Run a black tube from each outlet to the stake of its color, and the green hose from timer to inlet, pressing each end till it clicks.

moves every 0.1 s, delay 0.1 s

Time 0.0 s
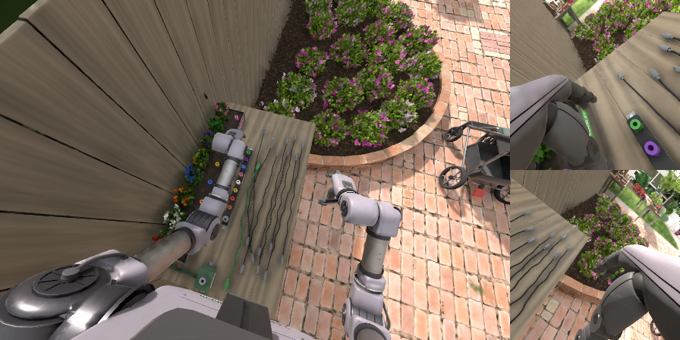C571 R574667290500600500529500596096t515488623i526605624m505606625r484606622l460602603e575648191 L480698356500600500471500404096t515512623i526395624m505394625r484394622l460398603e458645254

hold
L500491500
L500478500
L500463500
L500452500
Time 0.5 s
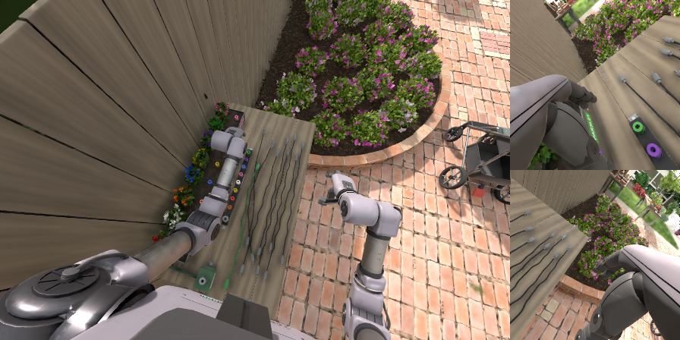C571 R574667290500600500529500596096t515488623i526605624m505606625r484606622l460602603e575648191 L480692356500600500471500404096t515512623i526395624m505394625r484394622l460398603e459645254

L500446500
L500444501
L500452501
L500465501
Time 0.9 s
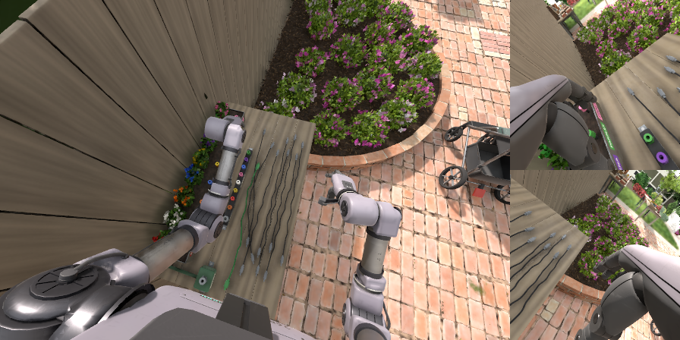C571 R574667290500600500529500596096t515488623i526605624m505606625r484606622l460602603e575648191 L480670356500600501471501404096t515512623i526395624m505394625r484394622l460398603e461644256

L501480499
hold
L500499500
hold
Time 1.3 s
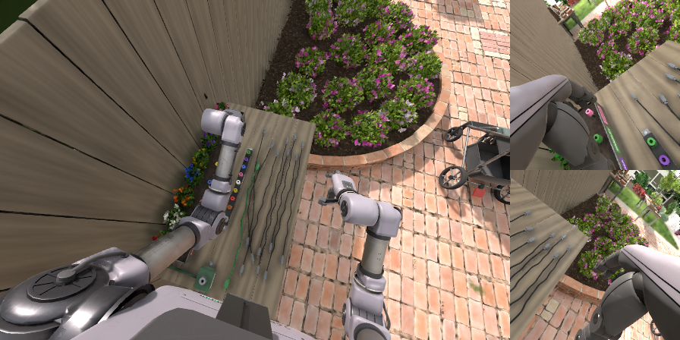C571 R574667290500600500529500596096t515488623i526605624m505606625r484606622l460602603e575648191 L481663356500600500471500404096t515512623i526395624m505394625r484394622l460398603e463642258

hold
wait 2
B500497504
B499491510
B498485517
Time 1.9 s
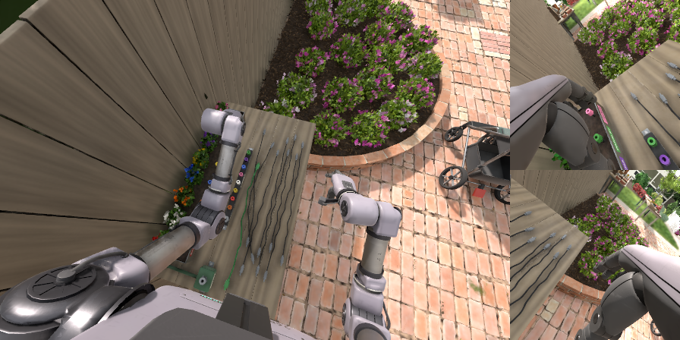C571 R574667290500600500529500596096t515488623i526605624m505606625r484606622l460602603e576648191 L480663356500600500471500404096t515512623i526395624m505394625r484394622l460398603e463642259

B498478524
B498472531
B498466538
B497461544
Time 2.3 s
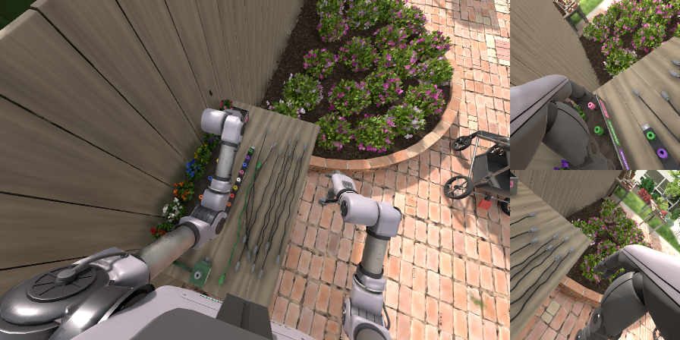C571 R573667290500600500529500596096t515488623i526605624m505606625r484606622l460602603e575648191 L480663356500600500471500404096t515512623i526395624m505394625r484394622l460398603e463642259

B497457550
B497452555
B497446561
B497441567
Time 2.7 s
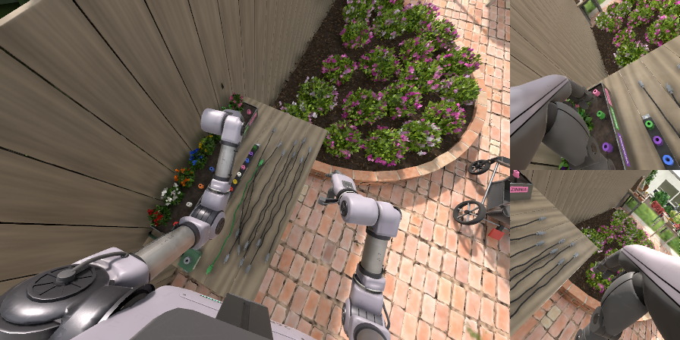C571 R573667290500600500529500596096t515488623i526605624m505606625r484606622l460602603e575648191 L480663356500600500471500404096t515512623i526395624m505394625r484394622l460398603e463642259

B497439570
B498435575
B498430579
B497429580
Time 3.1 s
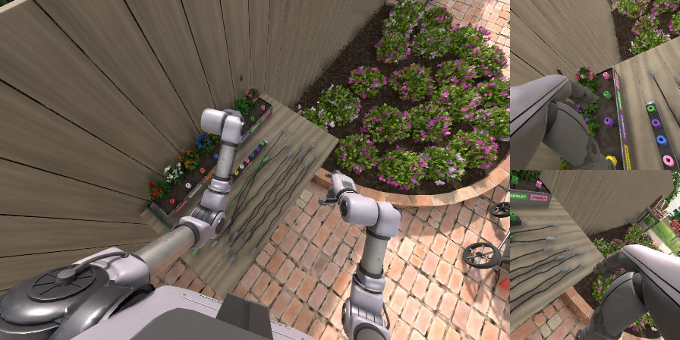C571 R573667290500600500529500596096t515488623i526605624m505606625r484606622l460602603e575648191 L480663356500600500471500404096t515512623i526395624m505394625r484394622l460398603e463642259

B497426584
B498425585
B498424586
B498423588
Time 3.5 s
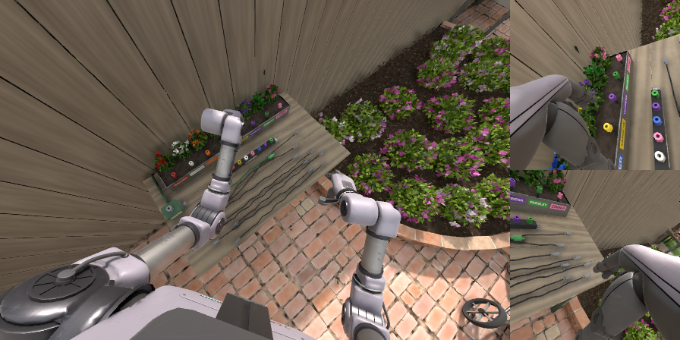C571 R574667290500600500529500596096t515488623i526605624m505606625r484606622l460602603e575648192 L480663356500600500471500404096t515512623i526395624m505394625r484394622l460398603e463642259

B498422589
B498422588
B498424586
B498425586
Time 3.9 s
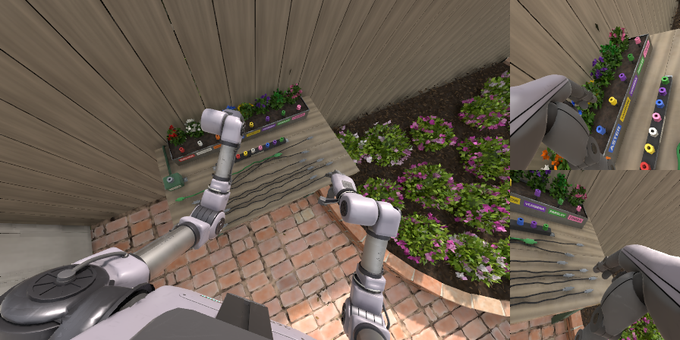C571 R574667290500600500529500596096t515488623i526605624m505606625r484606622l460602603e575648192 L480663356501600500471500404096t515512623i526395624m505394625r484394622l460398603e463642259

B498428582
B497429581
B497431579
B497435574
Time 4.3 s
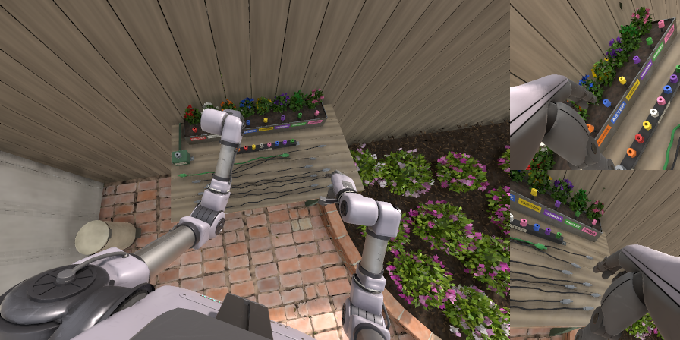C571 R574667290500600500529500596096t515488623i526605624m505606625r484606622l460602603e575648191 L480663356500600500471500404096t515512623i526395624m505394625r484394622l460398603e463642259

B497438570
B497443565
B497447560
B498450556
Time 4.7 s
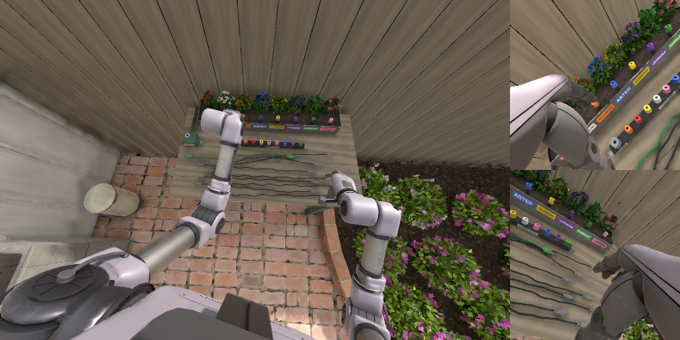C571 R574667290500600500529500596096t515488623i526605624m505606625r484606622l460602603e575648192 L480663356500600500471500404096t515512623i526395624m505394625r484394622l460398603e463642259

B498456550
B497462544
B497467538
B498473531
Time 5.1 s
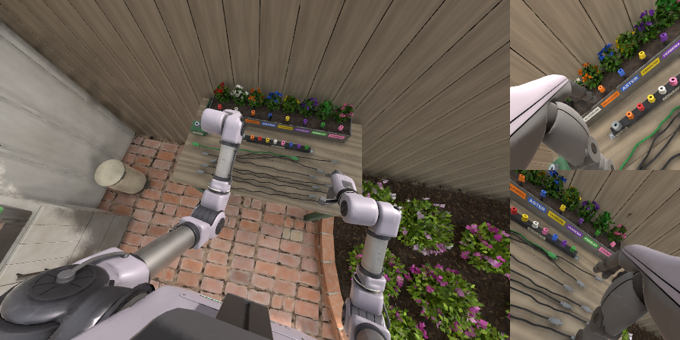C571 R574667290500600500529500596096t515488623i526605624m505606625r484606622l460602603e577648192 L480663356500600500471500404096t515512623i526395624m505394625r484394622l460398603e463642257

B498479523
B499485517
B499492510
hold
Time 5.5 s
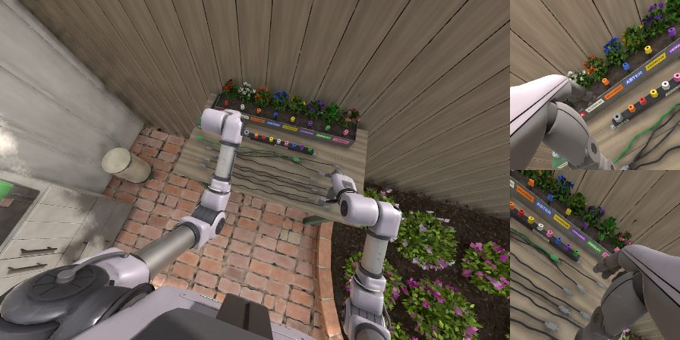C571 R574667290500600500529500596096t515488623i526605624m505606625r484606622l460602603e575648191 L480663356500600500471500404096t515512623i526395624m505394625r484394622l460398603e463642259

hold
hold
hold
hold
Lm500504500
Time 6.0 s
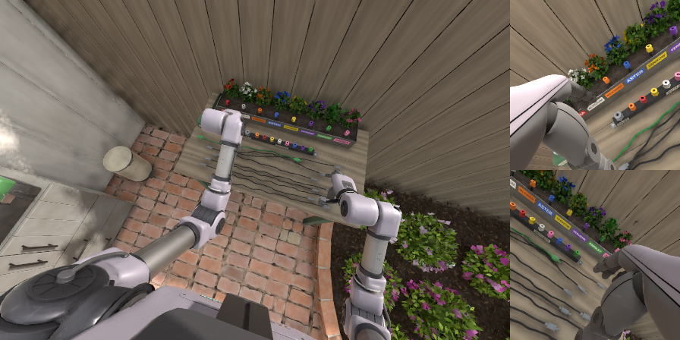C571 R574667290500600500529500596096t515488623i526605624m505606625r484606622l460602603e575648191 L480663356500600500471500404096t515512623i526395624m505394625r484394622l460398603e463642259

Lm500524497r501516501l501505502
Lm500551480r504544492l506528506
Li500501500m500555456r505562465l512557490
Lm500535456r503548448l511558462
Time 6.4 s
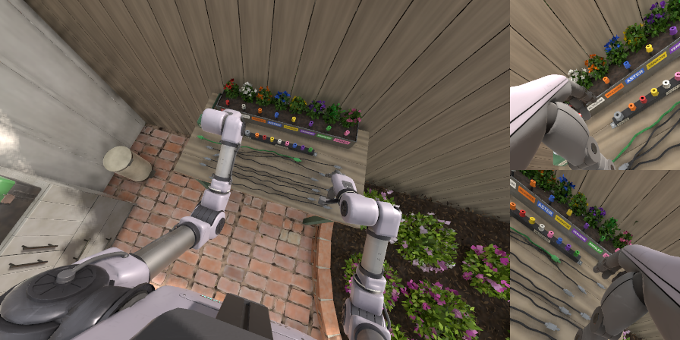C571 R574667290500600500529500596096t515488623i526605624m505606625r484606622l460602603e575648191 L480663356500600500471500404083t515512623i526395624m505433615r487425619l464416609e463642259

Lm500513472r501523457l506534454
Lr500504479l501508469
Lm500501495r500501493l499498488
Lr500499495l500500495
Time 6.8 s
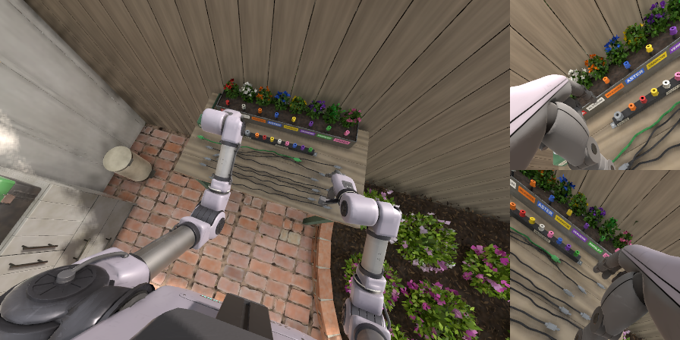C571 R574667290500600500529500596096t515488623i526605624m505606625r484606622l460602603e575648191 L480663356500600500471500404071t515512623i526396624m505456578r489461570l473462564e463642259

Rm500496500 Lr500499497
Rm500476497r501484501l501495502
Rm500449480r504456492l506472506 Ll500500499
Ri500499500m500445456r505438465l512443490
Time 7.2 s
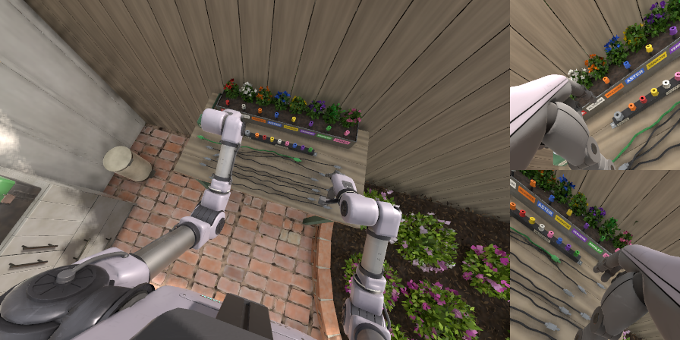C571 R574667290500600500529500596095t515488623i526605624m505591624r485597623l461599605e575648191 L480663356500600500471500404071t515512623i526396624m505456574r489460566l473463560e463642259

Rm500465456r503452448l511442461
Rm500487472r501478457l506466453
Ri500501500r500496479l501492469
Rm500499495r500499493l499502488
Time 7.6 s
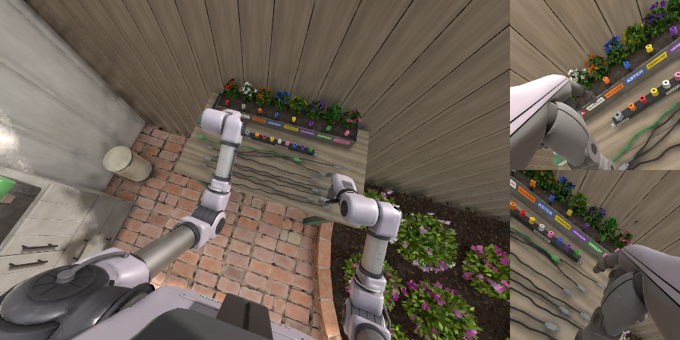C571 R574667290500600500529500596071t515488623i526604625m505544578r489540572l473537567e575648191 L480663356500600500471500404071t515512623i526396624m505456574r489460566l473462560e463642259

Rr500500495l500500495
R499500500m500500497l500500497
R497500501501501503500r500501498
R492499503503503506500
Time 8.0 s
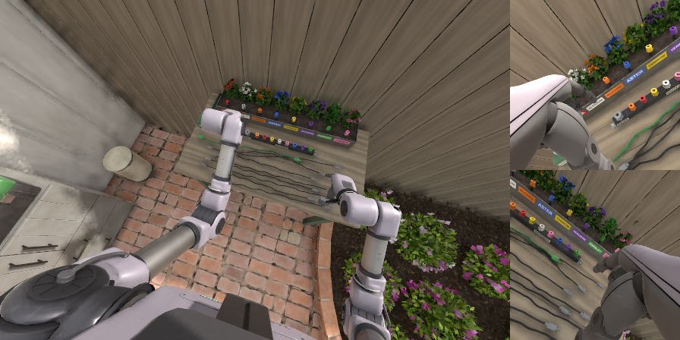C571 R573667290499600500529500596072t515488623i526605625m505544574r489540566l473538560e575648191 L480663356500600500471500404071t515512623i526396624m505456574r489460566l473462560e463642259

R488498504506504509500
R483497506508506513500
R480495507509508517500
R476492508510510521500
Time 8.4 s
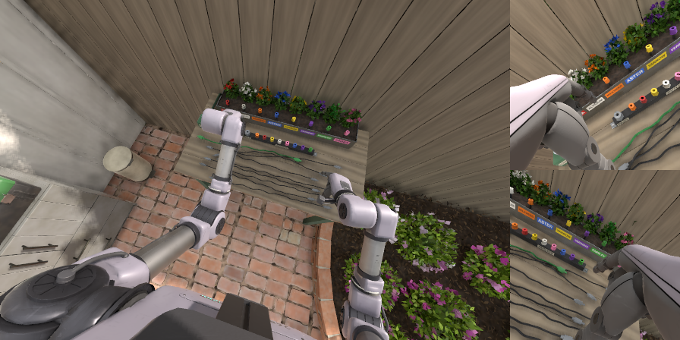C571 R567666293485598510536496593072t515488623i526605625m505544574r489540566l473538560e574648190 L480663356500600500471500404071t515512623i526396624m505456574r489460566l473462560e463642259

R473489508511511526500
R472485508512512530500
R473481508512514534500
R474476507512516539500
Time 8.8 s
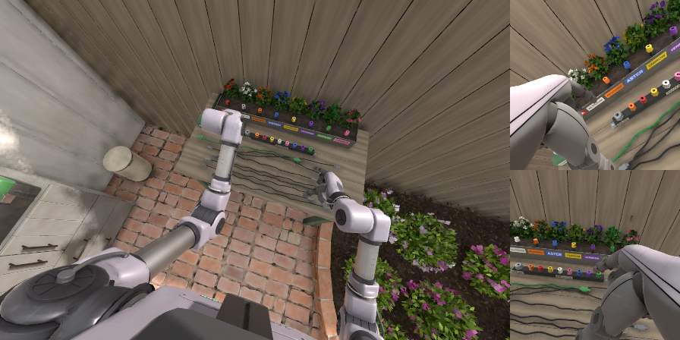C571 R555660297452583530552499585072t515488623i526605625m505544574r489540566l473538560e571649186 L480663356500600500471500404071t515512623i526396624m505456574r489460566l473462560e463642259

R478472506511518544500
R483467504510519549500
R491464502510520552500
R500462500509521556500
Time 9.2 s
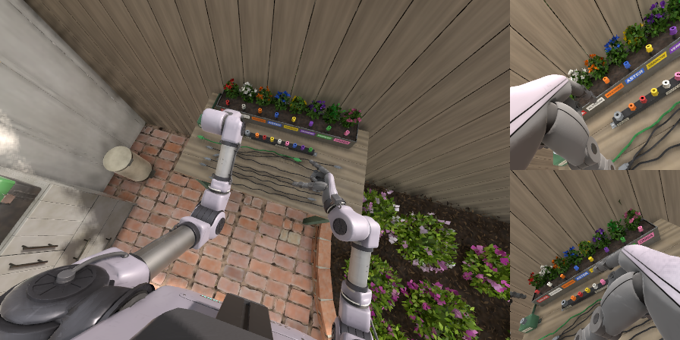C571 R545646300425535556565526571072t515488623i526605625m505544574r489540566l473538560e567649180 L480663356500600500471500404071t515512623i526396624m505456574r489460566l473462560e463642259

R510464497508521560500
R521467494508521563500
R532472490508521566500
R541479487508521567500
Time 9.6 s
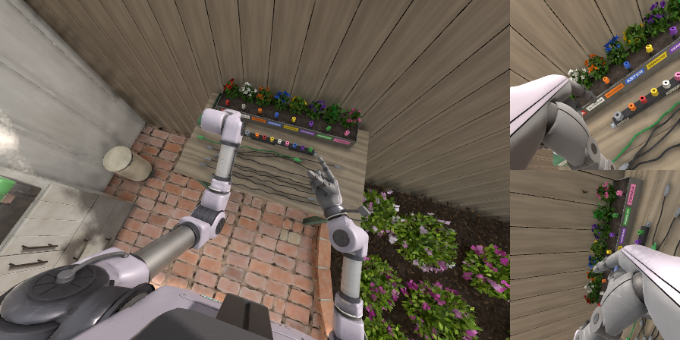C571 R552628299445468577543568559072t515488623i526605625m505544574r489540566l473538560e561649172 L480663356500600500471500404071t515512623i526396624m505456574r489460566l473462560e463642259

R547489483508521567500
R552500478509522567500
R553511473510522565500e480495481
R552521468511523564500e481495481
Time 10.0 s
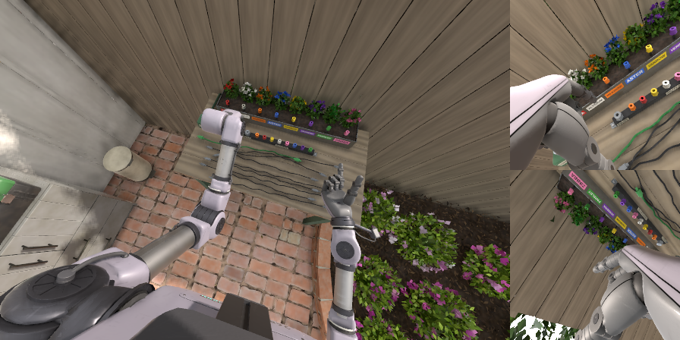C571 R574624292518439577488576564072t515488623i526605625m505544574r489540566l473538560e556647163 L480663356500600500471500404071t515512623i526396624m505456574r489460566l473462560e463642259

R550529464513524562500e482494482
R545537461514525559500
R538543458515526555500
R531546455515527551500
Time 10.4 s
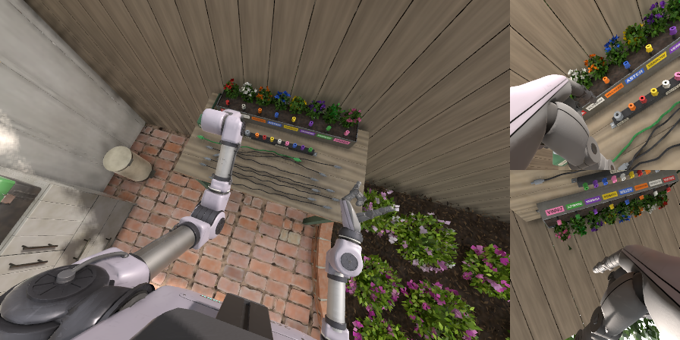C571 R595636278577467554461543581072t515488623i526605625m505544574r489540566l473538560e550644155 L480663356500600500471500404071t515512623i526396624m505456574r489460566l473462560e463642259

R525547454515527547500
R518546455514527543500
R512544456513527538500
R506539459512526532500
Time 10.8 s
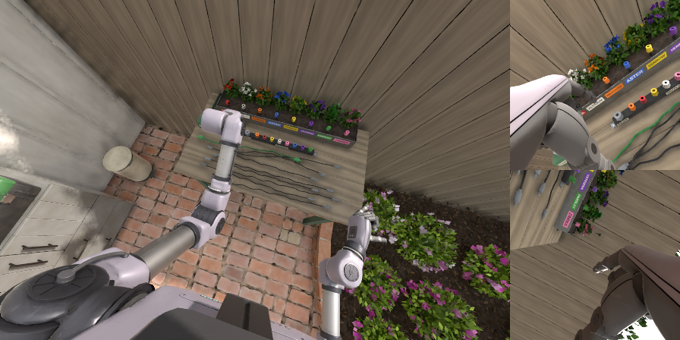C571 R607659256595527515485499599072t515488623i526605625m505544574r489540566l473538560e545641149 L480663356500600500471500404071t515512623i526396624m505456574r489460566l473462560e463642259

R503535462510524527500
R500531466509522523500
R498525471507520519500
R498520476506517515500
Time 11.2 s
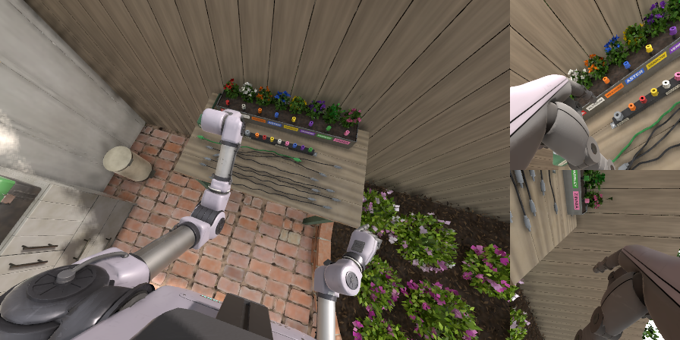C571 R607675239579560492521485596072t515488623i526605625m505544574r489540566l473538560e541638144 L480663356500600500471500404071t515512623i526396624m505456574r489460566l473462560e463642259

R498515482504512510500
R498511487502509507500
R498506493501505504500
R499502498501502502500
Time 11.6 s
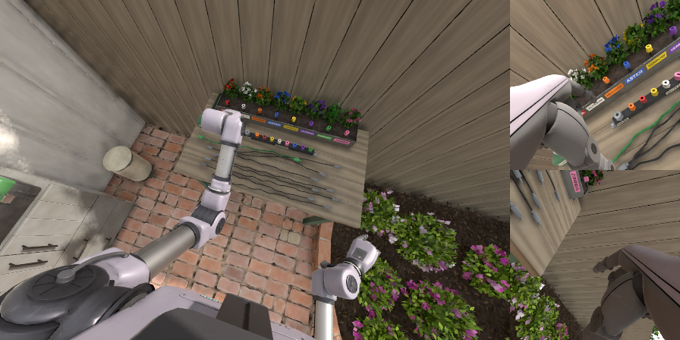C571 R606681232568572483540484590072t515488623i526605625m505544574r489540566l473538560e539637143 L480663356500600500471500404071t515512623i526396624m505456574r489460566l473462560e463642259

hold
hold
hold
Rt500503501i500497501 L488500492501499503500t500497501i499508501
Rt500507501i499493501 L475501483503499506500t500493501i499511501
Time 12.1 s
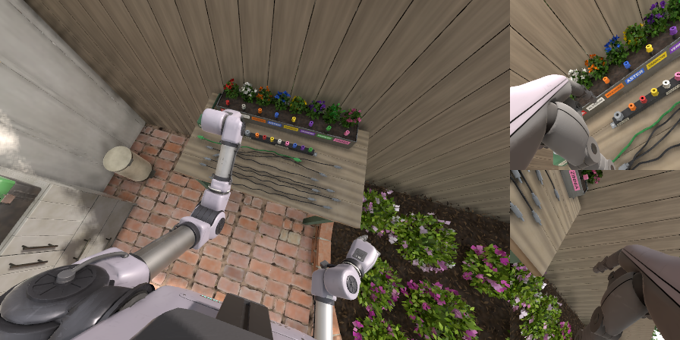C571 R606682231567572483540484590072t515488623i526605625m505544574r489540566l473538560e539637142 L480663356500600500471500404071t515512623i526396624m505456574r489460566l473462560e463642259

Rt500510501i499490501 L461503473504498509500t500490501i499513501
Rt500511500i499490500 L454503468505497510500t500489500i499511496
Rt500510499i499490498 L451504465505497511500t500490498i499511491
Rt500510493i499490493 L451506464505497512500t500490493i499510487
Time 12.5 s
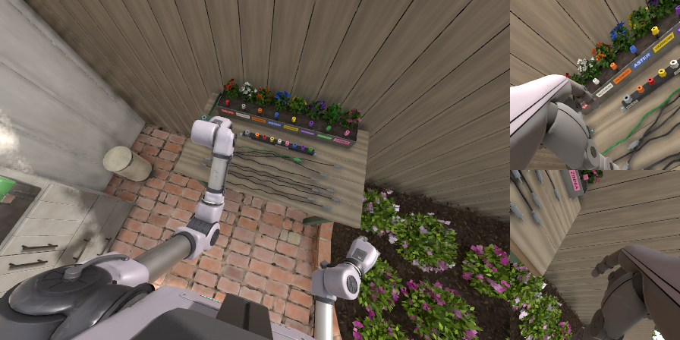C571 R606682231567572483540484590056t515498624i525595626m505544574r489540566l473538560e539637142 L466664347489599506474503404054t515502624i524411625m505456574r489460566l473462560e457648248

Rt500511489i499490489 L452508463505497513500t500489489i499509488
Rt500511485i499490486 L454509462505497513500t500490486i499509493
Rt500510490i499491491 L455510461505496513500t500490490i499510497
Rt500510495i499490495 L457512459505496513500t500490495i499510499
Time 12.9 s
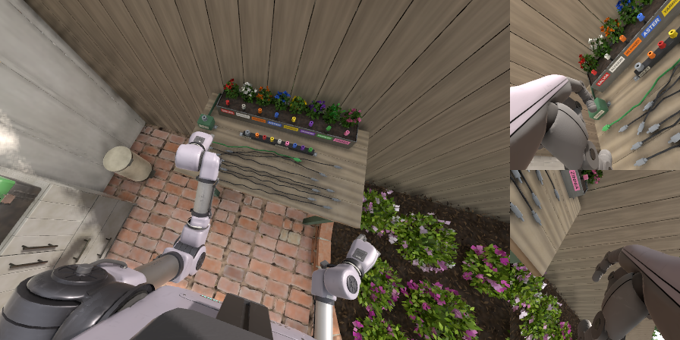C571 R606682231567572483540484590035t515512614i524580615m505544574r489540566l473538560e539637142 L445666332472595512477506403033t515488614i524424611m505456574r489460566l473462560e445653229

R500500500500500499500t500510499i499490499 L460514458505497513500t500489498i499506499
Rt500506499i499494499 L462516456506497513500t500494500i499505500
Rt500504500i499495500 L463518454506496513500t500497500
Rt500501500i500496500 L465520453506496513500
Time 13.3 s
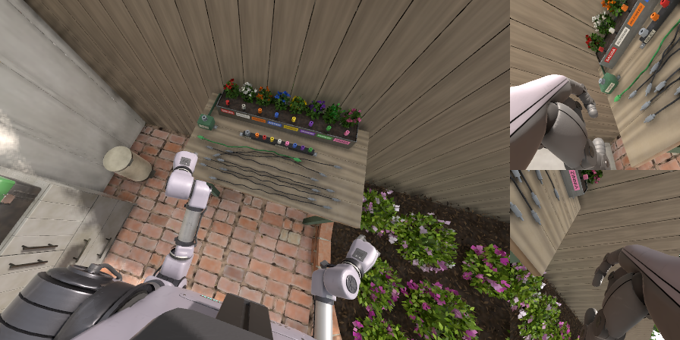C571 R606682232568572483540484590018t515524609i523568610m505544574r489540566l473538560e539637142 L428671315455587518481510402016t515476608i523433609m505456574r489460566l473462560e433651206

L469520457505497513500t500499500
Rt500501500 L473519461505498512500t500497500
Rt500503500 L480516469504498509500t500496500
Rt500501499i500498499 L486511479503498506500t500498499i500503499m500500499r500500499
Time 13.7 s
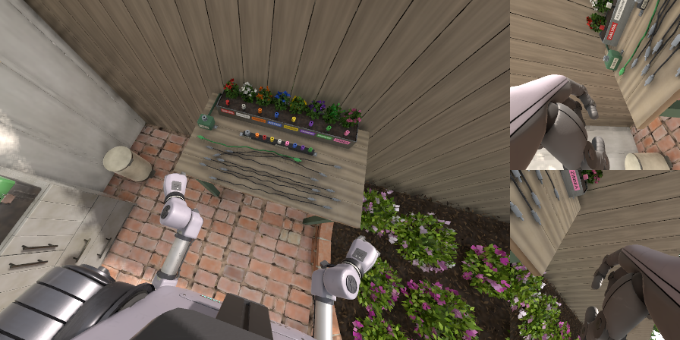C571 R606682231568572483540484590014t516525609i522565610m505544574r489540566l473538560e539637142 L414679297439576522483514403014t516475609i522435610m505456574r489460566l473462560e421641184

Rt500504498i499494498m500500498r500500498l500500498 L493506489i500500499m500501500
R500499501t500501500i500501500m500499500r500500501l500500499 Lt500499500i500499500
Ri500502501m500500501r500500501l500500501
Rt500500501m500500501r500500501l500500501 Lr500500501
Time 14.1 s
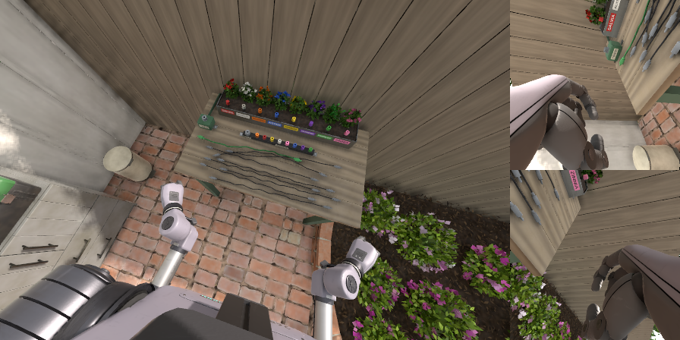C571 R606681231568572483540484590009t516528608i522561609m505544573r489540565l473538558e539637143 L410682291435572523484516403011t516472608i522436609m505457574r489460566l473462560e417637179

R500501500 Lm500499500
R500506500e499506501 L500505500e500506500
R500513500e499514501 L500513500e500514500
R500520500e499521501 L500520500e500521500
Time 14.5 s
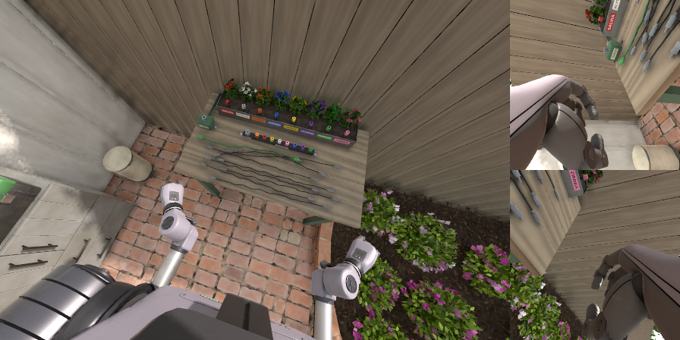C571 R606682232568572483540484590011t516528609i522564610m505544574r489540566l473538560e539637143 L410682291435572523484516403011t516472609i523435610m505457574r489460566l473462560e417637179

R500522500e500522500 L500522500e500522500
R500519500e500521500 L500520500e500520500
R500512500e500514500 L500513500e500514500
hold
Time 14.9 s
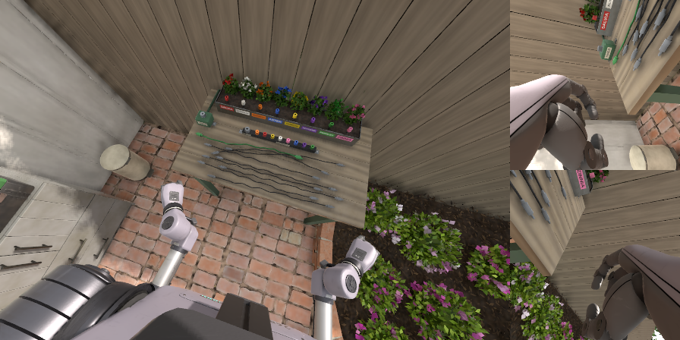C571 R606682232568572483540484590011t516528609i522564610m505544574r489540566l473538560e538637143 L410682291435572523484516403011t516472609i523435610m505456574r489460566l473462560e417637179

hold
hold
hold
hold
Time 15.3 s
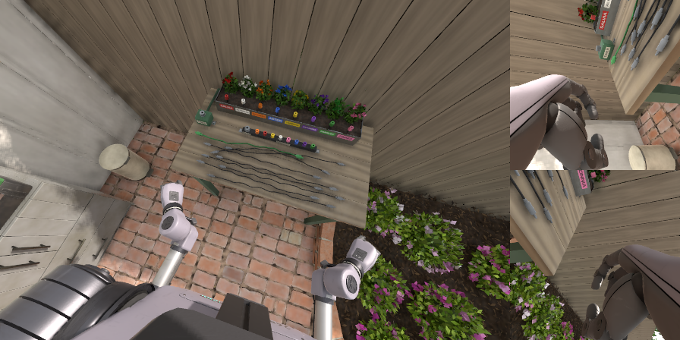C571 R606681232568572483540484590011t516528609i522564610m505544574r489540566l473538560e538637143 L410681291435572523484516403011t516472609i523435610m505456574r489460566l473462560e417637179

R498502514499500500500 L509501510
R495504529499499500500 L519504520500500501500
R493510546499498500500 L529510531
R492517552499497501500 L533518534499500500500
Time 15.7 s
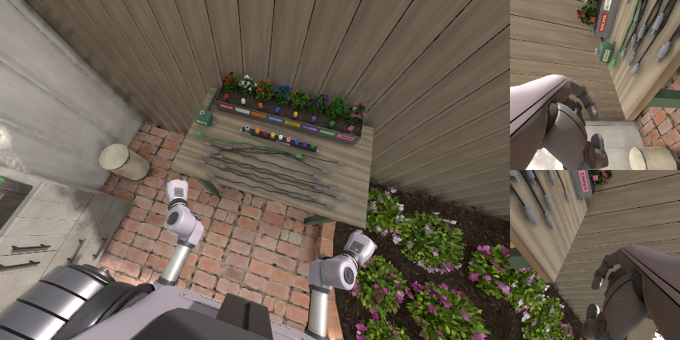C571 R605682239568571483539485591011t516528609i522564610m505544574r489540566l473538560e535640149 L415683296434572523484516403011t516472609i523435610m505456574r489460566l473462560e422640182

R491523552499497501500 L533524535498499500500
R491528551 L533528534
R491533549500498501500 L531532531
R492536545500497501500 L528536528
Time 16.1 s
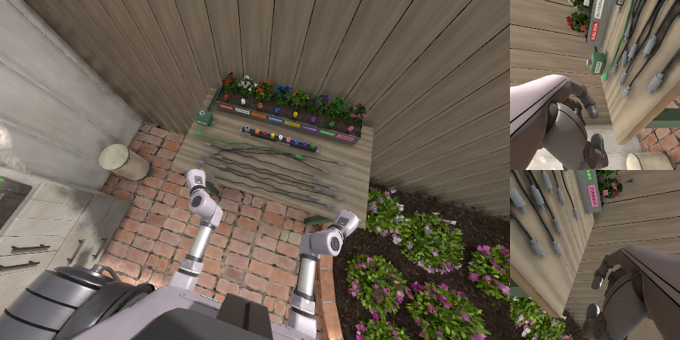C570 R601692261568571484537486592011t516528609i522564610m505544574r489540566l473538560e530649170 L429693310433572521485514402011t516472609i523435610m505456574r489460566l473462560e439648197

R493537540500497501500 L524536525499500500500
R494534534500498501500 L521533522
R496528526 L517527516
R497521518500499501500 L511520511
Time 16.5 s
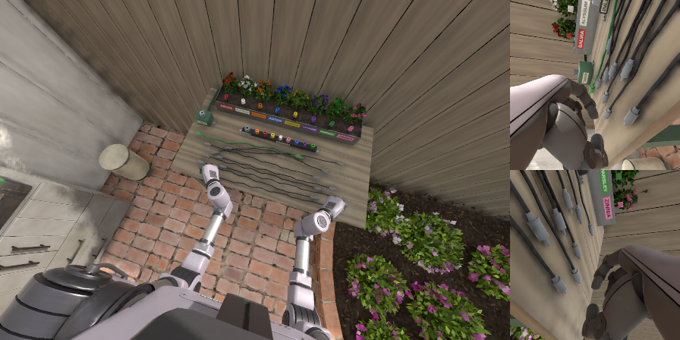C571 R598707277568572485534487593011t516528609i522564610m505544574r489540566l473538560e533652187 L439707320433571520485513402011t516472609i523435610m505456574r489460566l473462560e445652211

R498512509 L506511505
R499504502500499500500
hold
hold
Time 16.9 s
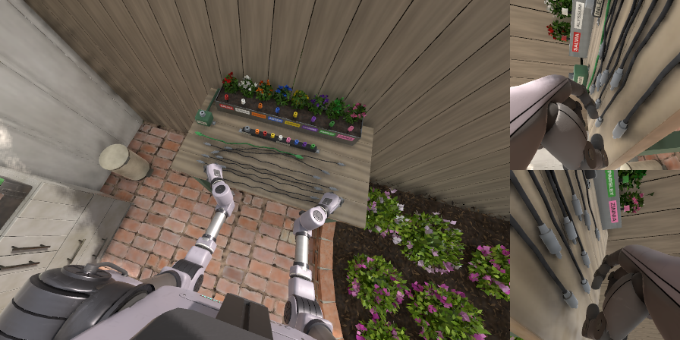C571 R598711281568572486533487593011t516528609i522564610m505544574r489540566l473538560e535652192 L441711322433572520485513402011t516472609i523435610m505456574r489460566l473462560e447652216

R500507498 L499508498
R500514497500500501500 L500516496499499499500
R500518497 L500519496
R500516499 L500516499500500500500
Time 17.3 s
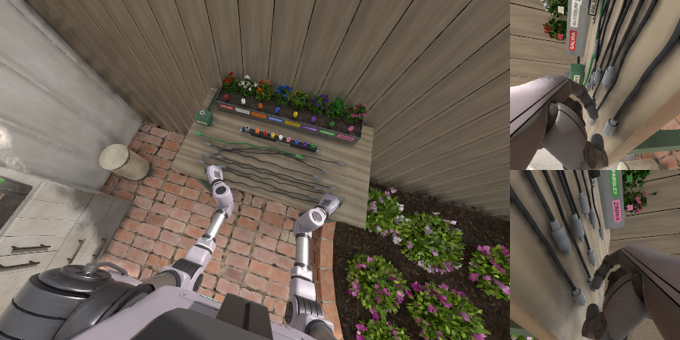C571 R597715280568572486533488594011t516528609i522564610m505544574r489540566l473538560e536652192 L441715321434572519486512402011t516472609i523435610m505456574r489460566l473462560e446652217

R500512500 L499512501
R500508500 L499508500
hold
R500501501 L501501500
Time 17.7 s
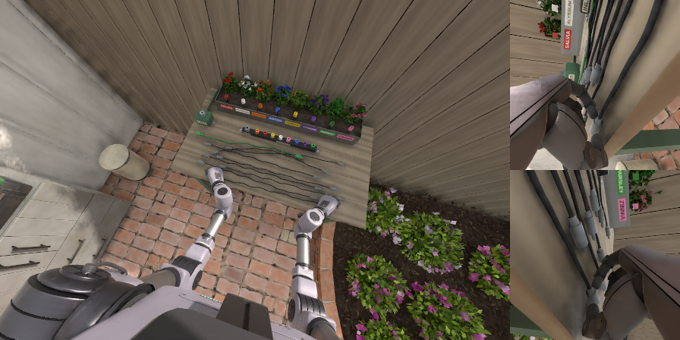C571 R598719280568572486533488594011t516528609i522564610m505544574r489540566l473538560e538653193 L441720321433572519486513402011t516472609i523435610m505456574r489460566l473462560e446652219

hold
hold
R500502499t500503500i500498500 L500502500t500499500i500502500
R500504499t500506500i500495500 L500504500t500495500i500505500
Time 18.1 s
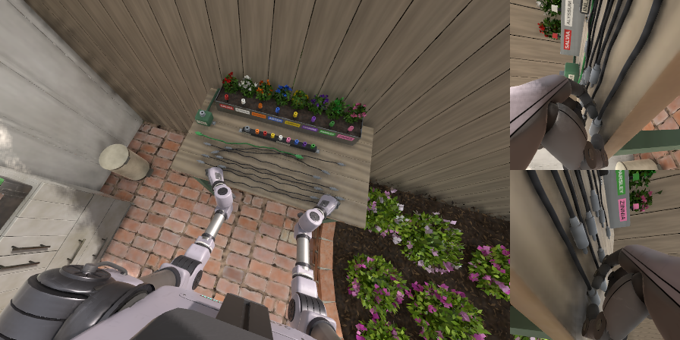C571 R597719280568572486533488594011t516528609i522564610m505544574r489540566l473538560e538653194 L441720321433572519486513402011t516472609i523435610m505456574r489460566l473462560e446652219

R500504500i500495500 L500504500
Ri500495500 L500504498i500505501
Rt500502500i500495500 Lt500498500i500504501
Rt500497500i500497500 Lt500498500i500505501
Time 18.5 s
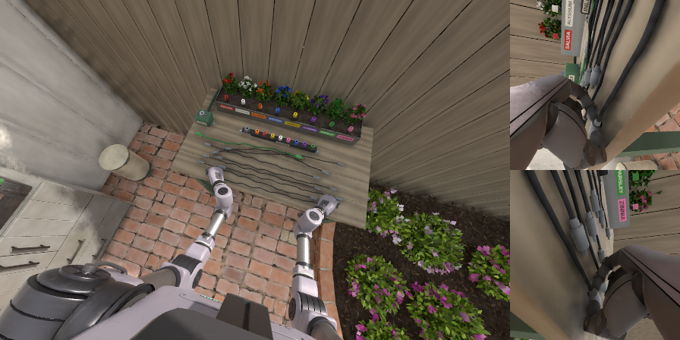C570 R598720281568572486533487593003t516534609i522560610m505544574r489540566l473538560e539653194 L441720322433572520485513402004t516467609i522440609m505456574r489460566l473462560e446653220

Rt501502498i500496498m500500499r500500499l500500499 Lt500501500i500505500
Rt501508495i499492495m500500497r500500497l500500497 Lt500499499i500503499r500500499
R499503496t502513493i499488492 L498504495t501493496i499507496m500500497r500500497l500500498
R500498498500500500500t502515493i499486492m500500497r500500497 L499499497t502486493i499512493
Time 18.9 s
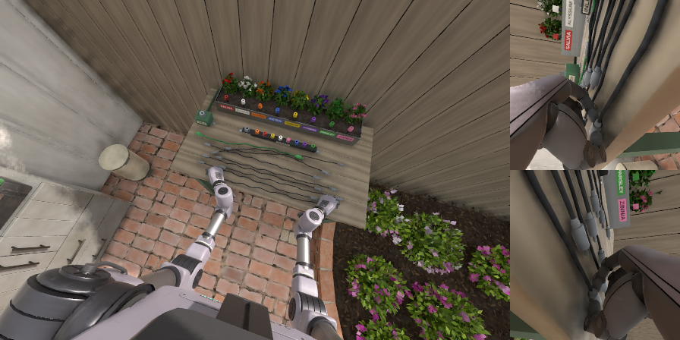C570 R598720280568572486533487593002t516534607i522558608m505544572r489540564l473538558e539653194 L441720322434572520486514402003t515467609i522442609m505456574r489460566l473462559e446653220

R501492500501500502500t503516493i499484491m500500497r500500497l500500498 L501492500499500498500t503483491i499515491m500500497r500500497l500500497
R502485501502502509500t503514494i499486492m500500497l500500498 L506483502498499491500t503486493i499513492m500500497r500500497
R503480502504504516500t502509496i499490494m500500497r500500497l500500498 L511476503496499483500t503490496i499511494m500500497r500500497l500500498
R503476501506506522500t502507497i499492495m500500497r500501497l500500498 L514470503495498478500t503492497i499509495m500500497r500500497l500500498
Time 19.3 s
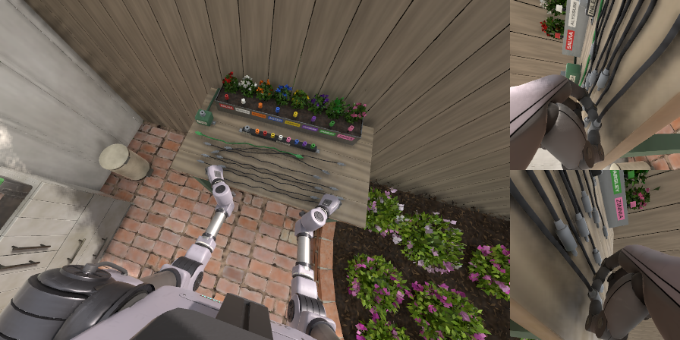C571 R598716281561578487536488593001t514535608i522557609m505544569r489540561l473538555e538653193 L443716322440578517487512402001t514465607i522442609m505456570r489460562l473462556e446652218

R503474500508508524500t503509496i499490494m500500497l500501498 L515467503494498476500t503491496i499511494m500500497r500500497l500500498
R502473500508510524500t503511495i499488493m500500497r500501497l500501498 L516466505494498476500t503488495i499512493m500500497l500500498
R501475500508511523500t503512494i499487492m500500497l500501498 L517469507494498477500t504487494i499514492m500500497r500499497l500499498
R501477500509513522500t503514493i499485490m500501498r500501498 L521471507495497477500t504485493i499515490m500500497l500499498
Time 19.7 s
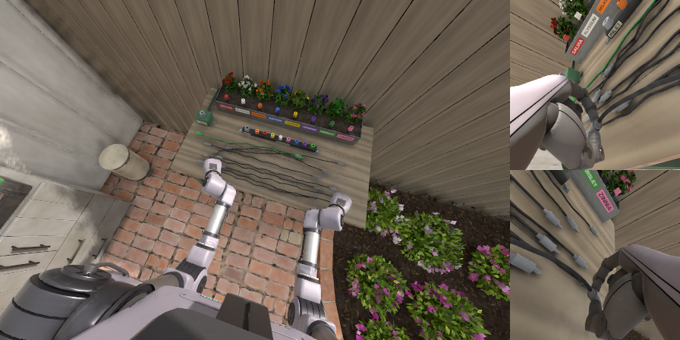C571 R598706281531595491550492586001t515535608i522557609m505544565r488541557l473538553e538653191 L450703323469595509493508401001t514465608i522443610m505456566r489460559l473462554e450652215

R502478500509514521500t503513494i499486491m500501498l500501499 L525473506495497477500t505483491i499517488m500500497l500499498
R502480500510515520500t503508496i499490494r500501499l500501499 L526474506495497478500t504488494i499513491m500499498r500499499l500499498
R502481500511515519500t503506498i500492496r500501499 L525477507495497479500t503491496i499511493m500499498
R502483499512517517500l500501499 L523478509496497479500t503492497i499509494r500499499l500499499
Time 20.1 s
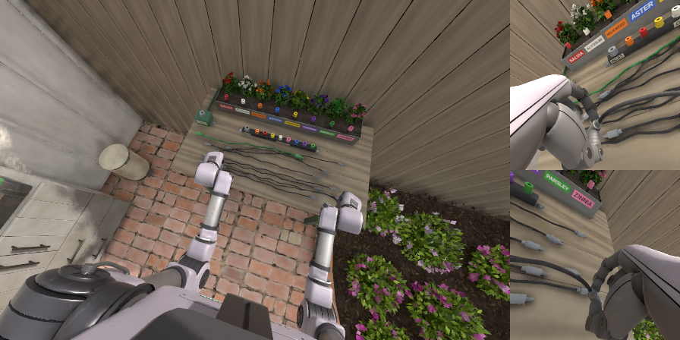C571 R597698281501600502568498574002t515535608i522557609m505545563r488542556l472540551e544653189 L461692326500600502499502400001t514465608i522443610m505455563r488458556l473461551e451652220

R502485500512517516500 L522481509496497480500t503493497i499508495r500499499l500499499
R501486500513518515500 L522482510497497480500t503492497i499509494
R502487500513519514500 L522484510497496481500t503493497i499508495
R501489499514520512500 L521485511497496481500
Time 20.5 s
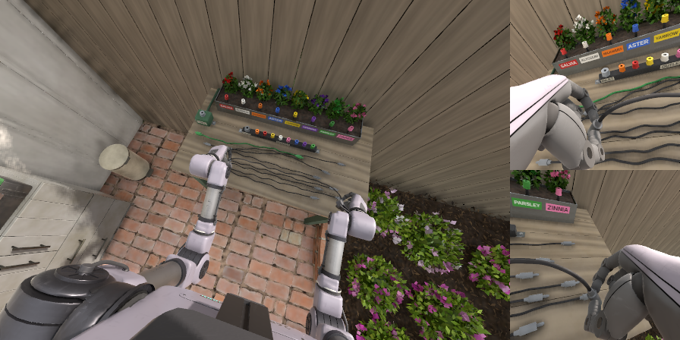C571 R597691282482596523584503555002t515534608i522557609m505545563r488543555l472540551e550652184 L472684330529596498503497400001t514465608i522443610m505455562r488457555l472460550e450652226

R500490500515520511500 L521487512497496482500
R499492500515521509500 L522489512498496483500
R499492501515522508500 L523490512498496483500
R498494501514522506500 L523491512499496484500
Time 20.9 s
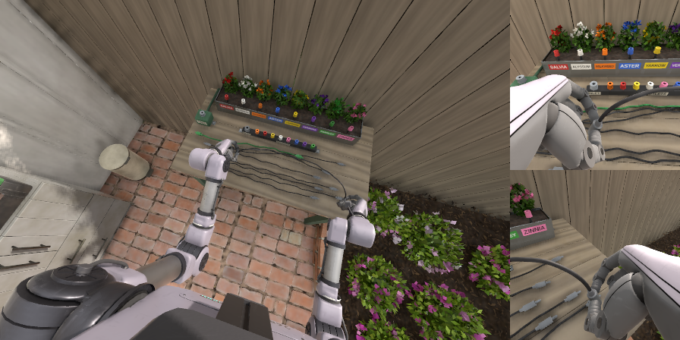C571 R597687283479585548595508529002t515534608i522557609m505545563r488543555l472540551e549652179 L482678334552585497507491401002t515465608i522443610m505455562r488457555l472460550e449652232

R498495501514522505500 L522493513499496485500t503492497i499509494
R499496501514523504500 L523495513499496486500t503493497
R500497501513523502500 L522496514500496488500
R500498501511523501500 L520497514500496489500i499508495
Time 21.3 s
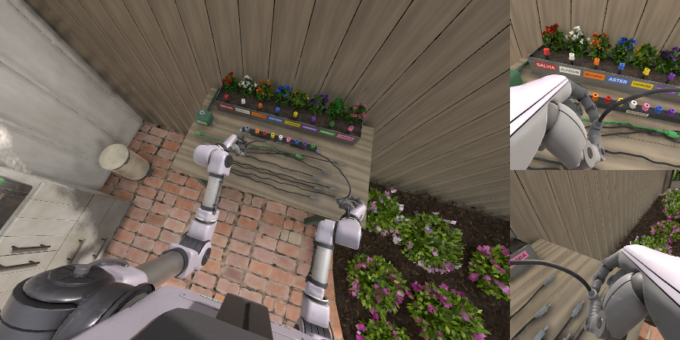C571 R597684284492573568599512499002t515534608i522557609m505545563r488543555l472540551e540652179 L492675340569573498511488401002t515466608i522443610m505455562r488457555l472460550e451651235

R501499501508520501500 L516498513500496491500
R502499501506516500500 L512499511500497494500
R503499500504512500500 L509499508500498496500
R502500499502507500500 L505499504
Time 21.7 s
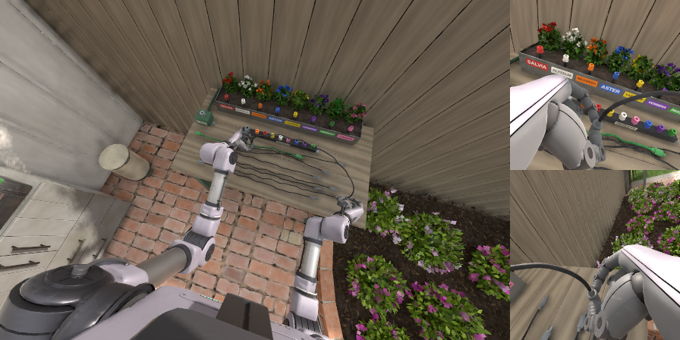C571 R599683285511565575596513475002t515534608i522557609m505545563r488543555l472540551e533651182 L499674345576565502514486402002t515466608i522443610m505455562r488457555l472460550e454650239

R501500500501503500500
hold
hold
hold
B502502502
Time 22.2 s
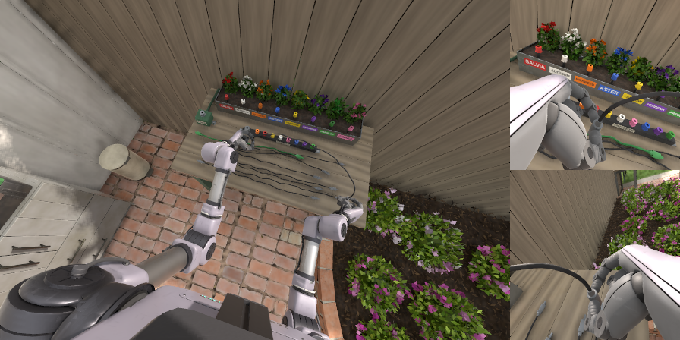C571 R599683285514564576595514471002t515534608i522557609m505545563r488543555l472540551e532651183 L499674345577564502514486402002t515466608i522443610m505455562r488457555l472460550e455650239

B507509509
R499500501 L499500501 B514520520
B521532532
B528542542
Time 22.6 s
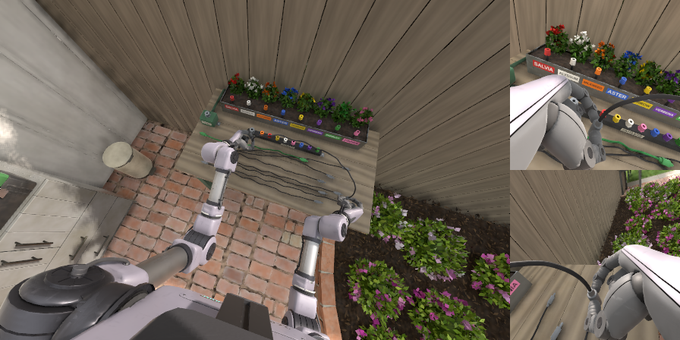C571 R599683284514564576595514471002t515534608i522557609m505545563r488543555l472540551e533651181 L500674345577564502514486402002t515466608i522443610m505455562r488457555l472460550e457650238

B532549549
B535553553
B535555554
B535554553
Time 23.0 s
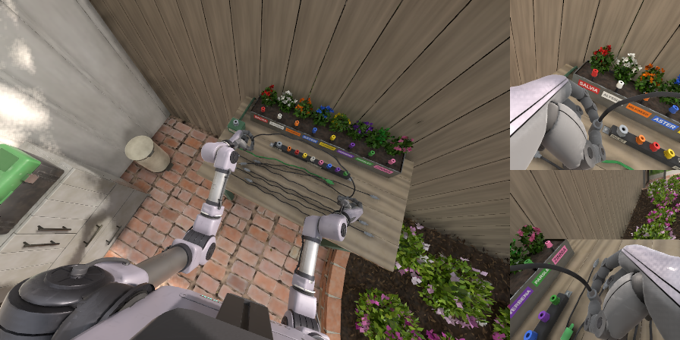C571 R599683284514564576595514471002t515534608i522557609m505545563r488543555l472540551e534651180 L499674345577564502514486402002t515466608i522443610m505455562r488457555l472460550e458650237

B532549548
B528541542
B522533534
B515522523
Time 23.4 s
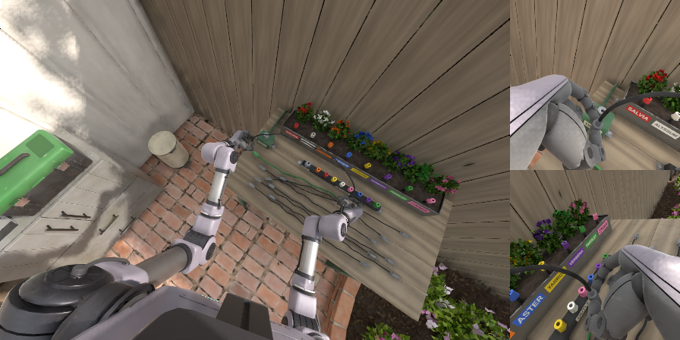C570 R599683285514564576595514471002t515534608i522557609m505545563r488543555l472540551e533651181 L499674346577564502514486402002t515466608i522443610m505455562r488457555l472460550e457650238

B507510510
hold
hold
hold
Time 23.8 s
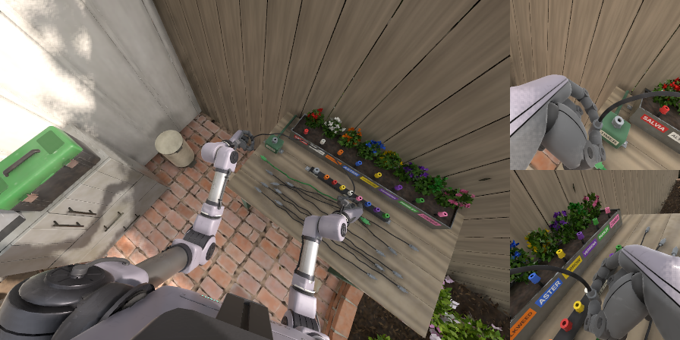C571 R599683285514564576595514471002t515534608i522557609m505545563r488543555l472540551e532651183 L499674345577564502514486402002t515466608i522443610m505455562r488457555l472460550e455650240

hold
hold
hold
hold
R502517515
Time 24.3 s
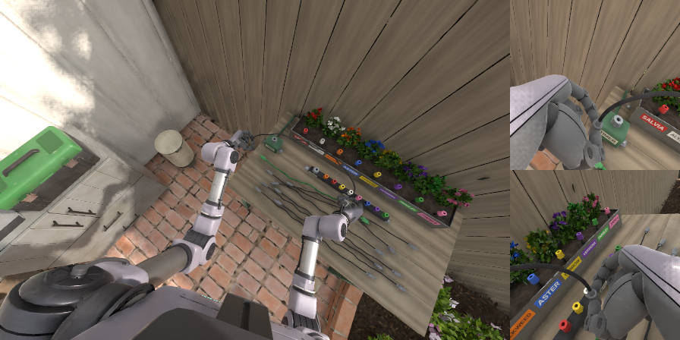C571 R599683285514564576595514471002t515534608i522557609m505545563r488543555l472540551e532651183 L499674345577564502514486402002t515466608i522443610m505455562r488457555l472460550e455650239

R504534530
R506542538
R505539534t501508497i499490494
R503526521t502510496i499489492
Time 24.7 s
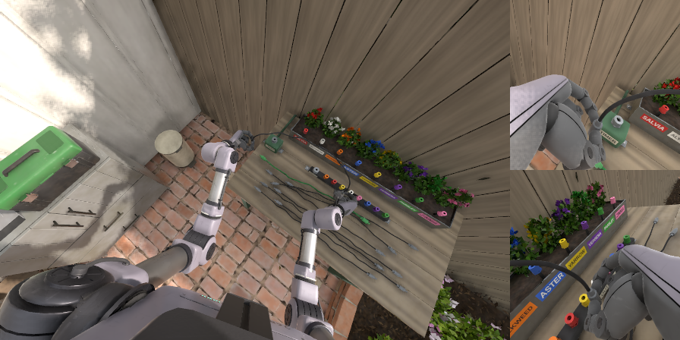C570 R600694294514564576595514471002t515534608i522557609m505545563r488543555l472540551e537653192 L499674346577564502514486402002t515466608i522443610m505455562r488457555l472460550e455650239

Rt502512495i499487491
R500501500t503514494i499486490
Rt502509496i499490493
Rt502506498i499492495
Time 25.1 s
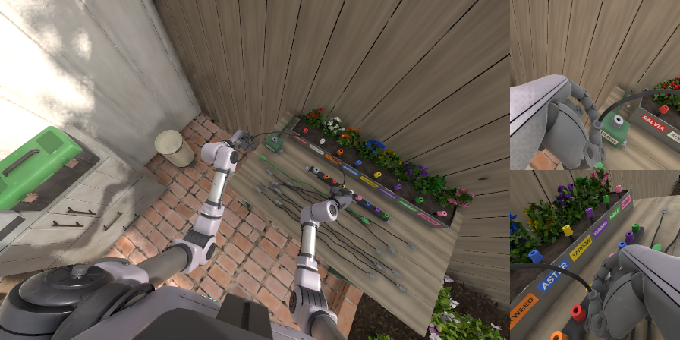C571 R601701300514564576595514471002t515534608i522557609m505545563r488543555l472540551e540653198 L499674345577564502514486402002t515466608i522443610m505455562r488457555l472460550e455650239

hold
hold
hold
hold
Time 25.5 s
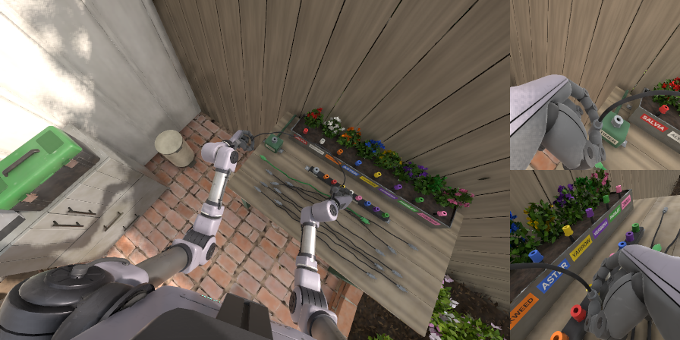C571 R601701300514564576595514471002t515534608i522557609m505545563r488543555l472540551e540653198 L499674345577564502514486402002t515466608i522443610m505455562r488457555l472460550e455650239

Lt502493498i499509494
hold
hold
hold
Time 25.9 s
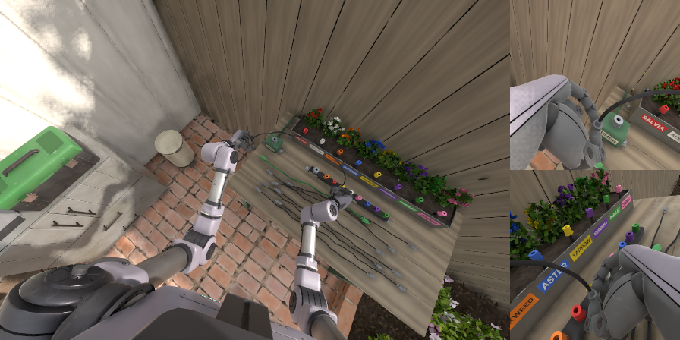C571 R601701300514564576595514471002t515534608i522557609m505545563r488543555l472540551e540653198 L499674345577564502514486402002t515466608i522443609m505455562r488457555l472460550e455650239

hold
R502504511
R504507521
R504505524
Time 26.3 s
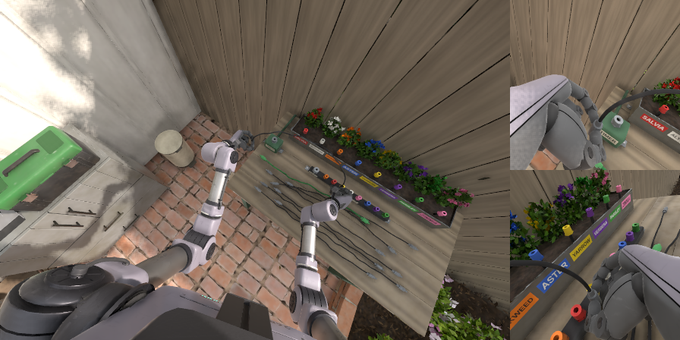C571 R601702301514564576595514471002t515534608i522557609m505545563r488543555l472540551e540652200 L499674345577564502514486402002t516466608i522443609m505455562r488457555l472460550e455650240

R502503518t502507497i499491494
R501503513t502506498i500492495
R501501511
R501501507
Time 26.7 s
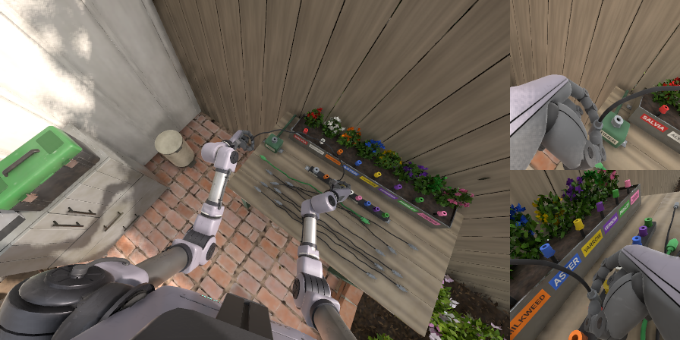C571 R603703309514564576595514471002t515534608i522557609m505545563r488543555l472540551e543651208 L499674345577564502514486402002t516466608i522443609m505455562r488457555l472460550e455650239

R501502503
R500505499
R500506499
R499507498
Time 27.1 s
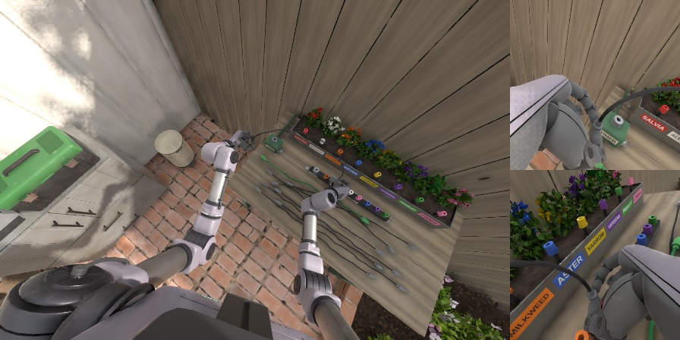C571 R603704311514564576595514471002t516534608i522557609m505545563r488543555l472540551e544651210 L499674345577564502514486402002t516466608i522443609m505455562r488457555l472460550e455650239

R498508498t501509497i499491494
R498508497t501511496i499489493
Rt501513495i499488492
Rt502514494i499486491
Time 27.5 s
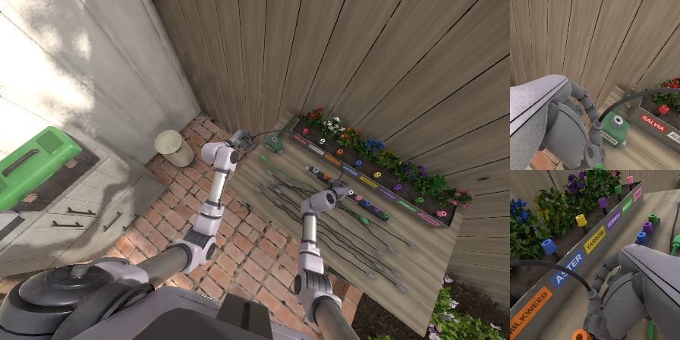C570 R603706311514564576595514471002t516533608i522557609m505545563r488543555l472540551e544651210 L499674346577564502514486402002t516466608i522443609m505455562r488457555l472460550e455650239

Rt502516493i499485490
Rt502517492i499484489
hold
Rt503524486i498478483r500500501
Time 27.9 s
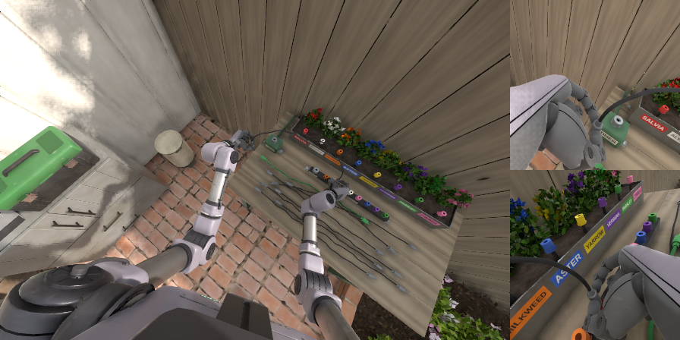C570 R603706311514563576595514471002t516534608i522557609m505545563r488543555l472540551e544651210 L499674346577564502514486402002t516466608i522443609m505455562r488457555l472460550e455650239

R499505499t504527484i498476481
R499507498t505528483i498475479
R499509497
R499512495
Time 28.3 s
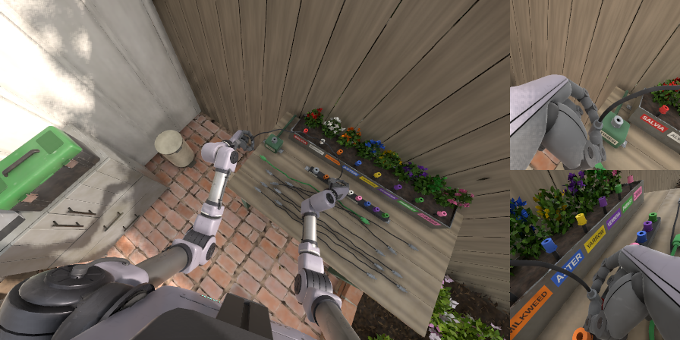C570 R603706311514563576595514471002t515534608i522557609m505545563r488543556l472540551e544651210 L499674346577564502514486402002t516466608i522443609m505455562r488457555l472460550e455650239

R498515494
R497516493t505528483i498475481
R497516493
R498510495
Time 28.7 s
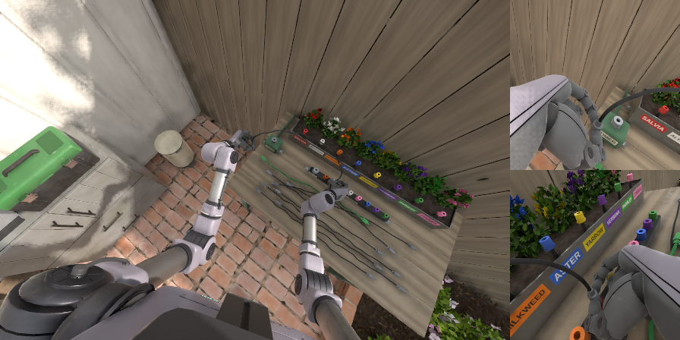C570 R603707311514563576595514471002t515534608i522557609m505545563r488543556l472540551e544651210 L500674346577564502514486402002t516466608i522443609m505455562r488457555l472460550e455650239

R499506497
R500503499
R501501500
R501500501
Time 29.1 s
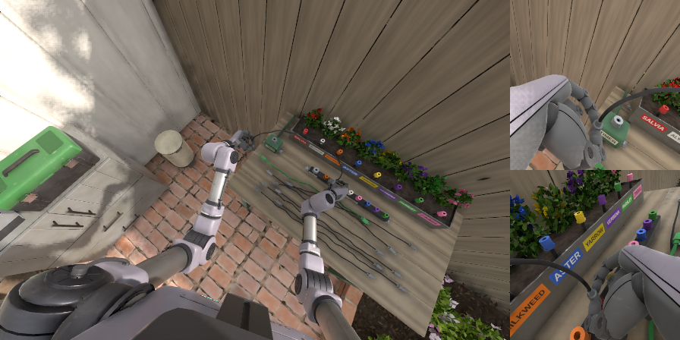C570 R603707311514564576595514471002t515534608i522557609m505545563r488543556l472540551e544651210 L499674345577564502514486402002t516466608i522443609m505455562r488457555l472460550e455650239

hold
hold
R500502500t504522487i498480485
R500503500t501508497i499492496
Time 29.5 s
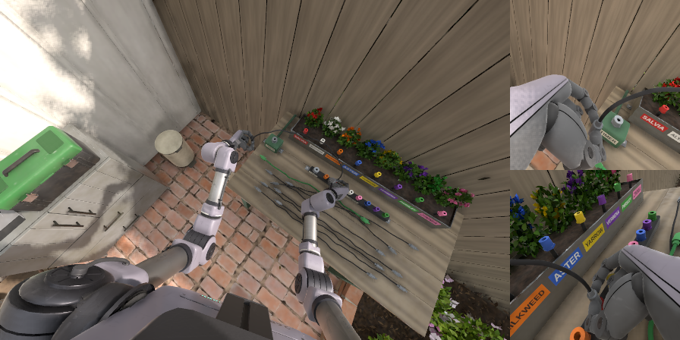C571 R603707311514564576595514470002t515534608i522556610m505545563r488543556l472540551e544651211 L499674345577564502514486402002t516466608i522443609m505455562r488457555l472460550e455650239

R500502500t500499500i500500501
R500501500i500501500
R500499497t500499500
R500497494t500499500i500502500
R499492486t500497500i500503500
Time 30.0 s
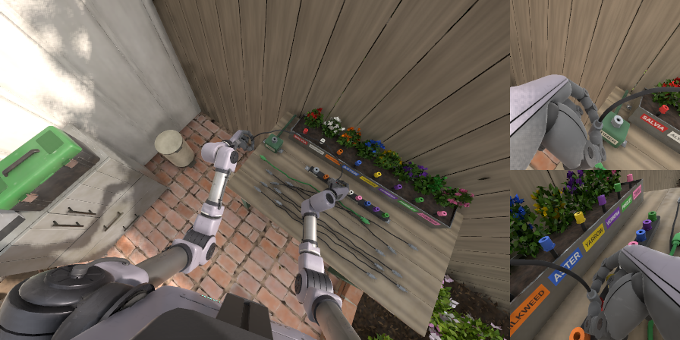C571 R603707311514564576595514471004t515532608i522558610m505545563r488543556l472540551e544651210 L499674345577564502514486402002t516466608i522443609m505455562r488457555l472460550e455650239

R497486478t501494500i501507500m500499503r500499503l500499502
R495477468t501496500m500499506r500499505l501498505
R494469461t500499500r500499505l501498506
R494463459t500501500m500500506r500499505l500498505
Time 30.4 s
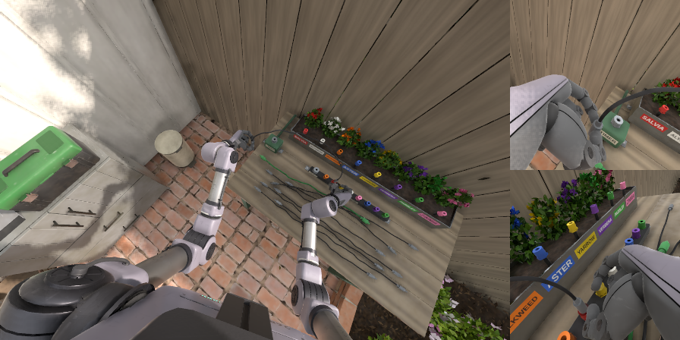C571 R602701302514564576595514471011t515528608i522563610m505544565r488542559l472539553e540652200 L499674345577564502514486402002t516466608i522443609m505455562r488457555l472460550e455650239

R493461461m500500506r500499504l500499504
R494468471r500498504
R496479481m500500503l500500502
R499489491
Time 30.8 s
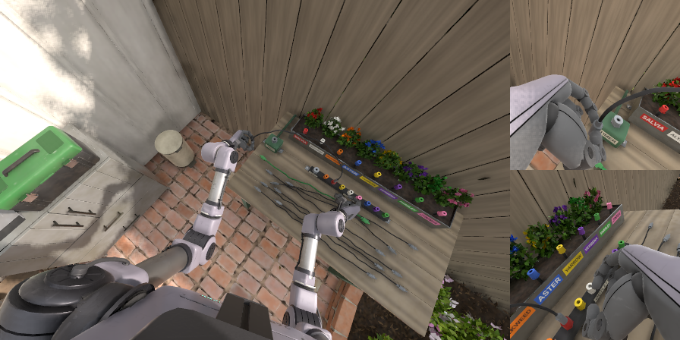C571 R599687288514564576595514471011t515528608i522565610m505543572r489541564l473537558e533652185 L499674345577564502514486402002t516466608i522443609m505455562r488457555l472460550e455650240

hold
hold
hold
hold
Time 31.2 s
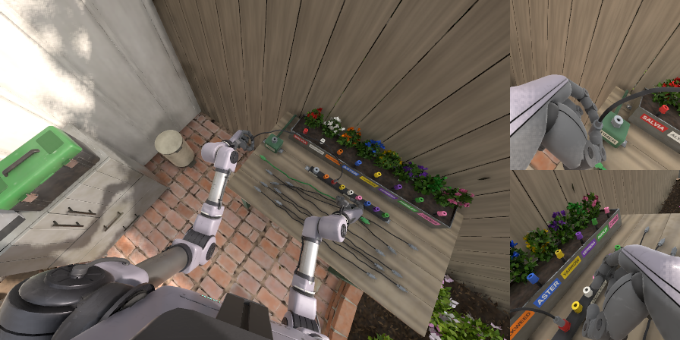C571 R599684284514564576595514471011t515528608i522565610m505544574r489540566l473537559e532651183 L499674345577564502514486402002t516466608i522443609m505455562r488457555l472460550e455650239

B500499499
B502493494
B507482484
B512469473
B517457462
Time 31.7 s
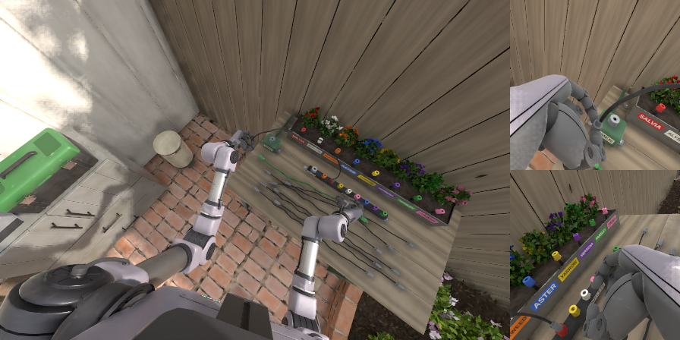C571 R598684284514564576595514471011t515528608i522565610m505544574r489540566l473537559e532651183 L499674345577564502514486402002t516466608i522443609m505455562r488457555l472460550e455650239

B519449455
B522441448
B522439446
R500501500499500500500 B522438445
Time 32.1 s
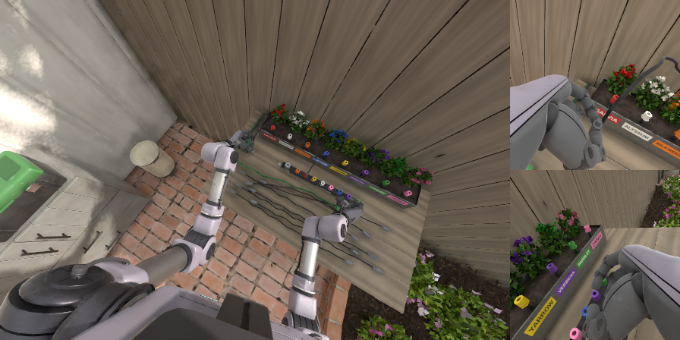C571 R599683284514564576595514471011t515528608i522565610m505544574r489540566l473537559e532651183 L499674345577564502514486402002t516466608i522443609m505455562r488457555l472460550e455650239

B521441448
B519449455
B516457462
B512468472
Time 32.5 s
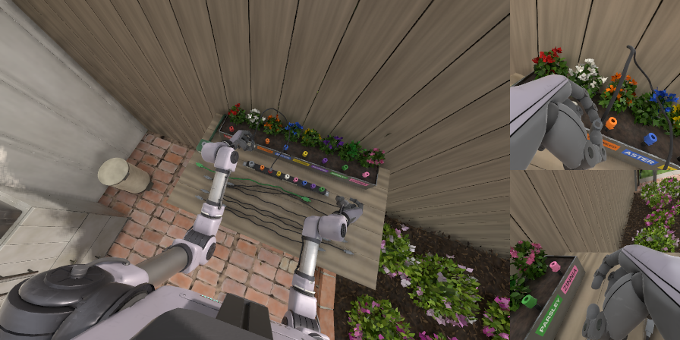C571 R599684284514564575595514471011t515528608i522565610m505544574r489540566l473537559e532651183 L500674345577564502514486402002t516466609i522443609m505455562r488457555l472460550e455650239

B507482484
hold
hold
hold
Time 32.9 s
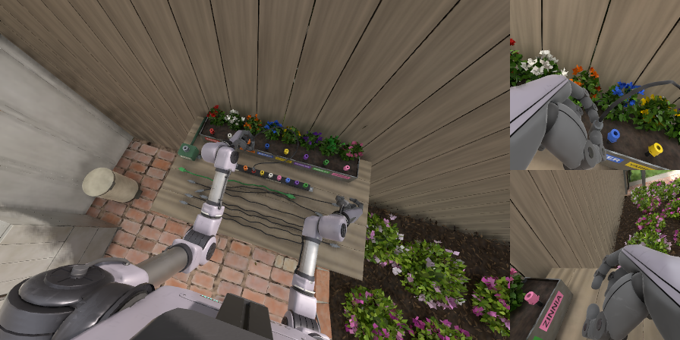C571 R599684284514564575595513471011t515528608i522565610m505544574r489540566l473537559e532651183 L500674345577564502514486402002t516466609i522443609m505455562r488457555l472460550e455650239

hold
R501499500
Lt500492497i499508495
hold
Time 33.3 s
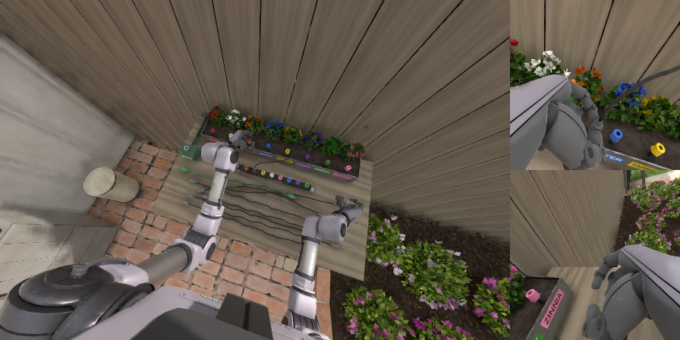C571 R599684284514564575595513471011t515528608i522565610m505544574r489540566l473537559e532651183 L499674345577564502514486402002t516466609i522443609m505455562r488457555l472460550e455650239

hold
hold
L486500504500495500500
L470500508500489500500
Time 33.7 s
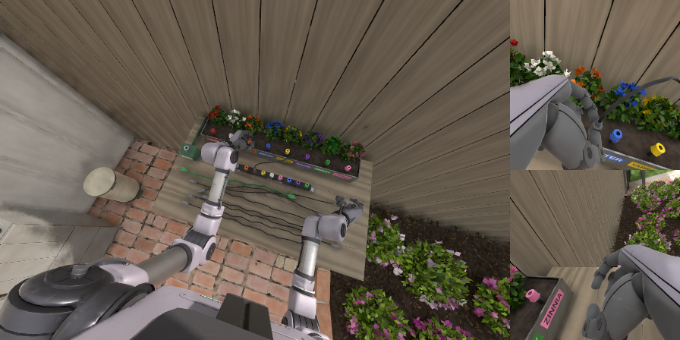C571 R599684284514564575595513471011t515528608i522565610m505544574r489540566l473537559e532651183 L499674345577564502514486402002t514466608i522443609m505455562r488457555l472460550e455650239

L454500511500484500500
L447500514500481500500
L442500515500479500500
L443500515500479500500t503491496i499509494
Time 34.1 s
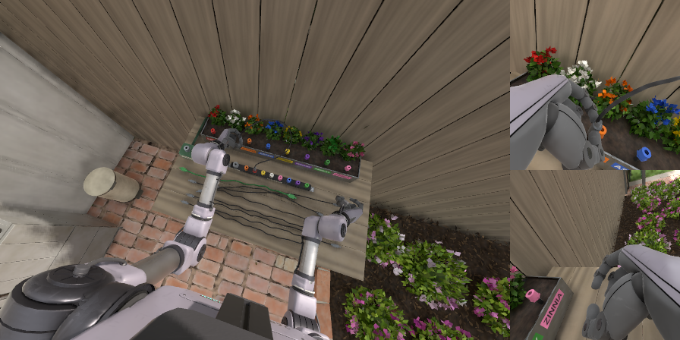C571 R599684284514564575595514471011t515528608i522565610m505544574r489540566l473537559e532651183 L483674350575564518534486407002t514466608i522443609m505455562r488457555l472460550e445652238

L442501516500479501500t503489495i499511493
L444501516500479501500t504487494i499513491
L443500516500478500500t504485493i499514490
L445501516501479500500t504484492i499516489
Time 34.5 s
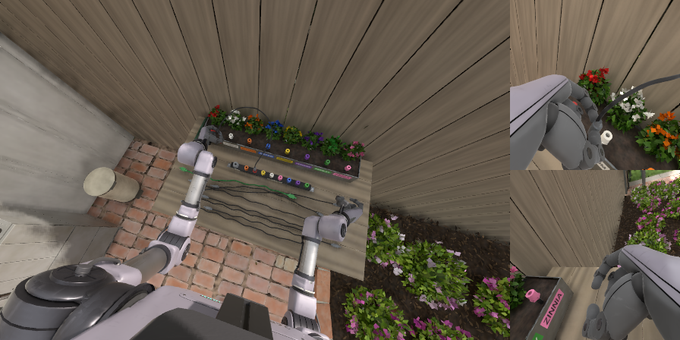C571 R599684284514564575595514471011t515528608i522565610m505544574r489540566l473537559e532651183 L459674358566564538559486421002t514466608i522443609m505455562r488457555l472460550e432652238

L454509516500482501500t504483492
L466516515500485501500
L486521512
L500521508500497500500
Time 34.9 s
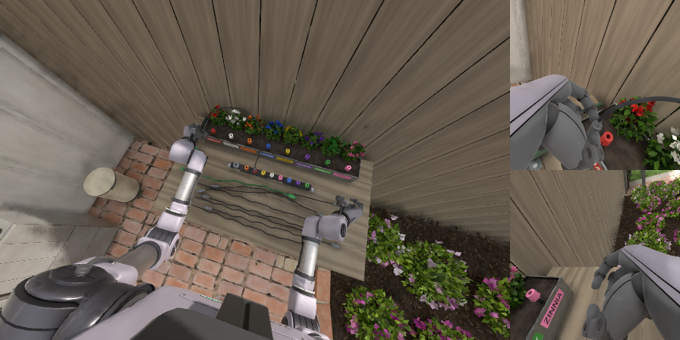C571 R599684284514564575595514471011t515528608i522565610m505544574r489540566l473537559e532651183 L439677365554564554578486438001t513465608i522443610m505455562r488457555l472460550e424650242

L504514504500499500500
Lt505488495i499513491
Lt504493497i499509494
Lt504494498
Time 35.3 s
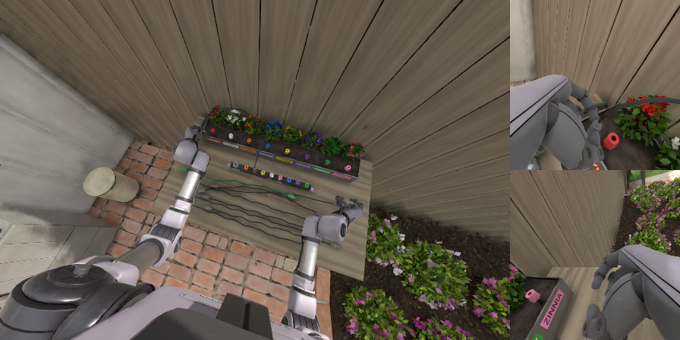C571 R599684284514564575595513471011t515528608i522565610m505544574r489540566l473537559e532651183 L439683367553564556579486441001t513465608i522443610m505455562r488457555l472460550e427650244

L501500500
hold
hold
hold
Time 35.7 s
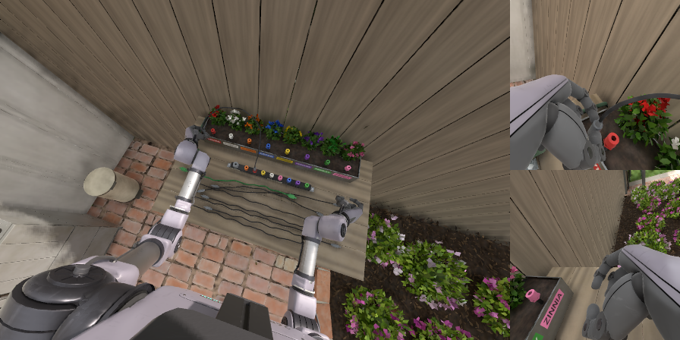C571 R599684284514564575595513471011t515528608i522565610m505544574r489540566l473537559e532651183 L439683367553564556579486441002t515466608i522443609m505455562r488457555l472460550e427650244

hold
L506501508501500499500
L512503516502500498500
L515504518
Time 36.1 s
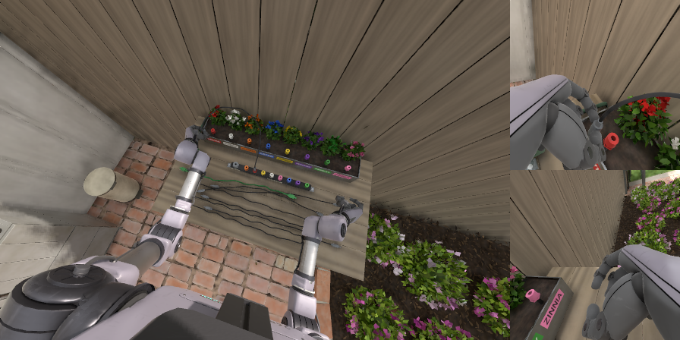C571 R599684284514564575595514471011t515528608i522565610m505544574r489540566l473537559e532651183 L440683368553564556579486441002t515466609i522443609m505455562r488457555l472460550e428650245

L513503513
L510502509
L508501507
L504501504
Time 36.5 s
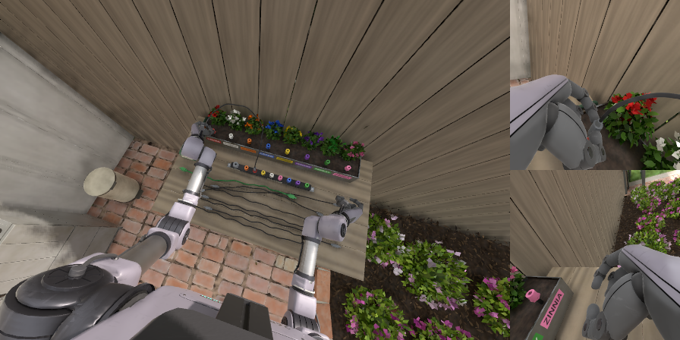C571 R599684284514564575595513471011t515528608i522565610m505544574r489540566l473537559e532651183 L445684374554562557579486440002t515466609i522443609m505455562r488457555l472460550e433649250

L501503501
L500505499
L500507499500500499500
L500507499
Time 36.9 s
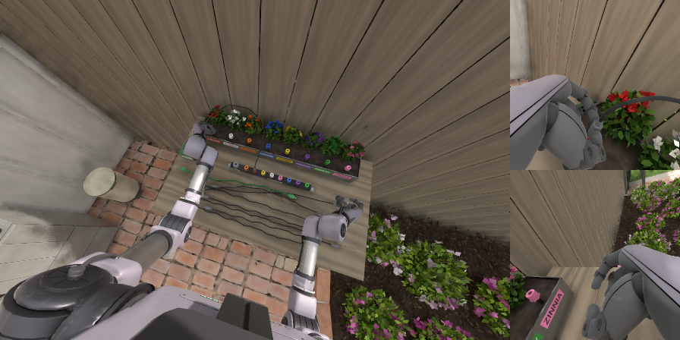C571 R599684284514564575595514471011t515528608i522565610m505544574r489540566l473537559e532651183 L446686375554562557579486441002t515466609i522443609m505455562r488457555l472460550e435649251

L500508498t502491496
L500508497t502489495i499510493
Lt502487495i499512493
Lt502486494i499514492
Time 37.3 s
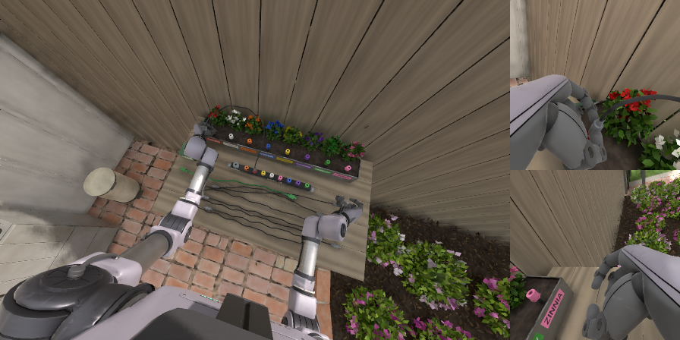C570 R599684284514564575595514471011t515528608i522565610m505544574r489540566l473537559e532651183 L446687375554561557579486440002t516466608i522443609m505455562r488457555l472460550e435649251

Lt502484493i499515491
Lt503479489i499519487m500500501l500500501
L501507497t504473484i498524481
L501508497500500500500t504472483i498525480
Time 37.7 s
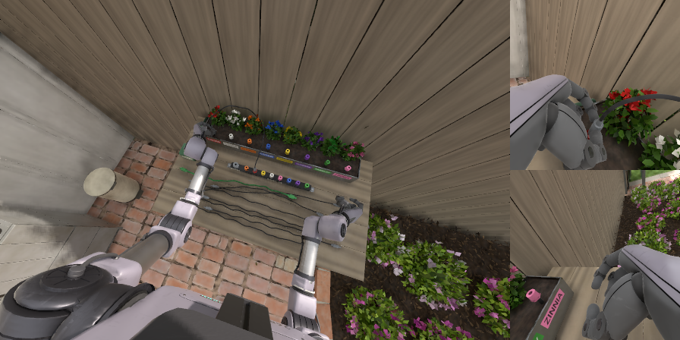C570 R599684284514564575595514471011t515528608i522565610m505544574r489540566l473537559e532651183 L446687375554561557579486440002t516466608i522443609m505455562r488457555l472460551e435649251

L500509497t505472482
L500508497i498525479
L499509497
L499511497t506472483
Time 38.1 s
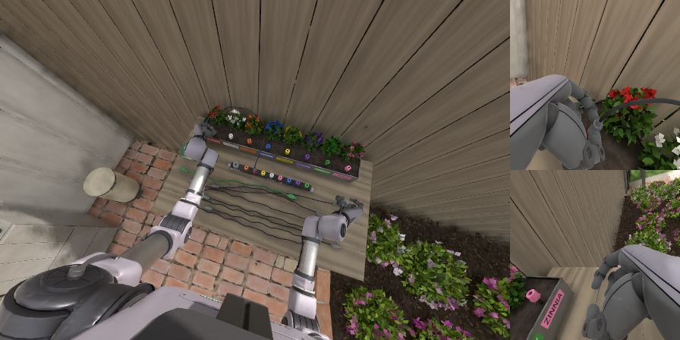C570 R599684284514564575595514471011t515528608i522565610m505544574r489540566l473537559e532651183 L447687375555561558579486440002t514466608i522443609m505455563r488457555l472460551e435649251

L499515495
L499518494
L499518493
L499516494
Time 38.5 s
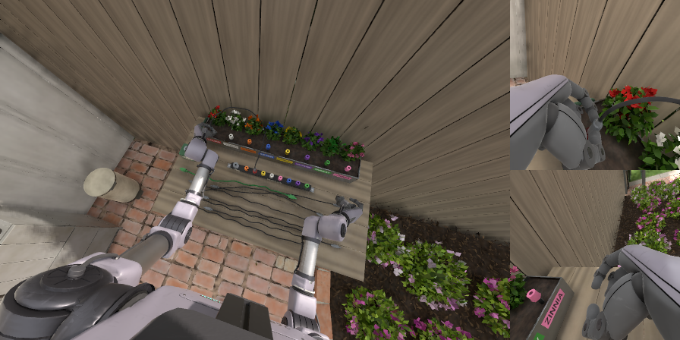C570 R599684285514564575595514471011t515528608i522565610m505544574r489540566l473537559e532651183 L447689375555560558579486440001t515465608i522443609m505455563r488457555l472460551e435649251

L499508496
L499503499
L499499500
L499497501
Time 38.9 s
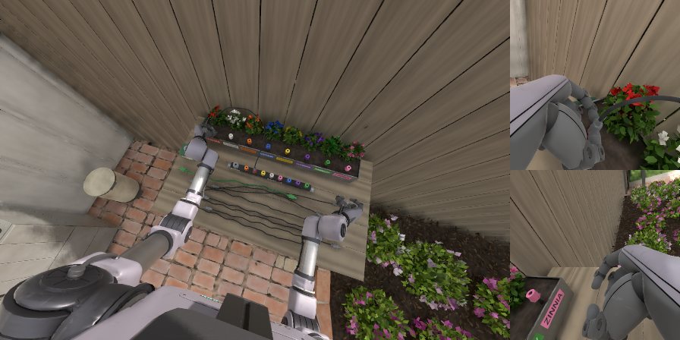C571 R599684284514564575595513471011t515528608i522565610m505544574r489540566l473537559e532651183 L447689375555561557579486440001t514465608i522443610m505455563r488457555l472460551e435649251

L499497502
hold
hold
hold
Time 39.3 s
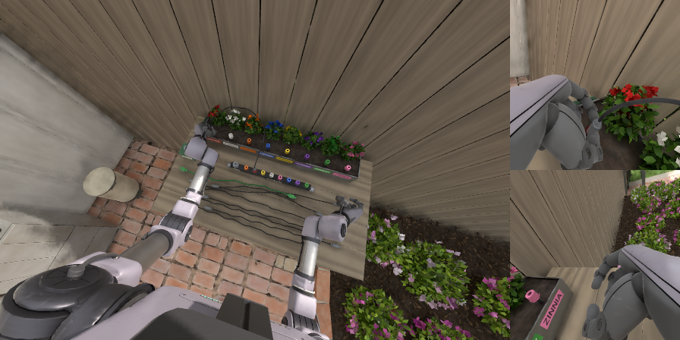C571 R599683284514564575595513471011t515528608i522565610m505544574r489540566l473537559e532651183 L447689375555561557579485440000t513464608i522443610m505455563r488457555l472460551e435648252

hold
R500500496497498498500 L499501500t504485492i499515490
R501500491494495496500 L500503499t501500500i500501500
R502499484490492493500 L500502499t500501500i500499500
R503499480487489491500 L500501499
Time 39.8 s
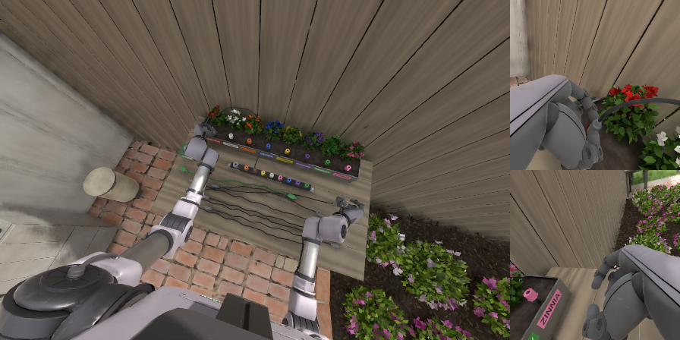C571 R599684282514567573596510473011t515528608i522565610m505544574r489540566l473537559e532651181 L447689375555561557579486440001t513465608i522443610m505455563r488457555l472460551e435649252

R504499478485488489500 L498499498t499501500i500499500
R503499478485488489500 L495496495t500501500i500499500
R501500479485488490500 L488491489t500505500i501495499r500500501
R501500478485488490500 L482484483t502506500i501493499m500501505r500502505l500501504
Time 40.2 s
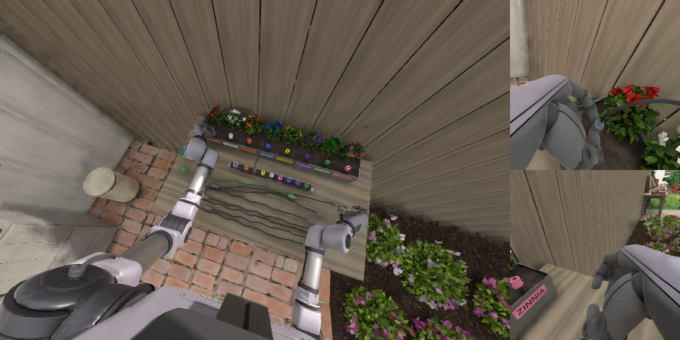C571 R600684273513578561599492489011t515528608i522565610m505544574r489540566l473537559e534650174 L446688374555561557579486440003t513466608i522441610m505455563r488457555l472460551e434649251

R501500479485489490500 L475471476500500501500t502504500i501495499m500502507r500503506
R500500479485489490500 L472462470499501503500i500498500m500502508r500503507l500501504
R498500480486488490500 L475466462497505510500m500500506r500501506l500501504
R498501479485488489500 L482475455495510518500m500500504l500501504
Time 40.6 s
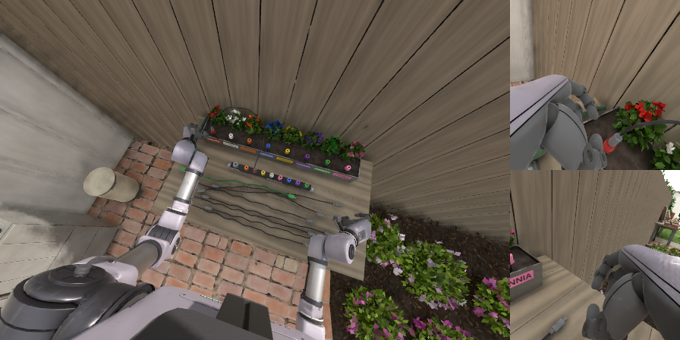C571 R601684264516588545597478509011t515528608i522565610m505544574r489540566l473537559e535648166 L437678365553563557579487440010t515471608i523435609m505457570r489460561l473461555e423650241

R498501479485488489500 L490488453494512523500t501500500l500501503
R497501480485488490500 L494496455494513525500
R496500481486489490500 L496502456494513526500m500500501r500500501
R495501481485489490500 L496503455494514526500
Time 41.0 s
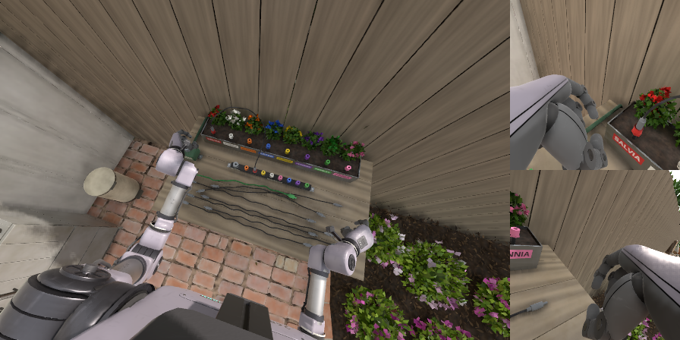C571 R600684255523593529589468531011t515528608i522565610m505544574r489540566l473537559e534645158 L431671346540580544570504429010t515471608i523435610m505457573r489460565l473462559e413649227

R493502480485488490500 L496505454493514526500
R492502481485488490500 L496506454493513526500
R491502481485488490500 L497507455494513526500
R491502482486488490500 L497508456494513526500
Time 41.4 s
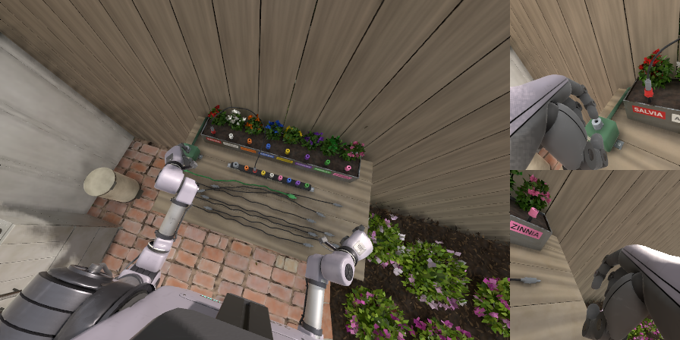C571 R598685246533593513577465553011t515528608i522565610m505544574r489540566l473537559e531642152 L428674326514594531551520416010t516471608i523435610m505457574r489460566l473462559e415649212

R490503482486488490500 L496509455494513526500
R490503482485489490500 L497511455494513525500
R489503481485488490500 L496513453493513526500
R488503481485488490500 L496513454493513526500
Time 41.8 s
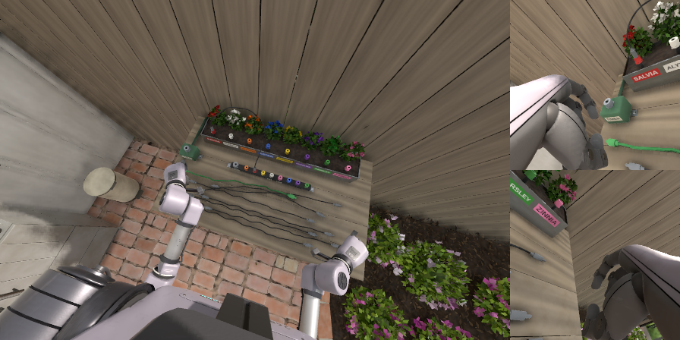C571 R594685238546589500562468572011t515528608i522565610m505544574r489540566l473537559e526637147 L425677307483596523525527407010t516471608i523435610m505457574r489460566l473462559e424646194

R488503482486488490500 L497514454494513525500
R487504483486488490500 L496516455494513525500
R488504483487489491500 L496516458494512523500
R489504484487490492500 L496515462495511521500
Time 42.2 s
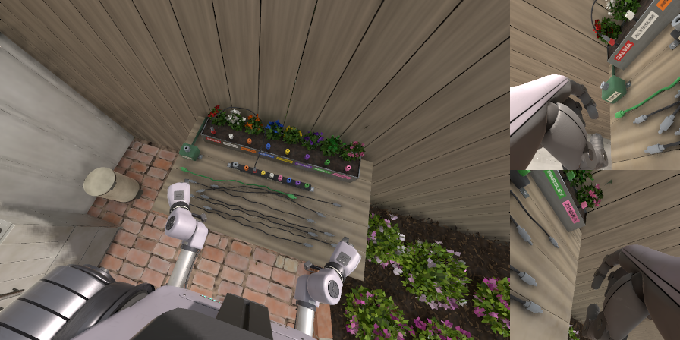C571 R589686230559580492544477587011t515528608i522565610m505544574r489540566l473537559e521632141 L423682288453586521498523403010t516471608i523435610m505457574r489460566l473462559e432637176

R492503488490493494500 L497512471496509516500
R494502492494495496500 L498509478497506512500
R496501496497497498500 L499505488498503506500
R499500499
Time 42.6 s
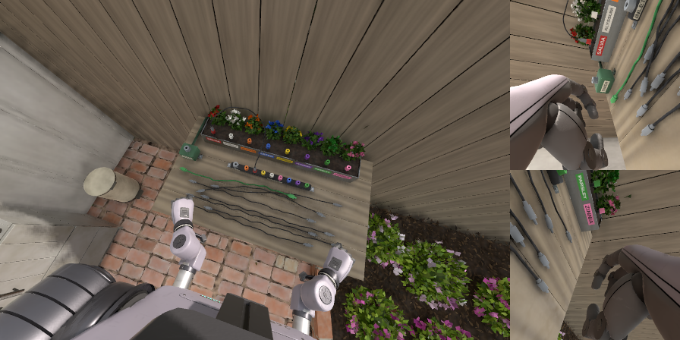C571 R586687225568573488532486594011t515528608i522565610m505544574r489540566l473537559e518628138 L421687275436573523481514403010t516471608i523435610m505457574r489460566l473462559e431629166

L500500501500500500500
hold
hold
B500501500
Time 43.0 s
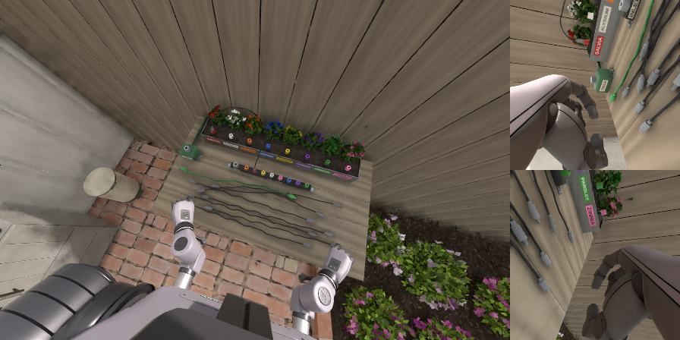C571 R586687225568572488531487594011t515528608i522565610m505544574r489540566l473537559e518627137 L421687274435572523480513403010t516471608i523435610m505457574r489460566l473462559e431629165

B502510498
B507524495
R497501502500500500500 B511537493
B512543492
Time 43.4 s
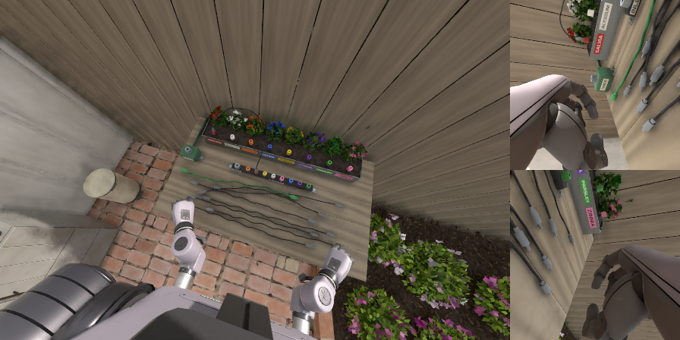C571 R586687224568572488531487594011t515528608i522565610m505544574r489540566l473537559e520627136 L421687274435572523480513403010t516471608i523435610m505457574r489460566l473462559e433629164

R499500501 B510538493
B506523495
hold
hold
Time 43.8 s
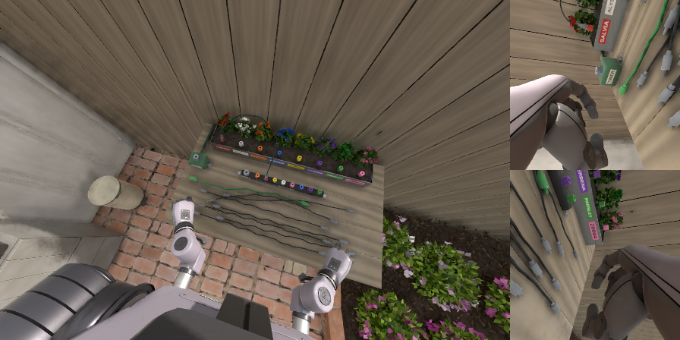C570 R585687225568572488531487594011t515528608i522565610m505544574r489540566l473537559e518628137 L420687275434572523480513403010t516471608i523435610m505457574r489460566l473462559e431629165

hold
hold
hold
hold
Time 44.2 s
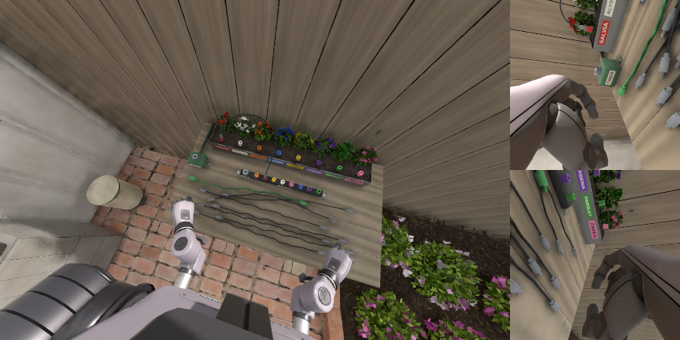C571 R586687225568572488531487594011t515528608i522565610m505544574r489540566l473537559e518627137 L421687275435572523480513403010t516471608i523435610m505457574r489460566l473462559e431629165

R503521499 L495520502
R502542500 L493541503
R490553504 L505552499
R476552508 L521552494
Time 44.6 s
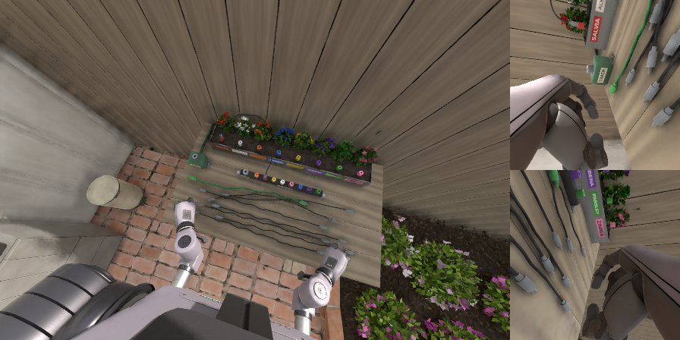C571 R586698225568572487531487594011t515528608i522565610m505544574r489540566l473537559e523630138 L419698275434572523480513403010t516471608i523435610m505457574r489460566l473462559e427631169

R480533506 L520534495
R491513502
hold
hold
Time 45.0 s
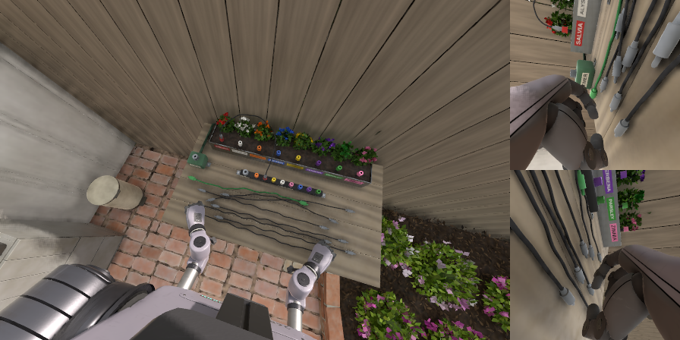C571 R580710227569572488531487594011t515528608i522565610m505544574r489540566l473537559e522634144 L425710274434572523480513403010t516471608i523435610m505457574r489460566l473462559e430636173

L500500500
hold
R501499500
hold
hold
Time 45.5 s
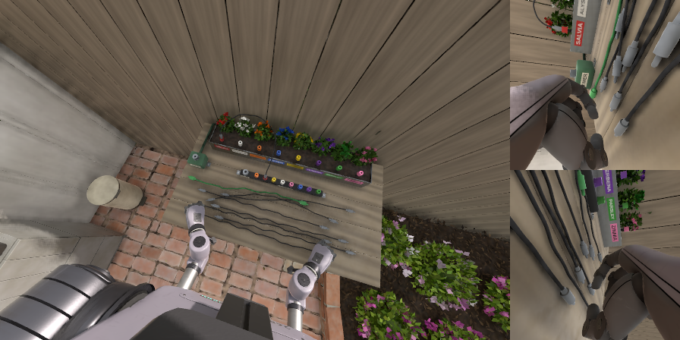C571 R580709227568572488531487594011t515528608i522565610m505544574r489540566l473537559e522634144 L425710273435572523480513403010t516471608i523435610m505457574r489460566l473462559e430635173

hold
R501508501 L499507500503499499500
R501516502 L499513500506499498500
R501520501 L499517500
R500518501 L499516500
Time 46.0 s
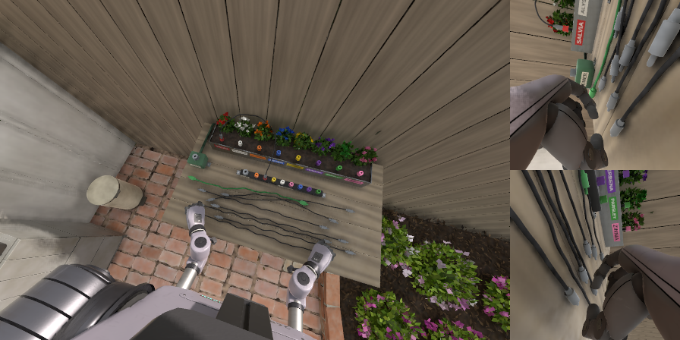C571 R580712227568572487531487594011t515528608i522565610m505544574r489540566l473537559e524635145 L425712274435572526481517403010t516471608i523435610m505457574r489460566l473462559e428636175

R500513500 L500513500
R500508500 L500508500
L500504499500499500500
R499501498500501500500
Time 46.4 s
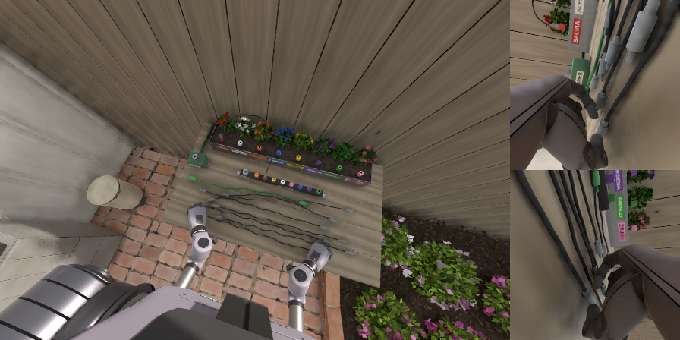C571 R580718227568572488531487594011t515528608i522565610m505544574r489540566l473537559e526638147 L425717274436572527481519404010t516471608i523435610m505457574r489460566l473462559e427638177

R498500496500503500500 L500500498500498500500
R498501494500504500500 L499500496500498500500
R498501493500505500500 L499501495500497500500
R498501493500505500500 L499503495500497500500
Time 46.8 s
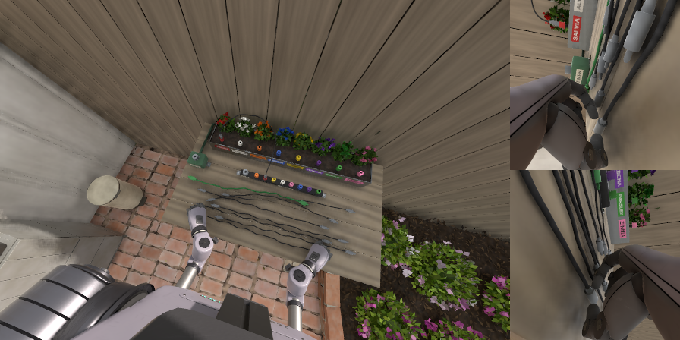C571 R580719225568572485534487593011t515528608i522565610m505544574r489540566l473537559e525637147 L425718273435572525483519403010t516471608i523435610m505457574r489460566l473462559e428638177

R498503495 L500504498
R499504498 L500504499
hold
Li500501500
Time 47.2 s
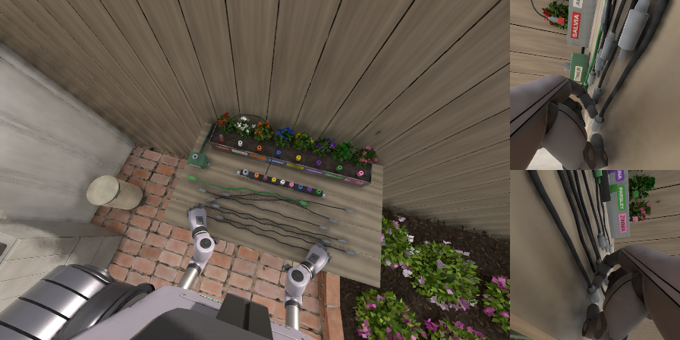C571 R579720223567572482538487592011t515528608i523565610m505544574r489540566l473537559e524637148 L424719272434572524486519403011t516471608i523435610m505457574r489460566l473462559e429638177

hold
Li500501500
Rt500501500i500498500 Lt500499501
R500502500t500505500i499495500 L500502500t500496501
R500504500 L500504500t500496500i500499500
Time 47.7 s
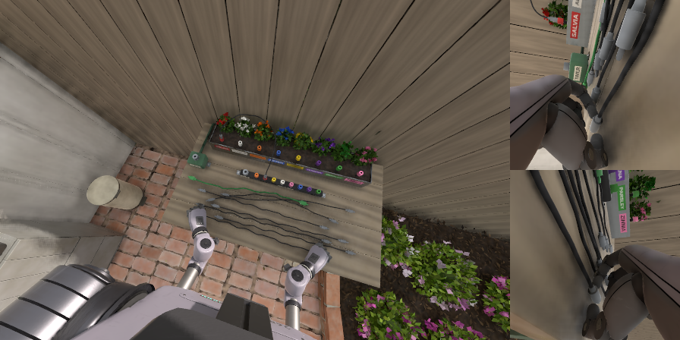C571 R579720223567572482538487592010t515529608i522565610m505544574r489540566l473537559e524637148 L424719271434572524486519403010t516471608i523435610m505457574r489460566l473462559e429638178

R500504499i499495500 Lt500496500i500499500
Rt500502500i499495500 L499502500i500499500
Rt500502500
Rt500502500 Lt501498500
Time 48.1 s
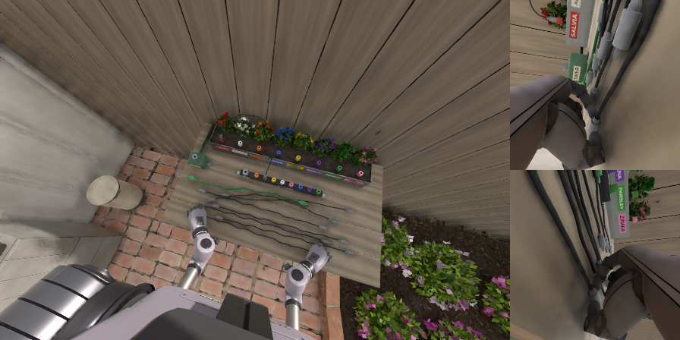C570 R579720224567572483538486591003t515533608i522560609m505544574r489540566l473537559e524638148 L424720271434572523486519403006t514467608i523435609m505457574r489460566l473462559e429639178

Rt501500499i500498499
Rt501505497i499493497m500500498r500501498l500501498 Lt501498500
R499503497t502510494i499489494m500500497r500500497l500500497 Lt501498500
R500498499500500500500t502515492i499485492m500500497 L499497500
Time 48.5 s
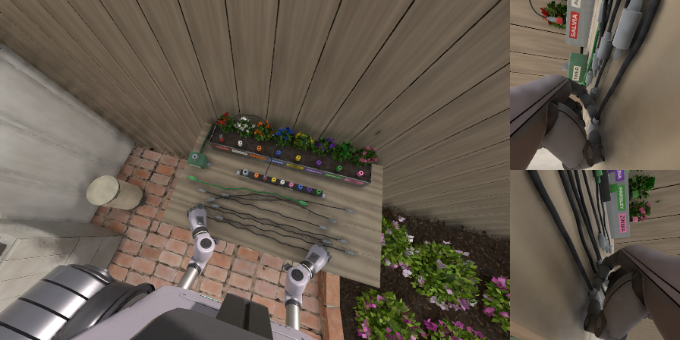C570 R579720224567572483538486591002t516534608i522559608m505544573r489540565l473538558e524638148 L424720271434572524486519403005t514466608i523435609m505457574r489460566l473462559e429639178

R500492501501500501500m500500497r500500497l500500498 L500492500499500499500
R501484505503500508500t503514493m500500497r500500497l500500498 L501487502498499492500t501498500
R503477508505501516500t503509497i499490495m500500497l500500498 L503483504496498484500
R506472512506502520500t503507498i499492496m500500497r500500497l500500498 L504479507495497480500
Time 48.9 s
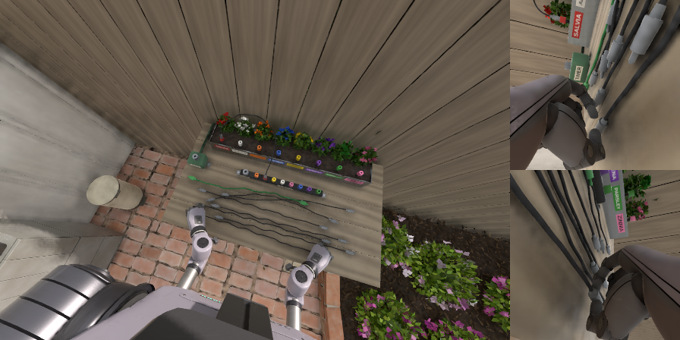C571 R579716225561578485539487591001t514535607i522558609m505544569r489540561l473538555e523636147 L425717272440577521488518402003t515464608i523434610m505457574r489460566l473462559e429637176

R508469515506502521500t503510496i499490494m500500497l500501498 L506476510495496478500t500499500
R507468520507502521500t503512495i499488493m500500497r500501497l500501498 L507474514495494478500t500498500
R502469525508503522500t504514493i499486491m500500497l500501498 L506474516495493477500
R496470532508503523500t504515492i499485490l500501498 L507476518496492476500
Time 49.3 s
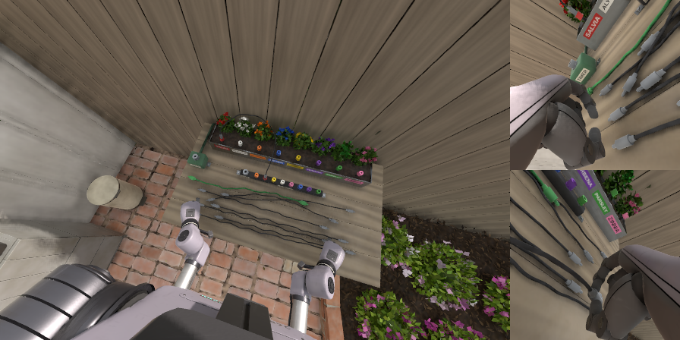C571 R581704232534594492546491589000t514535607i522558609m505544565r488541558l473539553e520635146 L428707276466593512500512401002t516462608i523434610m505457574r489460566l473462559e430635173

R491472535507503523500t505516492i499484489m500501498r500501499 L507478519497492476500t500499500
R487473540507503523500l500501499 L508479521497491476500t500499500
R483475543508503523500r500501499l500501499 L509480522497490477500t500498500
R481477546508504522500 L509481524498489477500
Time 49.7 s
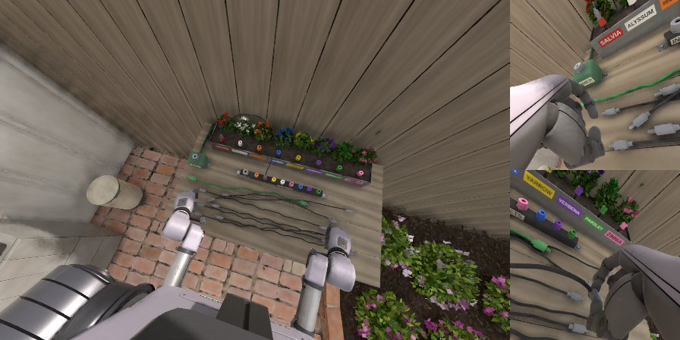C571 R576692248502600502551497586001t514536607i522558609m505545563r488542556l472540551e523641154 L432698284499600505514505401000t516461608i523434610m505457574r489460566l473462559e426637177

R482478548508504521500 L510482525500488477500t500498500
R484480551508504521500t505514493r500501499 L510484527501487478500t500498500
R487481552509505520500t505511495i499488492 L511486528502486479500t500498500
R490484553509505519500t505513494i499486491 L512487529503486479500t500502500i500501500
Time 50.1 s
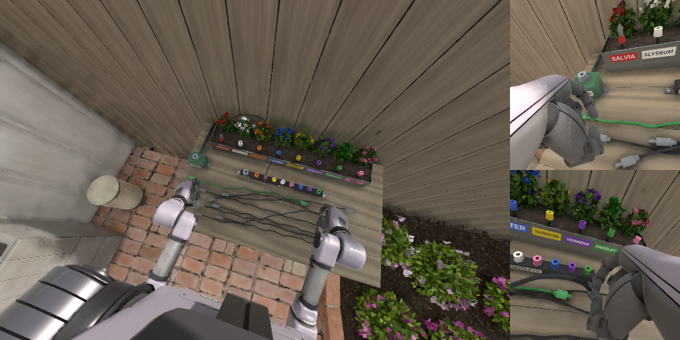C571 R568684269473595514556504583001t514536607i522558609m505545563r488543556l472540551e526648170 L438691295529595508532498405000t516459608i523434610m505457574r489460566l473462559e416641186

R490486555509505519500t504511495i499488492 L512489531504485479500t501496496i500508497m500500498r500500498l500500499
R494488556509505518500t504513494i499486491 L512491532505484481500t500499500i500502500m500499500r500499500l500500501
R496489558509506517500t505515493i499484489 L514492533506483482500i500504501r500500501
R498492558508506516500t505515492 L514493533506483484500t499500502i499503502m500500501r500500501l500500501
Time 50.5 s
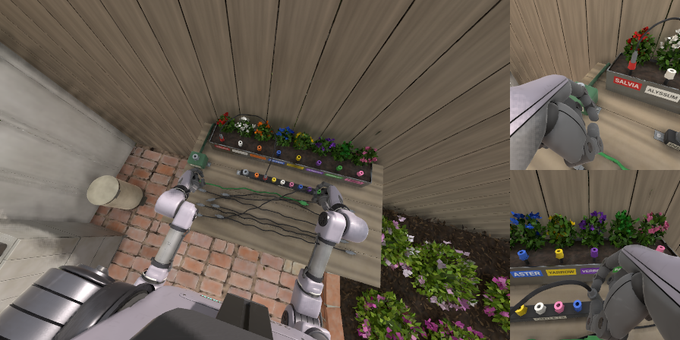C571 R563678292451583528560509579001t514535607i522558609m505545563r488543555l472540551e533652187 L444686308552583522551492414000t516457607i522439609m505456573r489460565l473462559e415644194

R498493558508506514500 L514495534507483486500
R499496555507506511500 L513497532507484488500i500505499
R500498549506505509500 L512498528505486491500i499506500
R499499539504504506500 L509499523504488494500
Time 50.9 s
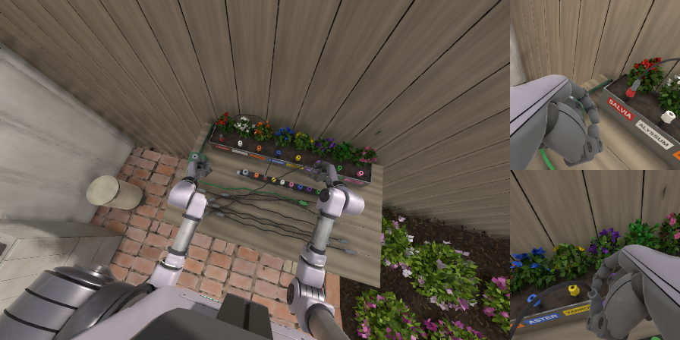C571 R562674316440569540564513575001t514536607i522558609m505545563r488543555l472540551e538652204 L450684322559569542567487427000t515457608i522443610m505457574r489460566l473462560e426649201

R500500529503504504500 L508500518503491496500i499505500
R500501516 L504501509502495498500t501496498i500504497l500500499
R500501506t505512495i499486491 L501500503t502491495i500508494m500500497r500500497l500500497
Rt504507497i499491494m500501499 Lt501496498i500503498
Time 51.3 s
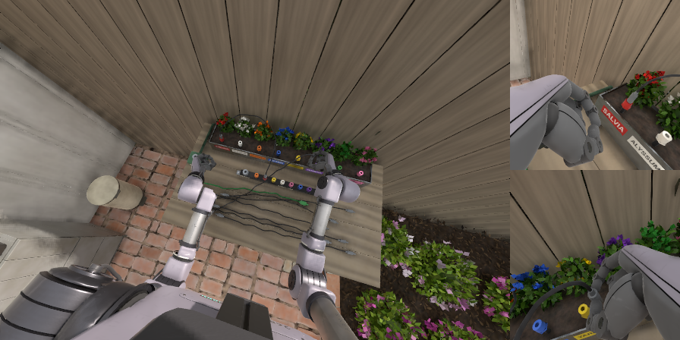C571 R562674326438564545567514573001t514535607i522558609m505545563r488543555l472540551e539650213 L452683329557564551574486434000t515457608i521448609m505457574r489460566l473462559e434651207

Rt504505498i499492495 Lt501498499i500502499m500500497r500500497
L500500500i500501499m500500497r500500497l500500498
Rt503506498 Lt501498499i500501499m500500497l500500498
R500501500 Lm500500497r500499498l500499498
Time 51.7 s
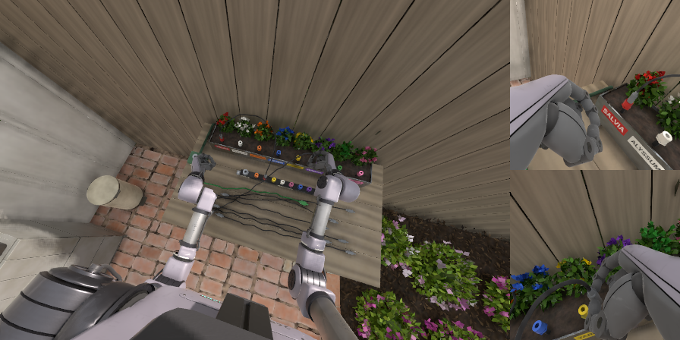C571 R562674326438564545567514573002t516534608i522558609m505546562r488543555l472540551e539650214 L452683329557564551574486434000t515457608i521447609m505456570r489460562l473462556e434651207

hold
hold
hold
hold
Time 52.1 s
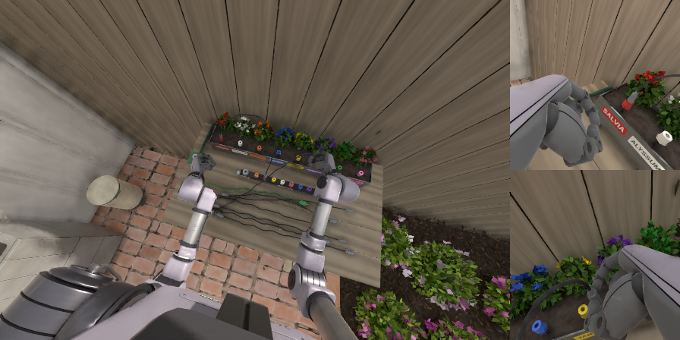C571 R562674326438564545567513573002t516534608i522557609m505546562r488543555l472540551e539650214 L452683329557564551574486434000t515457608i521447609m505457568r488459561l473461555e434651207

Lt501499499
R500500496 L499500498t500500499i500501499m500500501
R500500487499499499500 L497500493499503502500t500505500i500496500m500500503r500500502l500501502
R500501475498497497500 L494501486497506503500t500513502i501490501m500500505r500501504l500501504
R500501464497496495500 L491501479496510505500t500515502i501488501m500500506r500501505l500501504
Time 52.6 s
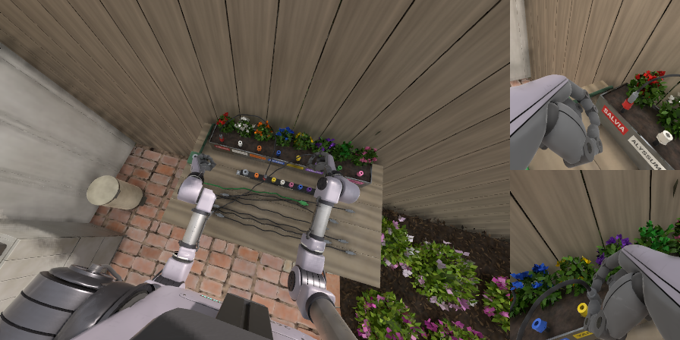C570 R562674324438565544567514573002t516534608i522557609m505546562r488543555l472540551e539650212 L452683328557565550573487433000t515458608i521446609m505457569r489459561l473462555e433651206

R500503455495496493500 L490501473495513507500t500511500m500500504l500500503
R501504446493495490500t502508497m500499501 L487503468494516511500i500496500
R502506443493494487500t502510496i499490494 L486505467494517513500
R503507442492494485500t502512495i499489493 L486506467494517516500t501500500i500501500
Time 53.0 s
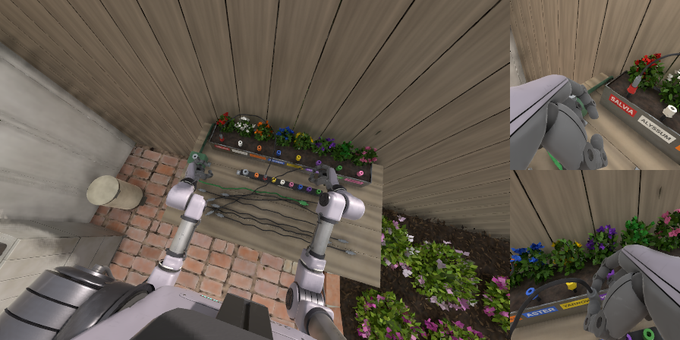C571 R562675306443573536564512576002t516534608i522557609m505545562r488543555l472540551e537652199 L448684317558574535562489422011t515472609i523435610m505457574r489460566l473462559e423648199

R503510442491494484500t502513494i499487492 L487507467494517517500
R505511444491494483500t503515493i499485490 L488509468494516518500
R508513446491494482500t503517492i499484489 L488510470495515519500
R511516446491495481500 L488512470497514521500
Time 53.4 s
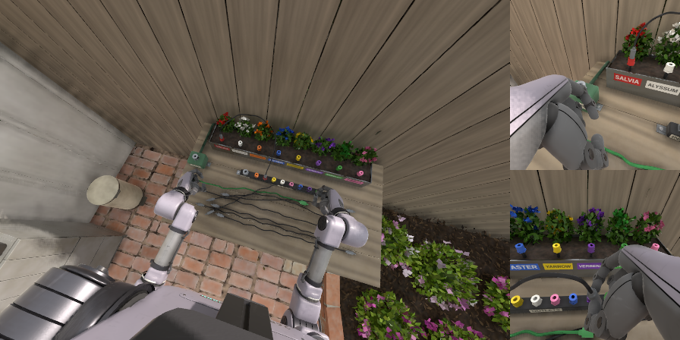C571 R564680282459588523559507580002t515534608i522557609m505545563r488543555l472540551e531651182 L441688302544588516544494410011t516472609i522435610m505457574r489460566l473462559e415643192

R513518447491495481500 L489514471498514521500
R515520448491495480500t504516492 L490516472498513522500
R517521452492496479500t504515493 L490517475499512523500
R519523454492496478500 L491518477500511523500
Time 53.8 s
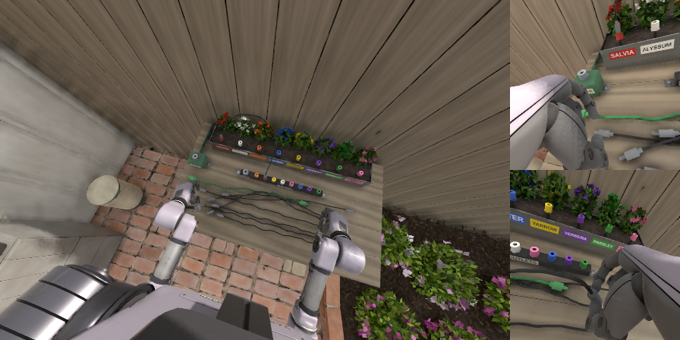C571 R571687259484598509554501584001t514535608i522558609m505545563r488543555l472540551e525646164 L435694290517598506525501403011t516472609i522436610m505457574r489460566l473462559e419640183

R517525456491496478500t505516492 L491520477501510523500
R513527459491497477500 L492522478503510524500
R509529463492497477500 L493523479504509524500
R505530467492497477500 L494523482504508524500
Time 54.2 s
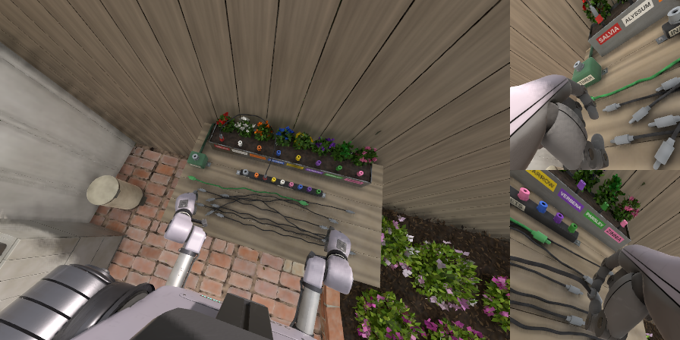C571 R579697241515599497549495587001t515535608i522558609m505545563r488543555l472540551e521639151 L430702280485599507509509401011t516472609i522436610m505457574r489460566l473462559e429637175

R501531472492497477500 L494521484504507524500
R495531480493498477500t504515493 L495513487505506523500
R491532484494498478500t503511495i499487492 L494506489506505522500
R493528488494498479500t504513494i499486490 L495502492506504521500
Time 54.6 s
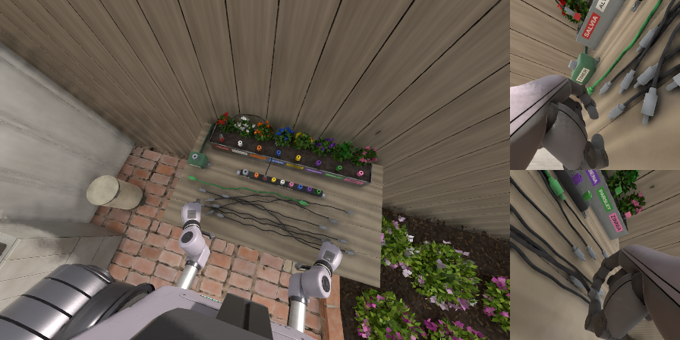C571 R580709228546588487544490589001t515535608i522558609m505545563r488543555l472540551e521635145 L427709274454587516495515401011t516472609i522436610m505457574r489460566l473462559e431635172

R497523492495498481500t504515493i499484489 L496501495505503519500
R500515497497498488500t504516492i499484488 L498500499503502512500
R500509500 L499500500
R500504500
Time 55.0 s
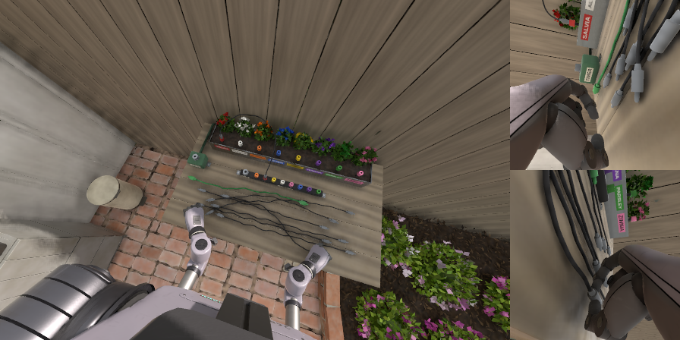C571 R579719224567572483538486591001t515535608i522558609m505545563r488543555l472540551e524637148 L424710271434572524486519403011t516472609i522436610m505457574r489460566l473462559e430635173

R500501500t503511495i499488492m500501499
Rt503506498i500492495
hold
hold
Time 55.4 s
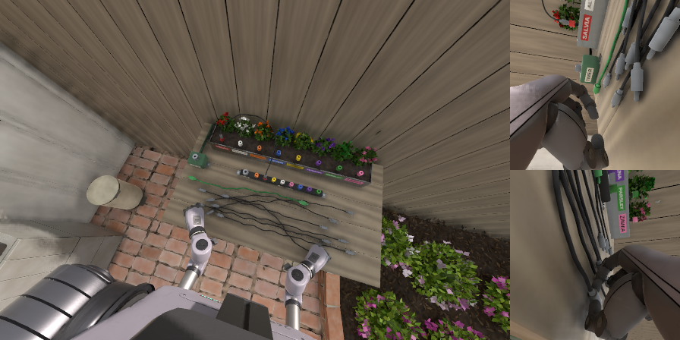C571 R579720224567572483538486592002t515535608i522558609m505545562r488543555l472540551e524638148 L424710271434571524486519403011t516472609i522436610m505457574r489460566l473462559e430635173

hold
hold
hold
R501493500500498500500 L493499510501494499500
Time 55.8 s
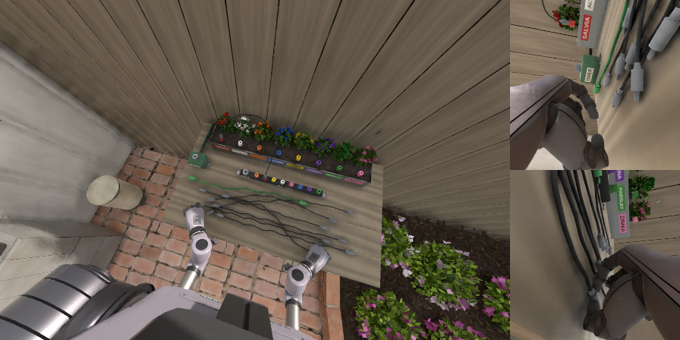C571 R579720224567572483538486592002t516534609i522558609m505546562r488543555l472540551e524638148 L424710271434571524486519403011t516472609i522436610m505457574r489460566l473462559e430635173

R503488500501495501500 L486499521501486498500
R507490499501490502500 L482499532501480498500
R511495497501486503500 L484499536501475497500
R513498496501483504500 L490498536501473497500
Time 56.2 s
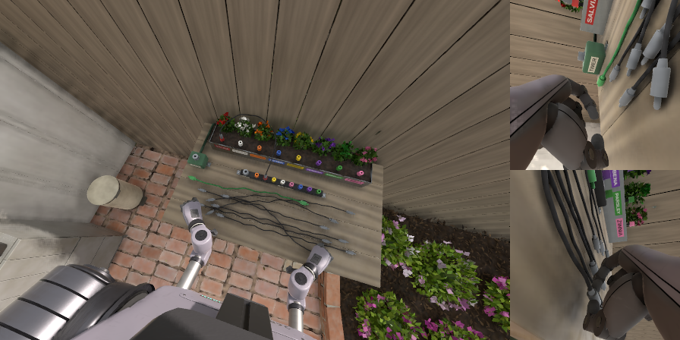C571 R581716224567573488531486594003t517534609i522557609m505546562r488543555l472540551e527636144 L419709278433573514502520402011t516472609i522436610m505457574r489460566l473462559e432640180

R512498497501483504500 L498499534501473497500
R511498497500484504500t500508496i499492495m500499501 L506499529501475497500
R510498497500486503500t500507497 L511498524501478498500
R508498497501489502500 L512499517501482498500
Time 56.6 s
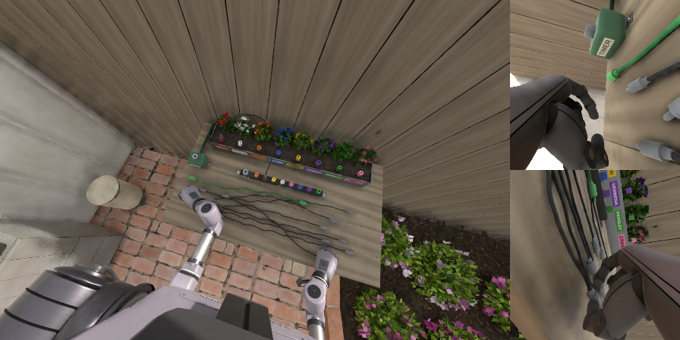C571 R585716223564577504509487599002t516534609i522557609m505545562r488543555l472540551e541631135 L418709291435576491538521410011t516472609i522436610m505457574r489460566l473462559e439649199

R506499498501492502500 L511499513500487499500
L505500506500493499500
R501500500500498501500 L502500502
hold
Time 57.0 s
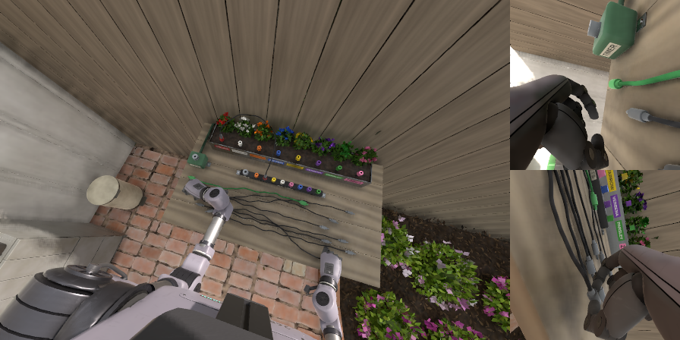C571 R588715223561578512498486599002t516534608i522557609m505545563r488543555l472540551e551628132 L422709296440577479555521419011t516472609i522436610m505457574r489460566l473462559e446652211

hold
R500500500
hold
R499500501 B499499500
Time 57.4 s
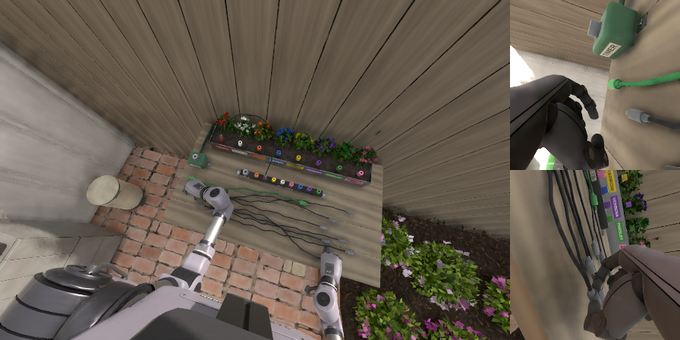C571 R588715223561578513497486599002t516534608i522557609m505545563r488543555l472540551e552628132 L422709296440577479555521419011t516472609i522436610m505457574r489460566l473462559e446652211

R498500502 B498497500
R496500503 L500500500 B498495501
R495500504 B497494501
R494500506 B496492501
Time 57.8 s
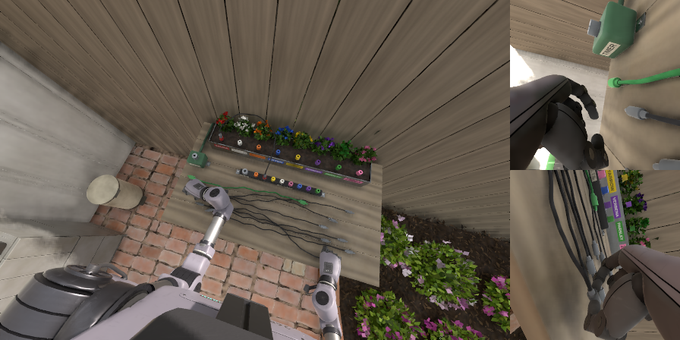C571 R586715224561578513497486599002t516534608i522557609m505545563r488543555l472540551e551629133 L422709296440577479555521419011t516472609i522436610m505457574r489460566l473462559e446652211

R493500506 B495491501
R493500507500501500500 B495490501
R492500509 B494489501
R489500510 B493487501
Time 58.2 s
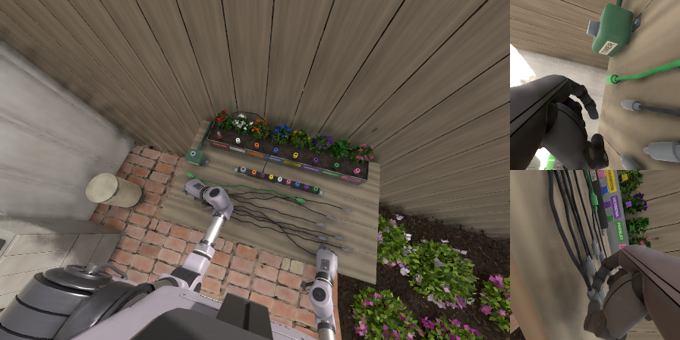C571 R584715227561578512498486599002t516534608i522557609m505545563r488543555l472540551e547630135 L422709296440577479555521419011t516472609i522436610m505457574r489460566l473462559e445652211

R490499509 B493486501
R489500510 B493486501
R489500511 B492486502
R488500511 B492485502
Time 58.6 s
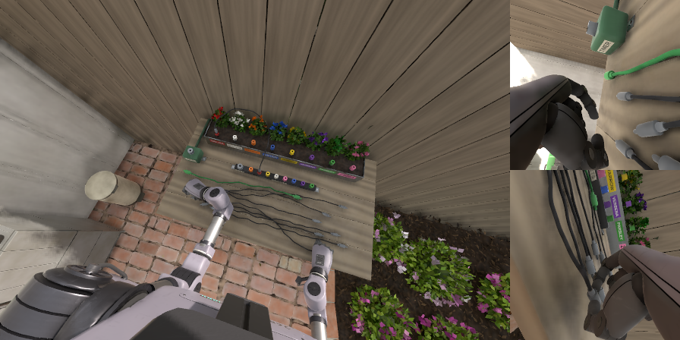C571 R579715231561578512498486599002t516534608i522557609m505545563r488543555l472540551e540633137 L422709296440577479555521419011t516472609i522436610m505457574r489460566l473462559e445652212

R488500510 B492485502
R489500511 B492485501
R488500512 B492485501
R488500510500501500500 B492485501
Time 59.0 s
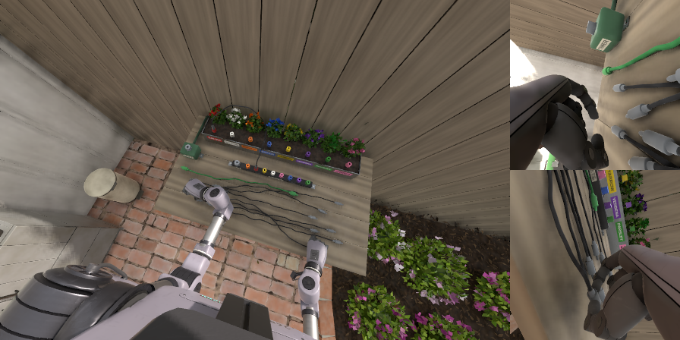C570 R574715236561578512498486599002t516534608i522557609m505545563r488543555l472540551e534635141 L422709296440577479555521419011t516472609i522436610m505457574r489460566l473462559e445652212

R490500510 B493486502
R490500510 B493486502
R490500510 B494487502
R492500508 B494489501
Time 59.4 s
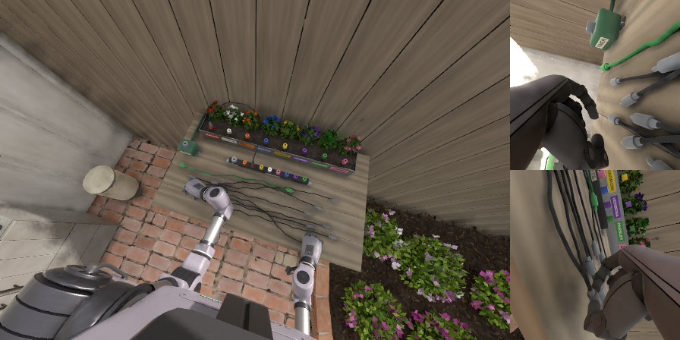C571 R570715239561578512499486599002t516534608i522557609m505545563r488543555l472540551e529636144 L422709296440577479555521419011t516472609i522436610m505457574r489460566l473462559e446652211

R492500508 B494490501
R493499507 B495491501
R494499506 B496492501
R496500505 B497493500
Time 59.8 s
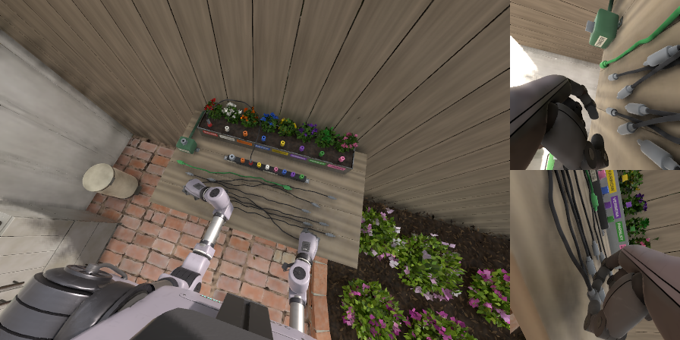C571 R567715243561578512499486599002t516534608i522557609m505545563r488543555l472540551e525637147 L422709296440577479555521419011t516472609i522436610m505457574r489460566l473462559e446652211

R496500504 B497495500
R497500502i499493496 B498497500
hold
hold
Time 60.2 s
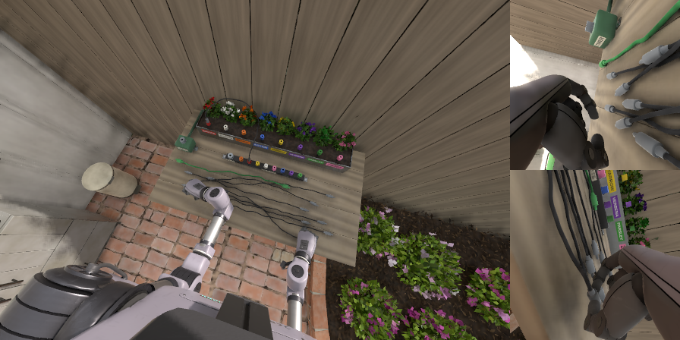C571 R565715244561578512499486599002t516534608i522557609m505545563r488543555l472540551e523637148 L422709296440577479555521419011t516472609i522436610m505457574r489460566l473462559e446652211

hold
hold
L500503501499507501500
L500506503498513503500
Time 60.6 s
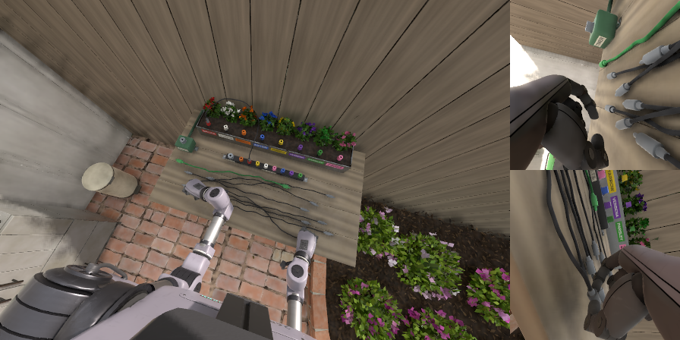C571 R565715244561578512499486599002t516534608i522557609m505545563r488543555l472540551e523638148 L422709296440577480555521419011t516472609i522436610m505457574r489460566l473462559e446652211

L500507502497516504500
L500507503497517503500
L500507503498517503500
L500508503498516503500
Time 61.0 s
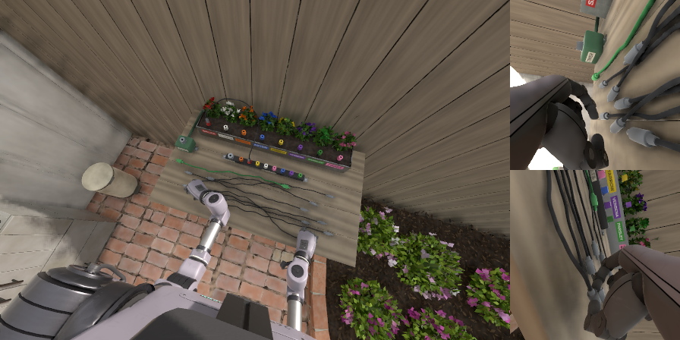C571 R565715244561578512499486599002t516534608i522557609m505545563r488543555l472540551e523638148 L422712298433574491533519408011t516472609i522436610m505457574r489460566l473462559e443651207

L500511501499510502500
L500514501
L500512500
L500508500
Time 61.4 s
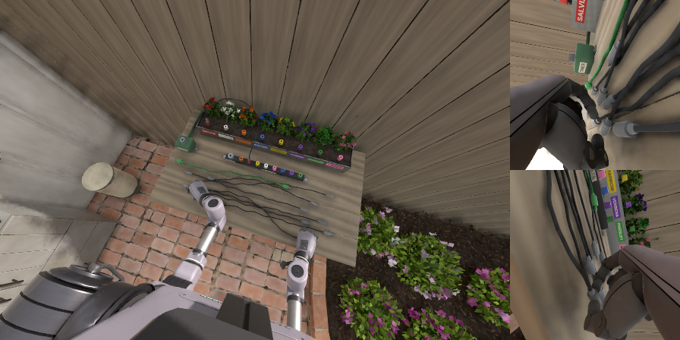C571 R565715244561578512499486599002t516534608i522557609m505545563r488543555l472540551e523638148 L422717299430572498522519404011t516472609i522436610m505457574r489460566l473462559e440651206

L500504499
L500501498500498500500
L501500494500495500500
L503500490500493500500
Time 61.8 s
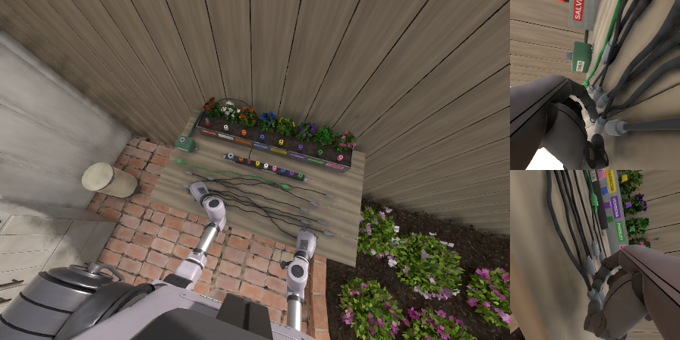C571 R565715244561578512499486599002t516534608i522557609m505545563r488543555l472540551e523637148 L422718298430572497524519405011t516472609i522436610m505457574r489460566l473462559e440651206

L504502488500492500500
L503503488500492500500
L501503493500495500500
L500503496
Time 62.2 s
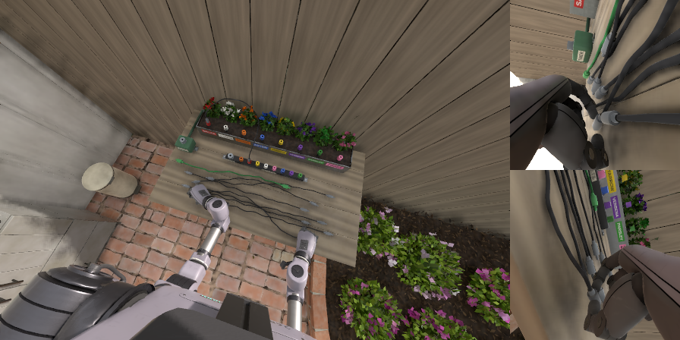C571 R565715244561578512499486599002t516534608i522557609m505545563r488543555l472540551e523638148 L423719293431572490534519408011t516472609i523435610m505457574r489460566l473462559e443651206

L500503498
Rt500507497 Li500501499
hold
hold
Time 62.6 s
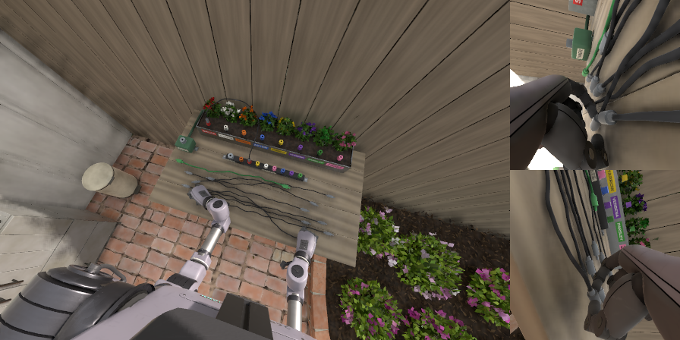C571 R565715244561578512499486599002t515534608i522557609m505545563r488543555l472540551e523638148 L423719293431572489534519408011t516472609i523435610m505457574r489460566l473462559e444651206

L500502500t500499500
L500504500t500496500
L500504500t500496500i500500501
Lt501496500
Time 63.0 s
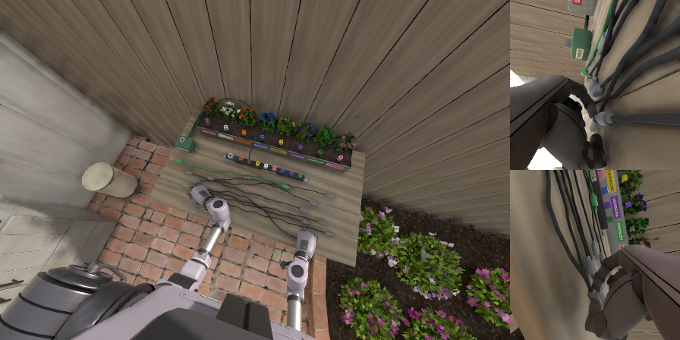C571 R565715244561578512499486599002t514534608i522558609m505545563r488543555l472540551e523638148 L423720293431572489534519408009t514470608i523435609m505457574r489460566l473462559e444651207

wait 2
Lt501498500
Li500499500
Lt501498500
Lt501498500
hold
Lt501498501
hold
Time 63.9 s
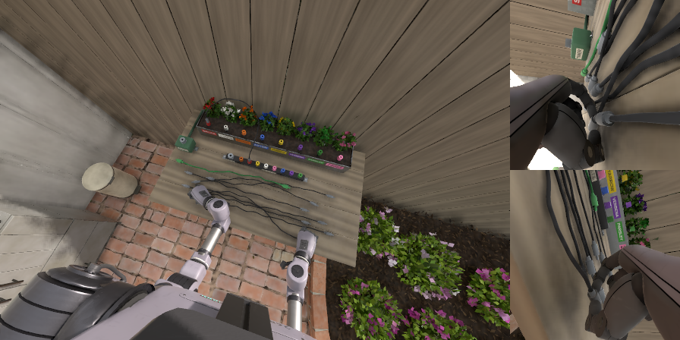C571 R565715244561578512499486599002t514534608i522558609m505545563r488543555l472540551e523638148 L423720293431572489534519408004t514465608i523435609m505457574r489460566l473462559e444651207

Lt501498501
Lt501498500
Lt501508500i500501501
L500501500t502510500
L500500499t502511500
Lt502509501
L500500499
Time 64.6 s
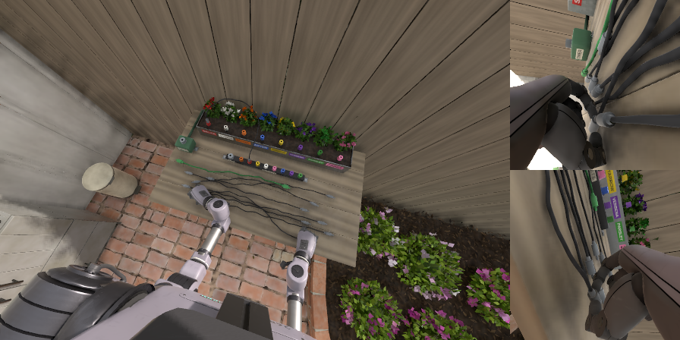C570 R565715244561578512499486599002t514534608i522558609m505545563r488543555l472540551e523638148 L423720293431572490534519408008t515469607i522436610m505457574r489460566l473462559e444651207

L500497499t501505501
L500492499t501504501
L500485499t500501501
L500480500t499497500
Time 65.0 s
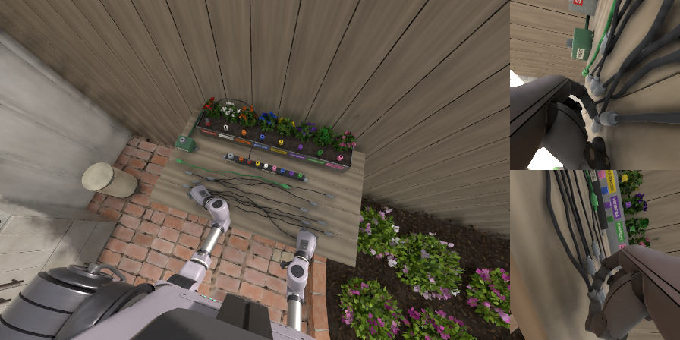C571 R565715244561578512499486599002t514534608i522558609m505545563r488543555l472540551e523637148 L423718293431572489534519408015t516476608i522436610m505457574r489460566l473462559e444651206

L500481500t499495500
L500485500
L500491500
hold
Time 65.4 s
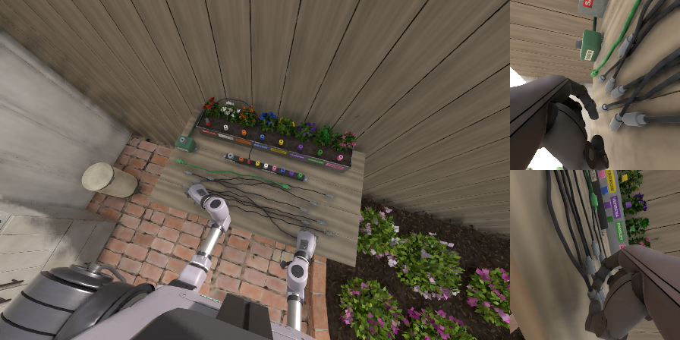C571 R565715244561578512499486599002t514535608i522558609m505545563r488543555l472540551e523637148 L423711293431572489534519408011t515473608i522436610m505457574r489460566l473462559e444650203

hold
hold
L498498512500507500500
L496497522500514500500
L495497518500511500500
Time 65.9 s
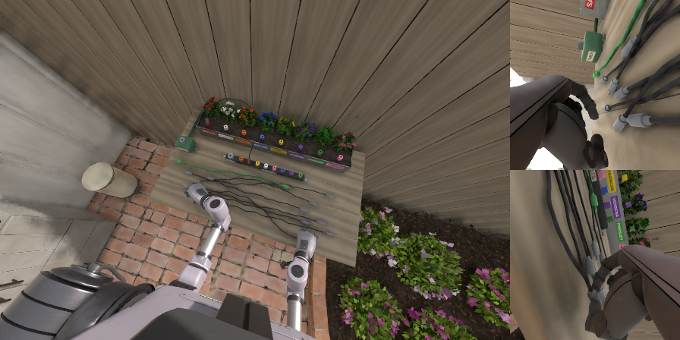C571 R565715244561578512499486599002t514535608i522558609m505545563r488543555l472540551e523637148 L423710294431572492531519407011t515472608i522436610m505457574r489460566l473462559e444650203

L498499507500505500500
hold
hold
hold
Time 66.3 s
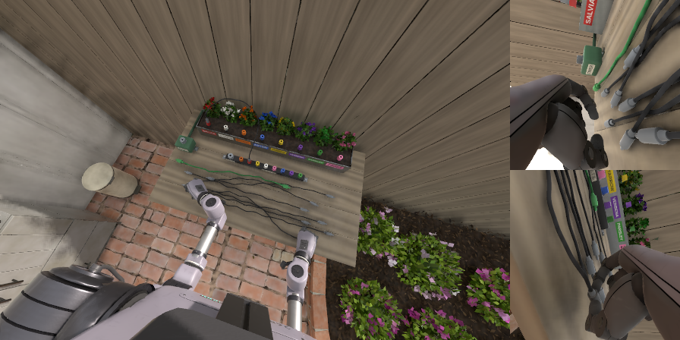C571 R565715244561578512499486599002t514535608i522558609m505545563r488543555l472540551e523637148 L422709299430572499521519404011t515472608i522436610m505457574r489460566l473462559e441650203

L503510492502494500500
L506520485503490500500
L506523487502492500500
L502518495
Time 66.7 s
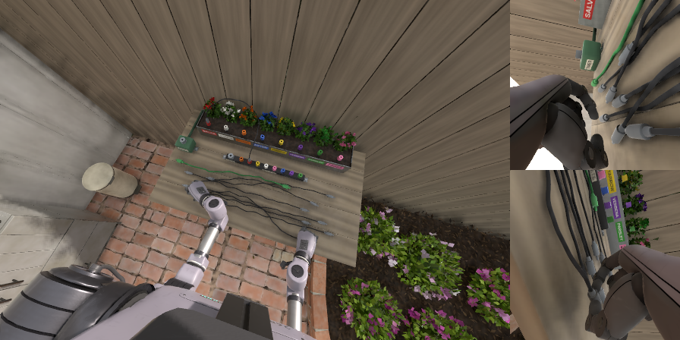C571 R565715244561578512499486599002t514535608i522558609m505545563r488543555l472540551e523638148 L423713296431572495528521406011t515472608i522436610m505457574r489460566l473462559e443650204

L500513499500499500500
Rt502507497 L500508500
L500504500
hold
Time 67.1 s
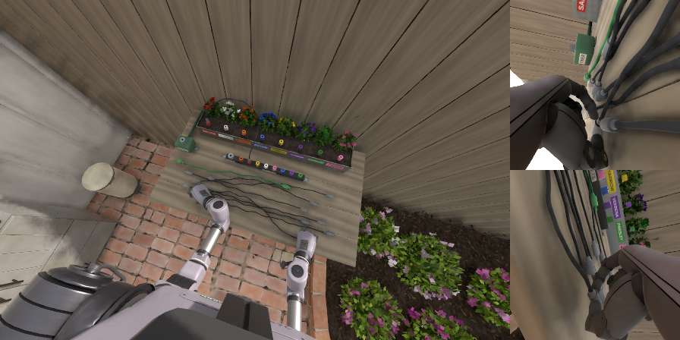C571 R565715244561578512499486599002t515535608i522558609m505545563r488543555l472540551e523637148 L424719295431572494531522407011t515472608i522436610m505457574r489460566l473462559e443651206

hold
hold
L500502500i500502500
L500504500t500497500i499505500
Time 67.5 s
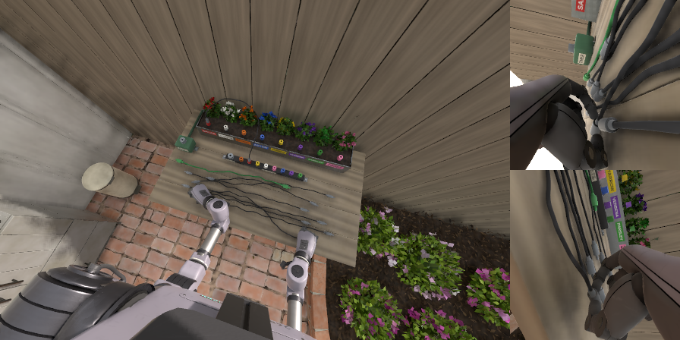C571 R565715244561578512499486599002t515534608i522558609m505545563r488543555l472540551e523637148 L423719295431572494531522407011t515472608i522436610m505457574r489460566l473462559e443651207

L500504500i499505500
Lt501496500i499506499
Li500506499
Lt501497501
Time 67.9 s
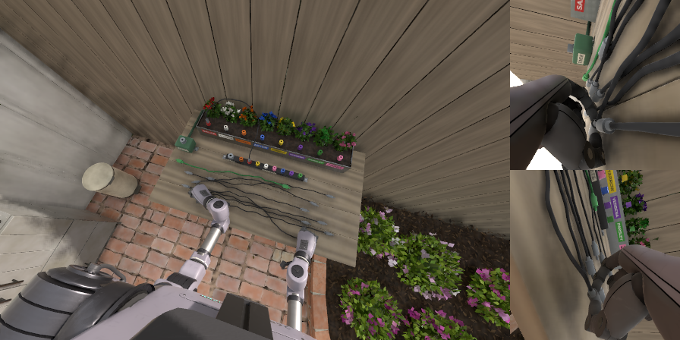C571 R565715244561578512499486599002t515534608i522558609m505545563r488543555l472540551e523638148 L423720295431572494531522407005t514469608i522441610m505457574r489460566l473462559e443651207

Lt501500500i500501500
Lt502496498i500505497m500500499r500500499l500500499
Lt502491496i499510495m500500497r500500497l500500497
R500498500 L500500499500500500500t503485493i499515491
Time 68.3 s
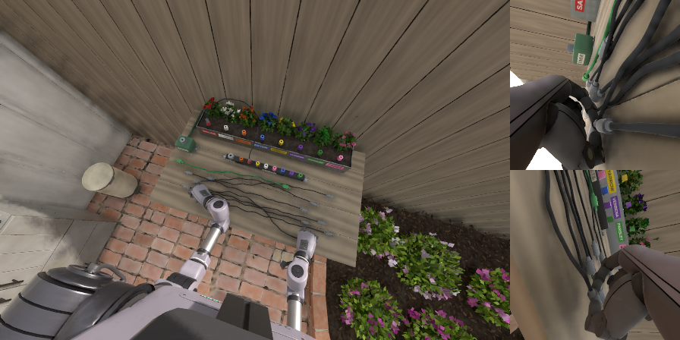C571 R565715244561578512499486599002t515534608i522558609m505545563r488543555l472540551e523638148 L423720295431572494531522407002t514467608i522443609m505457574r489460565l473462559e443651207

R500495500 L500495500t504483492i499517490m500500497r500500497
R504493499500500501500 L501492500501500499500t504483492m500500497r500500497l500500498
R512493498499500504500 L502492500501500496500t504486494i499514491m500500497l500500498
R520493497499501506500 L504494500501500494500t503491497i499509495m500500497r500500497l500500498
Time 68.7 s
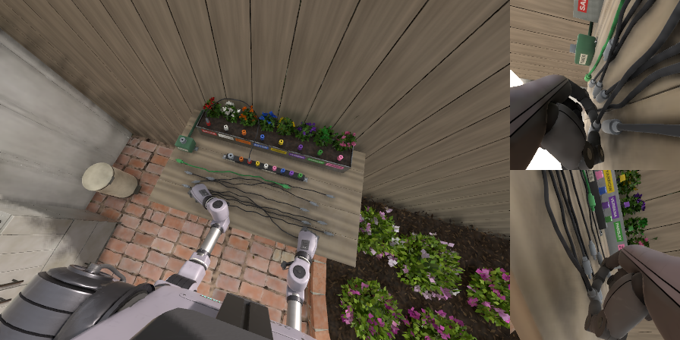C571 R566713244560579512499486599002t515534608i522558609m505545563r488543555l472540551e523637148 L423718295432573494531522408001t513466608i522444610m505457570r489460561l473462556e443651206

R522493497499501507500t502508496i499492495 L504495500501500493500t503493497m500500497r500499497l500499498
R522492497499501507500t502510495i499490494r500500501 L504494500502500492500m500500497l500499498
R518490499499502506500t503512494i499488493 L504493500502499492500m500500497r500499498l500499498
R510489502499502507500t503514493i499486491 L504490501502499491500
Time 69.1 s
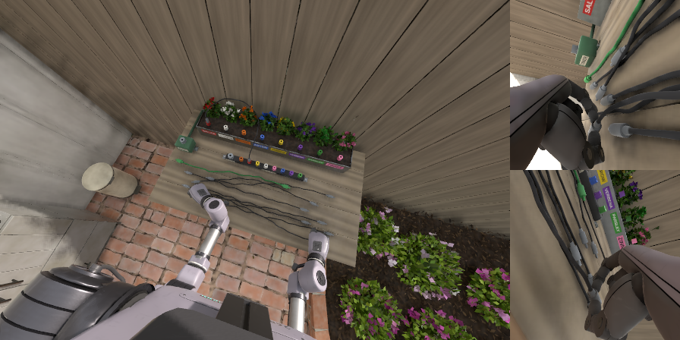C571 R575711243552585510502487599002t515535608i522558609m505545563r488543556l472540551e523637148 L425716295440580496534520408001t514467608i522444610m505457566r488459558l473461553e443650203

R505488506499502509500t503516492i499485490 L504489503502499490500m500499498r500499498l500499498
R502488508498501510500i499484489 L503489502502499490500
R503488507498501509500i499485490 L504489502502499491500
R501484511498502512500t504513494i499487492r500500499 L504485503502499488500
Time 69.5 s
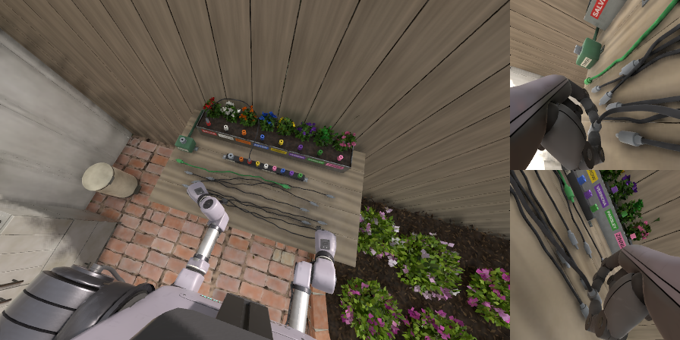C571 R577706245541591508505489599001t514535608i522558609m505545563r488543556l472540551e520638151 L427712296451587497538518409002t514467608i522444610m505456564r488458556l472460551e443649200

R495477520498504518500t503508497i499491495m500501499 L503480507504498481500
R487471531498506523500t503507497i499492495 L504475510505497476500
R482470538499507525500t502510496i499490494 L505473513506496475500i499508495m500499499r500499500
R482473541499508525500t502512494i499489493 L507475513507495475500
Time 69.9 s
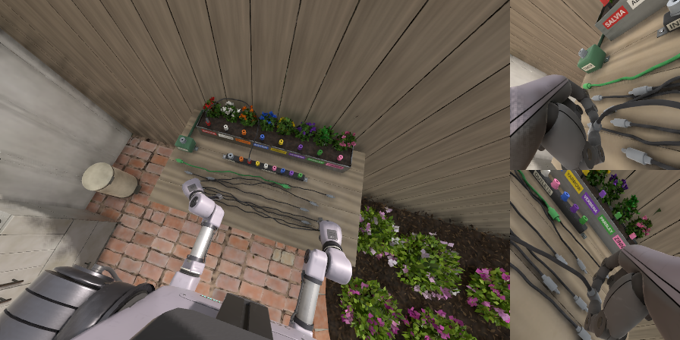C571 R572697254516599504514494599002t515534608i522558609m505546562r488543555l472540551e523642157 L430703299477597502545512411002t514467608i522444610m505455564r488458556l472460551e440648197

R483475543500509525500t503513494i499487492 L509477514507495475500
R484476547500510525500t504515492i499486490 L511479515507494475500
R486478550501510524500t504516491i499484489 L512481516508494476500
R488479553503511524500 L512482517509493476500
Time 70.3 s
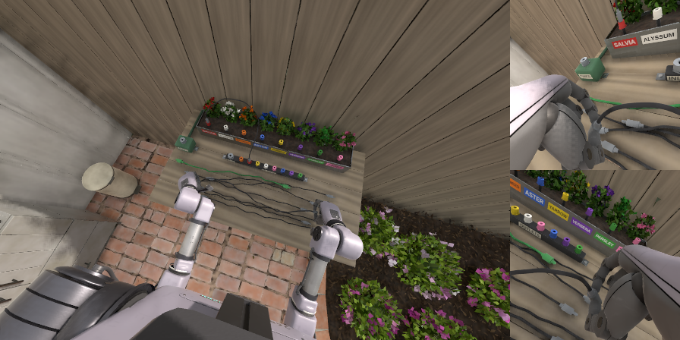C571 R564686273481598504528501596002t515535608i522558609m505546562r488543555l472540551e527649175 L436694305512599511554503416002t514467608i522444610m505455563r488457556l472460551e433648198

R492482553504512524500t504518491i499483489 L512484519509493477500
R497484555504513523500 L514486520509492477500
R502486557505514521500 L515488521510491478500
R504489558506515519500 L514490522510491481500
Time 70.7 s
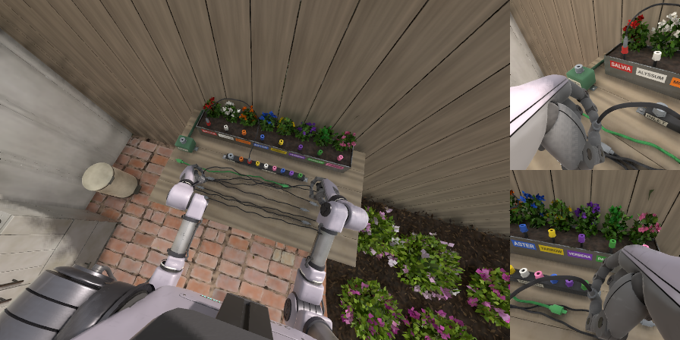C571 R560679296452586515543508590001t514535608i522558610m505546562r488543555l472540551e535652194 L442687314541587527563494422002t514467608i522444610m505455563r488457556l472460551e427649200

R504492559507516518500 L514493522510491483500t502491497i499509495
R505494557507515515500 L514495522509491485500t502492497i499508495
R505496552506514511500 L514497520507491488500
R504498545505512508500 L512498517506493491500
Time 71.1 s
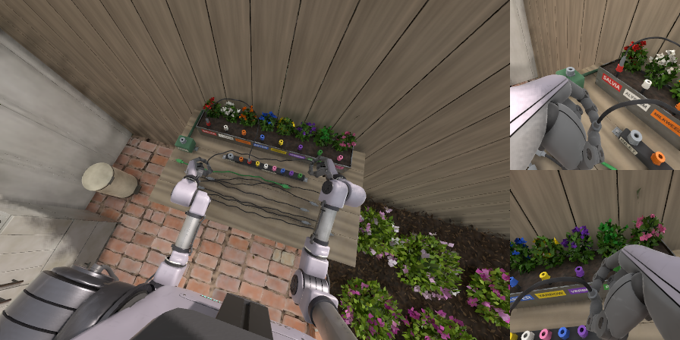C571 R562675320438571534558513580001t514536608i522558610m505546562r488543555l472540551e541651210 L449684324555571544571488430002t514466608i522444610m505455563r488457556l472460551e429650203

R503500534504510505500 L509499513504495494500
R502501522503507503500 L505500508502496497500
R500501510 L502500504501498499500
Rt506515492
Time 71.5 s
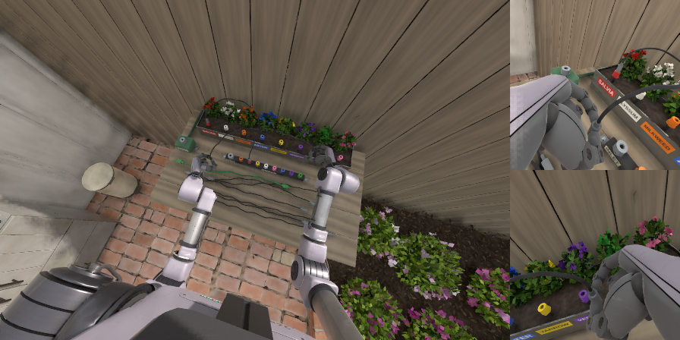C571 R563674334437564544566514573001t514536608i522558610m505546562r488543555l472540551e542648220 L452683329557564551575486435002t514466608i522444610m505455563r488457556l472460551e434651206

Rt505510496i499487492
Rt504507497i499491494
Rt504507497
hold
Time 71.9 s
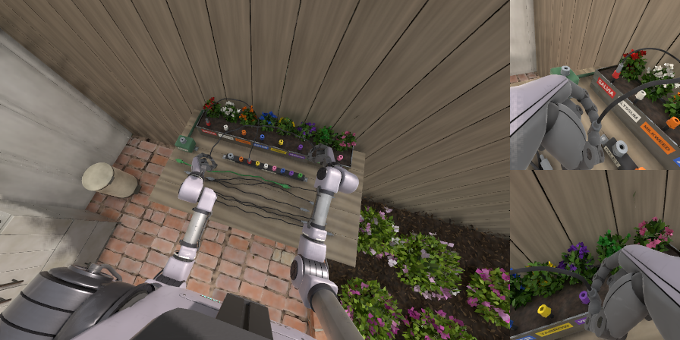C571 R562674334438564545567514573002t515535608i522558610m505546562r488543555l472540551e541648220 L452683329557564551574486435002t514466608i522444610m505455563r488457556l472460551e434651207

B499500497
B495502485
B489504471
B486505464
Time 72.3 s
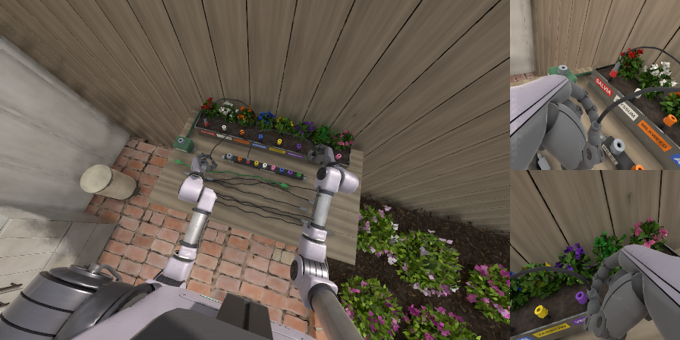C570 R563674334438564545567514573002t516534609i522557609m505546562r488543555l472540551e541648221 L452683329557564551574486435002t514466608i522444610m505455563r488457556l472460551e435651206

B489503472
hold
hold
hold
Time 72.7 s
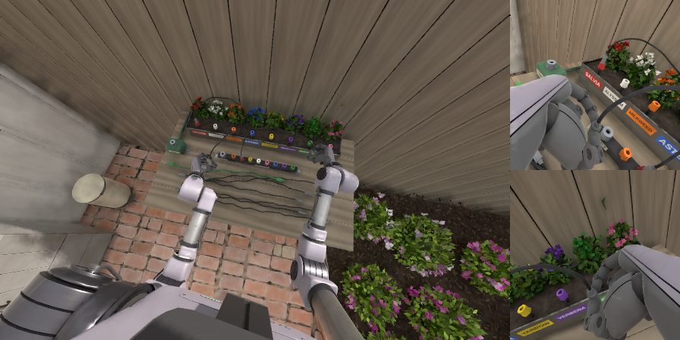C571 R563674334438564545567514573002t516534609i522557609m505546562r488543555l472540551e541648220 L452683329557564551574486435002t514466608i522444610m505455563r488457556l472460551e434651207

hold
hold
hold
hold
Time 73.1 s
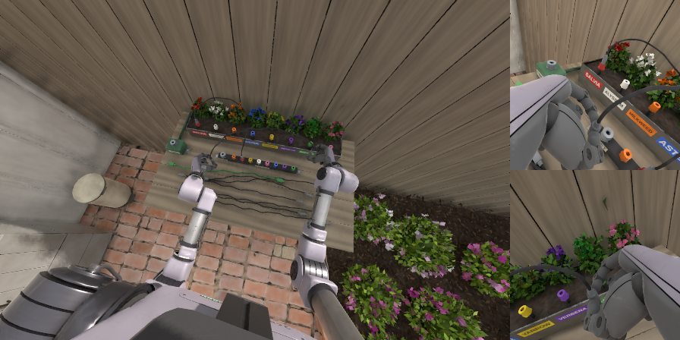C571 R562674334438564545567514573002t516534609i522557609m505546562r488543555l472540551e541648220 L452683329557564551574486435002t514466608i522444610m505455563r488457556l472460551e434651207

L502503502
L512517510
L524532519
L531540523
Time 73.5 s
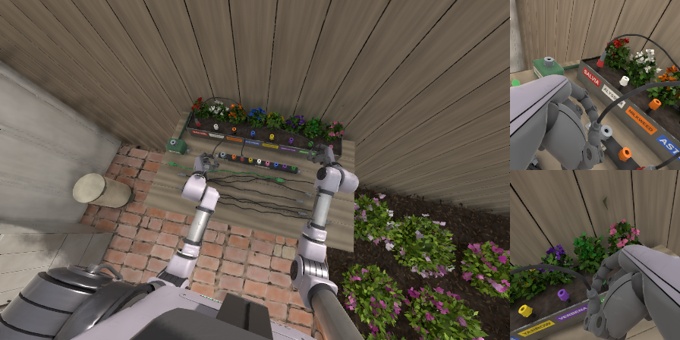C571 R562674334438564545567514573002t516534609i522557609m505546562r488543555l472540551e541648220 L455688332557564551574486435002t514466608i522444610m505455563r488457556l472460551e436651208

L529539522t502490496i499510494
L518525513t503489495i499511493
L507510505t503487494i499513491
Lt504485493i499515490
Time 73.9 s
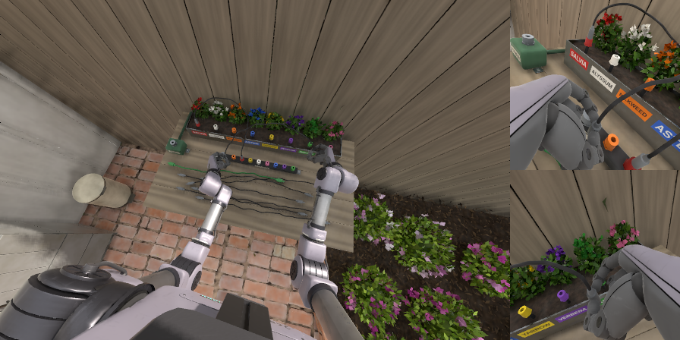C571 R563674334438564545567514573002t516534609i522557609m505546562r488543555l472540551e541648220 L465701339557564551574486435002t513466607i522444610m505455563r488457556l472460551e445653219

Rt501508496 Lt503490496i499511493r500500499l500499499
Lt503493497i499508495
hold
L500500500
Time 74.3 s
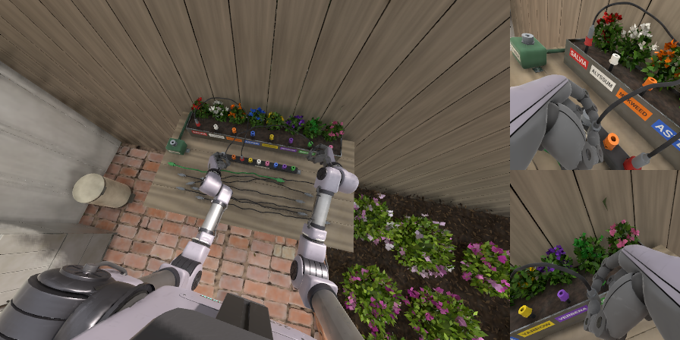C571 R562674334438564545567514573002t516534608i522557609m505546562r488543555l472540551e541648220 L465701339557564551574486435002t513466607i522444610m505455563r488457555l472459550e445652219

Ll500500501
hold
hold
hold
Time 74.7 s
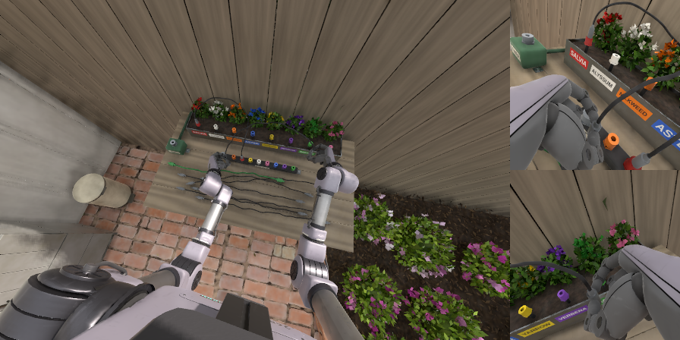C571 R562674334438564545567514573002t516534608i522557609m505546562r488543555l472540551e541648220 L465701339557564551574486435002t513466607i522444610m505455563r488457555l472459551e445652219

hold
hold
hold
hold
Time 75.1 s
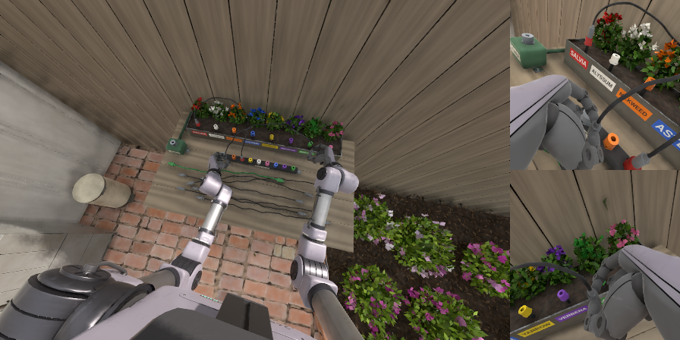C571 R562674334438564545567514573002t516534608i522557609m505546562r488543555l472540551e541648220 L465701339557564551574486435002t513466607i522444610m505455563r488457555l472459551e445652219

hold
hold
L507501509497500499500
L514503516494500498500
L517502517495500499500t504492497i500509494r500500501
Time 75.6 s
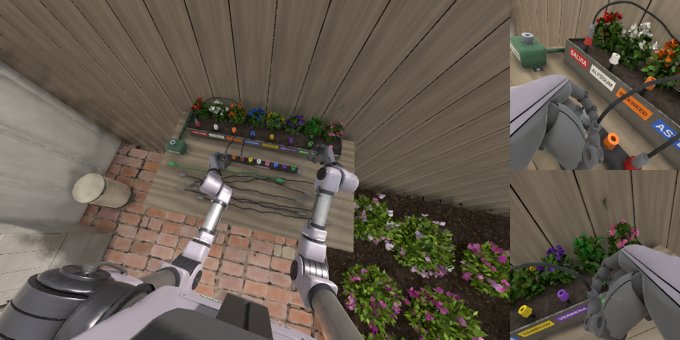C571 R562674334438564545567514573002t516534608i522557609m505546562r488543555l472540551e541648220 L466701340557565550574485435002t513466607i522444610m505455563r488457555l472459551e446652220

L514503512497500500500
L511503507t503493498i499508495
L508501506
L505501504
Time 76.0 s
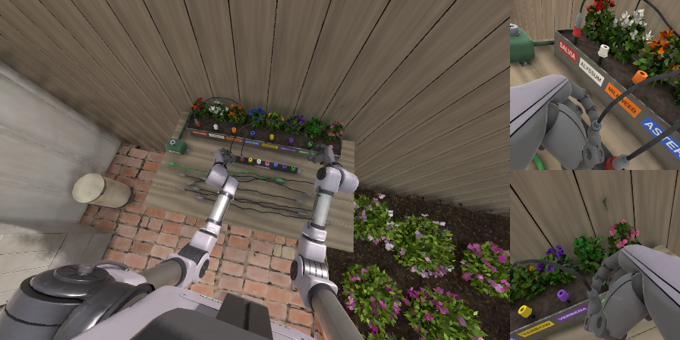C571 R562674334438564545567514573002t516534608i522557609m505546562r488543555l472540551e541648220 L472702345558567547574481436002t514466608i522444610m505455563r488457556l472459551e451652227

L502502502
L500505500
L500507499
L500507499
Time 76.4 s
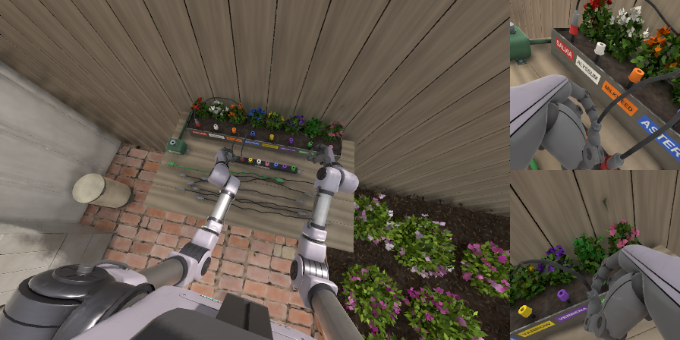C571 R562674334438564545567514573002t516534608i522557609m505546562r488543555l472540551e541648220 L473704346558567547574481436002t514466608i522444610m505455563r488457556l472459551e452652229

L500507497
L500506497t503490496i499510494
Lt503489495i499512493
L500505497t503487495i499513492
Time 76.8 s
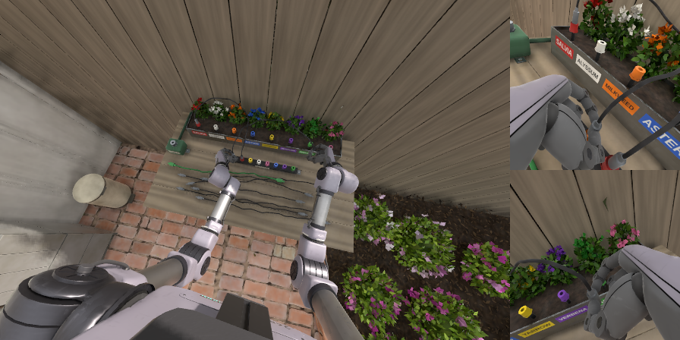C570 R562674334438564545567514573002t516534608i522557609m505546562r488543555l472540551e541648220 L473705346558566547574481436002t514466608i522444610m505455563r488457556l472459551e451652229

Lt503485493i499515490
Lt504481491i499519487
L500505498t505474484i498525479
L499505498500500500500t506473484
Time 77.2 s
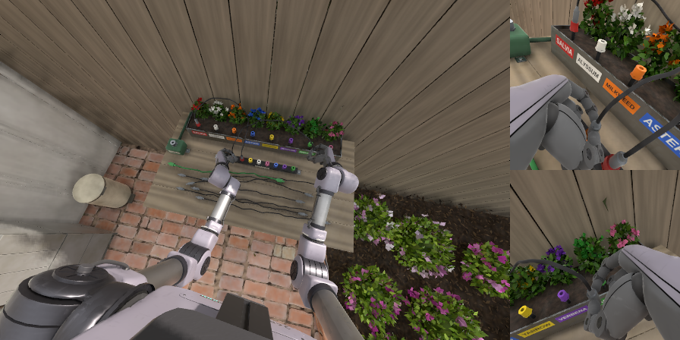C570 R562674334438564545567514573002t516534608i522557609m505546562r488543555l472540551e541648220 L473705346558566547574481436002t513466607i522444610m505455563r488457556l472459551e451652229

L499507498t507472484i498526478
L498510497
L498513495i498526477
L497515493
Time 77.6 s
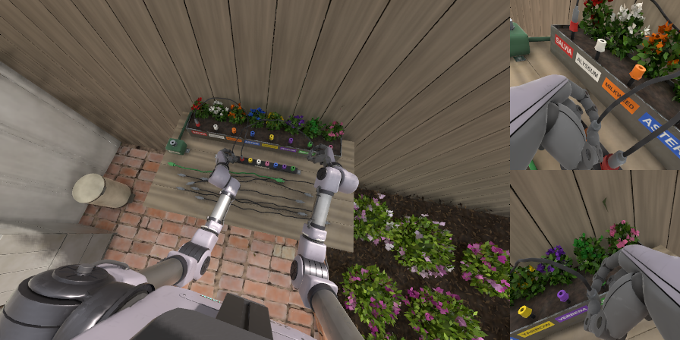C570 R563674334438564545567514573002t516534608i522557609m505546562r488543555l472540551e541648220 L473706346558566548574482435001t513466607i522445610m505455563r488457556l472459551e451652229

L497515493
Rt500509497i499492496 L498512494
L498507496
L498503499
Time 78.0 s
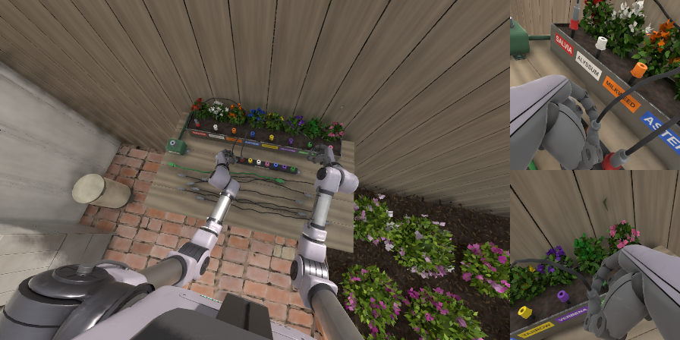C570 R563674334438564545567514573002t515534608i522557609m505546562r488543555l472540551e541648220 L473707346558565548574482435001t513465607i522444610m505455563r488457556l472459551e451652229

L498500500
L499498501
L499498502
hold
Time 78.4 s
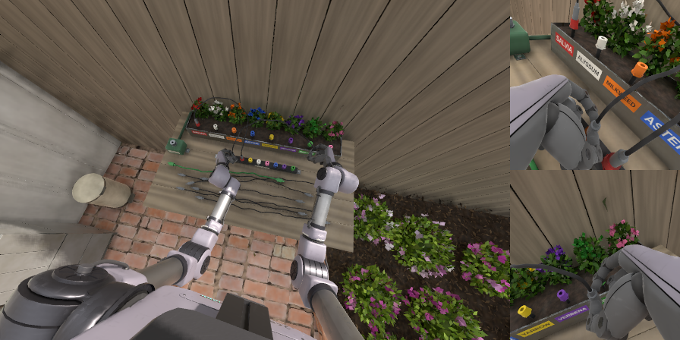C571 R563674334438564545567514573001t514535608i522558610m505546562r488543555l472540551e541648220 L473706346558566547574481436000t512465607i522444610m505455563r488457556l472459551e451652230

L498498501
hold
hold
Rt503507497i499491495 L499501500t507479488i499521484
L499502499500500500500t502492497i499508496
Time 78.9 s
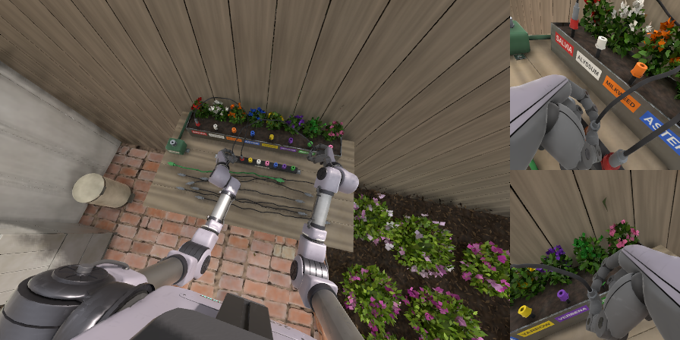C571 R563674334438564545567514573001t514535608i522558610m505546562r488543555l472540551e541648220 L473706346558566547574481436000t511464607i522445610m505455563r488457556l472459551e451652230

Lt500501500i500500501
L499500500i500499500
L497499498t500501500
L495497496i500499499
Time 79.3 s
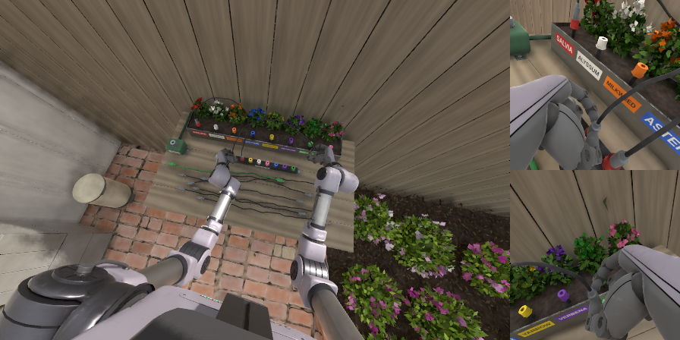C571 R562674334438564545567514573002t514535608i522558610m505546562r488543555l472540551e541648220 L473706346558566547574480436003t511467608i522443611m505455563r488457556l472459551e451652230

L489492491t500502500i500497499
L483486486t502506500i501492499m500501503r500501503l500501502
L475477480501500500500t503506501m500502507r500501505l501502505
L469469475502500501500t503503501m500502507r500501505l501503506
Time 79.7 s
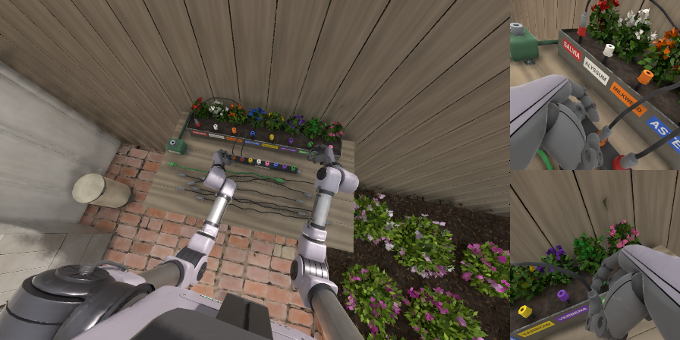C571 R563674334438564545567514573002t514535608i522558610m505546562r488543555l472540551e541648220 L468702342558566547574481436008t512470608i522438610m505455564r488458557l472460552e449652225

L467463472503500501500i500499500m500501507r500501505l500502505
L470463474504500501500t501500500m500500505r500501505l500501504
L477470480504500501500t501500500r500501504
L485480487
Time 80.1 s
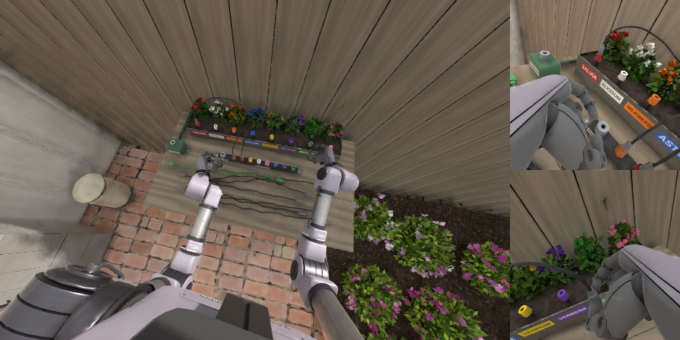C571 R562674334438564545567514573002t514535608i522558610m505546562r488543555l472540551e541648220 L456689332557565550574484435011t514472608i523435610m505457572r489459563l473462558e439652211

L493490494502500500500m500500501r500501501
hold
hold
hold
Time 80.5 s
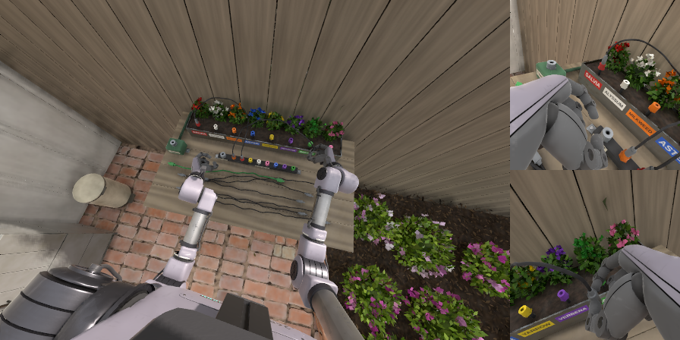C571 R563674334438564545567514573002t514535608i522558610m505546562r488543555l472540551e541648220 L452684329557564552575486435011t515472608i522435610m505457574r489460566l473462559e435651206

B500504504
B498514516
B495528534
B492542551
B490553563
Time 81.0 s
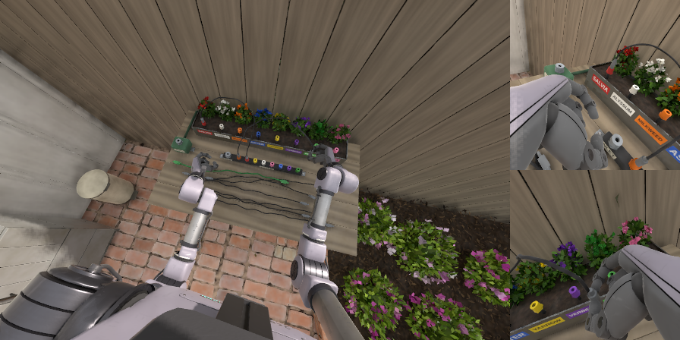C571 R563674334438564545567514573002t514535608i522558610m505546562r488543555l472540551e541648220 L453684329557564552575486435011t515472608i522435610m505457574r489460566l473462559e434651206

B489558568
B489558568
B490554564
B492544552
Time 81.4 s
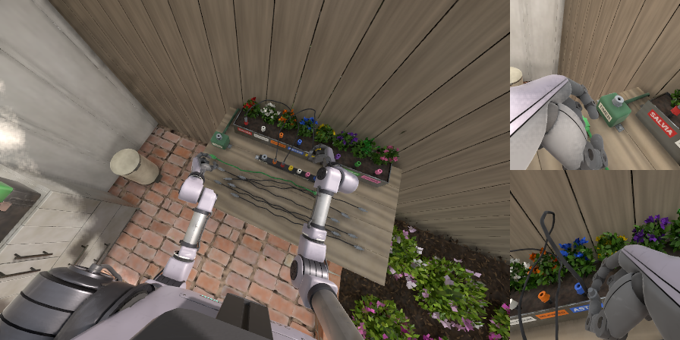C570 R562674334438564545567514573002t515535608i522558610m505546562r488543555l472540551e541648220 L452684329557564552574486435011t515472608i522435610m505457574r489460566l473462559e434651206

B495532538
B498515519
hold
hold
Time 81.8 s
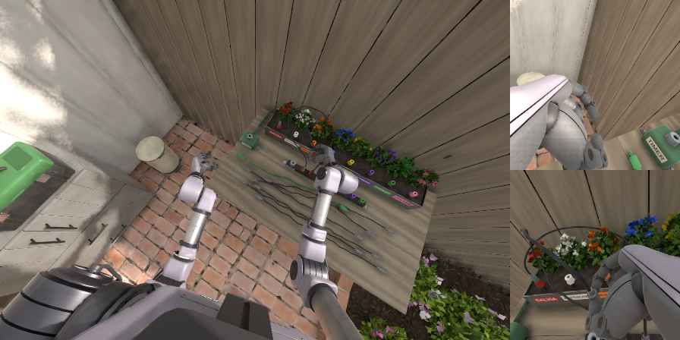C570 R562674334438564545567514573002t515535608i522558610m505546562r488543555l472540551e541648220 L452683329557564552574486435011t515472608i522435610m505457574r489460566l473462559e435651206

hold
hold
hold
hold
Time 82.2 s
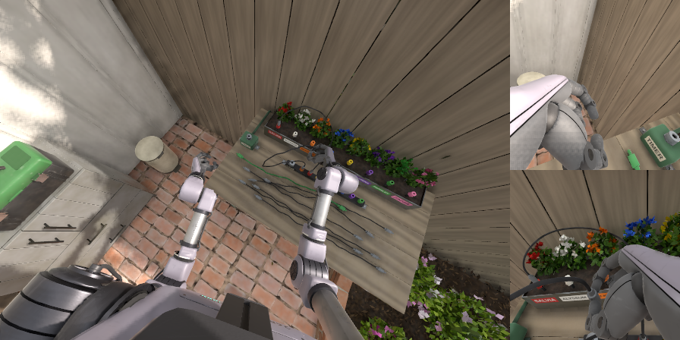C571 R562674334438564545567514573002t515535608i522558610m505546562r488543555l472540551e541648220 L452684329557564552575486435011t515472608i522435610m505457574r489460566l473462559e435651206

hold
R506503505500505500500
R514507510500510500500
R520511516500515500500
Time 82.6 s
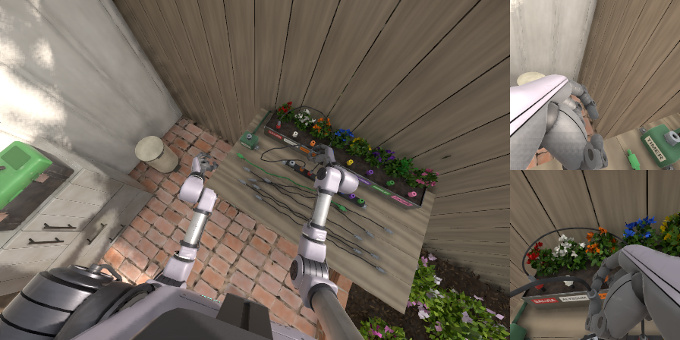C571 R563675335439564546568514572002t515535608i522558610m505546562r488543555l472540551e541648221 L452684329557564552575486435011t515472608i522435610m505457574r489460566l473462559e435651207

R525514519500519500500t503508496i499490493m500499501
R526514521500520500500t503510496i499488492r500500501
R525513520500519500500t504512495i499487491
R520510517500516499500t503515493i499486492
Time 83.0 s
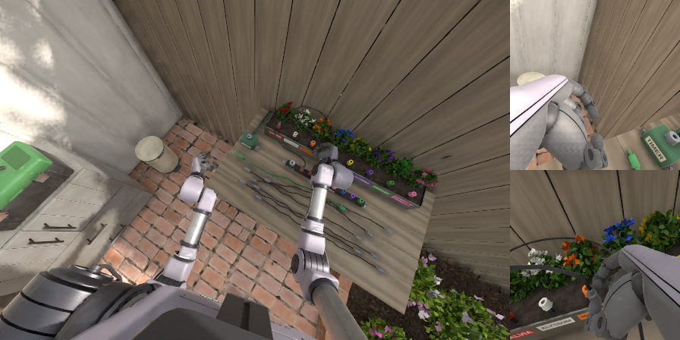C571 R574680342451564559583514553002t515535608i522557609m505545563r488543555l472540551e542646226 L452684329557564552575486435011t515472608i522435610m505457574r489460566l473462559e435651206

R512507511500511499500t503517491i499485490
R506504506500506500500t503518490i499483489
Rt504516492i499484490
Rt504511495i499488493m500501499r500500499
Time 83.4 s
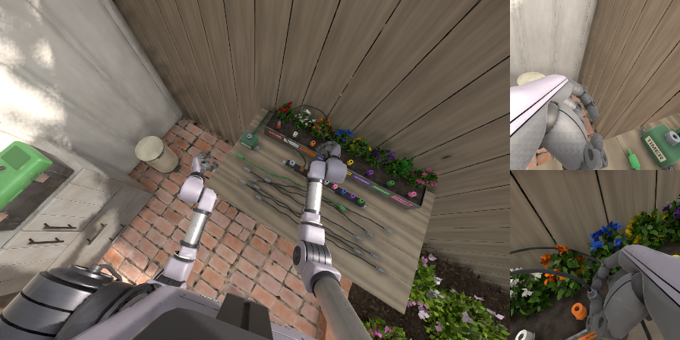C571 R580683348462564566591514539000t513536608i522558610m505545563r488543556l472540551e543644231 L452684329557564552575486435011t515472608i522435610m505457574r489460566l473462559e435651206

Rt503508497i499491495
hold
hold
hold
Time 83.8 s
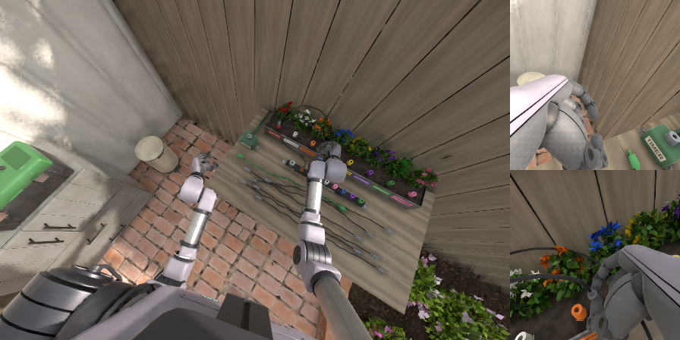C571 R580683348462564567591514539001t513536608i522558610m505546562r488543555l472540551e543644231 L452684329557564552575486435011t515472608i522435610m505457574r489460566l473462559e435651206

hold
hold
hold
hold
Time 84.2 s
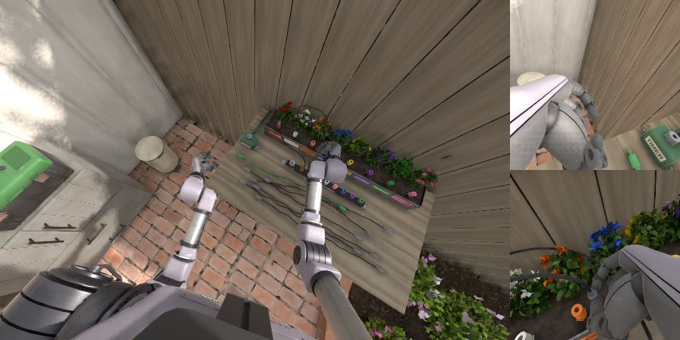C571 R580683348462564567591514539001t513536608i522558610m505546562r488543555l472540551e543644231 L452684329557564552575486435011t515472608i522435610m505457574r489460566l473462559e435651206

hold
hold
hold
hold
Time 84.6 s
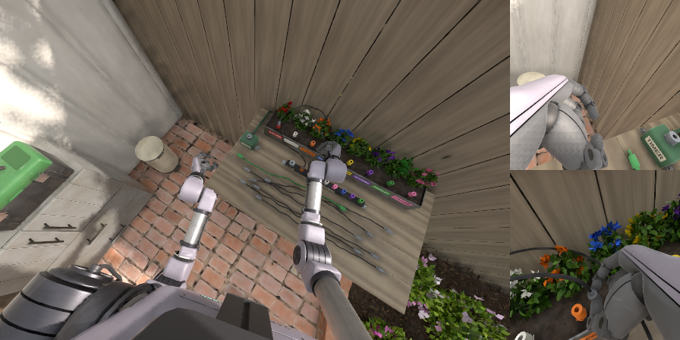C571 R580683348462564567591514539001t513536608i522558610m505546562r488543555l472540551e543644231 L452684329557564552575486435011t515472608i522435610m505457574r489460566l473462559e435651207

hold
hold
hold
R495503508500500504500
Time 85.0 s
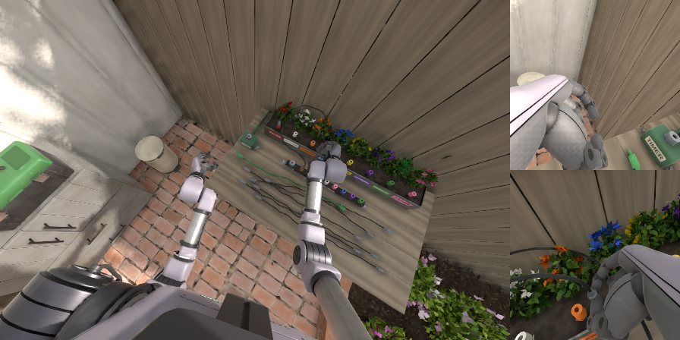C571 R580683348462564567591514539001t513536608i522558610m505546562r488543555l472540551e543644231 L452684329557564552575486435011t515472608i522435610m505457574r489460566l473462559e435651206

R489505517500501507500
R488505520500501506500
R490503515
R493503510
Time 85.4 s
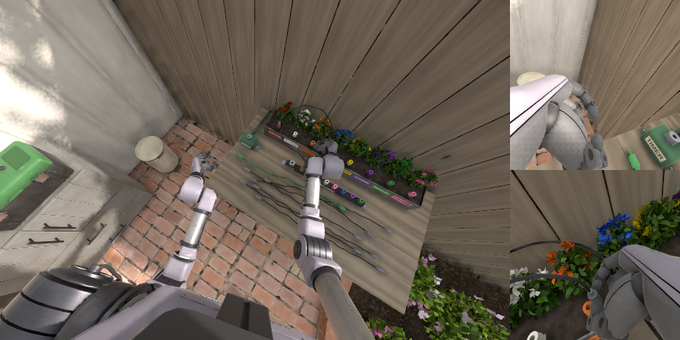C570 R577684353458561567590520538001t513536608i522558610m505546562r488543555l472540551e543641236 L452684329557564552575486435011t515472608i522435610m505457574r489460566l473462559e435651206

R494501509
R496501506
R498502503
R500505500
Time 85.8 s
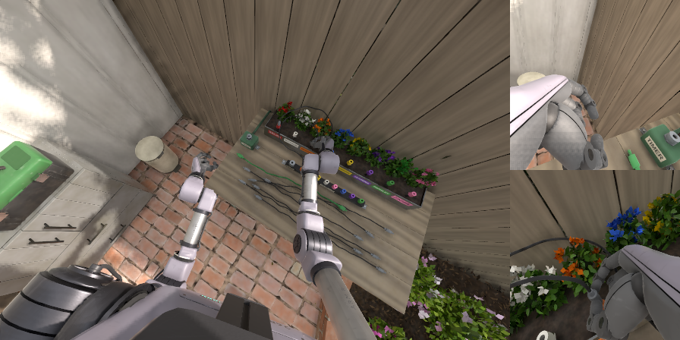C571 R574685357458561567590520538001t513536608i522558610m505546562r488543555l472540551e543639240 L452684329557564552575486435011t515472608i522435610m505457574r489460566l473462559e435651206

R500507499
R500508498
R499509497t503509496i499490494m500499501r500500501
R499508497t503511495i499488493
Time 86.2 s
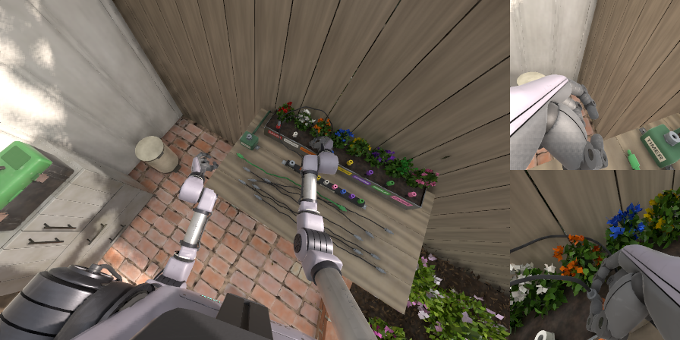C570 R574687357458561567590520538001t514536608i522558610m505546562r488543555l472540551e543638240 L452684329557564552575486435011t515472608i522435610m505457574r489460566l473462559e435651206

Rt504513494i499487492
R498505497t504515493i499485491
Rt504516492i499483489
Rt505518491i499482488
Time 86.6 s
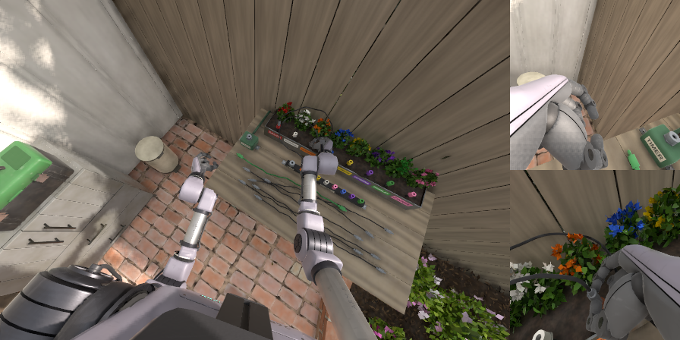C570 R574688357458561567590520538001t514536608i522558610m505545563r488543556l472540551e543638240 L452684329557564552575486435011t515472608i522435610m505457574r489460566l473462559e435651206

hold
Rt506525484i498476481
R499506498500500500500t507527482i498474478
R499508497t507528482
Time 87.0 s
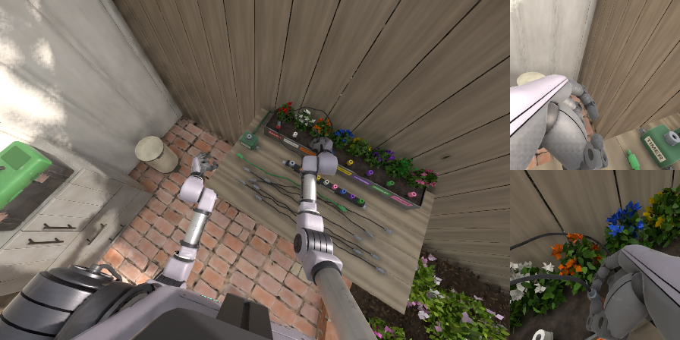C570 R574688357458561567590520538000t513536608i522558610m505545563r488543556l472540551e543639240 L452684329557564552575486435011t515472608i522435610m505457574r489460566l473462559e435651206

R499511496i498473478
R499514495
R498518493
R498519492
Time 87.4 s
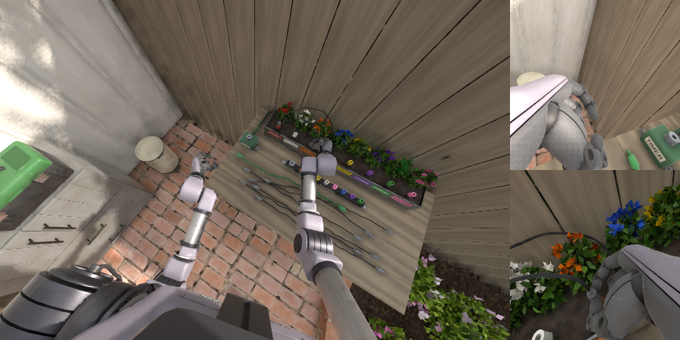C570 R574689357459560568590519538000t514536608i522558610m505545563r488543556l472540551e543639240 L452684329557564552575486435011t515472608i522435610m505457574r489460566l473462559e435651206

R498516492
R498513494
R499507497
R500502499
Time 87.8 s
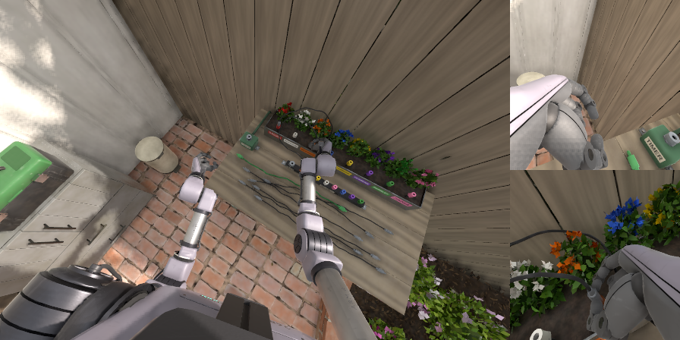C570 R574689357459560568590519538000t513536608i522558610m505545563r488543556l472540551e543639240 L452684329557564552575486435011t515472608i522435610m505457574r489460566l473462559e435651206

R501499500
R501498501
R501498501
hold
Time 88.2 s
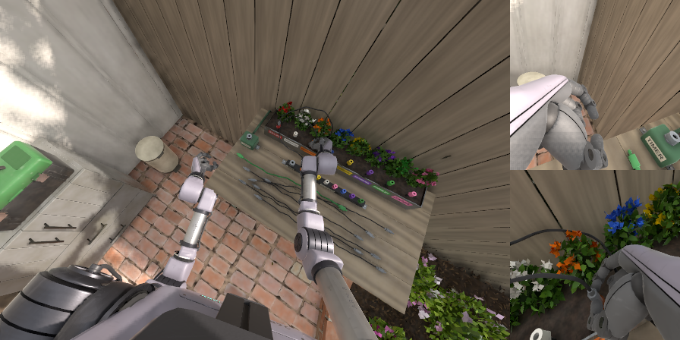C571 R574689357458561567590520538000t513537608i522558611m505545563r488543556l472540551e544638241 L452683329557564552575486435011t515472608i522435610m505457574r489460566l473462559e435651207

hold
R501501500t508527481i498473477 L499500500499502503500
R501502499t507520487i499479484m500500502r500499502l500499502 L498499499498503507500
R501501499t504505497i499494494m500499507r500499505l500499504 L497499499498505512500
R502499500t503493501i500505499m500499507r500498509l501498508 L496499498497507515500
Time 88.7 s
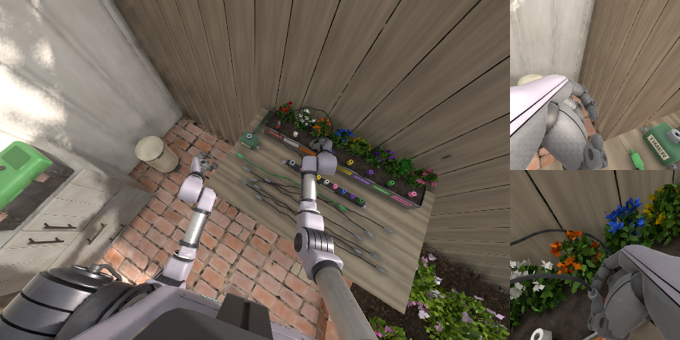C571 R574689357458561567590520538000t512537608i522558610m505545563r488543556l472540551e544638241 L451683329555567550574489433011t515472608i522435610m505457574r489460566l473462559e434651207

R503498498t503491501i501507499m500500506r500498507 L495499498496508517500
R505495494t503490502i501508500m500500506r500499505 L495499498496508517500
R509491487t502494500i501504500l500500502 L496499498497508517500
R513485480t500499499i500501500r500500501 L496500497497508517500
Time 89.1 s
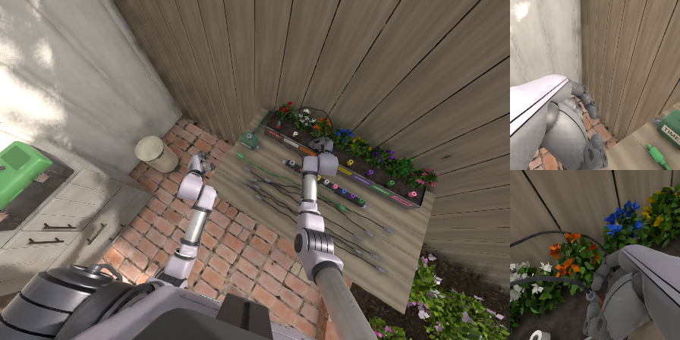C571 R575688357458561567590520538008t515530609i522563609m505544571r489540565l473538558e544639240 L449684328545579542568500427011t515472608i522435610m505457574r489460566l473462559e435651208

R518474472 L496500498496508517500
R522464466499499498500t499502500 L496500498496508517500
R524465461495496492500 L496499498496508517500
R524474457490493486500 L496500497496508517500
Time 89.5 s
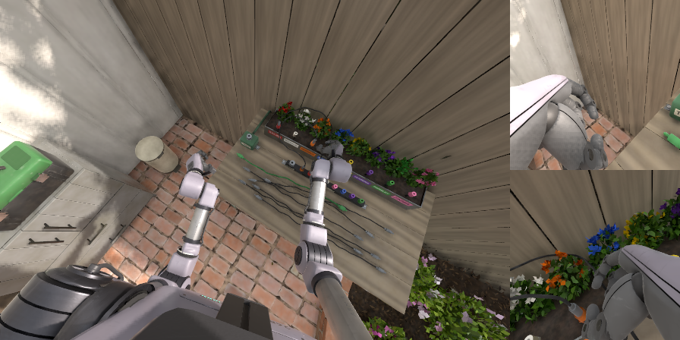C571 R582678345459562567591519538012t515528608i523565609m505544574r489540566l473538559e545645229 L447684326526591533556513418011t515472608i522435610m505457574r489460566l473462559e438652210

R521486458486491482500 L496501498497508517500
R519495459485490480500 L496501497497508517500
R518501461484490479500 L496501497496508516500
R517503461484490478500 L496501497496508517500
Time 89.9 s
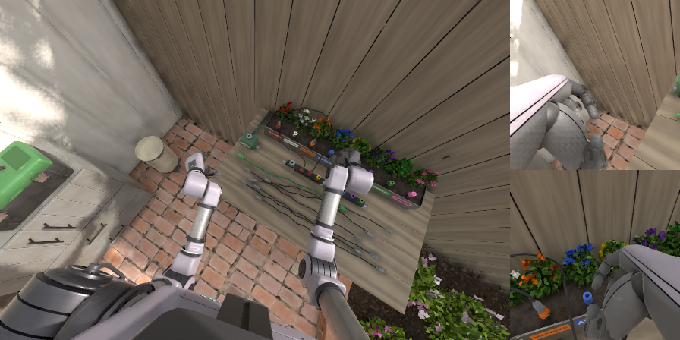C571 R591671328469580551589505546011t515528609i523565609m505544574r489540566l473538559e548648220 L444684325507596526542521412011t515472608i522435610m505457574r489460566l473462559e441652210

R514504463484490479500 L496502498496508517500
R512506462484490478500 L496502497497508517500
R510507463484490478500 L496502497497508517500
R507508464484490479500 L495502497497508517500
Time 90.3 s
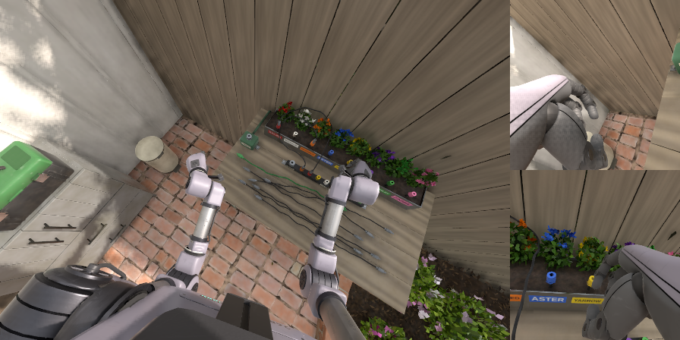C571 R598673311491596528580490559011t515528609i523565609m505544574r489540566l473538559e548651212 L442685324486597521526524406011t515472608i522435610m505457574r489460566l473462559e444652210

R505509464484490478500 L496502498496508517500
R503511465485490479500 L496503497496507516500
R501512465485490479500 L496503497496507517500
R500513466484491479500 L496504496497508517500
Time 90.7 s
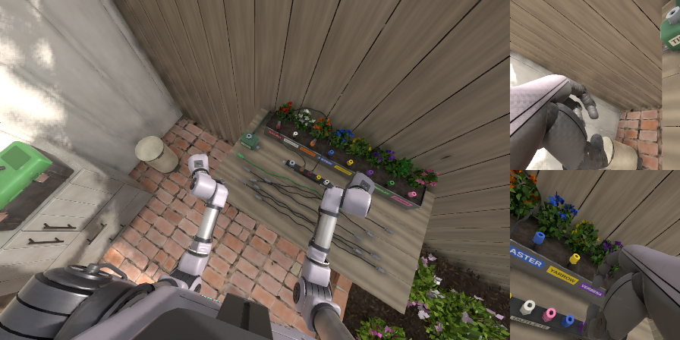C571 R602677295519598507566482573011t515528609i523565609m505544574r489540566l473538559e542652203 L439685322465592519509523403011t515472608i522435610m505457574r489460566l473462559e446651210

R498514466484491479500 L496503497497508517500
R497516466484490479500 L495504496496508516500
R497516469486491480500 L495504496496507515500
R496515472487491482500 L496504497497507514500
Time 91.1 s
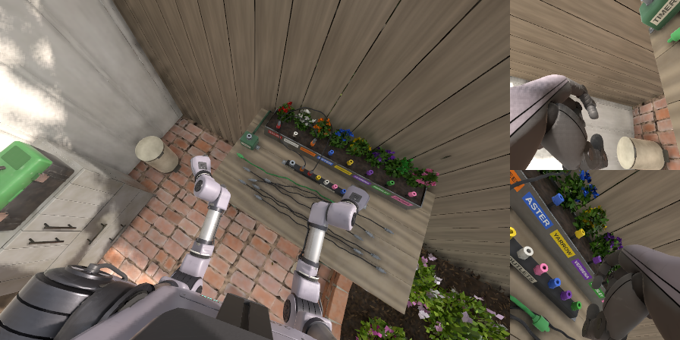C571 R602682280547588490550483585011t515528609i523565609m505544574r489540566l473538559e534652192 L437686321446582519493519402011t515472608i522435610m505457574r489460566l473462559e447651209

R496512478490493486500 L497503498498505511500
R498509485493496490500 L498502498499504507500
R500505493497498495500 L499501499499502504500
R500502497
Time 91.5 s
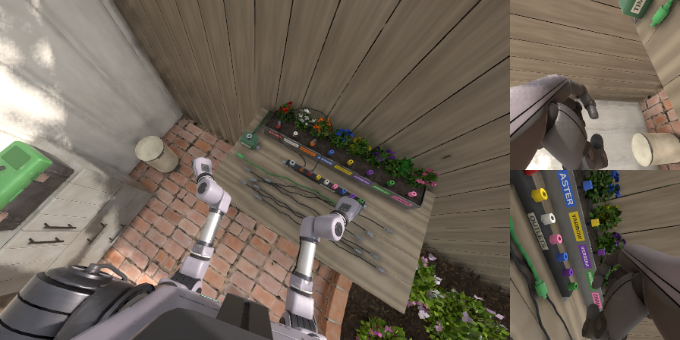C571 R602686270566573484538487592011t515528609i523565609m505544574r489540566l473538559e530651182 L435687320435573521483513402011t515472608i522435610m505457574r489460566l473462559e446651207

L500499501500500500500
hold
B500499499
B496493494
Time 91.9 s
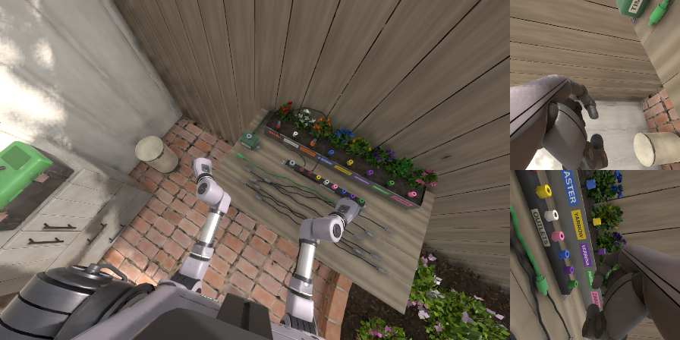C571 R602687269567572484537487592011t515528609i523565609m505544574r489540566l473538559e530651181 L435687320434572522482513402011t515472608i522435610m505457574r489460566l473462559e446651207

B489482485
B481469474
B474459465
L502501499 B469451458
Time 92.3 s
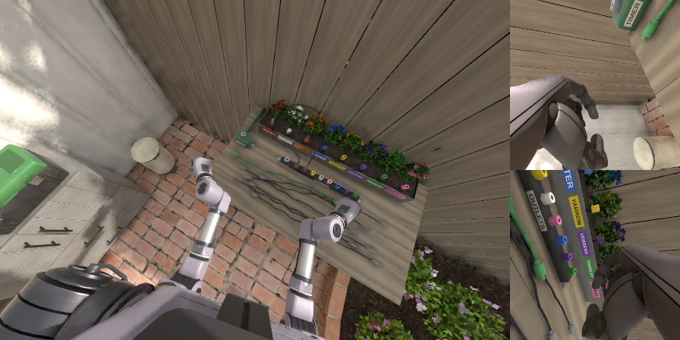C570 R601687270567572484537487592011t515528609i523565609m505544574r489540566l473538559e531651179 L434687320434572522482513402011t515472608i522435610m505457574r489460566l473462559e448651206

B466447454
B467448455
B469451457
B473458463
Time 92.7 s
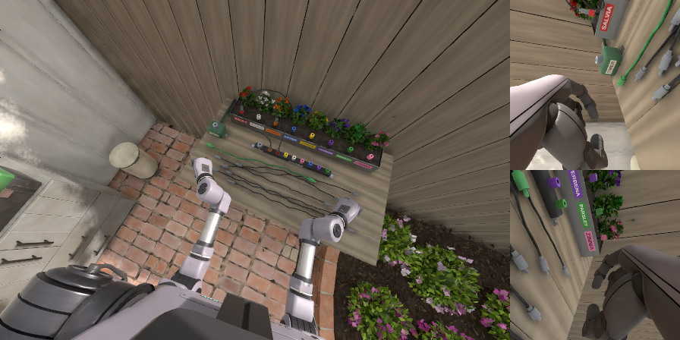C571 R602687270567572484537487592011t515528609i523565609m505544574r489540566l473538559e530651181 L435687320434572522482513402011t515472608i522435610m505457574r489460566l473462559e446651207

B479467472
B487479482
hold
hold
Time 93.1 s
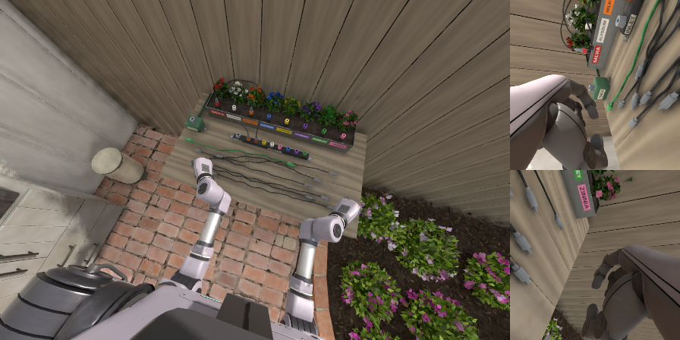C571 R602687269567572484537487592011t515528609i523565609m505544574r489540566l473538559e530651182 L435688319434572521482512402011t515472608i522435610m505457574r489460566l473462559e446651208

hold
hold
hold
hold
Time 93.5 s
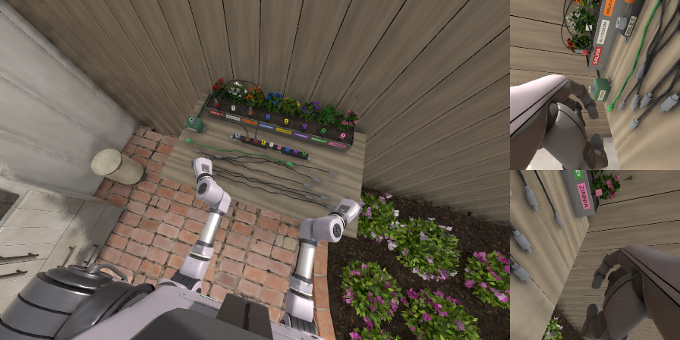C571 R602687270567572484537487592011t515528609i523565609m505544574r489540566l473538559e530651181 L435687320434572522482513402011t515472608i522435610m505457574r489460566l473462559e446651207

R501501501 L499501501
R509505502 L494505506
R515512505 L490511512
R509524511 L497524514
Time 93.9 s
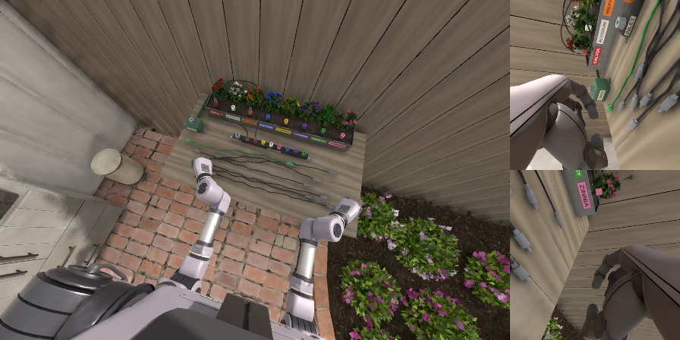C571 R603688270567572483537487592011t515528609i523565609m505544574r489540566l473538559e531651182 L434688321434572522482513402011t515472608i522435610m505457574r489460566l473462559e445651208

R496535515 L509535510
R485540515 L519540505
R480539514500500500500 L523537502
R483530511 L521529500
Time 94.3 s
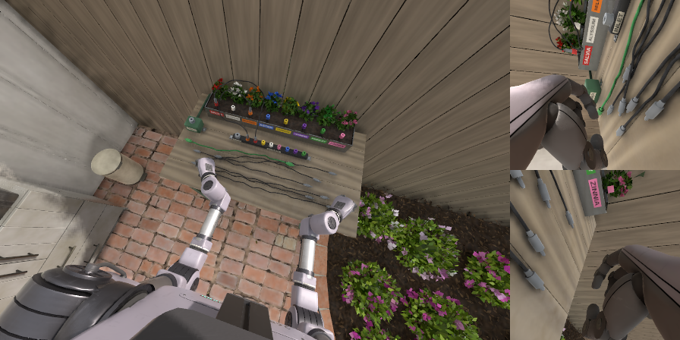C571 R603700275567572483537487592011t515528609i523565609m505544574r489540566l473538559e535652187 L436701325434572521482513402011t515472608i522435610m505457574r489460566l473462559e444652215

R489519508 L513519499
R494510504 L507510499
hold
hold
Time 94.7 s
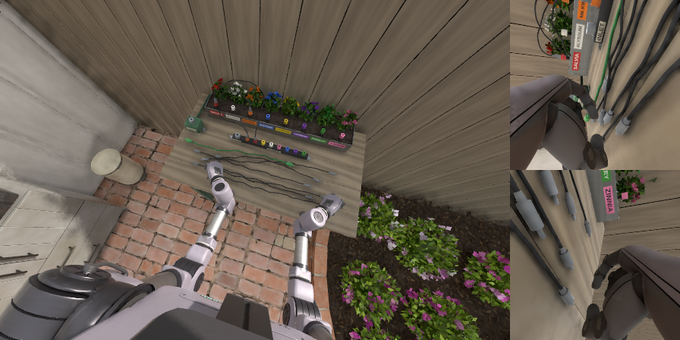C571 R598709278567572483537487592011t515528609i523565609m505544574r489540566l473538559e534652191 L442709325434572522482513402011t515472608i522435610m505457574r489460566l473462559e447652218

L500500500
R500502500 L500502500
R500510500500501500500 L500508500
R500519501500503500500 L500514500501501500500
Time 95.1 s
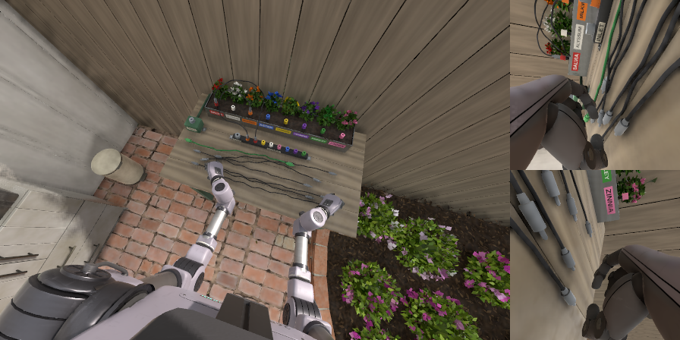C571 R598710279567572483537487592011t515528609i523565609m505544574r489540566l473538559e534652191 L442710325434572522482513402011t515472608i522435610m505457574r489460566l473462559e447652218

R500521501 L500517500
R500518501 L500517500
R501513500 L500513500
R501508500500500500500 L500508500
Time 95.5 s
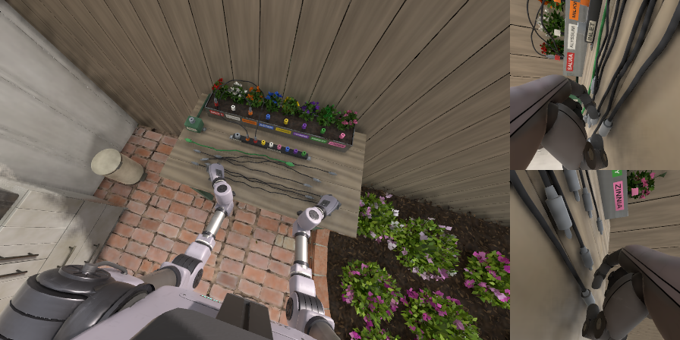C571 R598718279567572481539487591011t515528609i523565609m505544574r489540566l473538559e537652194 L443717325434572523481514403011t515472608i522435610m505457574r489460566l473462559e446653220

L500503499
R499502500 L499501497500498500500
L499500492500495500500
L498501488500492500500
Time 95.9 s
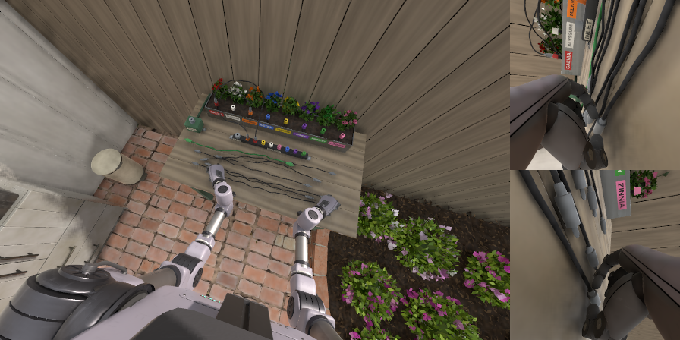C571 R598720279567572481539487591011t515528609i523565609m505544574r489540566l473538559e538653195 L442718324434572522483514402011t515472608i522435610m505457574r489460566l473462559e446653221

L497501486500491500500
L497502487500491500500
L498503492500494500500
L500505497
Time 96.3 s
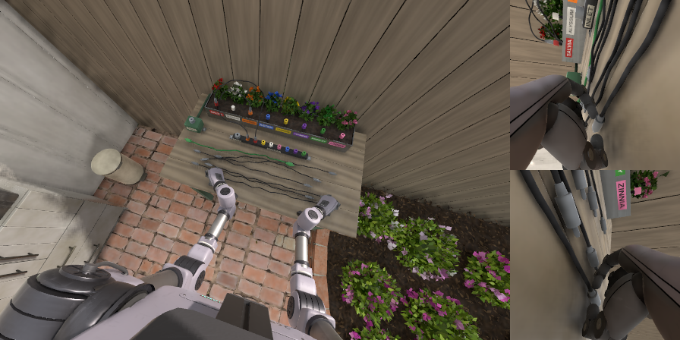C571 R598720279567572481539487591011t515528609i523565609m505544574r489540566l473538559e538653195 L441718319432572514495514401011t515472608i523435610m505457574r489460566l473462559e448652219

hold
hold
L500500500
hold
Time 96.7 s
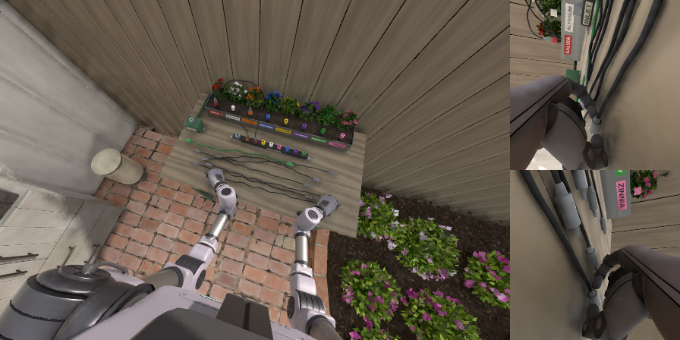C571 R598720279567572481539487591011t515528609i523565609m505544574r489540566l473538559e538653195 L441720318432572513496514401011t515472608i523435610m505457574r489460566l473462559e448652220

hold
hold
R500502500i500499500 Lt500499500i500501500
R500504500t500503500i499496500 Lt500496500i499505500
Rt500504500 Lt500495500
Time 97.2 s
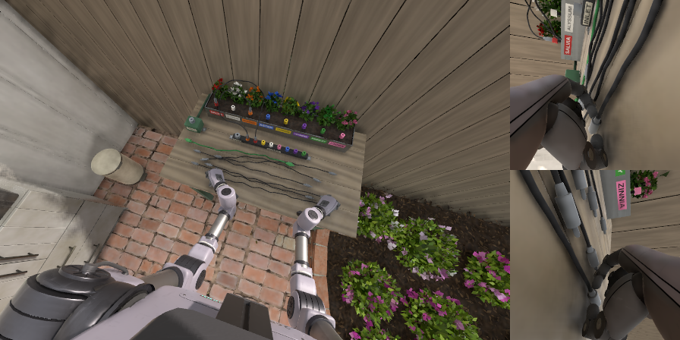C571 R598720279567572481539487591011t515528609i523565609m505544574r489540566l473538559e538653195 L441720318432572513496514401011t515472608i522435610m505457574r489460566l473462559e448652219

Ri500496501 L499501500i499505500
Rt500503500i499496501 L499503499i499505500
Ri499496501 L499504499t500498500i499505500
R499504497t500503500i499495500 L499504498499500500500t500502500i500501500
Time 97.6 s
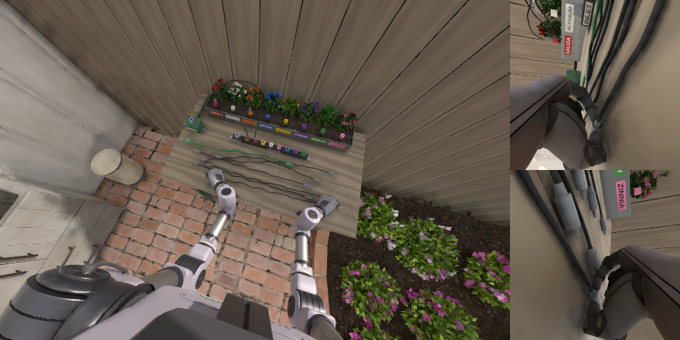C570 R598720279567572482539486591005t515532609i522561609m505544574r489540566l473538559e538653196 L441720319432572513496514401003t515467609i522441610m505457574r489460566l473462559e448652220

Rt500503500i499495500 Lt501497498i500503498m500500499r500500499l500500499
Rt501499500i500497500 Lt502491495i499507495m500500497r500500497l500500497
Rt501503498i500496498m500500499r500500499l500500499 Lt502487494i499511494
Rt502509495i500491495m500500497r500500497l500500497 Lt502489495i499510495m500500497r500500497
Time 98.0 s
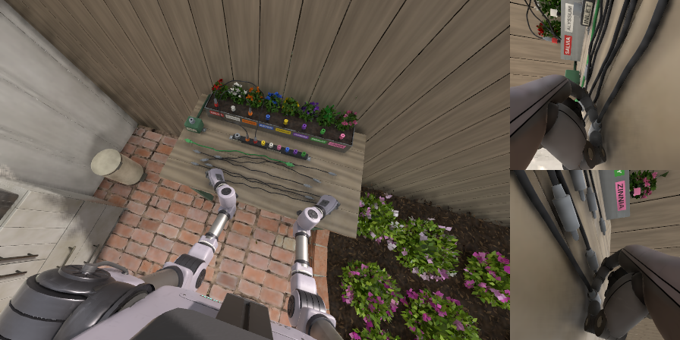C570 R598720280567572482539486591003t515533609i522559610m505544574r489540566l473538559e538653196 L441720319432572513496514401002t515467608i522443608m505457573r489460565l473462558e448652220

Rt502513493i499488493 Lt502488495i499512495m500500497r500500497l500500498
Ri499489494m500500497r500500497 Lm500500497l500500498
Ri499488494m500500497r500500497l500500498 Lm500500497r500500497l500500498
R499501497t503515493i499485491m500500497l500500498 L499502497t504485493i499515491m500500497r500499497l500499498
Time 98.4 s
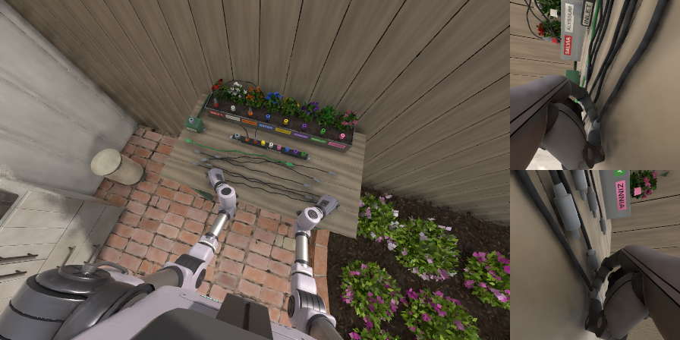C570 R598720280567572482539486591001t515535607i522558609m505544571r489540563l473538557e538653196 L441720319432572513496514401001t514466607i522443609m505457569r489460561l473462555e448652220

R500496499500500500500i499484491m500500497r500500497l500500498 L499497499500500500500t504484492i499516490m500500497l500499498
R501490500501501503500t504516492i499483490m500500497r500501497l500500498 L501490500500500496500t505483492i499517490m500500497r500499498l500499498
R502485502504502511500t504512495i499487492m500500497l500501498 L505482503499499488500t505484492i499516490m500500497r500499498l500499498
R503481503506504518500t504509497i499490494m500500497r500501497l500501498 L508476504497499481500t504489495i499511493l500499498
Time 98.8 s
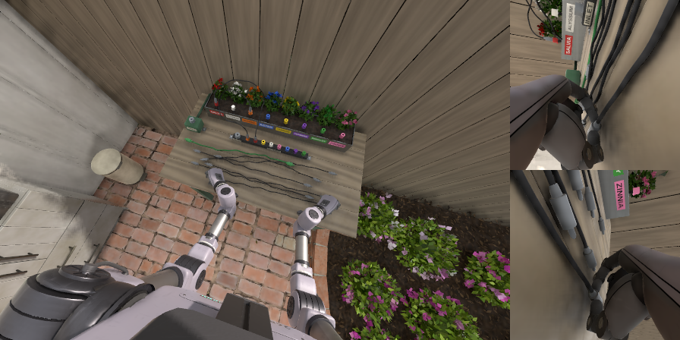C571 R598718279566573482540487591000t513535607i522558610m505544568r489541559l473538554e538653195 L441718319433573513496514401001t513465607i522443610m505457565r488459558l473462553e448652219

R503476502508506522500t504507497i500491495m500500497l500501498 L510469506497499477500t504492497i499509495m500499498r500499498
R502474502509507522500t504509496i499490494m500500497r500501498l500501498 L511467507497499477500t504490496i499511493r500499499l500499499
R502474503509509522500t503511495i499488492m500501498 L513467509497498477500t504488495i499512492m500499499
R502476504509510522500t503513494i499486491r500501499l500501499 L516470510497498477500t504486494i499514491m500499500r500499500
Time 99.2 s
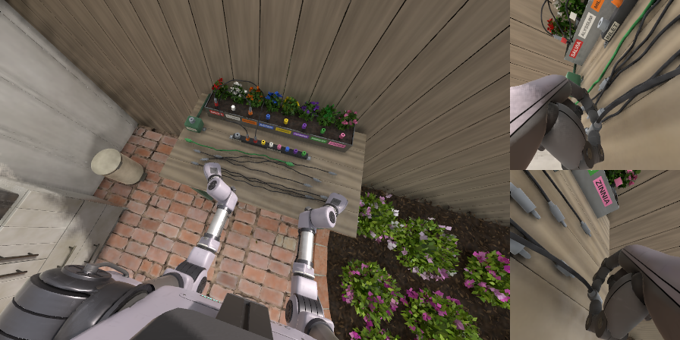C571 R598710280541590487550490586001t514535608i522558610m505544564r488542556l472539552e537652193 L446707321458590509501511401001t514466608i522443610m505456563r488458556l472460551e450652215

R502477505510511521500t504515493i499485490 L519472511497498477500t505485492i499516489
R503478504511512520500t504514493r500501500 L522473510497498477500t505485493i499515490
R503480504511514519500t503509496i499490493m500501499r500501500 L525475510497498478500t504490496i499511493m500500499
R503481504511514518500t503506498i499492495 L528477510497498478500t504492497i499509494
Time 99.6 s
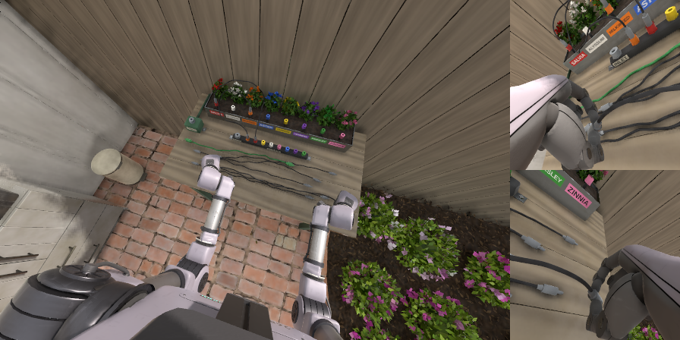C571 R598701282511599497565495576001t514535608i522558610m505545563r488543555l472540551e542653192 L454696325489599505506505400001t514465608i522443610m505455563r488457556l472460551e451652218

R502483505512515517500 L529479511497498479500t504493497
R502485504513516516500 L529481511497498480500i499509495
R503487504513517515500 L530482512498498480500m500500501
R503488505514517513500 L528484513498498481500
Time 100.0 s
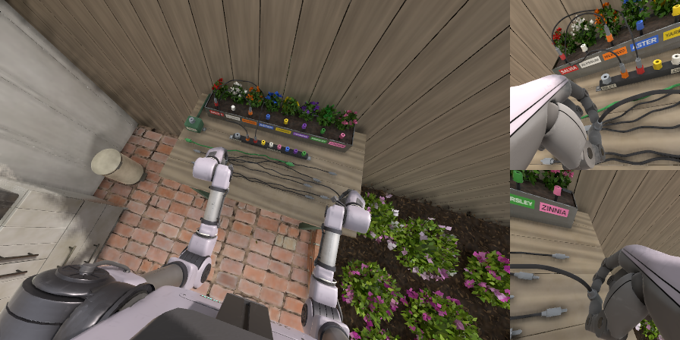C571 R598693285488598515580501560002t515535608i522558610m505546562r488543555l472540551e549653190 L468687329519598501510499400002t515466608i522443610m505455562r488457556l472460551e452652225

R502489505514517512500 L526486515498498481500
R501490505514518511500 L525487516499498481500t502491496i499509494
R502491506515518509500 L524489517499497483500t503489495i499511493
R502492506515519508500 L523490517499497484500t502492497i499509495
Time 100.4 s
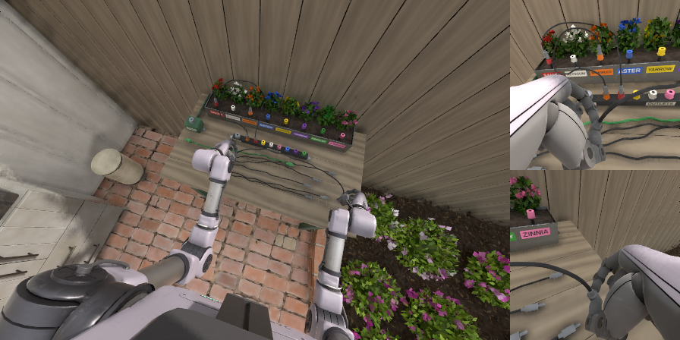C571 R598688288478590538592506539002t515535608i522558610m505546562r488543555l472540551e551653186 L480680335545590499511494401002t515466608i522443610m505455563r488457556l472460551e453652231

R502494506515520507500 L524491519499497484500
R501495507514521506500 L523493519500498485500i499509494
R501496507513522504500 L524494519500498485500t503492497
R501497508512521503500 L523496519500497487500t503490496i499510493
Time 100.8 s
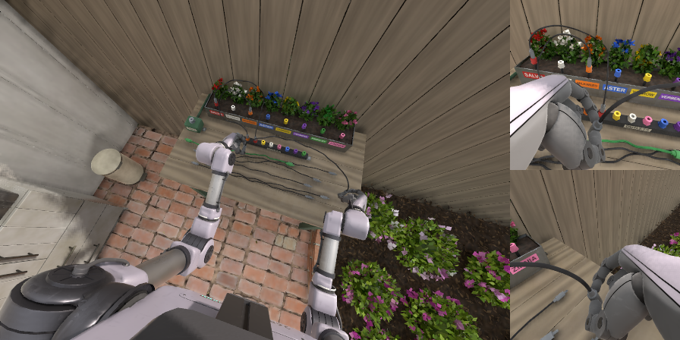C571 R599685291483577562599511513002t515535608i522558610m505546562r488544555l472540551e546653186 L491676343563577500513489401002t515466608i522443610m505455563r488457556l472460551e454651238

R501498507511520501500 L522497519500497489500t503491496i499509494
R501499506508518500500m500499501 L519498516500498492500
R500500505506514500500 L515499512500499495500t502492497
R500500504504509501500 L510500508500499497500
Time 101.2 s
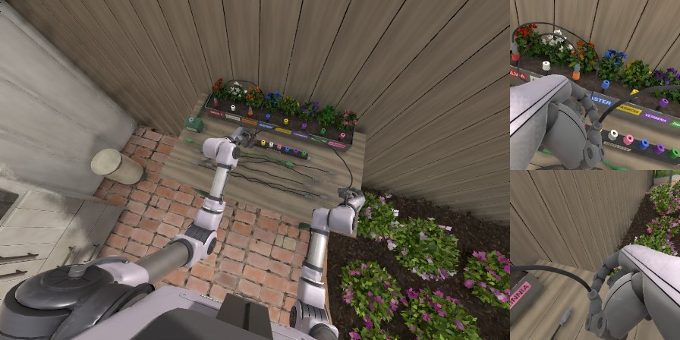C571 R600684295501567574598513487002t515535608i522558610m505545562r488544555l472540551e538653190 L500674350575566502515487402002t515466608i522443610m505455563r488457556l472460551e456649244

R501500501502504500500
R501500500 L501500501t503492497
hold
hold
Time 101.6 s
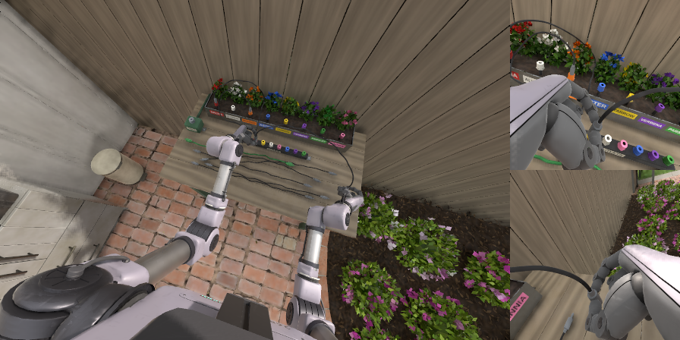C571 R601683296507564576597513479001t515535608i522558610m505545563r488544555l472540551e537653192 L503674352577564503515486402002t515466608i522444610m505455563r488457556l472460551e458648246

hold
hold
B501502501
B502510507
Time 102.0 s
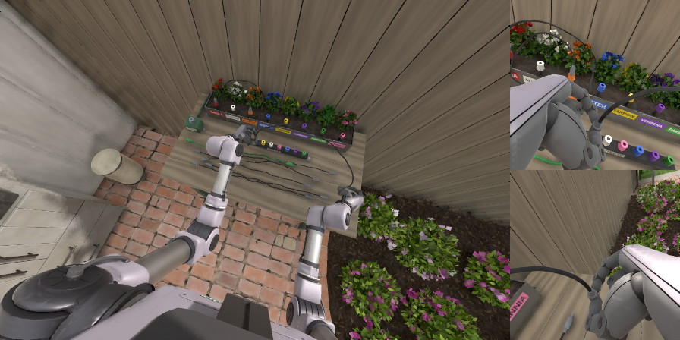C571 R601683296507564576597513479001t515535608i522558610m505545563r488544555l472540551e537653192 L503674352576564503515486402002t515466608i522444610m505455563r488457556l472460551e458648246

B504523515
B507538524
R496501501500501501500 L496499502500500500500 B509549531
B510557537
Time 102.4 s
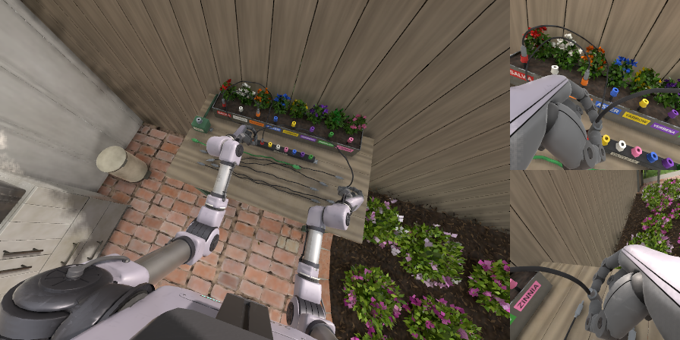C571 R601683296507564576597513480001t515535608i522558610m505545563r488544555l472540551e537652192 L503674352576564503515486402002t515466608i522444610m505455563r488457556l472460551e458648246

L499500500 B511563541
B511565542
L499500500 B511563541
B510557536
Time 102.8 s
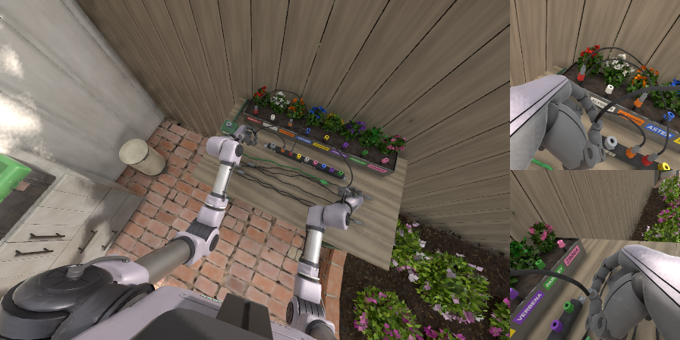C571 R601683296508564576597514479001t515535608i522558610m505545563r488544555l472540551e537653192 L503674352577564503515486402002t515466608i522444610m505455563r488457556l472460551e458648246

B509550532
B507539526
B505526517
B502512508
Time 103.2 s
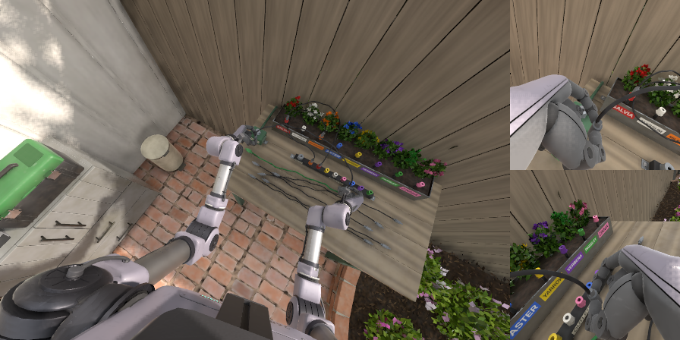C570 R600684296508564576597514479001t515535608i522558610m505545563r488544555l472540551e537653192 L502674353577564503515486402002t515466608i522444610m505455563r488457556l472460551e458648246

hold
hold
hold
hold
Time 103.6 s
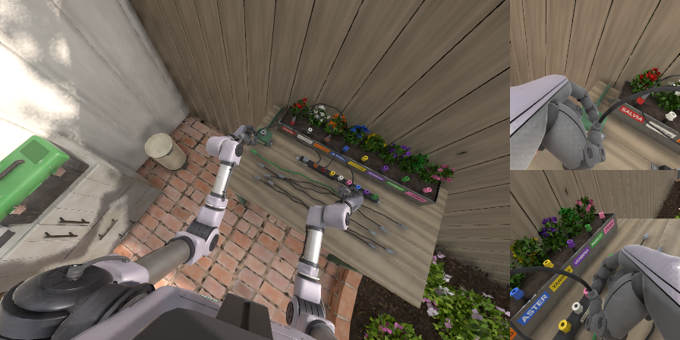C571 R601683296508564576597514479001t515535608i522558610m505545563r488544555l472540551e537652192 L503674352577564503515486402002t515466608i522444610m505455563r488457556l472460551e457648246

Rt503506498i500491494
R500500500
hold
hold
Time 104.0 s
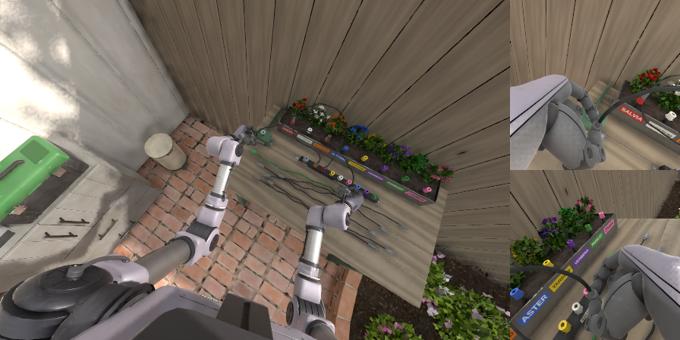C571 R601683296508564576597514479002t515534608i522557609m505545563r488544555l472540551e537653192 L503674352577564503515486402002t515466608i522444610m505455563r488457556l472460551e458648246

hold
R501517515
R501534530
R502543540
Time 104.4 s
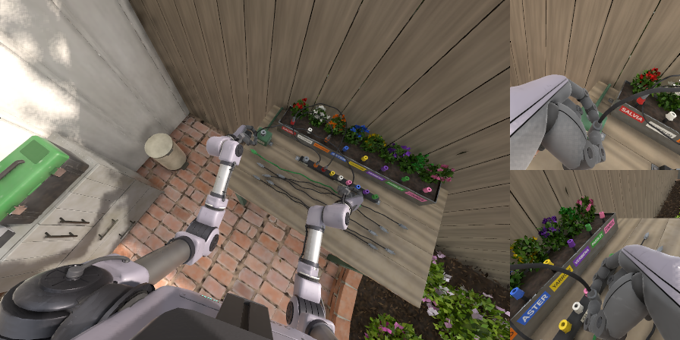C571 R601686297508564576597514479002t516534608i522557609m505545563r488544555l472540551e537653193 L503674352577564503515486402002t515466608i522444610m505455563r488457556l472460551e458648246

R502539536t501509496i499490493
R501525521t502511495i499488492
R500510508t502513494i499487491
Rt503514494i499485490
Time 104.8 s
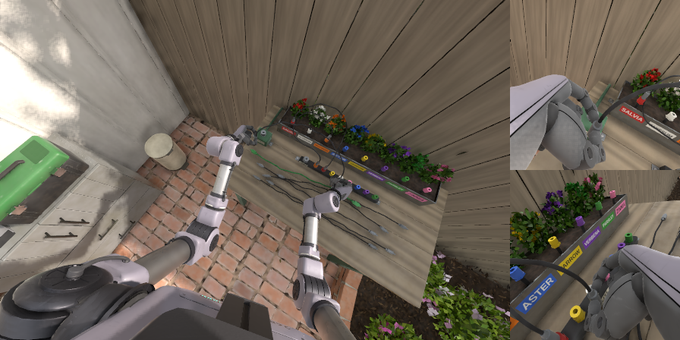C570 R602701311508564576597514479002t515534608i522557609m505545563r488544555l472540551e543652207 L503674352577564503515486402002t515466608i522444610m505455563r488457556l472460551e458648246

Rt502510496i499489493m500501499
Rt502507498i499492495
hold
hold
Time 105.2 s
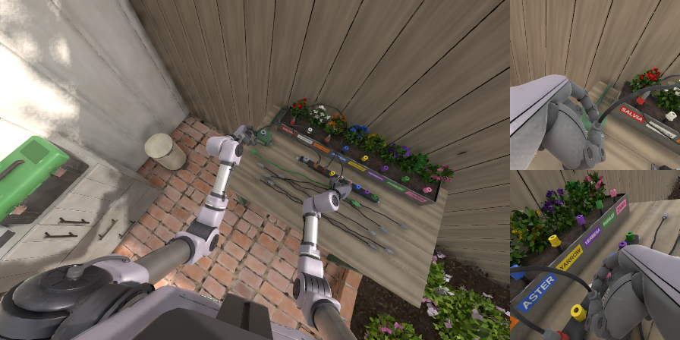C571 R601701311508564576597514479002t515534608i522557609m505545562r488544555l472540551e543652207 L503674352577564503515486402002t515466608i522444610m505455563r488457556l472460551e458648246

hold
hold
hold
hold
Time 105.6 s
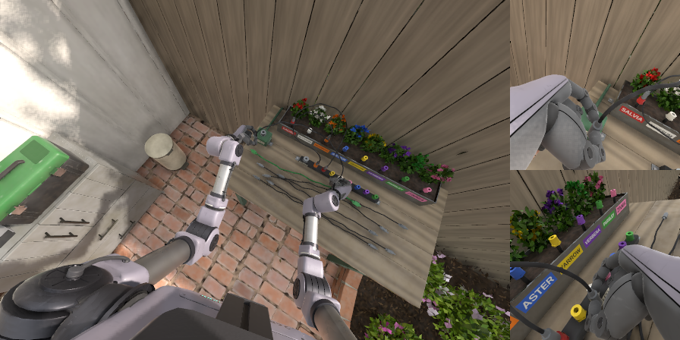C571 R601701311508564576597514479002t515534608i522557609m505546562r488544555l472540551e543652207 L503674352577564503515486402002t515466608i522444610m505455563r488457556l472460551e458648246

hold
R501503511501500501500
R502506522501500503500
R503505525
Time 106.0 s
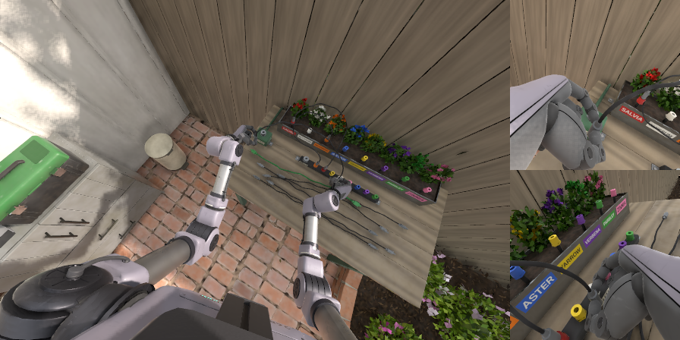C571 R601702312507564576597514479002t515534608i522557609m505546562r488544555l472540551e543651209 L503674352577564503515486402002t515466608i522444610m505455563r488457556l472460551e458648246

R501503519t502509497i499490494m500499501
R500502513t502508497i499491494
R500501510t502507498i499492495
R500501506
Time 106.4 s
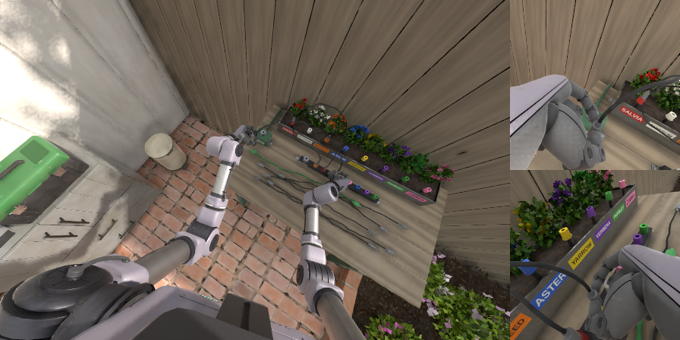C571 R602703321506564577596517479002t515534608i522557609m505545563r488544555l472540551e546649217 L503674352577564503515486402002t515466608i522444610m505455563r488457556l472460551e458648246

R500503502
R500505500
R500506499
R499507499t502508497i499491494
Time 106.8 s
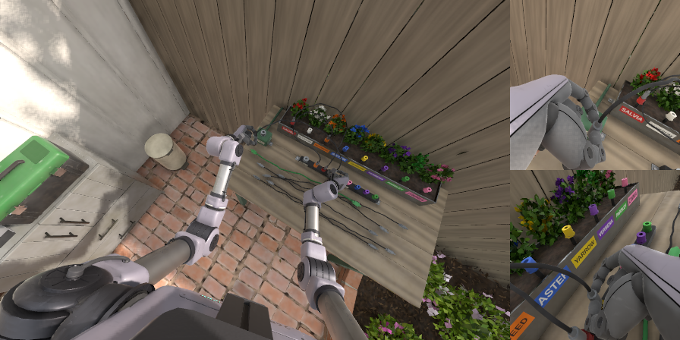C571 R602704323506564577596516479002t515534608i522557609m505545563r488544555l472540551e547649219 L503674352577564503515486402002t515466608i522444610m505455563r488457556l472460551e458648246

R498509497t502510496i499489493
Rt502512495i499488492
R498507497t502514494i499486491
Rt502516493i499485490
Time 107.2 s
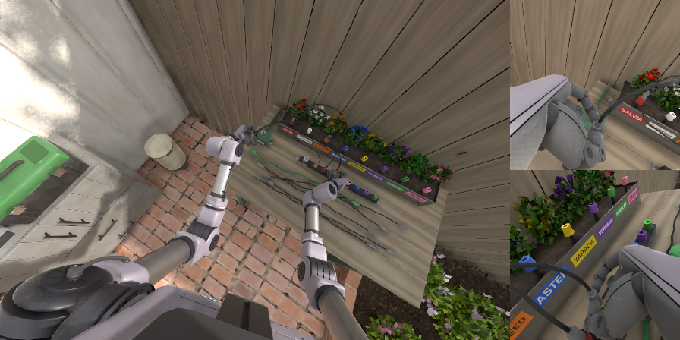C570 R602705323506563577596516479002t516534608i522557609m505545563r488544555l472540551e547649219 L503674352577564503515486402002t515466608i522444610m505455563r488457556l472460551e457648246

Rt503517492i499484489
hold
hold
R499505497t504525486i498478483
R499506497t504527483i498476480
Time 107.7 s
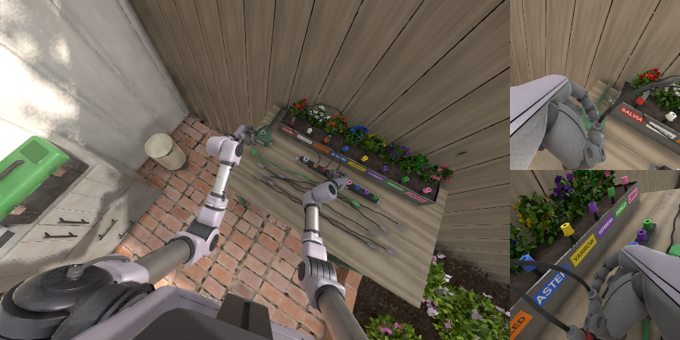C570 R602706323506563577596516479002t516534608i522557609m505545563r488544555l472540551e547649219 L503674352577564503515486402002t515466608i522444610m505455563r488457556l472460551e458648246

R499509496t504528483i498475480 Lt502493498
R499511495t505528483
R499515493
R498518492t506528483i498475481
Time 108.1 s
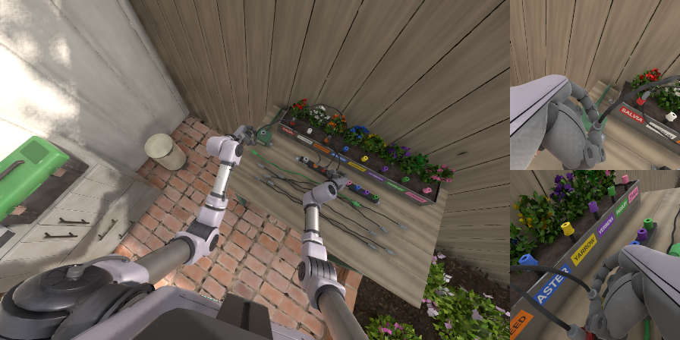C570 R602706323506563578596517479001t515535608i522557609m505545563r488544555l472540551e547649219 L503674352577564503515486402002t515467609i522444610m505455563r488457556l472460551e458648246

hold
hold
R499508494
R500504497
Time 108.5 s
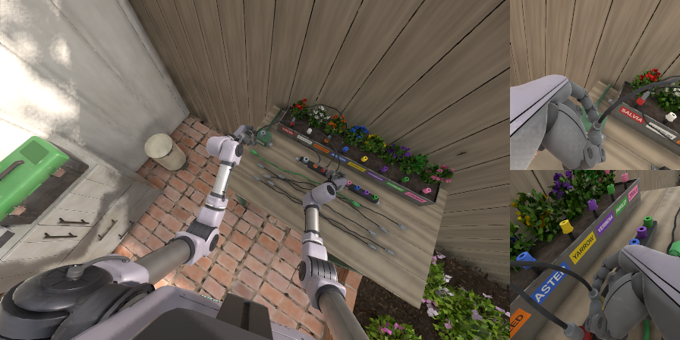C570 R602708323506563578596516479001t515535607i522557609m505545563r488544555l472540551e548649219 L503674353577564503515486402002t515467609i522444609m505455563r488457556l472460551e457648246

R501501499
R502499500
hold
hold
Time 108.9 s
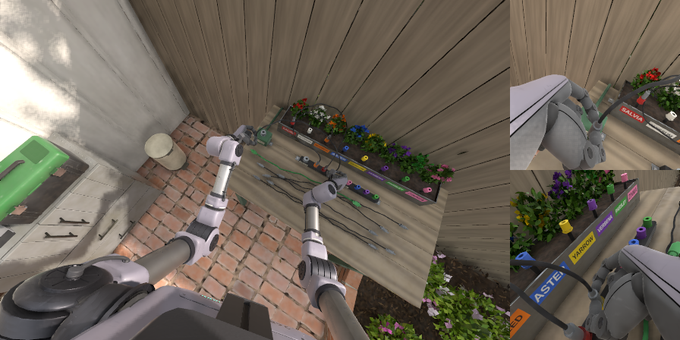C571 R602707323506564577596517479001t514535608i522556610m505545563r488544555l472540551e548648220 L503674352577564503515486402002t515467609i522444609m505455563r488457556l472460551e458648246

hold
R501501499t503515492i499486491
R501502498t501500500i500499500
R501501498t500499500i500501500
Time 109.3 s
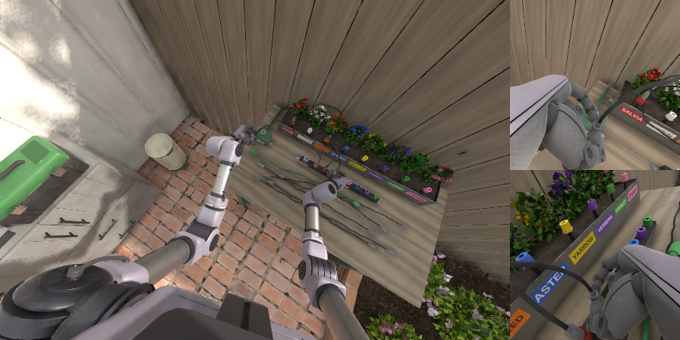C571 R602707323506563577596517479001t514535608i522556610m505545563r488544555l472540551e548648220 L503674352577564503515486402002t515467609i522444609m505455563r488457556l472460551e458648246

R501500499t500499500
R501499498i500501500
R501496494t500499500i500501500
R500492485t500496500i500505500
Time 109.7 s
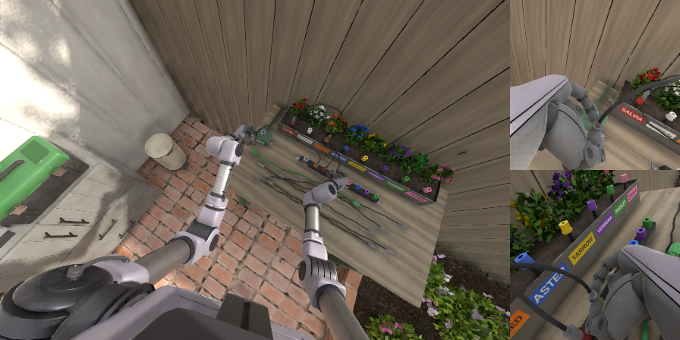C571 R602707322506564577596517479004t513532608i522558610m505545563r488544555l472540551e548649219 L503674352577564503515486402002t515467609i522444609m505455563r488457556l472460551e458648246

R499486477t501493501i500507500m500499505r500498504l500499504
R498477468t502496500m500500506r500497506l501497505
R498468461500500499500m500500506r500499506l501498506
R498462458500500498500t501501500m500500506r500499506l500499505
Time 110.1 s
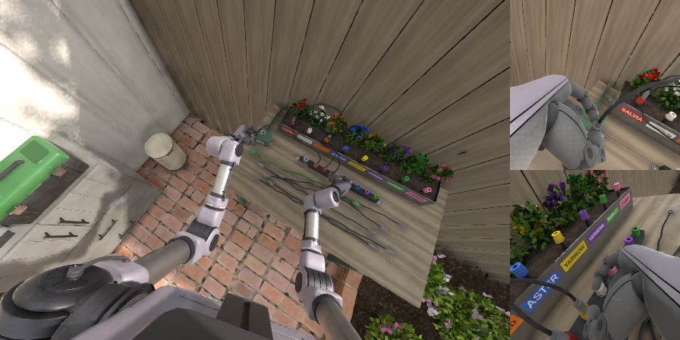C571 R602701313506564577596517479012t514527609i522564610m505544567r488542559l473539554e544651209 L503674352577564503515486402002t515467609i522444609m505455563r488457556l472460551e458648246

R497462460499500497500m500499505r500499505
R498469470t500501500m500499504l500500502
R499479481m500500502
R500489491
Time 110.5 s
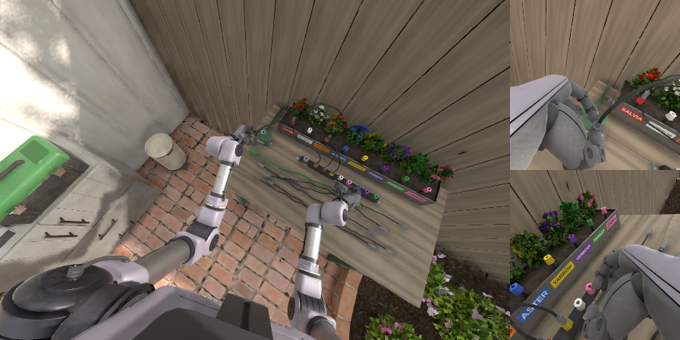C571 R601686298507564576597514479011t515528609i522565610m505543573r489540565l473538559e538653193 L503674352577564503515486402002t515467609i522444609m505455563r488457556l472460551e458648246

hold
hold
hold
B500499499
B502493492
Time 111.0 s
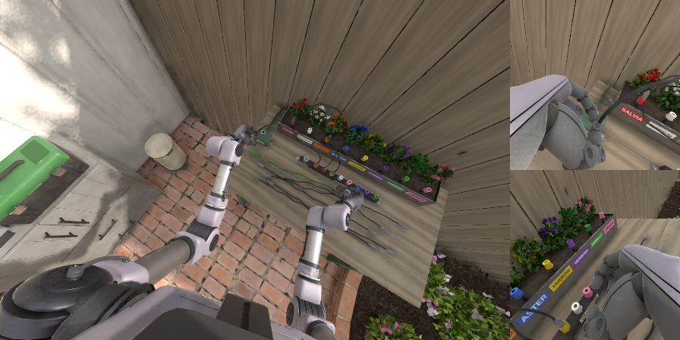C571 R601684295508564576597514479011t515528608i522565610m505544574r489540566l473538559e537653191 L503674352577564503515486402002t515467609i522444609m505455563r488457556l472460551e458648246

B504481479
B506467463
B508455449
B510445439
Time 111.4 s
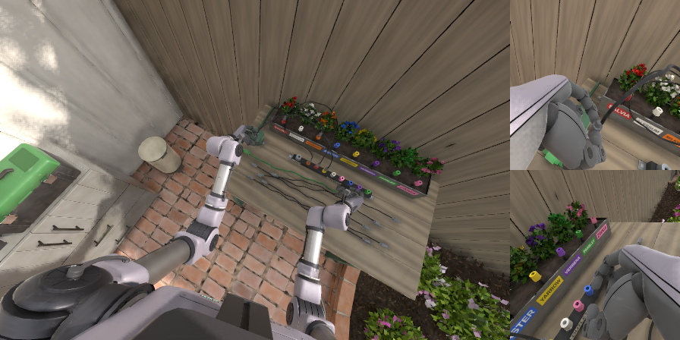C570 R601684295508564576597514479011t515528608i522565610m505544574r489540566l473538559e537653191 L503674352577564503515486402002t515467609i522444609m505455563r488457556l472460551e458648246

B511439433
B511436429
R500500499 B510437429
B509442435
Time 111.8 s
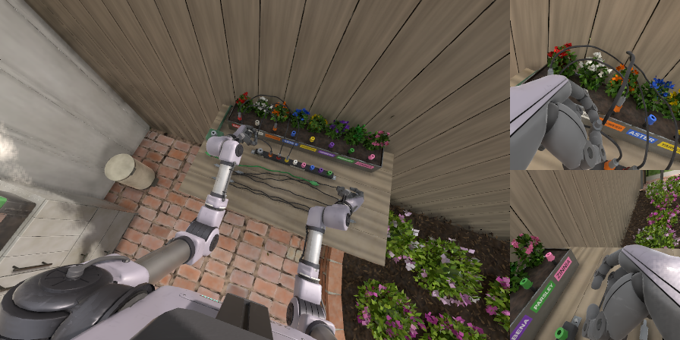C570 R601684295507564576597514479011t515528608i522565610m505544574r489540566l473538559e537653191 L503674352577564503515486402002t515467609i522444609m505455563r488457556l472460551e458648246

B508449443
B507459453
B506471467
B503486484
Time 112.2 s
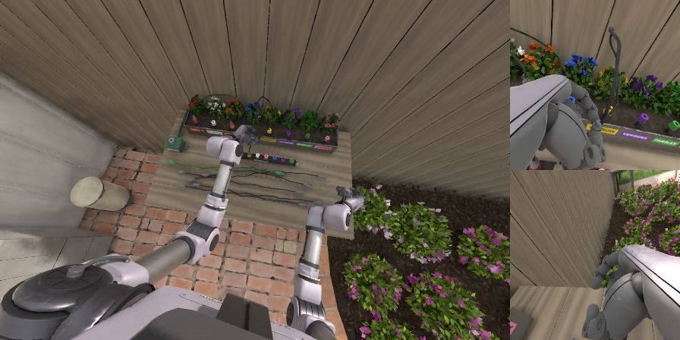C571 R601683295507564576597514479011t515528608i522565610m505544574r489540566l473538559e539653190 L503674352577564503515486402002t515467609i522444609m505455563r488457556l472460551e460648246

hold
hold
hold
hold
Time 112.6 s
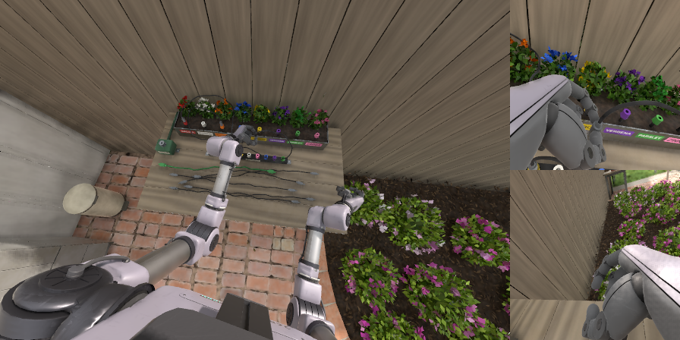C571 R601684295507564576597514479011t515528608i522565610m505544574r489540566l473538559e537652191 L503674352576564503515486402002t515467609i522444609m505455563r488457556l472460551e458648246

hold
hold
hold
L495508519500490500500
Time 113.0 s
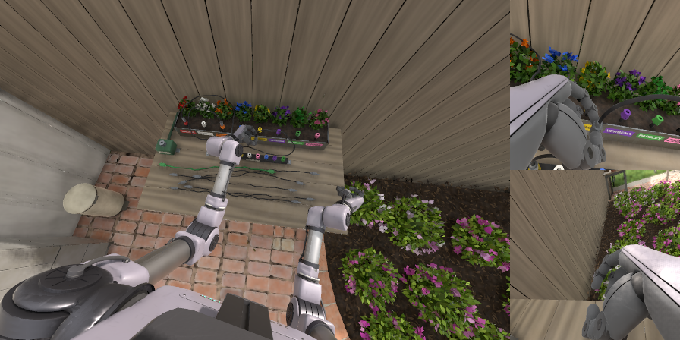C571 R601684295508564576597514479011t515528608i522565610m505544574r489540566l473538559e537653191 L503674352577564503515486402002t515467609i522444609m505455563r488457556l472460551e458648246

L491517539500480500500
L489521549500476500500t501491496
L490520546500477500500t501489495i499511493
L493513529500484500500t502487494i499512492
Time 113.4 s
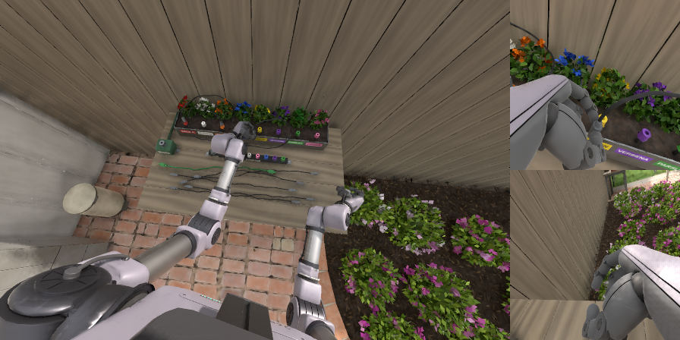C571 R601683295508564576597514479011t515528608i522565610m505544574r489540566l473538559e537653191 L500680365575564518535486407002t515467609i522444609m505455563r488457556l472460551e460646253

L498504510t503486494i499514491
Lt504487494i499513491
Lt503492497i499509494m500500499
L500500501501500501500t503493497
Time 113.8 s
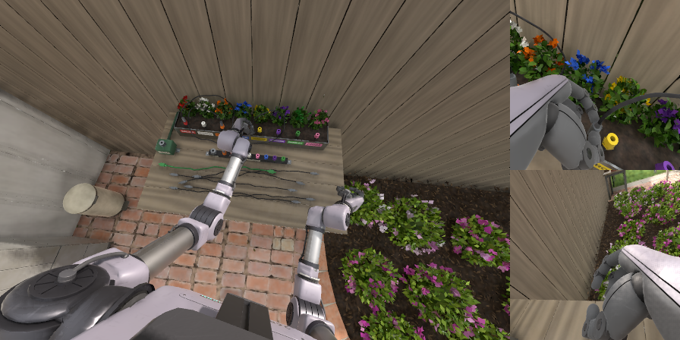C571 R601684295508564576597514479011t515528608i522565610m505544574r489540566l473538559e537653191 L498683373571564528548485413002t514466608i522444609m505455563r488457556l472460551e461643258

hold
hold
hold
hold
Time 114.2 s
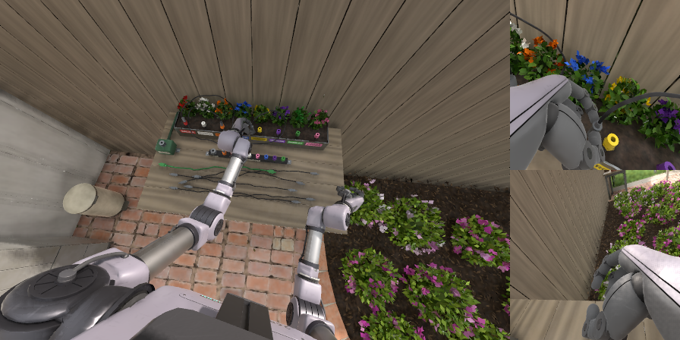C571 R601684295508564576597514479011t515528608i522565610m505544574r489540566l473538559e537653191 L498683373571564529548487413002t514466608i522444609m505455562r488457556l472460551e461643257

hold
hold
hold
L508500504498500498500
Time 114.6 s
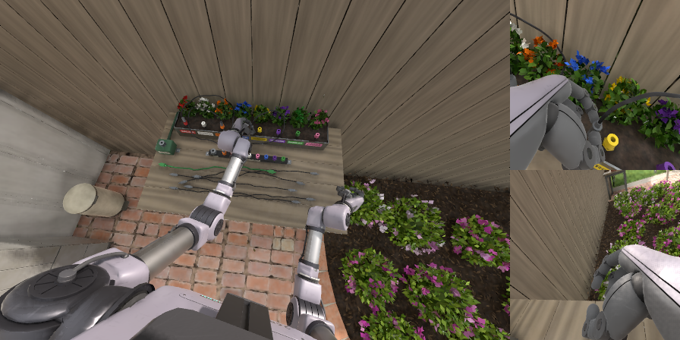C571 R601684295508564576597514479011t515528608i522565610m505544574r489540566l473538559e537653191 L498683373571564529548487413002t514466608i522444609m505455562r488457556l472460551e461643257

L517501507497500497500
L520501508
L517503506
L513503504
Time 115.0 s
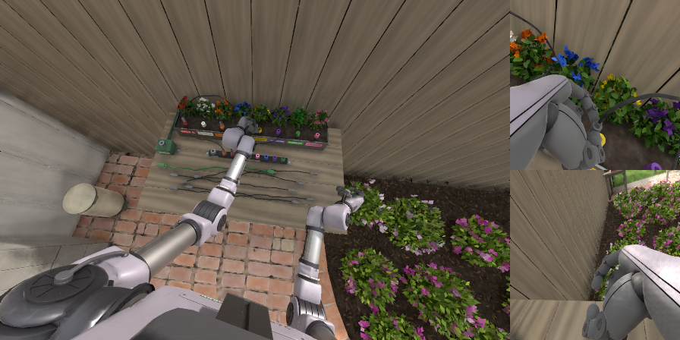C571 R601683295508564576597514479011t515528608i522565610m505544574r489540566l473538559e537653191 L504684376573563527547483413002t514466608i522444609m505455562r488457556l472460551e464641261

L510501504
L506501502
L502502501
L500505499
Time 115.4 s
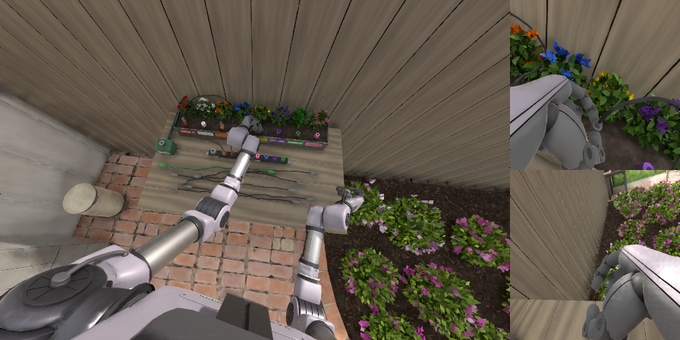C571 R601684295508564576597514479011t515528608i522565610m505544574r489540566l473538559e537653191 L508684377573563527547483413002t514466608i522444609m505455562r488457556l472460551e467638264

L500507499
L500508498
L499509497t503491497m500500501
Lt503489496i499511493
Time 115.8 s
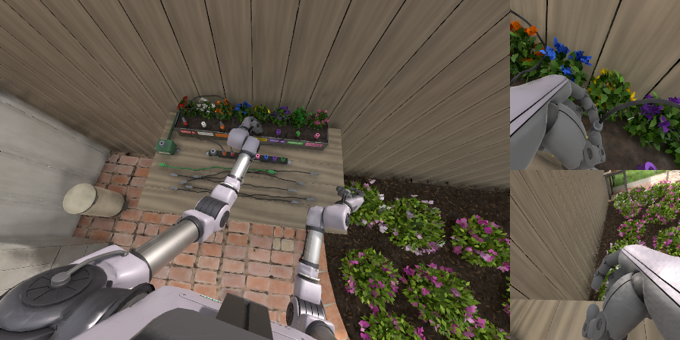C570 R601684295508564576597514479011t515528608i522565610m505544574r489540566l473538559e537653191 L508686377573563528547484413002t515467608i522444609m505455562r488457556l472460551e467638264

Lt503487495i499512492
Lt502485494i499514491
L500506497t503484493i499515490
Lt503482492i499517488
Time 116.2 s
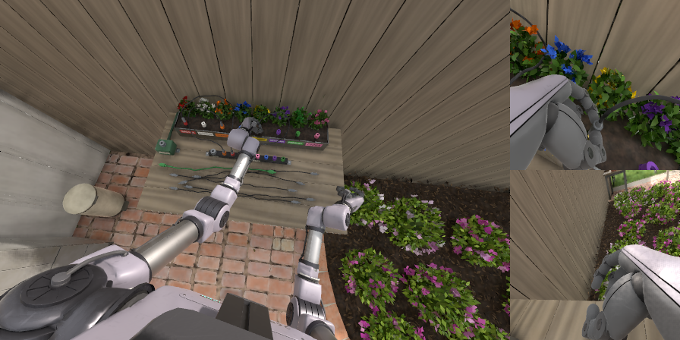C570 R601684295508564576597514479011t515528608i522565610m505544574r489540566l473538559e537653191 L508686377573563528547484413002t516467608i522444609m505455563r488457556l472460551e467638264

hold
hold
L499508497t504475486i498523482
L499509497500500501500t505472483i498525479
L499510497
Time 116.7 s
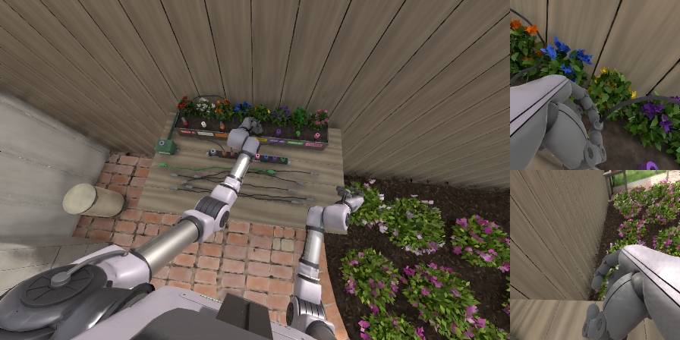C570 R601684295508564576597514479011t515528608i522565610m505544574r489540566l473538559e537653191 L508687377573563528547484413002t516467608i522444609m505455563r488457556l472460551e467638264

L499509497i498525478
L498510497500500500500t505472483
L498512496
L498516494
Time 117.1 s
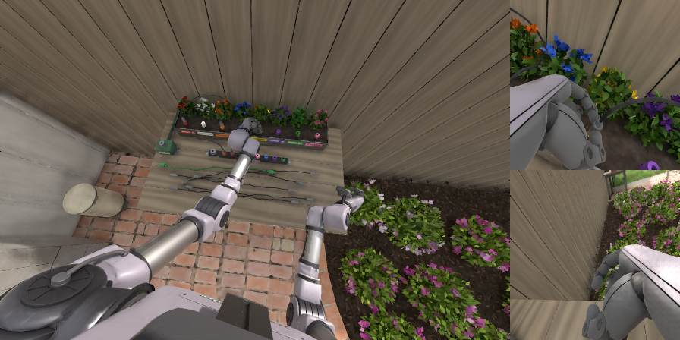C570 R601684295508564576597514479011t515528608i522565610m505544574r489540566l473538559e537653191 L508687377573562529547485413002t515467608i522444609m505455563r488457556l472460551e467638264

L498520493
L498520493t505472482i498525479
L498515494
L497508496
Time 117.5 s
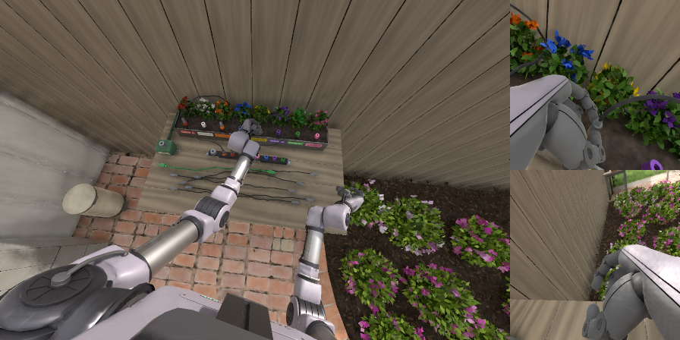C570 R601684296508564576597514479011t515528608i522565610m505544574r489540566l473538559e537653191 L508689377573562529547485413002t515466607i522444609m505455563r488457556l472460551e466638264

L498503499
L499499501
L499496502
L499496503
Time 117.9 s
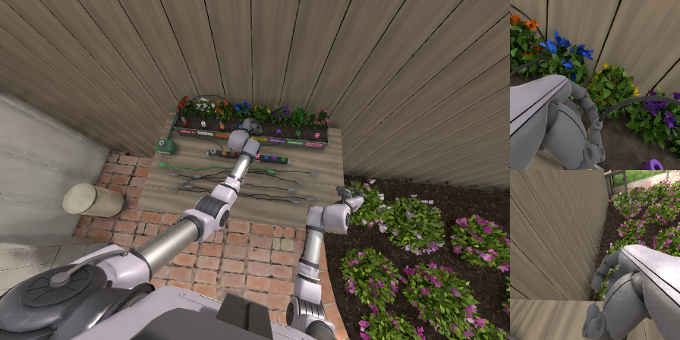C571 R601683295508564576597514479011t515528608i522565610m505544574r489540566l473538559e537653191 L508689377572563528548484413001t515466608i522443610m505455563r488457556l472460551e467638264

L499496503
hold
hold
R500500499497498498500 L499500501t506477486i499522483
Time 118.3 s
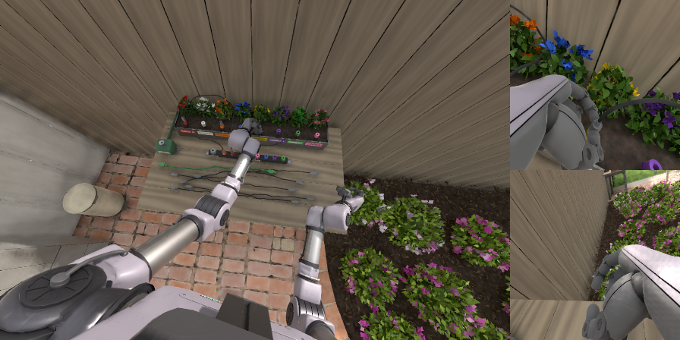C571 R601683295508564576597514479011t515528608i522565610m505544574r489540566l473538559e537652191 L508689377572563528547484413001t513465608i522444610m505455563r488457556l472460551e467638265

R500499497493495495500 L499503499t502491496i499509495
R500499495489492493500 Lt500501500i500500501
R500499493486490491500 L499501500i500499500
R500499491485489489500 L497499499t500501500
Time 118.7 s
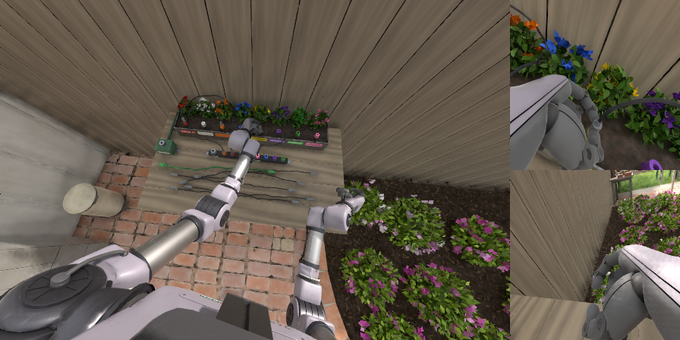C571 R601683294507570571599506484011t515528608i522565610m505544574r489540566l473538559e537653191 L508689377573563529547484413001t513466608i522444610m505455563r488457556l472460551e467638264

R500499491484488489500 L493497498t500501500i500499499
R500500492484489489500 L484491495t500502500i500497500
R500500493484489489500 L476483492500500501500t501506500i501493499m500501503r500501502l500501502
R499500492484489489500 L466471489t501505501m500501507r500501505l501502505
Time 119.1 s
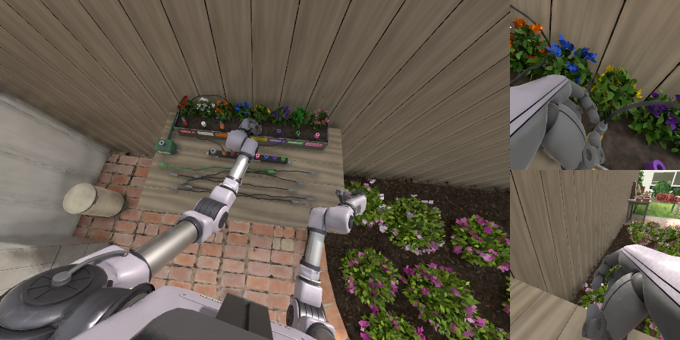C571 R601683290509583555599489501011t515528608i522565610m505544574r489540566l473538559e537652190 L505687376572563528547484413004t513468608i522442610m505455563r488457556l472460551e465640262

R499500491484488489500 L459462485500501503500t501503500m500502507r500501506l501502506
R499501492485489490500 L454466480500504511500t501500500m500501507r500501505l500502505
R499501492485489490500 L453476476500507520500m500500505r500501505l500500504
R499500492485489489500 L455489475499509526500r500502504l500500503
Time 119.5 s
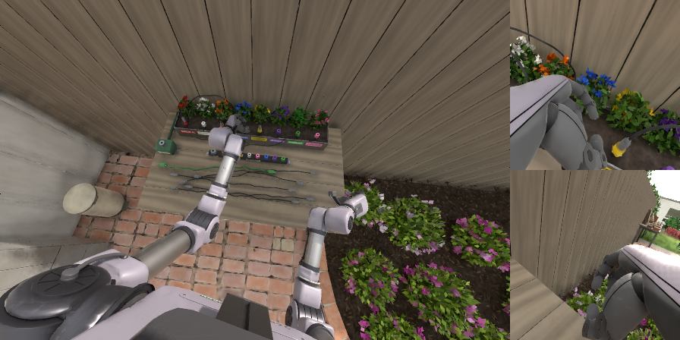C571 R601684286515592536595476521011t515528608i522565610m505544574r489540566l473538559e536652189 L489674370568568527547488412011t515472608i523435609m505457570r488458561l473462557e456646254

R499501492484488489500 L458497474499510529500r500501503
R499502492484489489500 L461502473499510529500m500500501
R500502492484489489500 L463504472499510529500r500500501
R499502492485489489500 L464506472499510529500
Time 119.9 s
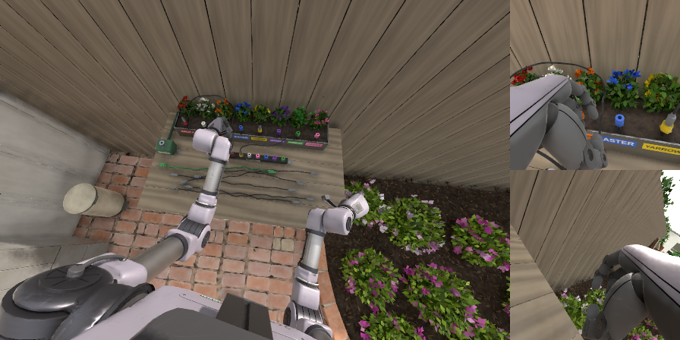C571 R601684281525595518585469542011t515528608i522565610m505544574r489540566l473538559e534652188 L470672359541589520537504407011t515472608i523435609m505457574r489460565l473462559e450649247

R499502492484488489500 L466508472500510530500
R499503492484489490500 L470510471500510529500
R499503491484489490500 L473511469499510529500
R499503491485489489500 L475512468499510529500
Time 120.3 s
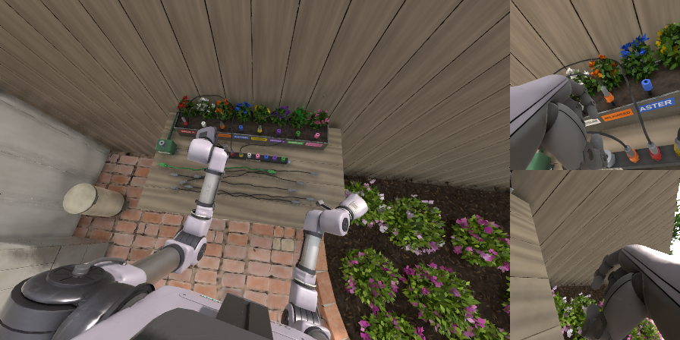C571 R601685278538592502572469562011t515528608i522565610m505544574r489540566l473538559e533652187 L455675347504599516519515403011t515472608i523435609m505457574r489460566l473462559e447652237

R498503491485489489500 L477514468500509529500
R499503492484488489500 L479516467500510529500
R499504491484488489500 L481517466499510529500
R499504491486490490500 L483517468499509527500
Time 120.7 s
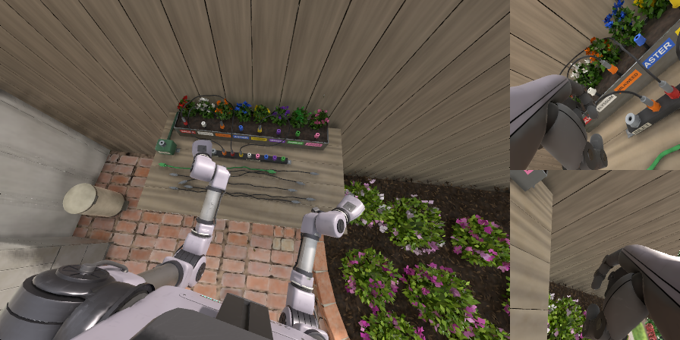C571 R601686274553584489556475579011t515528608i522565610m505544574r489540566l473538559e531651185 L443680334466592518498518402011t515472608i523435609m505457574r489460566l473462559e448652222

R499504492488491492500 L486517472500507523500
R499503495490493493500 L489514477500506519500
R499502496493495495500 L493510484500505513500
R500501498496497498500 L496505492500503507500
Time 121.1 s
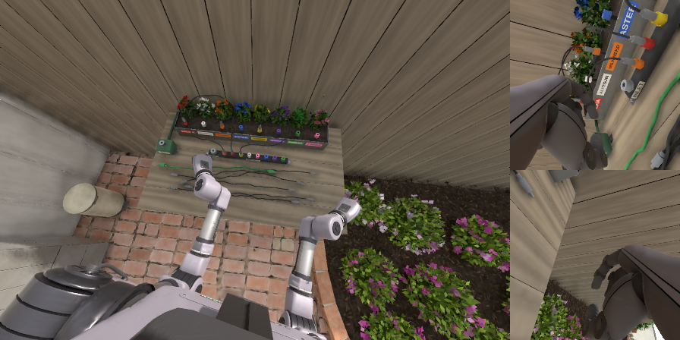C571 R601687270565574482542485590011t515528608i522565610m505544574r489540566l473538559e529651183 L436686322439576523481514403011t515472608i523435609m505457574r489460566l473462559e446651209

R500500499
R500499500500500500500
R500500500
hold
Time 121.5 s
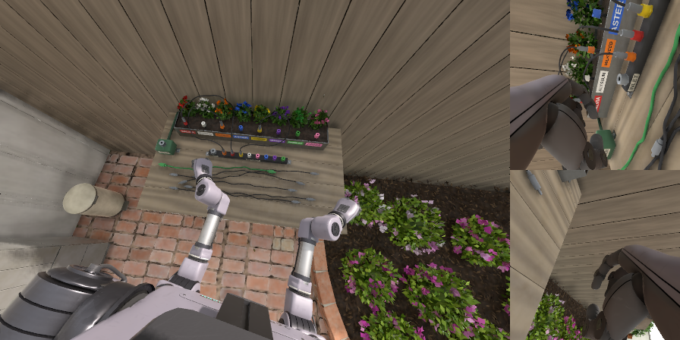C571 R601687269567572482539487591011t515528608i522565610m505544574r489540566l473538559e529651182 L435687320435572525478513403011t515472608i523435609m505457574r489460566l473462559e445651206

hold
L500500500
L499500500
hold
L499500500
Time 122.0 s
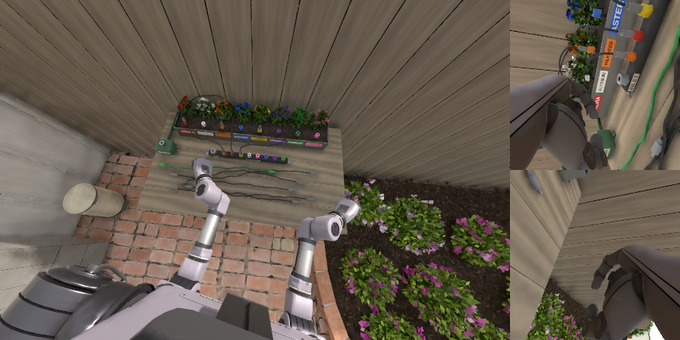C571 R601687269567572482539487591011t515528608i522565610m505544574r489540566l473538559e529651182 L435687320435572524478513403011t515472608i523435609m505457574r489460566l473462559e445651206

hold
hold
B498504504
B491514514
B481527528
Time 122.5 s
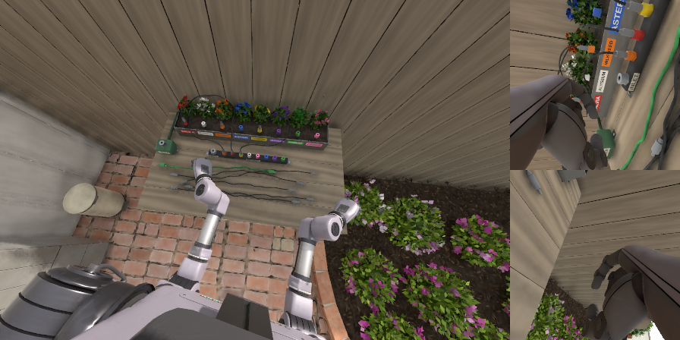C571 R602687269567572482539487591011t515528608i522565610m505544574r489540566l473538559e529651182 L435687320435572524478513403011t515472608i523435609m505457574r489460566l473462559e445651206

B473539540
B469545546
B471543544
B476535536
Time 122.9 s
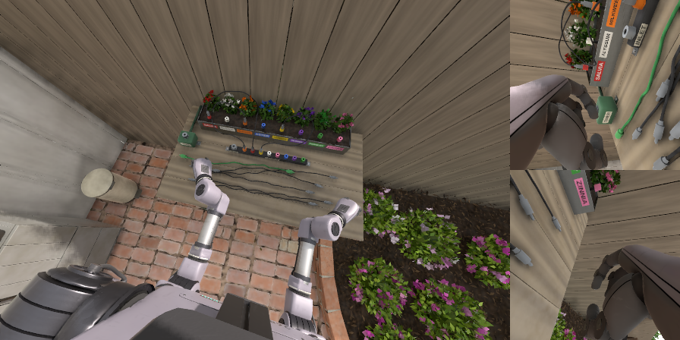C571 R601688269566572481539487591011t515528608i522565610m505544574r489540566l473538559e529651182 L434687320435572524478513403011t515472608i523435609m505457574r489460566l473462559e445651206

B484523525
hold
R504498501
L504500501
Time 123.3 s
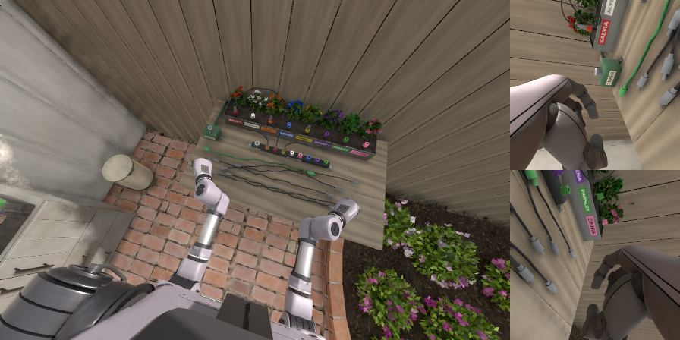C571 R601688269567572481539487591011t515528608i522565610m505544574r489540566l473538559e529651182 L434687320435572524478513403011t515472608i523435609m505457574r489460566l473462559e445651206

hold
hold
hold
R510505502 L495505507
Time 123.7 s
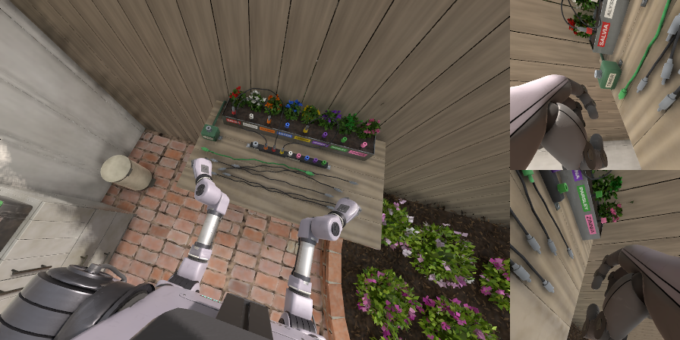C571 R601687269567572481539487591011t515528608i522565610m505544574r489540566l473538559e529651182 L434687320435572524478513403011t515472608i523435609m505457574r489460566l473462559e445651206

R516512505 L490512513
R510524511 L498524515
R498535515 L511534511500499500500
R486539515 L521539505
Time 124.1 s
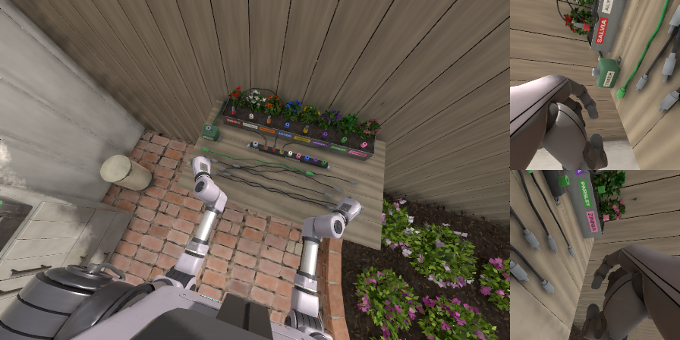C571 R606692272567572481539487591011t515528608i522565610m505544574r489540566l473538559e535652184 L433693324435572524478513403011t515472608i523435609m505457574r489460566l473462559e442652211

R481537514 L525537502
R483529511 L521529500
R489519508 L514519500
R494510504 L507509500
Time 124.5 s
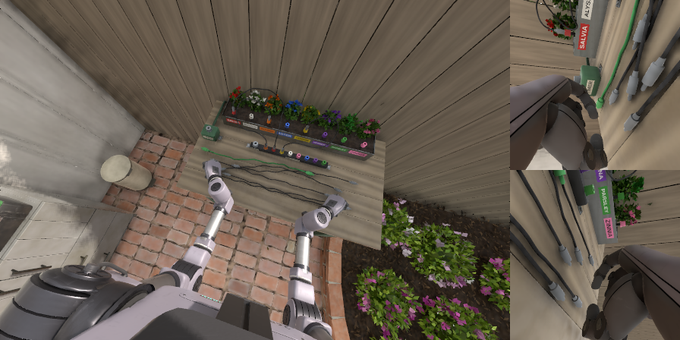C571 R599707277567572481540487591011t515528608i522565610m505544574r489540566l473538559e534652191 L441707325434572524479513403011t515472608i523435609m505457574r489460566l473462559e446652216

hold
hold
hold
hold
L500500500
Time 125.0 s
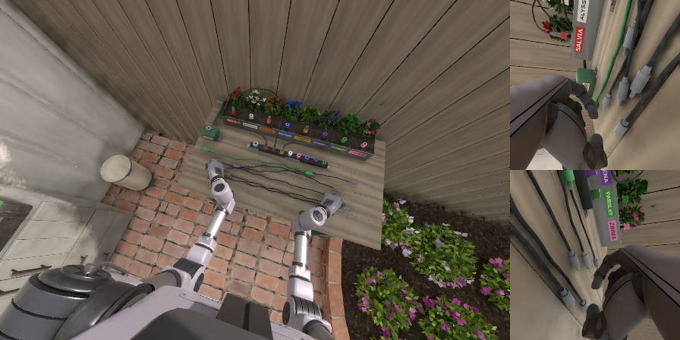C571 R598709278567572482539487591011t515528608i522565610m505544574r489540566l473538559e534652192 L443709325435572524479513403011t515472608i523435609m505457574r489460566l473462559e447652217

L501500500
hold
L501500500
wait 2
R500508500 L499511501501500500500
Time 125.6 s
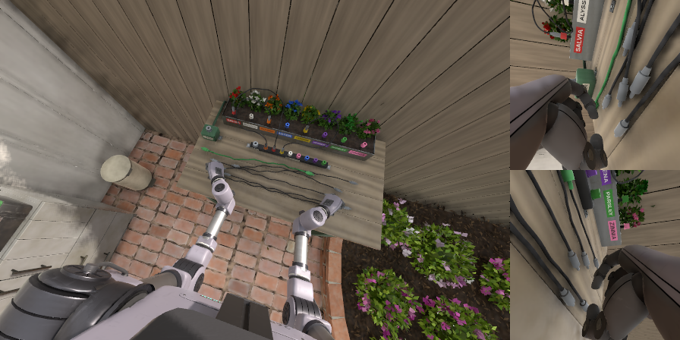C571 R598709278567572482539487591011t515528608i522565610m505544574r489540566l473538559e534652192 L444709325435572524479513403011t515472608i523435609m505457574r489460566l473462559e447652217

R500516500500501499500 L498521501
R500519500 L497523500
R500516500 L499517500
R500512500 L500513500
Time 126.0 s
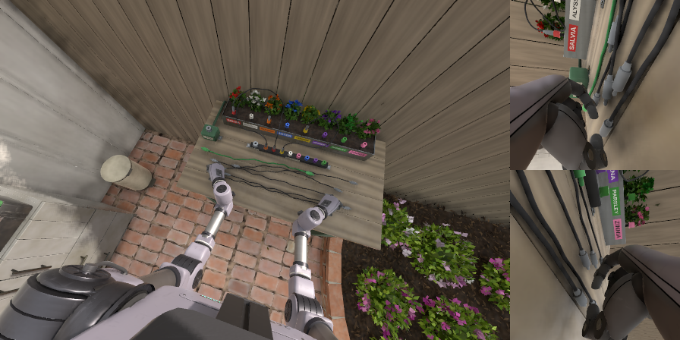C571 R598715278567572481540487591011t515528608i522565610m505544574r489540566l473538559e536652193 L443717325435572524479513403011t515472608i523435609m505457574r489460566l473462559e446653220

R500508500 L500508500
R500504499500501500500
R499502497500502500500 L500501500
R497500495500504500500
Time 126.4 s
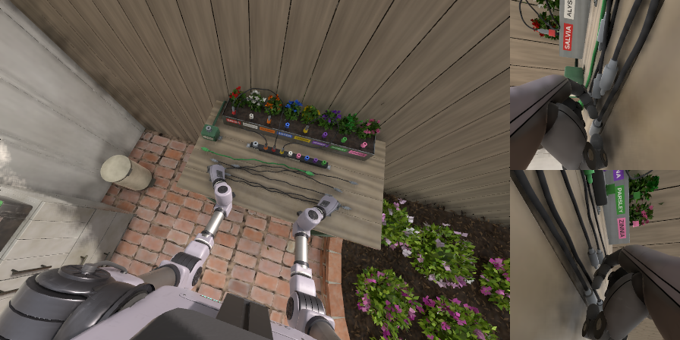C571 R598718278567571480541487590011t515528608i522565610m505544574r489540566l473538559e537653195 L443720325435572524479514403011t515472608i523435609m505457574r489460566l473462559e445653221

R496500492500506500500
R496501490500507500500
R496502490500507500500
R497504493i500500499 L500500500
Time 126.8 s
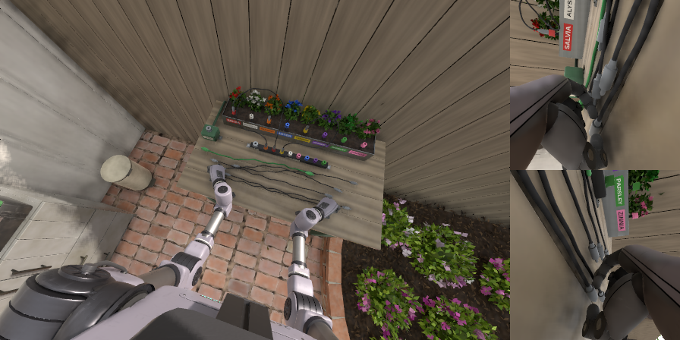C571 R596718274565571475548486587011t515528608i523565610m505544574r489540566l473538559e535652194 L443720325435572524479514403011t515472608i523435609m505457574r489460566l473462559e445653221

R498505497i500499499
hold
hold
hold
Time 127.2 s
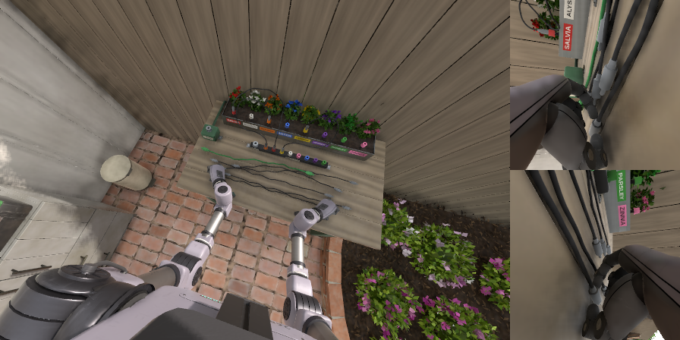C571 R596720273565571473550487585011t515528608i522564609m505544574r489540566l473538559e535652195 L443720325435572524479513403011t515472608i523435609m505457574r489460566l473462559e445653222

R500502501t500503500i500497500 L500502500t501497500i500503500
R500504501t500505500i499496500 L500504500t501495500i500505500
R500504500 L500504500
Ri500496501 Lt500497500i500504500
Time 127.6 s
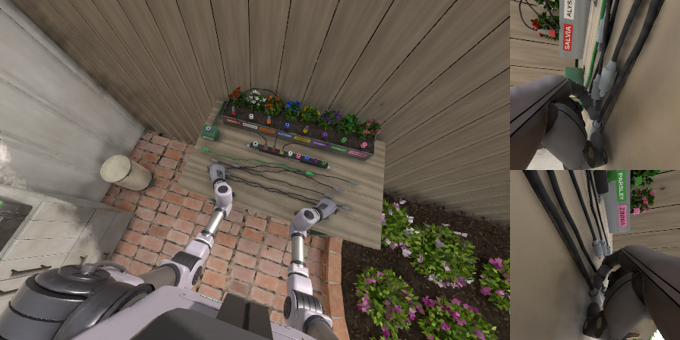C570 R596720274565571474550486585006t515531608i522561609m505544574r489540566l473538559e535652195 L443720326435572525479514403006t516468608i522438609m505457574r489460566l473462559e445653222

Rt500502500i499496501 Li500504501
Rt500502500 Lt500498501
Rt501500499i500499500 Lt500502500i500504500
R498504496499500501500t501505497i499495497m500500498r500500498l500500499 Lt500499499i500502499
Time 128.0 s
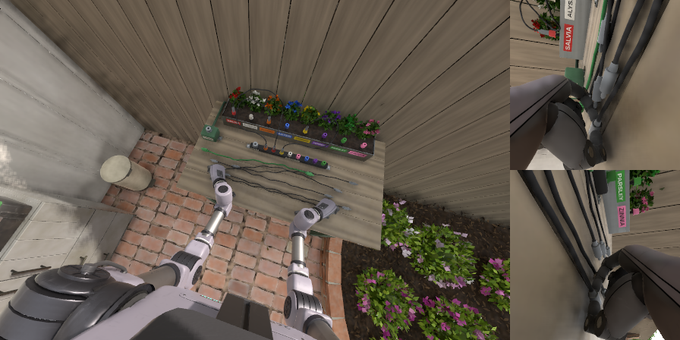C570 R596720274565571474550486585003t515533609i522559609m505544574r489540566l473538559e535652195 L443720326435572525479514403003t516467609i522441610m505457574r489460566l473462559e445653222

Rt502510494i499491494m500500497r500500497l500500497 Lt501493496i500506496m500500497r500500497l500500498
R498504496t501511494i499489494m500500497 Lt501488494i499510494
Rt502511495i499489495m500500497r500500497 Lt502488495i499510495m500500497r500500497l500500497
Rm500500497r500500497l500500498 Li499511495m500500497r500500497
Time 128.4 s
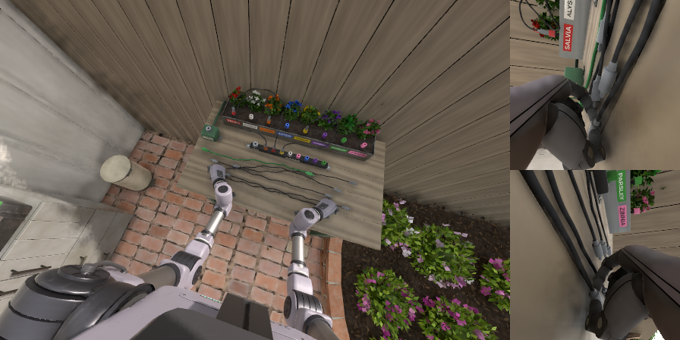C570 R596720274564572474550486585001t514535607i522558608m505544571r489540563l473538556e535652195 L443720326435572525479514403001t515465607i522442608m505457571r489460563l473462558e445653222

Rm500500497l500500498 Lm500500497r500500497l500500498
R499501497t504514493i499485492m500500497r500500497l500500498 L499501497t503486493i499515492m500500497l500500498
R500496499500500500500t504515493m500500497l500501498 L500497499500500500500t503485492i499515491m500500497r500500497l500500498
R501491500502501503500t504516493i499484491m500500497r500501497l500501498 L503488501499499496500t504484492i499516490m500500497l500500498
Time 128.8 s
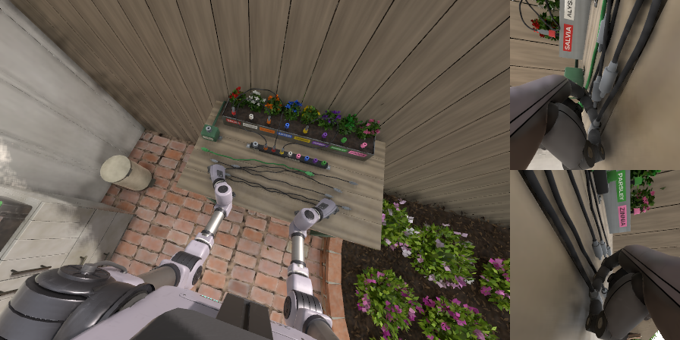C570 R596720274564572474550486585001t514535607i522558609m505544567r489540559l473538554e535652195 L443720326435572525479514403001t515465607i522442609m505457568r489460560l473462555e445653222

R501485502505502510500t503513495i499487493m500500497l500501498 L508477503497499488500t504487494i499513492m500500497r500499497l500499498
R502480503508503517500t503508497i499492495m500500497r500501498l500501498 L513468503495499481500t503491496i499510494m500500497l500499498
R501475502511505521500m500501498r500501499 L515463503493498478500t504489495i499512493r500499498l500499498
R501473503512507522500t503509496i499490494r500501499l500501499 L516459505492497477500t504487494i499514492m500499498r500499499
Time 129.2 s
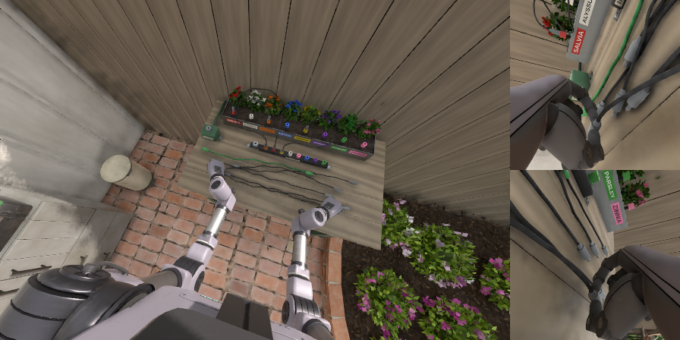C571 R596714275550584478555488583001t514535608i522558609m505544564r488541557l473539552e534652193 L447710327449584520483513402000t514465607i522442609m505456564r488459557l473461553e448652218

R501473505512508522500t503511495i499488493r500502499l500501499 L517459507492497476500t504485493i499515491r500499499l500499499
R500475505512509521500t503513493i499487491 L519462508493497476500t505484492i499517489m500499499r500498499
R500476504513510521500t504515492i499485490 L524464507493497477500l500499499
R501478505513511520500t504514493 L527466507493497477500
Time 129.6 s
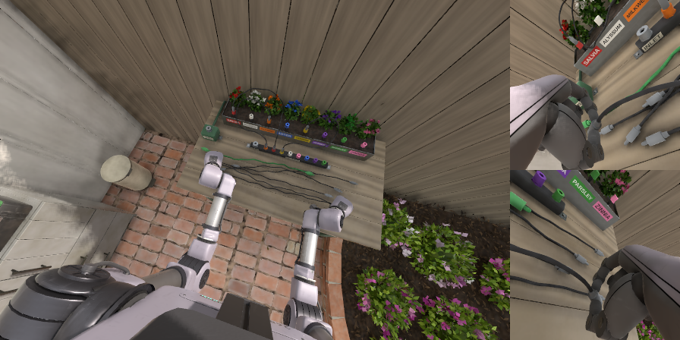C571 R595703277520598491568493573001t514535608i522558609m505545563r488543556l472540551e535652190 L456695329480598509490507401001t514465608i522442610m505455563r488457556l472461551e451652220

R502479506513512519500t503509496i499490494m500501499 L528469508493497477500
R501481506514513517500t503506497i499492495 L526471510494496478500
R500483506514514516500 L525474511495495479500
R501485506515515516500 L525476512495495479500t504487494i499513491
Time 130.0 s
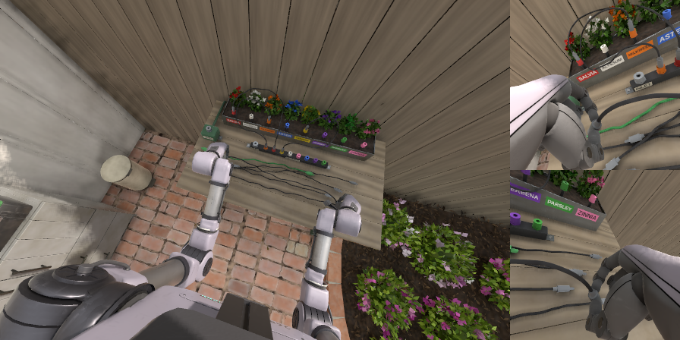C571 R594695280494599510580499560002t514535608i522557609m505546562r488543556l472540551e541653188 L468682332512599500496501400001t514465608i522442610m505455563r488457556l472460551e453652228

R501486507516515515500 L524478513495495479500t504492497i499509495m500499499l500499499
R501487507516516513500 L523480514496495480500t504493497i500508495l500499500
R500489507516517512500 L523482514497495480500
R501490507516518510500 L524484515497495481500m500500501
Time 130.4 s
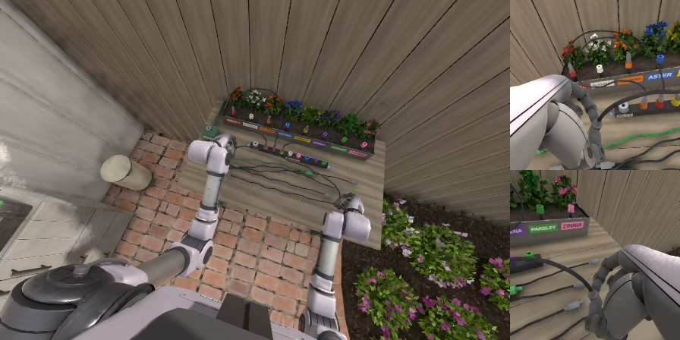C571 R594689284479591535591506540002t515534608i522557609m505546562r488543556l472540551e545653184 L480673337540591496503494400002t515465608i522442610m505454562r488457556l472459550e453651237

R500492507516518509500 L525487516497495481500t502493497
R500493509516519507500 L526489517498494482500
R500494509516520506500 L526491518499494483500t502492497i499509495
R500496509515520504500 L525493517499494485500i499508495
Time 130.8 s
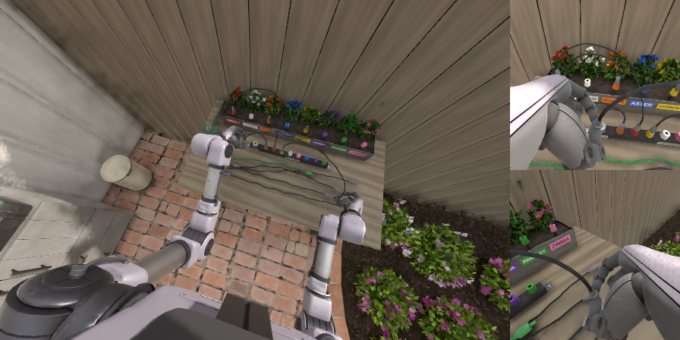C571 R594685288482578560598510517002t515534608i522557609m505546562r488543556l472540551e542652182 L491667344563578497508489401002t516465608i522442609m505454563r488457556l472459551e453650242

R500497509513519503500 L524495517499494487500i499509495
R500499509510517502500t502508497i499491495m500499501 L522497515500495490500i499508495
R500499507507514501500t502507497i499492495 L517499512500496493500t502493497
R500500504504510500500 L511500508500497496500
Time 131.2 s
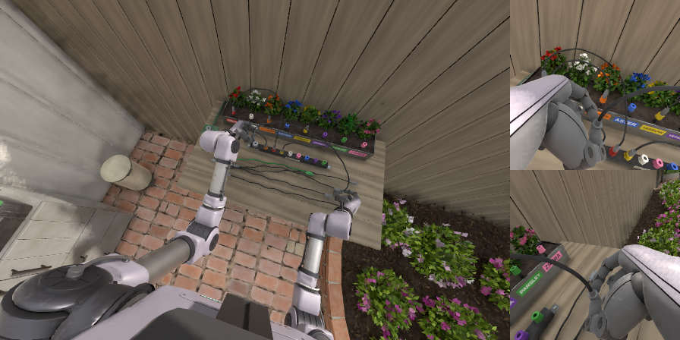C571 R595684292496566575599513493002t515534608i522557609m505545562r488543556l472540551e535652185 L501664351575566501513486402002t516465608i522442609m505454563r488457556l472459551e458648246

hold
hold
hold
hold
B502503503
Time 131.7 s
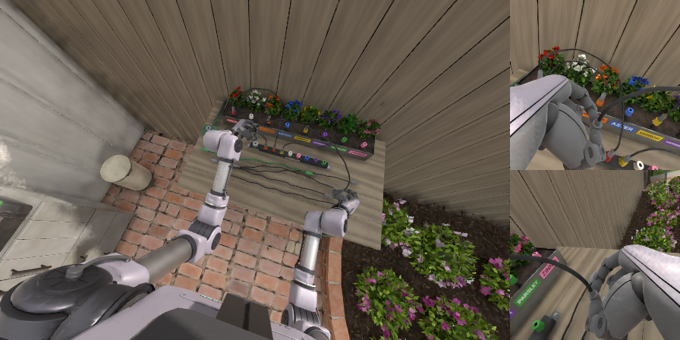C571 R595683293501565576598513487002t515534608i522557609m505545563r488543556l472540551e533652187 L503664352577564503515486402002t516466608i522442609m505454563r488457556l472459551e459647247

B506513514
B511529529
B515542542
B517548547
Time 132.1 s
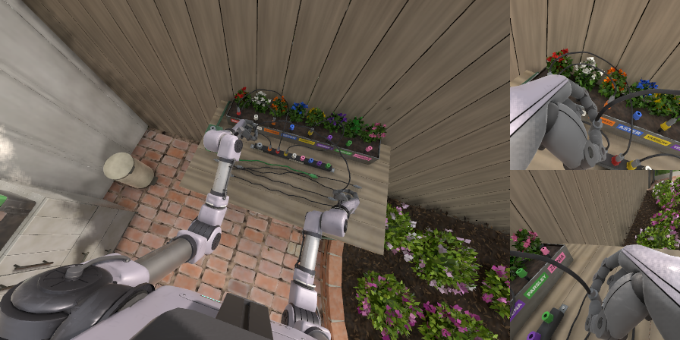C571 R596683293501565576598513488002t515534608i522557609m505545563r488543556l472540551e532652187 L504665352577564503515486402002t516466608i522442609m505454563r488457556l472459551e459647247

B517546546
B514536535
B508520521
hold
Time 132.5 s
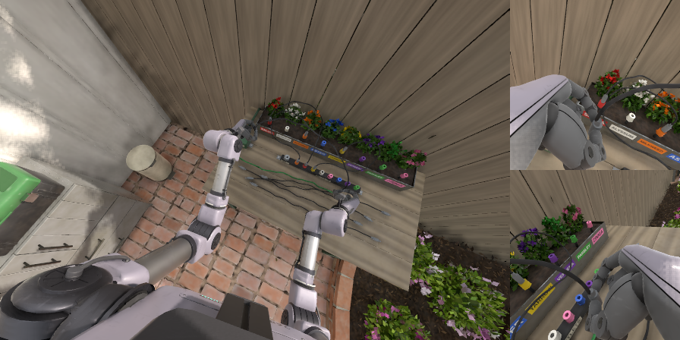C570 R595684293501565576598513487002t515534608i522557609m505545563r488543556l472540551e533652187 L503664352577564503515486402002t516466608i522442609m505454563r488457556l472459551e459647247

R505499496500500500500
R502500499t503507498
hold
R499500501
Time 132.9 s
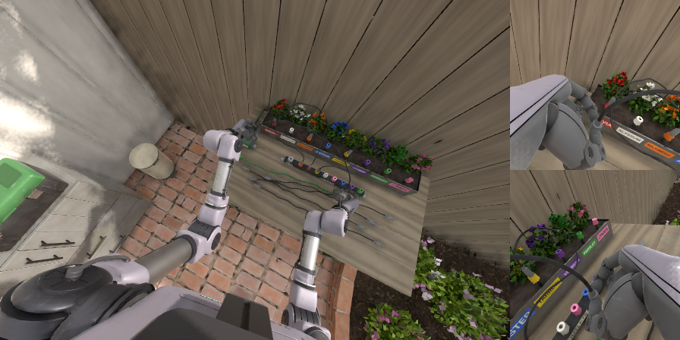C571 R595683293501565576598513487002t515534608i522557609m505545563r488543556l472540551e533652187 L503664352577564503515486402002t516466608i522442609m505454563r488457556l472459551e459647247

hold
hold
hold
hold
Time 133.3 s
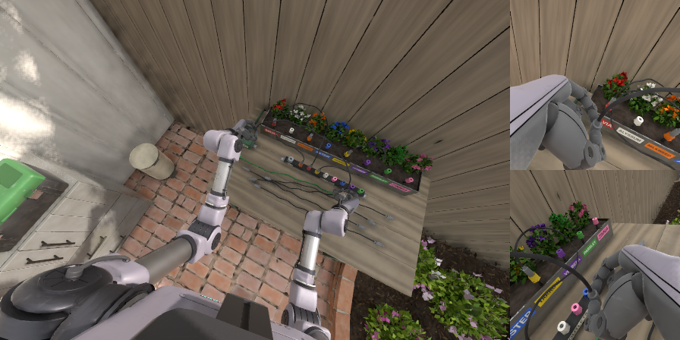C571 R595683293501564576598514487002t516534608i522557609m505545563r488543556l472540551e533652187 L503664352577564503515486402002t516466608i522442609m505454563r488457556l472459551e459647247

R499517515
R497534531
R497542540
R497539537t502509497i499490494
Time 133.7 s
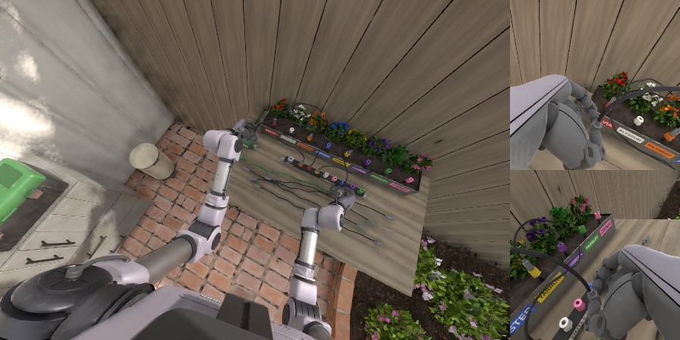C571 R595690299501565576598513487002t516534608i522557609m505545563r488543556l472540551e534652193 L503664352577564503515486402002t516466608i522442609m505454563r488457556l472459551e459647247

R498525522t502511496i499489493
Rt502513494i499487491
Rt503515493i499486490
Rt502510496i499489493m500501499
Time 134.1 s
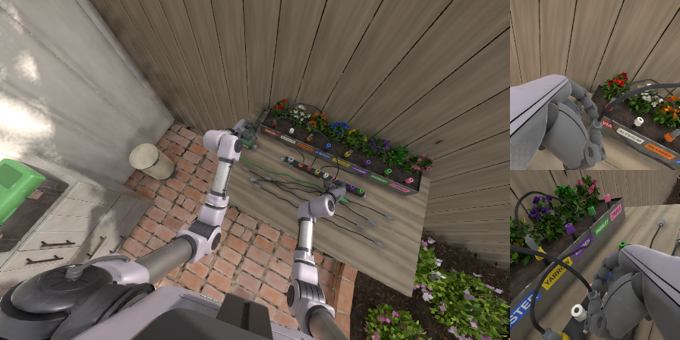C571 R594701309501564576598514487002t515534609i522557609m505545563r488543556l472540551e538652202 L503664352577564503515486402002t516466608i522442609m505454563r488457556l472459551e459647247

Rt502507498i499492495
hold
R500500500
Rt502507497
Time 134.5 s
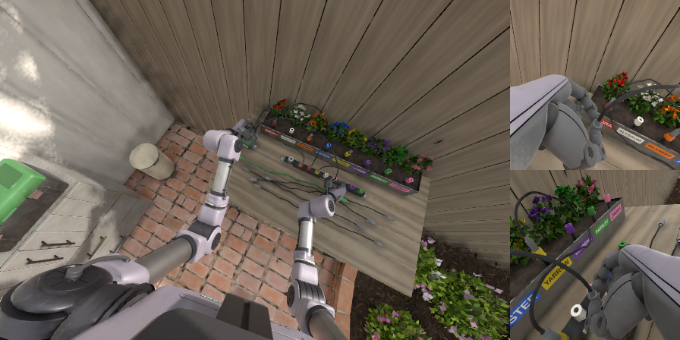C571 R594701309501564576598514487002t515534609i522557609m505546562r488543556l472540551e538652202 L503664352577564503515486402002t516466608i522442609m505454563r488457556l472459551e459647247

hold
hold
hold
hold
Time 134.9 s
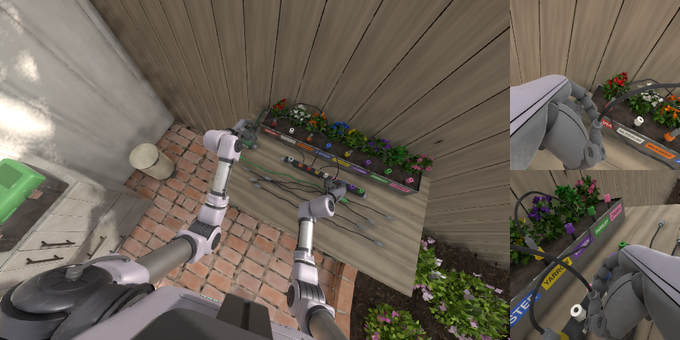C571 R594701309501564576598514487002t515534609i522557609m505546562r488543556l472540551e538652202 L503664352577564503515486402002t516466608i522442609m505454563r488457556l472459551e459647247

hold
R500501502
R500502511
R500504520
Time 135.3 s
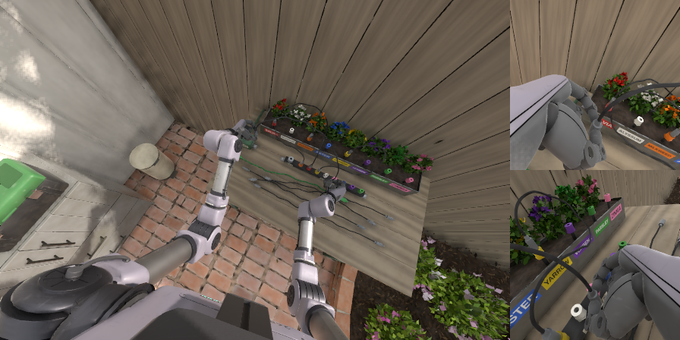C571 R594701310501565576598514487002t515534609i522557609m505546562r488543556l472540551e538652203 L503664352577564503515486402002t516466608i522442609m505454563r488457556l472459551e459647247

R500504522
R499504518
R499503513
R499501511
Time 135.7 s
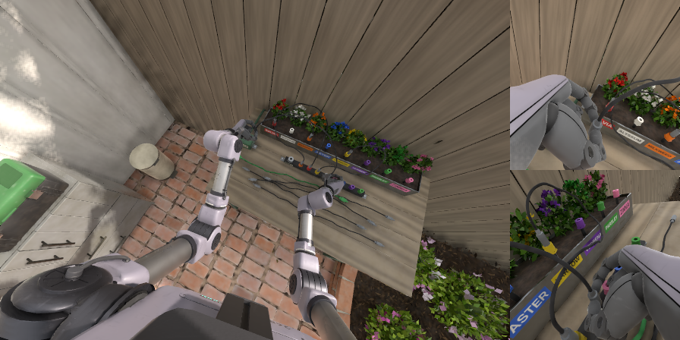C571 R594703318501564576598513487002t515534609i522557609m505546562r488543556l472540551e540651210 L503664352577564503515486402002t516466608i522442609m505454563r488457556l472459551e459647247

R500501507
R500502503
R500505499
R499506499
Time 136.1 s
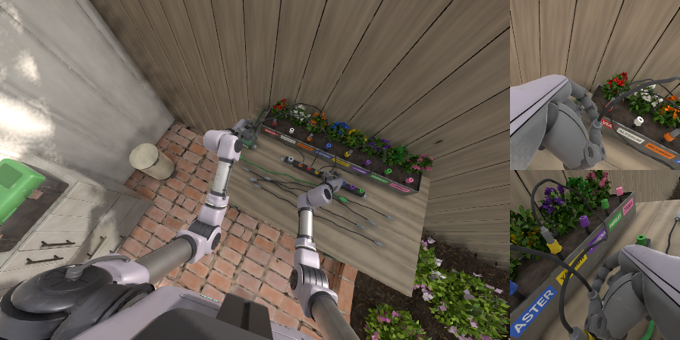C571 R593704320501564576598514487002t515534609i522557609m505546562r488543556l472540551e541650214 L503664352577564503515486402002t516466608i522442609m505454563r488457556l472459551e459647247

R499507499
R499508498t502509496i499490494m500499501
R499508497t502511496i499489493
Rt502513494i499488492
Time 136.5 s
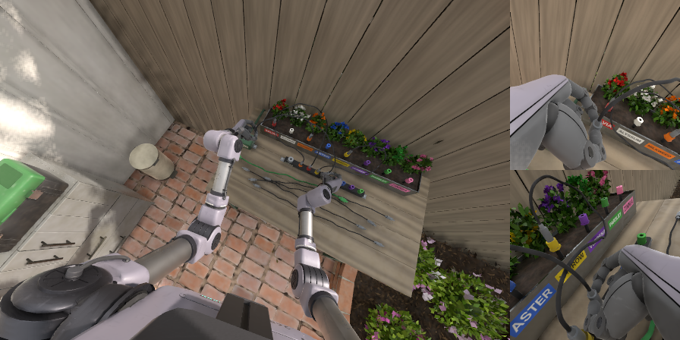C570 R593705320501564577598513487002t516534608i522557608m505545562r488543556l472540551e542650214 L503664352577564503515486402002t516466608i522442609m505454563r488457556l472459551e459647247

Rt502515493i499486491 Lt501493498
Rt502517492i499485490
Ri499484489
hold
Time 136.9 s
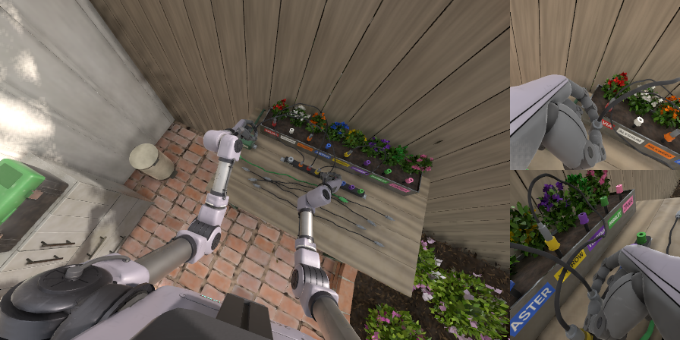C570 R593706320501564577598513487002t516534608i522557608m505545563r488543556l472540551e542650214 L503664352577564503515486402002t516466608i522442609m505454563r488457556l472459551e459647247

Rt504526486i498478483
R500505497500500500500t505527484i498476481
R500507497t505528483i498476480
R500509496
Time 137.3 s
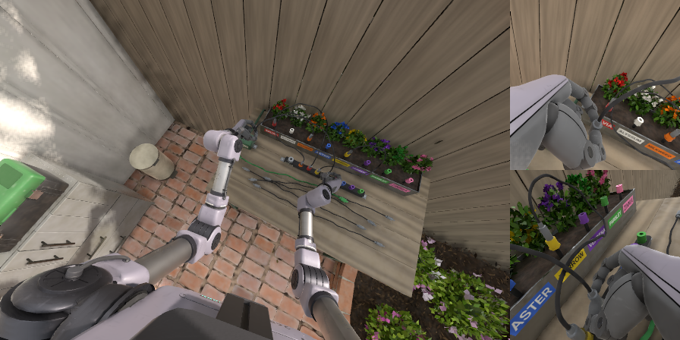C570 R593706320501564577598513488002t515534608i522557608m505545563r488543556l472540551e542650214 L503664352577564503515486402002t515466608i522442609m505454563r488457556l472459551e459647247

R499512495
R498516493
R498516492t506528482i498476481
hold
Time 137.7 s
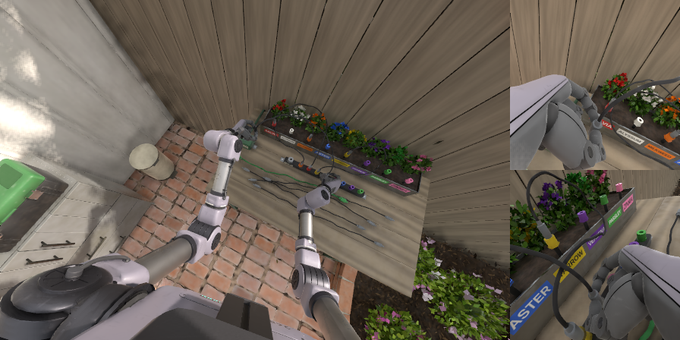C570 R593707320501563577598513488001t515534607i522557609m505545563r488543556l472540551e542650213 L503664353577564503515486402002t515466608i522442609m505454563r488457556l472459551e459647247

R499509495499500501500
R500505497
R501501499
R502499500
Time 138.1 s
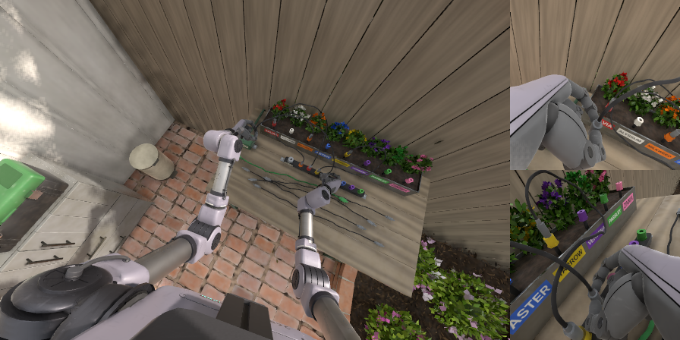C570 R593707320501563577598514488001t515535608i522557609m505545563r488543556l472540551e542650214 L503664352577564503515486402002t515466608i522442609m505454563r488457556l472459551e459647247

R502498501
hold
hold
hold
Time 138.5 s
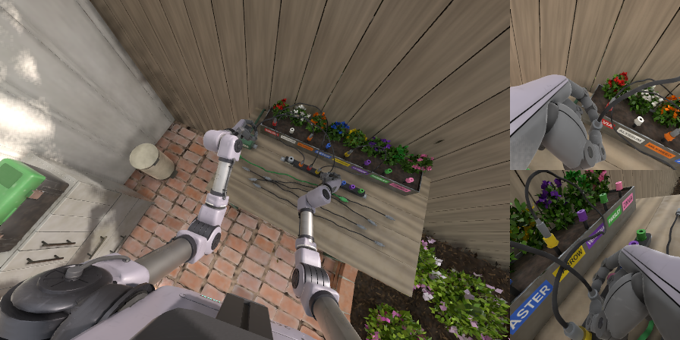C571 R593707320501564577598514487001t514535608i522557610m505545563r488543556l472540551e542650214 L503664352577564503515486402002t515466608i522442609m505454563r488457556l472459551e459647247

hold
R501501500t503515492i499486491
R500503499t500499500i500499500
R500502499i500501500
R500501499t500499500
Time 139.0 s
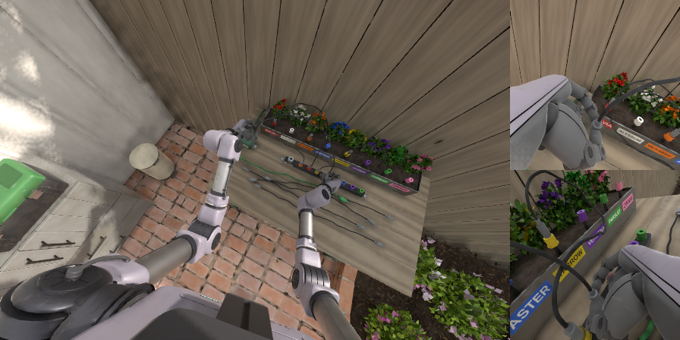C571 R593707320501564577598514488002t514534607i522557610m505545563r488543556l472540551e542650214 L503664352577564503515486402002t515466608i522442609m505454563r488457556l472459551e459647247

R500499497500500501500t500499500i500501500
R501496493t500499500i500501500
R501492485t500495500i500505500
R501486478i501506500m500499505r500498504l500499504
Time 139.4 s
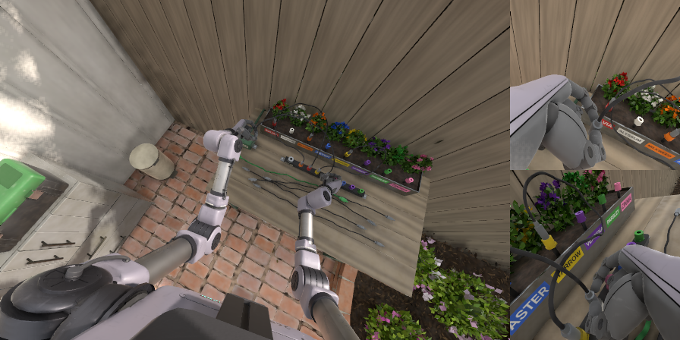C571 R593706318500564577598515488004t514533608i522559610m505545563r488543556l472540551e542650213 L503664352577564503515486402002t515466608i522442609m505454563r488457556l472459551e459647247

R502477468t501496501m500500506r500499505l501497505
R503469461m500500507r500499505l501498506
R503463458m500500506r500499506l500499505
R502461460500500499500m500499505
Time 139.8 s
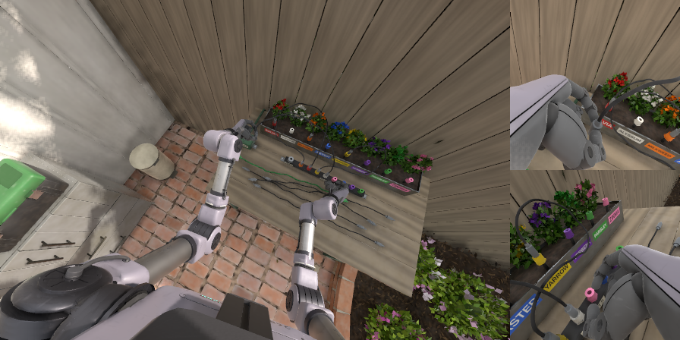C571 R594695304500564577598515488011t515528609i522565610m505544570r488542561l473538556e537652199 L503664352577564502515486402002t515466608i522442609m505454563r488457556l472459551e459647247

R501469470r500499504l500500502
R501480481m500500502r500499502l500500501
R501490491l500500501
hold
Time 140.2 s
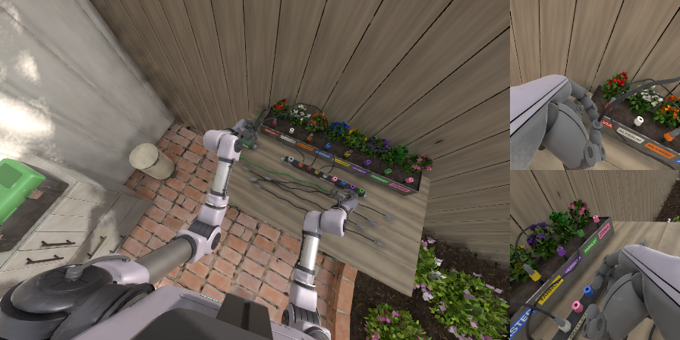C571 R595684293500564577598514488011t515528609i523565610m505543574r489540565l473538559e533652187 L503664352577564503515486402002t515466608i522442609m505454563r488457556l472459551e459647247

R500500500
hold
B500499499
B504493495
B510481488
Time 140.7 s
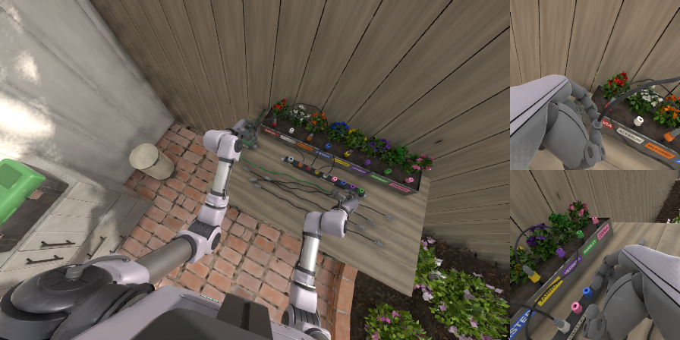C571 R595684293500564577598514488011t515528609i523565610m505544574r489540566l473538559e533652186 L503664352577564503515486402002t515466608i522442609m505454563r488457556l472459551e459647247

B518467479
B523455471
B526448466
B527447465
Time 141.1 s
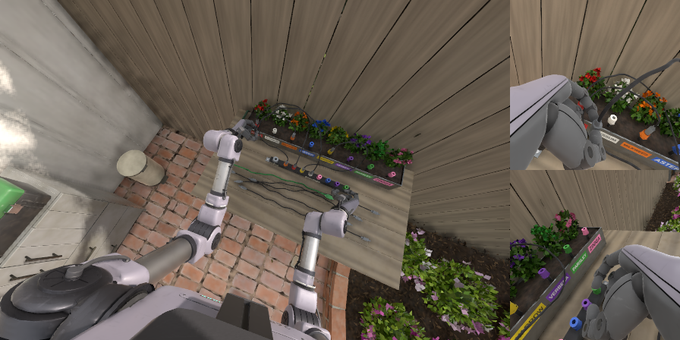C570 R595684293501564577598514488011t515528609i523565610m505544574r489540566l473538559e530652186 L503664352577564503515486402002t515466608i522442609m505454563r488457556l472459551e456647246

B527448466
B523456471
B518465477
B511479486
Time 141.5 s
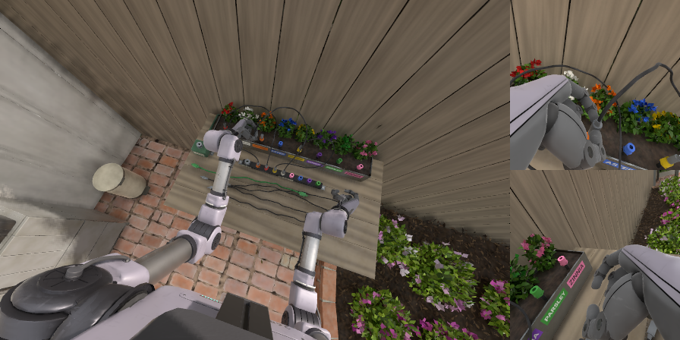C570 R595684293500564577598514488011t515528609i523565610m505544574r489540566l473538559e531652186 L503664352577564503515486402002t515466608i522442609m505454563r488457556l472459551e457647246

hold
hold
hold
hold
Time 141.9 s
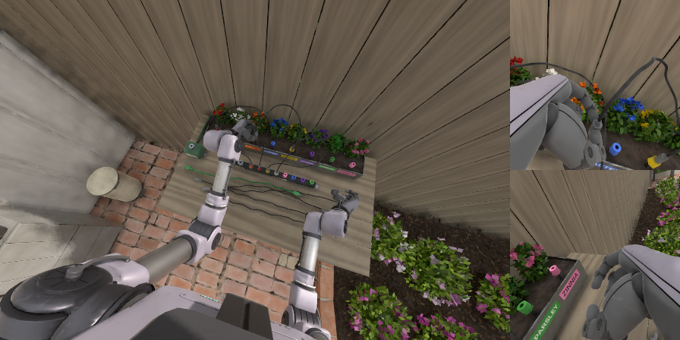C571 R595684293500564577598514488011t515528609i523565610m505544574r489540566l473538559e533652186 L503664352576564503515486402002t515466608i522442609m505454563r488457556l472459551e460647247

hold
hold
hold
L499501500500499500500
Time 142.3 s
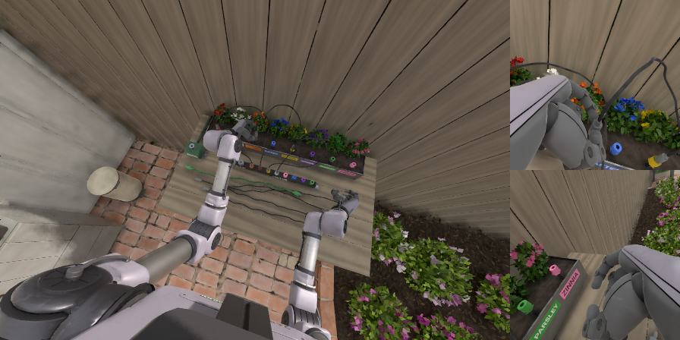C571 R595684293500564577598514488011t515528609i523565610m505544574r489540566l473538559e533652186 L503664352577564503515486402002t515466608i522442609m505454563r488457556l472459551e459647247

L492504502500495500500
L483509504500489500500
L474514506500483500500
L469518507500479500500t501492496i499509494
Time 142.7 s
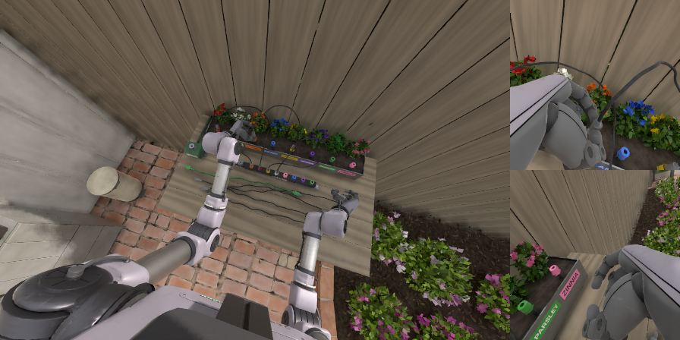C571 R595684293500564577598514488011t515528609i523565610m505544574r489540566l473538559e533652186 L498667354576564510525486404002t515466608i522442609m505454563r488457556l472459551e458648246

L468519508500477500500
L468519509500477500500t501490496i499510494
L467519509501477500500t502488495i499512492
L467519509501477501500t503487494i499514491
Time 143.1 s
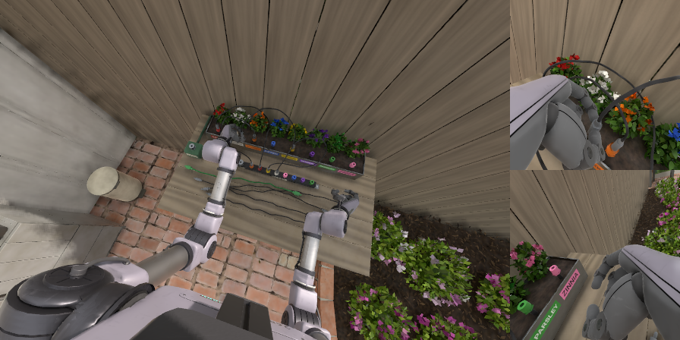C571 R595684293500564577598514488011t515528609i523565610m505544574r489540566l473538559e533652186 L485675358569564534554485417002t515465608i522442609m505454563r488457556l472459551e456650241

L471517508500479501500t504485493i499515490
L474516508500481500500t504483492i499517489
L479512507500485500500
L485509504500489500500t504486493i499515490
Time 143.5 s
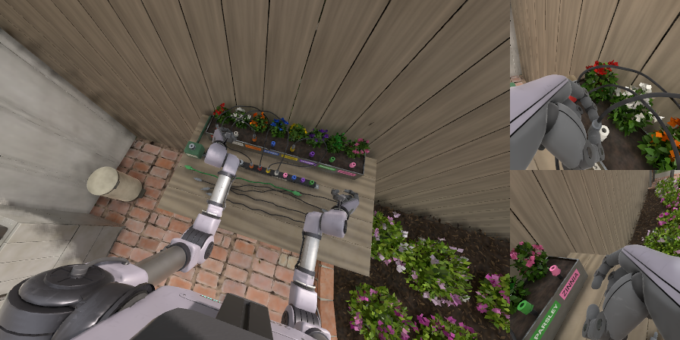C571 R595684293500564577598514488011t515528609i523565610m505544574r489540566l473538559e533652186 L472682362557564551575486435001t514465608i522442610m505454563r488457556l472459551e453650240

L492505502500494500500t504491496i499511492m500500499
L497502501t504494498i499508494
L500500501501499501500
hold
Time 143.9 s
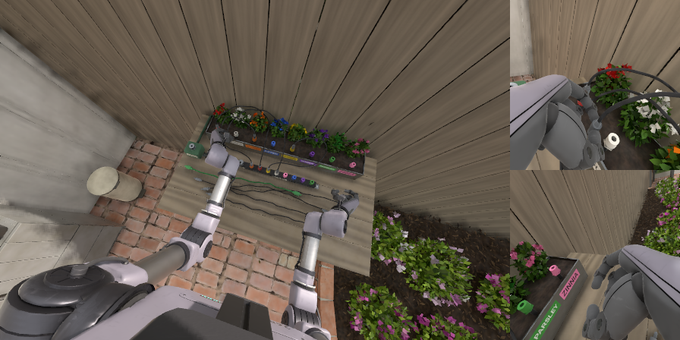C571 R595684293500564577598514488011t515528609i523565610m505544574r489540566l473538559e533652186 L469683363553564556580486441002t515465608i522442609m505454562r488457556l472459551e452650241

L501500500500500500500m500500501
hold
L499499500
hold
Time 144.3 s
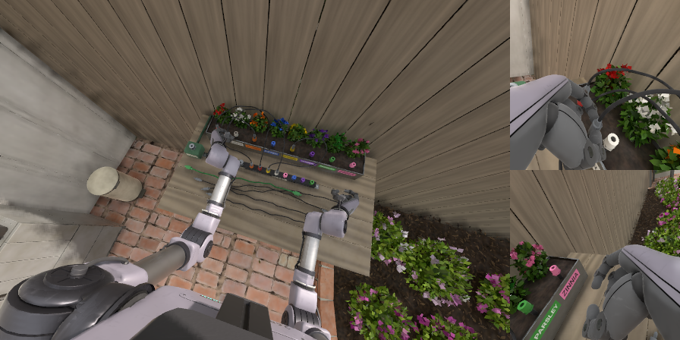C571 R595684293500564577598514488011t515528609i523565610m505544574r489540566l473538559e533652186 L469683363552564556580486441002t516465608i522442609m505454563r488457556l472459551e453650241

L501500501
L507502507
L513502514500500501500
L515503516
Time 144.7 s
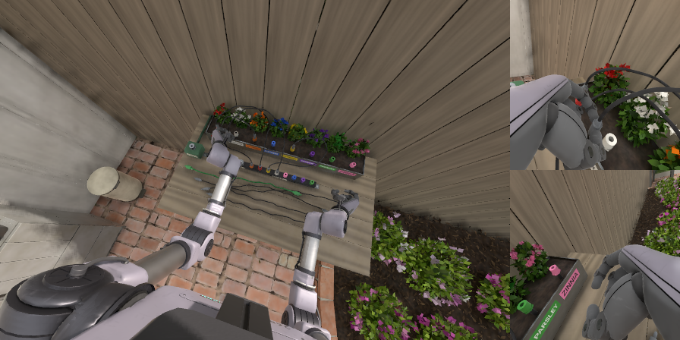C571 R595684293500564577598514488011t515528609i523565610m505544574r489540566l473538559e533652186 L470683364552564556580486441002t516465608i522442609m505454563r488457556l472459551e453650242

L513503512
L510503508
L508501507
L505501505
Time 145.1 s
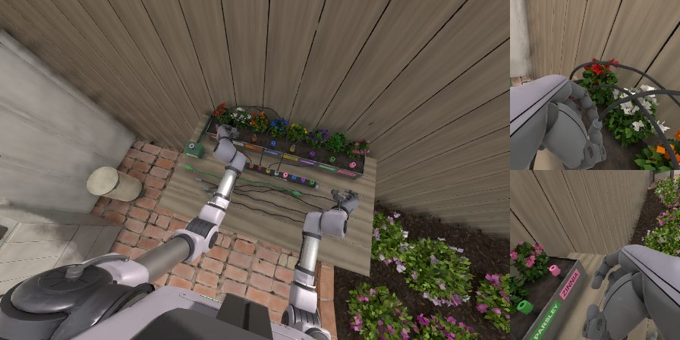C571 R595684293501564577598514488011t515528609i523565610m505544574r489540566l473538559e533652186 L476685370552565556580487441002t516465608i522442609m505454563r488457556l472459551e457648248

L502502502
L500505499
L499507498
L499508498
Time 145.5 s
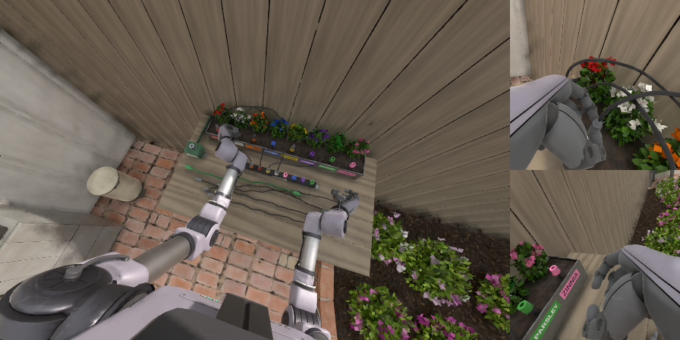C571 R595684293500564577598514488011t515528609i523565610m505544574r489540566l473538559e533652186 L477686371552565556580487441002t516465608i522442609m505454563r488457556l472459551e458647249

L500508498t501492497i499509495
L500508498499500500500t501490495i499510494
Lt501488495i499512493
L500504498t501486494i499514492
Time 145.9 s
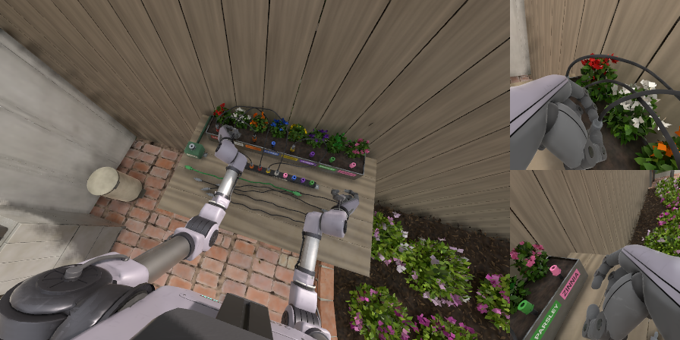C570 R595684293500564577598514488011t515528609i523565610m505544574r489540566l473538559e533652186 L477687371552565556580487441002t516466608i522442609m505454563r488457556l472459551e457647249

Lt502485493i499515491
Lt502483491i499516489
hold
Lt504476486i498522483l500501500
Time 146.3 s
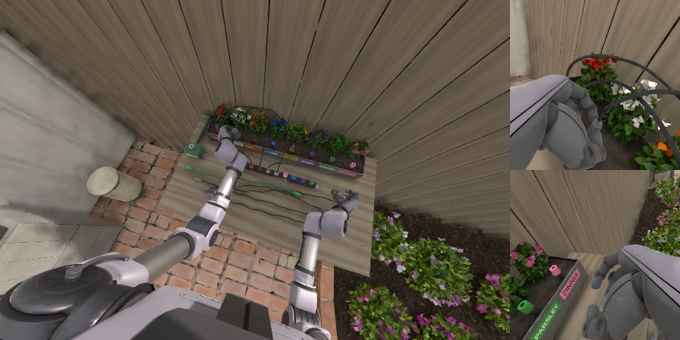C570 R595684293500564577598514488011t515528609i523565610m505544574r489540566l473538559e533652186 L477687371552565556580487441002t516465608i522442609m505454563r488457556l472459551e457647249

L500505499500500500500t505473484i498525480
L499506499t505473483
L499509498i498525479
L499513496
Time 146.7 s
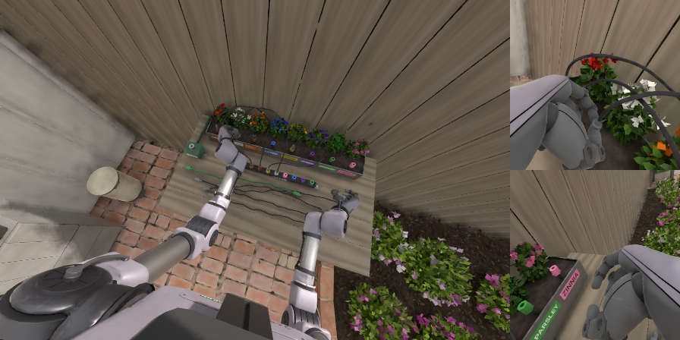C571 R595684293501564577598514488011t515528609i523565610m505544574r489540566l473538559e533652186 L477688371552564556580487441002t515465608i522442609m505454563r488457556l472460551e457647249

L498516495
L498518494
Li498525480
L498511496
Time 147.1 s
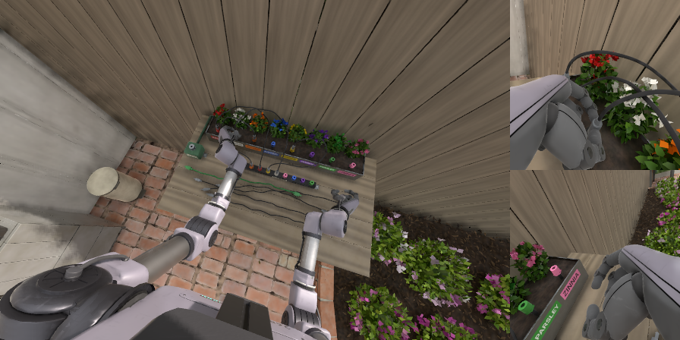C570 R595684293500564577598514488011t515528609i523565610m505544574r489540566l473538559e533652186 L477689371552564557580488441002t515465607i522442609m505454563r488457556l472460551e457647249

L499506498
L499502499
L499498501
L499497502
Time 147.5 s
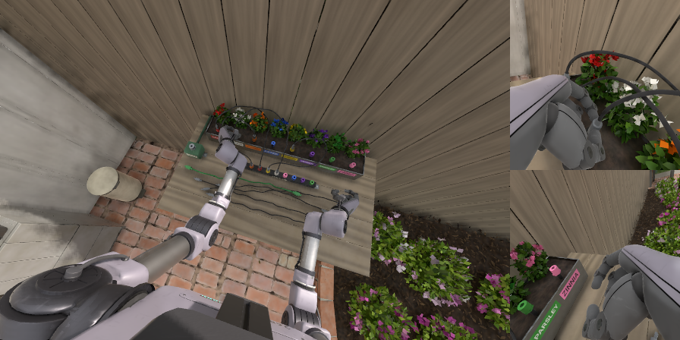C571 R595684293501564577598514488011t515528609i523565610m505544574r489540566l473538559e533652186 L477689371552565556580487441002t515465608i522442609m505454563r488457556l472460551e457647250

hold
Lt507473482i498525479
hold
hold
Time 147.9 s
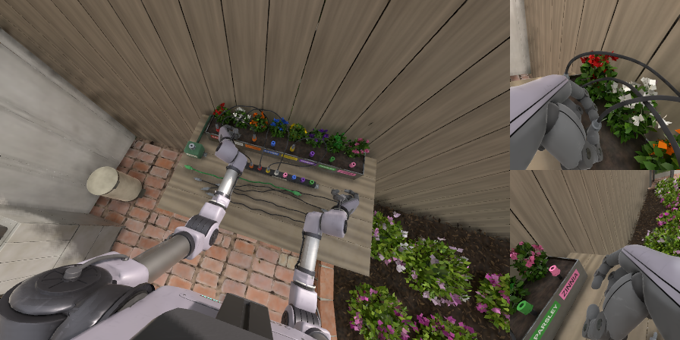C571 R595684293501564577598514488011t515528609i523565610m505544574r489540566l473538559e533652186 L477688371552565556580486441001t513464608i522443610m505454563r488457556l472460551e457647250

hold
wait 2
R500500499497499498500t500499500i500501500 L499501500t507478486i499521483
R501499498494497497500t500497500i500503500 L499503498t502491496i499509495
R502499496491495495500 L499502499500500500500t500501500i500501500
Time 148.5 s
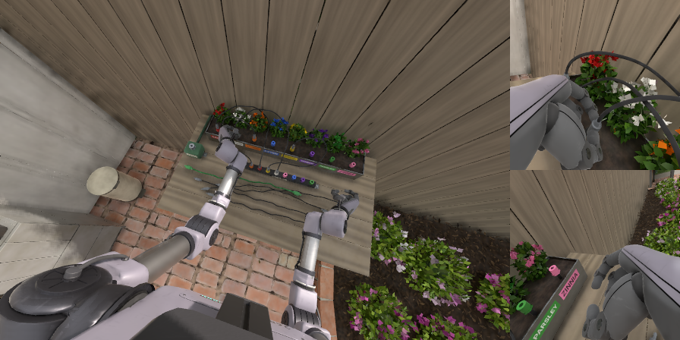C571 R595684292501565576598513488011t515528609i523565610m505544574r489540566l473538559e533652187 L477688371552565556580487441001t513464608i522443610m505454563r488457556l472460551e457647250

R503499494488494493500 L499500499i500499500
R503499493486494492500 L497499497t500501500
R504498493486494492500 L495497495t500501500i500499499
R504499493486493492500 L489491490t500503500i500498499
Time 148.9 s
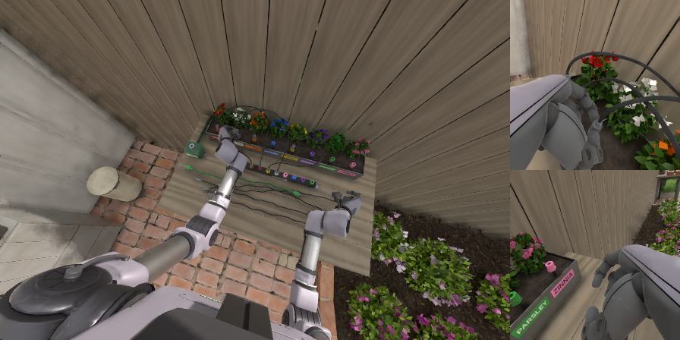C571 R596684290502576565600503494015t515525609i523568610m505544574r489540566l473538559e533652187 L477688370552565556580486441003t513466608i522441611m505454563r488457556l472460551e457647249

R503499493486493492500 L483484484t501506500i501493500m500501503r500501502l500501502
R503499494486493492500 L476473477t502509501i501491500m500501506r500501505l500501504
R503500494486494492500 L472464473500501502500t502506501r500501505l500501505
R503500494486494492500 L474466472499506510500m500500506r500501505l500501505
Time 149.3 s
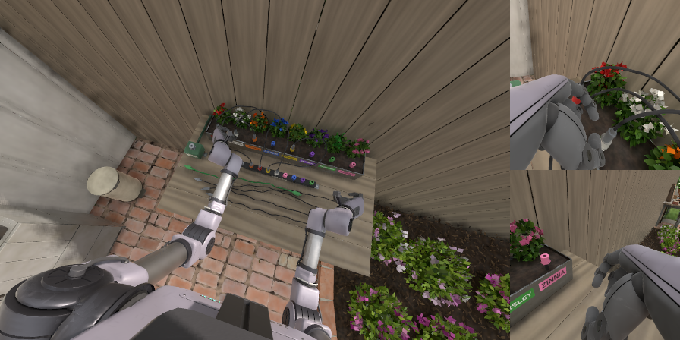C571 R598684286505587549599491505015t515525609i523568610m505544574r489540566l473538559e534652189 L470682364552565556580486441011t514471608i522435610m505455566r488458558l473461553e453650242

R503500494486493492500 L479474474498510517500t501501500m500501505r500501505l500501504
R503500494486493492500 L484486477498513522500m500501505r500501504l500501503
R503500493486494492500 L489496481498514523500r500501503l500501502
R502500494486494492500 L491501482498515524500r500501502
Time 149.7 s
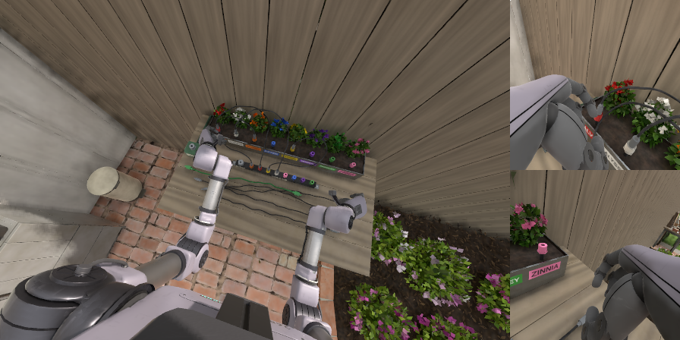C571 R599684283512594531597482518015t515525609i523568610m505544574r489540566l473538559e534652191 L461671353544576549573501432015t515474608i523432610m505456573r489459564l473462558e449652233

R502500494486493492500 L492502482498515524500l500500501
R503501494487493492500 L492504482498515524500
R503501493487493492500 L492504482498515523500
R503501494486494492500 L492505482498515523500
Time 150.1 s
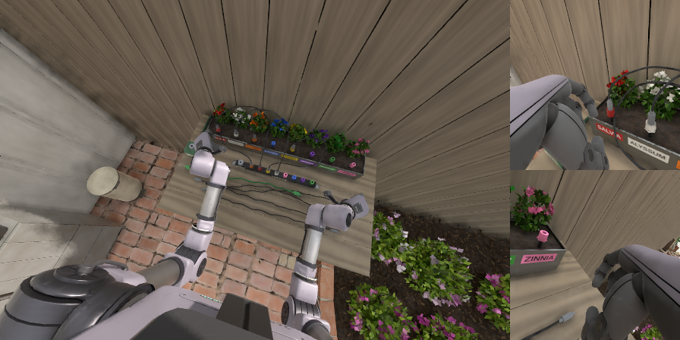C571 R601684280521597514592476531015t515525609i523568610m505544574r489540566l473538559e533652192 L456672345525589539553521418016t515475608i523432610m505457574r489460566l473463559e448652227

R502501494486494492500 L492506481498514524500
R503501494486493492500 L492507481499514524500
R503502493486493492500 L492509481498515524500
R502502493486493492500 L492510481498515524500
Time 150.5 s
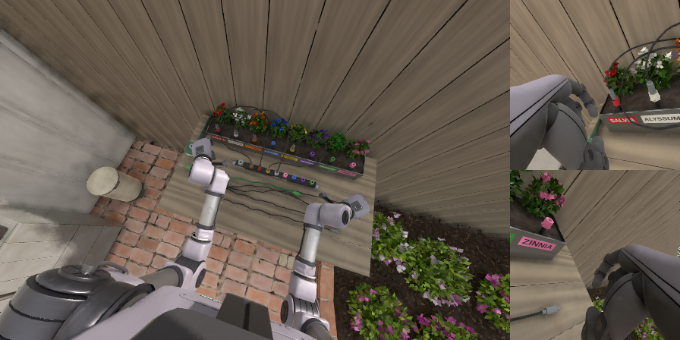C571 R602684276531595497585473544015t515525609i523568610m505544574r489540566l473538559e533652193 L452675337501594534526533409015t515475608i523432610m505457574r489460566l473462560e448652219

R502501494486494492500 L492510482498514524500
R502502493487494492500 L492511481498514523500
R503502493487493492500 L492512480498515523500
R502502493486493492500 L492513480498515523500
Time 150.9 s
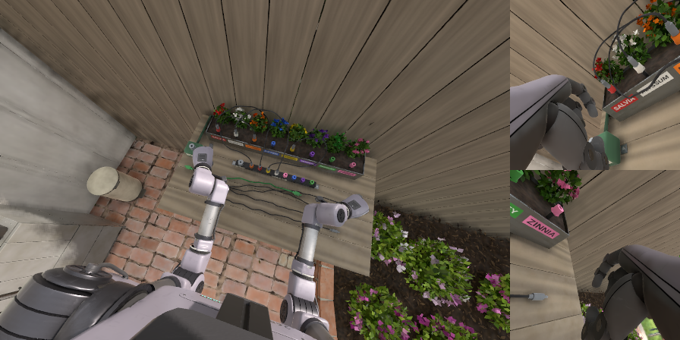C571 R603685274542589483579474556015t515525609i523568610m505544574r489540566l473538559e532652193 L448678330478592534498534406015t515475608i523432610m505457574r489460566l473462560e448651211

R503502493486494492500 L492514481498514523500
R502502494487494493500 L492514482498513522500
R502503494489494493500 L493513483499512519500
R502502495492495495500 L495511487499510515500
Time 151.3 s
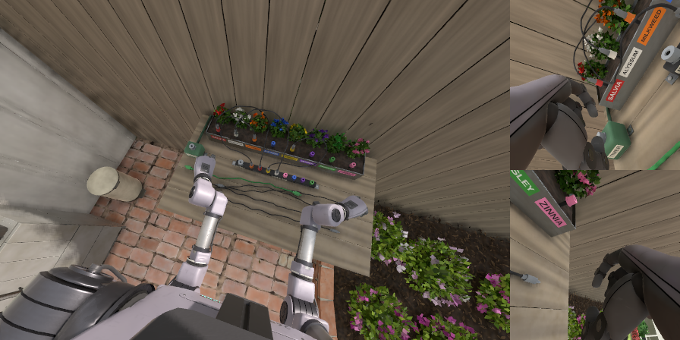C571 R605685270555578470569478569015t515525609i523568610m505544574r489540566l473538559e532652192 L443684321454580539466524409015t515475608i523432610m505457574r489460566l473462560e446650202

R501501497494497496500 L496508491499507511500
R501500499 L498504496
L499502499500501502500
L500500500
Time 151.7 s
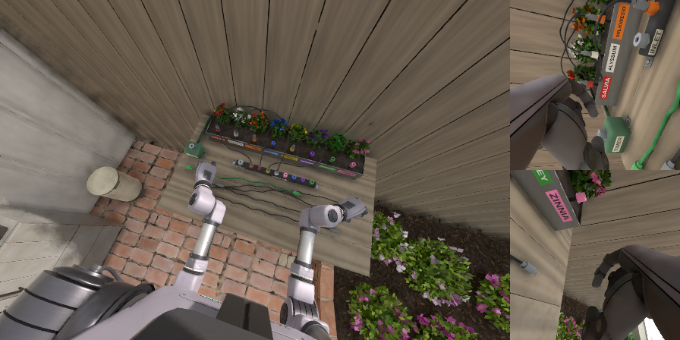C571 R606685268561572466564481574015t515525609i523568610m505544574r489540566l473538559e532652191 L441687317446572543453516413015t515475608i523432610m505457574r489460566l473462560e444648198

hold
B499501501
B494508511
L499500500 B486520528
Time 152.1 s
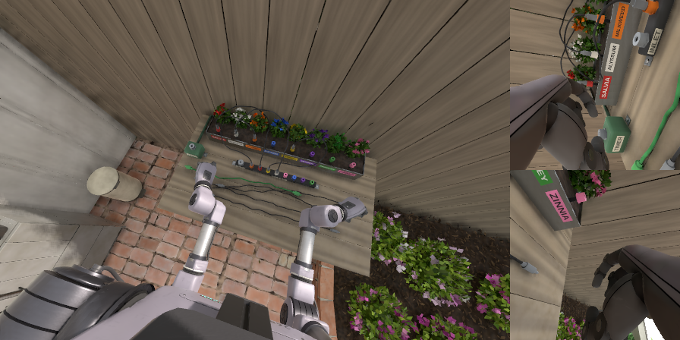C571 R606685268561572466564481574015t515525609i523568610m505544574r489540566l473538559e532652191 L441687317446572543453516413015t515475608i523432610m505457574r489460566l473462560e444648198

B476532546
B470540557
B469541559
B473537552
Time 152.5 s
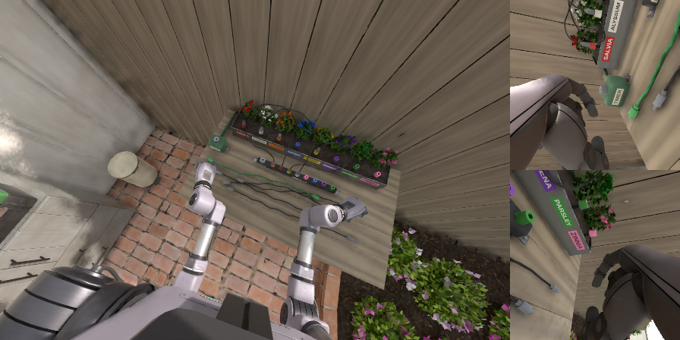C571 R606686268561572466564481574015t515525609i523568610m505544574r489540566l473538559e535652191 L441687317446572543453516413015t515475608i523432610m505457574r489460566l473462560e446648199

B482525536
B492512517
hold
hold
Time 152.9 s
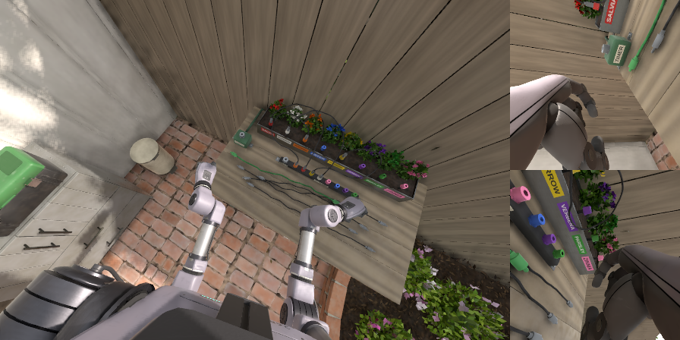C571 R605686268561572466564481574015t515525609i523568610m505544574r489540566l473538559e532652191 L441687317446572543452516414015t515475608i523432610m505457574r489460566l473462560e443648198

hold
hold
hold
hold
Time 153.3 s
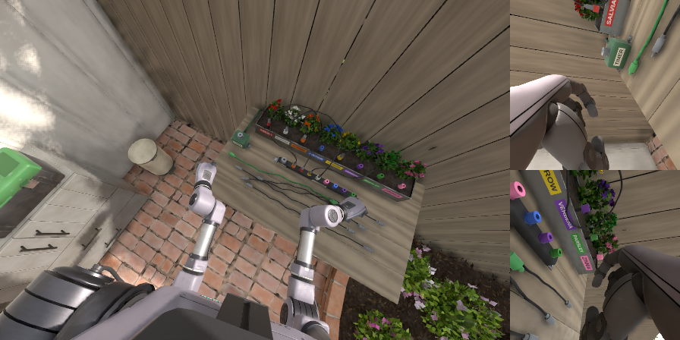C571 R606686268561572466564481574015t515525609i523568610m505544574r489540566l473538559e532652191 L441687317446572543453516413015t515475608i523432610m505457574r489460566l473462560e443648198

R508503505 L502502516
R514508510 L506505532
R513516518 L516511548
R505525521 L524519551
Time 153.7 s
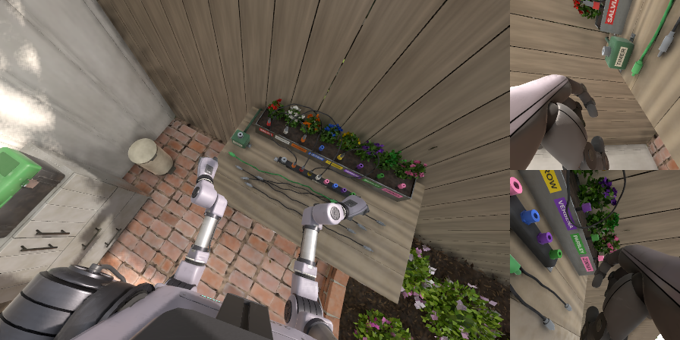C571 R610688271561572466564481574015t515525609i523568610m505544574r489540566l473538559e536652193 L443688326445572543453516414015t515475608i523432610m505457574r489460566l473462560e443650204

R495530522 L532527548
R489531522 L538531544
R485528518 L540531534
R485526514 L537530526500500499500
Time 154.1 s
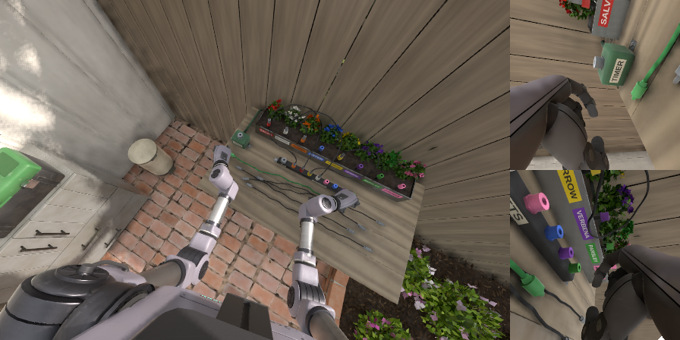C571 R607700280561572466564481574015t515525609i523568610m505544574r489540566l473538559e538652202 L456699345445571543453516413015t515475608i523432610m505457574r489460566l473462560e450652226

R488520510 L530525517
R491514508 L522519512
R495508504 L512511505
hold
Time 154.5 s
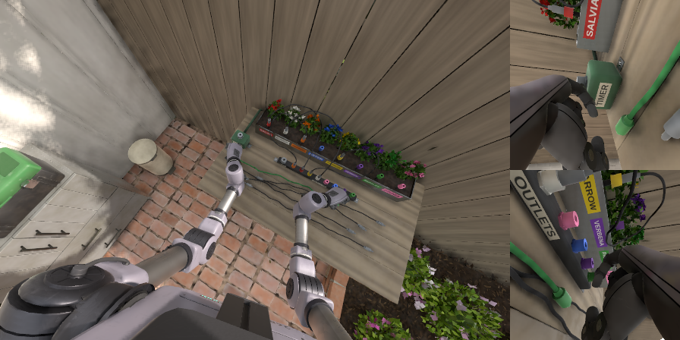C571 R603707284561572466564481574015t515525609i523568610m505544574r489540566l473538559e538651207 L468709352445572543453516413015t515475608i523432610m505457574r489460566l473462560e455650240

L501500500
L500500500
hold
hold
R503499499497493503500t500497500i500503500
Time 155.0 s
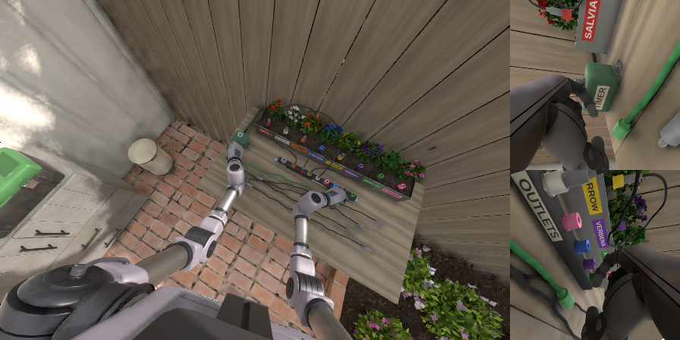C571 R602708284561572466564481574015t515525609i523568610m505544574r489540566l473538559e538651208 L468709353445572543453516413015t515475608i523432610m505457574r489460566l473462560e455650241

R505498498495487505500t501493500i501506500
R506497497494480508500t500490501i501509500
R504497498494476510500t500489504i501510504
R501496500493474510500t500489509i501511509
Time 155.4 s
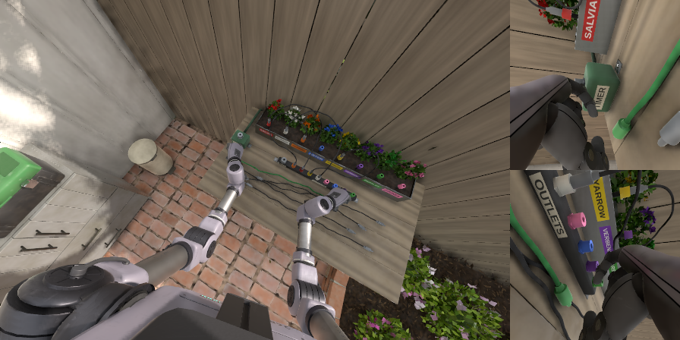C571 R604707284561575474548492587027t515517609i523575610m505544574r489540566l473538559e538652202 L468709353445572543453516413015t515475608i523432610m505457574r489460566l473462560e455650241

R496496502493474510500t500489512i501510512
R489497504493474510500t500491511i500508511
R484498505492475510500t500491507i501508507
R480498507492476509500
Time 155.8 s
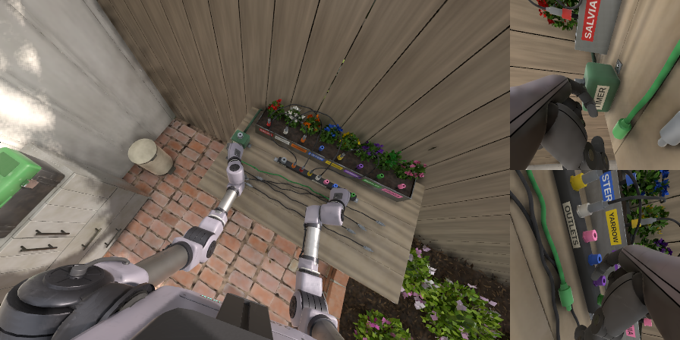C571 R601706285556582488513505599047t515504623i524589624m505544574r489540566l473538559e540653195 L468709353446572543453516413015t515475608i523432610m505457574r489460566l473462560e455650241

R478498508494478509500
R481499506495483507500i500501500
R485500504496488505500
R492500503498493503500
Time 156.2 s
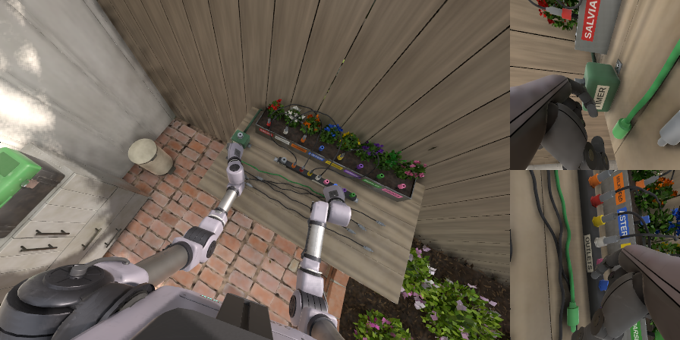C571 R594706288550586495487513598053t515500625i525593626m505544574r489540566l473538559e539653196 L468709353445572543453516413015t515475608i523432610m505457574r489460566l473462560e455650241

R497500501
hold
hold
hold
hold
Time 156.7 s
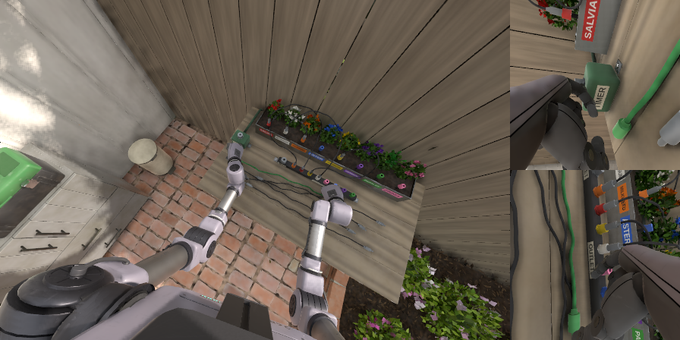C571 R592706289548588497480514597054t515500625i525593626m505544574r489540566l473538559e539653196 L468709353445572543453516413015t515475608i523432610m505457574r489460566l473462560e455650241

R501501500
hold
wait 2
R500509499500498501500
R499518499500497501500
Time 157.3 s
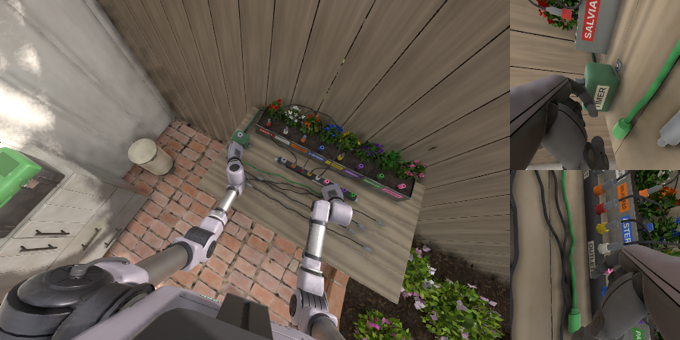C571 R592706289548588497480514597054t515500625i525593626m505544574r489540566l473538559e540653196 L468709353445572543453516413015t515475608i523432610m505457574r489460566l473462560e455650241

R499520499
R499517501
R500511501
R499507498
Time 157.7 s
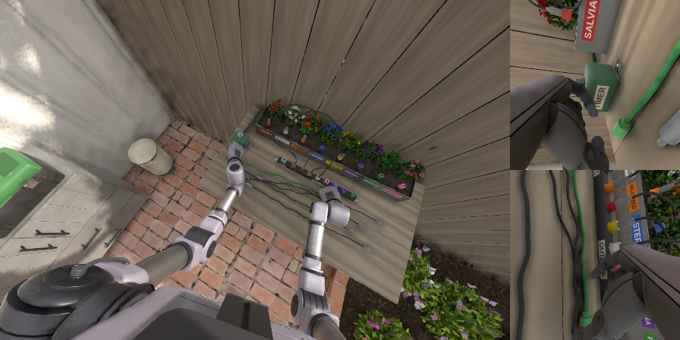C571 R592713288547588498478514596054t515500624i525593626m505544574r489540566l473538559e541653196 L468709353445572543453516413015t515475608i523432610m505457574r489460566l473462560e455650241

R494503489500503500500
R488502479500505500500
R485501475499506500500
R486501477499506500500
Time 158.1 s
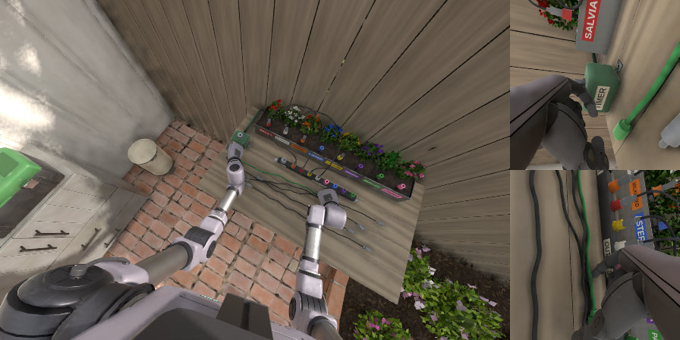C570 R589715285547588497481514597054t515500625i525594626m505544574r489540566l473538559e538653193 L468709353445572543453516413015t515475608i523432610m505457574r489460566l473462560e455650241

R491501486
R497501494i500498500
hold
hold
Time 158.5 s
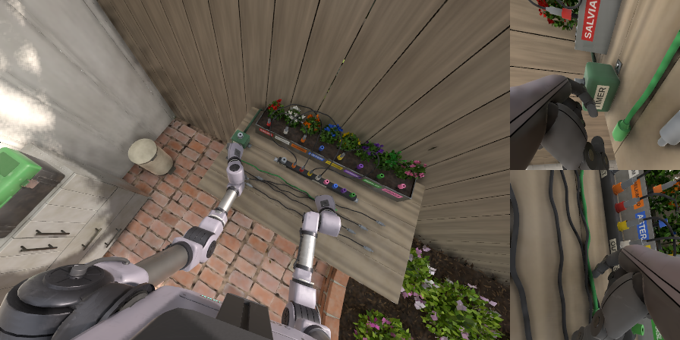C571 R586715279547588494486514598054t515500624i525594626m505544574r489540566l473538559e533652188 L468709353445572543453516413015t515475608i523432610m505457574r489460566l473462560e455650241

hold
R501493501t500502500i500496500
R502486502500501500500t500505498i499493497
R504484503501506498500t500509493i499491492
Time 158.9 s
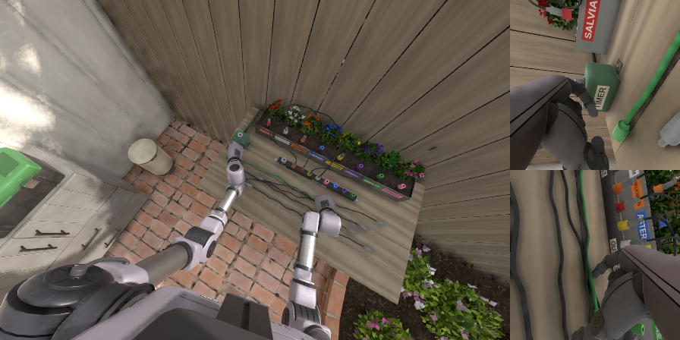C571 R586714278547588494486514598053t515500625i525592625m505544574r489540566l473538559e533652188 L468709353445572543453516413015t515475608i523432610m505457574r489460566l473462560e455650241

R505489501501512496500t500511488i499490488
R505495498501516494500t500511486i499490487
R505499497502517493500t500510490i499490492
R505500497502517493500t500510495i499490496
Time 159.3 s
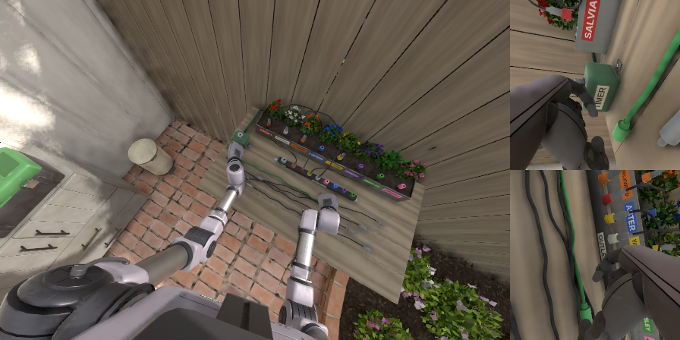C571 R588709278550586488501513599033t515513613i524579613m505544574r489540566l473538559e531652190 L468709353445572543453516413015t515475608i523432610m505457574r489460566l473462560e455650241

R505500498502517494500t500505499i500499499
R505500498501517494500t501509498i500492497m500500499r500500499l500500499
R504501497501516494500t500500499i500498500m500499500r500500501l500499500
R504501496502517493500t500502500i500496501m500499500l500499500
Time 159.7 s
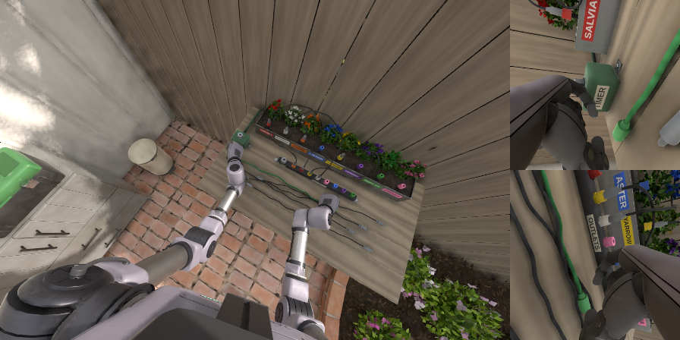C571 R590709277553582477526510596020t515522609i523571609m505544574r489540566l473538559e528651192 L468709353445572543453516413015t515475608i523432610m505457574r489460566l473462560e455650241

R505501497502517493500t500500501m500500501r500500501l500500501
R506501497501517494500t500506498i499492497m500500499r500500499l500501499
R506500497501516494500t502516494i499484492m500500497r500500497l500500498
R506500497502517493500t499500500i500501500m500501500r500500499l500500501
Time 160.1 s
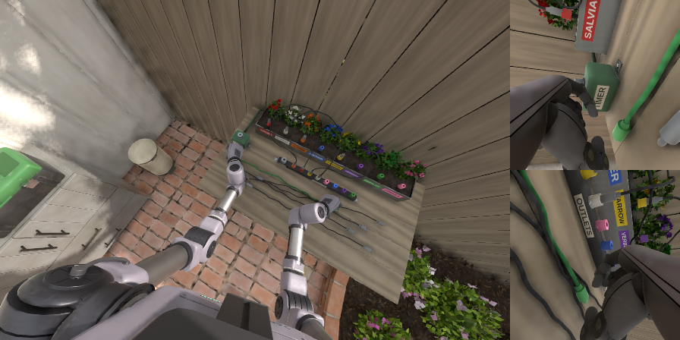C571 R592709275553577466549504587014t516525608i523566609m505543574r489540566l473537559e529651197 L468709353445572543453516413015t515475608i523432610m505457574r489460566l473462560e455650241

R505500497502517493500m500500501r500500501l500500501
R505500498502515494500t499491503
R505500498501514495500m500500501
R504501498501511497500
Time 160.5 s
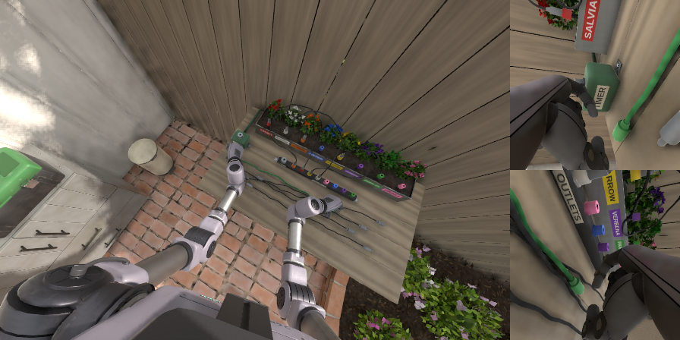C571 R594709274551574456568496573013t515526608i523566609m505543574r489540566l473538560e531651202 L468709353445572543453516413015t515475608i523432610m505457574r489460566l473462560e455650241

R503500499501508498500
R501500499500504499500
hold
hold
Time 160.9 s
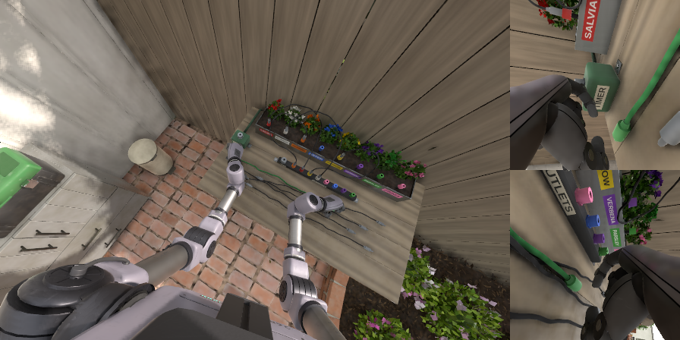C571 R595709273548572451576493565015t516525608i523567609m505544574r489540566l473538560e532651206 L468709353445572543453516413015t515475608i523432610m505457574r489460566l473462560e455650241

hold
hold
B493502505
B483505512
B479506516
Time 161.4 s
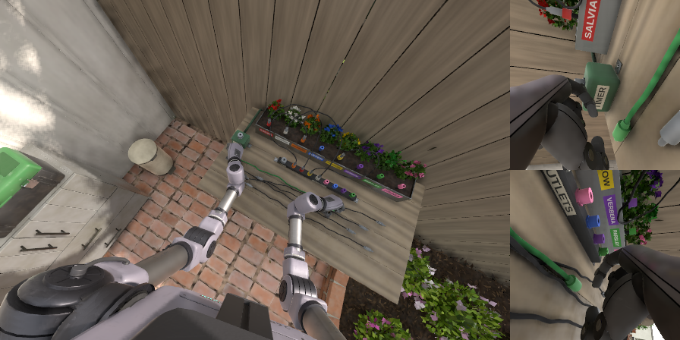C570 R596709273549572451576493565015t516525608i523567609m505544574r489540566l473538560e532651206 L468709353446572543453516413015t515475608i523432610m505457574r489460566l473462560e455650241

B486504511
hold
hold
hold
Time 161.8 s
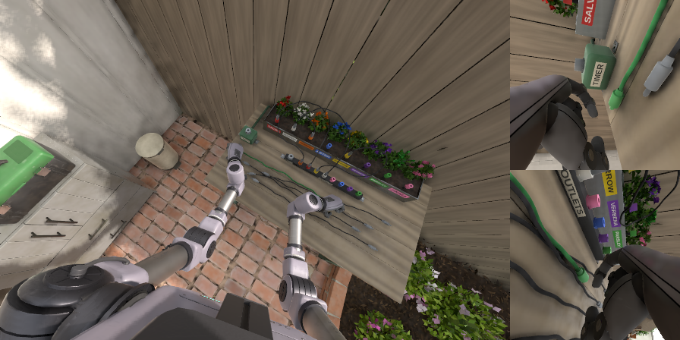C571 R595709273548572451576493565015t516525608i523567609m505544574r489540566l473538560e532651206 L468709352446572543453516413015t515475608i523432610m505457574r489460566l473462560e455650241

hold
hold
hold
hold
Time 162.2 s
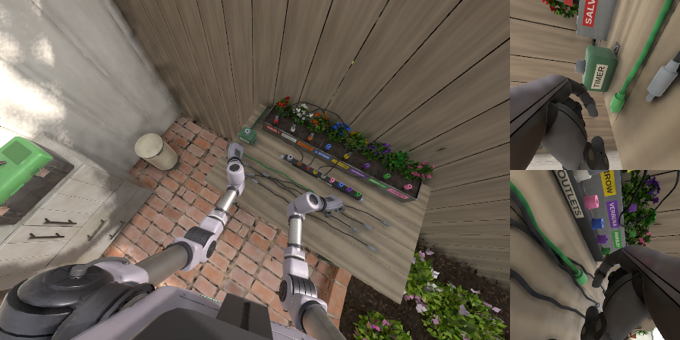C571 R595709273548572451576493565015t516525608i523567609m505544574r489540566l473538560e532651206 L468709353445572543453516413015t515475608i523432610m505457574r489460566l473462560e455650241

hold
R524500495500501500500 L508500506
R542500492 L517500513500501500500
R527499502500502499500 L524499516
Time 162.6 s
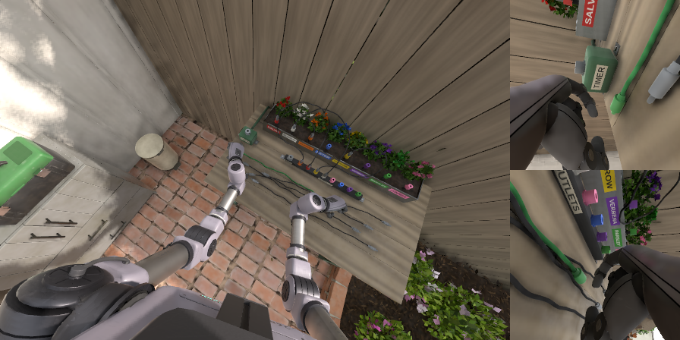C571 R601709271548572450576493564015t516525608i523567609m505544574r489540566l473538560e535651206 L470709354445572543453516413015t515475608i523432610m505457574r489460566l473462560e456649242

R494500513500503499500 L521500515500501500500
R480501513 L509500510
hold
hold
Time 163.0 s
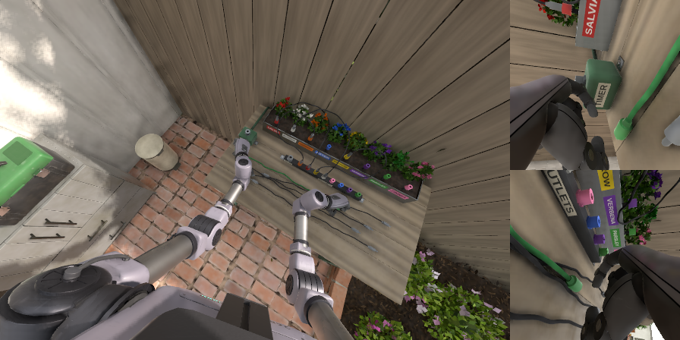C570 R601709275547572449578493562015t516525608i523567609m505544574r489540566l473538560e538651210 L477709359446572544452516414015t515475608i523432610m505457574r489460566l473462560e460646250

hold
hold
hold
R500500501 L500500500
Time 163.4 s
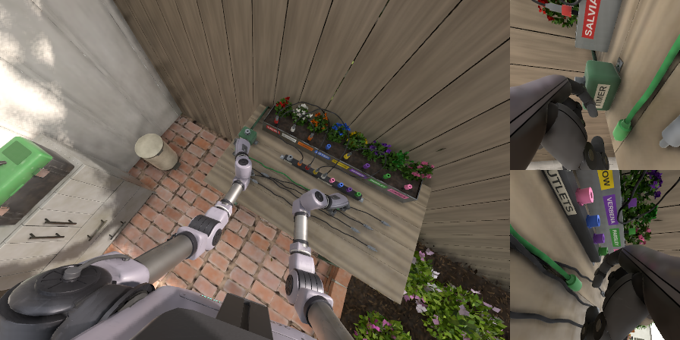C571 R601709274547572449578493562015t516525608i523567609m505544574r489540566l473538560e537651210 L477709359446572544452516414015t515475608i523432610m505457574r489460566l473462560e460646250

R499500501
L499500501
hold
hold
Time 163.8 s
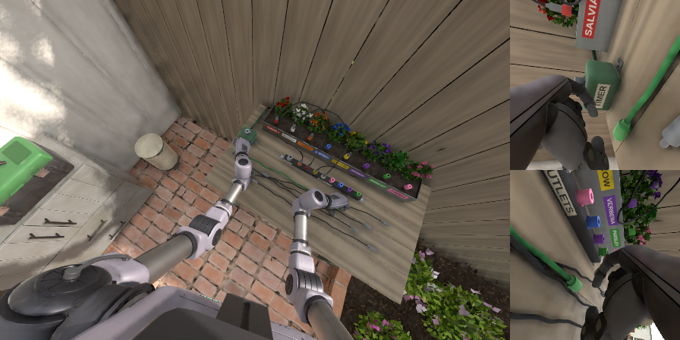C571 R601709275547572449578493562015t516525608i523567609m505544574r489540566l473538560e537651210 L477709359446572544452516414015t515475608i523432610m505457574r489460566l473462560e460646250

hold
R505498500502495503500t500497500i500504500
R509497501505489506500t500493500i501508500
R514495500507484508500t500490501i501510501
R515495501508480510500t500489506i501511506
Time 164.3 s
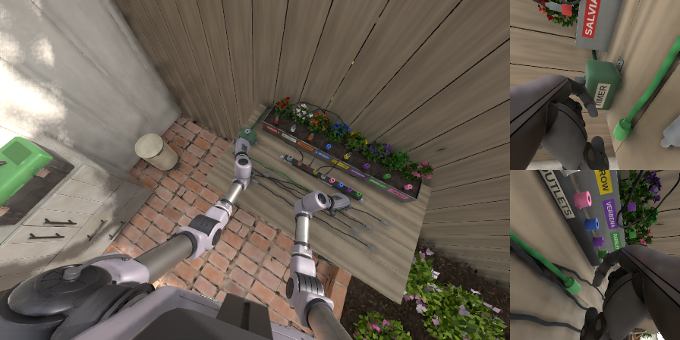C571 R603709275548575455574494567020t515522608i523571609m505544574r489540566l473538560e538651206 L477709359446572544452516414015t515475608i523432610m505457574r489460566l473462560e460646250

R513494503509478510500t500489510i501511510
R510494504510478510500t500489513i501511513
R505495505510478511500t500489511i501507510
R502496507510478511500t500492506i501507506
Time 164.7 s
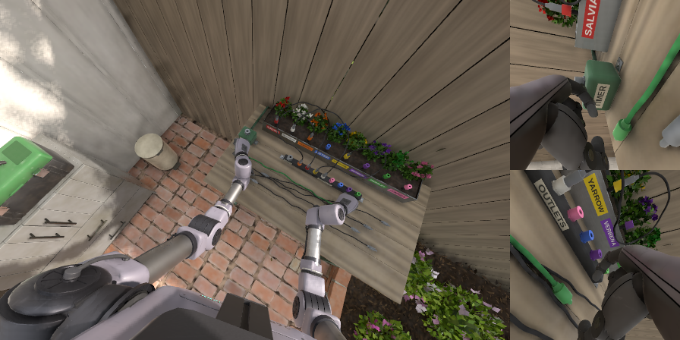C571 R608707277546586479552493585042t515508618i524586620m505544574r489540566l473538560e543653193 L477709359446572544452516414015t515475608i523432610m505457574r489460566l473462560e460646250

R498497509510478511500
R494497509509478510500t500498500
R491497510509480510500t500499500i500501500
R490499509508482509500
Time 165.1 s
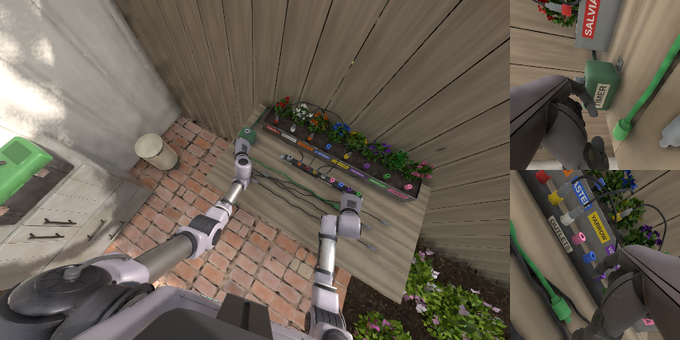C571 R607705282535593504524487596053t515500624i525593626m505544574r489540566l473538560e551652184 L477709359446572544452516414015t515475608i523432610m505457574r489460566l473462560e460646250

R491500508506486507500
R493500506504490506500
R496500503502495504500
R499500501501498502500
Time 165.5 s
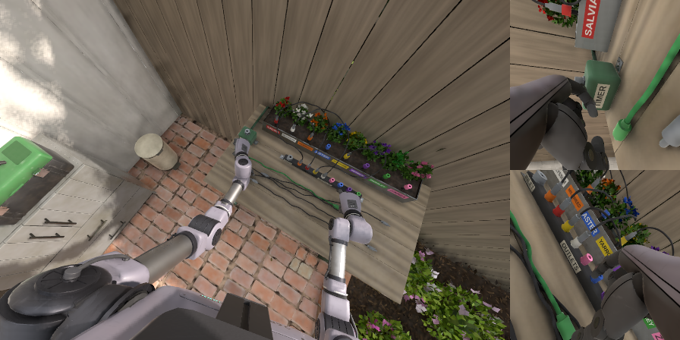C571 R603705286523595519505479598054t515500624i525593626m505544574r489540566l473538560e557651181 L477709359446572544452516414015t515475608i523432610m505457574r489460566l473462560e460646250

hold
hold
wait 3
R500501499
hold
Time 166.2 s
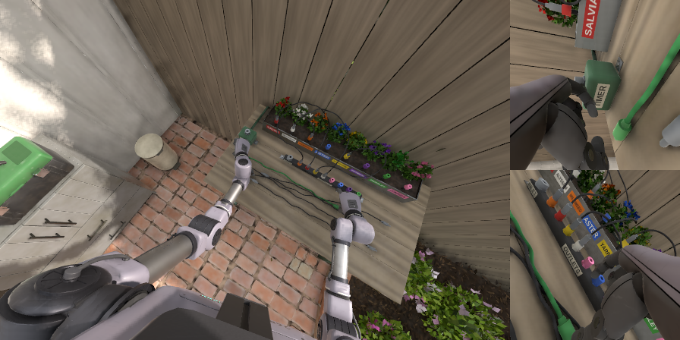C571 R603705286521596520504479598054t515500624i525593626m505544574r489540566l473538560e558651181 L477709359446572544452516414015t515475608i523432610m505457574r489460566l473462560e460646250

hold
hold
R497500500496497497500
R493500499492495493500
R488500498488493489500
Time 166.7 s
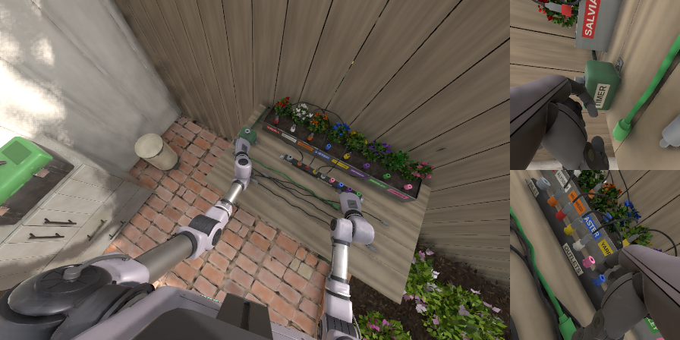C571 R602705285523596519502480598054t515500624i525593626m505544574r489540566l473538560e557651181 L477709359446572544452516414015t515475608i523432610m505457574r489460566l473462560e460646250

R485501497486491487500
R484501497485490487500
R485502497485491487500
R488501497488493489500
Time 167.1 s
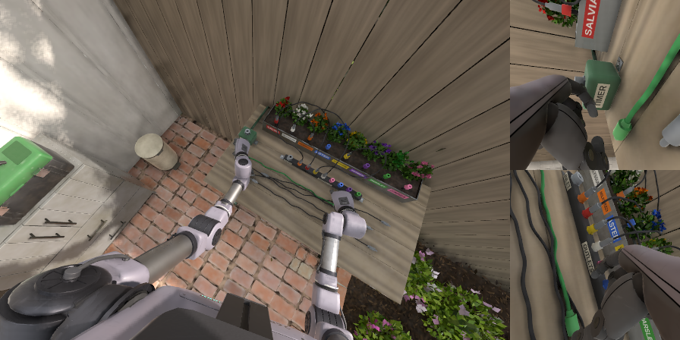C571 R597706284537593505488500599054t515500624i525593626m505544574r489540566l473538560e549653186 L477709359446572544452516414015t515475608i523432610m505457574r489460566l473462560e460646250

R491501498491495493500
hold
R499500500
R500500500500500500500
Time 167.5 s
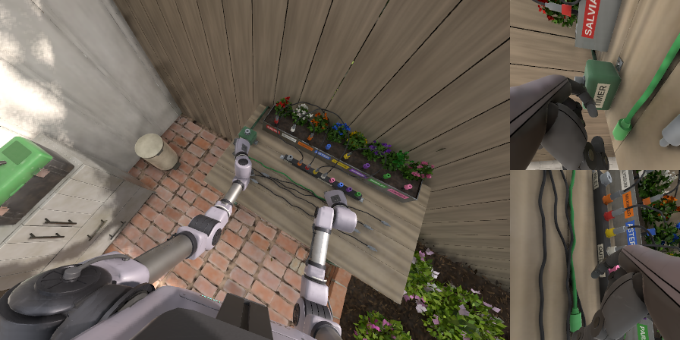C571 R594706283547588496481514597054t515500624i525593626m505544574r489540566l473538560e542653191 L477709359446572544452516414015t515475608i523432610m505457574r489460566l473462560e460646250

hold
R500502500
R499510499500499500500
R499518499
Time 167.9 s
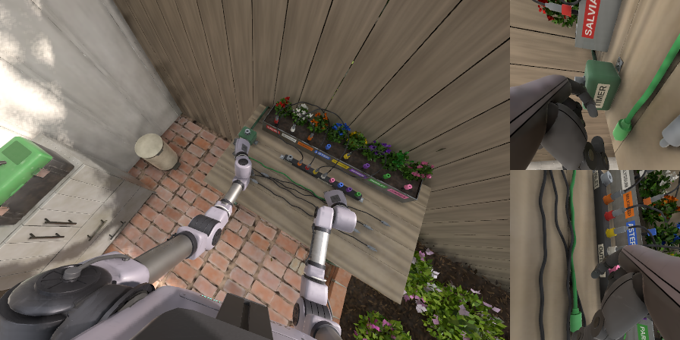C571 R594706283548588496481514597054t515500624i525593626m505544574r489540566l473538560e542653191 L477709359446572544452516414015t515475608i523432610m505457574r489460566l473462560e460646250

R499520499
R500517500
R500512501
R499507499
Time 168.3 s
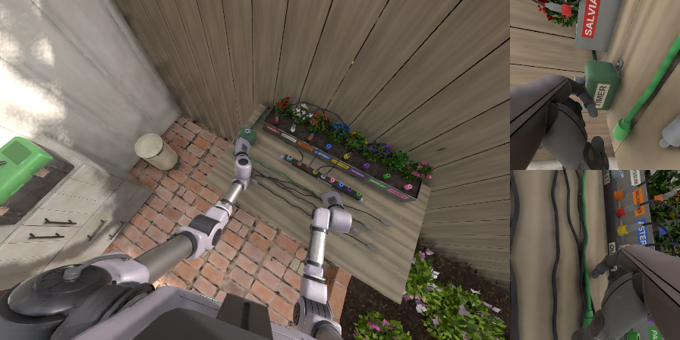C571 R594714282548588496481515597054t515500624i525593626m505544574r489540566l473538560e542653191 L477709359446572544452516414015t515475608i523432610m505457574r489460566l473462560e460646250

R495503494501501500500
R491502488500503500500
R489502485499504500500
R490502487499503500500
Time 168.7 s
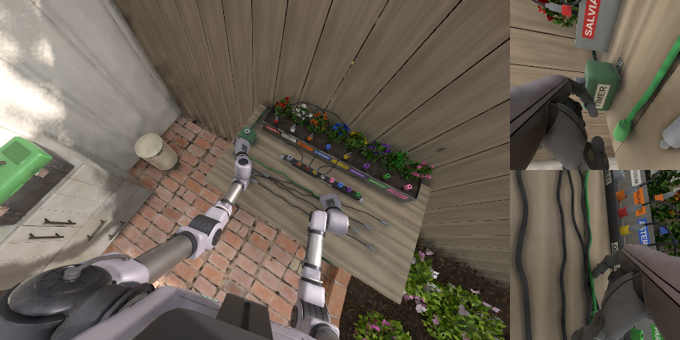C571 R592715280548588496483514598054t515500624i525594626m505544574r489540566l473538560e540653189 L477709359446572544452516414015t515475608i523432610m505457574r489460566l473462560e460646250

R494502492499502500500
hold
R499502498i500498500
hold
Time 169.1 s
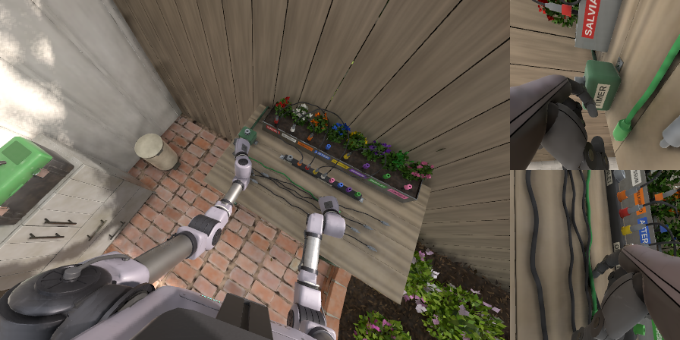C571 R590715278548588495486513598054t515500624i525594626m505544574r489540566l473538560e537652187 L477709359446572544452516414015t515475608i523432610m505457574r489460566l473462560e460646250

hold
R500494500t500503500i500496500
R502486502500501499500t500506497i499493498
R505484503501506497500t500510491i499491493
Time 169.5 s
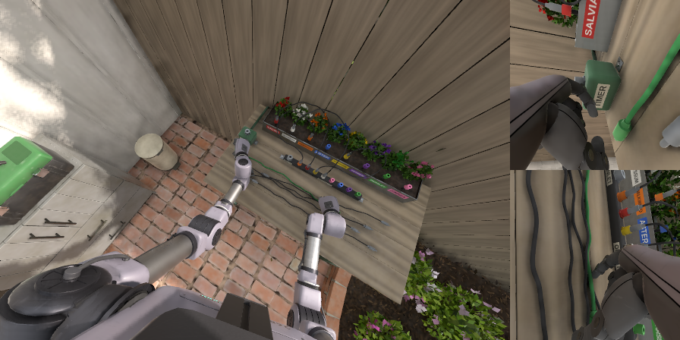C571 R590713277547588494486514598051t515501624i525592625m505544574r489540566l473538560e537652187 L477709359446572544452516414015t515475608i523432610m505457574r489460566l473462560e460646250

R507490501500512495500t500511487i499491489
R506496498500516494500t500510487i499491487
R505499498500517494500t500510492i499491491
R506500497500517493500t500510496i499490495
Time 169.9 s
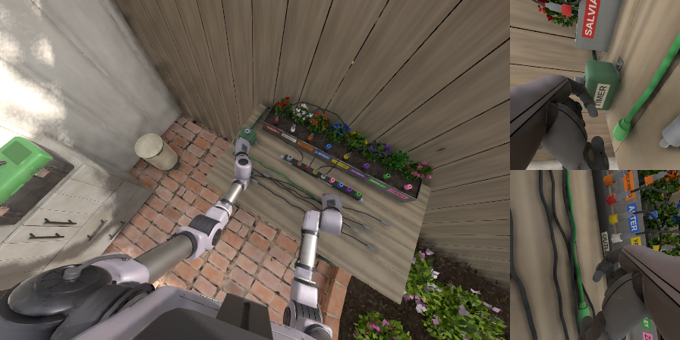C571 R592709277551585488501514599033t515514612i524580614m505544574r489540566l473538560e534652189 L477709359446572544452516414015t515475608i523432610m505457574r489460566l473462560e460646250

R507500498501516493500t500506499i500496499
R506500497501516493500t501508498i500492497m500500498r500500499l500500499
R506500497500517494500t500499500i500499500m500500499r500501500l500499500
R506500498500517494500t500501500i500496500m500500501r500500501l500500501
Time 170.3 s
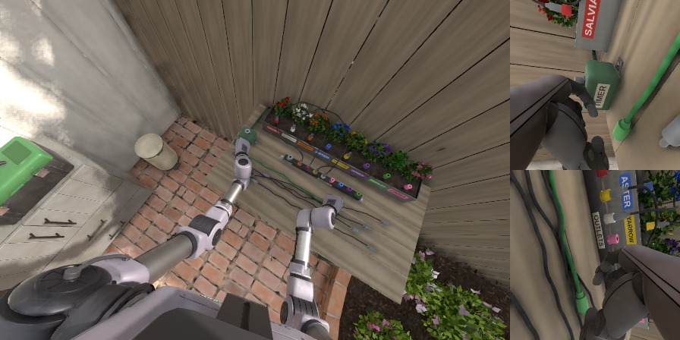C571 R595709276555580474529511595017t516524608i523569609m505544574r489540566l473538559e532652192 L477709359446572544452516414015t515475608i523432610m505457574r489460566l473462560e460646250

R507500498500517494500t500500501i500499501m500500501r500500501l500500501
R507501497501517493500t500506498i499492497m500500499r500500499l500501499
R507501497501516493500t502517494i499483492m500500497r500500497l500500497
R506500498500515494500t499500500i500501501m500500501r500500499l500500499
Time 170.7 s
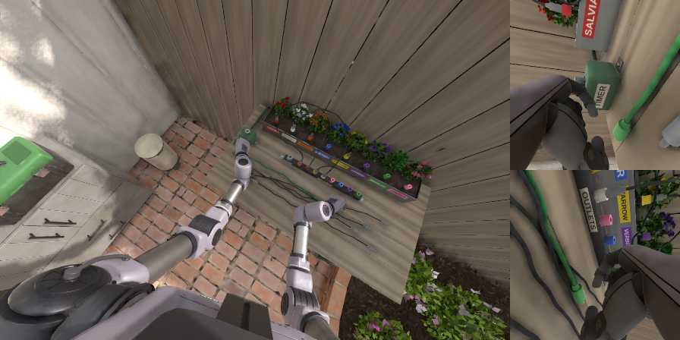C571 R598709274554575461552507585012t516527608i523564608m505544574r489540566l473538559e533652198 L477709359446572544452516414015t515475608i523432610m505457574r489460566l473462560e460646250

R506500499500513495500t499495502m500500501r500500501l500500501
R505500499500511496500t499491503m500500502
R503500498500508497500r500500501
hold
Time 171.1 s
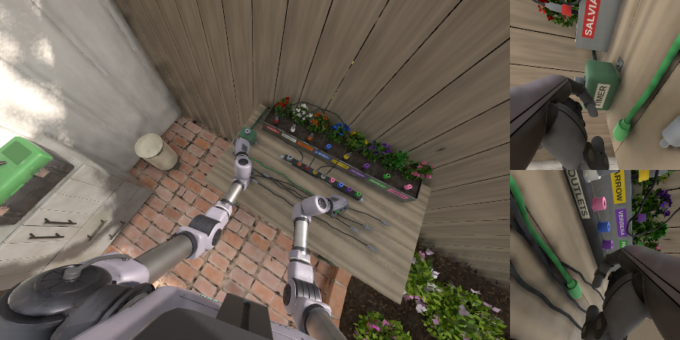C571 R600709273551572452567502575014t515526608i523567610m505544574r489540566l473538559e535652204 L477709359446572544452516414015t515475608i523432610m505457574r489460566l473462560e460646250

hold
R500500500500500500500
hold
R501501501 L500501500
R502506502503499498500 L500505499500498500500
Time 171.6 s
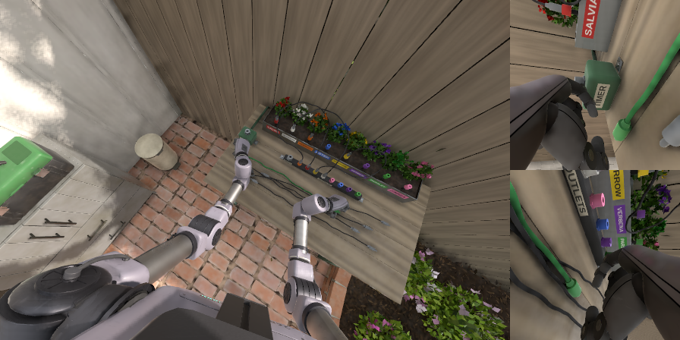C571 R600709273551571451568502573015t516525608i523567610m505544574r489540566l473538560e535651205 L477709359446572544452516414015t515475608i523432610m505457574r489460566l473462560e460646250

R503510503507498496500 L499510499500495500500
R504512503509497494500 L499513499500493500500
R504512503508498494500 L499513499500494500500
R503514502505499497500 L500513500500496500500
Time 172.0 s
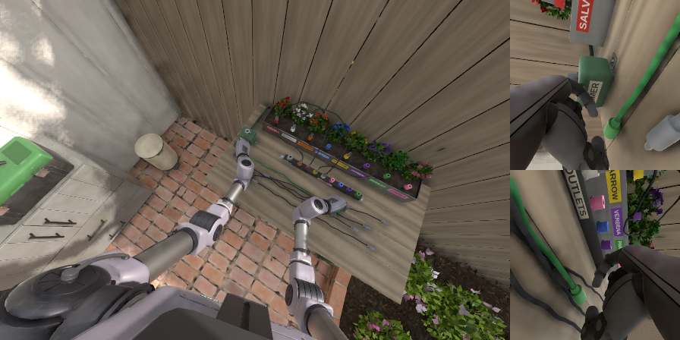C571 R602713274556572459566491575015t516525608i523567610m505544574r489540566l473538560e537652203 L476713359443572540458516411015t515475608i523432610m505457574r489460566l473462560e461645254

R501515501 L499515500
R501513500 L499513500
R500508501 L500508500
hold
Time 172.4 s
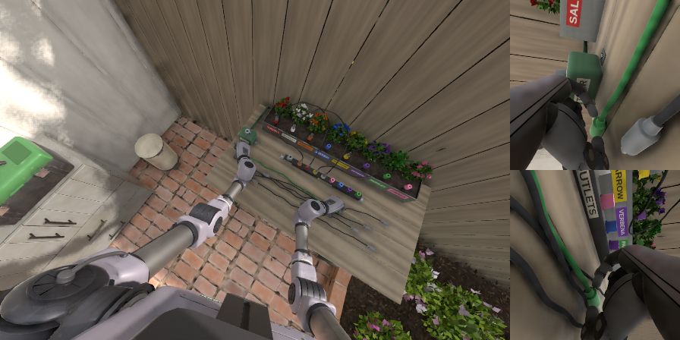C571 R603718275558572461566487575015t516525608i523567610m505544574r489540566l473538560e539652204 L476718358442572538460516410015t515475608i523432610m505457574r489460566l473462560e461642259

R500501500
hold
hold
L500501500
hold
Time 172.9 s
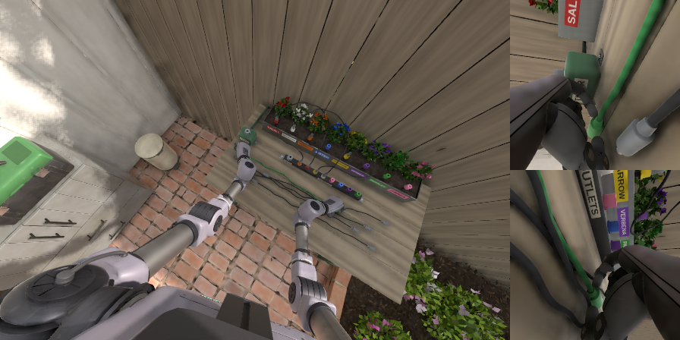C571 R603719275558572462565488575015t516525608i523567610m505544574r489540566l473538560e539652205 L476719358442572538460516410015t515475608i523432610m505457574r489460566l473462560e461642260

Rt500504500i500496500 Lt500497500i499504500
Rt500505500i500495500 Lt500495500i499505500
Ri500495500 L500499500t500496500i499505500
Ri500495500 Li499505500
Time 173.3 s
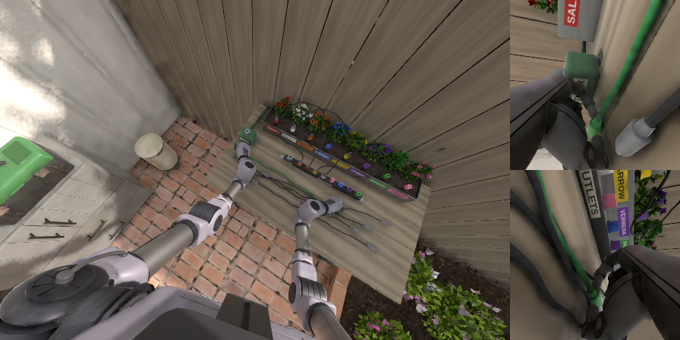C571 R603719275558572462565488575011t516528608i522564610m505544574r489540566l473538560e539652204 L476719358442572538460516410012t515473608i523435610m505457574r489460566l473462560e461642261

Rt500502500i500500499 L500500500t500499500i499505500
Lt500498500i499505500
Rt500504500 Lt501500499i500503498
Rt500504500 Lt501492496i499508494m500500498r500500498l500500498
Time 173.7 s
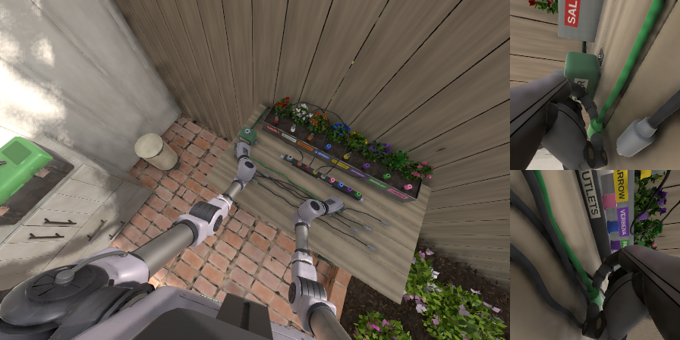C571 R603719275558572462565488575009t515530609i522563609m505544574r489540566l473538560e539652204 L476719359442572538460516410007t515470609i522440610m505457574r489460566l473462560e461642261

Rt500504500 Lt502485493i499514491m500500497r500500497
Lt502483492i499515491m500500497l500500497
Rt500503499i500500501 Lt503482493i499516491m500500497r500500497
Rt500503499 Li499517490m500500497r500500497l500500498
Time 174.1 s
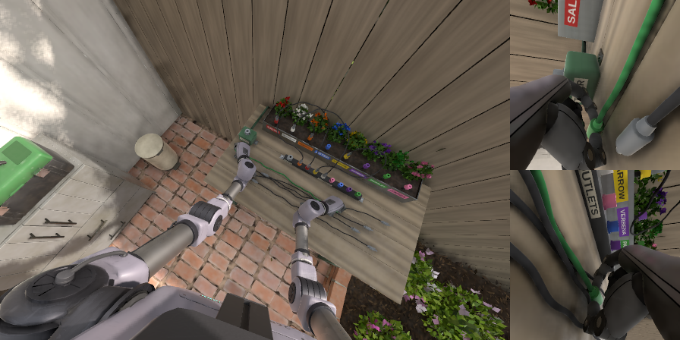C571 R603719275558572462565488575007t515532609i522565609m505544574r489540566l473538560e539652204 L476719359442572538460516410006t515470607i522441609m505457572r489460564l473462558e461642261

Lm500500497l500500498
Ri500499499 Lm500500497r500500497l500500498
Ri500499499
Li499518488m500500497r500499497l500499498
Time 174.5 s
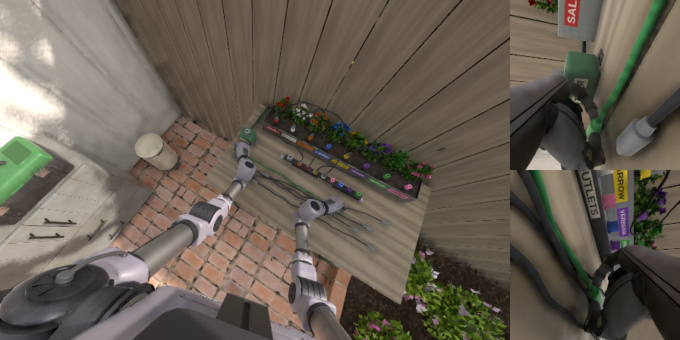C571 R602719275558572462565488575006t515533609i523565610m505544574r489540566l473538560e539652204 L476719359442572538460516410005t514468608i522441610m505456568r489460560l473462555e461642261

Rt501501499i500497499m500500499
Rt501506496i499491496m500500497r500500498l500500498 Lm500500497r500499498l500499498
Rt502513493i499485493r500500497
Rt503516492i499483491m500500497l500500497
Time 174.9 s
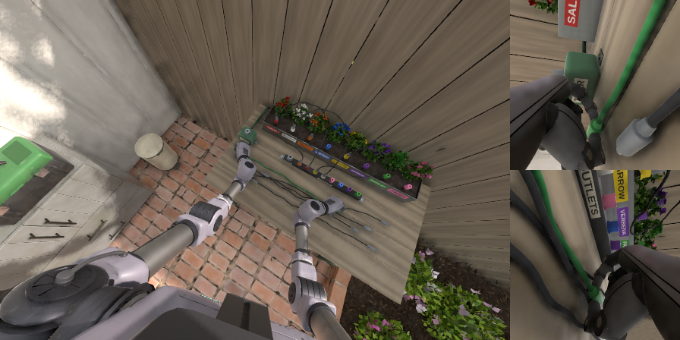C571 R603719275558572462565488575005t515534608i522564609m505544573r489540566l473538559e539652204 L476719359442572538460516410005t514469608i522441610m505456565r488459557l473461553e461642261

Rt503516492m500500497r500500497 Lt505483492m500499499r500499499l500499499
Rm500500497r500500497l500500498
Rm500500497l500500498
Rt503517491m500500497r500500497l500500498
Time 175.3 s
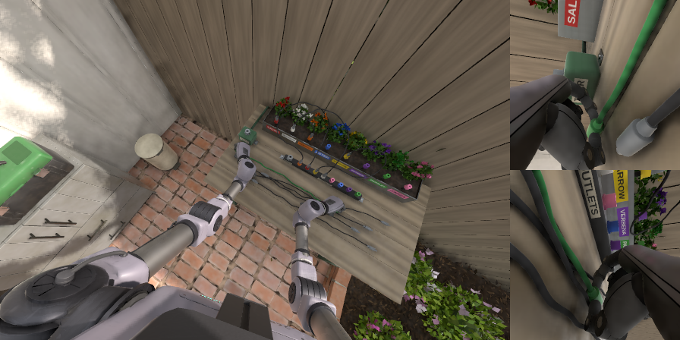C571 R603719275558572462565488575004t515534608i522563609m505544569r489540562l473538556e539652204 L476719359442572538460516410005t514469608i522441610m505456563r488458556l472461552e461642261

Ri499483490m500500497l500500498
hold
Rm500500497r500501497l500501498
hold
hold
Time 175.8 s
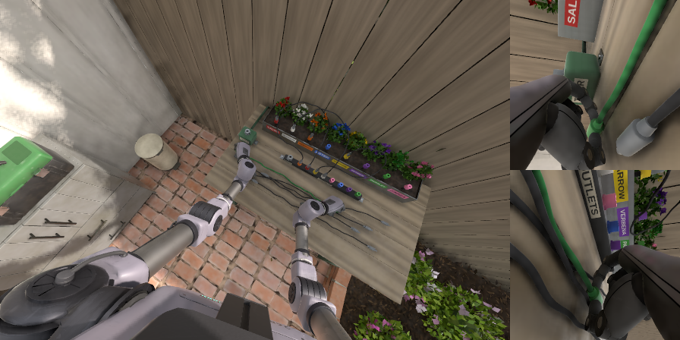C571 R603719275558572462565488575004t515534608i522563609m505544565r488541558l473538553e539652204 L476719359442572538460516410005t514469608i522441610m505455563r488458556l472460551e461642261

Rm500501498r500501499l500501498 L500500499
hold
hold
hold
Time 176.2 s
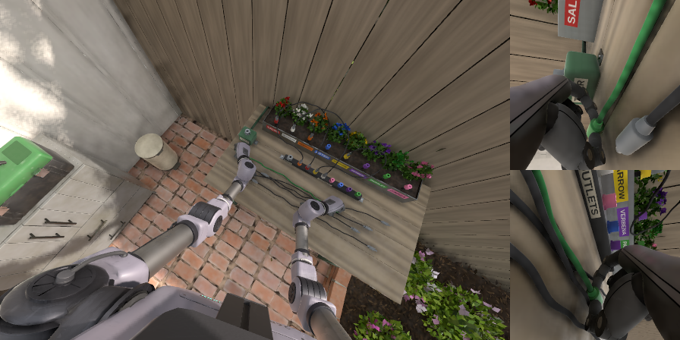C571 R603719275558572462565488575004t515535608i522563609m505545562r488542556l472539551e539652205 L476719358442572538460516410005t514469608i522441610m505455563r488458556l472460551e461642260

R500485500 L501486500
R500470500 L501471500
R500463500 L501463499
R500466499 L499465500
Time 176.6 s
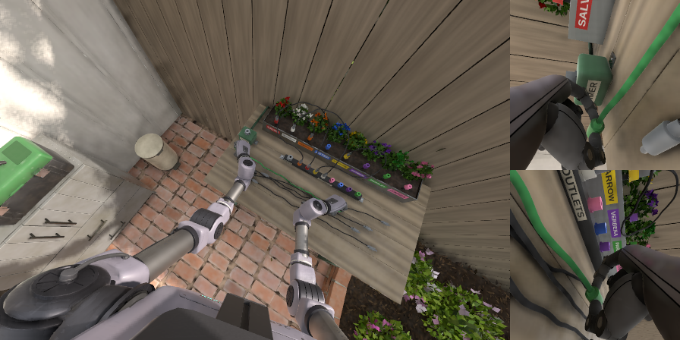C571 R603711275558572462565487575004t515534608i522563609m505545562r488542556l472540551e538652203 L476711358442572538460516410005t514469608i522441610m505455563r488458556l472460551e461644255

R500479500500500499500 L499479500
R500492500 L500492500
hold
R501500500500500500500
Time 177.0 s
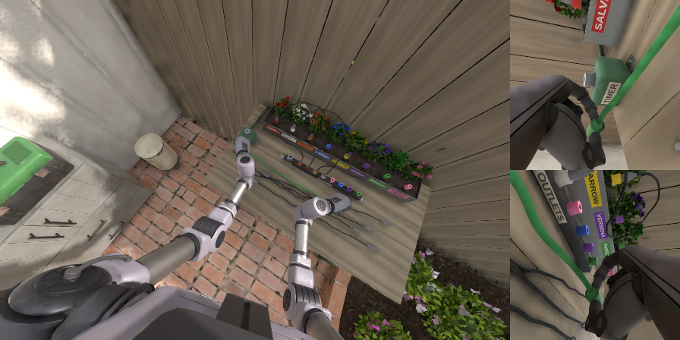C571 R602704275558572462565487575004t514534608i522563609m505545562r488542556l472540551e535652200 L476704358442572538460516410005t514469608i522441610m505455563r488458556l472460551e463646249

hold
R500500500
hold
B498501500
B489503500
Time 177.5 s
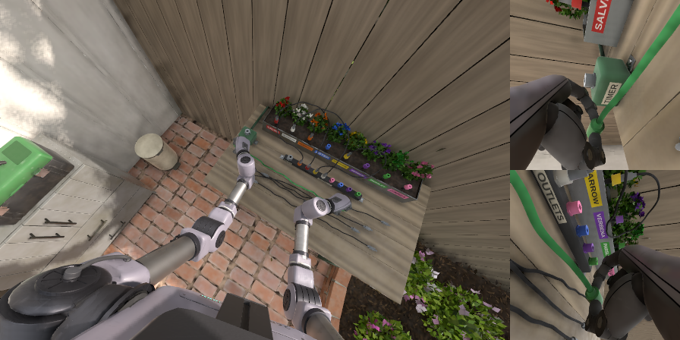C571 R603704275558572462565487575004t514534608i522563609m505545562r488542556l472540551e535652200 L476704358442572538460516410005t514469608i522441610m505455563r488458556l472460551e463646249

L499500500 B474506500
B459510500
B449514500
B442516500
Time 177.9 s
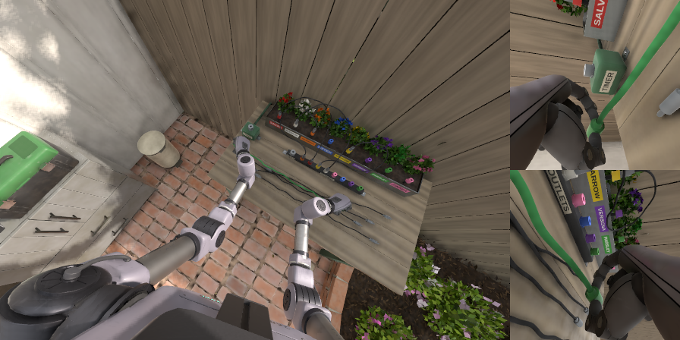C570 R603704275558572462565487575004t514534608i522563609m505545562r488542556l472540551e536652203 L476704358442572538460516410005t514469608i522441610m505455563r488458556l472460551e464646251

B441516500
B446514500
B454511499
B468508499
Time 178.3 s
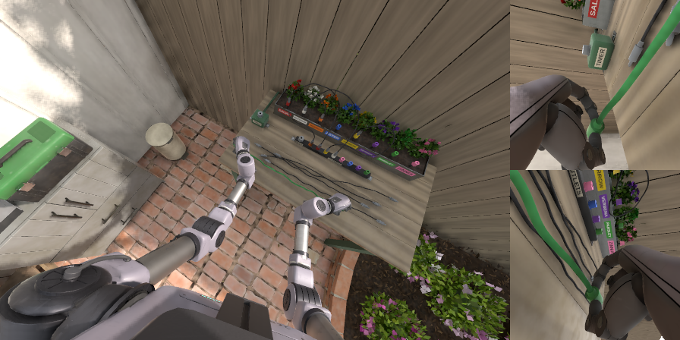C571 R602704275558572462565487575004t514534608i522563609m505545562r488542556l472540551e536652203 L476704358442572538460516410005t514469608i522441610m505455563r488458556l472460551e464646251

Lt506483492i499518487r500499500l500499499 B483504500
hold
hold
hold
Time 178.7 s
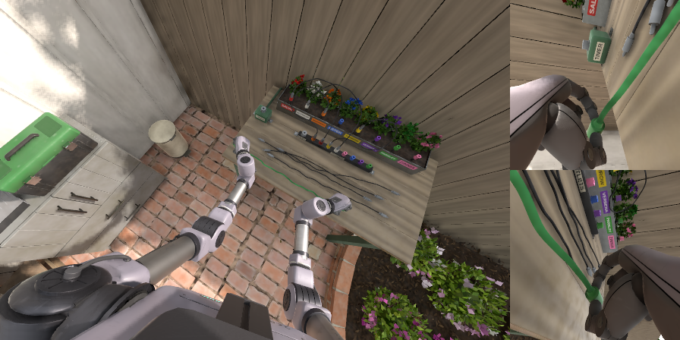C571 R602704275558572462565487575004t514534608i522563609m505545562r488542556l472540551e535652200 L476704358442572539460516410006t515469608i522441610m505455563r488457556l472460551e463646249

hold
hold
hold
hold
R500513500 L499513500
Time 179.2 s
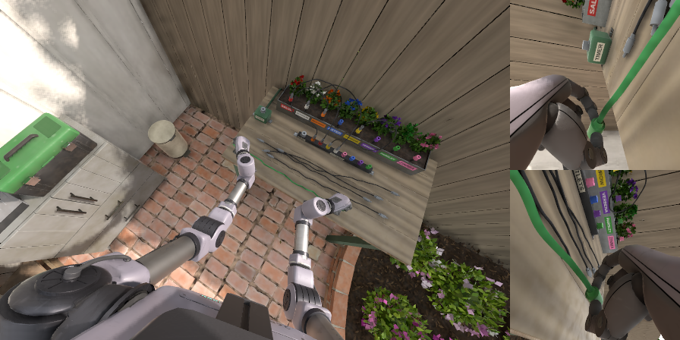C571 R603704275558572462565487575004t514534608i522563609m505545562r488542556l472540551e535652200 L476704358442572538460516410006t516469608i522441610m505455563r488457556l472459550e463646249

R499526500 L499526501
R499532500 L498532501
R500530501 L499531501
R501522501 L500524500
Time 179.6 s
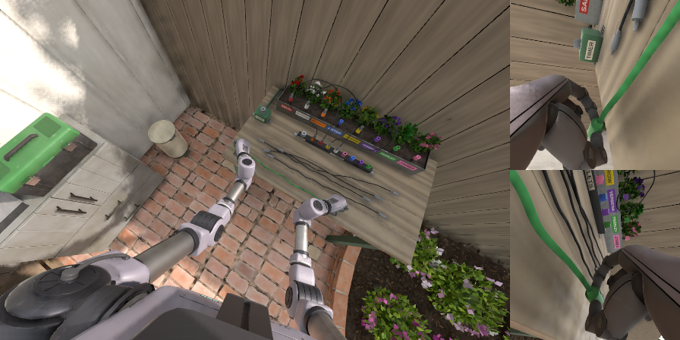C571 R602712275558572462565487575004t514534608i522563609m505545562r488542556l472540551e537652202 L476712359442572538460516410006t516469608i522441610m505455563r488457556l472459550e461644254

R500514500 L500515500
R500507500
hold
L500502499
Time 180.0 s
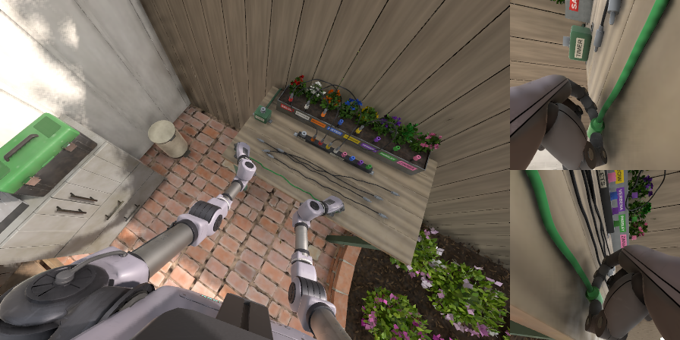C571 R602719275558572462565487575004t514535608i522563609m505545562r488542556l472540551e539652205 L476719359442572539460516410006t516469608i522441610m505455563r488457556l472459550e461642261

hold
Rt503513494i499487493r500501500l500501500 Lt503487495i499514492
Rt501504498i500495498r500501500l500501500 L500501499t501495499i499505498
Rt500499500i500501500r500499500l500499500 L500500500t500501500i500499500
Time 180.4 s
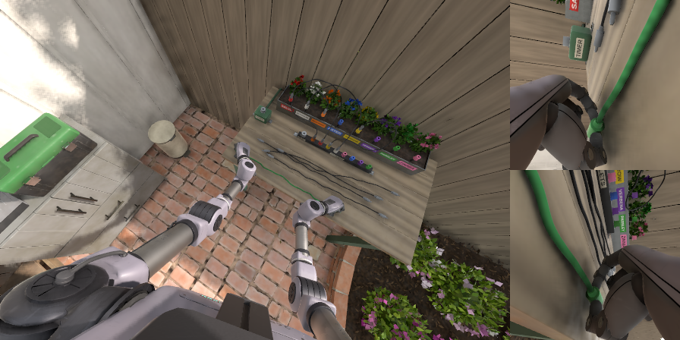C571 R602719275558572462565487575004t514535608i522563609m505545562r488542556l472540551e539652205 L476719359442572539460516410006t515469608i522441610m505455563r488457556l472459550e461642261

Rr500499500l500499500
R500499500t500499500 L499498500t500501500i500499500
R500496500t500499500i500501500 L499495499t501501500i500499500
R500493500t500496500i500503500 L500492499t500503500i500497500
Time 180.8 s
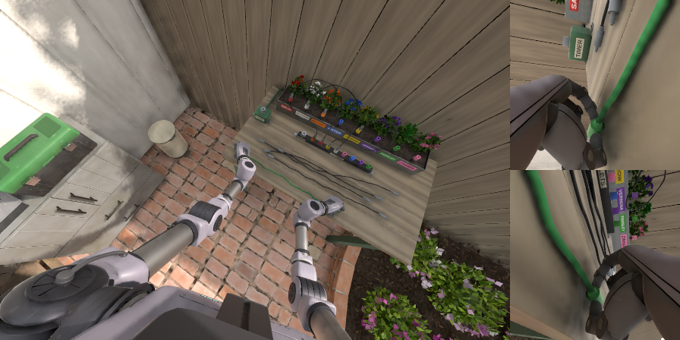C571 R602719275558572462565487575006t514533608i522564610m505545562r488542556l472539551e539652204 L476719359442572538460516410008t515471608i522439610m505455563r488457556l472459550e461642260

R500490500t500495500i500505500m500500501 L501484500t501507501i501492499m500501503r500501503l500501502
R500487500t501494501i500503500m500499505r500499505l500499504 L498476500t500505500i500493499m500501507r500502506l501502505
R500481500i500501500m500498507 L483469498501499500500t500502500i500496500m500501508r500503507l501502506
R501476499500499500500t501497501m500498508r500499505l500499505 L465467494501497500500t500499500m500500506r500502506l501502506
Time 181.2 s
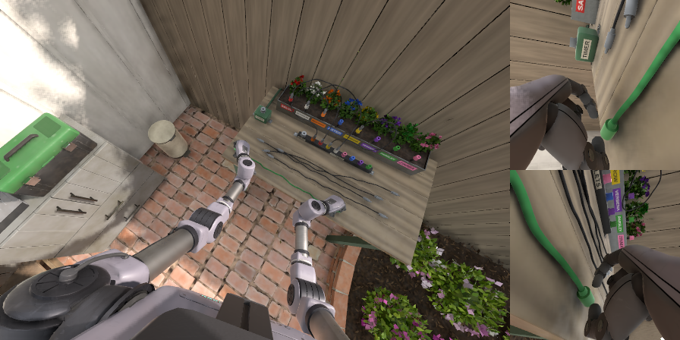C571 R602715275558572462565487575013t514529608i523568610m505544564r488542557l473539551e538652203 L476712359442572538460516410016t516476609i523433609m505456566r488458559l472461552e461645254

R503473497500497500500t501498500m500500506r500499506l500499505 L450470491500496501500m500500505r500501504l500501504
R506474495500496500500m500501505 L444477490500496501500t500499500r500500503
R509475493500494499500l500500503 L442481488501496501500l500500501
R509475492500492499500 L442481485501495500500l500500501
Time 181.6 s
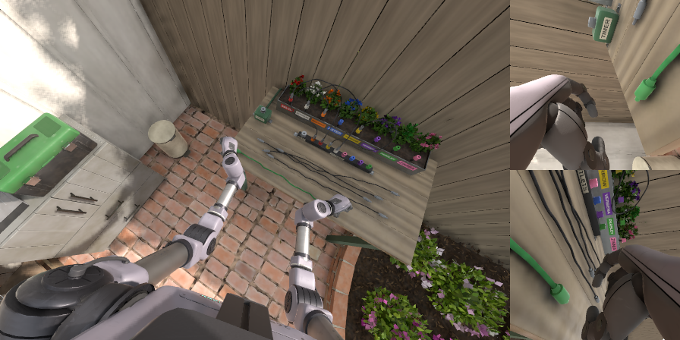C571 R604705274559572464563487577015t515526608i523568610m505543572r489540565l473537558e536652198 L458701356441572536464517408016t515475609i523432610m505457573r489460565l473462559e454650242

R508476491500490500500l500500501 L445481479501494500500
R506475491500489500500 L450481472501493500500
R500478492500489500500 L465482460500492501500
R495481493500488499500 L479484451500491500500
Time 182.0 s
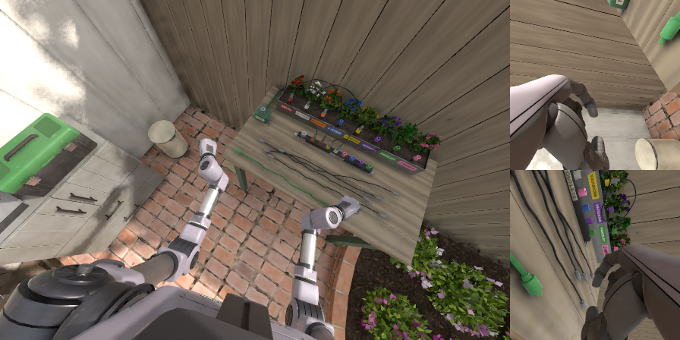C571 R607694271563572473552487585016t515525608i523568610m505544574r489540566l473538559e536652189 L435693347439572533471518406015t515475608i523432610m505457574r489460566l473462559e440653231

R490486495500489499500 L497489449501491500500
R485491497500490500500 L509493453501492500500
R486495500500492500500 L514496464500494501500
R489497501500494500500 L513498474500496501500
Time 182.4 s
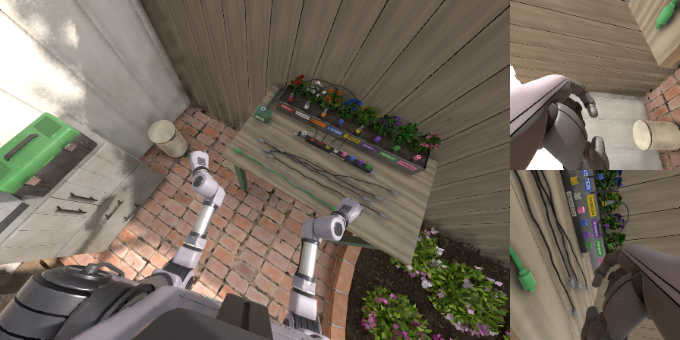C571 R603688269567572483537487592016t515525608i523568610m505544574r489540566l473538560e532651181 L431688327436572526482519404015t515475608i523432610m505457574r489460566l473462559e441652213

R493499501 L508500486
R497500500500499500500 L503500496500499500500
hold
hold
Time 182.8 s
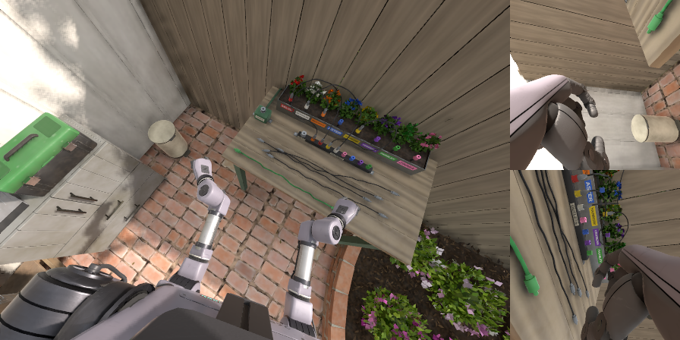C571 R600687270568572487532487594016t515525608i523568610m505544574r489540566l473538560e529650180 L435687320435572524485519403015t515475608i523432610m505457574r489460566l473462559e446651206

hold
hold
L500500500 B503497496
B509489483
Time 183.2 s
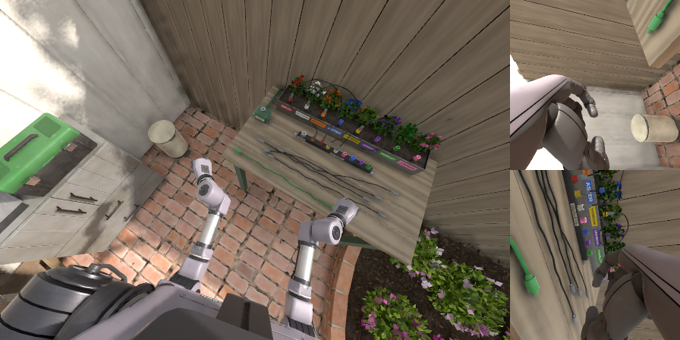C571 R600687270568572487532487594016t515525608i523568610m505544574r489540566l473538560e529650180 L435687320435572524486519403015t515475608i523432610m505457574r489460566l473462559e446651207

B518478464
B526468448
B531461438
B534458433
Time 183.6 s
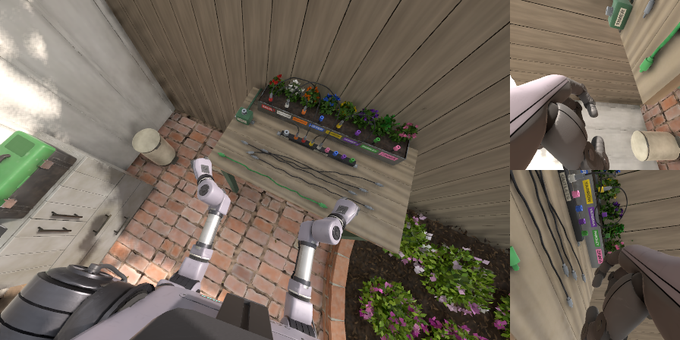C571 R600687270568572487532487594016t515525608i523568610m505544574r489540566l473538560e527650179 L434687320435572524485519403015t515475608i523432610m505457574r489460566l473462559e443651204

B532460436
B527466445
B518476462
B510488480
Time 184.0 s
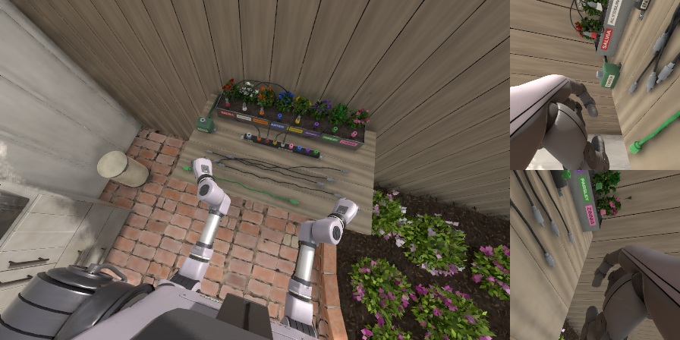C570 R601687270568572487532487594016t515525608i523568610m505544574r489540566l473538560e527650179 L435687320435572524486519403015t515475608i523432610m505457574r489460566l473462559e444651205

hold
hold
hold
hold
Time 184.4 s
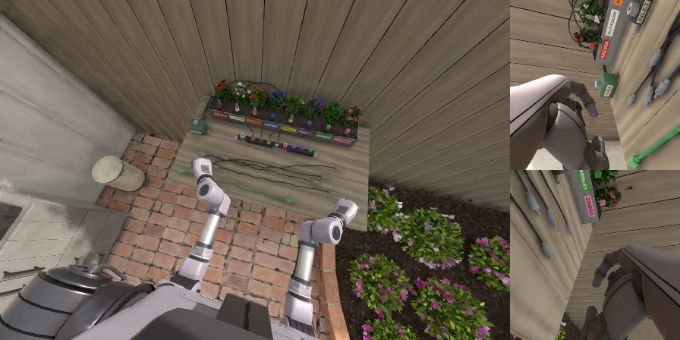C571 R600687270568572487532487594016t515525608i523568610m505544574r489540566l473538560e529650180 L434687320434572524486519403015t515475608i523432610m505457574r489460566l473462559e446651207

hold
hold
hold
R511503510i500499500 L496504511i500501500
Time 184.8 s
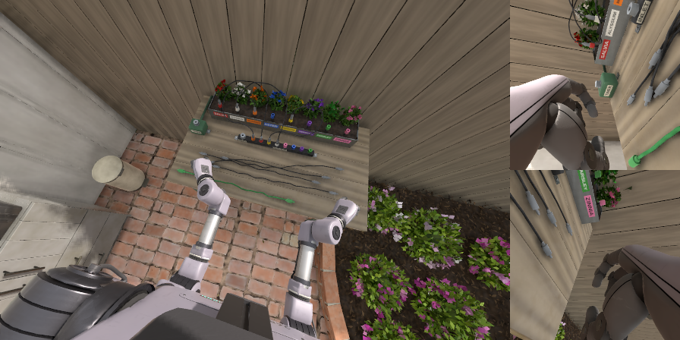C571 R600687270568572487532487594016t515525608i523568610m505544574r489540566l473538560e529650180 L435687320435572524486519403015t515475608i523432610m505457574r489460566l473462559e446651207

R521508522 L494510523t500497500i500503500
R522518537t501505499i500495498m500500499l500500499 L502521531t501496499i500504498r500500499l500500499
R514529544t500501500i500499500m500500501l500501500 L514532528t500499500i500501500r500500501l500500501
R501539545t500502500i500498500m500500501l500500499 L524539521i500502500r500500501l500500501
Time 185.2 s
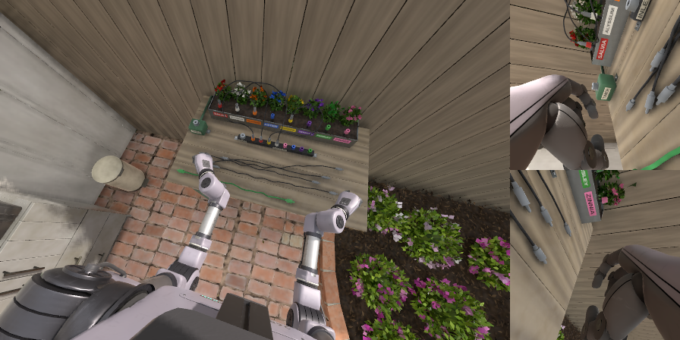C570 R607693280568572486532487594012t516527608i523565609m505544574r489540566l473538559e537652187 L434693329434572524486519403011t516472608i523435609m505457574r489460565l473462559e443652215

R492542543500500500500t501507498i500493498m500500498r500500498l500500499 L529540515t500494498i499507498m500500498r500500499l500500499
R487534532t500501500i500499500m500500499r500500501l500499500 L525531509t500501500i500501500m500500501r500500499l500500499
R489524520t501503499i500496499r500501500 L517522504t500500501i500498501m500500501r500501500
R493513509t499497502i500504502m500500501r500500501l500500501 L508512501r500500501l500500501
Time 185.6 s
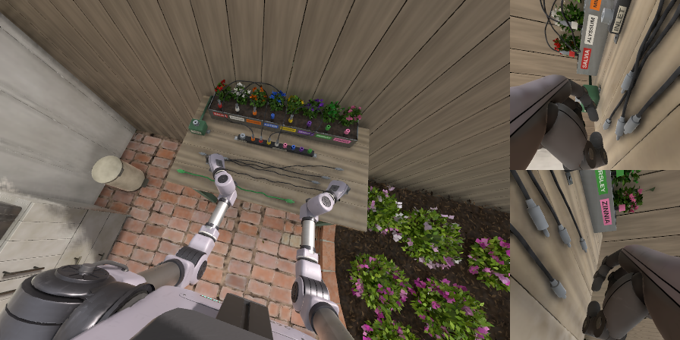C570 R605707295568571486533487594007t516531607i522562608m505544573r489540565l473537559e542652205 L445707335434572524486519403008t516470607i522439608m505457574r489460565l473462559e449652226

Rm500500501 L503504500
Rt499498501
Rt500499500
hold
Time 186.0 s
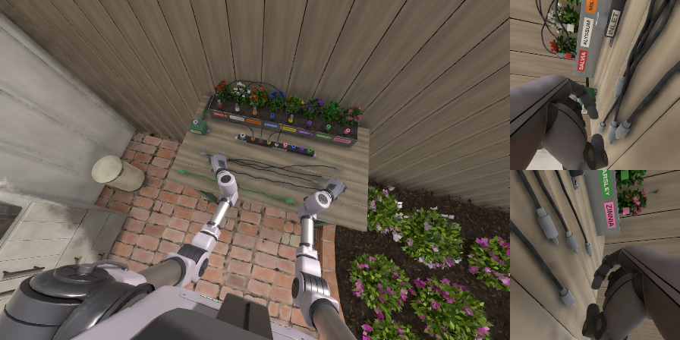C571 R604709297568572486533487594010t515529609i522564610m505544574r489540566l473538559e542651208 L446709335435572524486519403011t516472609i522435610m505457574r489460566l473462560e450652228

hold
L499500500
hold
L499500500
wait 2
R499511500500502500500 L500510500497499501500
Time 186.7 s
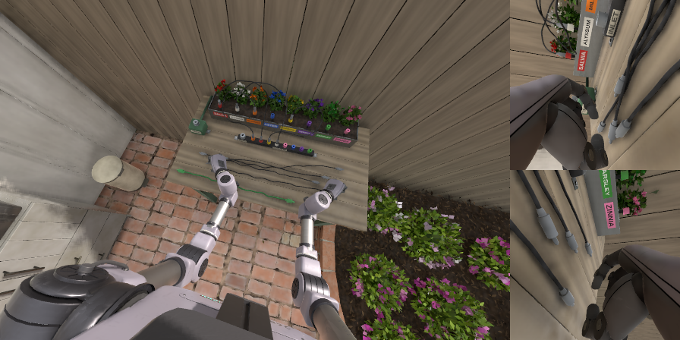C571 R604709297568572486533487594011t515528608i522565610m505544574r489540566l473538559e542652208 L446709335435572524485519403011t516472609i522435610m505457574r489460566l473462560e449652228

R498521500500504500500 L500521501494498502500
R499523501500504500500 L500523501
R500518501 L500518501
R500513499 L500513499
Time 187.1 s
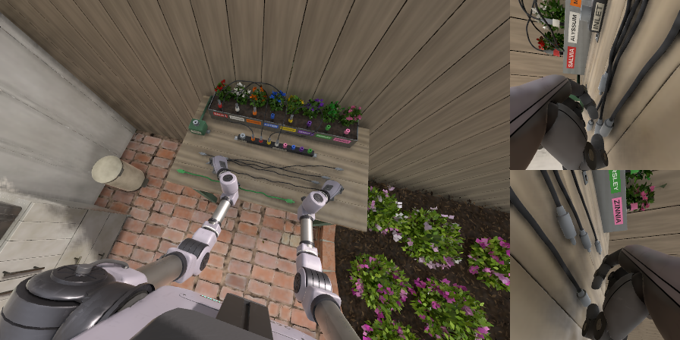C570 R603717297568572483537487592011t515528608i522565610m505544574r489540566l473538559e544651211 L446716335433572519487514402011t516472609i522435610m505457574r489460566l473462560e450652232

R500509499 L500508500
L500504500
hold
L500500500499500500500
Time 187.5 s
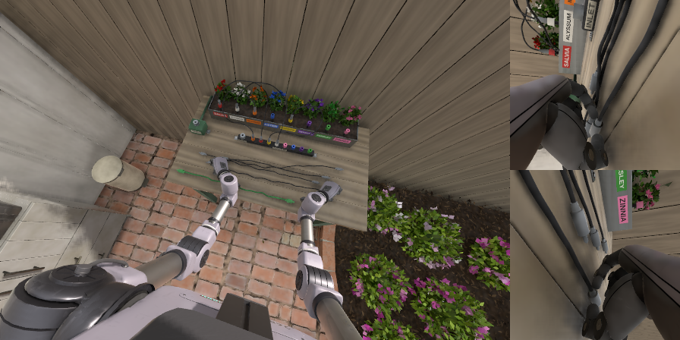C571 R603720297568572483537487592011t515528608i522564610m505544574r489540566l473538559e545650213 L446720335433572519487514402011t516472609i522435610m505457574r489460566l473462560e450652234

L500500500
Lt500500499
hold
R500501500t500504500i500497500 L500501500t500495500i500504500
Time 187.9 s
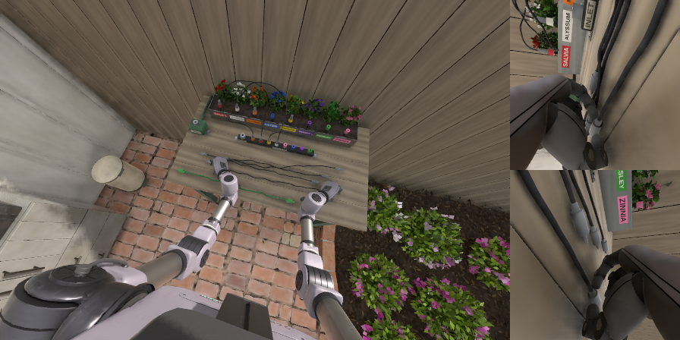C571 R603720297567572483537487592011t515528608i522565610m505544574r489540566l473538559e545650213 L446720335433572518487513402011t516472608i523435610m505457574r489460566l473462560e450652234

R500503500t500506500i500495500 L500503500i500505500
R500505500 L500504499i500505499
Ri500495500 Lt500498500i500505500
Ri500495500 Lt500498500i500505500
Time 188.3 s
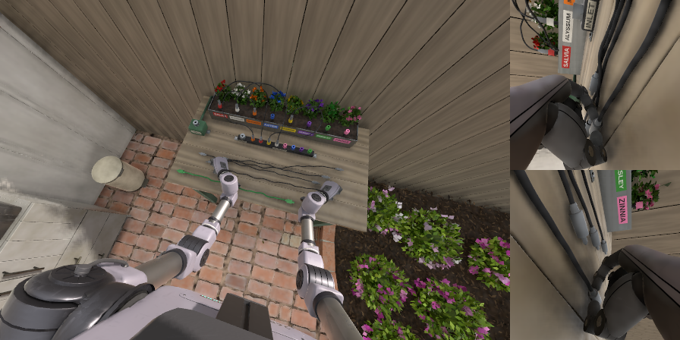C570 R604720298568572484537486592003t515534608i522560609m505544574r489540566l473538559e546650213 L446720335433572519487513402004t516467609i522439609m505457574r489460566l473462560e450652234

Rt500496500i500498501 L499504497
Rt501501498i500497498m500500499l500500499 Lt500502500i500505500
Rt501508496i499493496m500500497r500500497l500500498 Lt501497498i500505498m500500499r500500499l500500499
Rt502514494i499487493l500500497 Lt501491495i499509495m500500497r500500497l500500497
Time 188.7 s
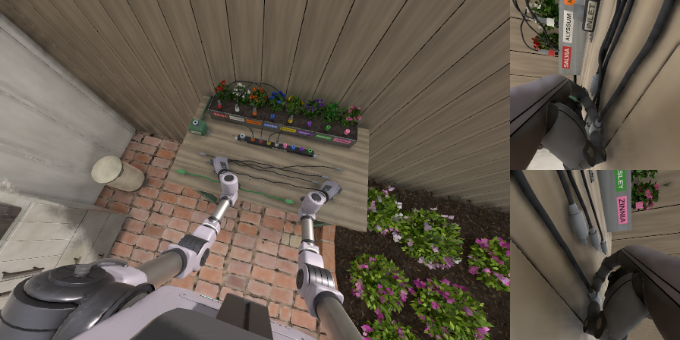C570 R604720298568572484537486592004t516533608i522558608m505544574r489540566l473538559e546650213 L446720336433572519487514402003t515468609i522442610m505457574r489460566l473462560e450652235

Ri499488495m500500497r500500497 Lt502485493i499513492
Rm500500497r500500497l500500498 Lt502487494i499512493m500500497r500500497
Rm500500497l500500498 Lm500500497r500500497l500500498
Ri499488493m500500497r500500497l500500498 Li499513493m500500497l500500498
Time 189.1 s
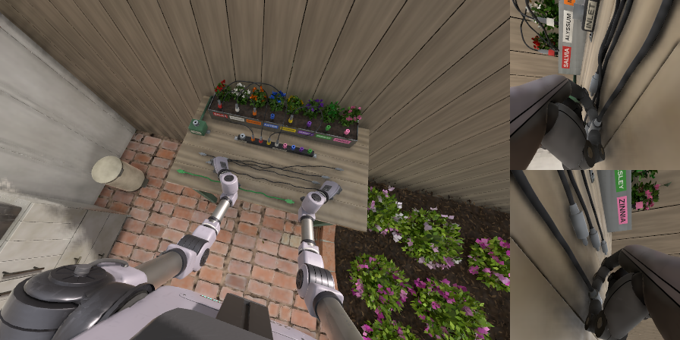C570 R604720298568572484537486592001t515535607i522558609m505544569r489540561l473538556e546650213 L446720336433572519487514402001t515465607i522442609m505457571r489460563l473462557e450652235

R499500497t503515493i499485491m500500497r500501497l500500498 L499500497t503484492i499516490m500500497r500500497l500500498
R500495499500500500500i499484490m500500497l500501498 L500494499500500500500t503483492i499517490m500500497r500500497l500500498
R500488501502502506500t503516492m500500497r500501497l500501498 L503486501499499494500i499517489m500500497l500499498
R500482503505503514500t503511495i499488493m500500497l500501498 L508479503497499486500t504486494i499515491m500500497r500499497l500499498
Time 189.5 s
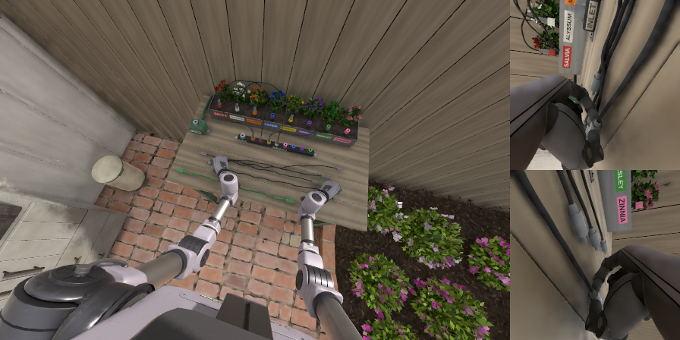C571 R603719297567573484537487592001t514535607i522558609m505544566r488541558l473538553e545650213 L446718335434573518487513402000t513464607i522442610m505457567r489460559l473462554e450652234

R499478503506504520500t503510496i499489493r500501498l500501498 L512472503495498480500m500500497l500499498
R498476501507505522500t504511495i499487492m500501498 L514468501495497477500t505485493i499516490l500499498
R497473502508507523500t504513494i499485491r500502499l500501499 L516467503495496476500t505483491i499518488m500499498r500499499
R497474502509508524500t504515493i499484490l500501499 L516468504495496476500l500499499
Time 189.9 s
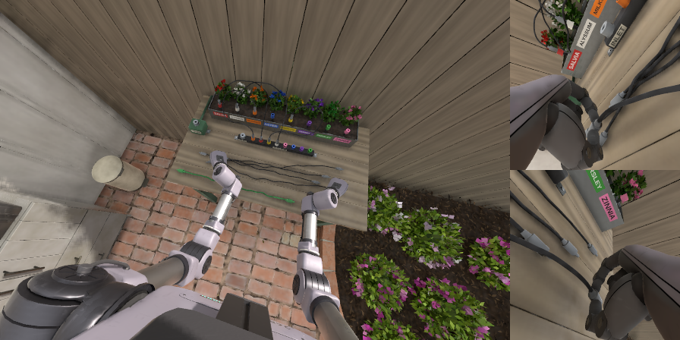C571 R602710299543590488546490588001t515535608i522558609m505544563r488542556l472539551e543651210 L452707336457590512494510401000t513464608i522442610m505457564r488459557l473461552e452652230

R496476502509509523500t504516492i499483488 L516470505495496476500m500499499r500498499l500499499
R497478502509510522500 L516472506496495476500
R496479502510511521500t504513494i499485490 L517473507496494477500
R497480502510512520500t503511495i499487492 L517475507496494477500
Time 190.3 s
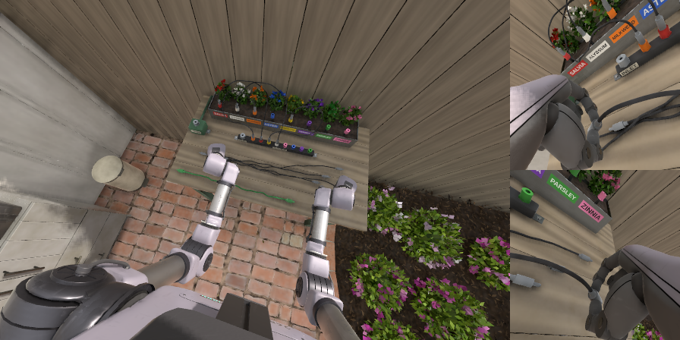C571 R599701300511599498560495580001t514535608i522557610m505545562r488543555l472540550e545651208 L460695338490599504503505400000t513464608i522442611m505455563r488457556l472460551e453651232

R497482501511513520500t503506498i500492495 L517477508497494477500t505488494i499514491
R497483502512514519500 L516479509498494478500t504491496i499511493
R497485502513515518500 L517481509498493479500t504493497i499509494
R497486502513515516500 L517482509499493479500
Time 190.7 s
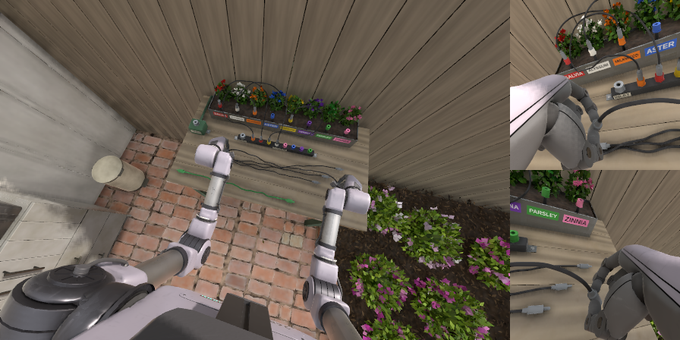C571 R597693301484598515575502567002t516534608i522557610m505545562r488543555l472540550e550652205 L468686341522598501512498401000t513464608i522442611m505455563r488457556l472460551e451651236

R497488502513516515500 L518485510500493480500
R496489502514516514500 L517487511500492481500
R496491502515517513500 L518488512500491481500
R496492502515518511500 L519489512501492481500
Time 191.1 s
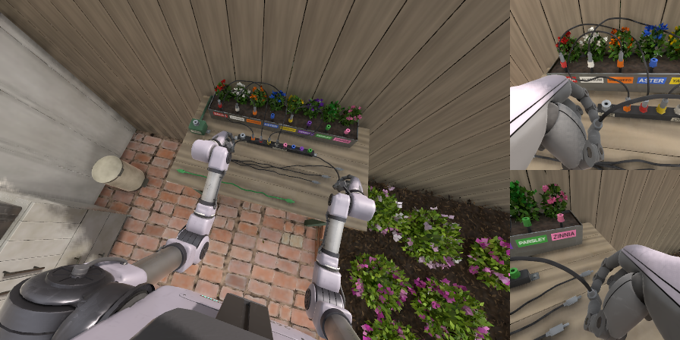C571 R595688303470587539587508549002t516534608i522557610m505545562r488543555l472540550e551652200 L477679346548588504522493403001t514465608i522442610m505455563r488457556l472460551e449651240

R495494502515520510500 L520491512502491482500
R495495502514520508500 L519493512502491484500
R495497502513520506500 L519495513502491485500
R495497503511519504500 L518497513502491488500
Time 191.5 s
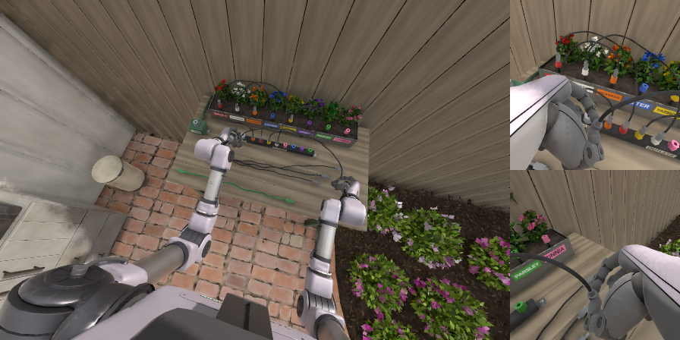C571 R593684305475573564596512525002t516534608i522557610m505545562r488543555l472540550e545653196 L486675351567573513531488406001t514465608i522442610m505455563r488457556l472460551e451650241

R496499503508515503500t501507497i499491494 L515498510502493492500
R498499503506512502500 L513499508502494494500
R499500502504508501500 L508500505
Ri499492495
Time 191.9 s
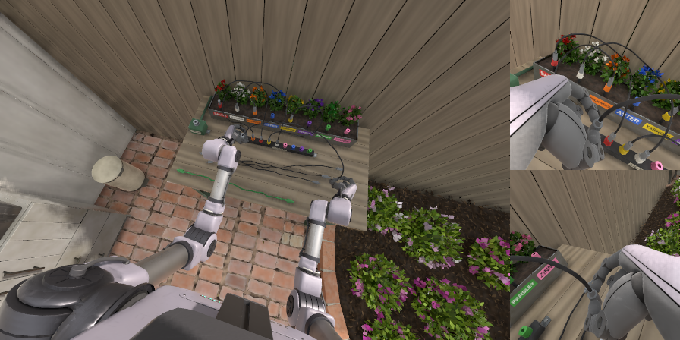C571 R592683306486565575599514506002t515534608i522557609m505545562r488543555l472540550e537652196 L492674356573564522539486409001t514465608i522442610m505455563r488457556l472460551e456649242

hold
hold
hold
B501504501
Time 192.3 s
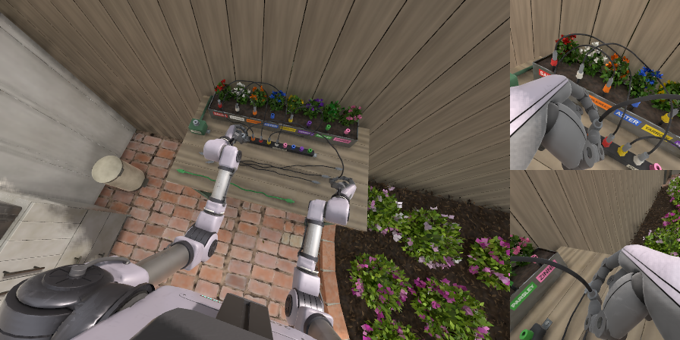C571 R592683307487564576599514505002t515534608i522557609m505545562r488543555l472540550e536652196 L492674356573564522539486409001t514465608i522442610m505455563r488457556l472460551e457649242

B505515502
B511529505
B516542507
B519551508
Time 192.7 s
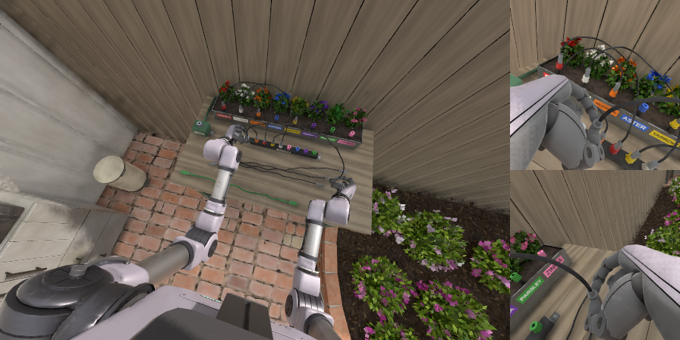C571 R592683306487564576599514505002t515534608i522557609m505545562r488543555l472540550e538652195 L492674356573564522539486409001t514465608i522442610m505455563r488457556l472460551e458649241

Lt501492497i499509495 B521557508
B521558509
R499500500 B519553509
B516544507
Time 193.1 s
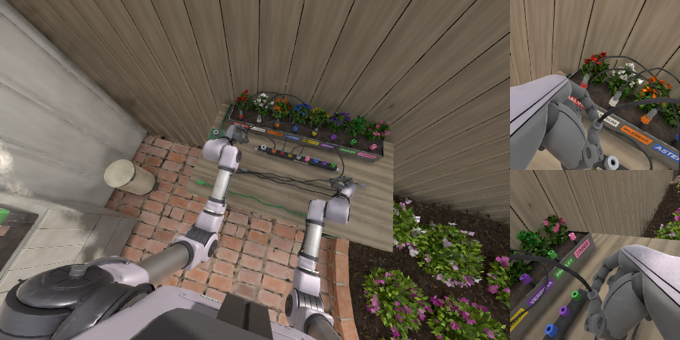C570 R592683307487564576599514505002t515534608i522557609m505545562r488543555l472540550e539652194 L492674356573565522539487409000t513464608i522442610m505455563r488457556l472460551e459649240

B512534505
B507519503
hold
hold
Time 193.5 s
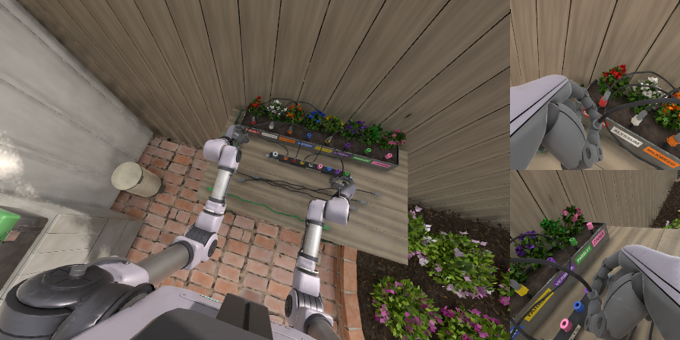C570 R592684307487564576599514505002t515534608i522557609m505545562r488543555l472540550e537652196 L492674356573565522539486409000t513464608i522442610m505455563r488457556l472460551e457649242

hold
hold
hold
hold
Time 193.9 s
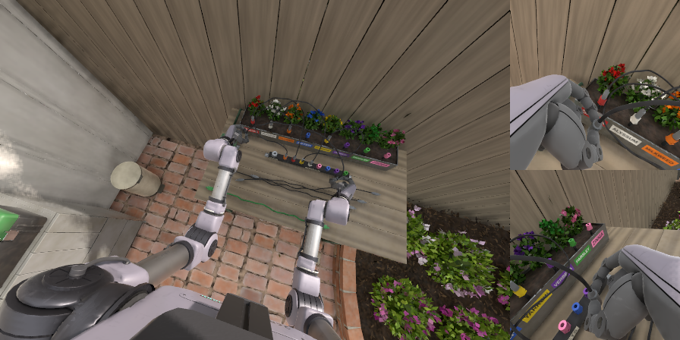C571 R592683306487564576599514505002t515534608i522557609m505545562r488543555l472540550e536652196 L492674356573564522539486409000t513464608i522442610m505455563r488457556l472460551e457649242

hold
R496517515
R493534530
R490543540
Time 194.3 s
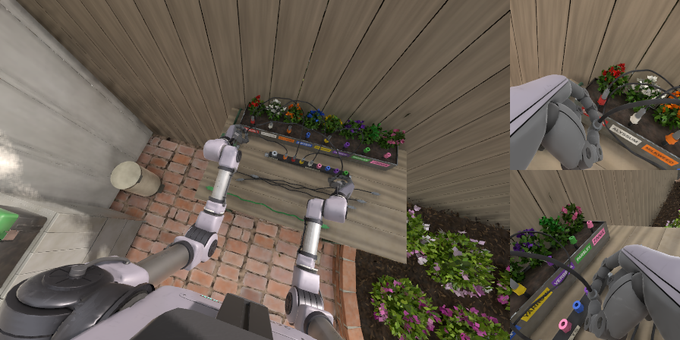C571 R591688310487564576599514505002t515534608i522557609m505545562r488543555l472540550e536652198 L492674356573564522539486409000t513464608i522442610m505455563r488457556l472460551e457649242

R491539536t502508497i499490493
R494525522t502510496i499488492
R497510508t503512495i499487491
Rt503514494i499485489
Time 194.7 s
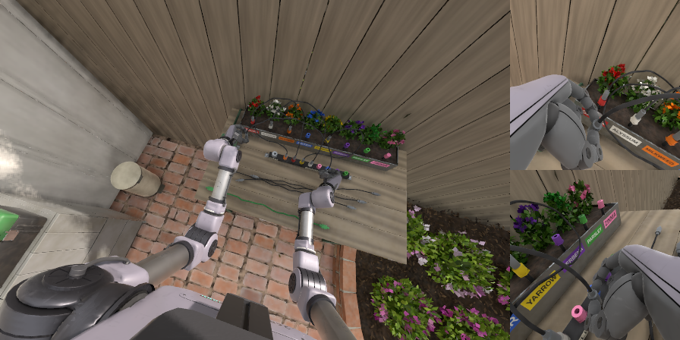C570 R588701322487564576599514505002t515534608i522557609m505545562r488543555l472540550e540651211 L492674356573564522539486409000t513464608i522442610m505455563r488457556l472460551e457649242

R500501499t502509496i499489492
Rt502506498i500491494
hold
hold
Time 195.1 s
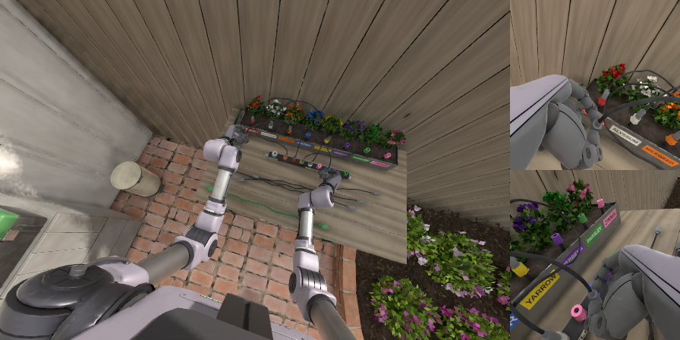C571 R588701322487564576599514505002t515534608i522557609m505545562r488543555l472540550e540651211 L492674356573564522539486409000t513464608i522442610m505455563r488457556l472460551e457649242

hold
hold
hold
hold
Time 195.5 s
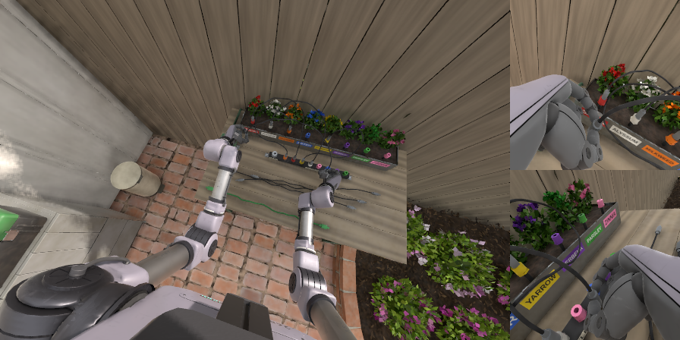C571 R588701322487564576599514505002t516534608i522557609m505545562r488543555l472540550e540651211 L492674356573564522539486409000t513464608i522442610m505455563r488457556l472460551e457649242

hold
hold
R498502510499500500500
R496505520
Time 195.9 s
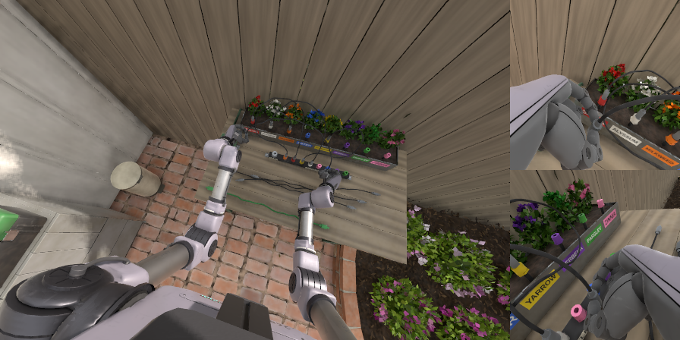C571 R588701322487564576599514505002t516534608i522557609m505545562r488543555l472540550e540651211 L492674356573564522539486409000t513464608i522442610m505455563r488457556l472460551e457649242

R495504523
R496503517
R497502512t501507498
R498501510
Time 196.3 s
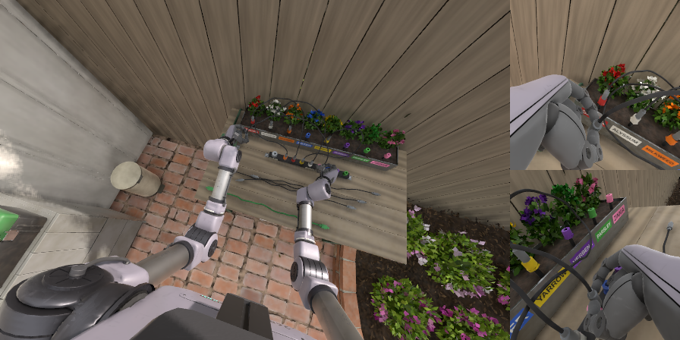C571 R587703330487565575599514505002t516534608i522557609m505545562r488543555l472540550e541649219 L492674356573564522539486409000t513464608i522442610m505455563r488457556l472460551e457649242

R499501507
R499503502
R500505499
R500506499
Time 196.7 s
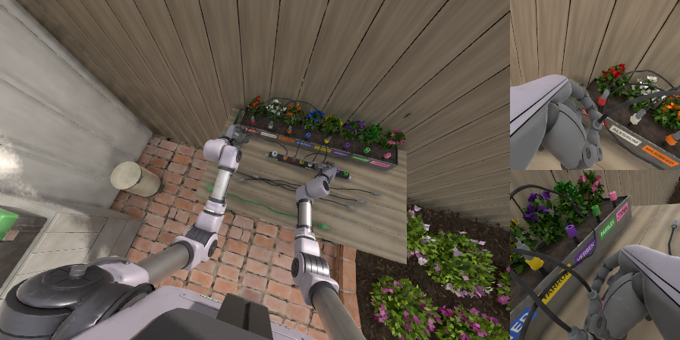C571 R586704332487565575599514505002t516534608i522557609m505545562r488543555l472540550e542648222 L492674356573564522539486409000t513464608i522442610m505455563r488457556l472460551e457649242

R499507499
R498509498t501509497i499490494
Rt501511496i499489493
R499505497t501513495i499487492
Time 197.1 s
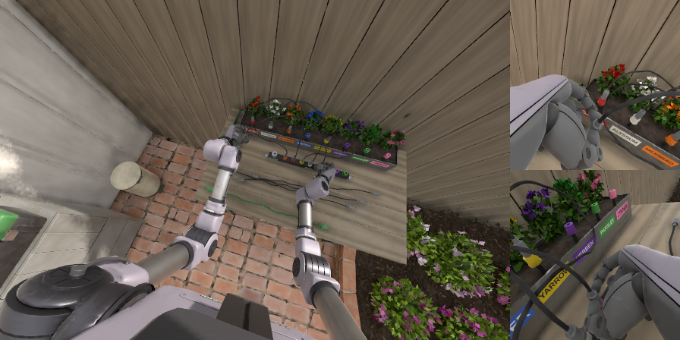C570 R586706333487564576599514505002t516534608i522557609m505545562r488543555l472540550e543647222 L492674356573564522539486409000t513464608i522442610m505455563r488457556l472460551e456649242

Rt502515494i499486491
Rt502517492i499484489
hold
hold
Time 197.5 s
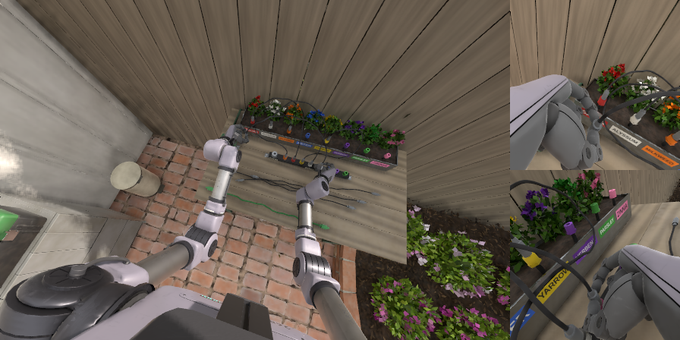C570 R586706332487564576599514505002t516534608i522557609m505545562r488543555l472540550e543648222 L492674356573564522539486409000t513464608i522442610m505455563r488457556l472460551e456649242

R499505498t504525486i498477482
R500506498t504527484i498476480
R500508497t504528483i498475479
R500511496t505528483
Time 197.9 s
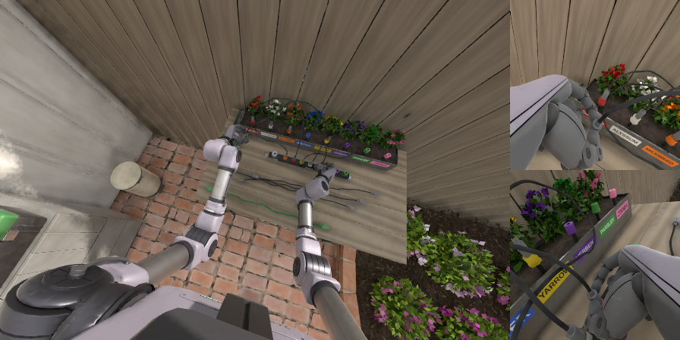C570 R586706333487564576599514505002t515534608i522557609m505545562r488543555l472540550e543647223 L492674356573564522539486409000t513464608i522442610m505455563r488457556l472460551e457649242

R499514494
R499517492t505528482i498476481 Lt504492497
R499515492
hold
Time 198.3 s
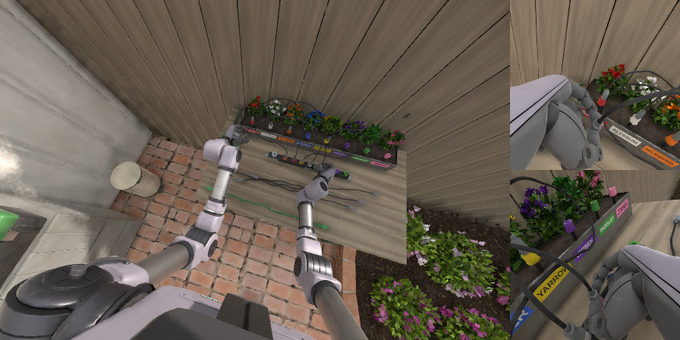C570 R586707333487563576599514505002t515534607i522557609m505545562r488543555l472540550e544647223 L492674356573564522539486409000t513464608i522442610m505455563r488457556l472460551e456649242

R499511494
R500506496
R501503498
R501500500
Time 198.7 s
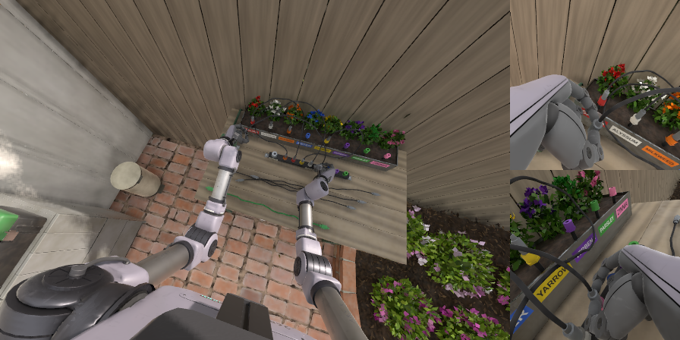C570 R586707333487564576599514505002t515534608i522557609m505545562r488543555l472540550e544647223 L492674356573564522539486409001t514464608i522442610m505455563r488457556l472460551e456649242

R501499501
hold
R502499501
hold
Rt505527483i498476481
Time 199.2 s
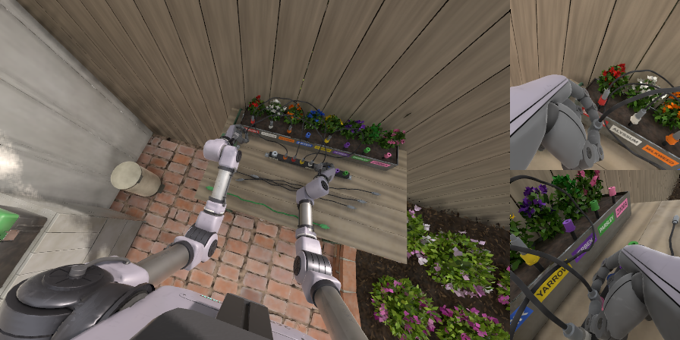C571 R586707333487565575599514504001t515534608i522557609m505545562r488543555l472540550e544647224 L492674356573565522539486409001t514464608i522442610m505455563r488457556l472460551e457649242

R501501500t502514493i499487492
R500503498t501500500i500499500
Rt500499500i500501500
R500502499499500500500t500499500
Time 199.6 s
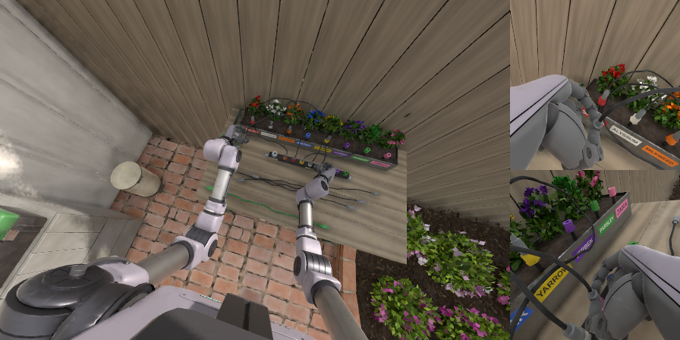C571 R586707333487564576599514505002t515534608i522557610m505545562r488543555l472540550e544647223 L492674356573564522539486409001t514464608i522442610m505455563r488457556l472460551e457649242

R501500498t500499500i500502500
R501497496t500499500i500502500
R503494489t500495500i500506500m500500501r500499501l500500501
R504489481t500494500m500499505r500498505l500499504
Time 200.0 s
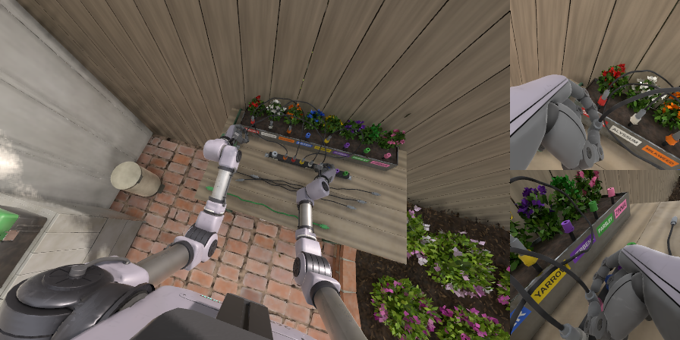C571 R587706331487565575599514505005t515532608i522559610m505545562r488543555l472540550e543648222 L492674356573564522539486409001t514464608i522442610m505455563r488457556l472460551e457649242

R506481472t500497500m500499506r500497506
R508472464i500502500m500500506r500498508l500499504
R509464459t501501500m500500506l500499504
R509461459m500500505r500500504l500499504
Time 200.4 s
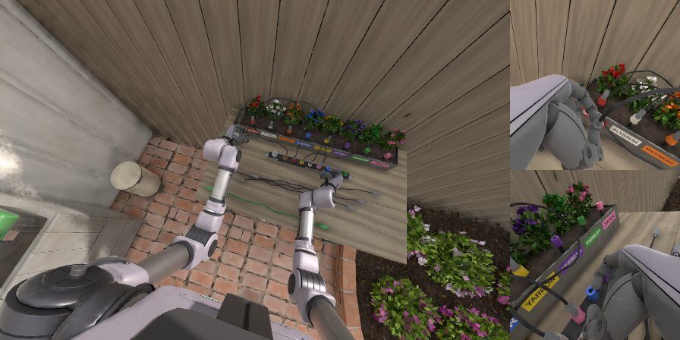C571 R589697319487565575599514505011t515528608i522564610m505544569r489540563l473539555e539651210 L492674356573564522539486409001t514464608i522442610m505455563r488457556l472460551e456649242

R507466467501500499500m500500504l500499504
R506475476m500500502
R503486487r500500501
hold
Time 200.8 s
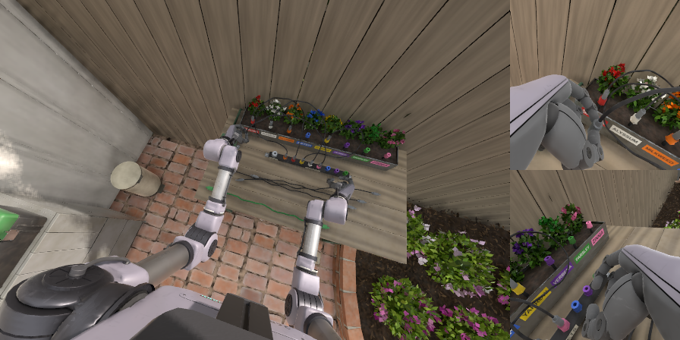C571 R592685306487564575599514505011t516528608i522565610m505544574r489540565l473538559e536652197 L492674356573564522539486409001t514464608i522442610m505455563r488457556l472460551e456649242

R500498500
hold
R501500500
B501498497
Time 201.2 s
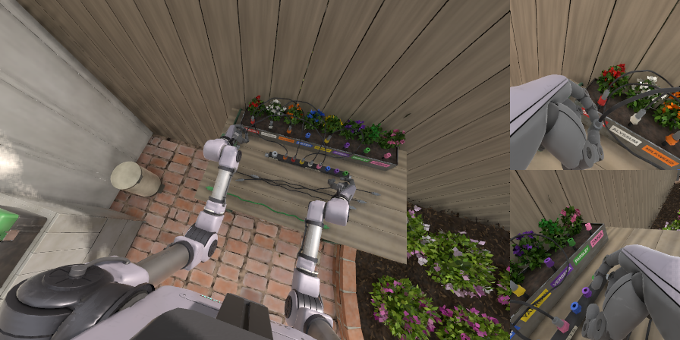C571 R592684306488564575599514505011t516528608i522565610m505544574r489540566l473538560e536652196 L492674356573564522539486409001t514464608i522442610m505455563r488457556l472460551e457649242

Lt502492496i499508495 B504493488
B508485475
B512477461
B515471450
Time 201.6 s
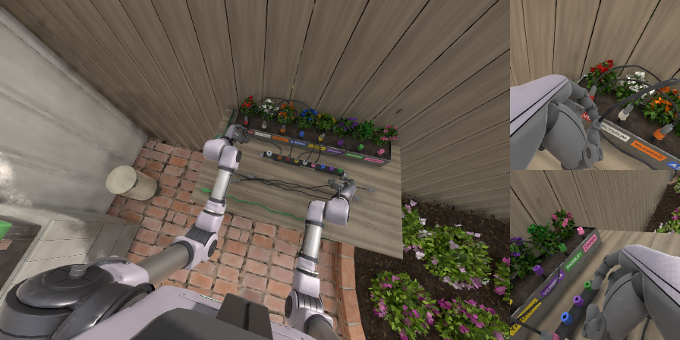C571 R592684306488564576599514505011t516528608i522565610m505544574r489540566l473538560e535652196 L492674356573565522539486409000t513464608i522442610m505455563r488457556l472460551e455649241

B518465440
B520460432
B522456425
B523454421
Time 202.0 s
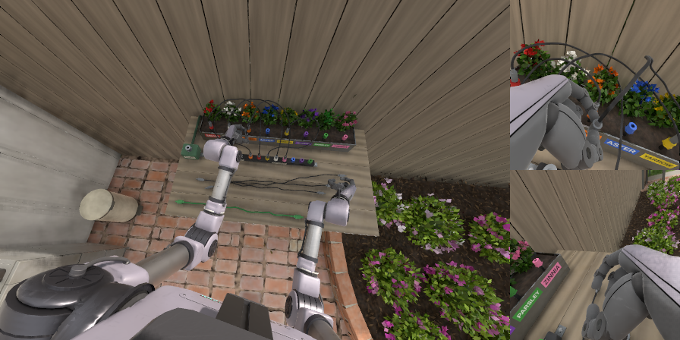C570 R592684306487564576599514505011t516528608i522565610m505544574r489540566l473538560e534652196 L492674356573565522539486409000t513464607i522442610m505455563r488457556l472460551e453649240

B523452419
B523452420
B523454421
B521458427
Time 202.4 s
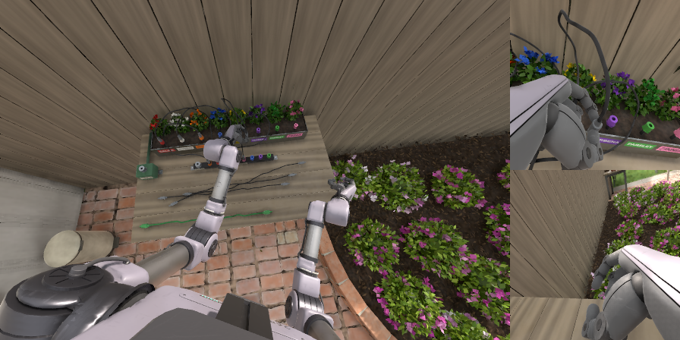C571 R592684306487564576599514505011t516528608i522565610m505544574r489540566l473538560e534652196 L492674356573565522539486409000t513464607i522442610m505455563r488457556l472460551e453649240

B519462434
B517465441
B515472452
B512479463
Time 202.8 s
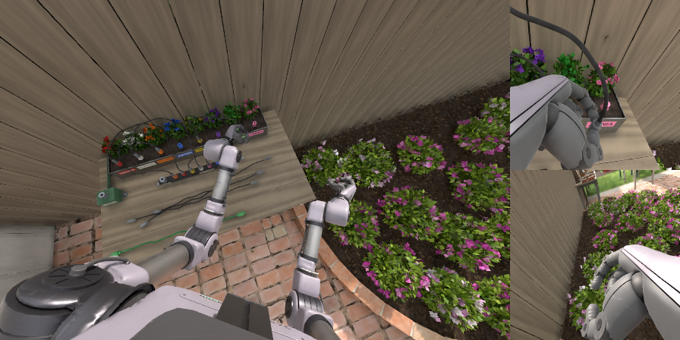C571 R593684306487564576599513505011t516528608i522565610m505544574r489540566l473538560e534652196 L492674356573564522539486409000t513464608i522442610m505455563r488457556l472460551e454649241

R497501500 B508487476
B503494490
hold
hold
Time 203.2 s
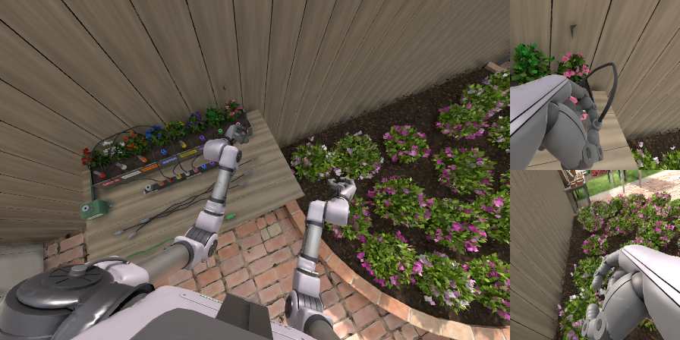C571 R592684306487564576599513505011t516528608i522565610m505544574r489540566l473538560e536652196 L492674356573565522539486409000t513464607i522442610m505455563r488457556l472460551e457649242

hold
hold
hold
hold
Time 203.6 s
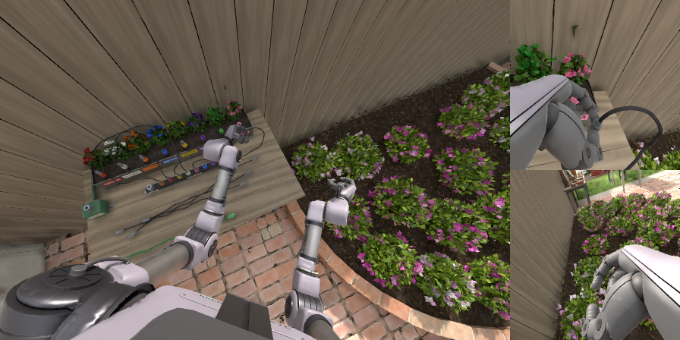C571 R592684306488564575599513505011t516528608i522565610m505544574r489540566l473538560e536652196 L492674356573564522539486409000t513464607i522442610m505455563r488457556l472460551e457649242

hold
L495503506500495500500
L488506512500489500500
L482509519500482500500
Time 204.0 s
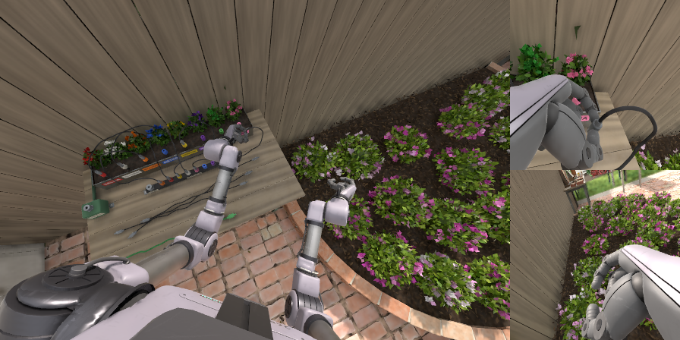C571 R592684306488564575599513505011t516528608i522565610m505544574r489540566l473538560e536652196 L491675357572565525543486411000t513464607i522442610m505455563r488457556l472460551e457649242

L479510523500479500500
L478511524500477500500t503491496i499510494
L477511525500477500500t503489495i499512493
L480510523501479500500t503487494i499513492
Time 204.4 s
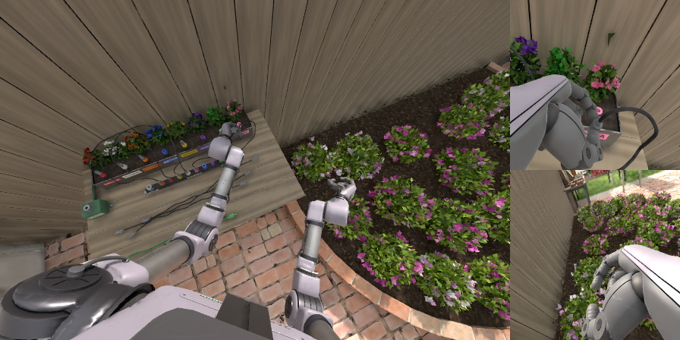C571 R592684306488564576599513505011t516528608i522565610m505544574r489540566l473538560e536652196 L482679367562565545567486427000t513464607i522442610m505455563r488457556l472460551e457648246

L483509520501481500500t504486493i499515491
L486507516500485500500t505484492i499516489
L489505512500488500500t505489495i499513492
L494503507t504493497i499508495m500499499
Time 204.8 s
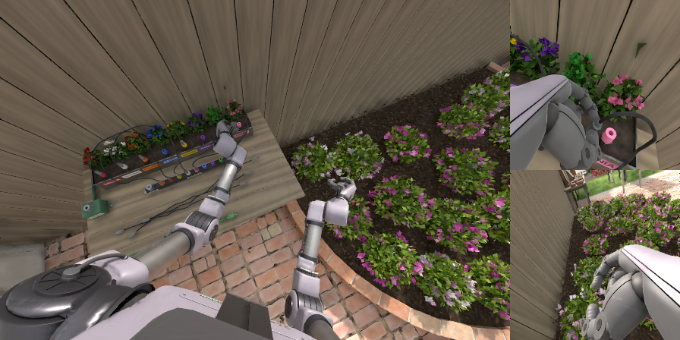C571 R592684306488564576599513505011t516528608i522565610m505544574r489540566l473538560e536652196 L474683376550564558582486445000t512463607i522443610m505455563r488457556l472460551e457646253

hold
hold
Lm500500501
hold
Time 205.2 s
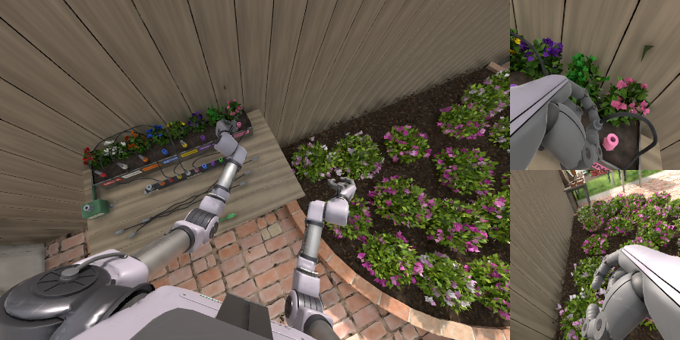C571 R592684306488564575599513505011t516528608i522565610m505544574r489540566l473538560e536652196 L473683377547564560584486448000t512464607i522443610m505454562r488457556l472460551e457645255

L501500501500499498500
L504501505500499492500
L507502509500499488500
L508502510500499486500
L509503510500499489500
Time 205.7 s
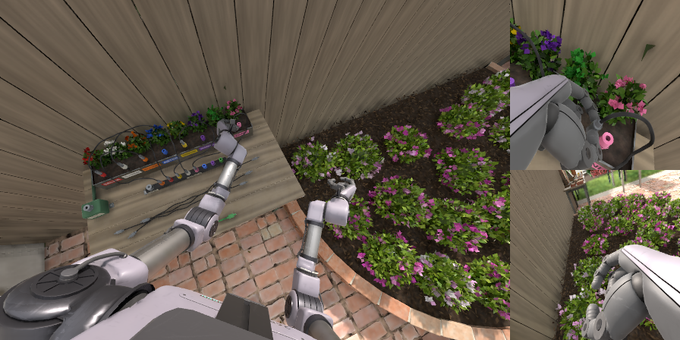C571 R592684306488564575599513505011t516528608i522565610m505544574r489540566l473538560e536652196 L475684379553560561583478449000t512464607i522443610m505455563r488457556l472460551e457644257

L510503511500500494500
L509502511
L508501509
L506501506
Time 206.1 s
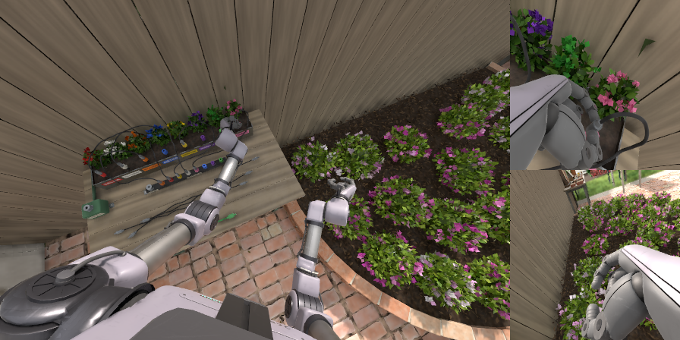C571 R592684306488564576599513505011t516528608i522565610m505544574r489540566l473538560e536652196 L479684383558554561581470450000t512464607i522443610m505455563r488457556l472460551e458642262

L504502503
L502503502
L500506500
L499507499
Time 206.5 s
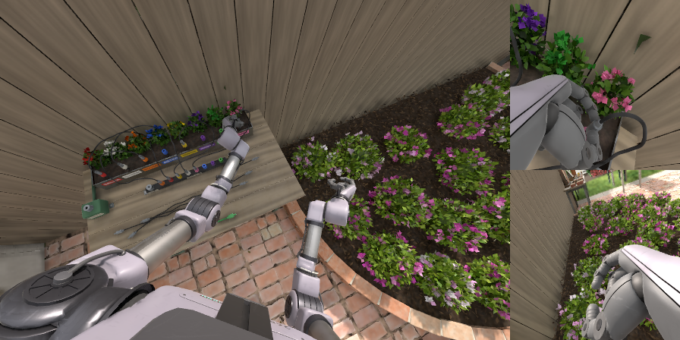C571 R592684306488564575599513505011t516528608i522565610m505544574r489540566l473538560e536652196 L481685385558554561581470450000t512464607i522443610m505455563r488457556l472460551e459641264

L499508498
L500508497t504491496i499510494
L500507497t504489495i499512493
L500505497t504487495i499513492
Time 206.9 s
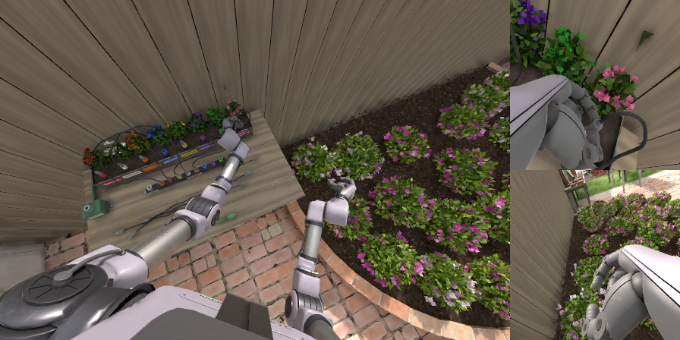C570 R592684306488564576599513505011t516528608i522565610m505544574r489540566l473538560e536652196 L481687385558554561581470449001t513464607i522443610m505455563r488457556l472460551e459641264

Lt504486493i499515490
Lt505484492i499516489
Lt506477487i498522483
L499505497500500500500t507474483i498525479
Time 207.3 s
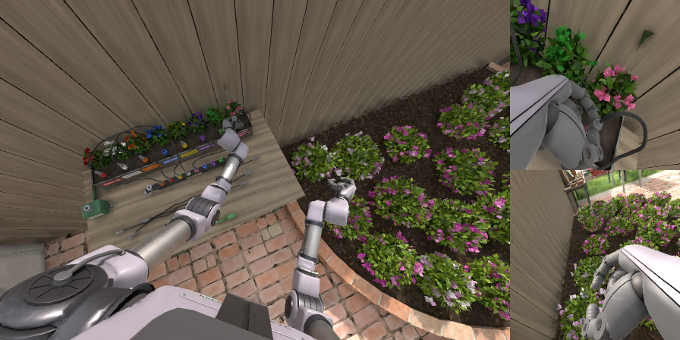C570 R592684306488564576599513505011t516528608i522565610m505544574r489540566l473538560e536652196 L481687385558554561581470449000t513464607i522443610m505455563r488457556l472460551e459641264

L499507497t507473483i498526478
L498509496
L498513495
L497517493
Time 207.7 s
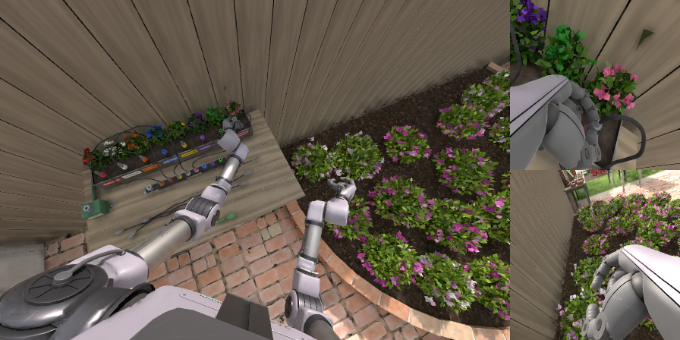C570 R592684306488564576599513505011t516528608i522565610m505544574r489540566l473538560e536652196 L481688385558553562581470449000t511463607i522443610m505455563r488457556l472460551e459641264

L497518492
L497515492
L497512493
L498507496
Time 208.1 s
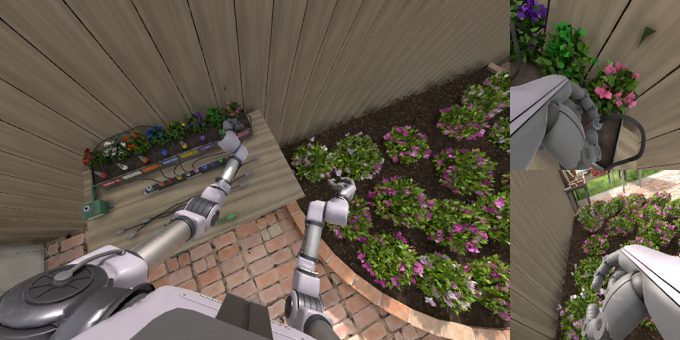C570 R592684306488564576599513505011t516528608i522565610m505544574r489540566l473538560e536652195 L481689385559552562581471449000t511463606i522443610m505455563r488457556l472460551e458641264

L498502498
L499498500
L499496501
hold
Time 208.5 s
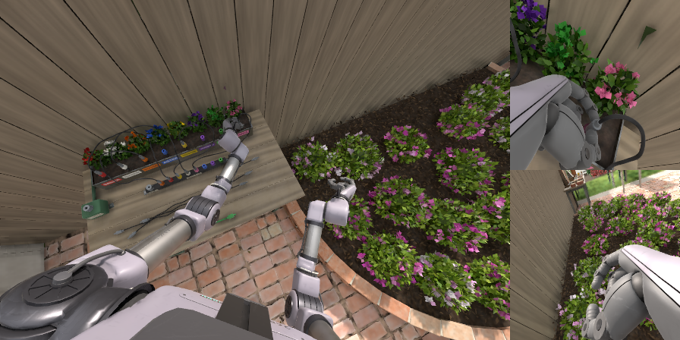C571 R592684306488564576599513505011t516528608i522565610m505544574r489540566l473538560e536652196 L481688385558554561581470449000t511463607i522443610m505455563r488457556l472460551e459640265

hold
R500500498498498498500 L499500500t508479487i498522483
R500500496495496495500 L499503498500500500500t503491496i499510495
R501499492491493491500 L499502498t500501500i500500501
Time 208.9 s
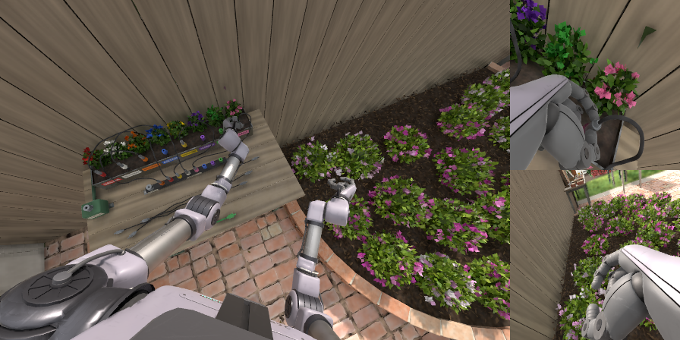C571 R592684305488565575599513506011t516528608i522565610m505544574r489540566l473538560e536652196 L481688385558553561581470450000t510462607i522443610m505455563r488457556l472460551e459640265

R502499490489492489500 L499500499i500499500
R503499488488491488500 L498499497t500501500
R502499489488491488500 L496497494t500501500i500499499
R502500489487490487500 L490491488t500502500i500498499
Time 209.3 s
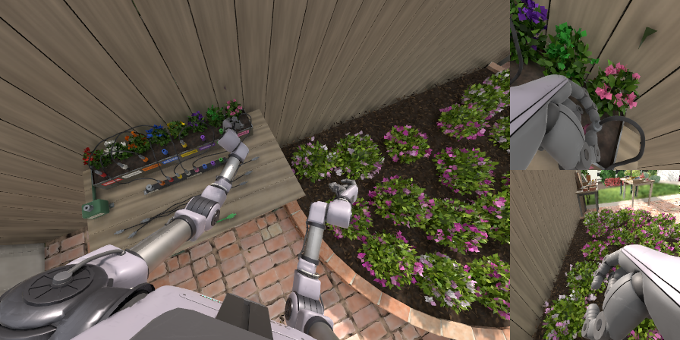C571 R593684301490577563599500515011t516528608i522565610m505544574r489540566l473538560e536652194 L481688385558554561581469450001t510464607i522441611m505455563r488457556l472460551e459641264

R501500489487490487500 L484484482t502506501i501494499m500501503r500501502l500501502
R502500489487490487500 L477472474500500501500t503507501m500501506r500501505l501502505
R501500489488491488500 L472463469499501503500t504505501r500501505l501502506
R501500489488491488500 L470464466496504510500m500500506r500501505l500502505
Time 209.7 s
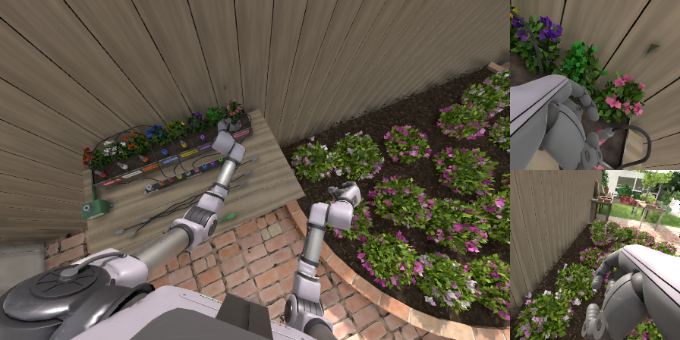C571 R594684296498588547594486531011t516528608i522565610m505544574r489540566l473538560e536652193 L475681377558554561581470450008t512469608i522436610m505456566r488458558l473461553e455646255

R501500489488491488500 L472474467492507517500m500500505r500501505l500500504
R501500489488491487500 L475485469489509523500t501501500m500501505r500501504
R501501489488491487500 L478494471488509525500r500501503l500500502
R501501490488491488500 L479499472488510526500r500501502
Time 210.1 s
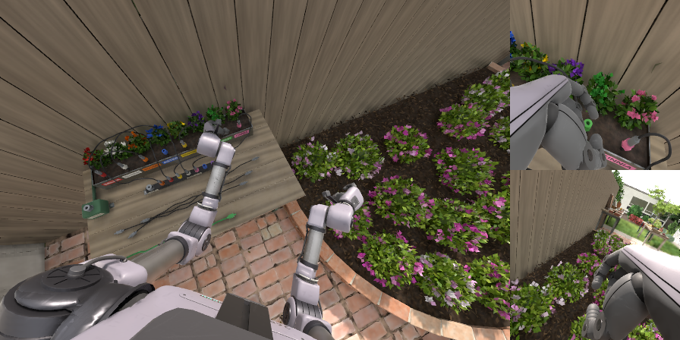C571 R595684291509594532586477546011t516528608i522565610m505544574r489540566l473538560e534652191 L463671363550570551582482445011t514471608i523435610m505456573r489459564l473462558e451650245

R501501490488491488500 L481501473489510525500t501500500
R501501489487490488500 L480501473488510526500
R501502488487490488500 L480502473488510526500
R501502489488491488500 L481503473488510525500
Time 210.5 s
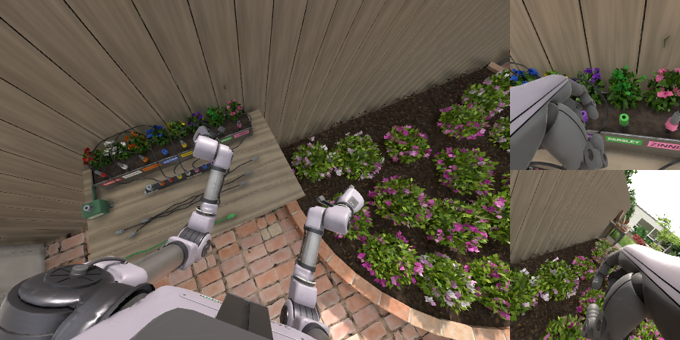C571 R596685286522596517574472561011t516528608i522565610m505544574r489540566l473538560e532652190 L453671351526591532576501435011t515472608i523435610m505457574r489460566l473463559e451650241

R501502489488491487500 L481504472488510525500
R501503488488491488500 L481504472489509525500
R501503488488491488500 L481505472489509526500
R501503488488490488500 L481506472489510525500
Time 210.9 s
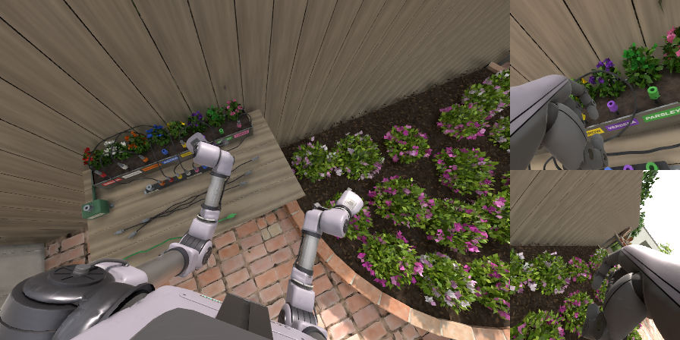C571 R597685280538592504560472575011t516528608i522565610m505544574r489540566l473538560e530651187 L444673339494599515563515424011t516472608i523435610m505457574r489460566l473463559e452651235

R500503489488490488500 L481507472488510525500
R500504488488491487500 L481508472488510525500
R501504489488491487500 L482509472489510525500
R501504488488491489500 L482509473489509524500
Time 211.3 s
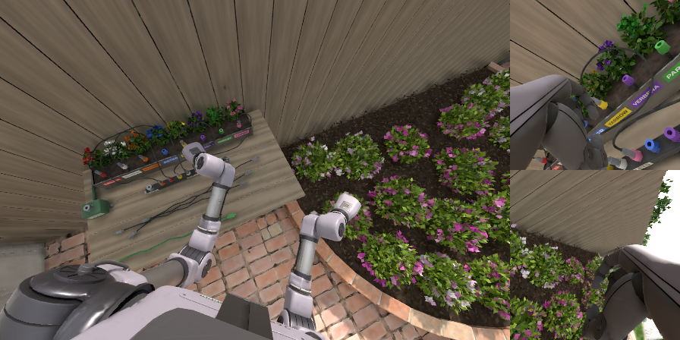C571 R598686275554584495544477587011t516528608i522565610m505544574r489540566l473538560e528651183 L435675327460592502545521413011t516472608i523435610m505457574r489460566l473463559e452652226

R501503490490492490500 L484509476491508521500
R501502493492494492500 L487507482493506516500
R500502494494496494500 L490505486495504512500
R500501497497498497500 L495502493497502506500
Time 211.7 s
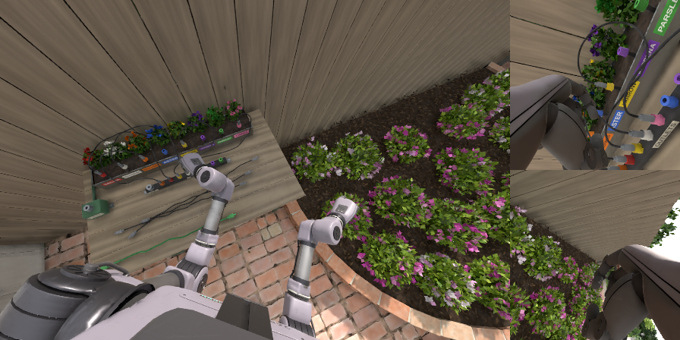C571 R599687271566574490531485594011t516528608i522565610m505544574r489540566l473538560e528650180 L427678317435576497528520406011t516472608i523435610m505457574r489460566l473463559e450652216

hold
hold
L500500500500500500500
L500500500
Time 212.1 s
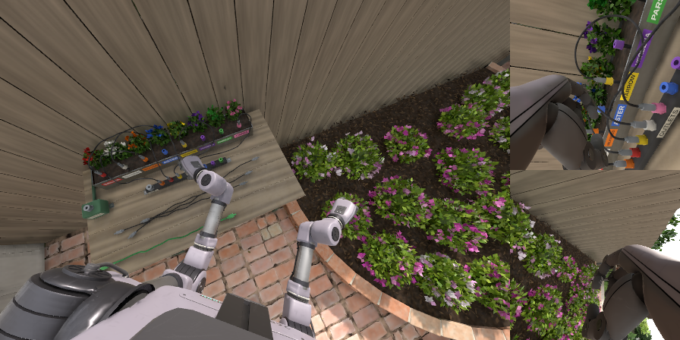C571 R599687270569572489529487595011t516528608i522565610m505544574r489540566l473538560e528650179 L426678315431572497525519405011t516472608i523435610m505457574r489460566l473463559e449652214

B499501503
B496502512
B491505525
B486507540
B482509552
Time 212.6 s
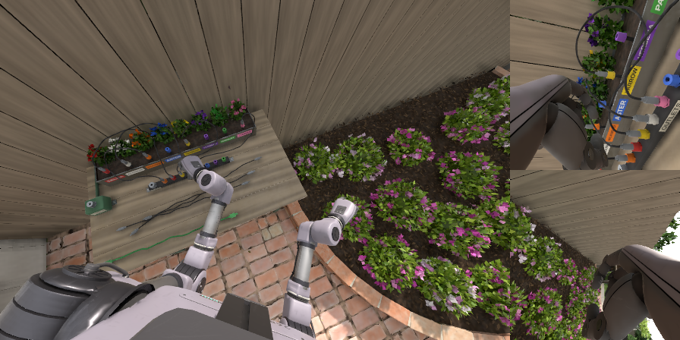C570 R599687270569572489529487595011t516528608i522565610m505544574r489540566l473538560e527650179 L426678315431572497525519405011t516472608i523435610m505457574r489460566l473463559e449652214

B478510562
B475511570
B473512576
B472513578
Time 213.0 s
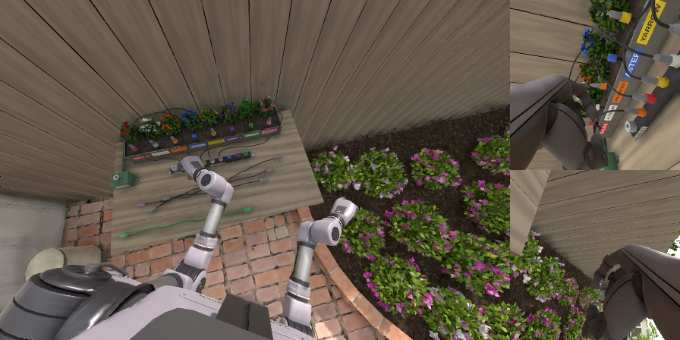C570 R599687270569572489529487595011t516528608i522565610m505544574r489540566l473538560e527650179 L426678315431572497525519405011t516472608i523435610m505457574r489460566l473463559e449652214

B472513579
B473512577
B475511571
R502499500 B477511565
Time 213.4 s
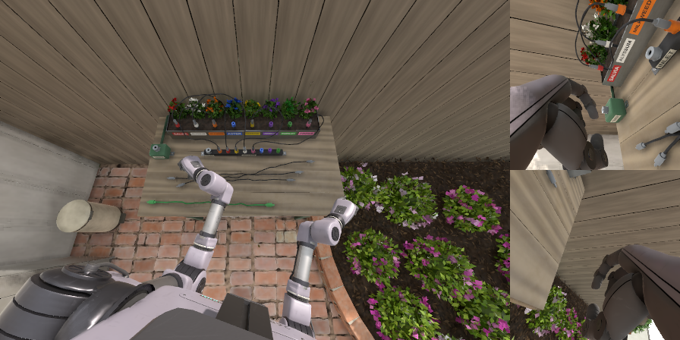C571 R599688270568572489529487595011t516528608i522565610m505544574r489540566l473538560e528650179 L426678315431572497525519405011t516472608i523435610m505457574r489460566l473463559e449652214

B480510557
B485508545
B490505531
B494503518
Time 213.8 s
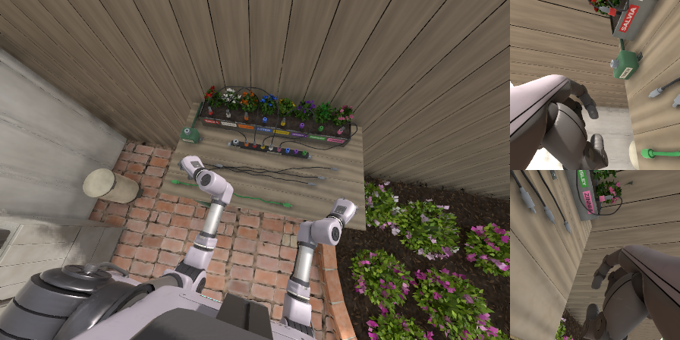C571 R599687270568572489529487595011t516528608i522565610m505544574r489540566l473538560e528650179 L425678315431572497525519405011t516472608i523435610m505457574r489460566l473463559e449652214

hold
hold
hold
hold
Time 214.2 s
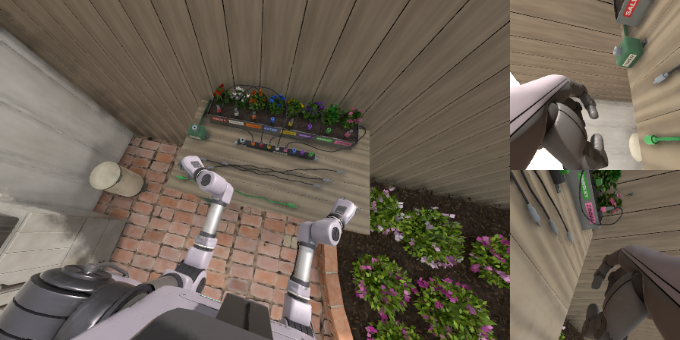C571 R599687270569572489529487595011t516528608i522565610m505544574r489540566l473538560e528650179 L426678315431572497525519405011t516472608i523435610m505457574r489460566l473463559e449652214

hold
R507502514 L497504511
R514505530 L495511523
R516511548 L500522531
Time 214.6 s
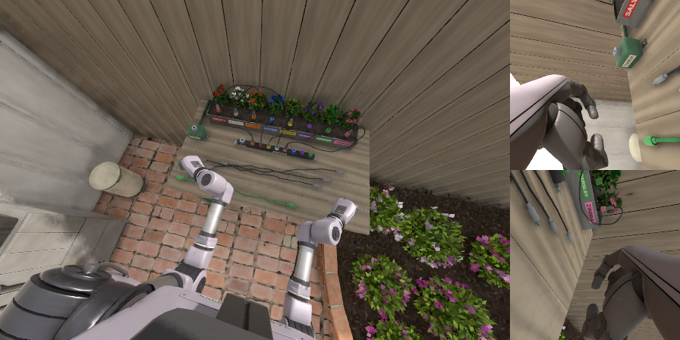C571 R600688272568572489529487595011t516528608i522565610m505544574r489540566l473538560e529650181 L425679316431572496525519405011t516472608i523435610m505457574r489460566l473463559e449652216

R512519556 L509534529
R503526557 L517541522
R494530556 L522543517
R487532550 L523540512
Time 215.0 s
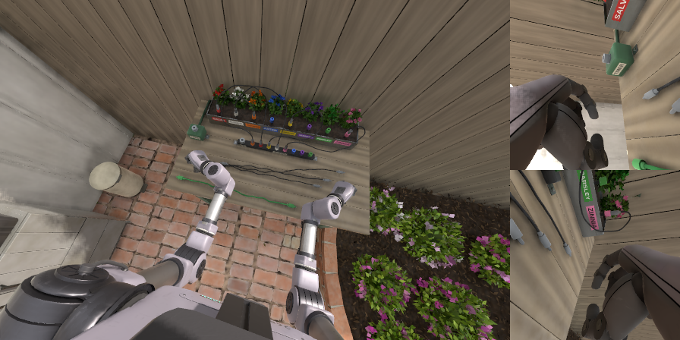C571 R605695293569572488529487595011t516528608i522565610m505544574r489540566l473538560e538652201 L428692327430572496525519405011t516472608i523435610m505457574r489460566l473463559e448652228

R484531544 L522537509
R486524532 L518529506
R489518522 L512521503
R493511512500498501500 L507512501
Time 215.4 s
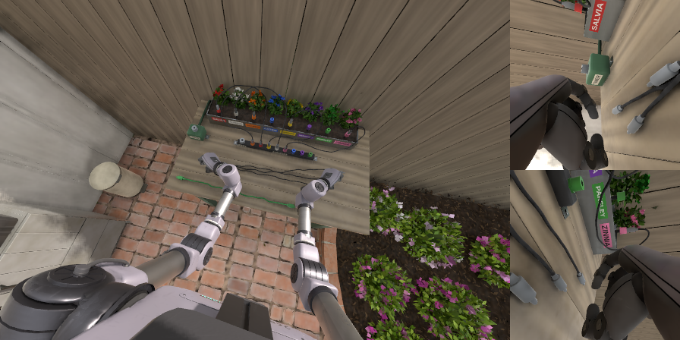C570 R600707311569572488529487595011t516528608i522565610m505544574r489540566l473538560e542648219 L437706332430572496525519405011t516472608i523435610m505457574r489460566l473463559e453651236

hold
hold
R500501499
hold
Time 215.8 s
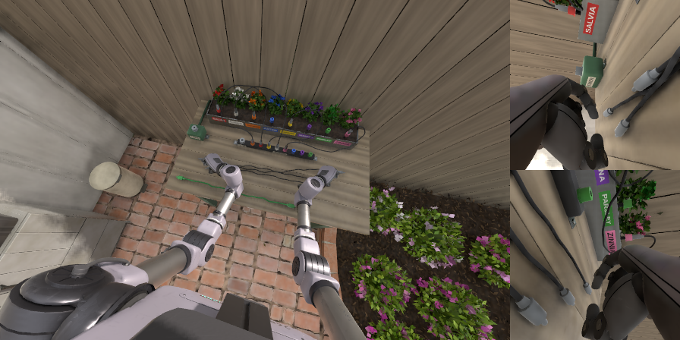C571 R598709314569572489528487595011t516528608i522565610m505544574r489540566l473538560e542647223 L439709332431572496525519405011t516472608i523435610m505457574r489460566l473463559e454650238

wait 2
R501500500
L501500501
R501500500
hold
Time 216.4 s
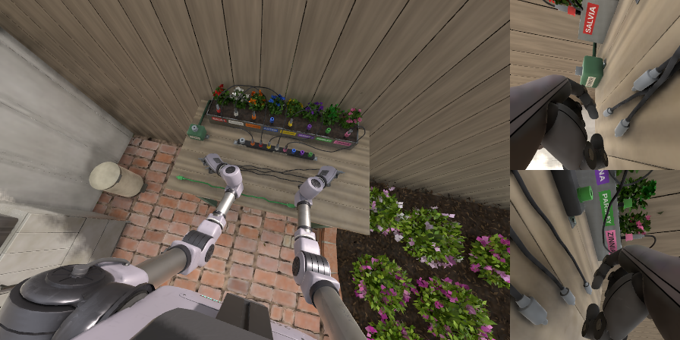C571 R598710314568572490528487595011t516528608i522565610m505544574r489540566l473538560e543647223 L439709332431572497525519405011t516472608i523435610m505457574r489460566l473463559e454650238

hold
hold
R499511500 L497510500499499500500
R499521501501500500500 L495520501499498500500
R499523501 L496522501
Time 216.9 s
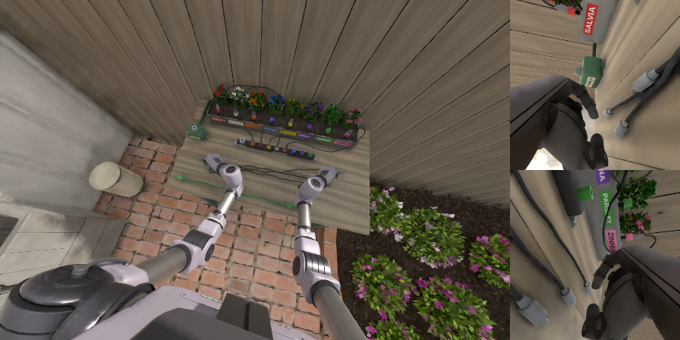C571 R598711314568572489528487595011t516528608i522565610m505544574r489540566l473538560e543647224 L439711332431572496525519405011t516472608i523435610m505457574r489460566l473463559e454650239

R500518501 L499519501
R500513500 L500513500
R500508500 L500508500
R500504500
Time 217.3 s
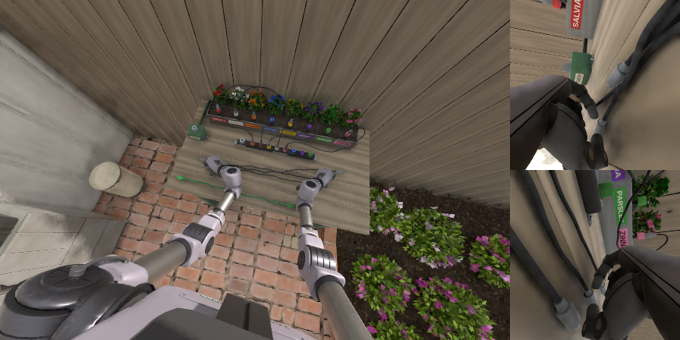C571 R598719314569572490528486595011t516528608i522565610m505544574r489540566l473538560e547645228 L438719332431572495526518405011t516472608i523435610m505457574r489460566l473463559e454649244

L500501500
hold
hold
R500503500t500501500i500498500 L500503500t500499500i500502499
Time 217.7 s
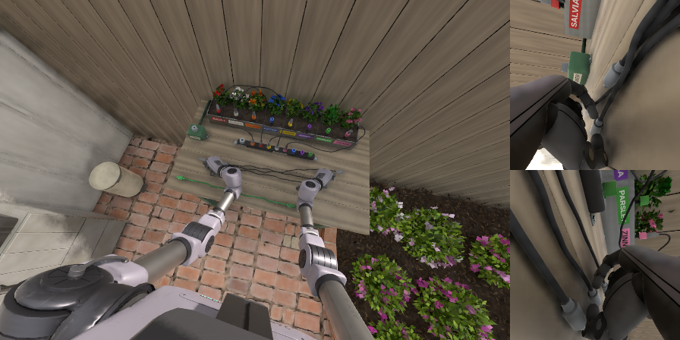C571 R598720314569572490528487595011t516528608i522565610m505544574r489540566l473538560e548645228 L438719332431572495526518405011t516472608i523435610m505457574r489460566l473463559e454649245

R500505500t500505500i500495500 L500505500t500495500i500505499
hold
R499504498499500500500i499496501 Li499505500
Ri500496501 Li500504500
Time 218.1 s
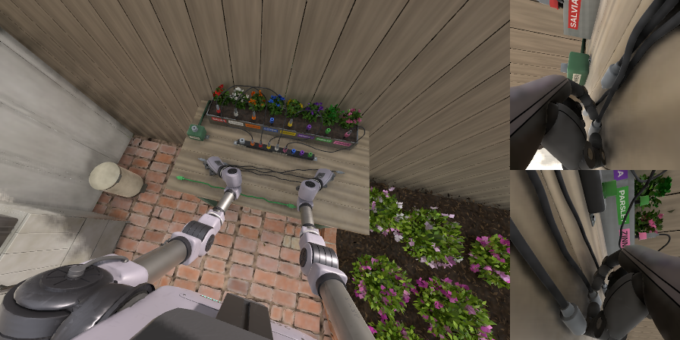C570 R598720315569572491528486595006t515532608i522561609m505544574r489540566l473538560e548645229 L438720333431572495526519405006t514468608i522438609m505457574r489460566l473463559e454649246

Rt500502500 Li500504500
Rt500498500i500495500 Lt501498500i500504500
Rt500501499i500498499 Lt501501500i500500501
Rt501506497i500494496m500500498r500500497l500500498 Lt501496498i500505498m500500499r500500499l500500499
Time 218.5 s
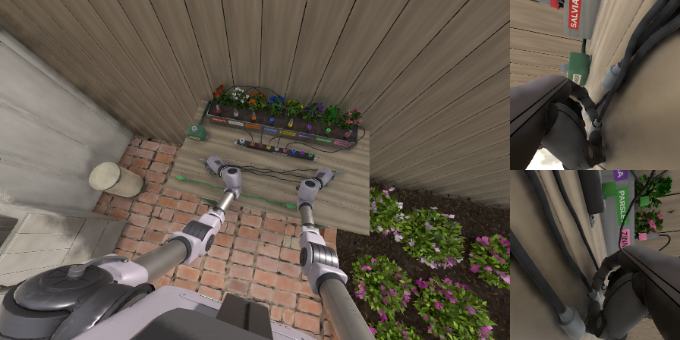C570 R598720316569572490528486595003t515533608i522559610m505544574r489540566l473538560e548644230 L438720333431572495526519405003t515467608i522441609m505457574r489460566l473463559e454649246

Rt502512494i499490494m500500497 Lt501490496i499510495m500500497r500500497l500500497
Rt502512495m500500497r500500497l500500497 Lt502487494i499513493
Ri499489495m500500497r500500497 Lm500500497r500500497
Rt502511496m500500497r500500497l500500498 Lm500500497r500500497l500500498
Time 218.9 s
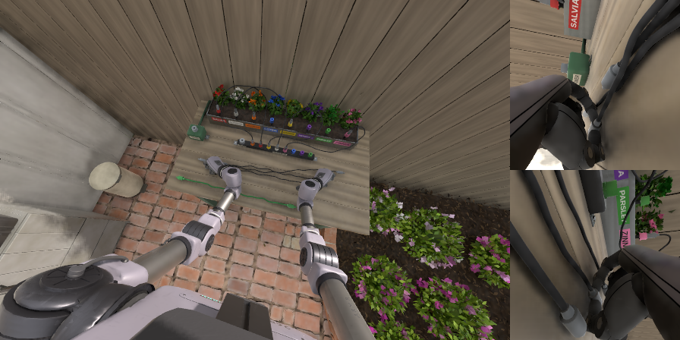C570 R598720315569572490528486595002t515534607i522558608m505544571r489540563l473538557e548644230 L438720333431572495526519405001t515465607i522442609m505457572r489460564l473463557e454649246

Ri499488494m500500497l500500498 Lm500500497l500500498
R499502497t503515493i499485491m500500497r500500497l500500498 L500501497t504485493i499516491m500500497r500500497l500500498
R500496499500500500500t503516493i499484491m500500497l500500498 L500496499t504484492i499516490m500500497r500499497l500500498
R501490500501501504500t503516492m500500497r500501497l500501498 L503489500500499496500i499517490m500500497l500499498
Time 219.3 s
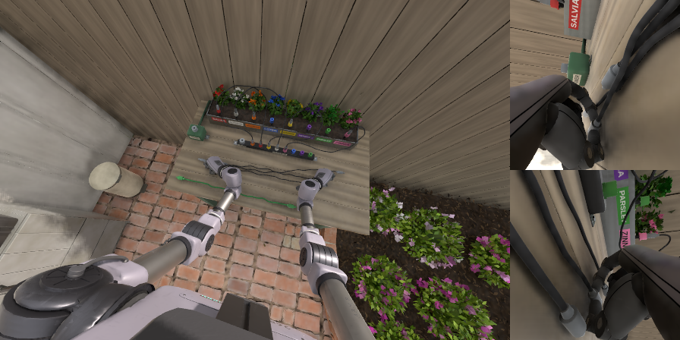C570 R598720315569572490528486595001t515535607i522558609m505544568r489540560l473538555e548644229 L438720333431572495526519405000t514465607i522442609m505457568r489460560l473463555e454649245

R501484499503503512500t504515493m500500497l500501498 L510480500502499488500t504487494i499514492m500500497r500499497l500499498
R501478497505505519500t504511495i499487492m500500497r500501498l500501498 L517474500503500480500t503492497i499510495m500500497l500499498
R501474494506506524500t505513494i499485490m500501498r500501498l500501498 L519468500504501475500m500499498r500499498l500499498
R500473494506508525500t505515493i499484489r500501499 L519466502504501475500
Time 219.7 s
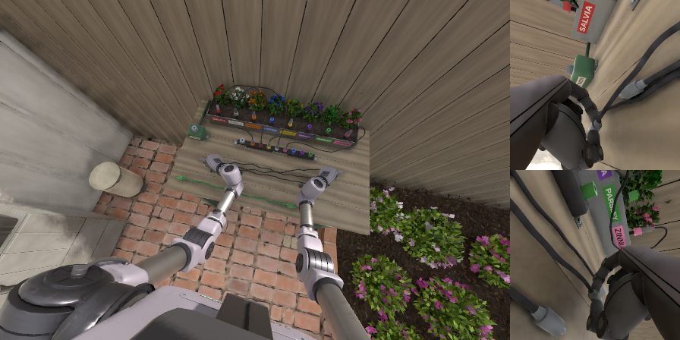C571 R598714315556582491534487593000t513535607i522557610m505544564r488541557l473539552e545647224 L442713333443582496530516406000t513465608i522443610m505457564r488459557l473462552e454650238

R500473495506509525500t505516492i499483488r500501499l500501499 L518464505504501475500t503490495i499511493m500499499r500499499l500499499
R499475494507511525500r500501500 L518467507503502475500t504488494i499513492l500499499
R499477493508512524500 L519470507503502475500t504486494i499514491r500499500
R499478494509513523500 L522472506503502476500t504487494l500499500
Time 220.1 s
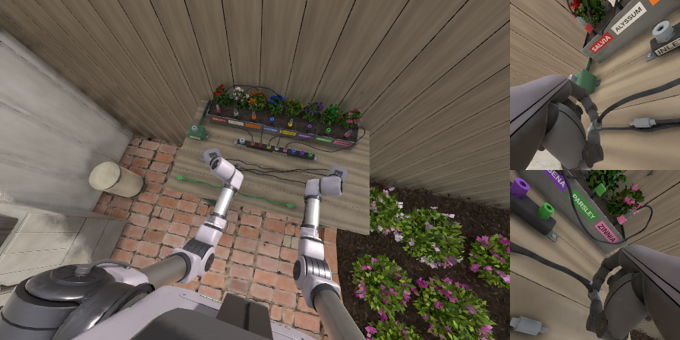C571 R597704312524597495548493587001t514535607i522557610m505545563r488543556l472540551e544649219 L451700335476597502533510406001t513465608i522443610m505455563r488458556l472460551e454651231

R500479494509514522500t505514493i499484489 L526474506502502477500t503492497i499509495r500499500
R500481493510515520500t504510496i499488492m500500499r500500499 L528477507502502477500t503493497
R500483493511517519500t504506498i499491495 L529479508502502478500i499508495
R499485493512517518500 L529481507502502479500
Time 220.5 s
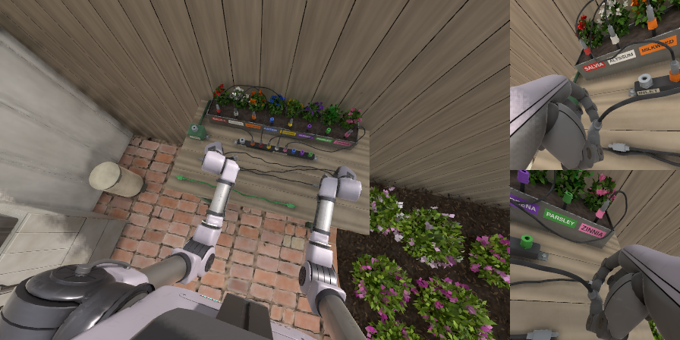C571 R595695310493599508566499575001t514535607i522557610m505545563r488543556l472540551e548650215 L463689338510599505532502405001t514465608i522443610m505455563r488456556l472460551e455651232

R500486494513518517500 L531481508502502479500
R500488494513519516500m500500501r500500501 L531483509501502479500
R499490494513519514500 L530486510501503480500t503491496i499510494
R498491493514520513500 L529488511501503481500t503489495i499512493
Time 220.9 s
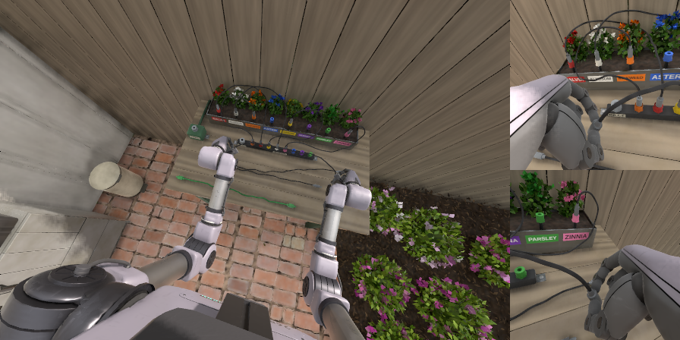C571 R594689309474592529582505556002t515534608i522557610m505545562r488543555l472540551e550651207 L476681341538592507529495404001t514465608i522443610m505455563r488456556l472460551e456651234

R498492493515521511500 L528490512501503482500t503487494i499513491
R498494494515522509500 L528492513501503482500t503488494i499513492
R497495494514522507500 L527493513500503484500t504487494i499513491
R498497494513522506500 L525495513500503486500t504486493i499515490
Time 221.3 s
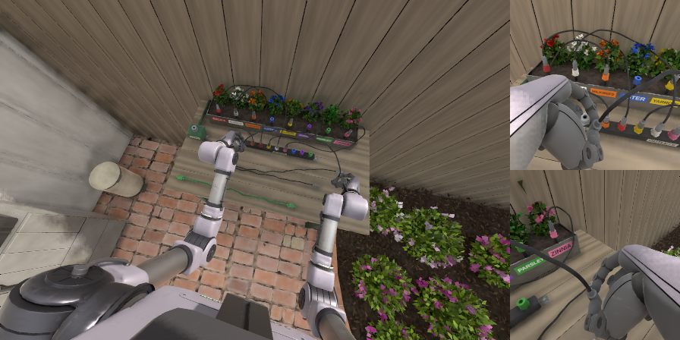C571 R594686307472580552593510535002t515534608i522557610m505545563r488543556l472540551e546653200 L488677345559581506523490403001t513465608i522443610m505455563r488456556l472460551e455650239

R498498495511521504500i499491494 L524497513500503488500t505484492i499516489
R498499497509518502500 L521498511500502491500t505483491i499517488
R498499498507515501500 L516498509500502494500
R499500498504510501500 L511500506500501496500t505485492i499516489
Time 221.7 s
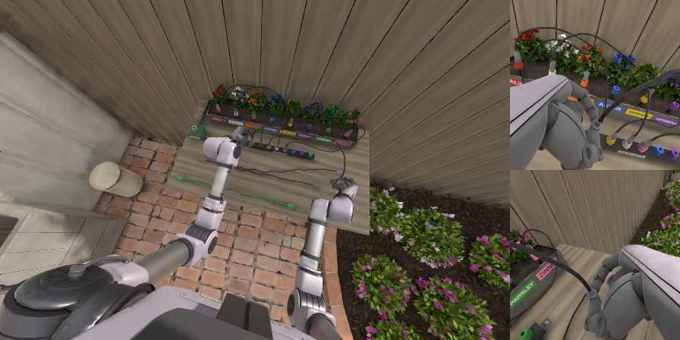C571 R593684305488567573599513504002t515534608i522557610m505545563r488543556l472540551e537652197 L500674351574567503516486402000t513464607i522443610m505455563r488456556l472460551e457649245

Lt504489495i499512492
Lt503493497i499508495
hold
hold
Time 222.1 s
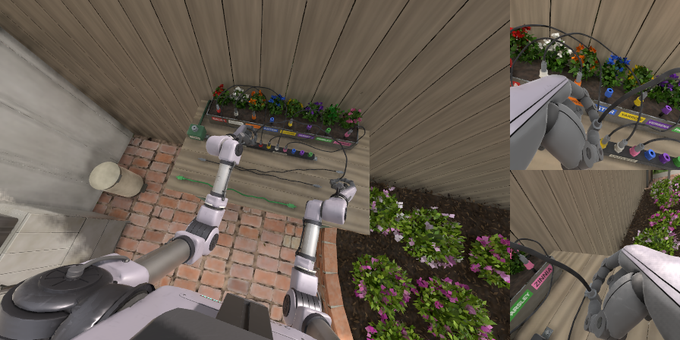C571 R593684305494564576599514496002t516534608i522557610m505545563r488543556l472540551e535652197 L503674352577564502515486402001t513465608i522443610m505455563r488456556l472460551e457648246

hold
B502505507
B506515523
B510527541
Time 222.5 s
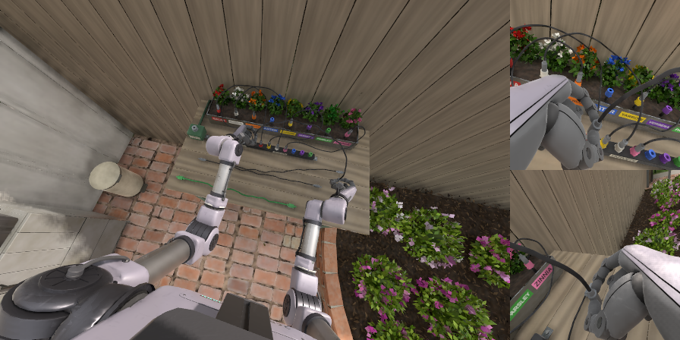C571 R594684305494564576599514496002t516534608i522557610m505545563r488543556l472540551e535652197 L503674352577564502515485402001t513465608i522443610m505455563r488456556l472460551e457648246

B513533551
B513533549
B509523535
B504510515
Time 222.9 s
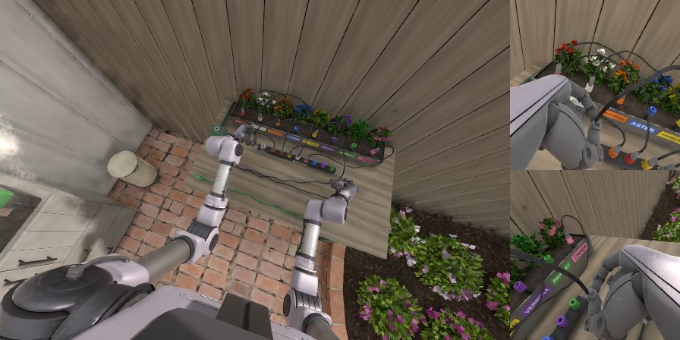C570 R593684305494564576599514496002t516534608i522557610m505545563r488543556l472540551e535652197 L502674353576564502515486402001t513465608i522443610m505455563r488456556l472460551e457648246

hold
hold
hold
hold
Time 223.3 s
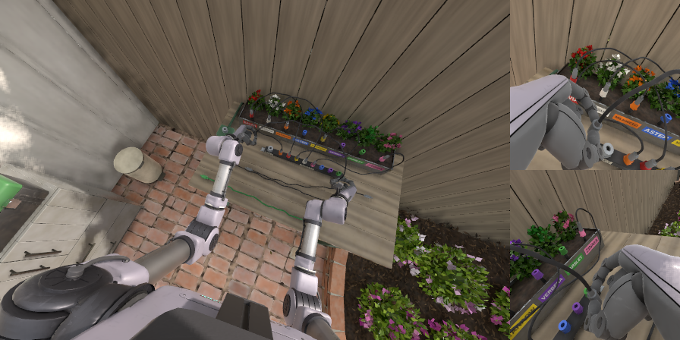C571 R594684305494564576599514496002t516534608i522557610m505545563r488543556l472540551e535652197 L503674352577564502515486402001t513465608i522443610m505455563r488456556l472460551e457648246

hold
hold
hold
R498517515
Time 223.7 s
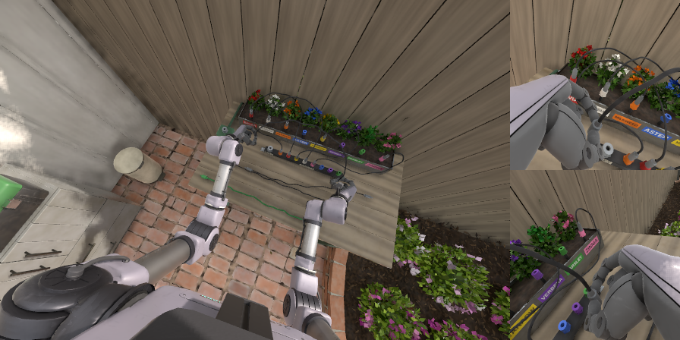C571 R593684305494564576599514496002t516534608i522557610m505545563r488543556l472540551e535652197 L503674352577564502515486402001t513465608i522443610m505455563r488456556l472460551e457648246

R495534530
R494542539
R494539535t502509497i499490493
R496525522t502510496i499488492
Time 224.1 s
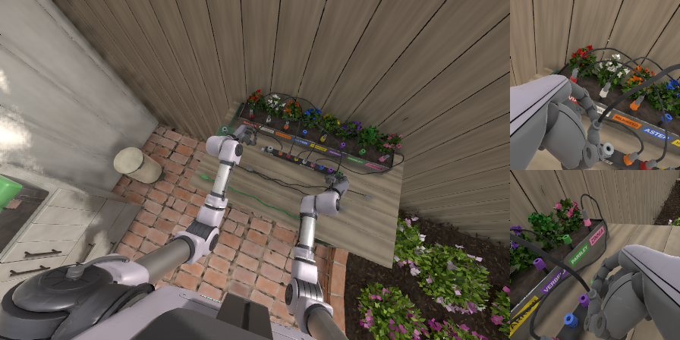C571 R592695315494564576599514496002t516534608i522557610m505545563r488543556l472540551e537652205 L503674352576564502515486402001t513465608i522443610m505455563r488456556l472460551e457648246

R498510508t502512495i499486491
Rt503514493i499485489
Rt502510496i499489492m500500499
Rt502506498i499491494r500500499
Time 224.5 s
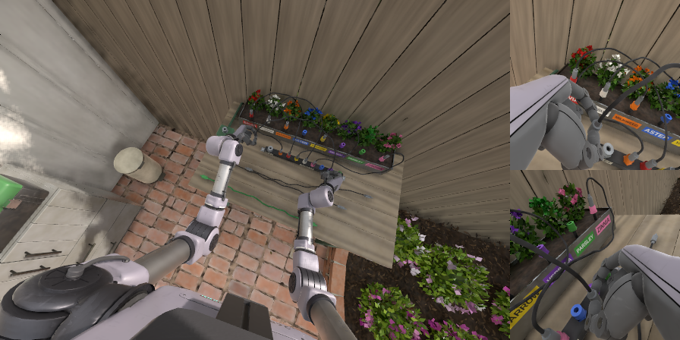C571 R591701320494564576599514496001t515534608i522557610m505545563r488543556l472540551e540651211 L503674352577564502515486402001t513465608i522443610m505455563r488456556l472460551e457648246

hold
hold
Rm500500501
R500501504501500500500
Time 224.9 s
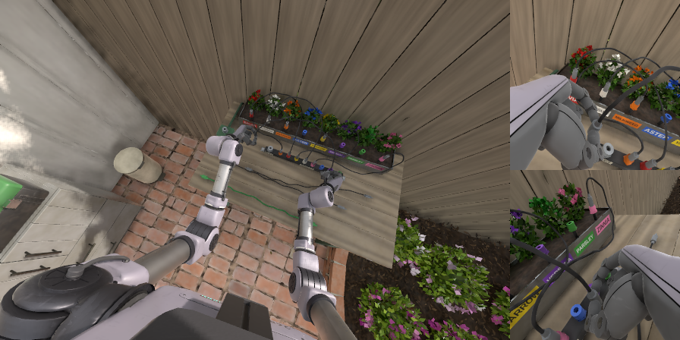C571 R591701320494564576599514496002t515534608i522557610m505545562r488543555l472540551e540651211 L503674352577564502515486402001t513465608i522443610m505455563r488456556l472460551e457648246

R499503514502500502500
R498505521503500503500
R497504522t502508498r500500501
R497503516t502507498
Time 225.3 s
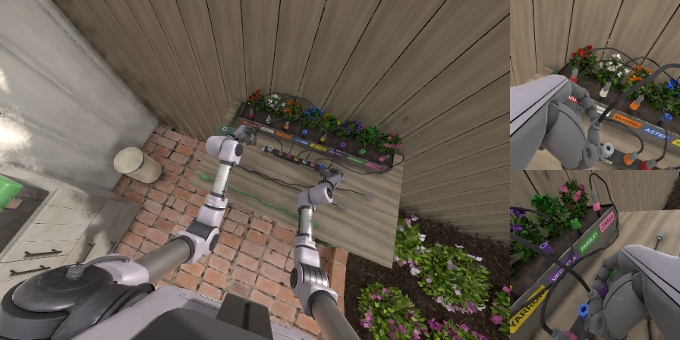C571 R590702325492562578599516496002t515534608i522557610m505545563r488543555l472540551e541650216 L503674352577564502515486402001t513465608i522443610m505455563r488456556l472460551e457648246

R498502513
R499501509
R499501506
R499503501
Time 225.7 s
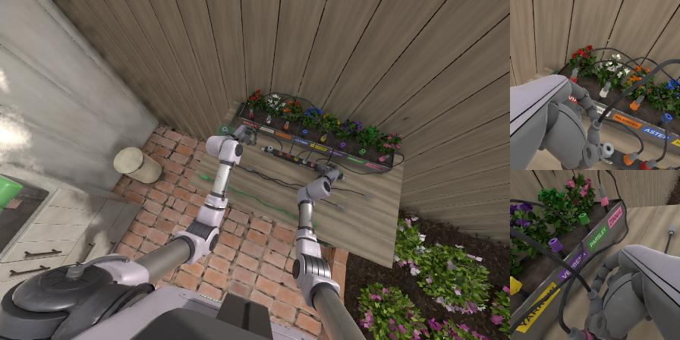C571 R590703331492562578599517497002t515534608i522557610m505545563r488543556l472540551e543648221 L503674352577564502515486402001t513465608i522443610m505455563r488456556l472460551e457648246

R499505499
R500507499
R500508499
R499508498t502509497i499490494
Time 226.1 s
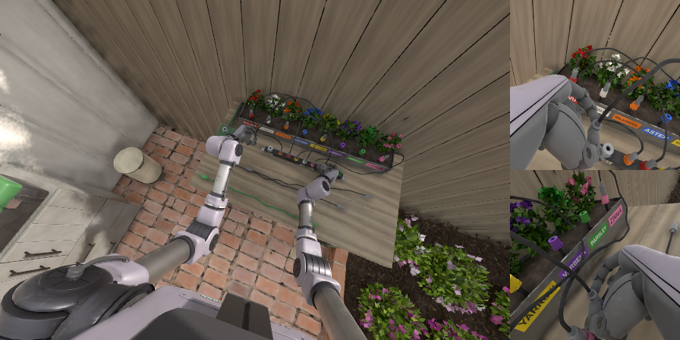C571 R589705331492562578599517497002t515534608i522557609m505545563r488543556l472540551e544648222 L503674352577564502515486402001t513465608i522443610m505455563r488456556l472460551e457648246

Rt502511495i499488492
Rt502513494i499487491
Rt503515494i499485490
Rt503516493i499484489
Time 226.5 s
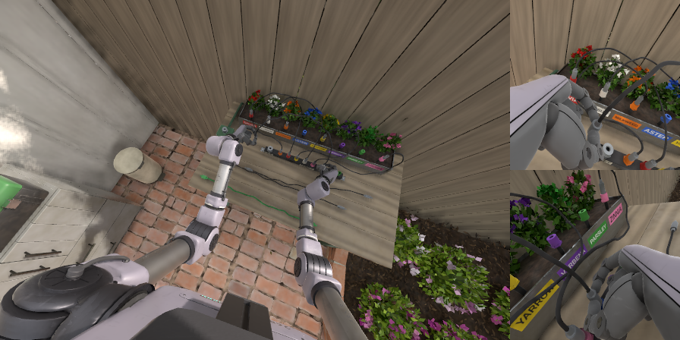C570 R589706331492561578599517497002t516534608i522557609m505545563r488543556l472540551e544648222 L503674352577564502515486402001t513465608i522443610m505455563r488456556l472460551e457648246

Rt503517492i499483488
Rt504519491i499482487
R499504498t505526484i498476479
R500504498t505527483i498475478
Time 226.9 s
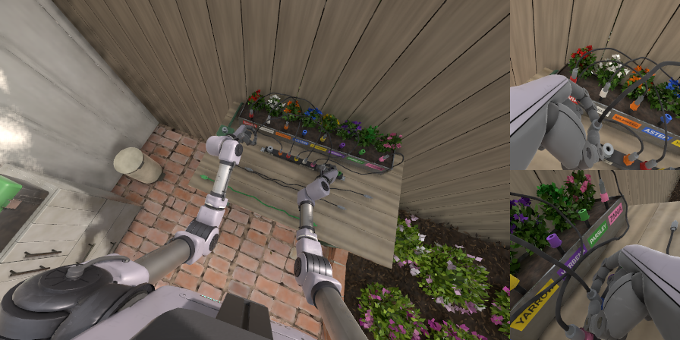C571 R589706331492562578599517497002t515534608i522557609m505545563r488543556l472540551e544648222 L503674352577564502515486402001t513465608i522443610m505455563r488456556l472460551e457648246

R500506497500500500500t506528483i498474478
R500509496
R499512494
R499516492
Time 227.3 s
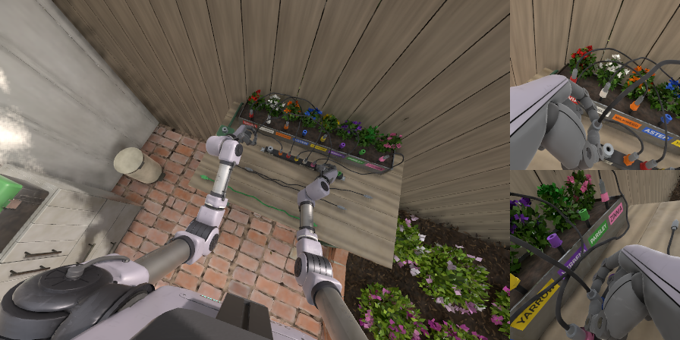C570 R589706331492561579599517497001t515535608i522557609m505545563r488543556l472540551e544648222 L503674352577564502515486402001t513465608i522443610m505455563r488456556l472460551e457648246

R499514493t506528482i498474479
hold
R499509495
R500504497
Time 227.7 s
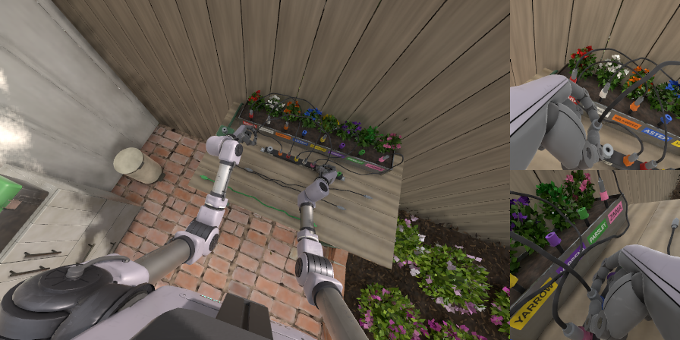C570 R589707331492560579599516497001t515535607i522557609m505545563r488543556l472540551e545648222 L503674353577564502515486402001t513465608i522443610m505455563r488456556l472460551e457648246

R501501499
R501499501
R502498501
hold
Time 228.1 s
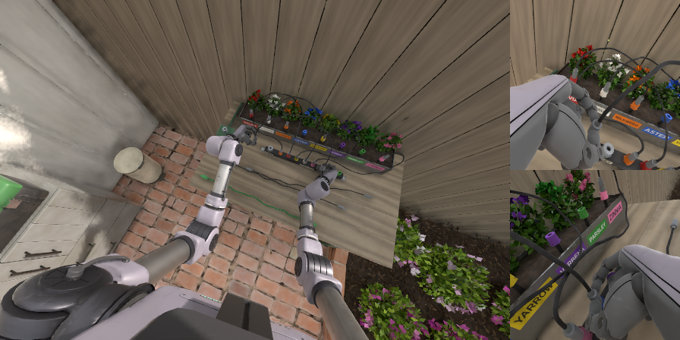C571 R589707331492561579598517497001t515535608i522557610m505545563r488543556l472540551e545647223 L503674352577564502515486402001t513465608i522443610m505455563r488456556l472460551e457648246

hold
R502500500t505524485i498477482
R501501500500500499500t502511495i499489494
R502500500t500499500i500500501
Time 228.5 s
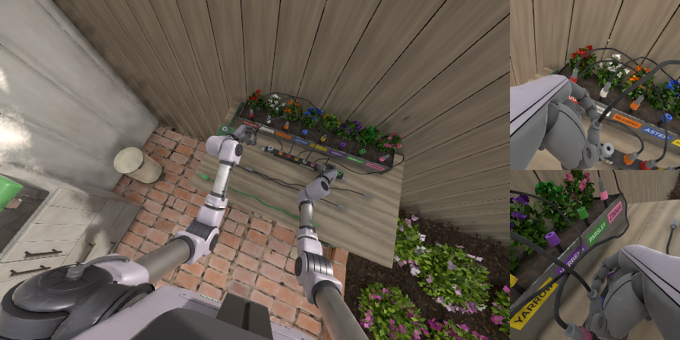C571 R589707331492561579598517497001t514535608i522557610m505545563r488543556l472540551e545647223 L503674352577564502515486402001t513465608i522443610m505455563r488456556l472460551e457648246

R502499500i500501500
R502498498t500499500
R502496494t500499500i500502499
R503491486t501498500i500503500
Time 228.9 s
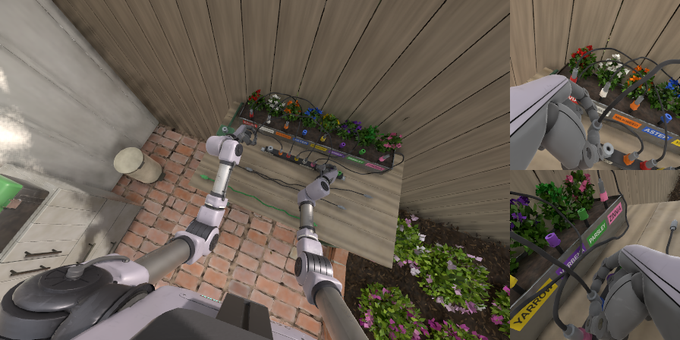C571 R590706331492562578599517497003t514533608i522558610m505545563r488543556l472540551e544648222 L503674352577564502515486402001t513465608i522443610m505455563r488456556l472460551e457648246

R504486478t501494500i501506500m500499502r500499502l500499502
R504478468t501495500m500499506r500499505l500499504
R505469461499500499500t501497500r500499505l501498505
R506463459498500498500m500500506r500499505l500498505
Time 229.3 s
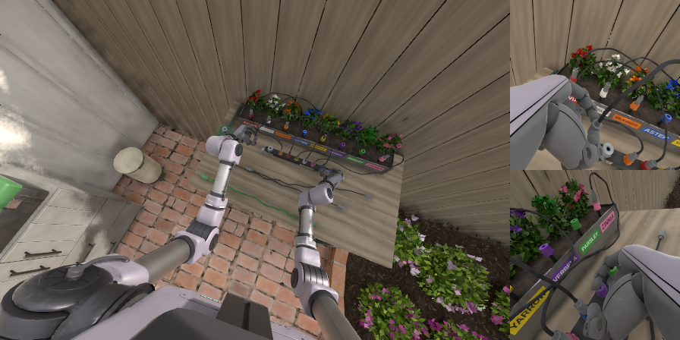C571 R591702324492562578599516497009t515530608i522562610m505544564r488542557l472539552e541650212 L503674352577564502515486402001t513465608i522443610m505455563r488456556l472460551e457648246

R506461461498500498500m500500506r500499505l500499504
R504469472499500498500r500499504l500500503
R503479482m500500503r500499503l500500502
R501489491499501499500
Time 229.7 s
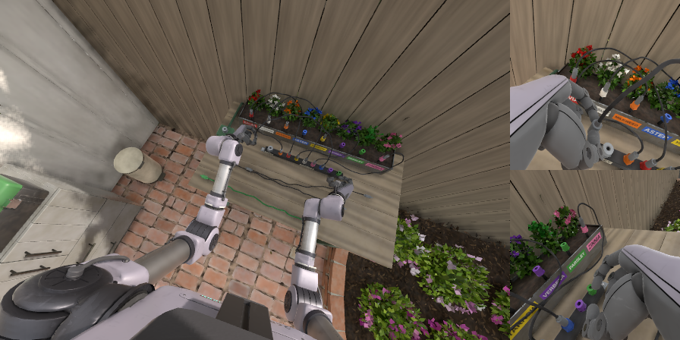C571 R593686307494564577599514497011t515528608i522564610m505544573r489541564l473538558e536652198 L503674352577564502515486402001t513465608i522443610m505455563r488456556l472460551e457648246

hold
R500500500500500500500
hold
hold
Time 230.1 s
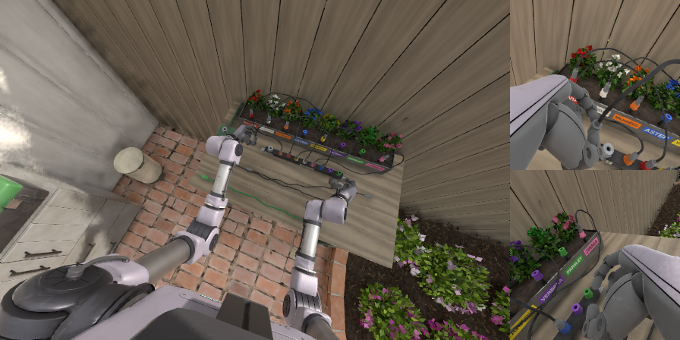C571 R593683305495564576599513496011t515528608i522564610m505544574r489540566l473537559e535652196 L503674352577564502515486402001t513465608i522443610m505455563r488456556l472460551e457648246

B500499499
B505491490
B512478474
B519465459
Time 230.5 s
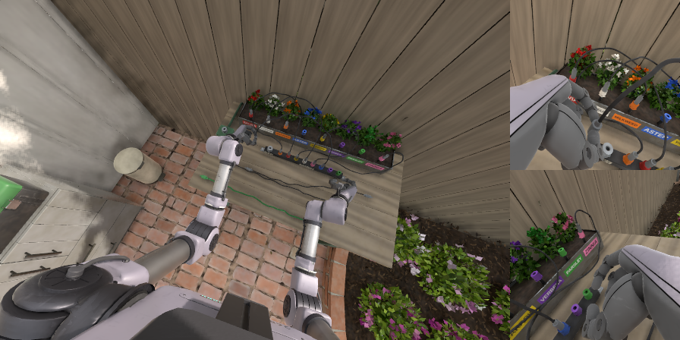C571 R593684305494564577599514496011t515528608i522564610m505544574r489540566l473537559e535652196 L502674352576565502515486402001t513465608i522443610m505455563r488456556l472460551e458648246

B522457450
B522457451
B518466461
B510481478
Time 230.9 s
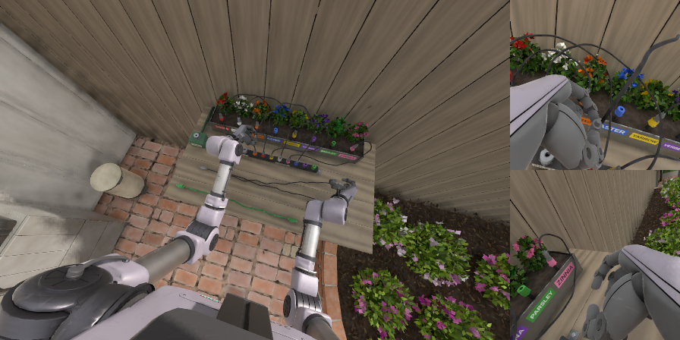C570 R594683305494564577599513496011t515528608i522564610m505544574r489540566l473537559e535652196 L503674352577564502515486402001t513465608i522443610m505455563r488456556l472460551e457648246

hold
hold
hold
hold
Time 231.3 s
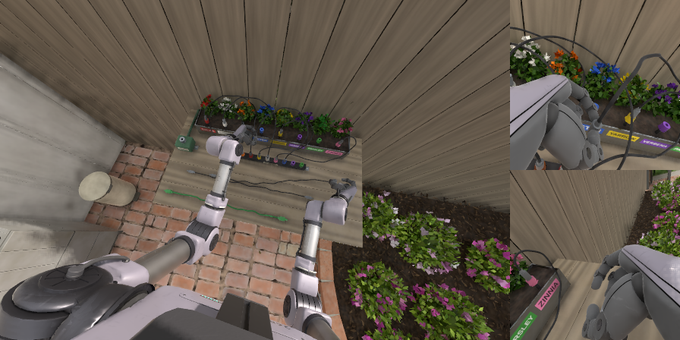C571 R594683305494564577599513496011t515528608i522564610m505544574r489540566l473537559e535652196 L503674352576564502515486402001t513465608i522443610m505455563r488456556l472460551e457648246

hold
hold
hold
hold
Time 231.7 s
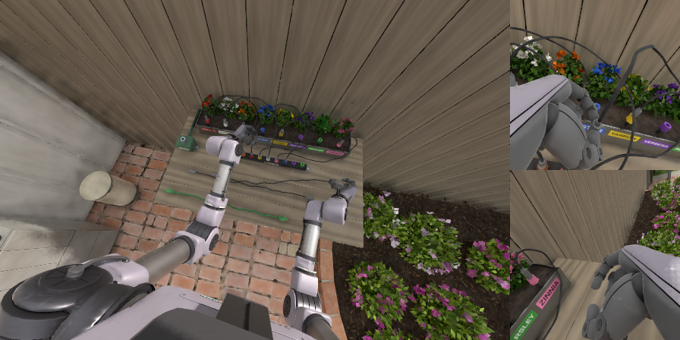C571 R594683305494564577599513496011t515528608i522564610m505544574r489540566l473537559e535652196 L503674352577564502515486402001t513465608i522443610m505455563r488456556l472460551e457648246

L499508519500493500500
L497517539500485500500
L497521549501482500500t503492496i499509494
L497520546501482500500t503490496i499511493
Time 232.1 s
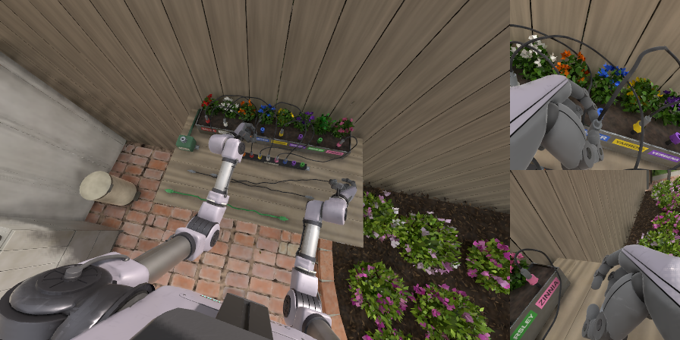C571 R594683305494564577599513496011t515528608i522564610m505544574r489540566l473537559e535652196 L502678360576564509524485404001t513465608i522443610m505455563r488456556l472460551e459646251

L498513529501488500500t503488495i499513492
Lt504486494i499514491
Lt504485492i499516489
Lt504489495i499512492
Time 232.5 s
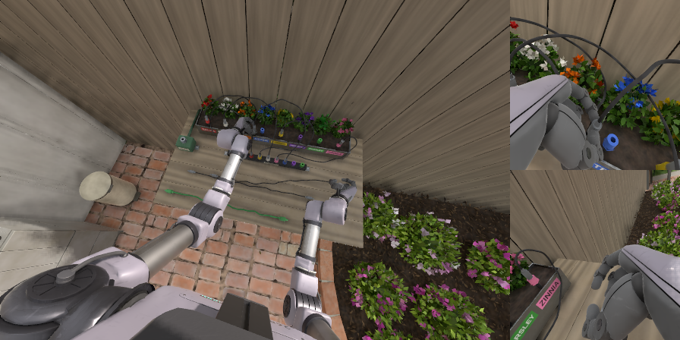C571 R594683305494564577599513496011t515528608i522564610m505544574r489540566l473537559e535652196 L501683373574564522539486409001t513464608i522443610m505455563r488456556l472460551e461642260

Lt503493497i499508495
hold
hold
hold
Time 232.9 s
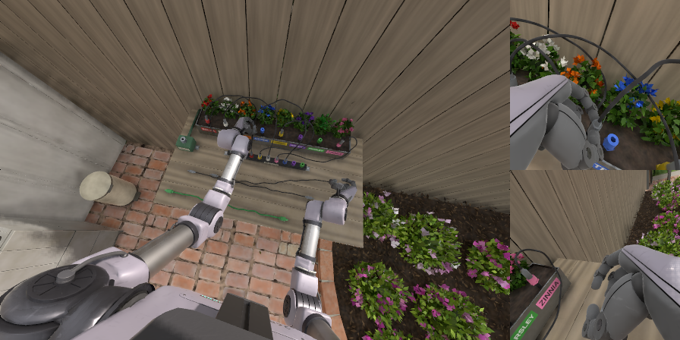C571 R594683305494564577599513496011t515528608i522564610m505544574r489540566l473537559e535652196 L501683373573564523540486409001t513465608i522443610m505455563r488456556l472460551e461642259

L510501503497500500500
L519502505494500499500
L522502507t503492496i499509494
L517503505t503493497
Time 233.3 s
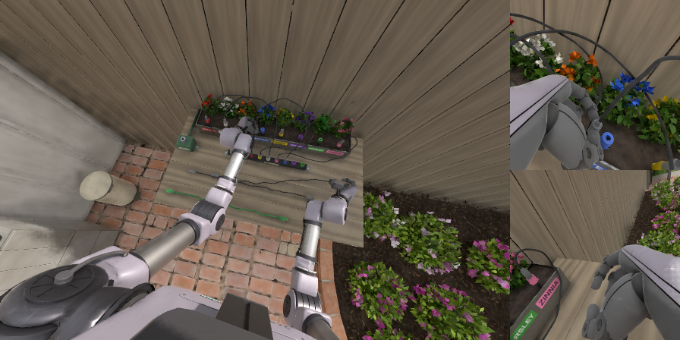C571 R594683305494564577599513496011t515528608i522564610m505544574r489540566l473537559e535652196 L505684374574564520540482410001t513465608i522443610m505455563r488456556l472460551e464640262

L513503502499500500500
L511501502t503492497i499509495
L507501502
L503502501
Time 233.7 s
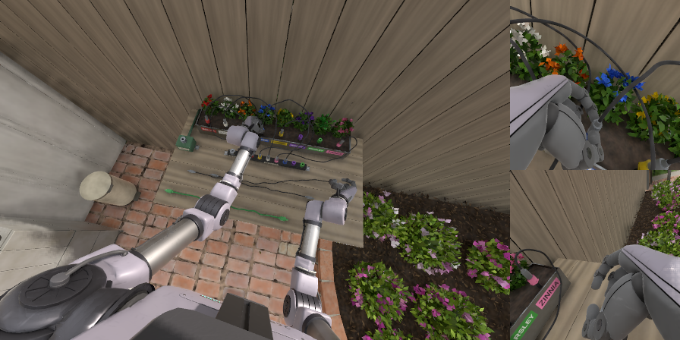C571 R594683305494564577599513496011t515528608i522564610m505544574r489540566l473537559e535652196 L511685375574565518539480410001t514465608i522443610m505455563r488456556l472460551e467637265

L500505499
L500507498
L499508498
L499509497t503491496i499510494
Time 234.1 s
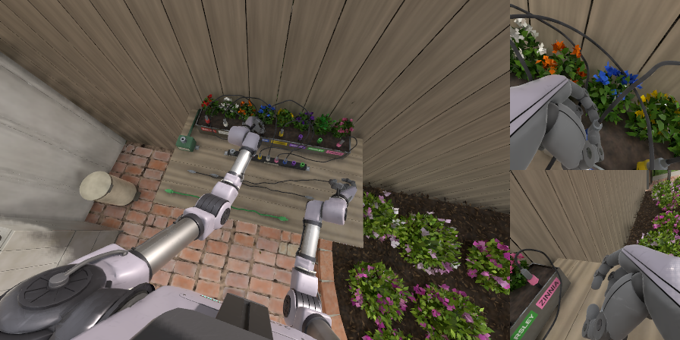C571 R594683305494564577599513496011t515528608i522564610m505544574r489540566l473537559e535652196 L512686376574564519540481410001t514465608i522443610m505455563r488456556l472460551e468637266

L499509497t503489495i499512493
Lt503487495i499513492
Lt503485494i499515491
Lt504484492i499516489
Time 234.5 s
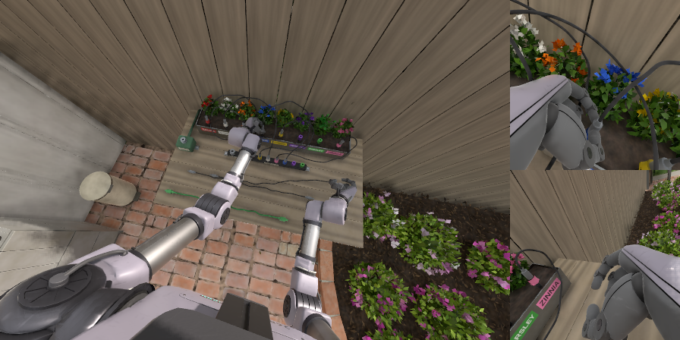C570 R594683305494564577599513496011t515528608i522564610m505544574r489540566l473537559e535652196 L512687376574564519540481410001t514465607i522443610m505455563r488456556l472460551e467637266

Lt504479489i498520486r500501500
L500505497500500500500t506473483i498525479
L499506498t506472482i498526478
L499509497
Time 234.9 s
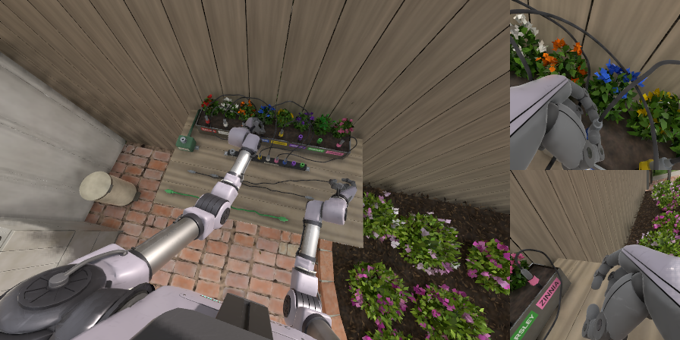C570 R594683305494564577599513496011t515528608i522564610m505544574r489540566l473537559e535652196 L512687376574564519540481410001t514465607i522443610m505455563r488457556l472460551e467637266

L498512496
L498516494
L497519493499500501500
L497519492
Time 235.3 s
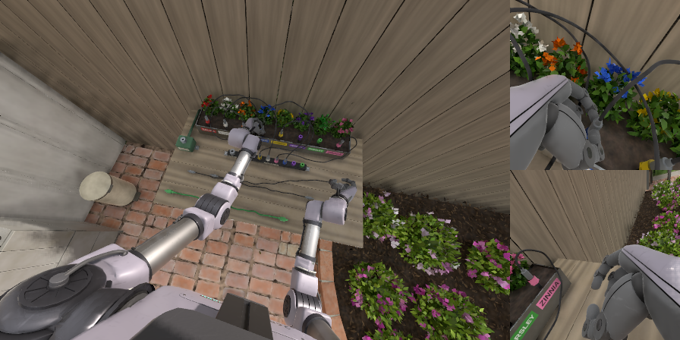C570 R594683305494564577599513496011t515528608i522564610m505544574r489540566l473537559e535652196 L512688376575563520540482410001t514465607i522442610m505455563r488457556l472460551e467637266

L498514493
L498509496
L499504499
L500500501
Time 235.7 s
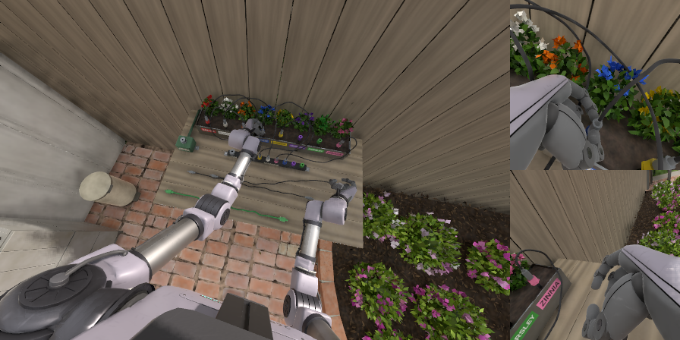C570 R594683305494564577599513496011t515528608i522564610m505544574r489540566l473537559e535652196 L512689375574564520540482410001t514465607i522442610m505455563r488457556l472460551e467637265

L500497502
L500496503
hold
hold
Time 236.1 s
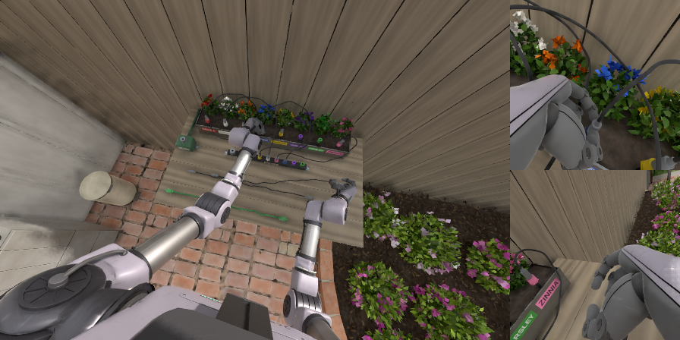C571 R594683305494564577599513496011t515528608i522564610m505544574r489540566l473537559e535652196 L512688376574565519540481410000t512464607i522443610m505455563r488457556l472460551e468636267

R500499498497498498500 L499501500i498527478
R501499496494496495500 L499503499500500501500t506480488i498520484m500500503r500501502l500501502
R502499492490493492500 L499502499t504495497i500506494m500501506r500501505l501502505
R503499489487491489500 L499501500t503507501i501494499m500501510r500502509l500501506
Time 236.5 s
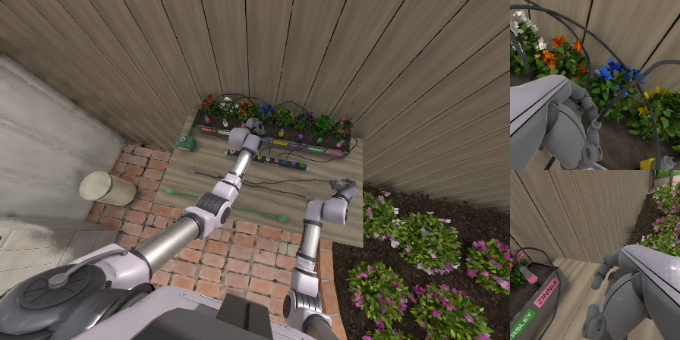C571 R594683304494567574599510498011t515528608i522564610m505544574r489540566l473537559e535652196 L512689376574565519540481410000t512464607i522443610m505455563r488458556l472460551e468636266

R503499488485490488500 L496499499500500500500t503509502i501492500m500501509r500502508l501502506
R502500488485490488500 L492495499t503509502i501492500m500500506r500501505l500501504
R502500489485490488500 L485490497t501505501i500496501r500500502
R502500488486490488500 L476484495t500501500r500500501l500500501
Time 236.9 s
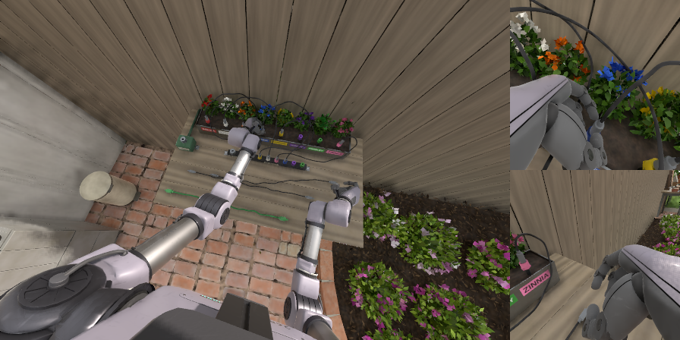C571 R595683298497581558599495512011t515528608i522564610m505544574r489540566l473537559e535652195 L510688375574565519540481410010t516471609i522436610m505457574r489460565l473462558e467637266

R502499489486491488500 L466472492500500501500t499499500i500501500
R502500488486491488500 L459463489500501503500
R502500489485491488500 L453466483500504510500
R502501489485490489500 L451476478501506519500
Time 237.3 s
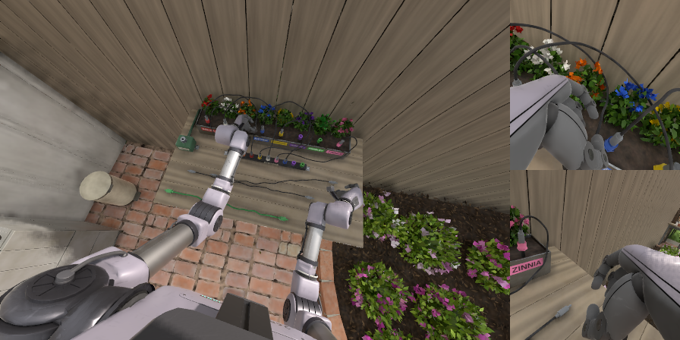C571 R596683293506591541594482528011t515528608i522564610m505544574r489540566l473537559e534652193 L497677372572566519540482410011t515472609i523435610m505457574r489460566l473462559e460643260

R502501489485490489500 L453488475501508525500
R502501488485490488500 L456496473501509528500
R501502488486490488500 L458502472500509529500
R501502488486490488500 L460505472500509529500
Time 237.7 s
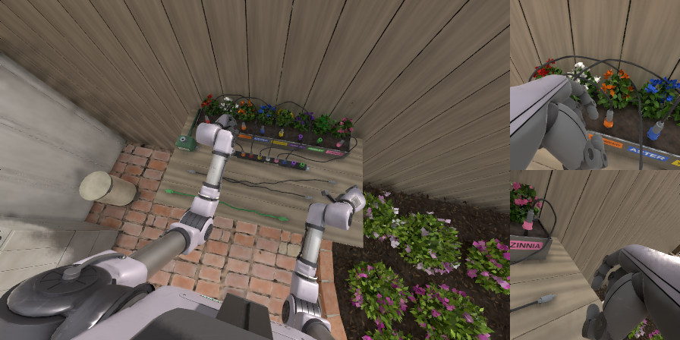C571 R598684287517596522586475545011t515528608i522564610m505544574r489540566l473537559e533652193 L477671362550585514535495406011t515472609i523435610m505457574r489460566l473462559e452647253

R502502488486491488500 L463507472500509529500
R502502488485491488500 L465508471501509529500
R501503488485490488500 L467509469501509529500
R501504488486490488500 L470511468501509529500
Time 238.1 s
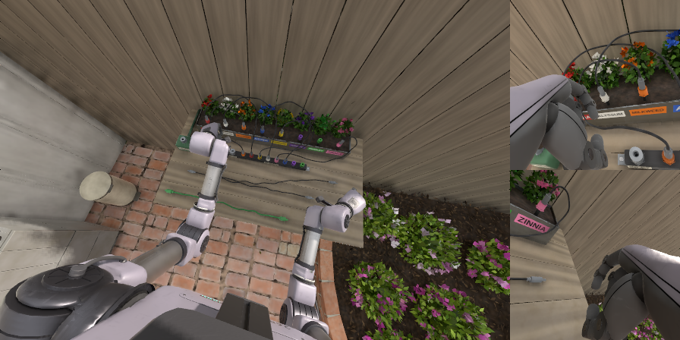C571 R599685282531595505573472562011t515528608i522564610m505544574r489540566l473537559e532652191 L460674350513598511522508403011t515472609i523435610m505457574r489460566l473462559e449650243

R501504488486490488500 L473513468500509529500
R502503488485490488500 L475515467500509529500
R502503488485491489500 L477515467501508528500
R502504488485491488500 L478517465501508529500
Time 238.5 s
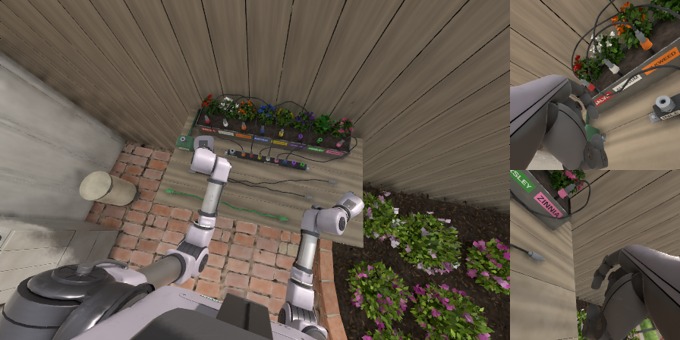C571 R600686276547588492559476577011t515528608i522564610m505544574r489540566l473537559e530651188 L447679337475596513504515401011t515472609i523435610m505457574r489460566l473462559e449652229

R501504488487491489500 L481518468501508526500
R501504489489492491500 L484517472501507523500
R500503492491494493500 L488514478501506518500
R501502494493495494500 L492510484500504513500
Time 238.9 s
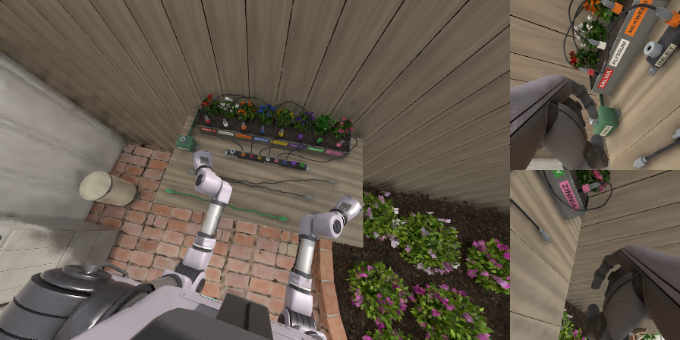C571 R601687272561578483546483587011t515528608i522564610m505544574r489540566l473537559e529651184 L438684325445582519489515402011t515472609i523435610m505457574r489460566l473462559e448651212

L495505492500502507500
L498502497
hold
hold
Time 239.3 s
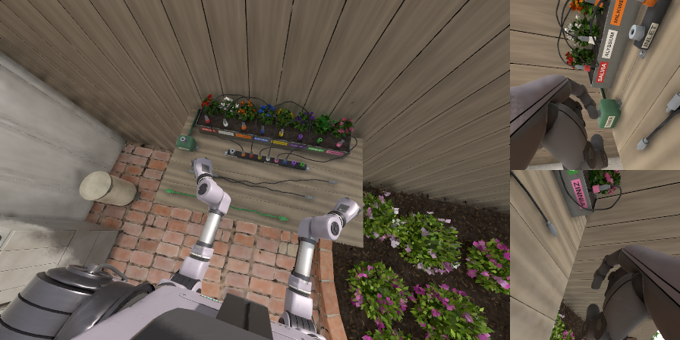C571 R601687269567572481540487591011t515528608i522564610m505544574r489540566l473537559e529651183 L435687320434572522482513403011t515472609i523435610m505457574r489460566l473462559e446651207

L500500500500500500500
hold
R499500500
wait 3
B499501501
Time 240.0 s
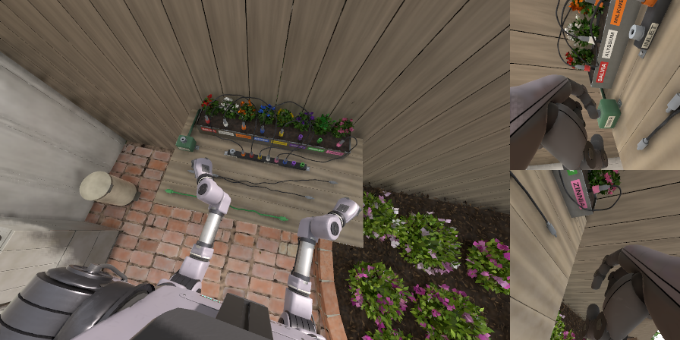C571 R601687269567572481540487591011t515528608i522564610m505544574r489540566l473537559e529651183 L435687320434572522482513403011t515472609i523435610m505457574r489460566l473462559e446651207

B498510505
B494524511
B491538518
B489545521
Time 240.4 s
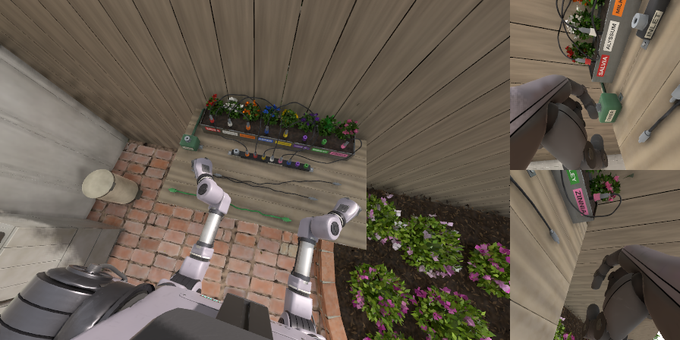C570 R602687269567572481540487591011t515528608i522564610m505544574r489540566l473537559e531651182 L435688320434572522482513403011t515472609i523435610m505457574r489460566l473462559e448651207

B490542519
B493528513
hold
hold
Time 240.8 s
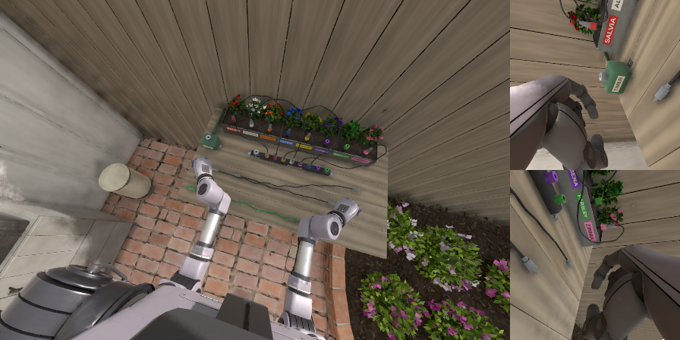C571 R601688269566572481540487591011t515528608i522564610m505544574r489540566l473537559e530651183 L434687320434572522482513403011t515472609i523435610m505457574r489460566l473462559e447651207

hold
hold
hold
hold
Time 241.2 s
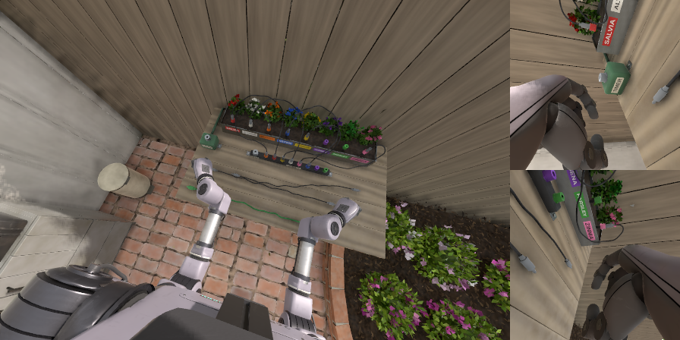C571 R601687269567572481540487591011t515528608i522564610m505544574r489540566l473537559e529651183 L435687320434572522482513403011t515472609i523435610m505457574r489460566l473462559e446651207

R510504505 L495504509
R517511511 L492511518
R513523519 L499522523
R501534523 L511534520
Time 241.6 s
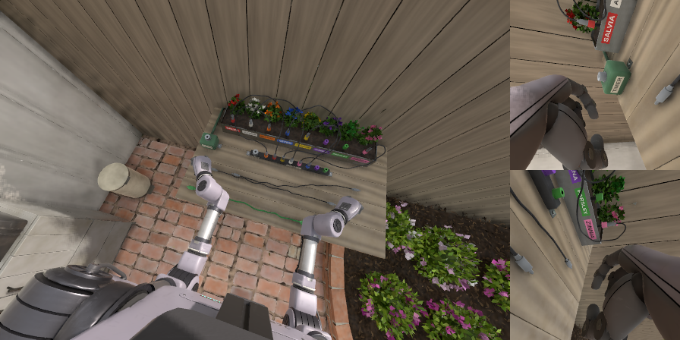C571 R605689271567572481540487591011t515528608i522564610m505544574r489540566l473537559e533652184 L433689323434572522482513403011t515472609i523435610m505457574r489460566l473462559e444652211

R489540523 L521540514
R483537521 L525538508
R484530515 L523530504500500499500
R489520510 L515520502
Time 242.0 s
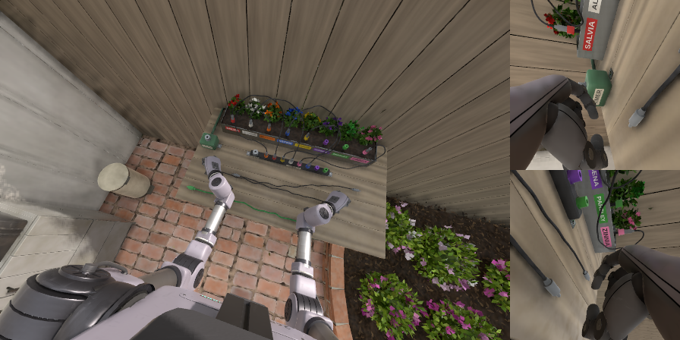C571 R601706281567572480541487590011t515528608i522564610m505544574r489540566l473537559e536652194 L441706330434571522482513402011t515472609i523435610m505457574r489460566l473462559e447652220

R494511504 L508510501
hold
hold
R500500500
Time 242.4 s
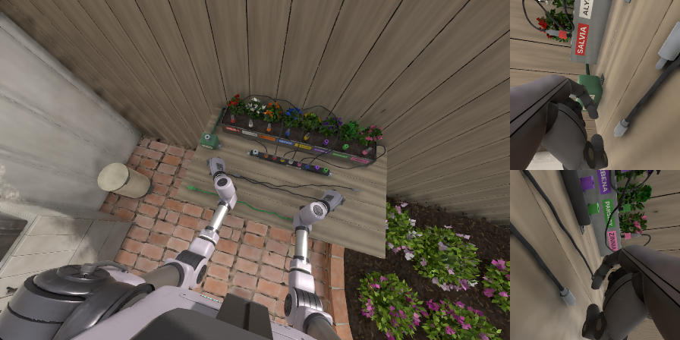C571 R599710283567572481540487591011t515528608i522564610m505544574r489540566l473537559e536652197 L444710330434572522482513402011t515472609i523435610m505457574r489460566l473462559e449652223

R500502500 L500502500
R499510500 L499511500
R499519500499499500500 L498519500499501500500
R499521500 L498521500
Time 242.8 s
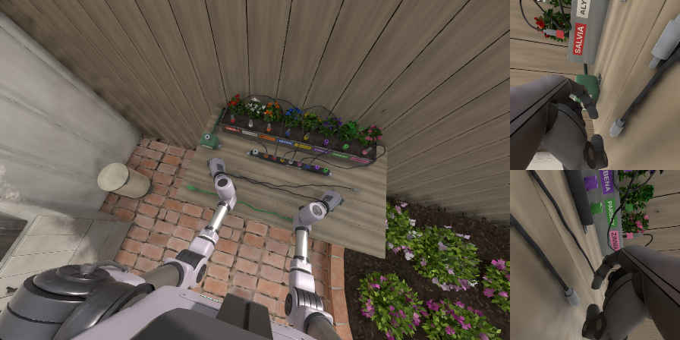C571 R599712283567572481540487591011t515528608i522564610m505544574r489540566l473537559e536652197 L444713330434572522482513402011t515472609i523435610m505457574r489460566l473462559e448652224

R500518500 L499518500
R500513500 L500513500
R500508500 L500508501
R500504500 L500504501
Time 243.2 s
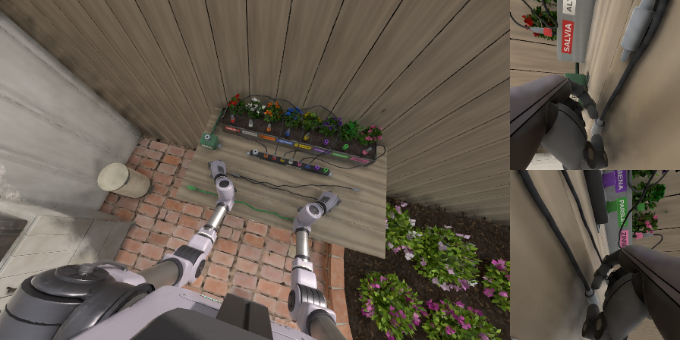C571 R599719283567572481540488591011t515528608i522564610m505544574r489540566l473537559e539652199 L444719330434572522481512403011t515472609i523435610m505457574r489460566l473462559e447653227

hold
hold
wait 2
R500503500t500503500i500496499 Lt501497499i500503500
R500504500t500505500i499494499 Lt500496499i499505500
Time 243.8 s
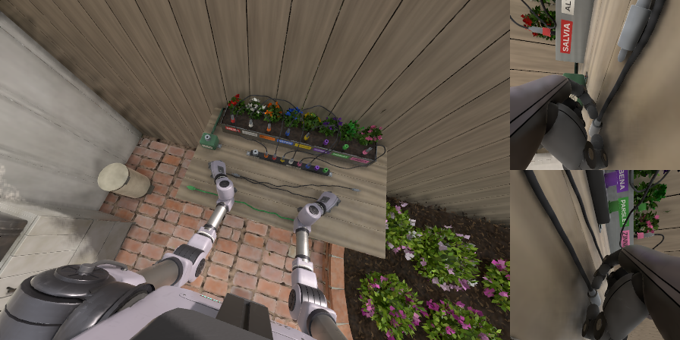C571 R599720283567572481540488591011t515528608i522564610m505544574r489540566l473537559e539652200 L444720330434572522481513403011t515472609i522435609m505457574r489460566l473462559e447653227

R499504499 L500501499t500496500
R498504498t500503500i500496500 Lt500497500i500505500
Rt500502500i500496501 L499503498i499505500
Rt500502500 L499505499t500498500
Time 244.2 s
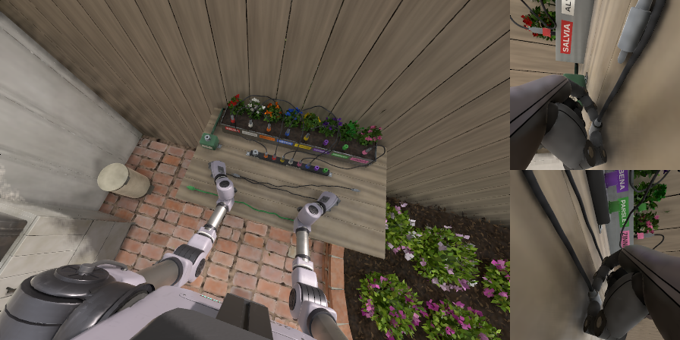C570 R599720284567572481540487591004t515533608i522560609m505544574r489540566l473537559e539652200 L444720330434572522481513403004t515468608i522441609m505457574r489460566l473462559e447653227

Rt500498500i500501501 L499505498t500500499i500501499
Rt501503498i500497498m500500499r500500499l500500499 Lt501494497i500504498m500500498r500500498l500500499
Rt502509495i500492495m500500497r500500497l500500498 Lt502489495i499508496m500500497r500500497l500500497
Rt502512494i499489494l500500497 Lt502488495i499510495m500500497
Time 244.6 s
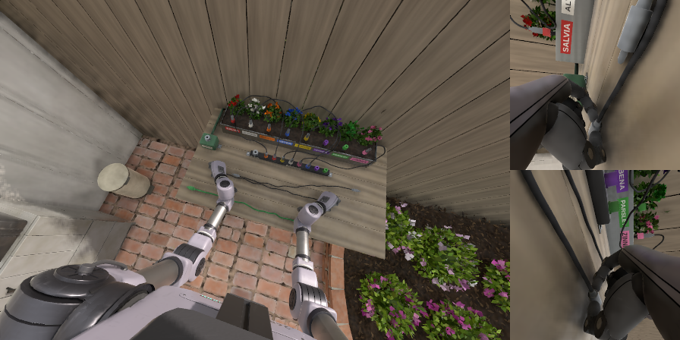C570 R599720284567572481540487591003t515533608i522559608m505544573r489540565l473537559e540652200 L444720331434572522481513403002t515467607i522443608m505456573r489460565l473462559e447653228

Rm500500497r500500497 Lt502488495i499511495m500500497r500500497
Rt502511496i499489495m500500497r500500497l500500498 Lm500500497r500500497l500500498
R499502497t502513494i499487493m500500497l500500498 L499503497t503486494i499514493m500500497l500500498
R499498498t503515493i499485492m500500497r500500497l500500498 L499499498t503484492i499515491m500500497r500500497l500500498
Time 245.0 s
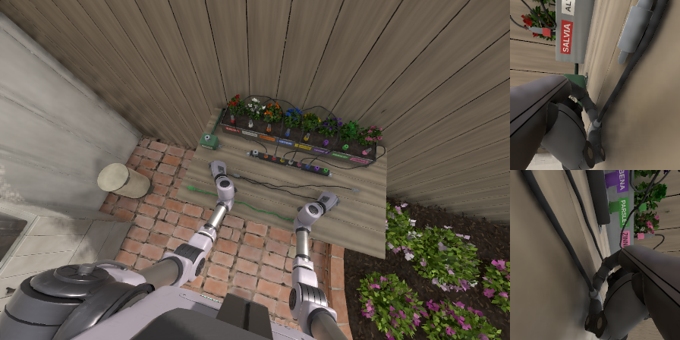C570 R599720284567572481540487591001t515535607i522558608m505544569r489540561l473537556e540652200 L444720331435572522481513403001t515466607i522443608m505456569r489460561l473462556e447653228

R500493500500500501500t503516493i499484491m500500497r500501497l500500498 L500493499499500499500t504483492i499516491m500500497l500499498
R500486502503501508500t504514494i499485492m500500497l500501498 L504483500497499491500i499517490m500500497r500499497l500499498
R499481504506503517500t503509496i499489494m500500497r500501497l500501498 L510475503496498483500t504487494i499513492m500500497l500499498
R498475504508505522500t503507497i499491495m500500497r500501498l500501498 L515468504494497477500t503490496i499511494m500500497r500499498l500499498
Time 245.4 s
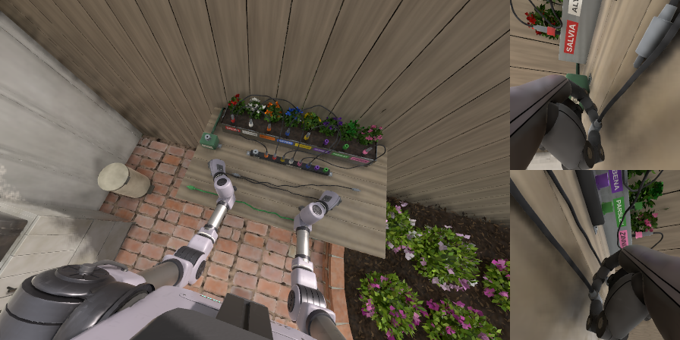C571 R599716284561578482542488590000t514535608i522558610m505544566r488541558l473538553e538652199 L445716331441578519483512402001t514466608i522443610m505456566r488459558l473461553e447653226

R498472505509506524500t503509496i499490493m500501498 L516466503493496476500t504488494i499512492m500499498r500499498
R497471506510508525500t504511495i499488492r500502499l500501499 L518464506493496474500t504486493i499514491m500499498r500499499l500499499
R497473506510509524500t504513494i499486491m500501499 L518467507494495475500t504484492i499515490m500499499r500498499l500499499
R497475506510510524500t504514493i499485490l500501499 L518468508494494475500t505483491i499517488
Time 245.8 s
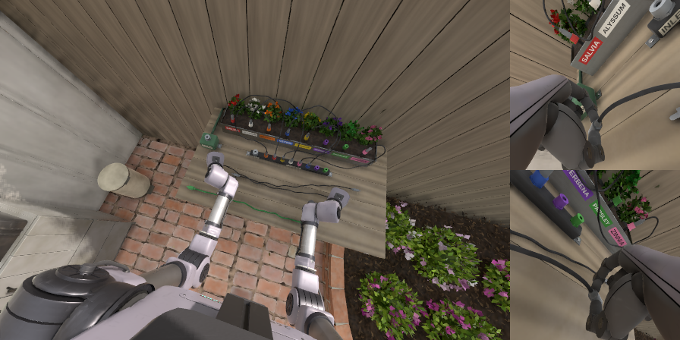C571 R596706286529595490553492584001t514535608i522558609m505545563r488543556l473539552e537652197 L453702332471595509492507401001t514466608i522443610m505455563r488458556l472460551e451652224

R497478506511511523500t505516492i499484489l500501499 L518471508494494476500t504485492i499515490
R497478507512512522500t504514493i499485490 L520472510495493475500t504487494i499513492
R497479508512513521500t504513494i499486491 L520474511496493475500t504488494i499512492
R498482508513514520500t504508497i499490494 L519478512497492476500t504490495i499511493
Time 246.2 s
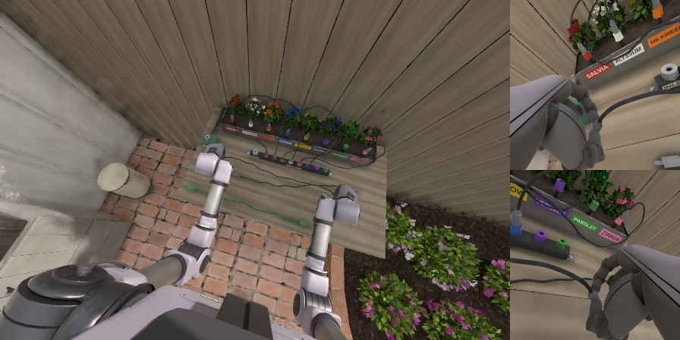C571 R594697290497600504567499574001t514535608i522557610m505545562r488543556l472540551e542653197 L462691335505600501503501400001t514466608i522443610m505455563r488457556l472460551e450652230

R498484508514515519500t503506498i499492495 L519479513497492477500t503492496i499509494
R498486507515516518500 L520481513498491477500t503493497i499508495
R497487508515517516500 L520483514499491478500
R497489508515518514500 L520486514499491479500t503492497
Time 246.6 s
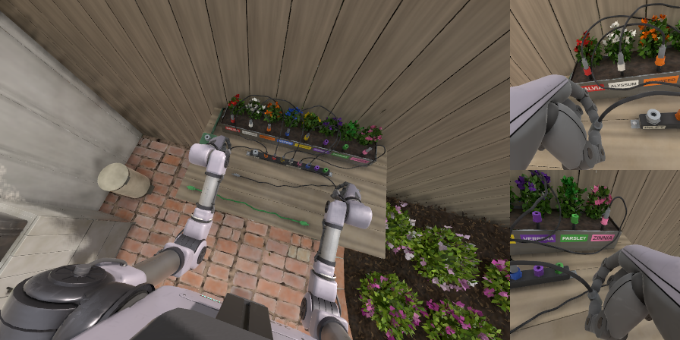C571 R592691293477594524580504560002t515535608i522557609m505545562r488543556l472540551e548653194 L471683340534594500512496401002t515466608i522443610m505455563r488457556l472460551e447652236

R496490509516518513500 L521487515500490480500
R496491510516519512500 L522489517501489480500
R497493510516520510500 L523492517502489481500
R497495511515522508500 L524494518503488483500
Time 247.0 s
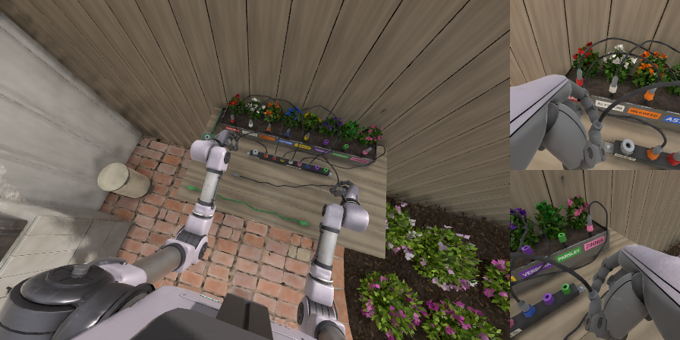C571 R590685299470579554593510536002t515534608i522557609m505545562r488543556l472540551e545653191 L482677348562578508526489404002t515466608i522443610m505455563r488457556l472460551e448651240

R497498512514522506500 L523496518503488486500
R495509519511519504500t503508497i499491494 L520498515502490489500t502491496i499509494
R492522526507513502500t503507498i500492495 L513499511501493493500t502492497i499508495
R490532532503507501500 L507499506
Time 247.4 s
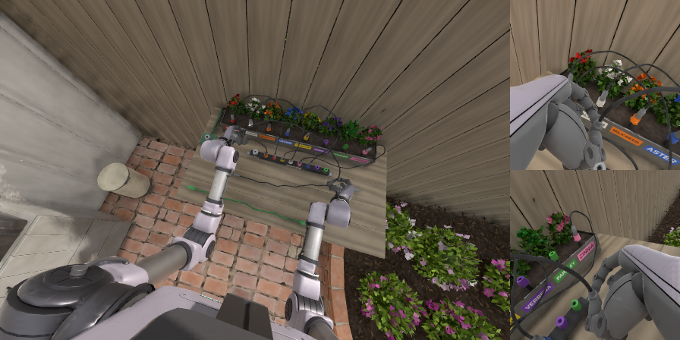C571 R589686306483566573599513511002t515534608i522557609m505545562r488543556l472540550e536652194 L491675355573565520538486408002t515466608i522443609m505455563r488457556l472460551e454650241

R490535533t502508497i499491495 L503500502501499499500
R492530527t502510495i499490493
R495522518t502512494i499488492
R498512509t502513493i499486491 L499500500
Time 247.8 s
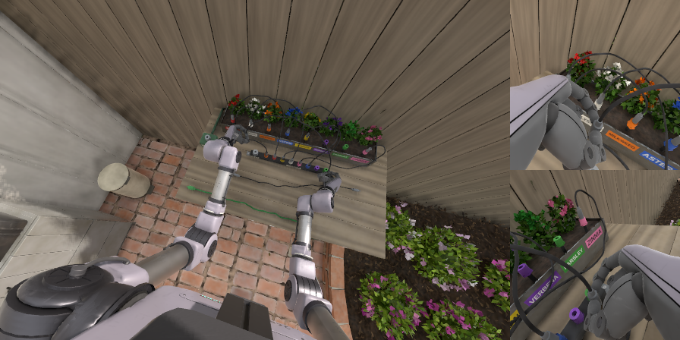C571 R585699318486564575599514507002t516534608i522557609m505545562r488543556l472540550e536651206 L492674356574564522539486409002t515466608i522443609m505455563r488457556l472460551e456649241

R500504503t502512494i499487492
Rt502507497i499492495
hold
hold
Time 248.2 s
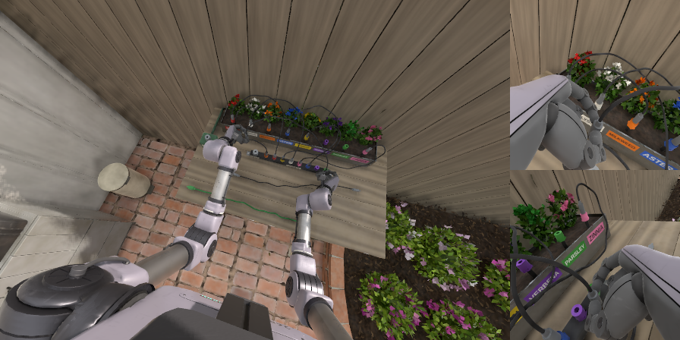C571 R585701320486564575599514507002t515534608i522557609m505545562r488543556l472540550e537651209 L492674356574564522539486409002t515466608i522443609m505455563r488457556l472460551e456649242

hold
R501500500
hold
R501500500
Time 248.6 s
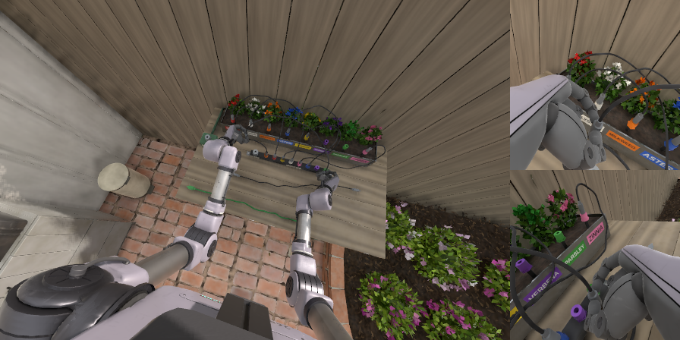C571 R585701320486564575599514507002t515534608i522557609m505545562r488543556l472540550e537651209 L492674356574564522539486409002t515466608i522443609m505455563r488457556l472460551e456649242

hold
hold
R497502510500500499500
R495504519500501498500
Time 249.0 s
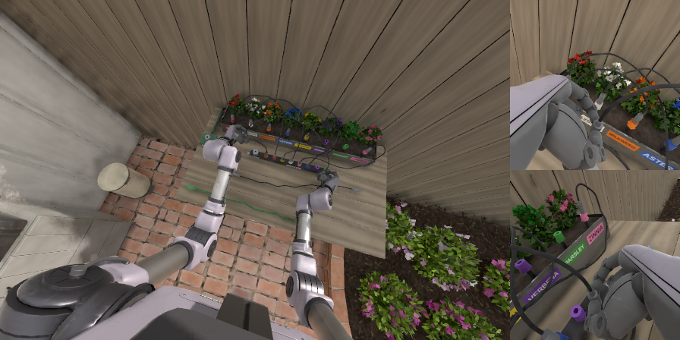C571 R586701320486564575599514507002t515534608i522557609m505545562r488543556l472540550e537651209 L492674356574564522539486409002t515466608i522443609m505455563r488457556l472460551e456649242

R494504523
R495503518
R497503512
R497501510
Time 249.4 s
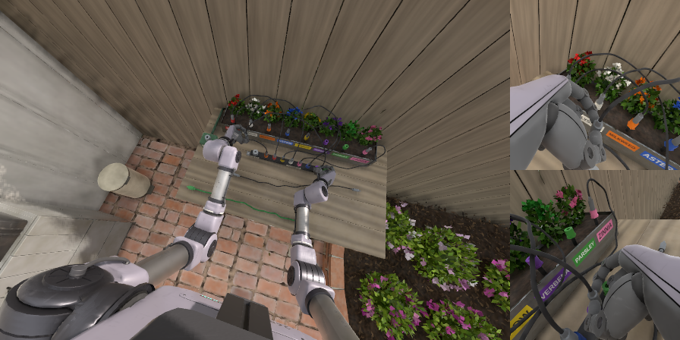C571 R583703328488565575599512506002t515534608i522557609m505545562r488543556l472540550e539649216 L492674356574564522539486409002t515466608i522443609m505455563r488457556l472460551e456649242

R498501506
R499502503
R500506499
R500507499
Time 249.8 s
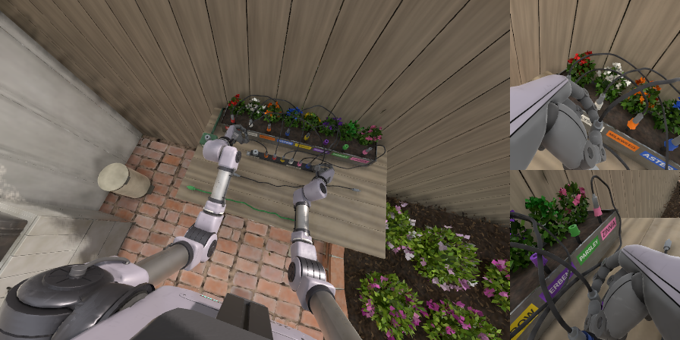C571 R583704330487565575599512506002t515534608i522557609m505545562r488543556l472540550e539648219 L492674356574564522539486409002t515466608i522443609m505455563r488457556l472460551e456649242

R499508499i499491494
R499508498499500500500t501510496i499490494
R499508497t501512495i499489493
R499507496t501514494i499487492
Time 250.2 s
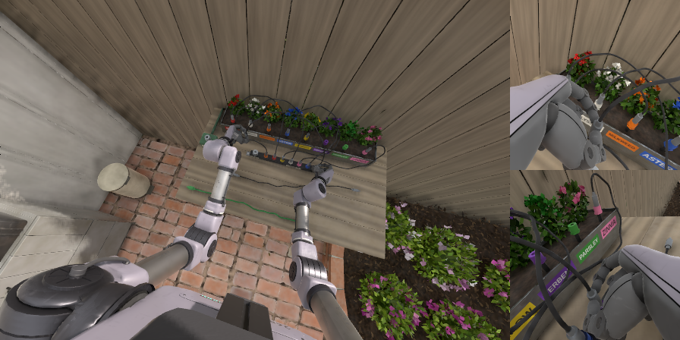C570 R583705330488565575599512506003t517533608i522557608m505545562r488543556l472540550e540648219 L492674356574564522539486409002t515466608i522443609m505455563r488457556l472460551e456649242

Rt502516493i499486491
Rt502518492i499484490
hold
hold
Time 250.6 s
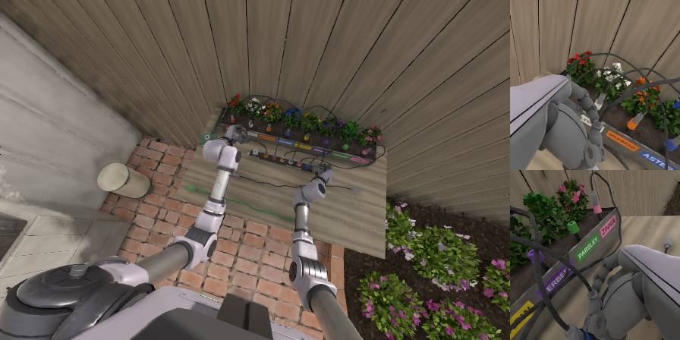C570 R583706330488565575599512506002t516533608i522557608m505545562r488543556l472540550e540648219 L492674356574564522539486409002t515466608i522443609m505455563r488457556l472460551e456649242

R500505498500500500500t503525486i498478483
R500506498t504527484i498476481
R500508496t504528483i498476480
R500511495
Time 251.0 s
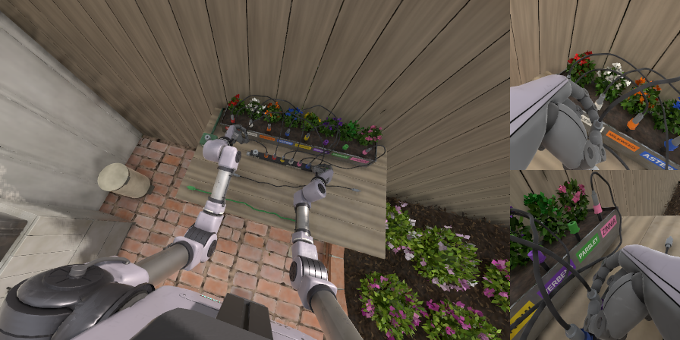C570 R583706330487564576599512507002t516534608i522557608m505545562r488543556l472540550e540648219 L492674356574564522539486409002t515466608i522443609m505455563r488457556l472460551e456649242

R499514494
R499517492t505528482i498476481
R499517492
R500511493
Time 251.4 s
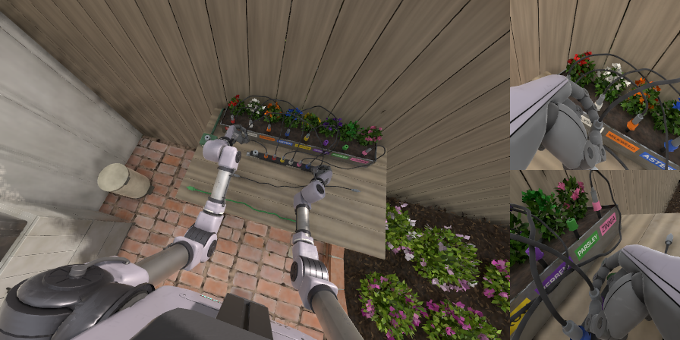C570 R582708330487564576599511507002t515534607i522557608m505545562r488543556l472540550e541649219 L492674356574564522539487409002t515466608i522443609m505455563r488457556l472460551e456650241

R501506495
R501502497
R502499499
R503496500
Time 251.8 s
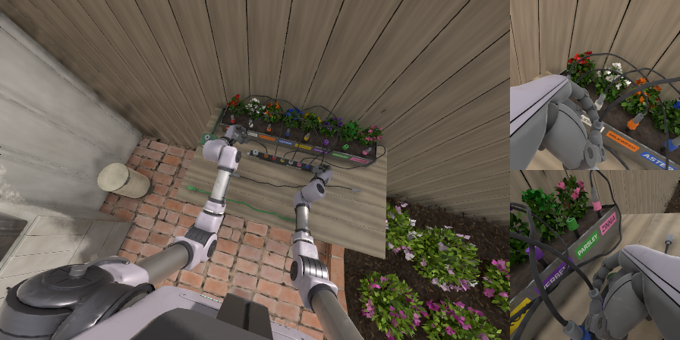C570 R582707330487565575599512506001t515535607i522557609m505545562r488543556l472540550e541648220 L492674356574564522539486409002t515466608i522443609m505455563r488457556l472460551e456649241

R503496501
hold
hold
R502500499t506521488i499481486
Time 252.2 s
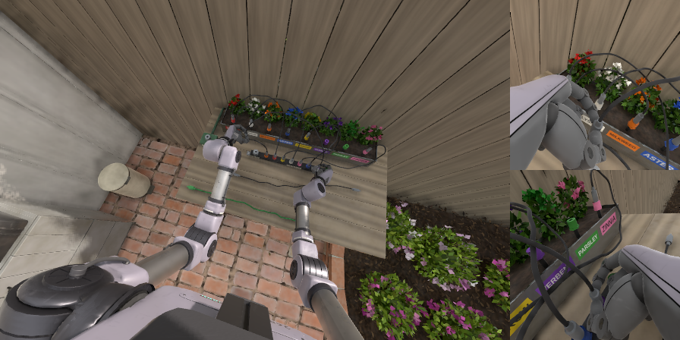C571 R582707331487565575599512506000t513535608i522556609m505545562r488543556l472540550e541648221 L492674356574564522539486409002t515466608i522443609m505455563r488457556l472460551e456649242

R500502498t502508497i499493496
R500502499500500500500t500499500i500500501
R501500499i500501500
R501499497t500499500
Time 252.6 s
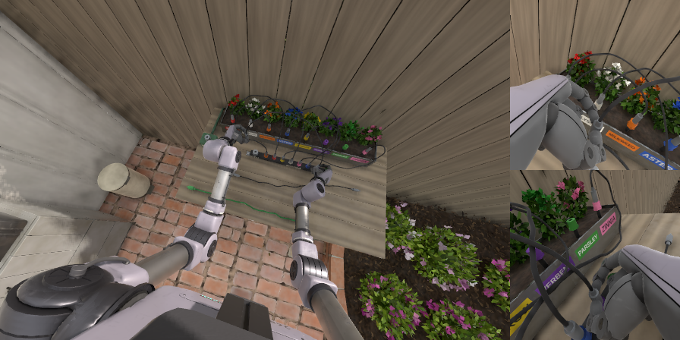C571 R582707331487565575599512506002t513534608i522557610m505545562r488543556l472540550e541648220 L492674356574564522539486409002t515466608i522443609m505455563r488457556l472460551e456649242

R502497493t500499500i500501499
R504492486t500497500i500502499
R506486478t501494500i501507499m500499503r500499503l500499502
R508477469t501495500i500506500m500498507r500497506l500499504
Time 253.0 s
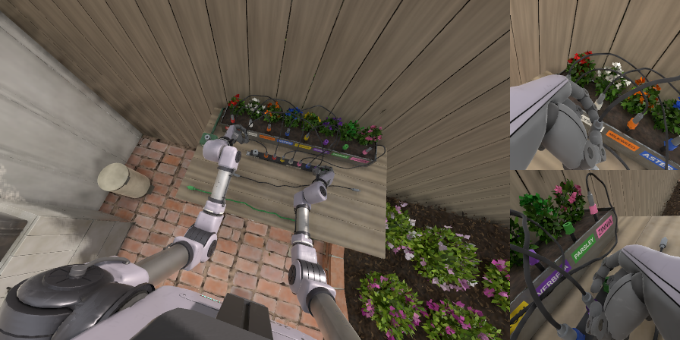C571 R583705327487565575599512506005t513532608i522559609m505545563r488543556l472540551e540649217 L492674356574564522539486409002t515466608i522443609m505455563r488457556l472460551e456649242

R510468462t501497500m500499508r500497506l500499504
R511462459500500501500t501500501m500499507r500498506l500499505
R510462461501500501500t501500501m500500505r500500505l500499504
R508469470l500499504
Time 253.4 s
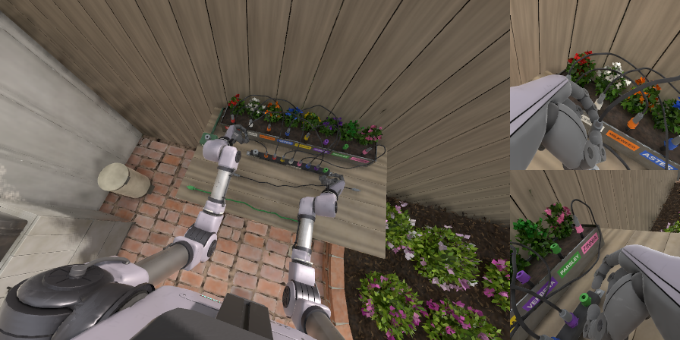C571 R587691311486564575599513506011t514528608i522564609m505543571r489540563l473538556e535652202 L492674356574564522539486409002t515466608i522443609m505455563r488457556l472460551e456649242

R505479480500500500500r500500502
R503490492
R501496498m500500501l500500501
hold
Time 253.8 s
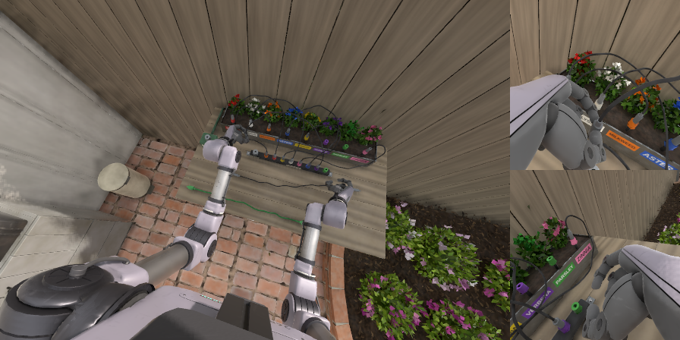C571 R589684304486564575599514507011t515528609i522564609m505543573r489540566l473538559e533652194 L492674356574564522539486409002t515466608i522443609m505455563r488457556l472460551e456649242

R500500500
B500499499
B502492490
B504480475
B506466457
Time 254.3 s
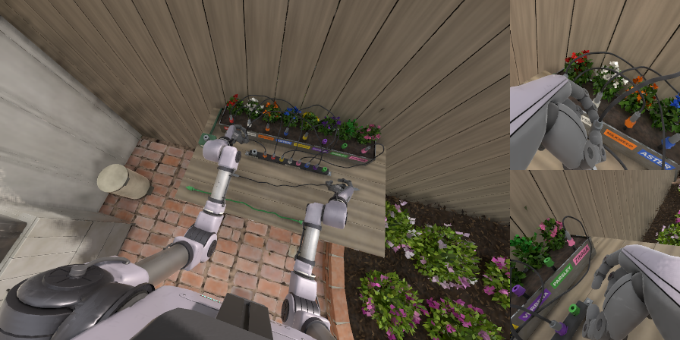C571 R589684304486564576599514507011t515528609i522564609m505543574r489540566l473538560e533652194 L491674356574564522539486409002t515466608i522443609m505455563r488457556l472460551e455649241

B508455442
B509447433
B509447433
B508449436
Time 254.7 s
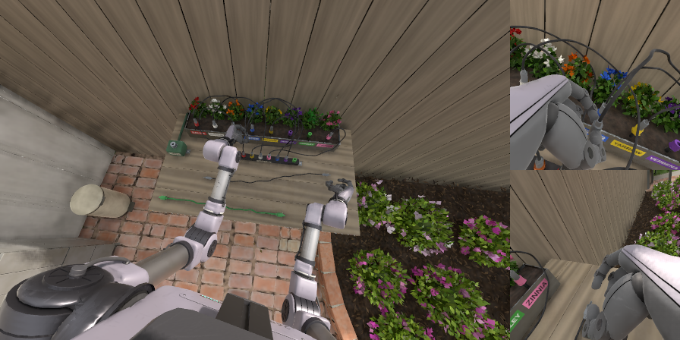C570 R589684304486564576599513507011t515528609i522564609m505543574r489540566l473538560e531652195 L492674356574564522539486409002t516466608i522443609m505455563r488457556l472460551e452649241

B507457445
B505469460
B503484479
hold
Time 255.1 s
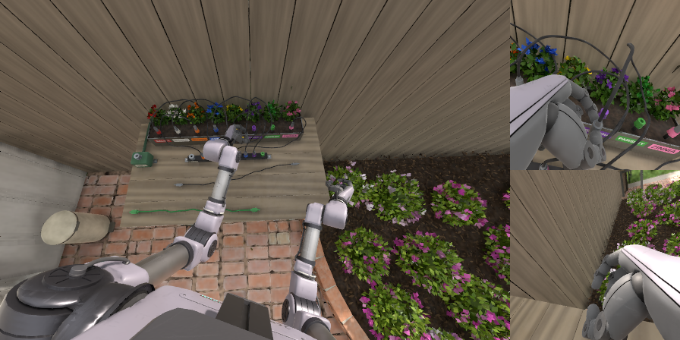C571 R590684304486564576599513507011t515528609i522564609m505543574r489540566l473538560e532652194 L492674356574564522539486409002t516466608i522443609m505455563r488457556l472460551e455649241

hold
hold
hold
hold
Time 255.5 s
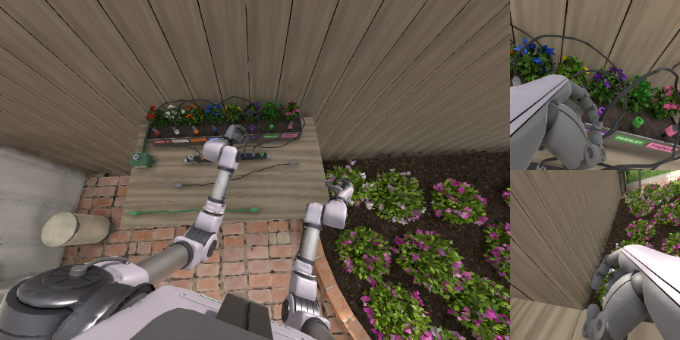C571 R589684304486564576599514507011t515528609i522564609m505543574r489540566l473538560e533652194 L492674356574564522539486409002t516466608i522443609m505455563r488457556l472460551e456649242

L500500500
hold
hold
hold
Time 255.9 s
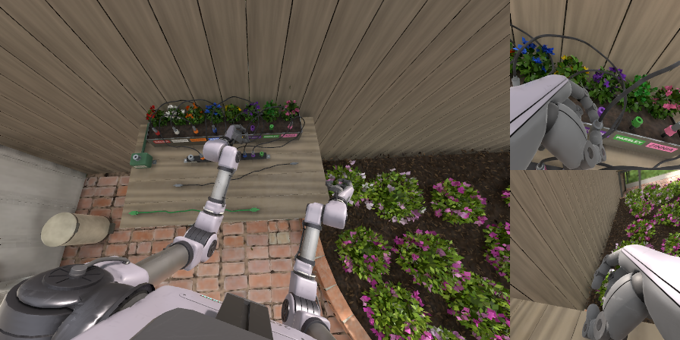C571 R589684304486564576599513507011t515528609i522564609m505543574r489540566l473538560e533652194 L492674356574564522539486409002t516466608i522443609m505455563r488457556l472460551e456649242

hold
hold
L498509517500493500500
L495517535500485500500
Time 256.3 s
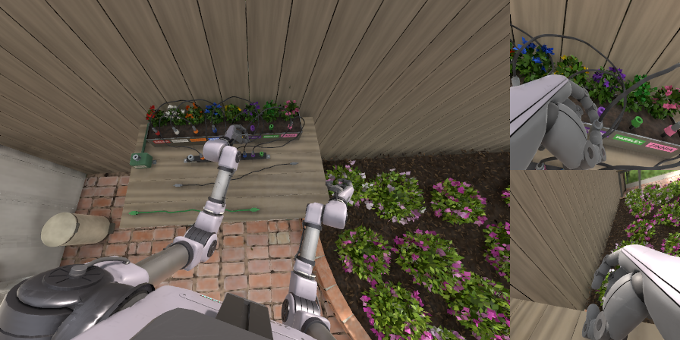C571 R589684304486564576599513507011t515528609i522564609m505543574r489540566l473538560e533652194 L492675356574564523540486409002t516466608i522443609m505455563r488457556l472460551e456649242

L494520544500481500500t501491496i499509494
L494519541500482500500t501490496i499511493
L497513526500488500500t501488495i499513492
L499505511t502486494i499514491
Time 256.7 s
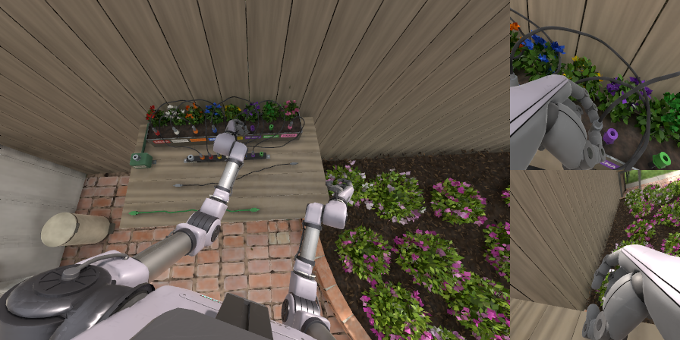C571 R589684304486564576599513507011t515528609i522564609m505543574r489540566l473538560e533652194 L489683373566564539560486421002t515466608i522444609m505455563r488457556l472460551e459646253

Li499513492
Lt502491496i499509495
hold
hold
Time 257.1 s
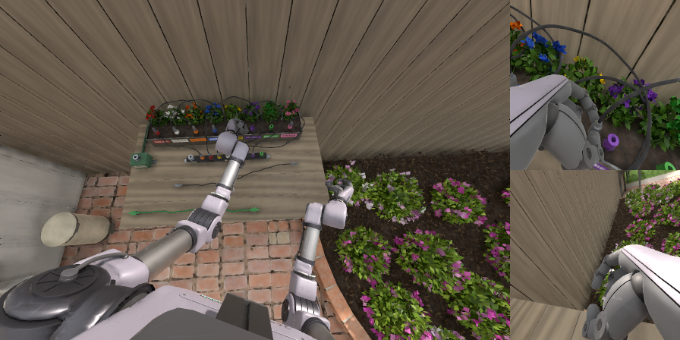C571 R589684304486564576599513507011t515528609i522564609m505543574r489540566l473538560e533652194 L489683374565564540562486423001t513466608i522443610m505455563r488457556l472460551e460644255

hold
L509500506499500500500
L517501511498500499500
L519502512
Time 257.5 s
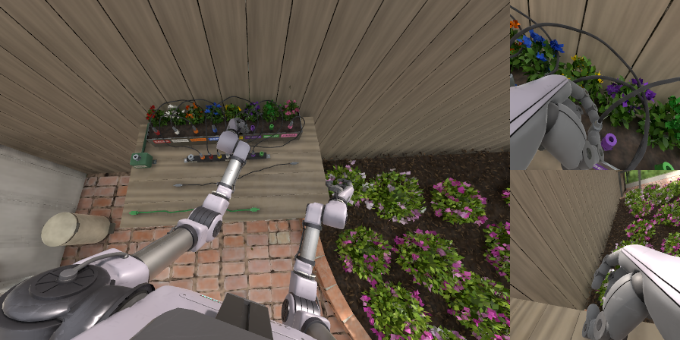C571 R589684304486564575599514507011t515528609i522564609m505543574r489540566l473538560e534652194 L491683376565564540562485423001t513466608i522443610m505455563r488457556l472460551e460644257

L515503509
L512503506
L510501504
L506501503
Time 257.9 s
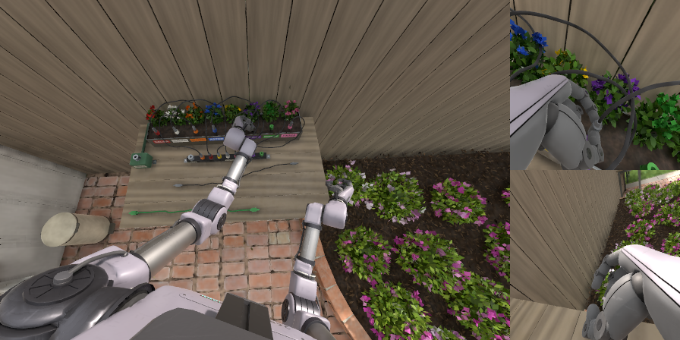C571 R589684304486564576599513507011t515528609i522564609m505543574r489540566l473538560e533652194 L498685379566564539562484423001t513466608i522443610m505455563r488457556l472460551e464640262

L502503501
L499505500
L499506499
L500507498
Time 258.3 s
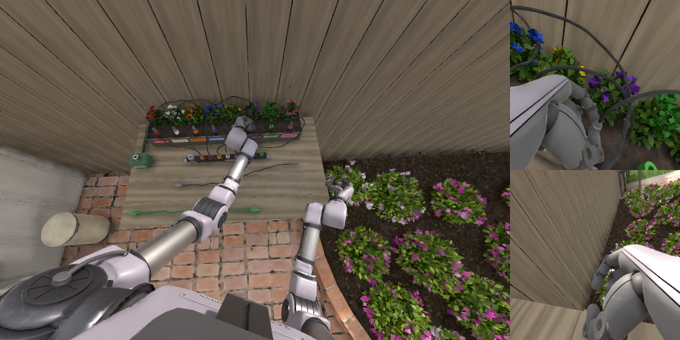C571 R589684304486564576599513507011t515528609i522564609m505543574r489540566l473538560e533652194 L499686380566564539562484423001t513466608i522443610m505455563r488457556l472460551e465639263

L500509498t503491496
Lt503489495i499511493
L499506498t503487494i499513492
Lt503485493i499515491
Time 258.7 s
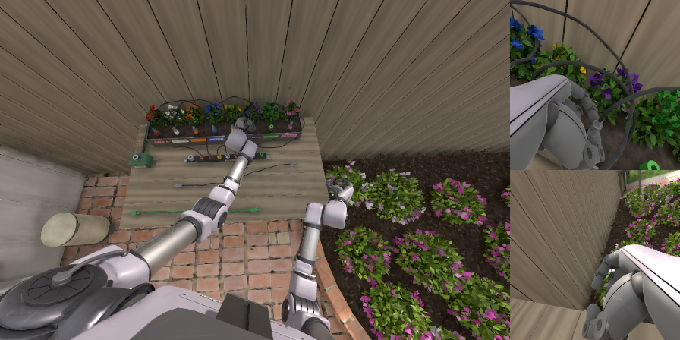C570 R589684304486564576599513507011t515528609i522564609m505543574r489540566l473538560e533652194 L499687380566564540562484423001t514466608i522443610m505455563r488457556l472460551e465639263

Lt504484493i499516490
Lt504479489i498520486
Lt506473483i498525479
L499505498500500500500t506472482i498526478
L499508497
L498511496500500501500
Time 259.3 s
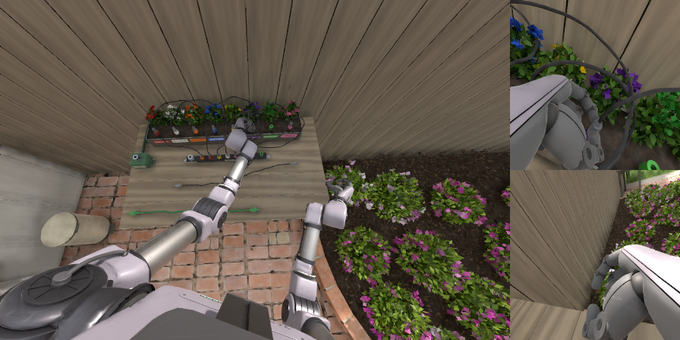C571 R589684304486564576599513507011t515528609i522564609m505543574r489540566l473538560e533652194 L499687380566563540562484423001t513465607i522443610m505455563r488457556l472460551e465639263

L497515495
L497518493
L497517493
L497514494
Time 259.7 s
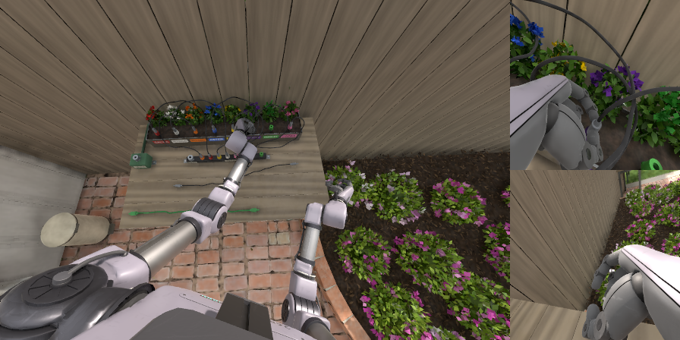C570 R589684304486564576599513507011t515528609i522564609m505543574r489540566l473538560e533652193 L499689379566563541562486423001t513465607i522443610m505455563r488457556l472460551e464640263

L498509496
L498504499
L499500501
L499497502
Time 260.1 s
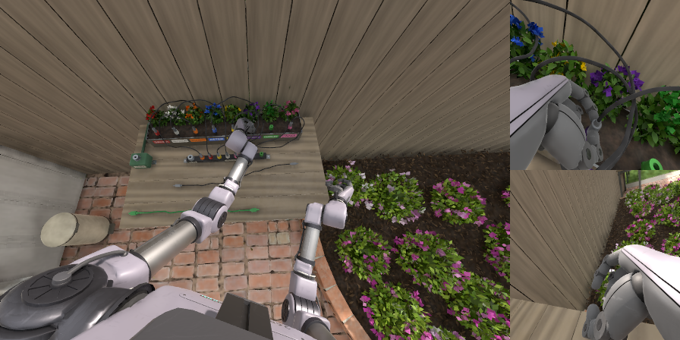C571 R589684304486564576599513507011t515528609i522564609m505543574r489540566l473538560e533652194 L499688380566564540562485423000t513465607i522443610m505455563r488457556l472460551e465639263

L499497502
L499497502
hold
hold
R502500498498498498500 L499500500t504485492i499515490
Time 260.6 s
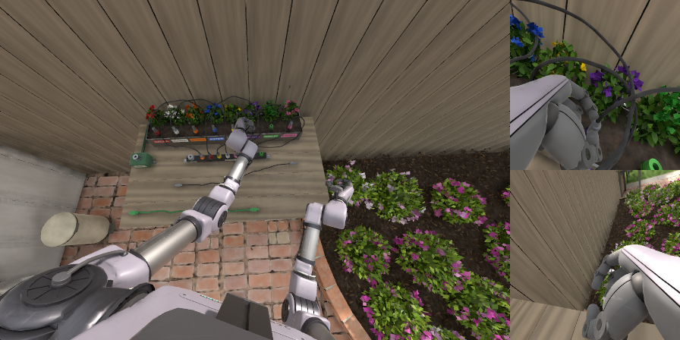C571 R589684304486564575599513507011t515528609i522564609m505543574r489540566l473538560e533652194 L499688380566564539562484423000t512464607i522443610m505455563r488457556l472460551e465639264

R505500495495496495500 L499502499t501500500i500501500
R508499491491494491500 L499502499500500501500t500501500i500499500
R509499488489492489500 L499500499t500501500
R511499487488491488500 L498498498t500501500i500499500
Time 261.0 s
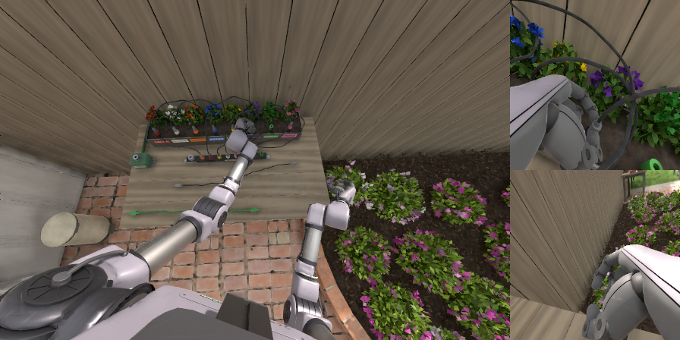C571 R591684302487570570599507511011t515528609i522564609m505543574r489540566l473538560e535652193 L499688380565564540562485423002t512466608i522443611m505455563r488457556l472460551e465639263

R511499487487491488500 L494496497t500501500i500499500
R510499488487491487500 L487491493t500505500i500495499m500500501
R508499488488491487500 L479485489t502506501i501493499m500501505r500502504l500501504
R508500487488491488500 L471474484t502504501m500502507r500501505l501503505
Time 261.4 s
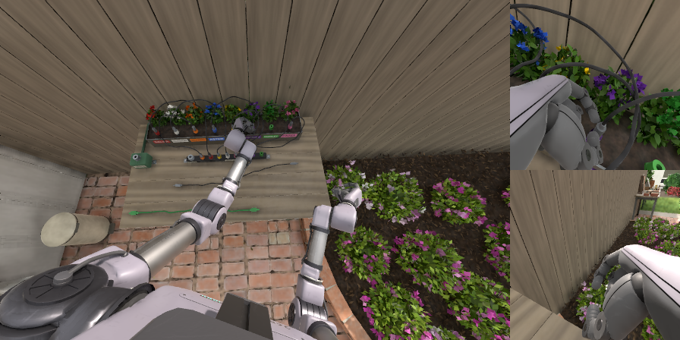C571 R596684296492583555597493524011t515528609i522564609m505543574r489540566l473538560e539653191 L496686378565565540562485423005t512467608i522440611m505455563r488457556l472460551e464641261

R507500488488491488500 L465465481500501502500t502502501i500498500m500502508r500501505l501502506
R507500489487491487500 L460465478499504509500t502500500m500500506r500501506l500501505
R506501489487491488500 L460473477498507516500m500499504
R505501489488491488500 L462485477497509522500t501500500i500500499m500499503r500501504l500500502
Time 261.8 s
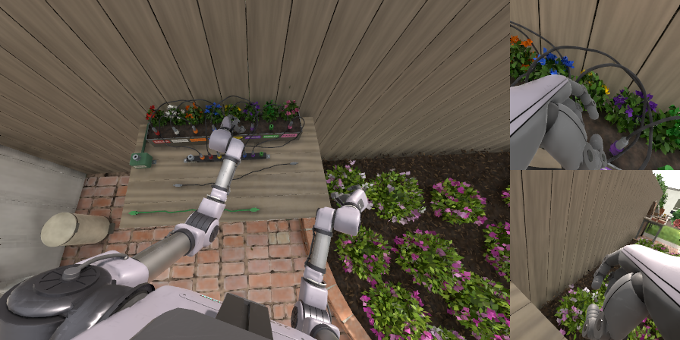C571 R599684290502592539590482539011t515528609i522564609m505543574r489540566l473538560e540653189 L482674370563568538561488422010t514472609i522435610m505457571r488458562l473462557e456647252

R505501489488491488500 L465495476497510525500r500501502
R503501489488491488500 L467502477496510526500l500500501
R502501490488491488500 L469503477496510526500
R501501490488491487500 L471504476497510526500
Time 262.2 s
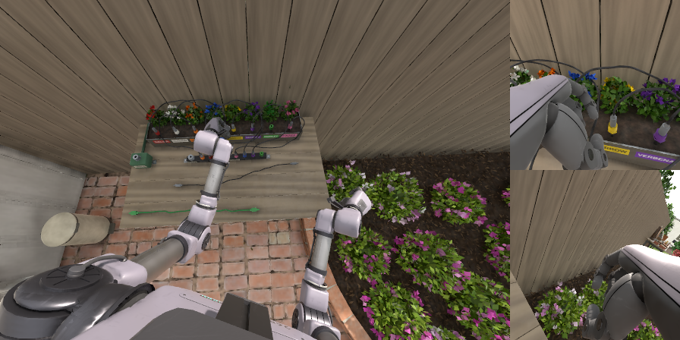C571 R602685285514596523580475554011t515528609i522564609m505543574r489540566l473538560e541653187 L466672360541587528552503414011t515472608i522436609m505456574r489460566l473462559e450649246

R501502490488491487500 L473506476497510525500
R500502490487491487500 L475507474497510526500
R499502491488492488500 L477508474496510526500
R498502491488492488500 L480510474496510525500
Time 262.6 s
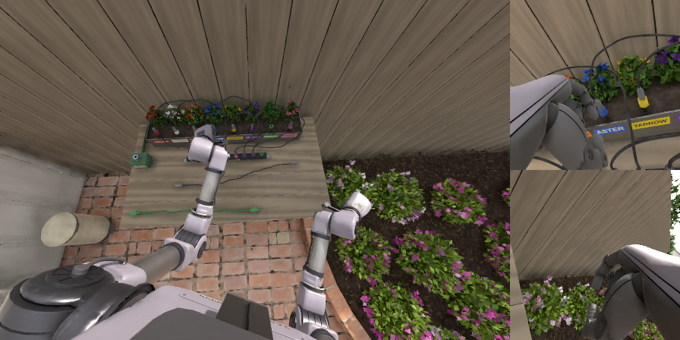C571 R603685280530595509567472569011t515528609i522564609m505543574r489540566l473538560e538652186 L454674350510597520535516408011t515472608i522435609m505456574r489460566l473462560e447651239

R497503490488491488500 L481511473497510525500
R496503490488491488500 L483512471497510526500
R496504490488491488500 L485514470497510526500
R496504491487491488500 L486515471497510526500
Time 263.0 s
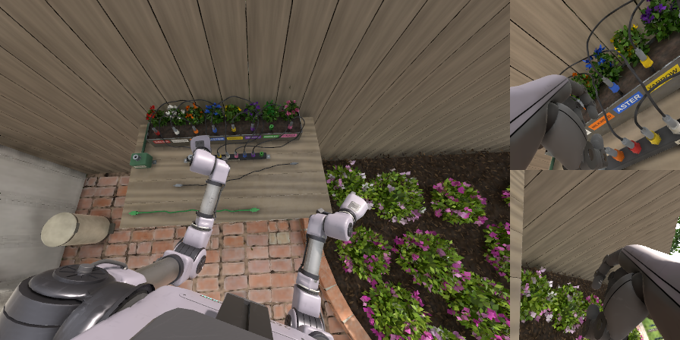C571 R602686276546589498553475581011t515528609i522564609m505543574r489540566l473538560e534652184 L444678338476596517514520403011t515472608i522435609m505456574r489460566l473462560e448652228

R496504491488491488500 L487516471497510525500
R495503492489492489500 L489516472497509523500
R495503492490492490500 L491516473497508521500
R496503494492494492500 L492512480498506517500
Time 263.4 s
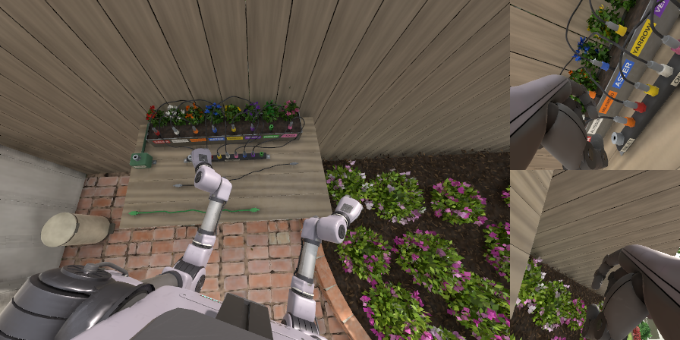C571 R601687272561579490539482590011t515528609i522564609m505543574r489540566l473538560e530651181 L438684326446582518494517402011t515472608i522435609m505456574r489460566l473462560e448652215

R498502496494496494500 L495509486498505512500
R499501498497498497500 L497505493499503506500
hold
hold
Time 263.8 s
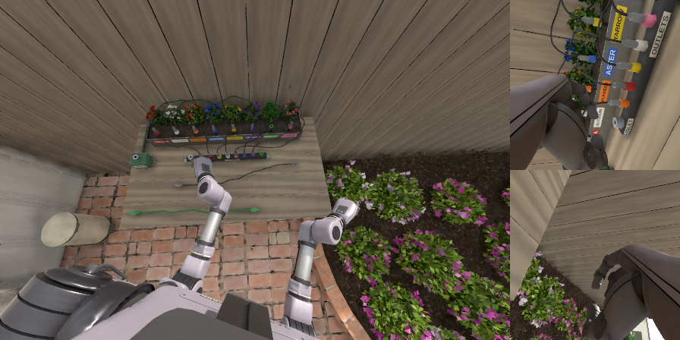C571 R600687270568572487531487594011t515528609i522564609m505543574r489540566l473538560e528650180 L435687320434572521483513402011t515472608i522435609m505456574r489460566l473462560e447651208

hold
hold
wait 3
R499500500 B500501504
B498503517
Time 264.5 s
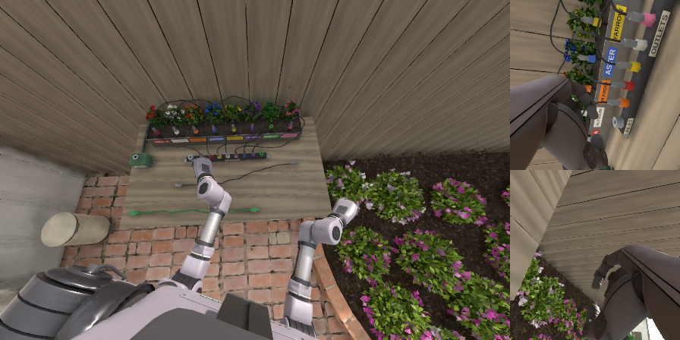C571 R600687270568572487531487594011t515528609i522564609m505543574r489540566l473538560e529650180 L435687320434572521483513402011t515472608i522435609m505456574r489460566l473462560e447651208

B496506536
B495508552
B494510563
B493511568
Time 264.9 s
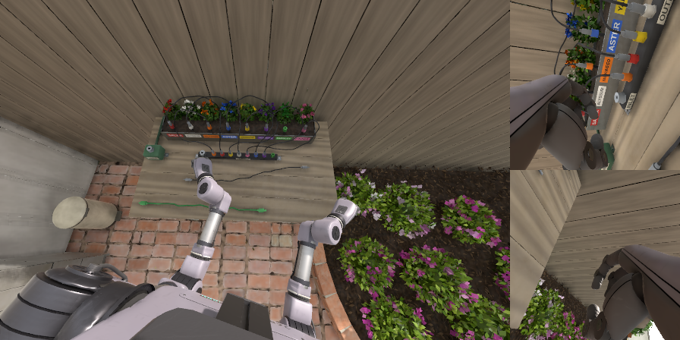C571 R600687270568572487531487594011t515528609i522564609m505543574r489540566l473538560e528650179 L435687320434572521483513402011t515472608i522435609m505456574r489460566l473462560e448651209

B493510564
B494508555
B496506542
B498504523
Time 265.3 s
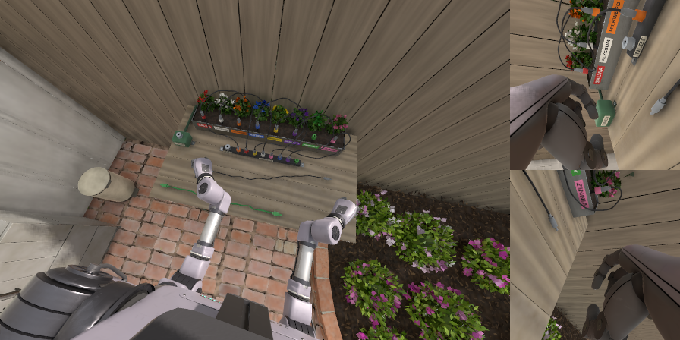C571 R600687270568572487531487594011t515528609i522564609m505543574r489540566l473538560e528650179 L435687320434572521483513402011t515472608i522435609m505456574r489460566l473462560e447651209

hold
hold
hold
hold
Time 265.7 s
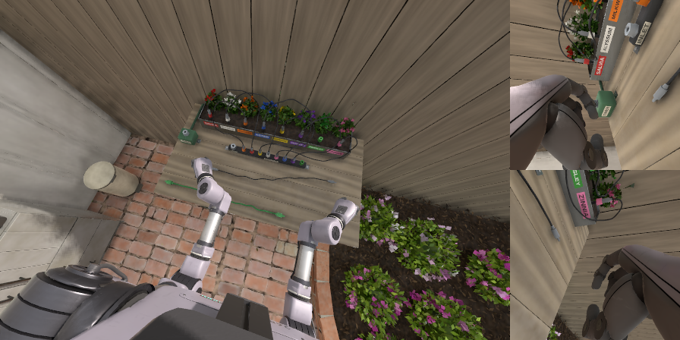C571 R600687270568572487531487594011t515528609i522564609m505543574r489540566l473538560e528650180 L435687320434572521483513402011t515472608i522435609m505456574r489460566l473462560e447651208

hold
R509502513 L495503508
R518504527 L492507516
R521511544 L497515522
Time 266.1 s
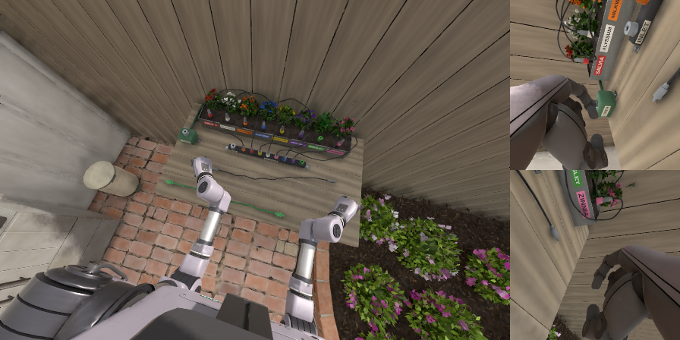C571 R602688273568572487531487594011t515528609i522564609m505543574r489540566l473538560e530651181 L433688322434572521483513402011t515472608i522435609m505456574r489460566l473462560e446651209

R518519553 L505525520
R511526557 L513532515
R502530556 L519532511
R493533550 L521529507
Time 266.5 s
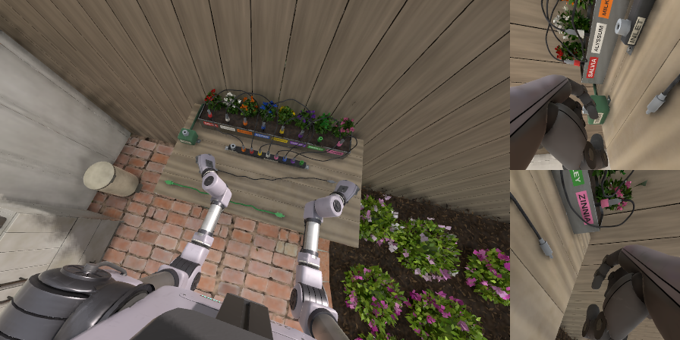C571 R608696294568572487532487594011t515528609i522564609m505543574r489540566l473538560e540652200 L436699329433572520484513402011t515472608i522435609m505456574r489460566l473462560e444652218

R489531542 L519526504
R488526533 L515521502
R490519523 L511515501500500499500
R494511511 L506508500
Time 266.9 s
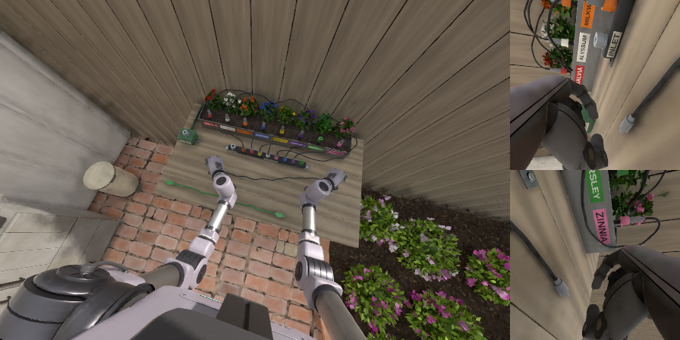C570 R605708310569571487532487594011t515528609i522564609m505543574r489540566l473538560e545649219 L443708331433572521484513402011t515472608i522435609m505456574r489460566l473462560e449652223

hold
R500501500500499501500
hold
hold
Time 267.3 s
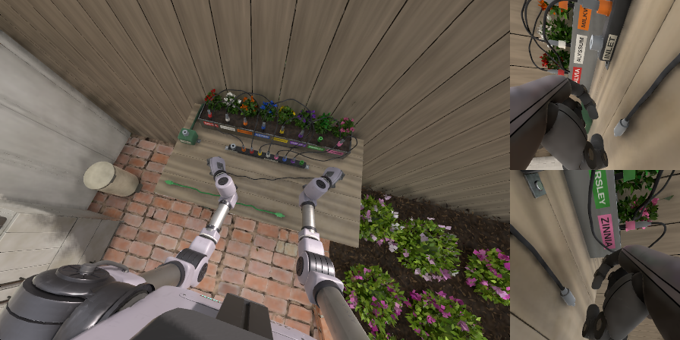C571 R604710312568572487531487594011t515528609i522564609m505543574r489540566l473538560e546647223 L445710331434572520484513402011t515472608i522435609m505456574r489460566l473462560e449652224

R499511500500501500500 L499510501
R498521500 L498520501
R499523500501501500500 L498522501
R500518500 L499518501
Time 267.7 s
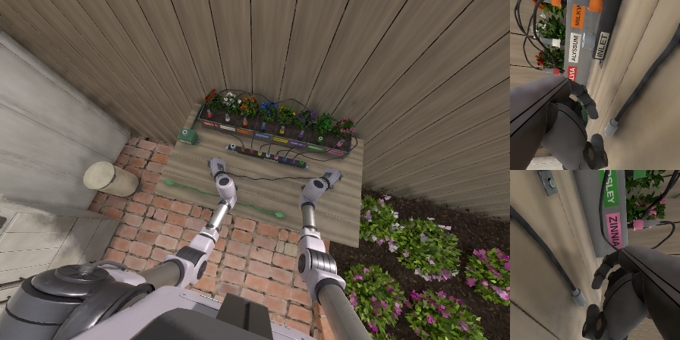C571 R603715312568572487532487594011t515528609i522564609m505543574r489540566l473538560e547647225 L444715331434572520484513402011t515472608i522435609m505456574r489460566l473462560e449652226

R501512500 L500513500
R500509500 L500509500
L500504500
hold
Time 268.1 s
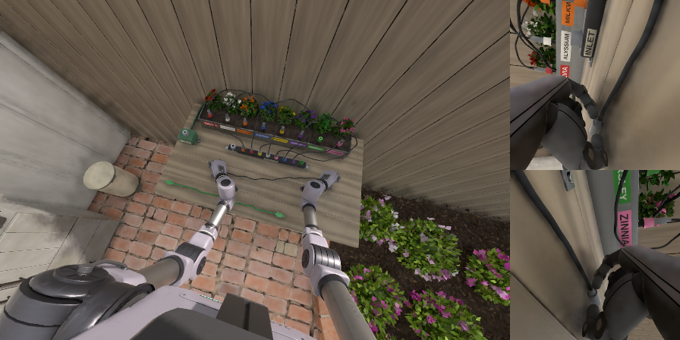C571 R604720312568572487532486594011t515528609i522564609m505543574r489540566l473538560e550645228 L444720331434572520484513402011t515472608i522435609m505456574r489460566l473462560e448652229

hold
R500502500t501502500i500499500 L500502500t500498500i500501501
R500504500t501505500i500495500 L500504500t500495500i500504501
R500505500 L500504499
Ri500496501 Li499504501
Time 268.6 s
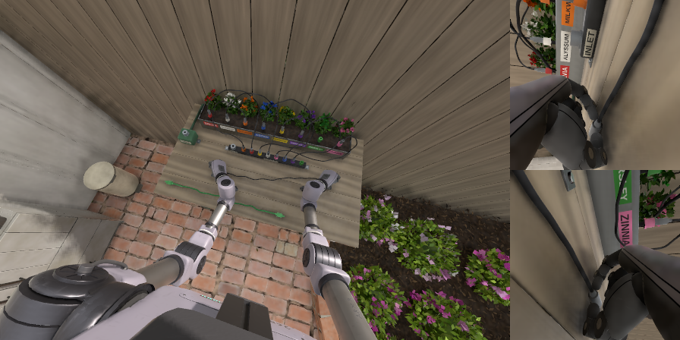C570 R604720313568572487532486594007t515531608i522562609m505543574r489540566l473538560e550645229 L444720332434572521484514402007t515469608i522438609m505456574r489460566l473462560e448652229

R499504497499500500500t500502500i499496501 Lt500498500i499504501
R498504496t500502500 Lt500498500i499505500
Rt500498500i499496501 Lt500501500
Rt501503498i500497498m500500499r500500499l500500499 Li500501500
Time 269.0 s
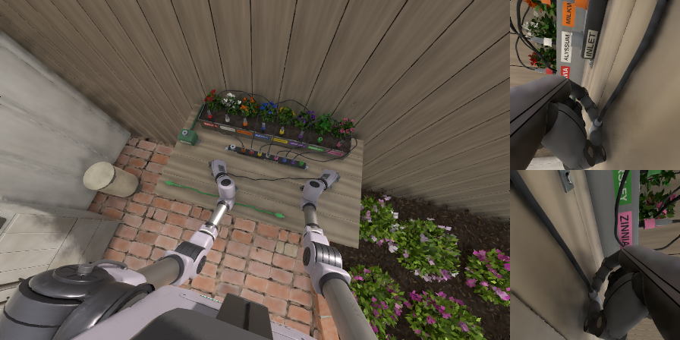C570 R604720313568572487532486594003t515533609i522559609m505543574r489540566l473538560e551644230 L444720332434572521484514402003t515467609i522441610m505456574r489460566l473462560e448652229

R499504495t502509495i500492495m500500497r500500497l500500497 L499504496t501495497i500505497m500500499r500500499l500500499
R499499497t502515492i499488492 L499499498500500500500t502488494i499510494m500500497r500500497l500500497
R500492501500500501500t502516492i499486492m500500497r500500497 L500492500500499499500t503482491i499516490
R499486503503501508500t503515494i499486493m500500497r500500497l500500498 L503483502498499492500t502486493i499514492m500500497r500500497
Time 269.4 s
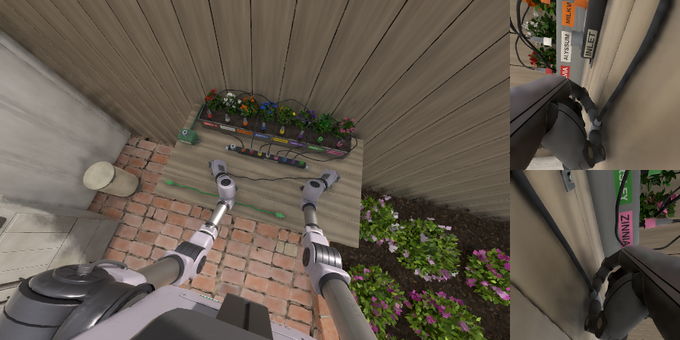C571 R604719313568572487532487594001t515534607i522557608m505543572r489540563l473538557e551644230 L444719332434572521484514402001t515465607i522442609m505456572r489460564l473462558e448652230

R498482504505502516500t503509497i499490495m500500497l500500498 L507476504496498484500t502491497i499510495m500500497r500500497l500500498
R496477502506503522500t503507498i499492496m500500497r500500497l500500498 L509470504495496478500t502493498i499508496m500500497l500500498
R494474501506503524500t503509496i499490494m500500497r500501497l500500498 L510467504494495476500t503491496i499510494m500500497r500500497l500500498
R493473502506503524500t503511495i499489493m500500497l500501498 L512466507495495476500t503489495i499512493m500500497r500499497l500500498
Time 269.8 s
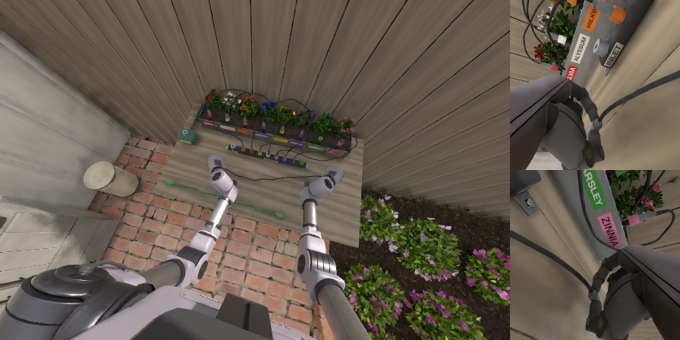C571 R602712314549587491538488592000t514535608i522557609m505543568r489540560l473538555e547647224 L447710333452587514491511401001t514465608i522442609m505456569r489460561l473462555e449652226

R493474503506504524500t504512494i499487491m500500497r500501498l500501498 L513468507495494476500t503488494i499513491m500500497l500499498
R493476502506505524500t504514493i499485490m500500497r500501498l500501498 L513471508495493476500t504486493i499515490m500500497r500499498l500499498
R493477502507505524500t505516492i499484489m500501498l500501498 L513471509496492475500t504484492i499516489m500500497r500499498l500499498
R493478503508505524500r500501499 L514472510497491476500l500499498
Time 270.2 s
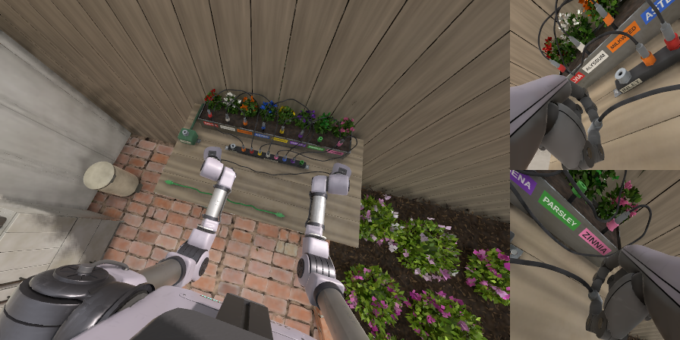C571 R598702315516599498546494588000t514535608i522557609m505543564r488542557l473539552e546648221 L454697336484599505503506400001t514465607i522442609m505456565r488459557l473461553e450652228

R493479502508506523500t505517492i499483488m500501499r500501499l500501499 L514474511497490476500t504485493i499516490m500499498r500499499
R493481502508507523500m500501499 L515477512498490476500t503490496i499512493r500499499l500499499
R493483502508507522500t504515493i499484490 L513479513499489477500t503493498i499509495r500499499l500499499
R493485502508507521500t504510496i499488493m500501499 L514481513500488477500
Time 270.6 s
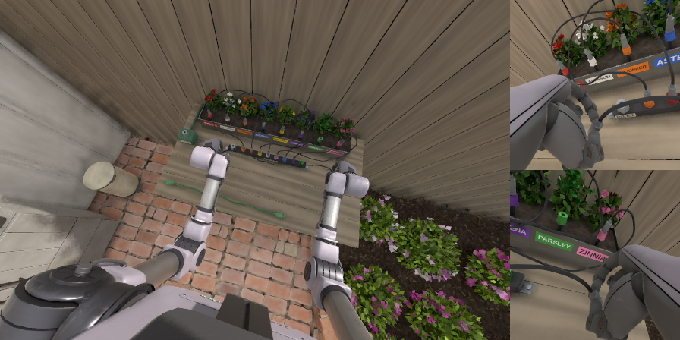C571 R594694317484598510555500584001t514535608i522557609m505545563r488543556l472540551e552649219 L461687340518598502517499402001t514465608i522443610m505455563r488458556l472460551e447652235

R493486502509508521500t503508497i499490494 L516482515501487477500
R493488502510509520500t503507497i499491494 L516484515502487478500
R493489501510509520500 L517486516503486479500
R492491502510509518500 L517488517505485480500
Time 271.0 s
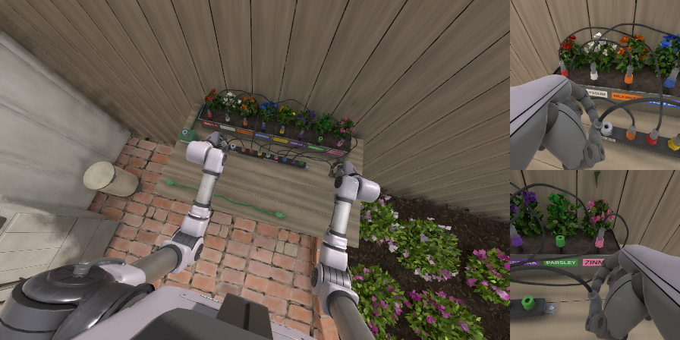C571 R590688318459588526563507577002t514535608i522557610m505546562r488543556l472540551e557649214 L469679346547588510534492406001t515465608i522443610m505455563r488457555l472460550e445652238

R492493502511510517500 L519490519506483480500
R492494502511511515500 L520494520506482482500
R490498502510512514500 L520496521506482485500
R484510509507509510500 L516498517505486489500t502492497i499510494
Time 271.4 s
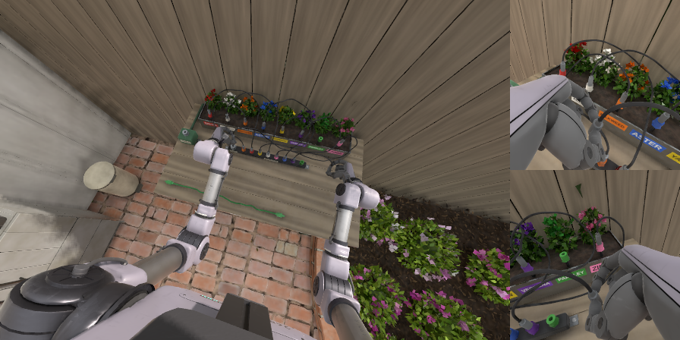C571 R586684320446571545572512568002t514534608i522557609m505546562r488543556l472540551e558650208 L477675355564571530553487416001t515465608i522443610m505455563r488457555l472460550e449651239

R477525515504506505500 L510498511503491494500i499509494
R473533520502503502500 L504500505502495498500
R474534520t503509497i499489493
R480528515t504511496i499488492
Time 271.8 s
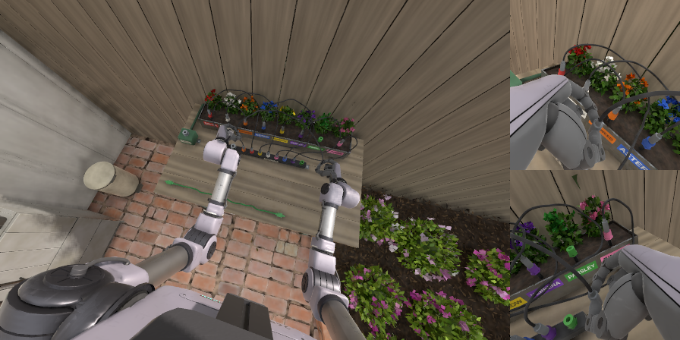C571 R576694326444564553576514564002t514534608i522557609m505546562r488543556l472540551e550651211 L481674360565564540562486423001t515465608i522443610m505455563r488457555l472460550e456650240

R485521511t504513495i499486491 L500500500500500500500
R493511506t504515493i499485489
R498504502t503511496i499488493
Rt503507497i499491494
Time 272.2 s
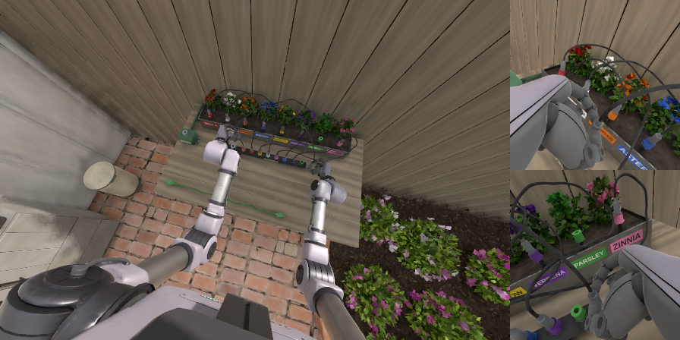C571 R571701331444564553576514564002t515534608i522557609m505546562r488543556l472540551e546649217 L481674360565564541562486423001t515465608i522443610m505455563r488457555l472460550e456650240

R500500499
hold
Rt502508497
hold
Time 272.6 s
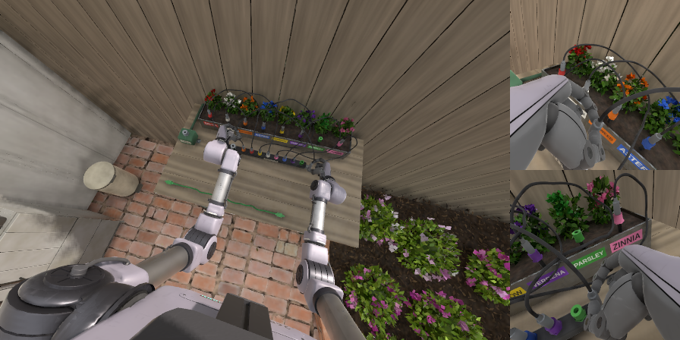C571 R571701330445564553576514563002t516534608i522557609m505546562r488543556l472540551e546649217 L481674360565564541562486423001t515465608i522443610m505455563r488457555l472460550e456650240

hold
R492502507499500500500
R485504513
R483504515
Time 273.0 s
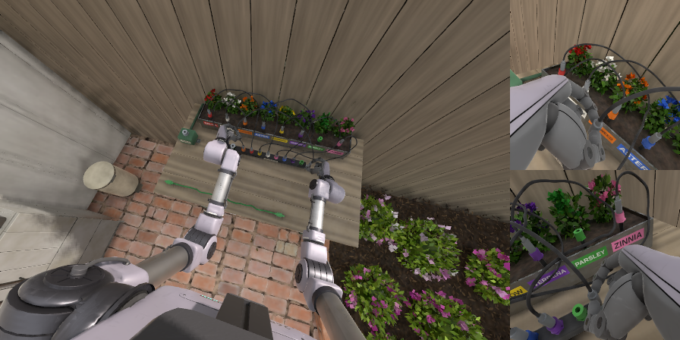C571 R569702332444565552576514563002t515534608i522557609m505546562r488543556l472540551e545649218 L481674360565564541562486423001t515465608i522443610m505455563r488457555l472460550e456650240

R487503511
R490502508
R491501507
R495501505t501509496i499492496
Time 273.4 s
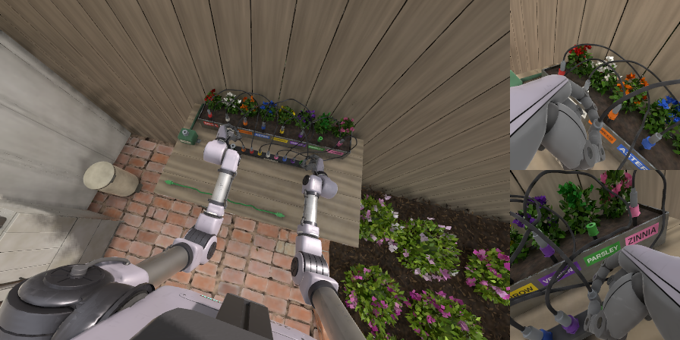C571 R564703337444565552576514563002t515534608i522557609m505546562r488543556l472540551e542647223 L481674360565564541562486423001t515465608i522443610m505455563r488457555l472460550e456650240

R498502501
R500504499
R499507499
R499508499
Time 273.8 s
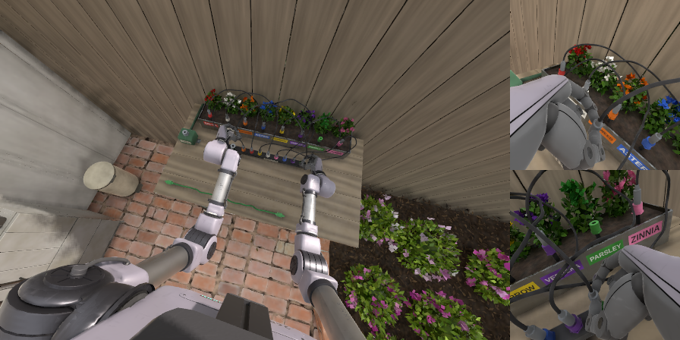C571 R563704337445565552576514563002t514534608i522557610m505546562r488543556l472540551e541647224 L481674360565564541562486423001t515465608i522443610m505455563r488457555l472460550e456650240

R499508497t502509496i499491495
R499507497t502511495i499489494
Rt503513494i499487492
Rt503515493i499486491
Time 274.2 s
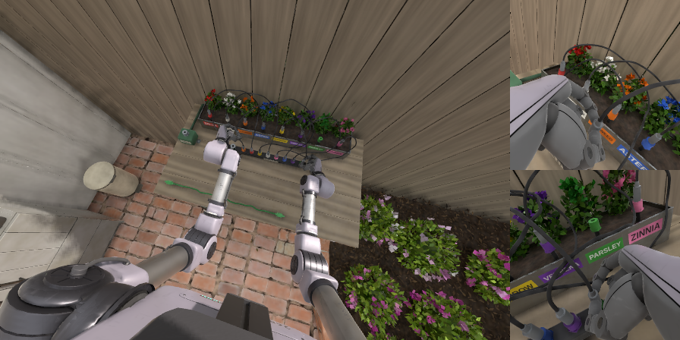C570 R563706337445564553576514563002t515534608i522557610m505546562r488543556l472540551e541647224 L481674360565564541562486423001t515465608i522443610m505455563r488457555l472460550e456650240

Rt503516492i499484490 Lt503493498
Rt504518491i499483489
hold
Rt505525485i498477482m500499501
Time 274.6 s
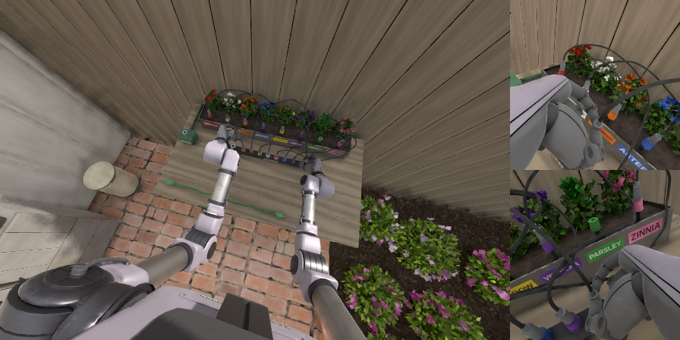C570 R563706337445565553576514563002t515535608i522557610m505546562r488543556l472540551e541647224 L481674360565564541562486423002t516466609i522443609m505455563r488457555l472460550e456650240

R499504498t506528482i498475479
R498506498500500500500i498474479
R498509497
R498512495
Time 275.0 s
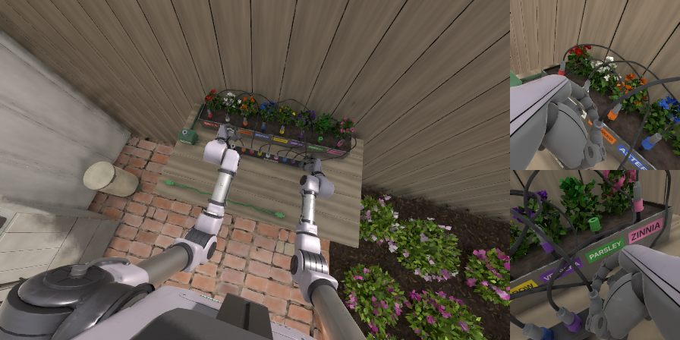C571 R563706337445564553576513563001t514535607i522557610m505545563r488543556l472540551e541647224 L481674360565564541562486423002t516466609i522443609m505455563r488457555l472460550e456650240

R498516494
R497516493
hold
R498511494
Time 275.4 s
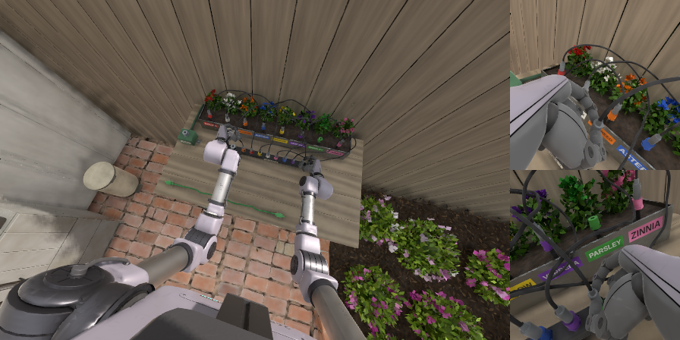C570 R563707337445564554577512563001t514535607i522558610m505545563r488543556l472540551e541647224 L481674360565564541562486423002t516466609i522443609m505455563r488457555l472460550e456650240

R499506497
R500502499
R501500501
R501498502
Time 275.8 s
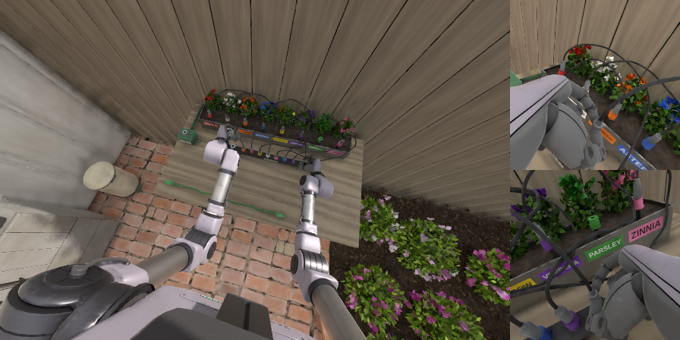C571 R563707337445565553576514563001t514535608i522557610m505545563r488543556l472540551e541647225 L481674360565564541562486423002t516466609i522443609m505455563r488457555l472460550e456650240

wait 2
Rt507528481i498473477
hold
R501500501t506526484i498475480r500500501
R501501500t504514492i499487490m500499505r500499504l500499504
Rt502499500i500501498m500501507r500498508l500499506
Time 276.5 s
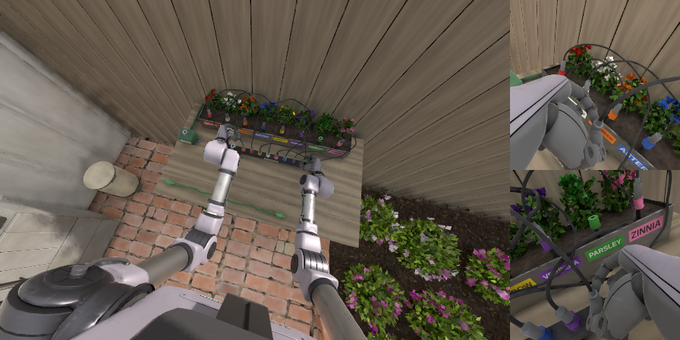C571 R563707337445565552576514563000t514536608i522557610m505545563r488543556l472540551e541646225 L481674360565564541562486423002t516466609i522443609m505455563r488457555l472460550e456650240

R501500501t502493500i501507499m500499510r500499507l501498508 Lt500492497
R503498500t502492502i501508500r500499506
R505496499t501492501i501507500
R508494494t500497500i500503500r500499502
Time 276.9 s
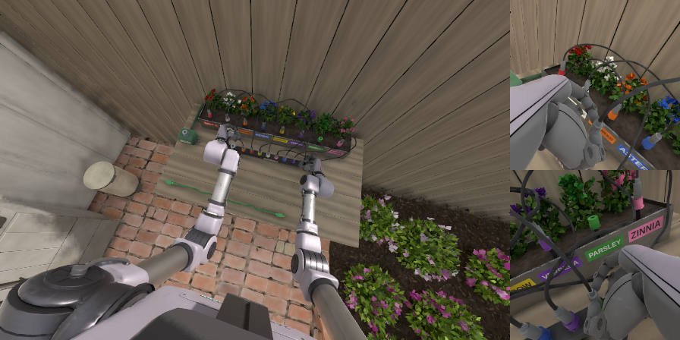C571 R563706337445565553576514563008t516530608i522563609m505543573r489541564l473538559e542646225 L481674360565564541562486423002t515466609i522443609m505455563r488457555l472460550e456650240

R513490489i500500501
R521482482t500501500i500499501
R528473477t500501500i500499500
R532466474
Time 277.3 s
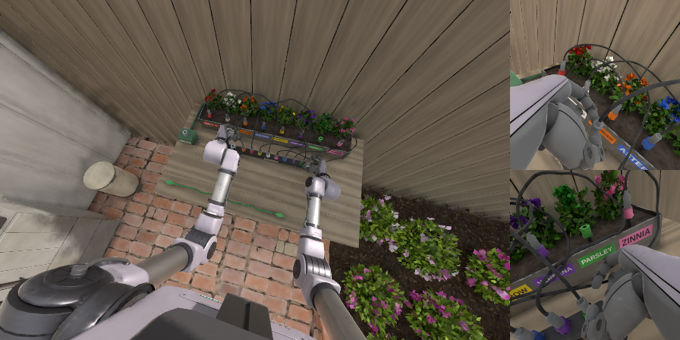C571 R568702333445565553576514563012t516527608i523565610m505543574r489540566l473538559e544648220 L481674360565564541562486423002t514466608i522443609m505455563r488457555l472460550e456650240

R531463474
R526466478
R519474484501499501500
R511485491
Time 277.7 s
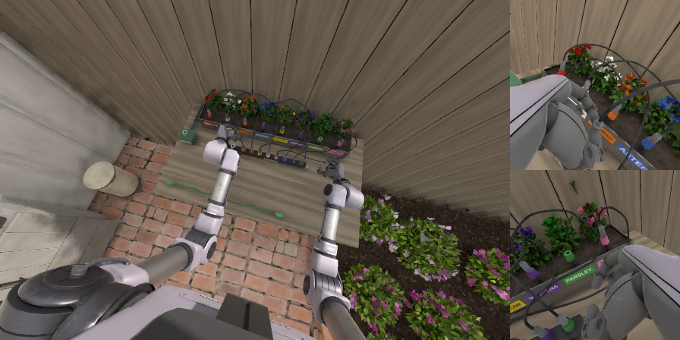C571 R581687323445565553576514563011t516528608i522565609m505543574r489540566l473538559e552651208 L481674360565564540562486423002t514466608i522443609m505455563r488457555l472460550e456650240

hold
R501499500500500500500
hold
R500500500
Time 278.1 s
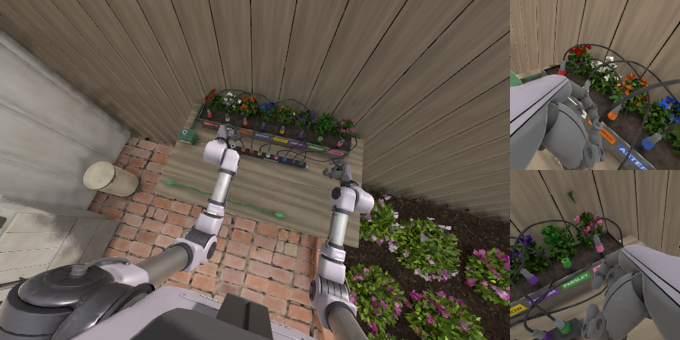C571 R584683320444564553576514564011t516528608i522565609m505543574r489540566l473538559e555651206 L481674360565564541562486423002t514466608i522443609m505455563r488457555l472460550e456650240

B500500496
B501499486
B503497471
Lt503493497 B505495455
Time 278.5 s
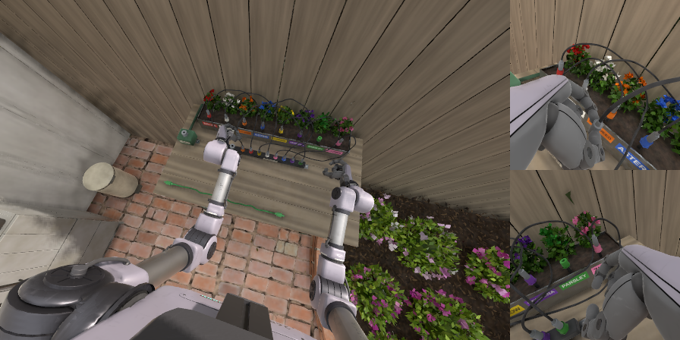C571 R584684320444564553576514564011t516528608i522565609m505543574r489540566l473538559e555651206 L481674360565564541562486423002t514466608i522443609m505455563r488457555l472460550e456650240

B506494443
B507493434
B507493427
B507492424
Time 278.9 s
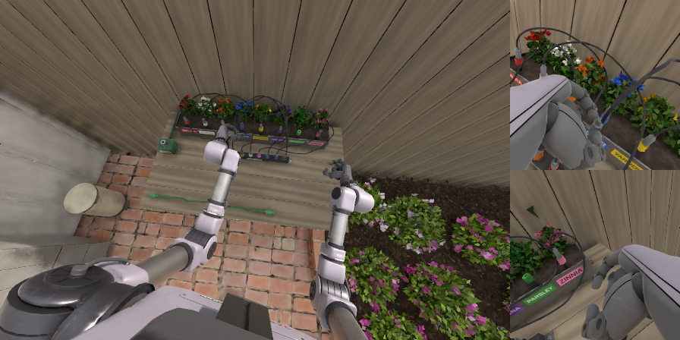C571 R584683320444564553576514564011t516528608i522565609m505543574r489540566l473538559e555651205 L481674360565564541562486423002t515466608i522443609m505455563r488457555l472460550e456650240

B507493426
B507493430
B506494439
B505495450
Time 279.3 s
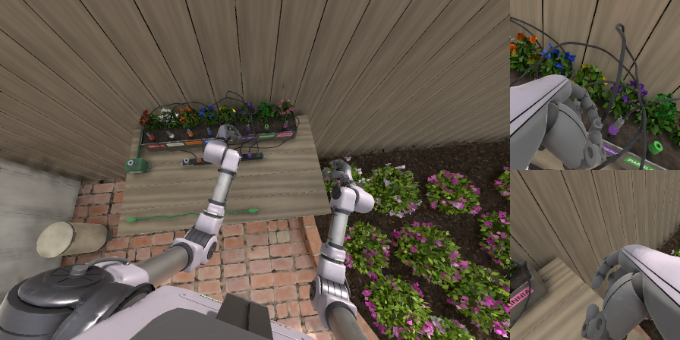C571 R584683320444564553576514564011t516528608i522565609m505543574r489540566l473538559e555651205 L481674360565564541562486423002t516466608i522443609m505455563r488457555l472460550e456650240

B503497464
B502498481
hold
hold
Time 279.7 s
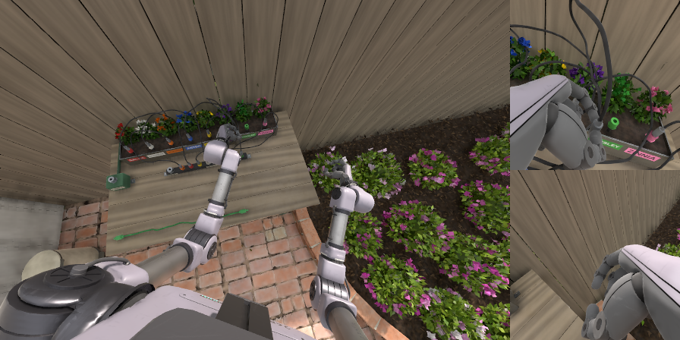C571 R584683320444564553576514564011t516528608i522565609m505543574r489540566l473538559e555651205 L481674360565564541562486423002t516466608i522443609m505455563r488457555l472460550e456650240

hold
hold
hold
hold
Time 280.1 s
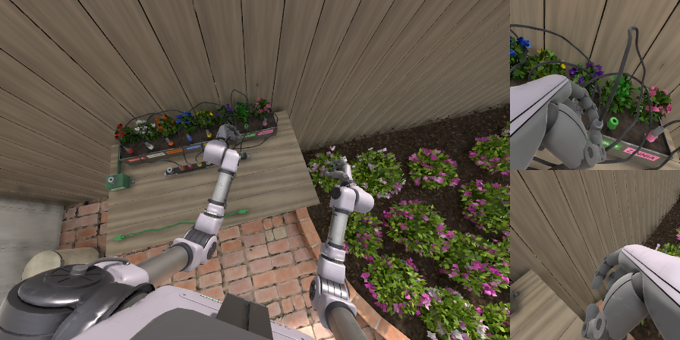C571 R584684320444564553576514564011t516528608i522565609m505543574r489540566l473538559e555651206 L481674360565564541562486423002t516466608i522443609m505455563r488457555l472460550e456650240

L501509514500495500500
L502518529500490500500
L504522537500487500500
L503520534500488500500t501489495i499510495
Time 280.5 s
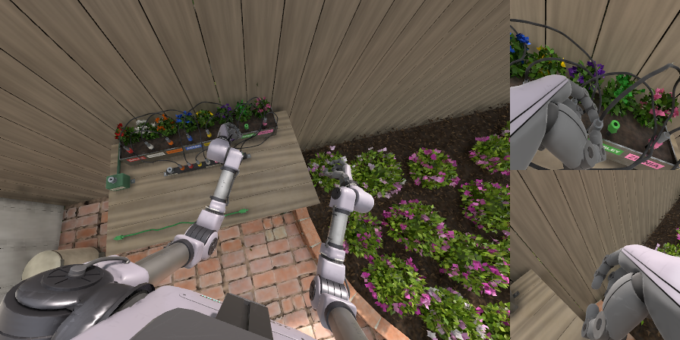C571 R584684320444564553576514564011t516528608i522565609m505543574r489540566l473538559e555651206 L481678365562564545567486427002t516466608i522443609m505455563r488457555l472460550e457648245

L502513521500492500500t501488494i499511494
Lt502486493i499513492
Lt503487494i499512492
Lt502492497i499509495
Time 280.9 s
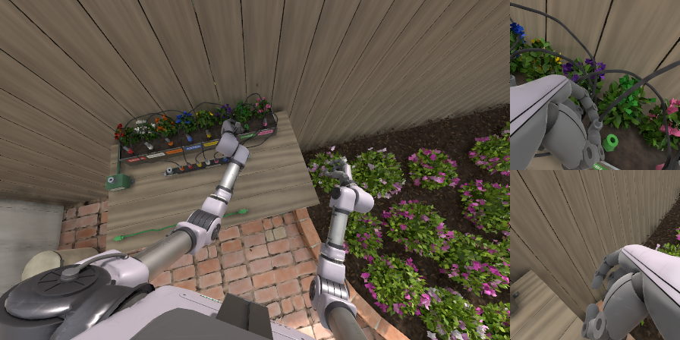C571 R584683320444564553576514564011t516528608i522565609m505543574r489540566l473538559e555651205 L482683375557564551575486435001t514465608i522443610m505455563r488457555l472460550e459645254

L500500500t503492497
hold
L504501503499500499500
L511503510497500496500
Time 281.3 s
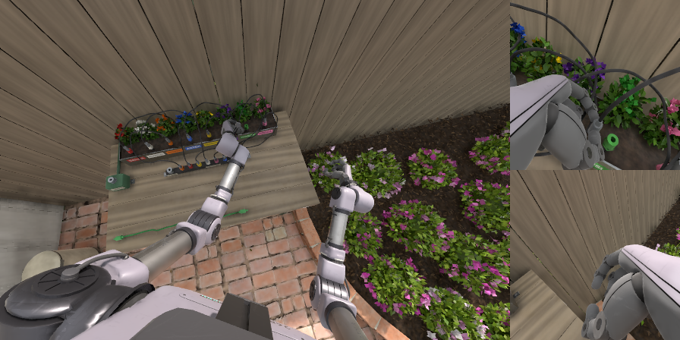C571 R584684320444564553576514564011t516528608i522565609m505543574r489540566l473538559e555651206 L482683375557564551575486435001t514465608i522443610m505455563r488457555l472460550e459645254

L516503514497500495500
L515503513
L512503509
L510502507
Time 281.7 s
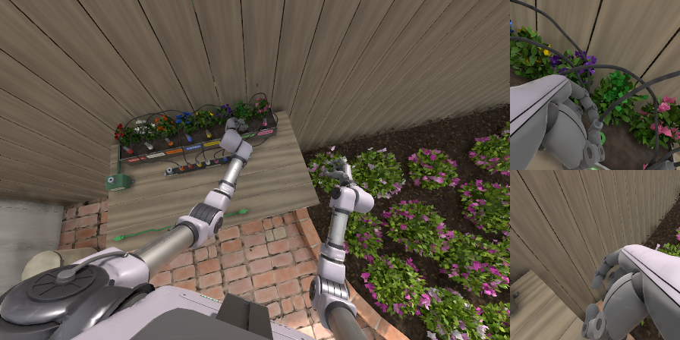C570 R584683320444564553576513564011t516528608i522565609m505543574r489540566l473538559e555651205 L487684379560563550574481436001t514465608i522443610m505455563r488457555l472460550e462642260

L507500506
L503501503
L501504500
L500507499
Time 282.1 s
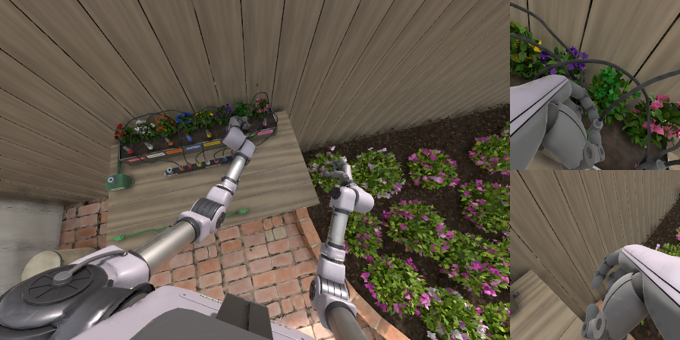C571 R584683320444564553576514564011t516528608i522565609m505543574r489540566l473538559e555651205 L490685382560563549574481436001t514465608i522443610m505455563r488457555l472460550e463640263

L500507499
L499508498
L499509497t502490496i499511494
Lt502488495i499512493
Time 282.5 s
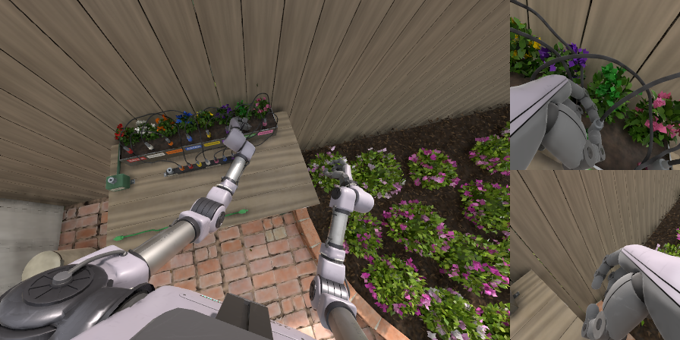C570 R584683321444564553576514564011t516528608i522565609m505543574r489540566l473538559e555651205 L490687382560563550574481435001t515465608i522443610m505455563r488457555l472460550e463640263

Lt502486494i499514492
L500506496t502484492i499515490
L500504497499500500500t503483492i499517489
Lt503482491i498518488
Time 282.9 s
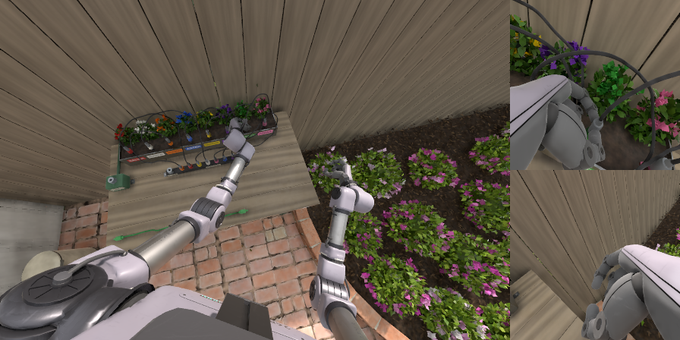C570 R584684321444564553576514564011t516528608i522565609m505543574r489540566l473538559e555651205 L490688381560563550574481435001t515465608i522442610m505455563r488457555l472460550e463640263

hold
Lt505475485i498524481r500500501
L499505498500500500500t506473482i498526478
L499507498t506472482
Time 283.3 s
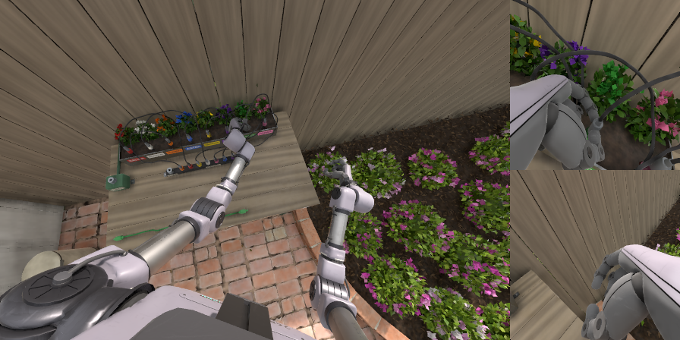C570 R584683321444564553576514564011t516528608i522565609m505543574r489540566l473538559e555651205 L490688381560563550574481435001t514465608i522442610m505455563r488457555l472460550e463640263

L498510497
L498514495
L497518493r500500499
L497519493
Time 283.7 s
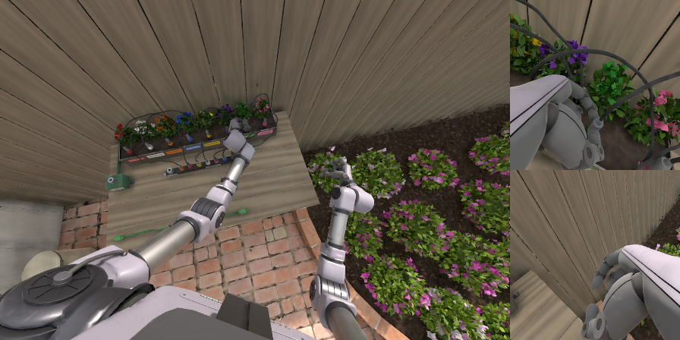C570 R584683321444564553576513564011t516528608i522565609m505543574r489540566l473538559e555651205 L491688382560562550574481435001t514464607i522442610m505455563r488457556l472460550e463640263

L497519492
L497515493
L498505497
L498500499
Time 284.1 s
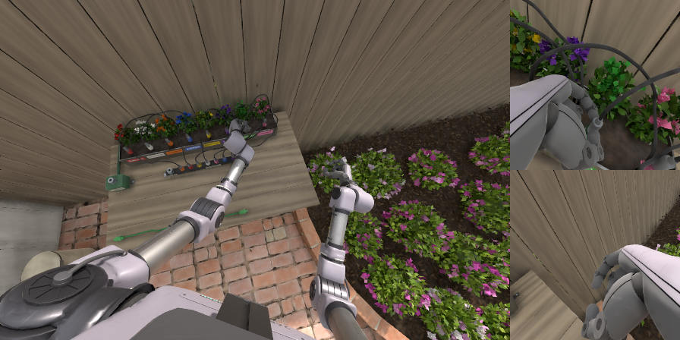C570 R584684321444564553576513564011t516528608i522565609m505543574r489540566l473538559e555651205 L491690381560562550574481435000t514464607i522442610m505455563r488457555l472460550e462640263

L499497501
L499495502
Li498527477
hold
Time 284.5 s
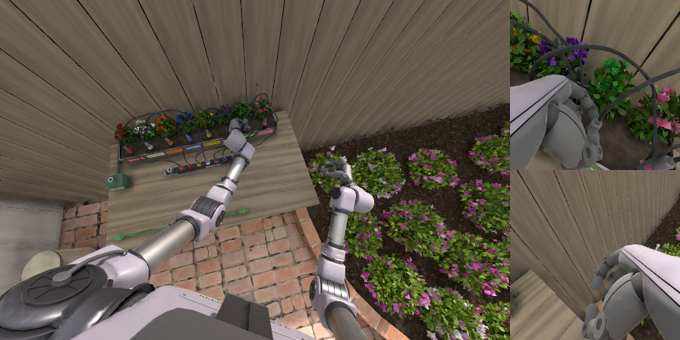C571 R584683320444564553576514564011t516528608i522565609m505543574r489540566l473538559e555651206 L491689382560563549574480436000t512463608i522442610m505455563r488457555l472460550e463639264

hold
R502500497498499497500t499497500i500503500 L499500500t508476484i498525480m500500501r500500501l500500501
R505499492497499494500 L499503499t505489494i499513490m500501505r500501505l500501504
R509499486495498490500t500498500 L499502499500500500500t504505500i501496498m500501509r500502508l501503508
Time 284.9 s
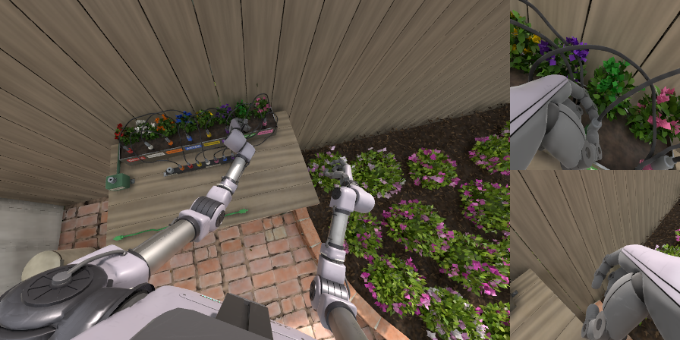C571 R584683319446566551576513564013t515527608i523566609m505543574r489540566l473538559e555651205 L491689382560563550574480436000t512463608i522442610m505455563r488457556l472460551e463639264

R511499482493497487500 L499501499t503512502i501490499m500499508r500500507l500502506
R512499481491496485500 L497498498t503513503i501489500m500500506r500501506l500501505
R512500482491497485500 L495495496t501510501i501491501m500500504r500501504
R511499482492497485500 L488490491t500503499i500497500
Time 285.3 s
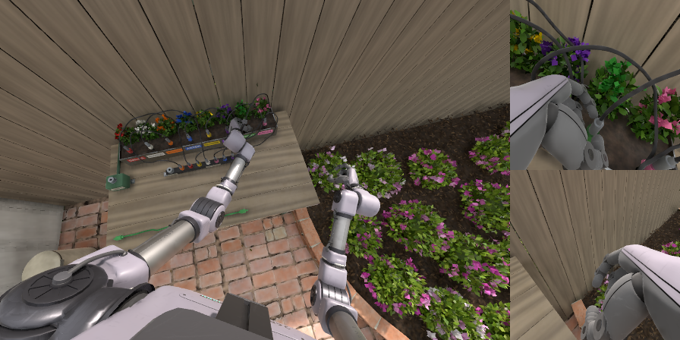C571 R589683312457580542575505566015t516526608i523567609m505543574r489540566l473538559e556652202 L490689381560563549574480436015t516474610i523433609m505456573r489459565l473462558e463640263

R510499481492496486500 L481485485i500501500
R510500481492496485500 L473473479500500501500t500499499
R509500482492497485500 L468464475500501503500t500499500
R507501483492497486500 L463465472498505510500
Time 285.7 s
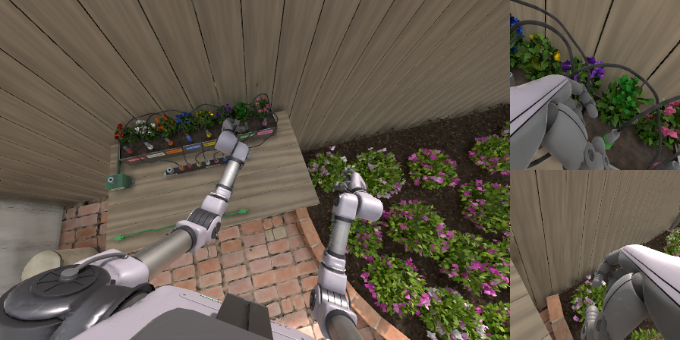C571 R594683305472590532572498570015t516526608i523567609m505543574r489540566l473538559e555652199 L483682375560563549574480436016t516476608i523432609m505456574r489460566l473462559e459645255

R507501483492497486500 L461473471497508517500
R506501483492497485500 L463486473496511522500
R506500483492497485500 L467495474495512525500
R505501483491497485500 L468499475495512526500
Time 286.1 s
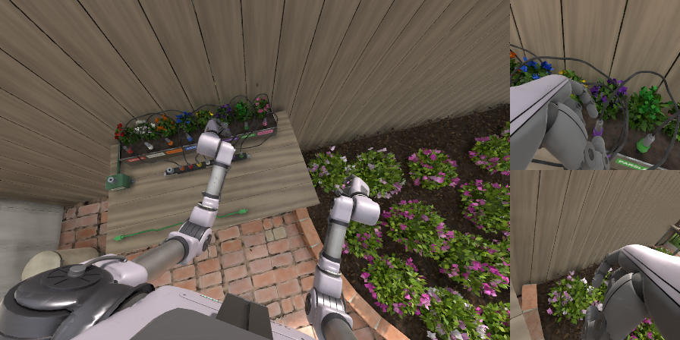C571 R598684296493598519567491574015t516526608i523567609m505543574r489540566l473538559e551653197 L466672362547578540569495427015t516475608i523433609m505456574r489460566l473462559e451649246

R505501483491496485500 L469500474495512526500
R502502484492496486500 L471502473495512526500
R502502484492497486500 L473502473495512526500
R501502484492497485500 L476503473495512526500
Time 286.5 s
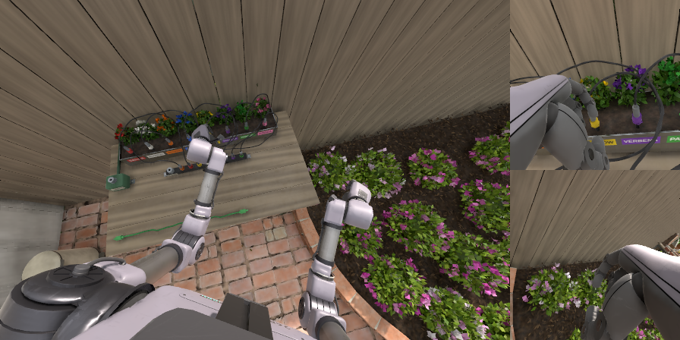C571 R601684289513599507561487578015t516526608i523567609m505543574r489540566l473538559e546653194 L452672351520594528553513416015t516475608i523433609m505456574r489460566l473462559e445651239

R501502484492497485500 L478503472495512526500
R500503484492497485500 L480504471495512526500
R500503485492497485500 L482505470495512526500
R498504485492497485500 L484506469495512526500
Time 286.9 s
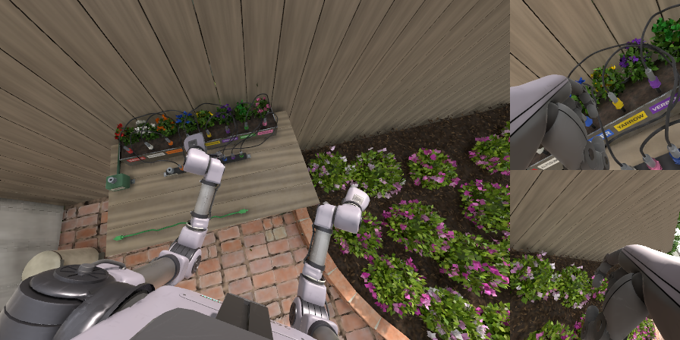C571 R602685282531595498555484582015t516526608i523567609m505543574r489540566l473538559e539653191 L443673340492597521534522408015t516475608i523433609m505456574r489460566l473462559e443653230

R498504484492497485500 L485506468495512526500
R498504484492497486500 L487507468495511525500
R498503485492496486500 L488508468495511525500
R497503487492496487500 L489508470496511524500
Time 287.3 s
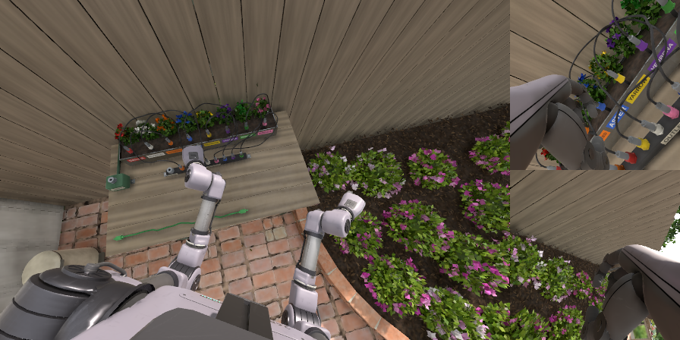C571 R602686275553584488546483587015t516526608i523567609m505543574r489540566l473538559e533652187 L434676325456588518506523403015t516475608i523433609m505456574r489460566l473462559e444652216

R497504488493497488500 L491507473496510521500
R498503491495498490500 L493506479497508516500
R499502493497499493500 L495505484498506512500
R499501496498499497500 L497503492499503506500
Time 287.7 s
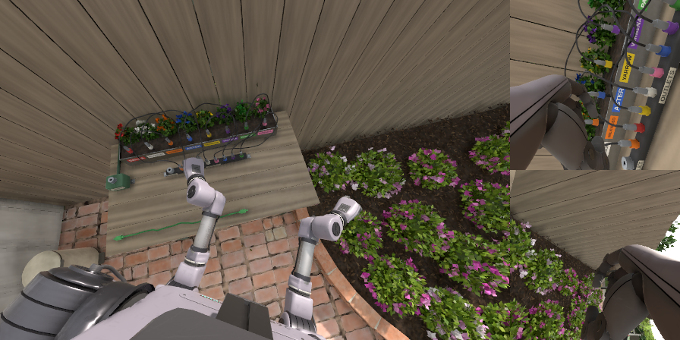C571 R601687270566573484540484590015t516526608i523567609m505543574r489540566l473538559e529651183 L430678315437574522487517402015t516475608i523433609m505456574r489460566l473462559e445650203

hold
hold
hold
B499500501
B495503505
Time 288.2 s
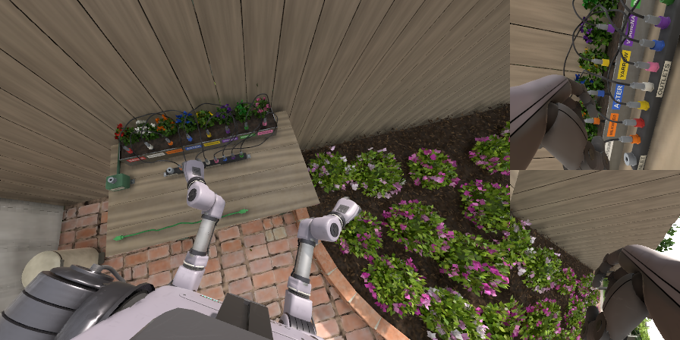C571 R601687269567572483539485591015t516526608i523567609m505543574r489540566l473538559e529651181 L429678314434572522485516402015t516475608i523433609m505456574r489460566l473462559e444649201

B487509513
R499501499 B477516524
B467522534
B459527543
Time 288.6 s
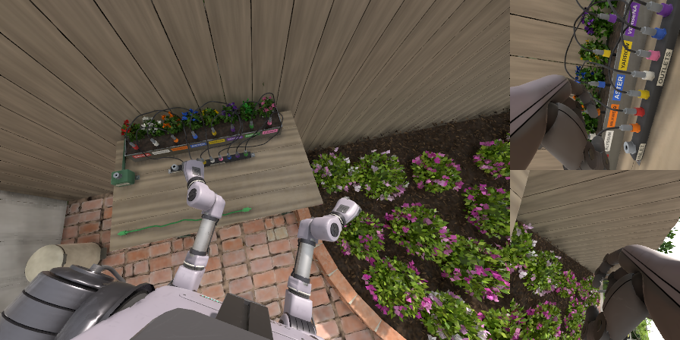C570 R601687270567572483539484591015t516526608i523567609m505543574r489540566l473538559e529651181 L430678314435572522485516402015t516475608i523433609m505456574r489460566l473462559e444649200

B452531550
B447534554
B444536557
B441537560
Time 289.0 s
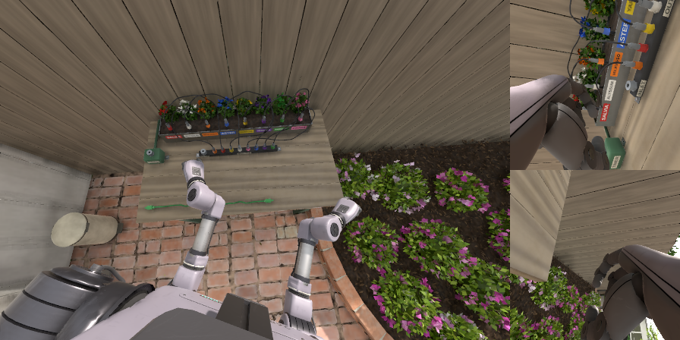C570 R601687269567572483539485591015t516526608i523568609m505543574r489540566l473538559e529651182 L429678314435572522485516402015t516475608i523433609m505456574r489460566l473462559e444649201

B440537561
B443536558
L502500500 B446534555
B451531550
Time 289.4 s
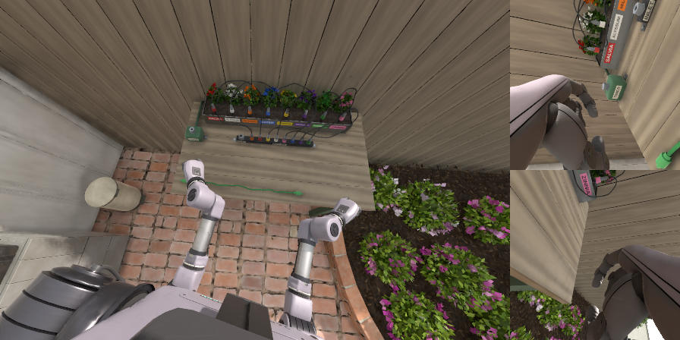C571 R601687269567572483539485591015t516526608i523568609m505543574r489540566l473538559e529651182 L429678314435572522485516402015t516475608i523433609m505456574r489460566l473462559e444649201

B458527544
B466522535
B476516525
B485510516
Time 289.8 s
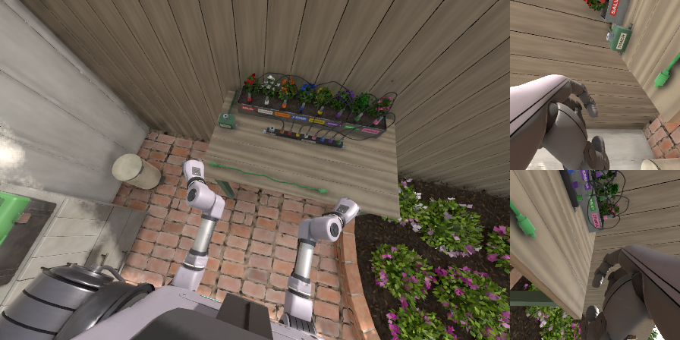C571 R601687269567572483539485591015t516526608i523568609m505543574r489540566l473538559e529651182 L429678313435572522485516403015t516475608i523433609m505456574r489460566l473462559e444649201

hold
hold
hold
hold
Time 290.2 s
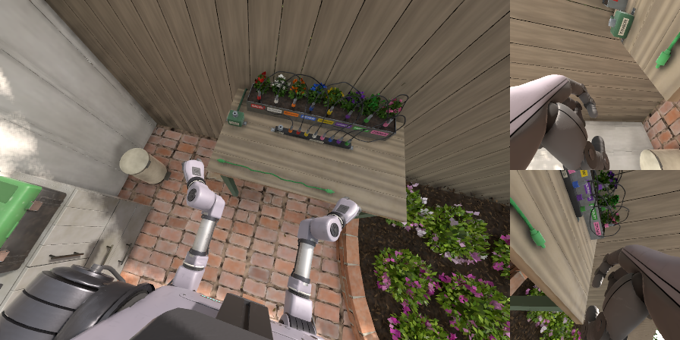C571 R601687269567572483539484591015t516526608i523568609m505543574r489540566l473538559e529651181 L429678314435572522485516403015t516475608i523433609m505456574r489460566l473462559e444649200

hold
hold
R507502510 L502503515
R514506521 L505509531
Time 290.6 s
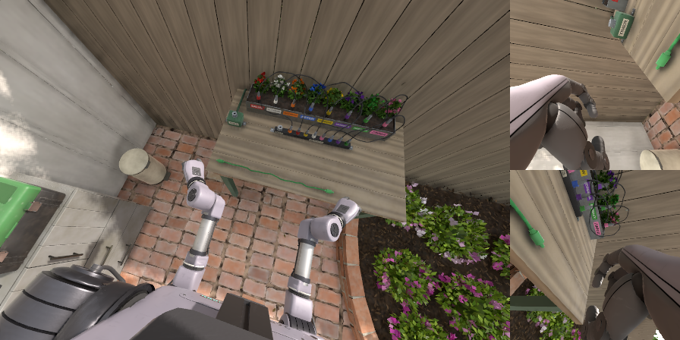C571 R601687269567572483539485591015t516526608i523568609m505543574r489540566l473538559e529651181 L429678314435572522485516402015t516475608i523433609m505456574r489460566l473462559e444649201

R514513534 L514519544
R508522539 L523530545
R498529539 L530540539
R491531538 L535543533500500500500
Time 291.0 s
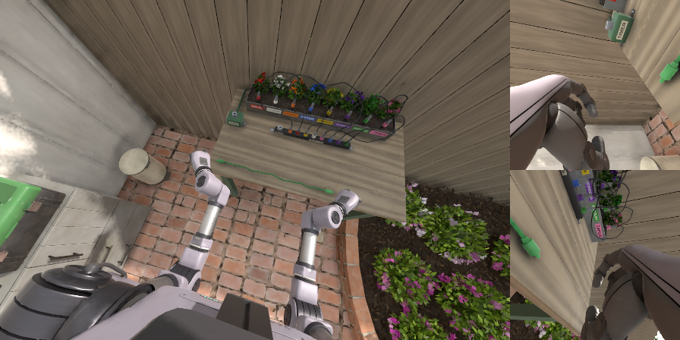C571 R606692281567572483539485591015t516526608i523568609m505543574r489540566l473538559e536652192 L434686329434572522485516402015t516475608i523433609m505456574r489460566l473462559e446652216

R485531533 L535543524
R484528527 L533539518
R486523521 L527533513
R490517515 L520524509
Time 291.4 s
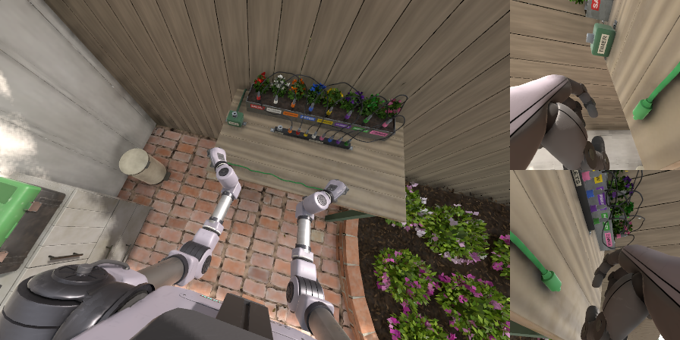C571 R601705295567572483540485591015t516526608i523568609m505543574r489540566l473538559e538651206 L448703340434572521485516402015t516475608i523433609m505456574r489460566l473462559e453652231

R495509507 L510512504
hold
hold
hold
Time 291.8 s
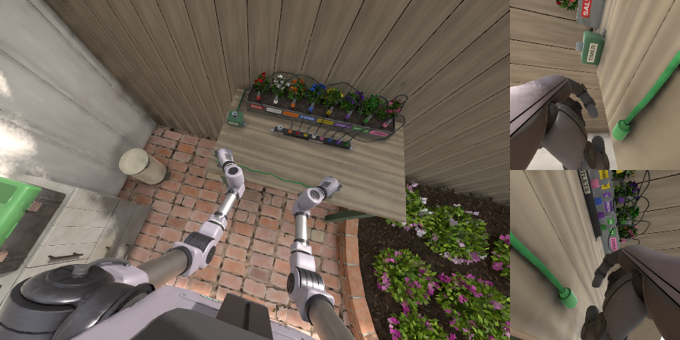C571 R598709299567572483539485591015t516526608i523568609m505543574r489540566l473538559e538651211 L454709342434572522485516402015t516475608i523433609m505456574r489460566l473462559e455650237

hold
hold
R501500500
hold
hold
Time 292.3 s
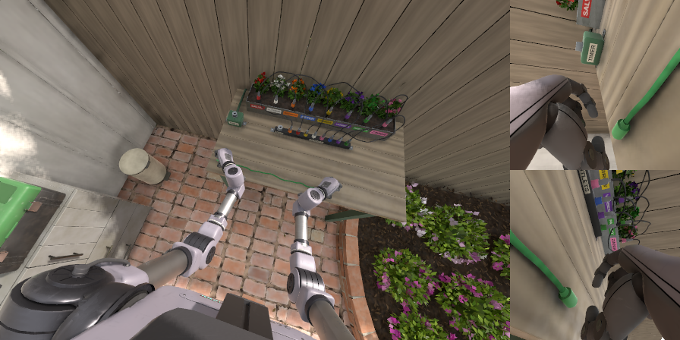C571 R598709299567572483539485591015t516526608i523568609m505543574r489540566l473538559e538651211 L453709342434572522485516402015t516475608i523433609m505456574r489460566l473462559e455650237

hold
R499511500501500499500 L497511502500499500500
R499521501 L496521503
R499523501 L496523502500499500500
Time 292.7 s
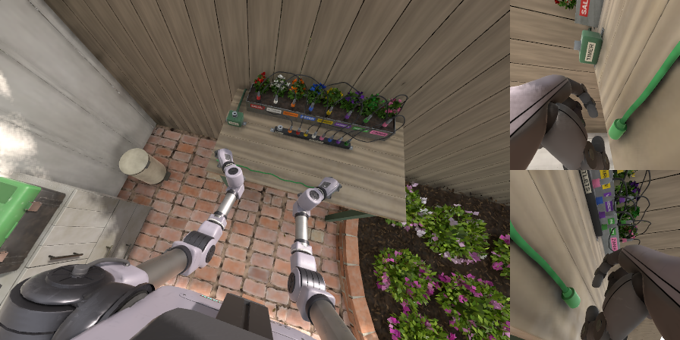C571 R598712299568572484539484591015t516526608i523568609m505543574r489540566l473538559e539651211 L453712343434572521486516402015t516475608i523433609m505456574r489460566l473462559e455650238

R500518501 L499518501
R500513500 L500513500
R500508500 L500508500500500500500
R500503501 L500504500
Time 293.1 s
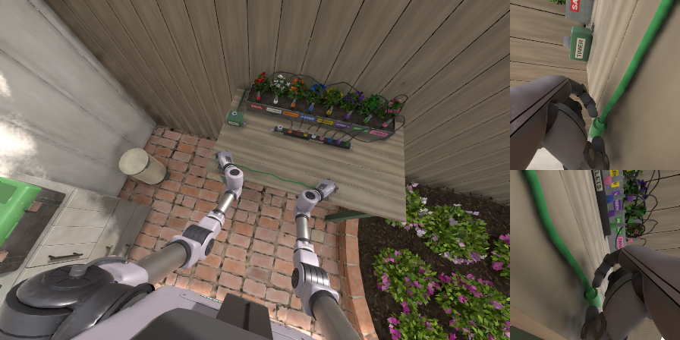C571 R598718299568572484539483591015t516526608i523568609m505543574r489540566l473538559e542650215 L452718343434572521486516402015t516475608i523433609m505456574r489460566l473462559e454650243

R500502500
hold
L500500500
Rt500502500i500498500 Li500502500
Rt500505500i500495500 Lt500496500i500505500
hold
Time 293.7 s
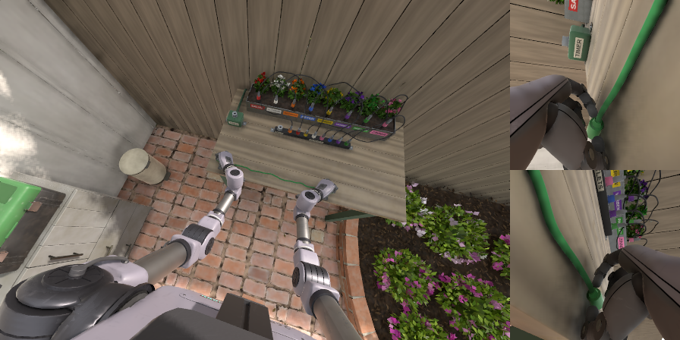C571 R598719299568572484539483591014t516526608i523567609m505543574r489540566l473538559e543650215 L452719343434572521486516402015t516475608i523433610m505456574r489460566l473462559e454650243

Ri500495500 Lt500496500i500505500
R500499500i500495500 Lt500497500i500505500
Rt500501500i500498500 Li500505500
Rt501503498i500495497m500500499r500500499l500500499 Lt500500499i500502499
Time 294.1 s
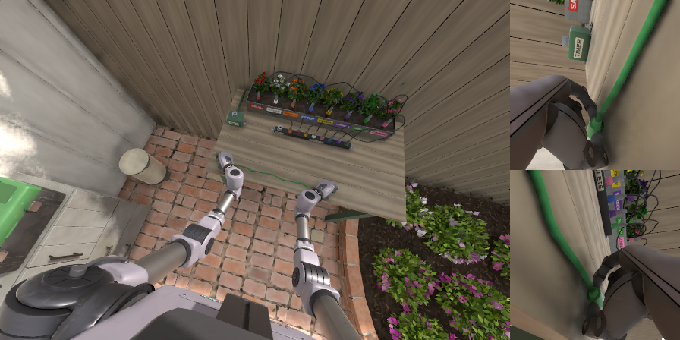C571 R598719299568572484539483591007t516530608i522562610m505543574r489540566l473538559e542650215 L452719343434572521486516402008t516471609i522439610m505456574r489460566l473462559e454650243

Rt501511495i499490494m500500497r500500497l500500497 Lt501493496i499508495m500500497r500500498l500500498
Rt502516492i499485490 Lt502485493i499513491r500500497
Ri499486491m500500497r500500497 Lt502483492i499515490m500500497l500500497
Rt503516493i499483491m500500497r500500497l500500498 Lt503482493i499517491m500500497r500500497
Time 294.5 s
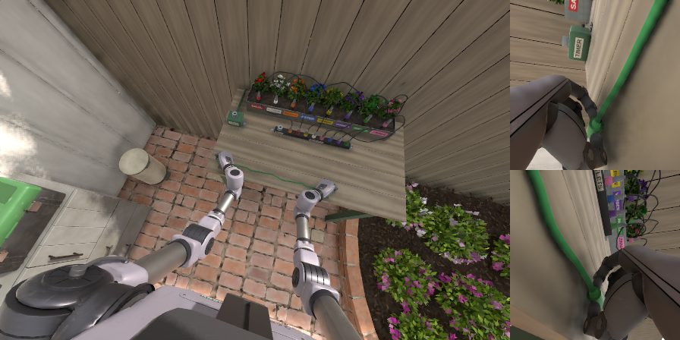C571 R598719299568572484539483591005t515532607i522560609m505543571r489540564l473538557e542650215 L452719343434572521486516402006t515470607i522441609m505456572r489460565l473462558e454650243

Rm500500497l500500498 Li499517490m500500497r500500497l500500498
Rm500500497r500500497l500500498 Lm500500497l500500498
Ri499483489m500500497r500501497l500500498 Lm500500497r500500497l500500498
hold
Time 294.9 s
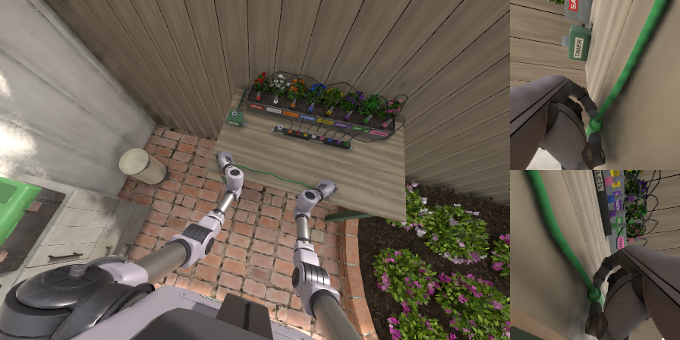C571 R598719299568572484539483591004t514532607i522560610m505543568r489540560l473538555e542650215 L452719343434572521486516402005t514468608i522441610m505456569r489460561l473462555e454650243

Rm500500497r500501498l500501498 Lm500500497r500499497l500499498
hold
Rt505518491i499481487m500501498r500501498l500501498 L500499500t505481491i499519486m500500497r500499498l500499498
R500497500t505520490i498480485m500501498 L500496500t505480490i498521485r500499498l500499498
R500492500500501502500t505522489i498478484r500501499l500501499 L500493500500500499500t505478489i498522484m500499498
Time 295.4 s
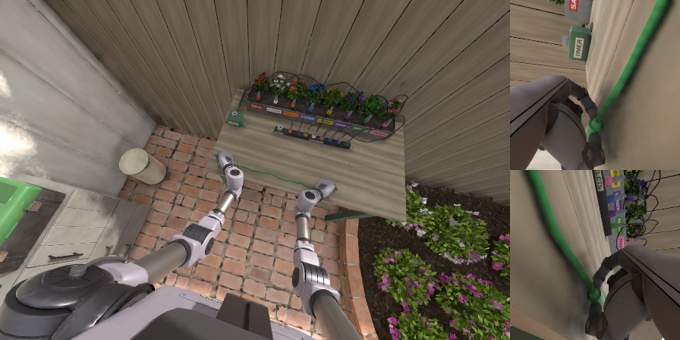C571 R598719299568572484539483591005t514532607i522560610m505544564r488542557l473539552e542650215 L452719343434572521486516402005t514468608i522441610m505456565r488459557l473461553e454650243

R498482501502501509500t506522489m500501499 L502486500498499491500r500499499l500499499
R496472503505501516500l500501499 L505479501495498483500t506478489
R496463505507502522500 L508471503494498477500
R496459507508502525500 L510467504494497475500
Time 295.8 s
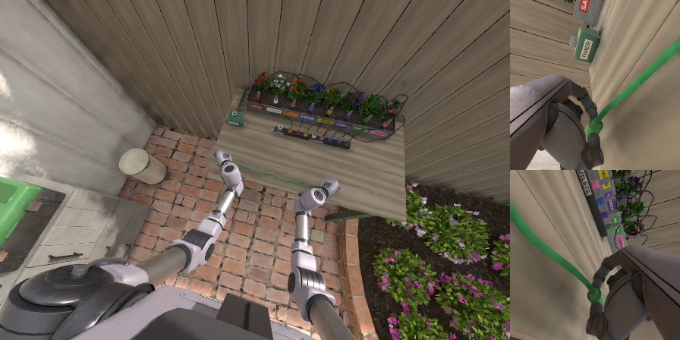C571 R597711300556582486543486589005t513533607i522560610m505545563r488542556l472540551e539651211 L454713343446582517490513401005t512468607i522441610m505455563r488458556l472460551e454650239

R494457509508502526500 L511465506495496474500
R490460511508502525500 L511468506495496475500
R484461514508503525500 L511470507495495474500
R480463516508503525500 L512471508495494474500
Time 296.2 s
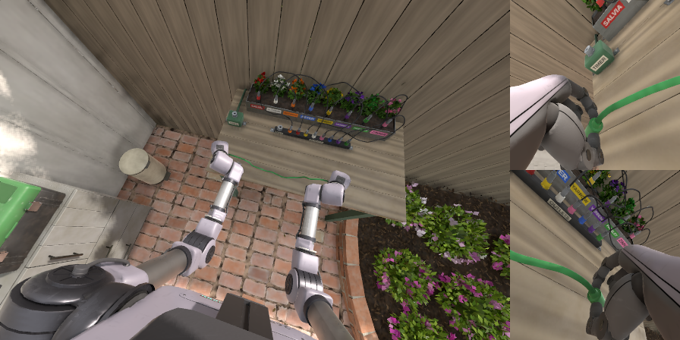C571 R592695304522597496550492586005t513533607i522560610m505545563r488542556l472540550e537651211 L459700345479597508500508400005t512468607i522441610m505455563r488458556l472460551e455650237

R477466517509503525500 L513473509495494474500
R477468517509504524500 L513474510496494474500t508479490i498523483
R477470518509505525500 L513476511497493474500
R479473520509505524500 L513478512498492474500
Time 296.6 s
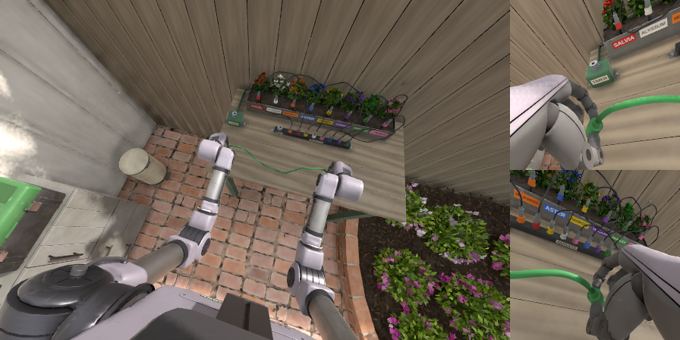C571 R582681312488599509556499583005t513533607i522560610m505545563r488542556l472540550e539650215 L466689349516599502510501401005t513468608i522441610m505455563r488458556l472460551e451650243

R482476520510505524500 L515481513498491475500
R483478519510505523500t508521490i498477483 L515483514499490475500
R483481520510505522500 L516485516501489475500
R482484522511506522500 L517488516502488476500
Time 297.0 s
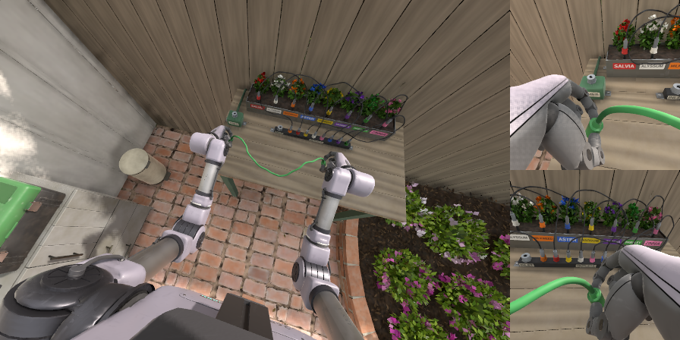C571 R573670320457587524560507579005t513532607i522560610m505545563r488542556l472540550e542649219 L474680354549587505522493403005t513468608i522441610m505455563r488458556l472460551e446650247

R483489523511507520500 L517491517502488478500
R485492522509507517500 L517494517502489481500
R487495519507506512500 L514496515502490486500
R489498515505504508500 L512498512502492491500
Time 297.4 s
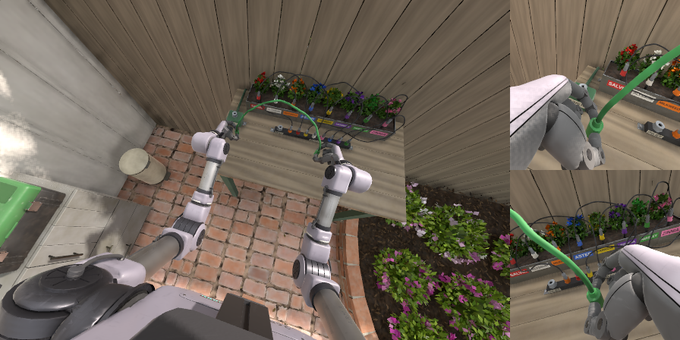C571 R565665330439569540565514575005t515532608i522559610m505545563r488542556l472540550e543648221 L481676362570569517535487407005t514468608i522441610m505455563r488458556l472460551e446649249

R494500509503503504500 L508500506502495495500
R498500503
hold
L499500500t508478489i499523481
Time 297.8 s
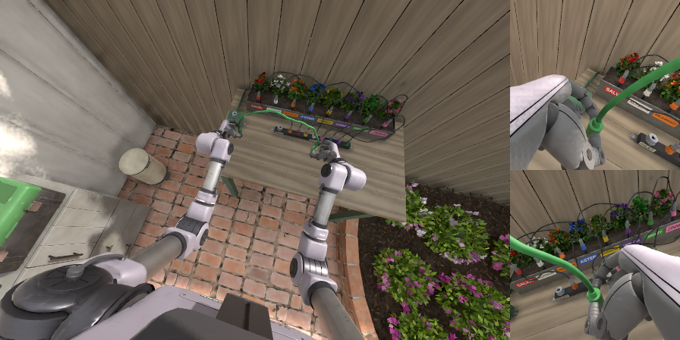C571 R563665334437564544567514573005t515532608i522559610m505545563r488542556l472540550e541647222 L484676364574564522539486409005t514468608i522441610m505455563r488458556l472460551e449649250

hold
B502502500
B507510501
B515522502
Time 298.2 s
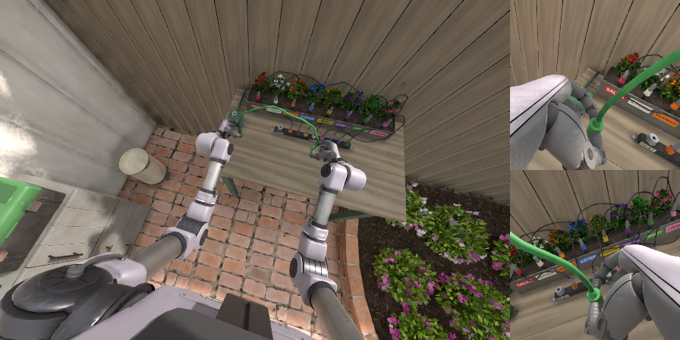C571 R563665333438564544567514573005t515532608i522559610m505545563r488542556l472540550e541647222 L484676364574564522539486409006t515469608i522441610m505455563r488458556l472460551e449649249

B522534504
B528543505
B532549506
B534552506
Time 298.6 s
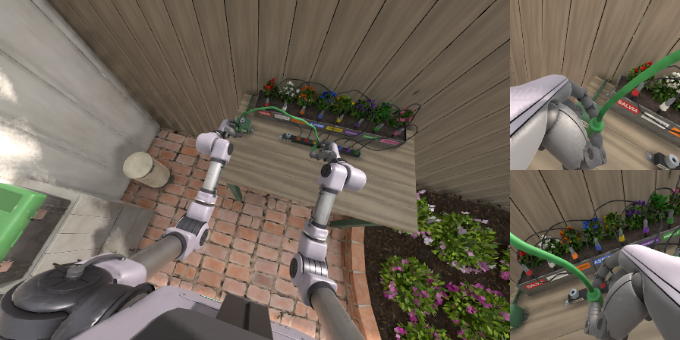C571 R563665334438564544567514573005t515532608i522559610m505545563r488542556l472540550e541648222 L484676364573564523540487409006t515469608i522441610m505455563r488458556l472460551e448649250

B534552506
B531547505
B526540504
B518528503
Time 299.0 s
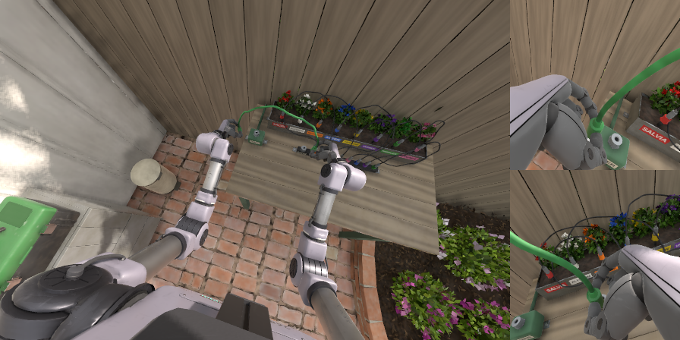C570 R562665334437564545567514573005t515532608i522559610m505545563r488542556l472540550e542648220 L484675365573564522539487409006t515469608i522441610m505455563r488458556l472460551e450649248

B511517502
hold
hold
hold
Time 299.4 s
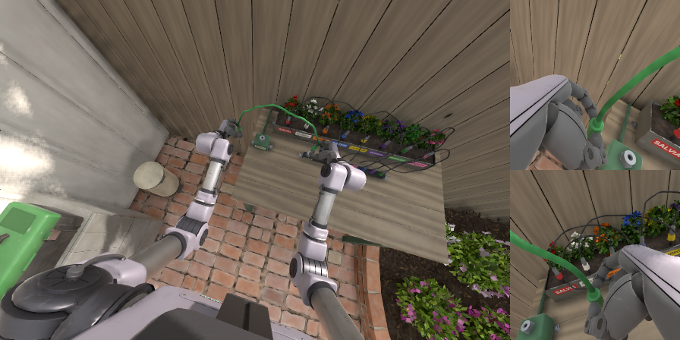C570 R563665334438564544567514573005t515532608i522559610m505545563r488542556l472540550e541648222 L484676364574564522539486409006t515469608i522441610m505455563r488458556l472460551e448649250

hold
Ri499477482
hold
hold
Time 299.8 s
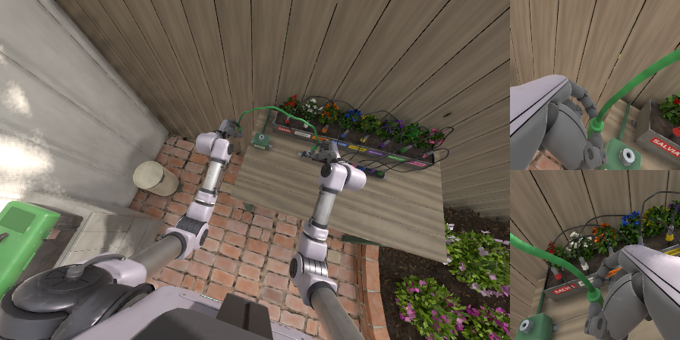C571 R563665334438564544567514573005t515532608i522559610m505545563r488542556l472540550e541648222 L484676364574564522539486409006t515469608i522441610m505455563r488458556l472460551e448649250

hold
L516517503
L532534507
L542543508
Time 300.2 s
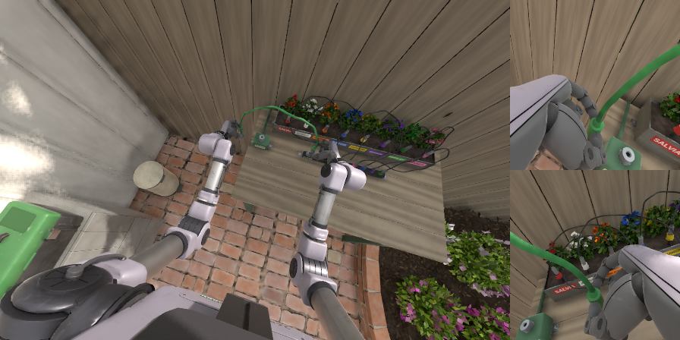C571 R562665334438564544567514573005t515532608i522559610m505545563r488542556l472540550e541648222 L488680365573564522539486409006t515469608i522441610m505455563r488458556l472460551e450648250

L539539508
L524525504
L510510502
hold
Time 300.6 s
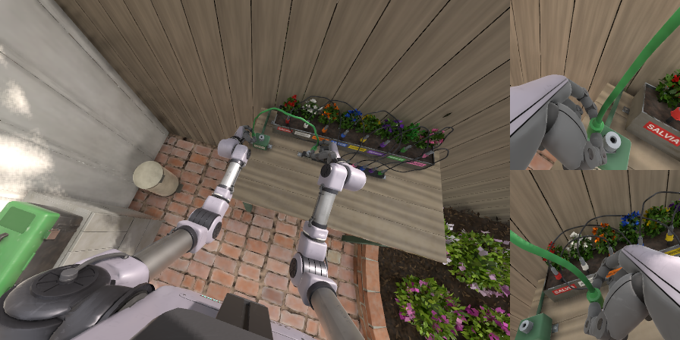C571 R563665334438564544567514573005t515532608i522559610m505545563r488542556l472540550e540648222 L501693368574564522539486409006t515469608i522441610m505455563r488458556l472460551e460644255

hold
hold
hold
hold
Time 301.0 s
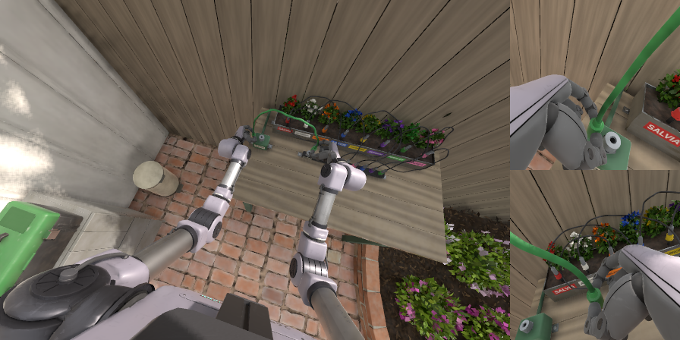C571 R563665334438564544567514573005t515532608i522559610m505545563r488542556l472540550e541648222 L501693368574564522539486409006t515469608i522441610m505455563r488458556l472460551e460644256

L510502503500500504500
L520504506500499507500
L524503506500500506500
L519503504
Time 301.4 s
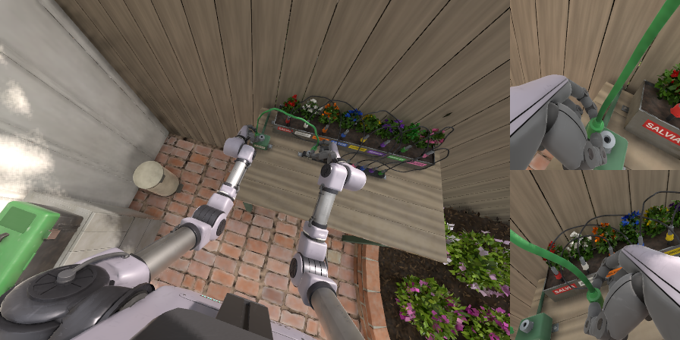C571 R563665334438564544567514573005t515532608i522559610m505545563r488542556l472540550e541648222 L506694369570568523541489409006t515469608i522441610m505455563r488458556l472460551e464642258

L513502503
L510501502
L506501502
Rt507522490i498477481 L502503501
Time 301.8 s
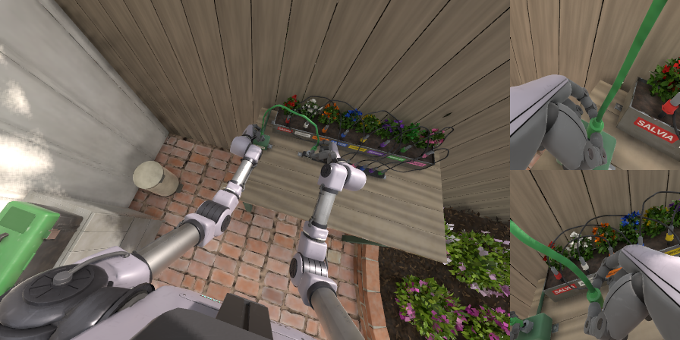C571 R563665334438564544567514573005t515532608i522559610m505545563r488542556l472540550e541648222 L511695370569569522540489409006t515469608i522441610m505455563r488458556l472460551e468639261

L500505500
L500506499
L500508498
L499509497t505478490
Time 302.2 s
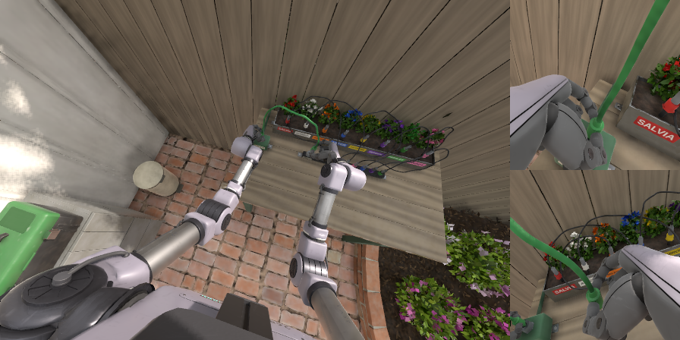C571 R563665334438564544567514573006t516531609i522559610m505545563r488542556l472540550e541648222 L511696371569569522540489409006t516469608i522441610m505455563r488458556l472460551e468639262

L499508496
hold
hold
hold
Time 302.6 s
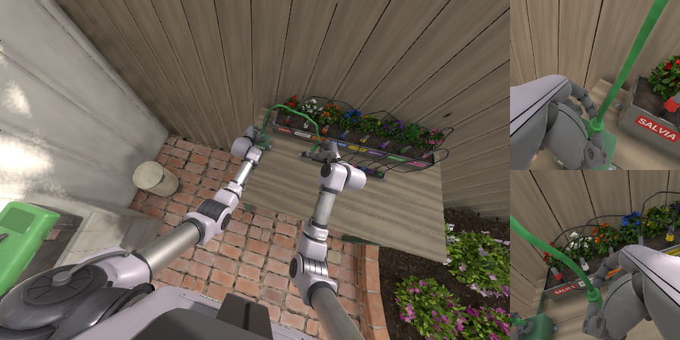C570 R563665334438564544567514573006t516531609i522559610m505545563r488542556l472540550e541648222 L511698371569569523540490409006t516469609i522441610m505455563r488458556l472460551e468639262

L499505497t505474487i498525478
L499506498t506472485i498527476
L498508497t506471484i498527475
L498511495
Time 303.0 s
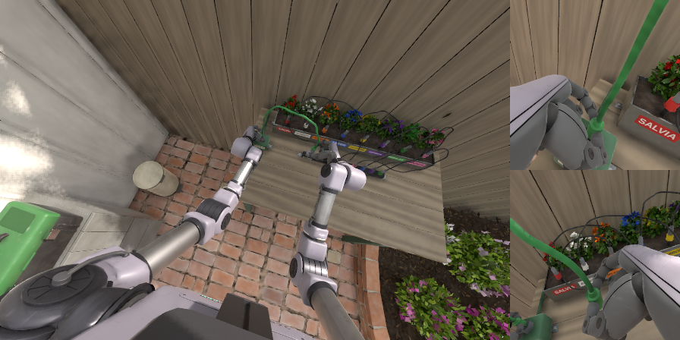C570 R563665334438564544567514573006t516531609i522559610m505545563r488542556l472540550e541648222 L511698371569569523540490409006t516470609i522441610m505455563r488458556l472460551e468639262

L498515493
L497518492499500501500
L497518491t503470482i498527480
L498515491
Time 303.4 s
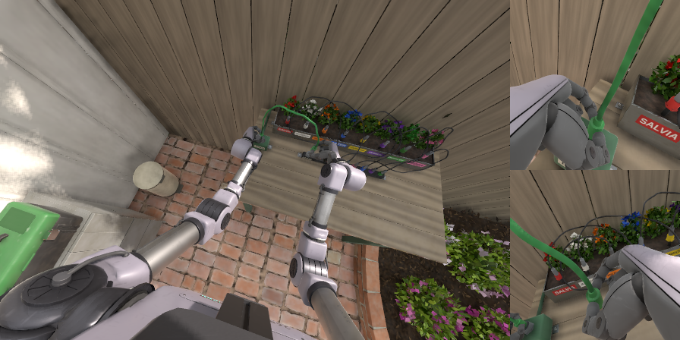C570 R563665334438564545567514573006t516531609i522559610m505545563r488542556l472540550e541648222 L511700371569569524540491409007t519470609i522441608m505455563r488458556l472460551e468639262

L499507495
L499502498
L499499500
L500498501
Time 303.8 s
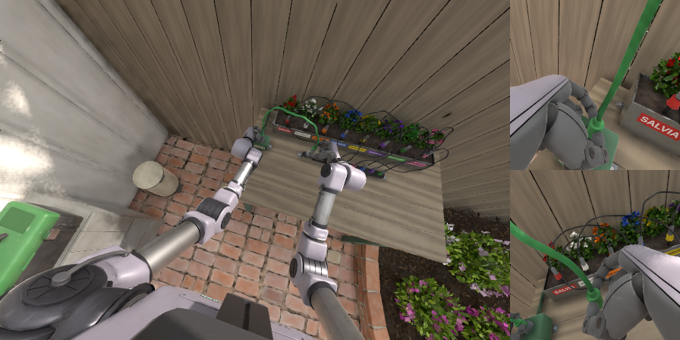C571 R563665334438564544567514573006t516531609i522559610m505545563r488542556l472540550e541648222 L511699371568569523541490409006t517469609i522441609m505455563r488458556l472460551e468638263

hold
hold
hold
hold
L499501500t504478487i498522484
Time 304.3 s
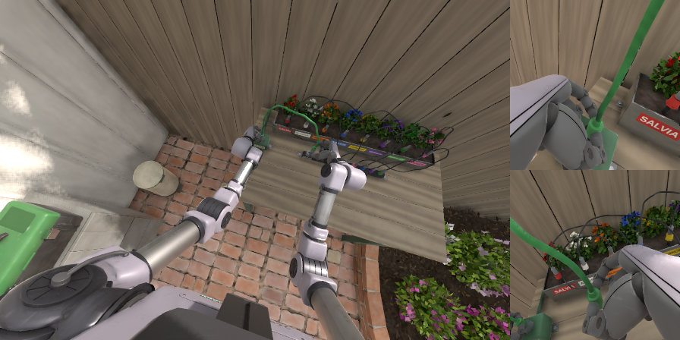C571 R563665334438564544567514573006t516531609i522559610m505545563r488542556l472540550e541647222 L511699371569569522541489409005t515468609i522441610m505455563r488458556l472460551e468638263

L499503499500500500500t501492497i499509496
Lt500501500i500500501
L498501500i500499500
L496499499t500501500i500499500
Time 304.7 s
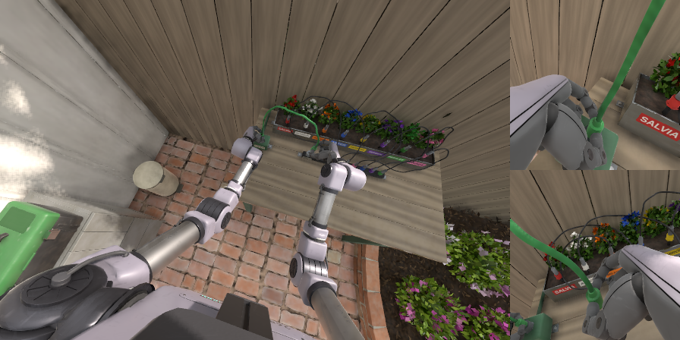C571 R563665334438564544567514573006t516531609i522559610m505545563r488542556l472540550e541648222 L511699371569569523541489409007t515470609i522441611m505455563r488458556l472460551e468638263

L493497498i500499499
L486492497t500502499i500497499
L478486496t500506500i501492499m500501503r500501503l500501502
L468477493500500499500t500505500i501493500m500500506r500502506l500501504
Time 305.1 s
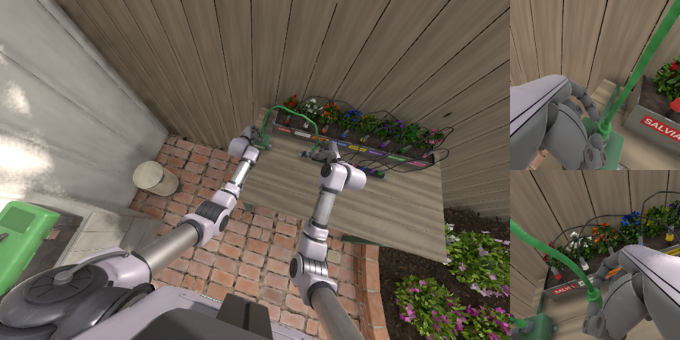C571 R563665334438564544567514573006t516531609i522559610m505545563r488542556l472540550e541648222 L507697370568569523541489409010t515472608i522438610m505455563r488458556l472460551e466640261

L461469491500500498500t500502500m500500506r500503507l500501504
L459463490499500496500i500499500m500500506r500501506l500501505
L463463491499500495500m500501505r500500504l500501504
L470468493m500501504r500500503l500501504
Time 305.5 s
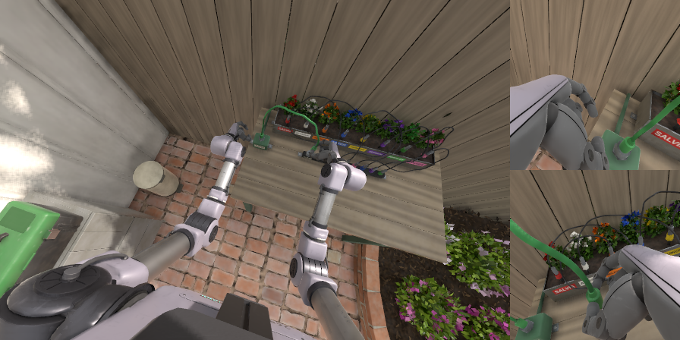C571 R563665334437564544567514573006t516531609i522559610m505545563r488542556l472540550e541648222 L491684366571567523541487410016t515475608i523432610m505456570r489460564l473461556e457646252

L480478495500501497500m500501503
L491489498r500500501
L497497500m500500501
hold
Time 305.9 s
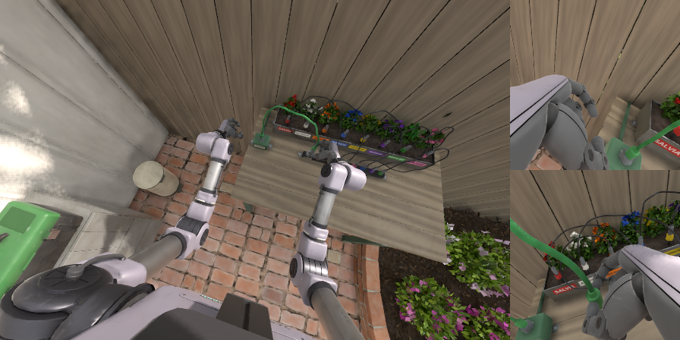C571 R563665334438564544567514573006t516531609i522559610m505545563r488542556l472540550e541648222 L484676364573564522540486409015t515475608i523432610m505457574r489460566l473462559e449649250

hold
hold
Rt504522489 B504505500
B512515500
B521527500
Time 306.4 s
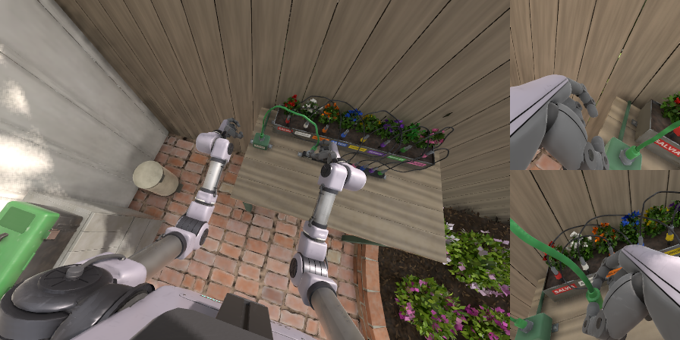C571 R563665333438564544567514573006t516531609i522559610m505545563r488542556l472540550e541647222 L484676364573564522540486409015t515475608i523432610m505457574r489460566l473462559e449648249

B529537500
B535544500
B539549500
B540551500
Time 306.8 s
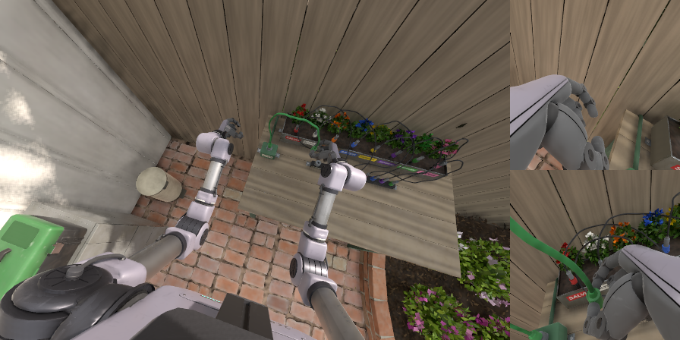C571 R563665334438564544567514573006t515531608i522559610m505545563r488542556l472540550e542648219 L484676364573564522540486409015t515475608i523432610m505457574r489460566l473462559e450649247

B540551499
B537546499
B531539500
B524530500
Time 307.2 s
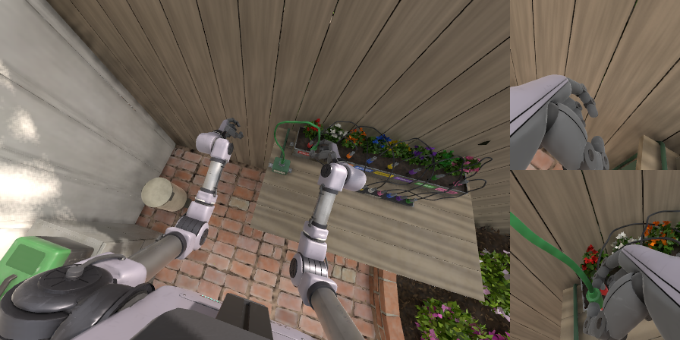C570 R562665334437564545567514573006t515531608i522559610m505545563r488542556l472540550e541648222 L484676365573564522540486409015t515475608i523432610m505457574r489460566l473462559e449649250

B516520500
B507509500
hold
hold
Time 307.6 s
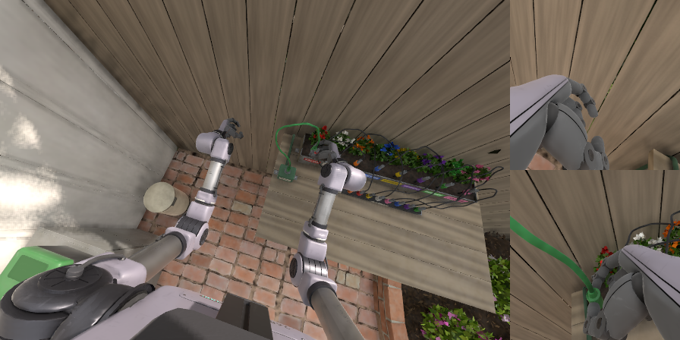C570 R563665334438564544567514573006t515531608i522559610m505545563r488542556l472540550e541648222 L484676365573564522539486409015t515475608i523432610m505457574r489460566l473462559e449649250

hold
hold
hold
hold
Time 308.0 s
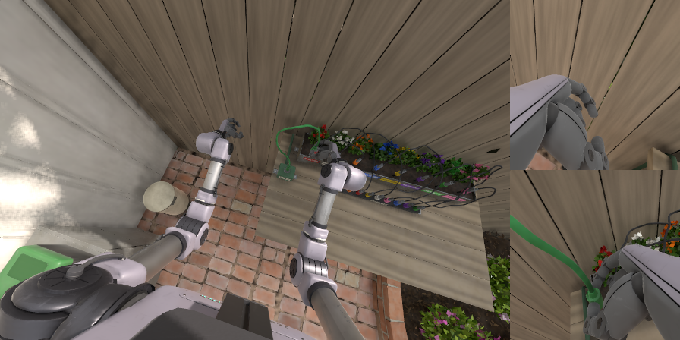C571 R563665334438564544567514573006t515531608i522559610m505545563r488542556l472540550e541648222 L484676364573564522539486409015t515475608i523432610m505457574r489460566l473462559e449649250

R506504493500506500500
R513509484500512500500
R519515475500518500500
R524518472500521500500
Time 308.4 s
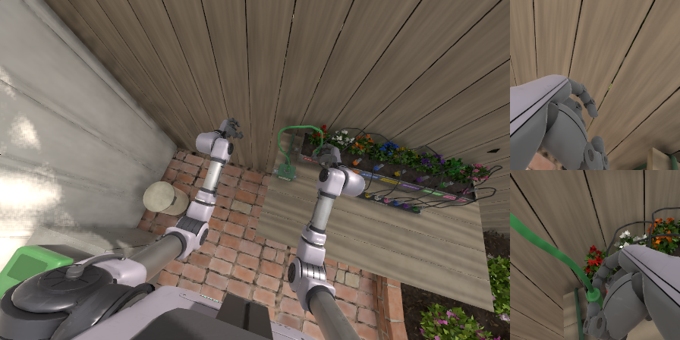C570 R565666331441564549572514568006t515531608i522559610m505545563r488542556l472540550e539649219 L484676364573564522539486409015t515475608i523432610m505457574r489460566l473462559e449649250

R525519471500523500500
R526519470500524500500
R525519470500524500500
R526520470500524500500
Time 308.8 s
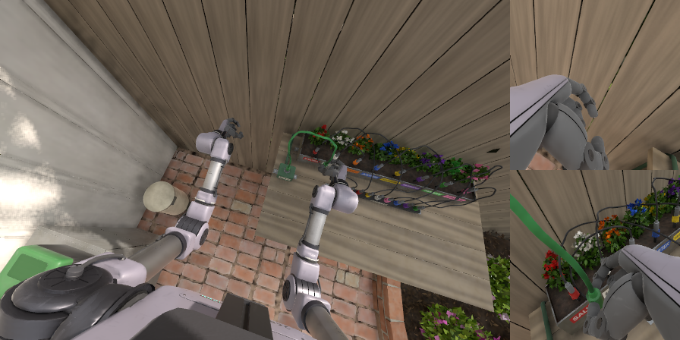C571 R578675318462564567591514538006t515531608i522559610m505545563r488542556l472540550e535651206 L484676364573564522539486409015t515475608i523432610m505457574r489460566l473462559e449649250

R526520471500525500500
R525519472500524499500
R524518472500524499500
R525519471500524500500
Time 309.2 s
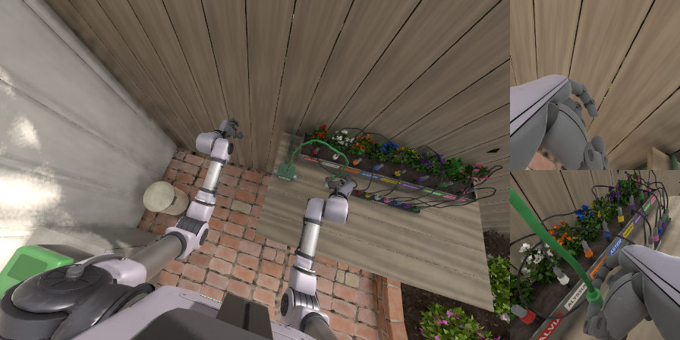C571 R588682308483564575599514509006t515531608i522559610m505545563r488542556l472540550e533652197 L484676364573564522539486409015t515475608i523432610m505457574r489460566l473462559e449649250

R525519472501524500500
R525520473500524499500
R521524481500520500500
R518528489500516500500
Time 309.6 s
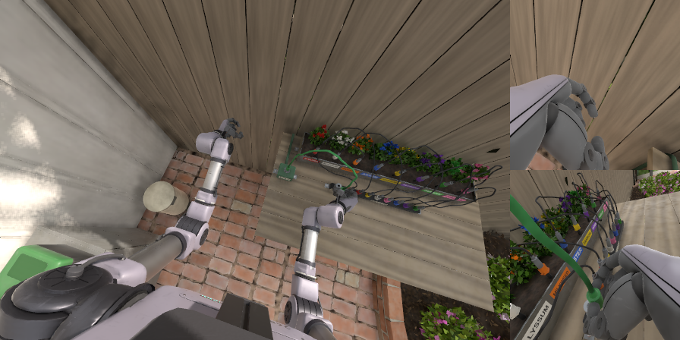C571 R600691295512564576595514473006t515531608i522559610m505545563r488542556l472540550e536652192 L484676364573564522539486409015t515475608i523432610m505457574r489460566l473462559e449649250

R512527499500509500500
R505522505
R501513505
hold
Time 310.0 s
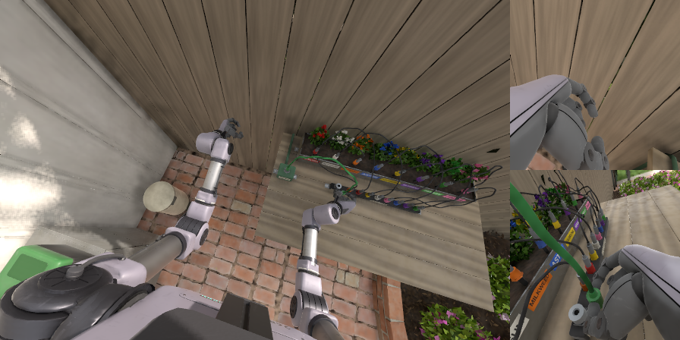C571 R605701294521564574592514462006t515531608i522559610m505545563r488542556l472540550e540653195 L484676364573564522540486409015t515475608i523432610m505457574r489460566l473462559e449649250

hold
hold
hold
hold
R499500500
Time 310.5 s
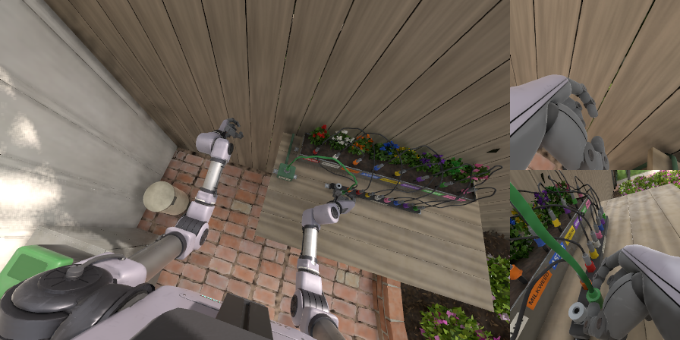C571 R605701295520564574592514463006t515531608i522559610m505545563r488542556l472540550e540653196 L484676364573564522539486409015t515475608i523432610m505457574r489460566l473462559e449649250

hold
hold
hold
R503501511497500500500
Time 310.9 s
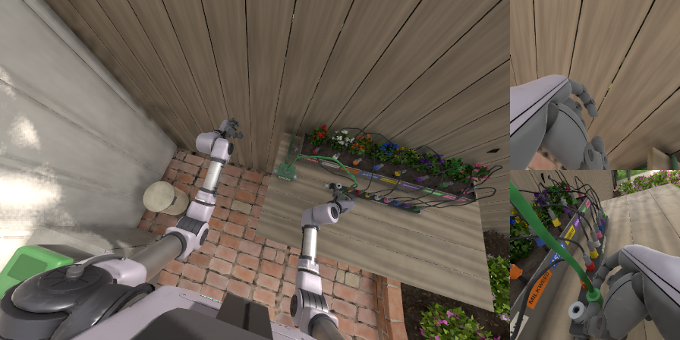C571 R604701295520564574592514463006t515531608i522559610m505545563r488542556l472540550e540653196 L484676364573564522539486409015t515475608i523432610m505457574r489460566l473462559e449649250

R505503521495500501500
R506503524496500501500
R504503518
R503502512
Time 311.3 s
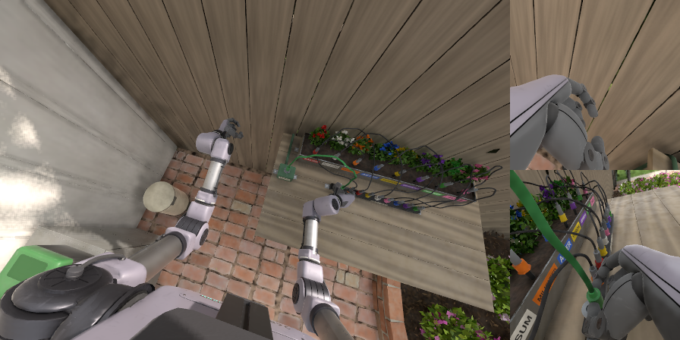C570 R606703302520568571592513462006t515531608i522559610m505545563r488542556l472540550e542652204 L484676365573564522540486409015t515475608i523432610m505457574r489460566l473462559e449649250

R502501510
R501501507
R500502503
R500505500
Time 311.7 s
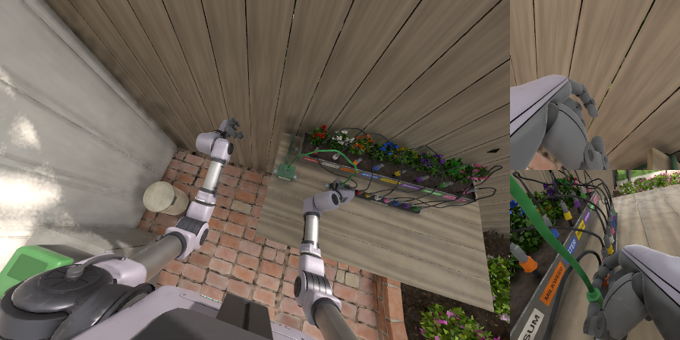C571 R607703305520568570592513462006t515531608i522559610m505545563r488542556l472540550e544651208 L484676364573564522540486409015t515475608i523432610m505457574r489460566l473462559e449649250

R500506499
R499507498
R499508498
hold
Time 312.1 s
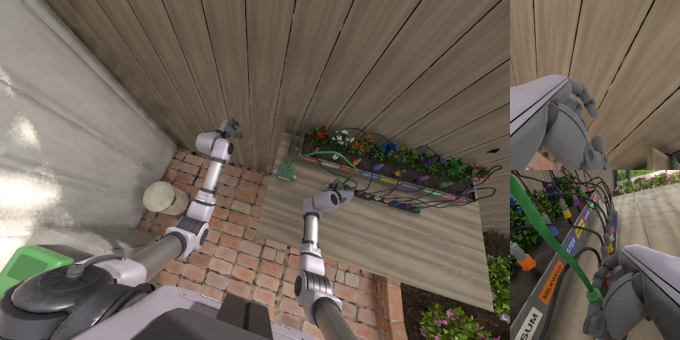C571 R607705305520568571592513462006t516531608i522559610m505545563r488542556l472540550e544651209 L484676364573564522539486409015t515475608i523432610m505457574r489460566l473462559e448649250

hold
hold
hold
R498505498t505525488i498475479
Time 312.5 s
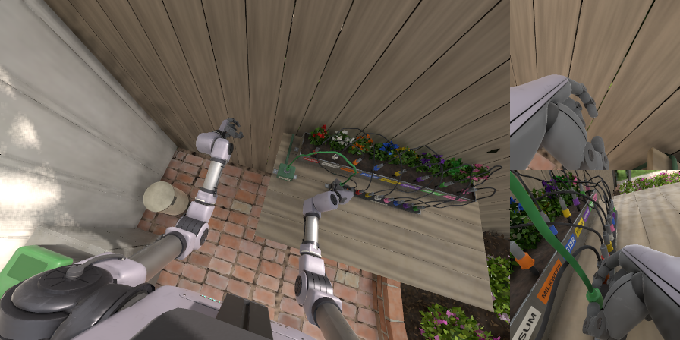C571 R607705305520568571592513462006t516531608i522559610m505545563r488542556l472540550e544651209 L484676364573564522539486409015t515475608i523432610m505457574r489460566l473462559e448649250

R498506498500500500500t505528486i498473476
R498508498t505528485i498473475
R498510497
R497513495i498473476
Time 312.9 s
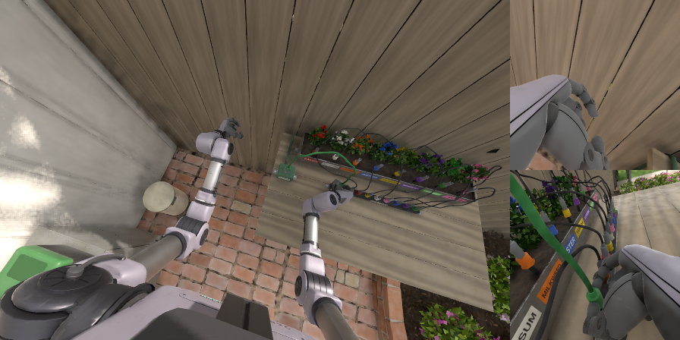C570 R607706305520567571592513462006t516531608i522559609m505545563r488542556l472540550e544651209 L484676364573564522539486409015t515475608i523432610m505457574r489460566l473462559e448649250

R496516493
Rt504529483i498474481
R497513494
R498507496
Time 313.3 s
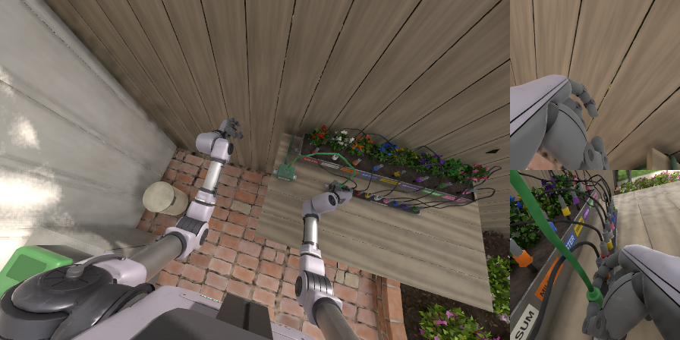C570 R607707305520567571592512462006t516531608i522560609m505545563r488542556l472540550e544651208 L484676365573564522539486409015t515475608i523432610m505457574r489460566l473462559e448649250

R499503498
R500501500
R500500500
R500499500
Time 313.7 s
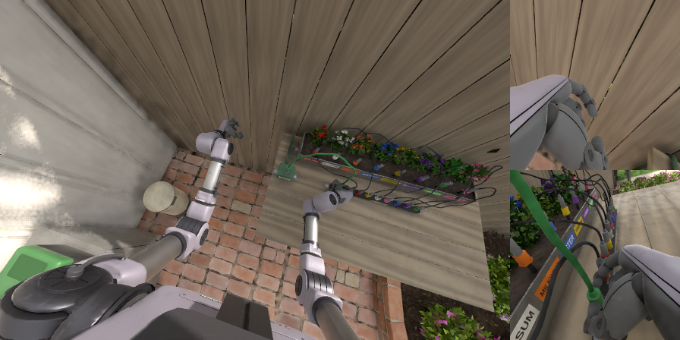C571 R607707305520568571591513462006t515532608i522560609m505545563r488542556l472540550e545651209 L484676364573564522540486409015t515475608i523432610m505457574r489460566l473462559e449649250

R501500500i498473479
hold
hold
R501502499t503515493i499484491 L499499497t500504500i500496500
R500503498t501500500i500499500 L498498493t500508501i501493500
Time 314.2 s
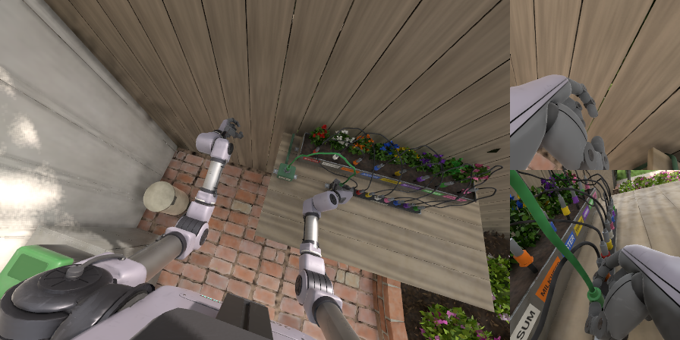C571 R607707306520568571591513462005t514533608i522560610m505545563r488542556l472540550e545651209 L484676364573564522540486409015t515475608i523432610m505457574r489460566l473462559e449649250

R500502498t500499500i500501500 L497497488t500509501i501492500
R500501499 L496496485t500506500
R500499497t499500500i500501500 L495496483
R499497493t500499500i500501500 L495496483i500499500
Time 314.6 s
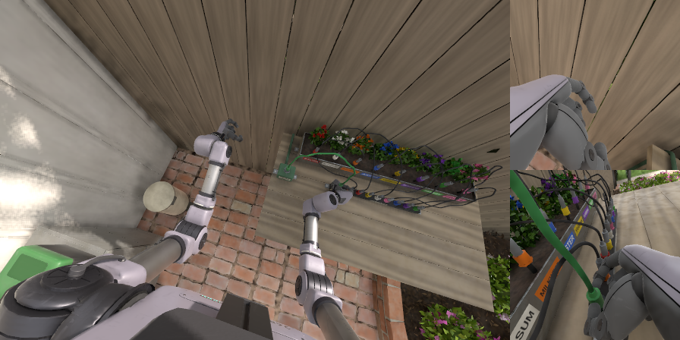C571 R607707305520568571592513462008t514530608i522561610m505545563r488542556l472540550e545651209 L483675360573564522540486409028t515483609i524424610m505457574r489460566l473462559e447650246

R497491484t500495500i501505499m500500501 L495496483
R495484476t501491500i501509499m500499505r500498505l500499504 L495495483
R493474465501500499500t501490500i501511499m500499506r500497506l500499505 L495495483
R492465457502500499500t501489500i501511500m500500506r500498508l500499506 L496496483
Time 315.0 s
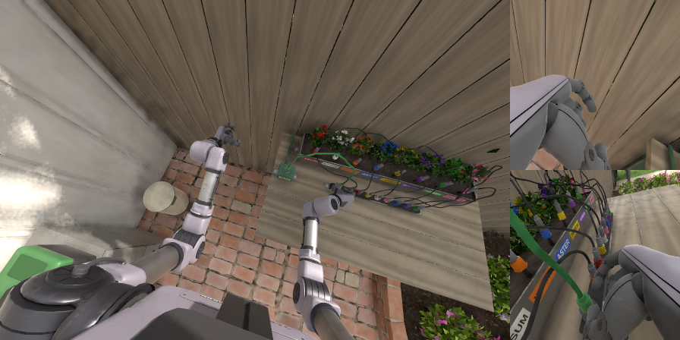C571 R606703299520568571592513462014t514526608i523566610m505545564r488542557l472540551e542652203 L481673353573564522540486409029t515484608i524423610m505457574r489460566l473462559e446651239

R491461452503500499500t501493500m500500506l500499505 L496496483
R491460451503500499500m500499505r500500504l500499504 L495496484
R489465448503500499500t500499500m500499504 L495495484
R488472446 L495496484
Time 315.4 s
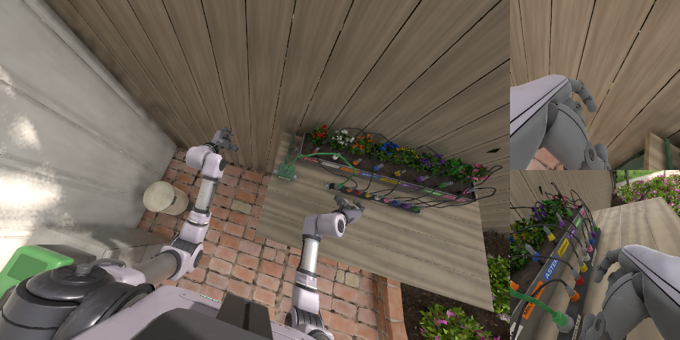C571 R602688281520565573592513462029t515516608i524576610m505544572r489540565l473538558e534652182 L479671346573564522540486409029t515484608i524423610m505457574r489460566l473462559e444652233

R488480447 L496496485
R488485452 L496496487
R490490463 L497497490
R493493472 L498498493
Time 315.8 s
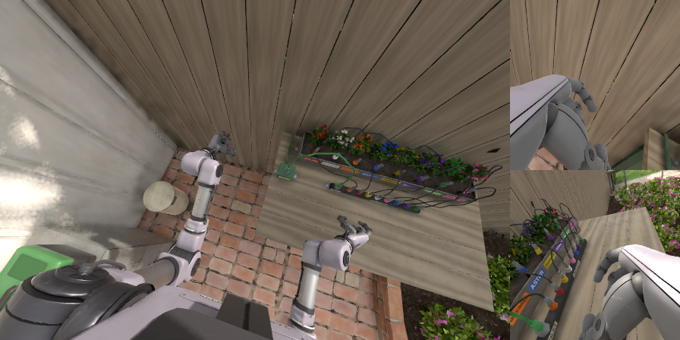C571 R597678259521564574592513463029t515516608i524577610m505543574r489540566l473538559e526645162 L477669340573564522540486409029t515484608i524423610m505457574r489460566l473462559e443653227

R497496486 L499499496
hold
hold
R500500501
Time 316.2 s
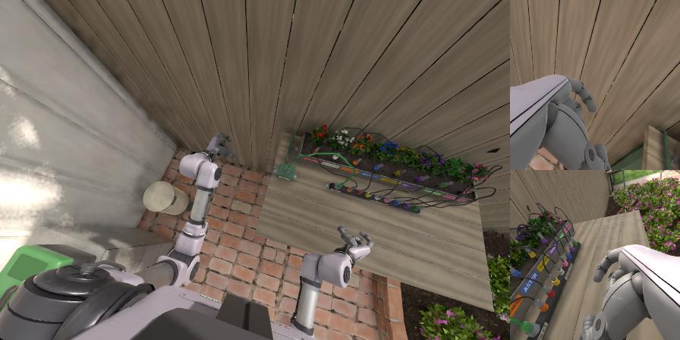C571 R595676252521564574592513463029t515516608i524577610m505543574r489540566l473538559e524641154 L476668338573564522540486409029t515484608i524423610m505457574r489460566l473462559e442653225

hold
hold
hold
hold
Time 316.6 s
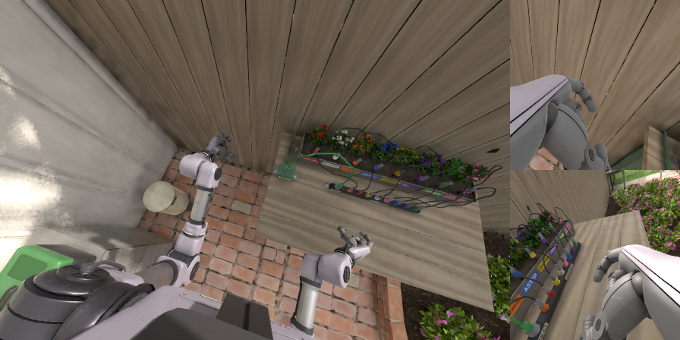C571 R595676252521564574592513463029t515516608i524577610m505543574r489540566l473538559e524641155 L476668338573564522540486409029t515484608i524423610m505457574r489460566l473462559e442653225

hold
hold
hold
hold
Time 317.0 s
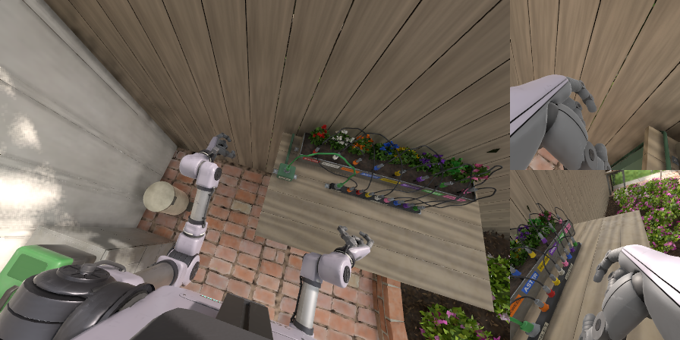C571 R595676252521564574592513463029t515516608i524577610m505543574r489540566l473538559e524641155 L476668338573564522540486409029t515484608i524423610m505457574r489460566l473462559e442653225

done
